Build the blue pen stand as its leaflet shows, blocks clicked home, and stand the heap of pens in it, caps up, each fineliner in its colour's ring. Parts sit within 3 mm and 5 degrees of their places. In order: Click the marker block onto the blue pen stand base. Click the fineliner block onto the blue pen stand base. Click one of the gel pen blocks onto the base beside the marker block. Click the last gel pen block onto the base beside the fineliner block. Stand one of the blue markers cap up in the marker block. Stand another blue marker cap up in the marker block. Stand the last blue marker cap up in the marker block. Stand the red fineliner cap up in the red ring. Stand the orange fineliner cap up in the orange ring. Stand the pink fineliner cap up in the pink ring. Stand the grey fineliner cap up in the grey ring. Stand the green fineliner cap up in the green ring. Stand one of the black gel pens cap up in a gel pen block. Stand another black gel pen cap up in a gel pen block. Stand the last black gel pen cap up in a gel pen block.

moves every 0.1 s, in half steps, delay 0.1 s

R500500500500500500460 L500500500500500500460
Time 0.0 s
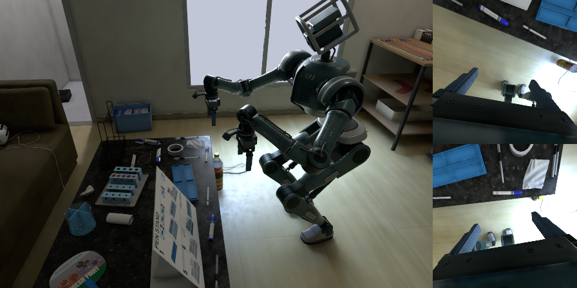C532 R491689608501600500482500598110e539663657 L525682500501600500481500598110e584657466

R503494500500500500460 L501492502501498502460
R506484501500500500460e495484512 L502478506500494503460e499484493
R517464502500500500460e490464529 L505454512498486510460e496468485
R533444506500500500460e489448543 L510430518494474518460e495456481
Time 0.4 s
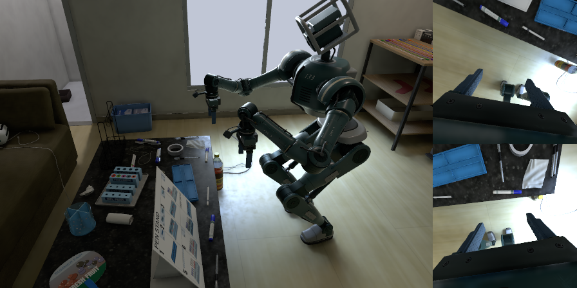C532 R493686608500600500482500598080e538659660 L525677501497600499475500597082e584653465

R554428515498500501460e494440556 L515412521490466529468e496444480
R570418525498500504460e505432569 L519402520485458538500e497426477
R580416538499500508468e516424583 L524406511479458543500e501416476
R585424550497500513500e532416596 L529420497473464546500e509414477
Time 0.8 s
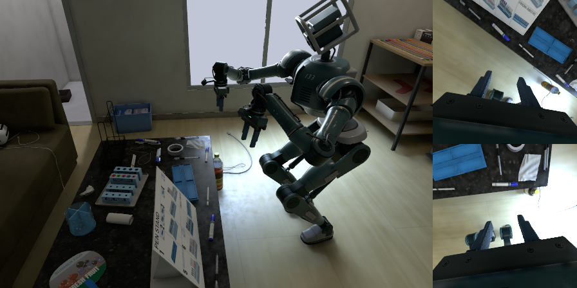C532 R506669613496600500482500598044e539645675 L529657505473595483449501586050e584638460

R579436559496500517500e552414602 L528442480473476546500e527422476
R573448564495500519500e571424599 L526462468471488544500e542440473
R559464560495500519500e576452580 L521484462475496536500e550460469
R545478551497498518500e572472563 L516498463479504528500e555484473
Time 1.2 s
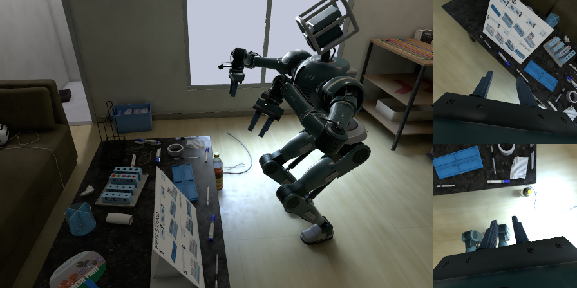C532 R521657626481598496482500598030e553630695 L535647499448575460439499579050e592625454

R528492537497498513500e556486542 L510506471486506517500e553502480
R513498523498500507500 L506510482492504509500
R506502511500500503500 L501508492497502505500
L500504497498502501500
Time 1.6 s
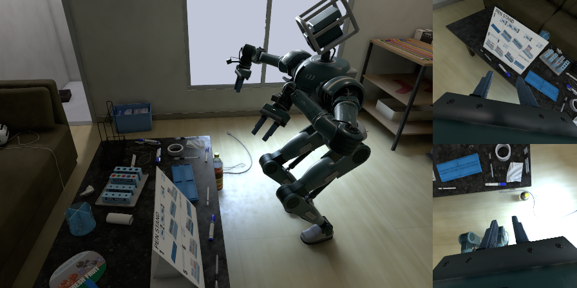C532 R526656632474597495481500598030e561628702 L536649495440567457442500581050e599626451

hold
R498500501
hold
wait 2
L501502502505504496500
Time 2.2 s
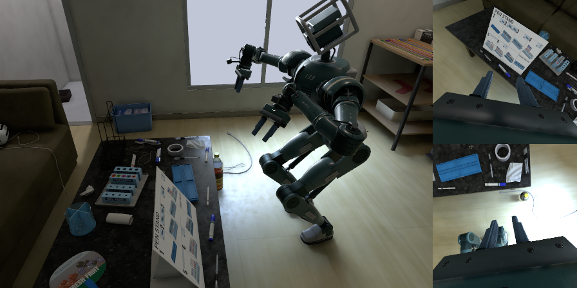C532 R525656632475597495481500598030e561628702 L536649494440567457442500582050e599626451

L504506507508508491500
L510512512513516479500
L518518516517526468500
L534520516520534458500
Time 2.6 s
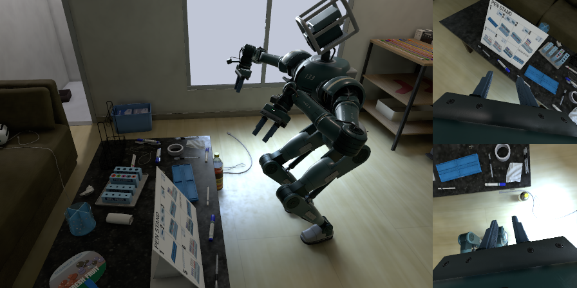C532 R525656632475597495481500598030e561628702 L537650496443574465448500585050e602625450

L545522514520538452500
L550518511517534458500
L548514508512528464500
L535510505507520476500
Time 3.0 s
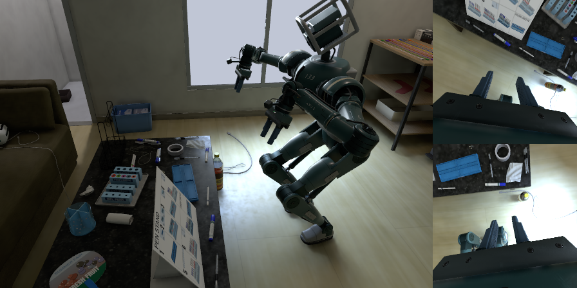C532 R525656632475597495481500598030e561628702 L547655499466594491474500596050e611624448

L521508501503512487500
L510504500501504494500
hold
hold
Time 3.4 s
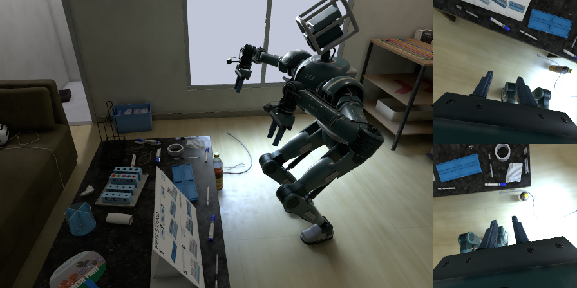C532 R525656632475597495481500598030e561628702 L551656500474596495481500598050e612624447

hold
B501500502
B503499509
B506497519
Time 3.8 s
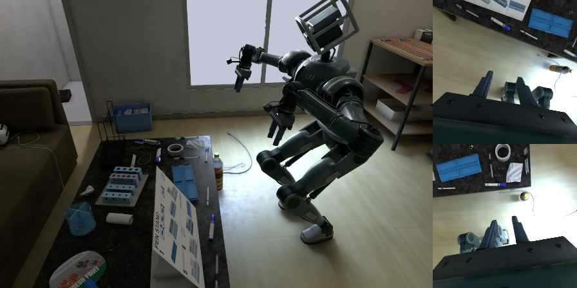C532 R524656631475597495480500598030e560628701 L552656499474596495480500598050e613624447

B509495530
B513494539
B516493548
B518492555
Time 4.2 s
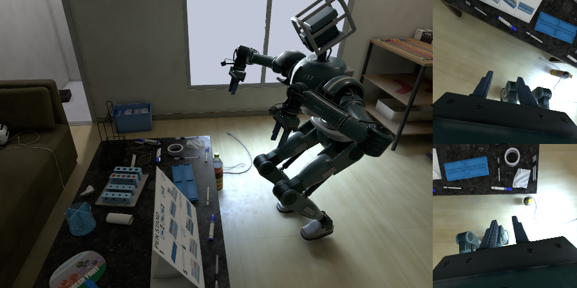C532 R514656621475597492469500595030e541628694 L556656492475596492469500595050e623624448

B520492563
B523491569
B525490573
B526490577
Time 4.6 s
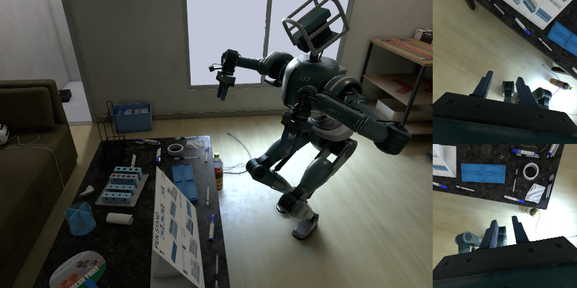C532 R498656599477597487451500587030e510628676 L565656482477596487451500587050e640624452

B526490579
B526490580
B526489581
B526490578
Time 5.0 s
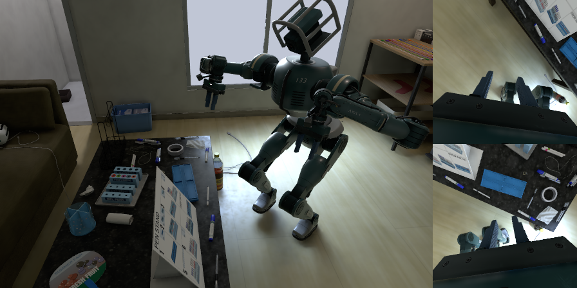C532 R486656569481597482431500573030e479628647 L579656472481596482431500572050e659624461

B525490575
B523491571
B521491565
B519492559
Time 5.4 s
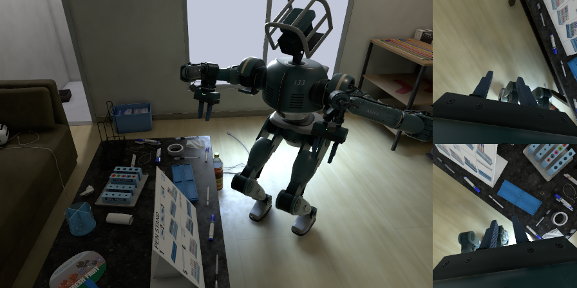C532 R482656541485597479417500556030e457628616 L593656466485596478417500556050e673624472

B517493552
B514494544
B511495534
B508496525
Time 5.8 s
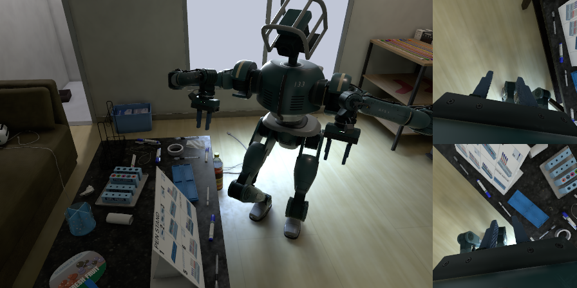C532 R482656523488597477410500544030e448628594 L603656464488596477410500544050e681624481

B505498515
hold
hold
hold
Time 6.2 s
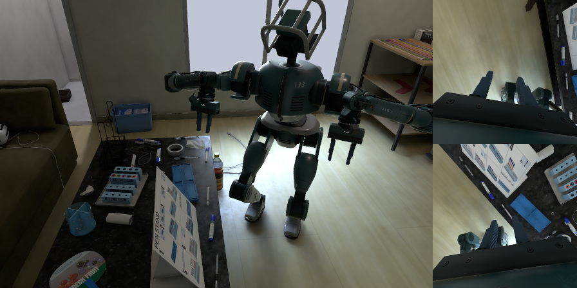C532 R482656520489597477409500542030e446628590 L605656463489596476409500542050e683624483

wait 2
R500502500 L500502500
R500508500e500508500 L500508500e500508500
R500520500e500520500 L500520500e500520500
R500532500e500532500 L500532500e500532500
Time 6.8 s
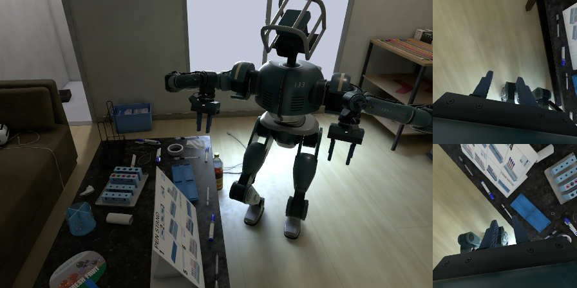C532 R482658520489597477409500542030e446630590 L605658463489596476409500542050e683626483

R500542500e500540500 L500542500e501540502
R500552500e500546503 L500552500e501546502
R500552500e500546503 L500552500e501548502
R500548500e501546502 L500548500e502548499
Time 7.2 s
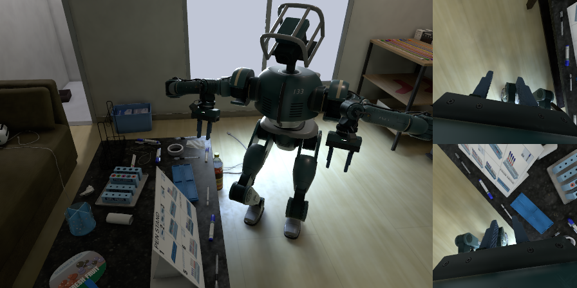C532 R482668520489597477409500542030e446639590 L605668463489597476409500542050e683636483

R500540500e500540500 L500540500e500540500
R500540500e500540500 L500540500e500538500
R500540500e500542500 L500540500e500542500
R500540500e500540500 L500538500e500540500
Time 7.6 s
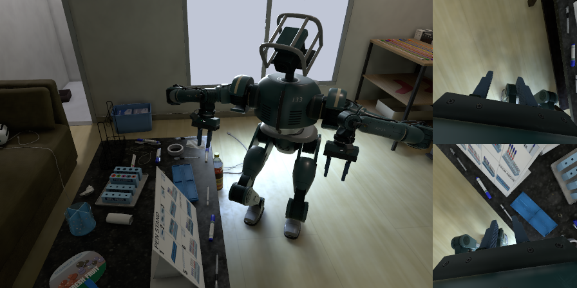C532 R482677520489597476409500542030e446648590 L605677463489596476409500542050e683645483

R500536500e499536498 L500536500e500536500
R500540500e500540500 L500540500e500540500
R500542500e499544498 L500542500e500542500
R500544500e500546500 L500546500e500544500
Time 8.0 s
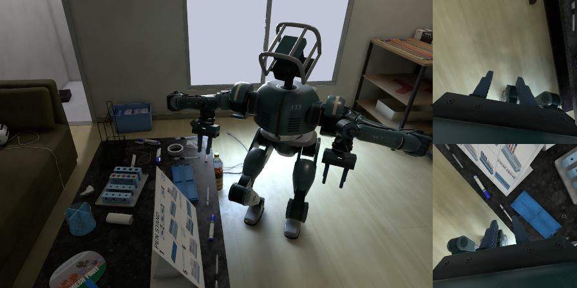C532 R482686520489597477409500542030e446657590 L605686463489596476409500542050e683654483

R500542500e500542500 L500542500e500544500
R500542500e500542500 L500542500e500542500
R500538500e499540498 L500538500e499540498
R500532500e499540496 L500532500e497540497
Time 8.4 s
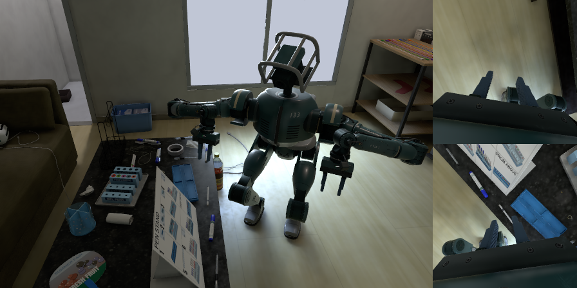C532 R482695520489597477409500542030e446666590 L605695463489596476409500542050e683663483

R500522500e499530496 L500522500e497530497
Re500514497
hold
hold
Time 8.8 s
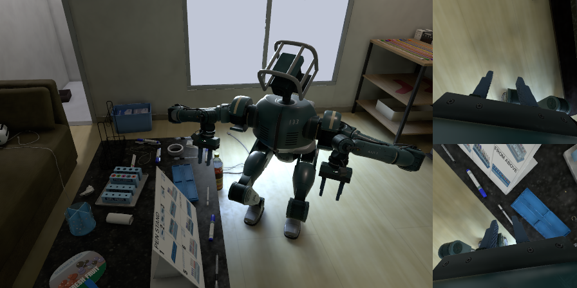C532 R482698520489597476409500542030e446670590 L605698463489596476409500542050e683666483

hold
hold
R494500499502502499517
R483498498502504499500
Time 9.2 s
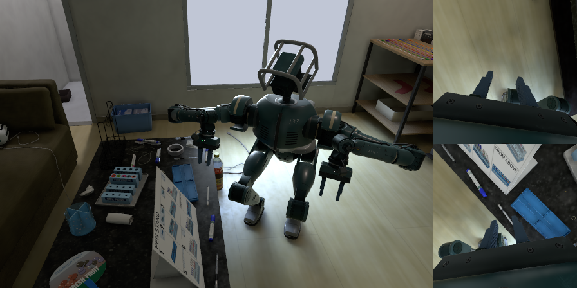C532 R482699520489597477409500542031e446670590 L605699463489596476409500542050e683666483

R459496497504508499500
R435496499507516496500
R410500501511522494500
R391504506512528493500
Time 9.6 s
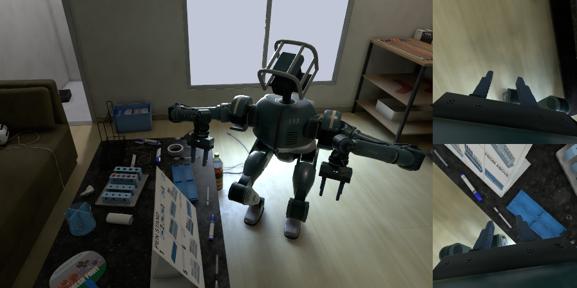C532 R471698519490598482413500550047e446670594 L605699463489596476409500542050e683666483

R379508514511534491500
R373510522509536492500
R374512529509538492500
R376516535508540494500
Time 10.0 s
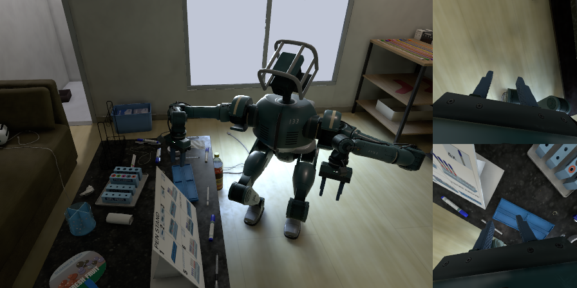C532 R445699523493599492428500570047e447670598 L605699463489596476409500542050e683666483

R378518543506542492500
R380520549505542493500
R384522554503542495500
R388524559503544497500
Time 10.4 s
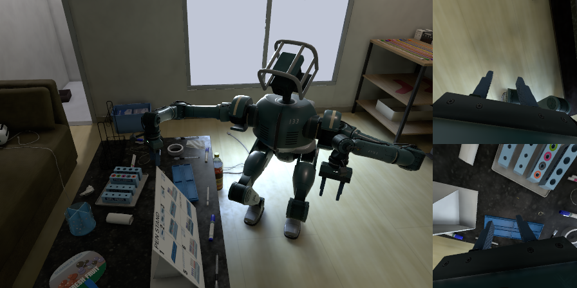C532 R419704532498600498453501588047e447670600 L605699463489596476409500542050e683666483

R391528566503544497500
R397532569502544499500e499496498
R405540570500542500500
R415544570501540502500
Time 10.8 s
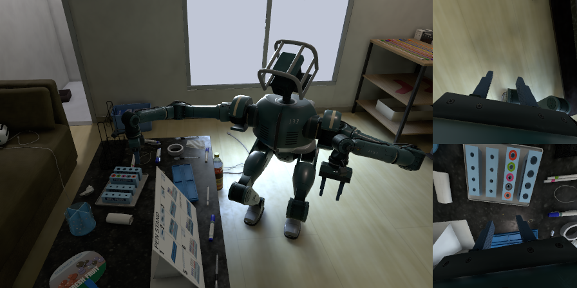C532 R396710547501600500484500599047e447670599 L605698463489596476409500542050e683666483

R432552559501532502500
R448554547500524503500
R467548529500516503500
R481542518501510502500
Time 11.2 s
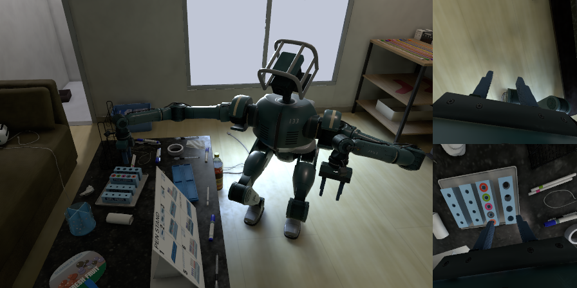C532 R383721559501600500506500600047e447672597 L605699463489596476409500542050e683666483

R492530506
R497520503
R499512498
hold
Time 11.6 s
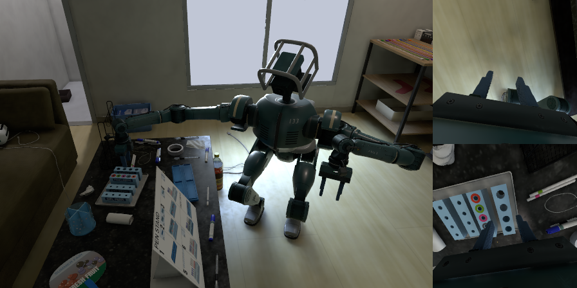C532 R382727560500600500509500600047e447673596 L605699463489596476409500542050e683666483

R500502500
hold
hold
hold
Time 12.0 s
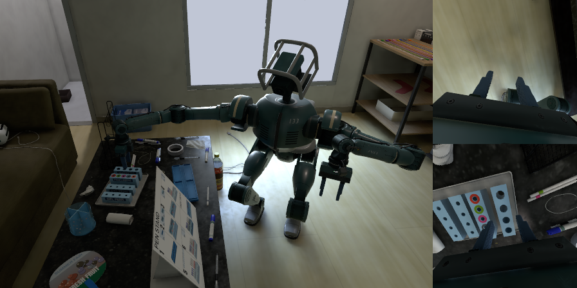C532 R382727560500600500508500600047e447673597 L605699463489596476409500542050e683666483

R500510500498502501500
R498520501
R497530503500504500500
R497534503
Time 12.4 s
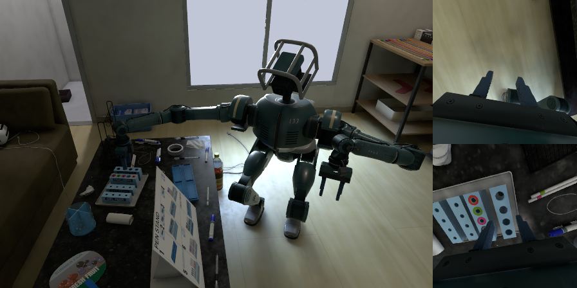C532 R381731561500600500510500599047e447674597 L605699463489596476409500542050e683666483

R498536501
R500534500
R502528499
R500520500
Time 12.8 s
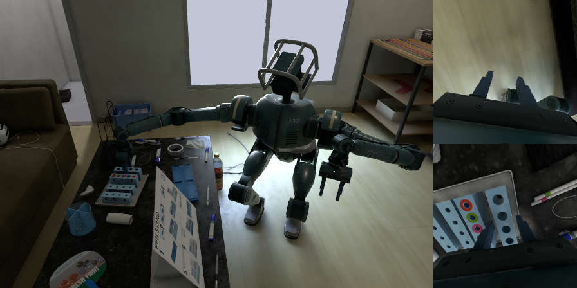C532 R381738561500600500511500599047e447677596 L605699463489596476409500542050e683666483

hold
hold
R500500500500500500460
R500500500500500500460
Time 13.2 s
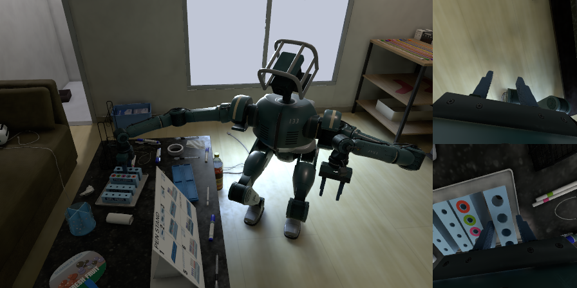C532 R381739561500600500511500599044e447677596 L605699463489596476409500542050e683666483

R499500498500500500460
R499500498500500500465
hold
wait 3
R500494500
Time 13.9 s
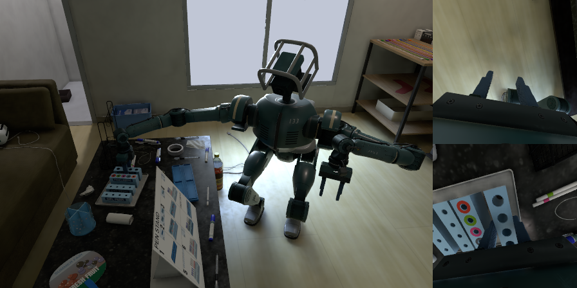C532 R381739561500600500511500599035e447677595 L605699463489596476409500542050e683666483

R500486500
R501472502
R501462502
R502450499
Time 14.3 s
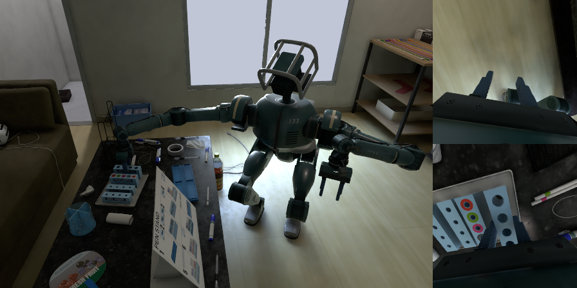C532 R381734561500600500511500599035e447675596 L605699463489596476409500542050e683666483

R505446493500496500500
R514448483500486500500
R527454473500474500500
R545466458500458500500
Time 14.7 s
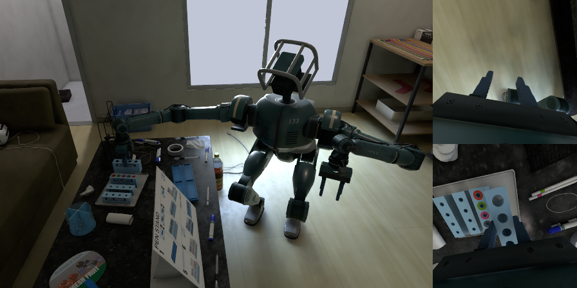C532 R384723557500600500500500600035e447673598 L605699463489596476409500542050e683666483

R561478445500444500500
R577492437500432500500
R589498435500426500500
R595504440500422500500
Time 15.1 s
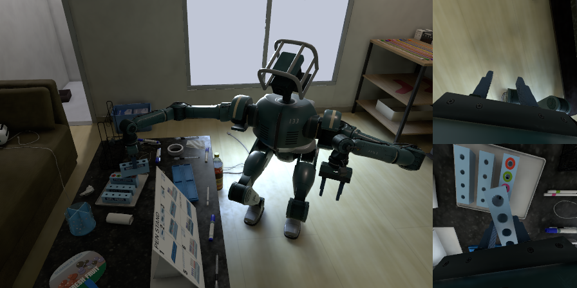C532 R400720544499600500454500589035e448672602 L605699463489596476409500542050e683666483

R600508449500420497500
R605512455500420497500e501492514
R609512460499420498500
R612510470500420500500
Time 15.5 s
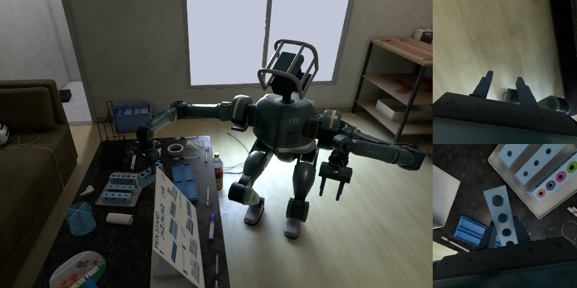C532 R422722534499600499412500547035e449671605 L605699463489597476409500542050e683666483

R613514477502422499500
R602516486500432497500
R590520493500440497500
R568522498500456500500
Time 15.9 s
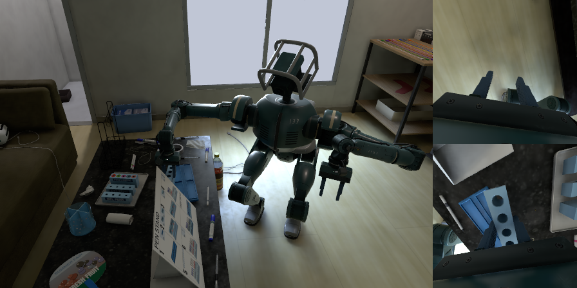C532 R445726531500600500400500497035e449671606 L605699463489596476409500542050e683666483

R546522499500472500500
R523518499499486498500
R508516501499494498500
R501510502
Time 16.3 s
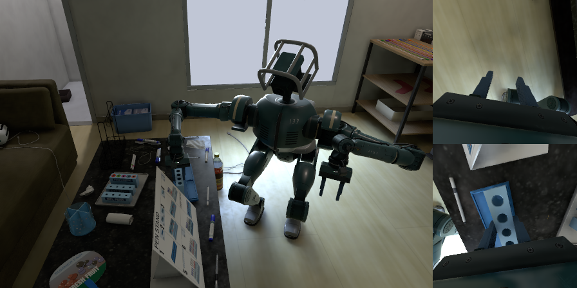C532 R451730531501600499402501483035e449671607 L605699463489596476409500542050e683666483

R500506500
hold
hold
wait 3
R500502500500500503500
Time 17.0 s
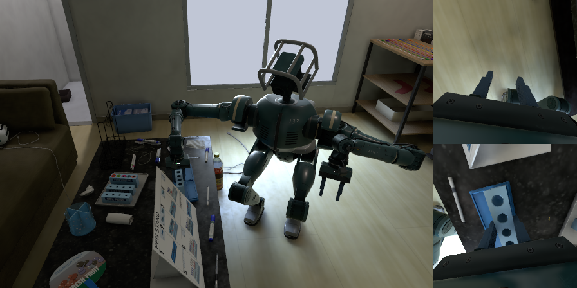C532 R451731531501600499402501483035e449671607 L605699463489596476409500542050e683666483

R500504500496500508500
R500506503493500511500
R500508503490500510500
R501508502490500510500
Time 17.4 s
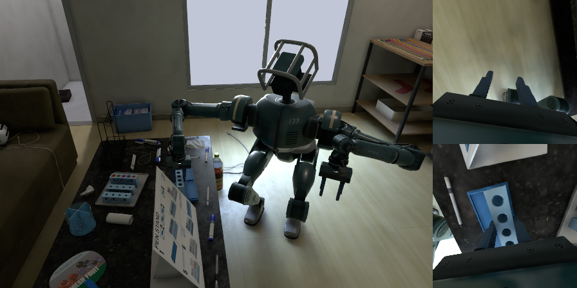C532 R451732531494600495402493483035e450670609 L605699463489596476409500542050e683666483

R501506502492502509500
R501506502494500508500
R501510502
R501510502
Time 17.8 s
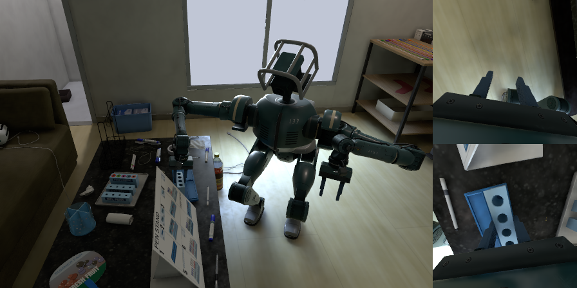C532 R451734532488599490402487483035e450669611 L605699463489596476409500542050e683666483

R503508503
R502502506
R501502507502500493500
R497502503501500486500
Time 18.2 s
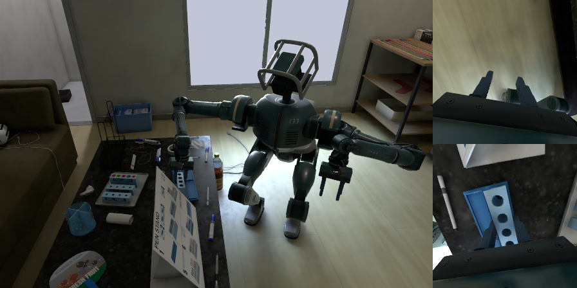C532 R452735533490599491402489483035e451669612 L605699463489596476409500542050e683666483

R496502501503500482500
R496502501504500483500
R498504501505500491500
R500504500506500498500
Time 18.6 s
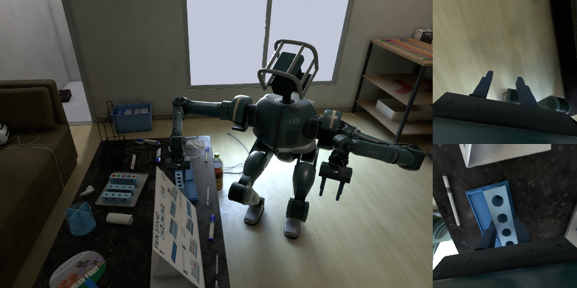C532 R451736533501600493401499483035e450669611 L605699463489596476409500542050e683666483

R502504499508500501500
R502504499508500501500
R502506499
R500508500
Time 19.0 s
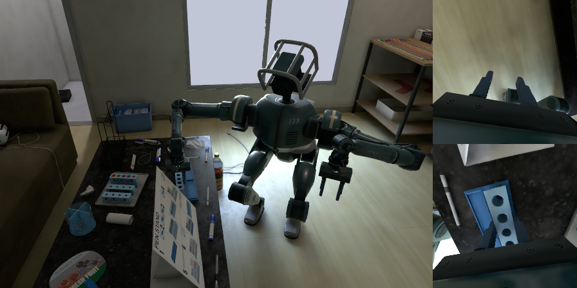C532 R451737532500600497401499483035e449671608 L605699463489596476409500542050e683666483

R500510500502500499500
R500514500
R500518500
R501522502
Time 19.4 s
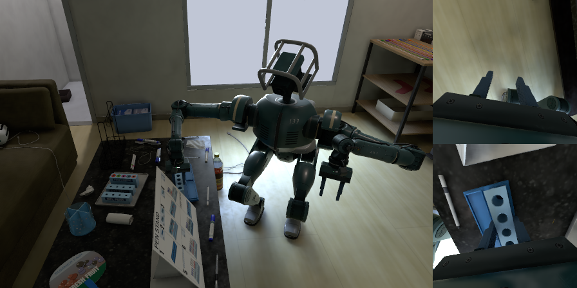C532 R451737532500600499401500483035e449672607 L605699463489596476409500542050e683666483

R503524503
R500502500
R501502502
hold
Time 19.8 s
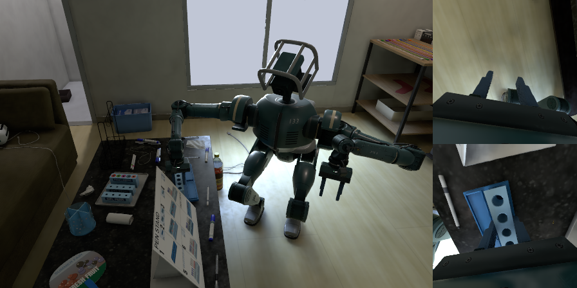C532 R451737532500600498401500483035e449672607 L605699463489597476409500542050e683666483

hold
hold
hold
R500500500
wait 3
R500500500500500500514
R500500500500500500508
hold
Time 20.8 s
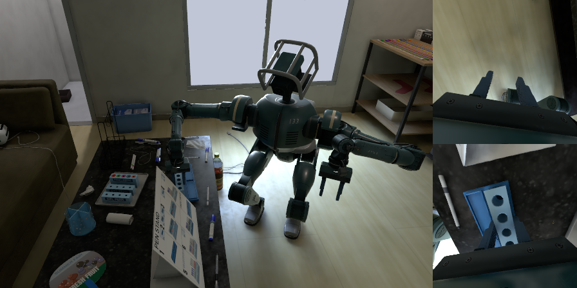C532 R451737532500600498401500483040e449672607 L605699463489596476409500542050e683666483

hold
hold
R501496502
R501488504
R497476503500502500500
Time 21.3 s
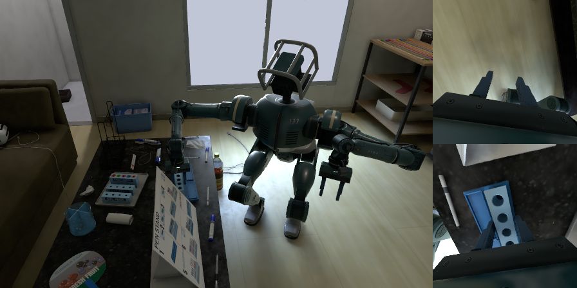C532 R451737532500600498401500483043e449671608 L605699463489596476409500542050e683666483

R492468499500506500506
R476470499500516500500
R459476500500528500500
R436488498500544500500
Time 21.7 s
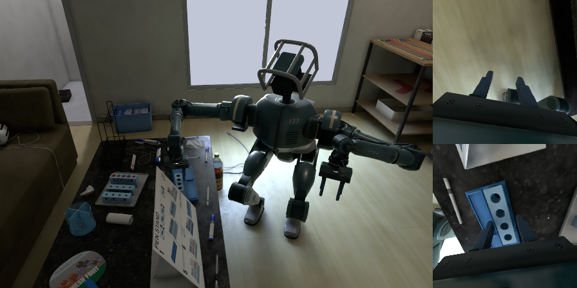C532 R447730532500600498400500492049e449670608 L605699463489596476409500542050e683666483

R418502500503558500500
R403512505502568499500
R395512508500574500500
R394508512501576502500
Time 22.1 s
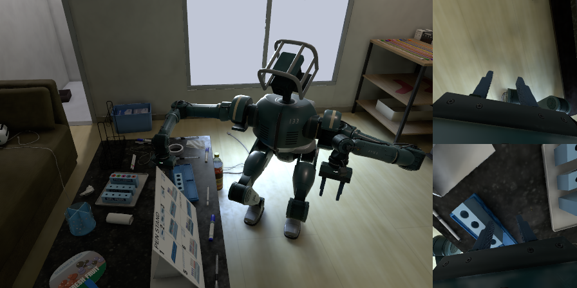C532 R428731533500600499407501536049e449673605 L605699463489596476409500542050e683666483

R393504515501576502500
R396498521500578500500
R398492524500578500500
R399484528501576502500
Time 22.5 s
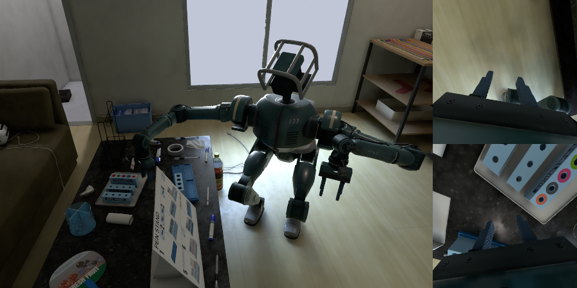C532 R406731536501600500442500581049e447676598 L605699463489596476409500542050e683666483

R403482530501574502500
R414482531500568503500
R426488530500560503500
R445496524501544502500
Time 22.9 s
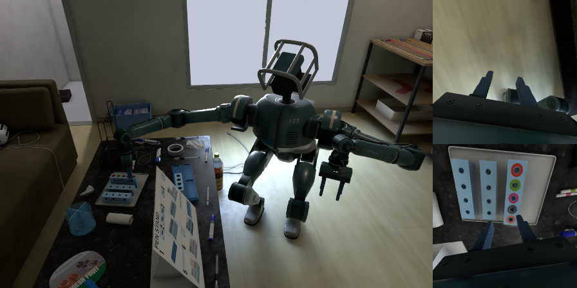C532 R386728543500600500491500600049e447676586 L605699463489596476409500542050e683666483

R464506516501528502500
R479512509500514503500
R490512503500506503500
R496510501
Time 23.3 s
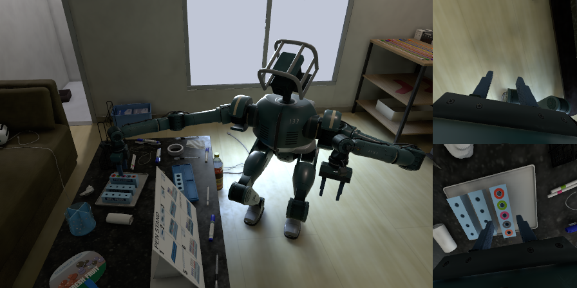C532 R380729546500600500510500599049e447676580 L605699463489596476409500542050e683666483

R497508500
hold
hold
R502500499
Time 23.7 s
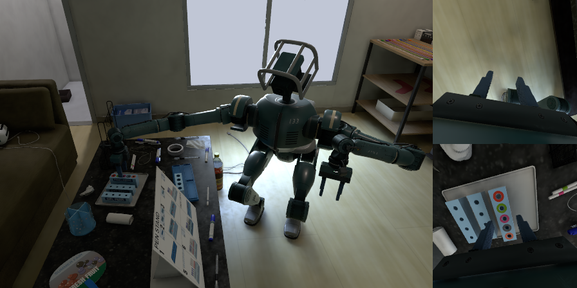C532 R379731546500600500511500599049e447676580 L605699463489596476409500542050e683666483

hold
hold
R500506500
R500514500499500498500
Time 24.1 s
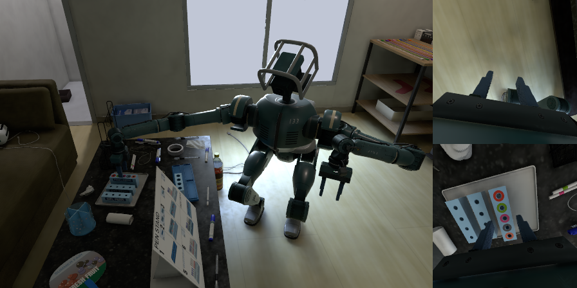C532 R379731546500600500511500599049e447676580 L605699463489596476409500542050e683666483

R502520499
R502524499
R500528500
R500526500
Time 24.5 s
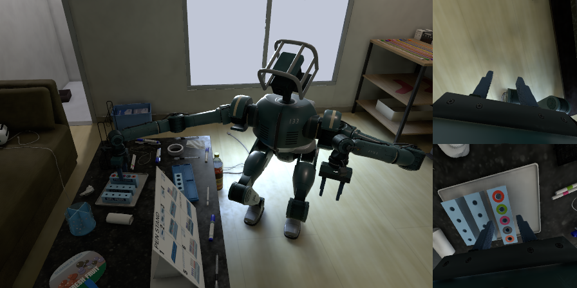C532 R380736546500600500511500599049e447678579 L605699463489596476409500542050e683666483

R500520500
R498514501
R500508500
hold
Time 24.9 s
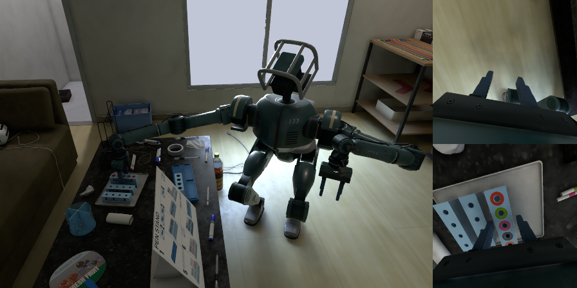C532 R380740546500600500511500599049e447679578 L605699463489596476409500542050e683666483

hold
R500500500500500500460
R500500500500500500460
R500500500500500500460
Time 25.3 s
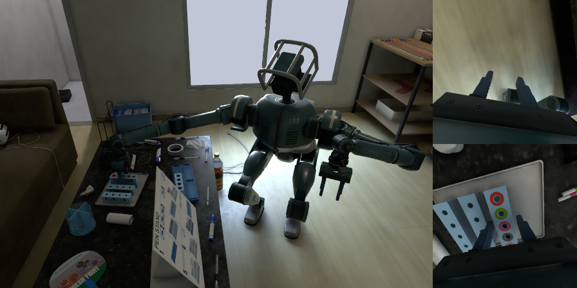C532 R380740546500600500511500599040e447680578 L605699463489596476409500542050e683666483

R500500500500500500460
hold
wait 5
R500494500
R500484500502500499500
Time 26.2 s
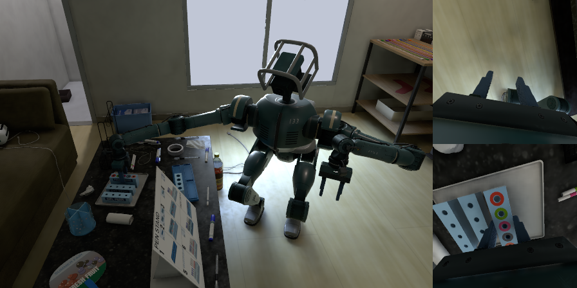C532 R380739546500600500511500599035e447679578 L605699463489596476409500542050e683666483

R506464501502494496500
R514448499499488493500
R530430502499476486500e493470514
R545420504501460479500e493464511
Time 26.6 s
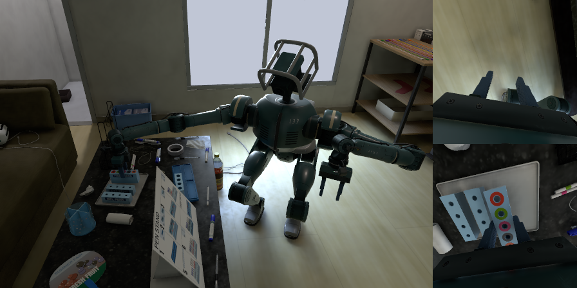C532 R383729546506600500501500600035e447675580 L605699463489596476409500542050e683666483

R563422508504444473500
R577432515507434474500
R582450521508430478500
R581464526507430484500e502492566
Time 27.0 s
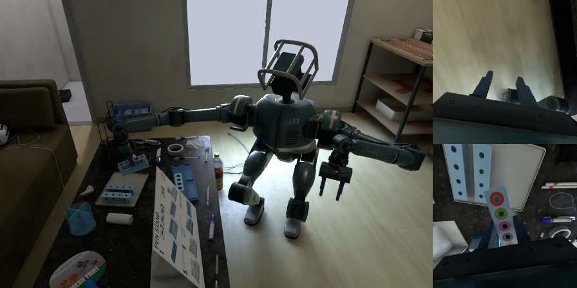C532 R398714549521597511456499590035e446671587 L605699463489596476409500542050e683666483

R583482532505428491500e505484581
R587494537503426495500e514484592
R591510542497424500500
R592524543493422504500
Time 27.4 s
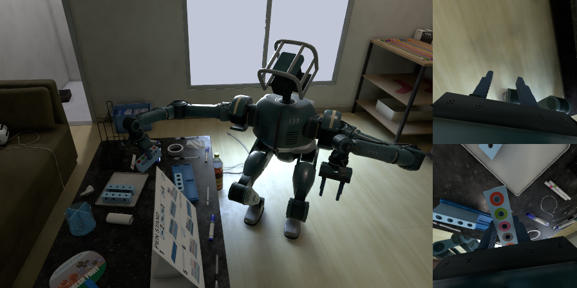C532 R416713557513596523415499553035e449668607 L605699463489597476409500542050e683666483

R595538546484424506500
R595548546477426503500
R585554541474436500500
R575556534473448499500e564468584
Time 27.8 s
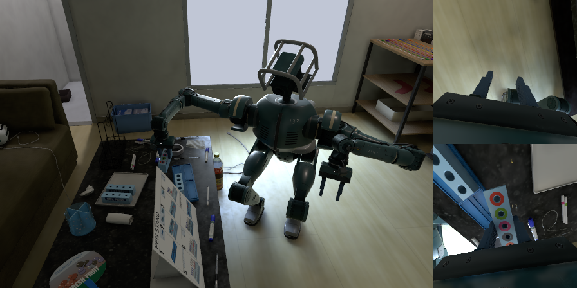C532 R435722566500599512400499503035e460659630 L605699463489596476409500542050e683666483

R553548521477464498500e548486559
R535538508485478497500e527494530
R519526498493488498500
R508516494
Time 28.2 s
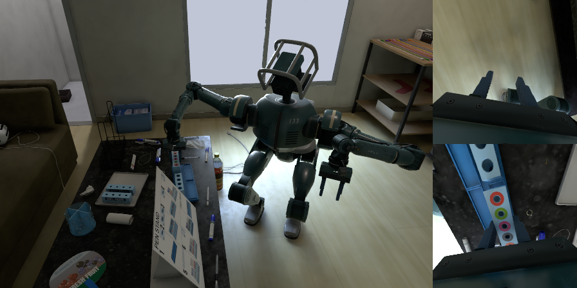C532 R444731569500600500401500483035e467657638 L605699463489597476409500542050e683666483

R504510492
R501506494
R499502496
hold
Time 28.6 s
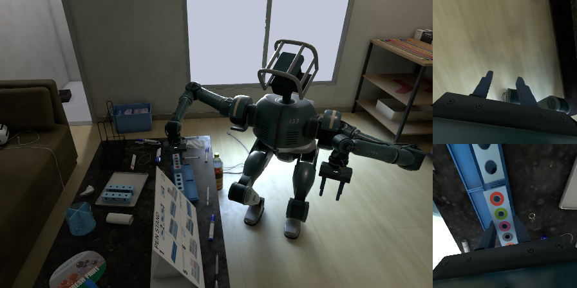C532 R444732568500600500401500483035e466658637 L605699463489596476409500542050e683666483

R500500500
hold
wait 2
R500500500498500504500
R502502499499498508500
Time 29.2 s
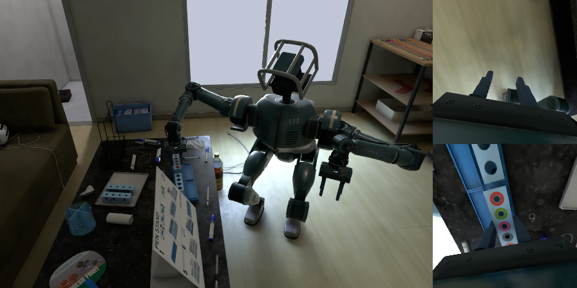C532 R444732568499600500401499483035e466658637 L605699463489596476409500542050e683666483

R503502497502498512500
R502504496502500512500
R502504496500500513500
R502504499502498512500
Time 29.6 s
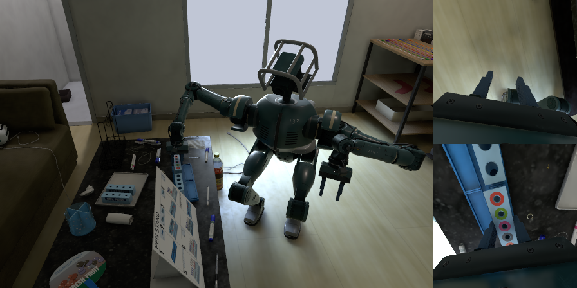C532 R445733567490600500402490482035e466657637 L605699463489596476409500542050e683666483

R501504502502500509500
R500508500
R502510499
R505506496
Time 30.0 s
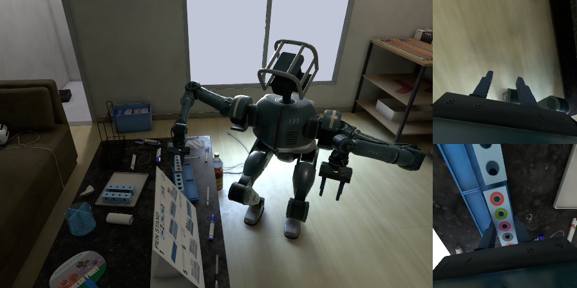C532 R445735567486599501402487482035e466657636 L605699463489596476409500542050e683666483

R506502495500500497500
R502500496501500492500
R498502494501500486500
R496502495502500483500
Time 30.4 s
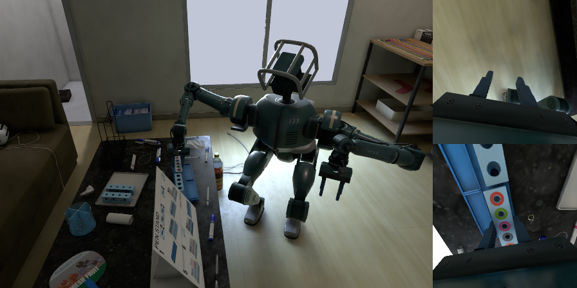C532 R445735567490599503402491483035e465657636 L605699463489596476409500542050e683666483

R498502494500500484500
R499502496497500490500
R499502498492500496500
R500504500490500498500
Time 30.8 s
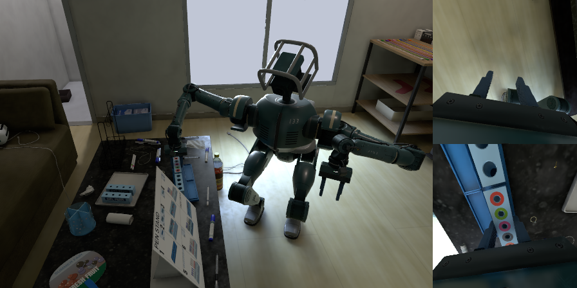C532 R445736566499600503401500483035e463658634 L605699463489596476409500542050e683666483

R500504500492500499500
R500506500
R500508500
R500510500499500498500
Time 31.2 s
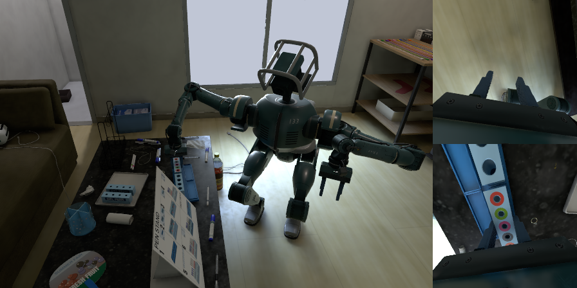C532 R444737566500600499401499483035e465658635 L605699463489596476409500542050e683666483

R500514500
R500518500
R502522499
R502526499
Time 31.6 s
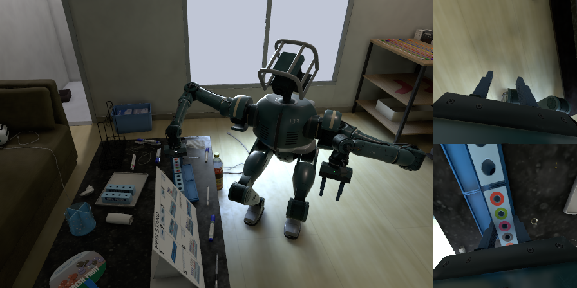C532 R444737566500600499401500483035e464658635 L605699463489596476409500542050e683666483

R500502500
hold
hold
hold
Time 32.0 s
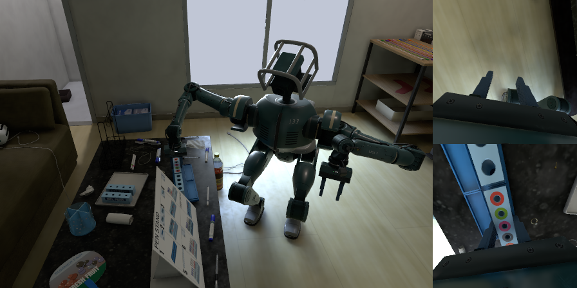C532 R444737566500600499401500483035e465658635 L605699463489596476409500542050e683666483

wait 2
R502502499500500500514
R502502499498500501508
hold
R500500503500500500500
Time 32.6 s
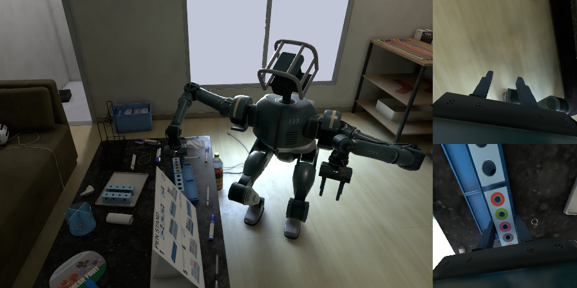C532 R445738566500600498402499483043e465658635 L605699463489596476409500542050e683666483

R500496503
R500488500
R502474496
R503462487
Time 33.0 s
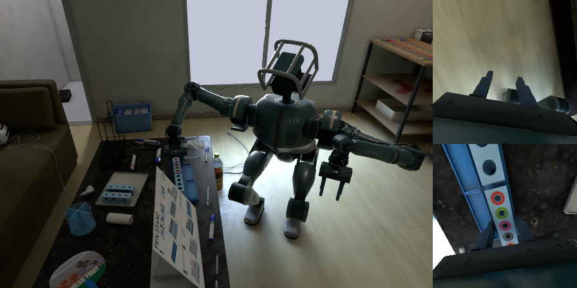C532 R445736566500600498402500483043e465657636 L605699463489596476409500542050e683666483

R509450470
R517440448
R524432426
R529428409
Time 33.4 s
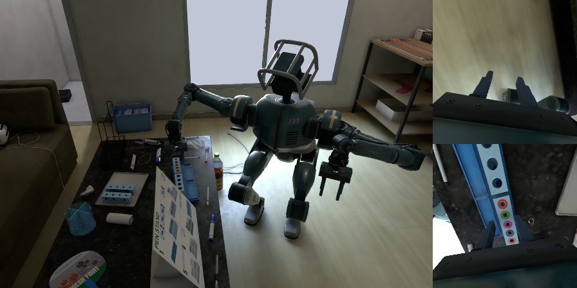C532 R447724558500600498402499483043e460660630 L605699463489596476409500542050e683666483

R532426404
R534424405
R531432421
R524448441
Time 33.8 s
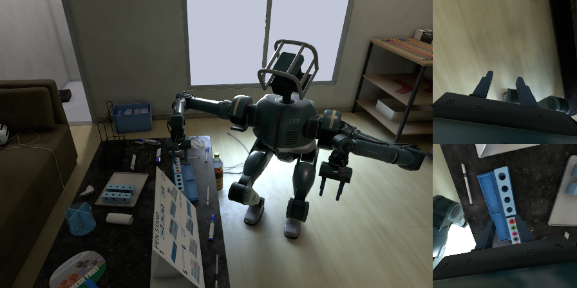C532 R453710540500600498402500483043e452665615 L605699463489596476409500542050e683666483

R515466462
R509482480
R505492491
R502498496
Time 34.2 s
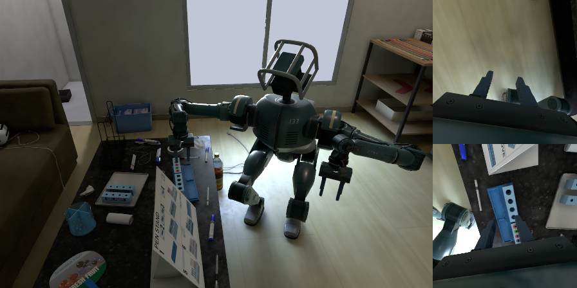C532 R457701531500600498402500483043e448668603 L605699463489596476409500542050e683666483

hold
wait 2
B501500501
B508503509
B522509523
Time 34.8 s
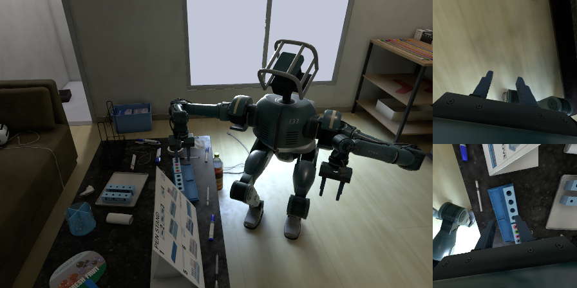C532 R457701530500600498402500482043e448668600 L605698463489596476409500542050e683666483

B536515539
B546519550
B551521555
B549520552
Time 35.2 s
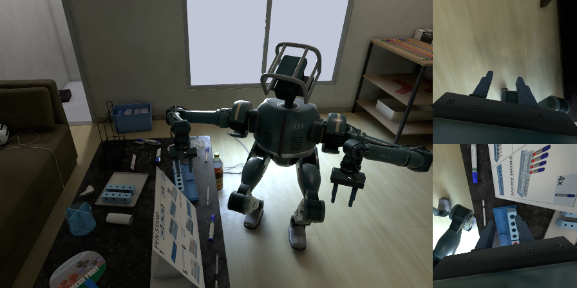C532 R463701497500600498404500470043e445668562 L618699450492596475405500530050e695666478

B541517544
B528511531
B513505515
hold
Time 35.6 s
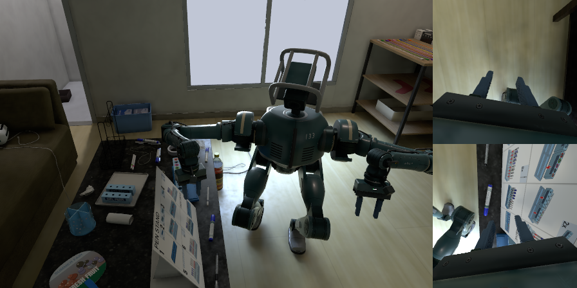C532 R473701466500600499409500459043e446668534 L632699437495597474402500519050e703666475

hold
hold
hold
hold
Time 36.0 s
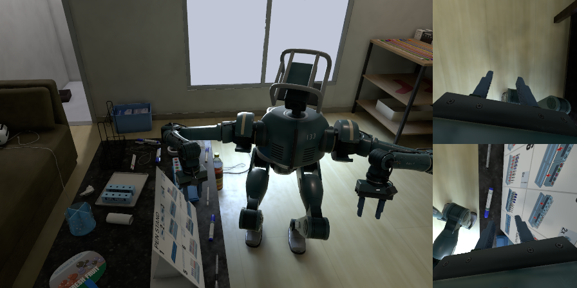C532 R472701467501600498409500459043e446668535 L632699438495596474402500519050e703666476

R495488497499504498505
R488472495496508498500
R472448492493518498500
R456428487490528498500
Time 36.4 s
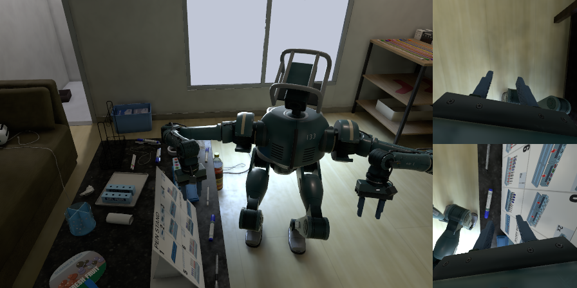C532 R471698467501600497407500462048e446667535 L632699438495596474402500519050e703666476

R438414484487540497500
R423410488485548497500
R415420494486554499500
R412432503487556500500
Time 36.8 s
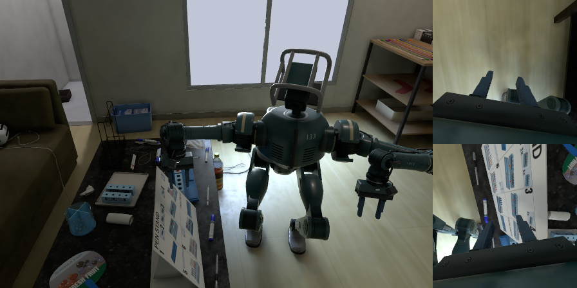C532 R456679463501599486400500494048e446665533 L632699438495596474402500519050e703666475

R405448511488558502500
R394462522491564502500
R386482534494570502500
R385500545497570503500e501492530
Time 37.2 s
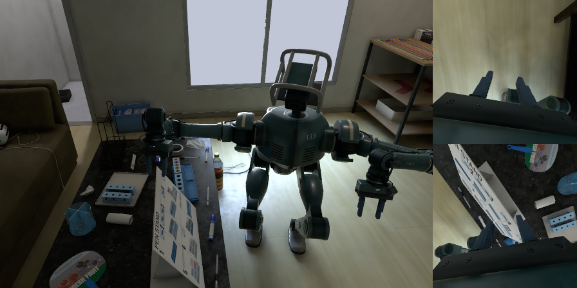C532 R435668467493598480408501539048e446661537 L632699438495596474402500519050e703666475

R388524556500568503500
R393542562503566500500
R401560566503562497500
R411566568505554496500
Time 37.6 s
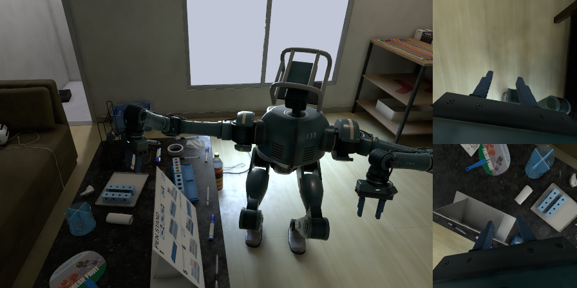C532 R411674479484598487439501579048e446662544 L632699438495596474402500519050e703665476

R419578572505550493500e503518532
R428584570504546492500e504516527
R433590570504542492500e502512527
R441592569504538492500e502508522
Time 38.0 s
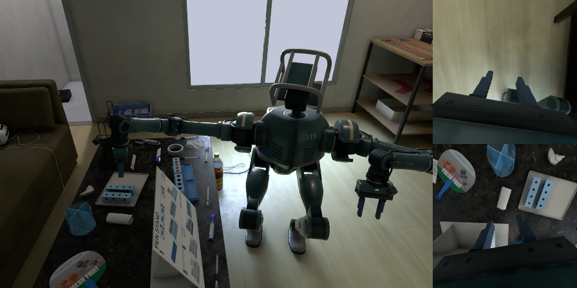C532 R394691494486599495471500596048e447665550 L632699438495596474402500519050e703666475

R446598567502536490500e501506514
R451600563501534489500e500504503
R456600560501528489500e498504491
R463596553500524490500
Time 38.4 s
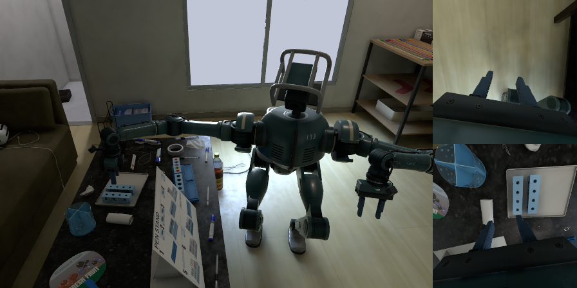C532 R383713508494600500498500600048e447666550 L632699438495596474402500519050e703666475

R473580540499518493500
R480564529499512496500
R490544516500506497500
R496528508
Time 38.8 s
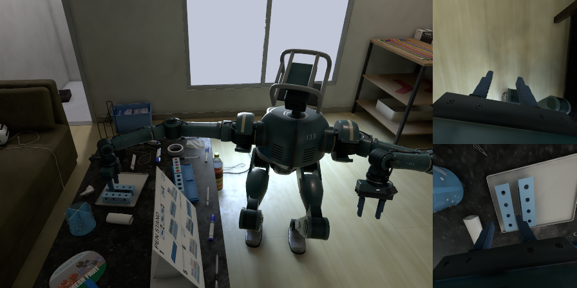C532 R377729517500600500510500600048e446668546 L632699438495596474402500519050e703666475

R498516501
R500508500
hold
hold
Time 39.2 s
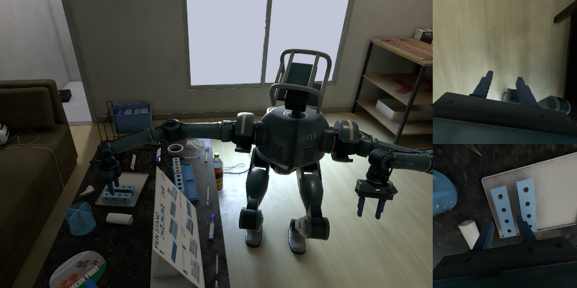C532 R377732517500600500510500599048e446668545 L632699438495596474402500519050e703666475

R500500500
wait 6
R501510502
R501520502499502498500
R501530502
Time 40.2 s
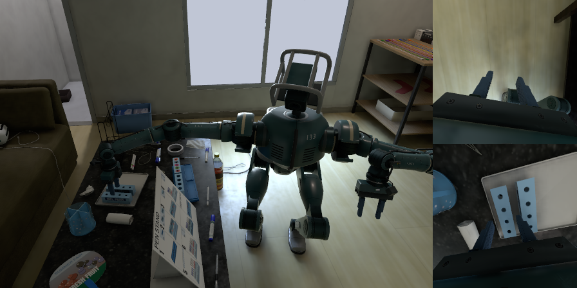C532 R377734517500600500511500599048e446669545 L632699438495596474402500519050e703666475

R500534500
R500536500
R500534500
R500528500
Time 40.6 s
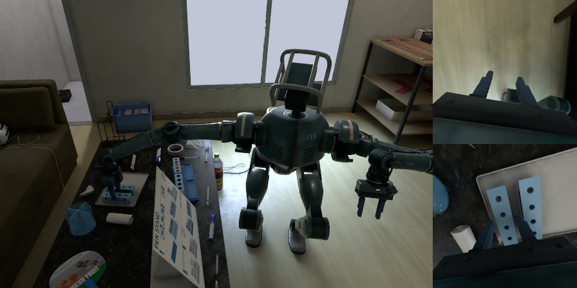C532 R377742517500600500511500599048e446670542 L632699438495596474402500519050e703666475

R500518500498500501460
R500508500498500501460
R500502503500500500460
R500502500500500500463
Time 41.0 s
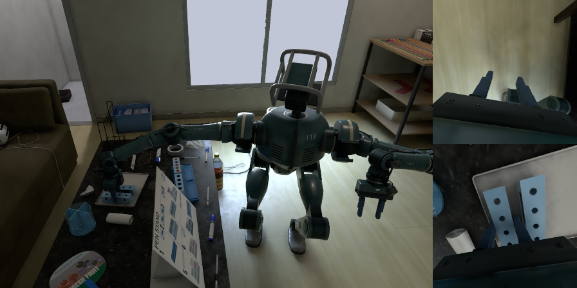C532 R377744518500600499511501599035e446671542 L632699438495596474402500519050e703666475

hold
hold
R500494500
R500486500502498499500
R503474500
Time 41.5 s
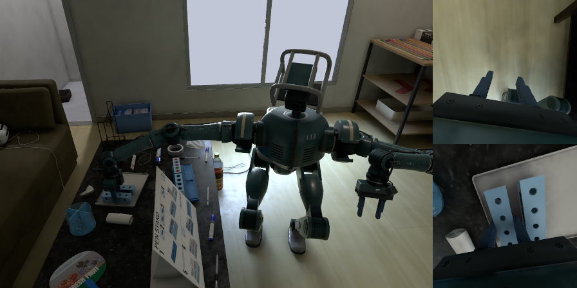C532 R377744518500600500511500599034e446671542 L632699438495596474402500519050e703666475

R510466502500494500500
R525458508500484500500
R543454511500472500500
R567458515500458500500
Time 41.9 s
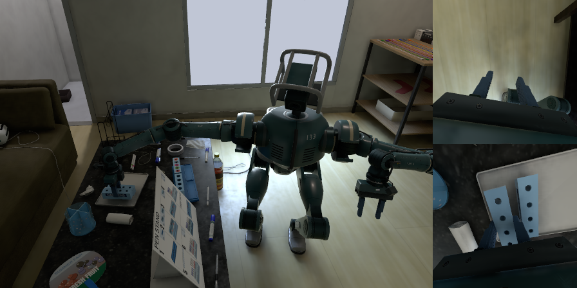C532 R381736519500600500502500600034e448666554 L632699438495596474402500519050e703666475

R589466520500444500500
R607472523500432500500e548478608
R621476525499424498500e551488600
R628478524499422498500
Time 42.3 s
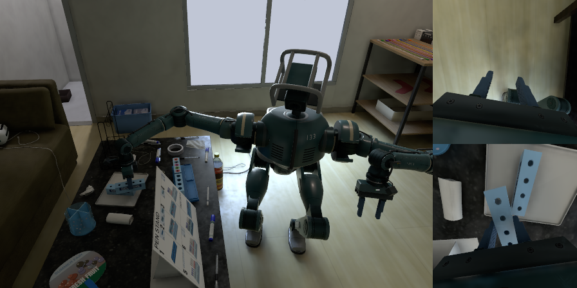C532 R401729523498600500459499591034e457662577 L632699438495597474402500519050e703667475

R631482521500420497500
R633486520502420499500
R635488519500422497500e563490565
R636494518500422497500e563496557
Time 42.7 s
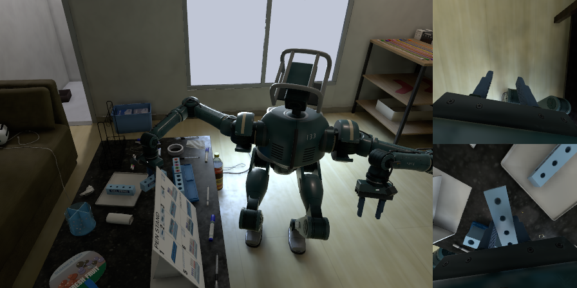C532 R429725528498600499415499553034e471658593 L632699438495597474402500519050e703666475

R632502513500424497500e556492542
R621510509503432497500e545490533
R609520506503440497500e533494522
R581530504500456497500e521498513
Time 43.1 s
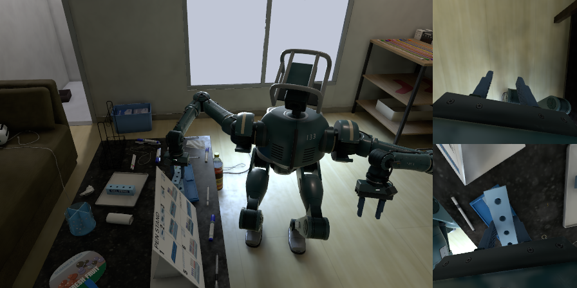C532 R456725530499600500400499503034e481657601 L632699438495596474402500519050e703666475

R555536504500472497500e509500505
R529536504502484499500
R511532507500492500500
R498524507
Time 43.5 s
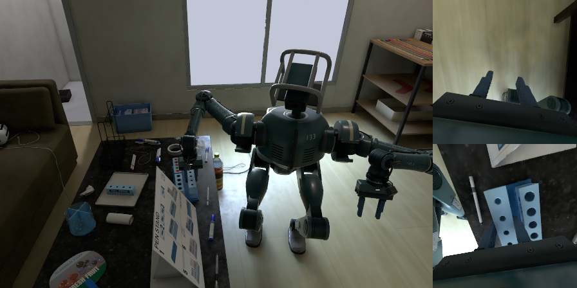C532 R466733531500600501401500483034e482657602 L632699438495596474402500519050e703666475

R492516509
R494510508
R495504504
R497502503
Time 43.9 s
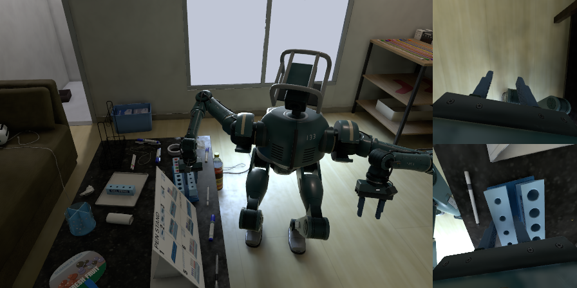C532 R465736533500600500401500483034e483657602 L632699438495596474402500519050e703666475

hold
hold
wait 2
R500500500 L500498500
Re497498500 L500492500e500490503
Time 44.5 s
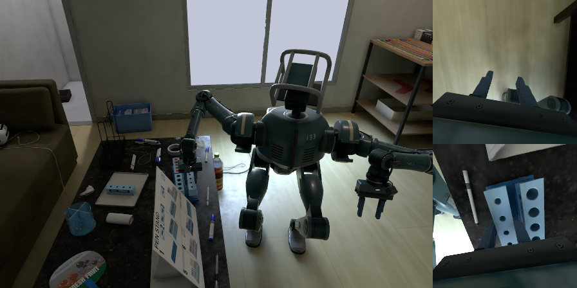C532 R465736533500600500401500483034e483657602 L632698438495596474402500519050e703666475

R500502500e493490498 L500484500e500482500
Re489482493 L500476500e500474500
Re486478493 L500470500e500470500
Re485472489 L500464500e500464500
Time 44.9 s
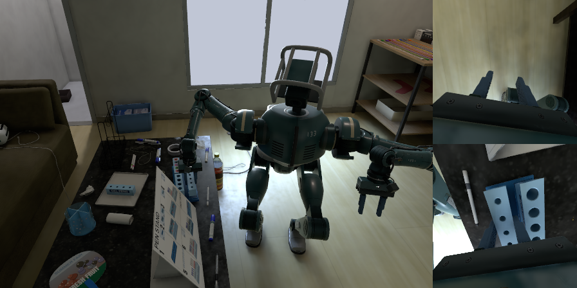C532 R465737533500600500401500483034e481653601 L632693438495596474402500519050e703661475

Re485472491 L500464500e500464500
R500498500e485476491 L500466500e500466500
Re487476490 L500470500e500466500
Re489482493 L500476500e501474502
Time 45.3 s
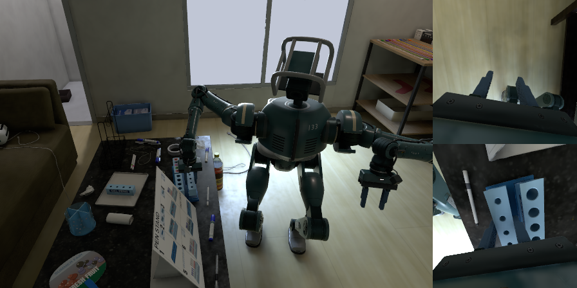C532 R465736533500600500401500483034e478648599 L632686438495596474402500519050e703654475

L500482500e499486498
L500492500e499494498
Le499500498
L500498500
hold
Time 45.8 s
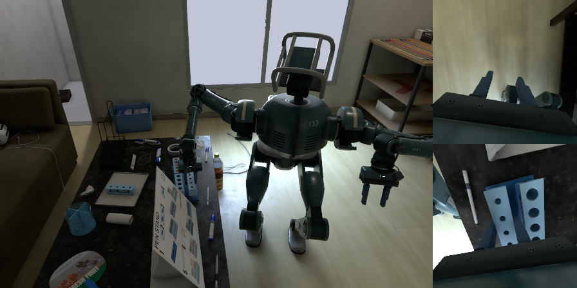C532 R465736533500600500401500483034e477647599 L632684438495596474402500519050e703652475

hold
hold
R500502500498498504500e500490500
R503504500495498507500e504486502
R503504500494500508500e506486501
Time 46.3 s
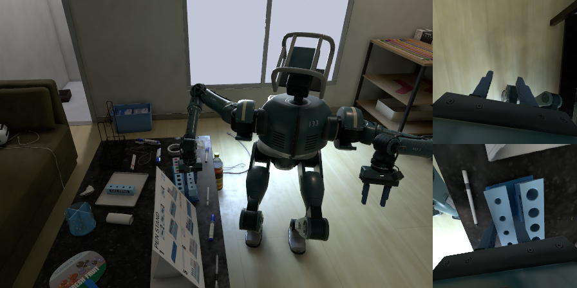C532 R465737533497600498402497482034e477645599 L632684438495596474402500519050e703652475

R503504500493500511500
R503506500493500511500e507490502
R503506500492500509500e506486501
R503508500495500507500
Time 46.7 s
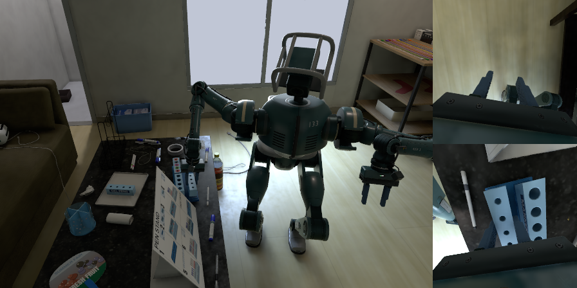C532 R465738533490599493402489483034e479642599 L632684438495596474402500519050e703652475

R502508499e492494494
R500508500e488488492
R502506506e492486491
R504502507500500497500e495480494
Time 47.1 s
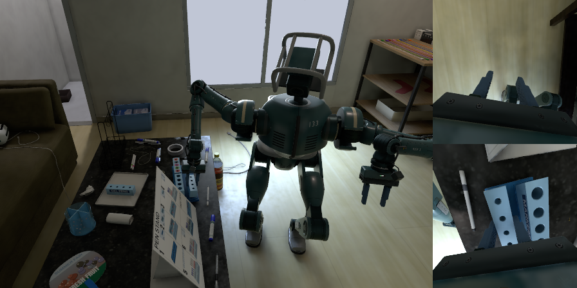C532 R466740534488599493402487483034e477641598 L632684438495596474402500519050e703652475

R502500506501498492500e487474485
R500502503504498486500
R500504503504500483500
R500502500503500485500
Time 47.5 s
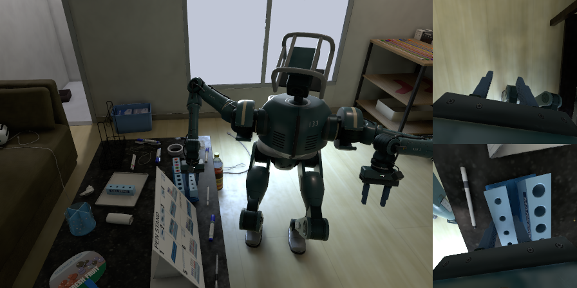C532 R465740534497600494402496482034e474636594 L632684438495596474402500519050e703652475

R500504500505500491500
R502504499506500498500
R502504499507500502500
R503504500507500502500
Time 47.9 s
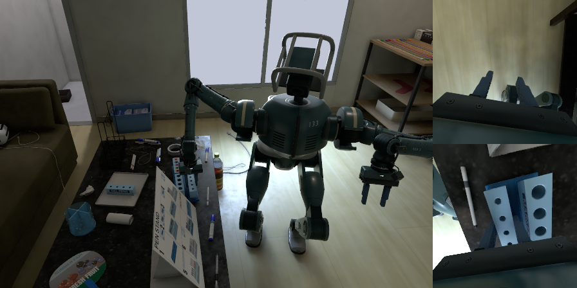C532 R465741534500600498402499482034e471637592 L632684438495596474402500519050e703652475

R502508499504500499500
R502510499
R502510499
R500512500
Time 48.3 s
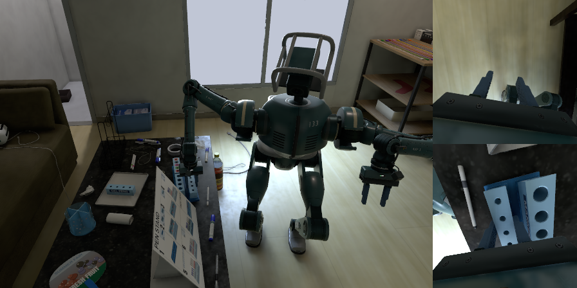C532 R465742534500600500402500482034e469638590 L632684438495596474402500519050e703652475

R501516502
R501520502
R500502500500500500500
hold
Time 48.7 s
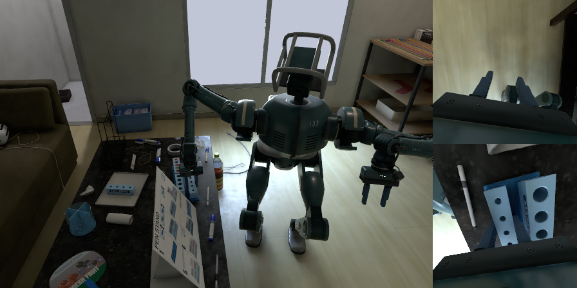C532 R465742534500600500402500482034e469637590 L632684438495596474402500519050e703652475

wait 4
R500500500
hold
hold
hold
R500500500500500500514
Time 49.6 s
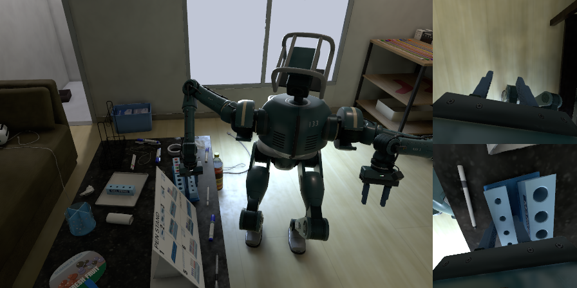C532 R465742534500600500402500482034e469637590 L632684438495596474402500519050e703652475

R500500500500500500509
hold
hold
hold
R500492500
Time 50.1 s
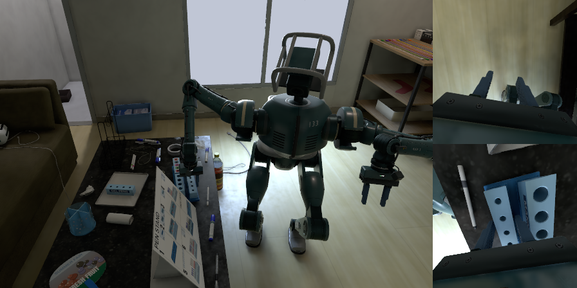C532 R465742534500600500402500482043e469637590 L632684438495596474402500519050e703652475

R501484502500498500500
R498470501503492500500
R496460498506482501506
R491460495511466504500e498484491
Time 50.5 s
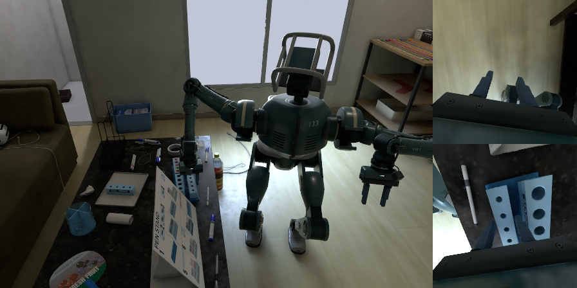C532 R465737534500600502403500478043e471634591 L632684438495596474402500519050e703652475

R482464491516452507500e486490483
R477472488519438510500e477494475
R472480484520430512500e471496467
R469488484518426516500e473496468
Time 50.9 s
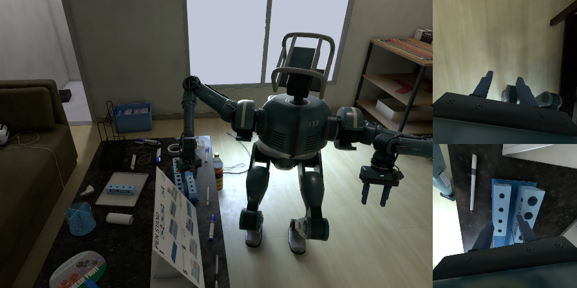C532 R461730532491599512419500442049e466632586 L632684438495596474402500519050e703652475

R466490484515426519500e480494472
R466492484512426518500e488492482
R466494481510426518500e494490487
R465494480505426519500e503484495
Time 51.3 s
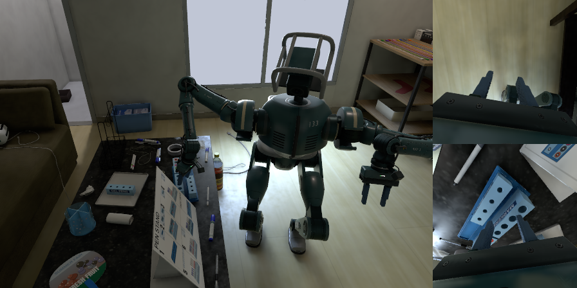C532 R454728528471595512462500408049e464630581 L632684438495596474402500519050e703652475

R464494478502426519500e511478504
R462494479500424518500e519474510
R462496479498424517500e521472513
R465496480496424514500
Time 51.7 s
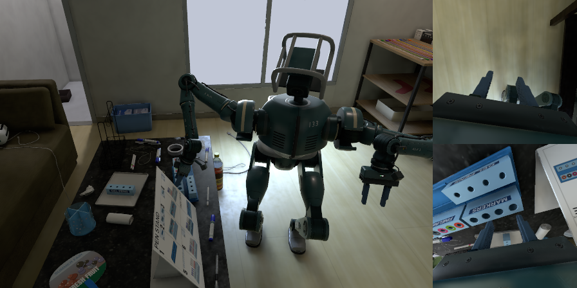C532 R446727524457590493518500402049e467625582 L632684438495596474402500519050e703652475

R465496480493424514500
R464496481492424512500
R465498482492422509500
R465498482492422506500
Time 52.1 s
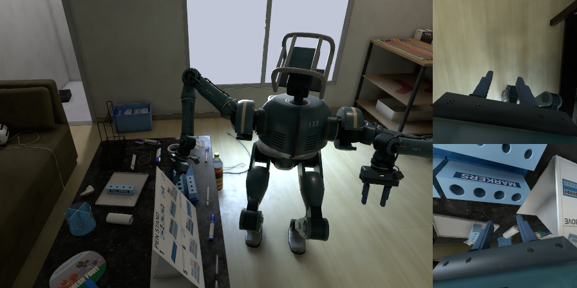C532 R438727519461585464569501427049e470619583 L632684438495596474402500519050e703652475

R466500484493424504500
R464500488496424501500
R464500491497422500500e468512467
R462500495497422500500e461524462
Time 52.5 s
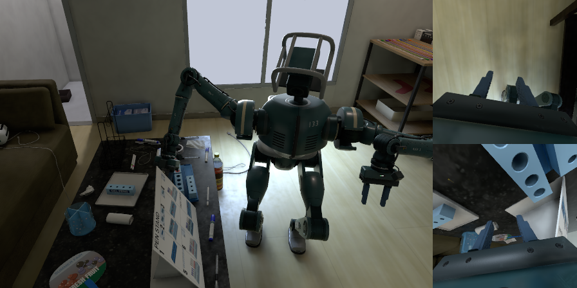C532 R430726517487583446597501477049e466620578 L632684438495596474402500519050e703652475

R459502497500424500500
R454502501504424502500
R451504507507422502500
R446506513511424504500
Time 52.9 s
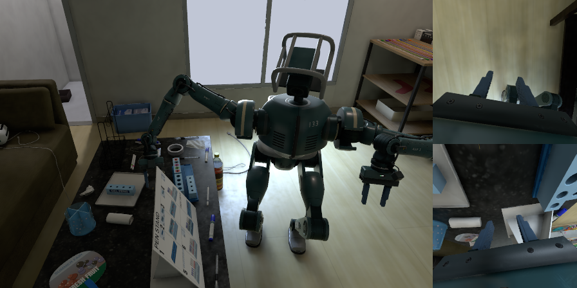C532 R421727516519584448594501535049e456629568 L632684438495596474402500519050e703652475

R439506517513426510500
R430506521516428516500
R422508525516430520500
R414510531518434529500
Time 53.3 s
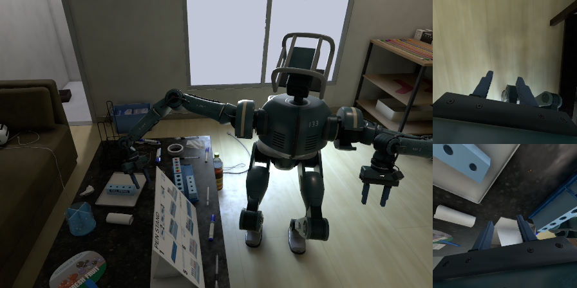C532 R407728521534590473560501580049e449643556 L632684438495596474402500519050e703652475

R407512535518438537500
R409512534515448540500
R414514531511458542500
R432514525506472536500
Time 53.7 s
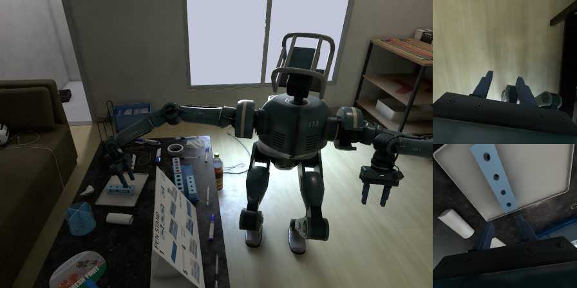C532 R388731528517599496521500598049e447651550 L632684438495596474402500519050e703652475

R451516517504484527500
R474516509503492516500
R488514505
R496508501500500503500
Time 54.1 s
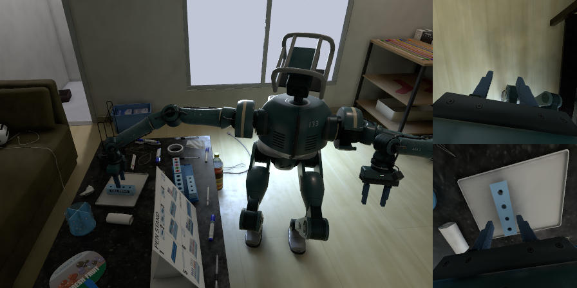C532 R380734531501600500509500600049e447653549 L632684438495596474402500519050e703652475

R499506498
hold
hold
hold
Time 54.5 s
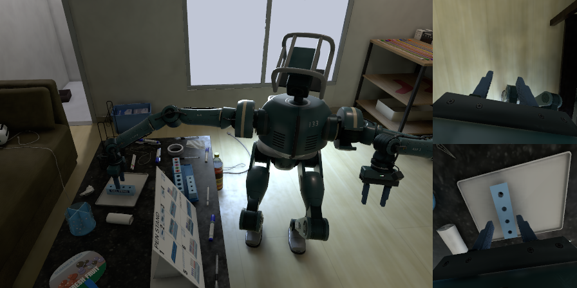C532 R379735531500600500510500600049e447653549 L632684438495596474402500519050e703652475

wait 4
R499500498
hold
hold
hold
R497506503
R494512505
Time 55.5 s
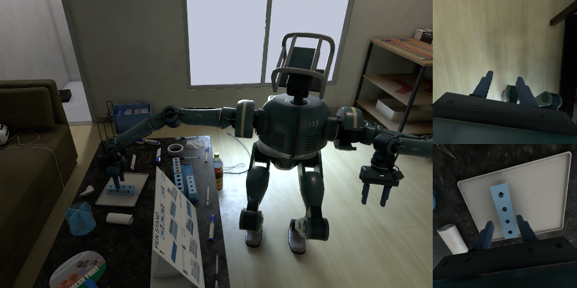C532 R379736531500600500510500600049e447654549 L632684438495596474402500519050e703652475

R495520507500502500500
R497524505
R498528501
R500528500
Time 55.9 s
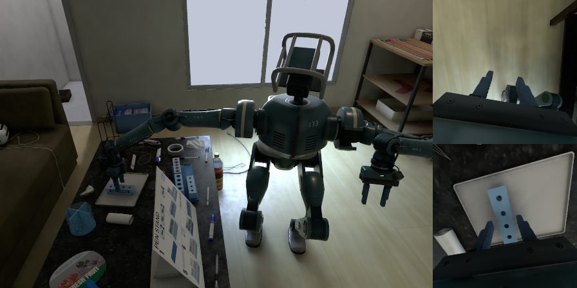C532 R378740532500600500511500599049e447658546 L632684438495596474402500519050e703652475

R500524500
R497516500
R499508498
R500502500
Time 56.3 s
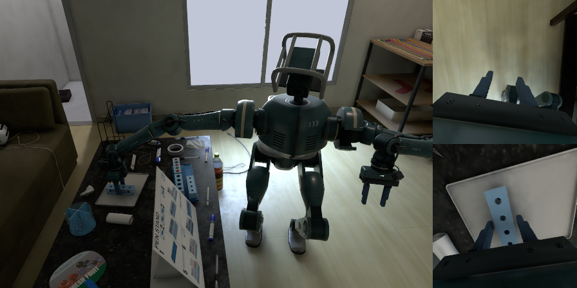C532 R378745532500600500511500599049e447662544 L632684438495596474402500519050e703652475

R500500500500500500460
R500500500500500500460
R502500499500500500460
R500500500500500500463
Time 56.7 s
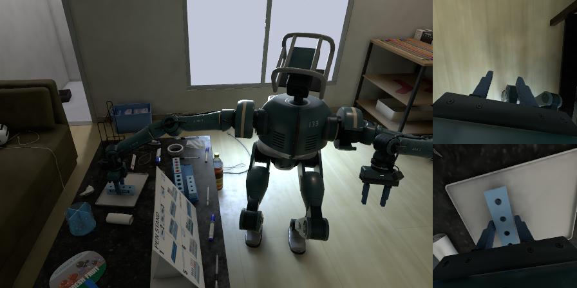C532 R378745532500600500510500599035e447661544 L632684438495596474402500519050e703652475

hold
R500500500
hold
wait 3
R500494500
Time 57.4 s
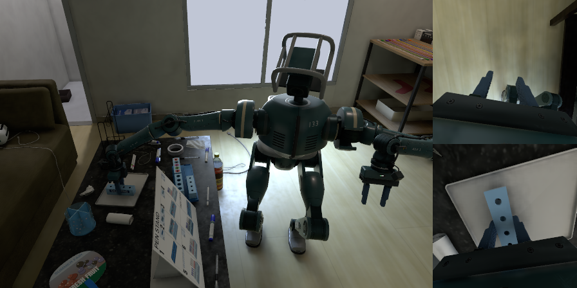C532 R378745532500600500510500599034e447662544 L632684438495596474402500519050e703652475

R500486503
R500478510500504500500
R505472522500512497500
R510470544499524496500
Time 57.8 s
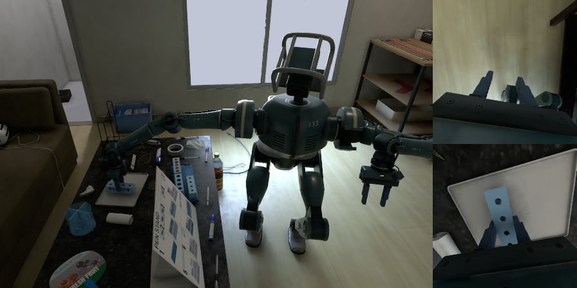C532 R378740534500600500515500599034e447657547 L632684438495596474402500519050e703652475

R516470564498538494500
R524472583498554491500
R531474591497566490500
R534476589495572491500
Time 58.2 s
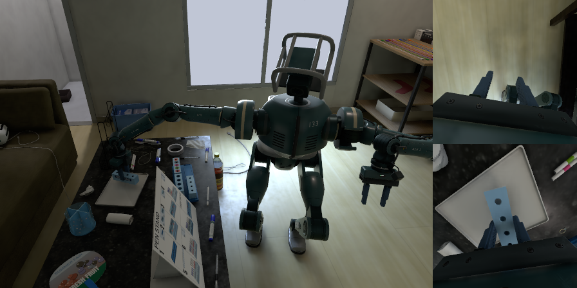C532 R383735551505600497550500586034e448646553 L632684438495596474402500519050e703652475

R539478582495576494500e515448534
R541480572496578495500
R542482564496576495500
R541482557497578497500
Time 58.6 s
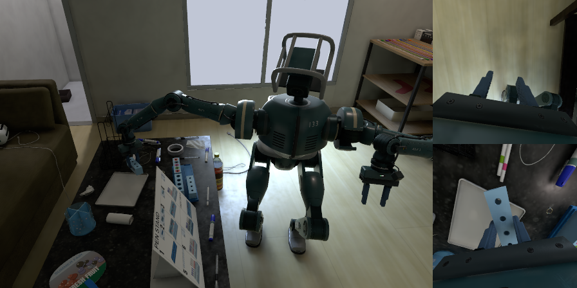C532 R392730567505599490589500545034e451635560 L632684438495596474402500519050e703652475

R542484548497578500500
R544484544497576500500
R545484538499576498500
R546486534500576497500
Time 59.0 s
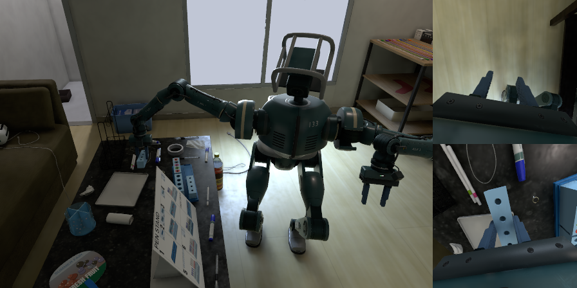C532 R401727577498599487599500488034e456624564 L632684438495596474402500519050e703652475

R548486530499576498500
R547486526500576500500
R548488520502576499500
R550490516500576497500e511462476
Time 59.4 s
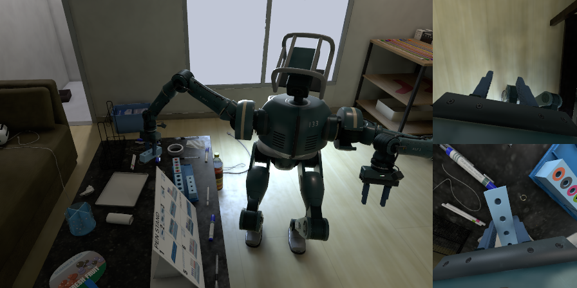C532 R411724582492599490577500436034e461614563 L632684438495596474402500519050e703652475

R553490514500578497500
R553490511503578497500
R553492505502576496500
R554494502500576497500
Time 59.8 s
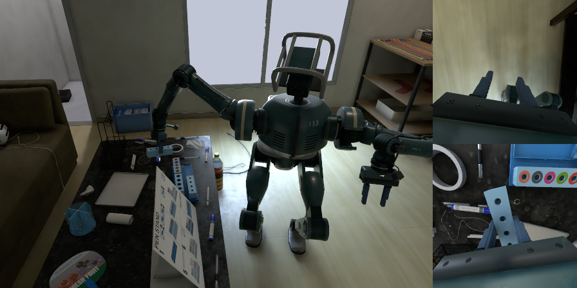C532 R423722585489599497528500404034e463607557 L632684438495596474402500519050e703652475

R556496498500576497500
R557496494501576494500
R556498493499576493500
R560502487498578494500
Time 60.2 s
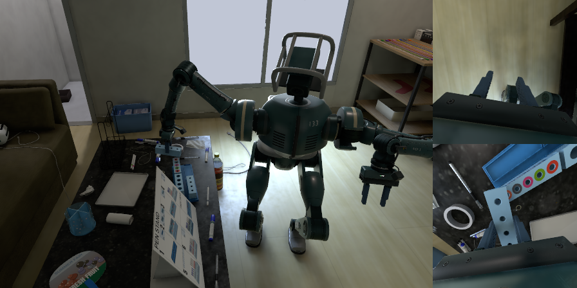C532 R435721584492600503471500404034e464603550 L632684438495596474402500519050e703652475

R560504485498578494500
R559506480496576495500e497498468
R561512476496576495500
R561522473496574495500
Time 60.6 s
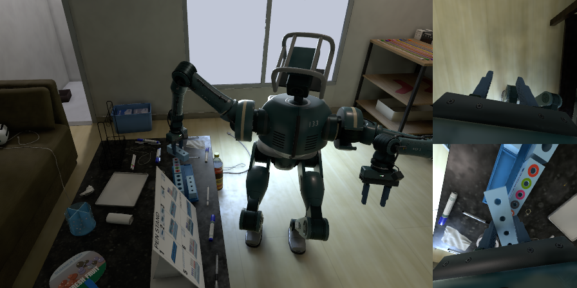C532 R448723580497600503423500436034e464602544 L632684438495596474402500519050e703652475

R557530471495568497500
R547538472495558497500
R535542476496544498500
R522542479499528498500
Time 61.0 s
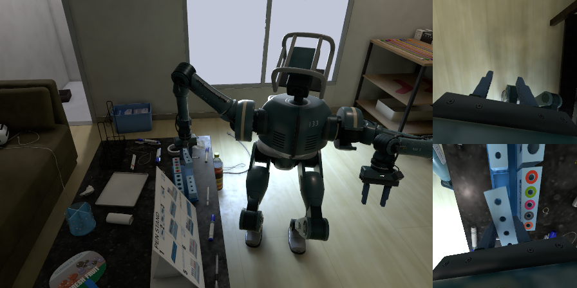C532 R458731574500600501403500476034e463605549 L632684438495596474402500519050e703652475

R509534482499514498500
R500524484499506498500
R495516488
R495510491
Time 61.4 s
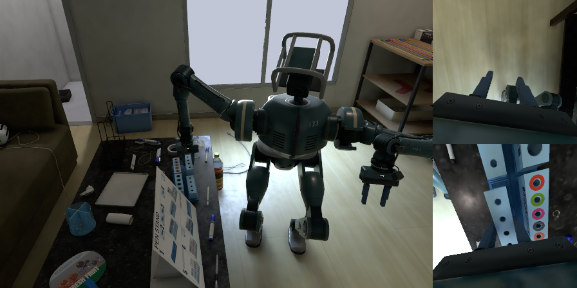C532 R459736571501600500402501482034e461609553 L632684438495596474402500519050e703652475

R496506493
hold
hold
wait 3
R497498500501500504500e515492531
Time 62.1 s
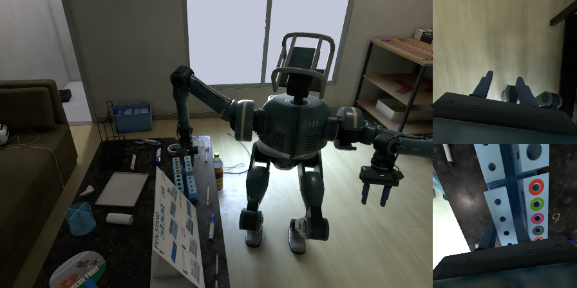C532 R459737570501600500402501482034e461609553 L632684438495596474402500519050e703652475

R496498498501500507500e540486584
R500502497502500509500
R502504499502500512500
R503506497502502512500
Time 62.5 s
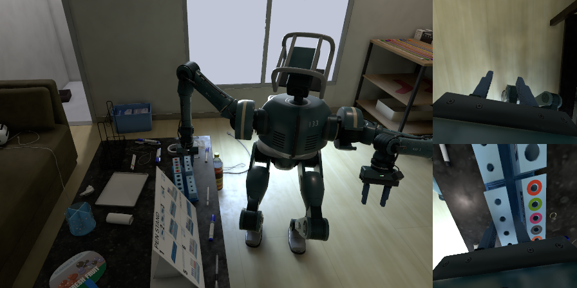C532 R458737570495600501402495482034e472608575 L632684438495596474402500519050e703652475

R502504496503502513500
R501504494505500512500
R500506497501500507500
R499510498
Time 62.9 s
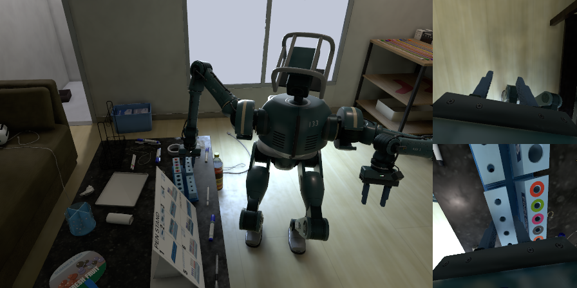C532 R459738569486599503402487482034e481614590 L632684438495597474402500519050e703652475

R500510500e494510502
R503506495e493504498
R505500493502500499500e486494483
R502498496504500492500e462482451
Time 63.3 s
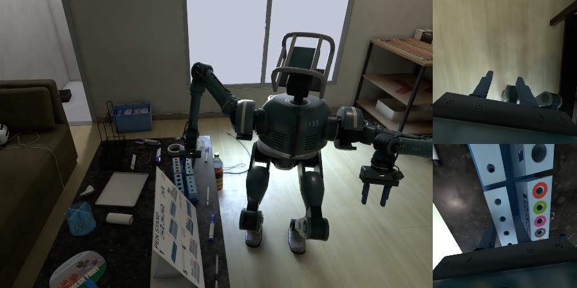C532 R459740569486599503402487483034e479615589 L632684438495596474402500519050e703652475

R500500497503500485500
R499502496500502482500
R500504497500502484500
R500506497496500493500
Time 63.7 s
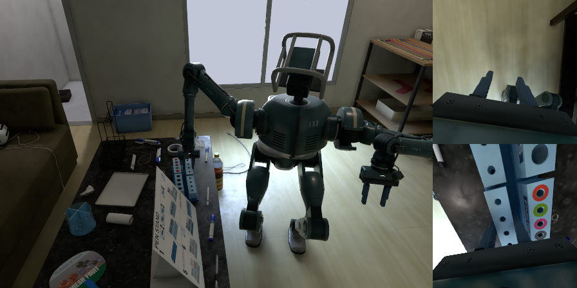C532 R459740568497600505401497483034e467611570 L632684438495596474402500519050e703652475

R500506497493500498500
R502504499492500499500
R502506499493500498500
R502508499
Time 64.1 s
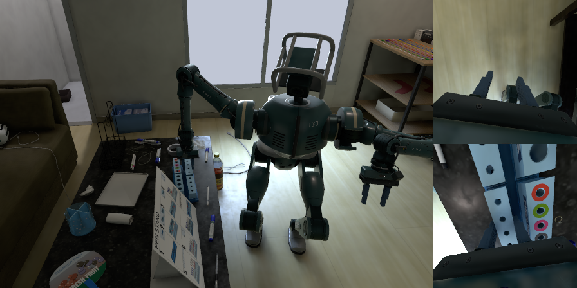C532 R459741568499600501401499483034e465612568 L632684438495596474402500519050e703652475

R500510497
R500510497
R500512497
R502516499
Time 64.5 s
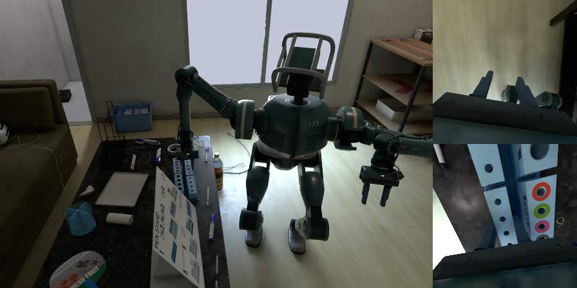C532 R459742569500600500401500483034e464613567 L632684438495596474402500519050e703652475

R500502500500500500500
hold
hold
hold
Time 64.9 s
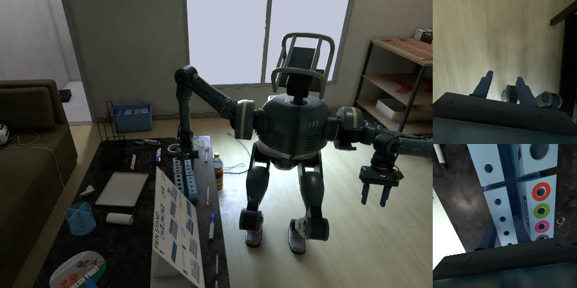C532 R459742569500600500401500483034e464613567 L632684438495596474402500519050e703652475

hold
hold
R500500500
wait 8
R500500500500500500515
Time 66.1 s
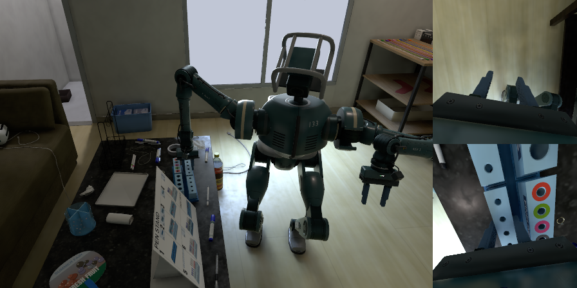C532 R459742569500600500401500483034e464612567 L632684438495596474402500519050e703652475

R500500500500500500509
hold
hold
R500498500
R500492500
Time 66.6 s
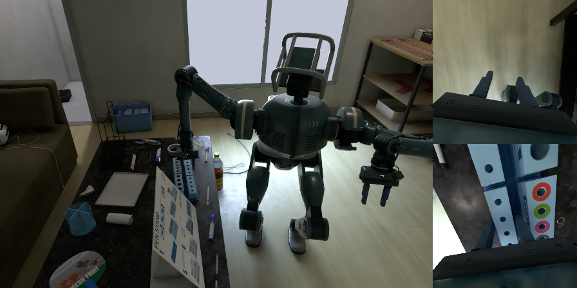C532 R459742568500600500401500483043e464612567 L632684438495596474402500519050e703652475

R502482496
R504468492498496501500
R506460485498490501490
R515462467499478498500
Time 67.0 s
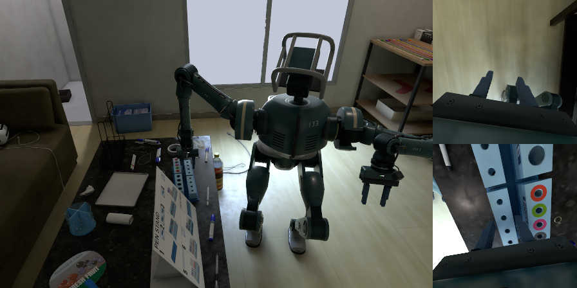C532 R459737567499600500402499481043e465606561 L632684438495596474402500519050e703652475

R525474446499464498500
R536490424496450498500
R543502408496436498500
R549514395499426498500
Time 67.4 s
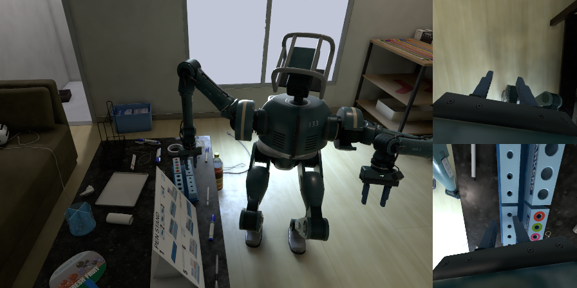C532 R466733554501600498412500453033e468604562 L632684438495596474402500519050e703652475

R551520391500422500500
R549524393498420501500e449564485
R546524395498420501500e443574469
R541524399500420503500e443582459
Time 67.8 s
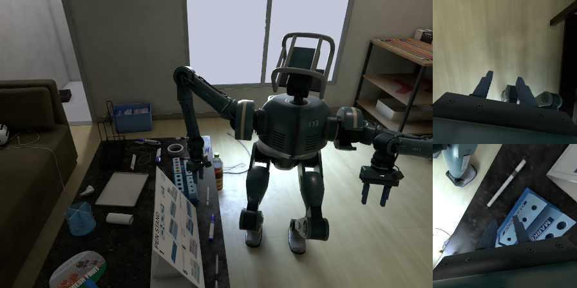C532 R476737531502600499454500411033e458617559 L632684438495596474402500519050e703652475

R541522405500422503500e450594461
R540520407499420506500
R536518411498420507500
R531516415498422507500
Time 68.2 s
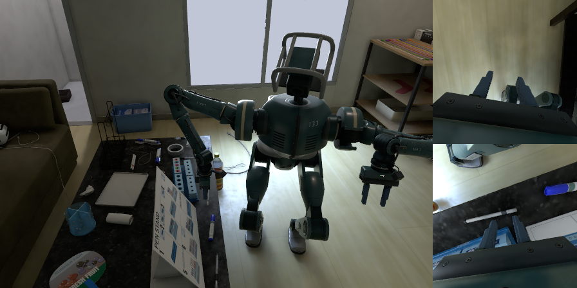C532 R485742510500600500512500401033e448639551 L632684438495596474402500519050e703652475

R529512419496422508500
R524506426493420511500
R521502431490420513500
R517496439487422513500
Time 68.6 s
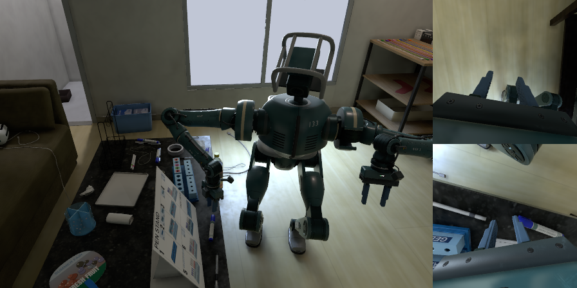C532 R491744493495600494566499425033e447662546 L632684438495596474402500519050e703652475

R512490449482424512500
R507484461478426511500
R500482474476434509500
R497486487479448507500
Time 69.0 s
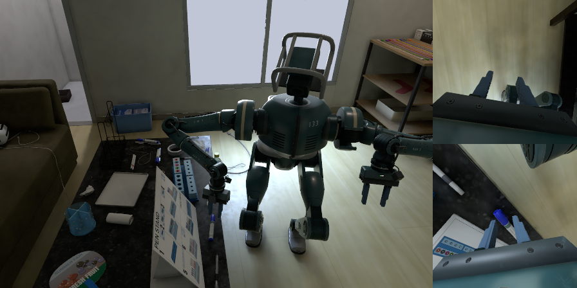C532 R494742483494597477596499471033e447661546 L632684438495596474402500519050e703652475

R496494495484464503500
R497502500490480500500
R498508501
R498508501
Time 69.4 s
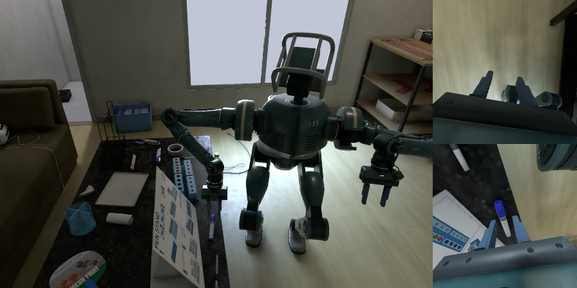C532 R493741482498594467600500494033e447655548 L632684438495596474402500519050e703652475

R500506500
R500502500500500500500
hold
hold
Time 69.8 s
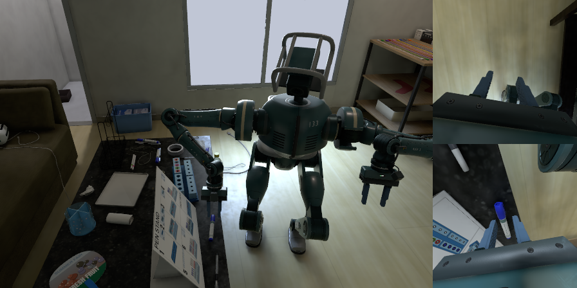C532 R493742482498594467600500494033e447655548 L632684438495596474402500519050e703652475

hold
R498502501
R494506502498502501500
R493508504
R493506504499504498500
R496508501
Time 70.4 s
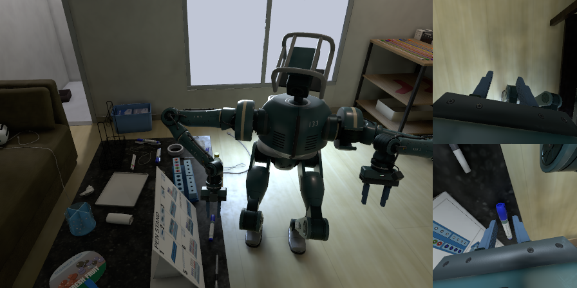C532 R492743483497594466600500493033e447654548 L632684438495596474402500519050e703652475

R498510501
R500512500
R500512500
R500512500
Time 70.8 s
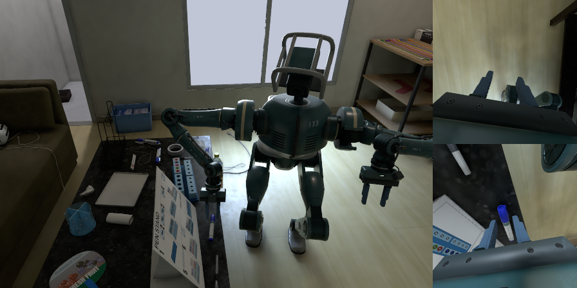C532 R491745483498594466600499492033e447656548 L632684438495596474402500519050e703652475

R500510500
R500510500
R500512500
R500512500
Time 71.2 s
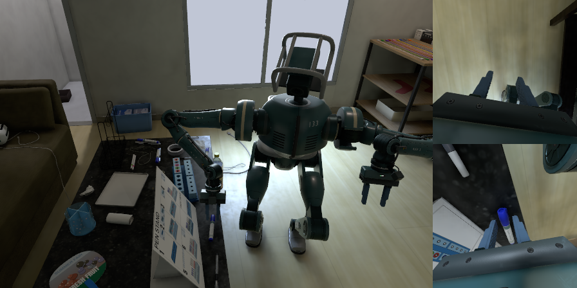C532 R491748483498594466600499492033e447658548 L632684438495596474402500519050e703652475

R500512500
R500510500
R500510500
R500512500
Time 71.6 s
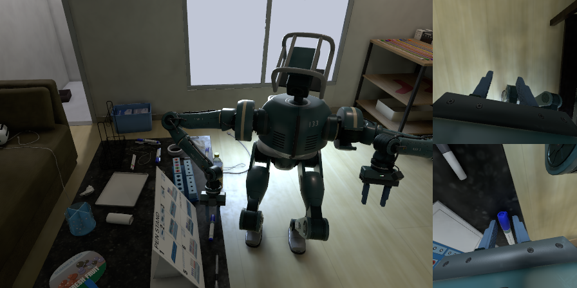C532 R491750483498594466600499492033e447660548 L632684438495596474402500519050e703652475

R500500500
hold
hold
hold
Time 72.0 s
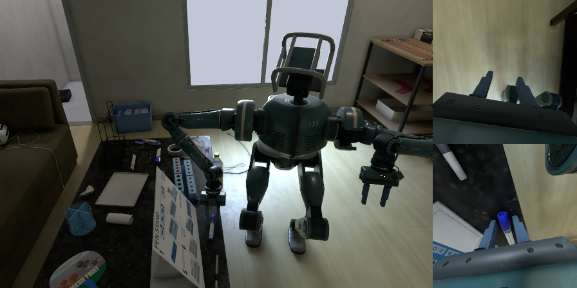C532 R491750483498594466600500492033e447660547 L632684438495596474402500519050e703652475

hold
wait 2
R500498500500500500467
hold
hold
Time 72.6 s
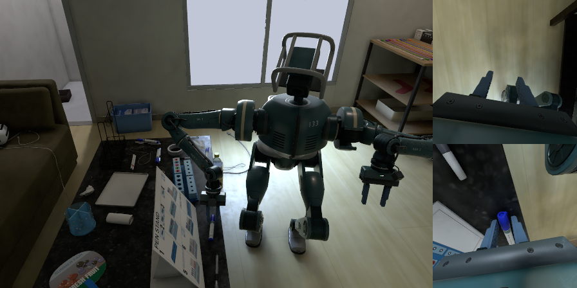C532 R491750483498594466600499492020e447659547 L632684438495596474402500519050e703652475

hold
hold
hold
R500494500
R500486500500498503500
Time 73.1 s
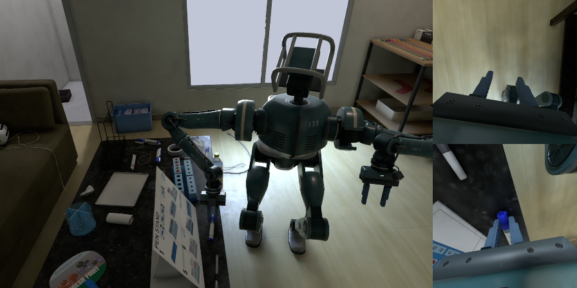C532 R491749483498594466600499492018e447659548 L632684438495596474402500519050e703652475

R500472497498490501500
R501462494497480500500
R501454492494464499500
R501454492493450501500
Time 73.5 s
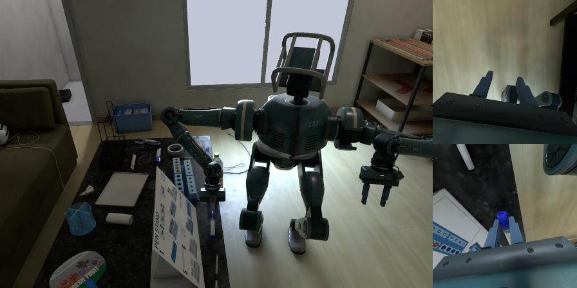C532 R491742482503593464600500507018e447650549 L632684438495596474402500519050e703652475

R500460490493440498500
R501470492495440497500
R499480493494452499500
R497488497497468500500e504462486
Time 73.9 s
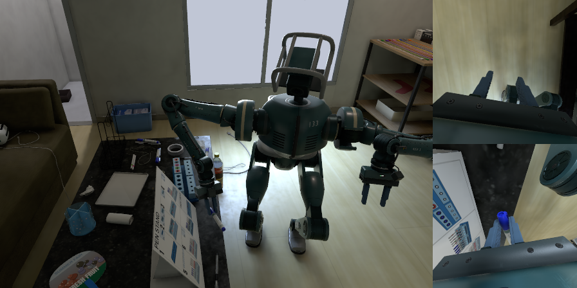C532 R491735480519591464589500546018e448638549 L632684438495596474402500519050e703652475

R494490499497476500500e508442462
R494490499497478500500e517412426
R499490498499472498500e537390381
R502490499499464498500
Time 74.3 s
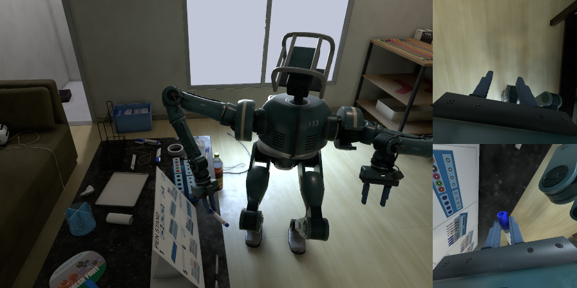C532 R490732480526591467578501562018e452621534 L632684438495596474402500519050e703652475

R502490499499458498500e581408346
R500486500500452500500e584436369
R497482503502440499500e575458399
R494478505500432500500e550474444
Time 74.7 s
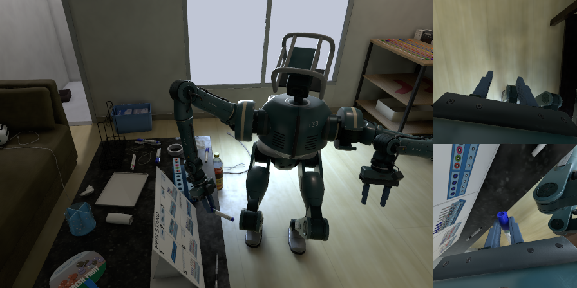C532 R490729479536591478550501586018e469606506 L632684438495596474402500519050e703652475

R489480509503430503500e523484484
R486480511502430506500e507490505
R480480514502426509500e503490510
R477478513499424511500e505488512
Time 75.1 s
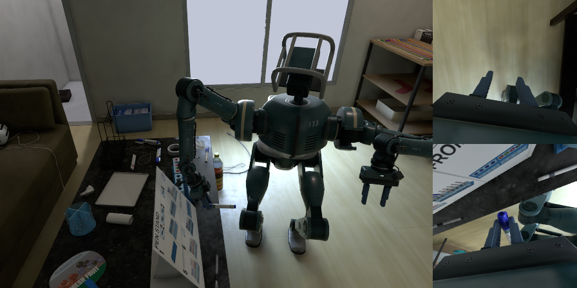C532 R487725482539592500499501600018e472603505 L632684438495596474402500519050e703652475

R476480517497426515500e504486517
R472478520494426518500e502482527
R469478523491426520500e499482540
R465478524485428523500e496480555
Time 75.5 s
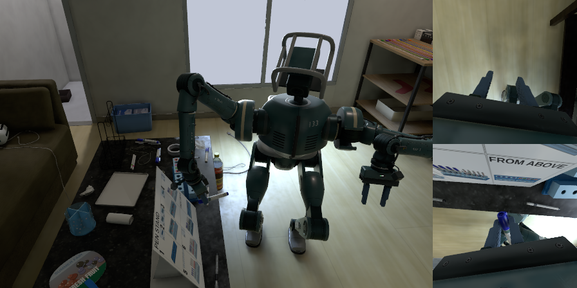C532 R481720486523596513446501584018e473599511 L632684438495596474402500519050e703652475

R463476525479432525500e495478569
R460474527472434526500e494478588
R459474531465438526500e496482612
R458474534459444526500e502490635
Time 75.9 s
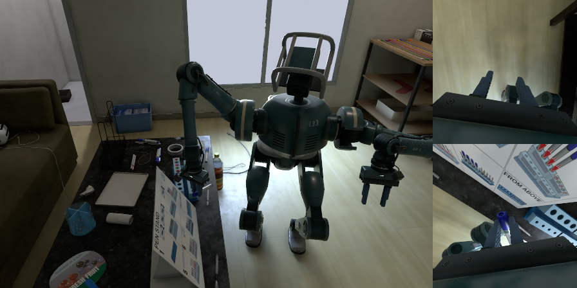C532 R473715492501600498412501548018e471595531 L632684438495596474402500519050e703652475

R461472535452452521500e519492637
R462472536448460519500e536490620
R462472539446470516500e544492604
R465472542445478512500e542504598
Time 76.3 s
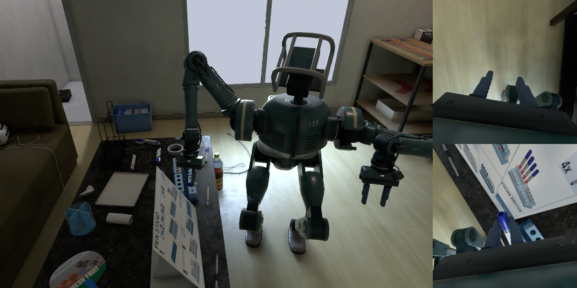C532 R465709499493591459402501519018e477593558 L632684438495596474402500519050e703652475

R463470546442486511500e534522599
R467472551438492510500e524534592
R465474552438498510500e512548584
R465478552440504508500e503556573
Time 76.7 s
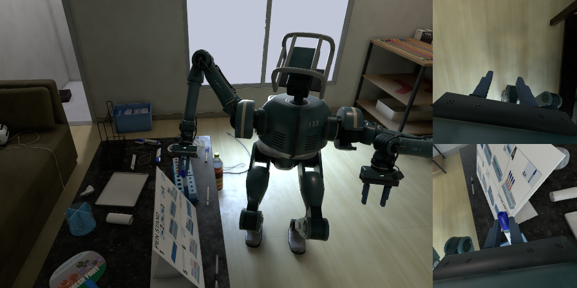C532 R457702510491563423401500512018e483600578 L632684438495597474402500519050e703652475

R471484547448508506500e493556555
R480494535461508506500e490548539
R487502521475506505500
R493508511488504502500
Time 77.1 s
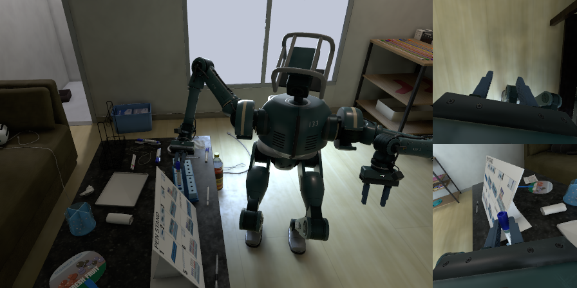C532 R452700518484536408401500517018e481611587 L632684438495596474402500519050e703652475

R497510503
R500508500
R500504500
hold
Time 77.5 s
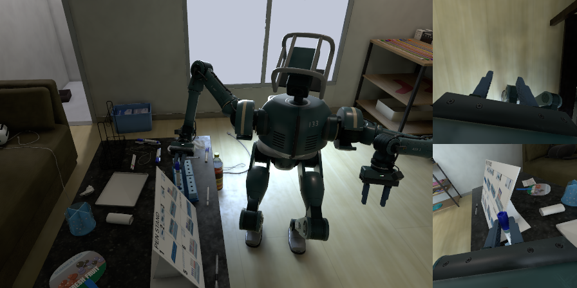C532 R452702518484535408402500518018e480613588 L632684438495596474402500519050e703652475

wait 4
R501502502
R503504503
R505504506500500497500
R505504506
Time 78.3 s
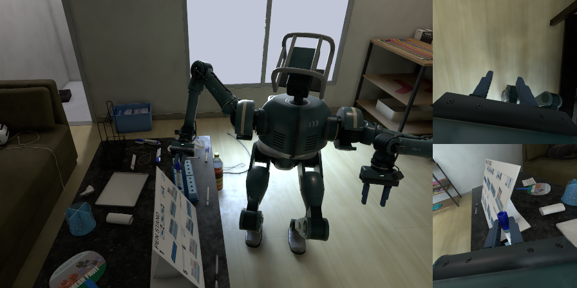C532 R452703519484535408402501518018e480613588 L632684438495596474402500519050e703652475

R505506503
R502508496
R499508493
R499508493
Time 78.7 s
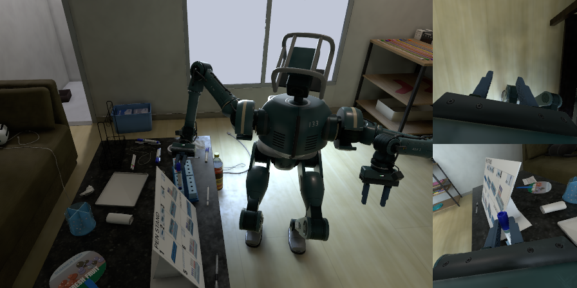C532 R453704518484535408402501518018e479614588 L632684438495596474402500519050e703652475

R498508494
R497508497
R500508500
R501510502
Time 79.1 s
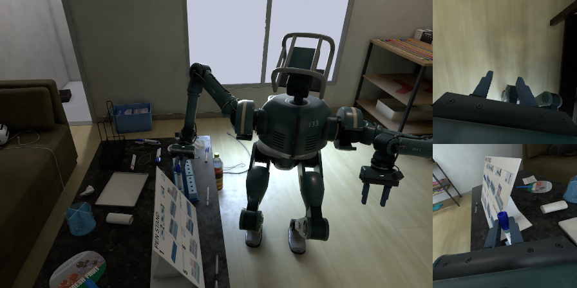C532 R453706518484536408402501518018e478616588 L632684438495596474402500519050e703652475

R500512500
R500512500
R500510500
R500510500
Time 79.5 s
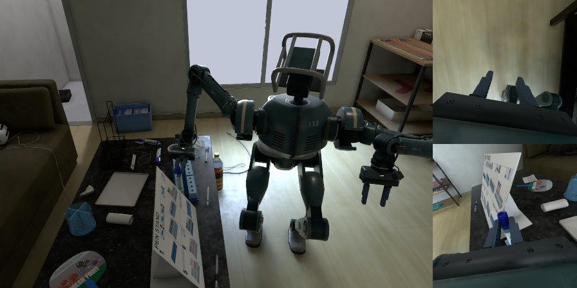C532 R453708518484536408402501518018e477618589 L632684438495596474402500519050e703652475

R500510500
R500512500
R500512500
R500510500
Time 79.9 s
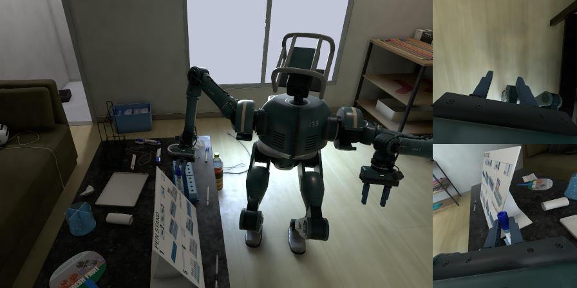C532 R453711518484535408402501518018e476621590 L632684438495596474402500519050e703652475

R500510500
R500510500
R500510500
R500510500
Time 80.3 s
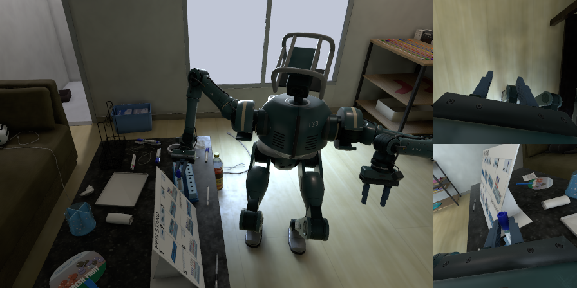C532 R453713518484536408402501518018e476623591 L632684438495596474402500519050e703652475

R500512500
R501512502
R500510500
R500510500
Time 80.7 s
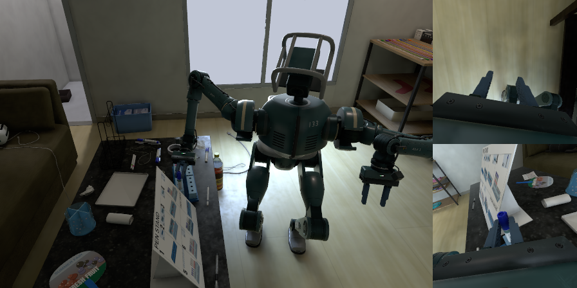C532 R453715518484536408402501518018e476626593 L632684438495596474402500519050e703652475

R500510500
R500510500
R500512500
R500512500
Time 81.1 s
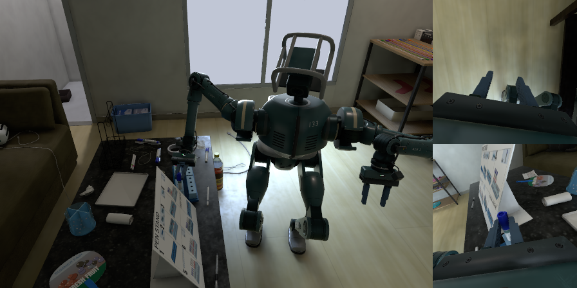C532 R453718518484536408402501518018e476629594 L632684438495596474402500519050e703652475

R500510500
R500510500
R500510500
R500506500
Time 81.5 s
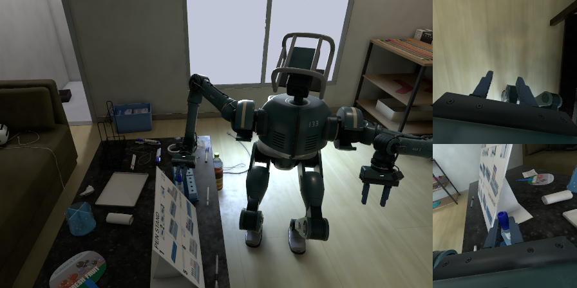C532 R453720518484535408402501518018e476632595 L632684438495596474402500519050e703652475

hold
hold
R500500500
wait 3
R500500500500500500514
R500500500500500500506
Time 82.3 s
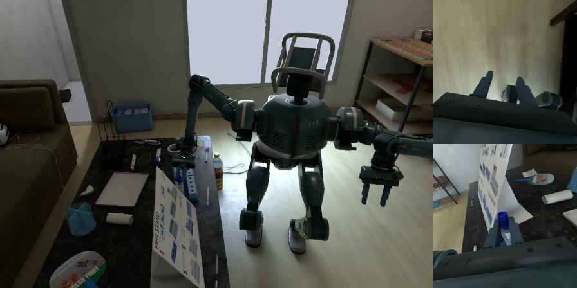C532 R453720518484536408402501518022e476632595 L632684438495596474402500519050e703652475

hold
hold
hold
R501496504
R502490512501500502500
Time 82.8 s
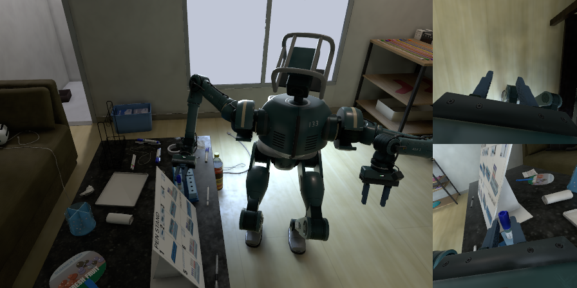C532 R453720518484536408402501518024e477631595 L632684438495596474402500519050e703652475

R504482520e518476506
R503474529506500501500e521462501
R500480541516498497500e518444488
R498494551527496496505
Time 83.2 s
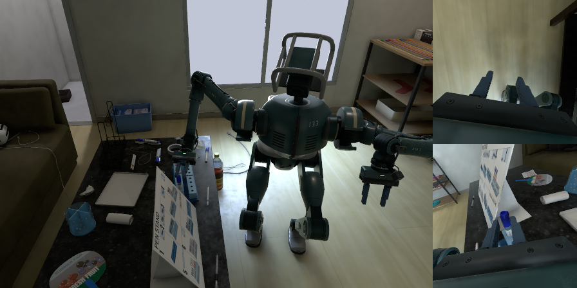C532 R453715523484539409402500518024e480623595 L632684438495596474402500519050e703652475

R491516567542494494500
R481534581556490493500
R470544592566490489500
R460546605573490492500
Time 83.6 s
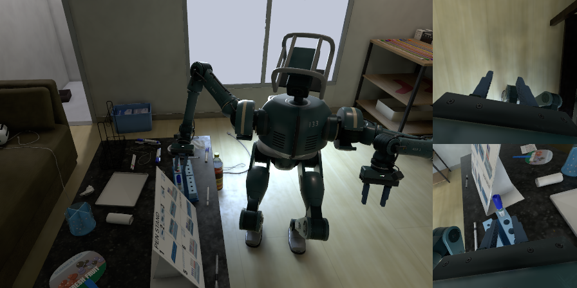C532 R450720538491568428401500512029e476609580 L632684438495596474402500519050e703652475

R449544614575488493500
R440538619574488496500
R431530624573488497500
R422522623570488500500
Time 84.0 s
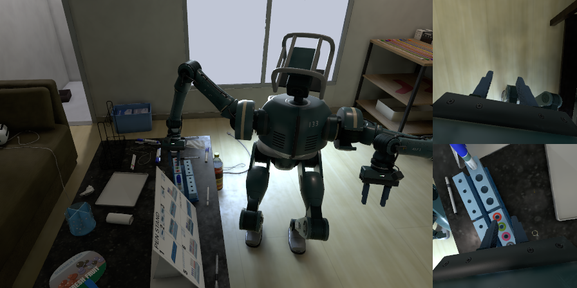C532 R439728563499597474400500503029e463608557 L632684438495596474402500519050e703652475

R417520617562490500500
R418518608557492503500
R427518594547492503500
R439520574535494502500e464576460
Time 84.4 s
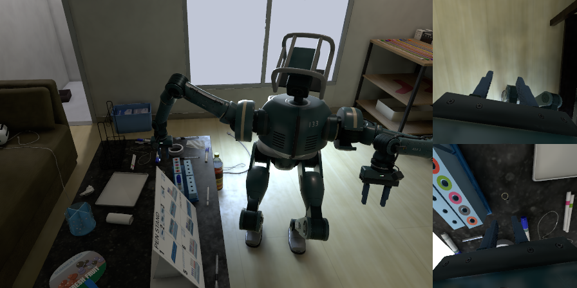C532 R421732588499598518400500496029e452621542 L632684438495596474402500519050e703652475

R457524551525496502500e473568470
R473526530515496503500e483552486
R487522513507498502500e491532495
R495516504e495518497
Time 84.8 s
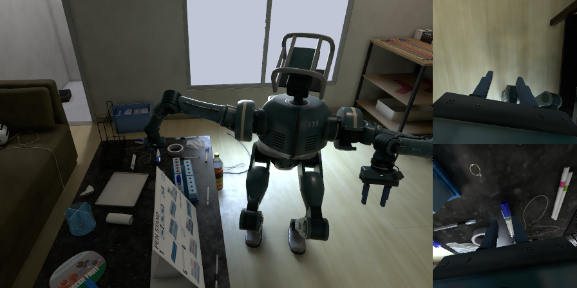C532 R413738597497594534400500492029e448633538 L632684438495596474402500519050e703652475

R498512501e496514498
R499508498e497510497
hold
hold
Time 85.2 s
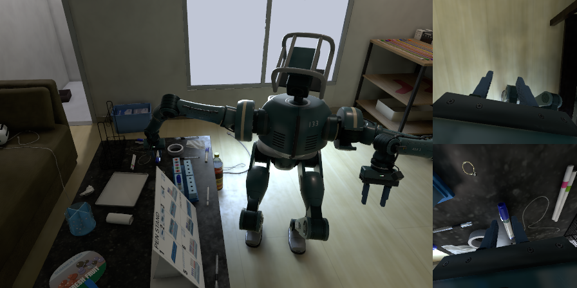C532 R413740598497594534400500493029e448635538 L632684438495596474402500519050e703652475

hold
R500502500500500500505
R502504499
R504506499499502498500
R504506499e498510491
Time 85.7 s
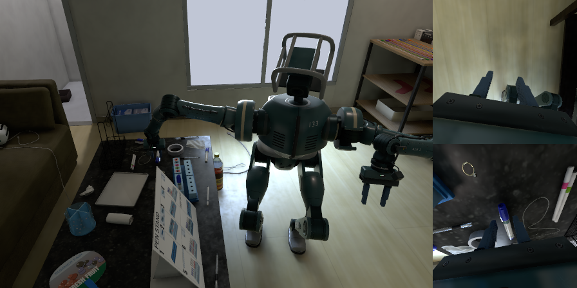C532 R413740597497594534400500493034e448635538 L632684438495596474402500519050e703652475

R502508499
R502510499
R500510500
R500510500
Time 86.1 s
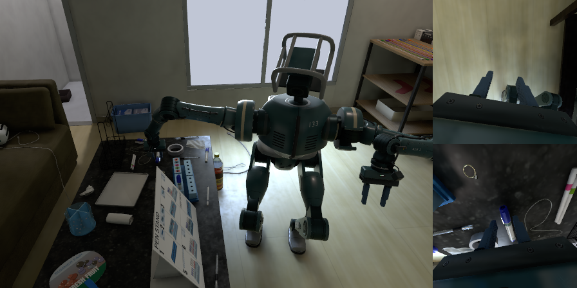C532 R413742597498594534400500493034e447637537 L632684438495596474402500519050e703652475

R500510500
R500510500
R500510500
R500512500
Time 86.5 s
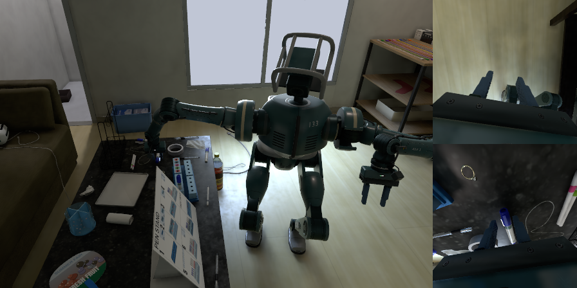C532 R413744597498594534400500493034e447639538 L632684438495596474402500519050e703652475

R500512500
R500510500
R500510500
R500510500
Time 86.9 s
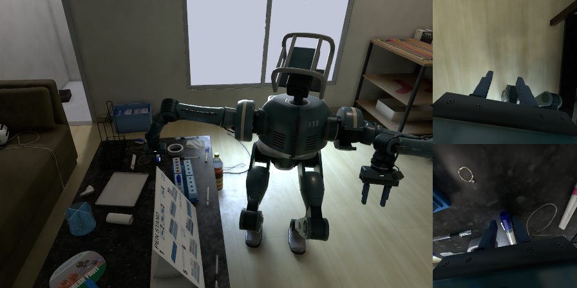C532 R413747597498594534400500493034e447640539 L632684438495596474402500519050e703652475

R500510500
R500510500
R500512500
R500510500
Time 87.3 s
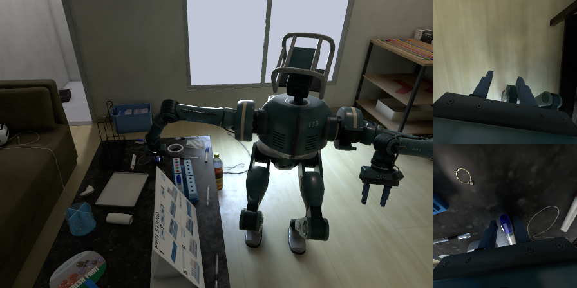C532 R413749597498594534400500493034e447642540 L632684438495596474402500519050e703652475

R500512500
R500500500
hold
hold
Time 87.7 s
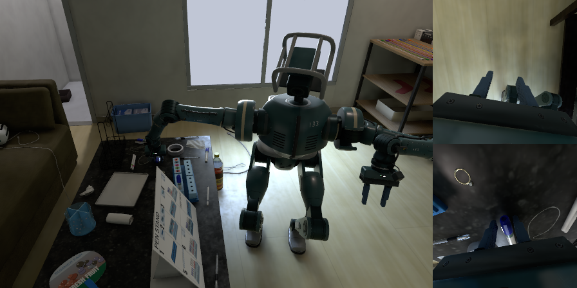C532 R413749597498594534400500493034e447642540 L632684438495596474402500519050e703652475

hold
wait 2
R497488500
R493480498
R493484498
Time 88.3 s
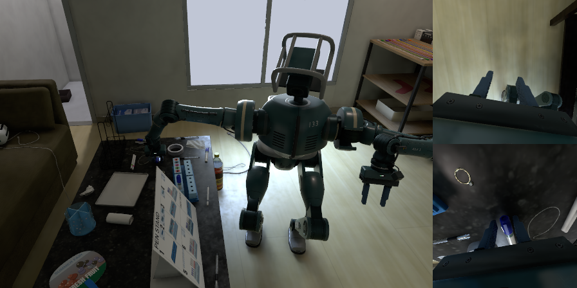C532 R413748597498594534400500493034e447640539 L632684438495596474402500519050e703652475

R498494501
hold
R500500500500500500466
hold
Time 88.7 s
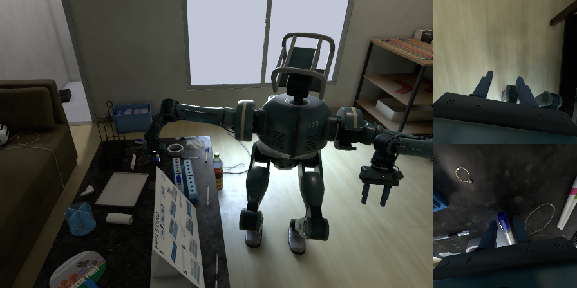C532 R412746597498594534400500493034e447640538 L632684438495596474402500519050e703652475

hold
hold
hold
hold
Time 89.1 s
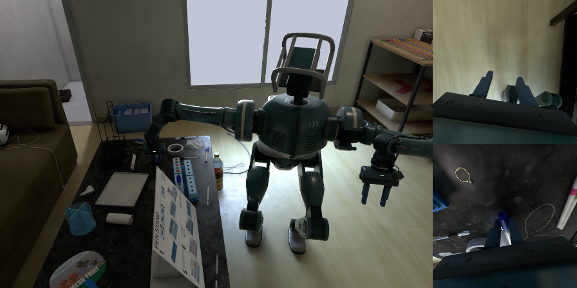C532 R412746597498594534400500493018e447640538 L632684438495596474402500519050e703652475

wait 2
R500494500
R502486499
R502468493497502500500
R504452486492502499500
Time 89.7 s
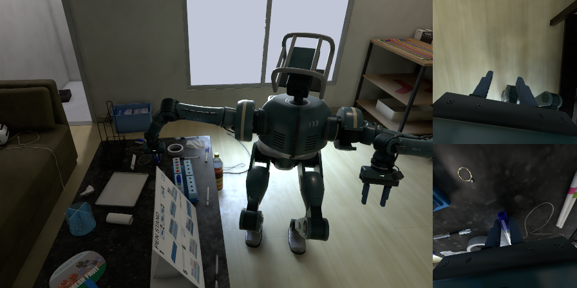C532 R413743597498594533400500494018e447638537 L632684438495596474402500519050e703652475

R515438467479502499500
R524428447465504498500
R536424421449506498500
R547424399436508498500
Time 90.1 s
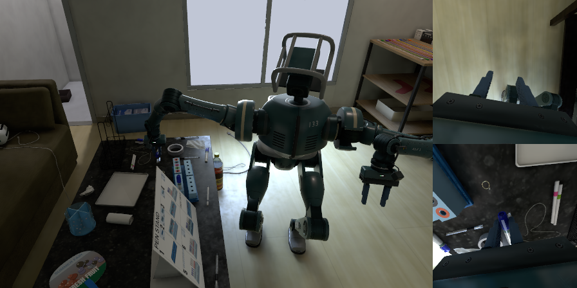C532 R418728585499600509400500497018e452622536 L632684438495596474402500519050e703652475

R555426385426510498500
R562426377422512499500
R567430373419512502500
R568432372420512503500
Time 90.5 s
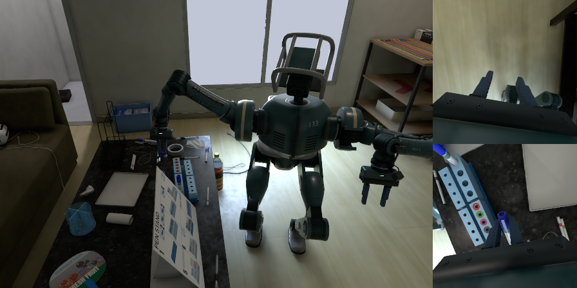C532 R431713560497589455400499506018e461607544 L632684438495596474402500519050e703652475

R568438377421512505500
R567442383425512507500
R561456401435510506500
R554470417445508506500e512514565
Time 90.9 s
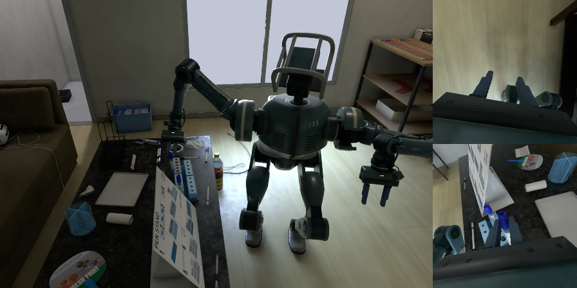C532 R444701535487554417401500515018e468602557 L632684438495596474402500519050e703652475

R538490443463504505500e524522589
R525504464477502503500e534526601
R513512481488502502500e527526577
R505516491e513520541
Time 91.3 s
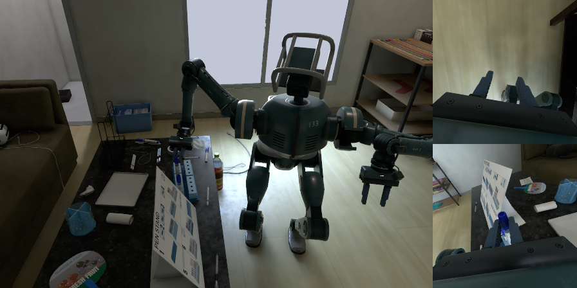C532 R450700526483535408402500518018e473607575 L632683438495596474402500519050e703652475

R502512499e505512519
R500506500e503506510
hold
hold
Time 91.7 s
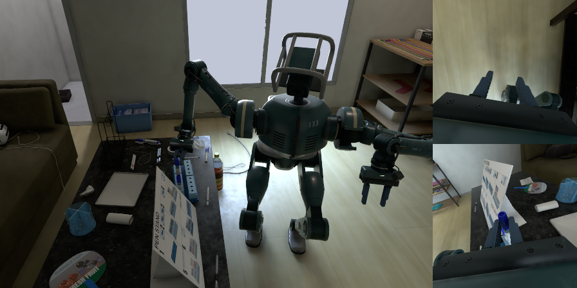C532 R451702526483535408402500518018e474609578 L632684438495596474402500519050e703652475

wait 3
R503500503
R505502506
R506504508
R508504506498500501500
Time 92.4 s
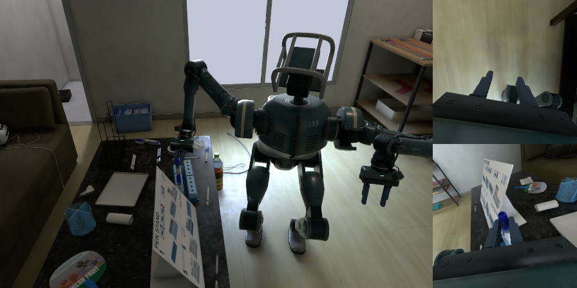C532 R451702527483535408402500518018e474609578 L632684438495596474402500519050e703652475

R505502503
R503502500
R500506497
R499506496
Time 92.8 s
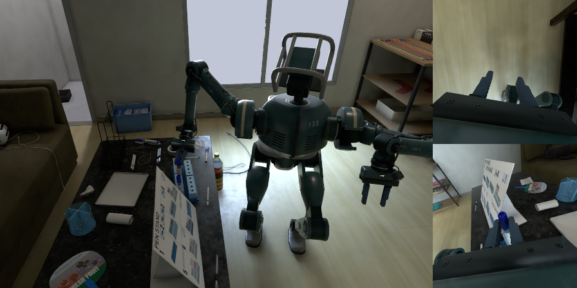C532 R452703528483535408402500518018e475610581 L632684438495596474402500519050e703652475

R499508496
R499508496
R500510500
R501510502
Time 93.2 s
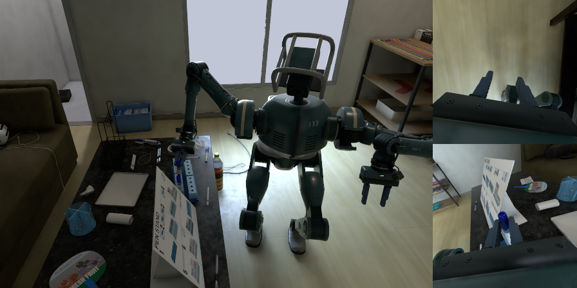C532 R452705527483534408402500518018e475612583 L632684438495596474402500519050e703652475

R501514502
R500500500502500499500
hold
R499502498
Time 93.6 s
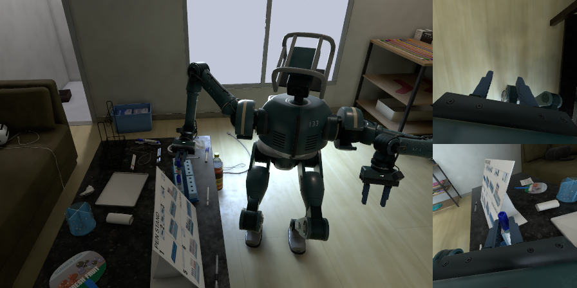C532 R452705527483534408402500518018e476612584 L632684438495596474402500519050e703652475

hold
hold
R500500500
R500496500
R500494500
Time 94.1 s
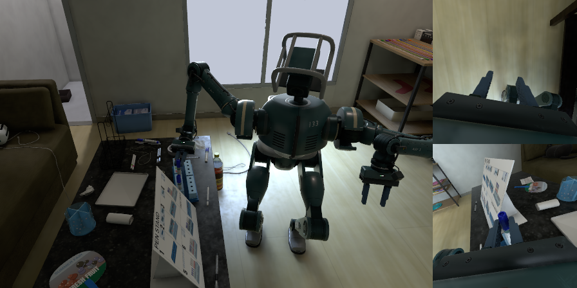C532 R452704527483535408402500518018e477612584 L632684438495596474402500519050e703652475

hold
R497500500
R496502498
R497504497
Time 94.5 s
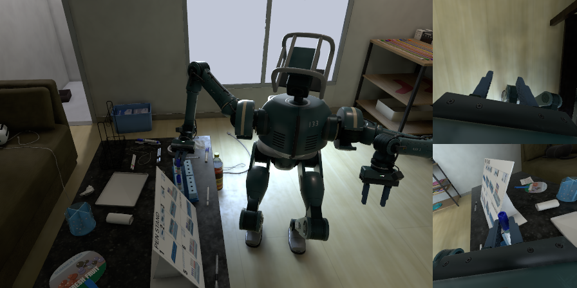C532 R452704527483534408402500518018e477612584 L632684438495596474402500519050e703652475

R499506496
R501508494
R499508496
R500508497
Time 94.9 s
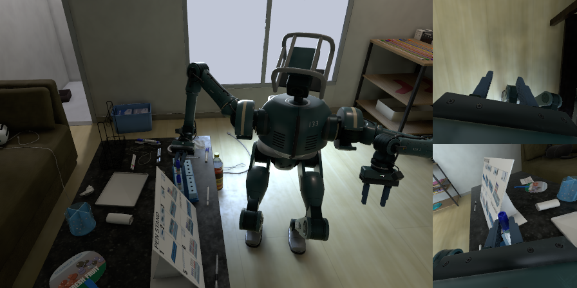C532 R452706526483534408402500518018e476613584 L632684438495596474402500519050e703652475

R500510500
R501510502
R501510502
R500510500
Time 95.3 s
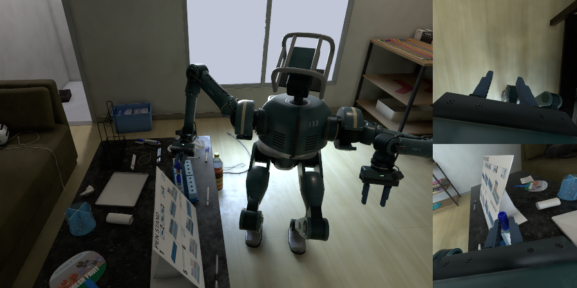C532 R452708526483534408402500518018e475616586 L632684438495596474402500519050e703652475

R500512500
R500512500
R500510500
R500510500
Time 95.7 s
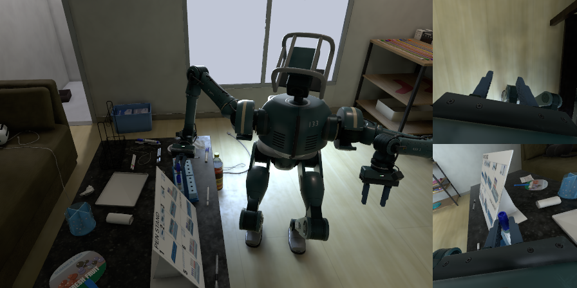C532 R452710526483534408402500518018e475618588 L632684438495596474402500519050e703652475

R500512500
R500512500
R500510500
R500510500
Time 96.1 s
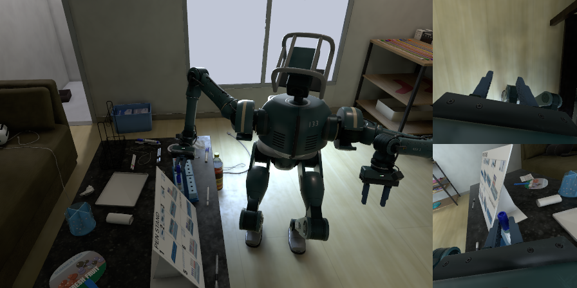C532 R452712526483534408402500518018e476621589 L632684438495596474402500519050e703652475

R500510500
R500512500
R500512500
R500510500
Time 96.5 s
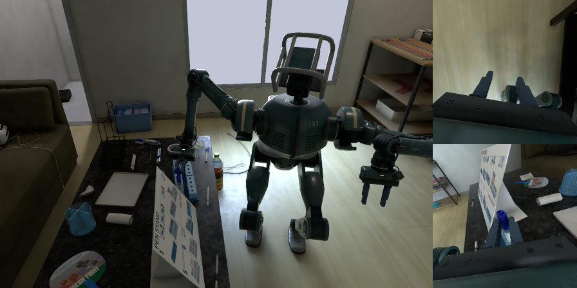C532 R452715526483534408402500518018e476624591 L632684438495596474402500519050e703652475

R500510500
R500510500
R500510500
R500512500
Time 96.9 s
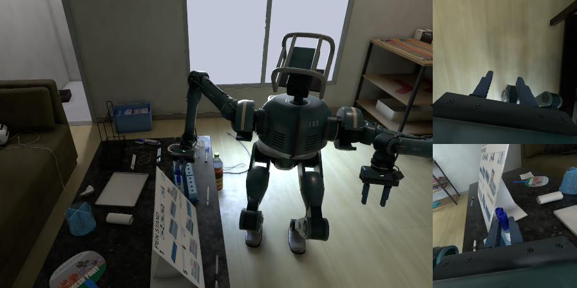C532 R452717526483534408402500518018e476626592 L632684438495596474402500519050e703652475

R500512500
R500510500
R502510499
R503510500
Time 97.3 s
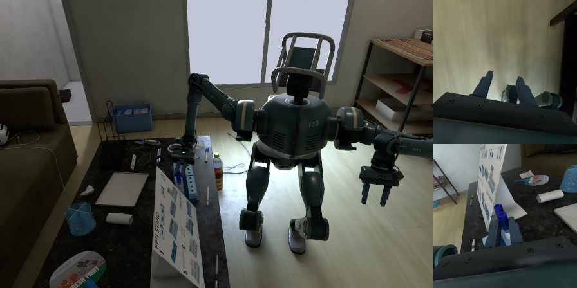C532 R452720526483534408402500518018e476629594 L632684438495596474402500519050e703652475

R501506502
hold
hold
R500500500500500500500
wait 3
R500502500500500500515
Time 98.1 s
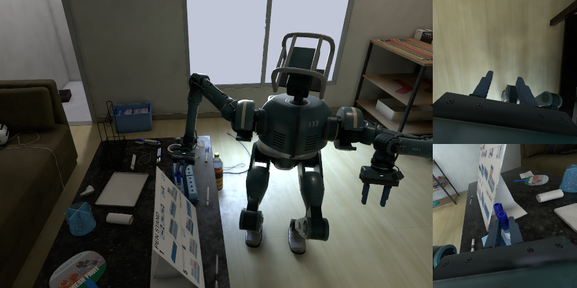C532 R452720526482534408402499519018e476630594 L632684438495596474402500519050e703652475

R500502500500500500505
R500500500
hold
hold
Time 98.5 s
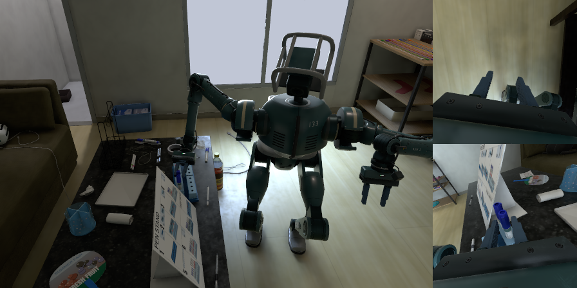C532 R452720526482534408402499519023e476630594 L632684438495596474402500519050e703652475

hold
R501498502
R502496506502500499500
R503488513
R504474520
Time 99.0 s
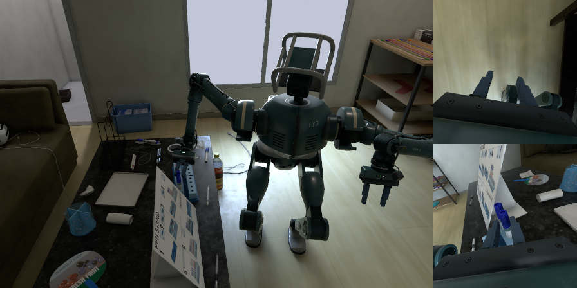C532 R452719527483535408402500518023e477628594 L632684438495596474402500519050e703652475

R502456527502500499500
R496438527506500498500
R489426527509502498500
R483418524510504497500e526406450
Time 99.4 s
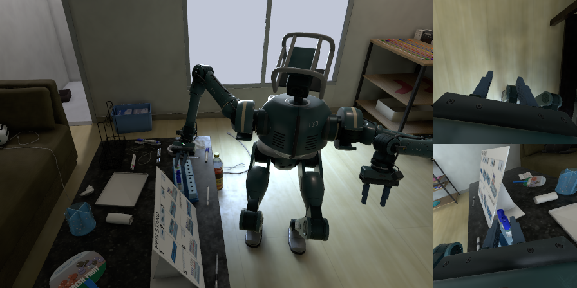C532 R451706533482539410402500519023e483614591 L632684438495596474402500519050e703652475

R483422517509504498500e511410429
R489438506506502501500e501432429
R497460500500500500500e488460445
R508490494493498501500e478494474
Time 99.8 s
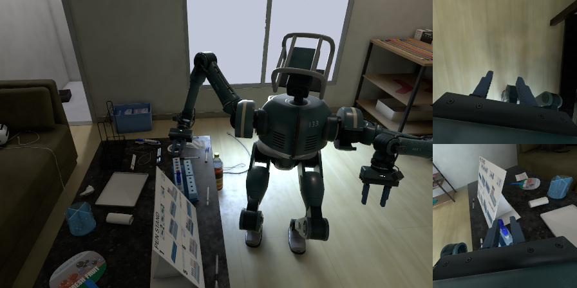C532 R449693535481544412402500521023e484598577 L632684438495596474402500519050e703652475

R515518490488498502500e475526507
R517538489487498503500
R515544490490496503500
R509538492
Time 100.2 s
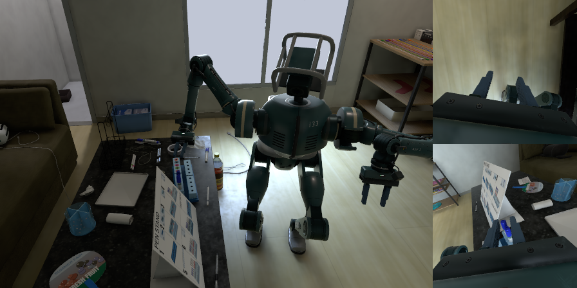C532 R452699533483536408402500519023e478606580 L632684438495596474402500519050e703652475

R506526495
R503512497500500500500
hold
hold
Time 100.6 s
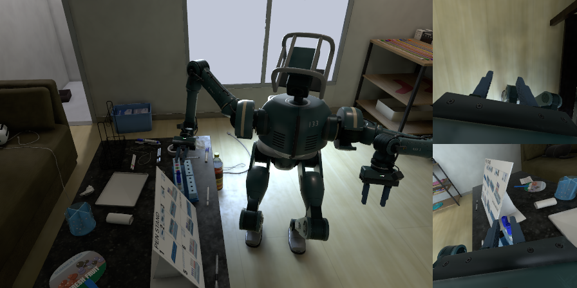C532 R453702532483535408402500518023e476610582 L632684438495596474402500519050e703652475

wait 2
B497499496
B489497487
B480494475
B471492463
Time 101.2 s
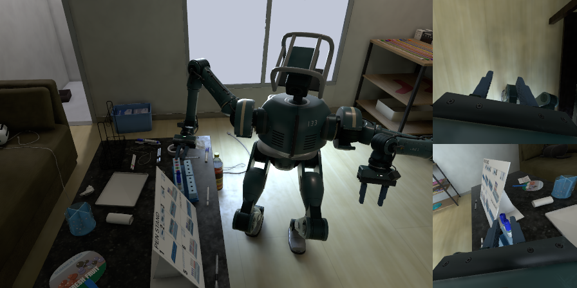C532 R453702542480535409402500522023e478609590 L627684440494597475403500523050e700652475

B463490453
B455489445
B449488437
B445487431
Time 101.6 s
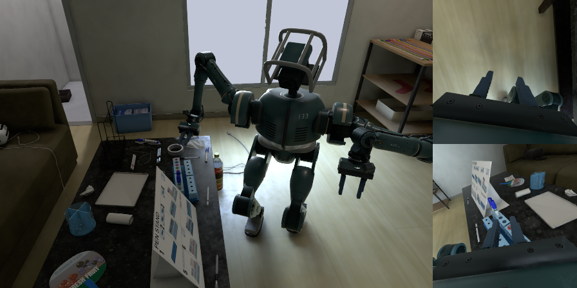C532 R454702582465535413407500537023e487609625 L610684453490597476407500538050e687652476

B441486426
B438485423
B437485421
B437486421
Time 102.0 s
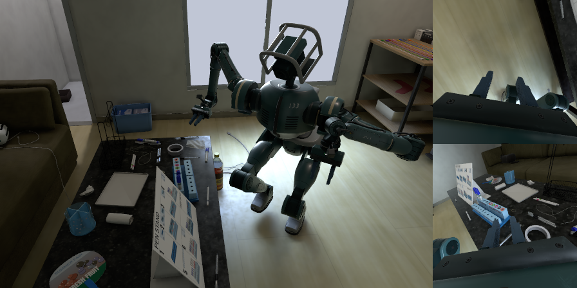C532 R468702637446535423418500558023e510609672 L590684477485597479419500558050e670652481

B439486424
B442487428
B446487433
B452488440
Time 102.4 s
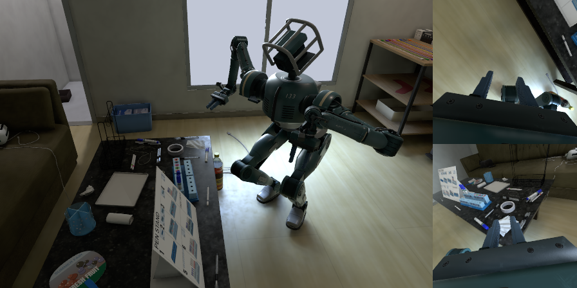C532 R492702686431535437433500574023e541609711 L577684502480596483433500575050e656652489

B460490449
B467492457
B475493468
B483495479
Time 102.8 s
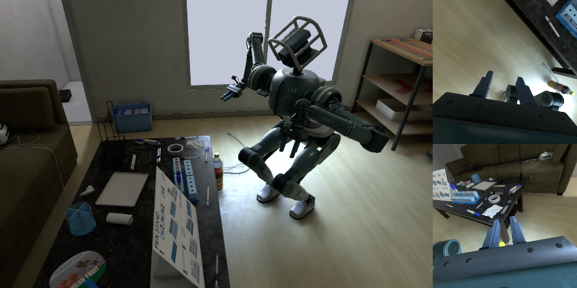C532 R512702712423535447443500582023e564609730 L571684519478596485444500583050e648652495

B492498491
hold
hold
hold
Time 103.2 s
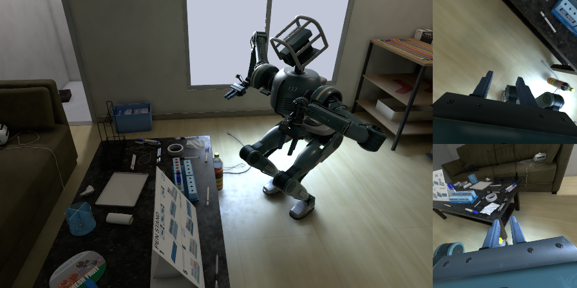C532 R515702715422535448445500583023e567609732 L571684521478596486445500584050e647652496

hold
R497496500502498499510
R492494496
R481500492503494495500
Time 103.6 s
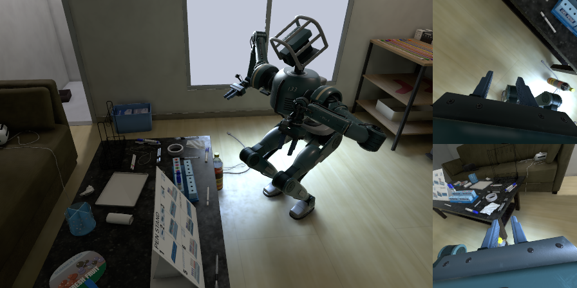C532 R514702715423536448444500583033e566608732 L571684521478596486445500584050e647652496

R467510485507492489500
R453528474513492481500
R441546463518496475500
R435560455523502471500
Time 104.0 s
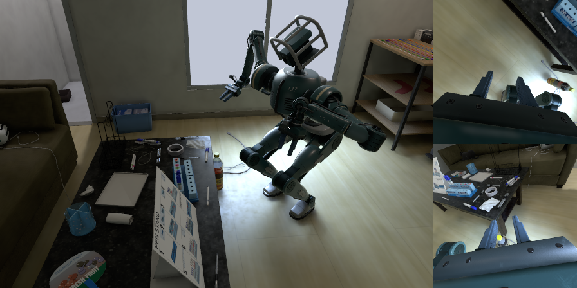C532 R504708709431550448440500580033e559607730 L571684521478596486445500584050e647652496

R438562453523508471500
R458548462517510476500e513530523
R476530473512510483500e556548537
R483520483510510487500e580568543
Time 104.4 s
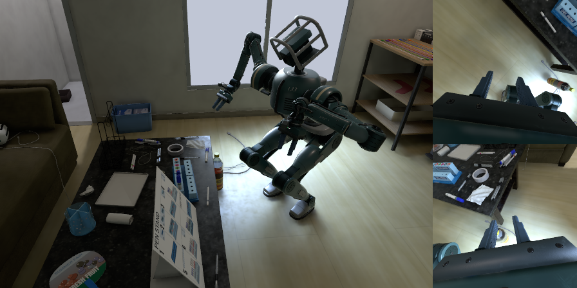C532 R494718701438568459445500583033e561614735 L571684521478596486445500584050e647652496

R484520484508510488500
R486518480505510488500e579614536
R489516480505510488500e553608524
R489516480507510486500e524584517
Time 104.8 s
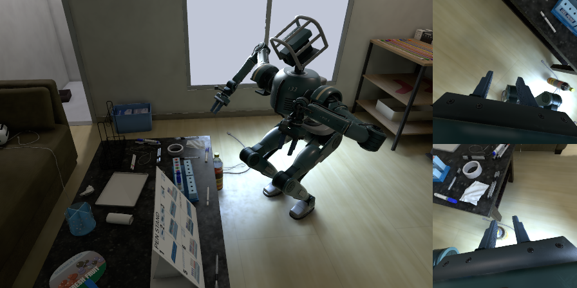C532 R491722697442575467451501587033e577636743 L571684521478597486445500584050e647652496

R488516482507512486500e493562511
R486522473509518482500e462552510
R479530455510532471500e412558510
R473536439512546461500
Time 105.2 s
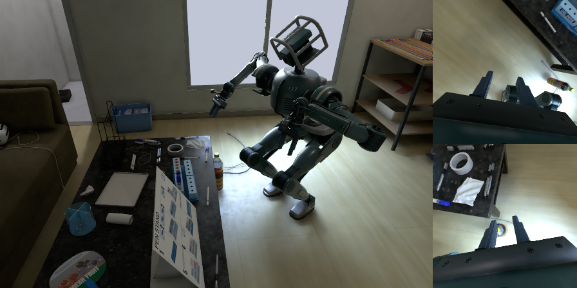C532 R488727690450584480465501594033e568649745 L571684521478596486445500584050e647652496

R473536429512554454500
R480532426508560452500
R488526422502562455500
R494520420497564456500
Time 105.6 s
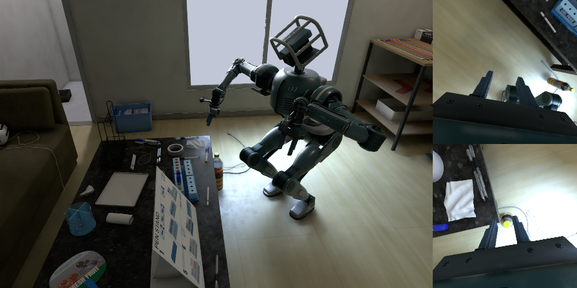C532 R483734674477597501508501600033e530654736 L571684521478596486445500584050e647652496

R496516416490566456500
R497512414485566460500
R500508415481566464500
R500504415476568468500
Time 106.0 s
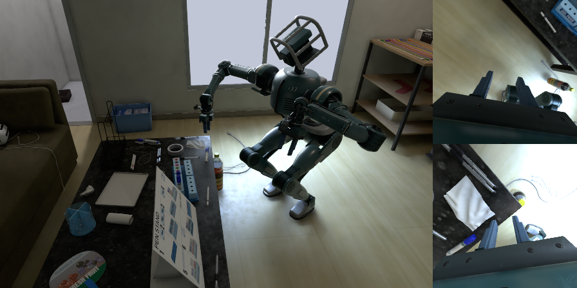C532 R483737656507600495555500584033e511654721 L571684521478596486445500584050e647652496

R500500415472568472500e472496472
R501498413470568476500e484498480
R500496415468568480500
R501498419467566485500
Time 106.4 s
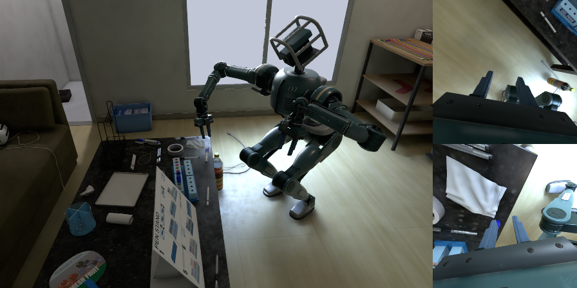C532 R483737637517593468589500546033e506654716 L571684521478596486445500584050e647652496

R500496425468564490500
R501500435472556494500
R499506454479542499500
R502512470484528500500
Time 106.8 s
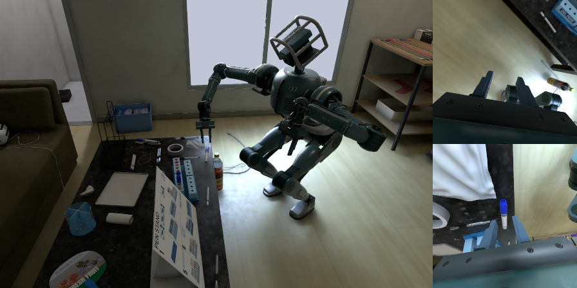C532 R483737623503584446600500506033e506656715 L571684521478596486445500584050e647652496

R502514483492514499500
R501512494
R500508500498502501500
hold
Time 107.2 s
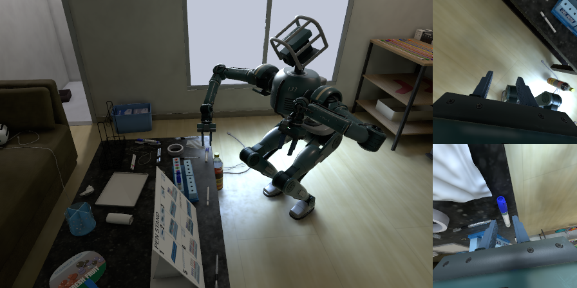C532 R483739621500582443600500499033e505657714 L571684521478596486445500584050e647652496

R500502500
hold
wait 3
R501504502500502500500
R503506503500504500500
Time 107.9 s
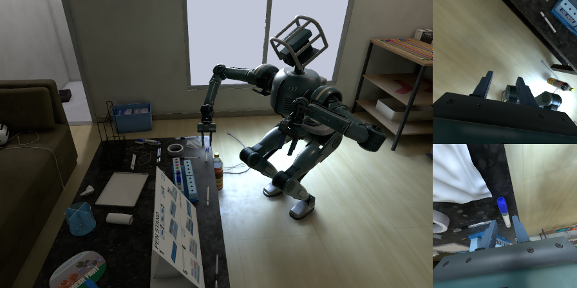C532 R483740621499582442600500499033e505657714 L571684521478596486445500584050e647652496

R501508504500504500500
R500508503500504500500
R501510502
R501510502
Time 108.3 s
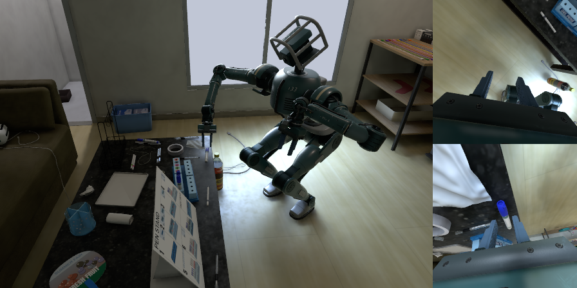C532 R483742622498582443600500496033e506658715 L571684521478596486445500584050e647652496

R500512500
R500512500
R500510500
R500510500
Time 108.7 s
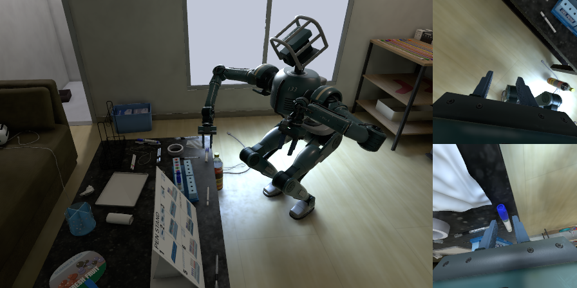C532 R483744622498582443600500496033e505659714 L571684521478596486445500584050e647652496

R500512500
R500512500
R500510500
R500510500
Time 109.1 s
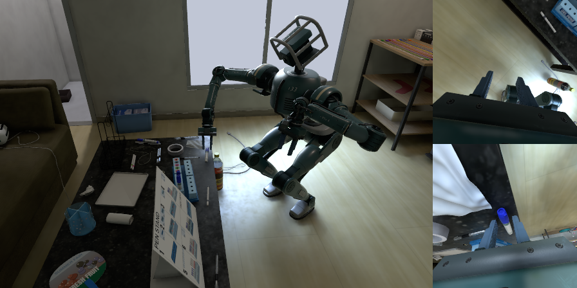C532 R483746622498582443600500496033e504659713 L571684521478596486445500584050e647652496

R500512500
R500512500
R500510500
R500510500
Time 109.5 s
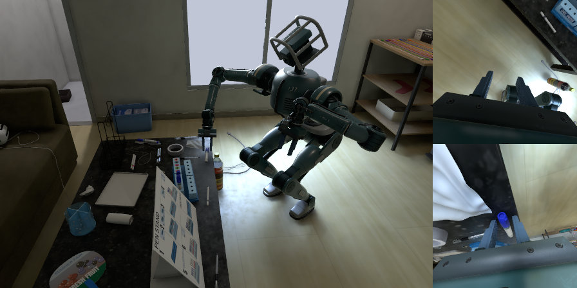C532 R483749622498582443600500496033e504660712 L571684521478596486445500584050e647652496

R500512500
R500500500
hold
hold
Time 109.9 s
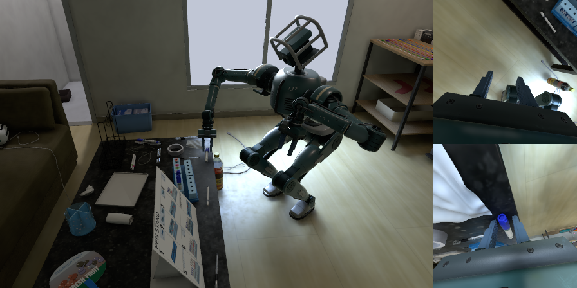C532 R483749622498582443600500496033e504661712 L571684521478596486445500584050e647652496

hold
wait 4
R499500498500500500467
hold
hold
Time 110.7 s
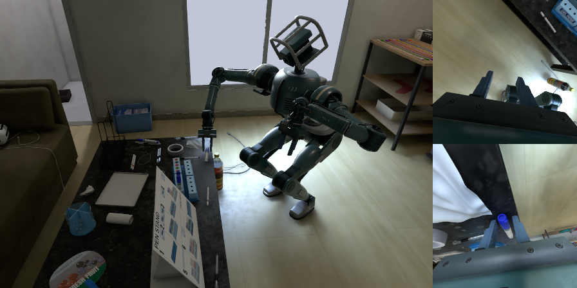C532 R483749622498582443600500496027e504661712 L571684521478596486445500584050e647652496

hold
hold
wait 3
R500492500
R500486500503500500500
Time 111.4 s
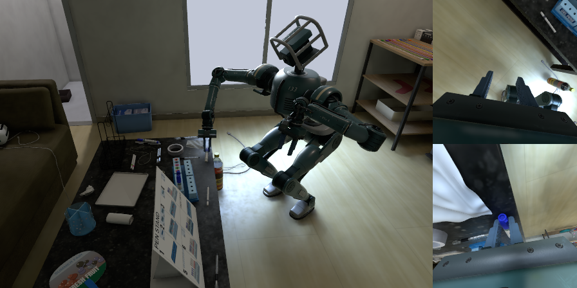C532 R483749622498582443600500496017e504660712 L571684521478596486445500584050e647652496

R501474494506496501500
R501466489510488500500
R500458474518476500500
R498454460528464503500
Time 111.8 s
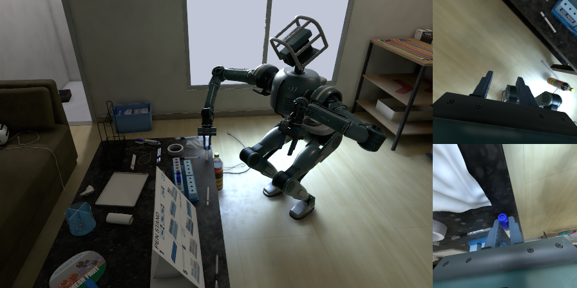C532 R483743620501585447600500502017e502658710 L571684521478596486445500584050e647652496

R495452447538452508500
R489454436543446511500
R484456430545442517500e451460359 Le499500498
R480456426543440521500
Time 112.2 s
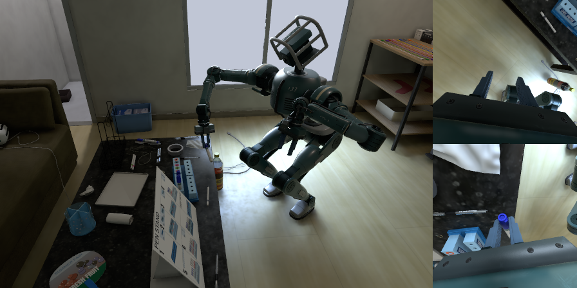C532 R482733608510596475593501538017e492652686 L571684521478596486445500584050e647652496

R473454423540442527500
R468454420538442531500
R463452414534442535500
R461452408529440538500
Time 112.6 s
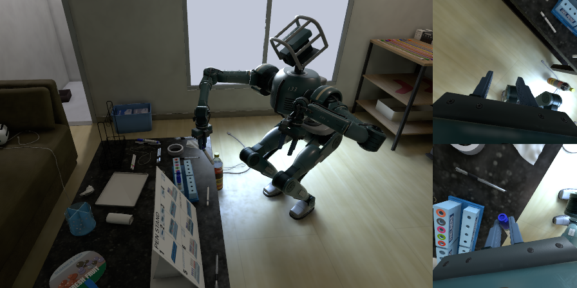C532 R476723591493600506567500575017e491644655 L571684521478596486445500584050e647652496

R458452405524440542500
R454448400520440546500
R449446394512440547500
R448446390508440548500
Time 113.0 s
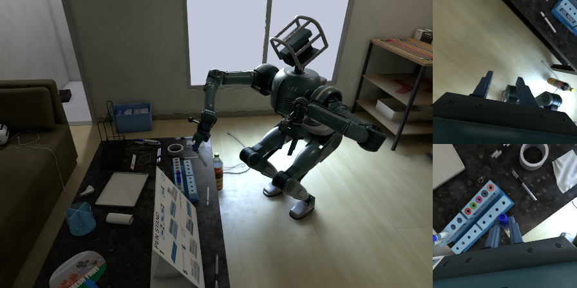C532 R467712570458590512527500596017e499640632 L571684521478596486445500584050e647652496

R449448387502442547500
R449450384498442545500
R452458394495448541500
R462470412492456535500
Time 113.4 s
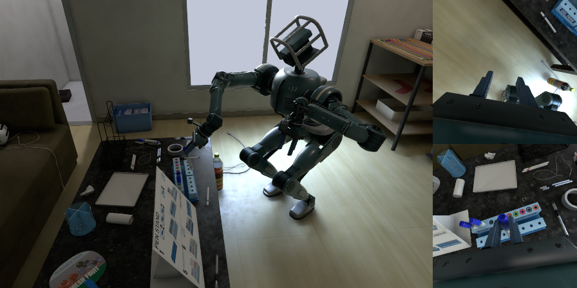C532 R456701545430571490485500599017e506640621 L571684521478596486445500584050e647652496

R472486435493468524500
R481500458495480512500
R491510479495490507500
R495514494
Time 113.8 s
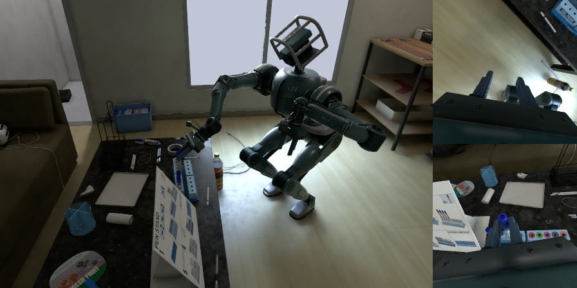C532 R451698533424559472466500594017e508643618 L571684521478596486445500584050e647652496

R499512498
R500506500
R500504500
hold
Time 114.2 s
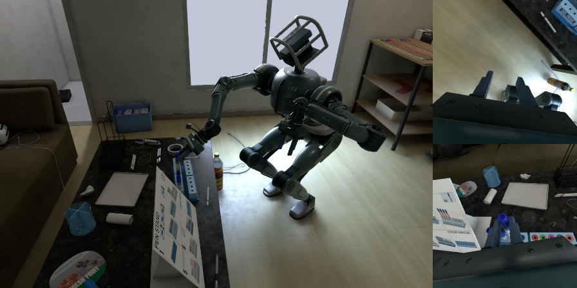C532 R450700533424558471465500594017e508644618 L571684521478596486445500584050e647652496

hold
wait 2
R501502502
R501504504
R501506504
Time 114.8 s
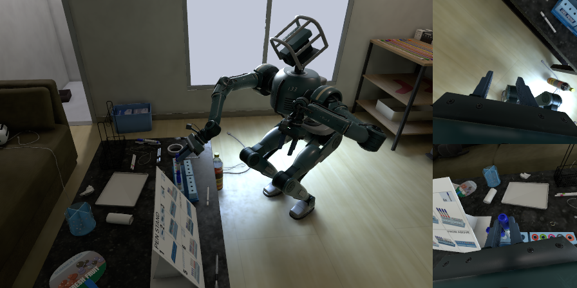C532 R450701533424558471465500594017e508644618 L571684521478596486445500584050e647652496

R501508504
R501510504
R501508504
R501508504
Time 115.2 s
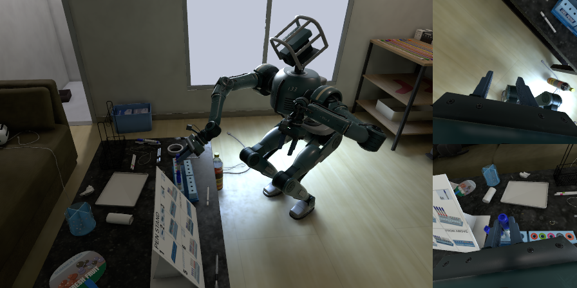C532 R451703534424558471465500594017e507644619 L571684521478596486445500584050e647652496

R501508504
R500508503500498497500
R497508500
R493510498500500500500
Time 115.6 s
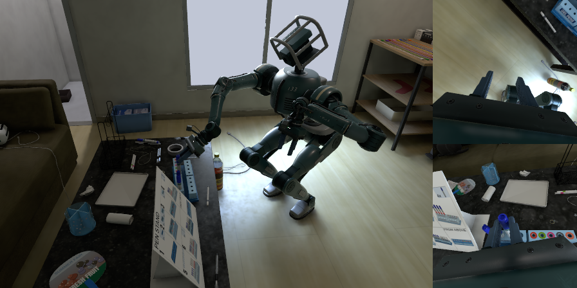C532 R450704534425559471464501593017e506645619 L571684521478596486445500584050e647652496

R495510497
R496508498
R497508500
R500510500
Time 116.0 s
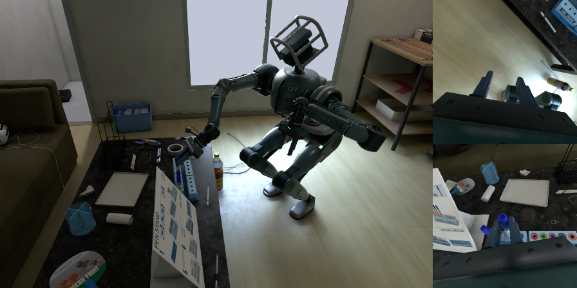C532 R450706534424558471465500594017e507647618 L571684521478596486445500584050e647652496

R500510500
R502510499
R500510500
R500510500
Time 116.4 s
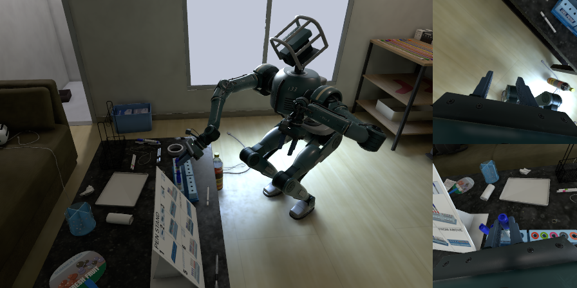C532 R450709534424558471465500594017e507648618 L571684521478596486445500584050e647652496

R500510500
R502510499
R500512500
R500512500
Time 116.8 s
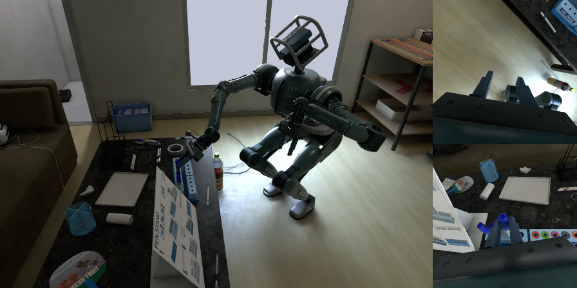C532 R450711534424558471465500594017e508650618 L571684521478596486445500584050e647652496

R500510500
R500510500
R500510500
R500510500
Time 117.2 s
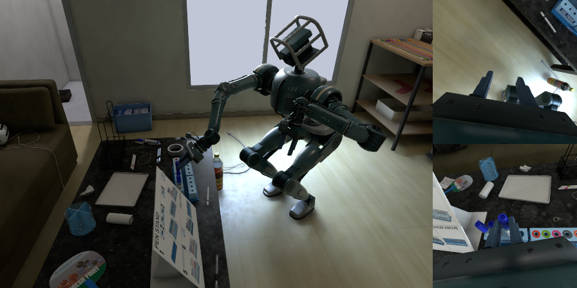C532 R450713534424558471465500594017e508651617 L571684521478596486445500584050e647652496

R500510500
R500512500
R500512500
R500510500
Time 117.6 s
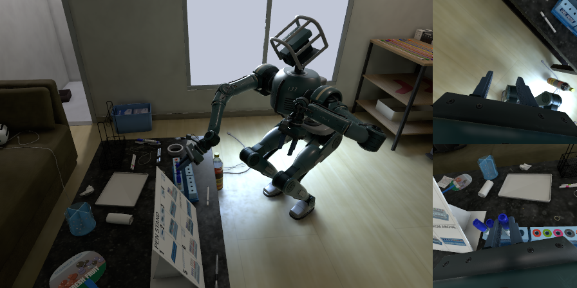C532 R450716534424558471465501594017e508653617 L571684521478596486445500584050e647652496

R500508500
R500510500
R500512500
R500512500
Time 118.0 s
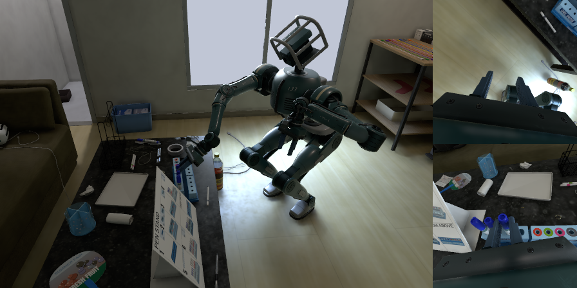C532 R450718534424558471465501594017e509655616 L571684521478596486445500584050e647652496

R500510500
R500510500
R500510500
R500508500
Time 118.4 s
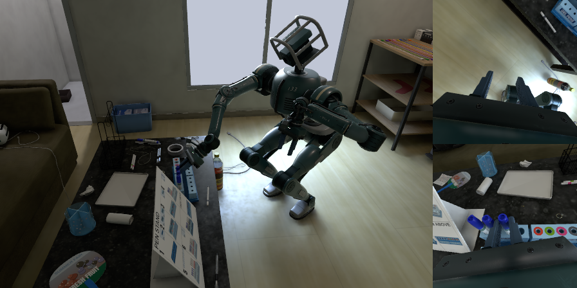C532 R450720534424558471465500594017e509656616 L571684521478596486445500584050e647652496

hold
hold
R500500500500500500514
R501498502500500500505
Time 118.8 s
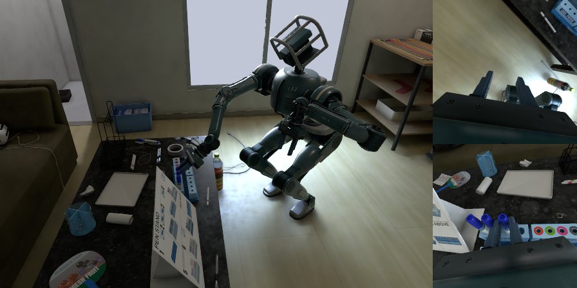C532 R450721534424558471465500594022e509657616 L571684521478596486445500584050e647652496

R508494504
R518490506
R527486511
R534484513
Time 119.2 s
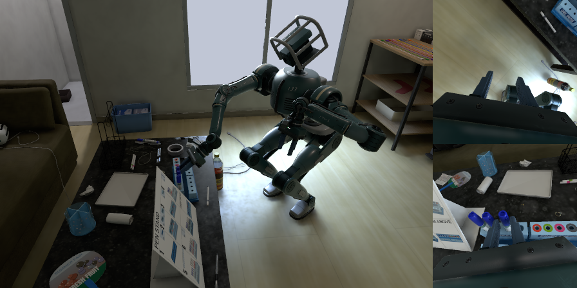C532 R453719535424558471464500593022e507653618 L571684521478596486445500584050e647652496

R530486511
R523490509
R512494505
hold
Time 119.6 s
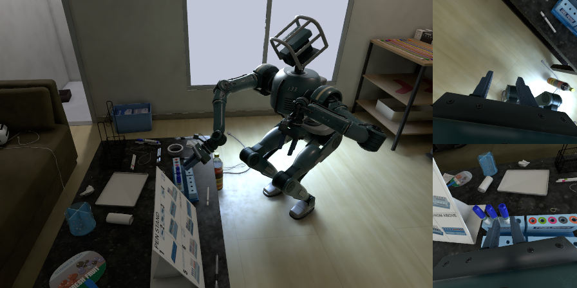C532 R458716537424558471465500594022e506649620 L571684521478596486445500584050e647652496

hold
hold
B499499501
B498498504
B495495508
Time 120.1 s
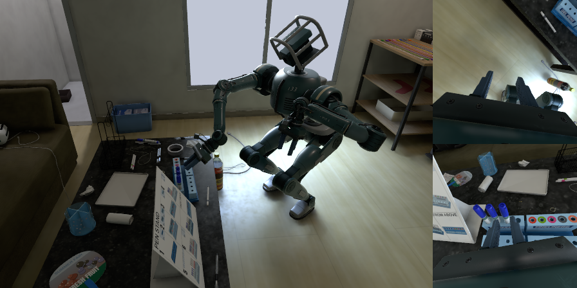C532 R459716537424558471464500593022e506648620 L572684521478596486445500583050e648652497

B492492512
B489489517
B486486521
B483483525
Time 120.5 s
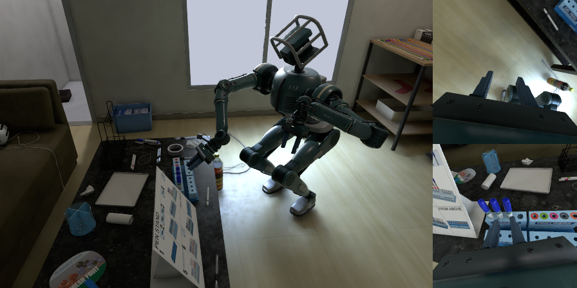C532 R465716536426558467460500592022e508649621 L578684526479597485441500581050e656652505

B481481529
B479479532
B477477536
B475474539
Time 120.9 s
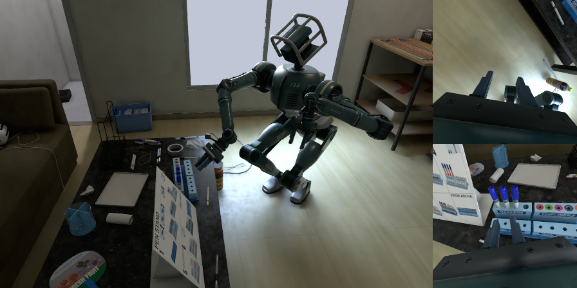C532 R476716536429558460451500587022e511649624 L590684536480596483433500575050e669652523

B473471543
B471469547
B469468549
B467466552
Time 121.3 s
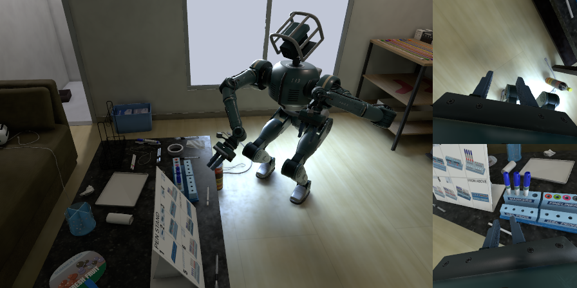C532 R493716536435558451440500580022e515649628 L606684552483596480424500565050e686652550

B466464554
B465462557
B464461557
B463460559
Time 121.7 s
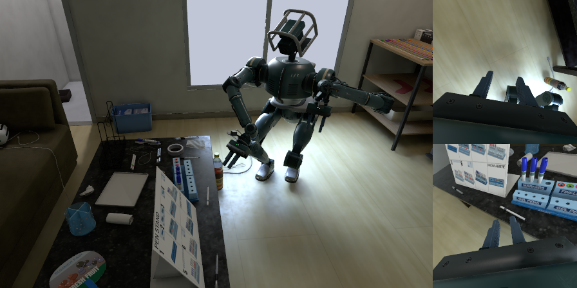C532 R513716540444558441427500568022e519649634 L621684575486596478414500551050e701652586

R500500500500498500500 B462459560
B461459562
B461459562
B460457564
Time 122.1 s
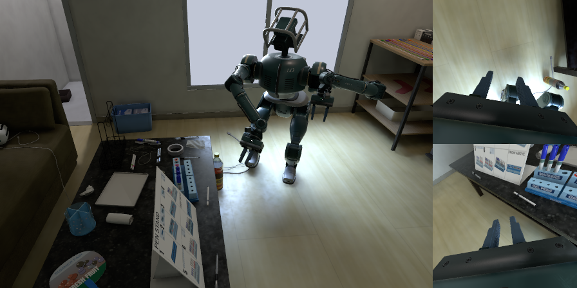C532 R534716548457558431415500553022e523648642 L634684602491596475406500534050e710652628

B461457563
B461458562
B461458562
B461459562
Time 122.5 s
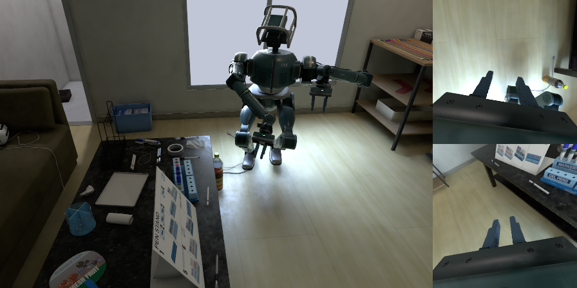C532 R553716560471558424407500536022e524648650 L641684632495596474401500516050e711652672

B462459561
B463460559
B464462557
B465463556
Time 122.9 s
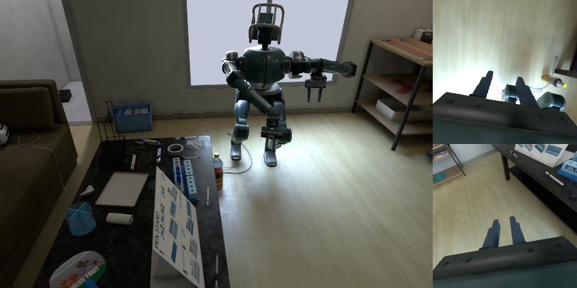C532 R569716575485558420402500519022e525648658 L643684661500596474400500498050e704652713

B467464554
B468466551
B470468548
B471470545
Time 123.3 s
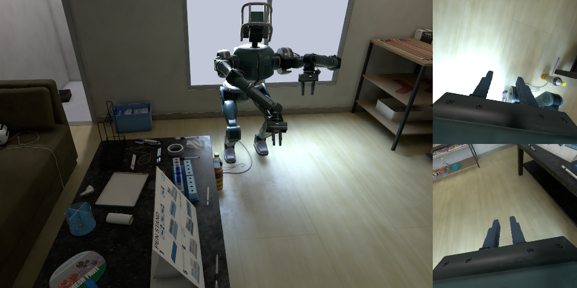C532 R581716589498558419400500503022e524648665 L640684687504596474402500482050e693652747

B473472542
B475475539
B477477535
B479479532
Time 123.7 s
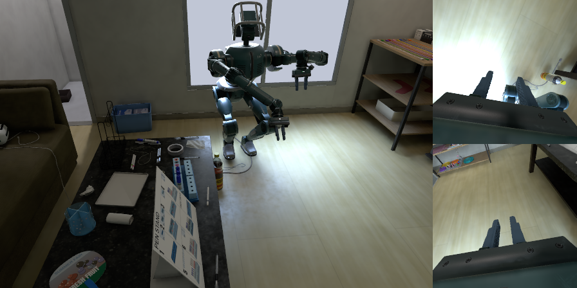C532 R588716602507558419400500491022e522648670 L635684706507596475404500470050e680652772

B482482528
B485484525
B487487520
B489490516
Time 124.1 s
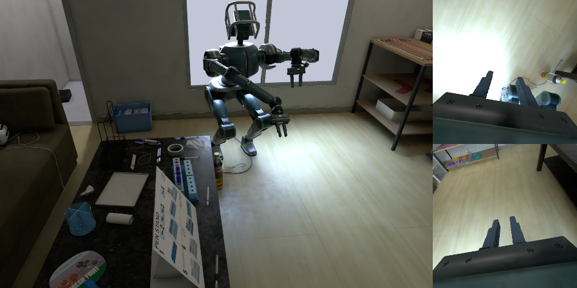C532 R592716610513558420401500484022e521648673 L631684717509596475407500463050e671652787

B492493512
B495495508
hold
hold
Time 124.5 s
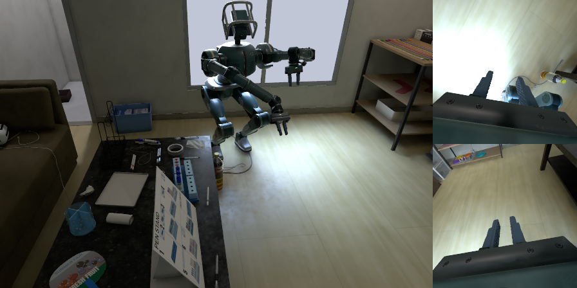C532 R593716613516558420402500481022e521648674 L629684721510596476408500461050e668652792

hold
hold
hold
R500508500e500508500 L500508500e500508500
R500524500e500524500 L500524500e500524500
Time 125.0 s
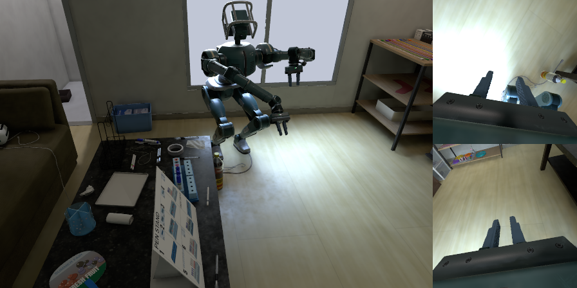C532 R593717613515558420402500481022e521649674 L630684721510596476408500461050e668653791

R500542500e500540500 L500542500e500538500
R500550500e501548502 L500550500e500544503
R500552500e503550500 L500552500e500546503
R501546502e501544502 L500546500e500544500
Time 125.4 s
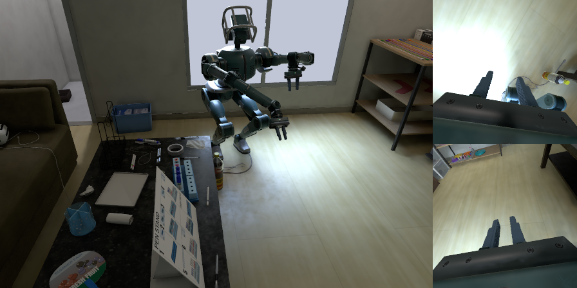C532 R593727613515558420402500481022e521659674 L630694721510597476408500461050e668662792

R500534500e497536500 L500534500e502542499
R500516500e499522498 L500516500e502524496
Le500508497
hold
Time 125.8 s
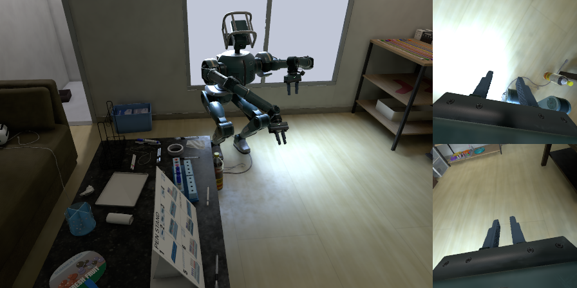C532 R593731613515558420402500481022e521664674 L630699721510596476408500461050e668667791

hold
R496496498501502502536 L500500500
R489490496504506502500
R472482492511516501500
R453482487520526502500
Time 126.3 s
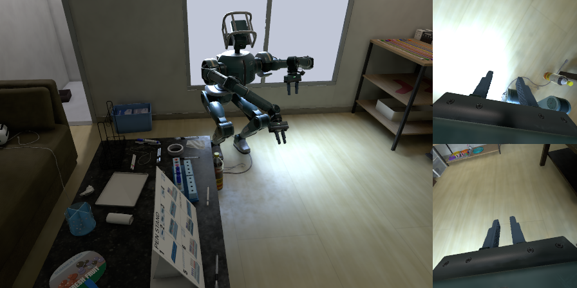C532 R592730613512560421401500484022e520662674 L630699721510596476408500461050e668667791

R425486484528536500500
R400494486537546498500
R380502490542556494500
R367510495544560490500
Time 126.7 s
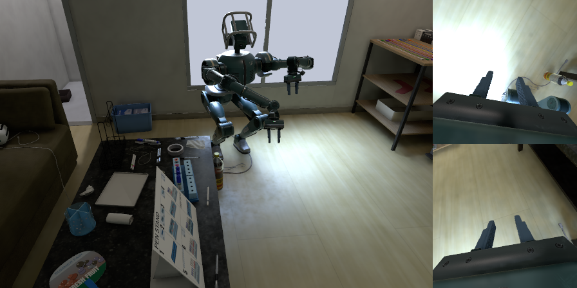C532 R574727609491577437401501514051e511660670 L630699721510596476408500461050e668667791

R361514500541558487500
R357516506539556484500
R360516512532552482500
R358514516528550480500
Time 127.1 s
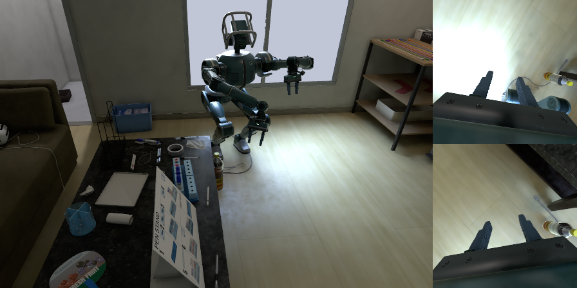C532 R544730610480593469416500554058e490660666 L630699721510596476408500461050e668667791

R362512520525546480500
R363512522522544479500
R365512525519542479500
R367510527516540479500e380502539
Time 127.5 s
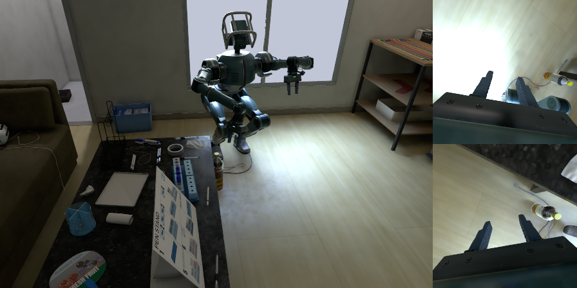C532 R518732613487598488436500577058e469661667 L630699721510596476408500461050e668667791

R367508527512538480500
R368506528510536481500
R368506531508534481500
R369506533506534482500
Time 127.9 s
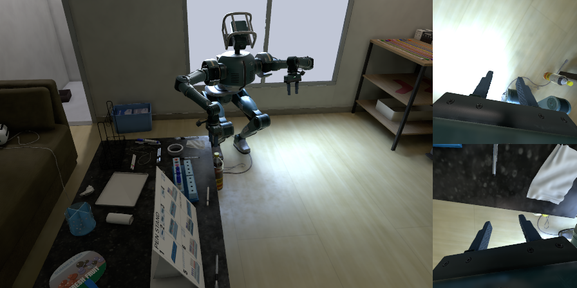C532 R485734620503600501464500593058e438663681 L630699721510596476408500461050e668668791

R369504535506532482500
R369504535504530483500
R370504537503528485500e440508575
R370504537503526487500
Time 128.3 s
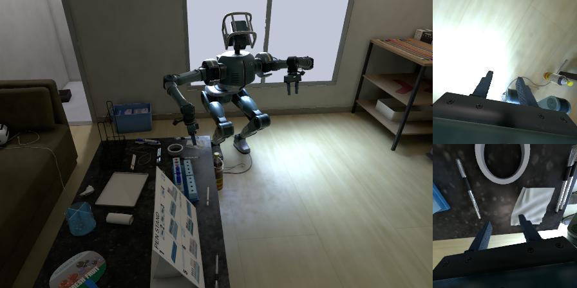C532 R457735627516599501487501599058e421666698 L630699721510596476408500461050e668667791

R370502537503526487500
R368502541501526489500
R368502544500524490500
R371502544500522490500
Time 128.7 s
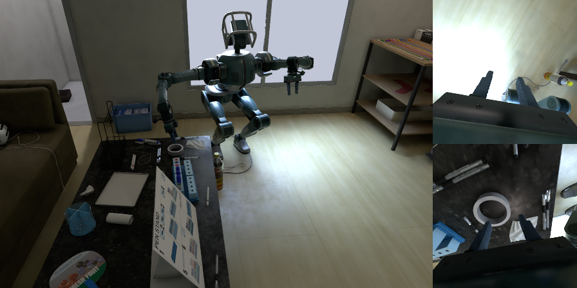C532 R428735636525597498506500600058e413668712 L630699721510596476408500461050e668667791

R372500546500520490500
R375502546499520493500
R385504543499518496500
R403506536499514496500e504508499
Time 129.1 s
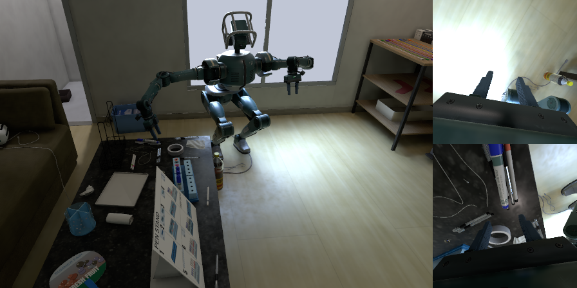C532 R401735646531595493522500598058e411669718 L630699721510596476408500461050e668667791

R428508528499510498500
R454512517500506500500
R476514509
R490512503500500500500
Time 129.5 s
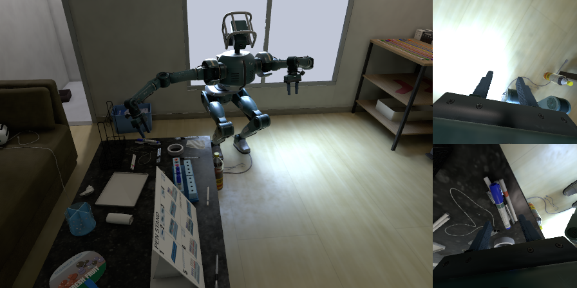C532 R387737651533594490528500596058e412670716 L630699721510596476408500461050e668667791

R496510501
hold
R502504499
hold
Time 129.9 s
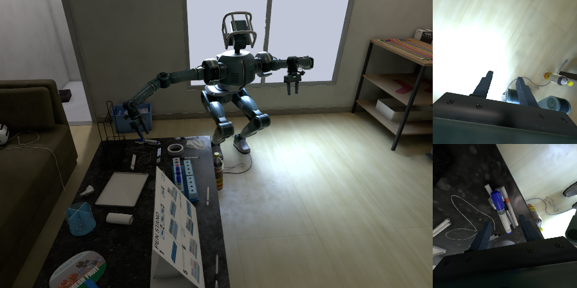C532 R386739651533594490528500596058e412670715 L630699721510596476408500461050e668667791

R500500500
hold
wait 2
R502502499500500500475
R503504495500498500500
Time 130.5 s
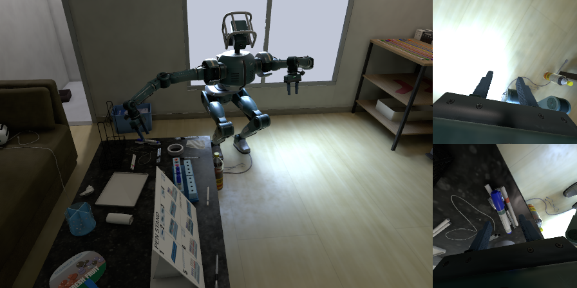C532 R386739651533594490528500596054e412670715 L630699721510596476408500461050e668667791

R505506493
R505508493500496500500
R505508496
R503508497
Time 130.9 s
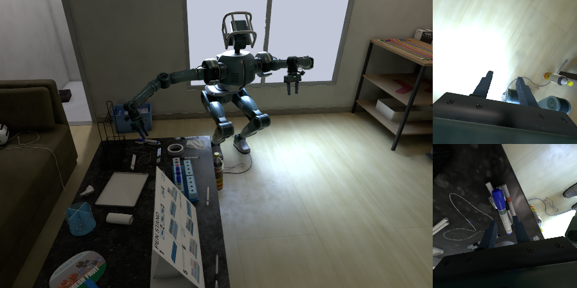C532 R387741650533594491526500597033e413670713 L630699721510596476408500461050e668667791

R500510500
R500510500
R500510500
R500510500
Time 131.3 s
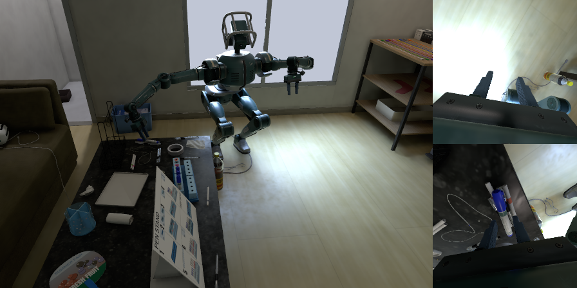C532 R387743650533594491526500597033e414670712 L630699721510596476408500461050e668667791

R499510498
R500510500
R500510500
R500510500
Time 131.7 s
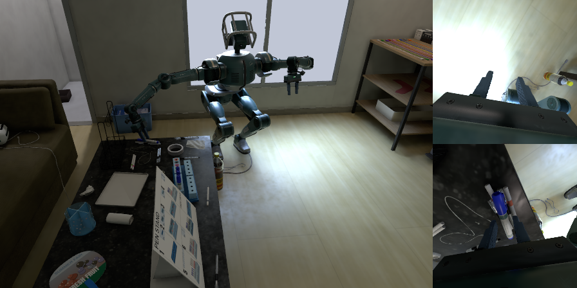C532 R387745650533594491526500597033e414670710 L630699721510596476408500461050e668667791

R500510500
R500510500
R500508500
hold
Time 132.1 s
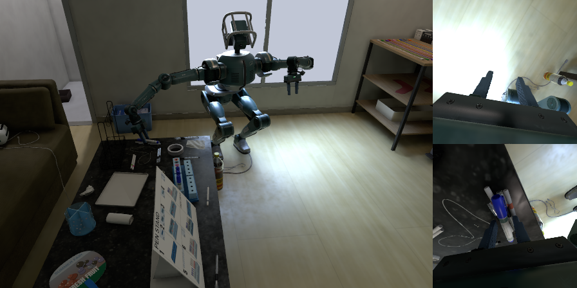C532 R387747650533594491526500597033e415670709 L630699721510596476408500461050e668667791

R500500500
R500498500500500500467
hold
hold
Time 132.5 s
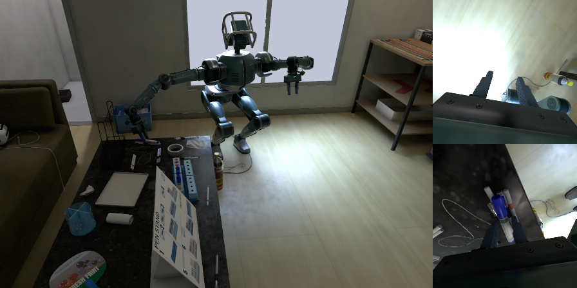C532 R387747650533594491526500597024e415670709 L630699721510596476408500461050e668667791

hold
hold
hold
hold
hold
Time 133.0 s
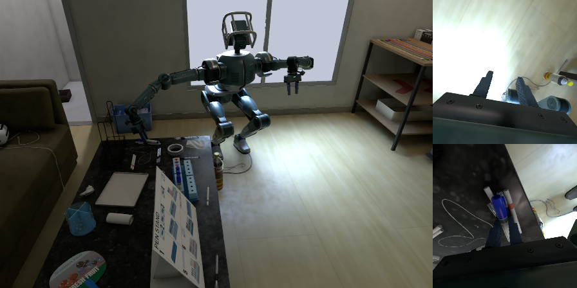C532 R387747650533594491526500597016e415670709 L630699721510596476408500461050e668667791

R500494500
R500486500
R503472497
R505460496501500502500
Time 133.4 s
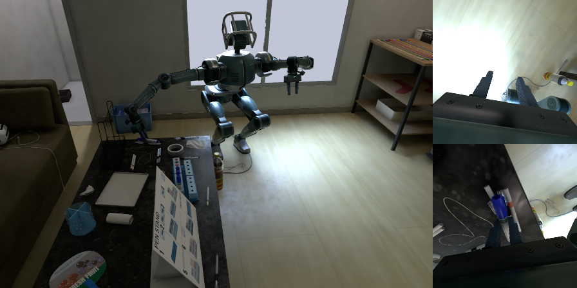C532 R388744650533594491526500597016e414670711 L630699721510596476408500461050e668667791

R511448491502498506500
R519444485503498510500
R525450477504498517500
R528460474505498519500
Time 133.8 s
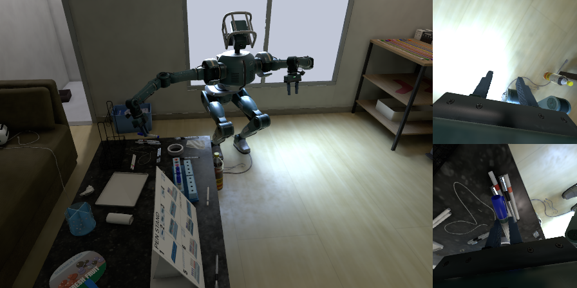C532 R391733647525597494525500597016e412669716 L630699721510596476408500461050e668667791

R523466478504498515500
R513470487502500509500
R495468507499500496500
R478464521496502485500
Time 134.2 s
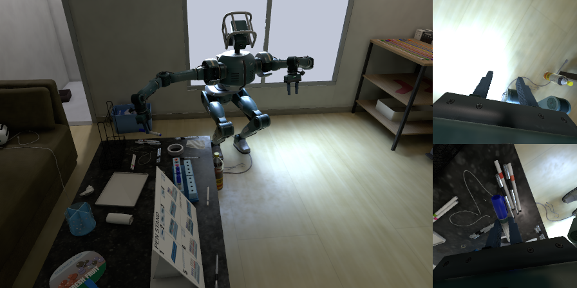C532 R394725644520598495524500597016e412669716 L630699721510596476408500461050e668667791

R470468527495502481500
R473474524495502481500
R478484518497502487500
R488492510499500493500
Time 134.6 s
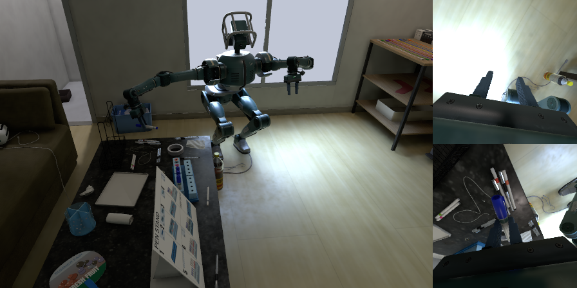C532 R388720649532594491526500597016e412669717 L630699721510596476408500461050e668667791

R495498504
hold
hold
B500500501
B500500508
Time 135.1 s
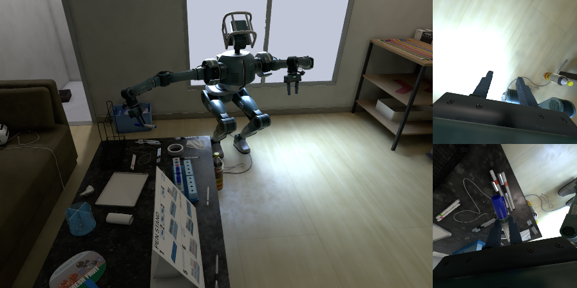C532 R387719650533594492525500597016e412669716 L630699721510596476408500461050e668667791

B501501521
B501502537
B502502551
B502502561
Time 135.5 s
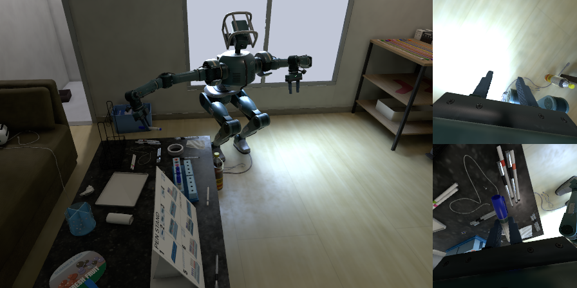C532 R402719636534594495515500599016e419669704 L636699731512596477412500452050e666667805

B502502567
B502502571
B502503571
B502503569
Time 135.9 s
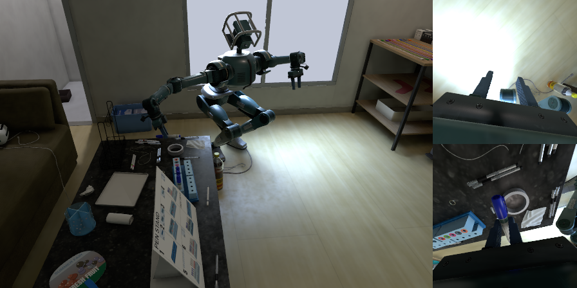C532 R435719611534594502494499600016e438669682 L644699753517596480424500435050e659667832

B501502560
R500500500499500498500 B501501550
B501501537
R500500500 B501501523
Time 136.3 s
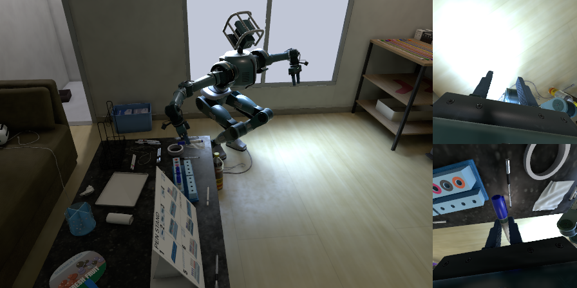C532 R463719598534594507479500598016e455669668 L647699770520596483435500424050e650667850

hold
hold
hold
R500500500
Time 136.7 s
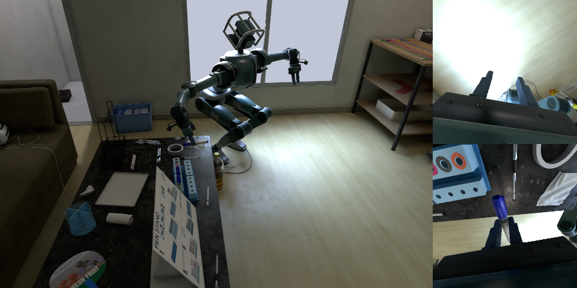C532 R466719597534594508478500597016e457669667 L648699772520596483436500423050e649667852

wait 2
R500496497499498506500
R498490494497494513500
R496486485493486526500
R491486474487480541500
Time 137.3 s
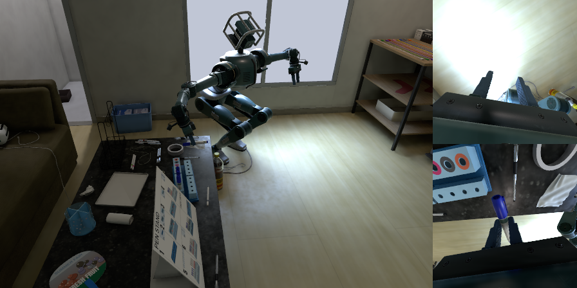C532 R465718596527596507475500597016e457668666 L648699772520596483437500423050e649667852

R487486459480474555500
R481488446475472562500
R475488432470470564500
R472486422465468562500
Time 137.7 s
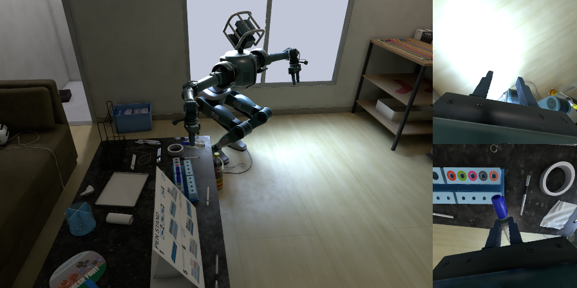C532 R462715586486599493456500590016e461667664 L648699772520596483437500423050e649667852

R469484414461466560500
R467482406457466558500
R465478397453468556500
R465476394452468552500
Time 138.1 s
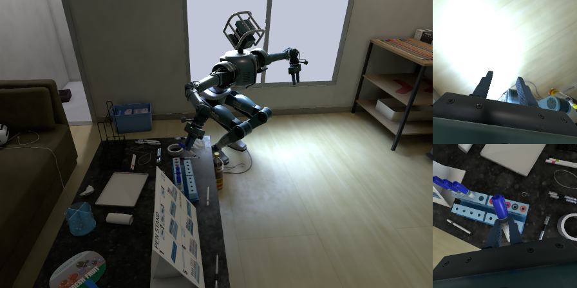C532 R456712567452578459435500576016e463668662 L648699772520596483436500423050e649667852

R464480400454470545500
R469484412458476534500
R477494434468482524500
R483502457480488516500
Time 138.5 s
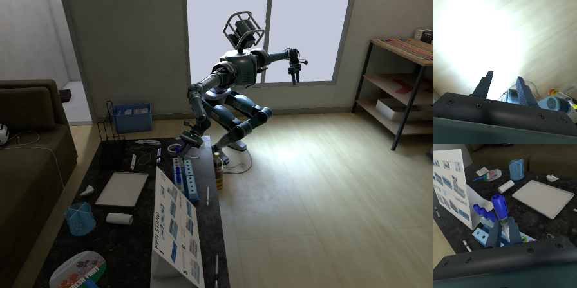C532 R449708546444544429422500562016e469670658 L648699772520596483437500423050e649667852

R489508478489494509500
R495512491
R497510497497498500500
R497506500
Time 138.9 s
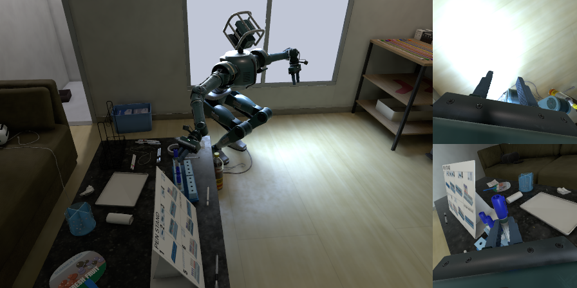C532 R447709542445535424419500558016e472671656 L648699772520596483437500423050e649667852

R498502501500500500500
hold
hold
hold
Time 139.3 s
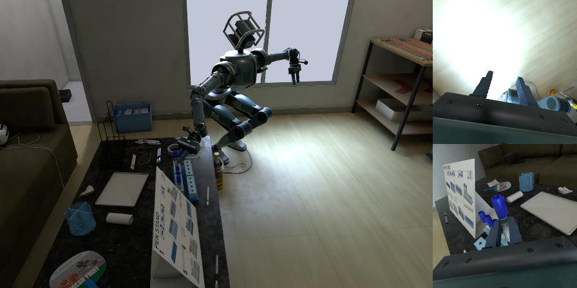C532 R447710542446535424419500558016e472671656 L648699772520596483437500423050e649667852

hold
R501502502
R504504502
R505504503
R505504503
R505504503
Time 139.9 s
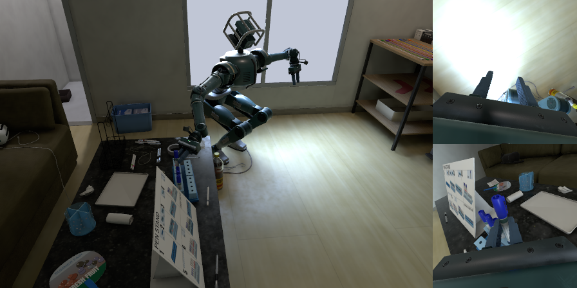C532 R448711542446535424419500558016e471671657 L648699772520596483437500423050e649667852

R508506504
R504506502
R497506497
R496508493502500499500
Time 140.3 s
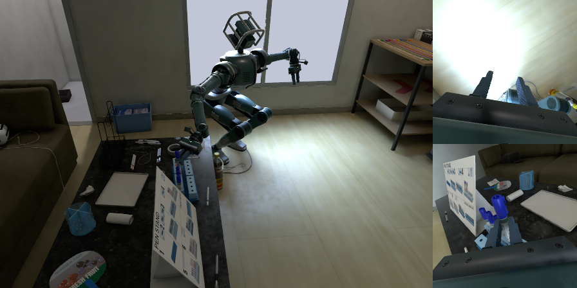C532 R449712543446535424419500558016e472672656 L648699772520596483437500423050e649667852

R496508493
R496508495
R497508497
R499508498
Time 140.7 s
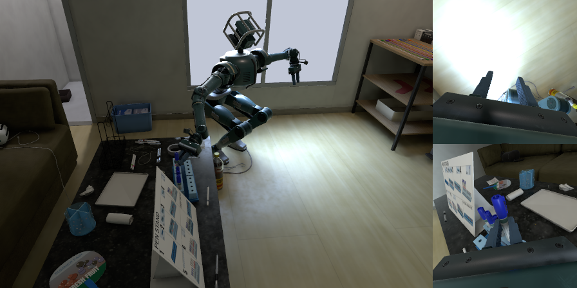C532 R448713542446536424419500558016e474673655 L648699772520596483437500423050e649667852

R500514500
R503514500
R501510502
R501512502
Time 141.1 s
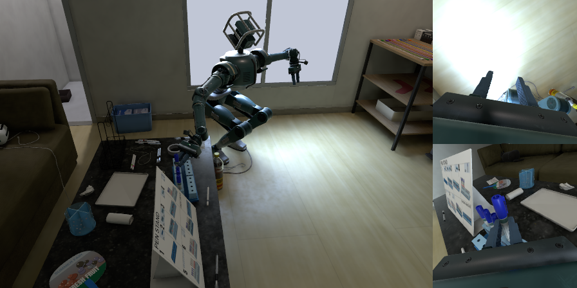C532 R448715542445535424419500558016e475674655 L648699772520596483437500423050e649667852

R501512502
R503512500
R502512499
R502512499
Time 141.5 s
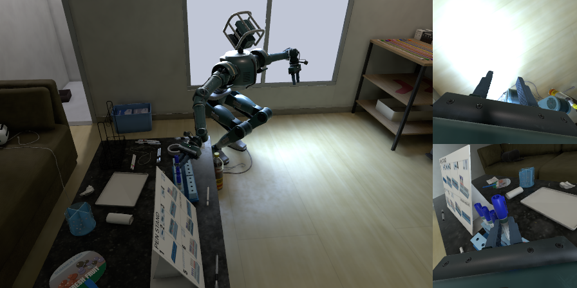C532 R448718542445535424419500558016e476675654 L648699772520596483437500423050e649667852

R501510502500500500500
R501510502
R500512500
R500512500
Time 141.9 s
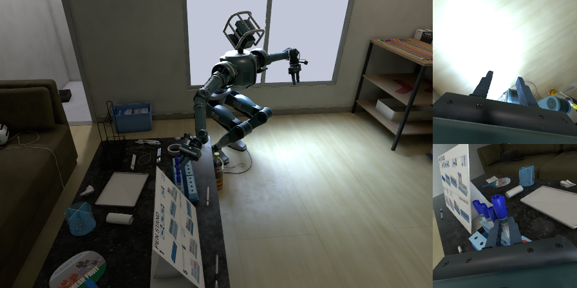C532 R448720542445535424419500558016e477676654 L648699772520596483437500423050e649667852

R500512500
R500510500
R500510500
R500510500
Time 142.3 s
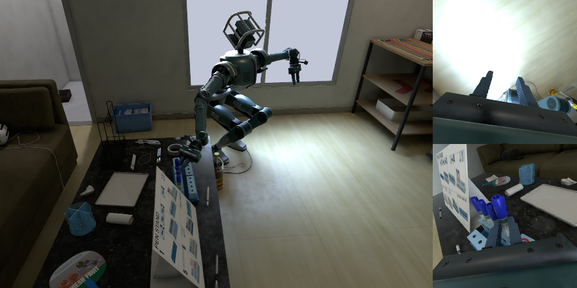C532 R448723541445535424419500558016e478677654 L648699772520596483437500423050e649667852

R500512500
R500510500
R501510502
R501510502
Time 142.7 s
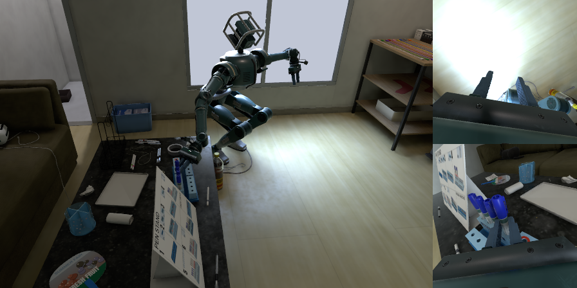C532 R448725541445535424419500558016e480678653 L648699772520596483437500423050e649667852

R500512500
R500512500
R500512500
R500510500
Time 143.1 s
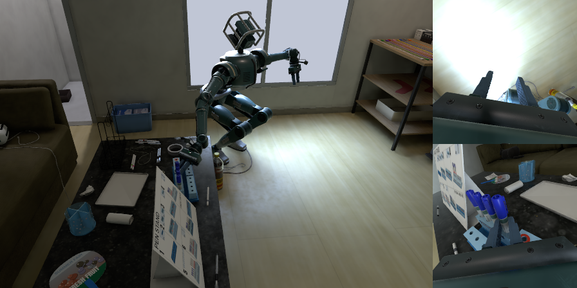C532 R448727542445535424419500558016e481680653 L648699772520596483437500423050e649667852

R500506500
hold
hold
R500502500500500500515
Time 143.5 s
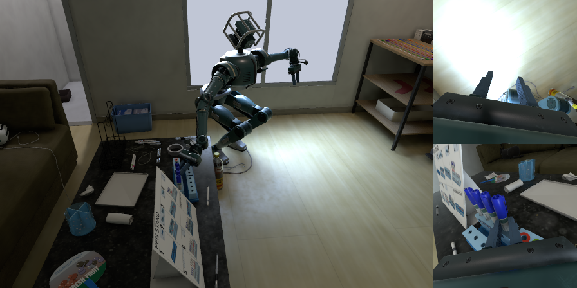C532 R448728542445535424419500558016e482681653 L648699772520596483437500423050e649667852

R500500500500500500506
R500494503
R504486507
R511476514
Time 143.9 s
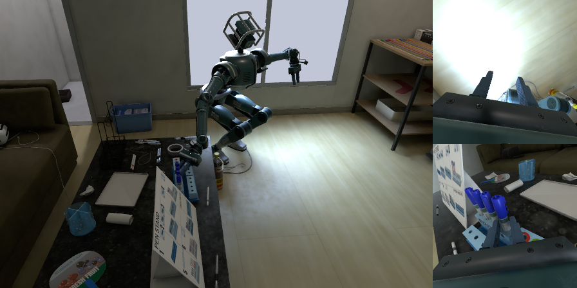C532 R448727542445535424419500558022e479679653 L648699772520596483437500423050e649667852

R519468520
R533466525
R547470526500502500500
R568480529
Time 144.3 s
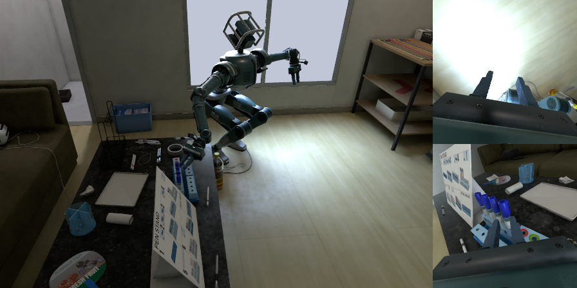C532 R456720547445535424419500559022e471673657 L648699772520596483437500423050e649667852

R585488534500502500500
R598490541
R607486552502504499500
R606478560
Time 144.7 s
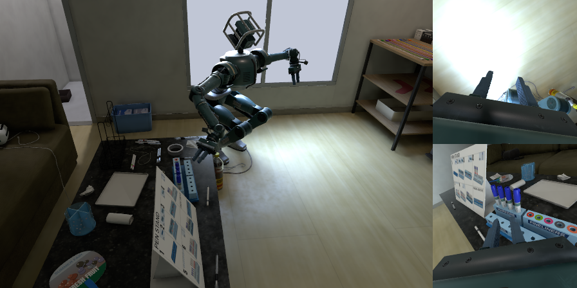C532 R476717557444535425420500560022e470671658 L648699772520596483437500423050e649667852

R606468566
R597458571
R589452574
R582446578500500500500
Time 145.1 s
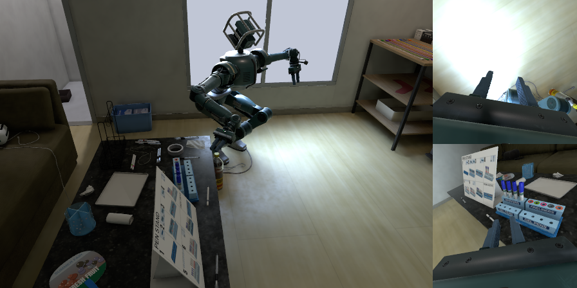C532 R497708572444536425420500560022e470670657 L648699772520596483437500423050e649667852

R576444580498498501500
R565444576
R556450571501498502500
R540466558
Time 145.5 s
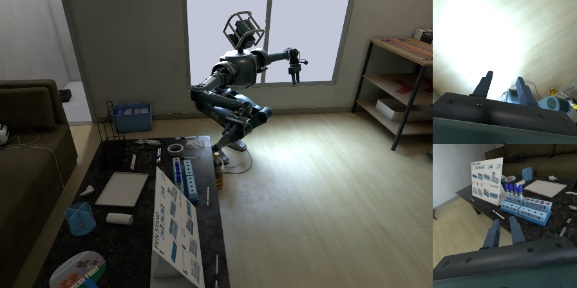C532 R511696589445535424419500559022e471669657 L648699772520596483437500423050e649667852

R527480542
R517492524500500500500
R510500512
hold
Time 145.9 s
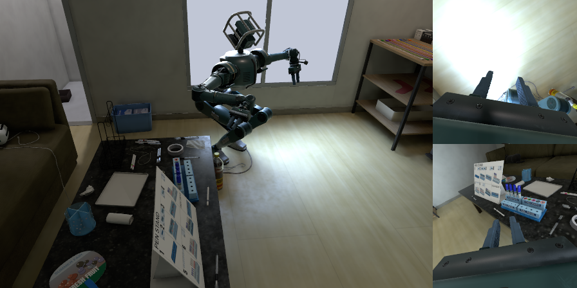C532 R515694595446535424419500558022e473669656 L648699772520596483437500423050e649667852

hold
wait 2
B500500499
B500500492
B500500479
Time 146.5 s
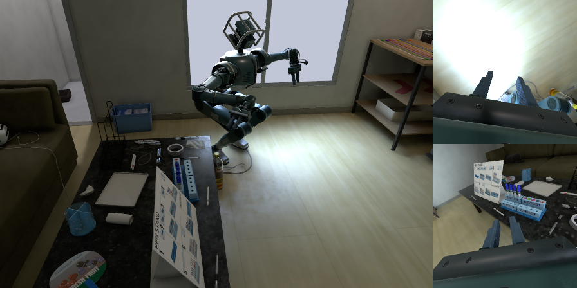C532 R514694595445535424419500559022e472669656 L648699771520596483436500423050e649667851

B500500464
B500500451
B499501440
B499501432
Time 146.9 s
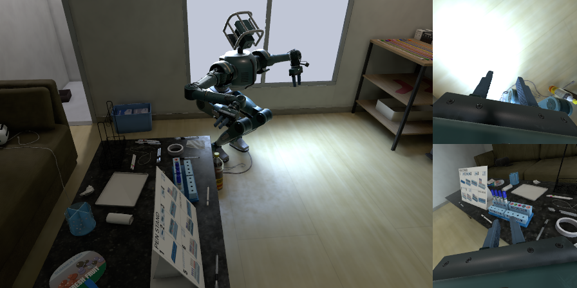C532 R489694600435535433428500570022e456669666 L646699756517597480426500433050e659667835

B499501428
B500500427
B500500430
B500500437
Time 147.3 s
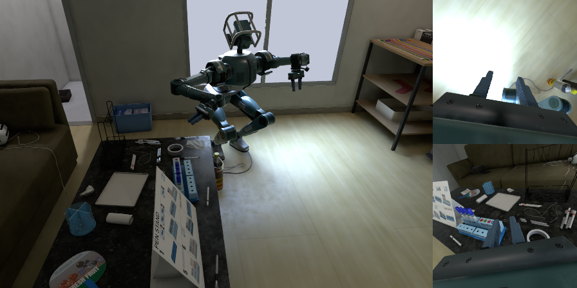C532 R452694615422535448445500583022e434669687 L639699733513597477413500450050e668667807

B499501446
B499501457
B500500470
B500500486
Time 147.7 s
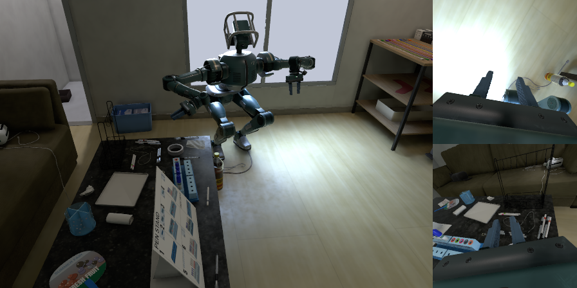C532 R431694628416535459456500590022e423669702 L632699720510597476407500463050e671667789

hold
hold
hold
hold
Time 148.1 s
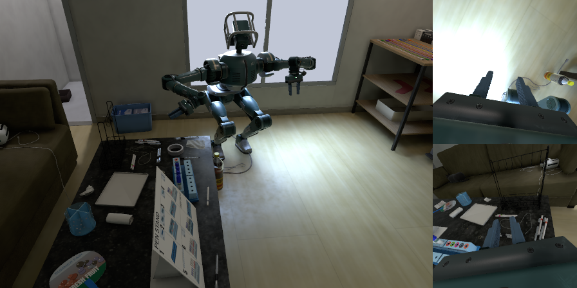C532 R430694628415535460457500590022e422669702 L632699719509596475407500463050e671667789

R499502498502502499505
R496504493503502495500
R490516488504506489500
R482532484506510482497
R468558483511516473500
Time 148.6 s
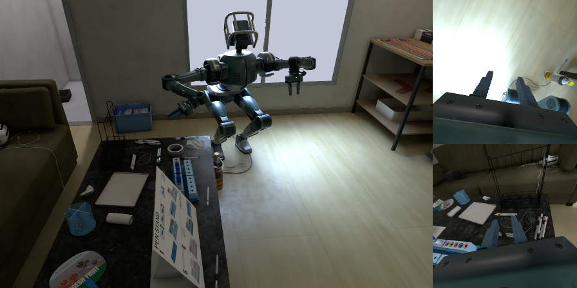C532 R429696627416541464460500592026e423670701 L632699719509596475407500463050e671667789

R455578486514520463500
R437590495514524455500
R422594509513526450500
R411590524511524450500
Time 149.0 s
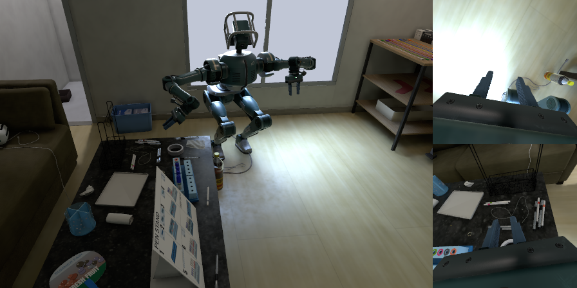C532 R417714625427566482476500597024e423670702 L632699719509596475407500463050e671667789

R405580536508522450500
R400566548505522452500
R399556557502520455500
R400544564500518459500
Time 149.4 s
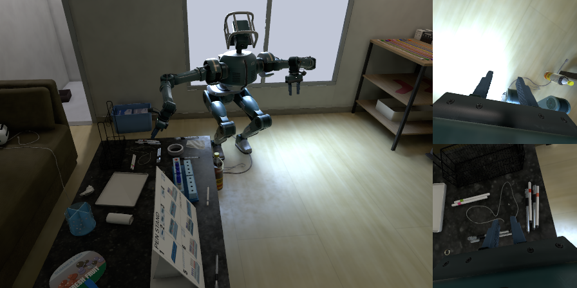C532 R396730633454589497493500600024e418669710 L632699719509596475407500463050e671667789

R400536567501516463500
R411530562500514469500
R426526555500512474500
R446520542499508483500
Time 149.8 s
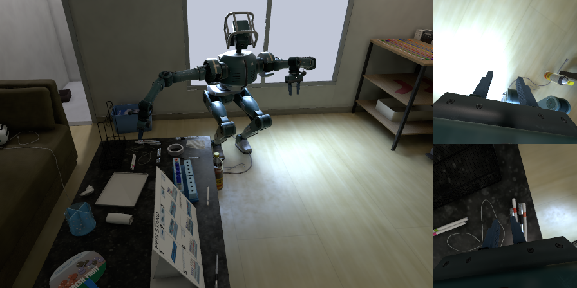C532 R376738647479598501505500600024e416668714 L632699719509596475407500463050e671667789

R466518528498504488500
R483518514
R494516505
R498510501
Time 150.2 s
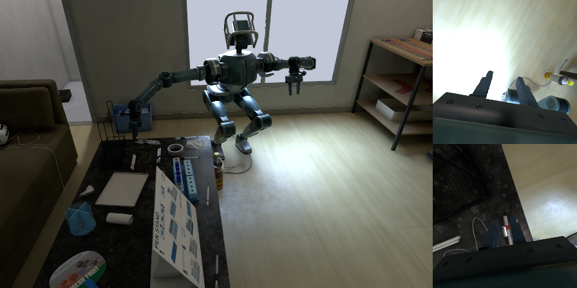C532 R369742652486599501508500600024e417669713 L632699719509596475407500463050e671667789

R500506500
hold
hold
hold
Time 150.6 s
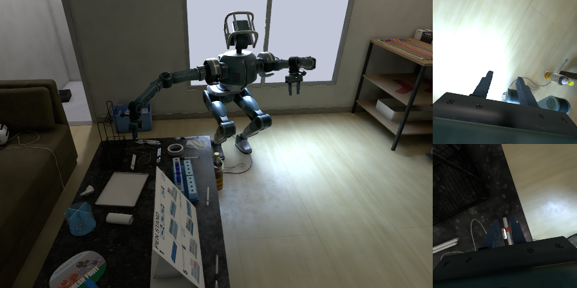C532 R369743652486599501508500600024e417669712 L632699719509596475407500463050e671667789

R498502501500502500500
R497504500
R496506498502502499500
R496506498502504499500
R496508498
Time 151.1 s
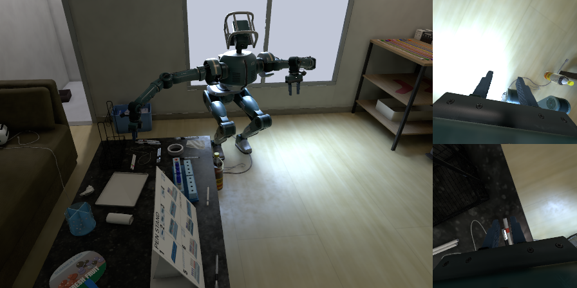C532 R369744652486599502510500600024e418670710 L632699719509596475407500463050e671667789

R497510500
R500512500
R500512500
R500512500
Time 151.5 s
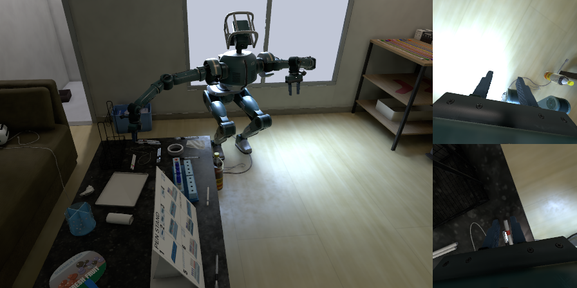C532 R368746652486599502511500599024e418671709 L632699719509596475407500463050e671667789

R500512500
R500510500
R500510500
R500512500
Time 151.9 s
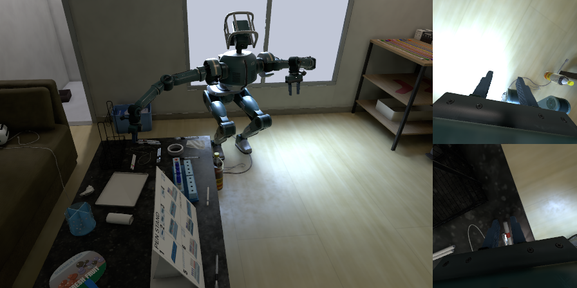C532 R368748652486599502511500599024e419672708 L632699719509596475407500463050e671667789

R500512500
R500512500
R500510500
R500500500
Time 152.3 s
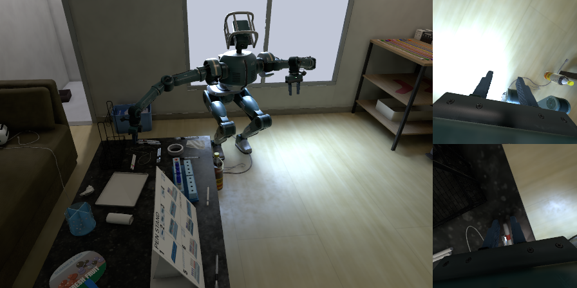C532 R368750652486599502511500599024e419673707 L632699719509596475407500463050e671667789

hold
hold
hold
hold
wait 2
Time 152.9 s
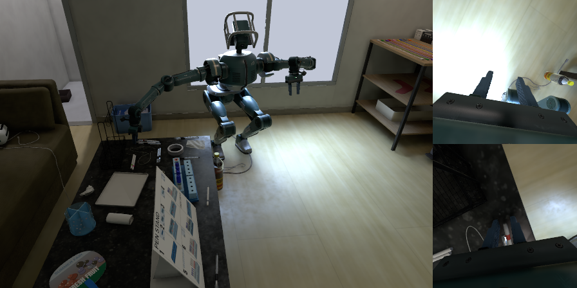C532 R368750652486599502511500599024e419673708 L632699719509596475407500463050e671667789

R500500500500500500476
hold
hold
hold
hold
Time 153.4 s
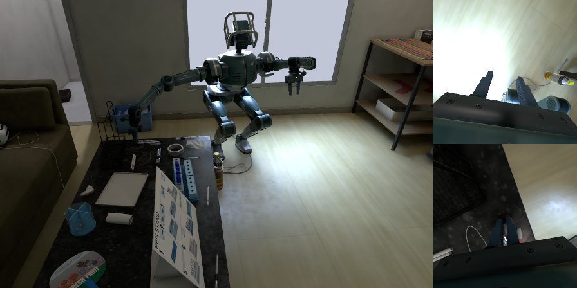C532 R368750652486599502511500599008e419673708 L632699719509596475407500463050e671667789

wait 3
R500492500
R502484499497500500500
R506474495
R516466492500500500500
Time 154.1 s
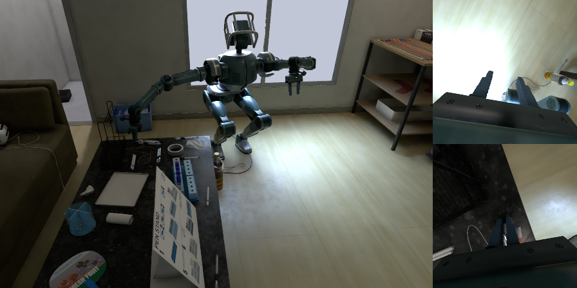C532 R368748652486599501511501599008e418671710 L632699719509596475407500463050e671667789

R539460481
R561460471
R586460463
R606460459
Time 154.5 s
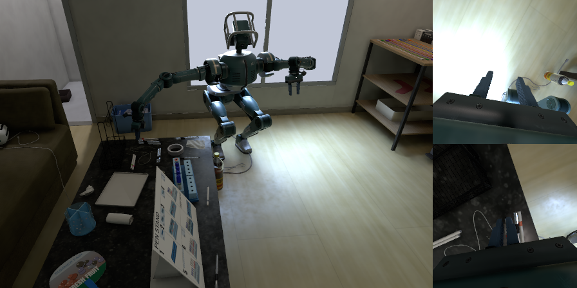C532 R379739647486599501511500599008e416668713 L632699719510596476407500463050e671667789

R620458461
R625456467
R627448478
R626440490
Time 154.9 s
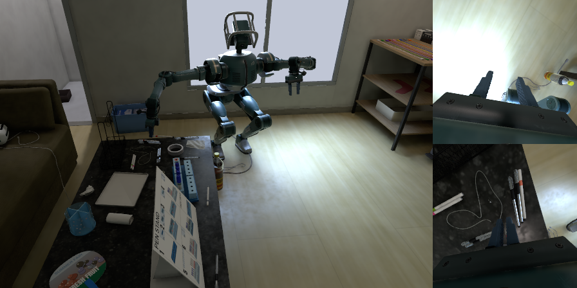C532 R405730639486599501511501599008e416667713 L632699719510596476407500463050e671667789

R619432503
R612428514
R596432525
R579444533
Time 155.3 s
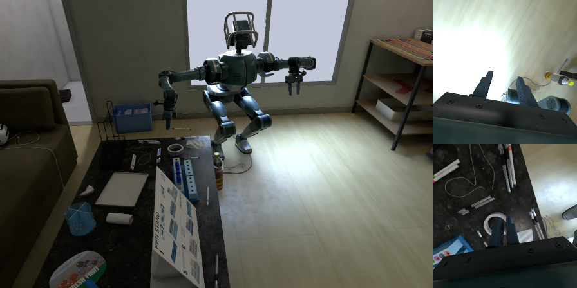C532 R430715640486599500511501599008e417667712 L632699719510596476407500463050e671667789

R557464531
R537484526
R521498516
R510504510
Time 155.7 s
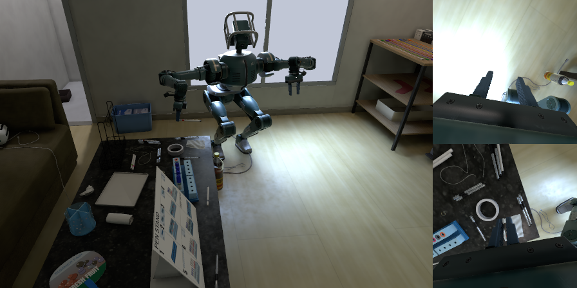C532 R441708647486599501511501599008e416666713 L632699719509596476407500463050e671667789

hold
hold
R500502500
hold
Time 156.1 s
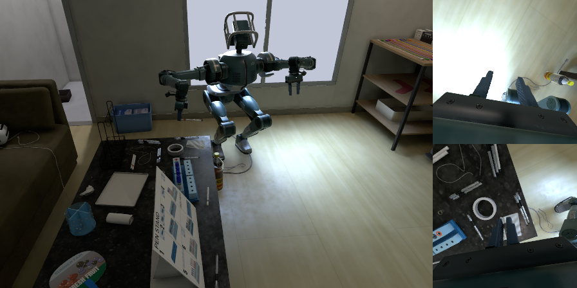C532 R442709647486599501511500599008e416666713 L632699719509596475407500463050e671667789

hold
hold
B500500503
B500500514
B500500528
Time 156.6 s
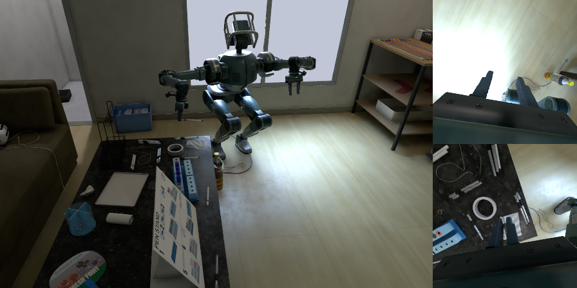C532 R444709646486599501509500600008e417666711 L632699721510596476408500462050e671667791

B500500543
B500500554
B500500564
B500500570
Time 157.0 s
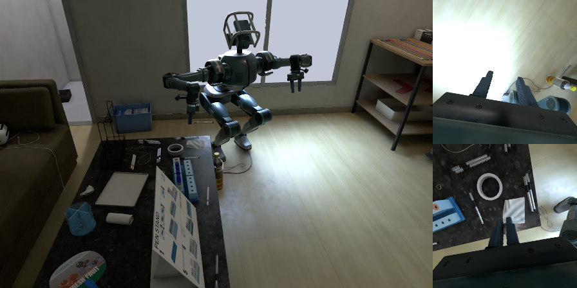C532 R465709633486599499494500600008e429666694 L640699736514596477415500448050e667667812

B500500573
B500500573
B500500568
B500500561
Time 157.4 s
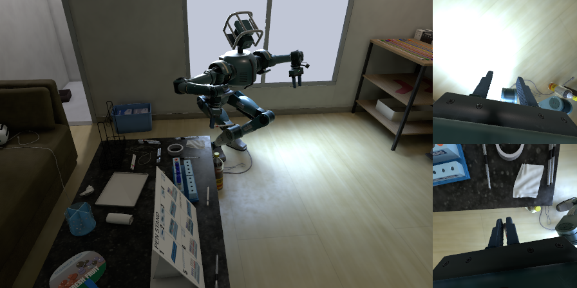C532 R498709621487599496472500596008e449666673 L646699760518596481428500431050e657667839

B500500551
B500500539
B500500525
B500500510
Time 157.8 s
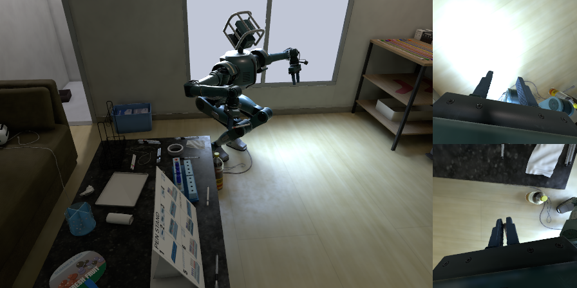C532 R517709618487599494461500592008e463666663 L648699773520596483437500422050e648667854

hold
hold
B500500501
hold
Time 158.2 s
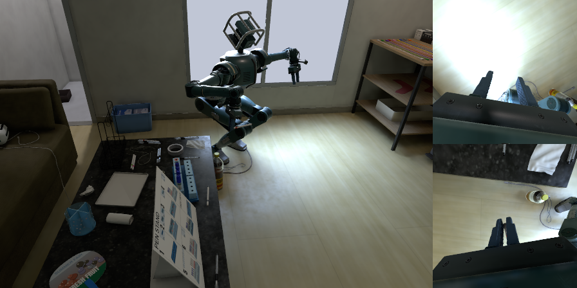C532 R518709618488599494461500592008e463666663 L648699774520596483437500422050e648667854

R499498498500502500500
R497494497500504500500
R492494491500510500500
R486498483500520500500
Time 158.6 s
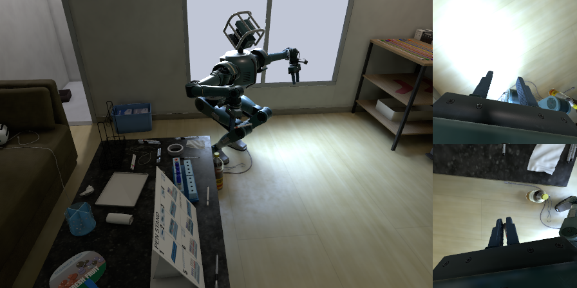C532 R517708617487599495464500593008e464666662 L648699774520596483437500422050e648667854

R474512472500534500500
R464530462500546500500
R455546454500558500500
R448558452500566500500
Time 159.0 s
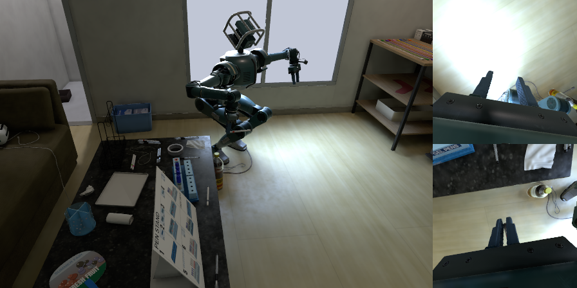C532 R510714609486599500497500600008e464667662 L648699774520596483437500422050e648667854

R445562455500572500500
R442562457500574500500
R440558461498574501500
R438554465498574501500
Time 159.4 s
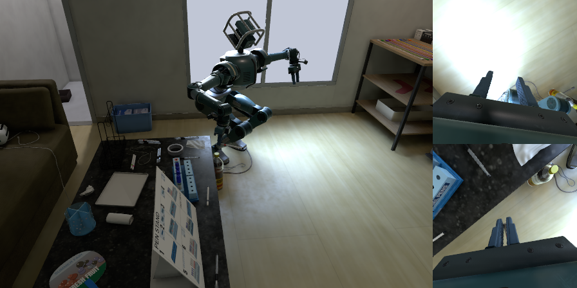C532 R497727600488599508550499587008e466668661 L648699774520596483437500422050e648667854

R436548470500574500500
R437542474500574500500
R439536480498570501500
R442532486498566501500
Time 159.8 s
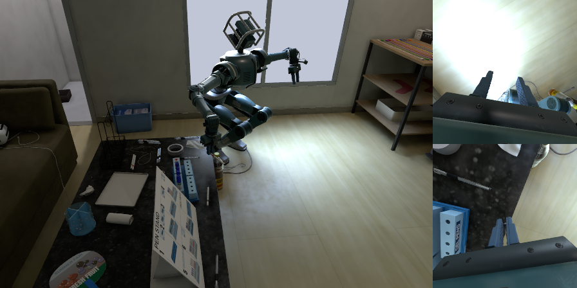C532 R484736594493599513588500548008e469671659 L648699774520596483437500422050e648667854

R451528491500554500500
R464524494500538500500
R479518497498522501500
R490516498498510501500
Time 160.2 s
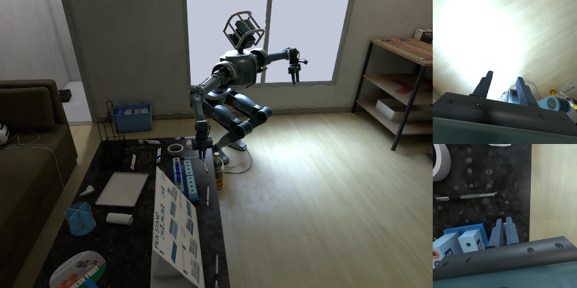C532 R476742593497599514598500519008e470672658 L648699774520596483437500422050e648667854

R497512500500504500500
R500508500
hold
hold
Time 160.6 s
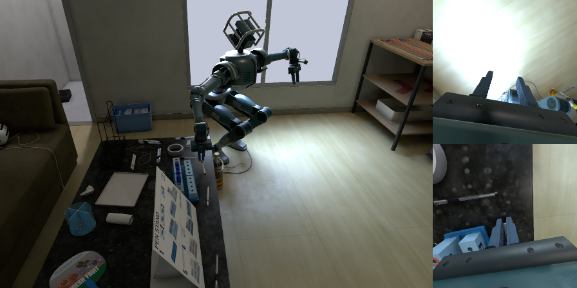C532 R475743593498599514599500517008e470673658 L648699774520596483437500422050e648667854

R500500500
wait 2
R500502500
R500506500
R500510500
R500510500
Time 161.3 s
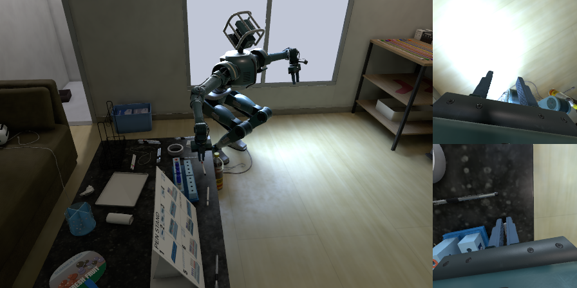C532 R475745593498599514599500517008e471673658 L648699774520596483437500422050e648667854

R500510500
R500510500
R500512500
R500512500
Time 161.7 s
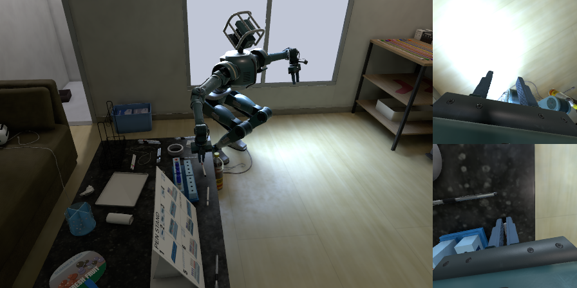C532 R475747593497599514599500517008e471674658 L648699774520596483437500422050e648667854

R500510500
R500510500
R500512500
R500512500
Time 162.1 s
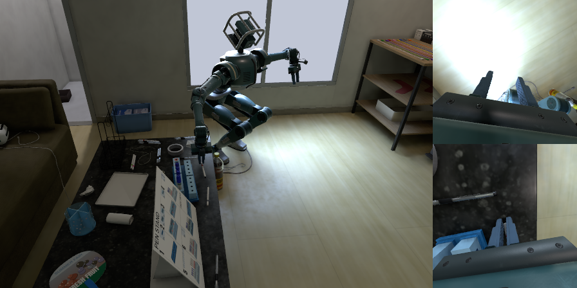C532 R475749593498599514599500517008e472675657 L648699774520596483437500422050e648667854

R500510500
R500510500
R500500500
hold
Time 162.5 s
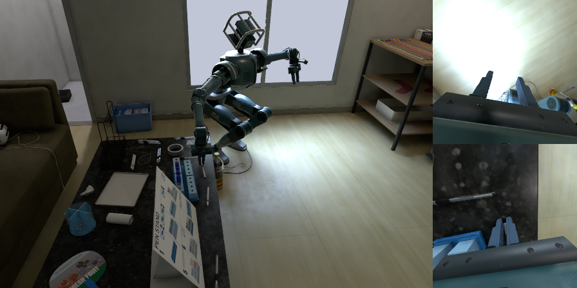C532 R475750593497599514599500517008e472675657 L648699774520596483437500422050e648667854

hold
hold
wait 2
R500500500500500500514
R500500500500500500509
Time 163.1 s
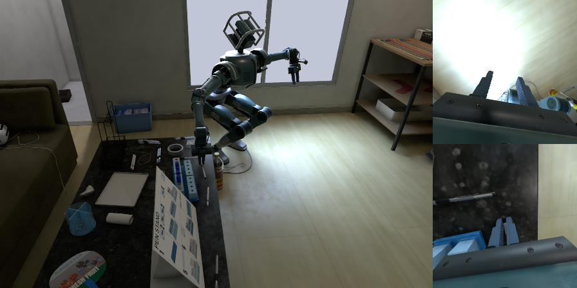C532 R475750593498599514599500517013e472675657 L648699774520596483437500422050e648667854

hold
hold
R500498500
R500490500
R500482497497500500500
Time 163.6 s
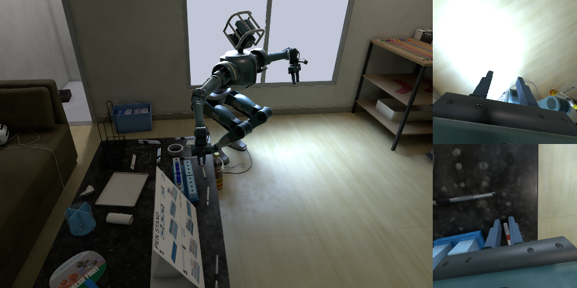C532 R475749593498599514599500517017e472675657 L648699774520596483437500422050e648667854

R502472490487500497500
R506464482475500495507
R507462474461500493500
R507470471450500492500
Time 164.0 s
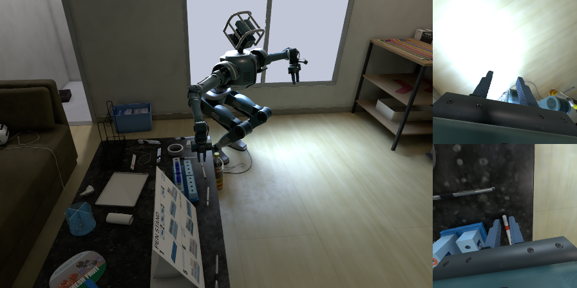C532 R476743589500600496599500517024e463668662 L648699774520596483437500422050e648667854

R504486476451500491500
R500498484462500492500
R499508493476500493500
R497510497487500497500
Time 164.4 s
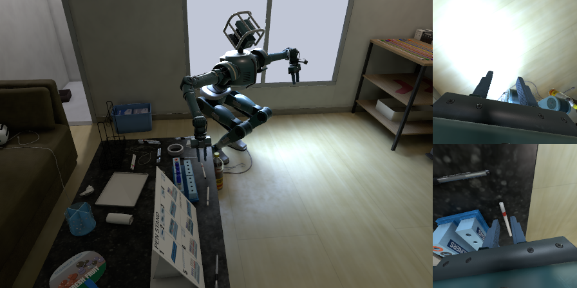C532 R477741585506595468599500517024e456660670 L648699774520596483437500422050e648667854

R499510498
R500506500
R500504500
hold
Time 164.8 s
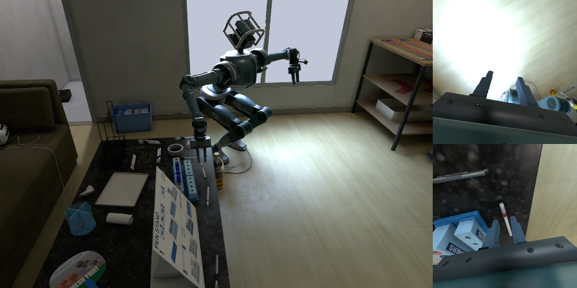C532 R476743585506594466599500517024e456660670 L648699774520596483437500422050e648667854

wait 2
R500502500
R501504502
R501506502
R500506500500502500500
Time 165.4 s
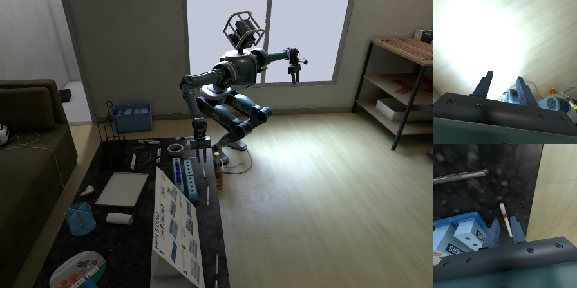C532 R477743585506594466599500517024e456660670 L648699774520596483437500422050e648667854

R502508499
R502510499
R500512500
R500510500
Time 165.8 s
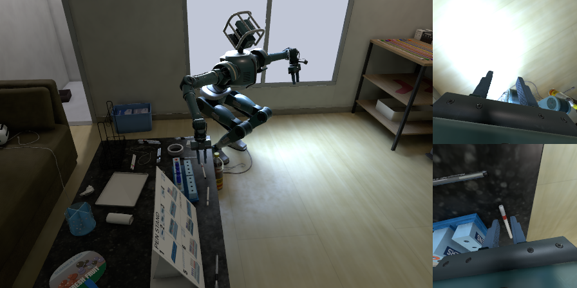C532 R477745585506594466599500516024e456661669 L648699774520596483437500422050e648667854

R500510500
R498512501
R498512501
R500510500
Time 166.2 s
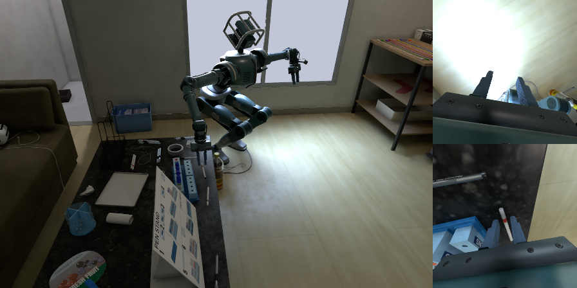C532 R477748585505594466599500516024e457661668 L648699774520596483437500422050e648667854

R500510500
R500510500
R500510500
R502510499
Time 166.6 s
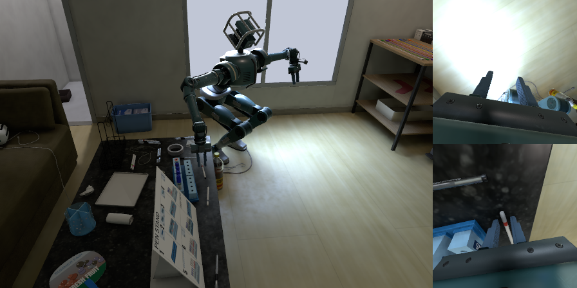C532 R476750585505594466599500516024e457662668 L648699774520596483437500422050e648667854

R500500500
hold
hold
hold
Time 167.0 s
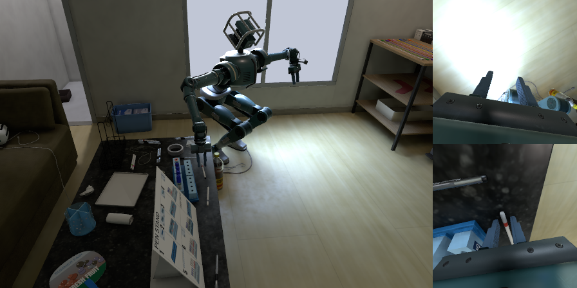C532 R476750585505594466599500516024e457662668 L648699774520596483437500422050e648667854

hold
hold
R502500499
R502500499500500500476
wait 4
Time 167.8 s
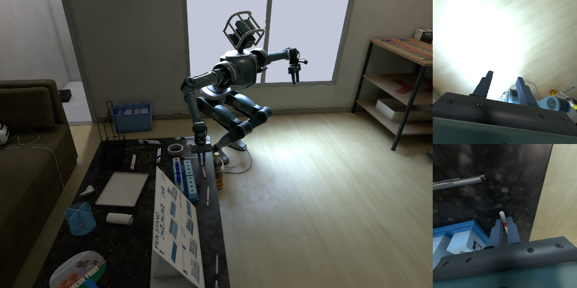C532 R477750585505594466599500516009e457662668 L648699774520596483437500422050e648667854

hold
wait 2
R500492500
R501486502502498499500
R504474505507492499500
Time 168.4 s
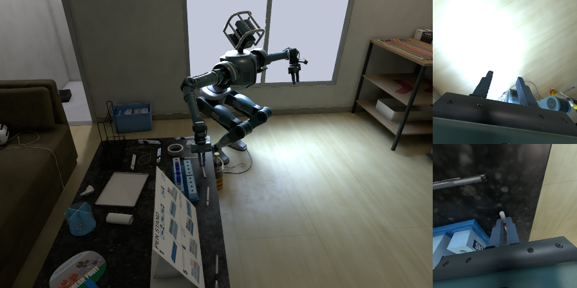C532 R477748585506594467599500517008e457662668 L648699774520596483437500422050e648667854

R506462508514484504500
R507452512525474508500
R511448514533462512500
R509450511540452517500
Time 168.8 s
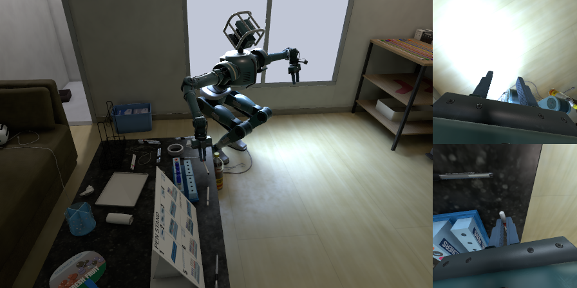C532 R479739587506599484594500535008e459663666 L648699774520596483437500422050e648667854

R502450509542446523500
R493454504540446527500
R485454497537444532500
R480454488535444536500
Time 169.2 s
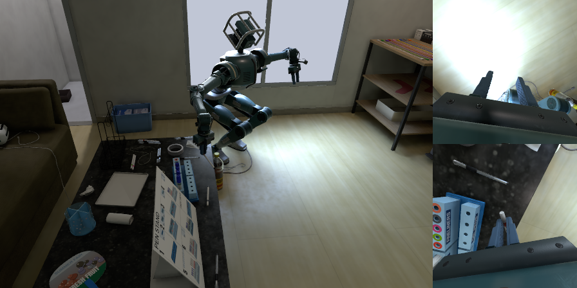C532 R477728588488598512572500570008e474673656 L648699774520596483437500422050e648667854

R475452482530442540500
R468450474526442544500
R461448465520442546500
R456444456515440547500e578480488
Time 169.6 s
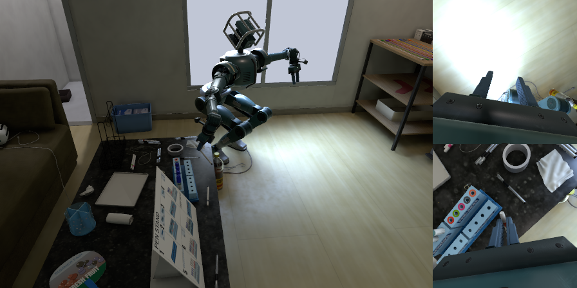C532 R471718583454586519537499593008e499670648 L648699774520596483437500422050e648667854

R451442447509440549500e507496499
R448446439504440549500e448502506
R445452436501440548500
R444454432496440545500
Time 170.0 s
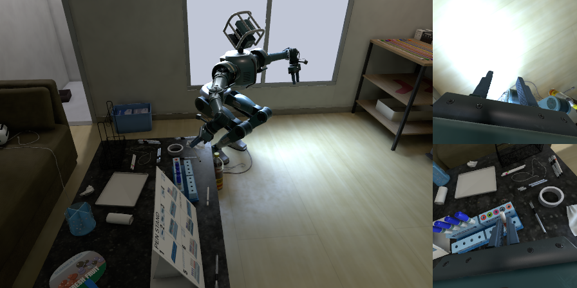C532 R460706571423564495493500600008e494669649 L648699774520596483437500422050e648667854

R446456428492442540500
R450466433489450534500
R456476440487456529500
R468488454488468520500
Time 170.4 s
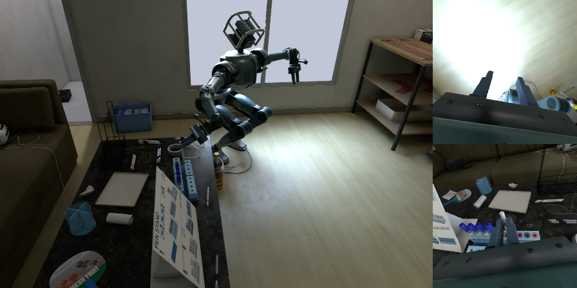C532 R450699557418540460456499590008e481669653 L648699774520596483437500422050e648667854

R479500471492480512500
R490508485497490505500
R495510494498496501500
R499510498
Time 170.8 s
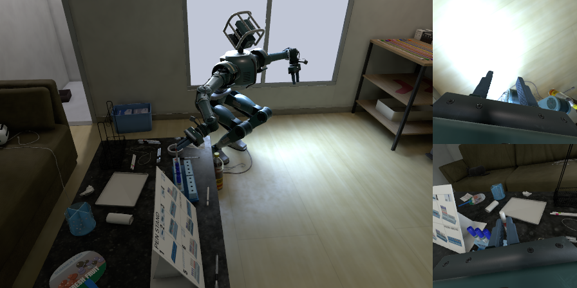C532 R447699553420534451448500585008e479670653 L648699774520596483437500422050e648667854

R500506500
hold
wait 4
R502502499
R503506500
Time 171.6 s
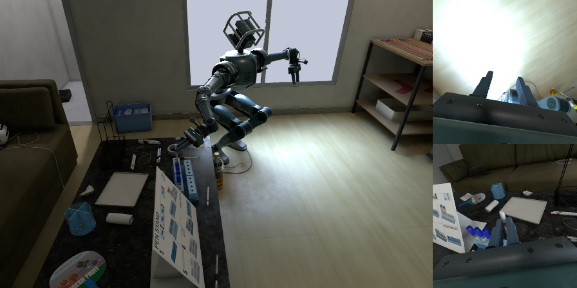C532 R447700553420534451448500585008e480671653 L648699774520596483437500422050e648667854

R504510502
R504510502
R504508502
R504508502
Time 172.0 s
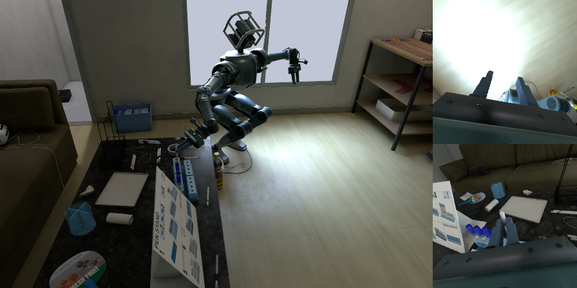C532 R448702553420534451448500585008e480671653 L648699774520596483437500422050e648667854

R501508502
R497508497
R495510497
R495510497
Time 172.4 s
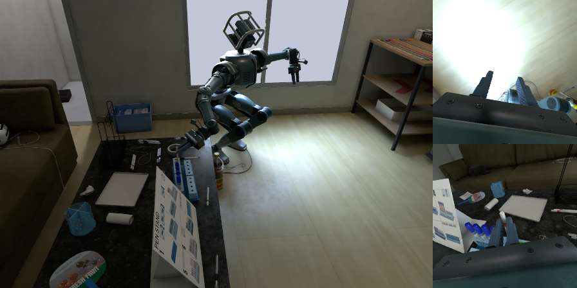C532 R448704553420534451448500585008e481672653 L648699774520596483437500422050e648667854

R493508498
R497508497
R499508498
R502510499
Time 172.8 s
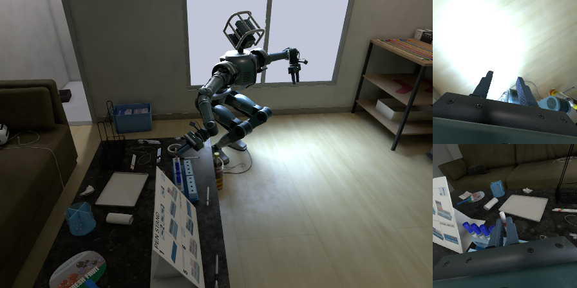C532 R447706552420534451448500585008e482673653 L648699774520596483437500422050e648667854

R501512502
R501512502
R500510500
R502510499
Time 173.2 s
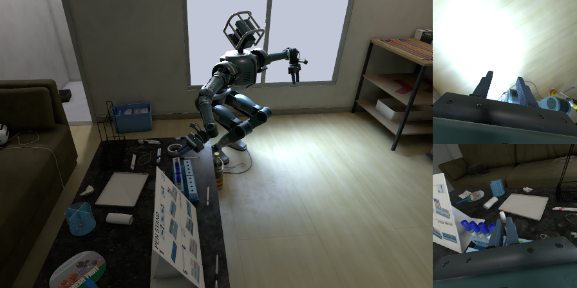C532 R447708553420534451448500585008e482673652 L648699774520596483437500422050e648667854

R500510500
R500512500
R500512500
R500510500
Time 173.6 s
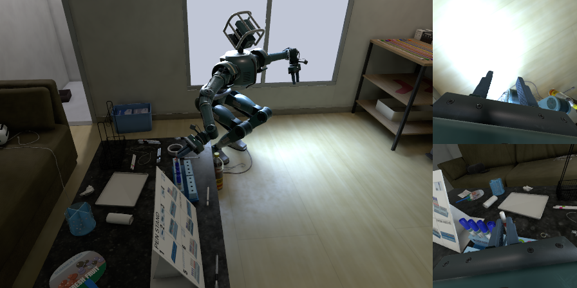C532 R447711552420534451448500585008e483674652 L648699774520596483437500422050e648667854

R500510500
R500510500
R500510500
R500510500
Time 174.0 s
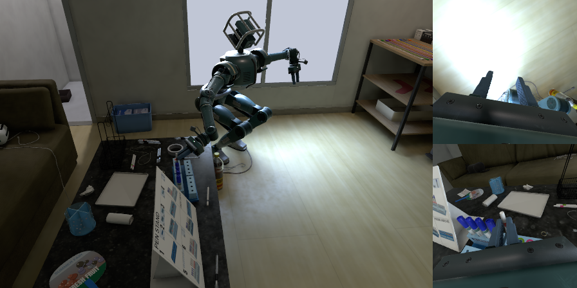C532 R447713552420534451448500585008e484675652 L648699774520596483437500422050e648667854

R500512500
R500512500
R500510500
R500510500
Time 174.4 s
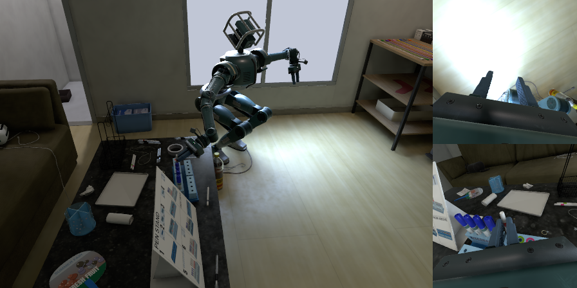C532 R447715552420534451448500585008e485677652 L648699774520596483437500422050e648667854

R500510500
R500512500
R500512500
R500510500
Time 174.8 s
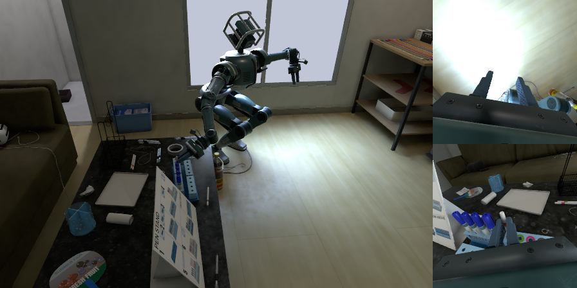C532 R447718553420534451448500585008e487678651 L648699774520596483437500422050e648667854

R500510500
R500510500
R502510499
hold
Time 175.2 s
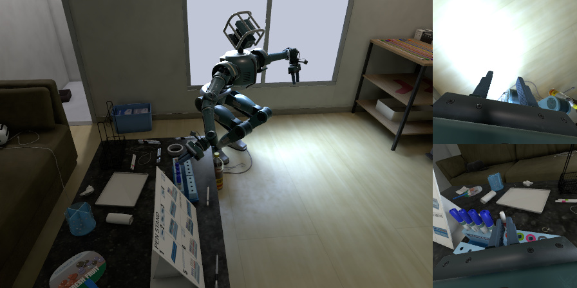C532 R447720552420534451448500585008e488679651 L648699774520596483437500422050e648667854

R501504502
hold
hold
R500502500500500500500
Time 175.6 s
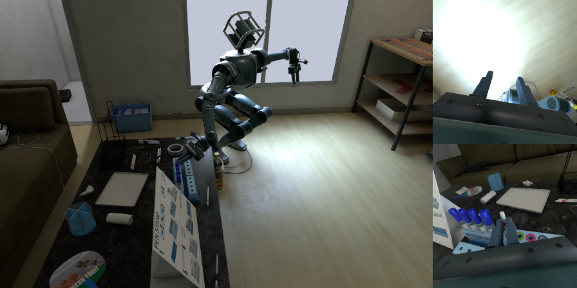C532 R447720553420534451448500585008e488679651 L648699774520596483437500422050e648667854

hold
hold
hold
R500500500
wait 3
R500500500500500500514
R500500500500500500506
hold
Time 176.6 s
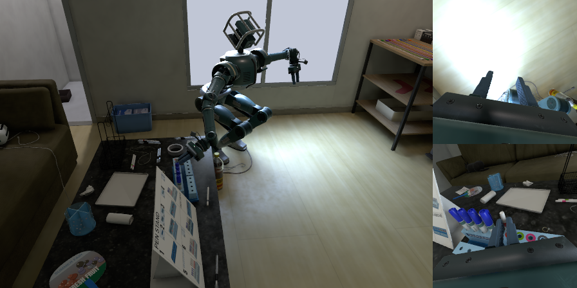C532 R447720553420534451448500585014e488679651 L648699774520596483437500422050e648667854

hold
hold
R504498502
R508492504
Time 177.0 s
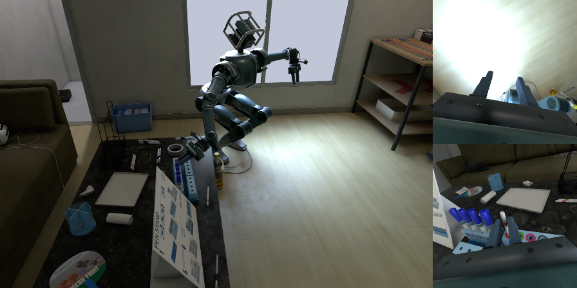C532 R447720553420534451448500585014e487679651 L648699774520596483437500422050e648667854

R515480509502500499500
R523466512
R538452515500500497500
R552444517502500496500
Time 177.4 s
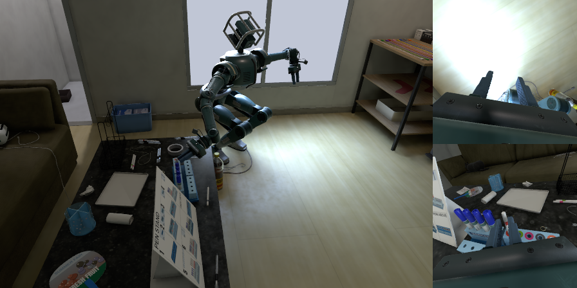C532 R451714555420535451448500585014e481674653 L648699774520596483437500422050e648667854

R571444520505500493500
R587450521507498489500
R605454527509494485500
R616460534510490484500
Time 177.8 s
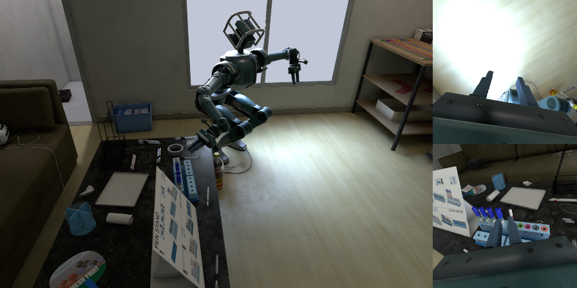C532 R468703559423542451446500584014e479670654 L648699774520597483437500422050e648667854

R622468542512486483500
R625474548514482483500
R621476556516476482500
R620480562516472482500
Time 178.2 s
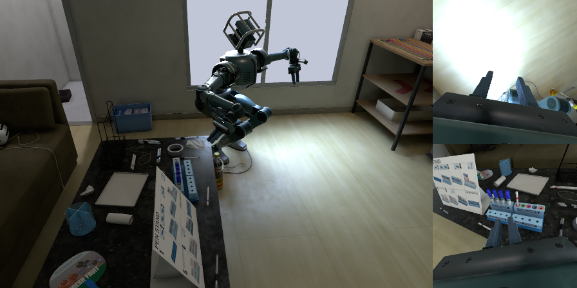C532 R494696569436555447437500577014e479668654 L648699774520596483437500422050e648667854

R614482570517468483500
R615486577519462485500
R608488585520458486500
R606490591523456487500
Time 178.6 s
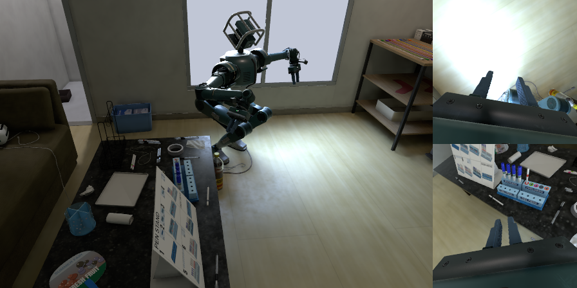C532 R518692585458569441419500559014e477666654 L648699774520596483437500422050e648667854

R601492598524452488500
R598494603525446490500
R587498610525442493500e497490503
R582500616525440495500e500488503
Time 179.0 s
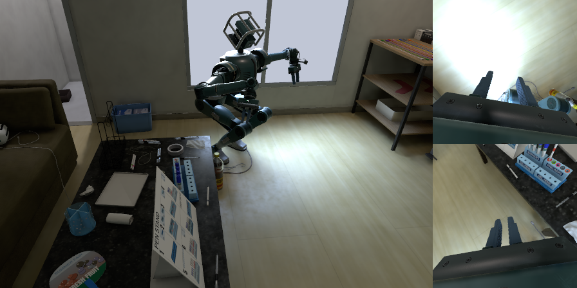C532 R539690606485581443403500525014e477665655 L648699774520596483437500422050e648667854

R576502624526436500500
R567506626525434502500
R558510631525430502500
R551514632524430507500
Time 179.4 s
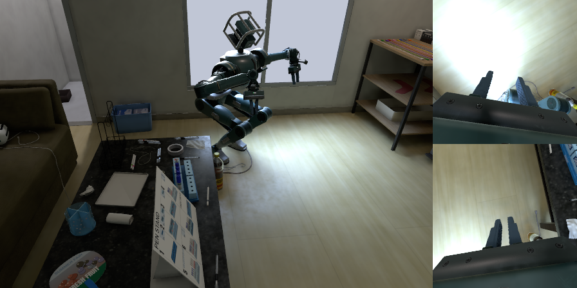C532 R554690633509590457403499478014e478664654 L648699774520596483437500422050e648667854

R541520629520432509500
R532526621518436509500
R521532602515444509500
R514534577512458508500e513498494
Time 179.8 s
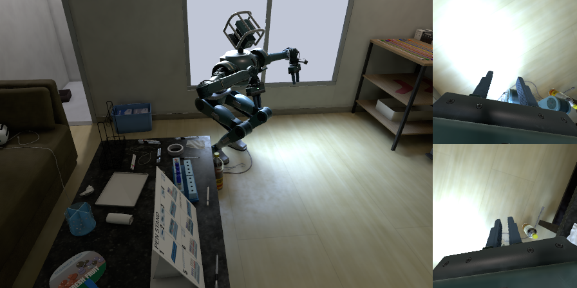C532 R562694659520595476424499435014e482664652 L648699774520596483437500422050e648667854

R509530549509472505500
R506520526504486502500
R502512512503494500500
hold
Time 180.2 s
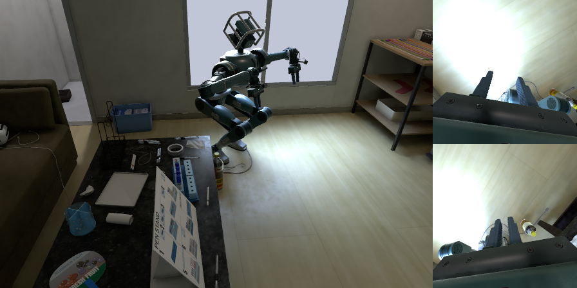C532 R563700668520597484437500422014e483664652 L648699774520596483437500422050e648667854

hold
hold
B500500495
B500500484
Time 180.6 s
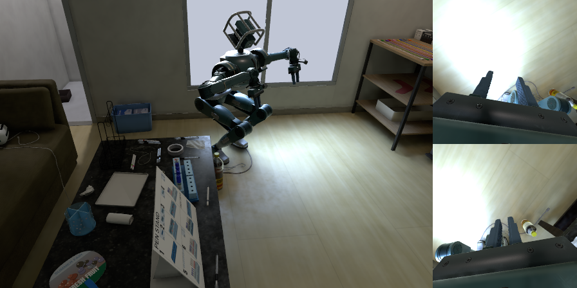C532 R563700668520597484437501422014e483664652 L648699773520596483437500422050e648667854

B500500470
B500500456
B500499444
B500499435
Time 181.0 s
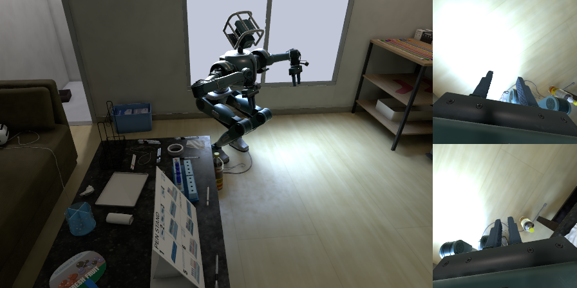C532 R549700666518597482428501431014e468664660 L646699760518596481428500431050e657667839

B499499430
B499500427
B500500428
B500499431
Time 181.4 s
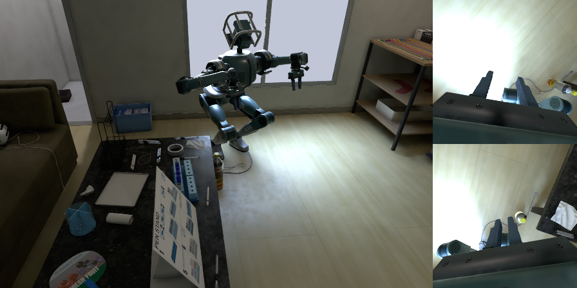C532 R524700665514597478415501448014e444664677 L640699736513597478415500448050e667667812

B500499437
B499499445
B500500457
B500500470
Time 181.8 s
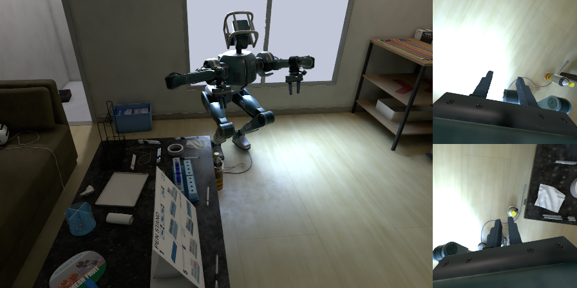C532 R505700669510597476407501463014e428664694 L631699719510597476407500463050e671667789

B500500485
hold
hold
hold
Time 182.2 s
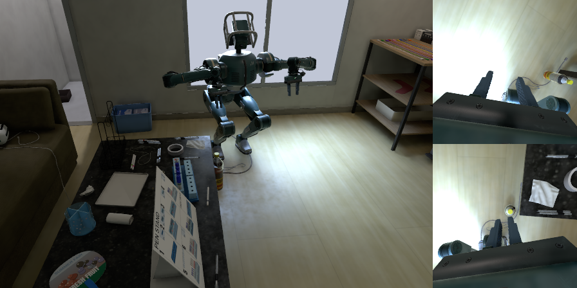C532 R503700670509597476406501465014e426664697 L629699717509596475406500465050e671667786

hold
R497496497500500500503
R495494494501502502500
R490496485501504502500
R481504474501506502500
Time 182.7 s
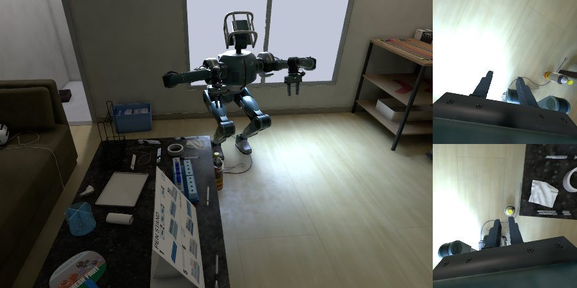C532 R502699669509597477406500466017e426664696 L629699717509596475406500465050e671667786

R465524461504512502500
R454544450507518502500
R439562444507524502500
R423576441507530502500
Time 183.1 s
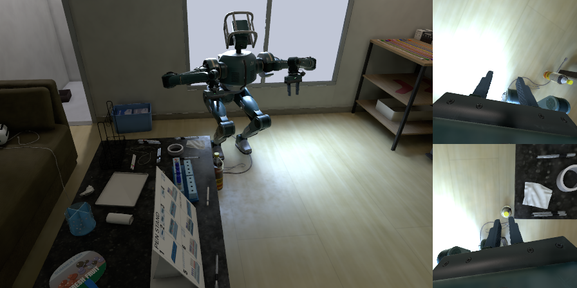C532 R494706659505598480403500476017e423666701 L629699717509596475406500465050e671667786

R413580445508536501500
R407580450507538499500
R400576457507542499500
R392572467507546499500
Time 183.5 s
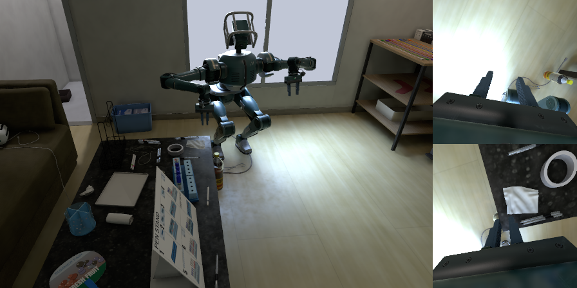C532 R475723648500599485400500503017e418669707 L629699717509596475406500465050e671667786

R386566475507550499500
R383558480507552499500
R379550488507554496500
R375544496506556495500
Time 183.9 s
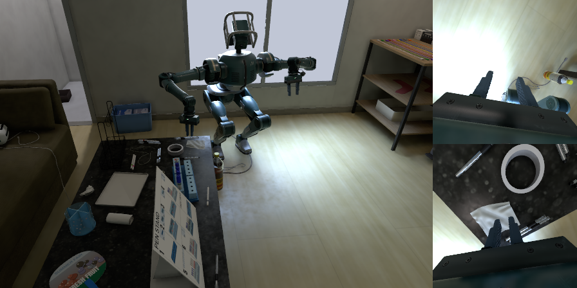C532 R450737643496600493408500540017e416669712 L629699717509596475406500465050e671667786

R372534502505558496500
R370526508505560496500
R371518516505560496500
R370510521503560497500
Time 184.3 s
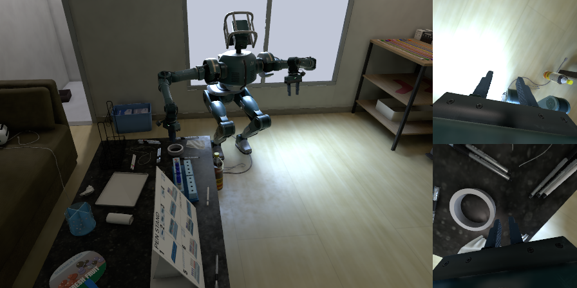C532 R422744644498600498434500575017e414667717 L629699717509596475406500465050e671667786

R372502527502560496500
R370496531502560496500
R374490536502558496500
R381486538500556497500
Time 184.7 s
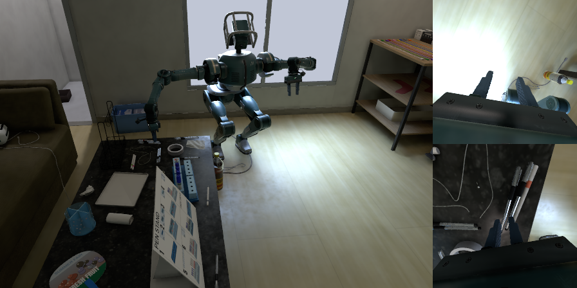C532 R394744650501600500474500597017e413667719 L629699717509596475406500465050e671667786

R394484538500550497500
R411486534500542497500
R435494525500530500500
R457502517501520502500
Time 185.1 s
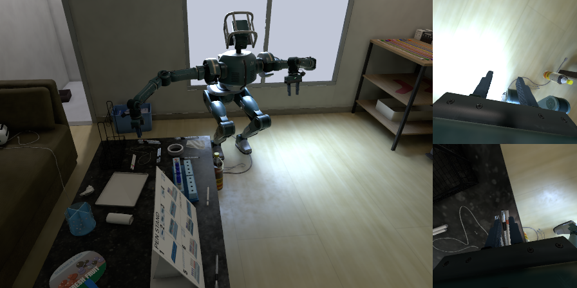C532 R372741657504600500509500600017e414668716 L629699717509596475406500465050e671667786

R481508508500510500500
R493510504
R497510500
R500508500
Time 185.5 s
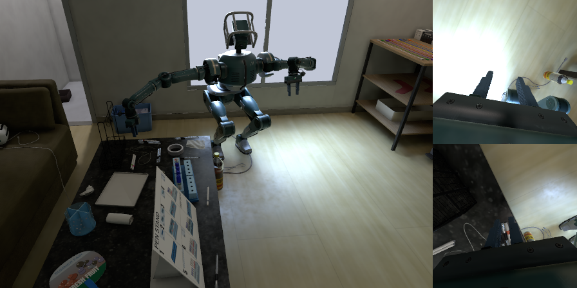C532 R368742659504600499515500599017e415670714 L629699717509596475406500465050e671667786

hold
hold
hold
hold
R499502498
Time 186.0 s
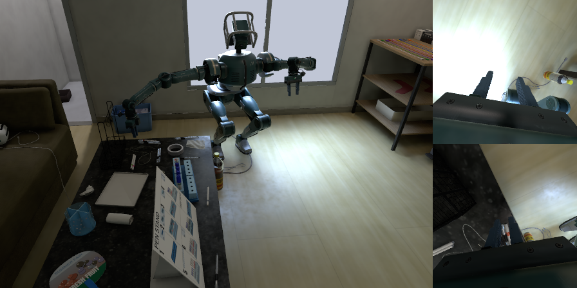C532 R368743659504600499515500599017e415670714 L629699717509596475406500465050e671667786

R497506500
R498508501501502502500
R498508501
R500508500
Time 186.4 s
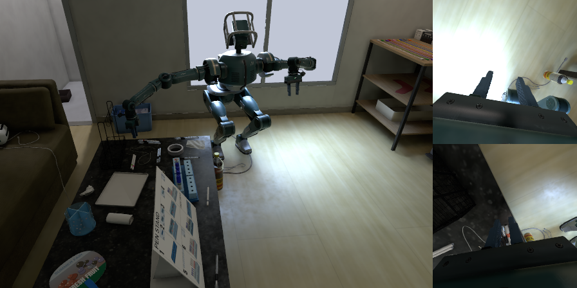C532 R368745659503600500516500599017e415671713 L629699717509596475406500465050e671667786

R500510500
R500512500
R500512500
R500510500
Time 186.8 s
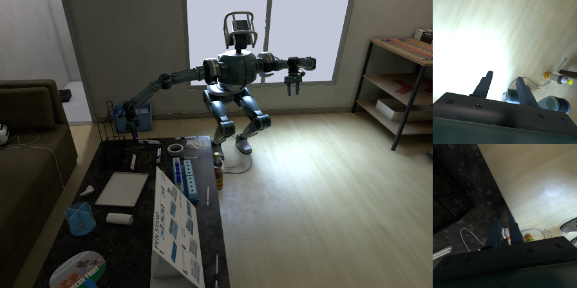C532 R368747659503600500516500599017e416672712 L629699717509596475406500465050e671667786

R500510500
R500512500
R500512500
R500510500
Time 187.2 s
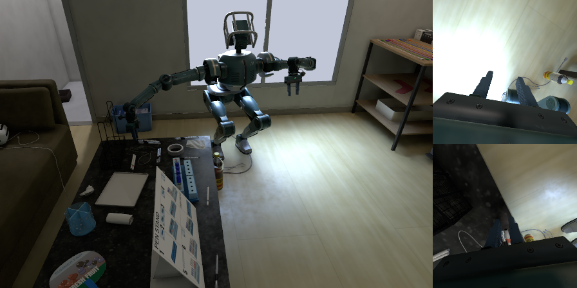C532 R368749659503600500516500599017e416673711 L629699717509596475406500465050e671667786

R500510500
R500510500
R499512498
R500500500
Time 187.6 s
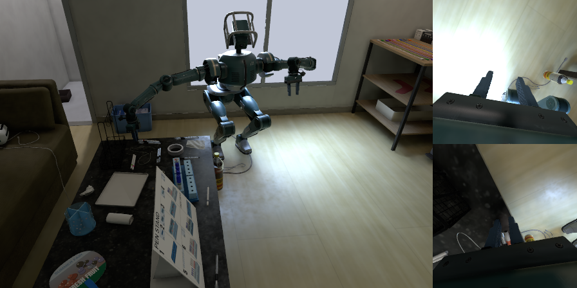C532 R368750659503600500516500599018e417674710 L630699717509596475406500465050e671667786

hold
hold
hold
hold
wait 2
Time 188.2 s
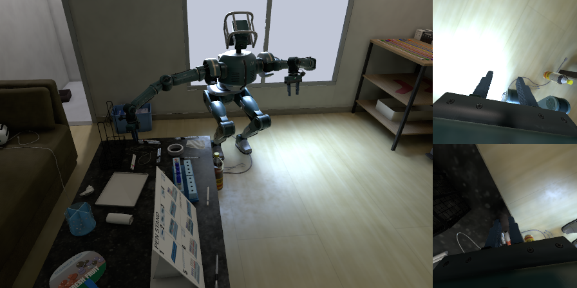C532 R368750659503600500516500599017e417673711 L629699717509596475406500465050e671667786

R502500499
R507500496
R515498496
R519498498
R517500499
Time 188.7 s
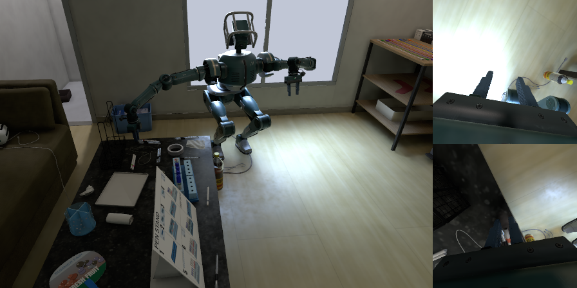C532 R370750659503600500516500599017e416671713 L629699717509596475406500465050e671667786

R517500499
R519500498
R517500496
R517500496
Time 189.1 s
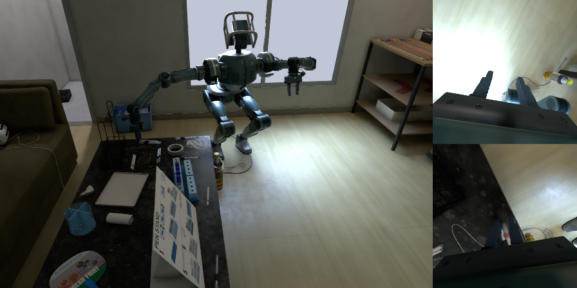C532 R374750658503600500516500599017e414669715 L629699717509596475406500465050e671667786

R516500497
R519500498
R520500496
R516500497500500500483
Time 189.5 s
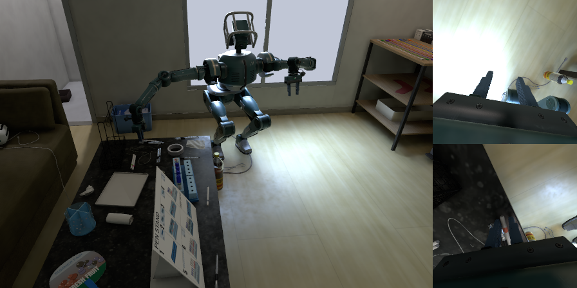C532 R378750658503600500516500599017e413668717 L629699717509596475406500465050e671667786

R509500498
hold
hold
hold
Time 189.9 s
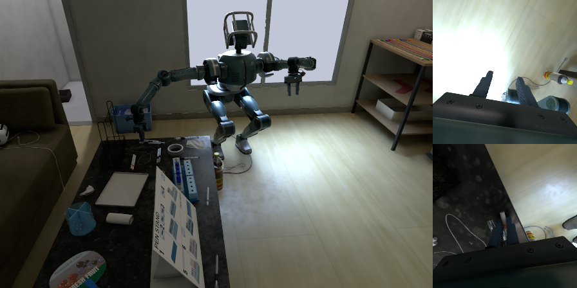C532 R379750657503600500516500599008e413668718 L629699717509596475406500465050e671667786

hold
R500494500
R502486499
R503474495500498503500
R507466486501496507500
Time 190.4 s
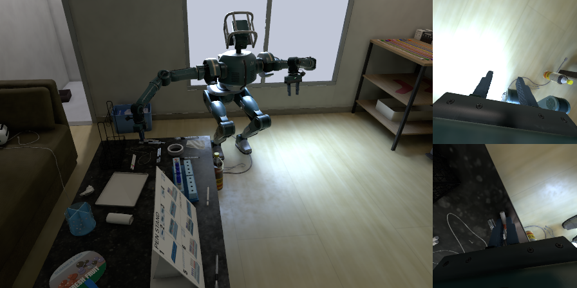C532 R379748657502600500516500599008e413667719 L629699717509596475406500465050e671667786

R516458466503492516500
R525454446504486527500
R537452423503482539500
R548452407502478547500
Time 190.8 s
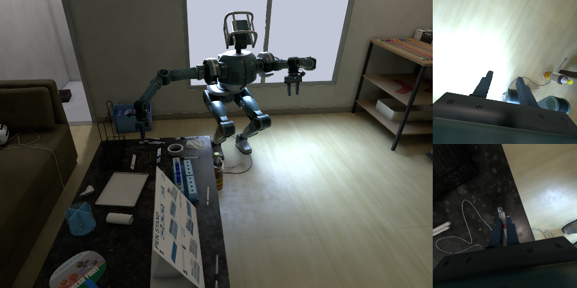C532 R384739648487599501508500600008e414667716 L629699717509596475406500465050e671667786

R557450399500476554500
R563446394499474558500
R566444394494474559500
R570442396493474558500e551516433
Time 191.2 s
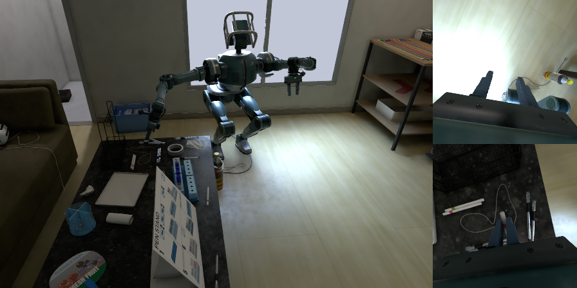C532 R397728626450587495490500599008e422673702 L629699717509596475406500465050e671667786

R574438398490474557500
R578436400486474555500
R582438404485474554500
R584436407482476554500e568494441
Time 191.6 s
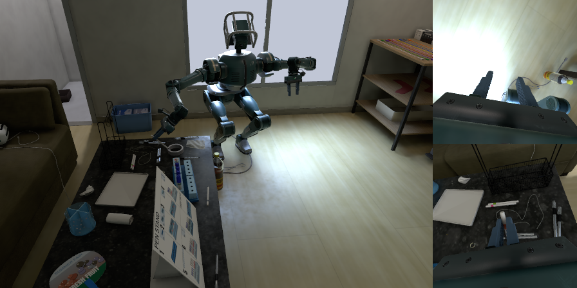C532 R413714605422559476471500596008e435676687 L629699717509596475406500465050e671667786

R589434409481476552500e575478441
R588436415478476549500e578468447
R578450428480480542500e577476455
R567464443484482534500e566488467
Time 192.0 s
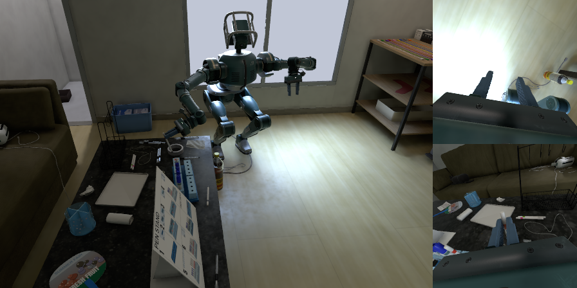C532 R432701586413522456455500589008e452671676 L629699717509596475406500465050e671667786

R549482459488488523500e552496481
R532498476490492513500e539500484
R514510489495496507500e521502493
R505514496500498503500e510502497
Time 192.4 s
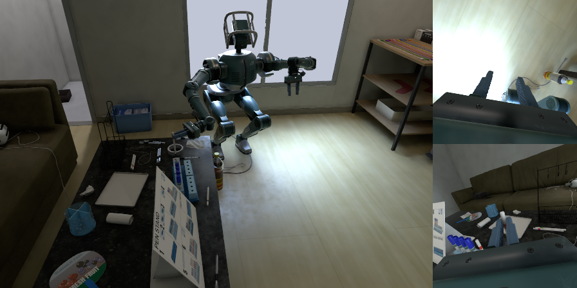C532 R441698578415504448448500585008e461670672 L629699717509597475406500465050e671667786

R500510500e507498496
R500508500e506496498
hold
hold
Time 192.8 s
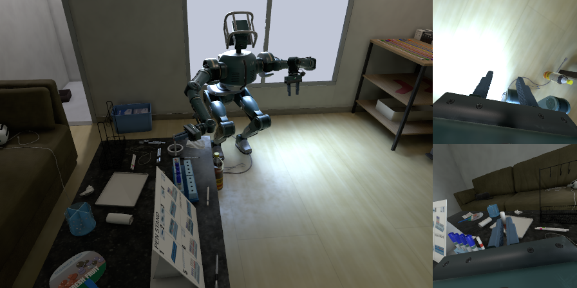C532 R441700578415504447447500585008e462670672 L629699717509596475406500465050e671667786

hold
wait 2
R500504500
R500508500
R502512499e509498498
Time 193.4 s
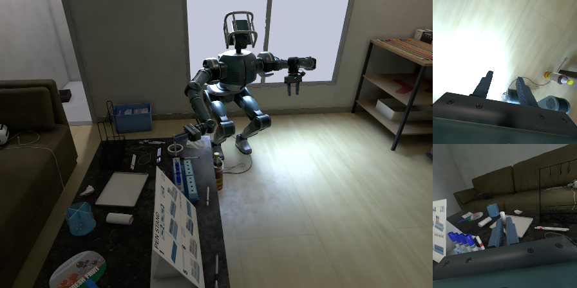C532 R442701578415504447447500585008e462670672 L629699717509596475406500465050e671667786

R500510500e509498495
R500506500e504500499
R498502501e500500500
Re500498500
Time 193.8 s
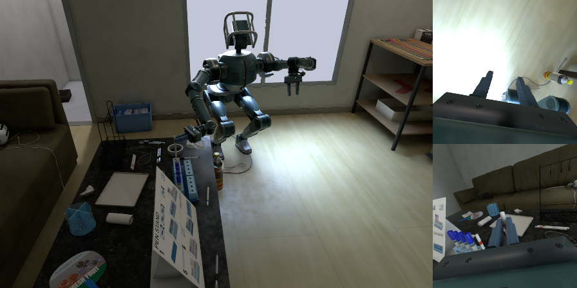C532 R442702578415504447447500585008e464670671 L629699717509596475406500465050e671667786

hold
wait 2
R501500502
R505502503
R505504503
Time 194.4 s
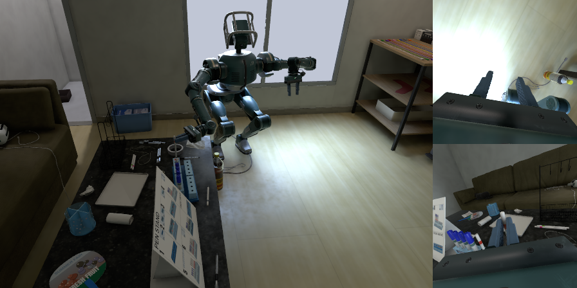C532 R442702578415504447447500585008e463670671 L629699717509596475406500465050e671667786

R508504504498500501500
R504504502
R499506498
R495508497
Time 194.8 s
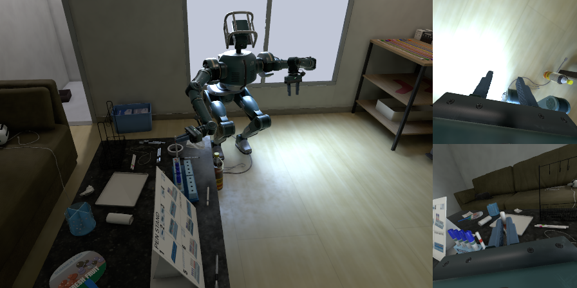C532 R443703578415503447447500585008e464671671 L629699717509596475406500465050e671667786

R493508495
R493508495
R496508498
R500510500
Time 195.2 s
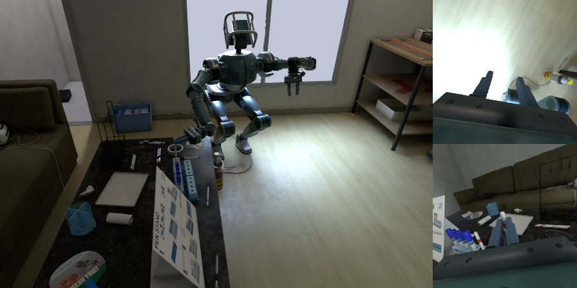C532 R442705578415503447447500585008e465672671 L629699717509596475406500465050e671667786

R501510502
R501510502
R500510500
R500512500
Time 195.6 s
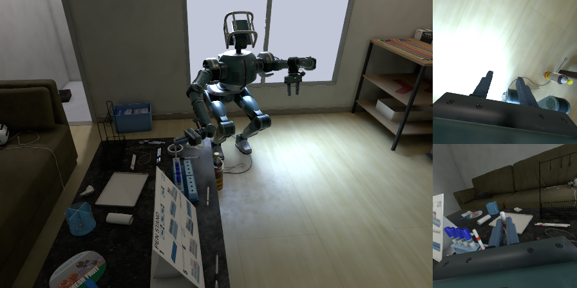C532 R442707578415503447447500585008e465673671 L629699717509596475406500465050e671667786

R500512500
R500510500
R500510500
R500510500
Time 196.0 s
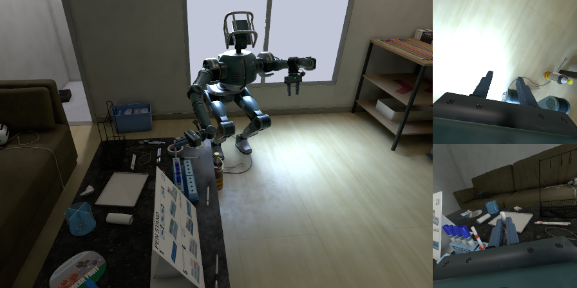C532 R442710578415503447447500585008e466675671 L629699717509596475406500465050e671667786

R500512500
R500512500
R500512500
R500510500
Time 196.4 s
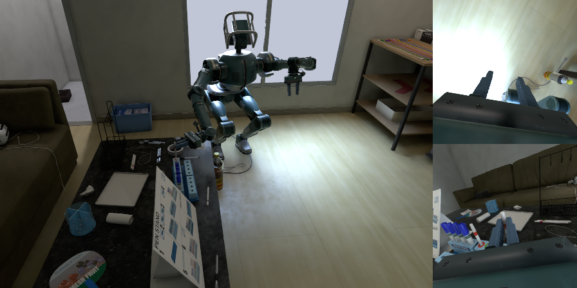C532 R442712578415503447447500585008e467676671 L629699717509596475406500465050e671667786

R500510500
R500510500
R500512500
R500512500
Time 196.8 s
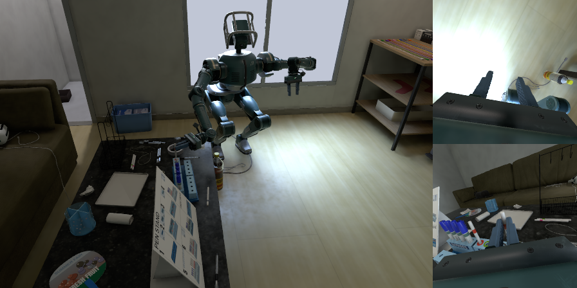C532 R442714578415503447447500585008e468678671 L629699717509596475406500465050e671667786

R502510499
R502510499
R500510500
R500512500
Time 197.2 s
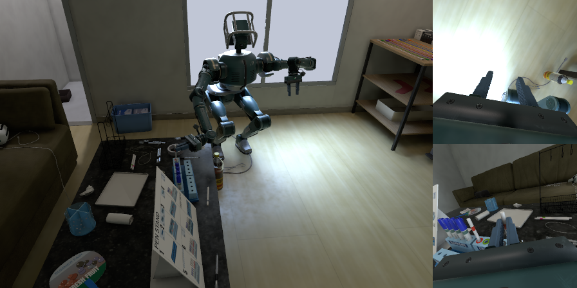C532 R442717578415503447447500585008e470680671 L629699717509596475406500465050e671667786

R500510500
R500510500
R500510500
R500510500
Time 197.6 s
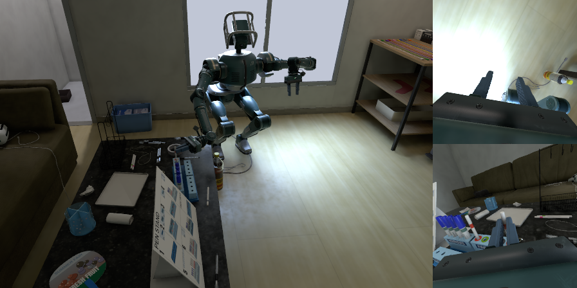C532 R442719578415503447447500585008e471682671 L629699717509596475406500465050e671667786

R500506500
hold
hold
R500502500500500500514
R500502500500500500506
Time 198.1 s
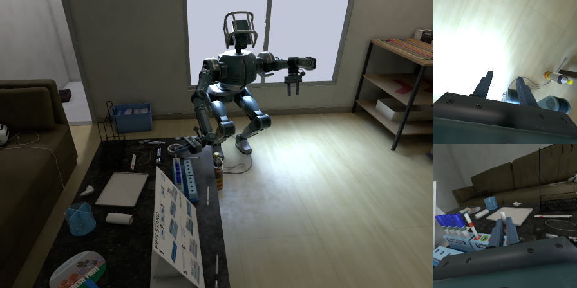C532 R442719578415503447447500585008e471682671 L629699717509596475406500465050e671667786

hold
R500500500
R501498502
R507494505
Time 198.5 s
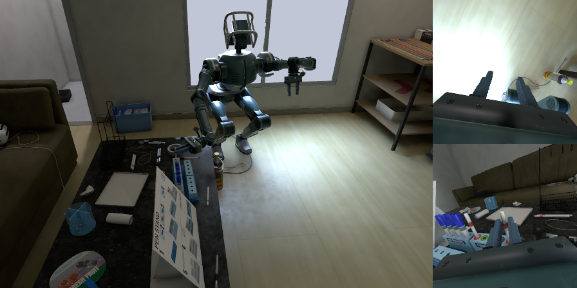C532 R442720578415503447447500585014e471682671 L629699717509596475406500465050e671667786

R512486508
R523476515500498497500
R532468523503494495500
R539464535507488489500
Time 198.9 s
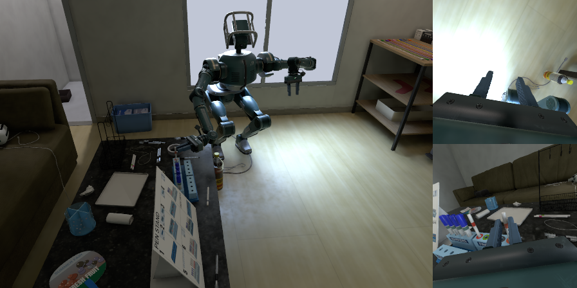C532 R446716580416504446446500584014e466675671 L629699717509596475406500465050e671667786

R545466546511482485500
R553472558518474480500
R559482568521468475500
R566486580527462473500
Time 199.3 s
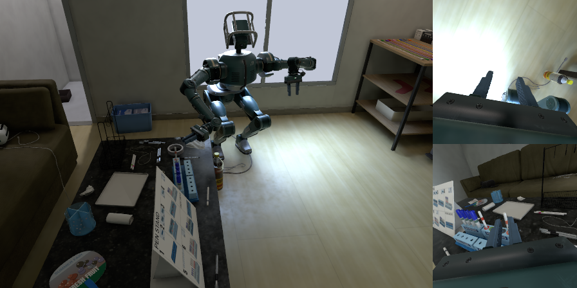C532 R455710589425517437436499576014e453666675 L629699717509597475406500465050e671667786

R576488596536454471500
R582488606541450471500
R583490613544448474500
R581490615545448479500
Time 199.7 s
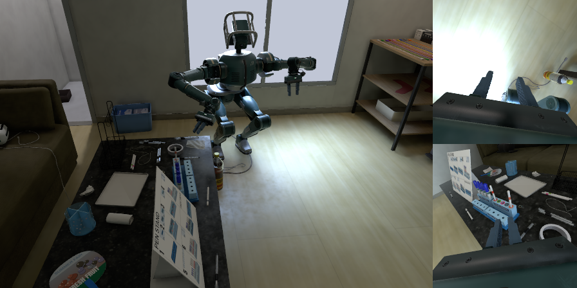C532 R472707612459551425412499548014e430659692 L629699717509596475406500465050e671667786

R579488619547446482500
R576486624550446488500
R573484627549446493500
R566482624548446499500
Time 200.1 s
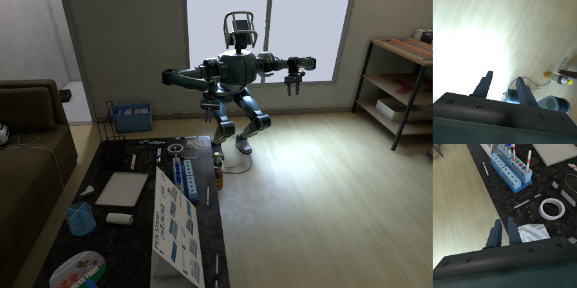C532 R489704639494579439401500510014e422660701 L629699717509596475406500465050e671667786

R559482622548448502500
R548484608542456504500e512472493
R537488586532464507500e514474486
R525492559524474507500e510482487
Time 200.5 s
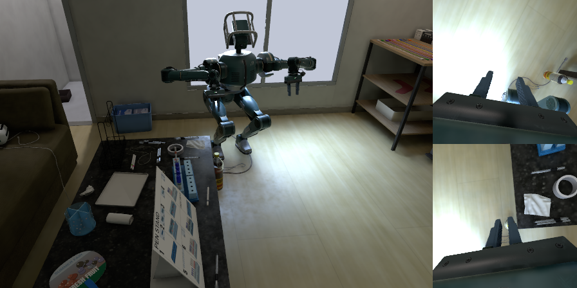C532 R500700663508594466403500475014e424655701 L629699717509597475406500465050e671667786

R515498537515484503500
R507500518507492502500
hold
hold
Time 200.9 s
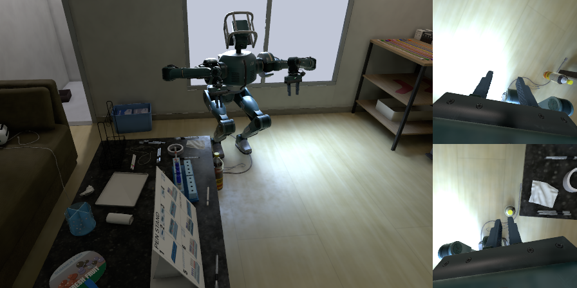C532 R503699670509597476406500465014e425654699 L629699717509596475406500465050e671667786

hold
hold
B500501498
B501503496
B501505493
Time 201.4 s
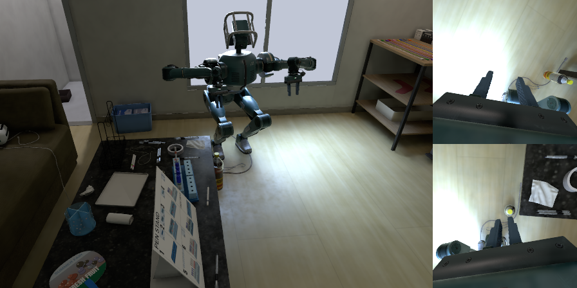C532 R503699670509597476406500466014e425654700 L630699716509596475406500466050e671667785

B502506491
B502507489
B502508488
B502509485
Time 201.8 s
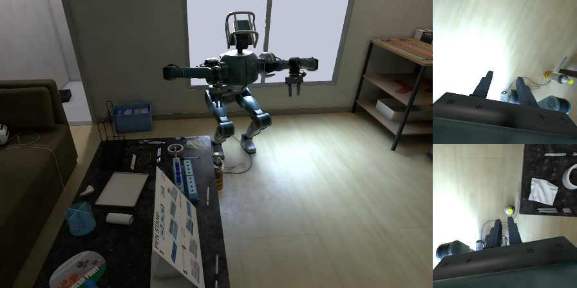C532 R502699671508597475405500469014e426654704 L631699714508596475405500469050e675667781

B503511483
B504512481
B504514479
B504515477
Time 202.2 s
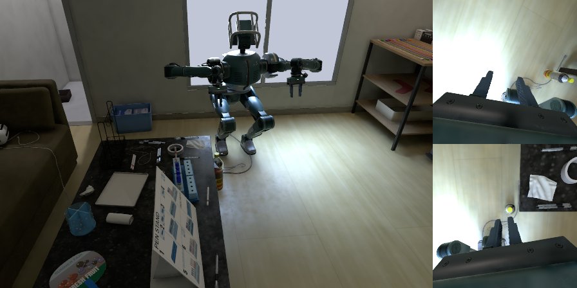C532 R502699674507597475403500474014e427654710 L632699709507596475403500474050e680667773

B504517475
B505517474
B506518472
B506520469
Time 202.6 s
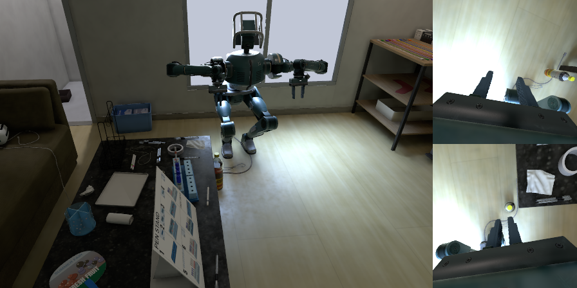C532 R501699677505597475402500482014e430654720 L634699702505596474402500482050e687667762

B506522467
B506523466
B507523464
B508524462
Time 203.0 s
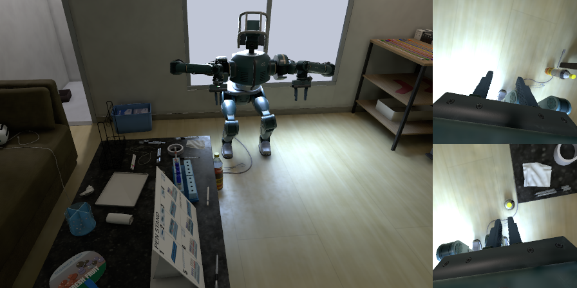C532 R501699682502597474400500492014e435654731 L636699693502596474400500492050e695667747

B508525460
B508526459
B508528458
B508529456
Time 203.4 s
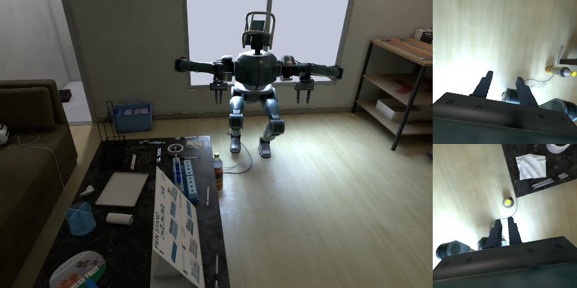C532 R502699687499597474400500504014e442654745 L637699681499597474400500504050e702667728

B509530454
B510531453
B510532451
B510532450
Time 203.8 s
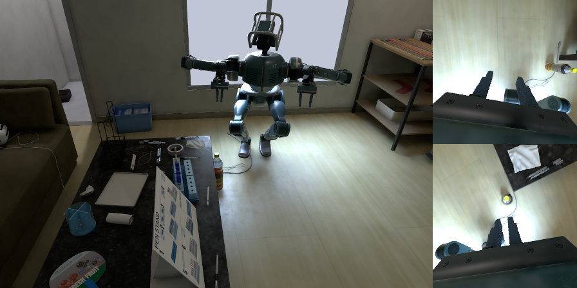C532 R503699693495597475402500518014e452654758 L636699668495597474402500519050e707667705

B510533448
B510533448
B511535447
B511536445
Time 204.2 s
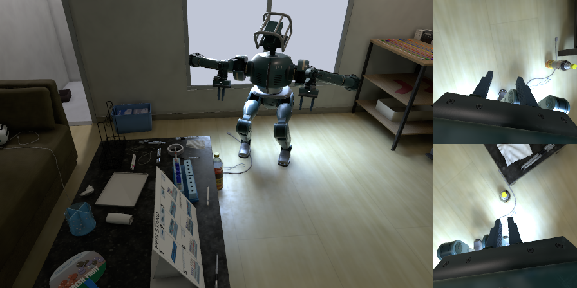C532 R506699699491597476406500534014e465654772 L633699654491597475406500534050e709667680

B511536444
B512536443
B512537442
B512538442
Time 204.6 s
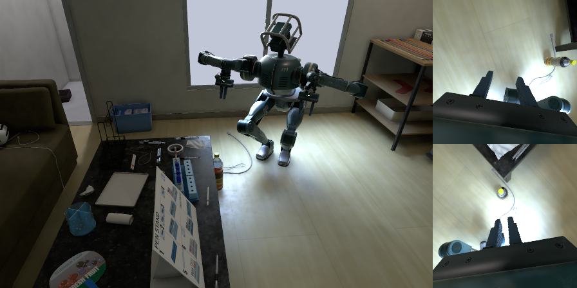C532 R509699706487597478413500550014e482654785 L627699639487597477413500550050e706667651

B512538441
B512539440
B512539440
B513540438
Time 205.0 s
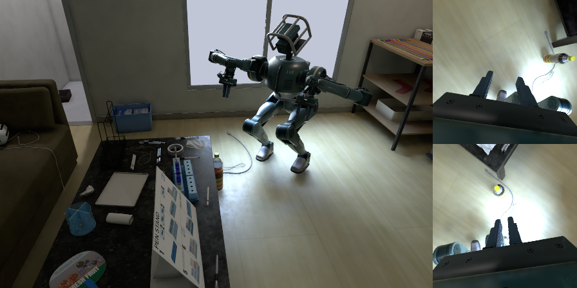C532 R515699712483597480423500564014e502654794 L618699625483597480424500564050e698667623

B513540438
B513540438
B513540438
B513540438
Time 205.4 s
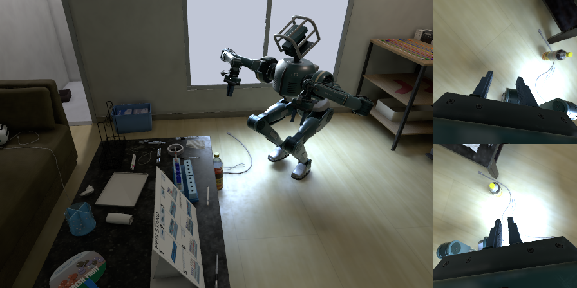C532 R521699717480597484437500578014e524654800 L606699612480597484437500578050e685667595

B513540437
B513541436
B513541436
B513541437
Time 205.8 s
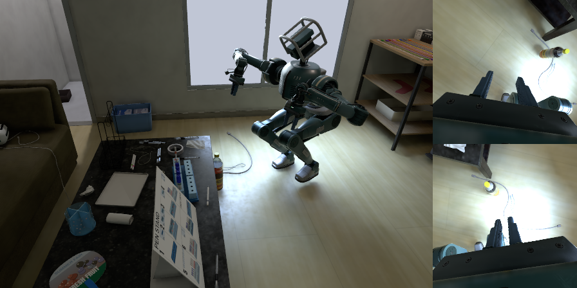C532 R528699721477597488453500588014e547654802 L592699602477597488453500588050e666667570

B513541437
B513541437
B513541436
B513540437
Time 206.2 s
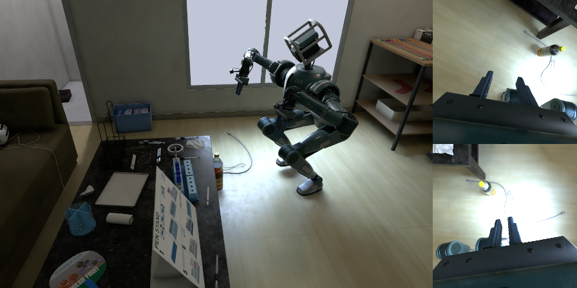C532 R537699723475597493471500596014e571654799 L576699594475597493471500596050e642667549

B513540438
B513540438
B513540438
B513539439
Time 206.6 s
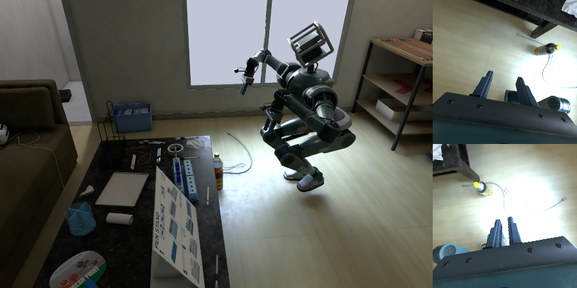C532 R545699724474597497489500599014e592654793 L559699590474597497489500599050e616667533

B513539439
B512539440
B512538442
B512538442
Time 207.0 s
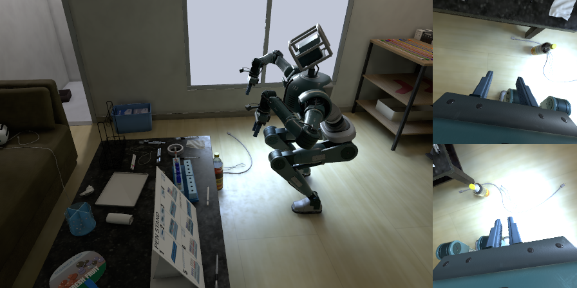C532 R552699723474597502507500600014e612654782 L543699589474597502507500600050e588667522

B512537442
B511536443
B511536444
B511535446
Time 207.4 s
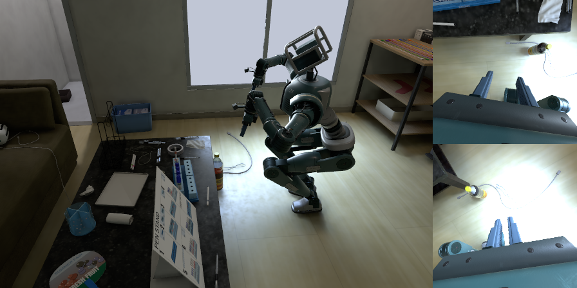C532 R560699722475597506524500597014e628654769 L527699590475597507524500597050e560667517

B511534447
B511534448
B510533449
B510532450
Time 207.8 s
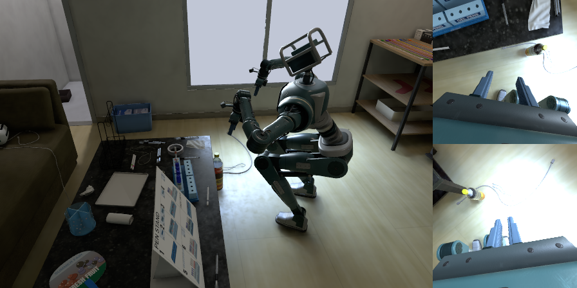C532 R566699719476597510539500592014e641654755 L513699594476597511539500592050e534667517

B509531452
B509530454
B509529455
B509528456
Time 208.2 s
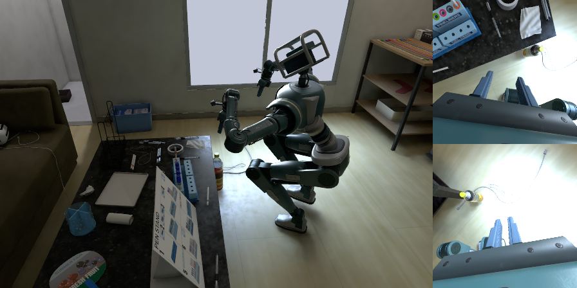C532 R571699715478597514552500585014e651654741 L501699600478597514552500585050e511667520

B508527458
B507527460
B507525461
B507524463
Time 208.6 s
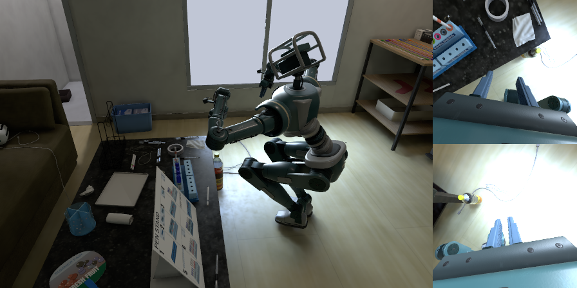C532 R575699712480597516562500578014e657654727 L491699606480597517562500578050e492667526

B507523465
B507522467
B506520468
B505519470
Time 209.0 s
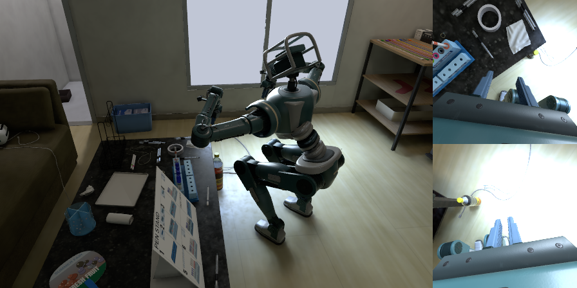C532 R578699709482597518570500572014e661654715 L484699612481597518570500572050e476667532

B505518472
B505517474
B505516476
B504514478
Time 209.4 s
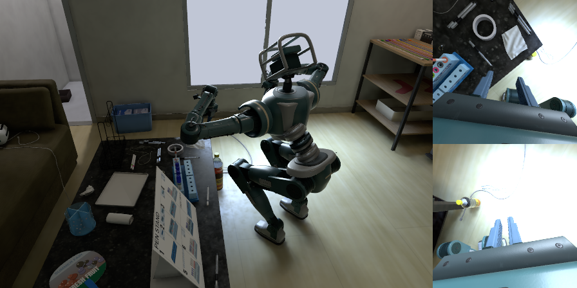C532 R580699706483597520575500566014e664654706 L479699617483596520575500566050e464667538

B503513480
B503512483
B503511485
B503509486
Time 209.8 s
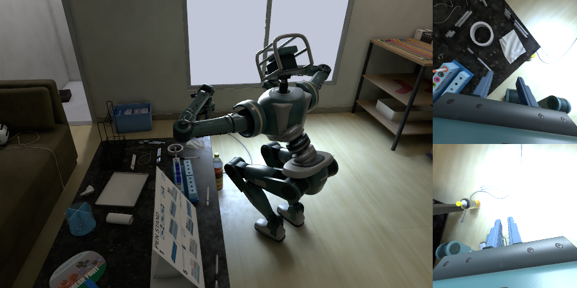C532 R581699704484597520579500562014e665654699 L475699620484597521579500562050e457667542

B502507488
B502506490
B501505492
B501504495
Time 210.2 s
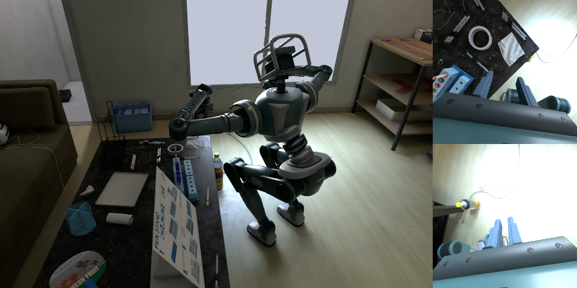C532 R582699703485597521581500559014e665654696 L473699623485597521581500559050e452667545

B500502497
hold
hold
hold
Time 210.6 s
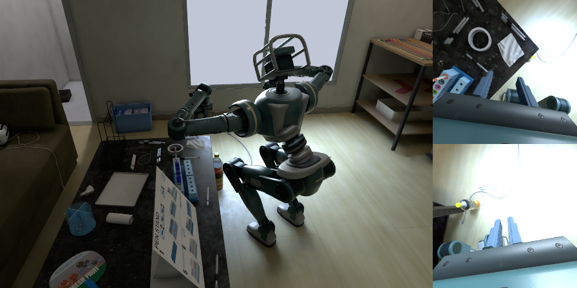C532 R583699703485597521581500559014e666654695 L473699623485596521581500559050e452667546

L493500498499496498467
L482500497497492500500
L462504492495480497500
L442510486492468494500
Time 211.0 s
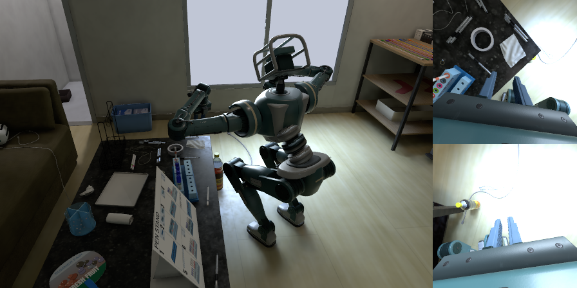C532 R583699703485597521581500559014e666654695 L469699622484597518576500565027e452667545

L417518478490452488500
L399526472487440485500
L392534467488434482500
L393538464491430479500
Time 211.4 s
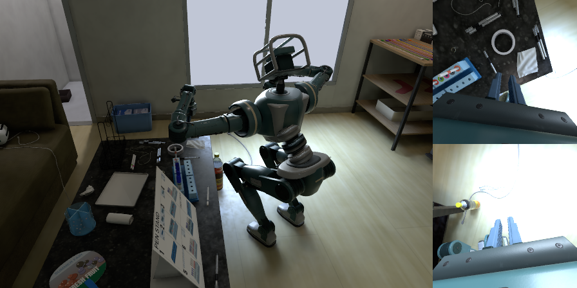C532 R583699703485597521581500559014e666654695 L449705616491600505544500590017e453669541

L393538461492428478500
L399538462495428478500
L404540462499428477500
L409540461502428477500
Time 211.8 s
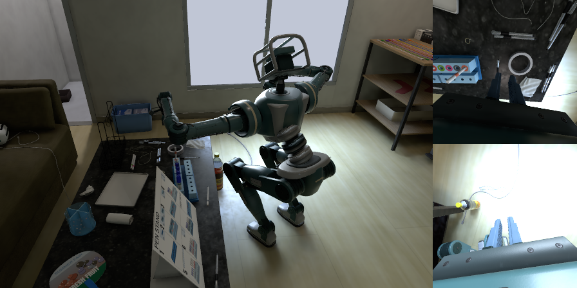C532 R583699703485597521581500559014e666654695 L427713607509600501491500600017e454670540

L413538463506428479500
L414538462509428480500
L417538459513428481500
L420538459514426483500
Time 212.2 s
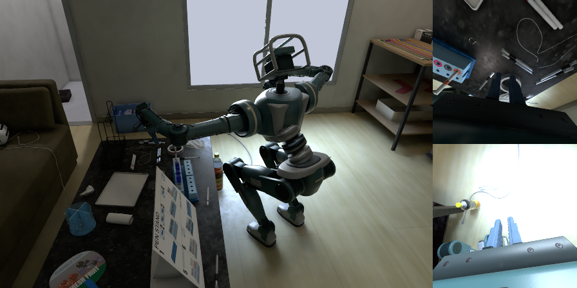C532 R583699703485597521581500559014e666654695 L409721598521597515441500581017e454672541

L423538457517426483500e502504499
L426538457520428486500e500502497
L429536455521428491500
L434538454522428492500
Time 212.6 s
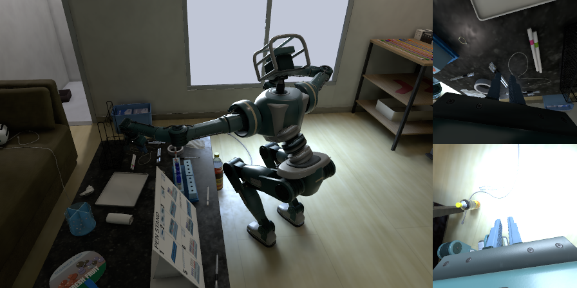C532 R583700703485597521581500559014e666654695 L393730589517591539408500539017e454674540

L441538450522432495500
L449538454520438499500
L461534462516452500500
L476528473511468501500
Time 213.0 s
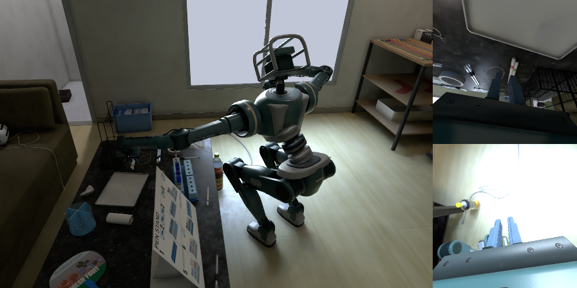C532 R583699703485597521581500559014e666654695 L383738579498583555400501495017e456676535

L487522485506484501500
L496516495501494502500
L498512501
L500506500
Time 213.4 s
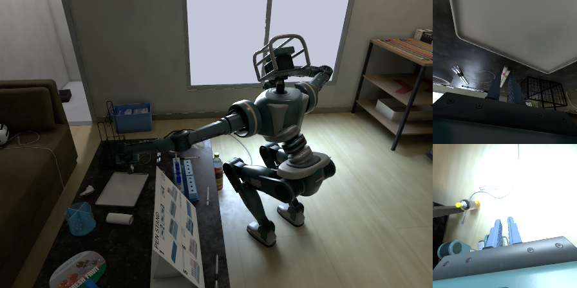C532 R583699703485597521581500559014e666654695 L381741577492582557401500487017e457677534

hold
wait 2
L501502502
L503504503500502500500
L503506503500504500500
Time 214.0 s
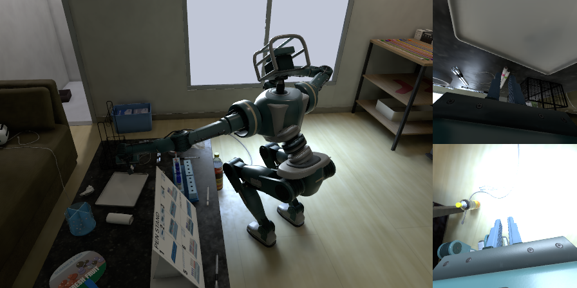C532 R583699703485597521581500559014e665654695 L381742577493582557401500487017e456677535

L501508504500506500500
L501508504
L500510503
L500510500
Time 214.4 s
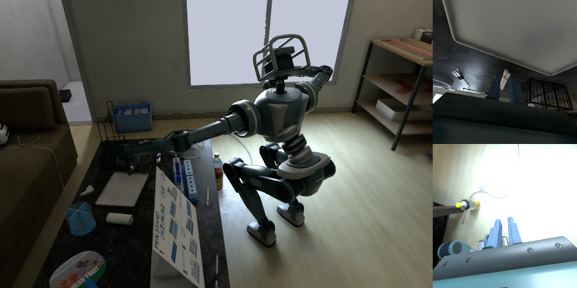C532 R583699703485597521581500559014e665654695 L381744578494582557400500490017e456678537

L500512500
L500510500
L500510500
L500510500
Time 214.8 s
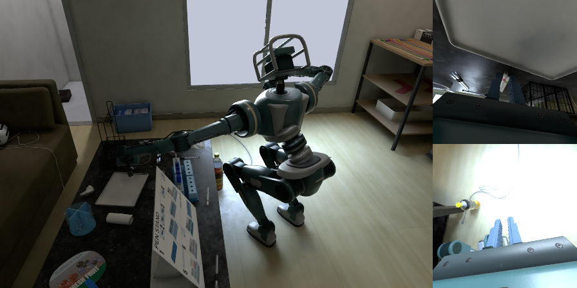C532 R583699703485597521581500559014e665654695 L381746578494582557400500490017e456679537

L501510502
L500510500
L500512500
L500512500
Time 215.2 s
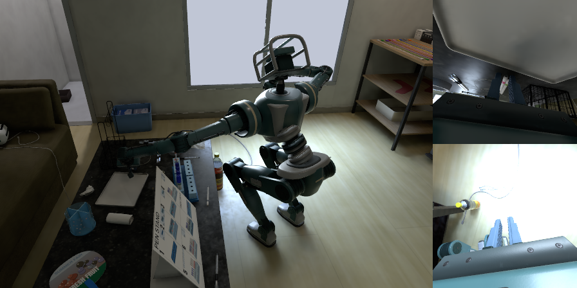C532 R583699703485597521581500559014e665654695 L381748578494582557400500490017e456681538

L500510500
L500500500
hold
hold
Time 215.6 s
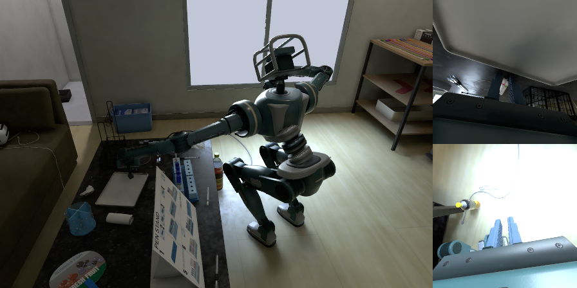C532 R583699703485597521581500559014e665654695 L381749578494582557400500490017e456681538

hold
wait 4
L499498508
L499498514
L500500518
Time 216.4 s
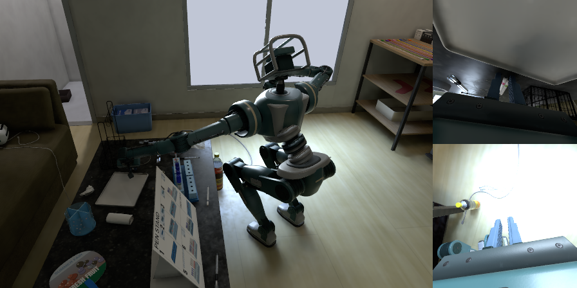C532 R583699703485597521581500559014e665654695 L381748580494582557400500491017e455681539

L498500517
L498500520
L498502517500500500483
L499502511
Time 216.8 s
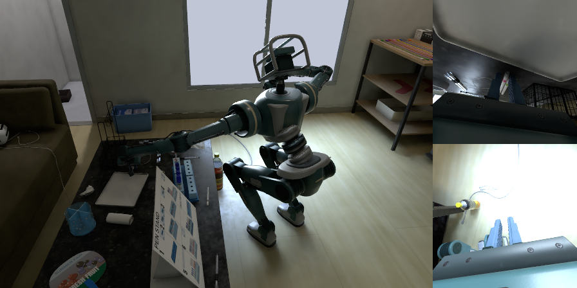C532 R583699703485597521581500559014e665654695 L381748583494582557400500490015e455681540

hold
hold
hold
hold
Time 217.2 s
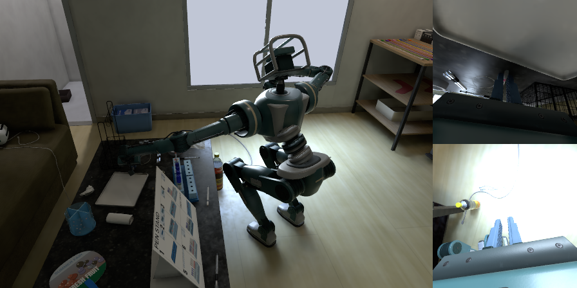C532 R583699703485597521581500559014e665654695 L381748584494582557400500490008e455681541

L500496500
L501488502
L506474508
L514462514
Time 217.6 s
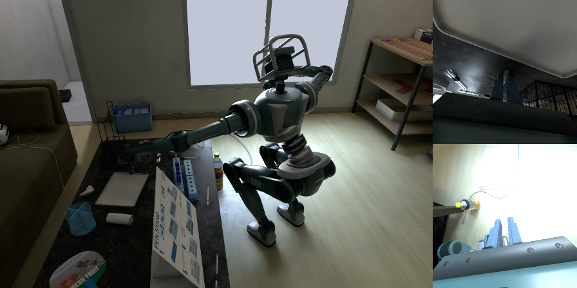C532 R583699703485597521581500559014e665654695 L381746584494582557400500490008e455680539

L530450530500500497500
L547442547
L566440565
L581436576
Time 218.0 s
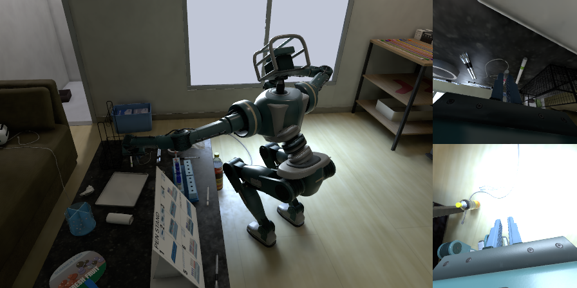C532 R583699703485597521581500559014e665654695 L391734594495582557401500490008e459672529

L588432583
L589428580502502499500
L583424569
L573428554
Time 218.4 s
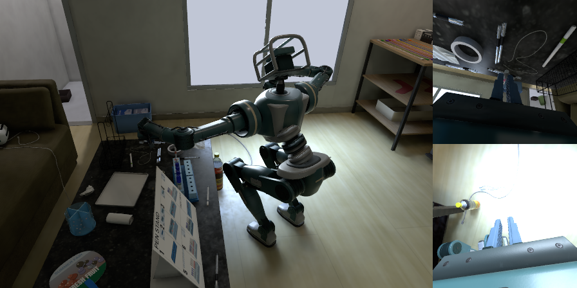C532 R583699703485597521581500559014e665654695 L409719611495582557400500490008e462667524

L557438541
L542454525
L523472512
L512486505
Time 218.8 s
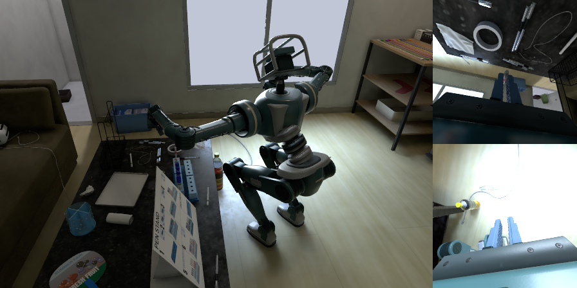C532 R583699703485597521581500559014e665654695 L418708617495582557400501490008e463666523

L504494502
hold
hold
hold
B500500504
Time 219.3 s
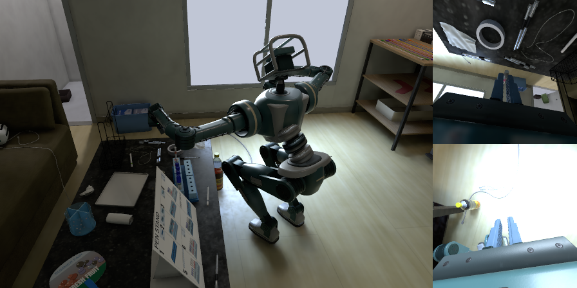C532 R583699703485597521581500559014e665654695 L419707617495582557400501491008e463666523

B499498514
B497497529
B495495543
B495493555
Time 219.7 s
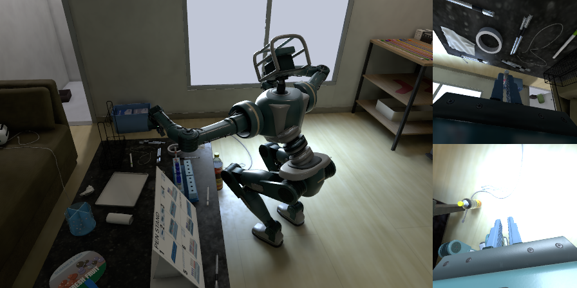C532 R575699702483597520576500565014e659654701 L419707604491582557402501483008e470666514

B494492564
B494492571
B493492572
B493492570
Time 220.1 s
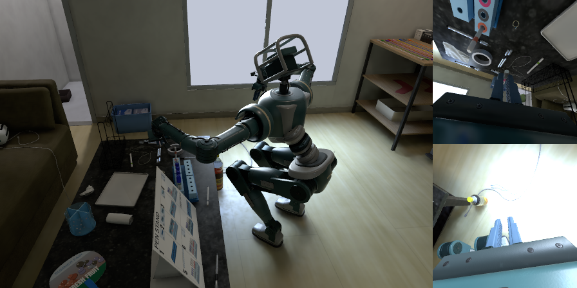C532 R557699699480597516561500579014e639654715 L424707571479582554407501463008e492666493

B494492566
B495493559
B496494548
B497496534
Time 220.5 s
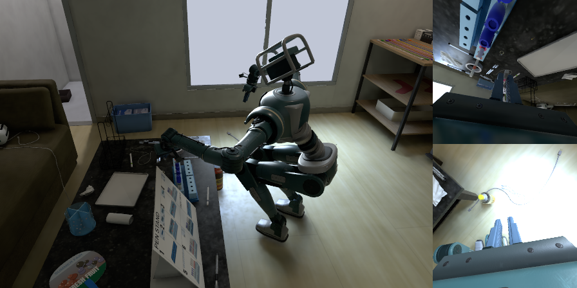C532 R542699693477597512546500589014e619654723 L433707543470582549415501447008e515666479

B498498519
hold
hold
hold
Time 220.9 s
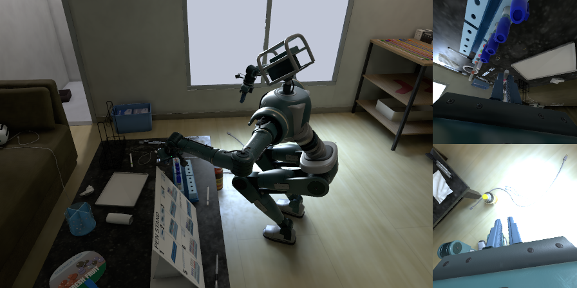C532 R539699692477597511543500590014e616654724 L436707538469582548417501444008e519666476

hold
hold
L505492503496506498500
L512484505489514496500
L520472512480526491500
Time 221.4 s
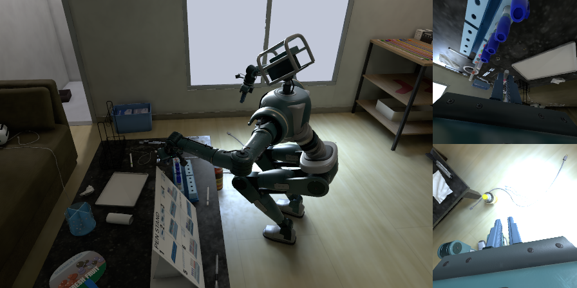C532 R539699692477597511543500590014e616654724 L437706539471583547415500447008e518666477

L530464517471536487500
L536460519461548488500
L538460521454556488500
L535464523448558491500
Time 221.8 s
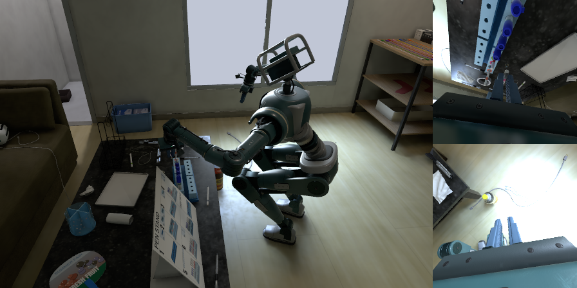C532 R539699692477597511543500590014e616654724 L443699542490594532403499475008e505671486

L529468523448558496500
L522476521452554501500e448478553
Re500502500 L516482520454552504500e466450538
L509484521456552510500e479436531
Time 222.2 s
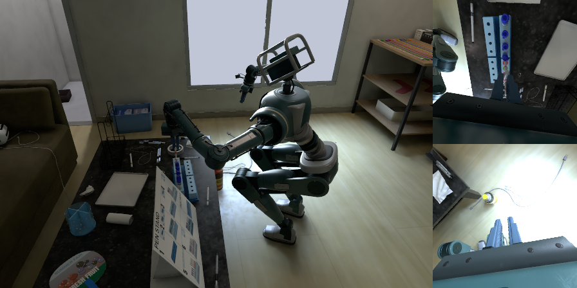C532 R539699692477597511543500590014e616654724 L449693547499600497401499516008e494666497

L506486523456554516500e483440530
L502490527455556521500e486448530
L498494530456558526500e492450525
L493500532459558531500e496448524
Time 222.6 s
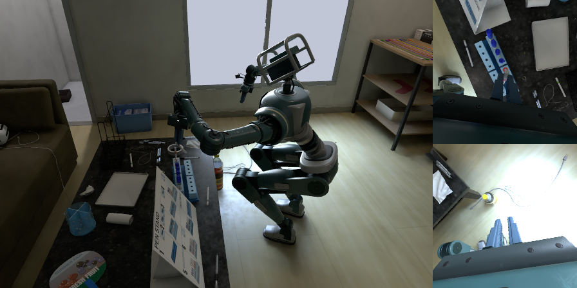C532 R539700692477597511543500590014e616654724 L450690553479592468416500555008e491654504

L488504536462558536500e497464518
L485514535471554537500e496490511
L484524537476552537500e497504505
L484532534483544532500e495512507
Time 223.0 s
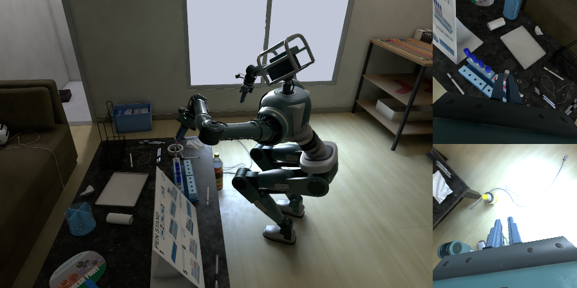C532 R539699692477597511543500590014e616654724 L447692560441572463446499584008e490650506

L489534527488532526500e494516502
L493530516494518515500
L498522507498508507500
L498514501
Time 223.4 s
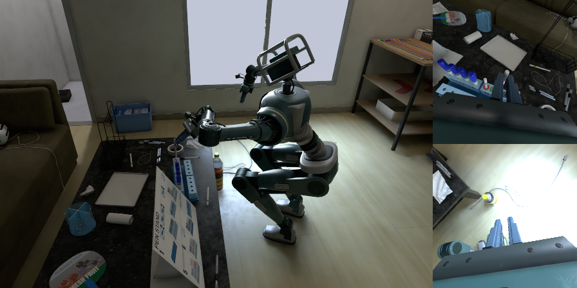C532 R539699692477597511543500590014e616654724 L445698565424558471464500593008e489653507

L500510500
hold
hold
hold
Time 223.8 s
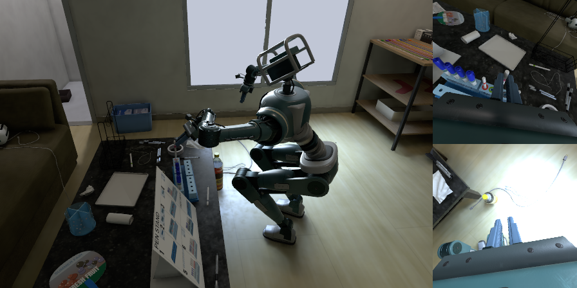C532 R539699692477597511543500590014e616654724 L445700565423557471465500594008e489653507

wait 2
L500500500
L501502502499500498500
L504506502
L507506502497500500500
L506506501
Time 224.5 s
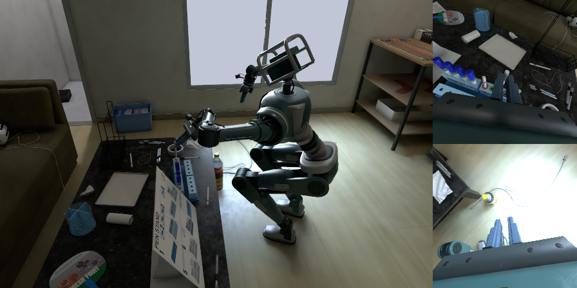C532 R539699692477597511543500590014e616654724 L445701565424558471465501594008e488653508

L500508500
L496510498
L493510498
L493510498
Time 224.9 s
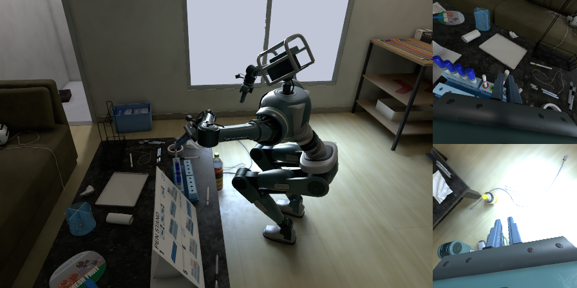C532 R539699692477597511543500590014e616654724 L445702565424557471465501594008e488654508

L496508498
L499508498
L500510500
L501512502
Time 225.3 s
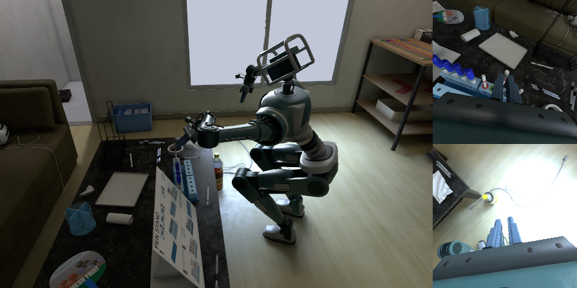C532 R539699692477597511543500590014e616654724 L444704565424558471465501594008e488655508

L501510502
L502510499
L500510500
L500510500
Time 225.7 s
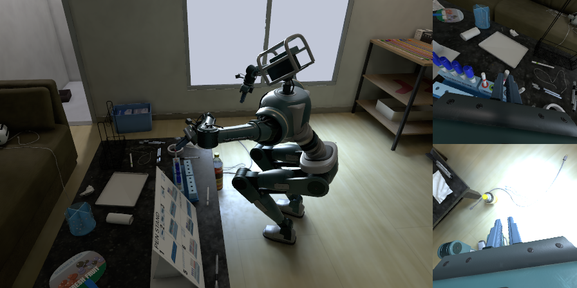C532 R539699692477597511543500590014e616654724 L445707565424557471465501594008e487656509

L500510500
L500512500
L500512500
L500510500
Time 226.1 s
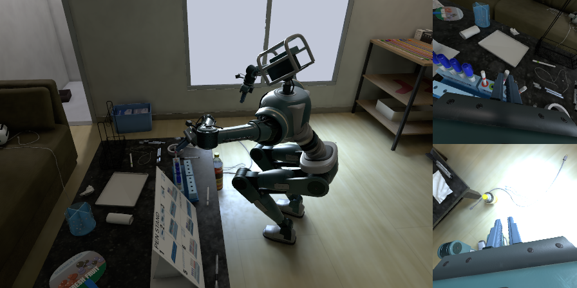C532 R539699692477597511543500590014e616654724 L445709565424557470465501594008e487657509

L500510500
L500510500
L500510500
L500510500
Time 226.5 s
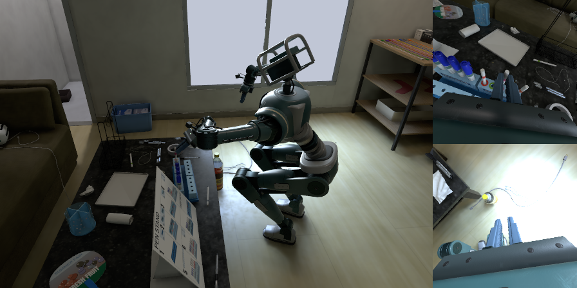C532 R539699692477597511543500590014e616654724 L445711565424557470465501594008e487658509

L500512500
L500512500
L500510500
L500510500
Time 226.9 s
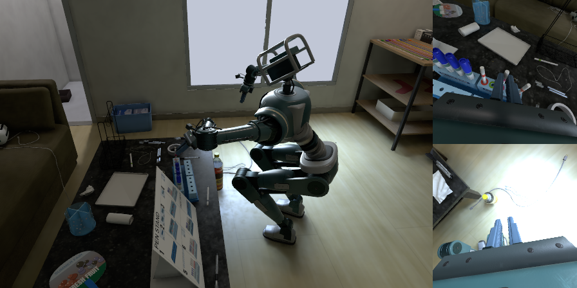C532 R539699692477597511543500590014e616654724 L445714565424557470465501594008e486659510

L500510500
L500510500
L500510500
L500510500
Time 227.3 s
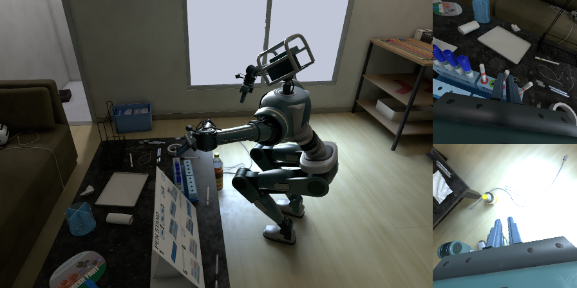C532 R539699692477597511543500590014e616654724 L445716565424557471465501594008e486660510

L500510500
L500510500
L500508500
hold
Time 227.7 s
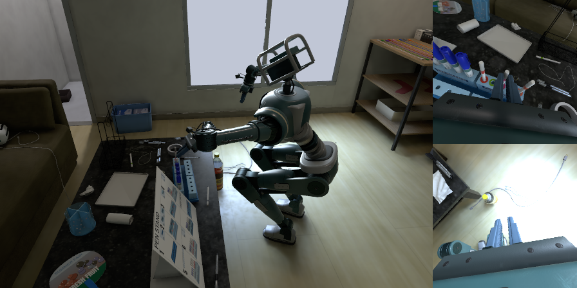C532 R539699692477597511543500590014e616654724 L445718565423557471465501594008e486661511

hold
L500502500499500498514
L500502500499500498507
hold
hold
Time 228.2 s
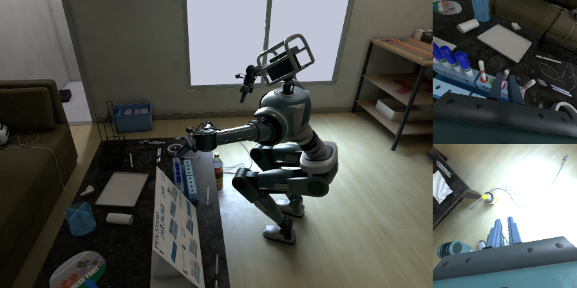C532 R539699692477597511543500590014e616654724 L445718565424557470465502594015e485661511

L500496500503500500500
L504490502
L511480504503500500500
L519468508
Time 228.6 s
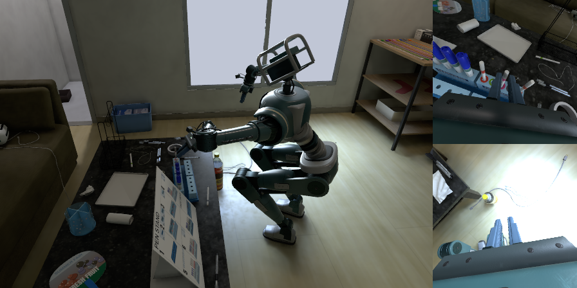C532 R539699692477597511543500590014e616654724 L446716566424558471465500594015e486661510

L528466508502492499500
L533472509502482493500
L538492508505468488509e483478545
L545518504509452482500e480472563
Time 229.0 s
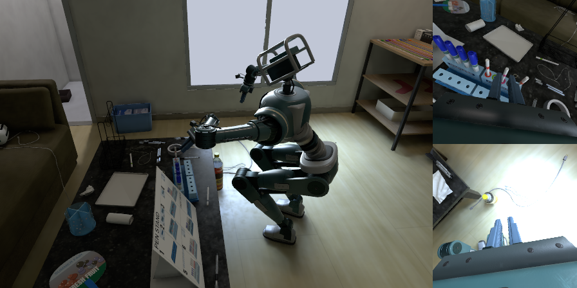C532 R539699692477597511543500590014e616654724 L453711568431562463453500588017e484657515

L552542504513440479500e481472565
L558558501521434478500e486492543
L561566496526430478500e491522515
L562572493532430479500e498538488
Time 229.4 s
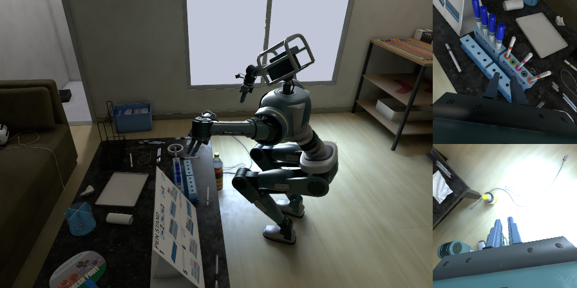C532 R539699692477597511543500590014e616654724 L465722568464578448418499557024e481656525

L559568490534434482500
L554562487534440485500
L543548493528456490500e520564442
L527530496520474496500e524594447
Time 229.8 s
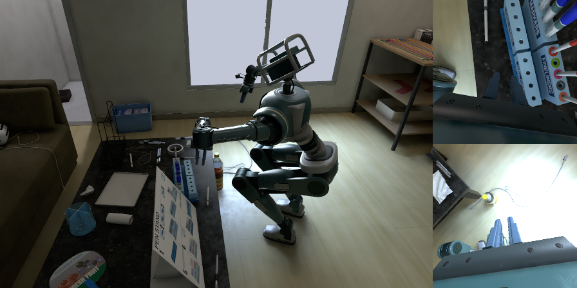C532 R539699692477597511543500590014e616654724 L476735566493591460401500517024e483667515

L514516491513484500500e529600456
L508510488510488500500e532588466
L508512491509488498500e531574475
L509512492510488500500e532568482
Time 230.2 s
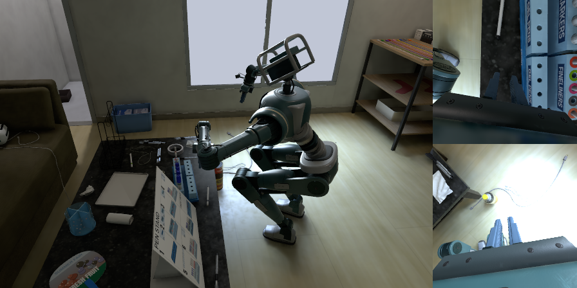C532 R539699692477597511543500590014e616654724 L479738564498594467400501506024e490686508

L513514487514484501500e541562469
L518518475521480501500e560560453
L520520468524476501500e573550440
L521520462525478502500e574518429
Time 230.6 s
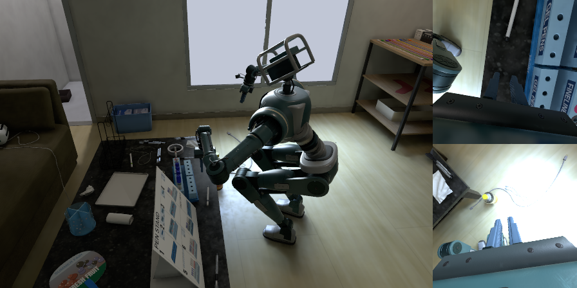C532 R539699692477597511543500590014e616654724 L483742559502598481400500491024e502698498

L518516459525480502500e571478419
L516510456525482502500e568446419
L513506459521488503500e554412427
L511502466518494503500e531366443
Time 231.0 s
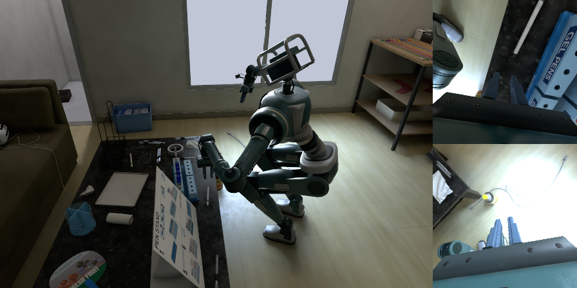C532 R539699692477597511543500590014e616654724 L486744550500600499402500479024e516688482

Re500500500 L509500467517496502500e513326469
L506494457517500502500e518306488
L501488442521502503500e538324502
L501486432521504503500
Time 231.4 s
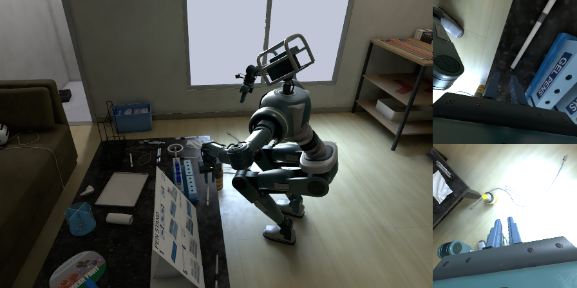C532 R539699692477597511543500590014e616654724 L487743541498599512402501480024e520650478

L497482420522510505500e566400505
L495480411524516504500e578448491
L491486414522520505500e573486482
L492496424518522503500
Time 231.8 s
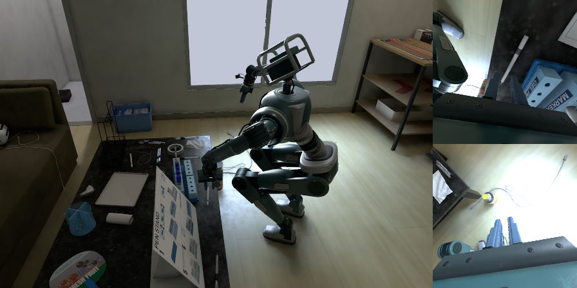C532 R539699692477597511543500590014e616654724 L486740522497596528401500490024e536637477

L497506446513518500500
L499514467507514499500
L499520483
L499518493
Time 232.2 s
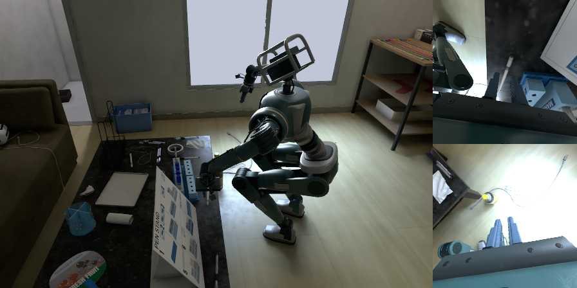C532 R539699692477597511543500590014e616654724 L486742514500594535400500500024e538640475

L502512499500502500500
L500508500
hold
hold
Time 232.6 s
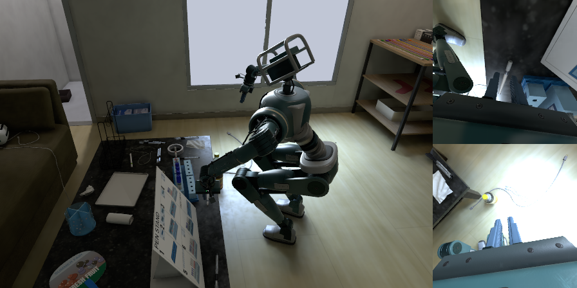C532 R539699692477597511543500590014e616654724 L486744514500594535400500501024e538642474

hold
L500500500
L497504500
L496506498
L496508498
L497508497497502500500
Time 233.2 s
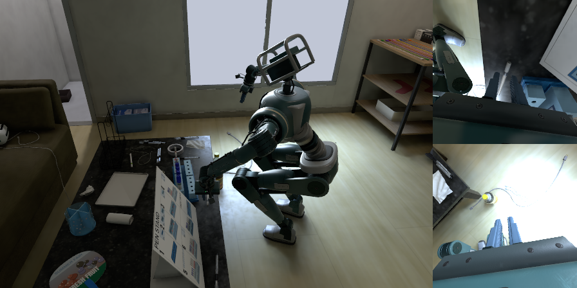C532 R539699692477597511543500590014e616654724 L485745513500594535400500501024e537642474

L499508498
L500510500500500500500
L500510500
L498510501
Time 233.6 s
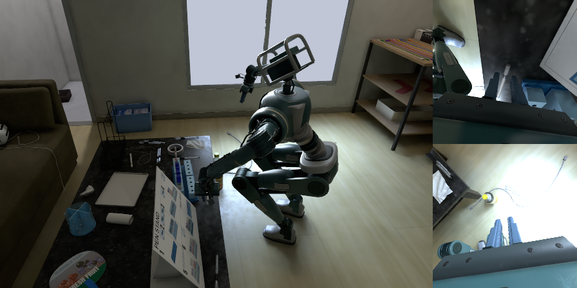C532 R539699692477597511543500590014e616654724 L485747513500594534400500501024e535644474

L500510500
L500510500
L500510500
L500510500
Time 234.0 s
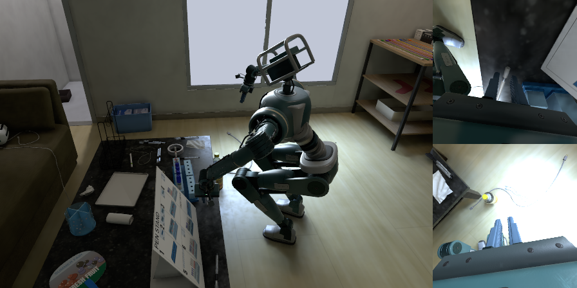C532 R539699692477597511543500590014e616654724 L485749513500594534400500501024e534645474

L500510500
L500500500
hold
hold
hold
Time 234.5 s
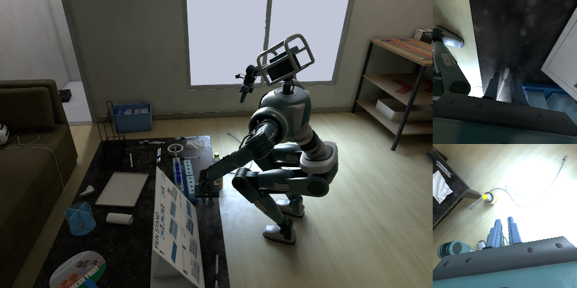C532 R539699692477597511543500590014e616654724 L485749513500594534400500501024e534645474

hold
hold
hold
L500498500500500500476
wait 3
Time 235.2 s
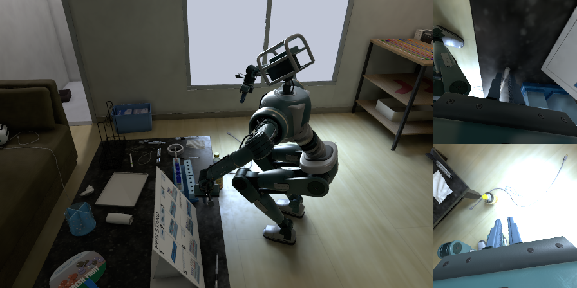C532 R539699692477597511543500590014e616654724 L485749513500594534400500501009e534645474

hold
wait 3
L500494500
L501486502
L501474507498504501500
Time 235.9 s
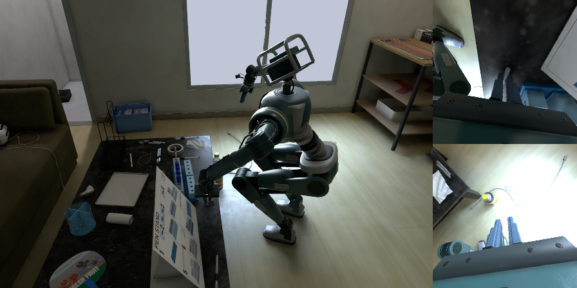C532 R539699692477597511543500590014e616654724 L485748513500594534400500501008e535644474

L498462517496510501500
L498452535490522500500
L496448555486536501500
L490446576475550505500
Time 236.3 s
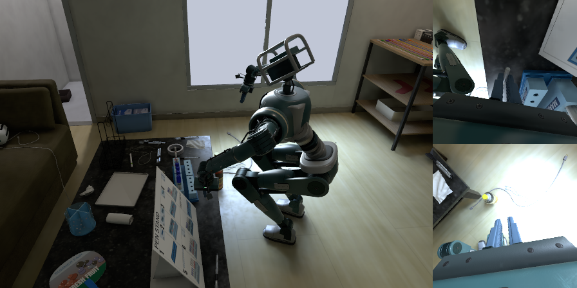C532 R539699692477597511543500590014e616654724 L485739519503596528401500513008e535641476

L483448586469558510500
L478454577469554513500
L474460566471546516500
L472464557474540519500
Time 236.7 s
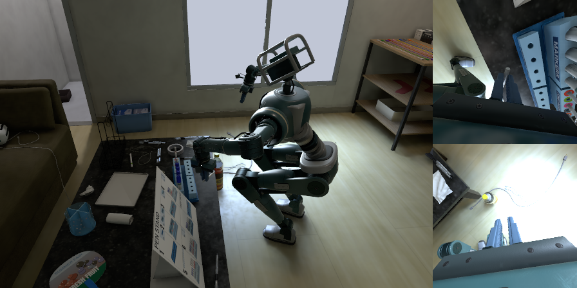C532 R539699692477597511543500590014e616654724 L481729536503600505414500551008e522655476

L468462552474538522500e428672536
L463460553472536526500e420658566
L461458553472536528500
L462460549474532529500e432540569
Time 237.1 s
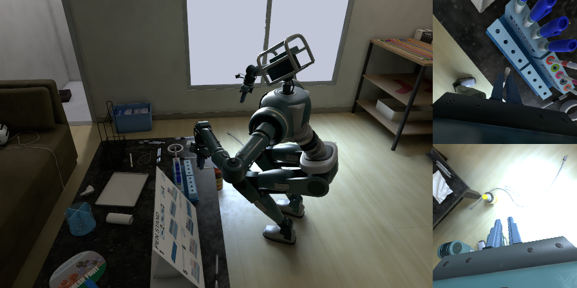C532 R539699692477597511543500590014e616654724 L474720547485598487431499572008e506686488

L463462543477530529500e444482548
L459458541477530532500e449452542
L447448549474534544500e450446546
L435438556473538556500e456456547
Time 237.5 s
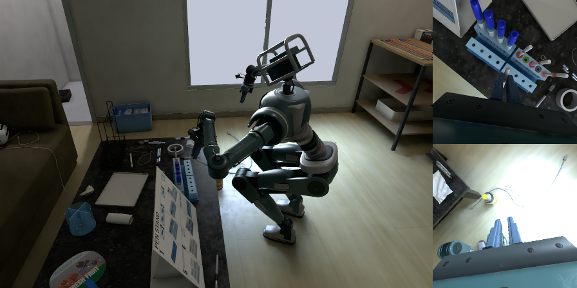C532 R539699692477597511543500590014e616654724 L465711557459588476449500586008e493679499

L429438556474538560500e467476542
L430444550478534562500e480490529
L438462538484526557500
L450480528488520549500
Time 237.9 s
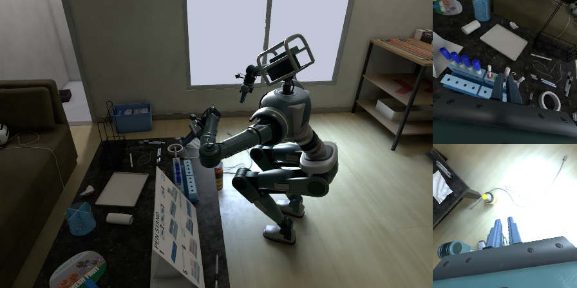C532 R539699692477597511543500590014e616655724 L450699568420556478473500596008e488676506

L466502518492514535500
L478516511497508521500
L490520503499504511500
L496518501
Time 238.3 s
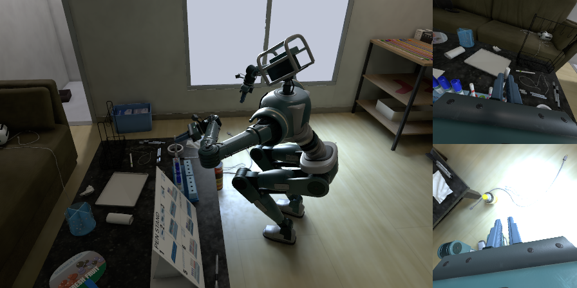C532 R539699692477597511543500590014e616655724 L443699571408535483481500598008e489679506

L500512500
L500508500
hold
hold
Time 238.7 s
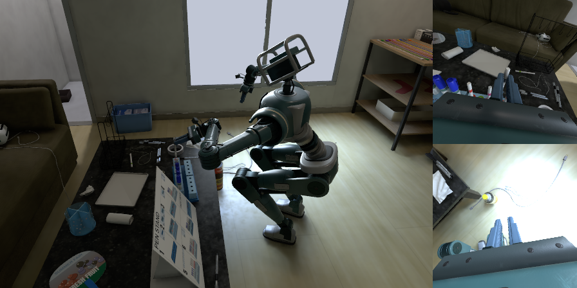C532 R539699692477597511543500590014e616655724 L443702571407534483482500598008e489680506

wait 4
L504502499
L507504499
L510504500
L508504501
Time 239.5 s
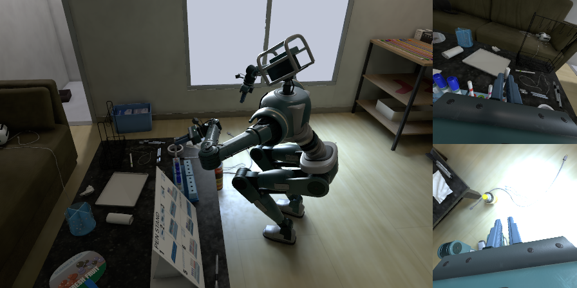C532 R539699692477597511543500590014e616655724 L444702571408534483482500598008e489680506

L502506499
L496508498
L493510498
L492510499
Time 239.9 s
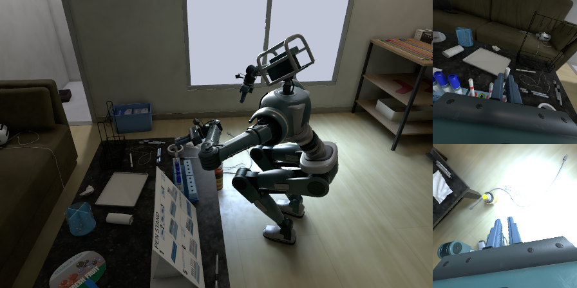C532 R539699692477597511543500590014e616655724 L444703571408534483482500598008e489681506

L494508499
L499508498
L500510500
L501510502
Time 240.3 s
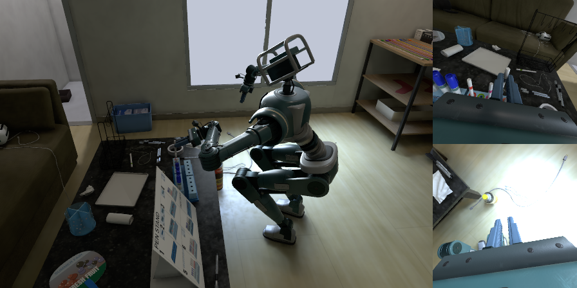C532 R539699692477597511543500590014e616655724 L443705571408534483482500598008e490681506

L501510502
L500510500
L500512500
L500512500
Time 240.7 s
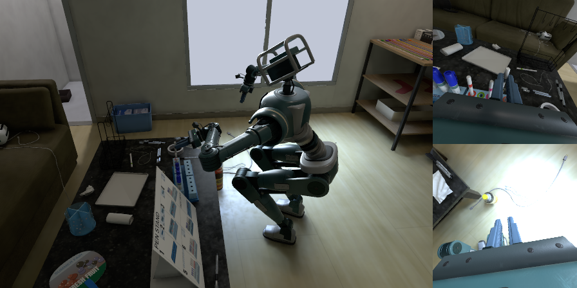C532 R539699692477597511543500590014e616655724 L443708571408534483482500598008e490682506

L500510500
L500510500
L500510500
L500510500
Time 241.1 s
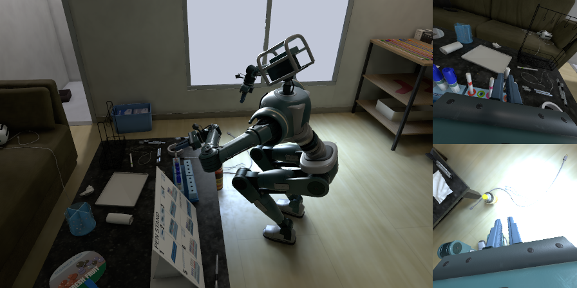C532 R539699692477597511543500590014e616655724 L443710571408534483482500598008e490683506

L500512500
L500512500
L500510500
L500510500
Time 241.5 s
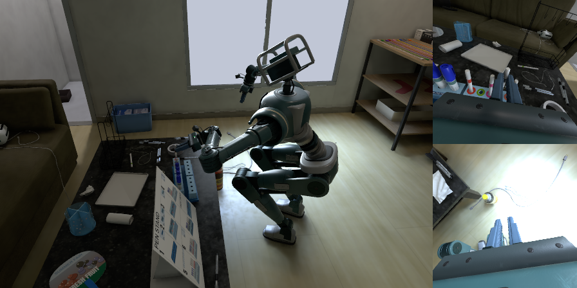C532 R539699692477597511543500590014e616655724 L443712571408534483482500598008e490684506

L500512500
L502512499
L502510499
L500510500
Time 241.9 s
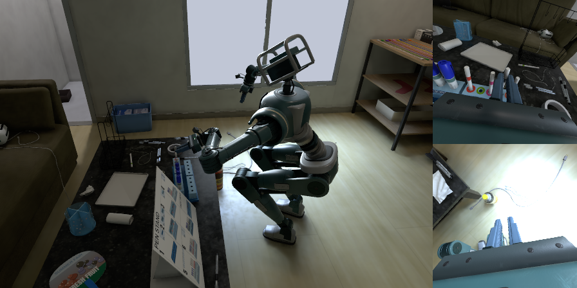C532 R539699692477597511543500590014e616655724 L443715571407534483482500598008e490686506

L500510500
L500510500
L500512500
L500512500
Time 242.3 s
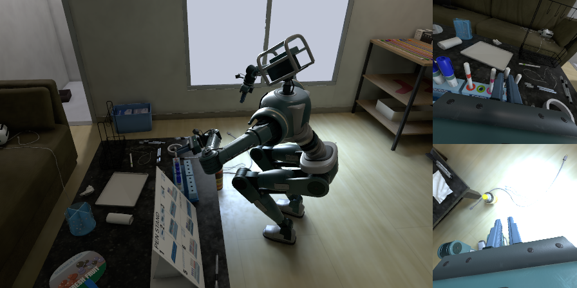C532 R539699692477597511543500590014e616655724 L443717571407534483482500598008e490687506

L500510500
L500510500
L500508500
hold
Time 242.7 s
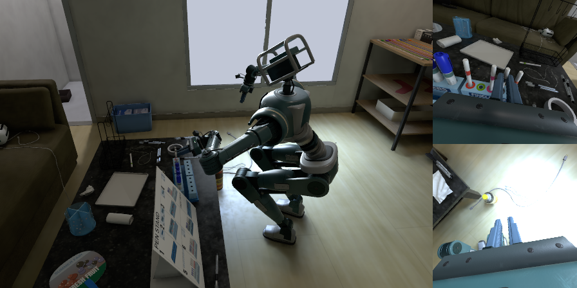C532 R539699692477597511543500590014e616655724 L443719571407534483482500598008e490687506

hold
L500502500500500500514
L500502500500500500506
hold
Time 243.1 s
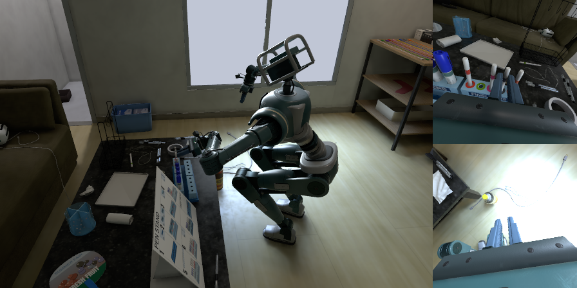C532 R539699692477597511543500590014e616655724 L443720571407534483482500598021e490688507

hold
L501498502
L507490502
L515480503
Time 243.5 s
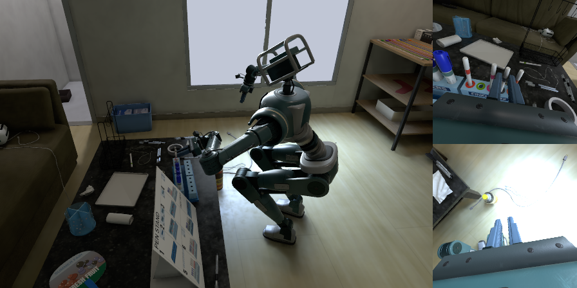C532 R539699692477597511543500590014e616655724 L444719571407534483482500598014e490687507

L524472504
L525470505
L521474503
L514482501
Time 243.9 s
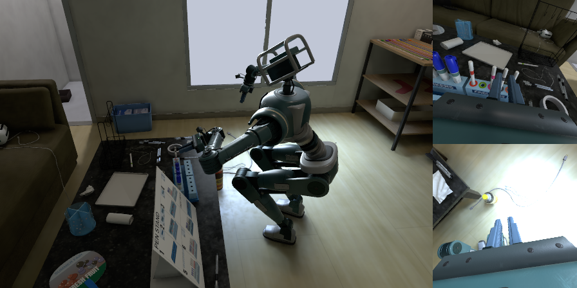C532 R539699692477597511543500590014e616655724 L449713572407534483482500598014e490687507

L508490501
hold
hold
hold
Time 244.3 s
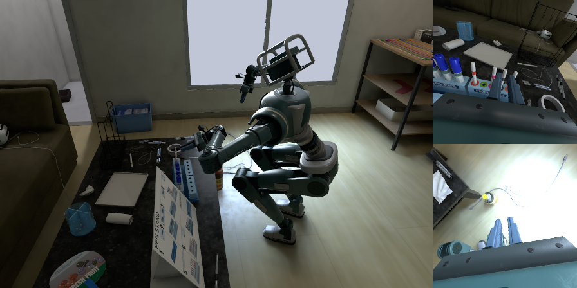C532 R539699692477597511543500590014e616655724 L450712572407534483482500598014e490686508

hold
hold
B499501496
B497503484
B495506466
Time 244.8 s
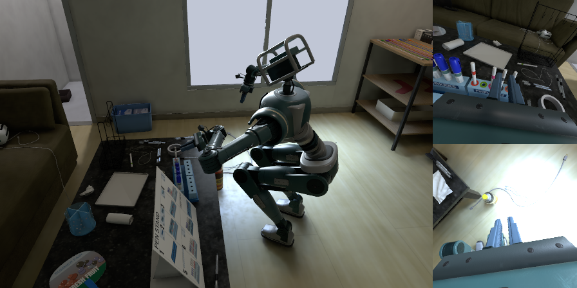C532 R540699692477597512544500590014e618654723 L450712573407534484483500599014e488686509

B493509450
B491511441
B491512441
B492511447
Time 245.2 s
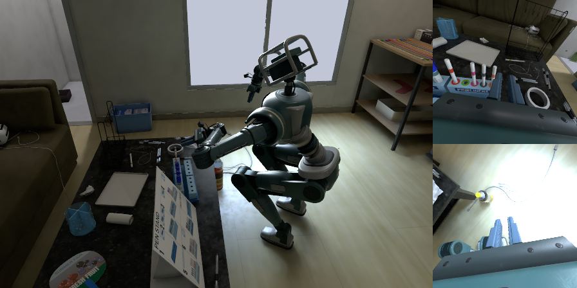C532 R557699693479597515557500582014e641655711 L450712590406534498498500600014e477686521

B494508460
B496504477
B499503488
B501507483
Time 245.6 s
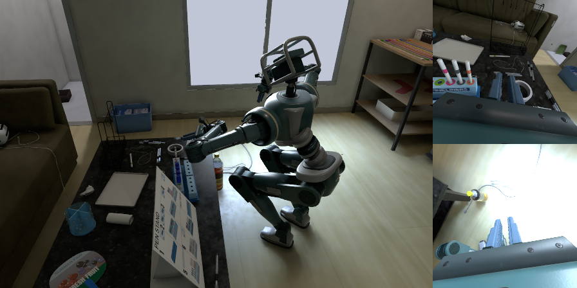C532 R569699692480597517565500576014e651655704 L451712601406534508508500600014e472686528

B503515466
B503523450
B504527440
B504527440
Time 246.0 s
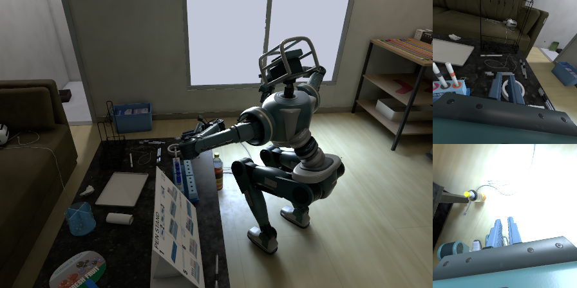C532 R574699690482597519572500570014e657655695 L449712610407534516517500598014e463686535

B503524446
B502518459
B501510477
hold
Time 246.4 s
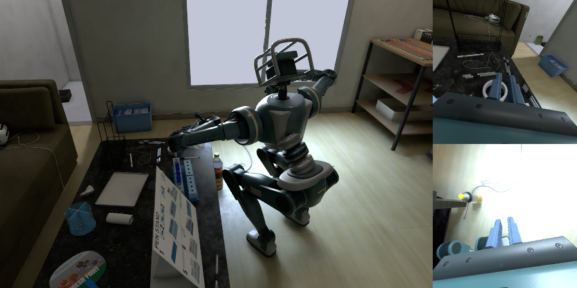C532 R584699685486597521583500556014e667655674 L447712626411534532534500594014e448686551

hold
hold
hold
hold
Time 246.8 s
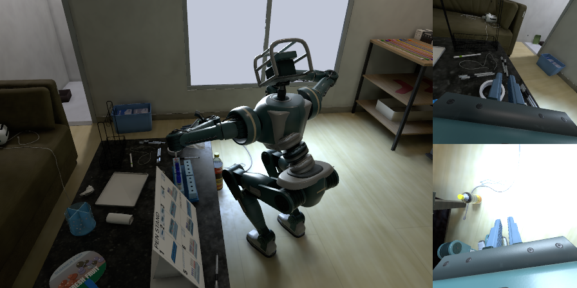C532 R584699685486597521583500556014e667655675 L447712627411534532534500594014e449686551

L497496497499498498510
L495490494498496494500
L484486484495490488500
L474488475493484479500
L461496462491474466500
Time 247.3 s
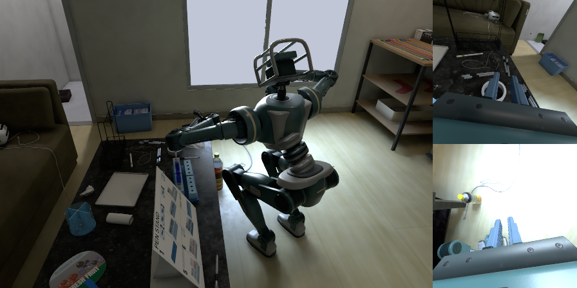C532 R584699685486597521583500556014e667655675 L444710624412540526529500596024e448684549

L449506451492464455500
L443516446494458448500
L443526443496454444500
L444530445501452442500e501480463
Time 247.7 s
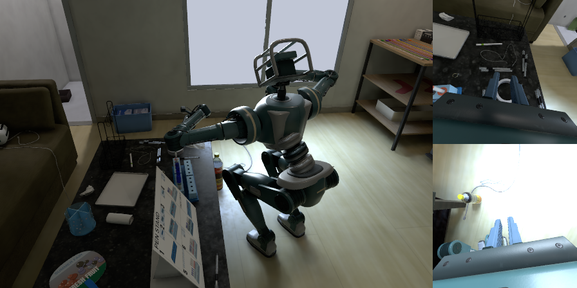C532 R584699685486597521583500556014e667655675 L433712613428569501501500600024e448680541

L445532449508452444500
L446532453512450446500
L449534457517448448500
L448532462522448451500
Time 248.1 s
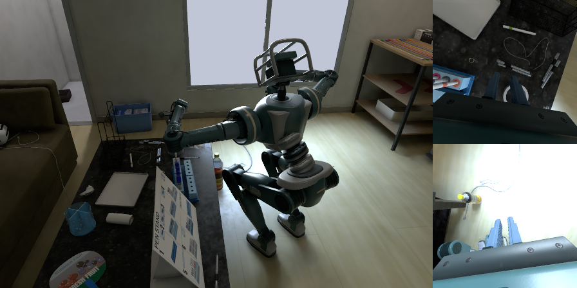C532 R584699685486597521583500556014e667655675 L422719603465593487465500594024e448678535

L448530465526448453500
L446530469530448457500
L446528472534446462500
L444526476537444467500
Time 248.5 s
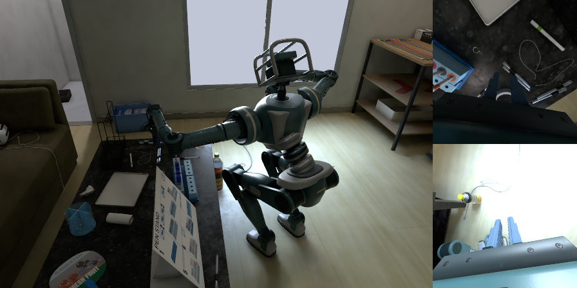C532 R584699685486597521583500556014e667655675 L410725595502600501431500572024e450678531

L442526480541444471500
L438526481542444476500
L436524482544444482500
L436522485545442486500
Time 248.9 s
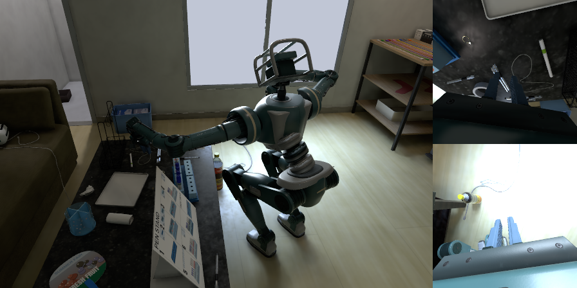C532 R584699685486597521583500556014e667655675 L398731591515592535407500538024e451680527

L433522485546442490500
L436522488543444496500
L441524489538448500500
L453524490531458503500
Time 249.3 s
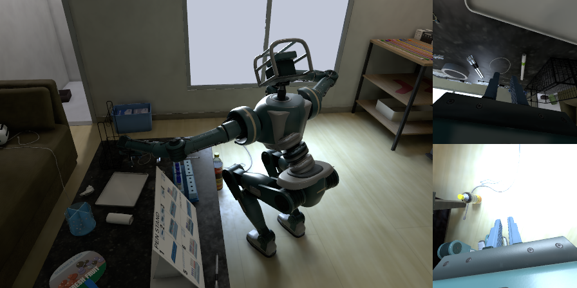C532 R584699685486597521583500556014e667655675 L384736588497575567400500495024e453682521

L467522494521470503500
L482518497511484504500
L494518499504494502500
L498512501
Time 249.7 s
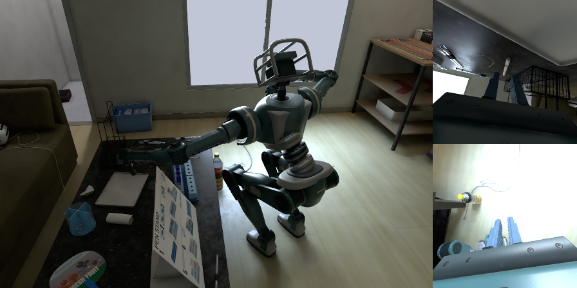C532 R584699685486597521583500556014e667655675 L377740586482565574403500477024e455684520

L500506503e498496504
L501502502
hold
L502502499500500500500
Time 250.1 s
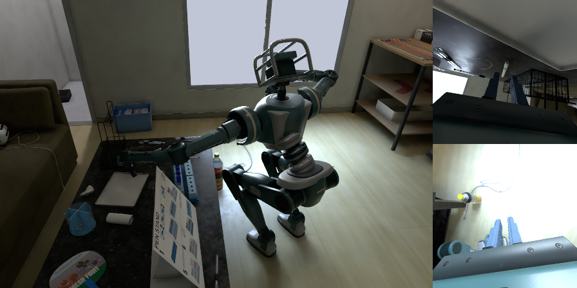C532 R584699685486597521583500556014e667655675 L377741586482564574403500476024e454684520

hold
hold
hold
L500502500500498500500
L501504502500496500500
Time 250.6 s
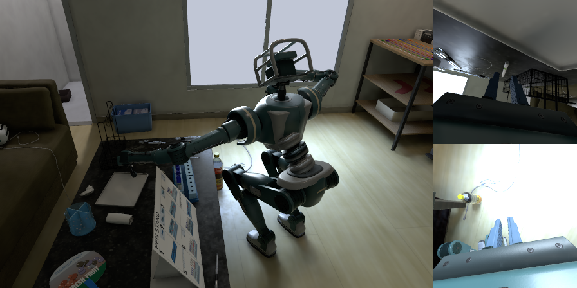C532 R584699685486597521583500556014e667655675 L377741586482564574403500476024e454684520

L501506502500494500500
L501508502500494500500
L501508502500494500500
L500510500
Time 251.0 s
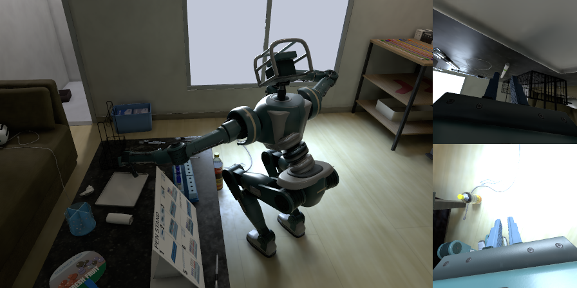C532 R584699685486597521583500556014e667655675 L377743587479564574404500472024e455683519

L500510500
L500512500
L500512500
L500512500
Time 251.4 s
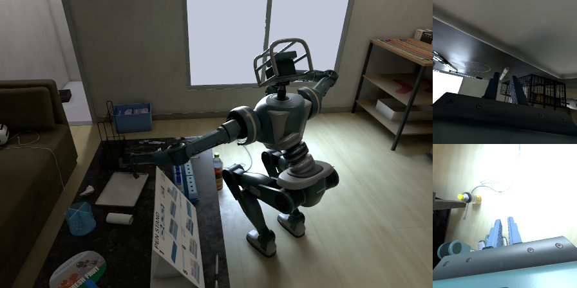C532 R584699685486597521583500556014e667655675 L377745587478564573404500471024e455684519

L500512500
L500510500
L500510500
L500510500
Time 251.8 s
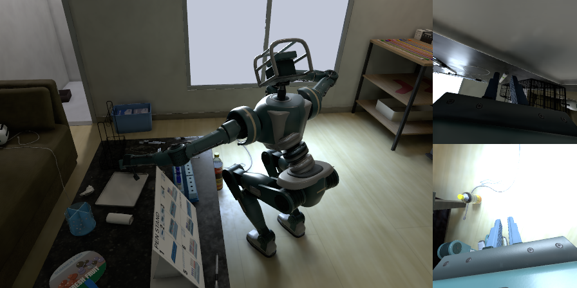C532 R584699685486597521583500556014e667655675 L377747587478564573404500471024e455686520

L500512500
L500512500
L500500500
hold
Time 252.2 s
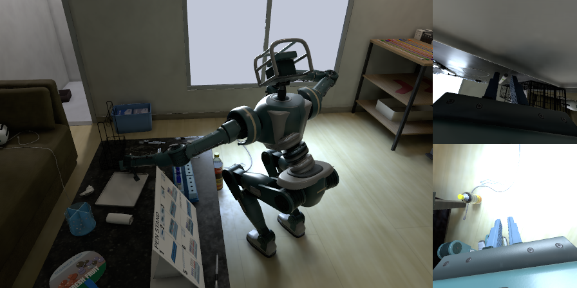C532 R584699685486597521583500556014e667655675 L377748587478564574404500471024e455687520

hold
hold
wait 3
L500500500500500500476
hold
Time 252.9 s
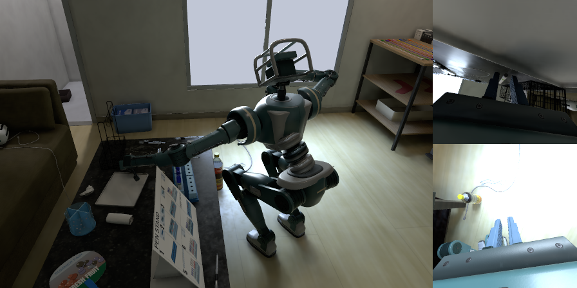C532 R584699685486597521583500556014e667655675 L377748587478564573404500471021e455686520

hold
hold
hold
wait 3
L500494500
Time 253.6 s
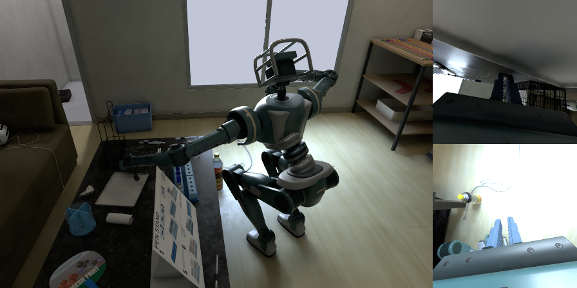C532 R584699685486597521583500556014e667655675 L377748587478564573404500471008e455686520

L501484502
L503464503
L505444506499500498500
L512422518496500498500
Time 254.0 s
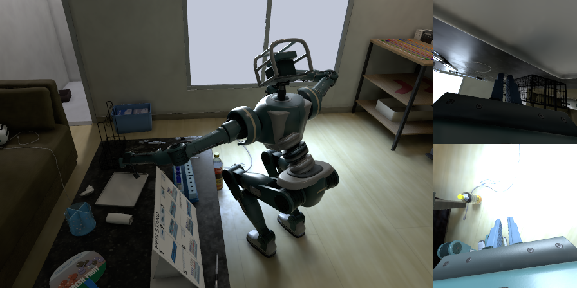C532 R584699685486597521583500556014e667655675 L378741587478565573404500471008e455682518

L524410532493500498500
L541410547490500498500
L558414558491502495500
L576424567492500496500
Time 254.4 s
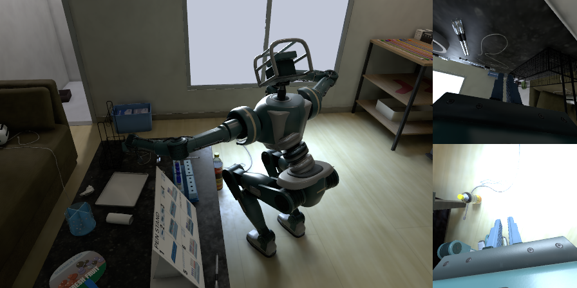C532 R584699685486597521583500556014e667655675 L386722597480570569404500471008e456672513

L589434567496500498500
L596444561503500500500
L595454546508500501500
L584468530511502501500
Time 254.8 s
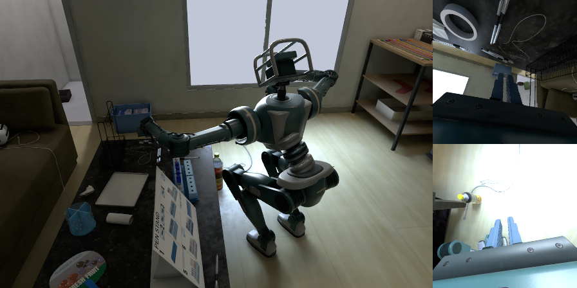C532 R584699685486597521583500556014e667655675 L403711609479570568404499471008e458667510

L565482516511502501500
L542494507508500501500
L523498502506500501500
L508500501
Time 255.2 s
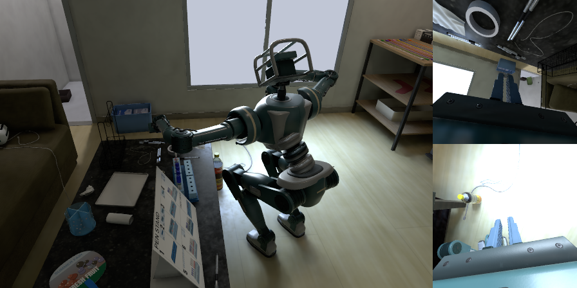C532 R584699685486597521583500556014e667655675 L416707612478565573404500471008e461659506

hold
hold
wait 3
L500498500
hold
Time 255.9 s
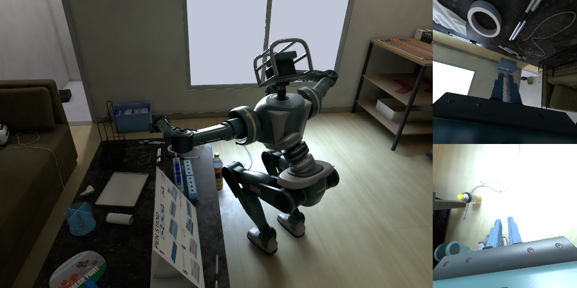C532 R584699685486597521583500556014e667655675 L416707612478565573404500471008e461659506

hold
hold
B497500505
B490500518
L499500498 B480499536
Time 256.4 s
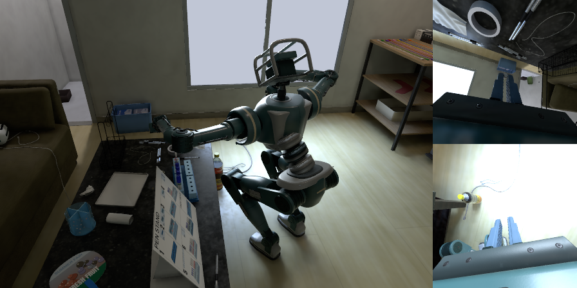C532 R583700684485597521582500557014e665655675 L416707610477565573405500470008e464659502

L499500498 B471498551
B465497560
B465497561
B469497555
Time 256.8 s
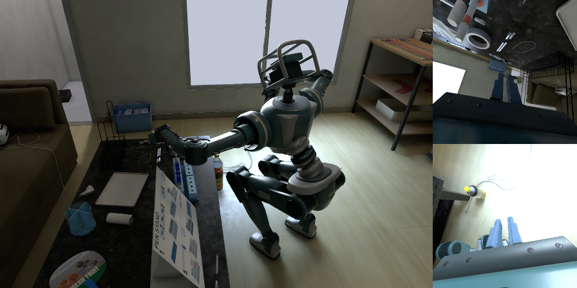C532 R574699674482597519572500569014e656655678 L421707574466564569410500456008e486659473

B476498543
B486499525
hold
hold
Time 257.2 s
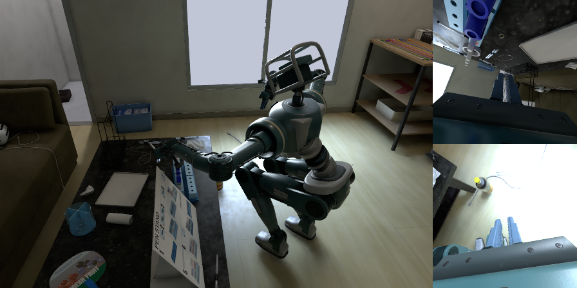C532 R569699666480597517564500577014e651655679 L427707550459564565416500446008e500659460

hold
hold
hold
L508494504497506500500
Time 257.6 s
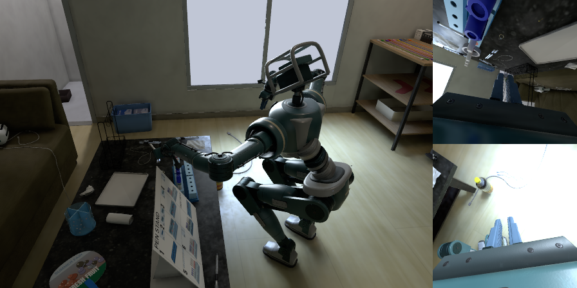C532 R569699666480597517564500576014e651655679 L427707551459565565415500447008e499659461

L518484509493516498500
L533470515488532495500
L544460519481546492500
L552456522472558492500
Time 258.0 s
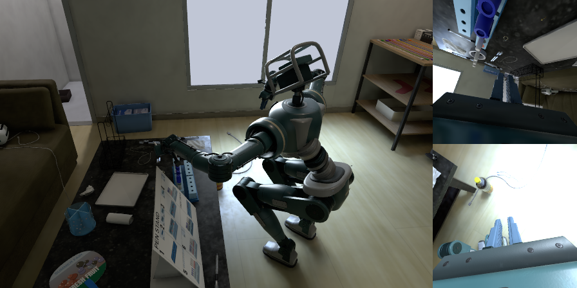C532 R569699666480597517564500577014e651655679 L432702553472570566408499462008e497662462

L556458521465564492500
L555462517459568497500
L550464513456568503500
L542468510455566508500e436518605
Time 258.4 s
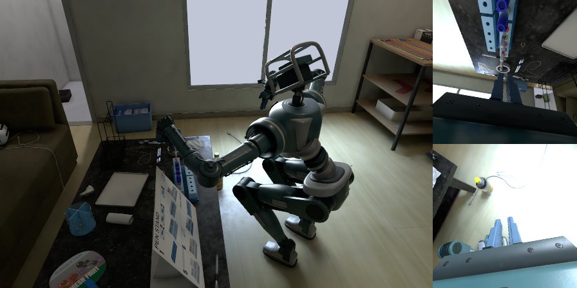C532 R569699666480597517564500576014e651655679 L444693557504586551400499509008e483678479

L533472506455564514500e450478587
L524478504457560520500e465458565
L517484502461552522500e479446541
Re499496498 L511488501462552526500e489432524
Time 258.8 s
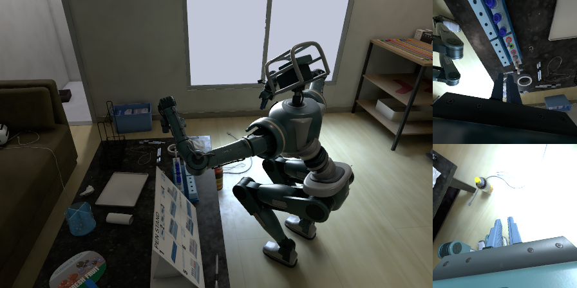C532 R569699666480597517564500576014e651654679 L450688558509598516415499553008e475670493

L504490499463554533500e497430513
L499492498463556540500e502438506
L494496499466556546500e506446501
L489506499471552550500e508464494
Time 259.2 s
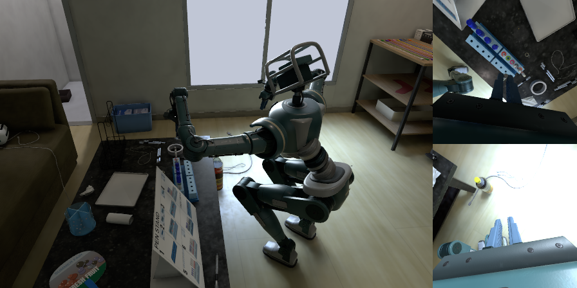C532 R569699666480597517564500576014e651654679 L451686558484598489444500583008e475657495

L484520500477548550500e507490484
L482530500482542548500e506510479
L484536500488532539500e505520478
L490536500493522526500e505518481
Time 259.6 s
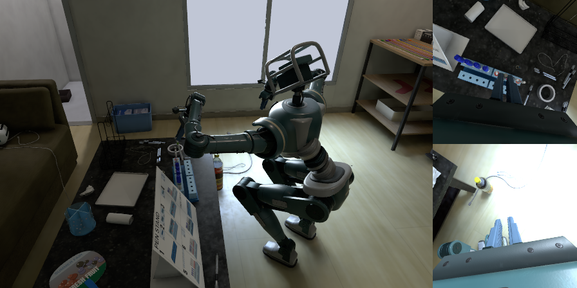C532 R569699666480597517564500577014e651654679 L448690558445583486474500597008e476657491

L496530501499512514500
L499520498
L500512500500500500500
L500504500
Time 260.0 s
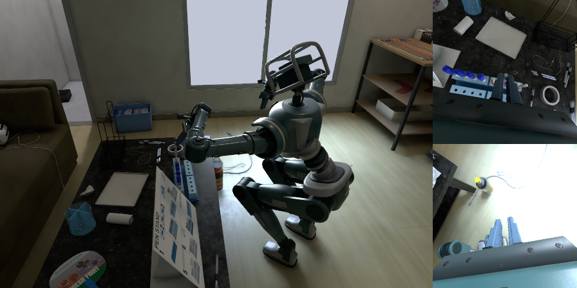C532 R569699666480597517564500577014e651654679 L446696558437577489482500598008e477659490

L500502500
hold
hold
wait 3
L500504503
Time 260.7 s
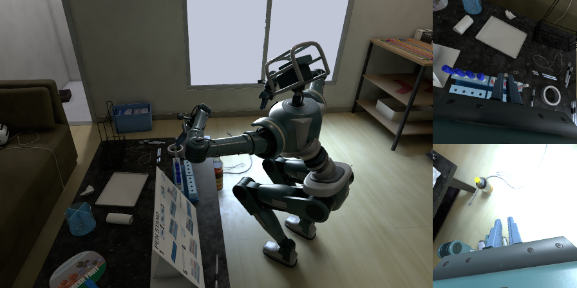C532 R569699666480597517564500577014e651654679 L447696558437577488482500598008e476659490

L500510503499500498500
L500512503
L500510503
L496508501
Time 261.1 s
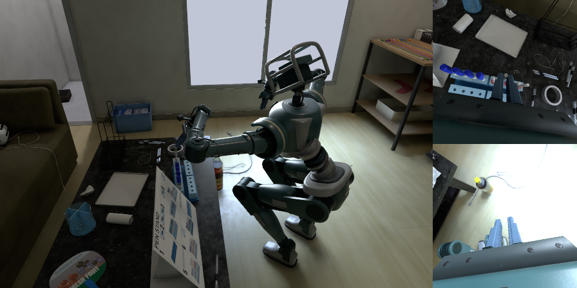C532 R569699666480597517564500577014e651654679 L446698559438577488482501598008e476660491

L494508499
L494510499
L496510498
L497510500
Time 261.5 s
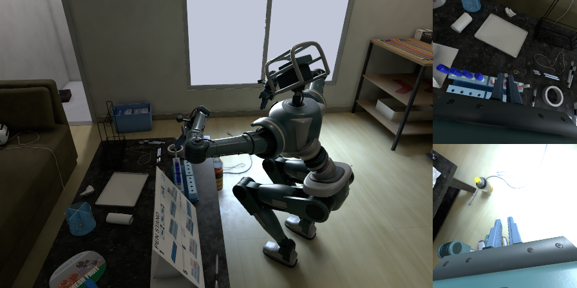C532 R569699666480597517564500577014e651654679 L445700559438577488482501598008e476660490

L500510500
L500510500
L502510499
L500510500
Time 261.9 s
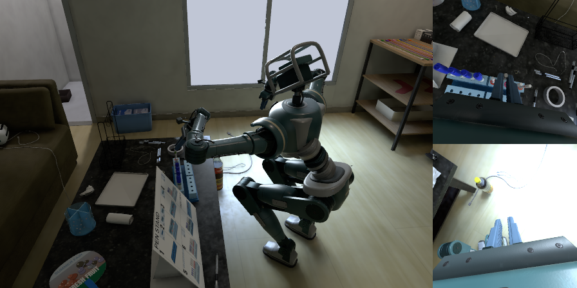C532 R569699666480597517564500577014e651654679 L445703559438577488482501598008e476661490

L500510500
L500512500
L500512500
L500510500
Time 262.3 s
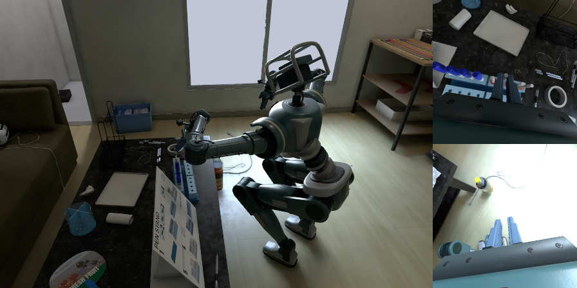C532 R569699666480597517564500577014e651654679 L445705559438577488482501598008e476662490

L500510500
L500510500
L500510500
L500510500
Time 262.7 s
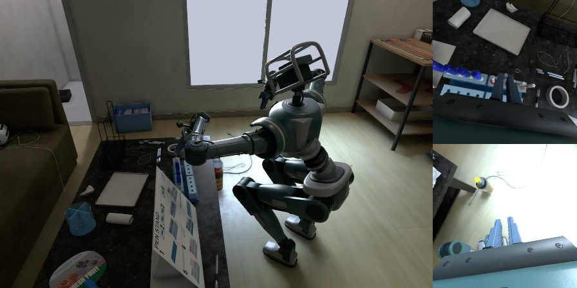C532 R569699666480597517564500577014e651654679 L445707559438577488482501598008e476663490

L500512500
L500512500
L500510500
L500510500
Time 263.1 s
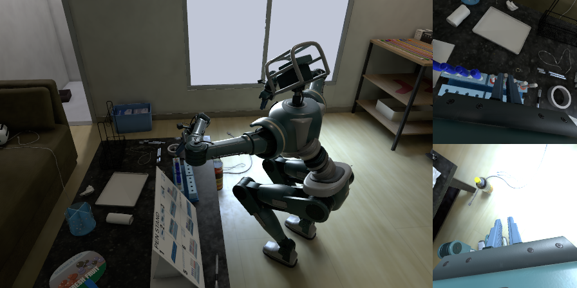C532 R569699666480597517564500577014e651654679 L445710559438577488482501598008e476664490

L500510500
L500510500
L500510500
L500512500
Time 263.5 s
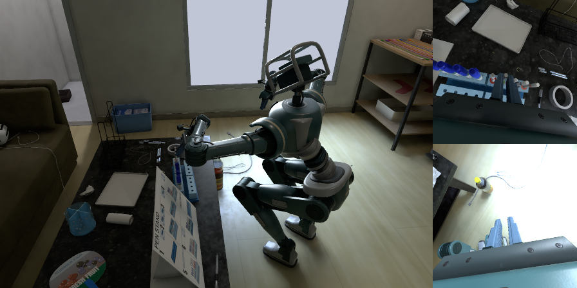C532 R569699666480597517564500577014e651654679 L445712559438577488482501598008e476664491

L500512500
L500510500
L500510500
L500510500
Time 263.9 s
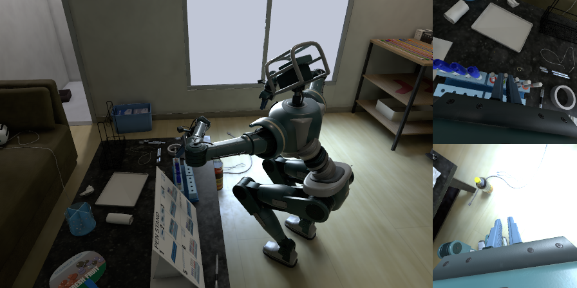C532 R569699666480597517564500577014e651654679 L445714559438577488482501598008e476665491

L500510500
hold
L500502500500500497500
hold
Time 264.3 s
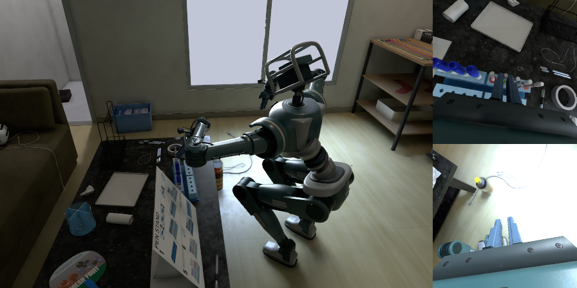C532 R569699666480597517564500577014e651654679 L446715559438577488482500598008e476665491

hold
L500502500500500500515
L500498500500500500506
L501492502
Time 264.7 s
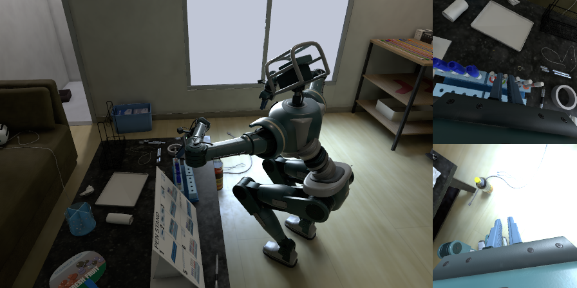C532 R569699666480597517564500577014e651654679 L445715559438578488482501598017e476665491

L505482503
L511470504
L514460504500498500500
L508456509502494496500
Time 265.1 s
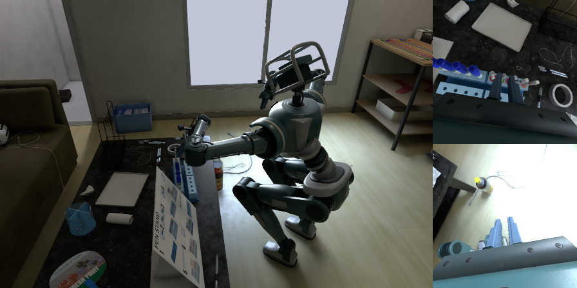C532 R569699666480597517564500576014e651654679 L447709560438578488481500598014e475664491

L496460514502486490505
L476472525504474483500
L461488535508462475500
L447504543513450469500e483490574
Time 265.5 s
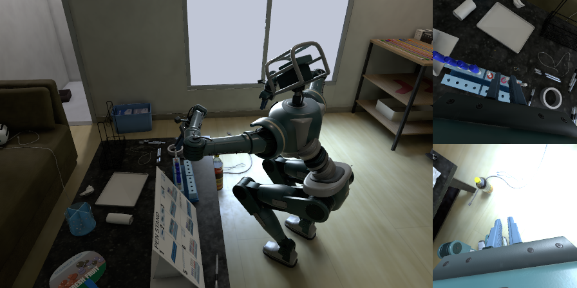C532 R569699666480597517564500576014e651654679 L443703565451585481463500593019e473661500

L441518548518444465500
L439528552526440466500
L441538551530438467500
L443550550534436472500
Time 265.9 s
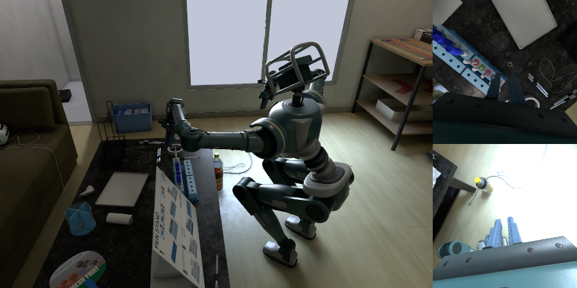C532 R569699666480597517564500577014e651654679 L431709576485597483427500568019e470663517

L444558548537436475500
L446566547539436481500
L446576544543438486500
L451584538542440491500e502544506
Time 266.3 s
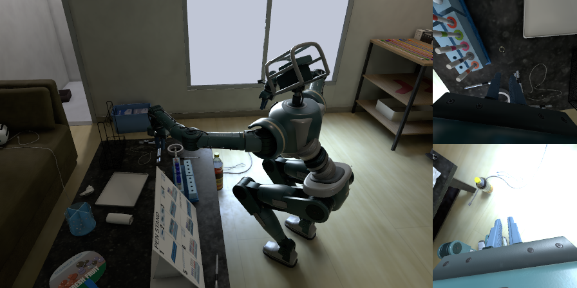C532 R569699666480597517564500577014e651654679 L419723586503600509404501527019e470671527

L456586531537444495500
L465578524530456499500
L476566515523470502500
L485546507514482504500
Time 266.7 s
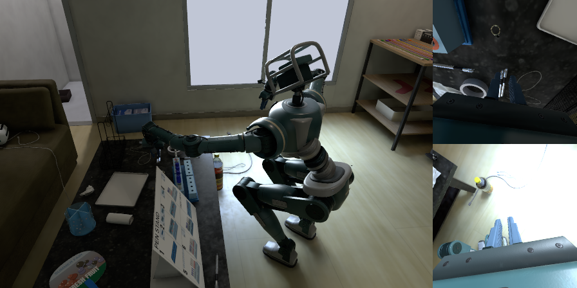C532 R569699666480597517564500577014e651654679 L412739591499595531400501495019e471680527

L493528501507492502500
L497514500
L499508498
hold
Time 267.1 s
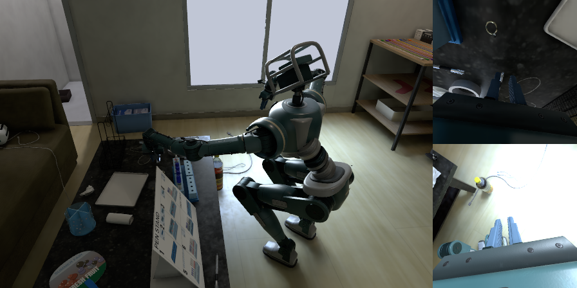C532 R569699666480597517564500577014e651654679 L411743591497594534400500491019e471683526

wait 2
L500502500
L503504500500498500500
L503506500
L503506500498498501500
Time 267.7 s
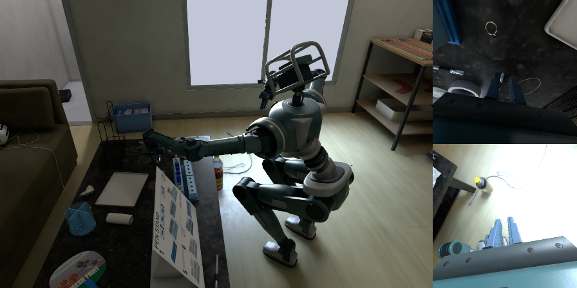C532 R569699666480597517564500577014e651654679 L412744591497594534400500490019e471683525

L503508500498498501500
L503510500500498500500
L500512500
L500512500
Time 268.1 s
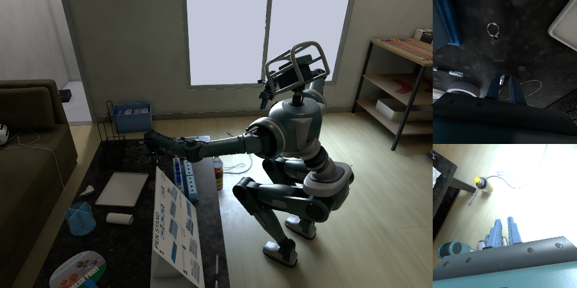C532 R569699666480597517564500577014e651654679 L412746591496594534401500489019e471684525

L500512500
L500510500
L500510500
L500510500
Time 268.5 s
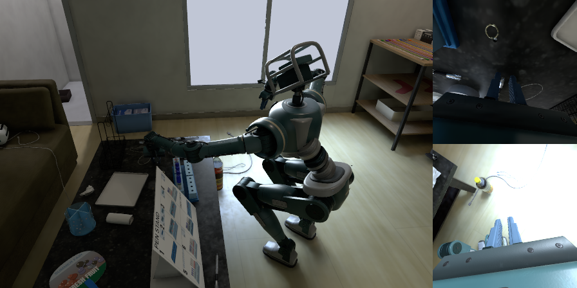C532 R569699666480597517564500577014e651654679 L412748591496594534401500489019e472685526

L500512500
L500512500
L500512500
L500500500
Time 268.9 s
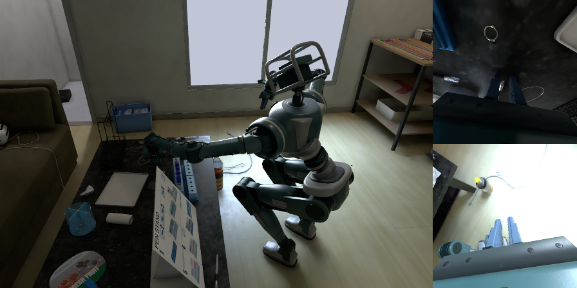C532 R569699666480597517564500577014e651654679 L412750591496594534401500489019e472686526

hold
hold
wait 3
L498500501
hold
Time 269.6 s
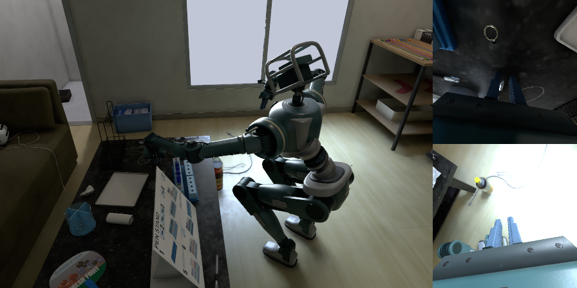C532 R569699666480597517564500576014e651654679 L412750591496594534401500489019e472686526

L498500507
L499498514
L500498518
L498500517
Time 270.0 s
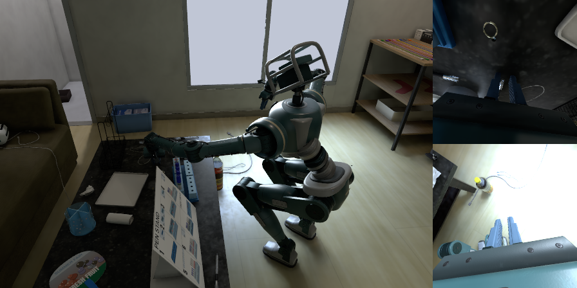C532 R569699666480597517564500576014e651654679 L412750593496594534401500489019e472686529

L497500515
L498500517
L498500517
L500500516
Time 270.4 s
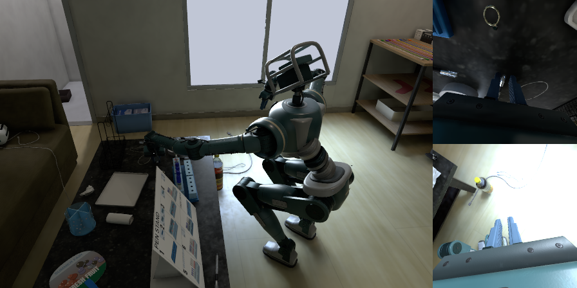C532 R569699666480597517564500577014e651654679 L411750597496594534401500489019e473686534

L499498514
L499500514500500500481
L498500510
hold
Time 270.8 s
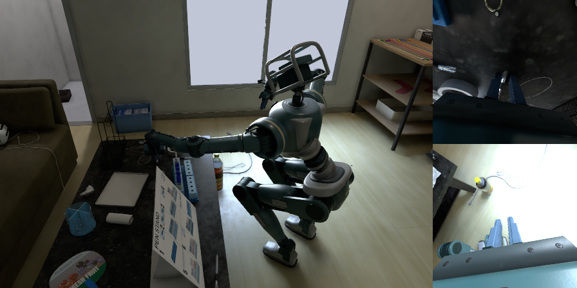C532 R569699666480597517564500577014e651654679 L411750600496594534401500489012e474685539

L500500500
hold
hold
hold
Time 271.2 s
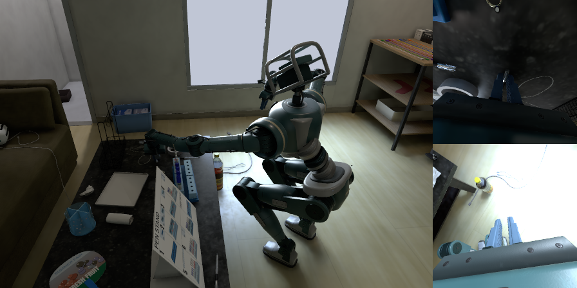C532 R569699666480597517564500577014e651654679 L411750600496594534401500489009e474685539

hold
hold
L500502500
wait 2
L500496500
L500486500
L504470499496504501500
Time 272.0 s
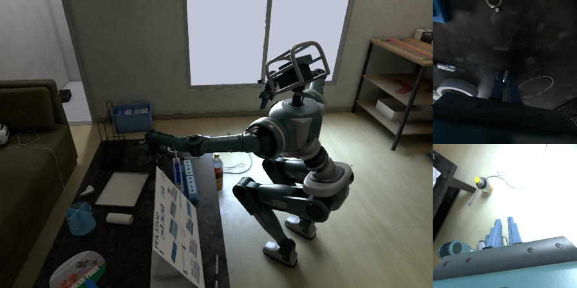C532 R569699666480597517564500577014e651654679 L411749600496594534401500489009e473685538

L512454498492510499500
L522438498484520500500
L533430496474530500500
L545428492463542502500
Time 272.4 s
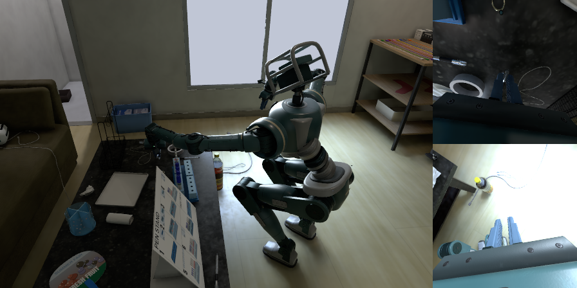C532 R569699666480597517564500576014e651654679 L414738600499597526400499500009e472678538

L554434487455552506500
L554440481455556511500e497452505
L552444478454556517500
L549448478455556521500
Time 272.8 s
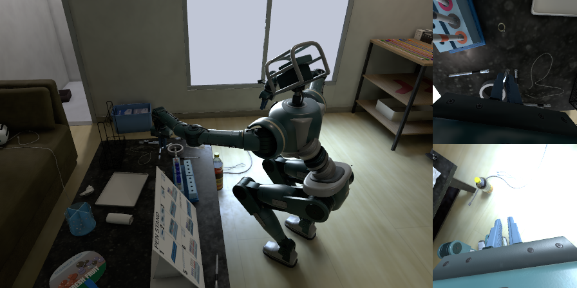C532 R569699666480597517564500576014e651654679 L425724597496600495407499538009e471668539

L548454479458556524500
L545456476462556529500
L544456474464556532500
L544458474470558535500
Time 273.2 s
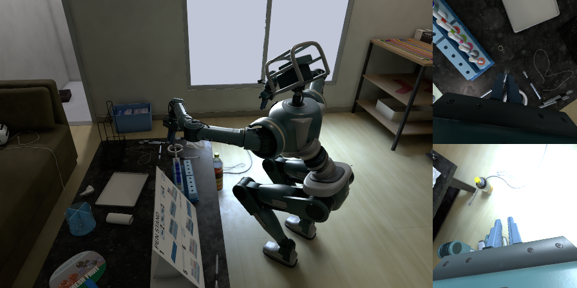C532 R569699666480597517564500577014e651654679 L435713592469591472431498573009e471662533

L542462476472558538500e498466460
L542464476477556542500
L542466476483556542500
L541470474489554543500
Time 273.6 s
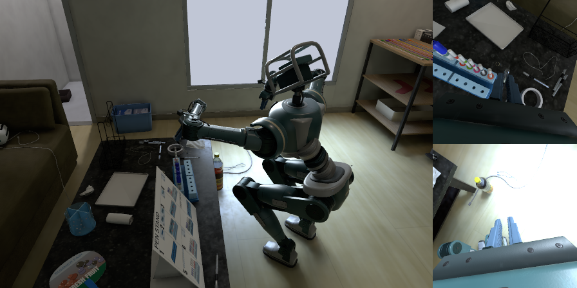C532 R569699666480597517564500577014e651654679 L444705587432570479469499595009e470656523

L541476474493552545500
L539486475497550541500e504496445
L535496479499542534500e503502451
L527508486502530524500e502510465
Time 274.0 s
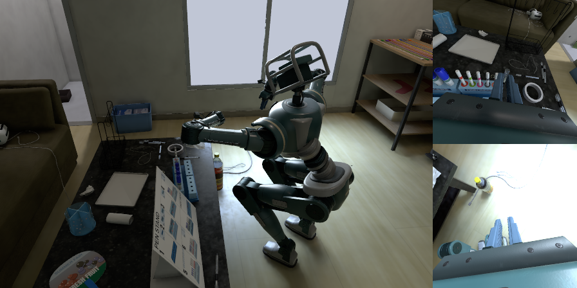C532 R569699666480597517564500577014e651654679 L453700582411544506507500600009e471655512

L518516490503520516500
L509516495502510509500
L503514497
L500512500
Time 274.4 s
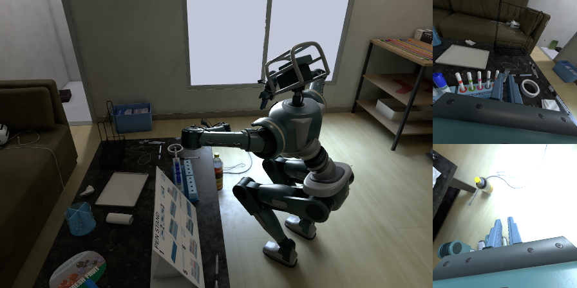C532 R569699666480597517564500577014e651654679 L456703580408534518520500598009e471658509

hold
L500502500
hold
hold
hold
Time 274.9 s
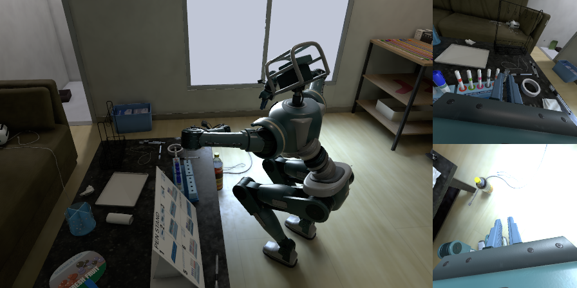C532 R569699666480597517564500577014e651654679 L456704580408535518519500598009e471658509

hold
L500502500
L503502500
L504504499
L506504498
L504504499
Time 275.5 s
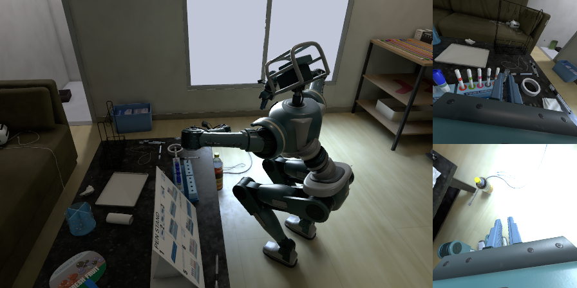C532 R569699666480597517564500577014e651654679 L457705579408535518519500598009e471659510

L498506501
L494508502
L493510501
L493510501
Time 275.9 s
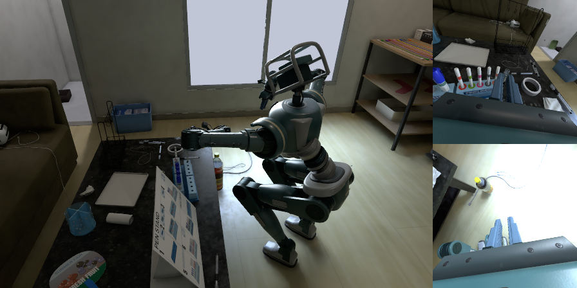C532 R569699666480597517564500577014e651654679 L456707580408535518519500598009e471660510

L496508501
L500508500
L502510499
L502512499
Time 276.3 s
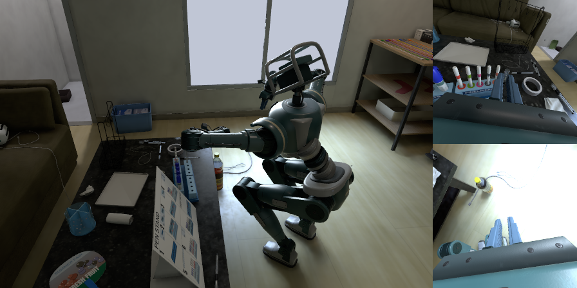C532 R569699666480597517564500577014e651654679 L456709580408535518519500598009e471661510

L501512502
L501510502
L500510500
L500510500
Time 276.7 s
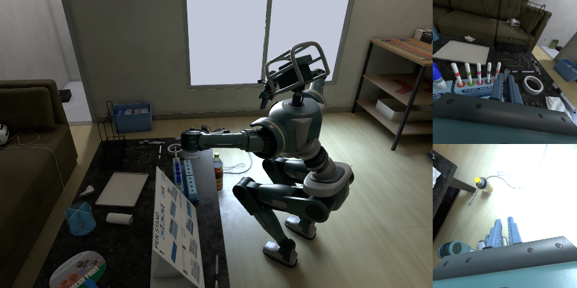C532 R569699666480597517564500577014e651654679 L456711580408534518519500598009e470662511

L500512500
L500512500
L500510500
L500510500
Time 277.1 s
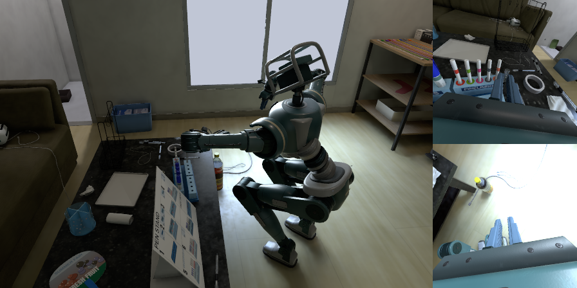C532 R569699666480597517564500577014e651654679 L456713580408534518519500598009e470664512

L500512500
L500512500
L500510500
L500508500
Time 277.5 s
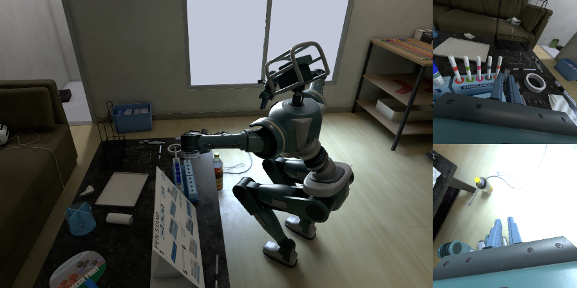C532 R569699666480597517564500577014e651654679 L456716580408534518519500598009e470665512

L500506500
hold
hold
L502504499500502500514
L500504500500502500507
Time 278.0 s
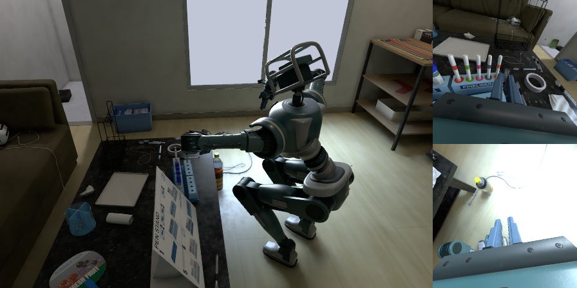C532 R569699666480597517564500577014e651654679 L456716580408534518520500598009e470665512

L499502498
hold
L503496500
L507492499
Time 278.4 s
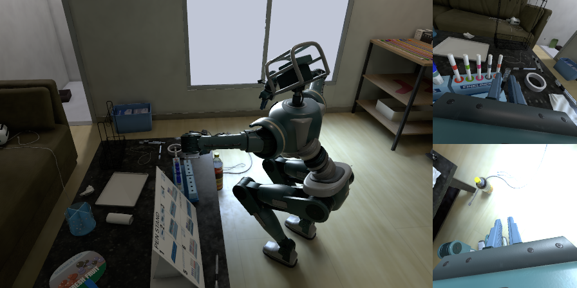C532 R569699666480597517564500577014e651654679 L456717580408534519520500598016e470665512

L512484498499500498500
L518472493499500496500
L521462491498498491500
L515456487496498480500e507466468
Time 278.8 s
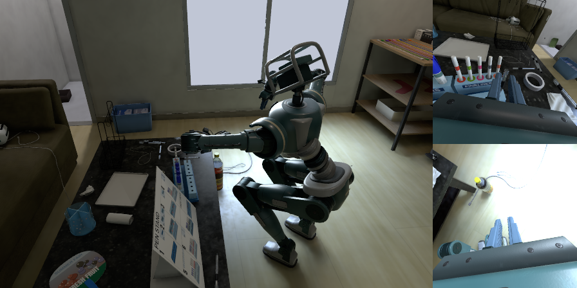C532 R569699666480597517564500577014e651654679 L459712579409536519520500598016e470663510

L506456482492498465510e514458445
L492458478489496449500e523458430
L482466478488492438500
L478472482489486429500
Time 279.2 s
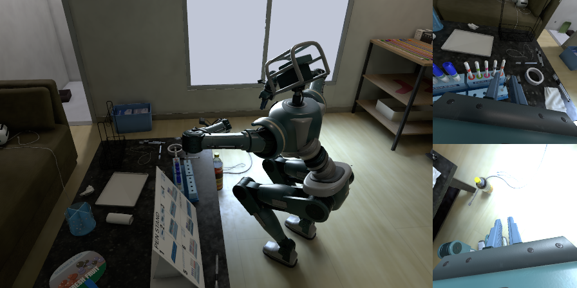C532 R569699666480597517564500577014e651654679 L459703575423563513517500598026e474655497

L475476485490482425500
L474480490494476427500
L472484497498468429500
L468488508503462431500
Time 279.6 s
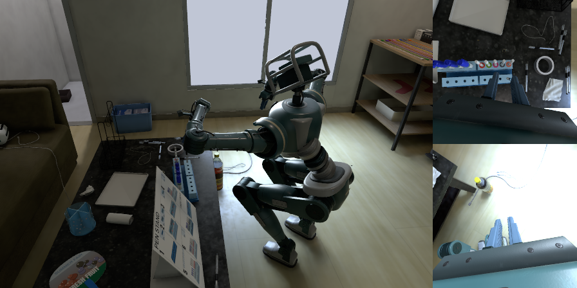C532 R569699666480597517564500577014e651654679 L453698572466594501502499600026e475652498

L463494515506458435500
L459500523511452441500
L456506531515446449500
L451512541519440456500e490516547
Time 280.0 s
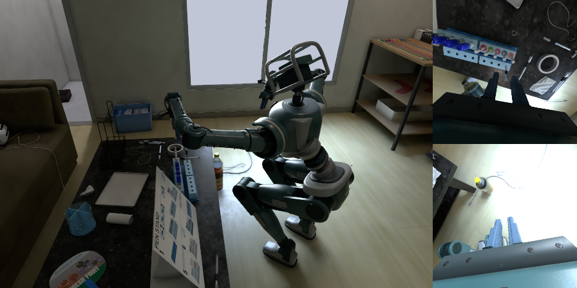C532 R569699666480597517564500576014e651654679 L445697576513599505469499595026e472654508

L447520549521436462500e490518547
L443528557523434471500
L440538562523430478500
L437552565523426484500
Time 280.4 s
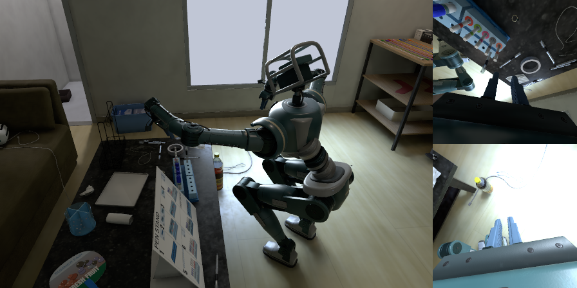C532 R569699666480597517564500577014e651654679 L434702587530590531428500570026e470660517

L435564566520426489500
L437578565515428496500
L441592564510430500500e498538520
L449604552506440501500e500536528
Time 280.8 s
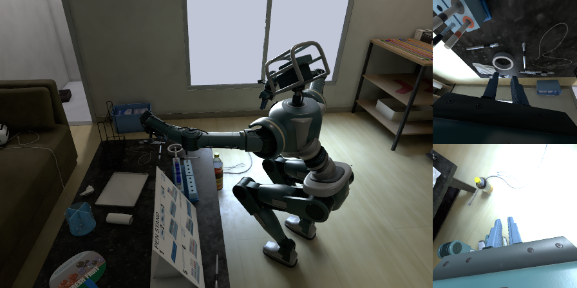C532 R569699666480597517564500577014e651654679 L421716601513583554403500523026e469669522

L461606540503452500500
L475594526501468502500
L484574516500482503500
L492548506500492503500
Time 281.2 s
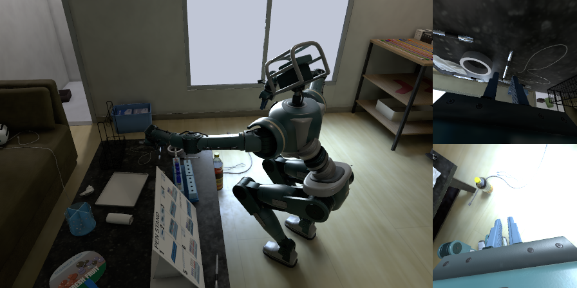C532 R569699666480597517564500576014e651654679 L413737609496582557400501493026e470677529

L497528503
L500514500
L501506502
hold
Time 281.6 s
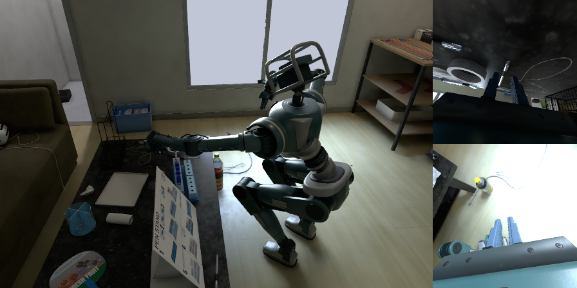C532 R569699666480597517564500577014e651654679 L413743609494582557400500491026e471680530

hold
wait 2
L500504500
L500506500
L500508500
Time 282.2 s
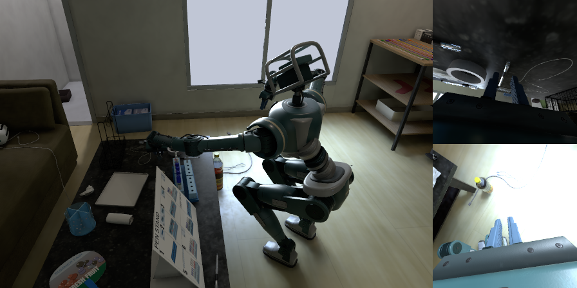C532 R569699666480597517564500577014e651654679 L413744609494582557400500491026e471680530

L501508502
L501508502
L498508501
L498510501
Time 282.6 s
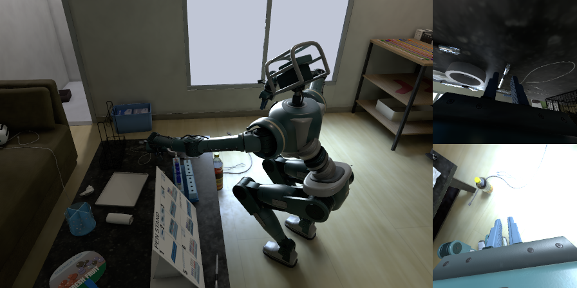C532 R569699666480597517564500577014e651654679 L413745610494582557400500490026e471681531

L500512500
L500510500
L499510498
L500510500
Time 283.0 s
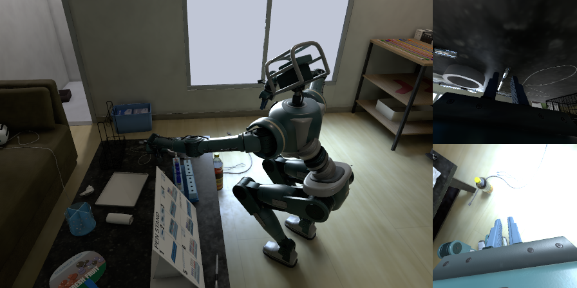C532 R569699666480597517564500577014e651654679 L413747610494582557400500491026e472682532

L500510500
L500510500
L500510500
L500500500
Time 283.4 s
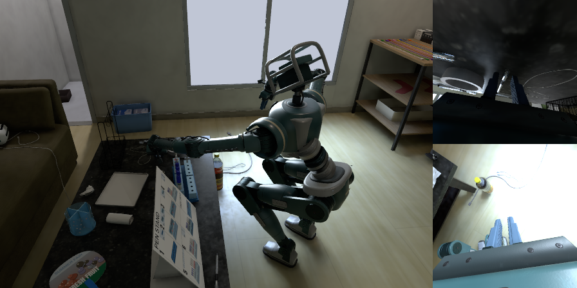C532 R569699666480597517564500577014e651654679 L413749610494582558400500491027e472684533

hold
hold
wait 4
L500500500500500500474
hold
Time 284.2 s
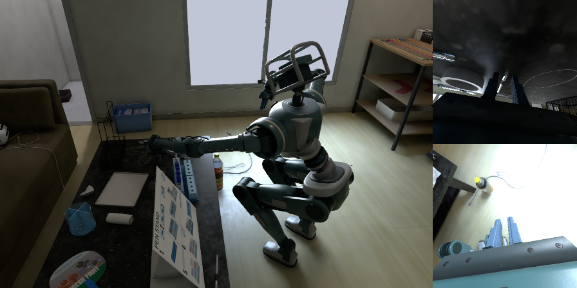C532 R569699666480597517564500577014e651654679 L413749609494582557400500491026e472683532

hold
hold
hold
hold
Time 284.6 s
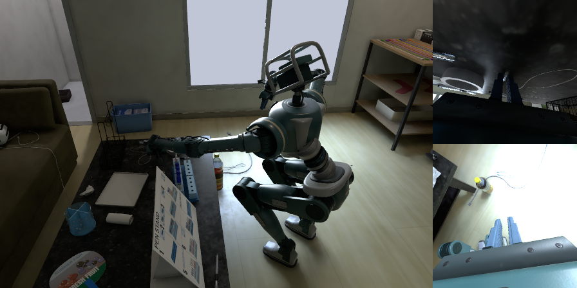C532 R569699666480597517564500577014e651654679 L413749609494582557400500491009e472683532

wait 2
L500492500
L502484499
L505464496499502498500
L509444492496504498500
L520420484493510501500
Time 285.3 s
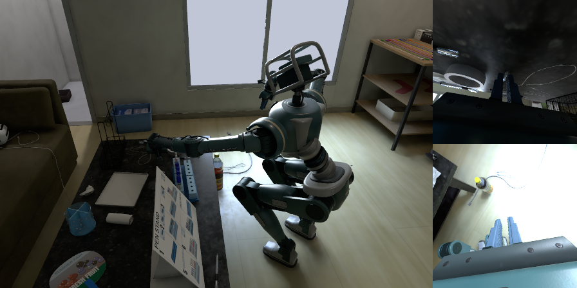C532 R569699666480597517564500577014e651654679 L413743609495582557400500491009e471679529

L533404471489516499500
Re500500500 L548394458483524498500e495430450
L561396448477532501500e499430452
L571400439470540504500e504430458
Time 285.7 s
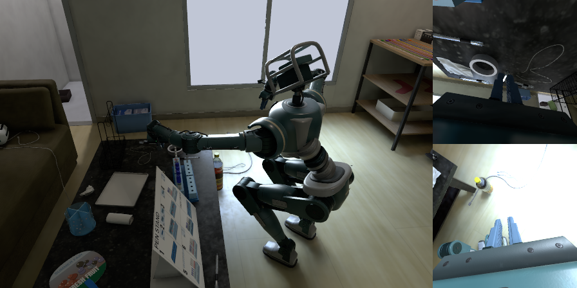C532 R569699666480597517564500577014e651654679 L422722602502587548400499505009e470665518

L576406432465546505500
L580412427461552509500
L580418427457554514500
L575428428455556521500
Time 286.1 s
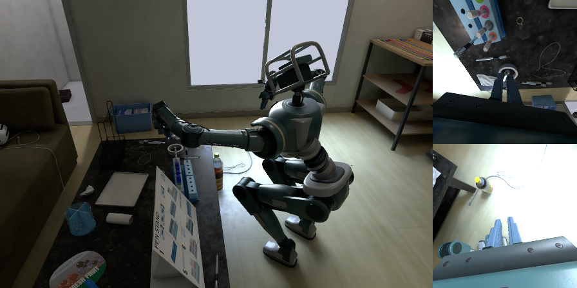C532 R569699666480597517564500576014e651654679 L438702588508597522408499539009e472653510

L571438432458558527500e515452480
L561450439459558531500e515458480
L553458448461558537500e514462486
L544472459463556543500
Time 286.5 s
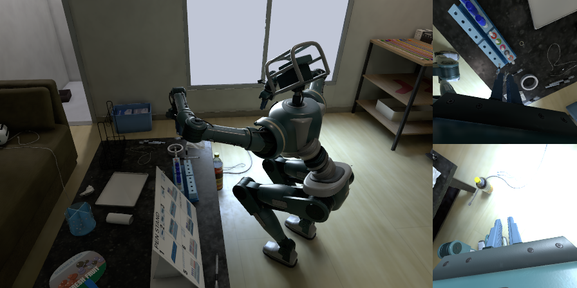C532 R569699666480597517564500577014e651654679 L452690574489599492433498574009e475644505

L536484468468556547500
L523500481474554550500
L515514493479552553500
L504536505483546552500
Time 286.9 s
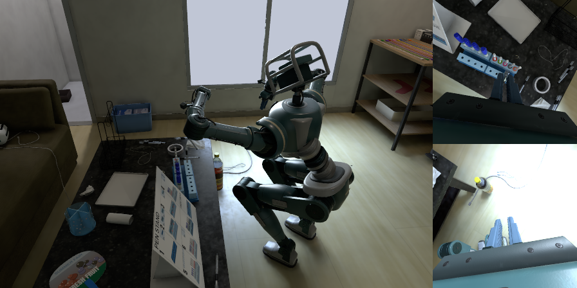C532 R569699666480597517564500577014e651654679 L459687568448584484468499595009e476641503

L499554514491540549500
L497560518495532538500e490518519
L497556515499522527500e489518522
L495542509500512516500e492516519
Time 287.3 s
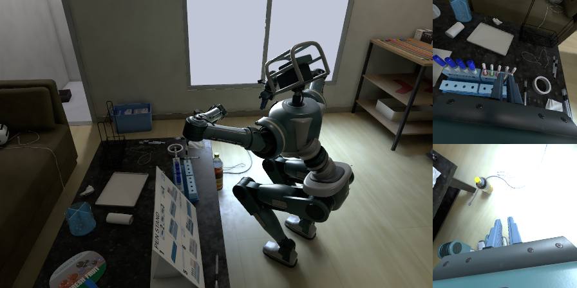C532 R569699666480597517564500576014e651654679 L459699571421561496496500600009e474645507

L498528504
L498514501
L500506500
L500502500
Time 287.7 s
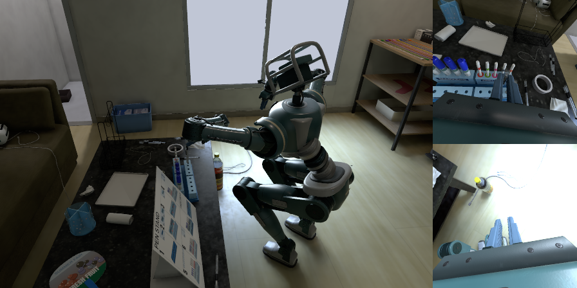C532 R569699666480597517564500577014e651654679 L458704572418558499499500600009e473647508

hold
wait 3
L500502500
L502504499
L504504499
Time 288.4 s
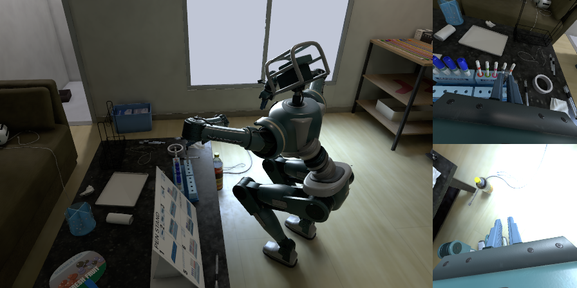C532 R569699666480597517564500577014e651654679 L458704572419558499499500600009e473647508

L504504499500500503500
L503506500
L497510500
L494510499
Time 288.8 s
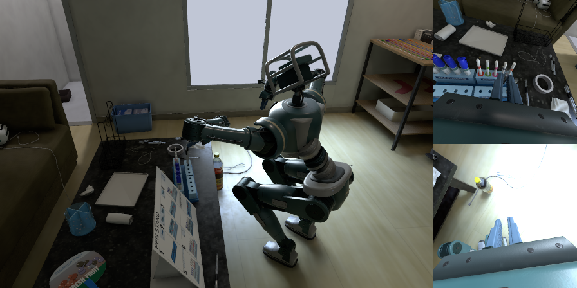C532 R569699666480597517564500577014e651654679 L459706572418557499499500600009e473648509

L493510501
L494508499
L497508500
L500508500
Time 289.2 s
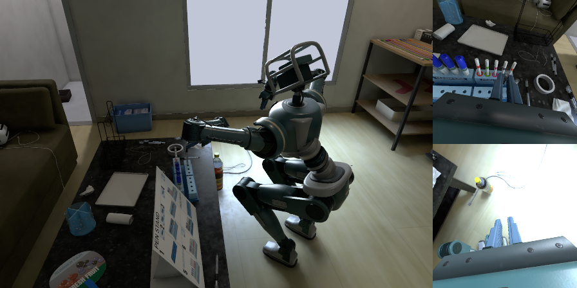C532 R569699666480597517564500577014e651654679 L458708572418557499499500600009e473649509

L500510500
L500512500
L500512500
L500510500
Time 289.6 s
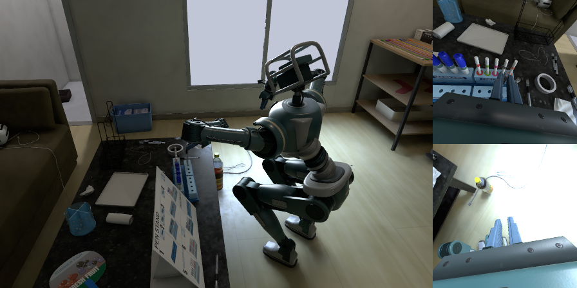C532 R569699666480597517564500577014e651654679 L458710572418557499499500600009e472650510

L500510500
L500512500
L500512500
L500510500
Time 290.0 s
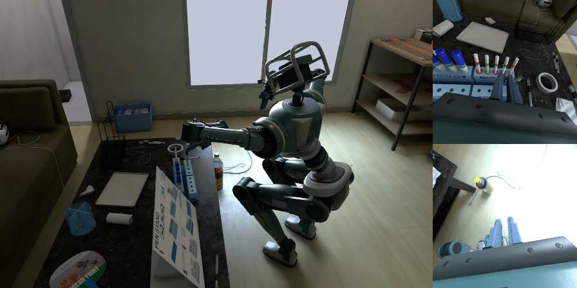C532 R569699666480597517564500577014e651654679 L458712572418557499499500600009e472652511

L500510500
L500512500
L500512500
L500510500
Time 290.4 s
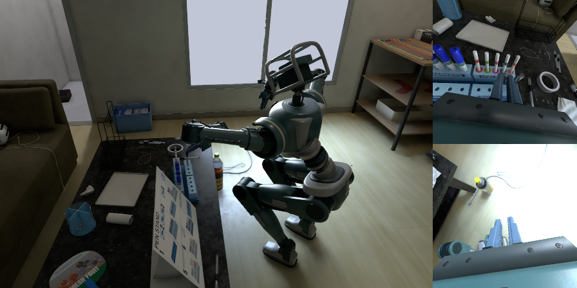C532 R569699666480597517564500577014e651654679 L458715572418557499499500600009e471653512

L500510500
L500510500
hold
hold
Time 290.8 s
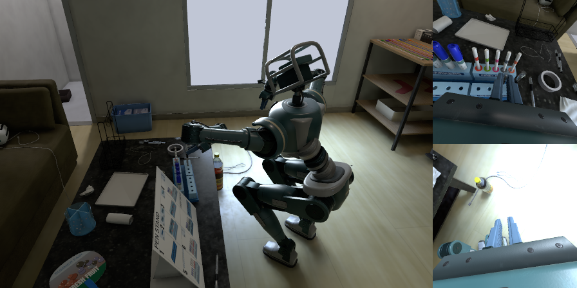C532 R569699666480597517564500577014e651654679 L458717572418557499499500600009e471654512

L500502500500500500515
L500502500500500500507
hold
hold
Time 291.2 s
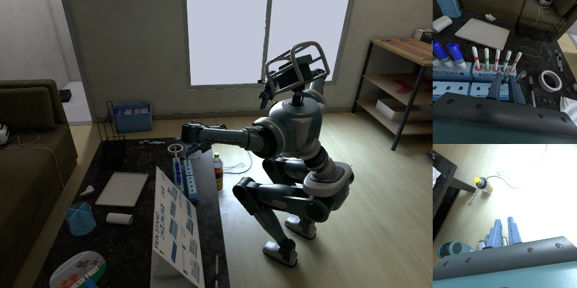C532 R569699666480597517564500577014e651654679 L458717572418557499499500600016e471654512

hold
L503494500
L507488499
L513478500
L517472499
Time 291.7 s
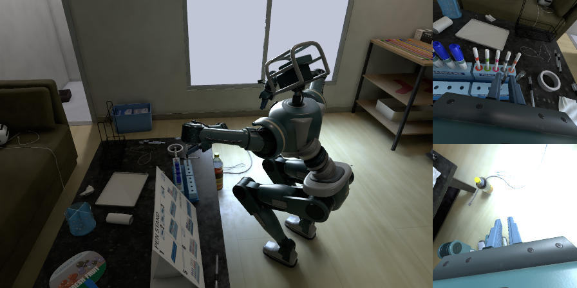C532 R569699666480597517564500577014e651654679 L459714572418557499499500600016e471653512

L520468499
L518470500
L514478501
L507486499
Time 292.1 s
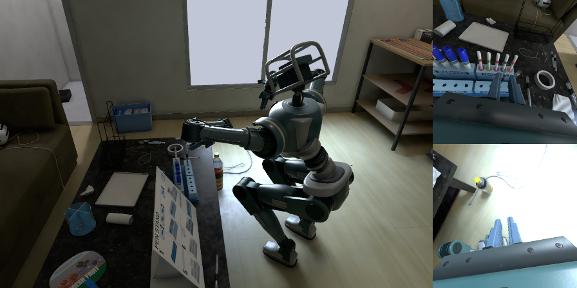C532 R569699666480597517564500577014e651654679 L463708572418557499499500600016e472650512

L503492500
hold
hold
hold
B495500500
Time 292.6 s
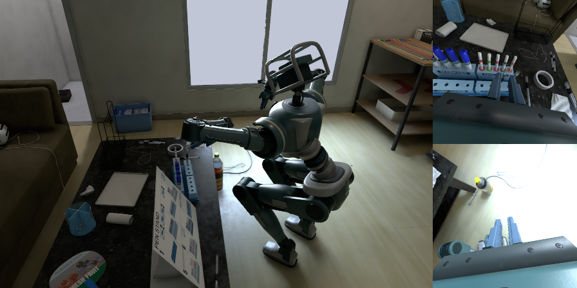C532 R569699666480597517564500577014e651654679 L463707572418557499499500600016e472650512

B483501500
L502500499 B471502500
B470502500
B480501500
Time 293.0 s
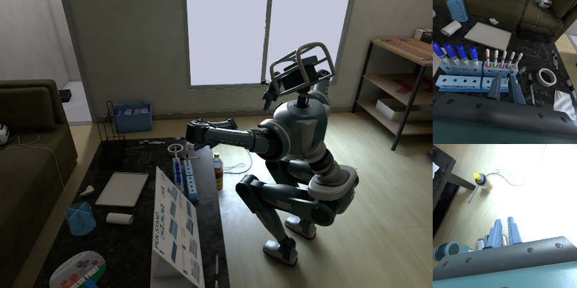C532 R576699659480597517564500577014e658654672 L471707565418557499499500600016e479650505

B494501503
B502501511
B503502523
B502503535
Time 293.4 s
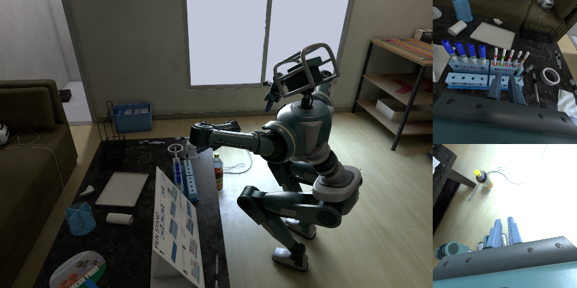C532 R573699657480597516562500579014e655654672 L471707560418557496495500600016e481650500

B501505546
B501506555
B501507562
B502507569
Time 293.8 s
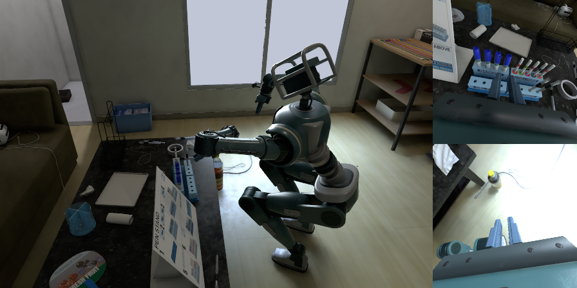C532 R554699650478597513549500587014e633654678 L469707537419557483480500598016e489650480

B502507575
B502508577
B502508578
B502508578
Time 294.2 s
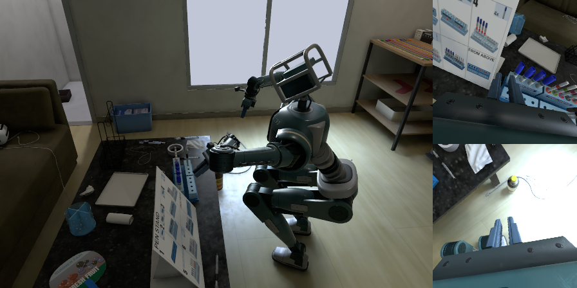C532 R530699634475597507527500596014e600654679 L472707505425557466458500591016e504650454

B502507576
B502507572
B502507567
B502506559
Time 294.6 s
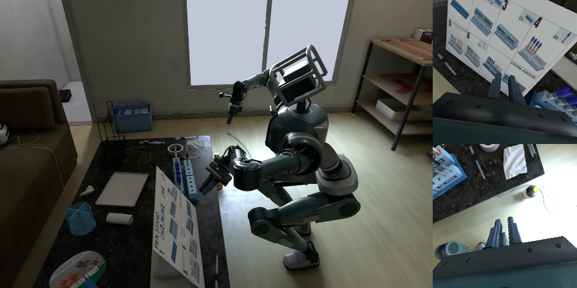C532 R510699614474597502506500600014e569654674 L482707476435557450439500579016e525650433

B502505550
B501504540
B501503529
B500502518
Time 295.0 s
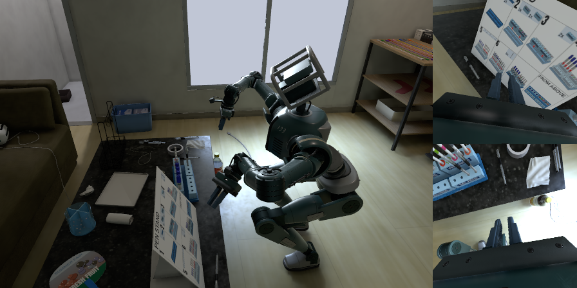C532 R501699601474597499493500600014e552654667 L491707460441557442430500571016e538650423

hold
hold
hold
hold
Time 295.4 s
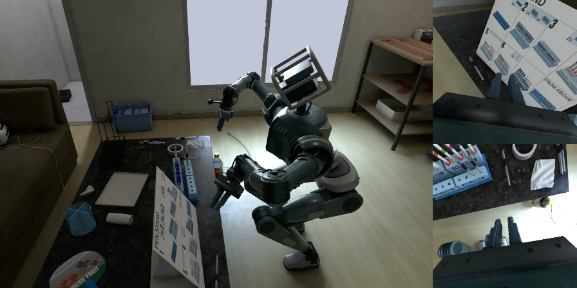C532 R500699600474597498492500600014e550654667 L492707459442557441429500570016e540650422

L500500500500500500510
L501502494503498497500
L503506487509494492500
L504516471519488482500
L507526455528482474500
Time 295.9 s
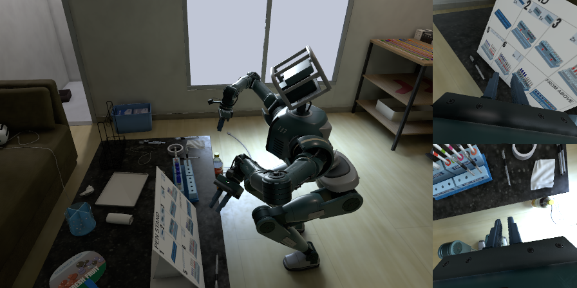C532 R500699600474597498492500600014e550654667 L492708457447562443427500568026e544651419

L509538441540476467500
L509548433550472464500
L509552426558468463500
L507550424562468465500
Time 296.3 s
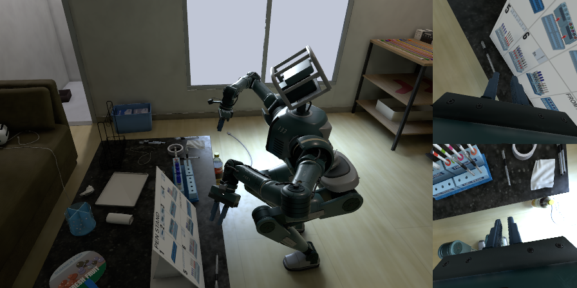C532 R500699600474597498492500600014e550654667 L494717443475588460415500553026e560658410

L507546424564466468500
L506544425568466473500
L502540426568466478500
L499538426567468481500e496514501
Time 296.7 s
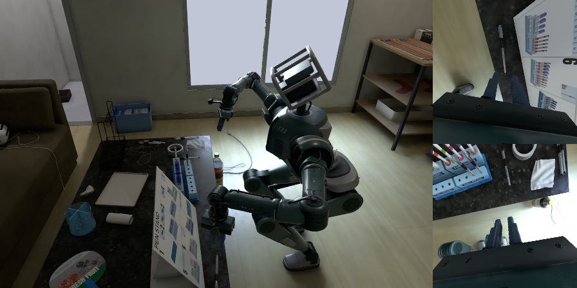C532 R500699600474597498492500600014e550654667 L496727427502600506404500529026e568663406

L497538430563470485500
L493536438555472491500
L495534453542480497500
L495530468526486500500
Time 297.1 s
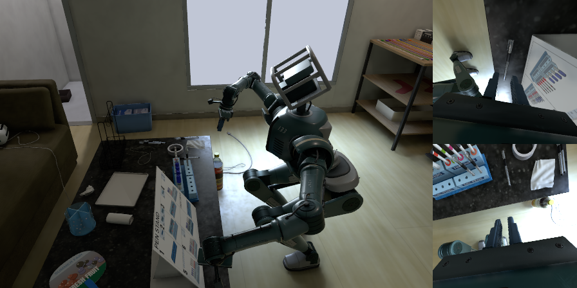C532 R500699600474597498492500600014e550654667 L495736413505587549400501508026e561668408

L497524484513492500500
L499520493
L500512497
L499508498500500500500
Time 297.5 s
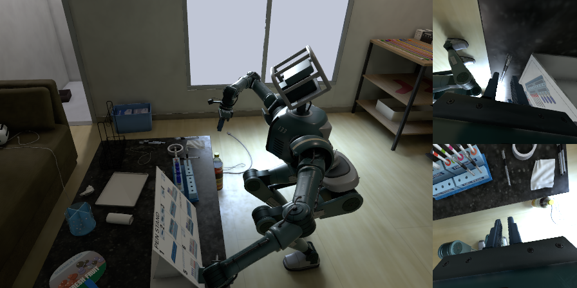C532 R500699600474597498492500600014e550654667 L495740410502582557400500504026e558671410

hold
hold
hold
hold
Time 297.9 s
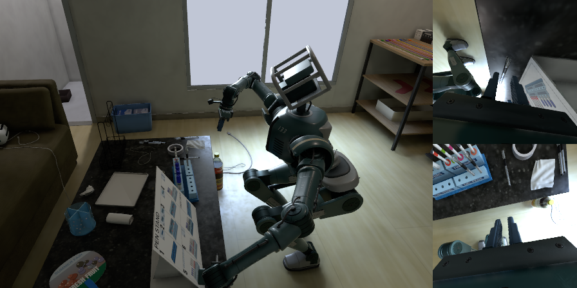C532 R500699600474597498492500600014e550654667 L495741410502582557400500504026e557672410

L500504497
L499506496500498500500
L499508496
L499508496
L500510497
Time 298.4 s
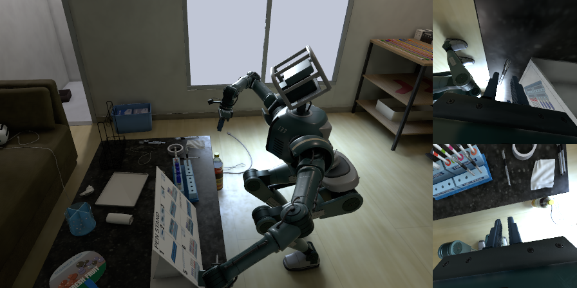C532 R500699600474597498492500600014e550654667 L495743409502582557400500503026e556673410

L500510500
L500512500
L500512500
L500512500
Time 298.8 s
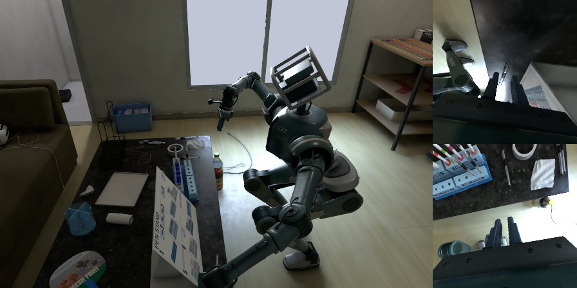C532 R500699600474597498492500600014e550654667 L495745408502582557400500503026e556674411

L500512500
L500512500
L500512500
L500510500
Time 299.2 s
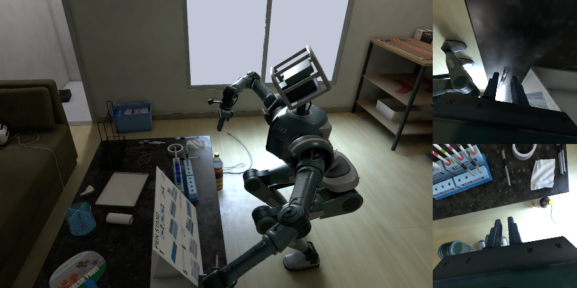C532 R500699600474597498492500600014e550654667 L495747409502582557400500503026e555675411

L500510500
L500512500
L500500500
hold
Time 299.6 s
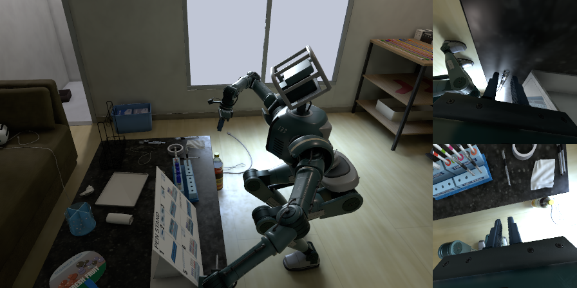C532 R500699600474597498492500600014e550654667 L495749408502582557400500503026e554676412

hold
hold
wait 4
L500498500500500500474
hold
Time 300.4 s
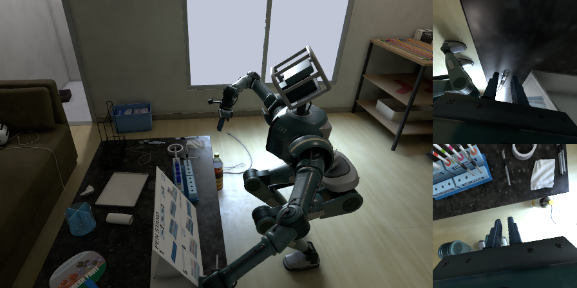C532 R500699600474597498492500600014e550654667 L495749409502582557400500503023e555676411

L500500500
hold
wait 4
L500496500
L500488500
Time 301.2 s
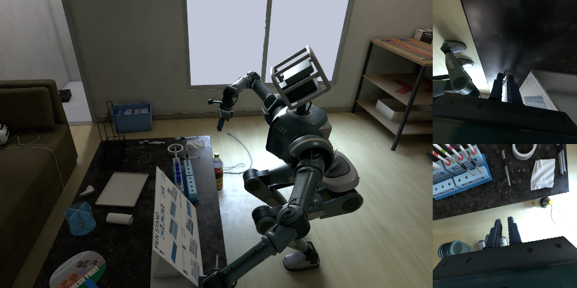C532 R500699600474597498492500600014e550654667 L495748408502582557400500503011e555676411

L499474506498502501500
L500462513497504500500
L499454534493508501500
L500452554488514502500
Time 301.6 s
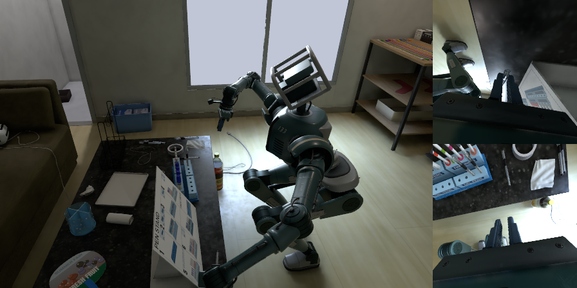C532 R500699600474597498492500600014e550654667 L495742411503583556400500505011e559671409

L498454579481522502500
L497460598477528503500
L495464613474532506500e495468504
L492466620472534507500e475468510
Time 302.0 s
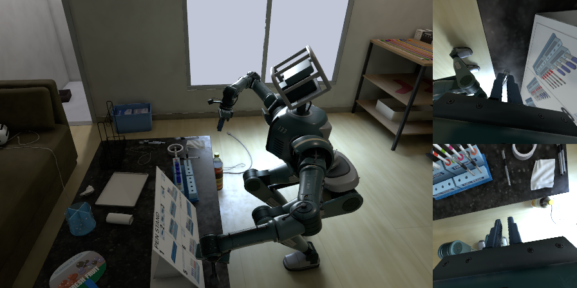C532 R500699600474597498492500600014e550654667 L494733429509591541403500522011e562665408

L489470623472536510500
L488474624472538513500
L485474624471538516500
L482474623471538518500e423466548
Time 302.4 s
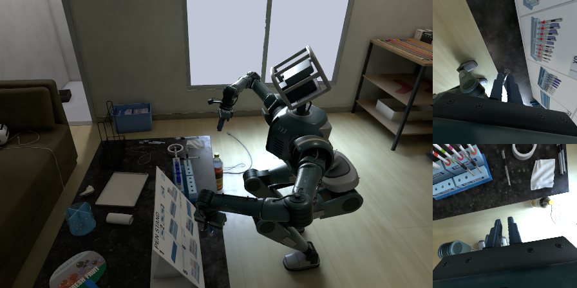C532 R500699600474597498492500600014e550654667 L491727455509598517412500548010e550659414

L479474623472538520500e419462559
L477474623474538522500e416460574
L475474624476540525500e421460583
L471472625478542526500e426462592
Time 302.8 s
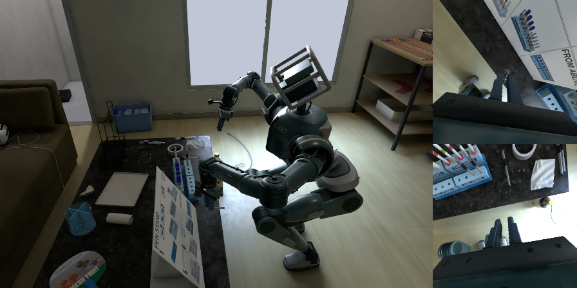C532 R500700600474597498492500600014e550654667 L486721482495600495430500571010e532651429

L468472625480542529500e433466601
L466472629480542532500e441468608
L465470627482542535500e454468611
L462468627486544537500
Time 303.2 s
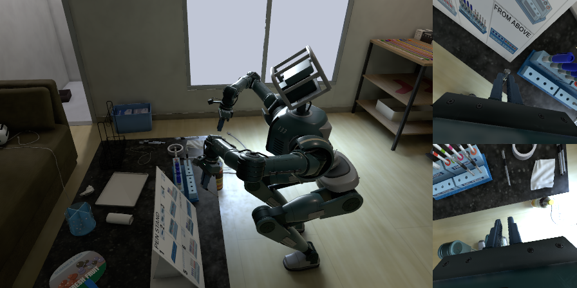C532 R500699600474597498492500600014e550654667 L479715510470594484455501589010e519644453

L459466630489544537500
L456466629492544538500e482486595
L453464629495546541500e490488589
L453464626499546542500e495494579
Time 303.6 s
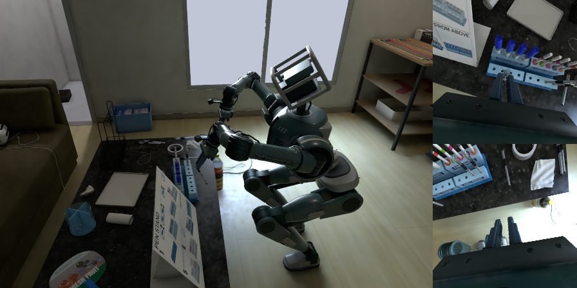C532 R500699600474597498492500600014e550654667 L470708538441580492487500599010e515640474

L458470612502542537500e497502562
L462476596503536532500e497508547
L472488567503526523500e496512529
L482500541504516515500e497512515
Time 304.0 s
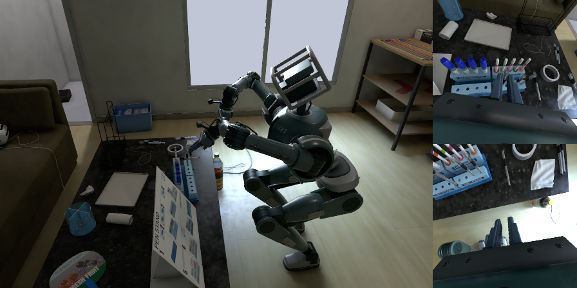C532 R500699600474597498492500600014e550654667 L462702561423562512515500599010e514641485

L488506520504508507500
L494510505501504504500
L497510500
hold
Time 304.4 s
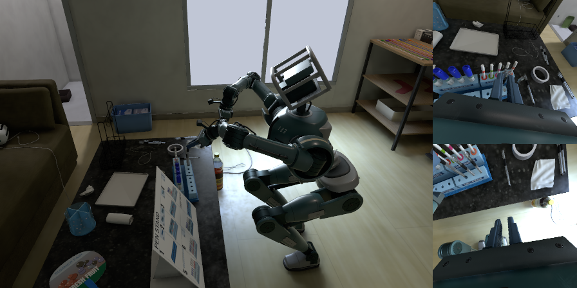C532 R500699600474597498492500600014e550654667 L460703565420558517521500598010e513643487

L499502498
hold
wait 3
L502502499
L502504496
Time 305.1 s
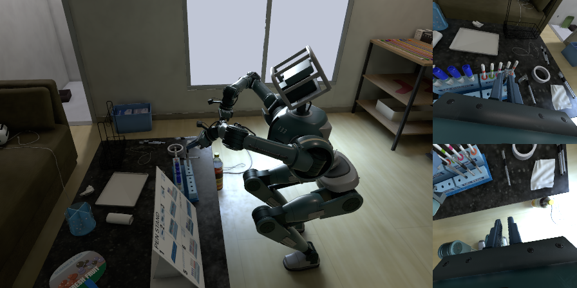C532 R500699600474597498492500600014e550654667 L460704565420558517521500598010e513644487

L501506494
L501506494
L502506496
L501506494503500500500
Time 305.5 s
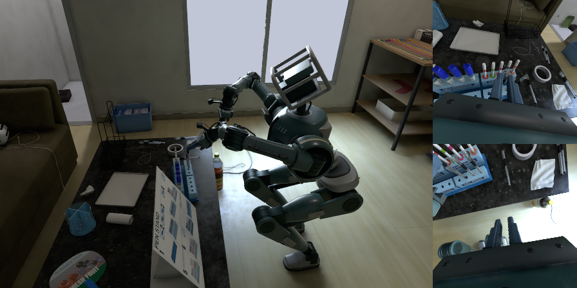C532 R500699600474597498492500600014e550654667 L460705564420558517521500598010e513644486

L499508496
L497508500
L497510503
L494510502
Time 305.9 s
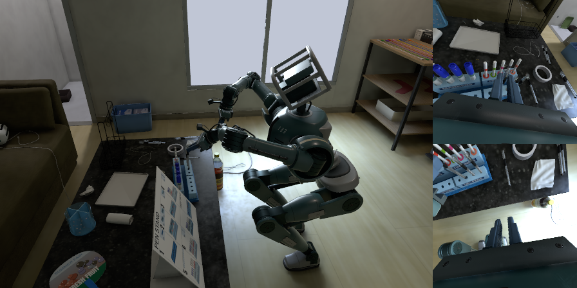C532 R500699600474597498492500600014e550654667 L460706564420557518521499598010e513646485

L494510502
L497508500
L500508500
L502510499
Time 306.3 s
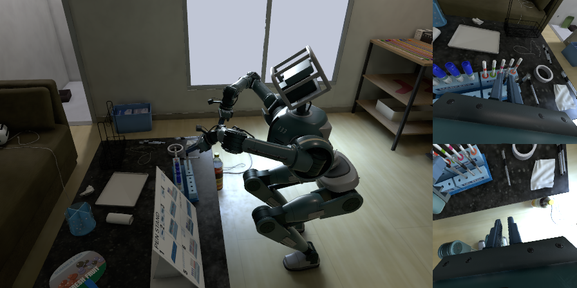C532 R500699600474597498492500600014e550654667 L459708564420557518521499598010e512647485

L502512499
L502512499
L500512500
L500510500
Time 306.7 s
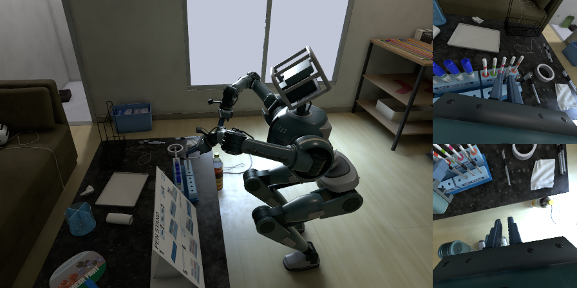C532 R500699600474597498492500600014e550654667 L459711564420557518521499598010e512649486

L500510500
L500510500
L500512500
L500512500
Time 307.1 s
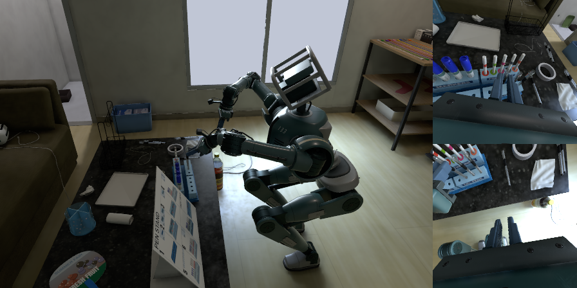C532 R500699600474597498492500600014e550654667 L459713564420557518521499598010e511650486

L500510500
L500510500
L500512500
L500512500
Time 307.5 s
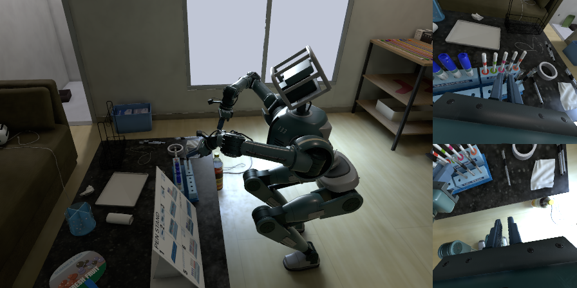C532 R500699600474597498492500600014e550654667 L459716564420557518521499598010e511652486

L500510500
hold
hold
L500504500500500500514
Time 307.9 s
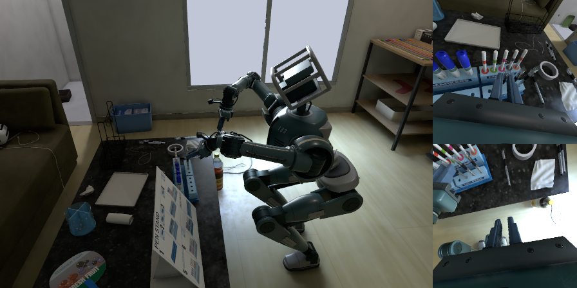C532 R500699600474597498492500600014e550654667 L459717564420557518521499598010e511653486

L500500500500500500506
L504494499499500498500
L509484498497500500500
L515472496
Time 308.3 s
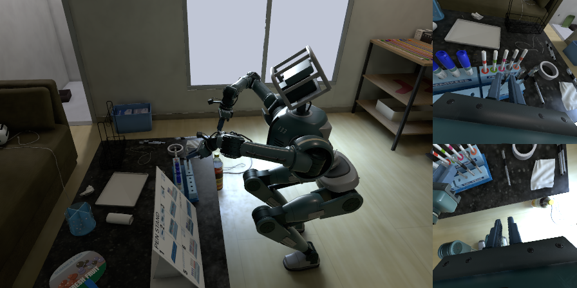C532 R500699600474597498492500600014e550654667 L460716564420557518521499598016e511652486

L521464491
L525460480500498497500e508464478
L526466466498498494500e510462468
L530478442498496491500e511468450
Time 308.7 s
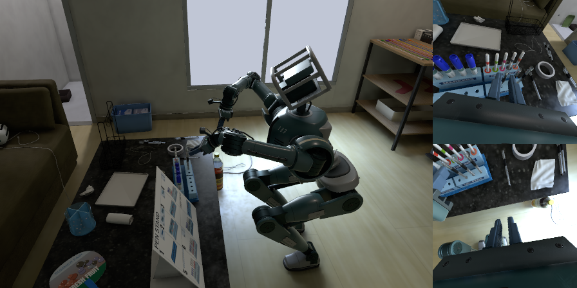C532 R500699600474597498492500600014e550654667 L464708560420558517521500598016e513645481

L535494420497494487500e513474430
L537504397496492483500e517480414
L543512385496492480500e524484400
L548514375497490477500e535486394
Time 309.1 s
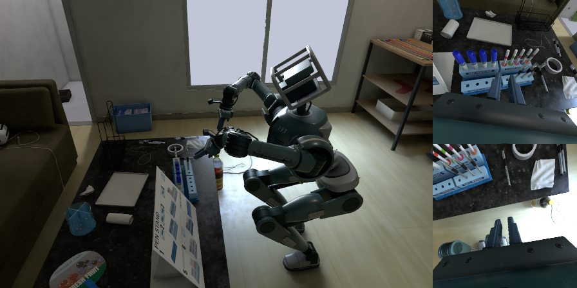C532 R500699600474597498492500600014e550654667 L472707542426566512517500599016e517640463

L552512372495490475500e546488389
L555508372497490474500e559490389
L556504376497488474500e567494393
L558498375497488474500e581498394
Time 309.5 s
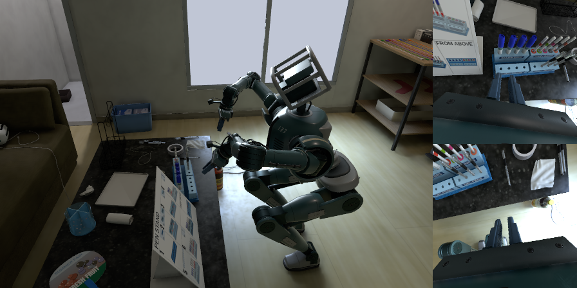C532 R500699600474597498492500600014e550654667 L484709515438578506510499600016e529638439

L559492377498488473500e596504396
L563484378498488473500e608512401
L563478381497488471500e612522413
L562474390498488473500e611530427
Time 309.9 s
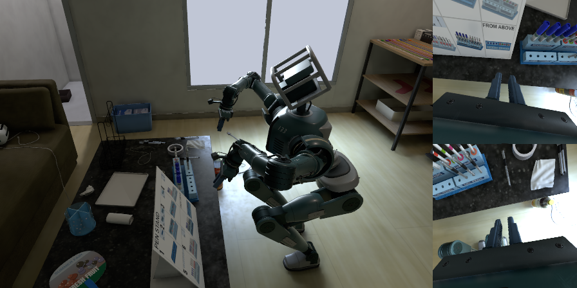C532 R500699600474597498492500600014e550654667 L497706488454589501501500600016e552641418

L559472402500488474500
L551476420499490477500
L537482438500494482500
L524490463498496488500
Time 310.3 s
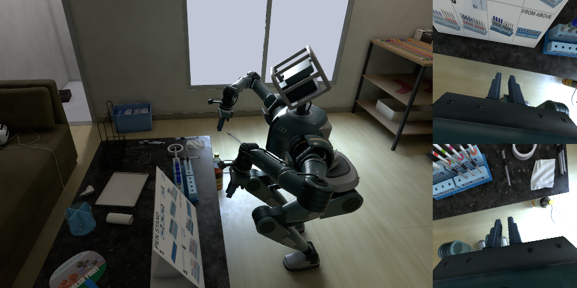C532 R500699600474597498492500600014e550654667 L509701469470595499494499600016e570649408

L512496480499496493500
hold
L500500497
hold
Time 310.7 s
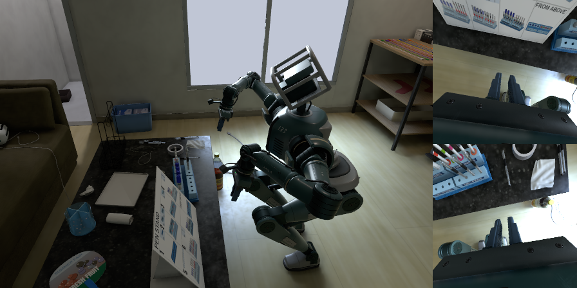C532 R500699600474597498492500600014e550654667 L511700465474597498492500600016e572650407

hold
B500499501
B499496504
B498492509
B497487514
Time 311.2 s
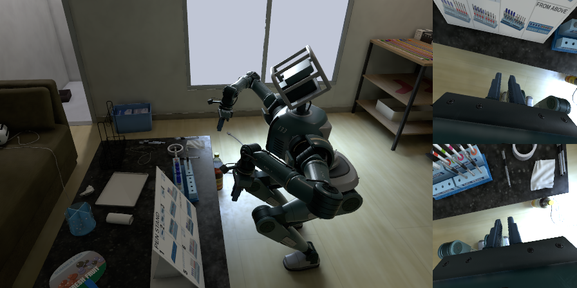C532 R500699600474597498491500600014e549654668 L513700466474597498491500600016e574650409

B496483518
B495479522
B494475526
B493472530
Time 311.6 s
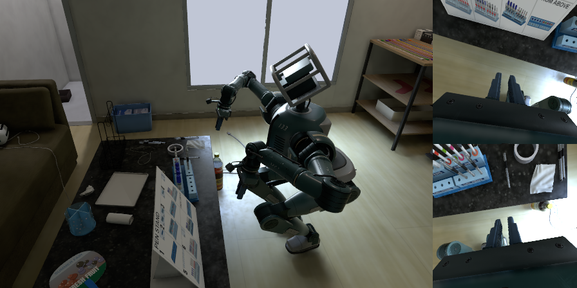C532 R497699603475597496484500599014e542654674 L519700470475597496484500599016e584650417

B492469532
B492467535
B492464537
B492463539
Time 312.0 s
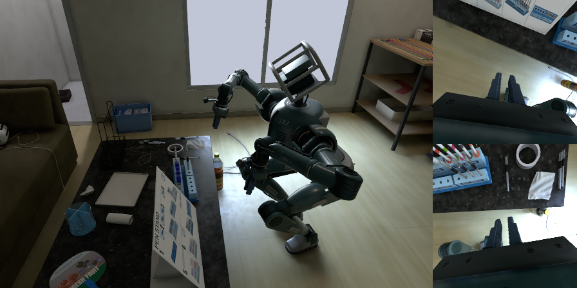C532 R493699607475597494474500597014e530654682 L528700477475597494474500597016e599650431

B492462540
B492462541
B492462540
B491463539
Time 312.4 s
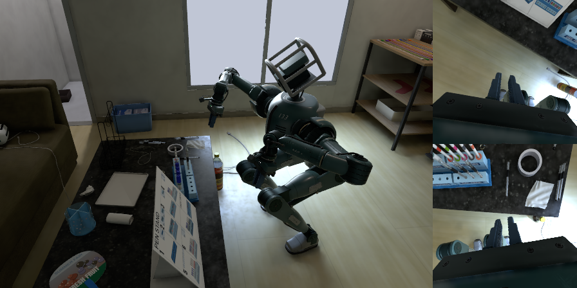C532 R488699611476597491463500593014e515654690 L538700486476597491462500593016e614650449

B491463538
B492465537
B493467535
B493470532
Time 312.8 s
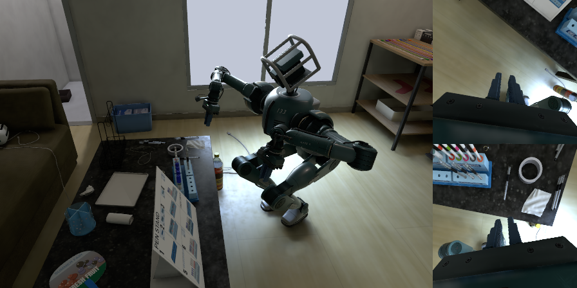C532 R482699614477597488452500588014e501654695 L547700495477597488452500588016e625650467

B494473529
B495477524
B495480521
B496484517
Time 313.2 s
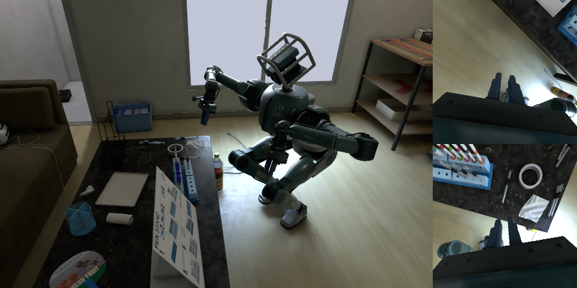C532 R478699616478597486446500584014e491654698 L552700503478597486446500584016e632650480

B497489512
B498493507
hold
hold
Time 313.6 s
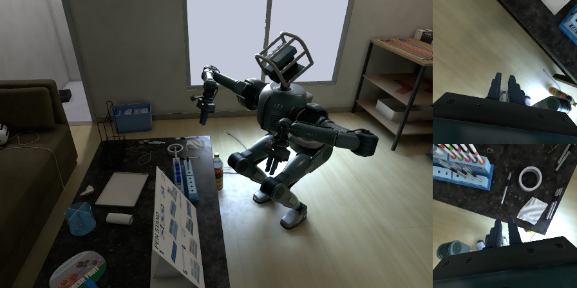C532 R477699617479597486444500583014e487654699 L553700505479597486444500583016e635650485

hold
hold
hold
R497502500500502497512
R492504499503504495500
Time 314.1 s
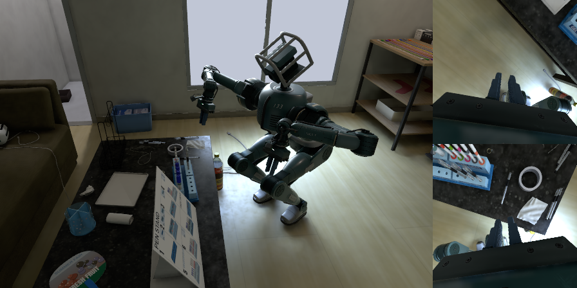C532 R477699616479597486444500583016e487654699 L553700505479597486444500583016e634650484

R480516498510508487500
R467530498513514479500
R451548494517520468500
R437562487520526458500
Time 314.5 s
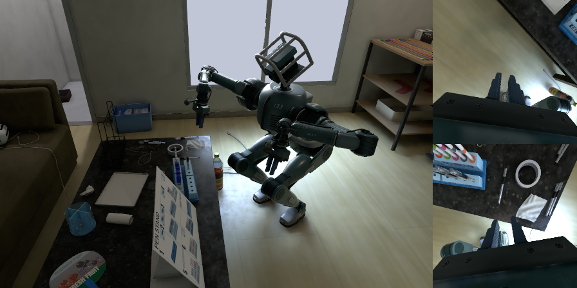C532 R470706616494600497453500588026e483652692 L553700505479597486444500583016e634650484

R429570480520528455500
R428568476519530454500
R434562474516528456500
R442556473510524461500
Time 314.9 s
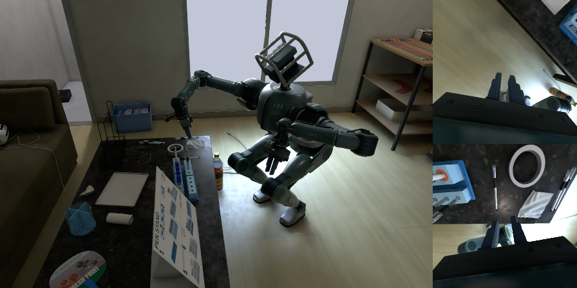C532 R455720611530595509473500596026e473656672 L553700505479597486444500583016e634650484

R446552475506520467500
R451552475506518472500
R457554476505516475500
R469554481503512482500
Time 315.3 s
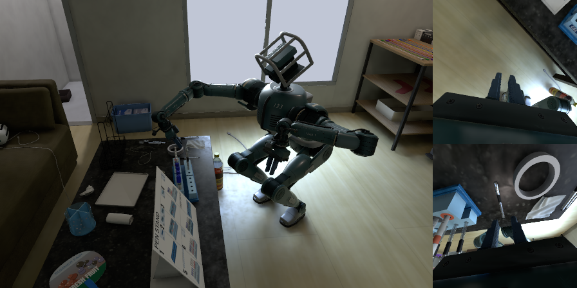C532 R445732605552585507487500599026e469666652 L553700505479597486444500583016e634650484

R479550487501508489500
R488536492501504494500
R495524497
R497514500
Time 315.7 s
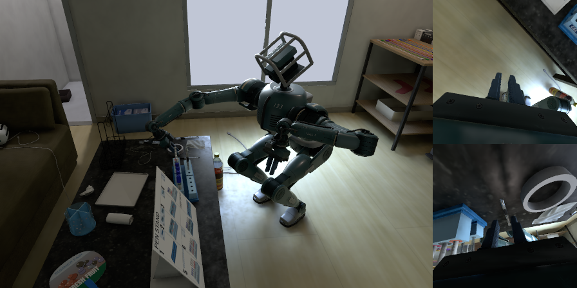C532 R442740604557582506491500600026e470675641 L553700505479597486444500583016e634650484

R500508500
R500504500
hold
hold
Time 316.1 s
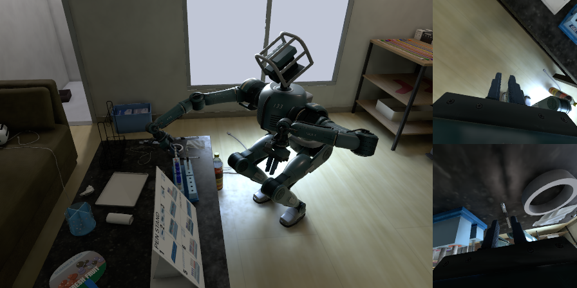C532 R442741604557582506491500600026e470675641 L553700505479597486444500583016e634650484

hold
R500502500
R501504502500502500500
R503508503499504498500
R502508506
R501508504500502500500
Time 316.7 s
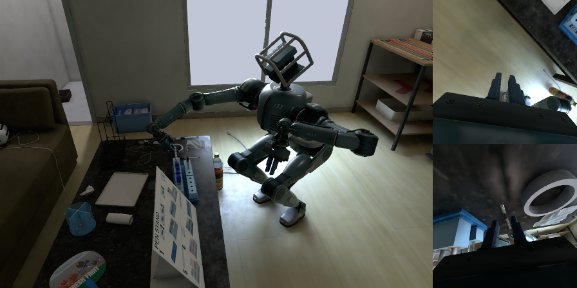C532 R442743604558582504492500600026e470676642 L553700505479597486444500583016e634650484

R501510502
R500512500
R500512500
R499510498
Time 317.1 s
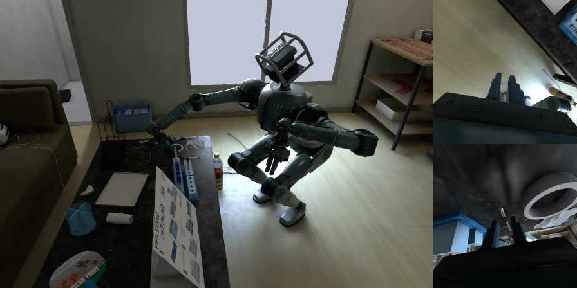C532 R442745605557582504493500600026e470677642 L553700505479597486444500583016e634650484

R499512498
R500512500
R501512502
R500512500
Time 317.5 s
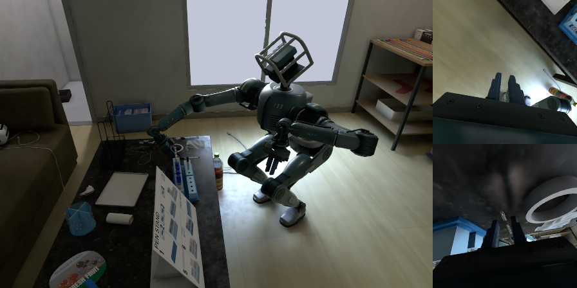C532 R442747604557582504493500600026e470678641 L553700505479597486444500583016e634650484

R500512500
R500510500
R500510500
R500512500
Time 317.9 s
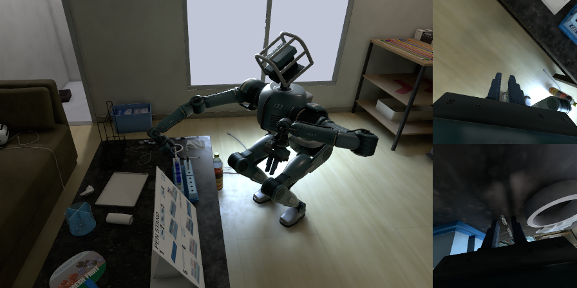C532 R442749604557582504493500600026e471680640 L553700505479597486444500583016e634650484

R500500500
hold
hold
hold
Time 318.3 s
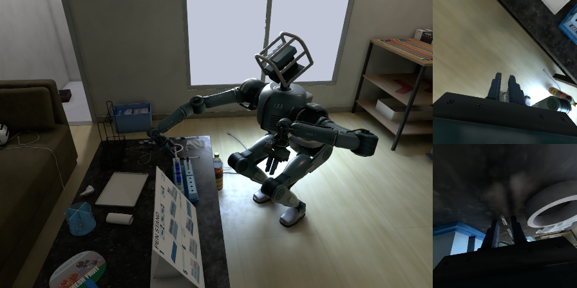C532 R442749604557582504493500600026e471680640 L553700505479597486444500583016e634650484

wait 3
R500498500500500500474
hold
R500500500
hold
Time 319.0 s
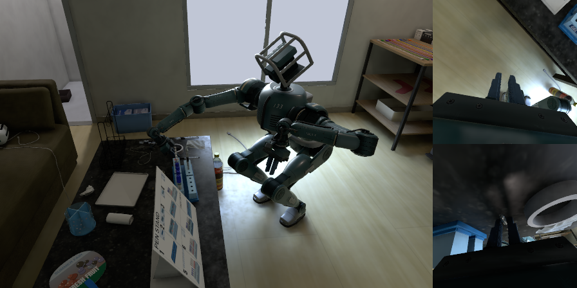C532 R442749604557582504493500600010e471680640 L553700505479597486444500583016e634650484

hold
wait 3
R500494500
R502486499
R504468499498500501500
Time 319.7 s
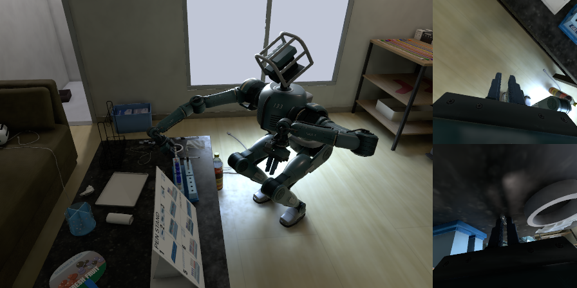C532 R442748604557582504493500600009e471679641 L553700505479597486444500583016e634650484

R507450499
R520430496500500503500
R536418494500500503500
R554414487499500508500
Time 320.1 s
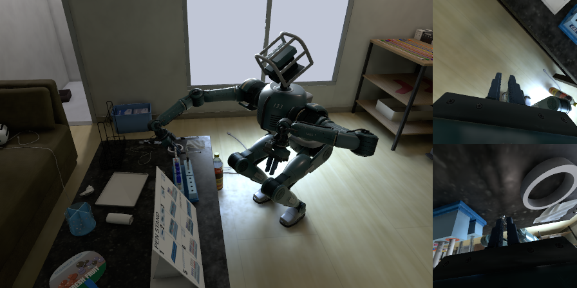C532 R447734604555583504493500600009e469669652 L553700505479597486444500583016e634650484

R568416478497500515500
R577422468498500525500e510438556
R580428455498500535500e512438537
R574432442497498549500e512436511
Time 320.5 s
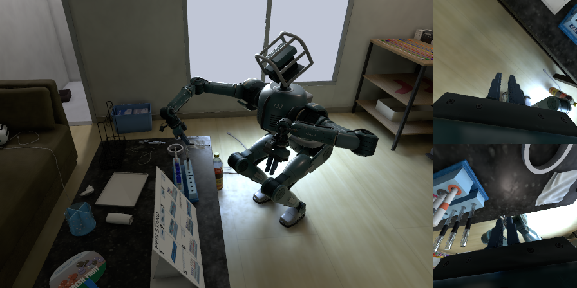C532 R462717597538592503492500600009e471656664 L553700505479597486444500583016e634650484

R561438432494496559500e512434490
R542444425493494568500
R522450423492494572500
R501456422490496573500
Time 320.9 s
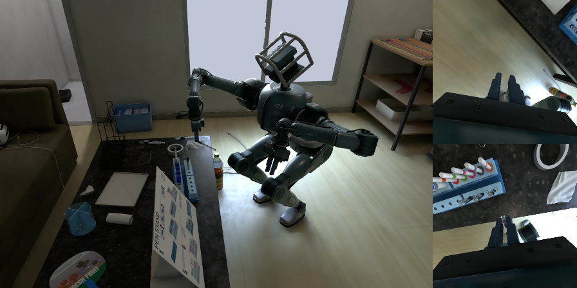C532 R472705581490599499488500599009e474642657 L553700505479597486444500583016e634650484

R487462421490496573500
R474468421490494573500
R466476427490494570500
R464490437491494562500
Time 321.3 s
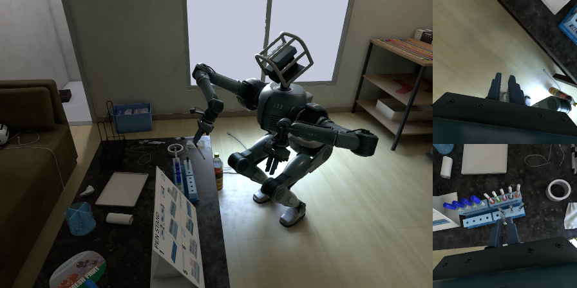C532 R467698564440580491484500599009e479633639 L553700505479597486444500583016e634650484

R465502448492496550500e519494432
R472514466492498535500
R482520478495498522500
R490522490499498511500
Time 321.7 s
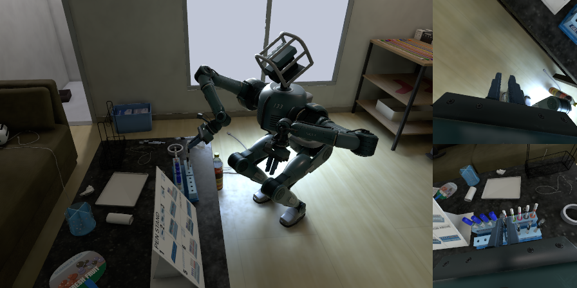C532 R461700556421559485482501598009e481633627 L553700505479597486444500583016e634650484

R496518498
R498512501
R500508500
hold
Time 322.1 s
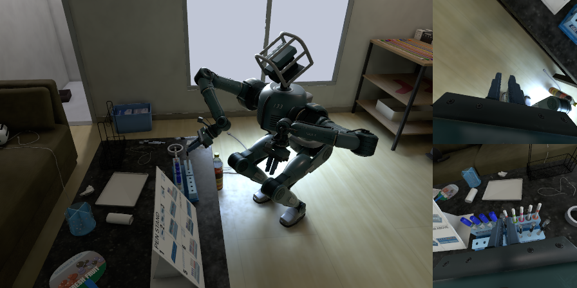C532 R461703556420558485481500598009e481635626 L553700505479597486444500583016e634650484

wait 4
R500502500
R501506502
R503510503
R505510503
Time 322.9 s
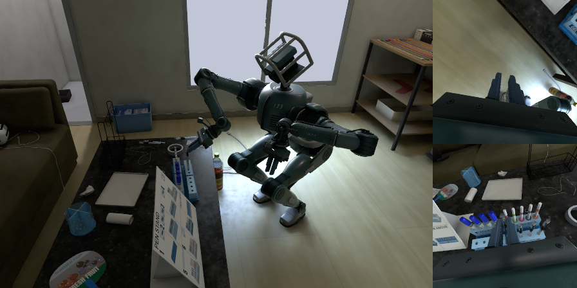C532 R461704556420558485481500598009e481635625 L553700505479597486444500583016e634650484

R505510503498500501500
R505510503
R504510502
R497510500
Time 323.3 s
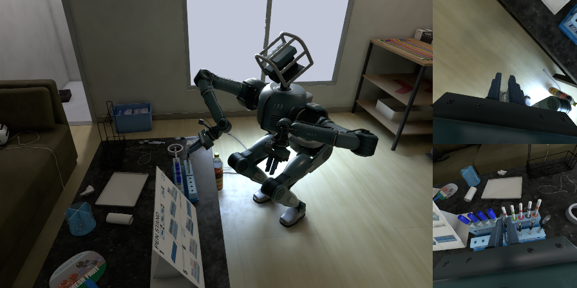C532 R462706556420557484481501598009e481636625 L553700505479597486444500583016e634650484

R494510499
R494510499499500498500
R496508498
R496508498
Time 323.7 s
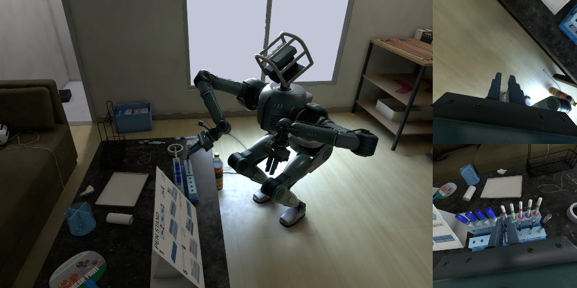C532 R461708556420558484481501598009e480638625 L553700505479597486444500583016e634650484

R499508498
R500510500
R501512502
R500512500
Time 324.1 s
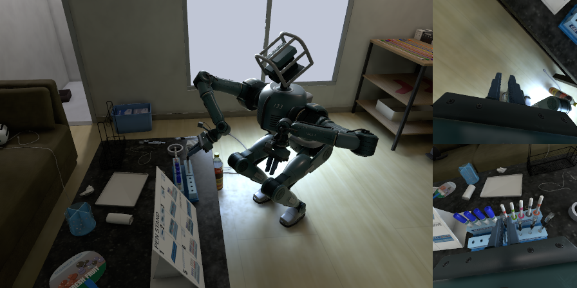C532 R461710556420558484481501598009e480639624 L553700505479597486444500583016e634650484

R500510500
R500510500
R500510500
R500512500
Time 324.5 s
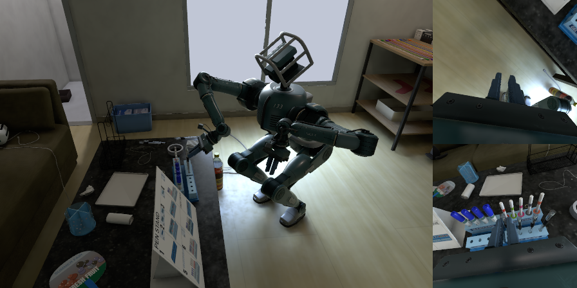C532 R461713556420558484481501598009e480640623 L553700505479597486444500583016e634650484

R500512500
R500510500
R500510500
R500510500
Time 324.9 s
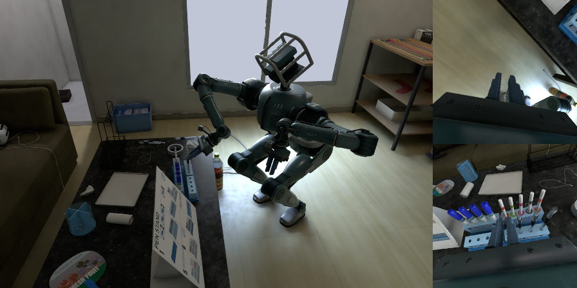C532 R461715556420558484481501598009e479642622 L553700505479597486444500583016e634650484

R500512500
R500510500
R500510500
hold
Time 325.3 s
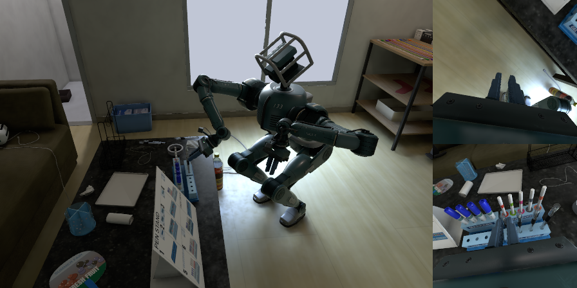C532 R461717556420558484481501598009e479643622 L553700505479597486444500583016e634650484

hold
R500502500500500500515
R500500500500500500507
R504494502
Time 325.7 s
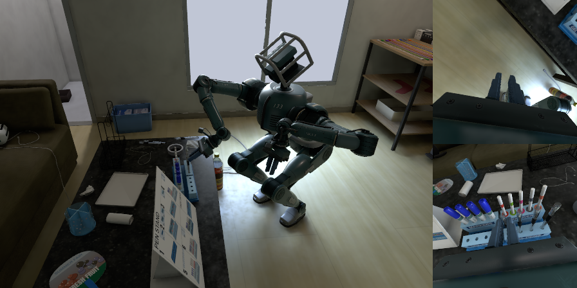C532 R461718556420557484481501598015e479643621 L553700505479597486444500583016e634650484

R508484504503500500500
R514470504
R521458506502500499500
R521452513499502493500
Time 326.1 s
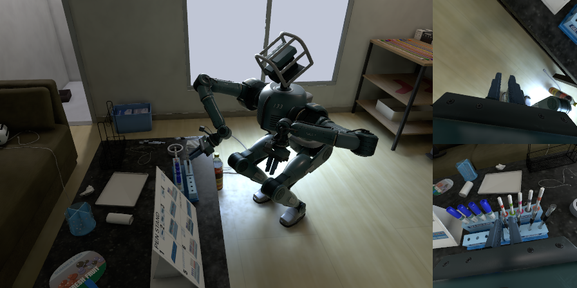C532 R464713557420558485481500598016e480639623 L553700505479597486444500583016e634650484

R518452522501502486503
R507460541507502474500
R500472560508502462500
R490490583508502450500
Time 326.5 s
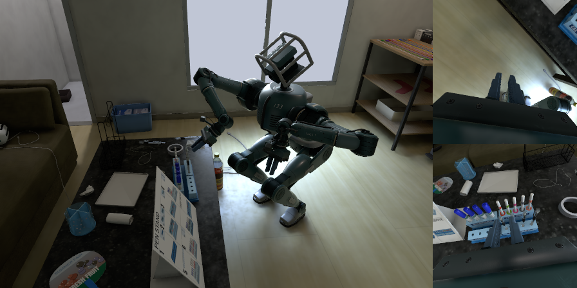C532 R466703564429569488483500598019e478634637 L553700505479597486444500583016e634650484

R484504604510502443500
R476516616509502441500
R471526619510502443500
R464532623509502448500
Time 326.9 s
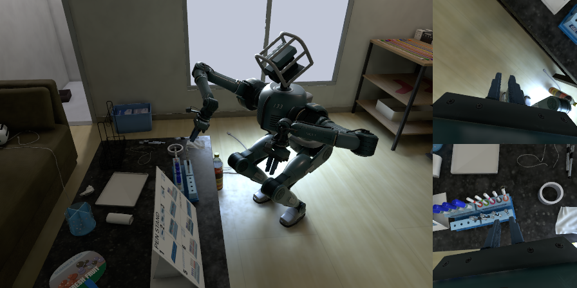C532 R462705586463593493484501599019e476640667 L553700505478597486444500583016e635650484

R461536623509502454500e516546601
R458538620507502458500e519540580
R455538615508502462500
R450542616506502467500
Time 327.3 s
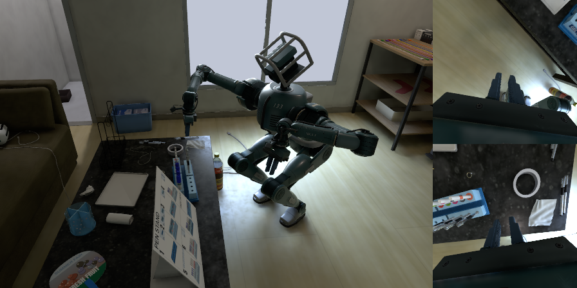C532 R454712612496600499485501599019e479650686 L553700505478597486444500583016e635650484

R448546613506502469500
R448548610506502472500
R447550608505500475500
R444554603503500479500e496514495
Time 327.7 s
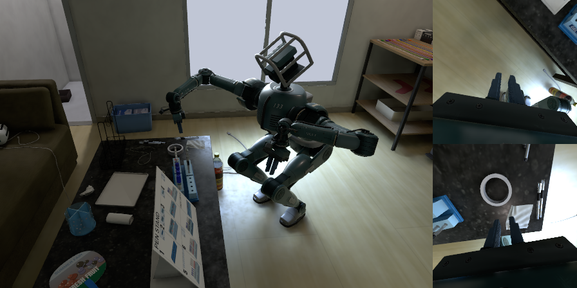C532 R442722637519598502487500599019e481658691 L553700505479597486444500583016e634650484

R445558597504500483500e487524485
R450558585503500487500
R461560569502500490500
R470552545503500495500
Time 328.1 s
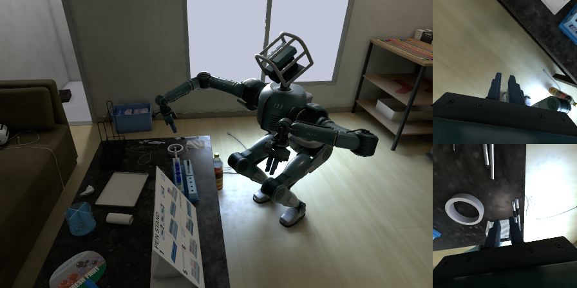C532 R432735657532595503488501599019e478663687 L553700505479597486444500583016e634650484

R480544526
R490532513
R497520503
R499512498500500500500
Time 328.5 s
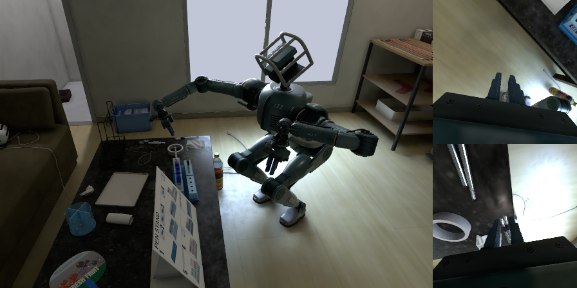C532 R428743662534594505487500599019e476667684 L553700505479597486444500583016e634650484

hold
R500502500
hold
hold
R500502500
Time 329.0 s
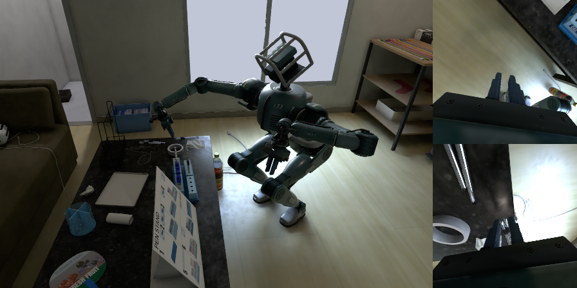C532 R428744662534594504487500599019e476667684 L553700505479597486444500583016e634650484

R497504500
R496506501500502500500
R496508501500504500500
R496508501
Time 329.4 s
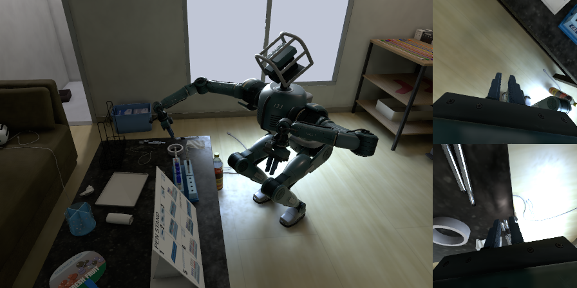C532 R427745662534594504489500599019e476668683 L553700505479597486444500583016e634650484

R498510501
R500510500
R500512500
R500512500
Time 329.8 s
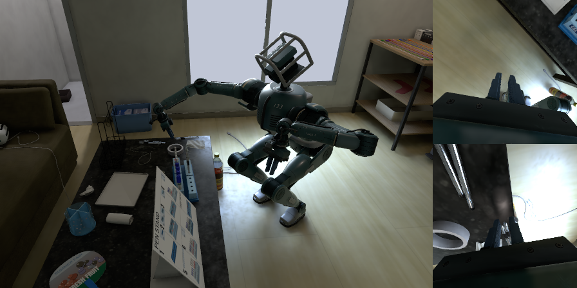C532 R427748662534594504489500599019e475669682 L553700505479597486444500583016e634650484

R500512500
R499510498
R500510500
R500512500
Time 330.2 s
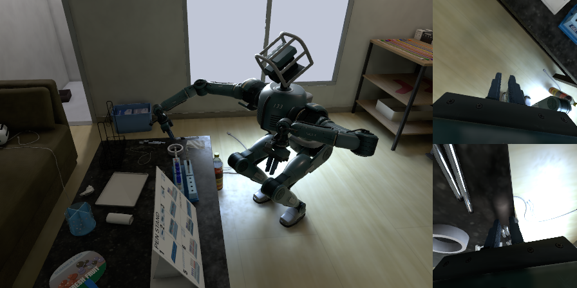C532 R427750662534594504489500599019e475670681 L553700505479597486444500583016e634650484

R500500500
hold
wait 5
R501498502
R507498502
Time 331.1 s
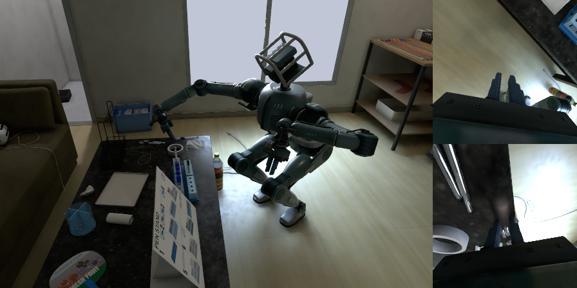C532 R427750662534594504489500599019e475670681 L553700505479597486444500583016e634650484

R514500501
R518500500
R517500502
R517500502
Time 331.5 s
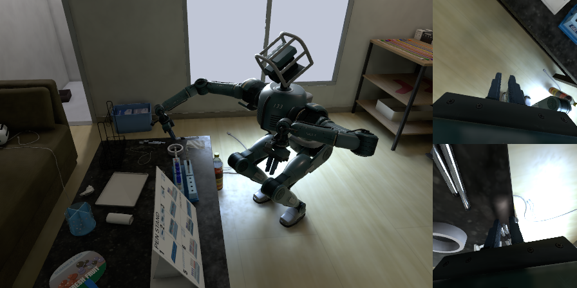C532 R430750662534594504489500599019e477669685 L553700505479597486444500583016e634650484

R517500502
R518500503
R518500503
R517500502
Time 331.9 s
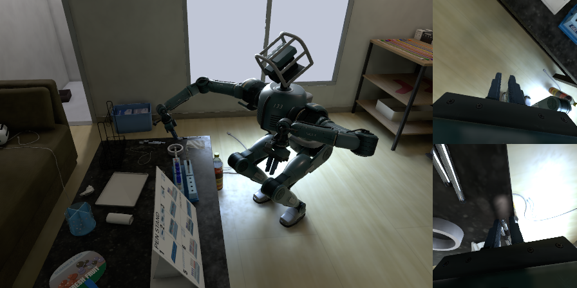C532 R434750663534594504489500599019e479668689 L553700505479597486444500583016e634650484

R516500500500500500481
R511500501
hold
hold
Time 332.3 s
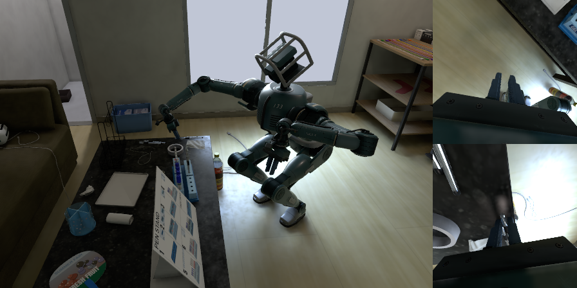C532 R437750663533594504489500599010e480668691 L553700505479597486444500583016e634650484

hold
hold
R500494500
R502488499
R502476493498500501500
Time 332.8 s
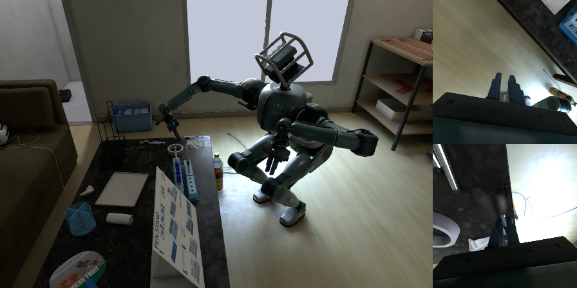C532 R437748663534594504489500599009e481668692 L553700505479597486444500583016e634650484

R506464485
R513452466499498506500
R521446444499496511500
R529442422497494515500
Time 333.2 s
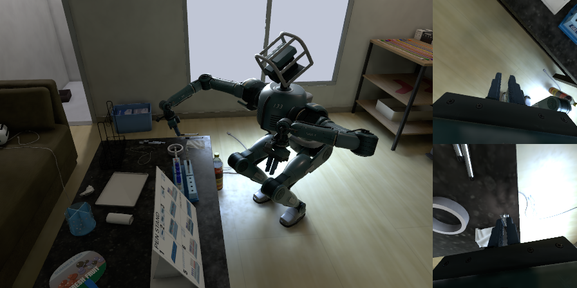C532 R439739656529596504488500599009e483665695 L553700505479597486444500583016e634650484

R535442407497494518500
R537442397498494523500e498478494
R538444391496494524500e490472482
R538444389495494525500e486470473
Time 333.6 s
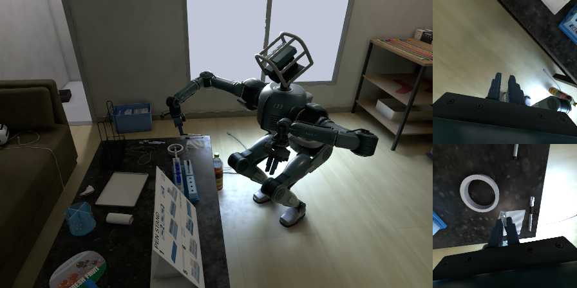C532 R447726634512599503483499599009e482660694 L553700505479597486444500583016e634650484

R536446390493494526500e481468461
R537446387493494529500
R535450388493494529500
R533450385493494532500
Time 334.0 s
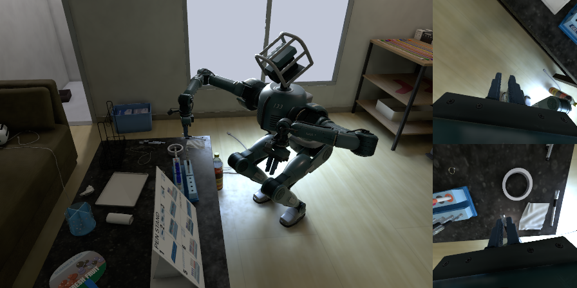C532 R455715610491600498479500598009e478653684 L553700505479597486444500583016e634650484

R531448384491492533500
R532448381491492536500e484452407
R529450381489494540500e492448398
R526450378487494544500
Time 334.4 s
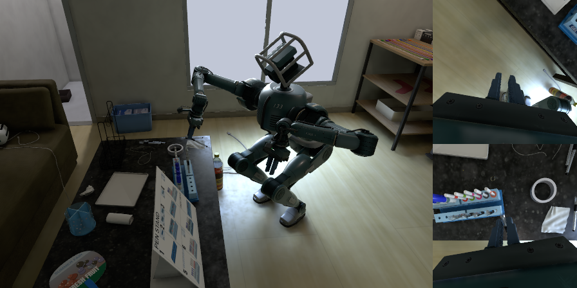C532 R462704584464593491474499596009e474643663 L553700505479597486444500583016e634650484

R521450377484492547500
R516456381485492551500
R510464389483494555500
R503478402480494555500
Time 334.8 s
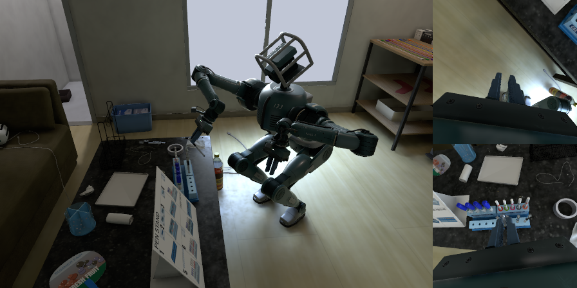C532 R466694558434572479469499595009e477636638 L553700505479597486444500583016e634650484

R495494421481494552500
R488516445484496547500
R486534465488498539500
R486544483490500526500
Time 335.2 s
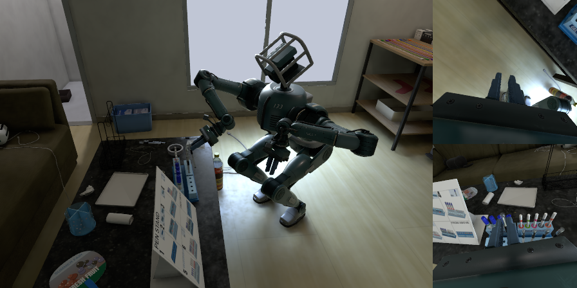C532 R465697545415542469466500594009e481639622 L553700505479597486444500583016e634650484

R489544493494500515500
R493536498498500507500
R497524500
R498514501
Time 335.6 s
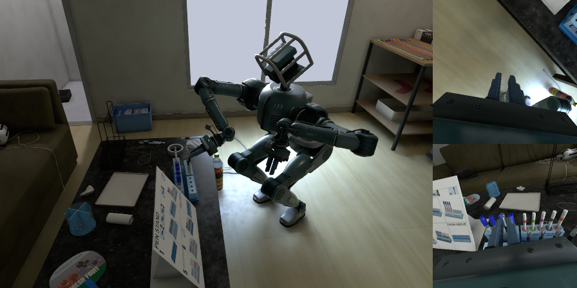C532 R463704544412535468466500594009e481644617 L553700505479597486444500583016e634650484

hold
hold
R500500500
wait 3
R501502502
R503504503498500501500
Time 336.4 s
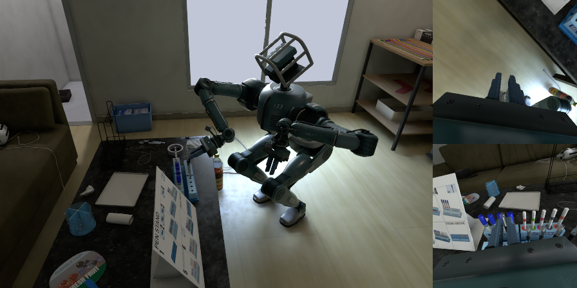C532 R463705544412535468466500594009e481645617 L553700505479597486444500583016e634650484

R503504503
R503502503
R501504502
R497508500
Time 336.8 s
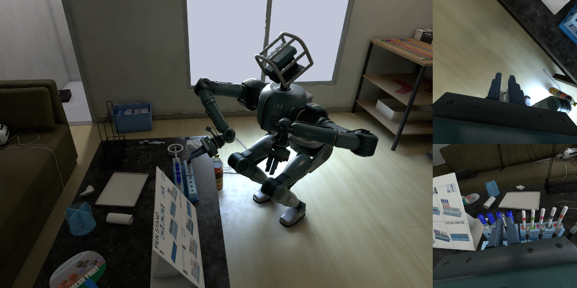C532 R464706545412535468466500594009e481645617 L553700505479597486444500583016e634650484

R494510499
R493508498
R493508498
R496510498
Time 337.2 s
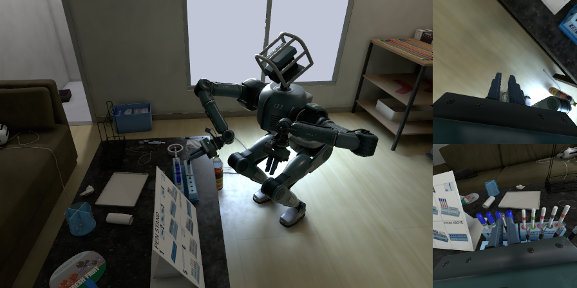C532 R462708544412534468466500594009e481647617 L553700505479597486444500583016e634650484

R500512500
R501514502
R503510500
R502510499
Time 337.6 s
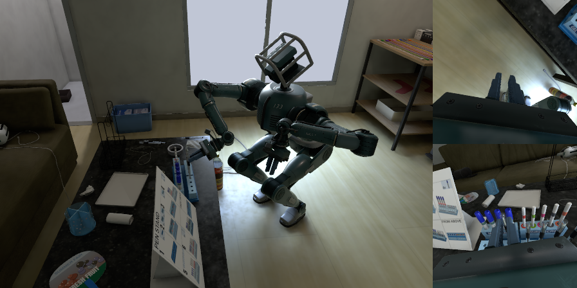C532 R463710544412535468466500594009e480648616 L553700505479597486444500583016e634650484

R500510500
R500510500
R500512500
R500512500
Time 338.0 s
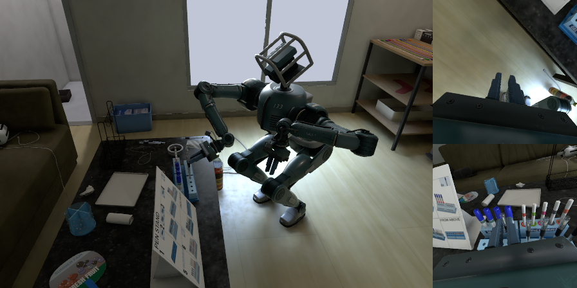C532 R463713544412535468466500594009e480650615 L553700505479597486444500583016e634650484

R500510500
R500510500
R500512500
R500512500
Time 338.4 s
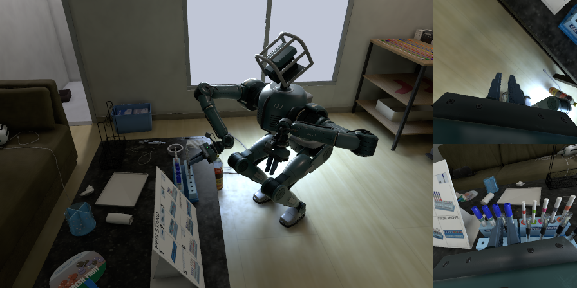C532 R463715544412535468466500594009e480651614 L553700505479597486444500583016e634650484

R500510500
R500510500
R500510500
hold
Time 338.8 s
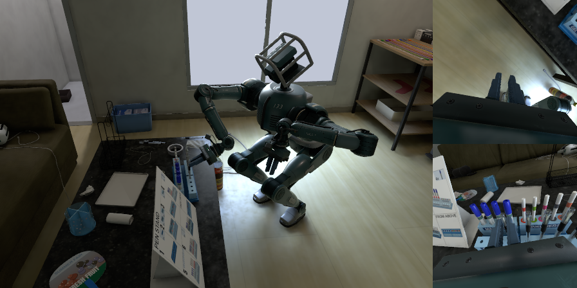C532 R463717544412534468466501594009e480653614 L553700505479597486444500583016e634650484

hold
R501504502500500500514
R501504502500500500507
hold
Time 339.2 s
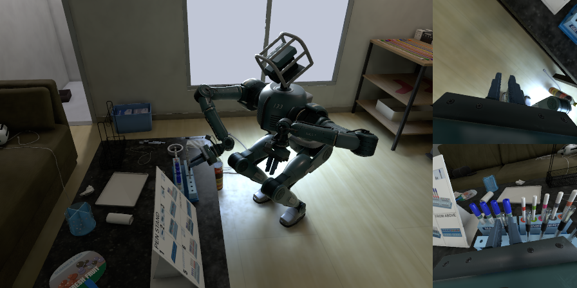C532 R463718545412534468466500594016e480653614 L553700505479597486444500583016e634650484

hold
R500498500
R504492502
R511486504501500502500
R519474508
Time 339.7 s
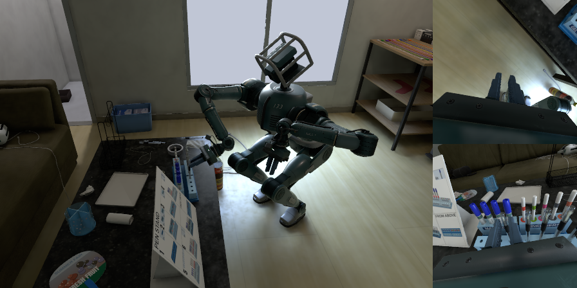C532 R463717545412534468466500594016e481652614 L553700505479597486444500583016e634650484

R524464511502500496500
R523458522504500492500
R518462534506502485510
R510476554508504472500
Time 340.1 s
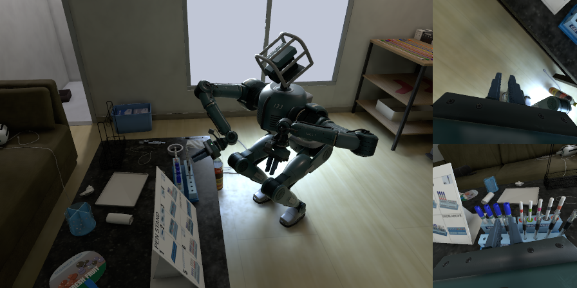C532 R468709549413538469466500594017e480645619 L553700505479597486444500583016e634650484

R505490576512506461500
R500508601516508450500
R497524616519508441500
R492534626519508435500
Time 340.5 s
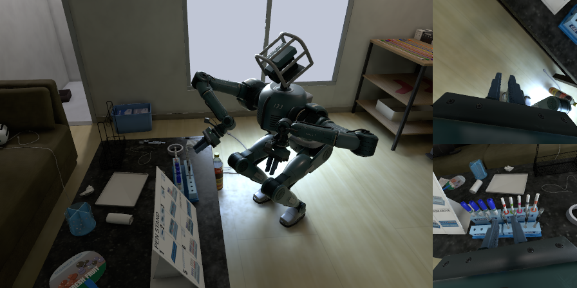C532 R469708567428566478470500596026e474641643 L553700505479597486444500583016e634650484

R490538630518508436500
R487540629516508438500
R483542630515510439500
R479542626513510443500
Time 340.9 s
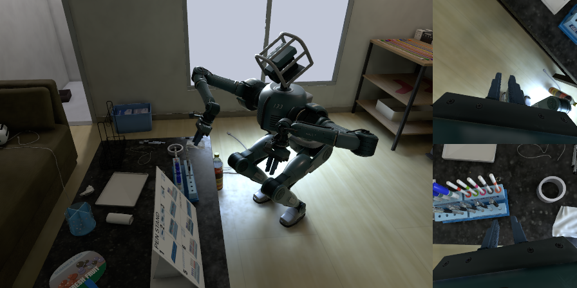C532 R467716594465593491476500597026e475649675 L553700505479597486444500583016e635650484

R476542626514510445500e531540594
R472540624512508446500e531536576
R470538621509508448500e527536558
R467540620509508451500e520532540
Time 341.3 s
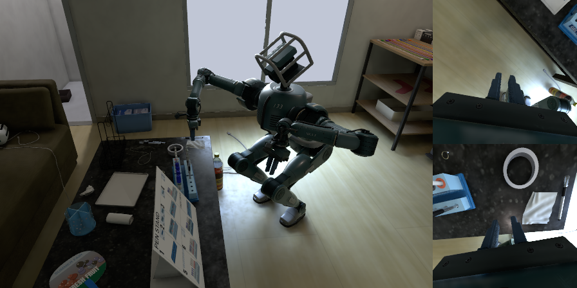C532 R461724621506600500483501598026e482657693 L553700505478597486444500583016e635650484

R464540617509508454500e510522518
R462542614507506455500
R461540607505506459500
R462540593505506465500
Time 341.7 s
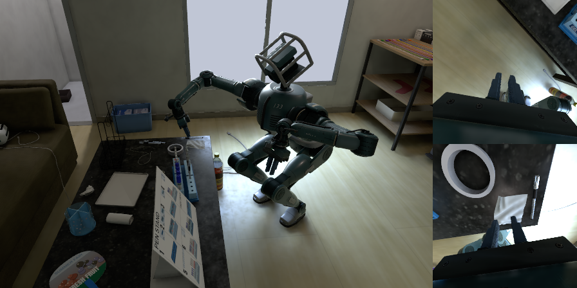C532 R453733646540592503489501599026e483662695 L553700505479597486444500583016e634650484

R467538573506504472500
R475536552503502482500
R484532531502502490500
R493524514
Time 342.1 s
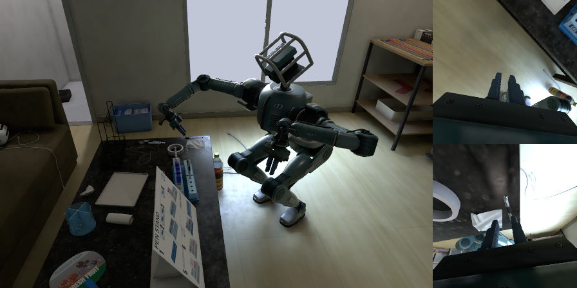C532 R447741661556583503493501600026e478667688 L553700505479597486444500583016e634650484

R498516504
R498510501
R498506501
hold
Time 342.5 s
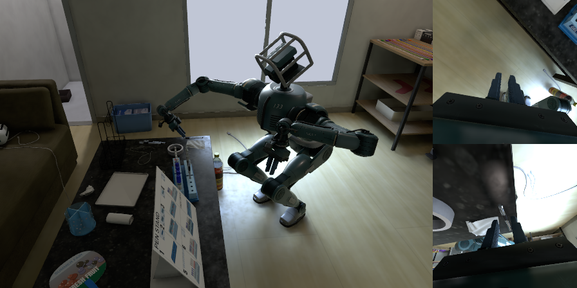C532 R447744662557582504493501600026e478668687 L553700505479597486444500583016e634650484

hold
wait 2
R499504498502500499500
R499506498
R499508498
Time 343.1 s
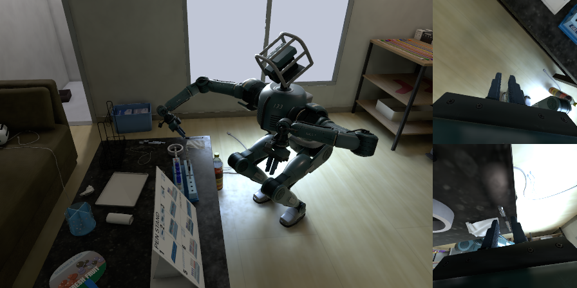C532 R446745662557582504493500600026e478668686 L553700505479597486444500583016e634650484

R499508498
R499510498
R500510500
R500510500
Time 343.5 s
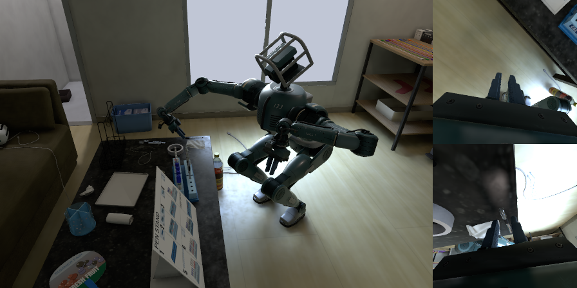C532 R446747661557582504493500600026e477669685 L553700505479597486444500583016e634650484

R500510500
R500512500
R500512500
R500510500
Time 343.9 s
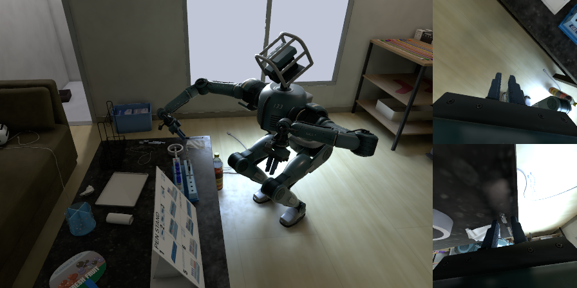C532 R446749662557582504493500600026e477670685 L553700505479597486444500583016e634650484

R500510500
R500500500
hold
hold
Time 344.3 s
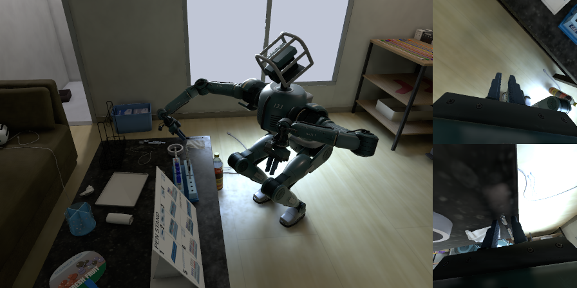C532 R446749662557582505493500600026e477670685 L553700505479597486444500583016e634650484

hold
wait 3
R500500500500500500474
hold
hold
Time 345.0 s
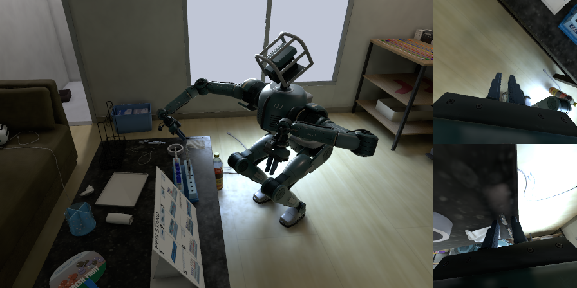C532 R446749662557582505493500600017e477670685 L553700505479597486444500583016e634650484

hold
hold
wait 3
R500494500
R500484497
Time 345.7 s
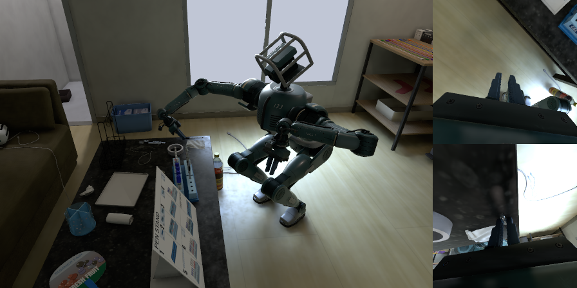C532 R446749662557582505493500600009e477670685 L553700505479597486444500583016e634650484

R502470496
R504458492498498501500
R509446480499498506500
R518440465499498508500
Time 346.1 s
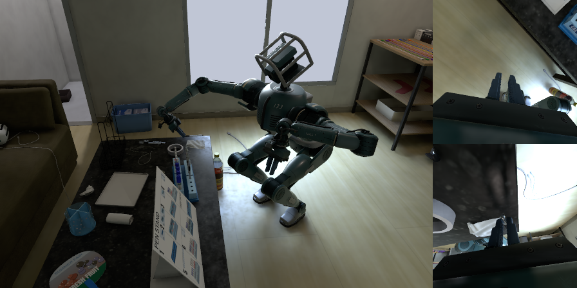C532 R447742660556583505492500600009e479666689 L553700505479597486444500583016e634650484

R527442444499498514500
R535446422497496521500
R541454405496496527500e509476511
R545462391497496531500
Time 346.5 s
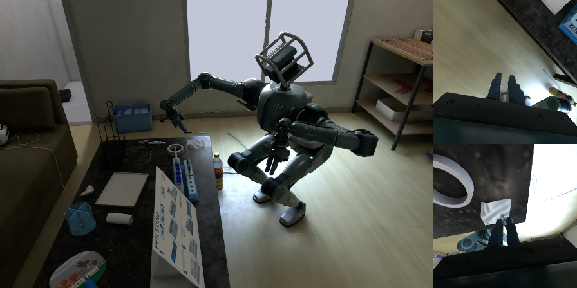C532 R453730646544590505489500599009e482661694 L553700505479597486444500583016e634650484

R545472385497496531500
R544476381495496532500
R543480379494496533500e477470449
R543482379494496536500e473466432
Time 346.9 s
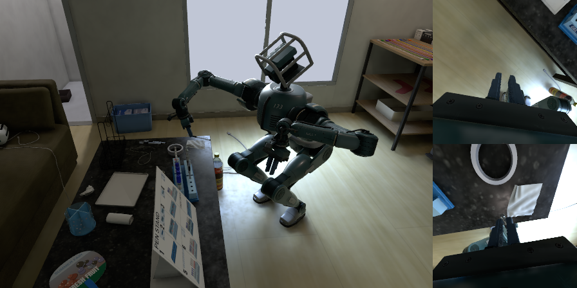C532 R463723621521598504486499599009e478656686 L553700505479597486444500583016e634651484

R541482376494496536500e471462418
R538484376492496538500e474460399
R534484374492498538500e481456386
R532482372492500540500e490458368
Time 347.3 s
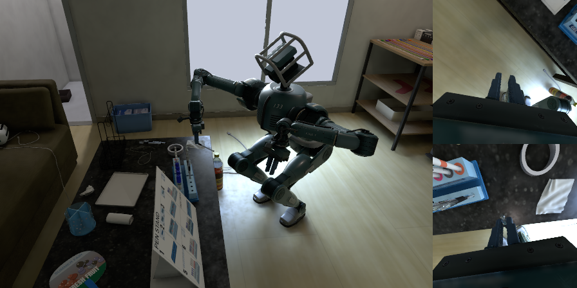C532 R471720595493600499483500599009e473647665 L553700505479597486444500583016e634650484

R527478372493500542500
R521474371491500543500
R514470372493502545500
R507466376492506548500
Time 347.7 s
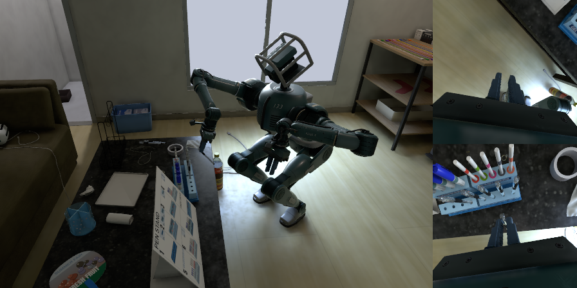C532 R477715567462592494484500599009e476640634 L553700505479597486444500583016e634650484

R496460384492508548500
R483456397494508546500
R470456419496510542500
R459460441496512537500
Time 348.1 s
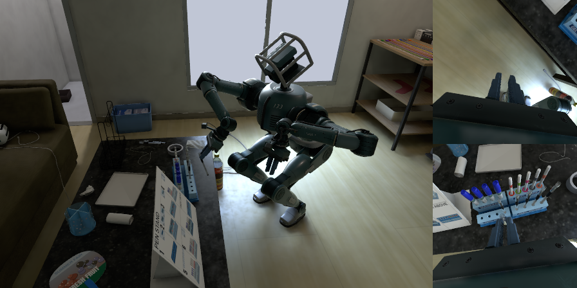C532 R476706543433574494490499599009e489637610 L553700505479597486444500583016e634650484

R455474464497512528500
R458490483499512521500
R467504494500508513500
R477512498499506508500
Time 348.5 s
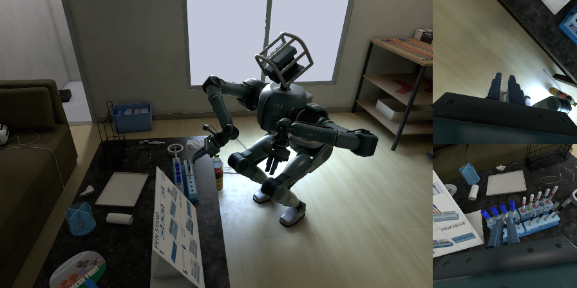C532 R468702536421561498498500600009e493638604 L553700505479597486444500583016e634650484

R488518502
R496516501
R498510501
R498506501
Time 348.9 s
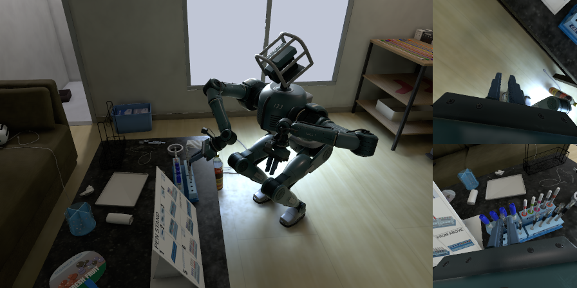C532 R465705536419558500500500600009e493641602 L553700505479597486444500583016e634650484

hold
hold
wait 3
R501502502
R503504500
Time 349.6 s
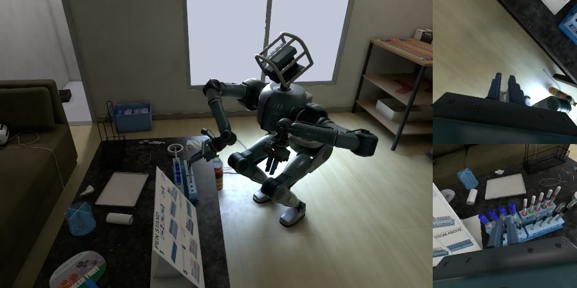C532 R465706536419558500500500600009e493641602 L553700505479597486444500583016e634650484

R504506502498500501500
R504504502
R503506503
R498508501
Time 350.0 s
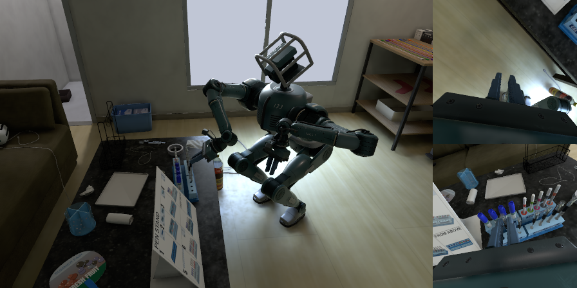C532 R466707537418558500500501600009e493642602 L553700505479597486444500583016e634650484

R494510499
R492508499
R494508499
R497508500
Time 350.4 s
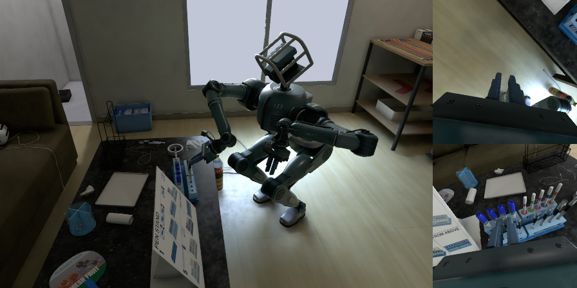C532 R465709537418558500500501600009e492643602 L553700505479597486444500583016e634650484

R500510500
R500510500
R503510500
R503512500
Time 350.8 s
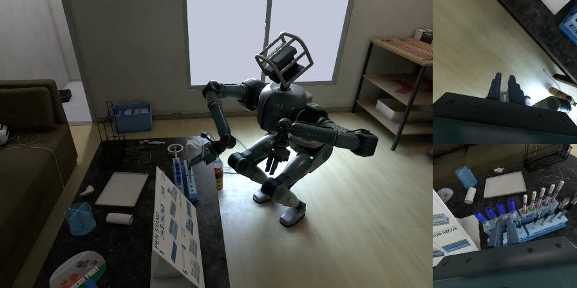C532 R465711537418558500500501600009e492644601 L553700505479597486444500583016e634650484

R500512500
R500512500
R500510500
R500510500
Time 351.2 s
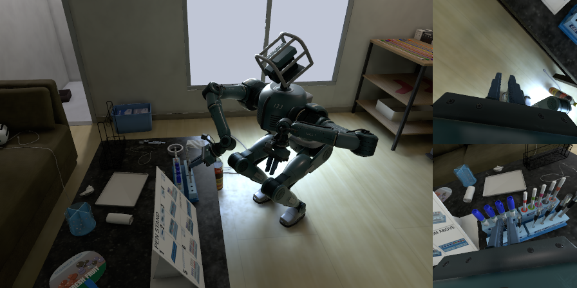C532 R465714537418558500500500600009e492645601 L553700505479597486444500583016e634650484

R500510500
R500512500
R500512500
R500510500
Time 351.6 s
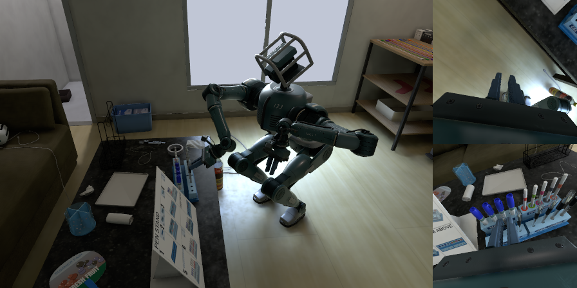C532 R465716537418558500500501600009e492647600 L553700505479597486444500583016e634650484

R500510500
R500512500
R500510500
hold
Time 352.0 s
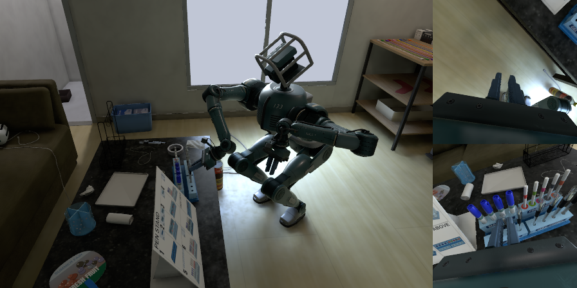C532 R465718537418557500500501600009e492648599 L553700505479597486444500583016e634650484

R500504500500500500500
hold
hold
R500502500500500500514
R500500500500500500506
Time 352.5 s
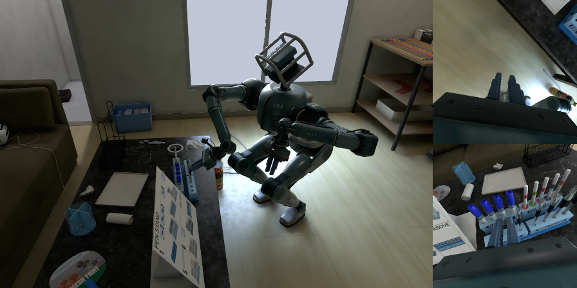C532 R465718537418557500500501600016e492648599 L553700505479597486444500583016e634650484

R503492500
R508484501502500499500
R516472500
R520460502
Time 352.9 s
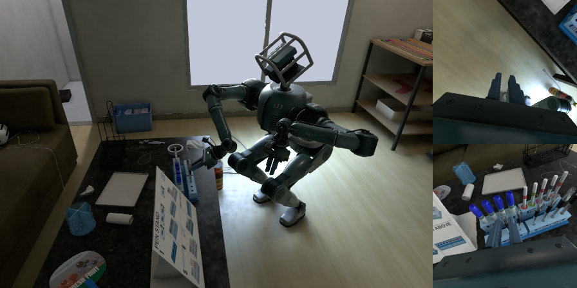C532 R467715537418557500500500600015e493646600 L553700505479597486444500583016e634650484

R518450506501500494500
R511444514500502487504
R500450528499502477500
R486460545500504469500
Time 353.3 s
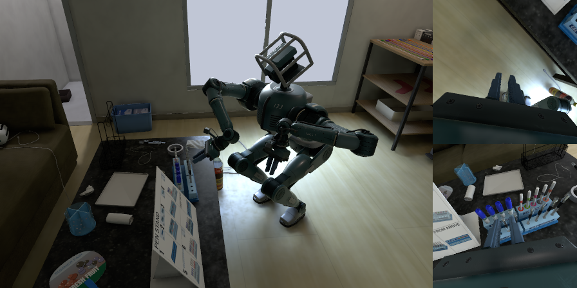C532 R469704540424565501501500600019e491638606 L553700505479597486444500583016e634650484

R472474567500506462500
R462486586499506457500
R454502602497506458500
R451512610498506463500
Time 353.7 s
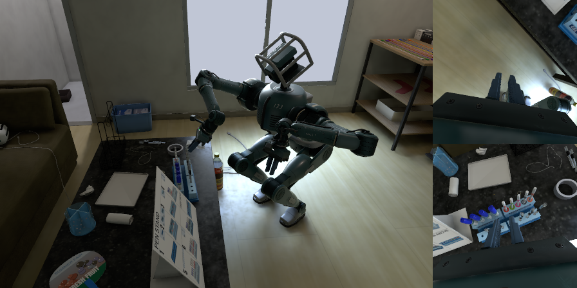C532 R461700558446584502505500600019e479636629 L553700505479597486444500583016e634650484

R447520616499508470500
R446526614499508477500
R446532614500506484500
R445536615500506490500e497528606
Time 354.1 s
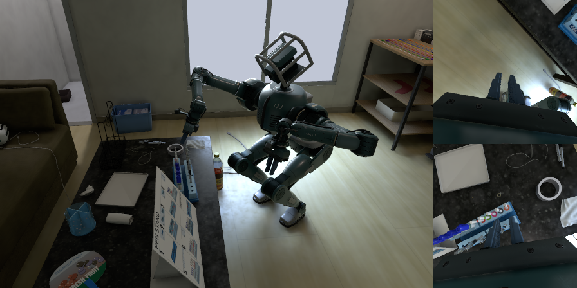C532 R450705583462593503510500600019e473642655 L553700505479597486444500583016e635650484

R443540614e506526601
R444542611500504500500
R444544611503506503500
R444548611502506506500
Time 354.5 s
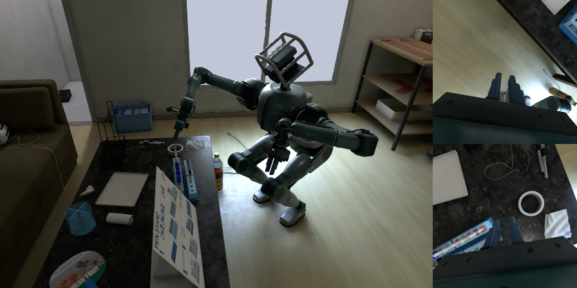C532 R439713604464593504513500599019e475647671 L553700505479597486444500583016e635650484

R444550608502504512500
R444554608501504514500
R444558605503504516500
R448560600504504517500
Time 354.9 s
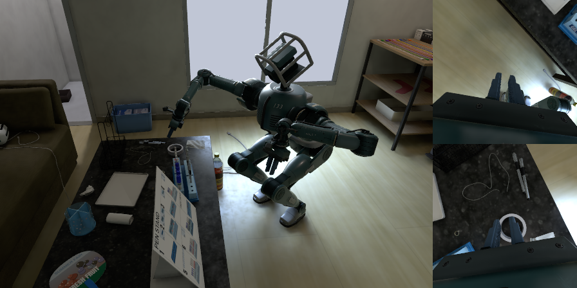C532 R425726630455589507516500599019e481658692 L553700505479597486444500583016e635650484

R454560589505504519500
R462558573504502517500e521538532
R474550550503502513500
R484540531501502507500
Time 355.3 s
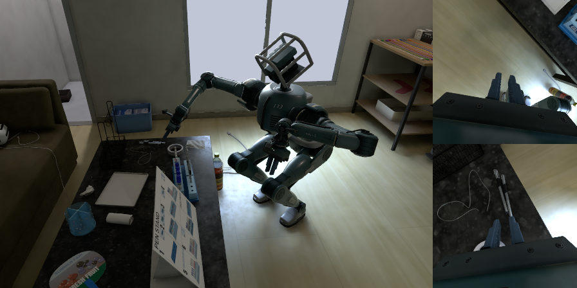C532 R417739647445583511518499598019e486666699 L553700505479597486444500583016e634651484

R492528512499500506500
R497522505
R500510500500500500500
R500506500
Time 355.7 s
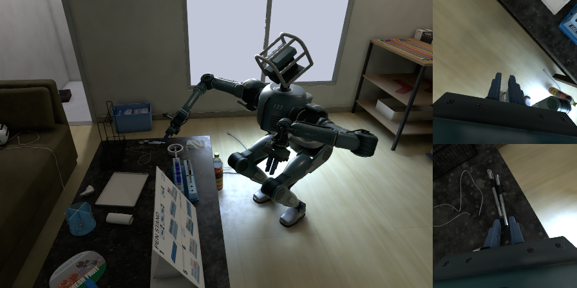C532 R416744649444582511518500598019e485667699 L553700505479597486444500583016e634651484

hold
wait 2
R500500500
R498504501
R497506503
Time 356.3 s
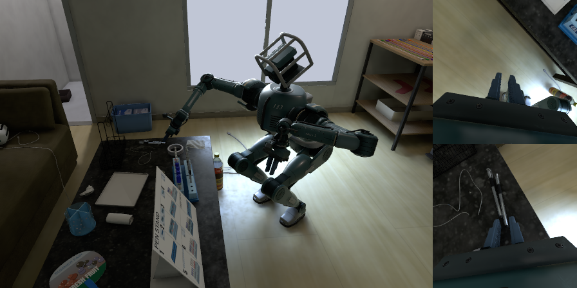C532 R415744648444582510518500598019e485667699 L553700505479597486444500583016e634651484

R495508504
R497508503
R498510501
R500510500
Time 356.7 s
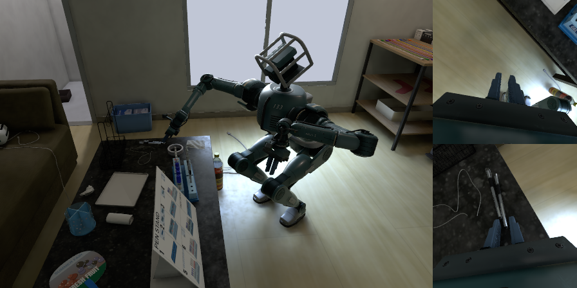C532 R415746649444582510518500598019e485667698 L553700505479597486444500583016e634651484

R500510500
R500510500
R500510500
R500512500
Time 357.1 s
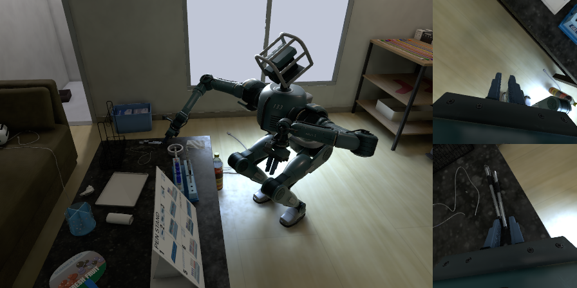C532 R415748649444582511518500598019e484668697 L553700505479597486444500583016e634651484

R500512500
R500510500
R500500500
R500504500
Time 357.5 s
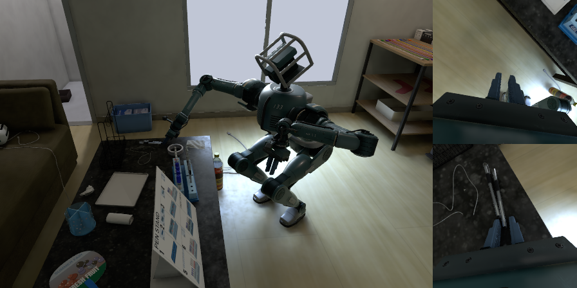C532 R415749649444582510518500598019e484668697 L553700505479597486444500583016e634651484

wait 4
R500504500500500500500
hold
R498504501
R493504501
R487504503
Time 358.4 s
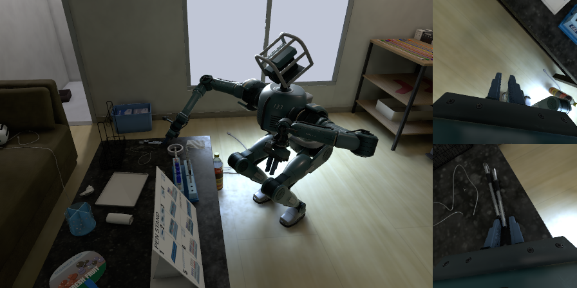C532 R415749649443582511518500598019e484668697 L553700505479597486444500583016e634651484

R481504505
R481504505500500500480
R488504502
hold
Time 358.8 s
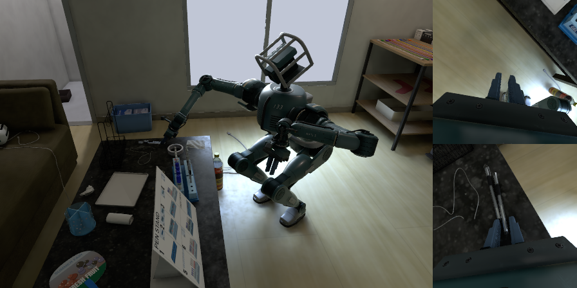C532 R412749649444582510518500598014e483668696 L553700505479597486444500583016e634651484

hold
hold
R500506503500500500500
hold
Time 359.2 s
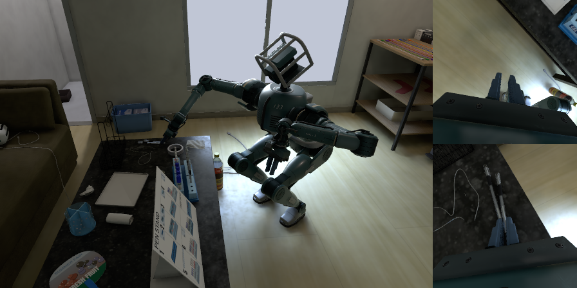C532 R411749649443582510518500598008e483668696 L553700505479597486444500583016e634651484

hold
R500498503
R501492502
R505478496
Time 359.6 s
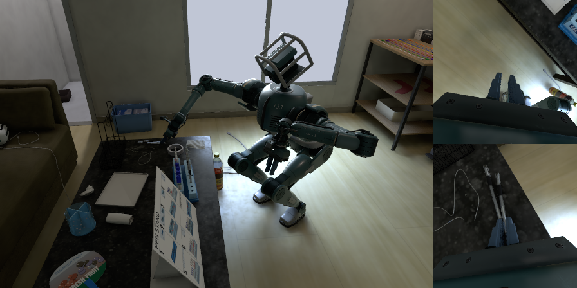C532 R411749650444582510518500598008e484668696 L553700505479597486444500583016e634651484

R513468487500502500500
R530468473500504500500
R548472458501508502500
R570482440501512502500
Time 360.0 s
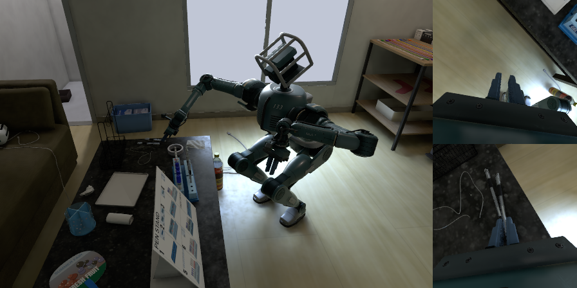C532 R416743646444582512520500598008e484667697 L553700505479597486444500583016e634651484

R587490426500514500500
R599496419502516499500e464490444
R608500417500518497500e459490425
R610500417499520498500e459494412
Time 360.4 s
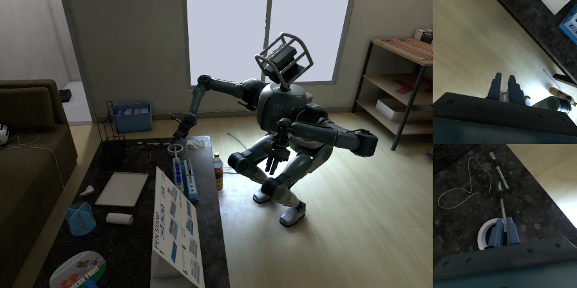C532 R435740630445581518531500595009e477665685 L553700505479597486444500583016e634650484

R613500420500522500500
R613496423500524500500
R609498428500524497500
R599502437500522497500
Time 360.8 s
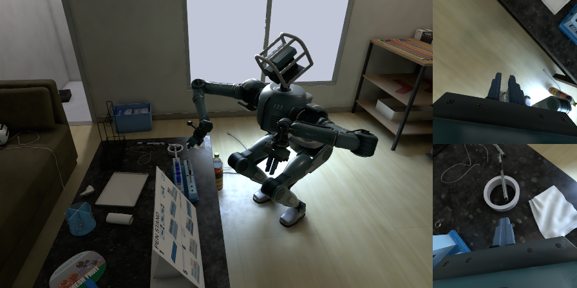C532 R460740613448582526546500589000e470667663 L553700505479597486444500583016e634651484

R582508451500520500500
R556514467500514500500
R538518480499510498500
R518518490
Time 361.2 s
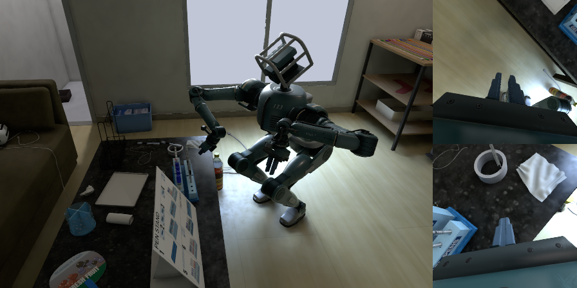C532 R475742604453582533557500582000e469672648 L553700505479597486444500583016e634651484

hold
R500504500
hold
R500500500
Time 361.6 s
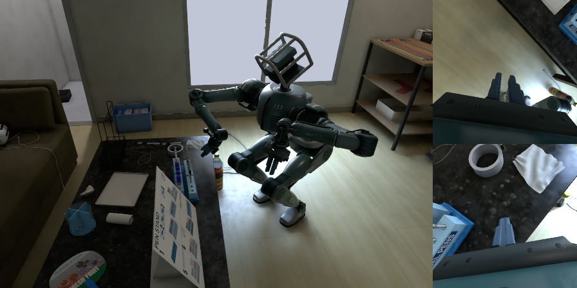C532 R477744603453582533558500581000e469673647 L553700505479597486444500583016e634651484

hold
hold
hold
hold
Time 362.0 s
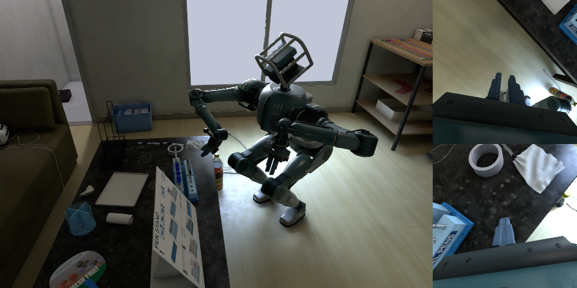C532 R477744603453582533558500582000e469673647 L553700505479597486444500583016e634651484

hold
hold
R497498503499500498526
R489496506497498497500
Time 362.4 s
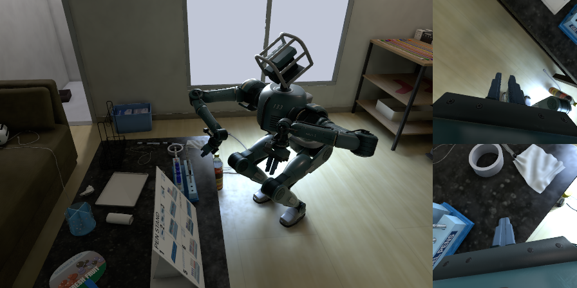C532 R477744603454582533558500582000e469672648 L553700505479597486444500583016e634651484

R475492513492494491500
R458490524489490483500
R438492541484486474500
R421496552479482465500
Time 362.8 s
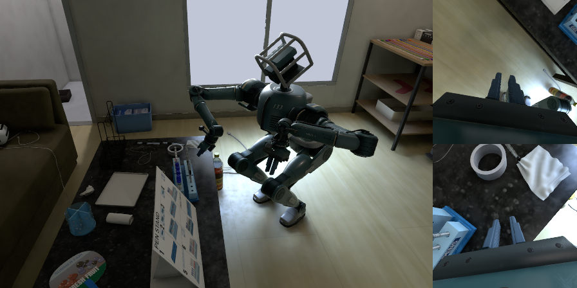C532 R470742607460588525553500585026e470669665 L553700505479597486444500583016e634651484

R407500563477480459500
R402502570479478458500
R400502577480478457500
R406500577483478457500
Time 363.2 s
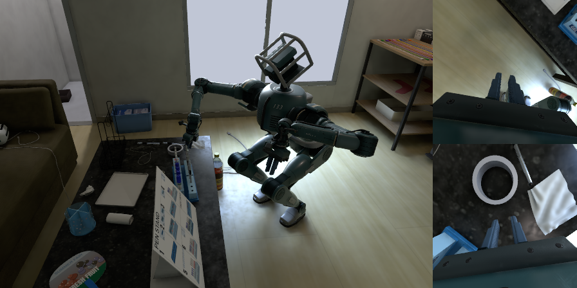C532 R450742621487599506541500591026e479668688 L553700505479597486444500583016e635651484

R412498575485478460500
R421496570488480463500
R430496566491482466500
R439500558493484472500
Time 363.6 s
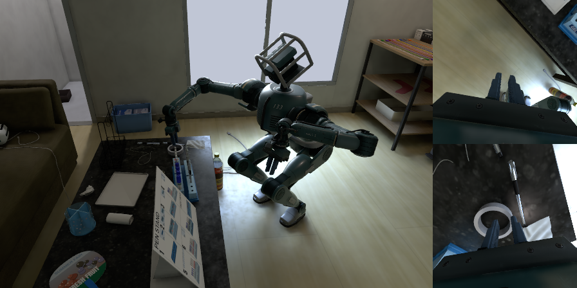C532 R431741637516599496527500596026e477670685 L553700505479597486444500583016e634651484

R448504547495486478500
R462508536497490484500
R478512523500494490500
R489514512
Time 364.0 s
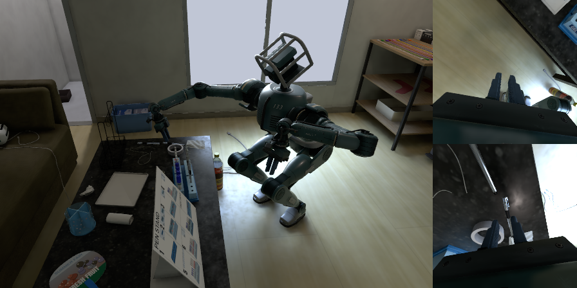C532 R421742646532594493519501598026e473674673 L553700505479597486444500583016e634651484

R495514504502500499500
R498510501
hold
hold
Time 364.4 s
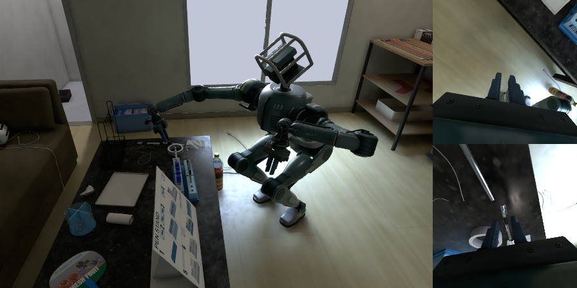C532 R420745647533594494518500598026e472676671 L553700505479597486444500583016e634651484

hold
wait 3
R500498500
R500496500
hold
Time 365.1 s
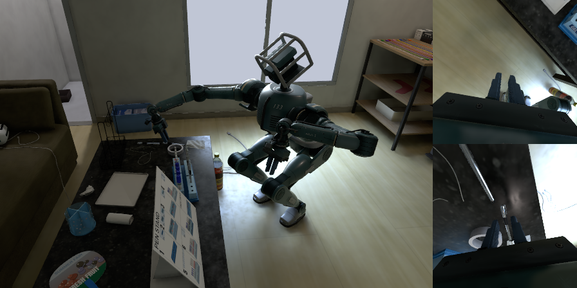C532 R420745647533594494518500598026e472675672 L553700505479597486444500583016e634651484

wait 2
R500502500
R498504501499504498500
R498506501499506498500
R498508501500506500500
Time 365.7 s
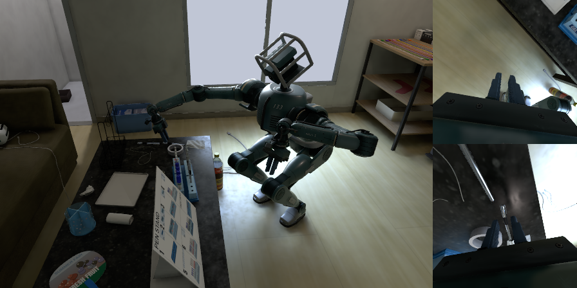C532 R420745647534594493520500598026e472676671 L553700505479597486444500583016e634651484

R500508500500504500500
R500510500
R499510498
R499512498
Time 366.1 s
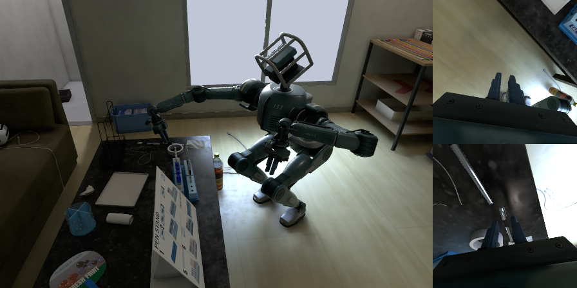C532 R420747648534594492522500597026e472677670 L553700505479597486444500583016e634651484

R500512500
R500512500
R500510500
R500510500
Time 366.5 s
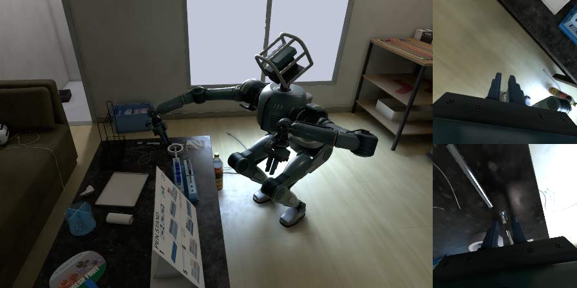C532 R420750647534594492522500597026e472678669 L553700505479597486444500583016e634651484

R500510500
R500500500
R500502500
hold
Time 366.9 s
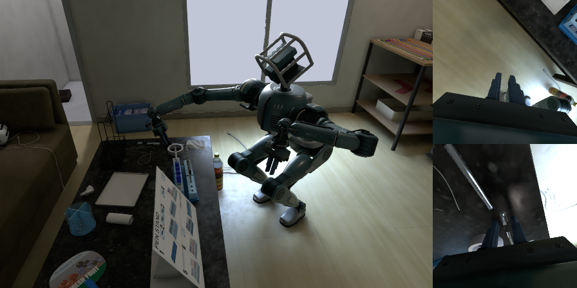C532 R420750647534594492522500597026e472679669 L553700505479597486444500583016e634651484

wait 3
R500504500
R500504500500500500474
hold
hold
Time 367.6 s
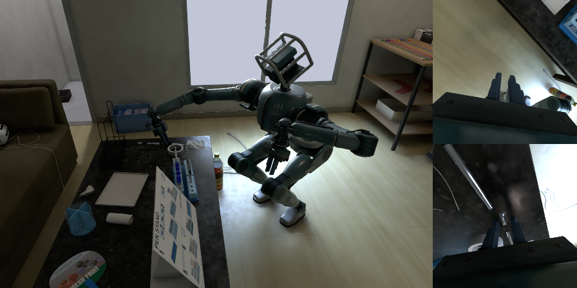C532 R420750648534594493523499597016e472679669 L553700505479597486444500583016e634651484

hold
hold
hold
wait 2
R502498499
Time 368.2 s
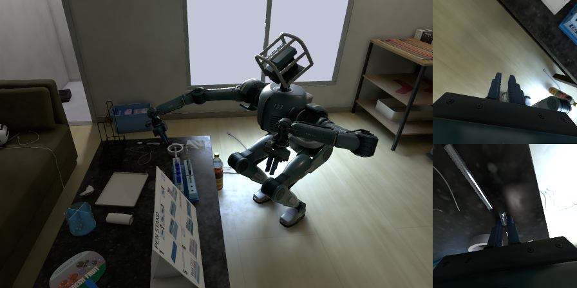C532 R420750648534594493522500597011e472679669 L553700505479597486444500583016e634651484

R502490499498500501500
R506476498
R514464491500500503500
R532458479501496504500
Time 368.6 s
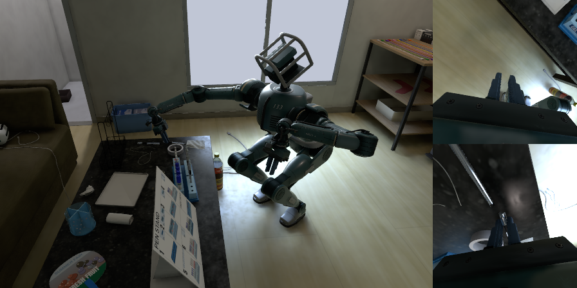C532 R421747647533594492522501597011e472677672 L553700505479597486444500583016e634651484

R551456468501494507500
R568458457502492512500
R576462448503492513500
R586464437503490516500
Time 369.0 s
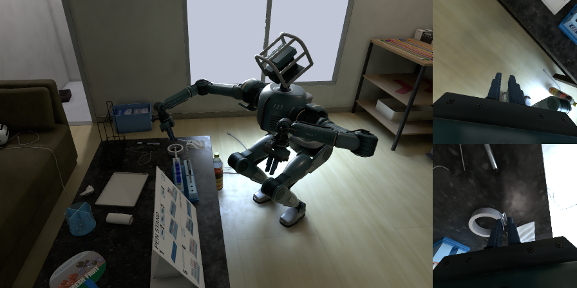C532 R435737638524597496517500599011e478670688 L553700505479597486444500583016e634651484

R594464428502490519500
R596462419502490522500
R594462415502488524500e496482493
R588464412502488527500e486478473
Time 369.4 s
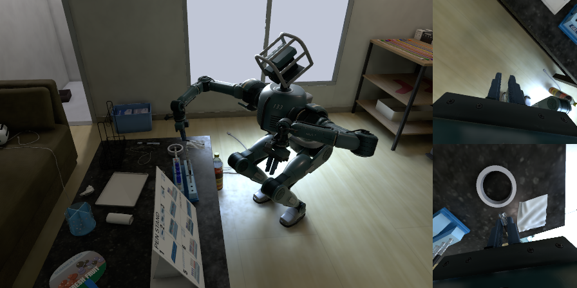C532 R455729621508600499509500600011e480667691 L553700505479597486444500583016e634651484

R583464409502490527500
R579462404501492530500
R572460399501492533500
R564460395501492536500e467464377
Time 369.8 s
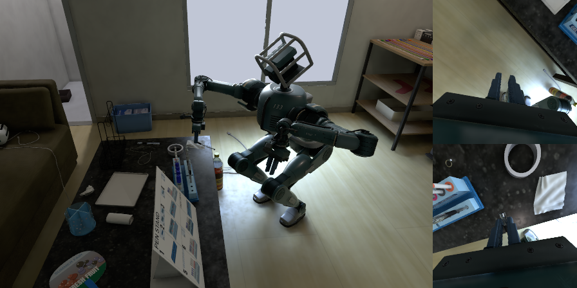C532 R472720601485599500502501600011e473662676 L553700505479597486444500583016e634651484

R556456389500492538500e476456357
R545454385499494542500e491454344
R533454382498494545500
R519454378498496548500
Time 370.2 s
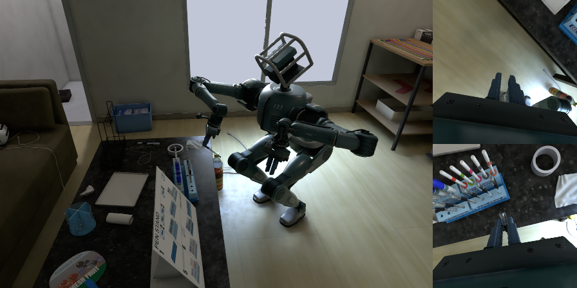C532 R482710576455589498497500600011e471652642 L553700505479597486444500583016e634651484

R507454376498498551500e552446349
R490456374498498554500e569444360
R471458376498500554500e573466378
R456470389498502551500
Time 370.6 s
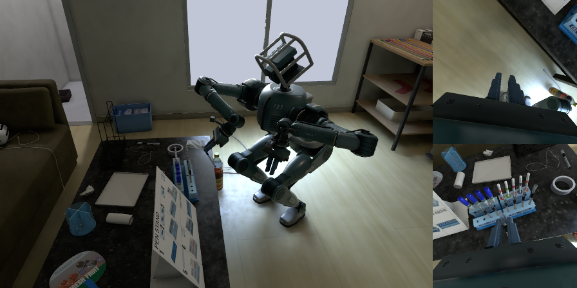C532 R480701549424565497496500600011e485643612 L553700505479597486444500583016e634651484

R444480401498502548500
R444496419499502540500
R450512443500502528500
R461524462501502520500
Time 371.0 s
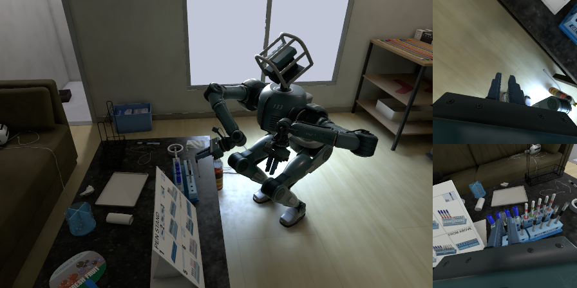C532 R470700531408540499499500600011e496647597 L553700505479597486444500583016e634651484

R472532479500502513500e509540480
R484530490e498536491
R493524498
R497514500
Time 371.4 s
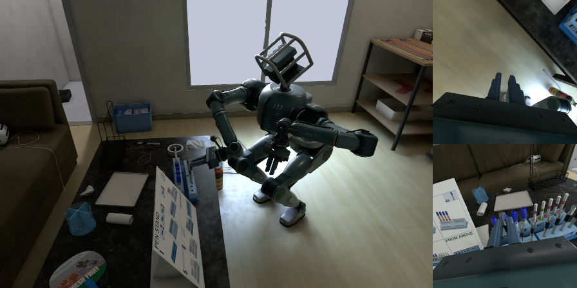C532 R466705528406535500500500600011e497654593 L553700505479597486444500583016e634651484

R498510501
hold
hold
hold
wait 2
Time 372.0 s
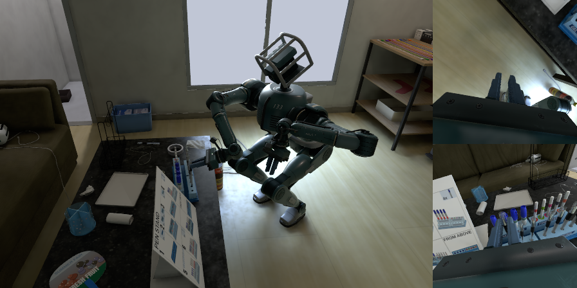C532 R466706528406535500500500600011e497655593 L553700505479597486444500583016e634651484

hold
R503504503
R504506505
R500508503
R496508501
R493508501
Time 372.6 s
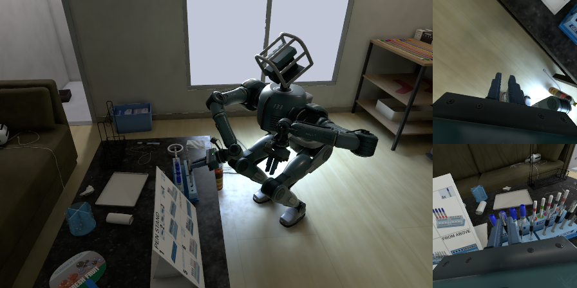C532 R466708529406535500500500600011e497656593 L553700505479597486444500583016e634651484

R493508501
R496508501
R500510500
R500512500
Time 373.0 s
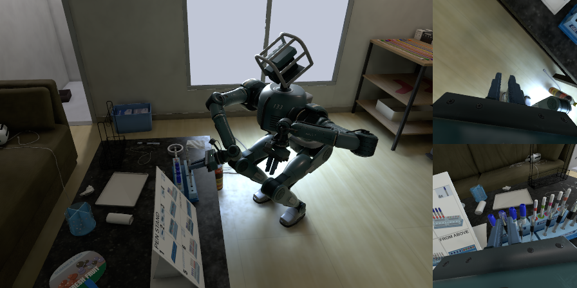C532 R465709529406535500500500600011e496656593 L553700505479597486444500583016e634651484

R502510499
R500510500
R500512500
R500512500
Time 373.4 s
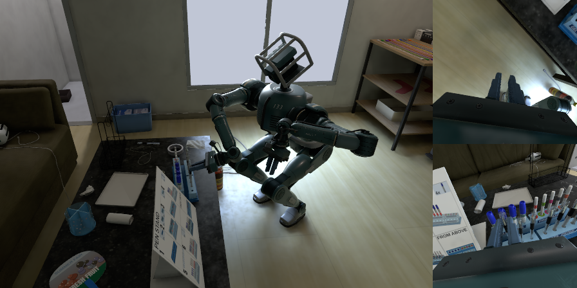C532 R465712529406535500500500600011e497658593 L553700505479597486444500583016e634651484

R500510500
R500510500
R500512500
R500512500
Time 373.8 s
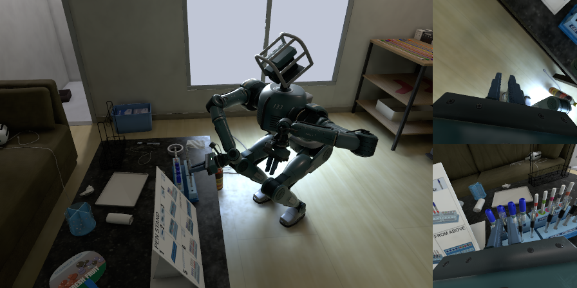C532 R465714529406535500500500600011e497660592 L553700505479597486444500583016e634651484

R500510500
R500510500
R500512500
R500512500
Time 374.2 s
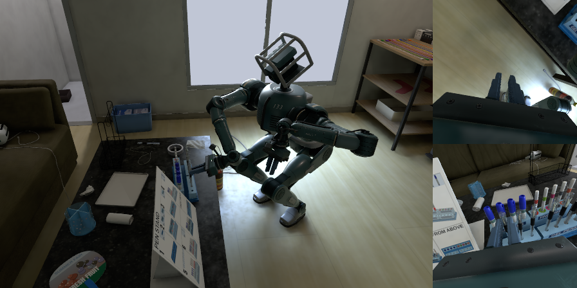C532 R465717529406535500500500600011e497661592 L553700505479597486444500583016e634651484

R500510500
R500506500
hold
R500502500500500500500
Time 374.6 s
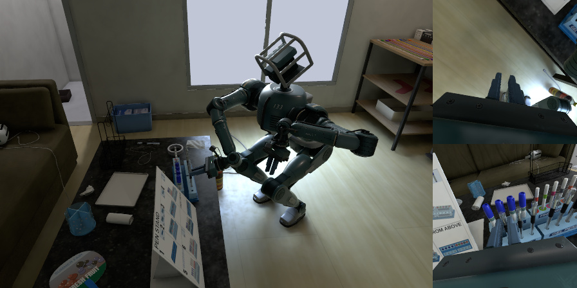C532 R465718529406535500500500600011e497662592 L553700505479597486444500583016e634651484

hold
R500502500500500500514
R500502500500500500506
R498498501
R503492500
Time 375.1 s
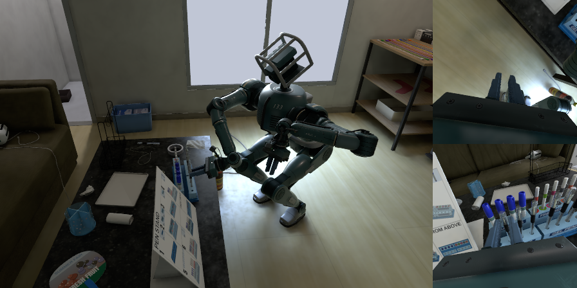C532 R465718529406535500500500600017e497662592 L553700505479597486444500583016e634651484

R508486501
R518474500
R524464501
R521452506500500497500
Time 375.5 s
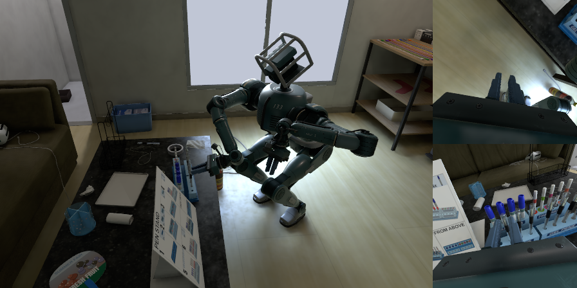C532 R469713529406535500500500600017e498658592 L553700505479597486444500583016e634651484

R514446514501500494509
R500446531501502489500
R485452548500502482500
R466462569498500476500
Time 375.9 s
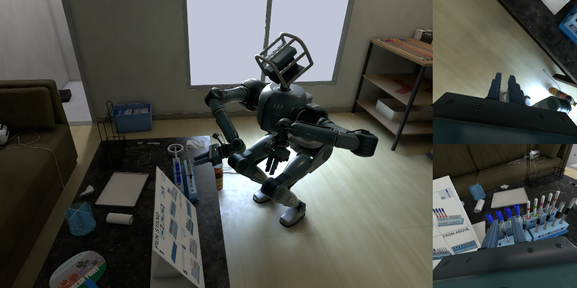C532 R469702536409543500500500600026e492648599 L553700505479597486444500583016e634651484

R455476586500500472500
R446492601502502470500
R441502611500502472500
R436512614500502474500
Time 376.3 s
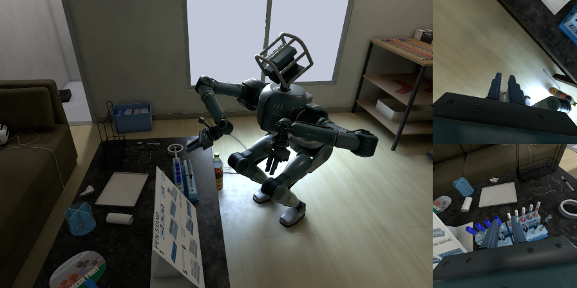C532 R458699557420561500500500600026e479642624 L553700505479597486444500583016e635651484

R433518614501502476500
R432526613499502477500
R431528611499502480500
R430530610500502484500
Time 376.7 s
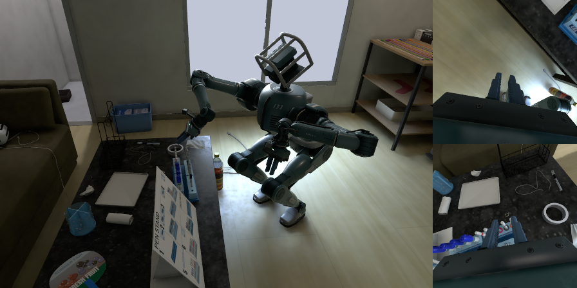C532 R443704581432573501501500600026e473645653 L553700505479597486444500583016e635651484

R428534608501502486500
R427538606500502487500
R427540606500502490500
R427542604501500492500
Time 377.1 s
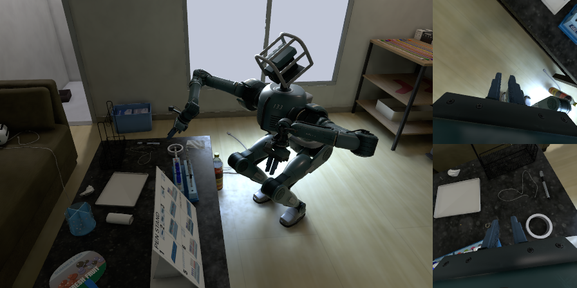C532 R427712604439579501503500600026e475652676 L553700505479597486444500583016e635651484

R426544602501500494500
R426548602501502494500
R426550599
R427556596500500497500e515520531
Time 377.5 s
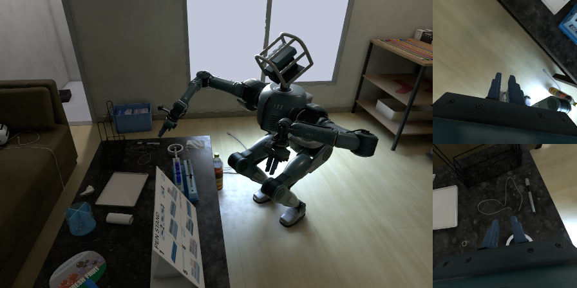C532 R411722626442582502503500600026e479660689 L553700505479597486444500583016e635651484

R430560591
R438560576
R450562565
R464554545
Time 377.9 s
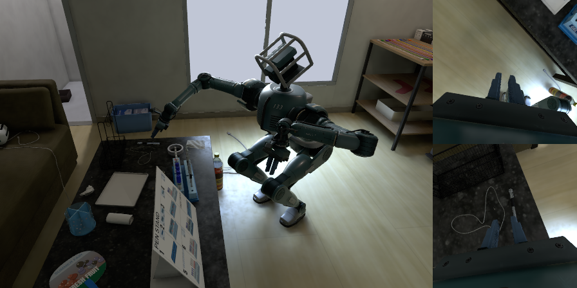C532 R398735644443582502503500600026e480664691 L553700505479597486444500583016e634651484

R478546526
R488532510500500503500
R495522504
R500512500
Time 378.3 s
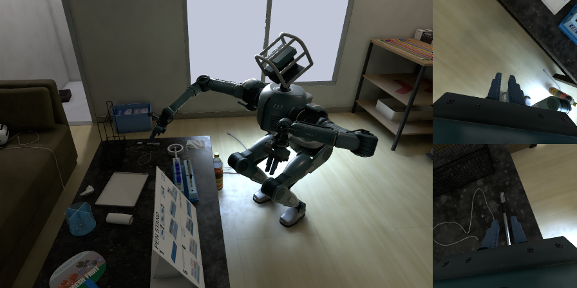C532 R394743647442582502503500600026e479667690 L553700505479597486444500583016e634651484

R502508499
hold
hold
hold
R499500498500502500500
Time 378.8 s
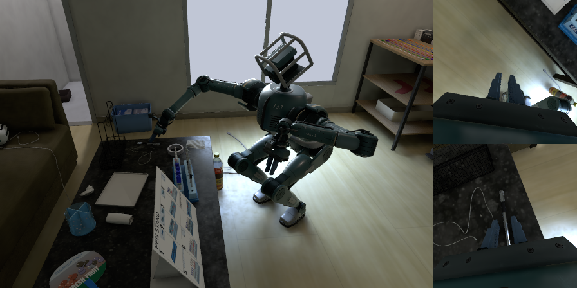C532 R395744647442582502503500600026e479667689 L553700505479597486444500583016e634651484

R499504498499504498500
R502506499499506498500
R502506499500506500500
R502508499500504500500
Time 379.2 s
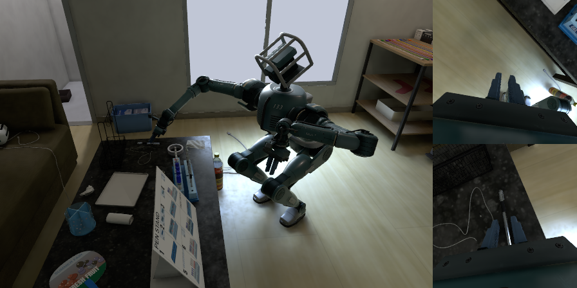C532 R395745647443582503506500600026e478667688 L553700505479597486444500583016e634651484

R500510500
R500510500
R500510500
R500510500
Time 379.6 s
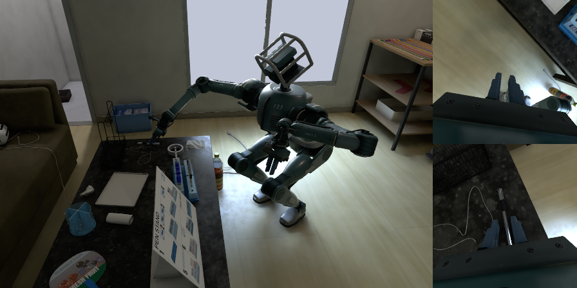C532 R395747647443582504507500600026e478668687 L553700505479597486444500583016e634651484

R500510500
R500510500
R500510500
R500510500
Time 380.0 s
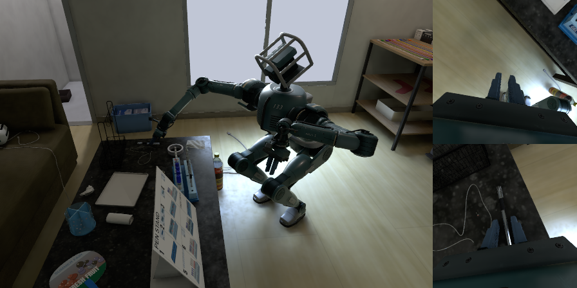C532 R395749647443582504507500600026e478669687 L553700505479597486444500583016e634651484

R500510500
R500502500
hold
hold
hold
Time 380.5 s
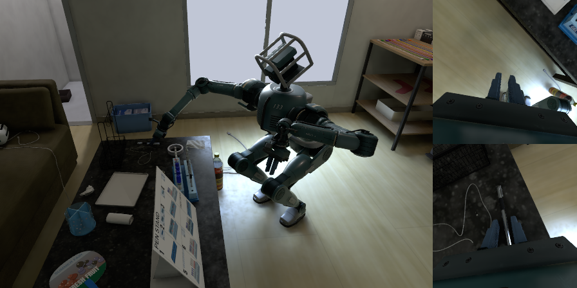C532 R395749647443582504507500600026e478669687 L553700505479597486444500583016e634651484

hold
hold
R500504500
R500504500500500500474
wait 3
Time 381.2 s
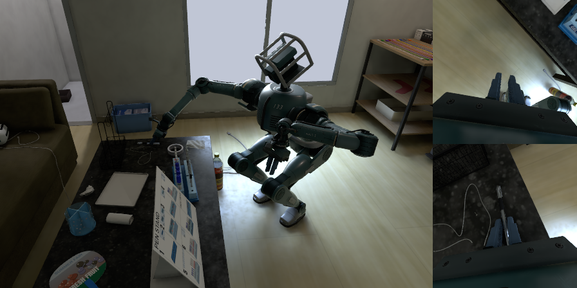C532 R395749647443582504508500600008e478669687 L553700505479597486444500583016e634651484

hold
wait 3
R499498498
R500490497
R503478497
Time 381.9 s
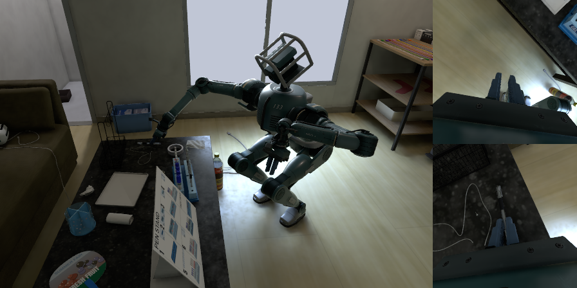C532 R395749647443582504507500600008e478669687 L553700505479597486444500583016e634651484

R512468495500502500500
R527464486500506500500
R543466477500510500500
R567474465500512500500
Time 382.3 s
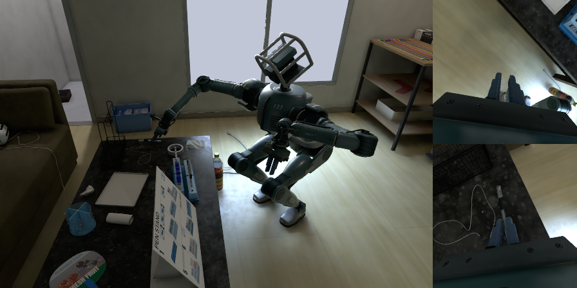C532 R400742644443582506511500599008e480666690 L553700505479597486444500583016e634651484

R588484456500516500500
R602492448499520498500
R610498441500522497500e488490479
R613500439502522499500
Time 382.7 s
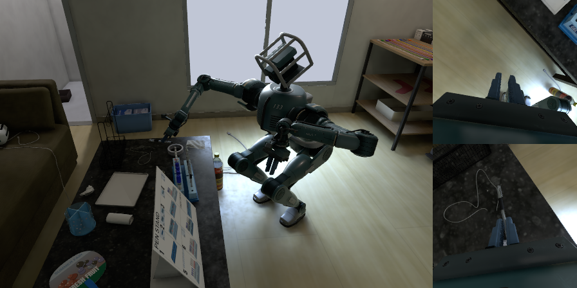C532 R421739633445582513525501597008e479665690 L553700505479597486444500583016e634651484

R615502439502522499500
R615504439500524500500
R615504439500524500500
R613504439500524497500e470502410
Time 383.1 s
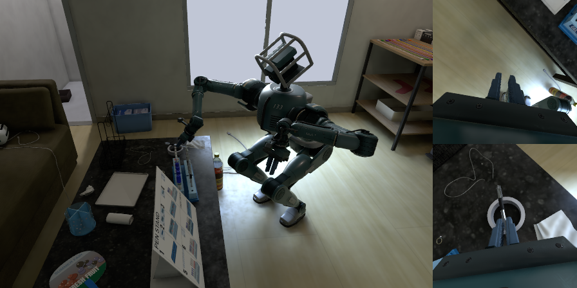C532 R446739620447582523541501591008e474665677 L553700505479597486444500583016e634651484

R607506441500524497500e474504402
R595508448502522499500
R579514458500518500500
R553516470499512498500
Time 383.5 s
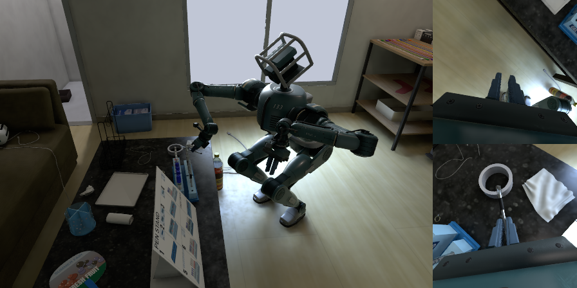C532 R467741609452582531555501584008e469668658 L553700505479597486444500583016e634651484

R532518482499508498500
R515518490
R505514496
R500510500
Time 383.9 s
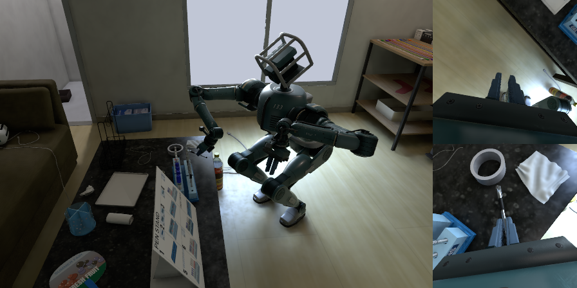C532 R471744607453582532558501582008e469670653 L553700505479597486444500583016e634651484

R500508500
hold
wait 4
R500502500
R500506500
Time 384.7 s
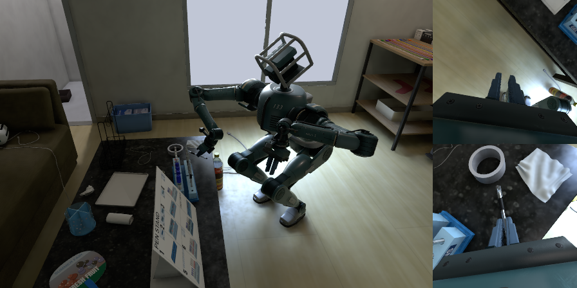C532 R471745607453582532558501582008e469671653 L553700505479597486444500583016e634651484

R500510500
R500512500
R500512500
R500512500
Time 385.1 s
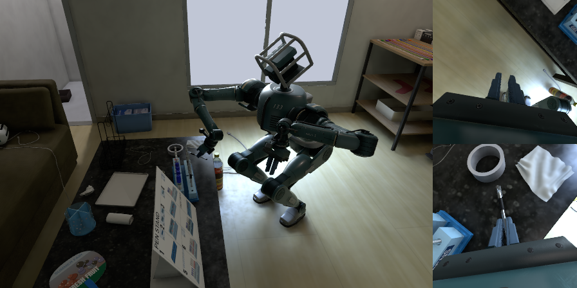C532 R471747607453582532558501582008e469672652 L553700505479597486444500583016e634651484

R500512500
R500512500
R500510500
R500500500
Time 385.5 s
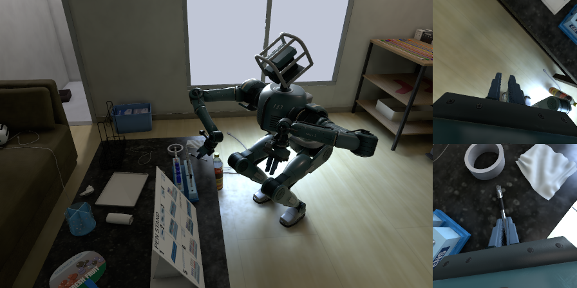C532 R471749606453582532558501582008e469673652 L553700505479597486444500583016e634651484

R500502500
hold
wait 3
R500504500500500500515
R500504500500500500509
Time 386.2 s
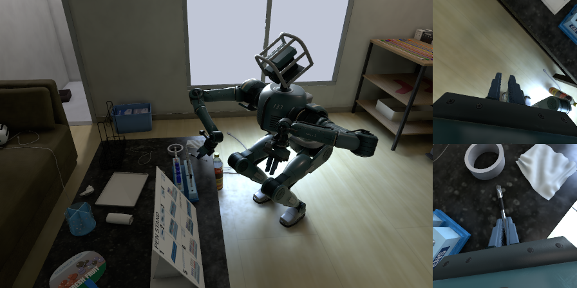C532 R471749606453582532558501582008e469673652 L553700505479597486444500583016e634651484

hold
R503504503502500499500
hold
R503496503
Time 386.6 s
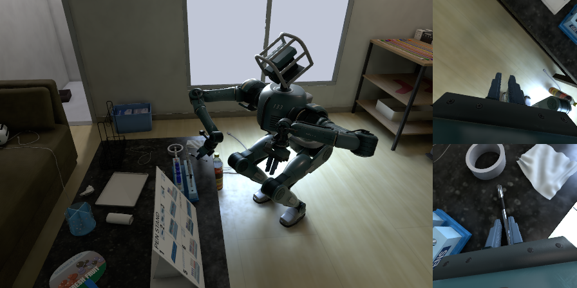C532 R471749606453582532558501582016e469673651 L553700505479597486444500583016e634651484

R501488504501500494500
R495478504494500489500
R491474505488500482509
R484476508477500469500
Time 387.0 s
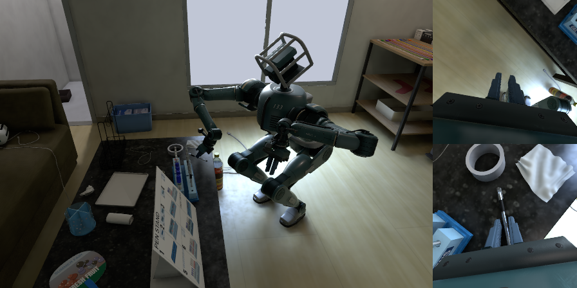C532 R470746607459587529558500582018e469671657 L553700505479597486444500583016e634651484

R479480512470500457500
R477486513464500447500
R476488515460498442500
R477488516457500442500
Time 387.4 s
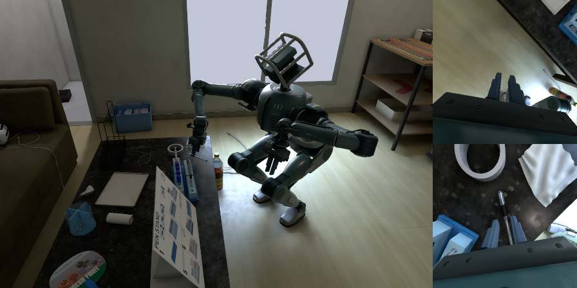C532 R465742610495600505557499582026e475669680 L553700505479597486444500583016e634651484

R477486516457500442500
R480486516459500443500
R483488514462500448500
R488494510470500460500
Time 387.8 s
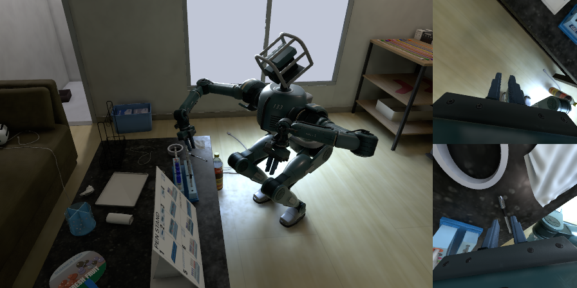C532 R461739613535590476558500582026e479672689 L553700505479597486444500583016e634651484

R494502508480500472500
R497508505490498485500
R498512501
R500510500
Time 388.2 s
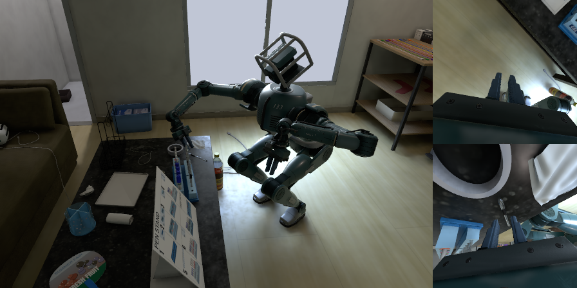C532 R460740615547582467557500582026e479675689 L553700505479597486444500583016e634651484

R502506499500500500500
hold
hold
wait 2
R498504501
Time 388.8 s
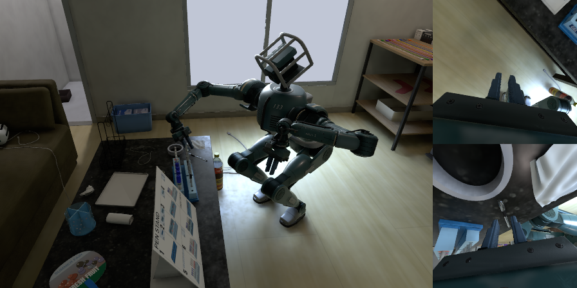C532 R460741614547582467557500582026e479675689 L553700505479597486444500583016e634651484

R497506503500502500500
R497508503
R498508501
R500510500
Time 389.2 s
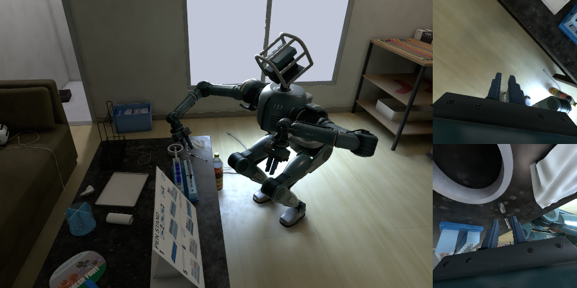C532 R459743615547582467558500582026e479676689 L553700505479597486444500583016e634651484

R500510500
R498510501
R497510500
R499510498
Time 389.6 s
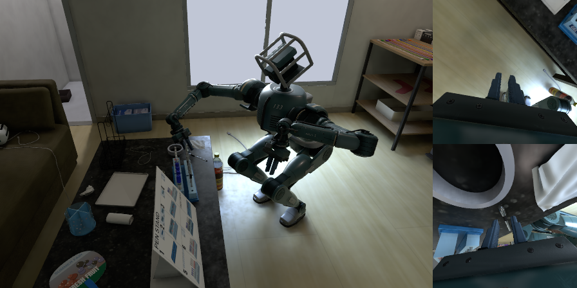C532 R459745615547582467558500582026e479676688 L553700505479597486444500583016e634651484

R500510500
R501510502
R500512500
R500512500
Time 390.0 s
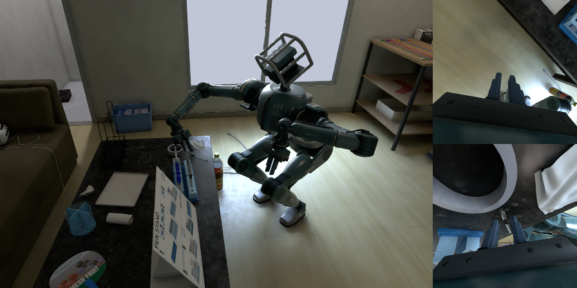C532 R459747615547582467558500582026e479677688 L553700505479597486444500583016e634651484

R500510500
R500510500e497496497
R500510500
R500510500
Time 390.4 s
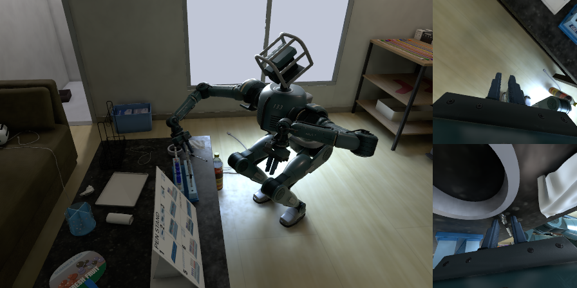C532 R459749615547582467558500582026e478677687 L553700505479597486444500583016e634651484

R500512500
R500502500
hold
hold
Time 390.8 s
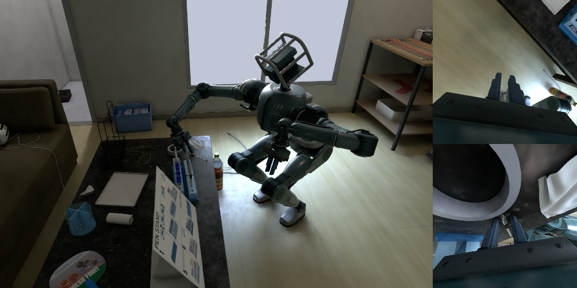C532 R459749615547582467558500582026e478677687 L553700505479597486444500583016e634651484

hold
hold
hold
R500504500
R500504500500500500474
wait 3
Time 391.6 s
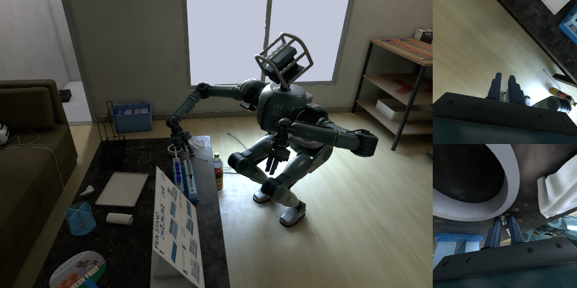C532 R459749615547582467558499582011e478677687 L553700505479597486444500583016e634651484

hold
hold
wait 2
R500498497
R500488497497500503500
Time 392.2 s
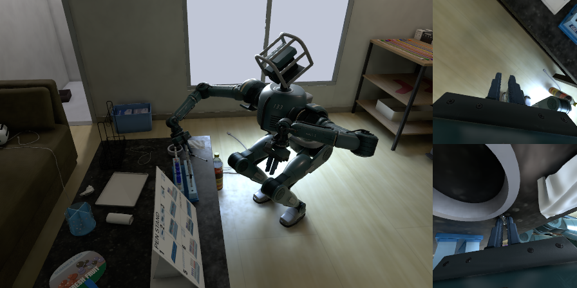C532 R459749615547582467558500582010e478677687 L553700505479597486444500583016e634651484

R502470496498500504500
R505452491
R513436479504496505500
R520428465505492506500
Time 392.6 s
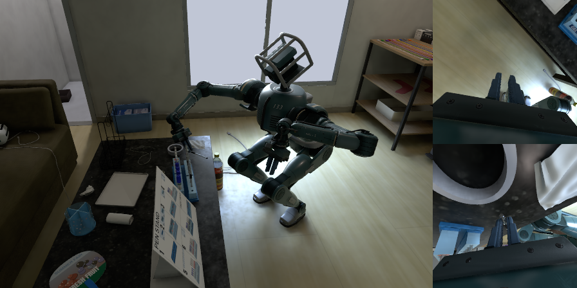C532 R460740612545583468557501582010e479674689 L553700505479597486444500583016e634651484

R531428443509490511500
R540432426511486517500
R546440408513482523500e469464430 Le500502500
R550448397513480525500e467460406
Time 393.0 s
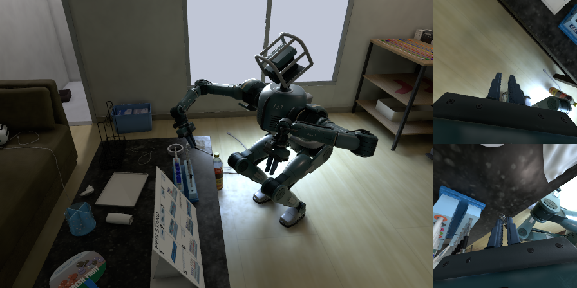C532 R468725597537591479548501588010e474668679 L553700505479597486444500583016e634651484

R551458391513478528500e470460388
R550464387513476531500e479458370
R544468384514474535500
R540472382512474540500
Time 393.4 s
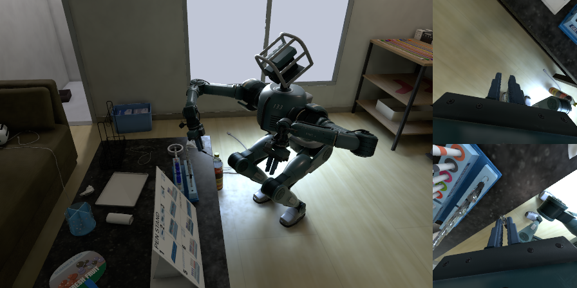C532 R479717573517598494531501595010e470659651 L553700505479597486444500583016e634651484

R535472378510472544500
R529472375509468549500
R518470374506466555500
R508470377501464558500
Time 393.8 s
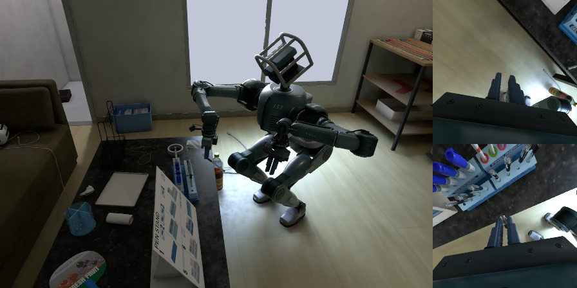C532 R485711546482598501508501600010e479650619 L553700505479597486444500583016e634651484

R493468387498464561500e576462397
R477466400495464563500
R459468422493466560500
R449474444490468554500
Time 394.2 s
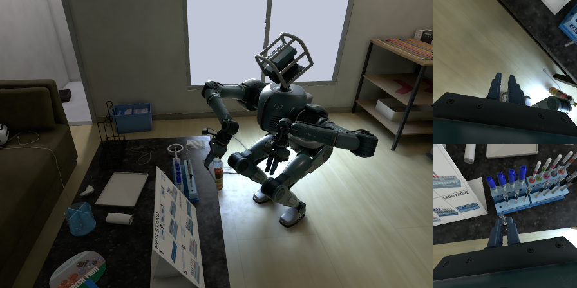C532 R481704525441580489482501598010e493643601 L553700505479597486444500583016e634651484

R442484467488474546500
R445494486491480536500
R455506498493486524500
R468516503496492514500
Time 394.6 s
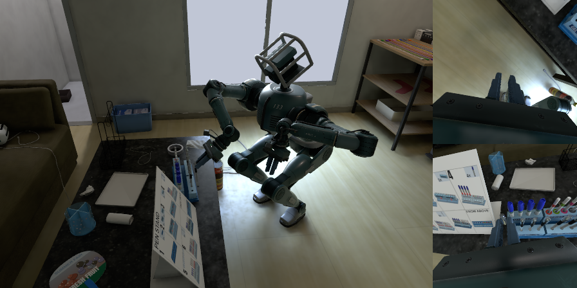C532 R470702520425560473467500594010e492642602 L553700505479597486444500583016e634651484

R483520504498496507500
R494516502
R498510501
R498506501
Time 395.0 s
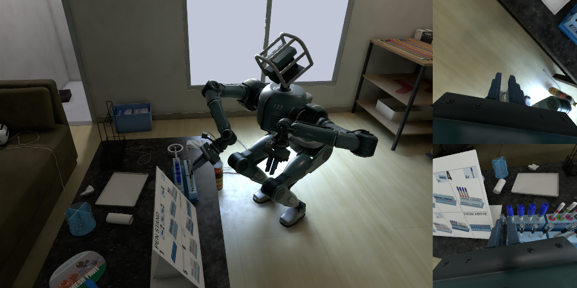C532 R468706520424558471465500594010e491644603 L553700505479597486444500583016e634651484

R500504500
hold
hold
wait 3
R500502503498500501500
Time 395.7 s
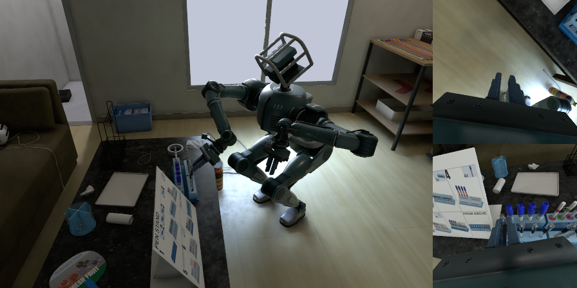C532 R468706520424558471465500594010e491644603 L553700505479597486444500583016e634651484

R501504504
R502506506
R500506503
R497508500
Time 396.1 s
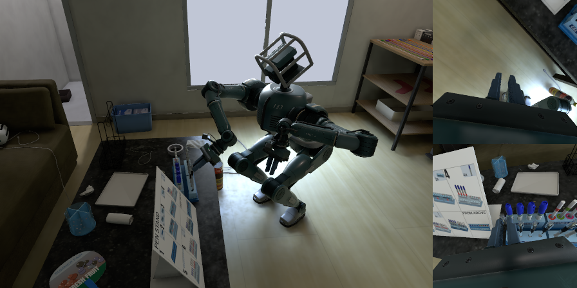C532 R468707521423557471465501594010e491644603 L553700505479597486444500583016e634651484

R496510498
R493510498
R493508498
R499508498
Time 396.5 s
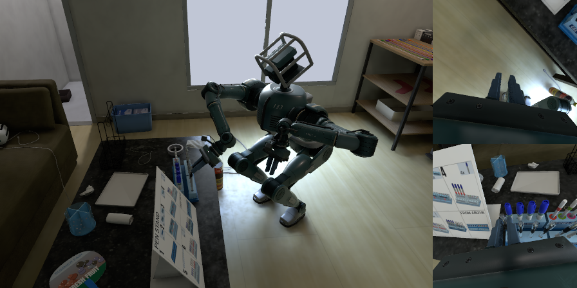C532 R467709521423557471465501594010e491646603 L553700505479597486444500583016e634651484

R500508500
R500510500
R502510499
R502512499
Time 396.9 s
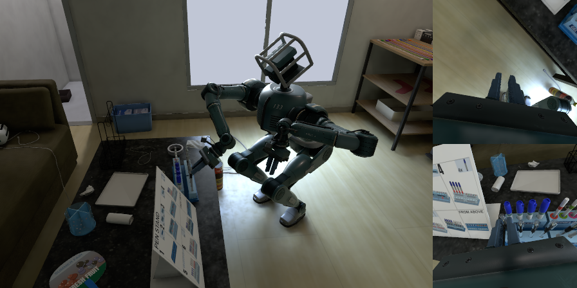C532 R467711521423557471465501594010e491647602 L553700505479597486444500583016e634651484

R500512500
R500512500
R500510500
R500510500
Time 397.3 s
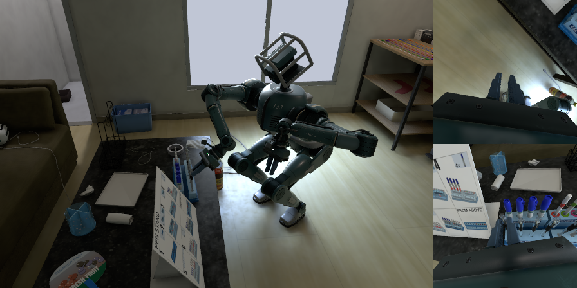C532 R467714521423557471465501594010e491648601 L553700505479597486444500583016e634651484

R500510500
R500512500
R500512500
R500512500
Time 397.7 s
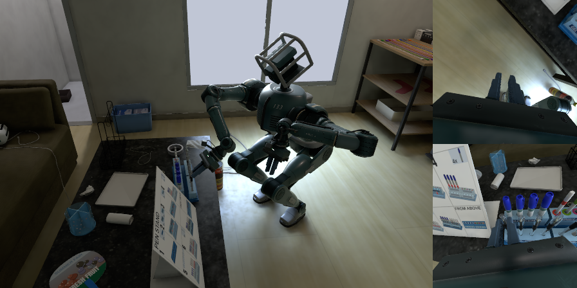C532 R467716521423557471465501594010e491650601 L553700505479597486444500583016e634651484

R500510500
R500510500
R500510500
hold
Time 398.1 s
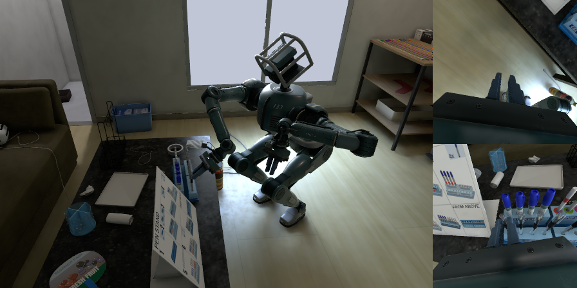C532 R467718521423557471465501594010e491651600 L553700505479597486444500583016e634651484

hold
R500504500500500500514
R501500502500500500506
R504490502
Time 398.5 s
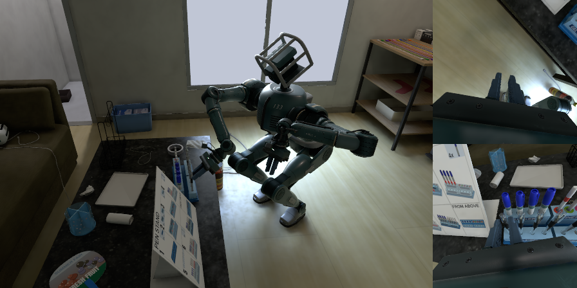C532 R468718521423557471465501594020e491651600 L553700505479597486444500583016e634651484

R508482504501500502500
R515472506
R525460508
R537448514
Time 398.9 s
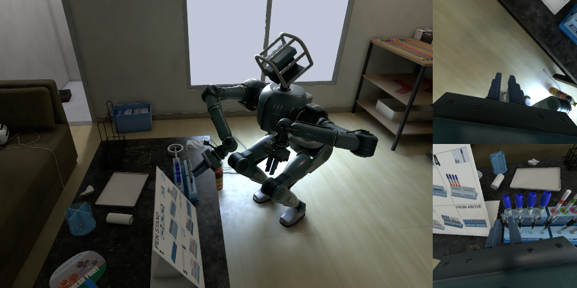C532 R471712522423556471465500594016e491646601 L553700505479597486444500583016e634651484

R547444516500500500534
R556446518
R562450522
R556460521
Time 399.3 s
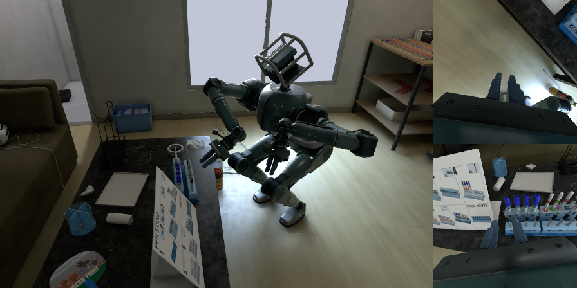C532 R483700526423556471465500594038e494638603 L553700505479597486444500583016e634651484

R544470519
R526484510
R514492504
R504498502
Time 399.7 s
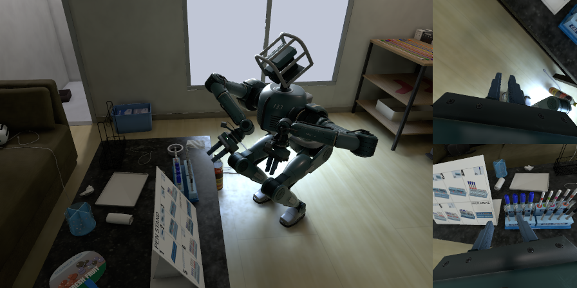C532 R489696529423556471465500594050e496634604 L553700505479597486444500583016e634651484

hold
hold
hold
hold
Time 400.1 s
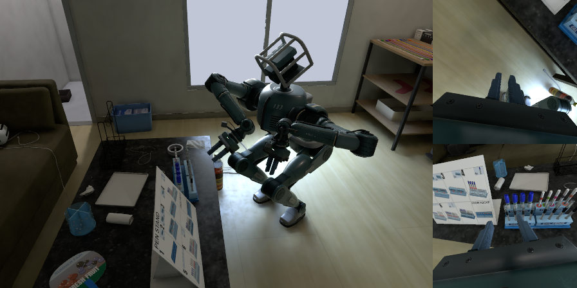C532 R489696529423556471465500594050e496634604 L553700505479597486444500583016e634651484

hold
hold
hold
hold
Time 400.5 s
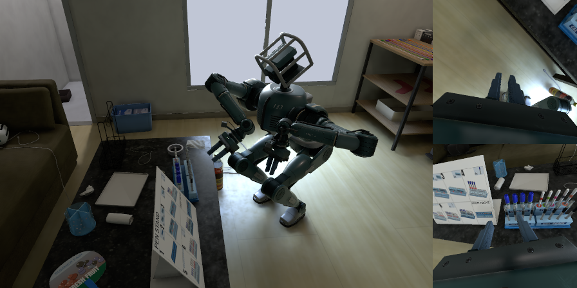C532 R489696529423556471465500594050e496634604 L553700505479597486444500583016e634651484

done
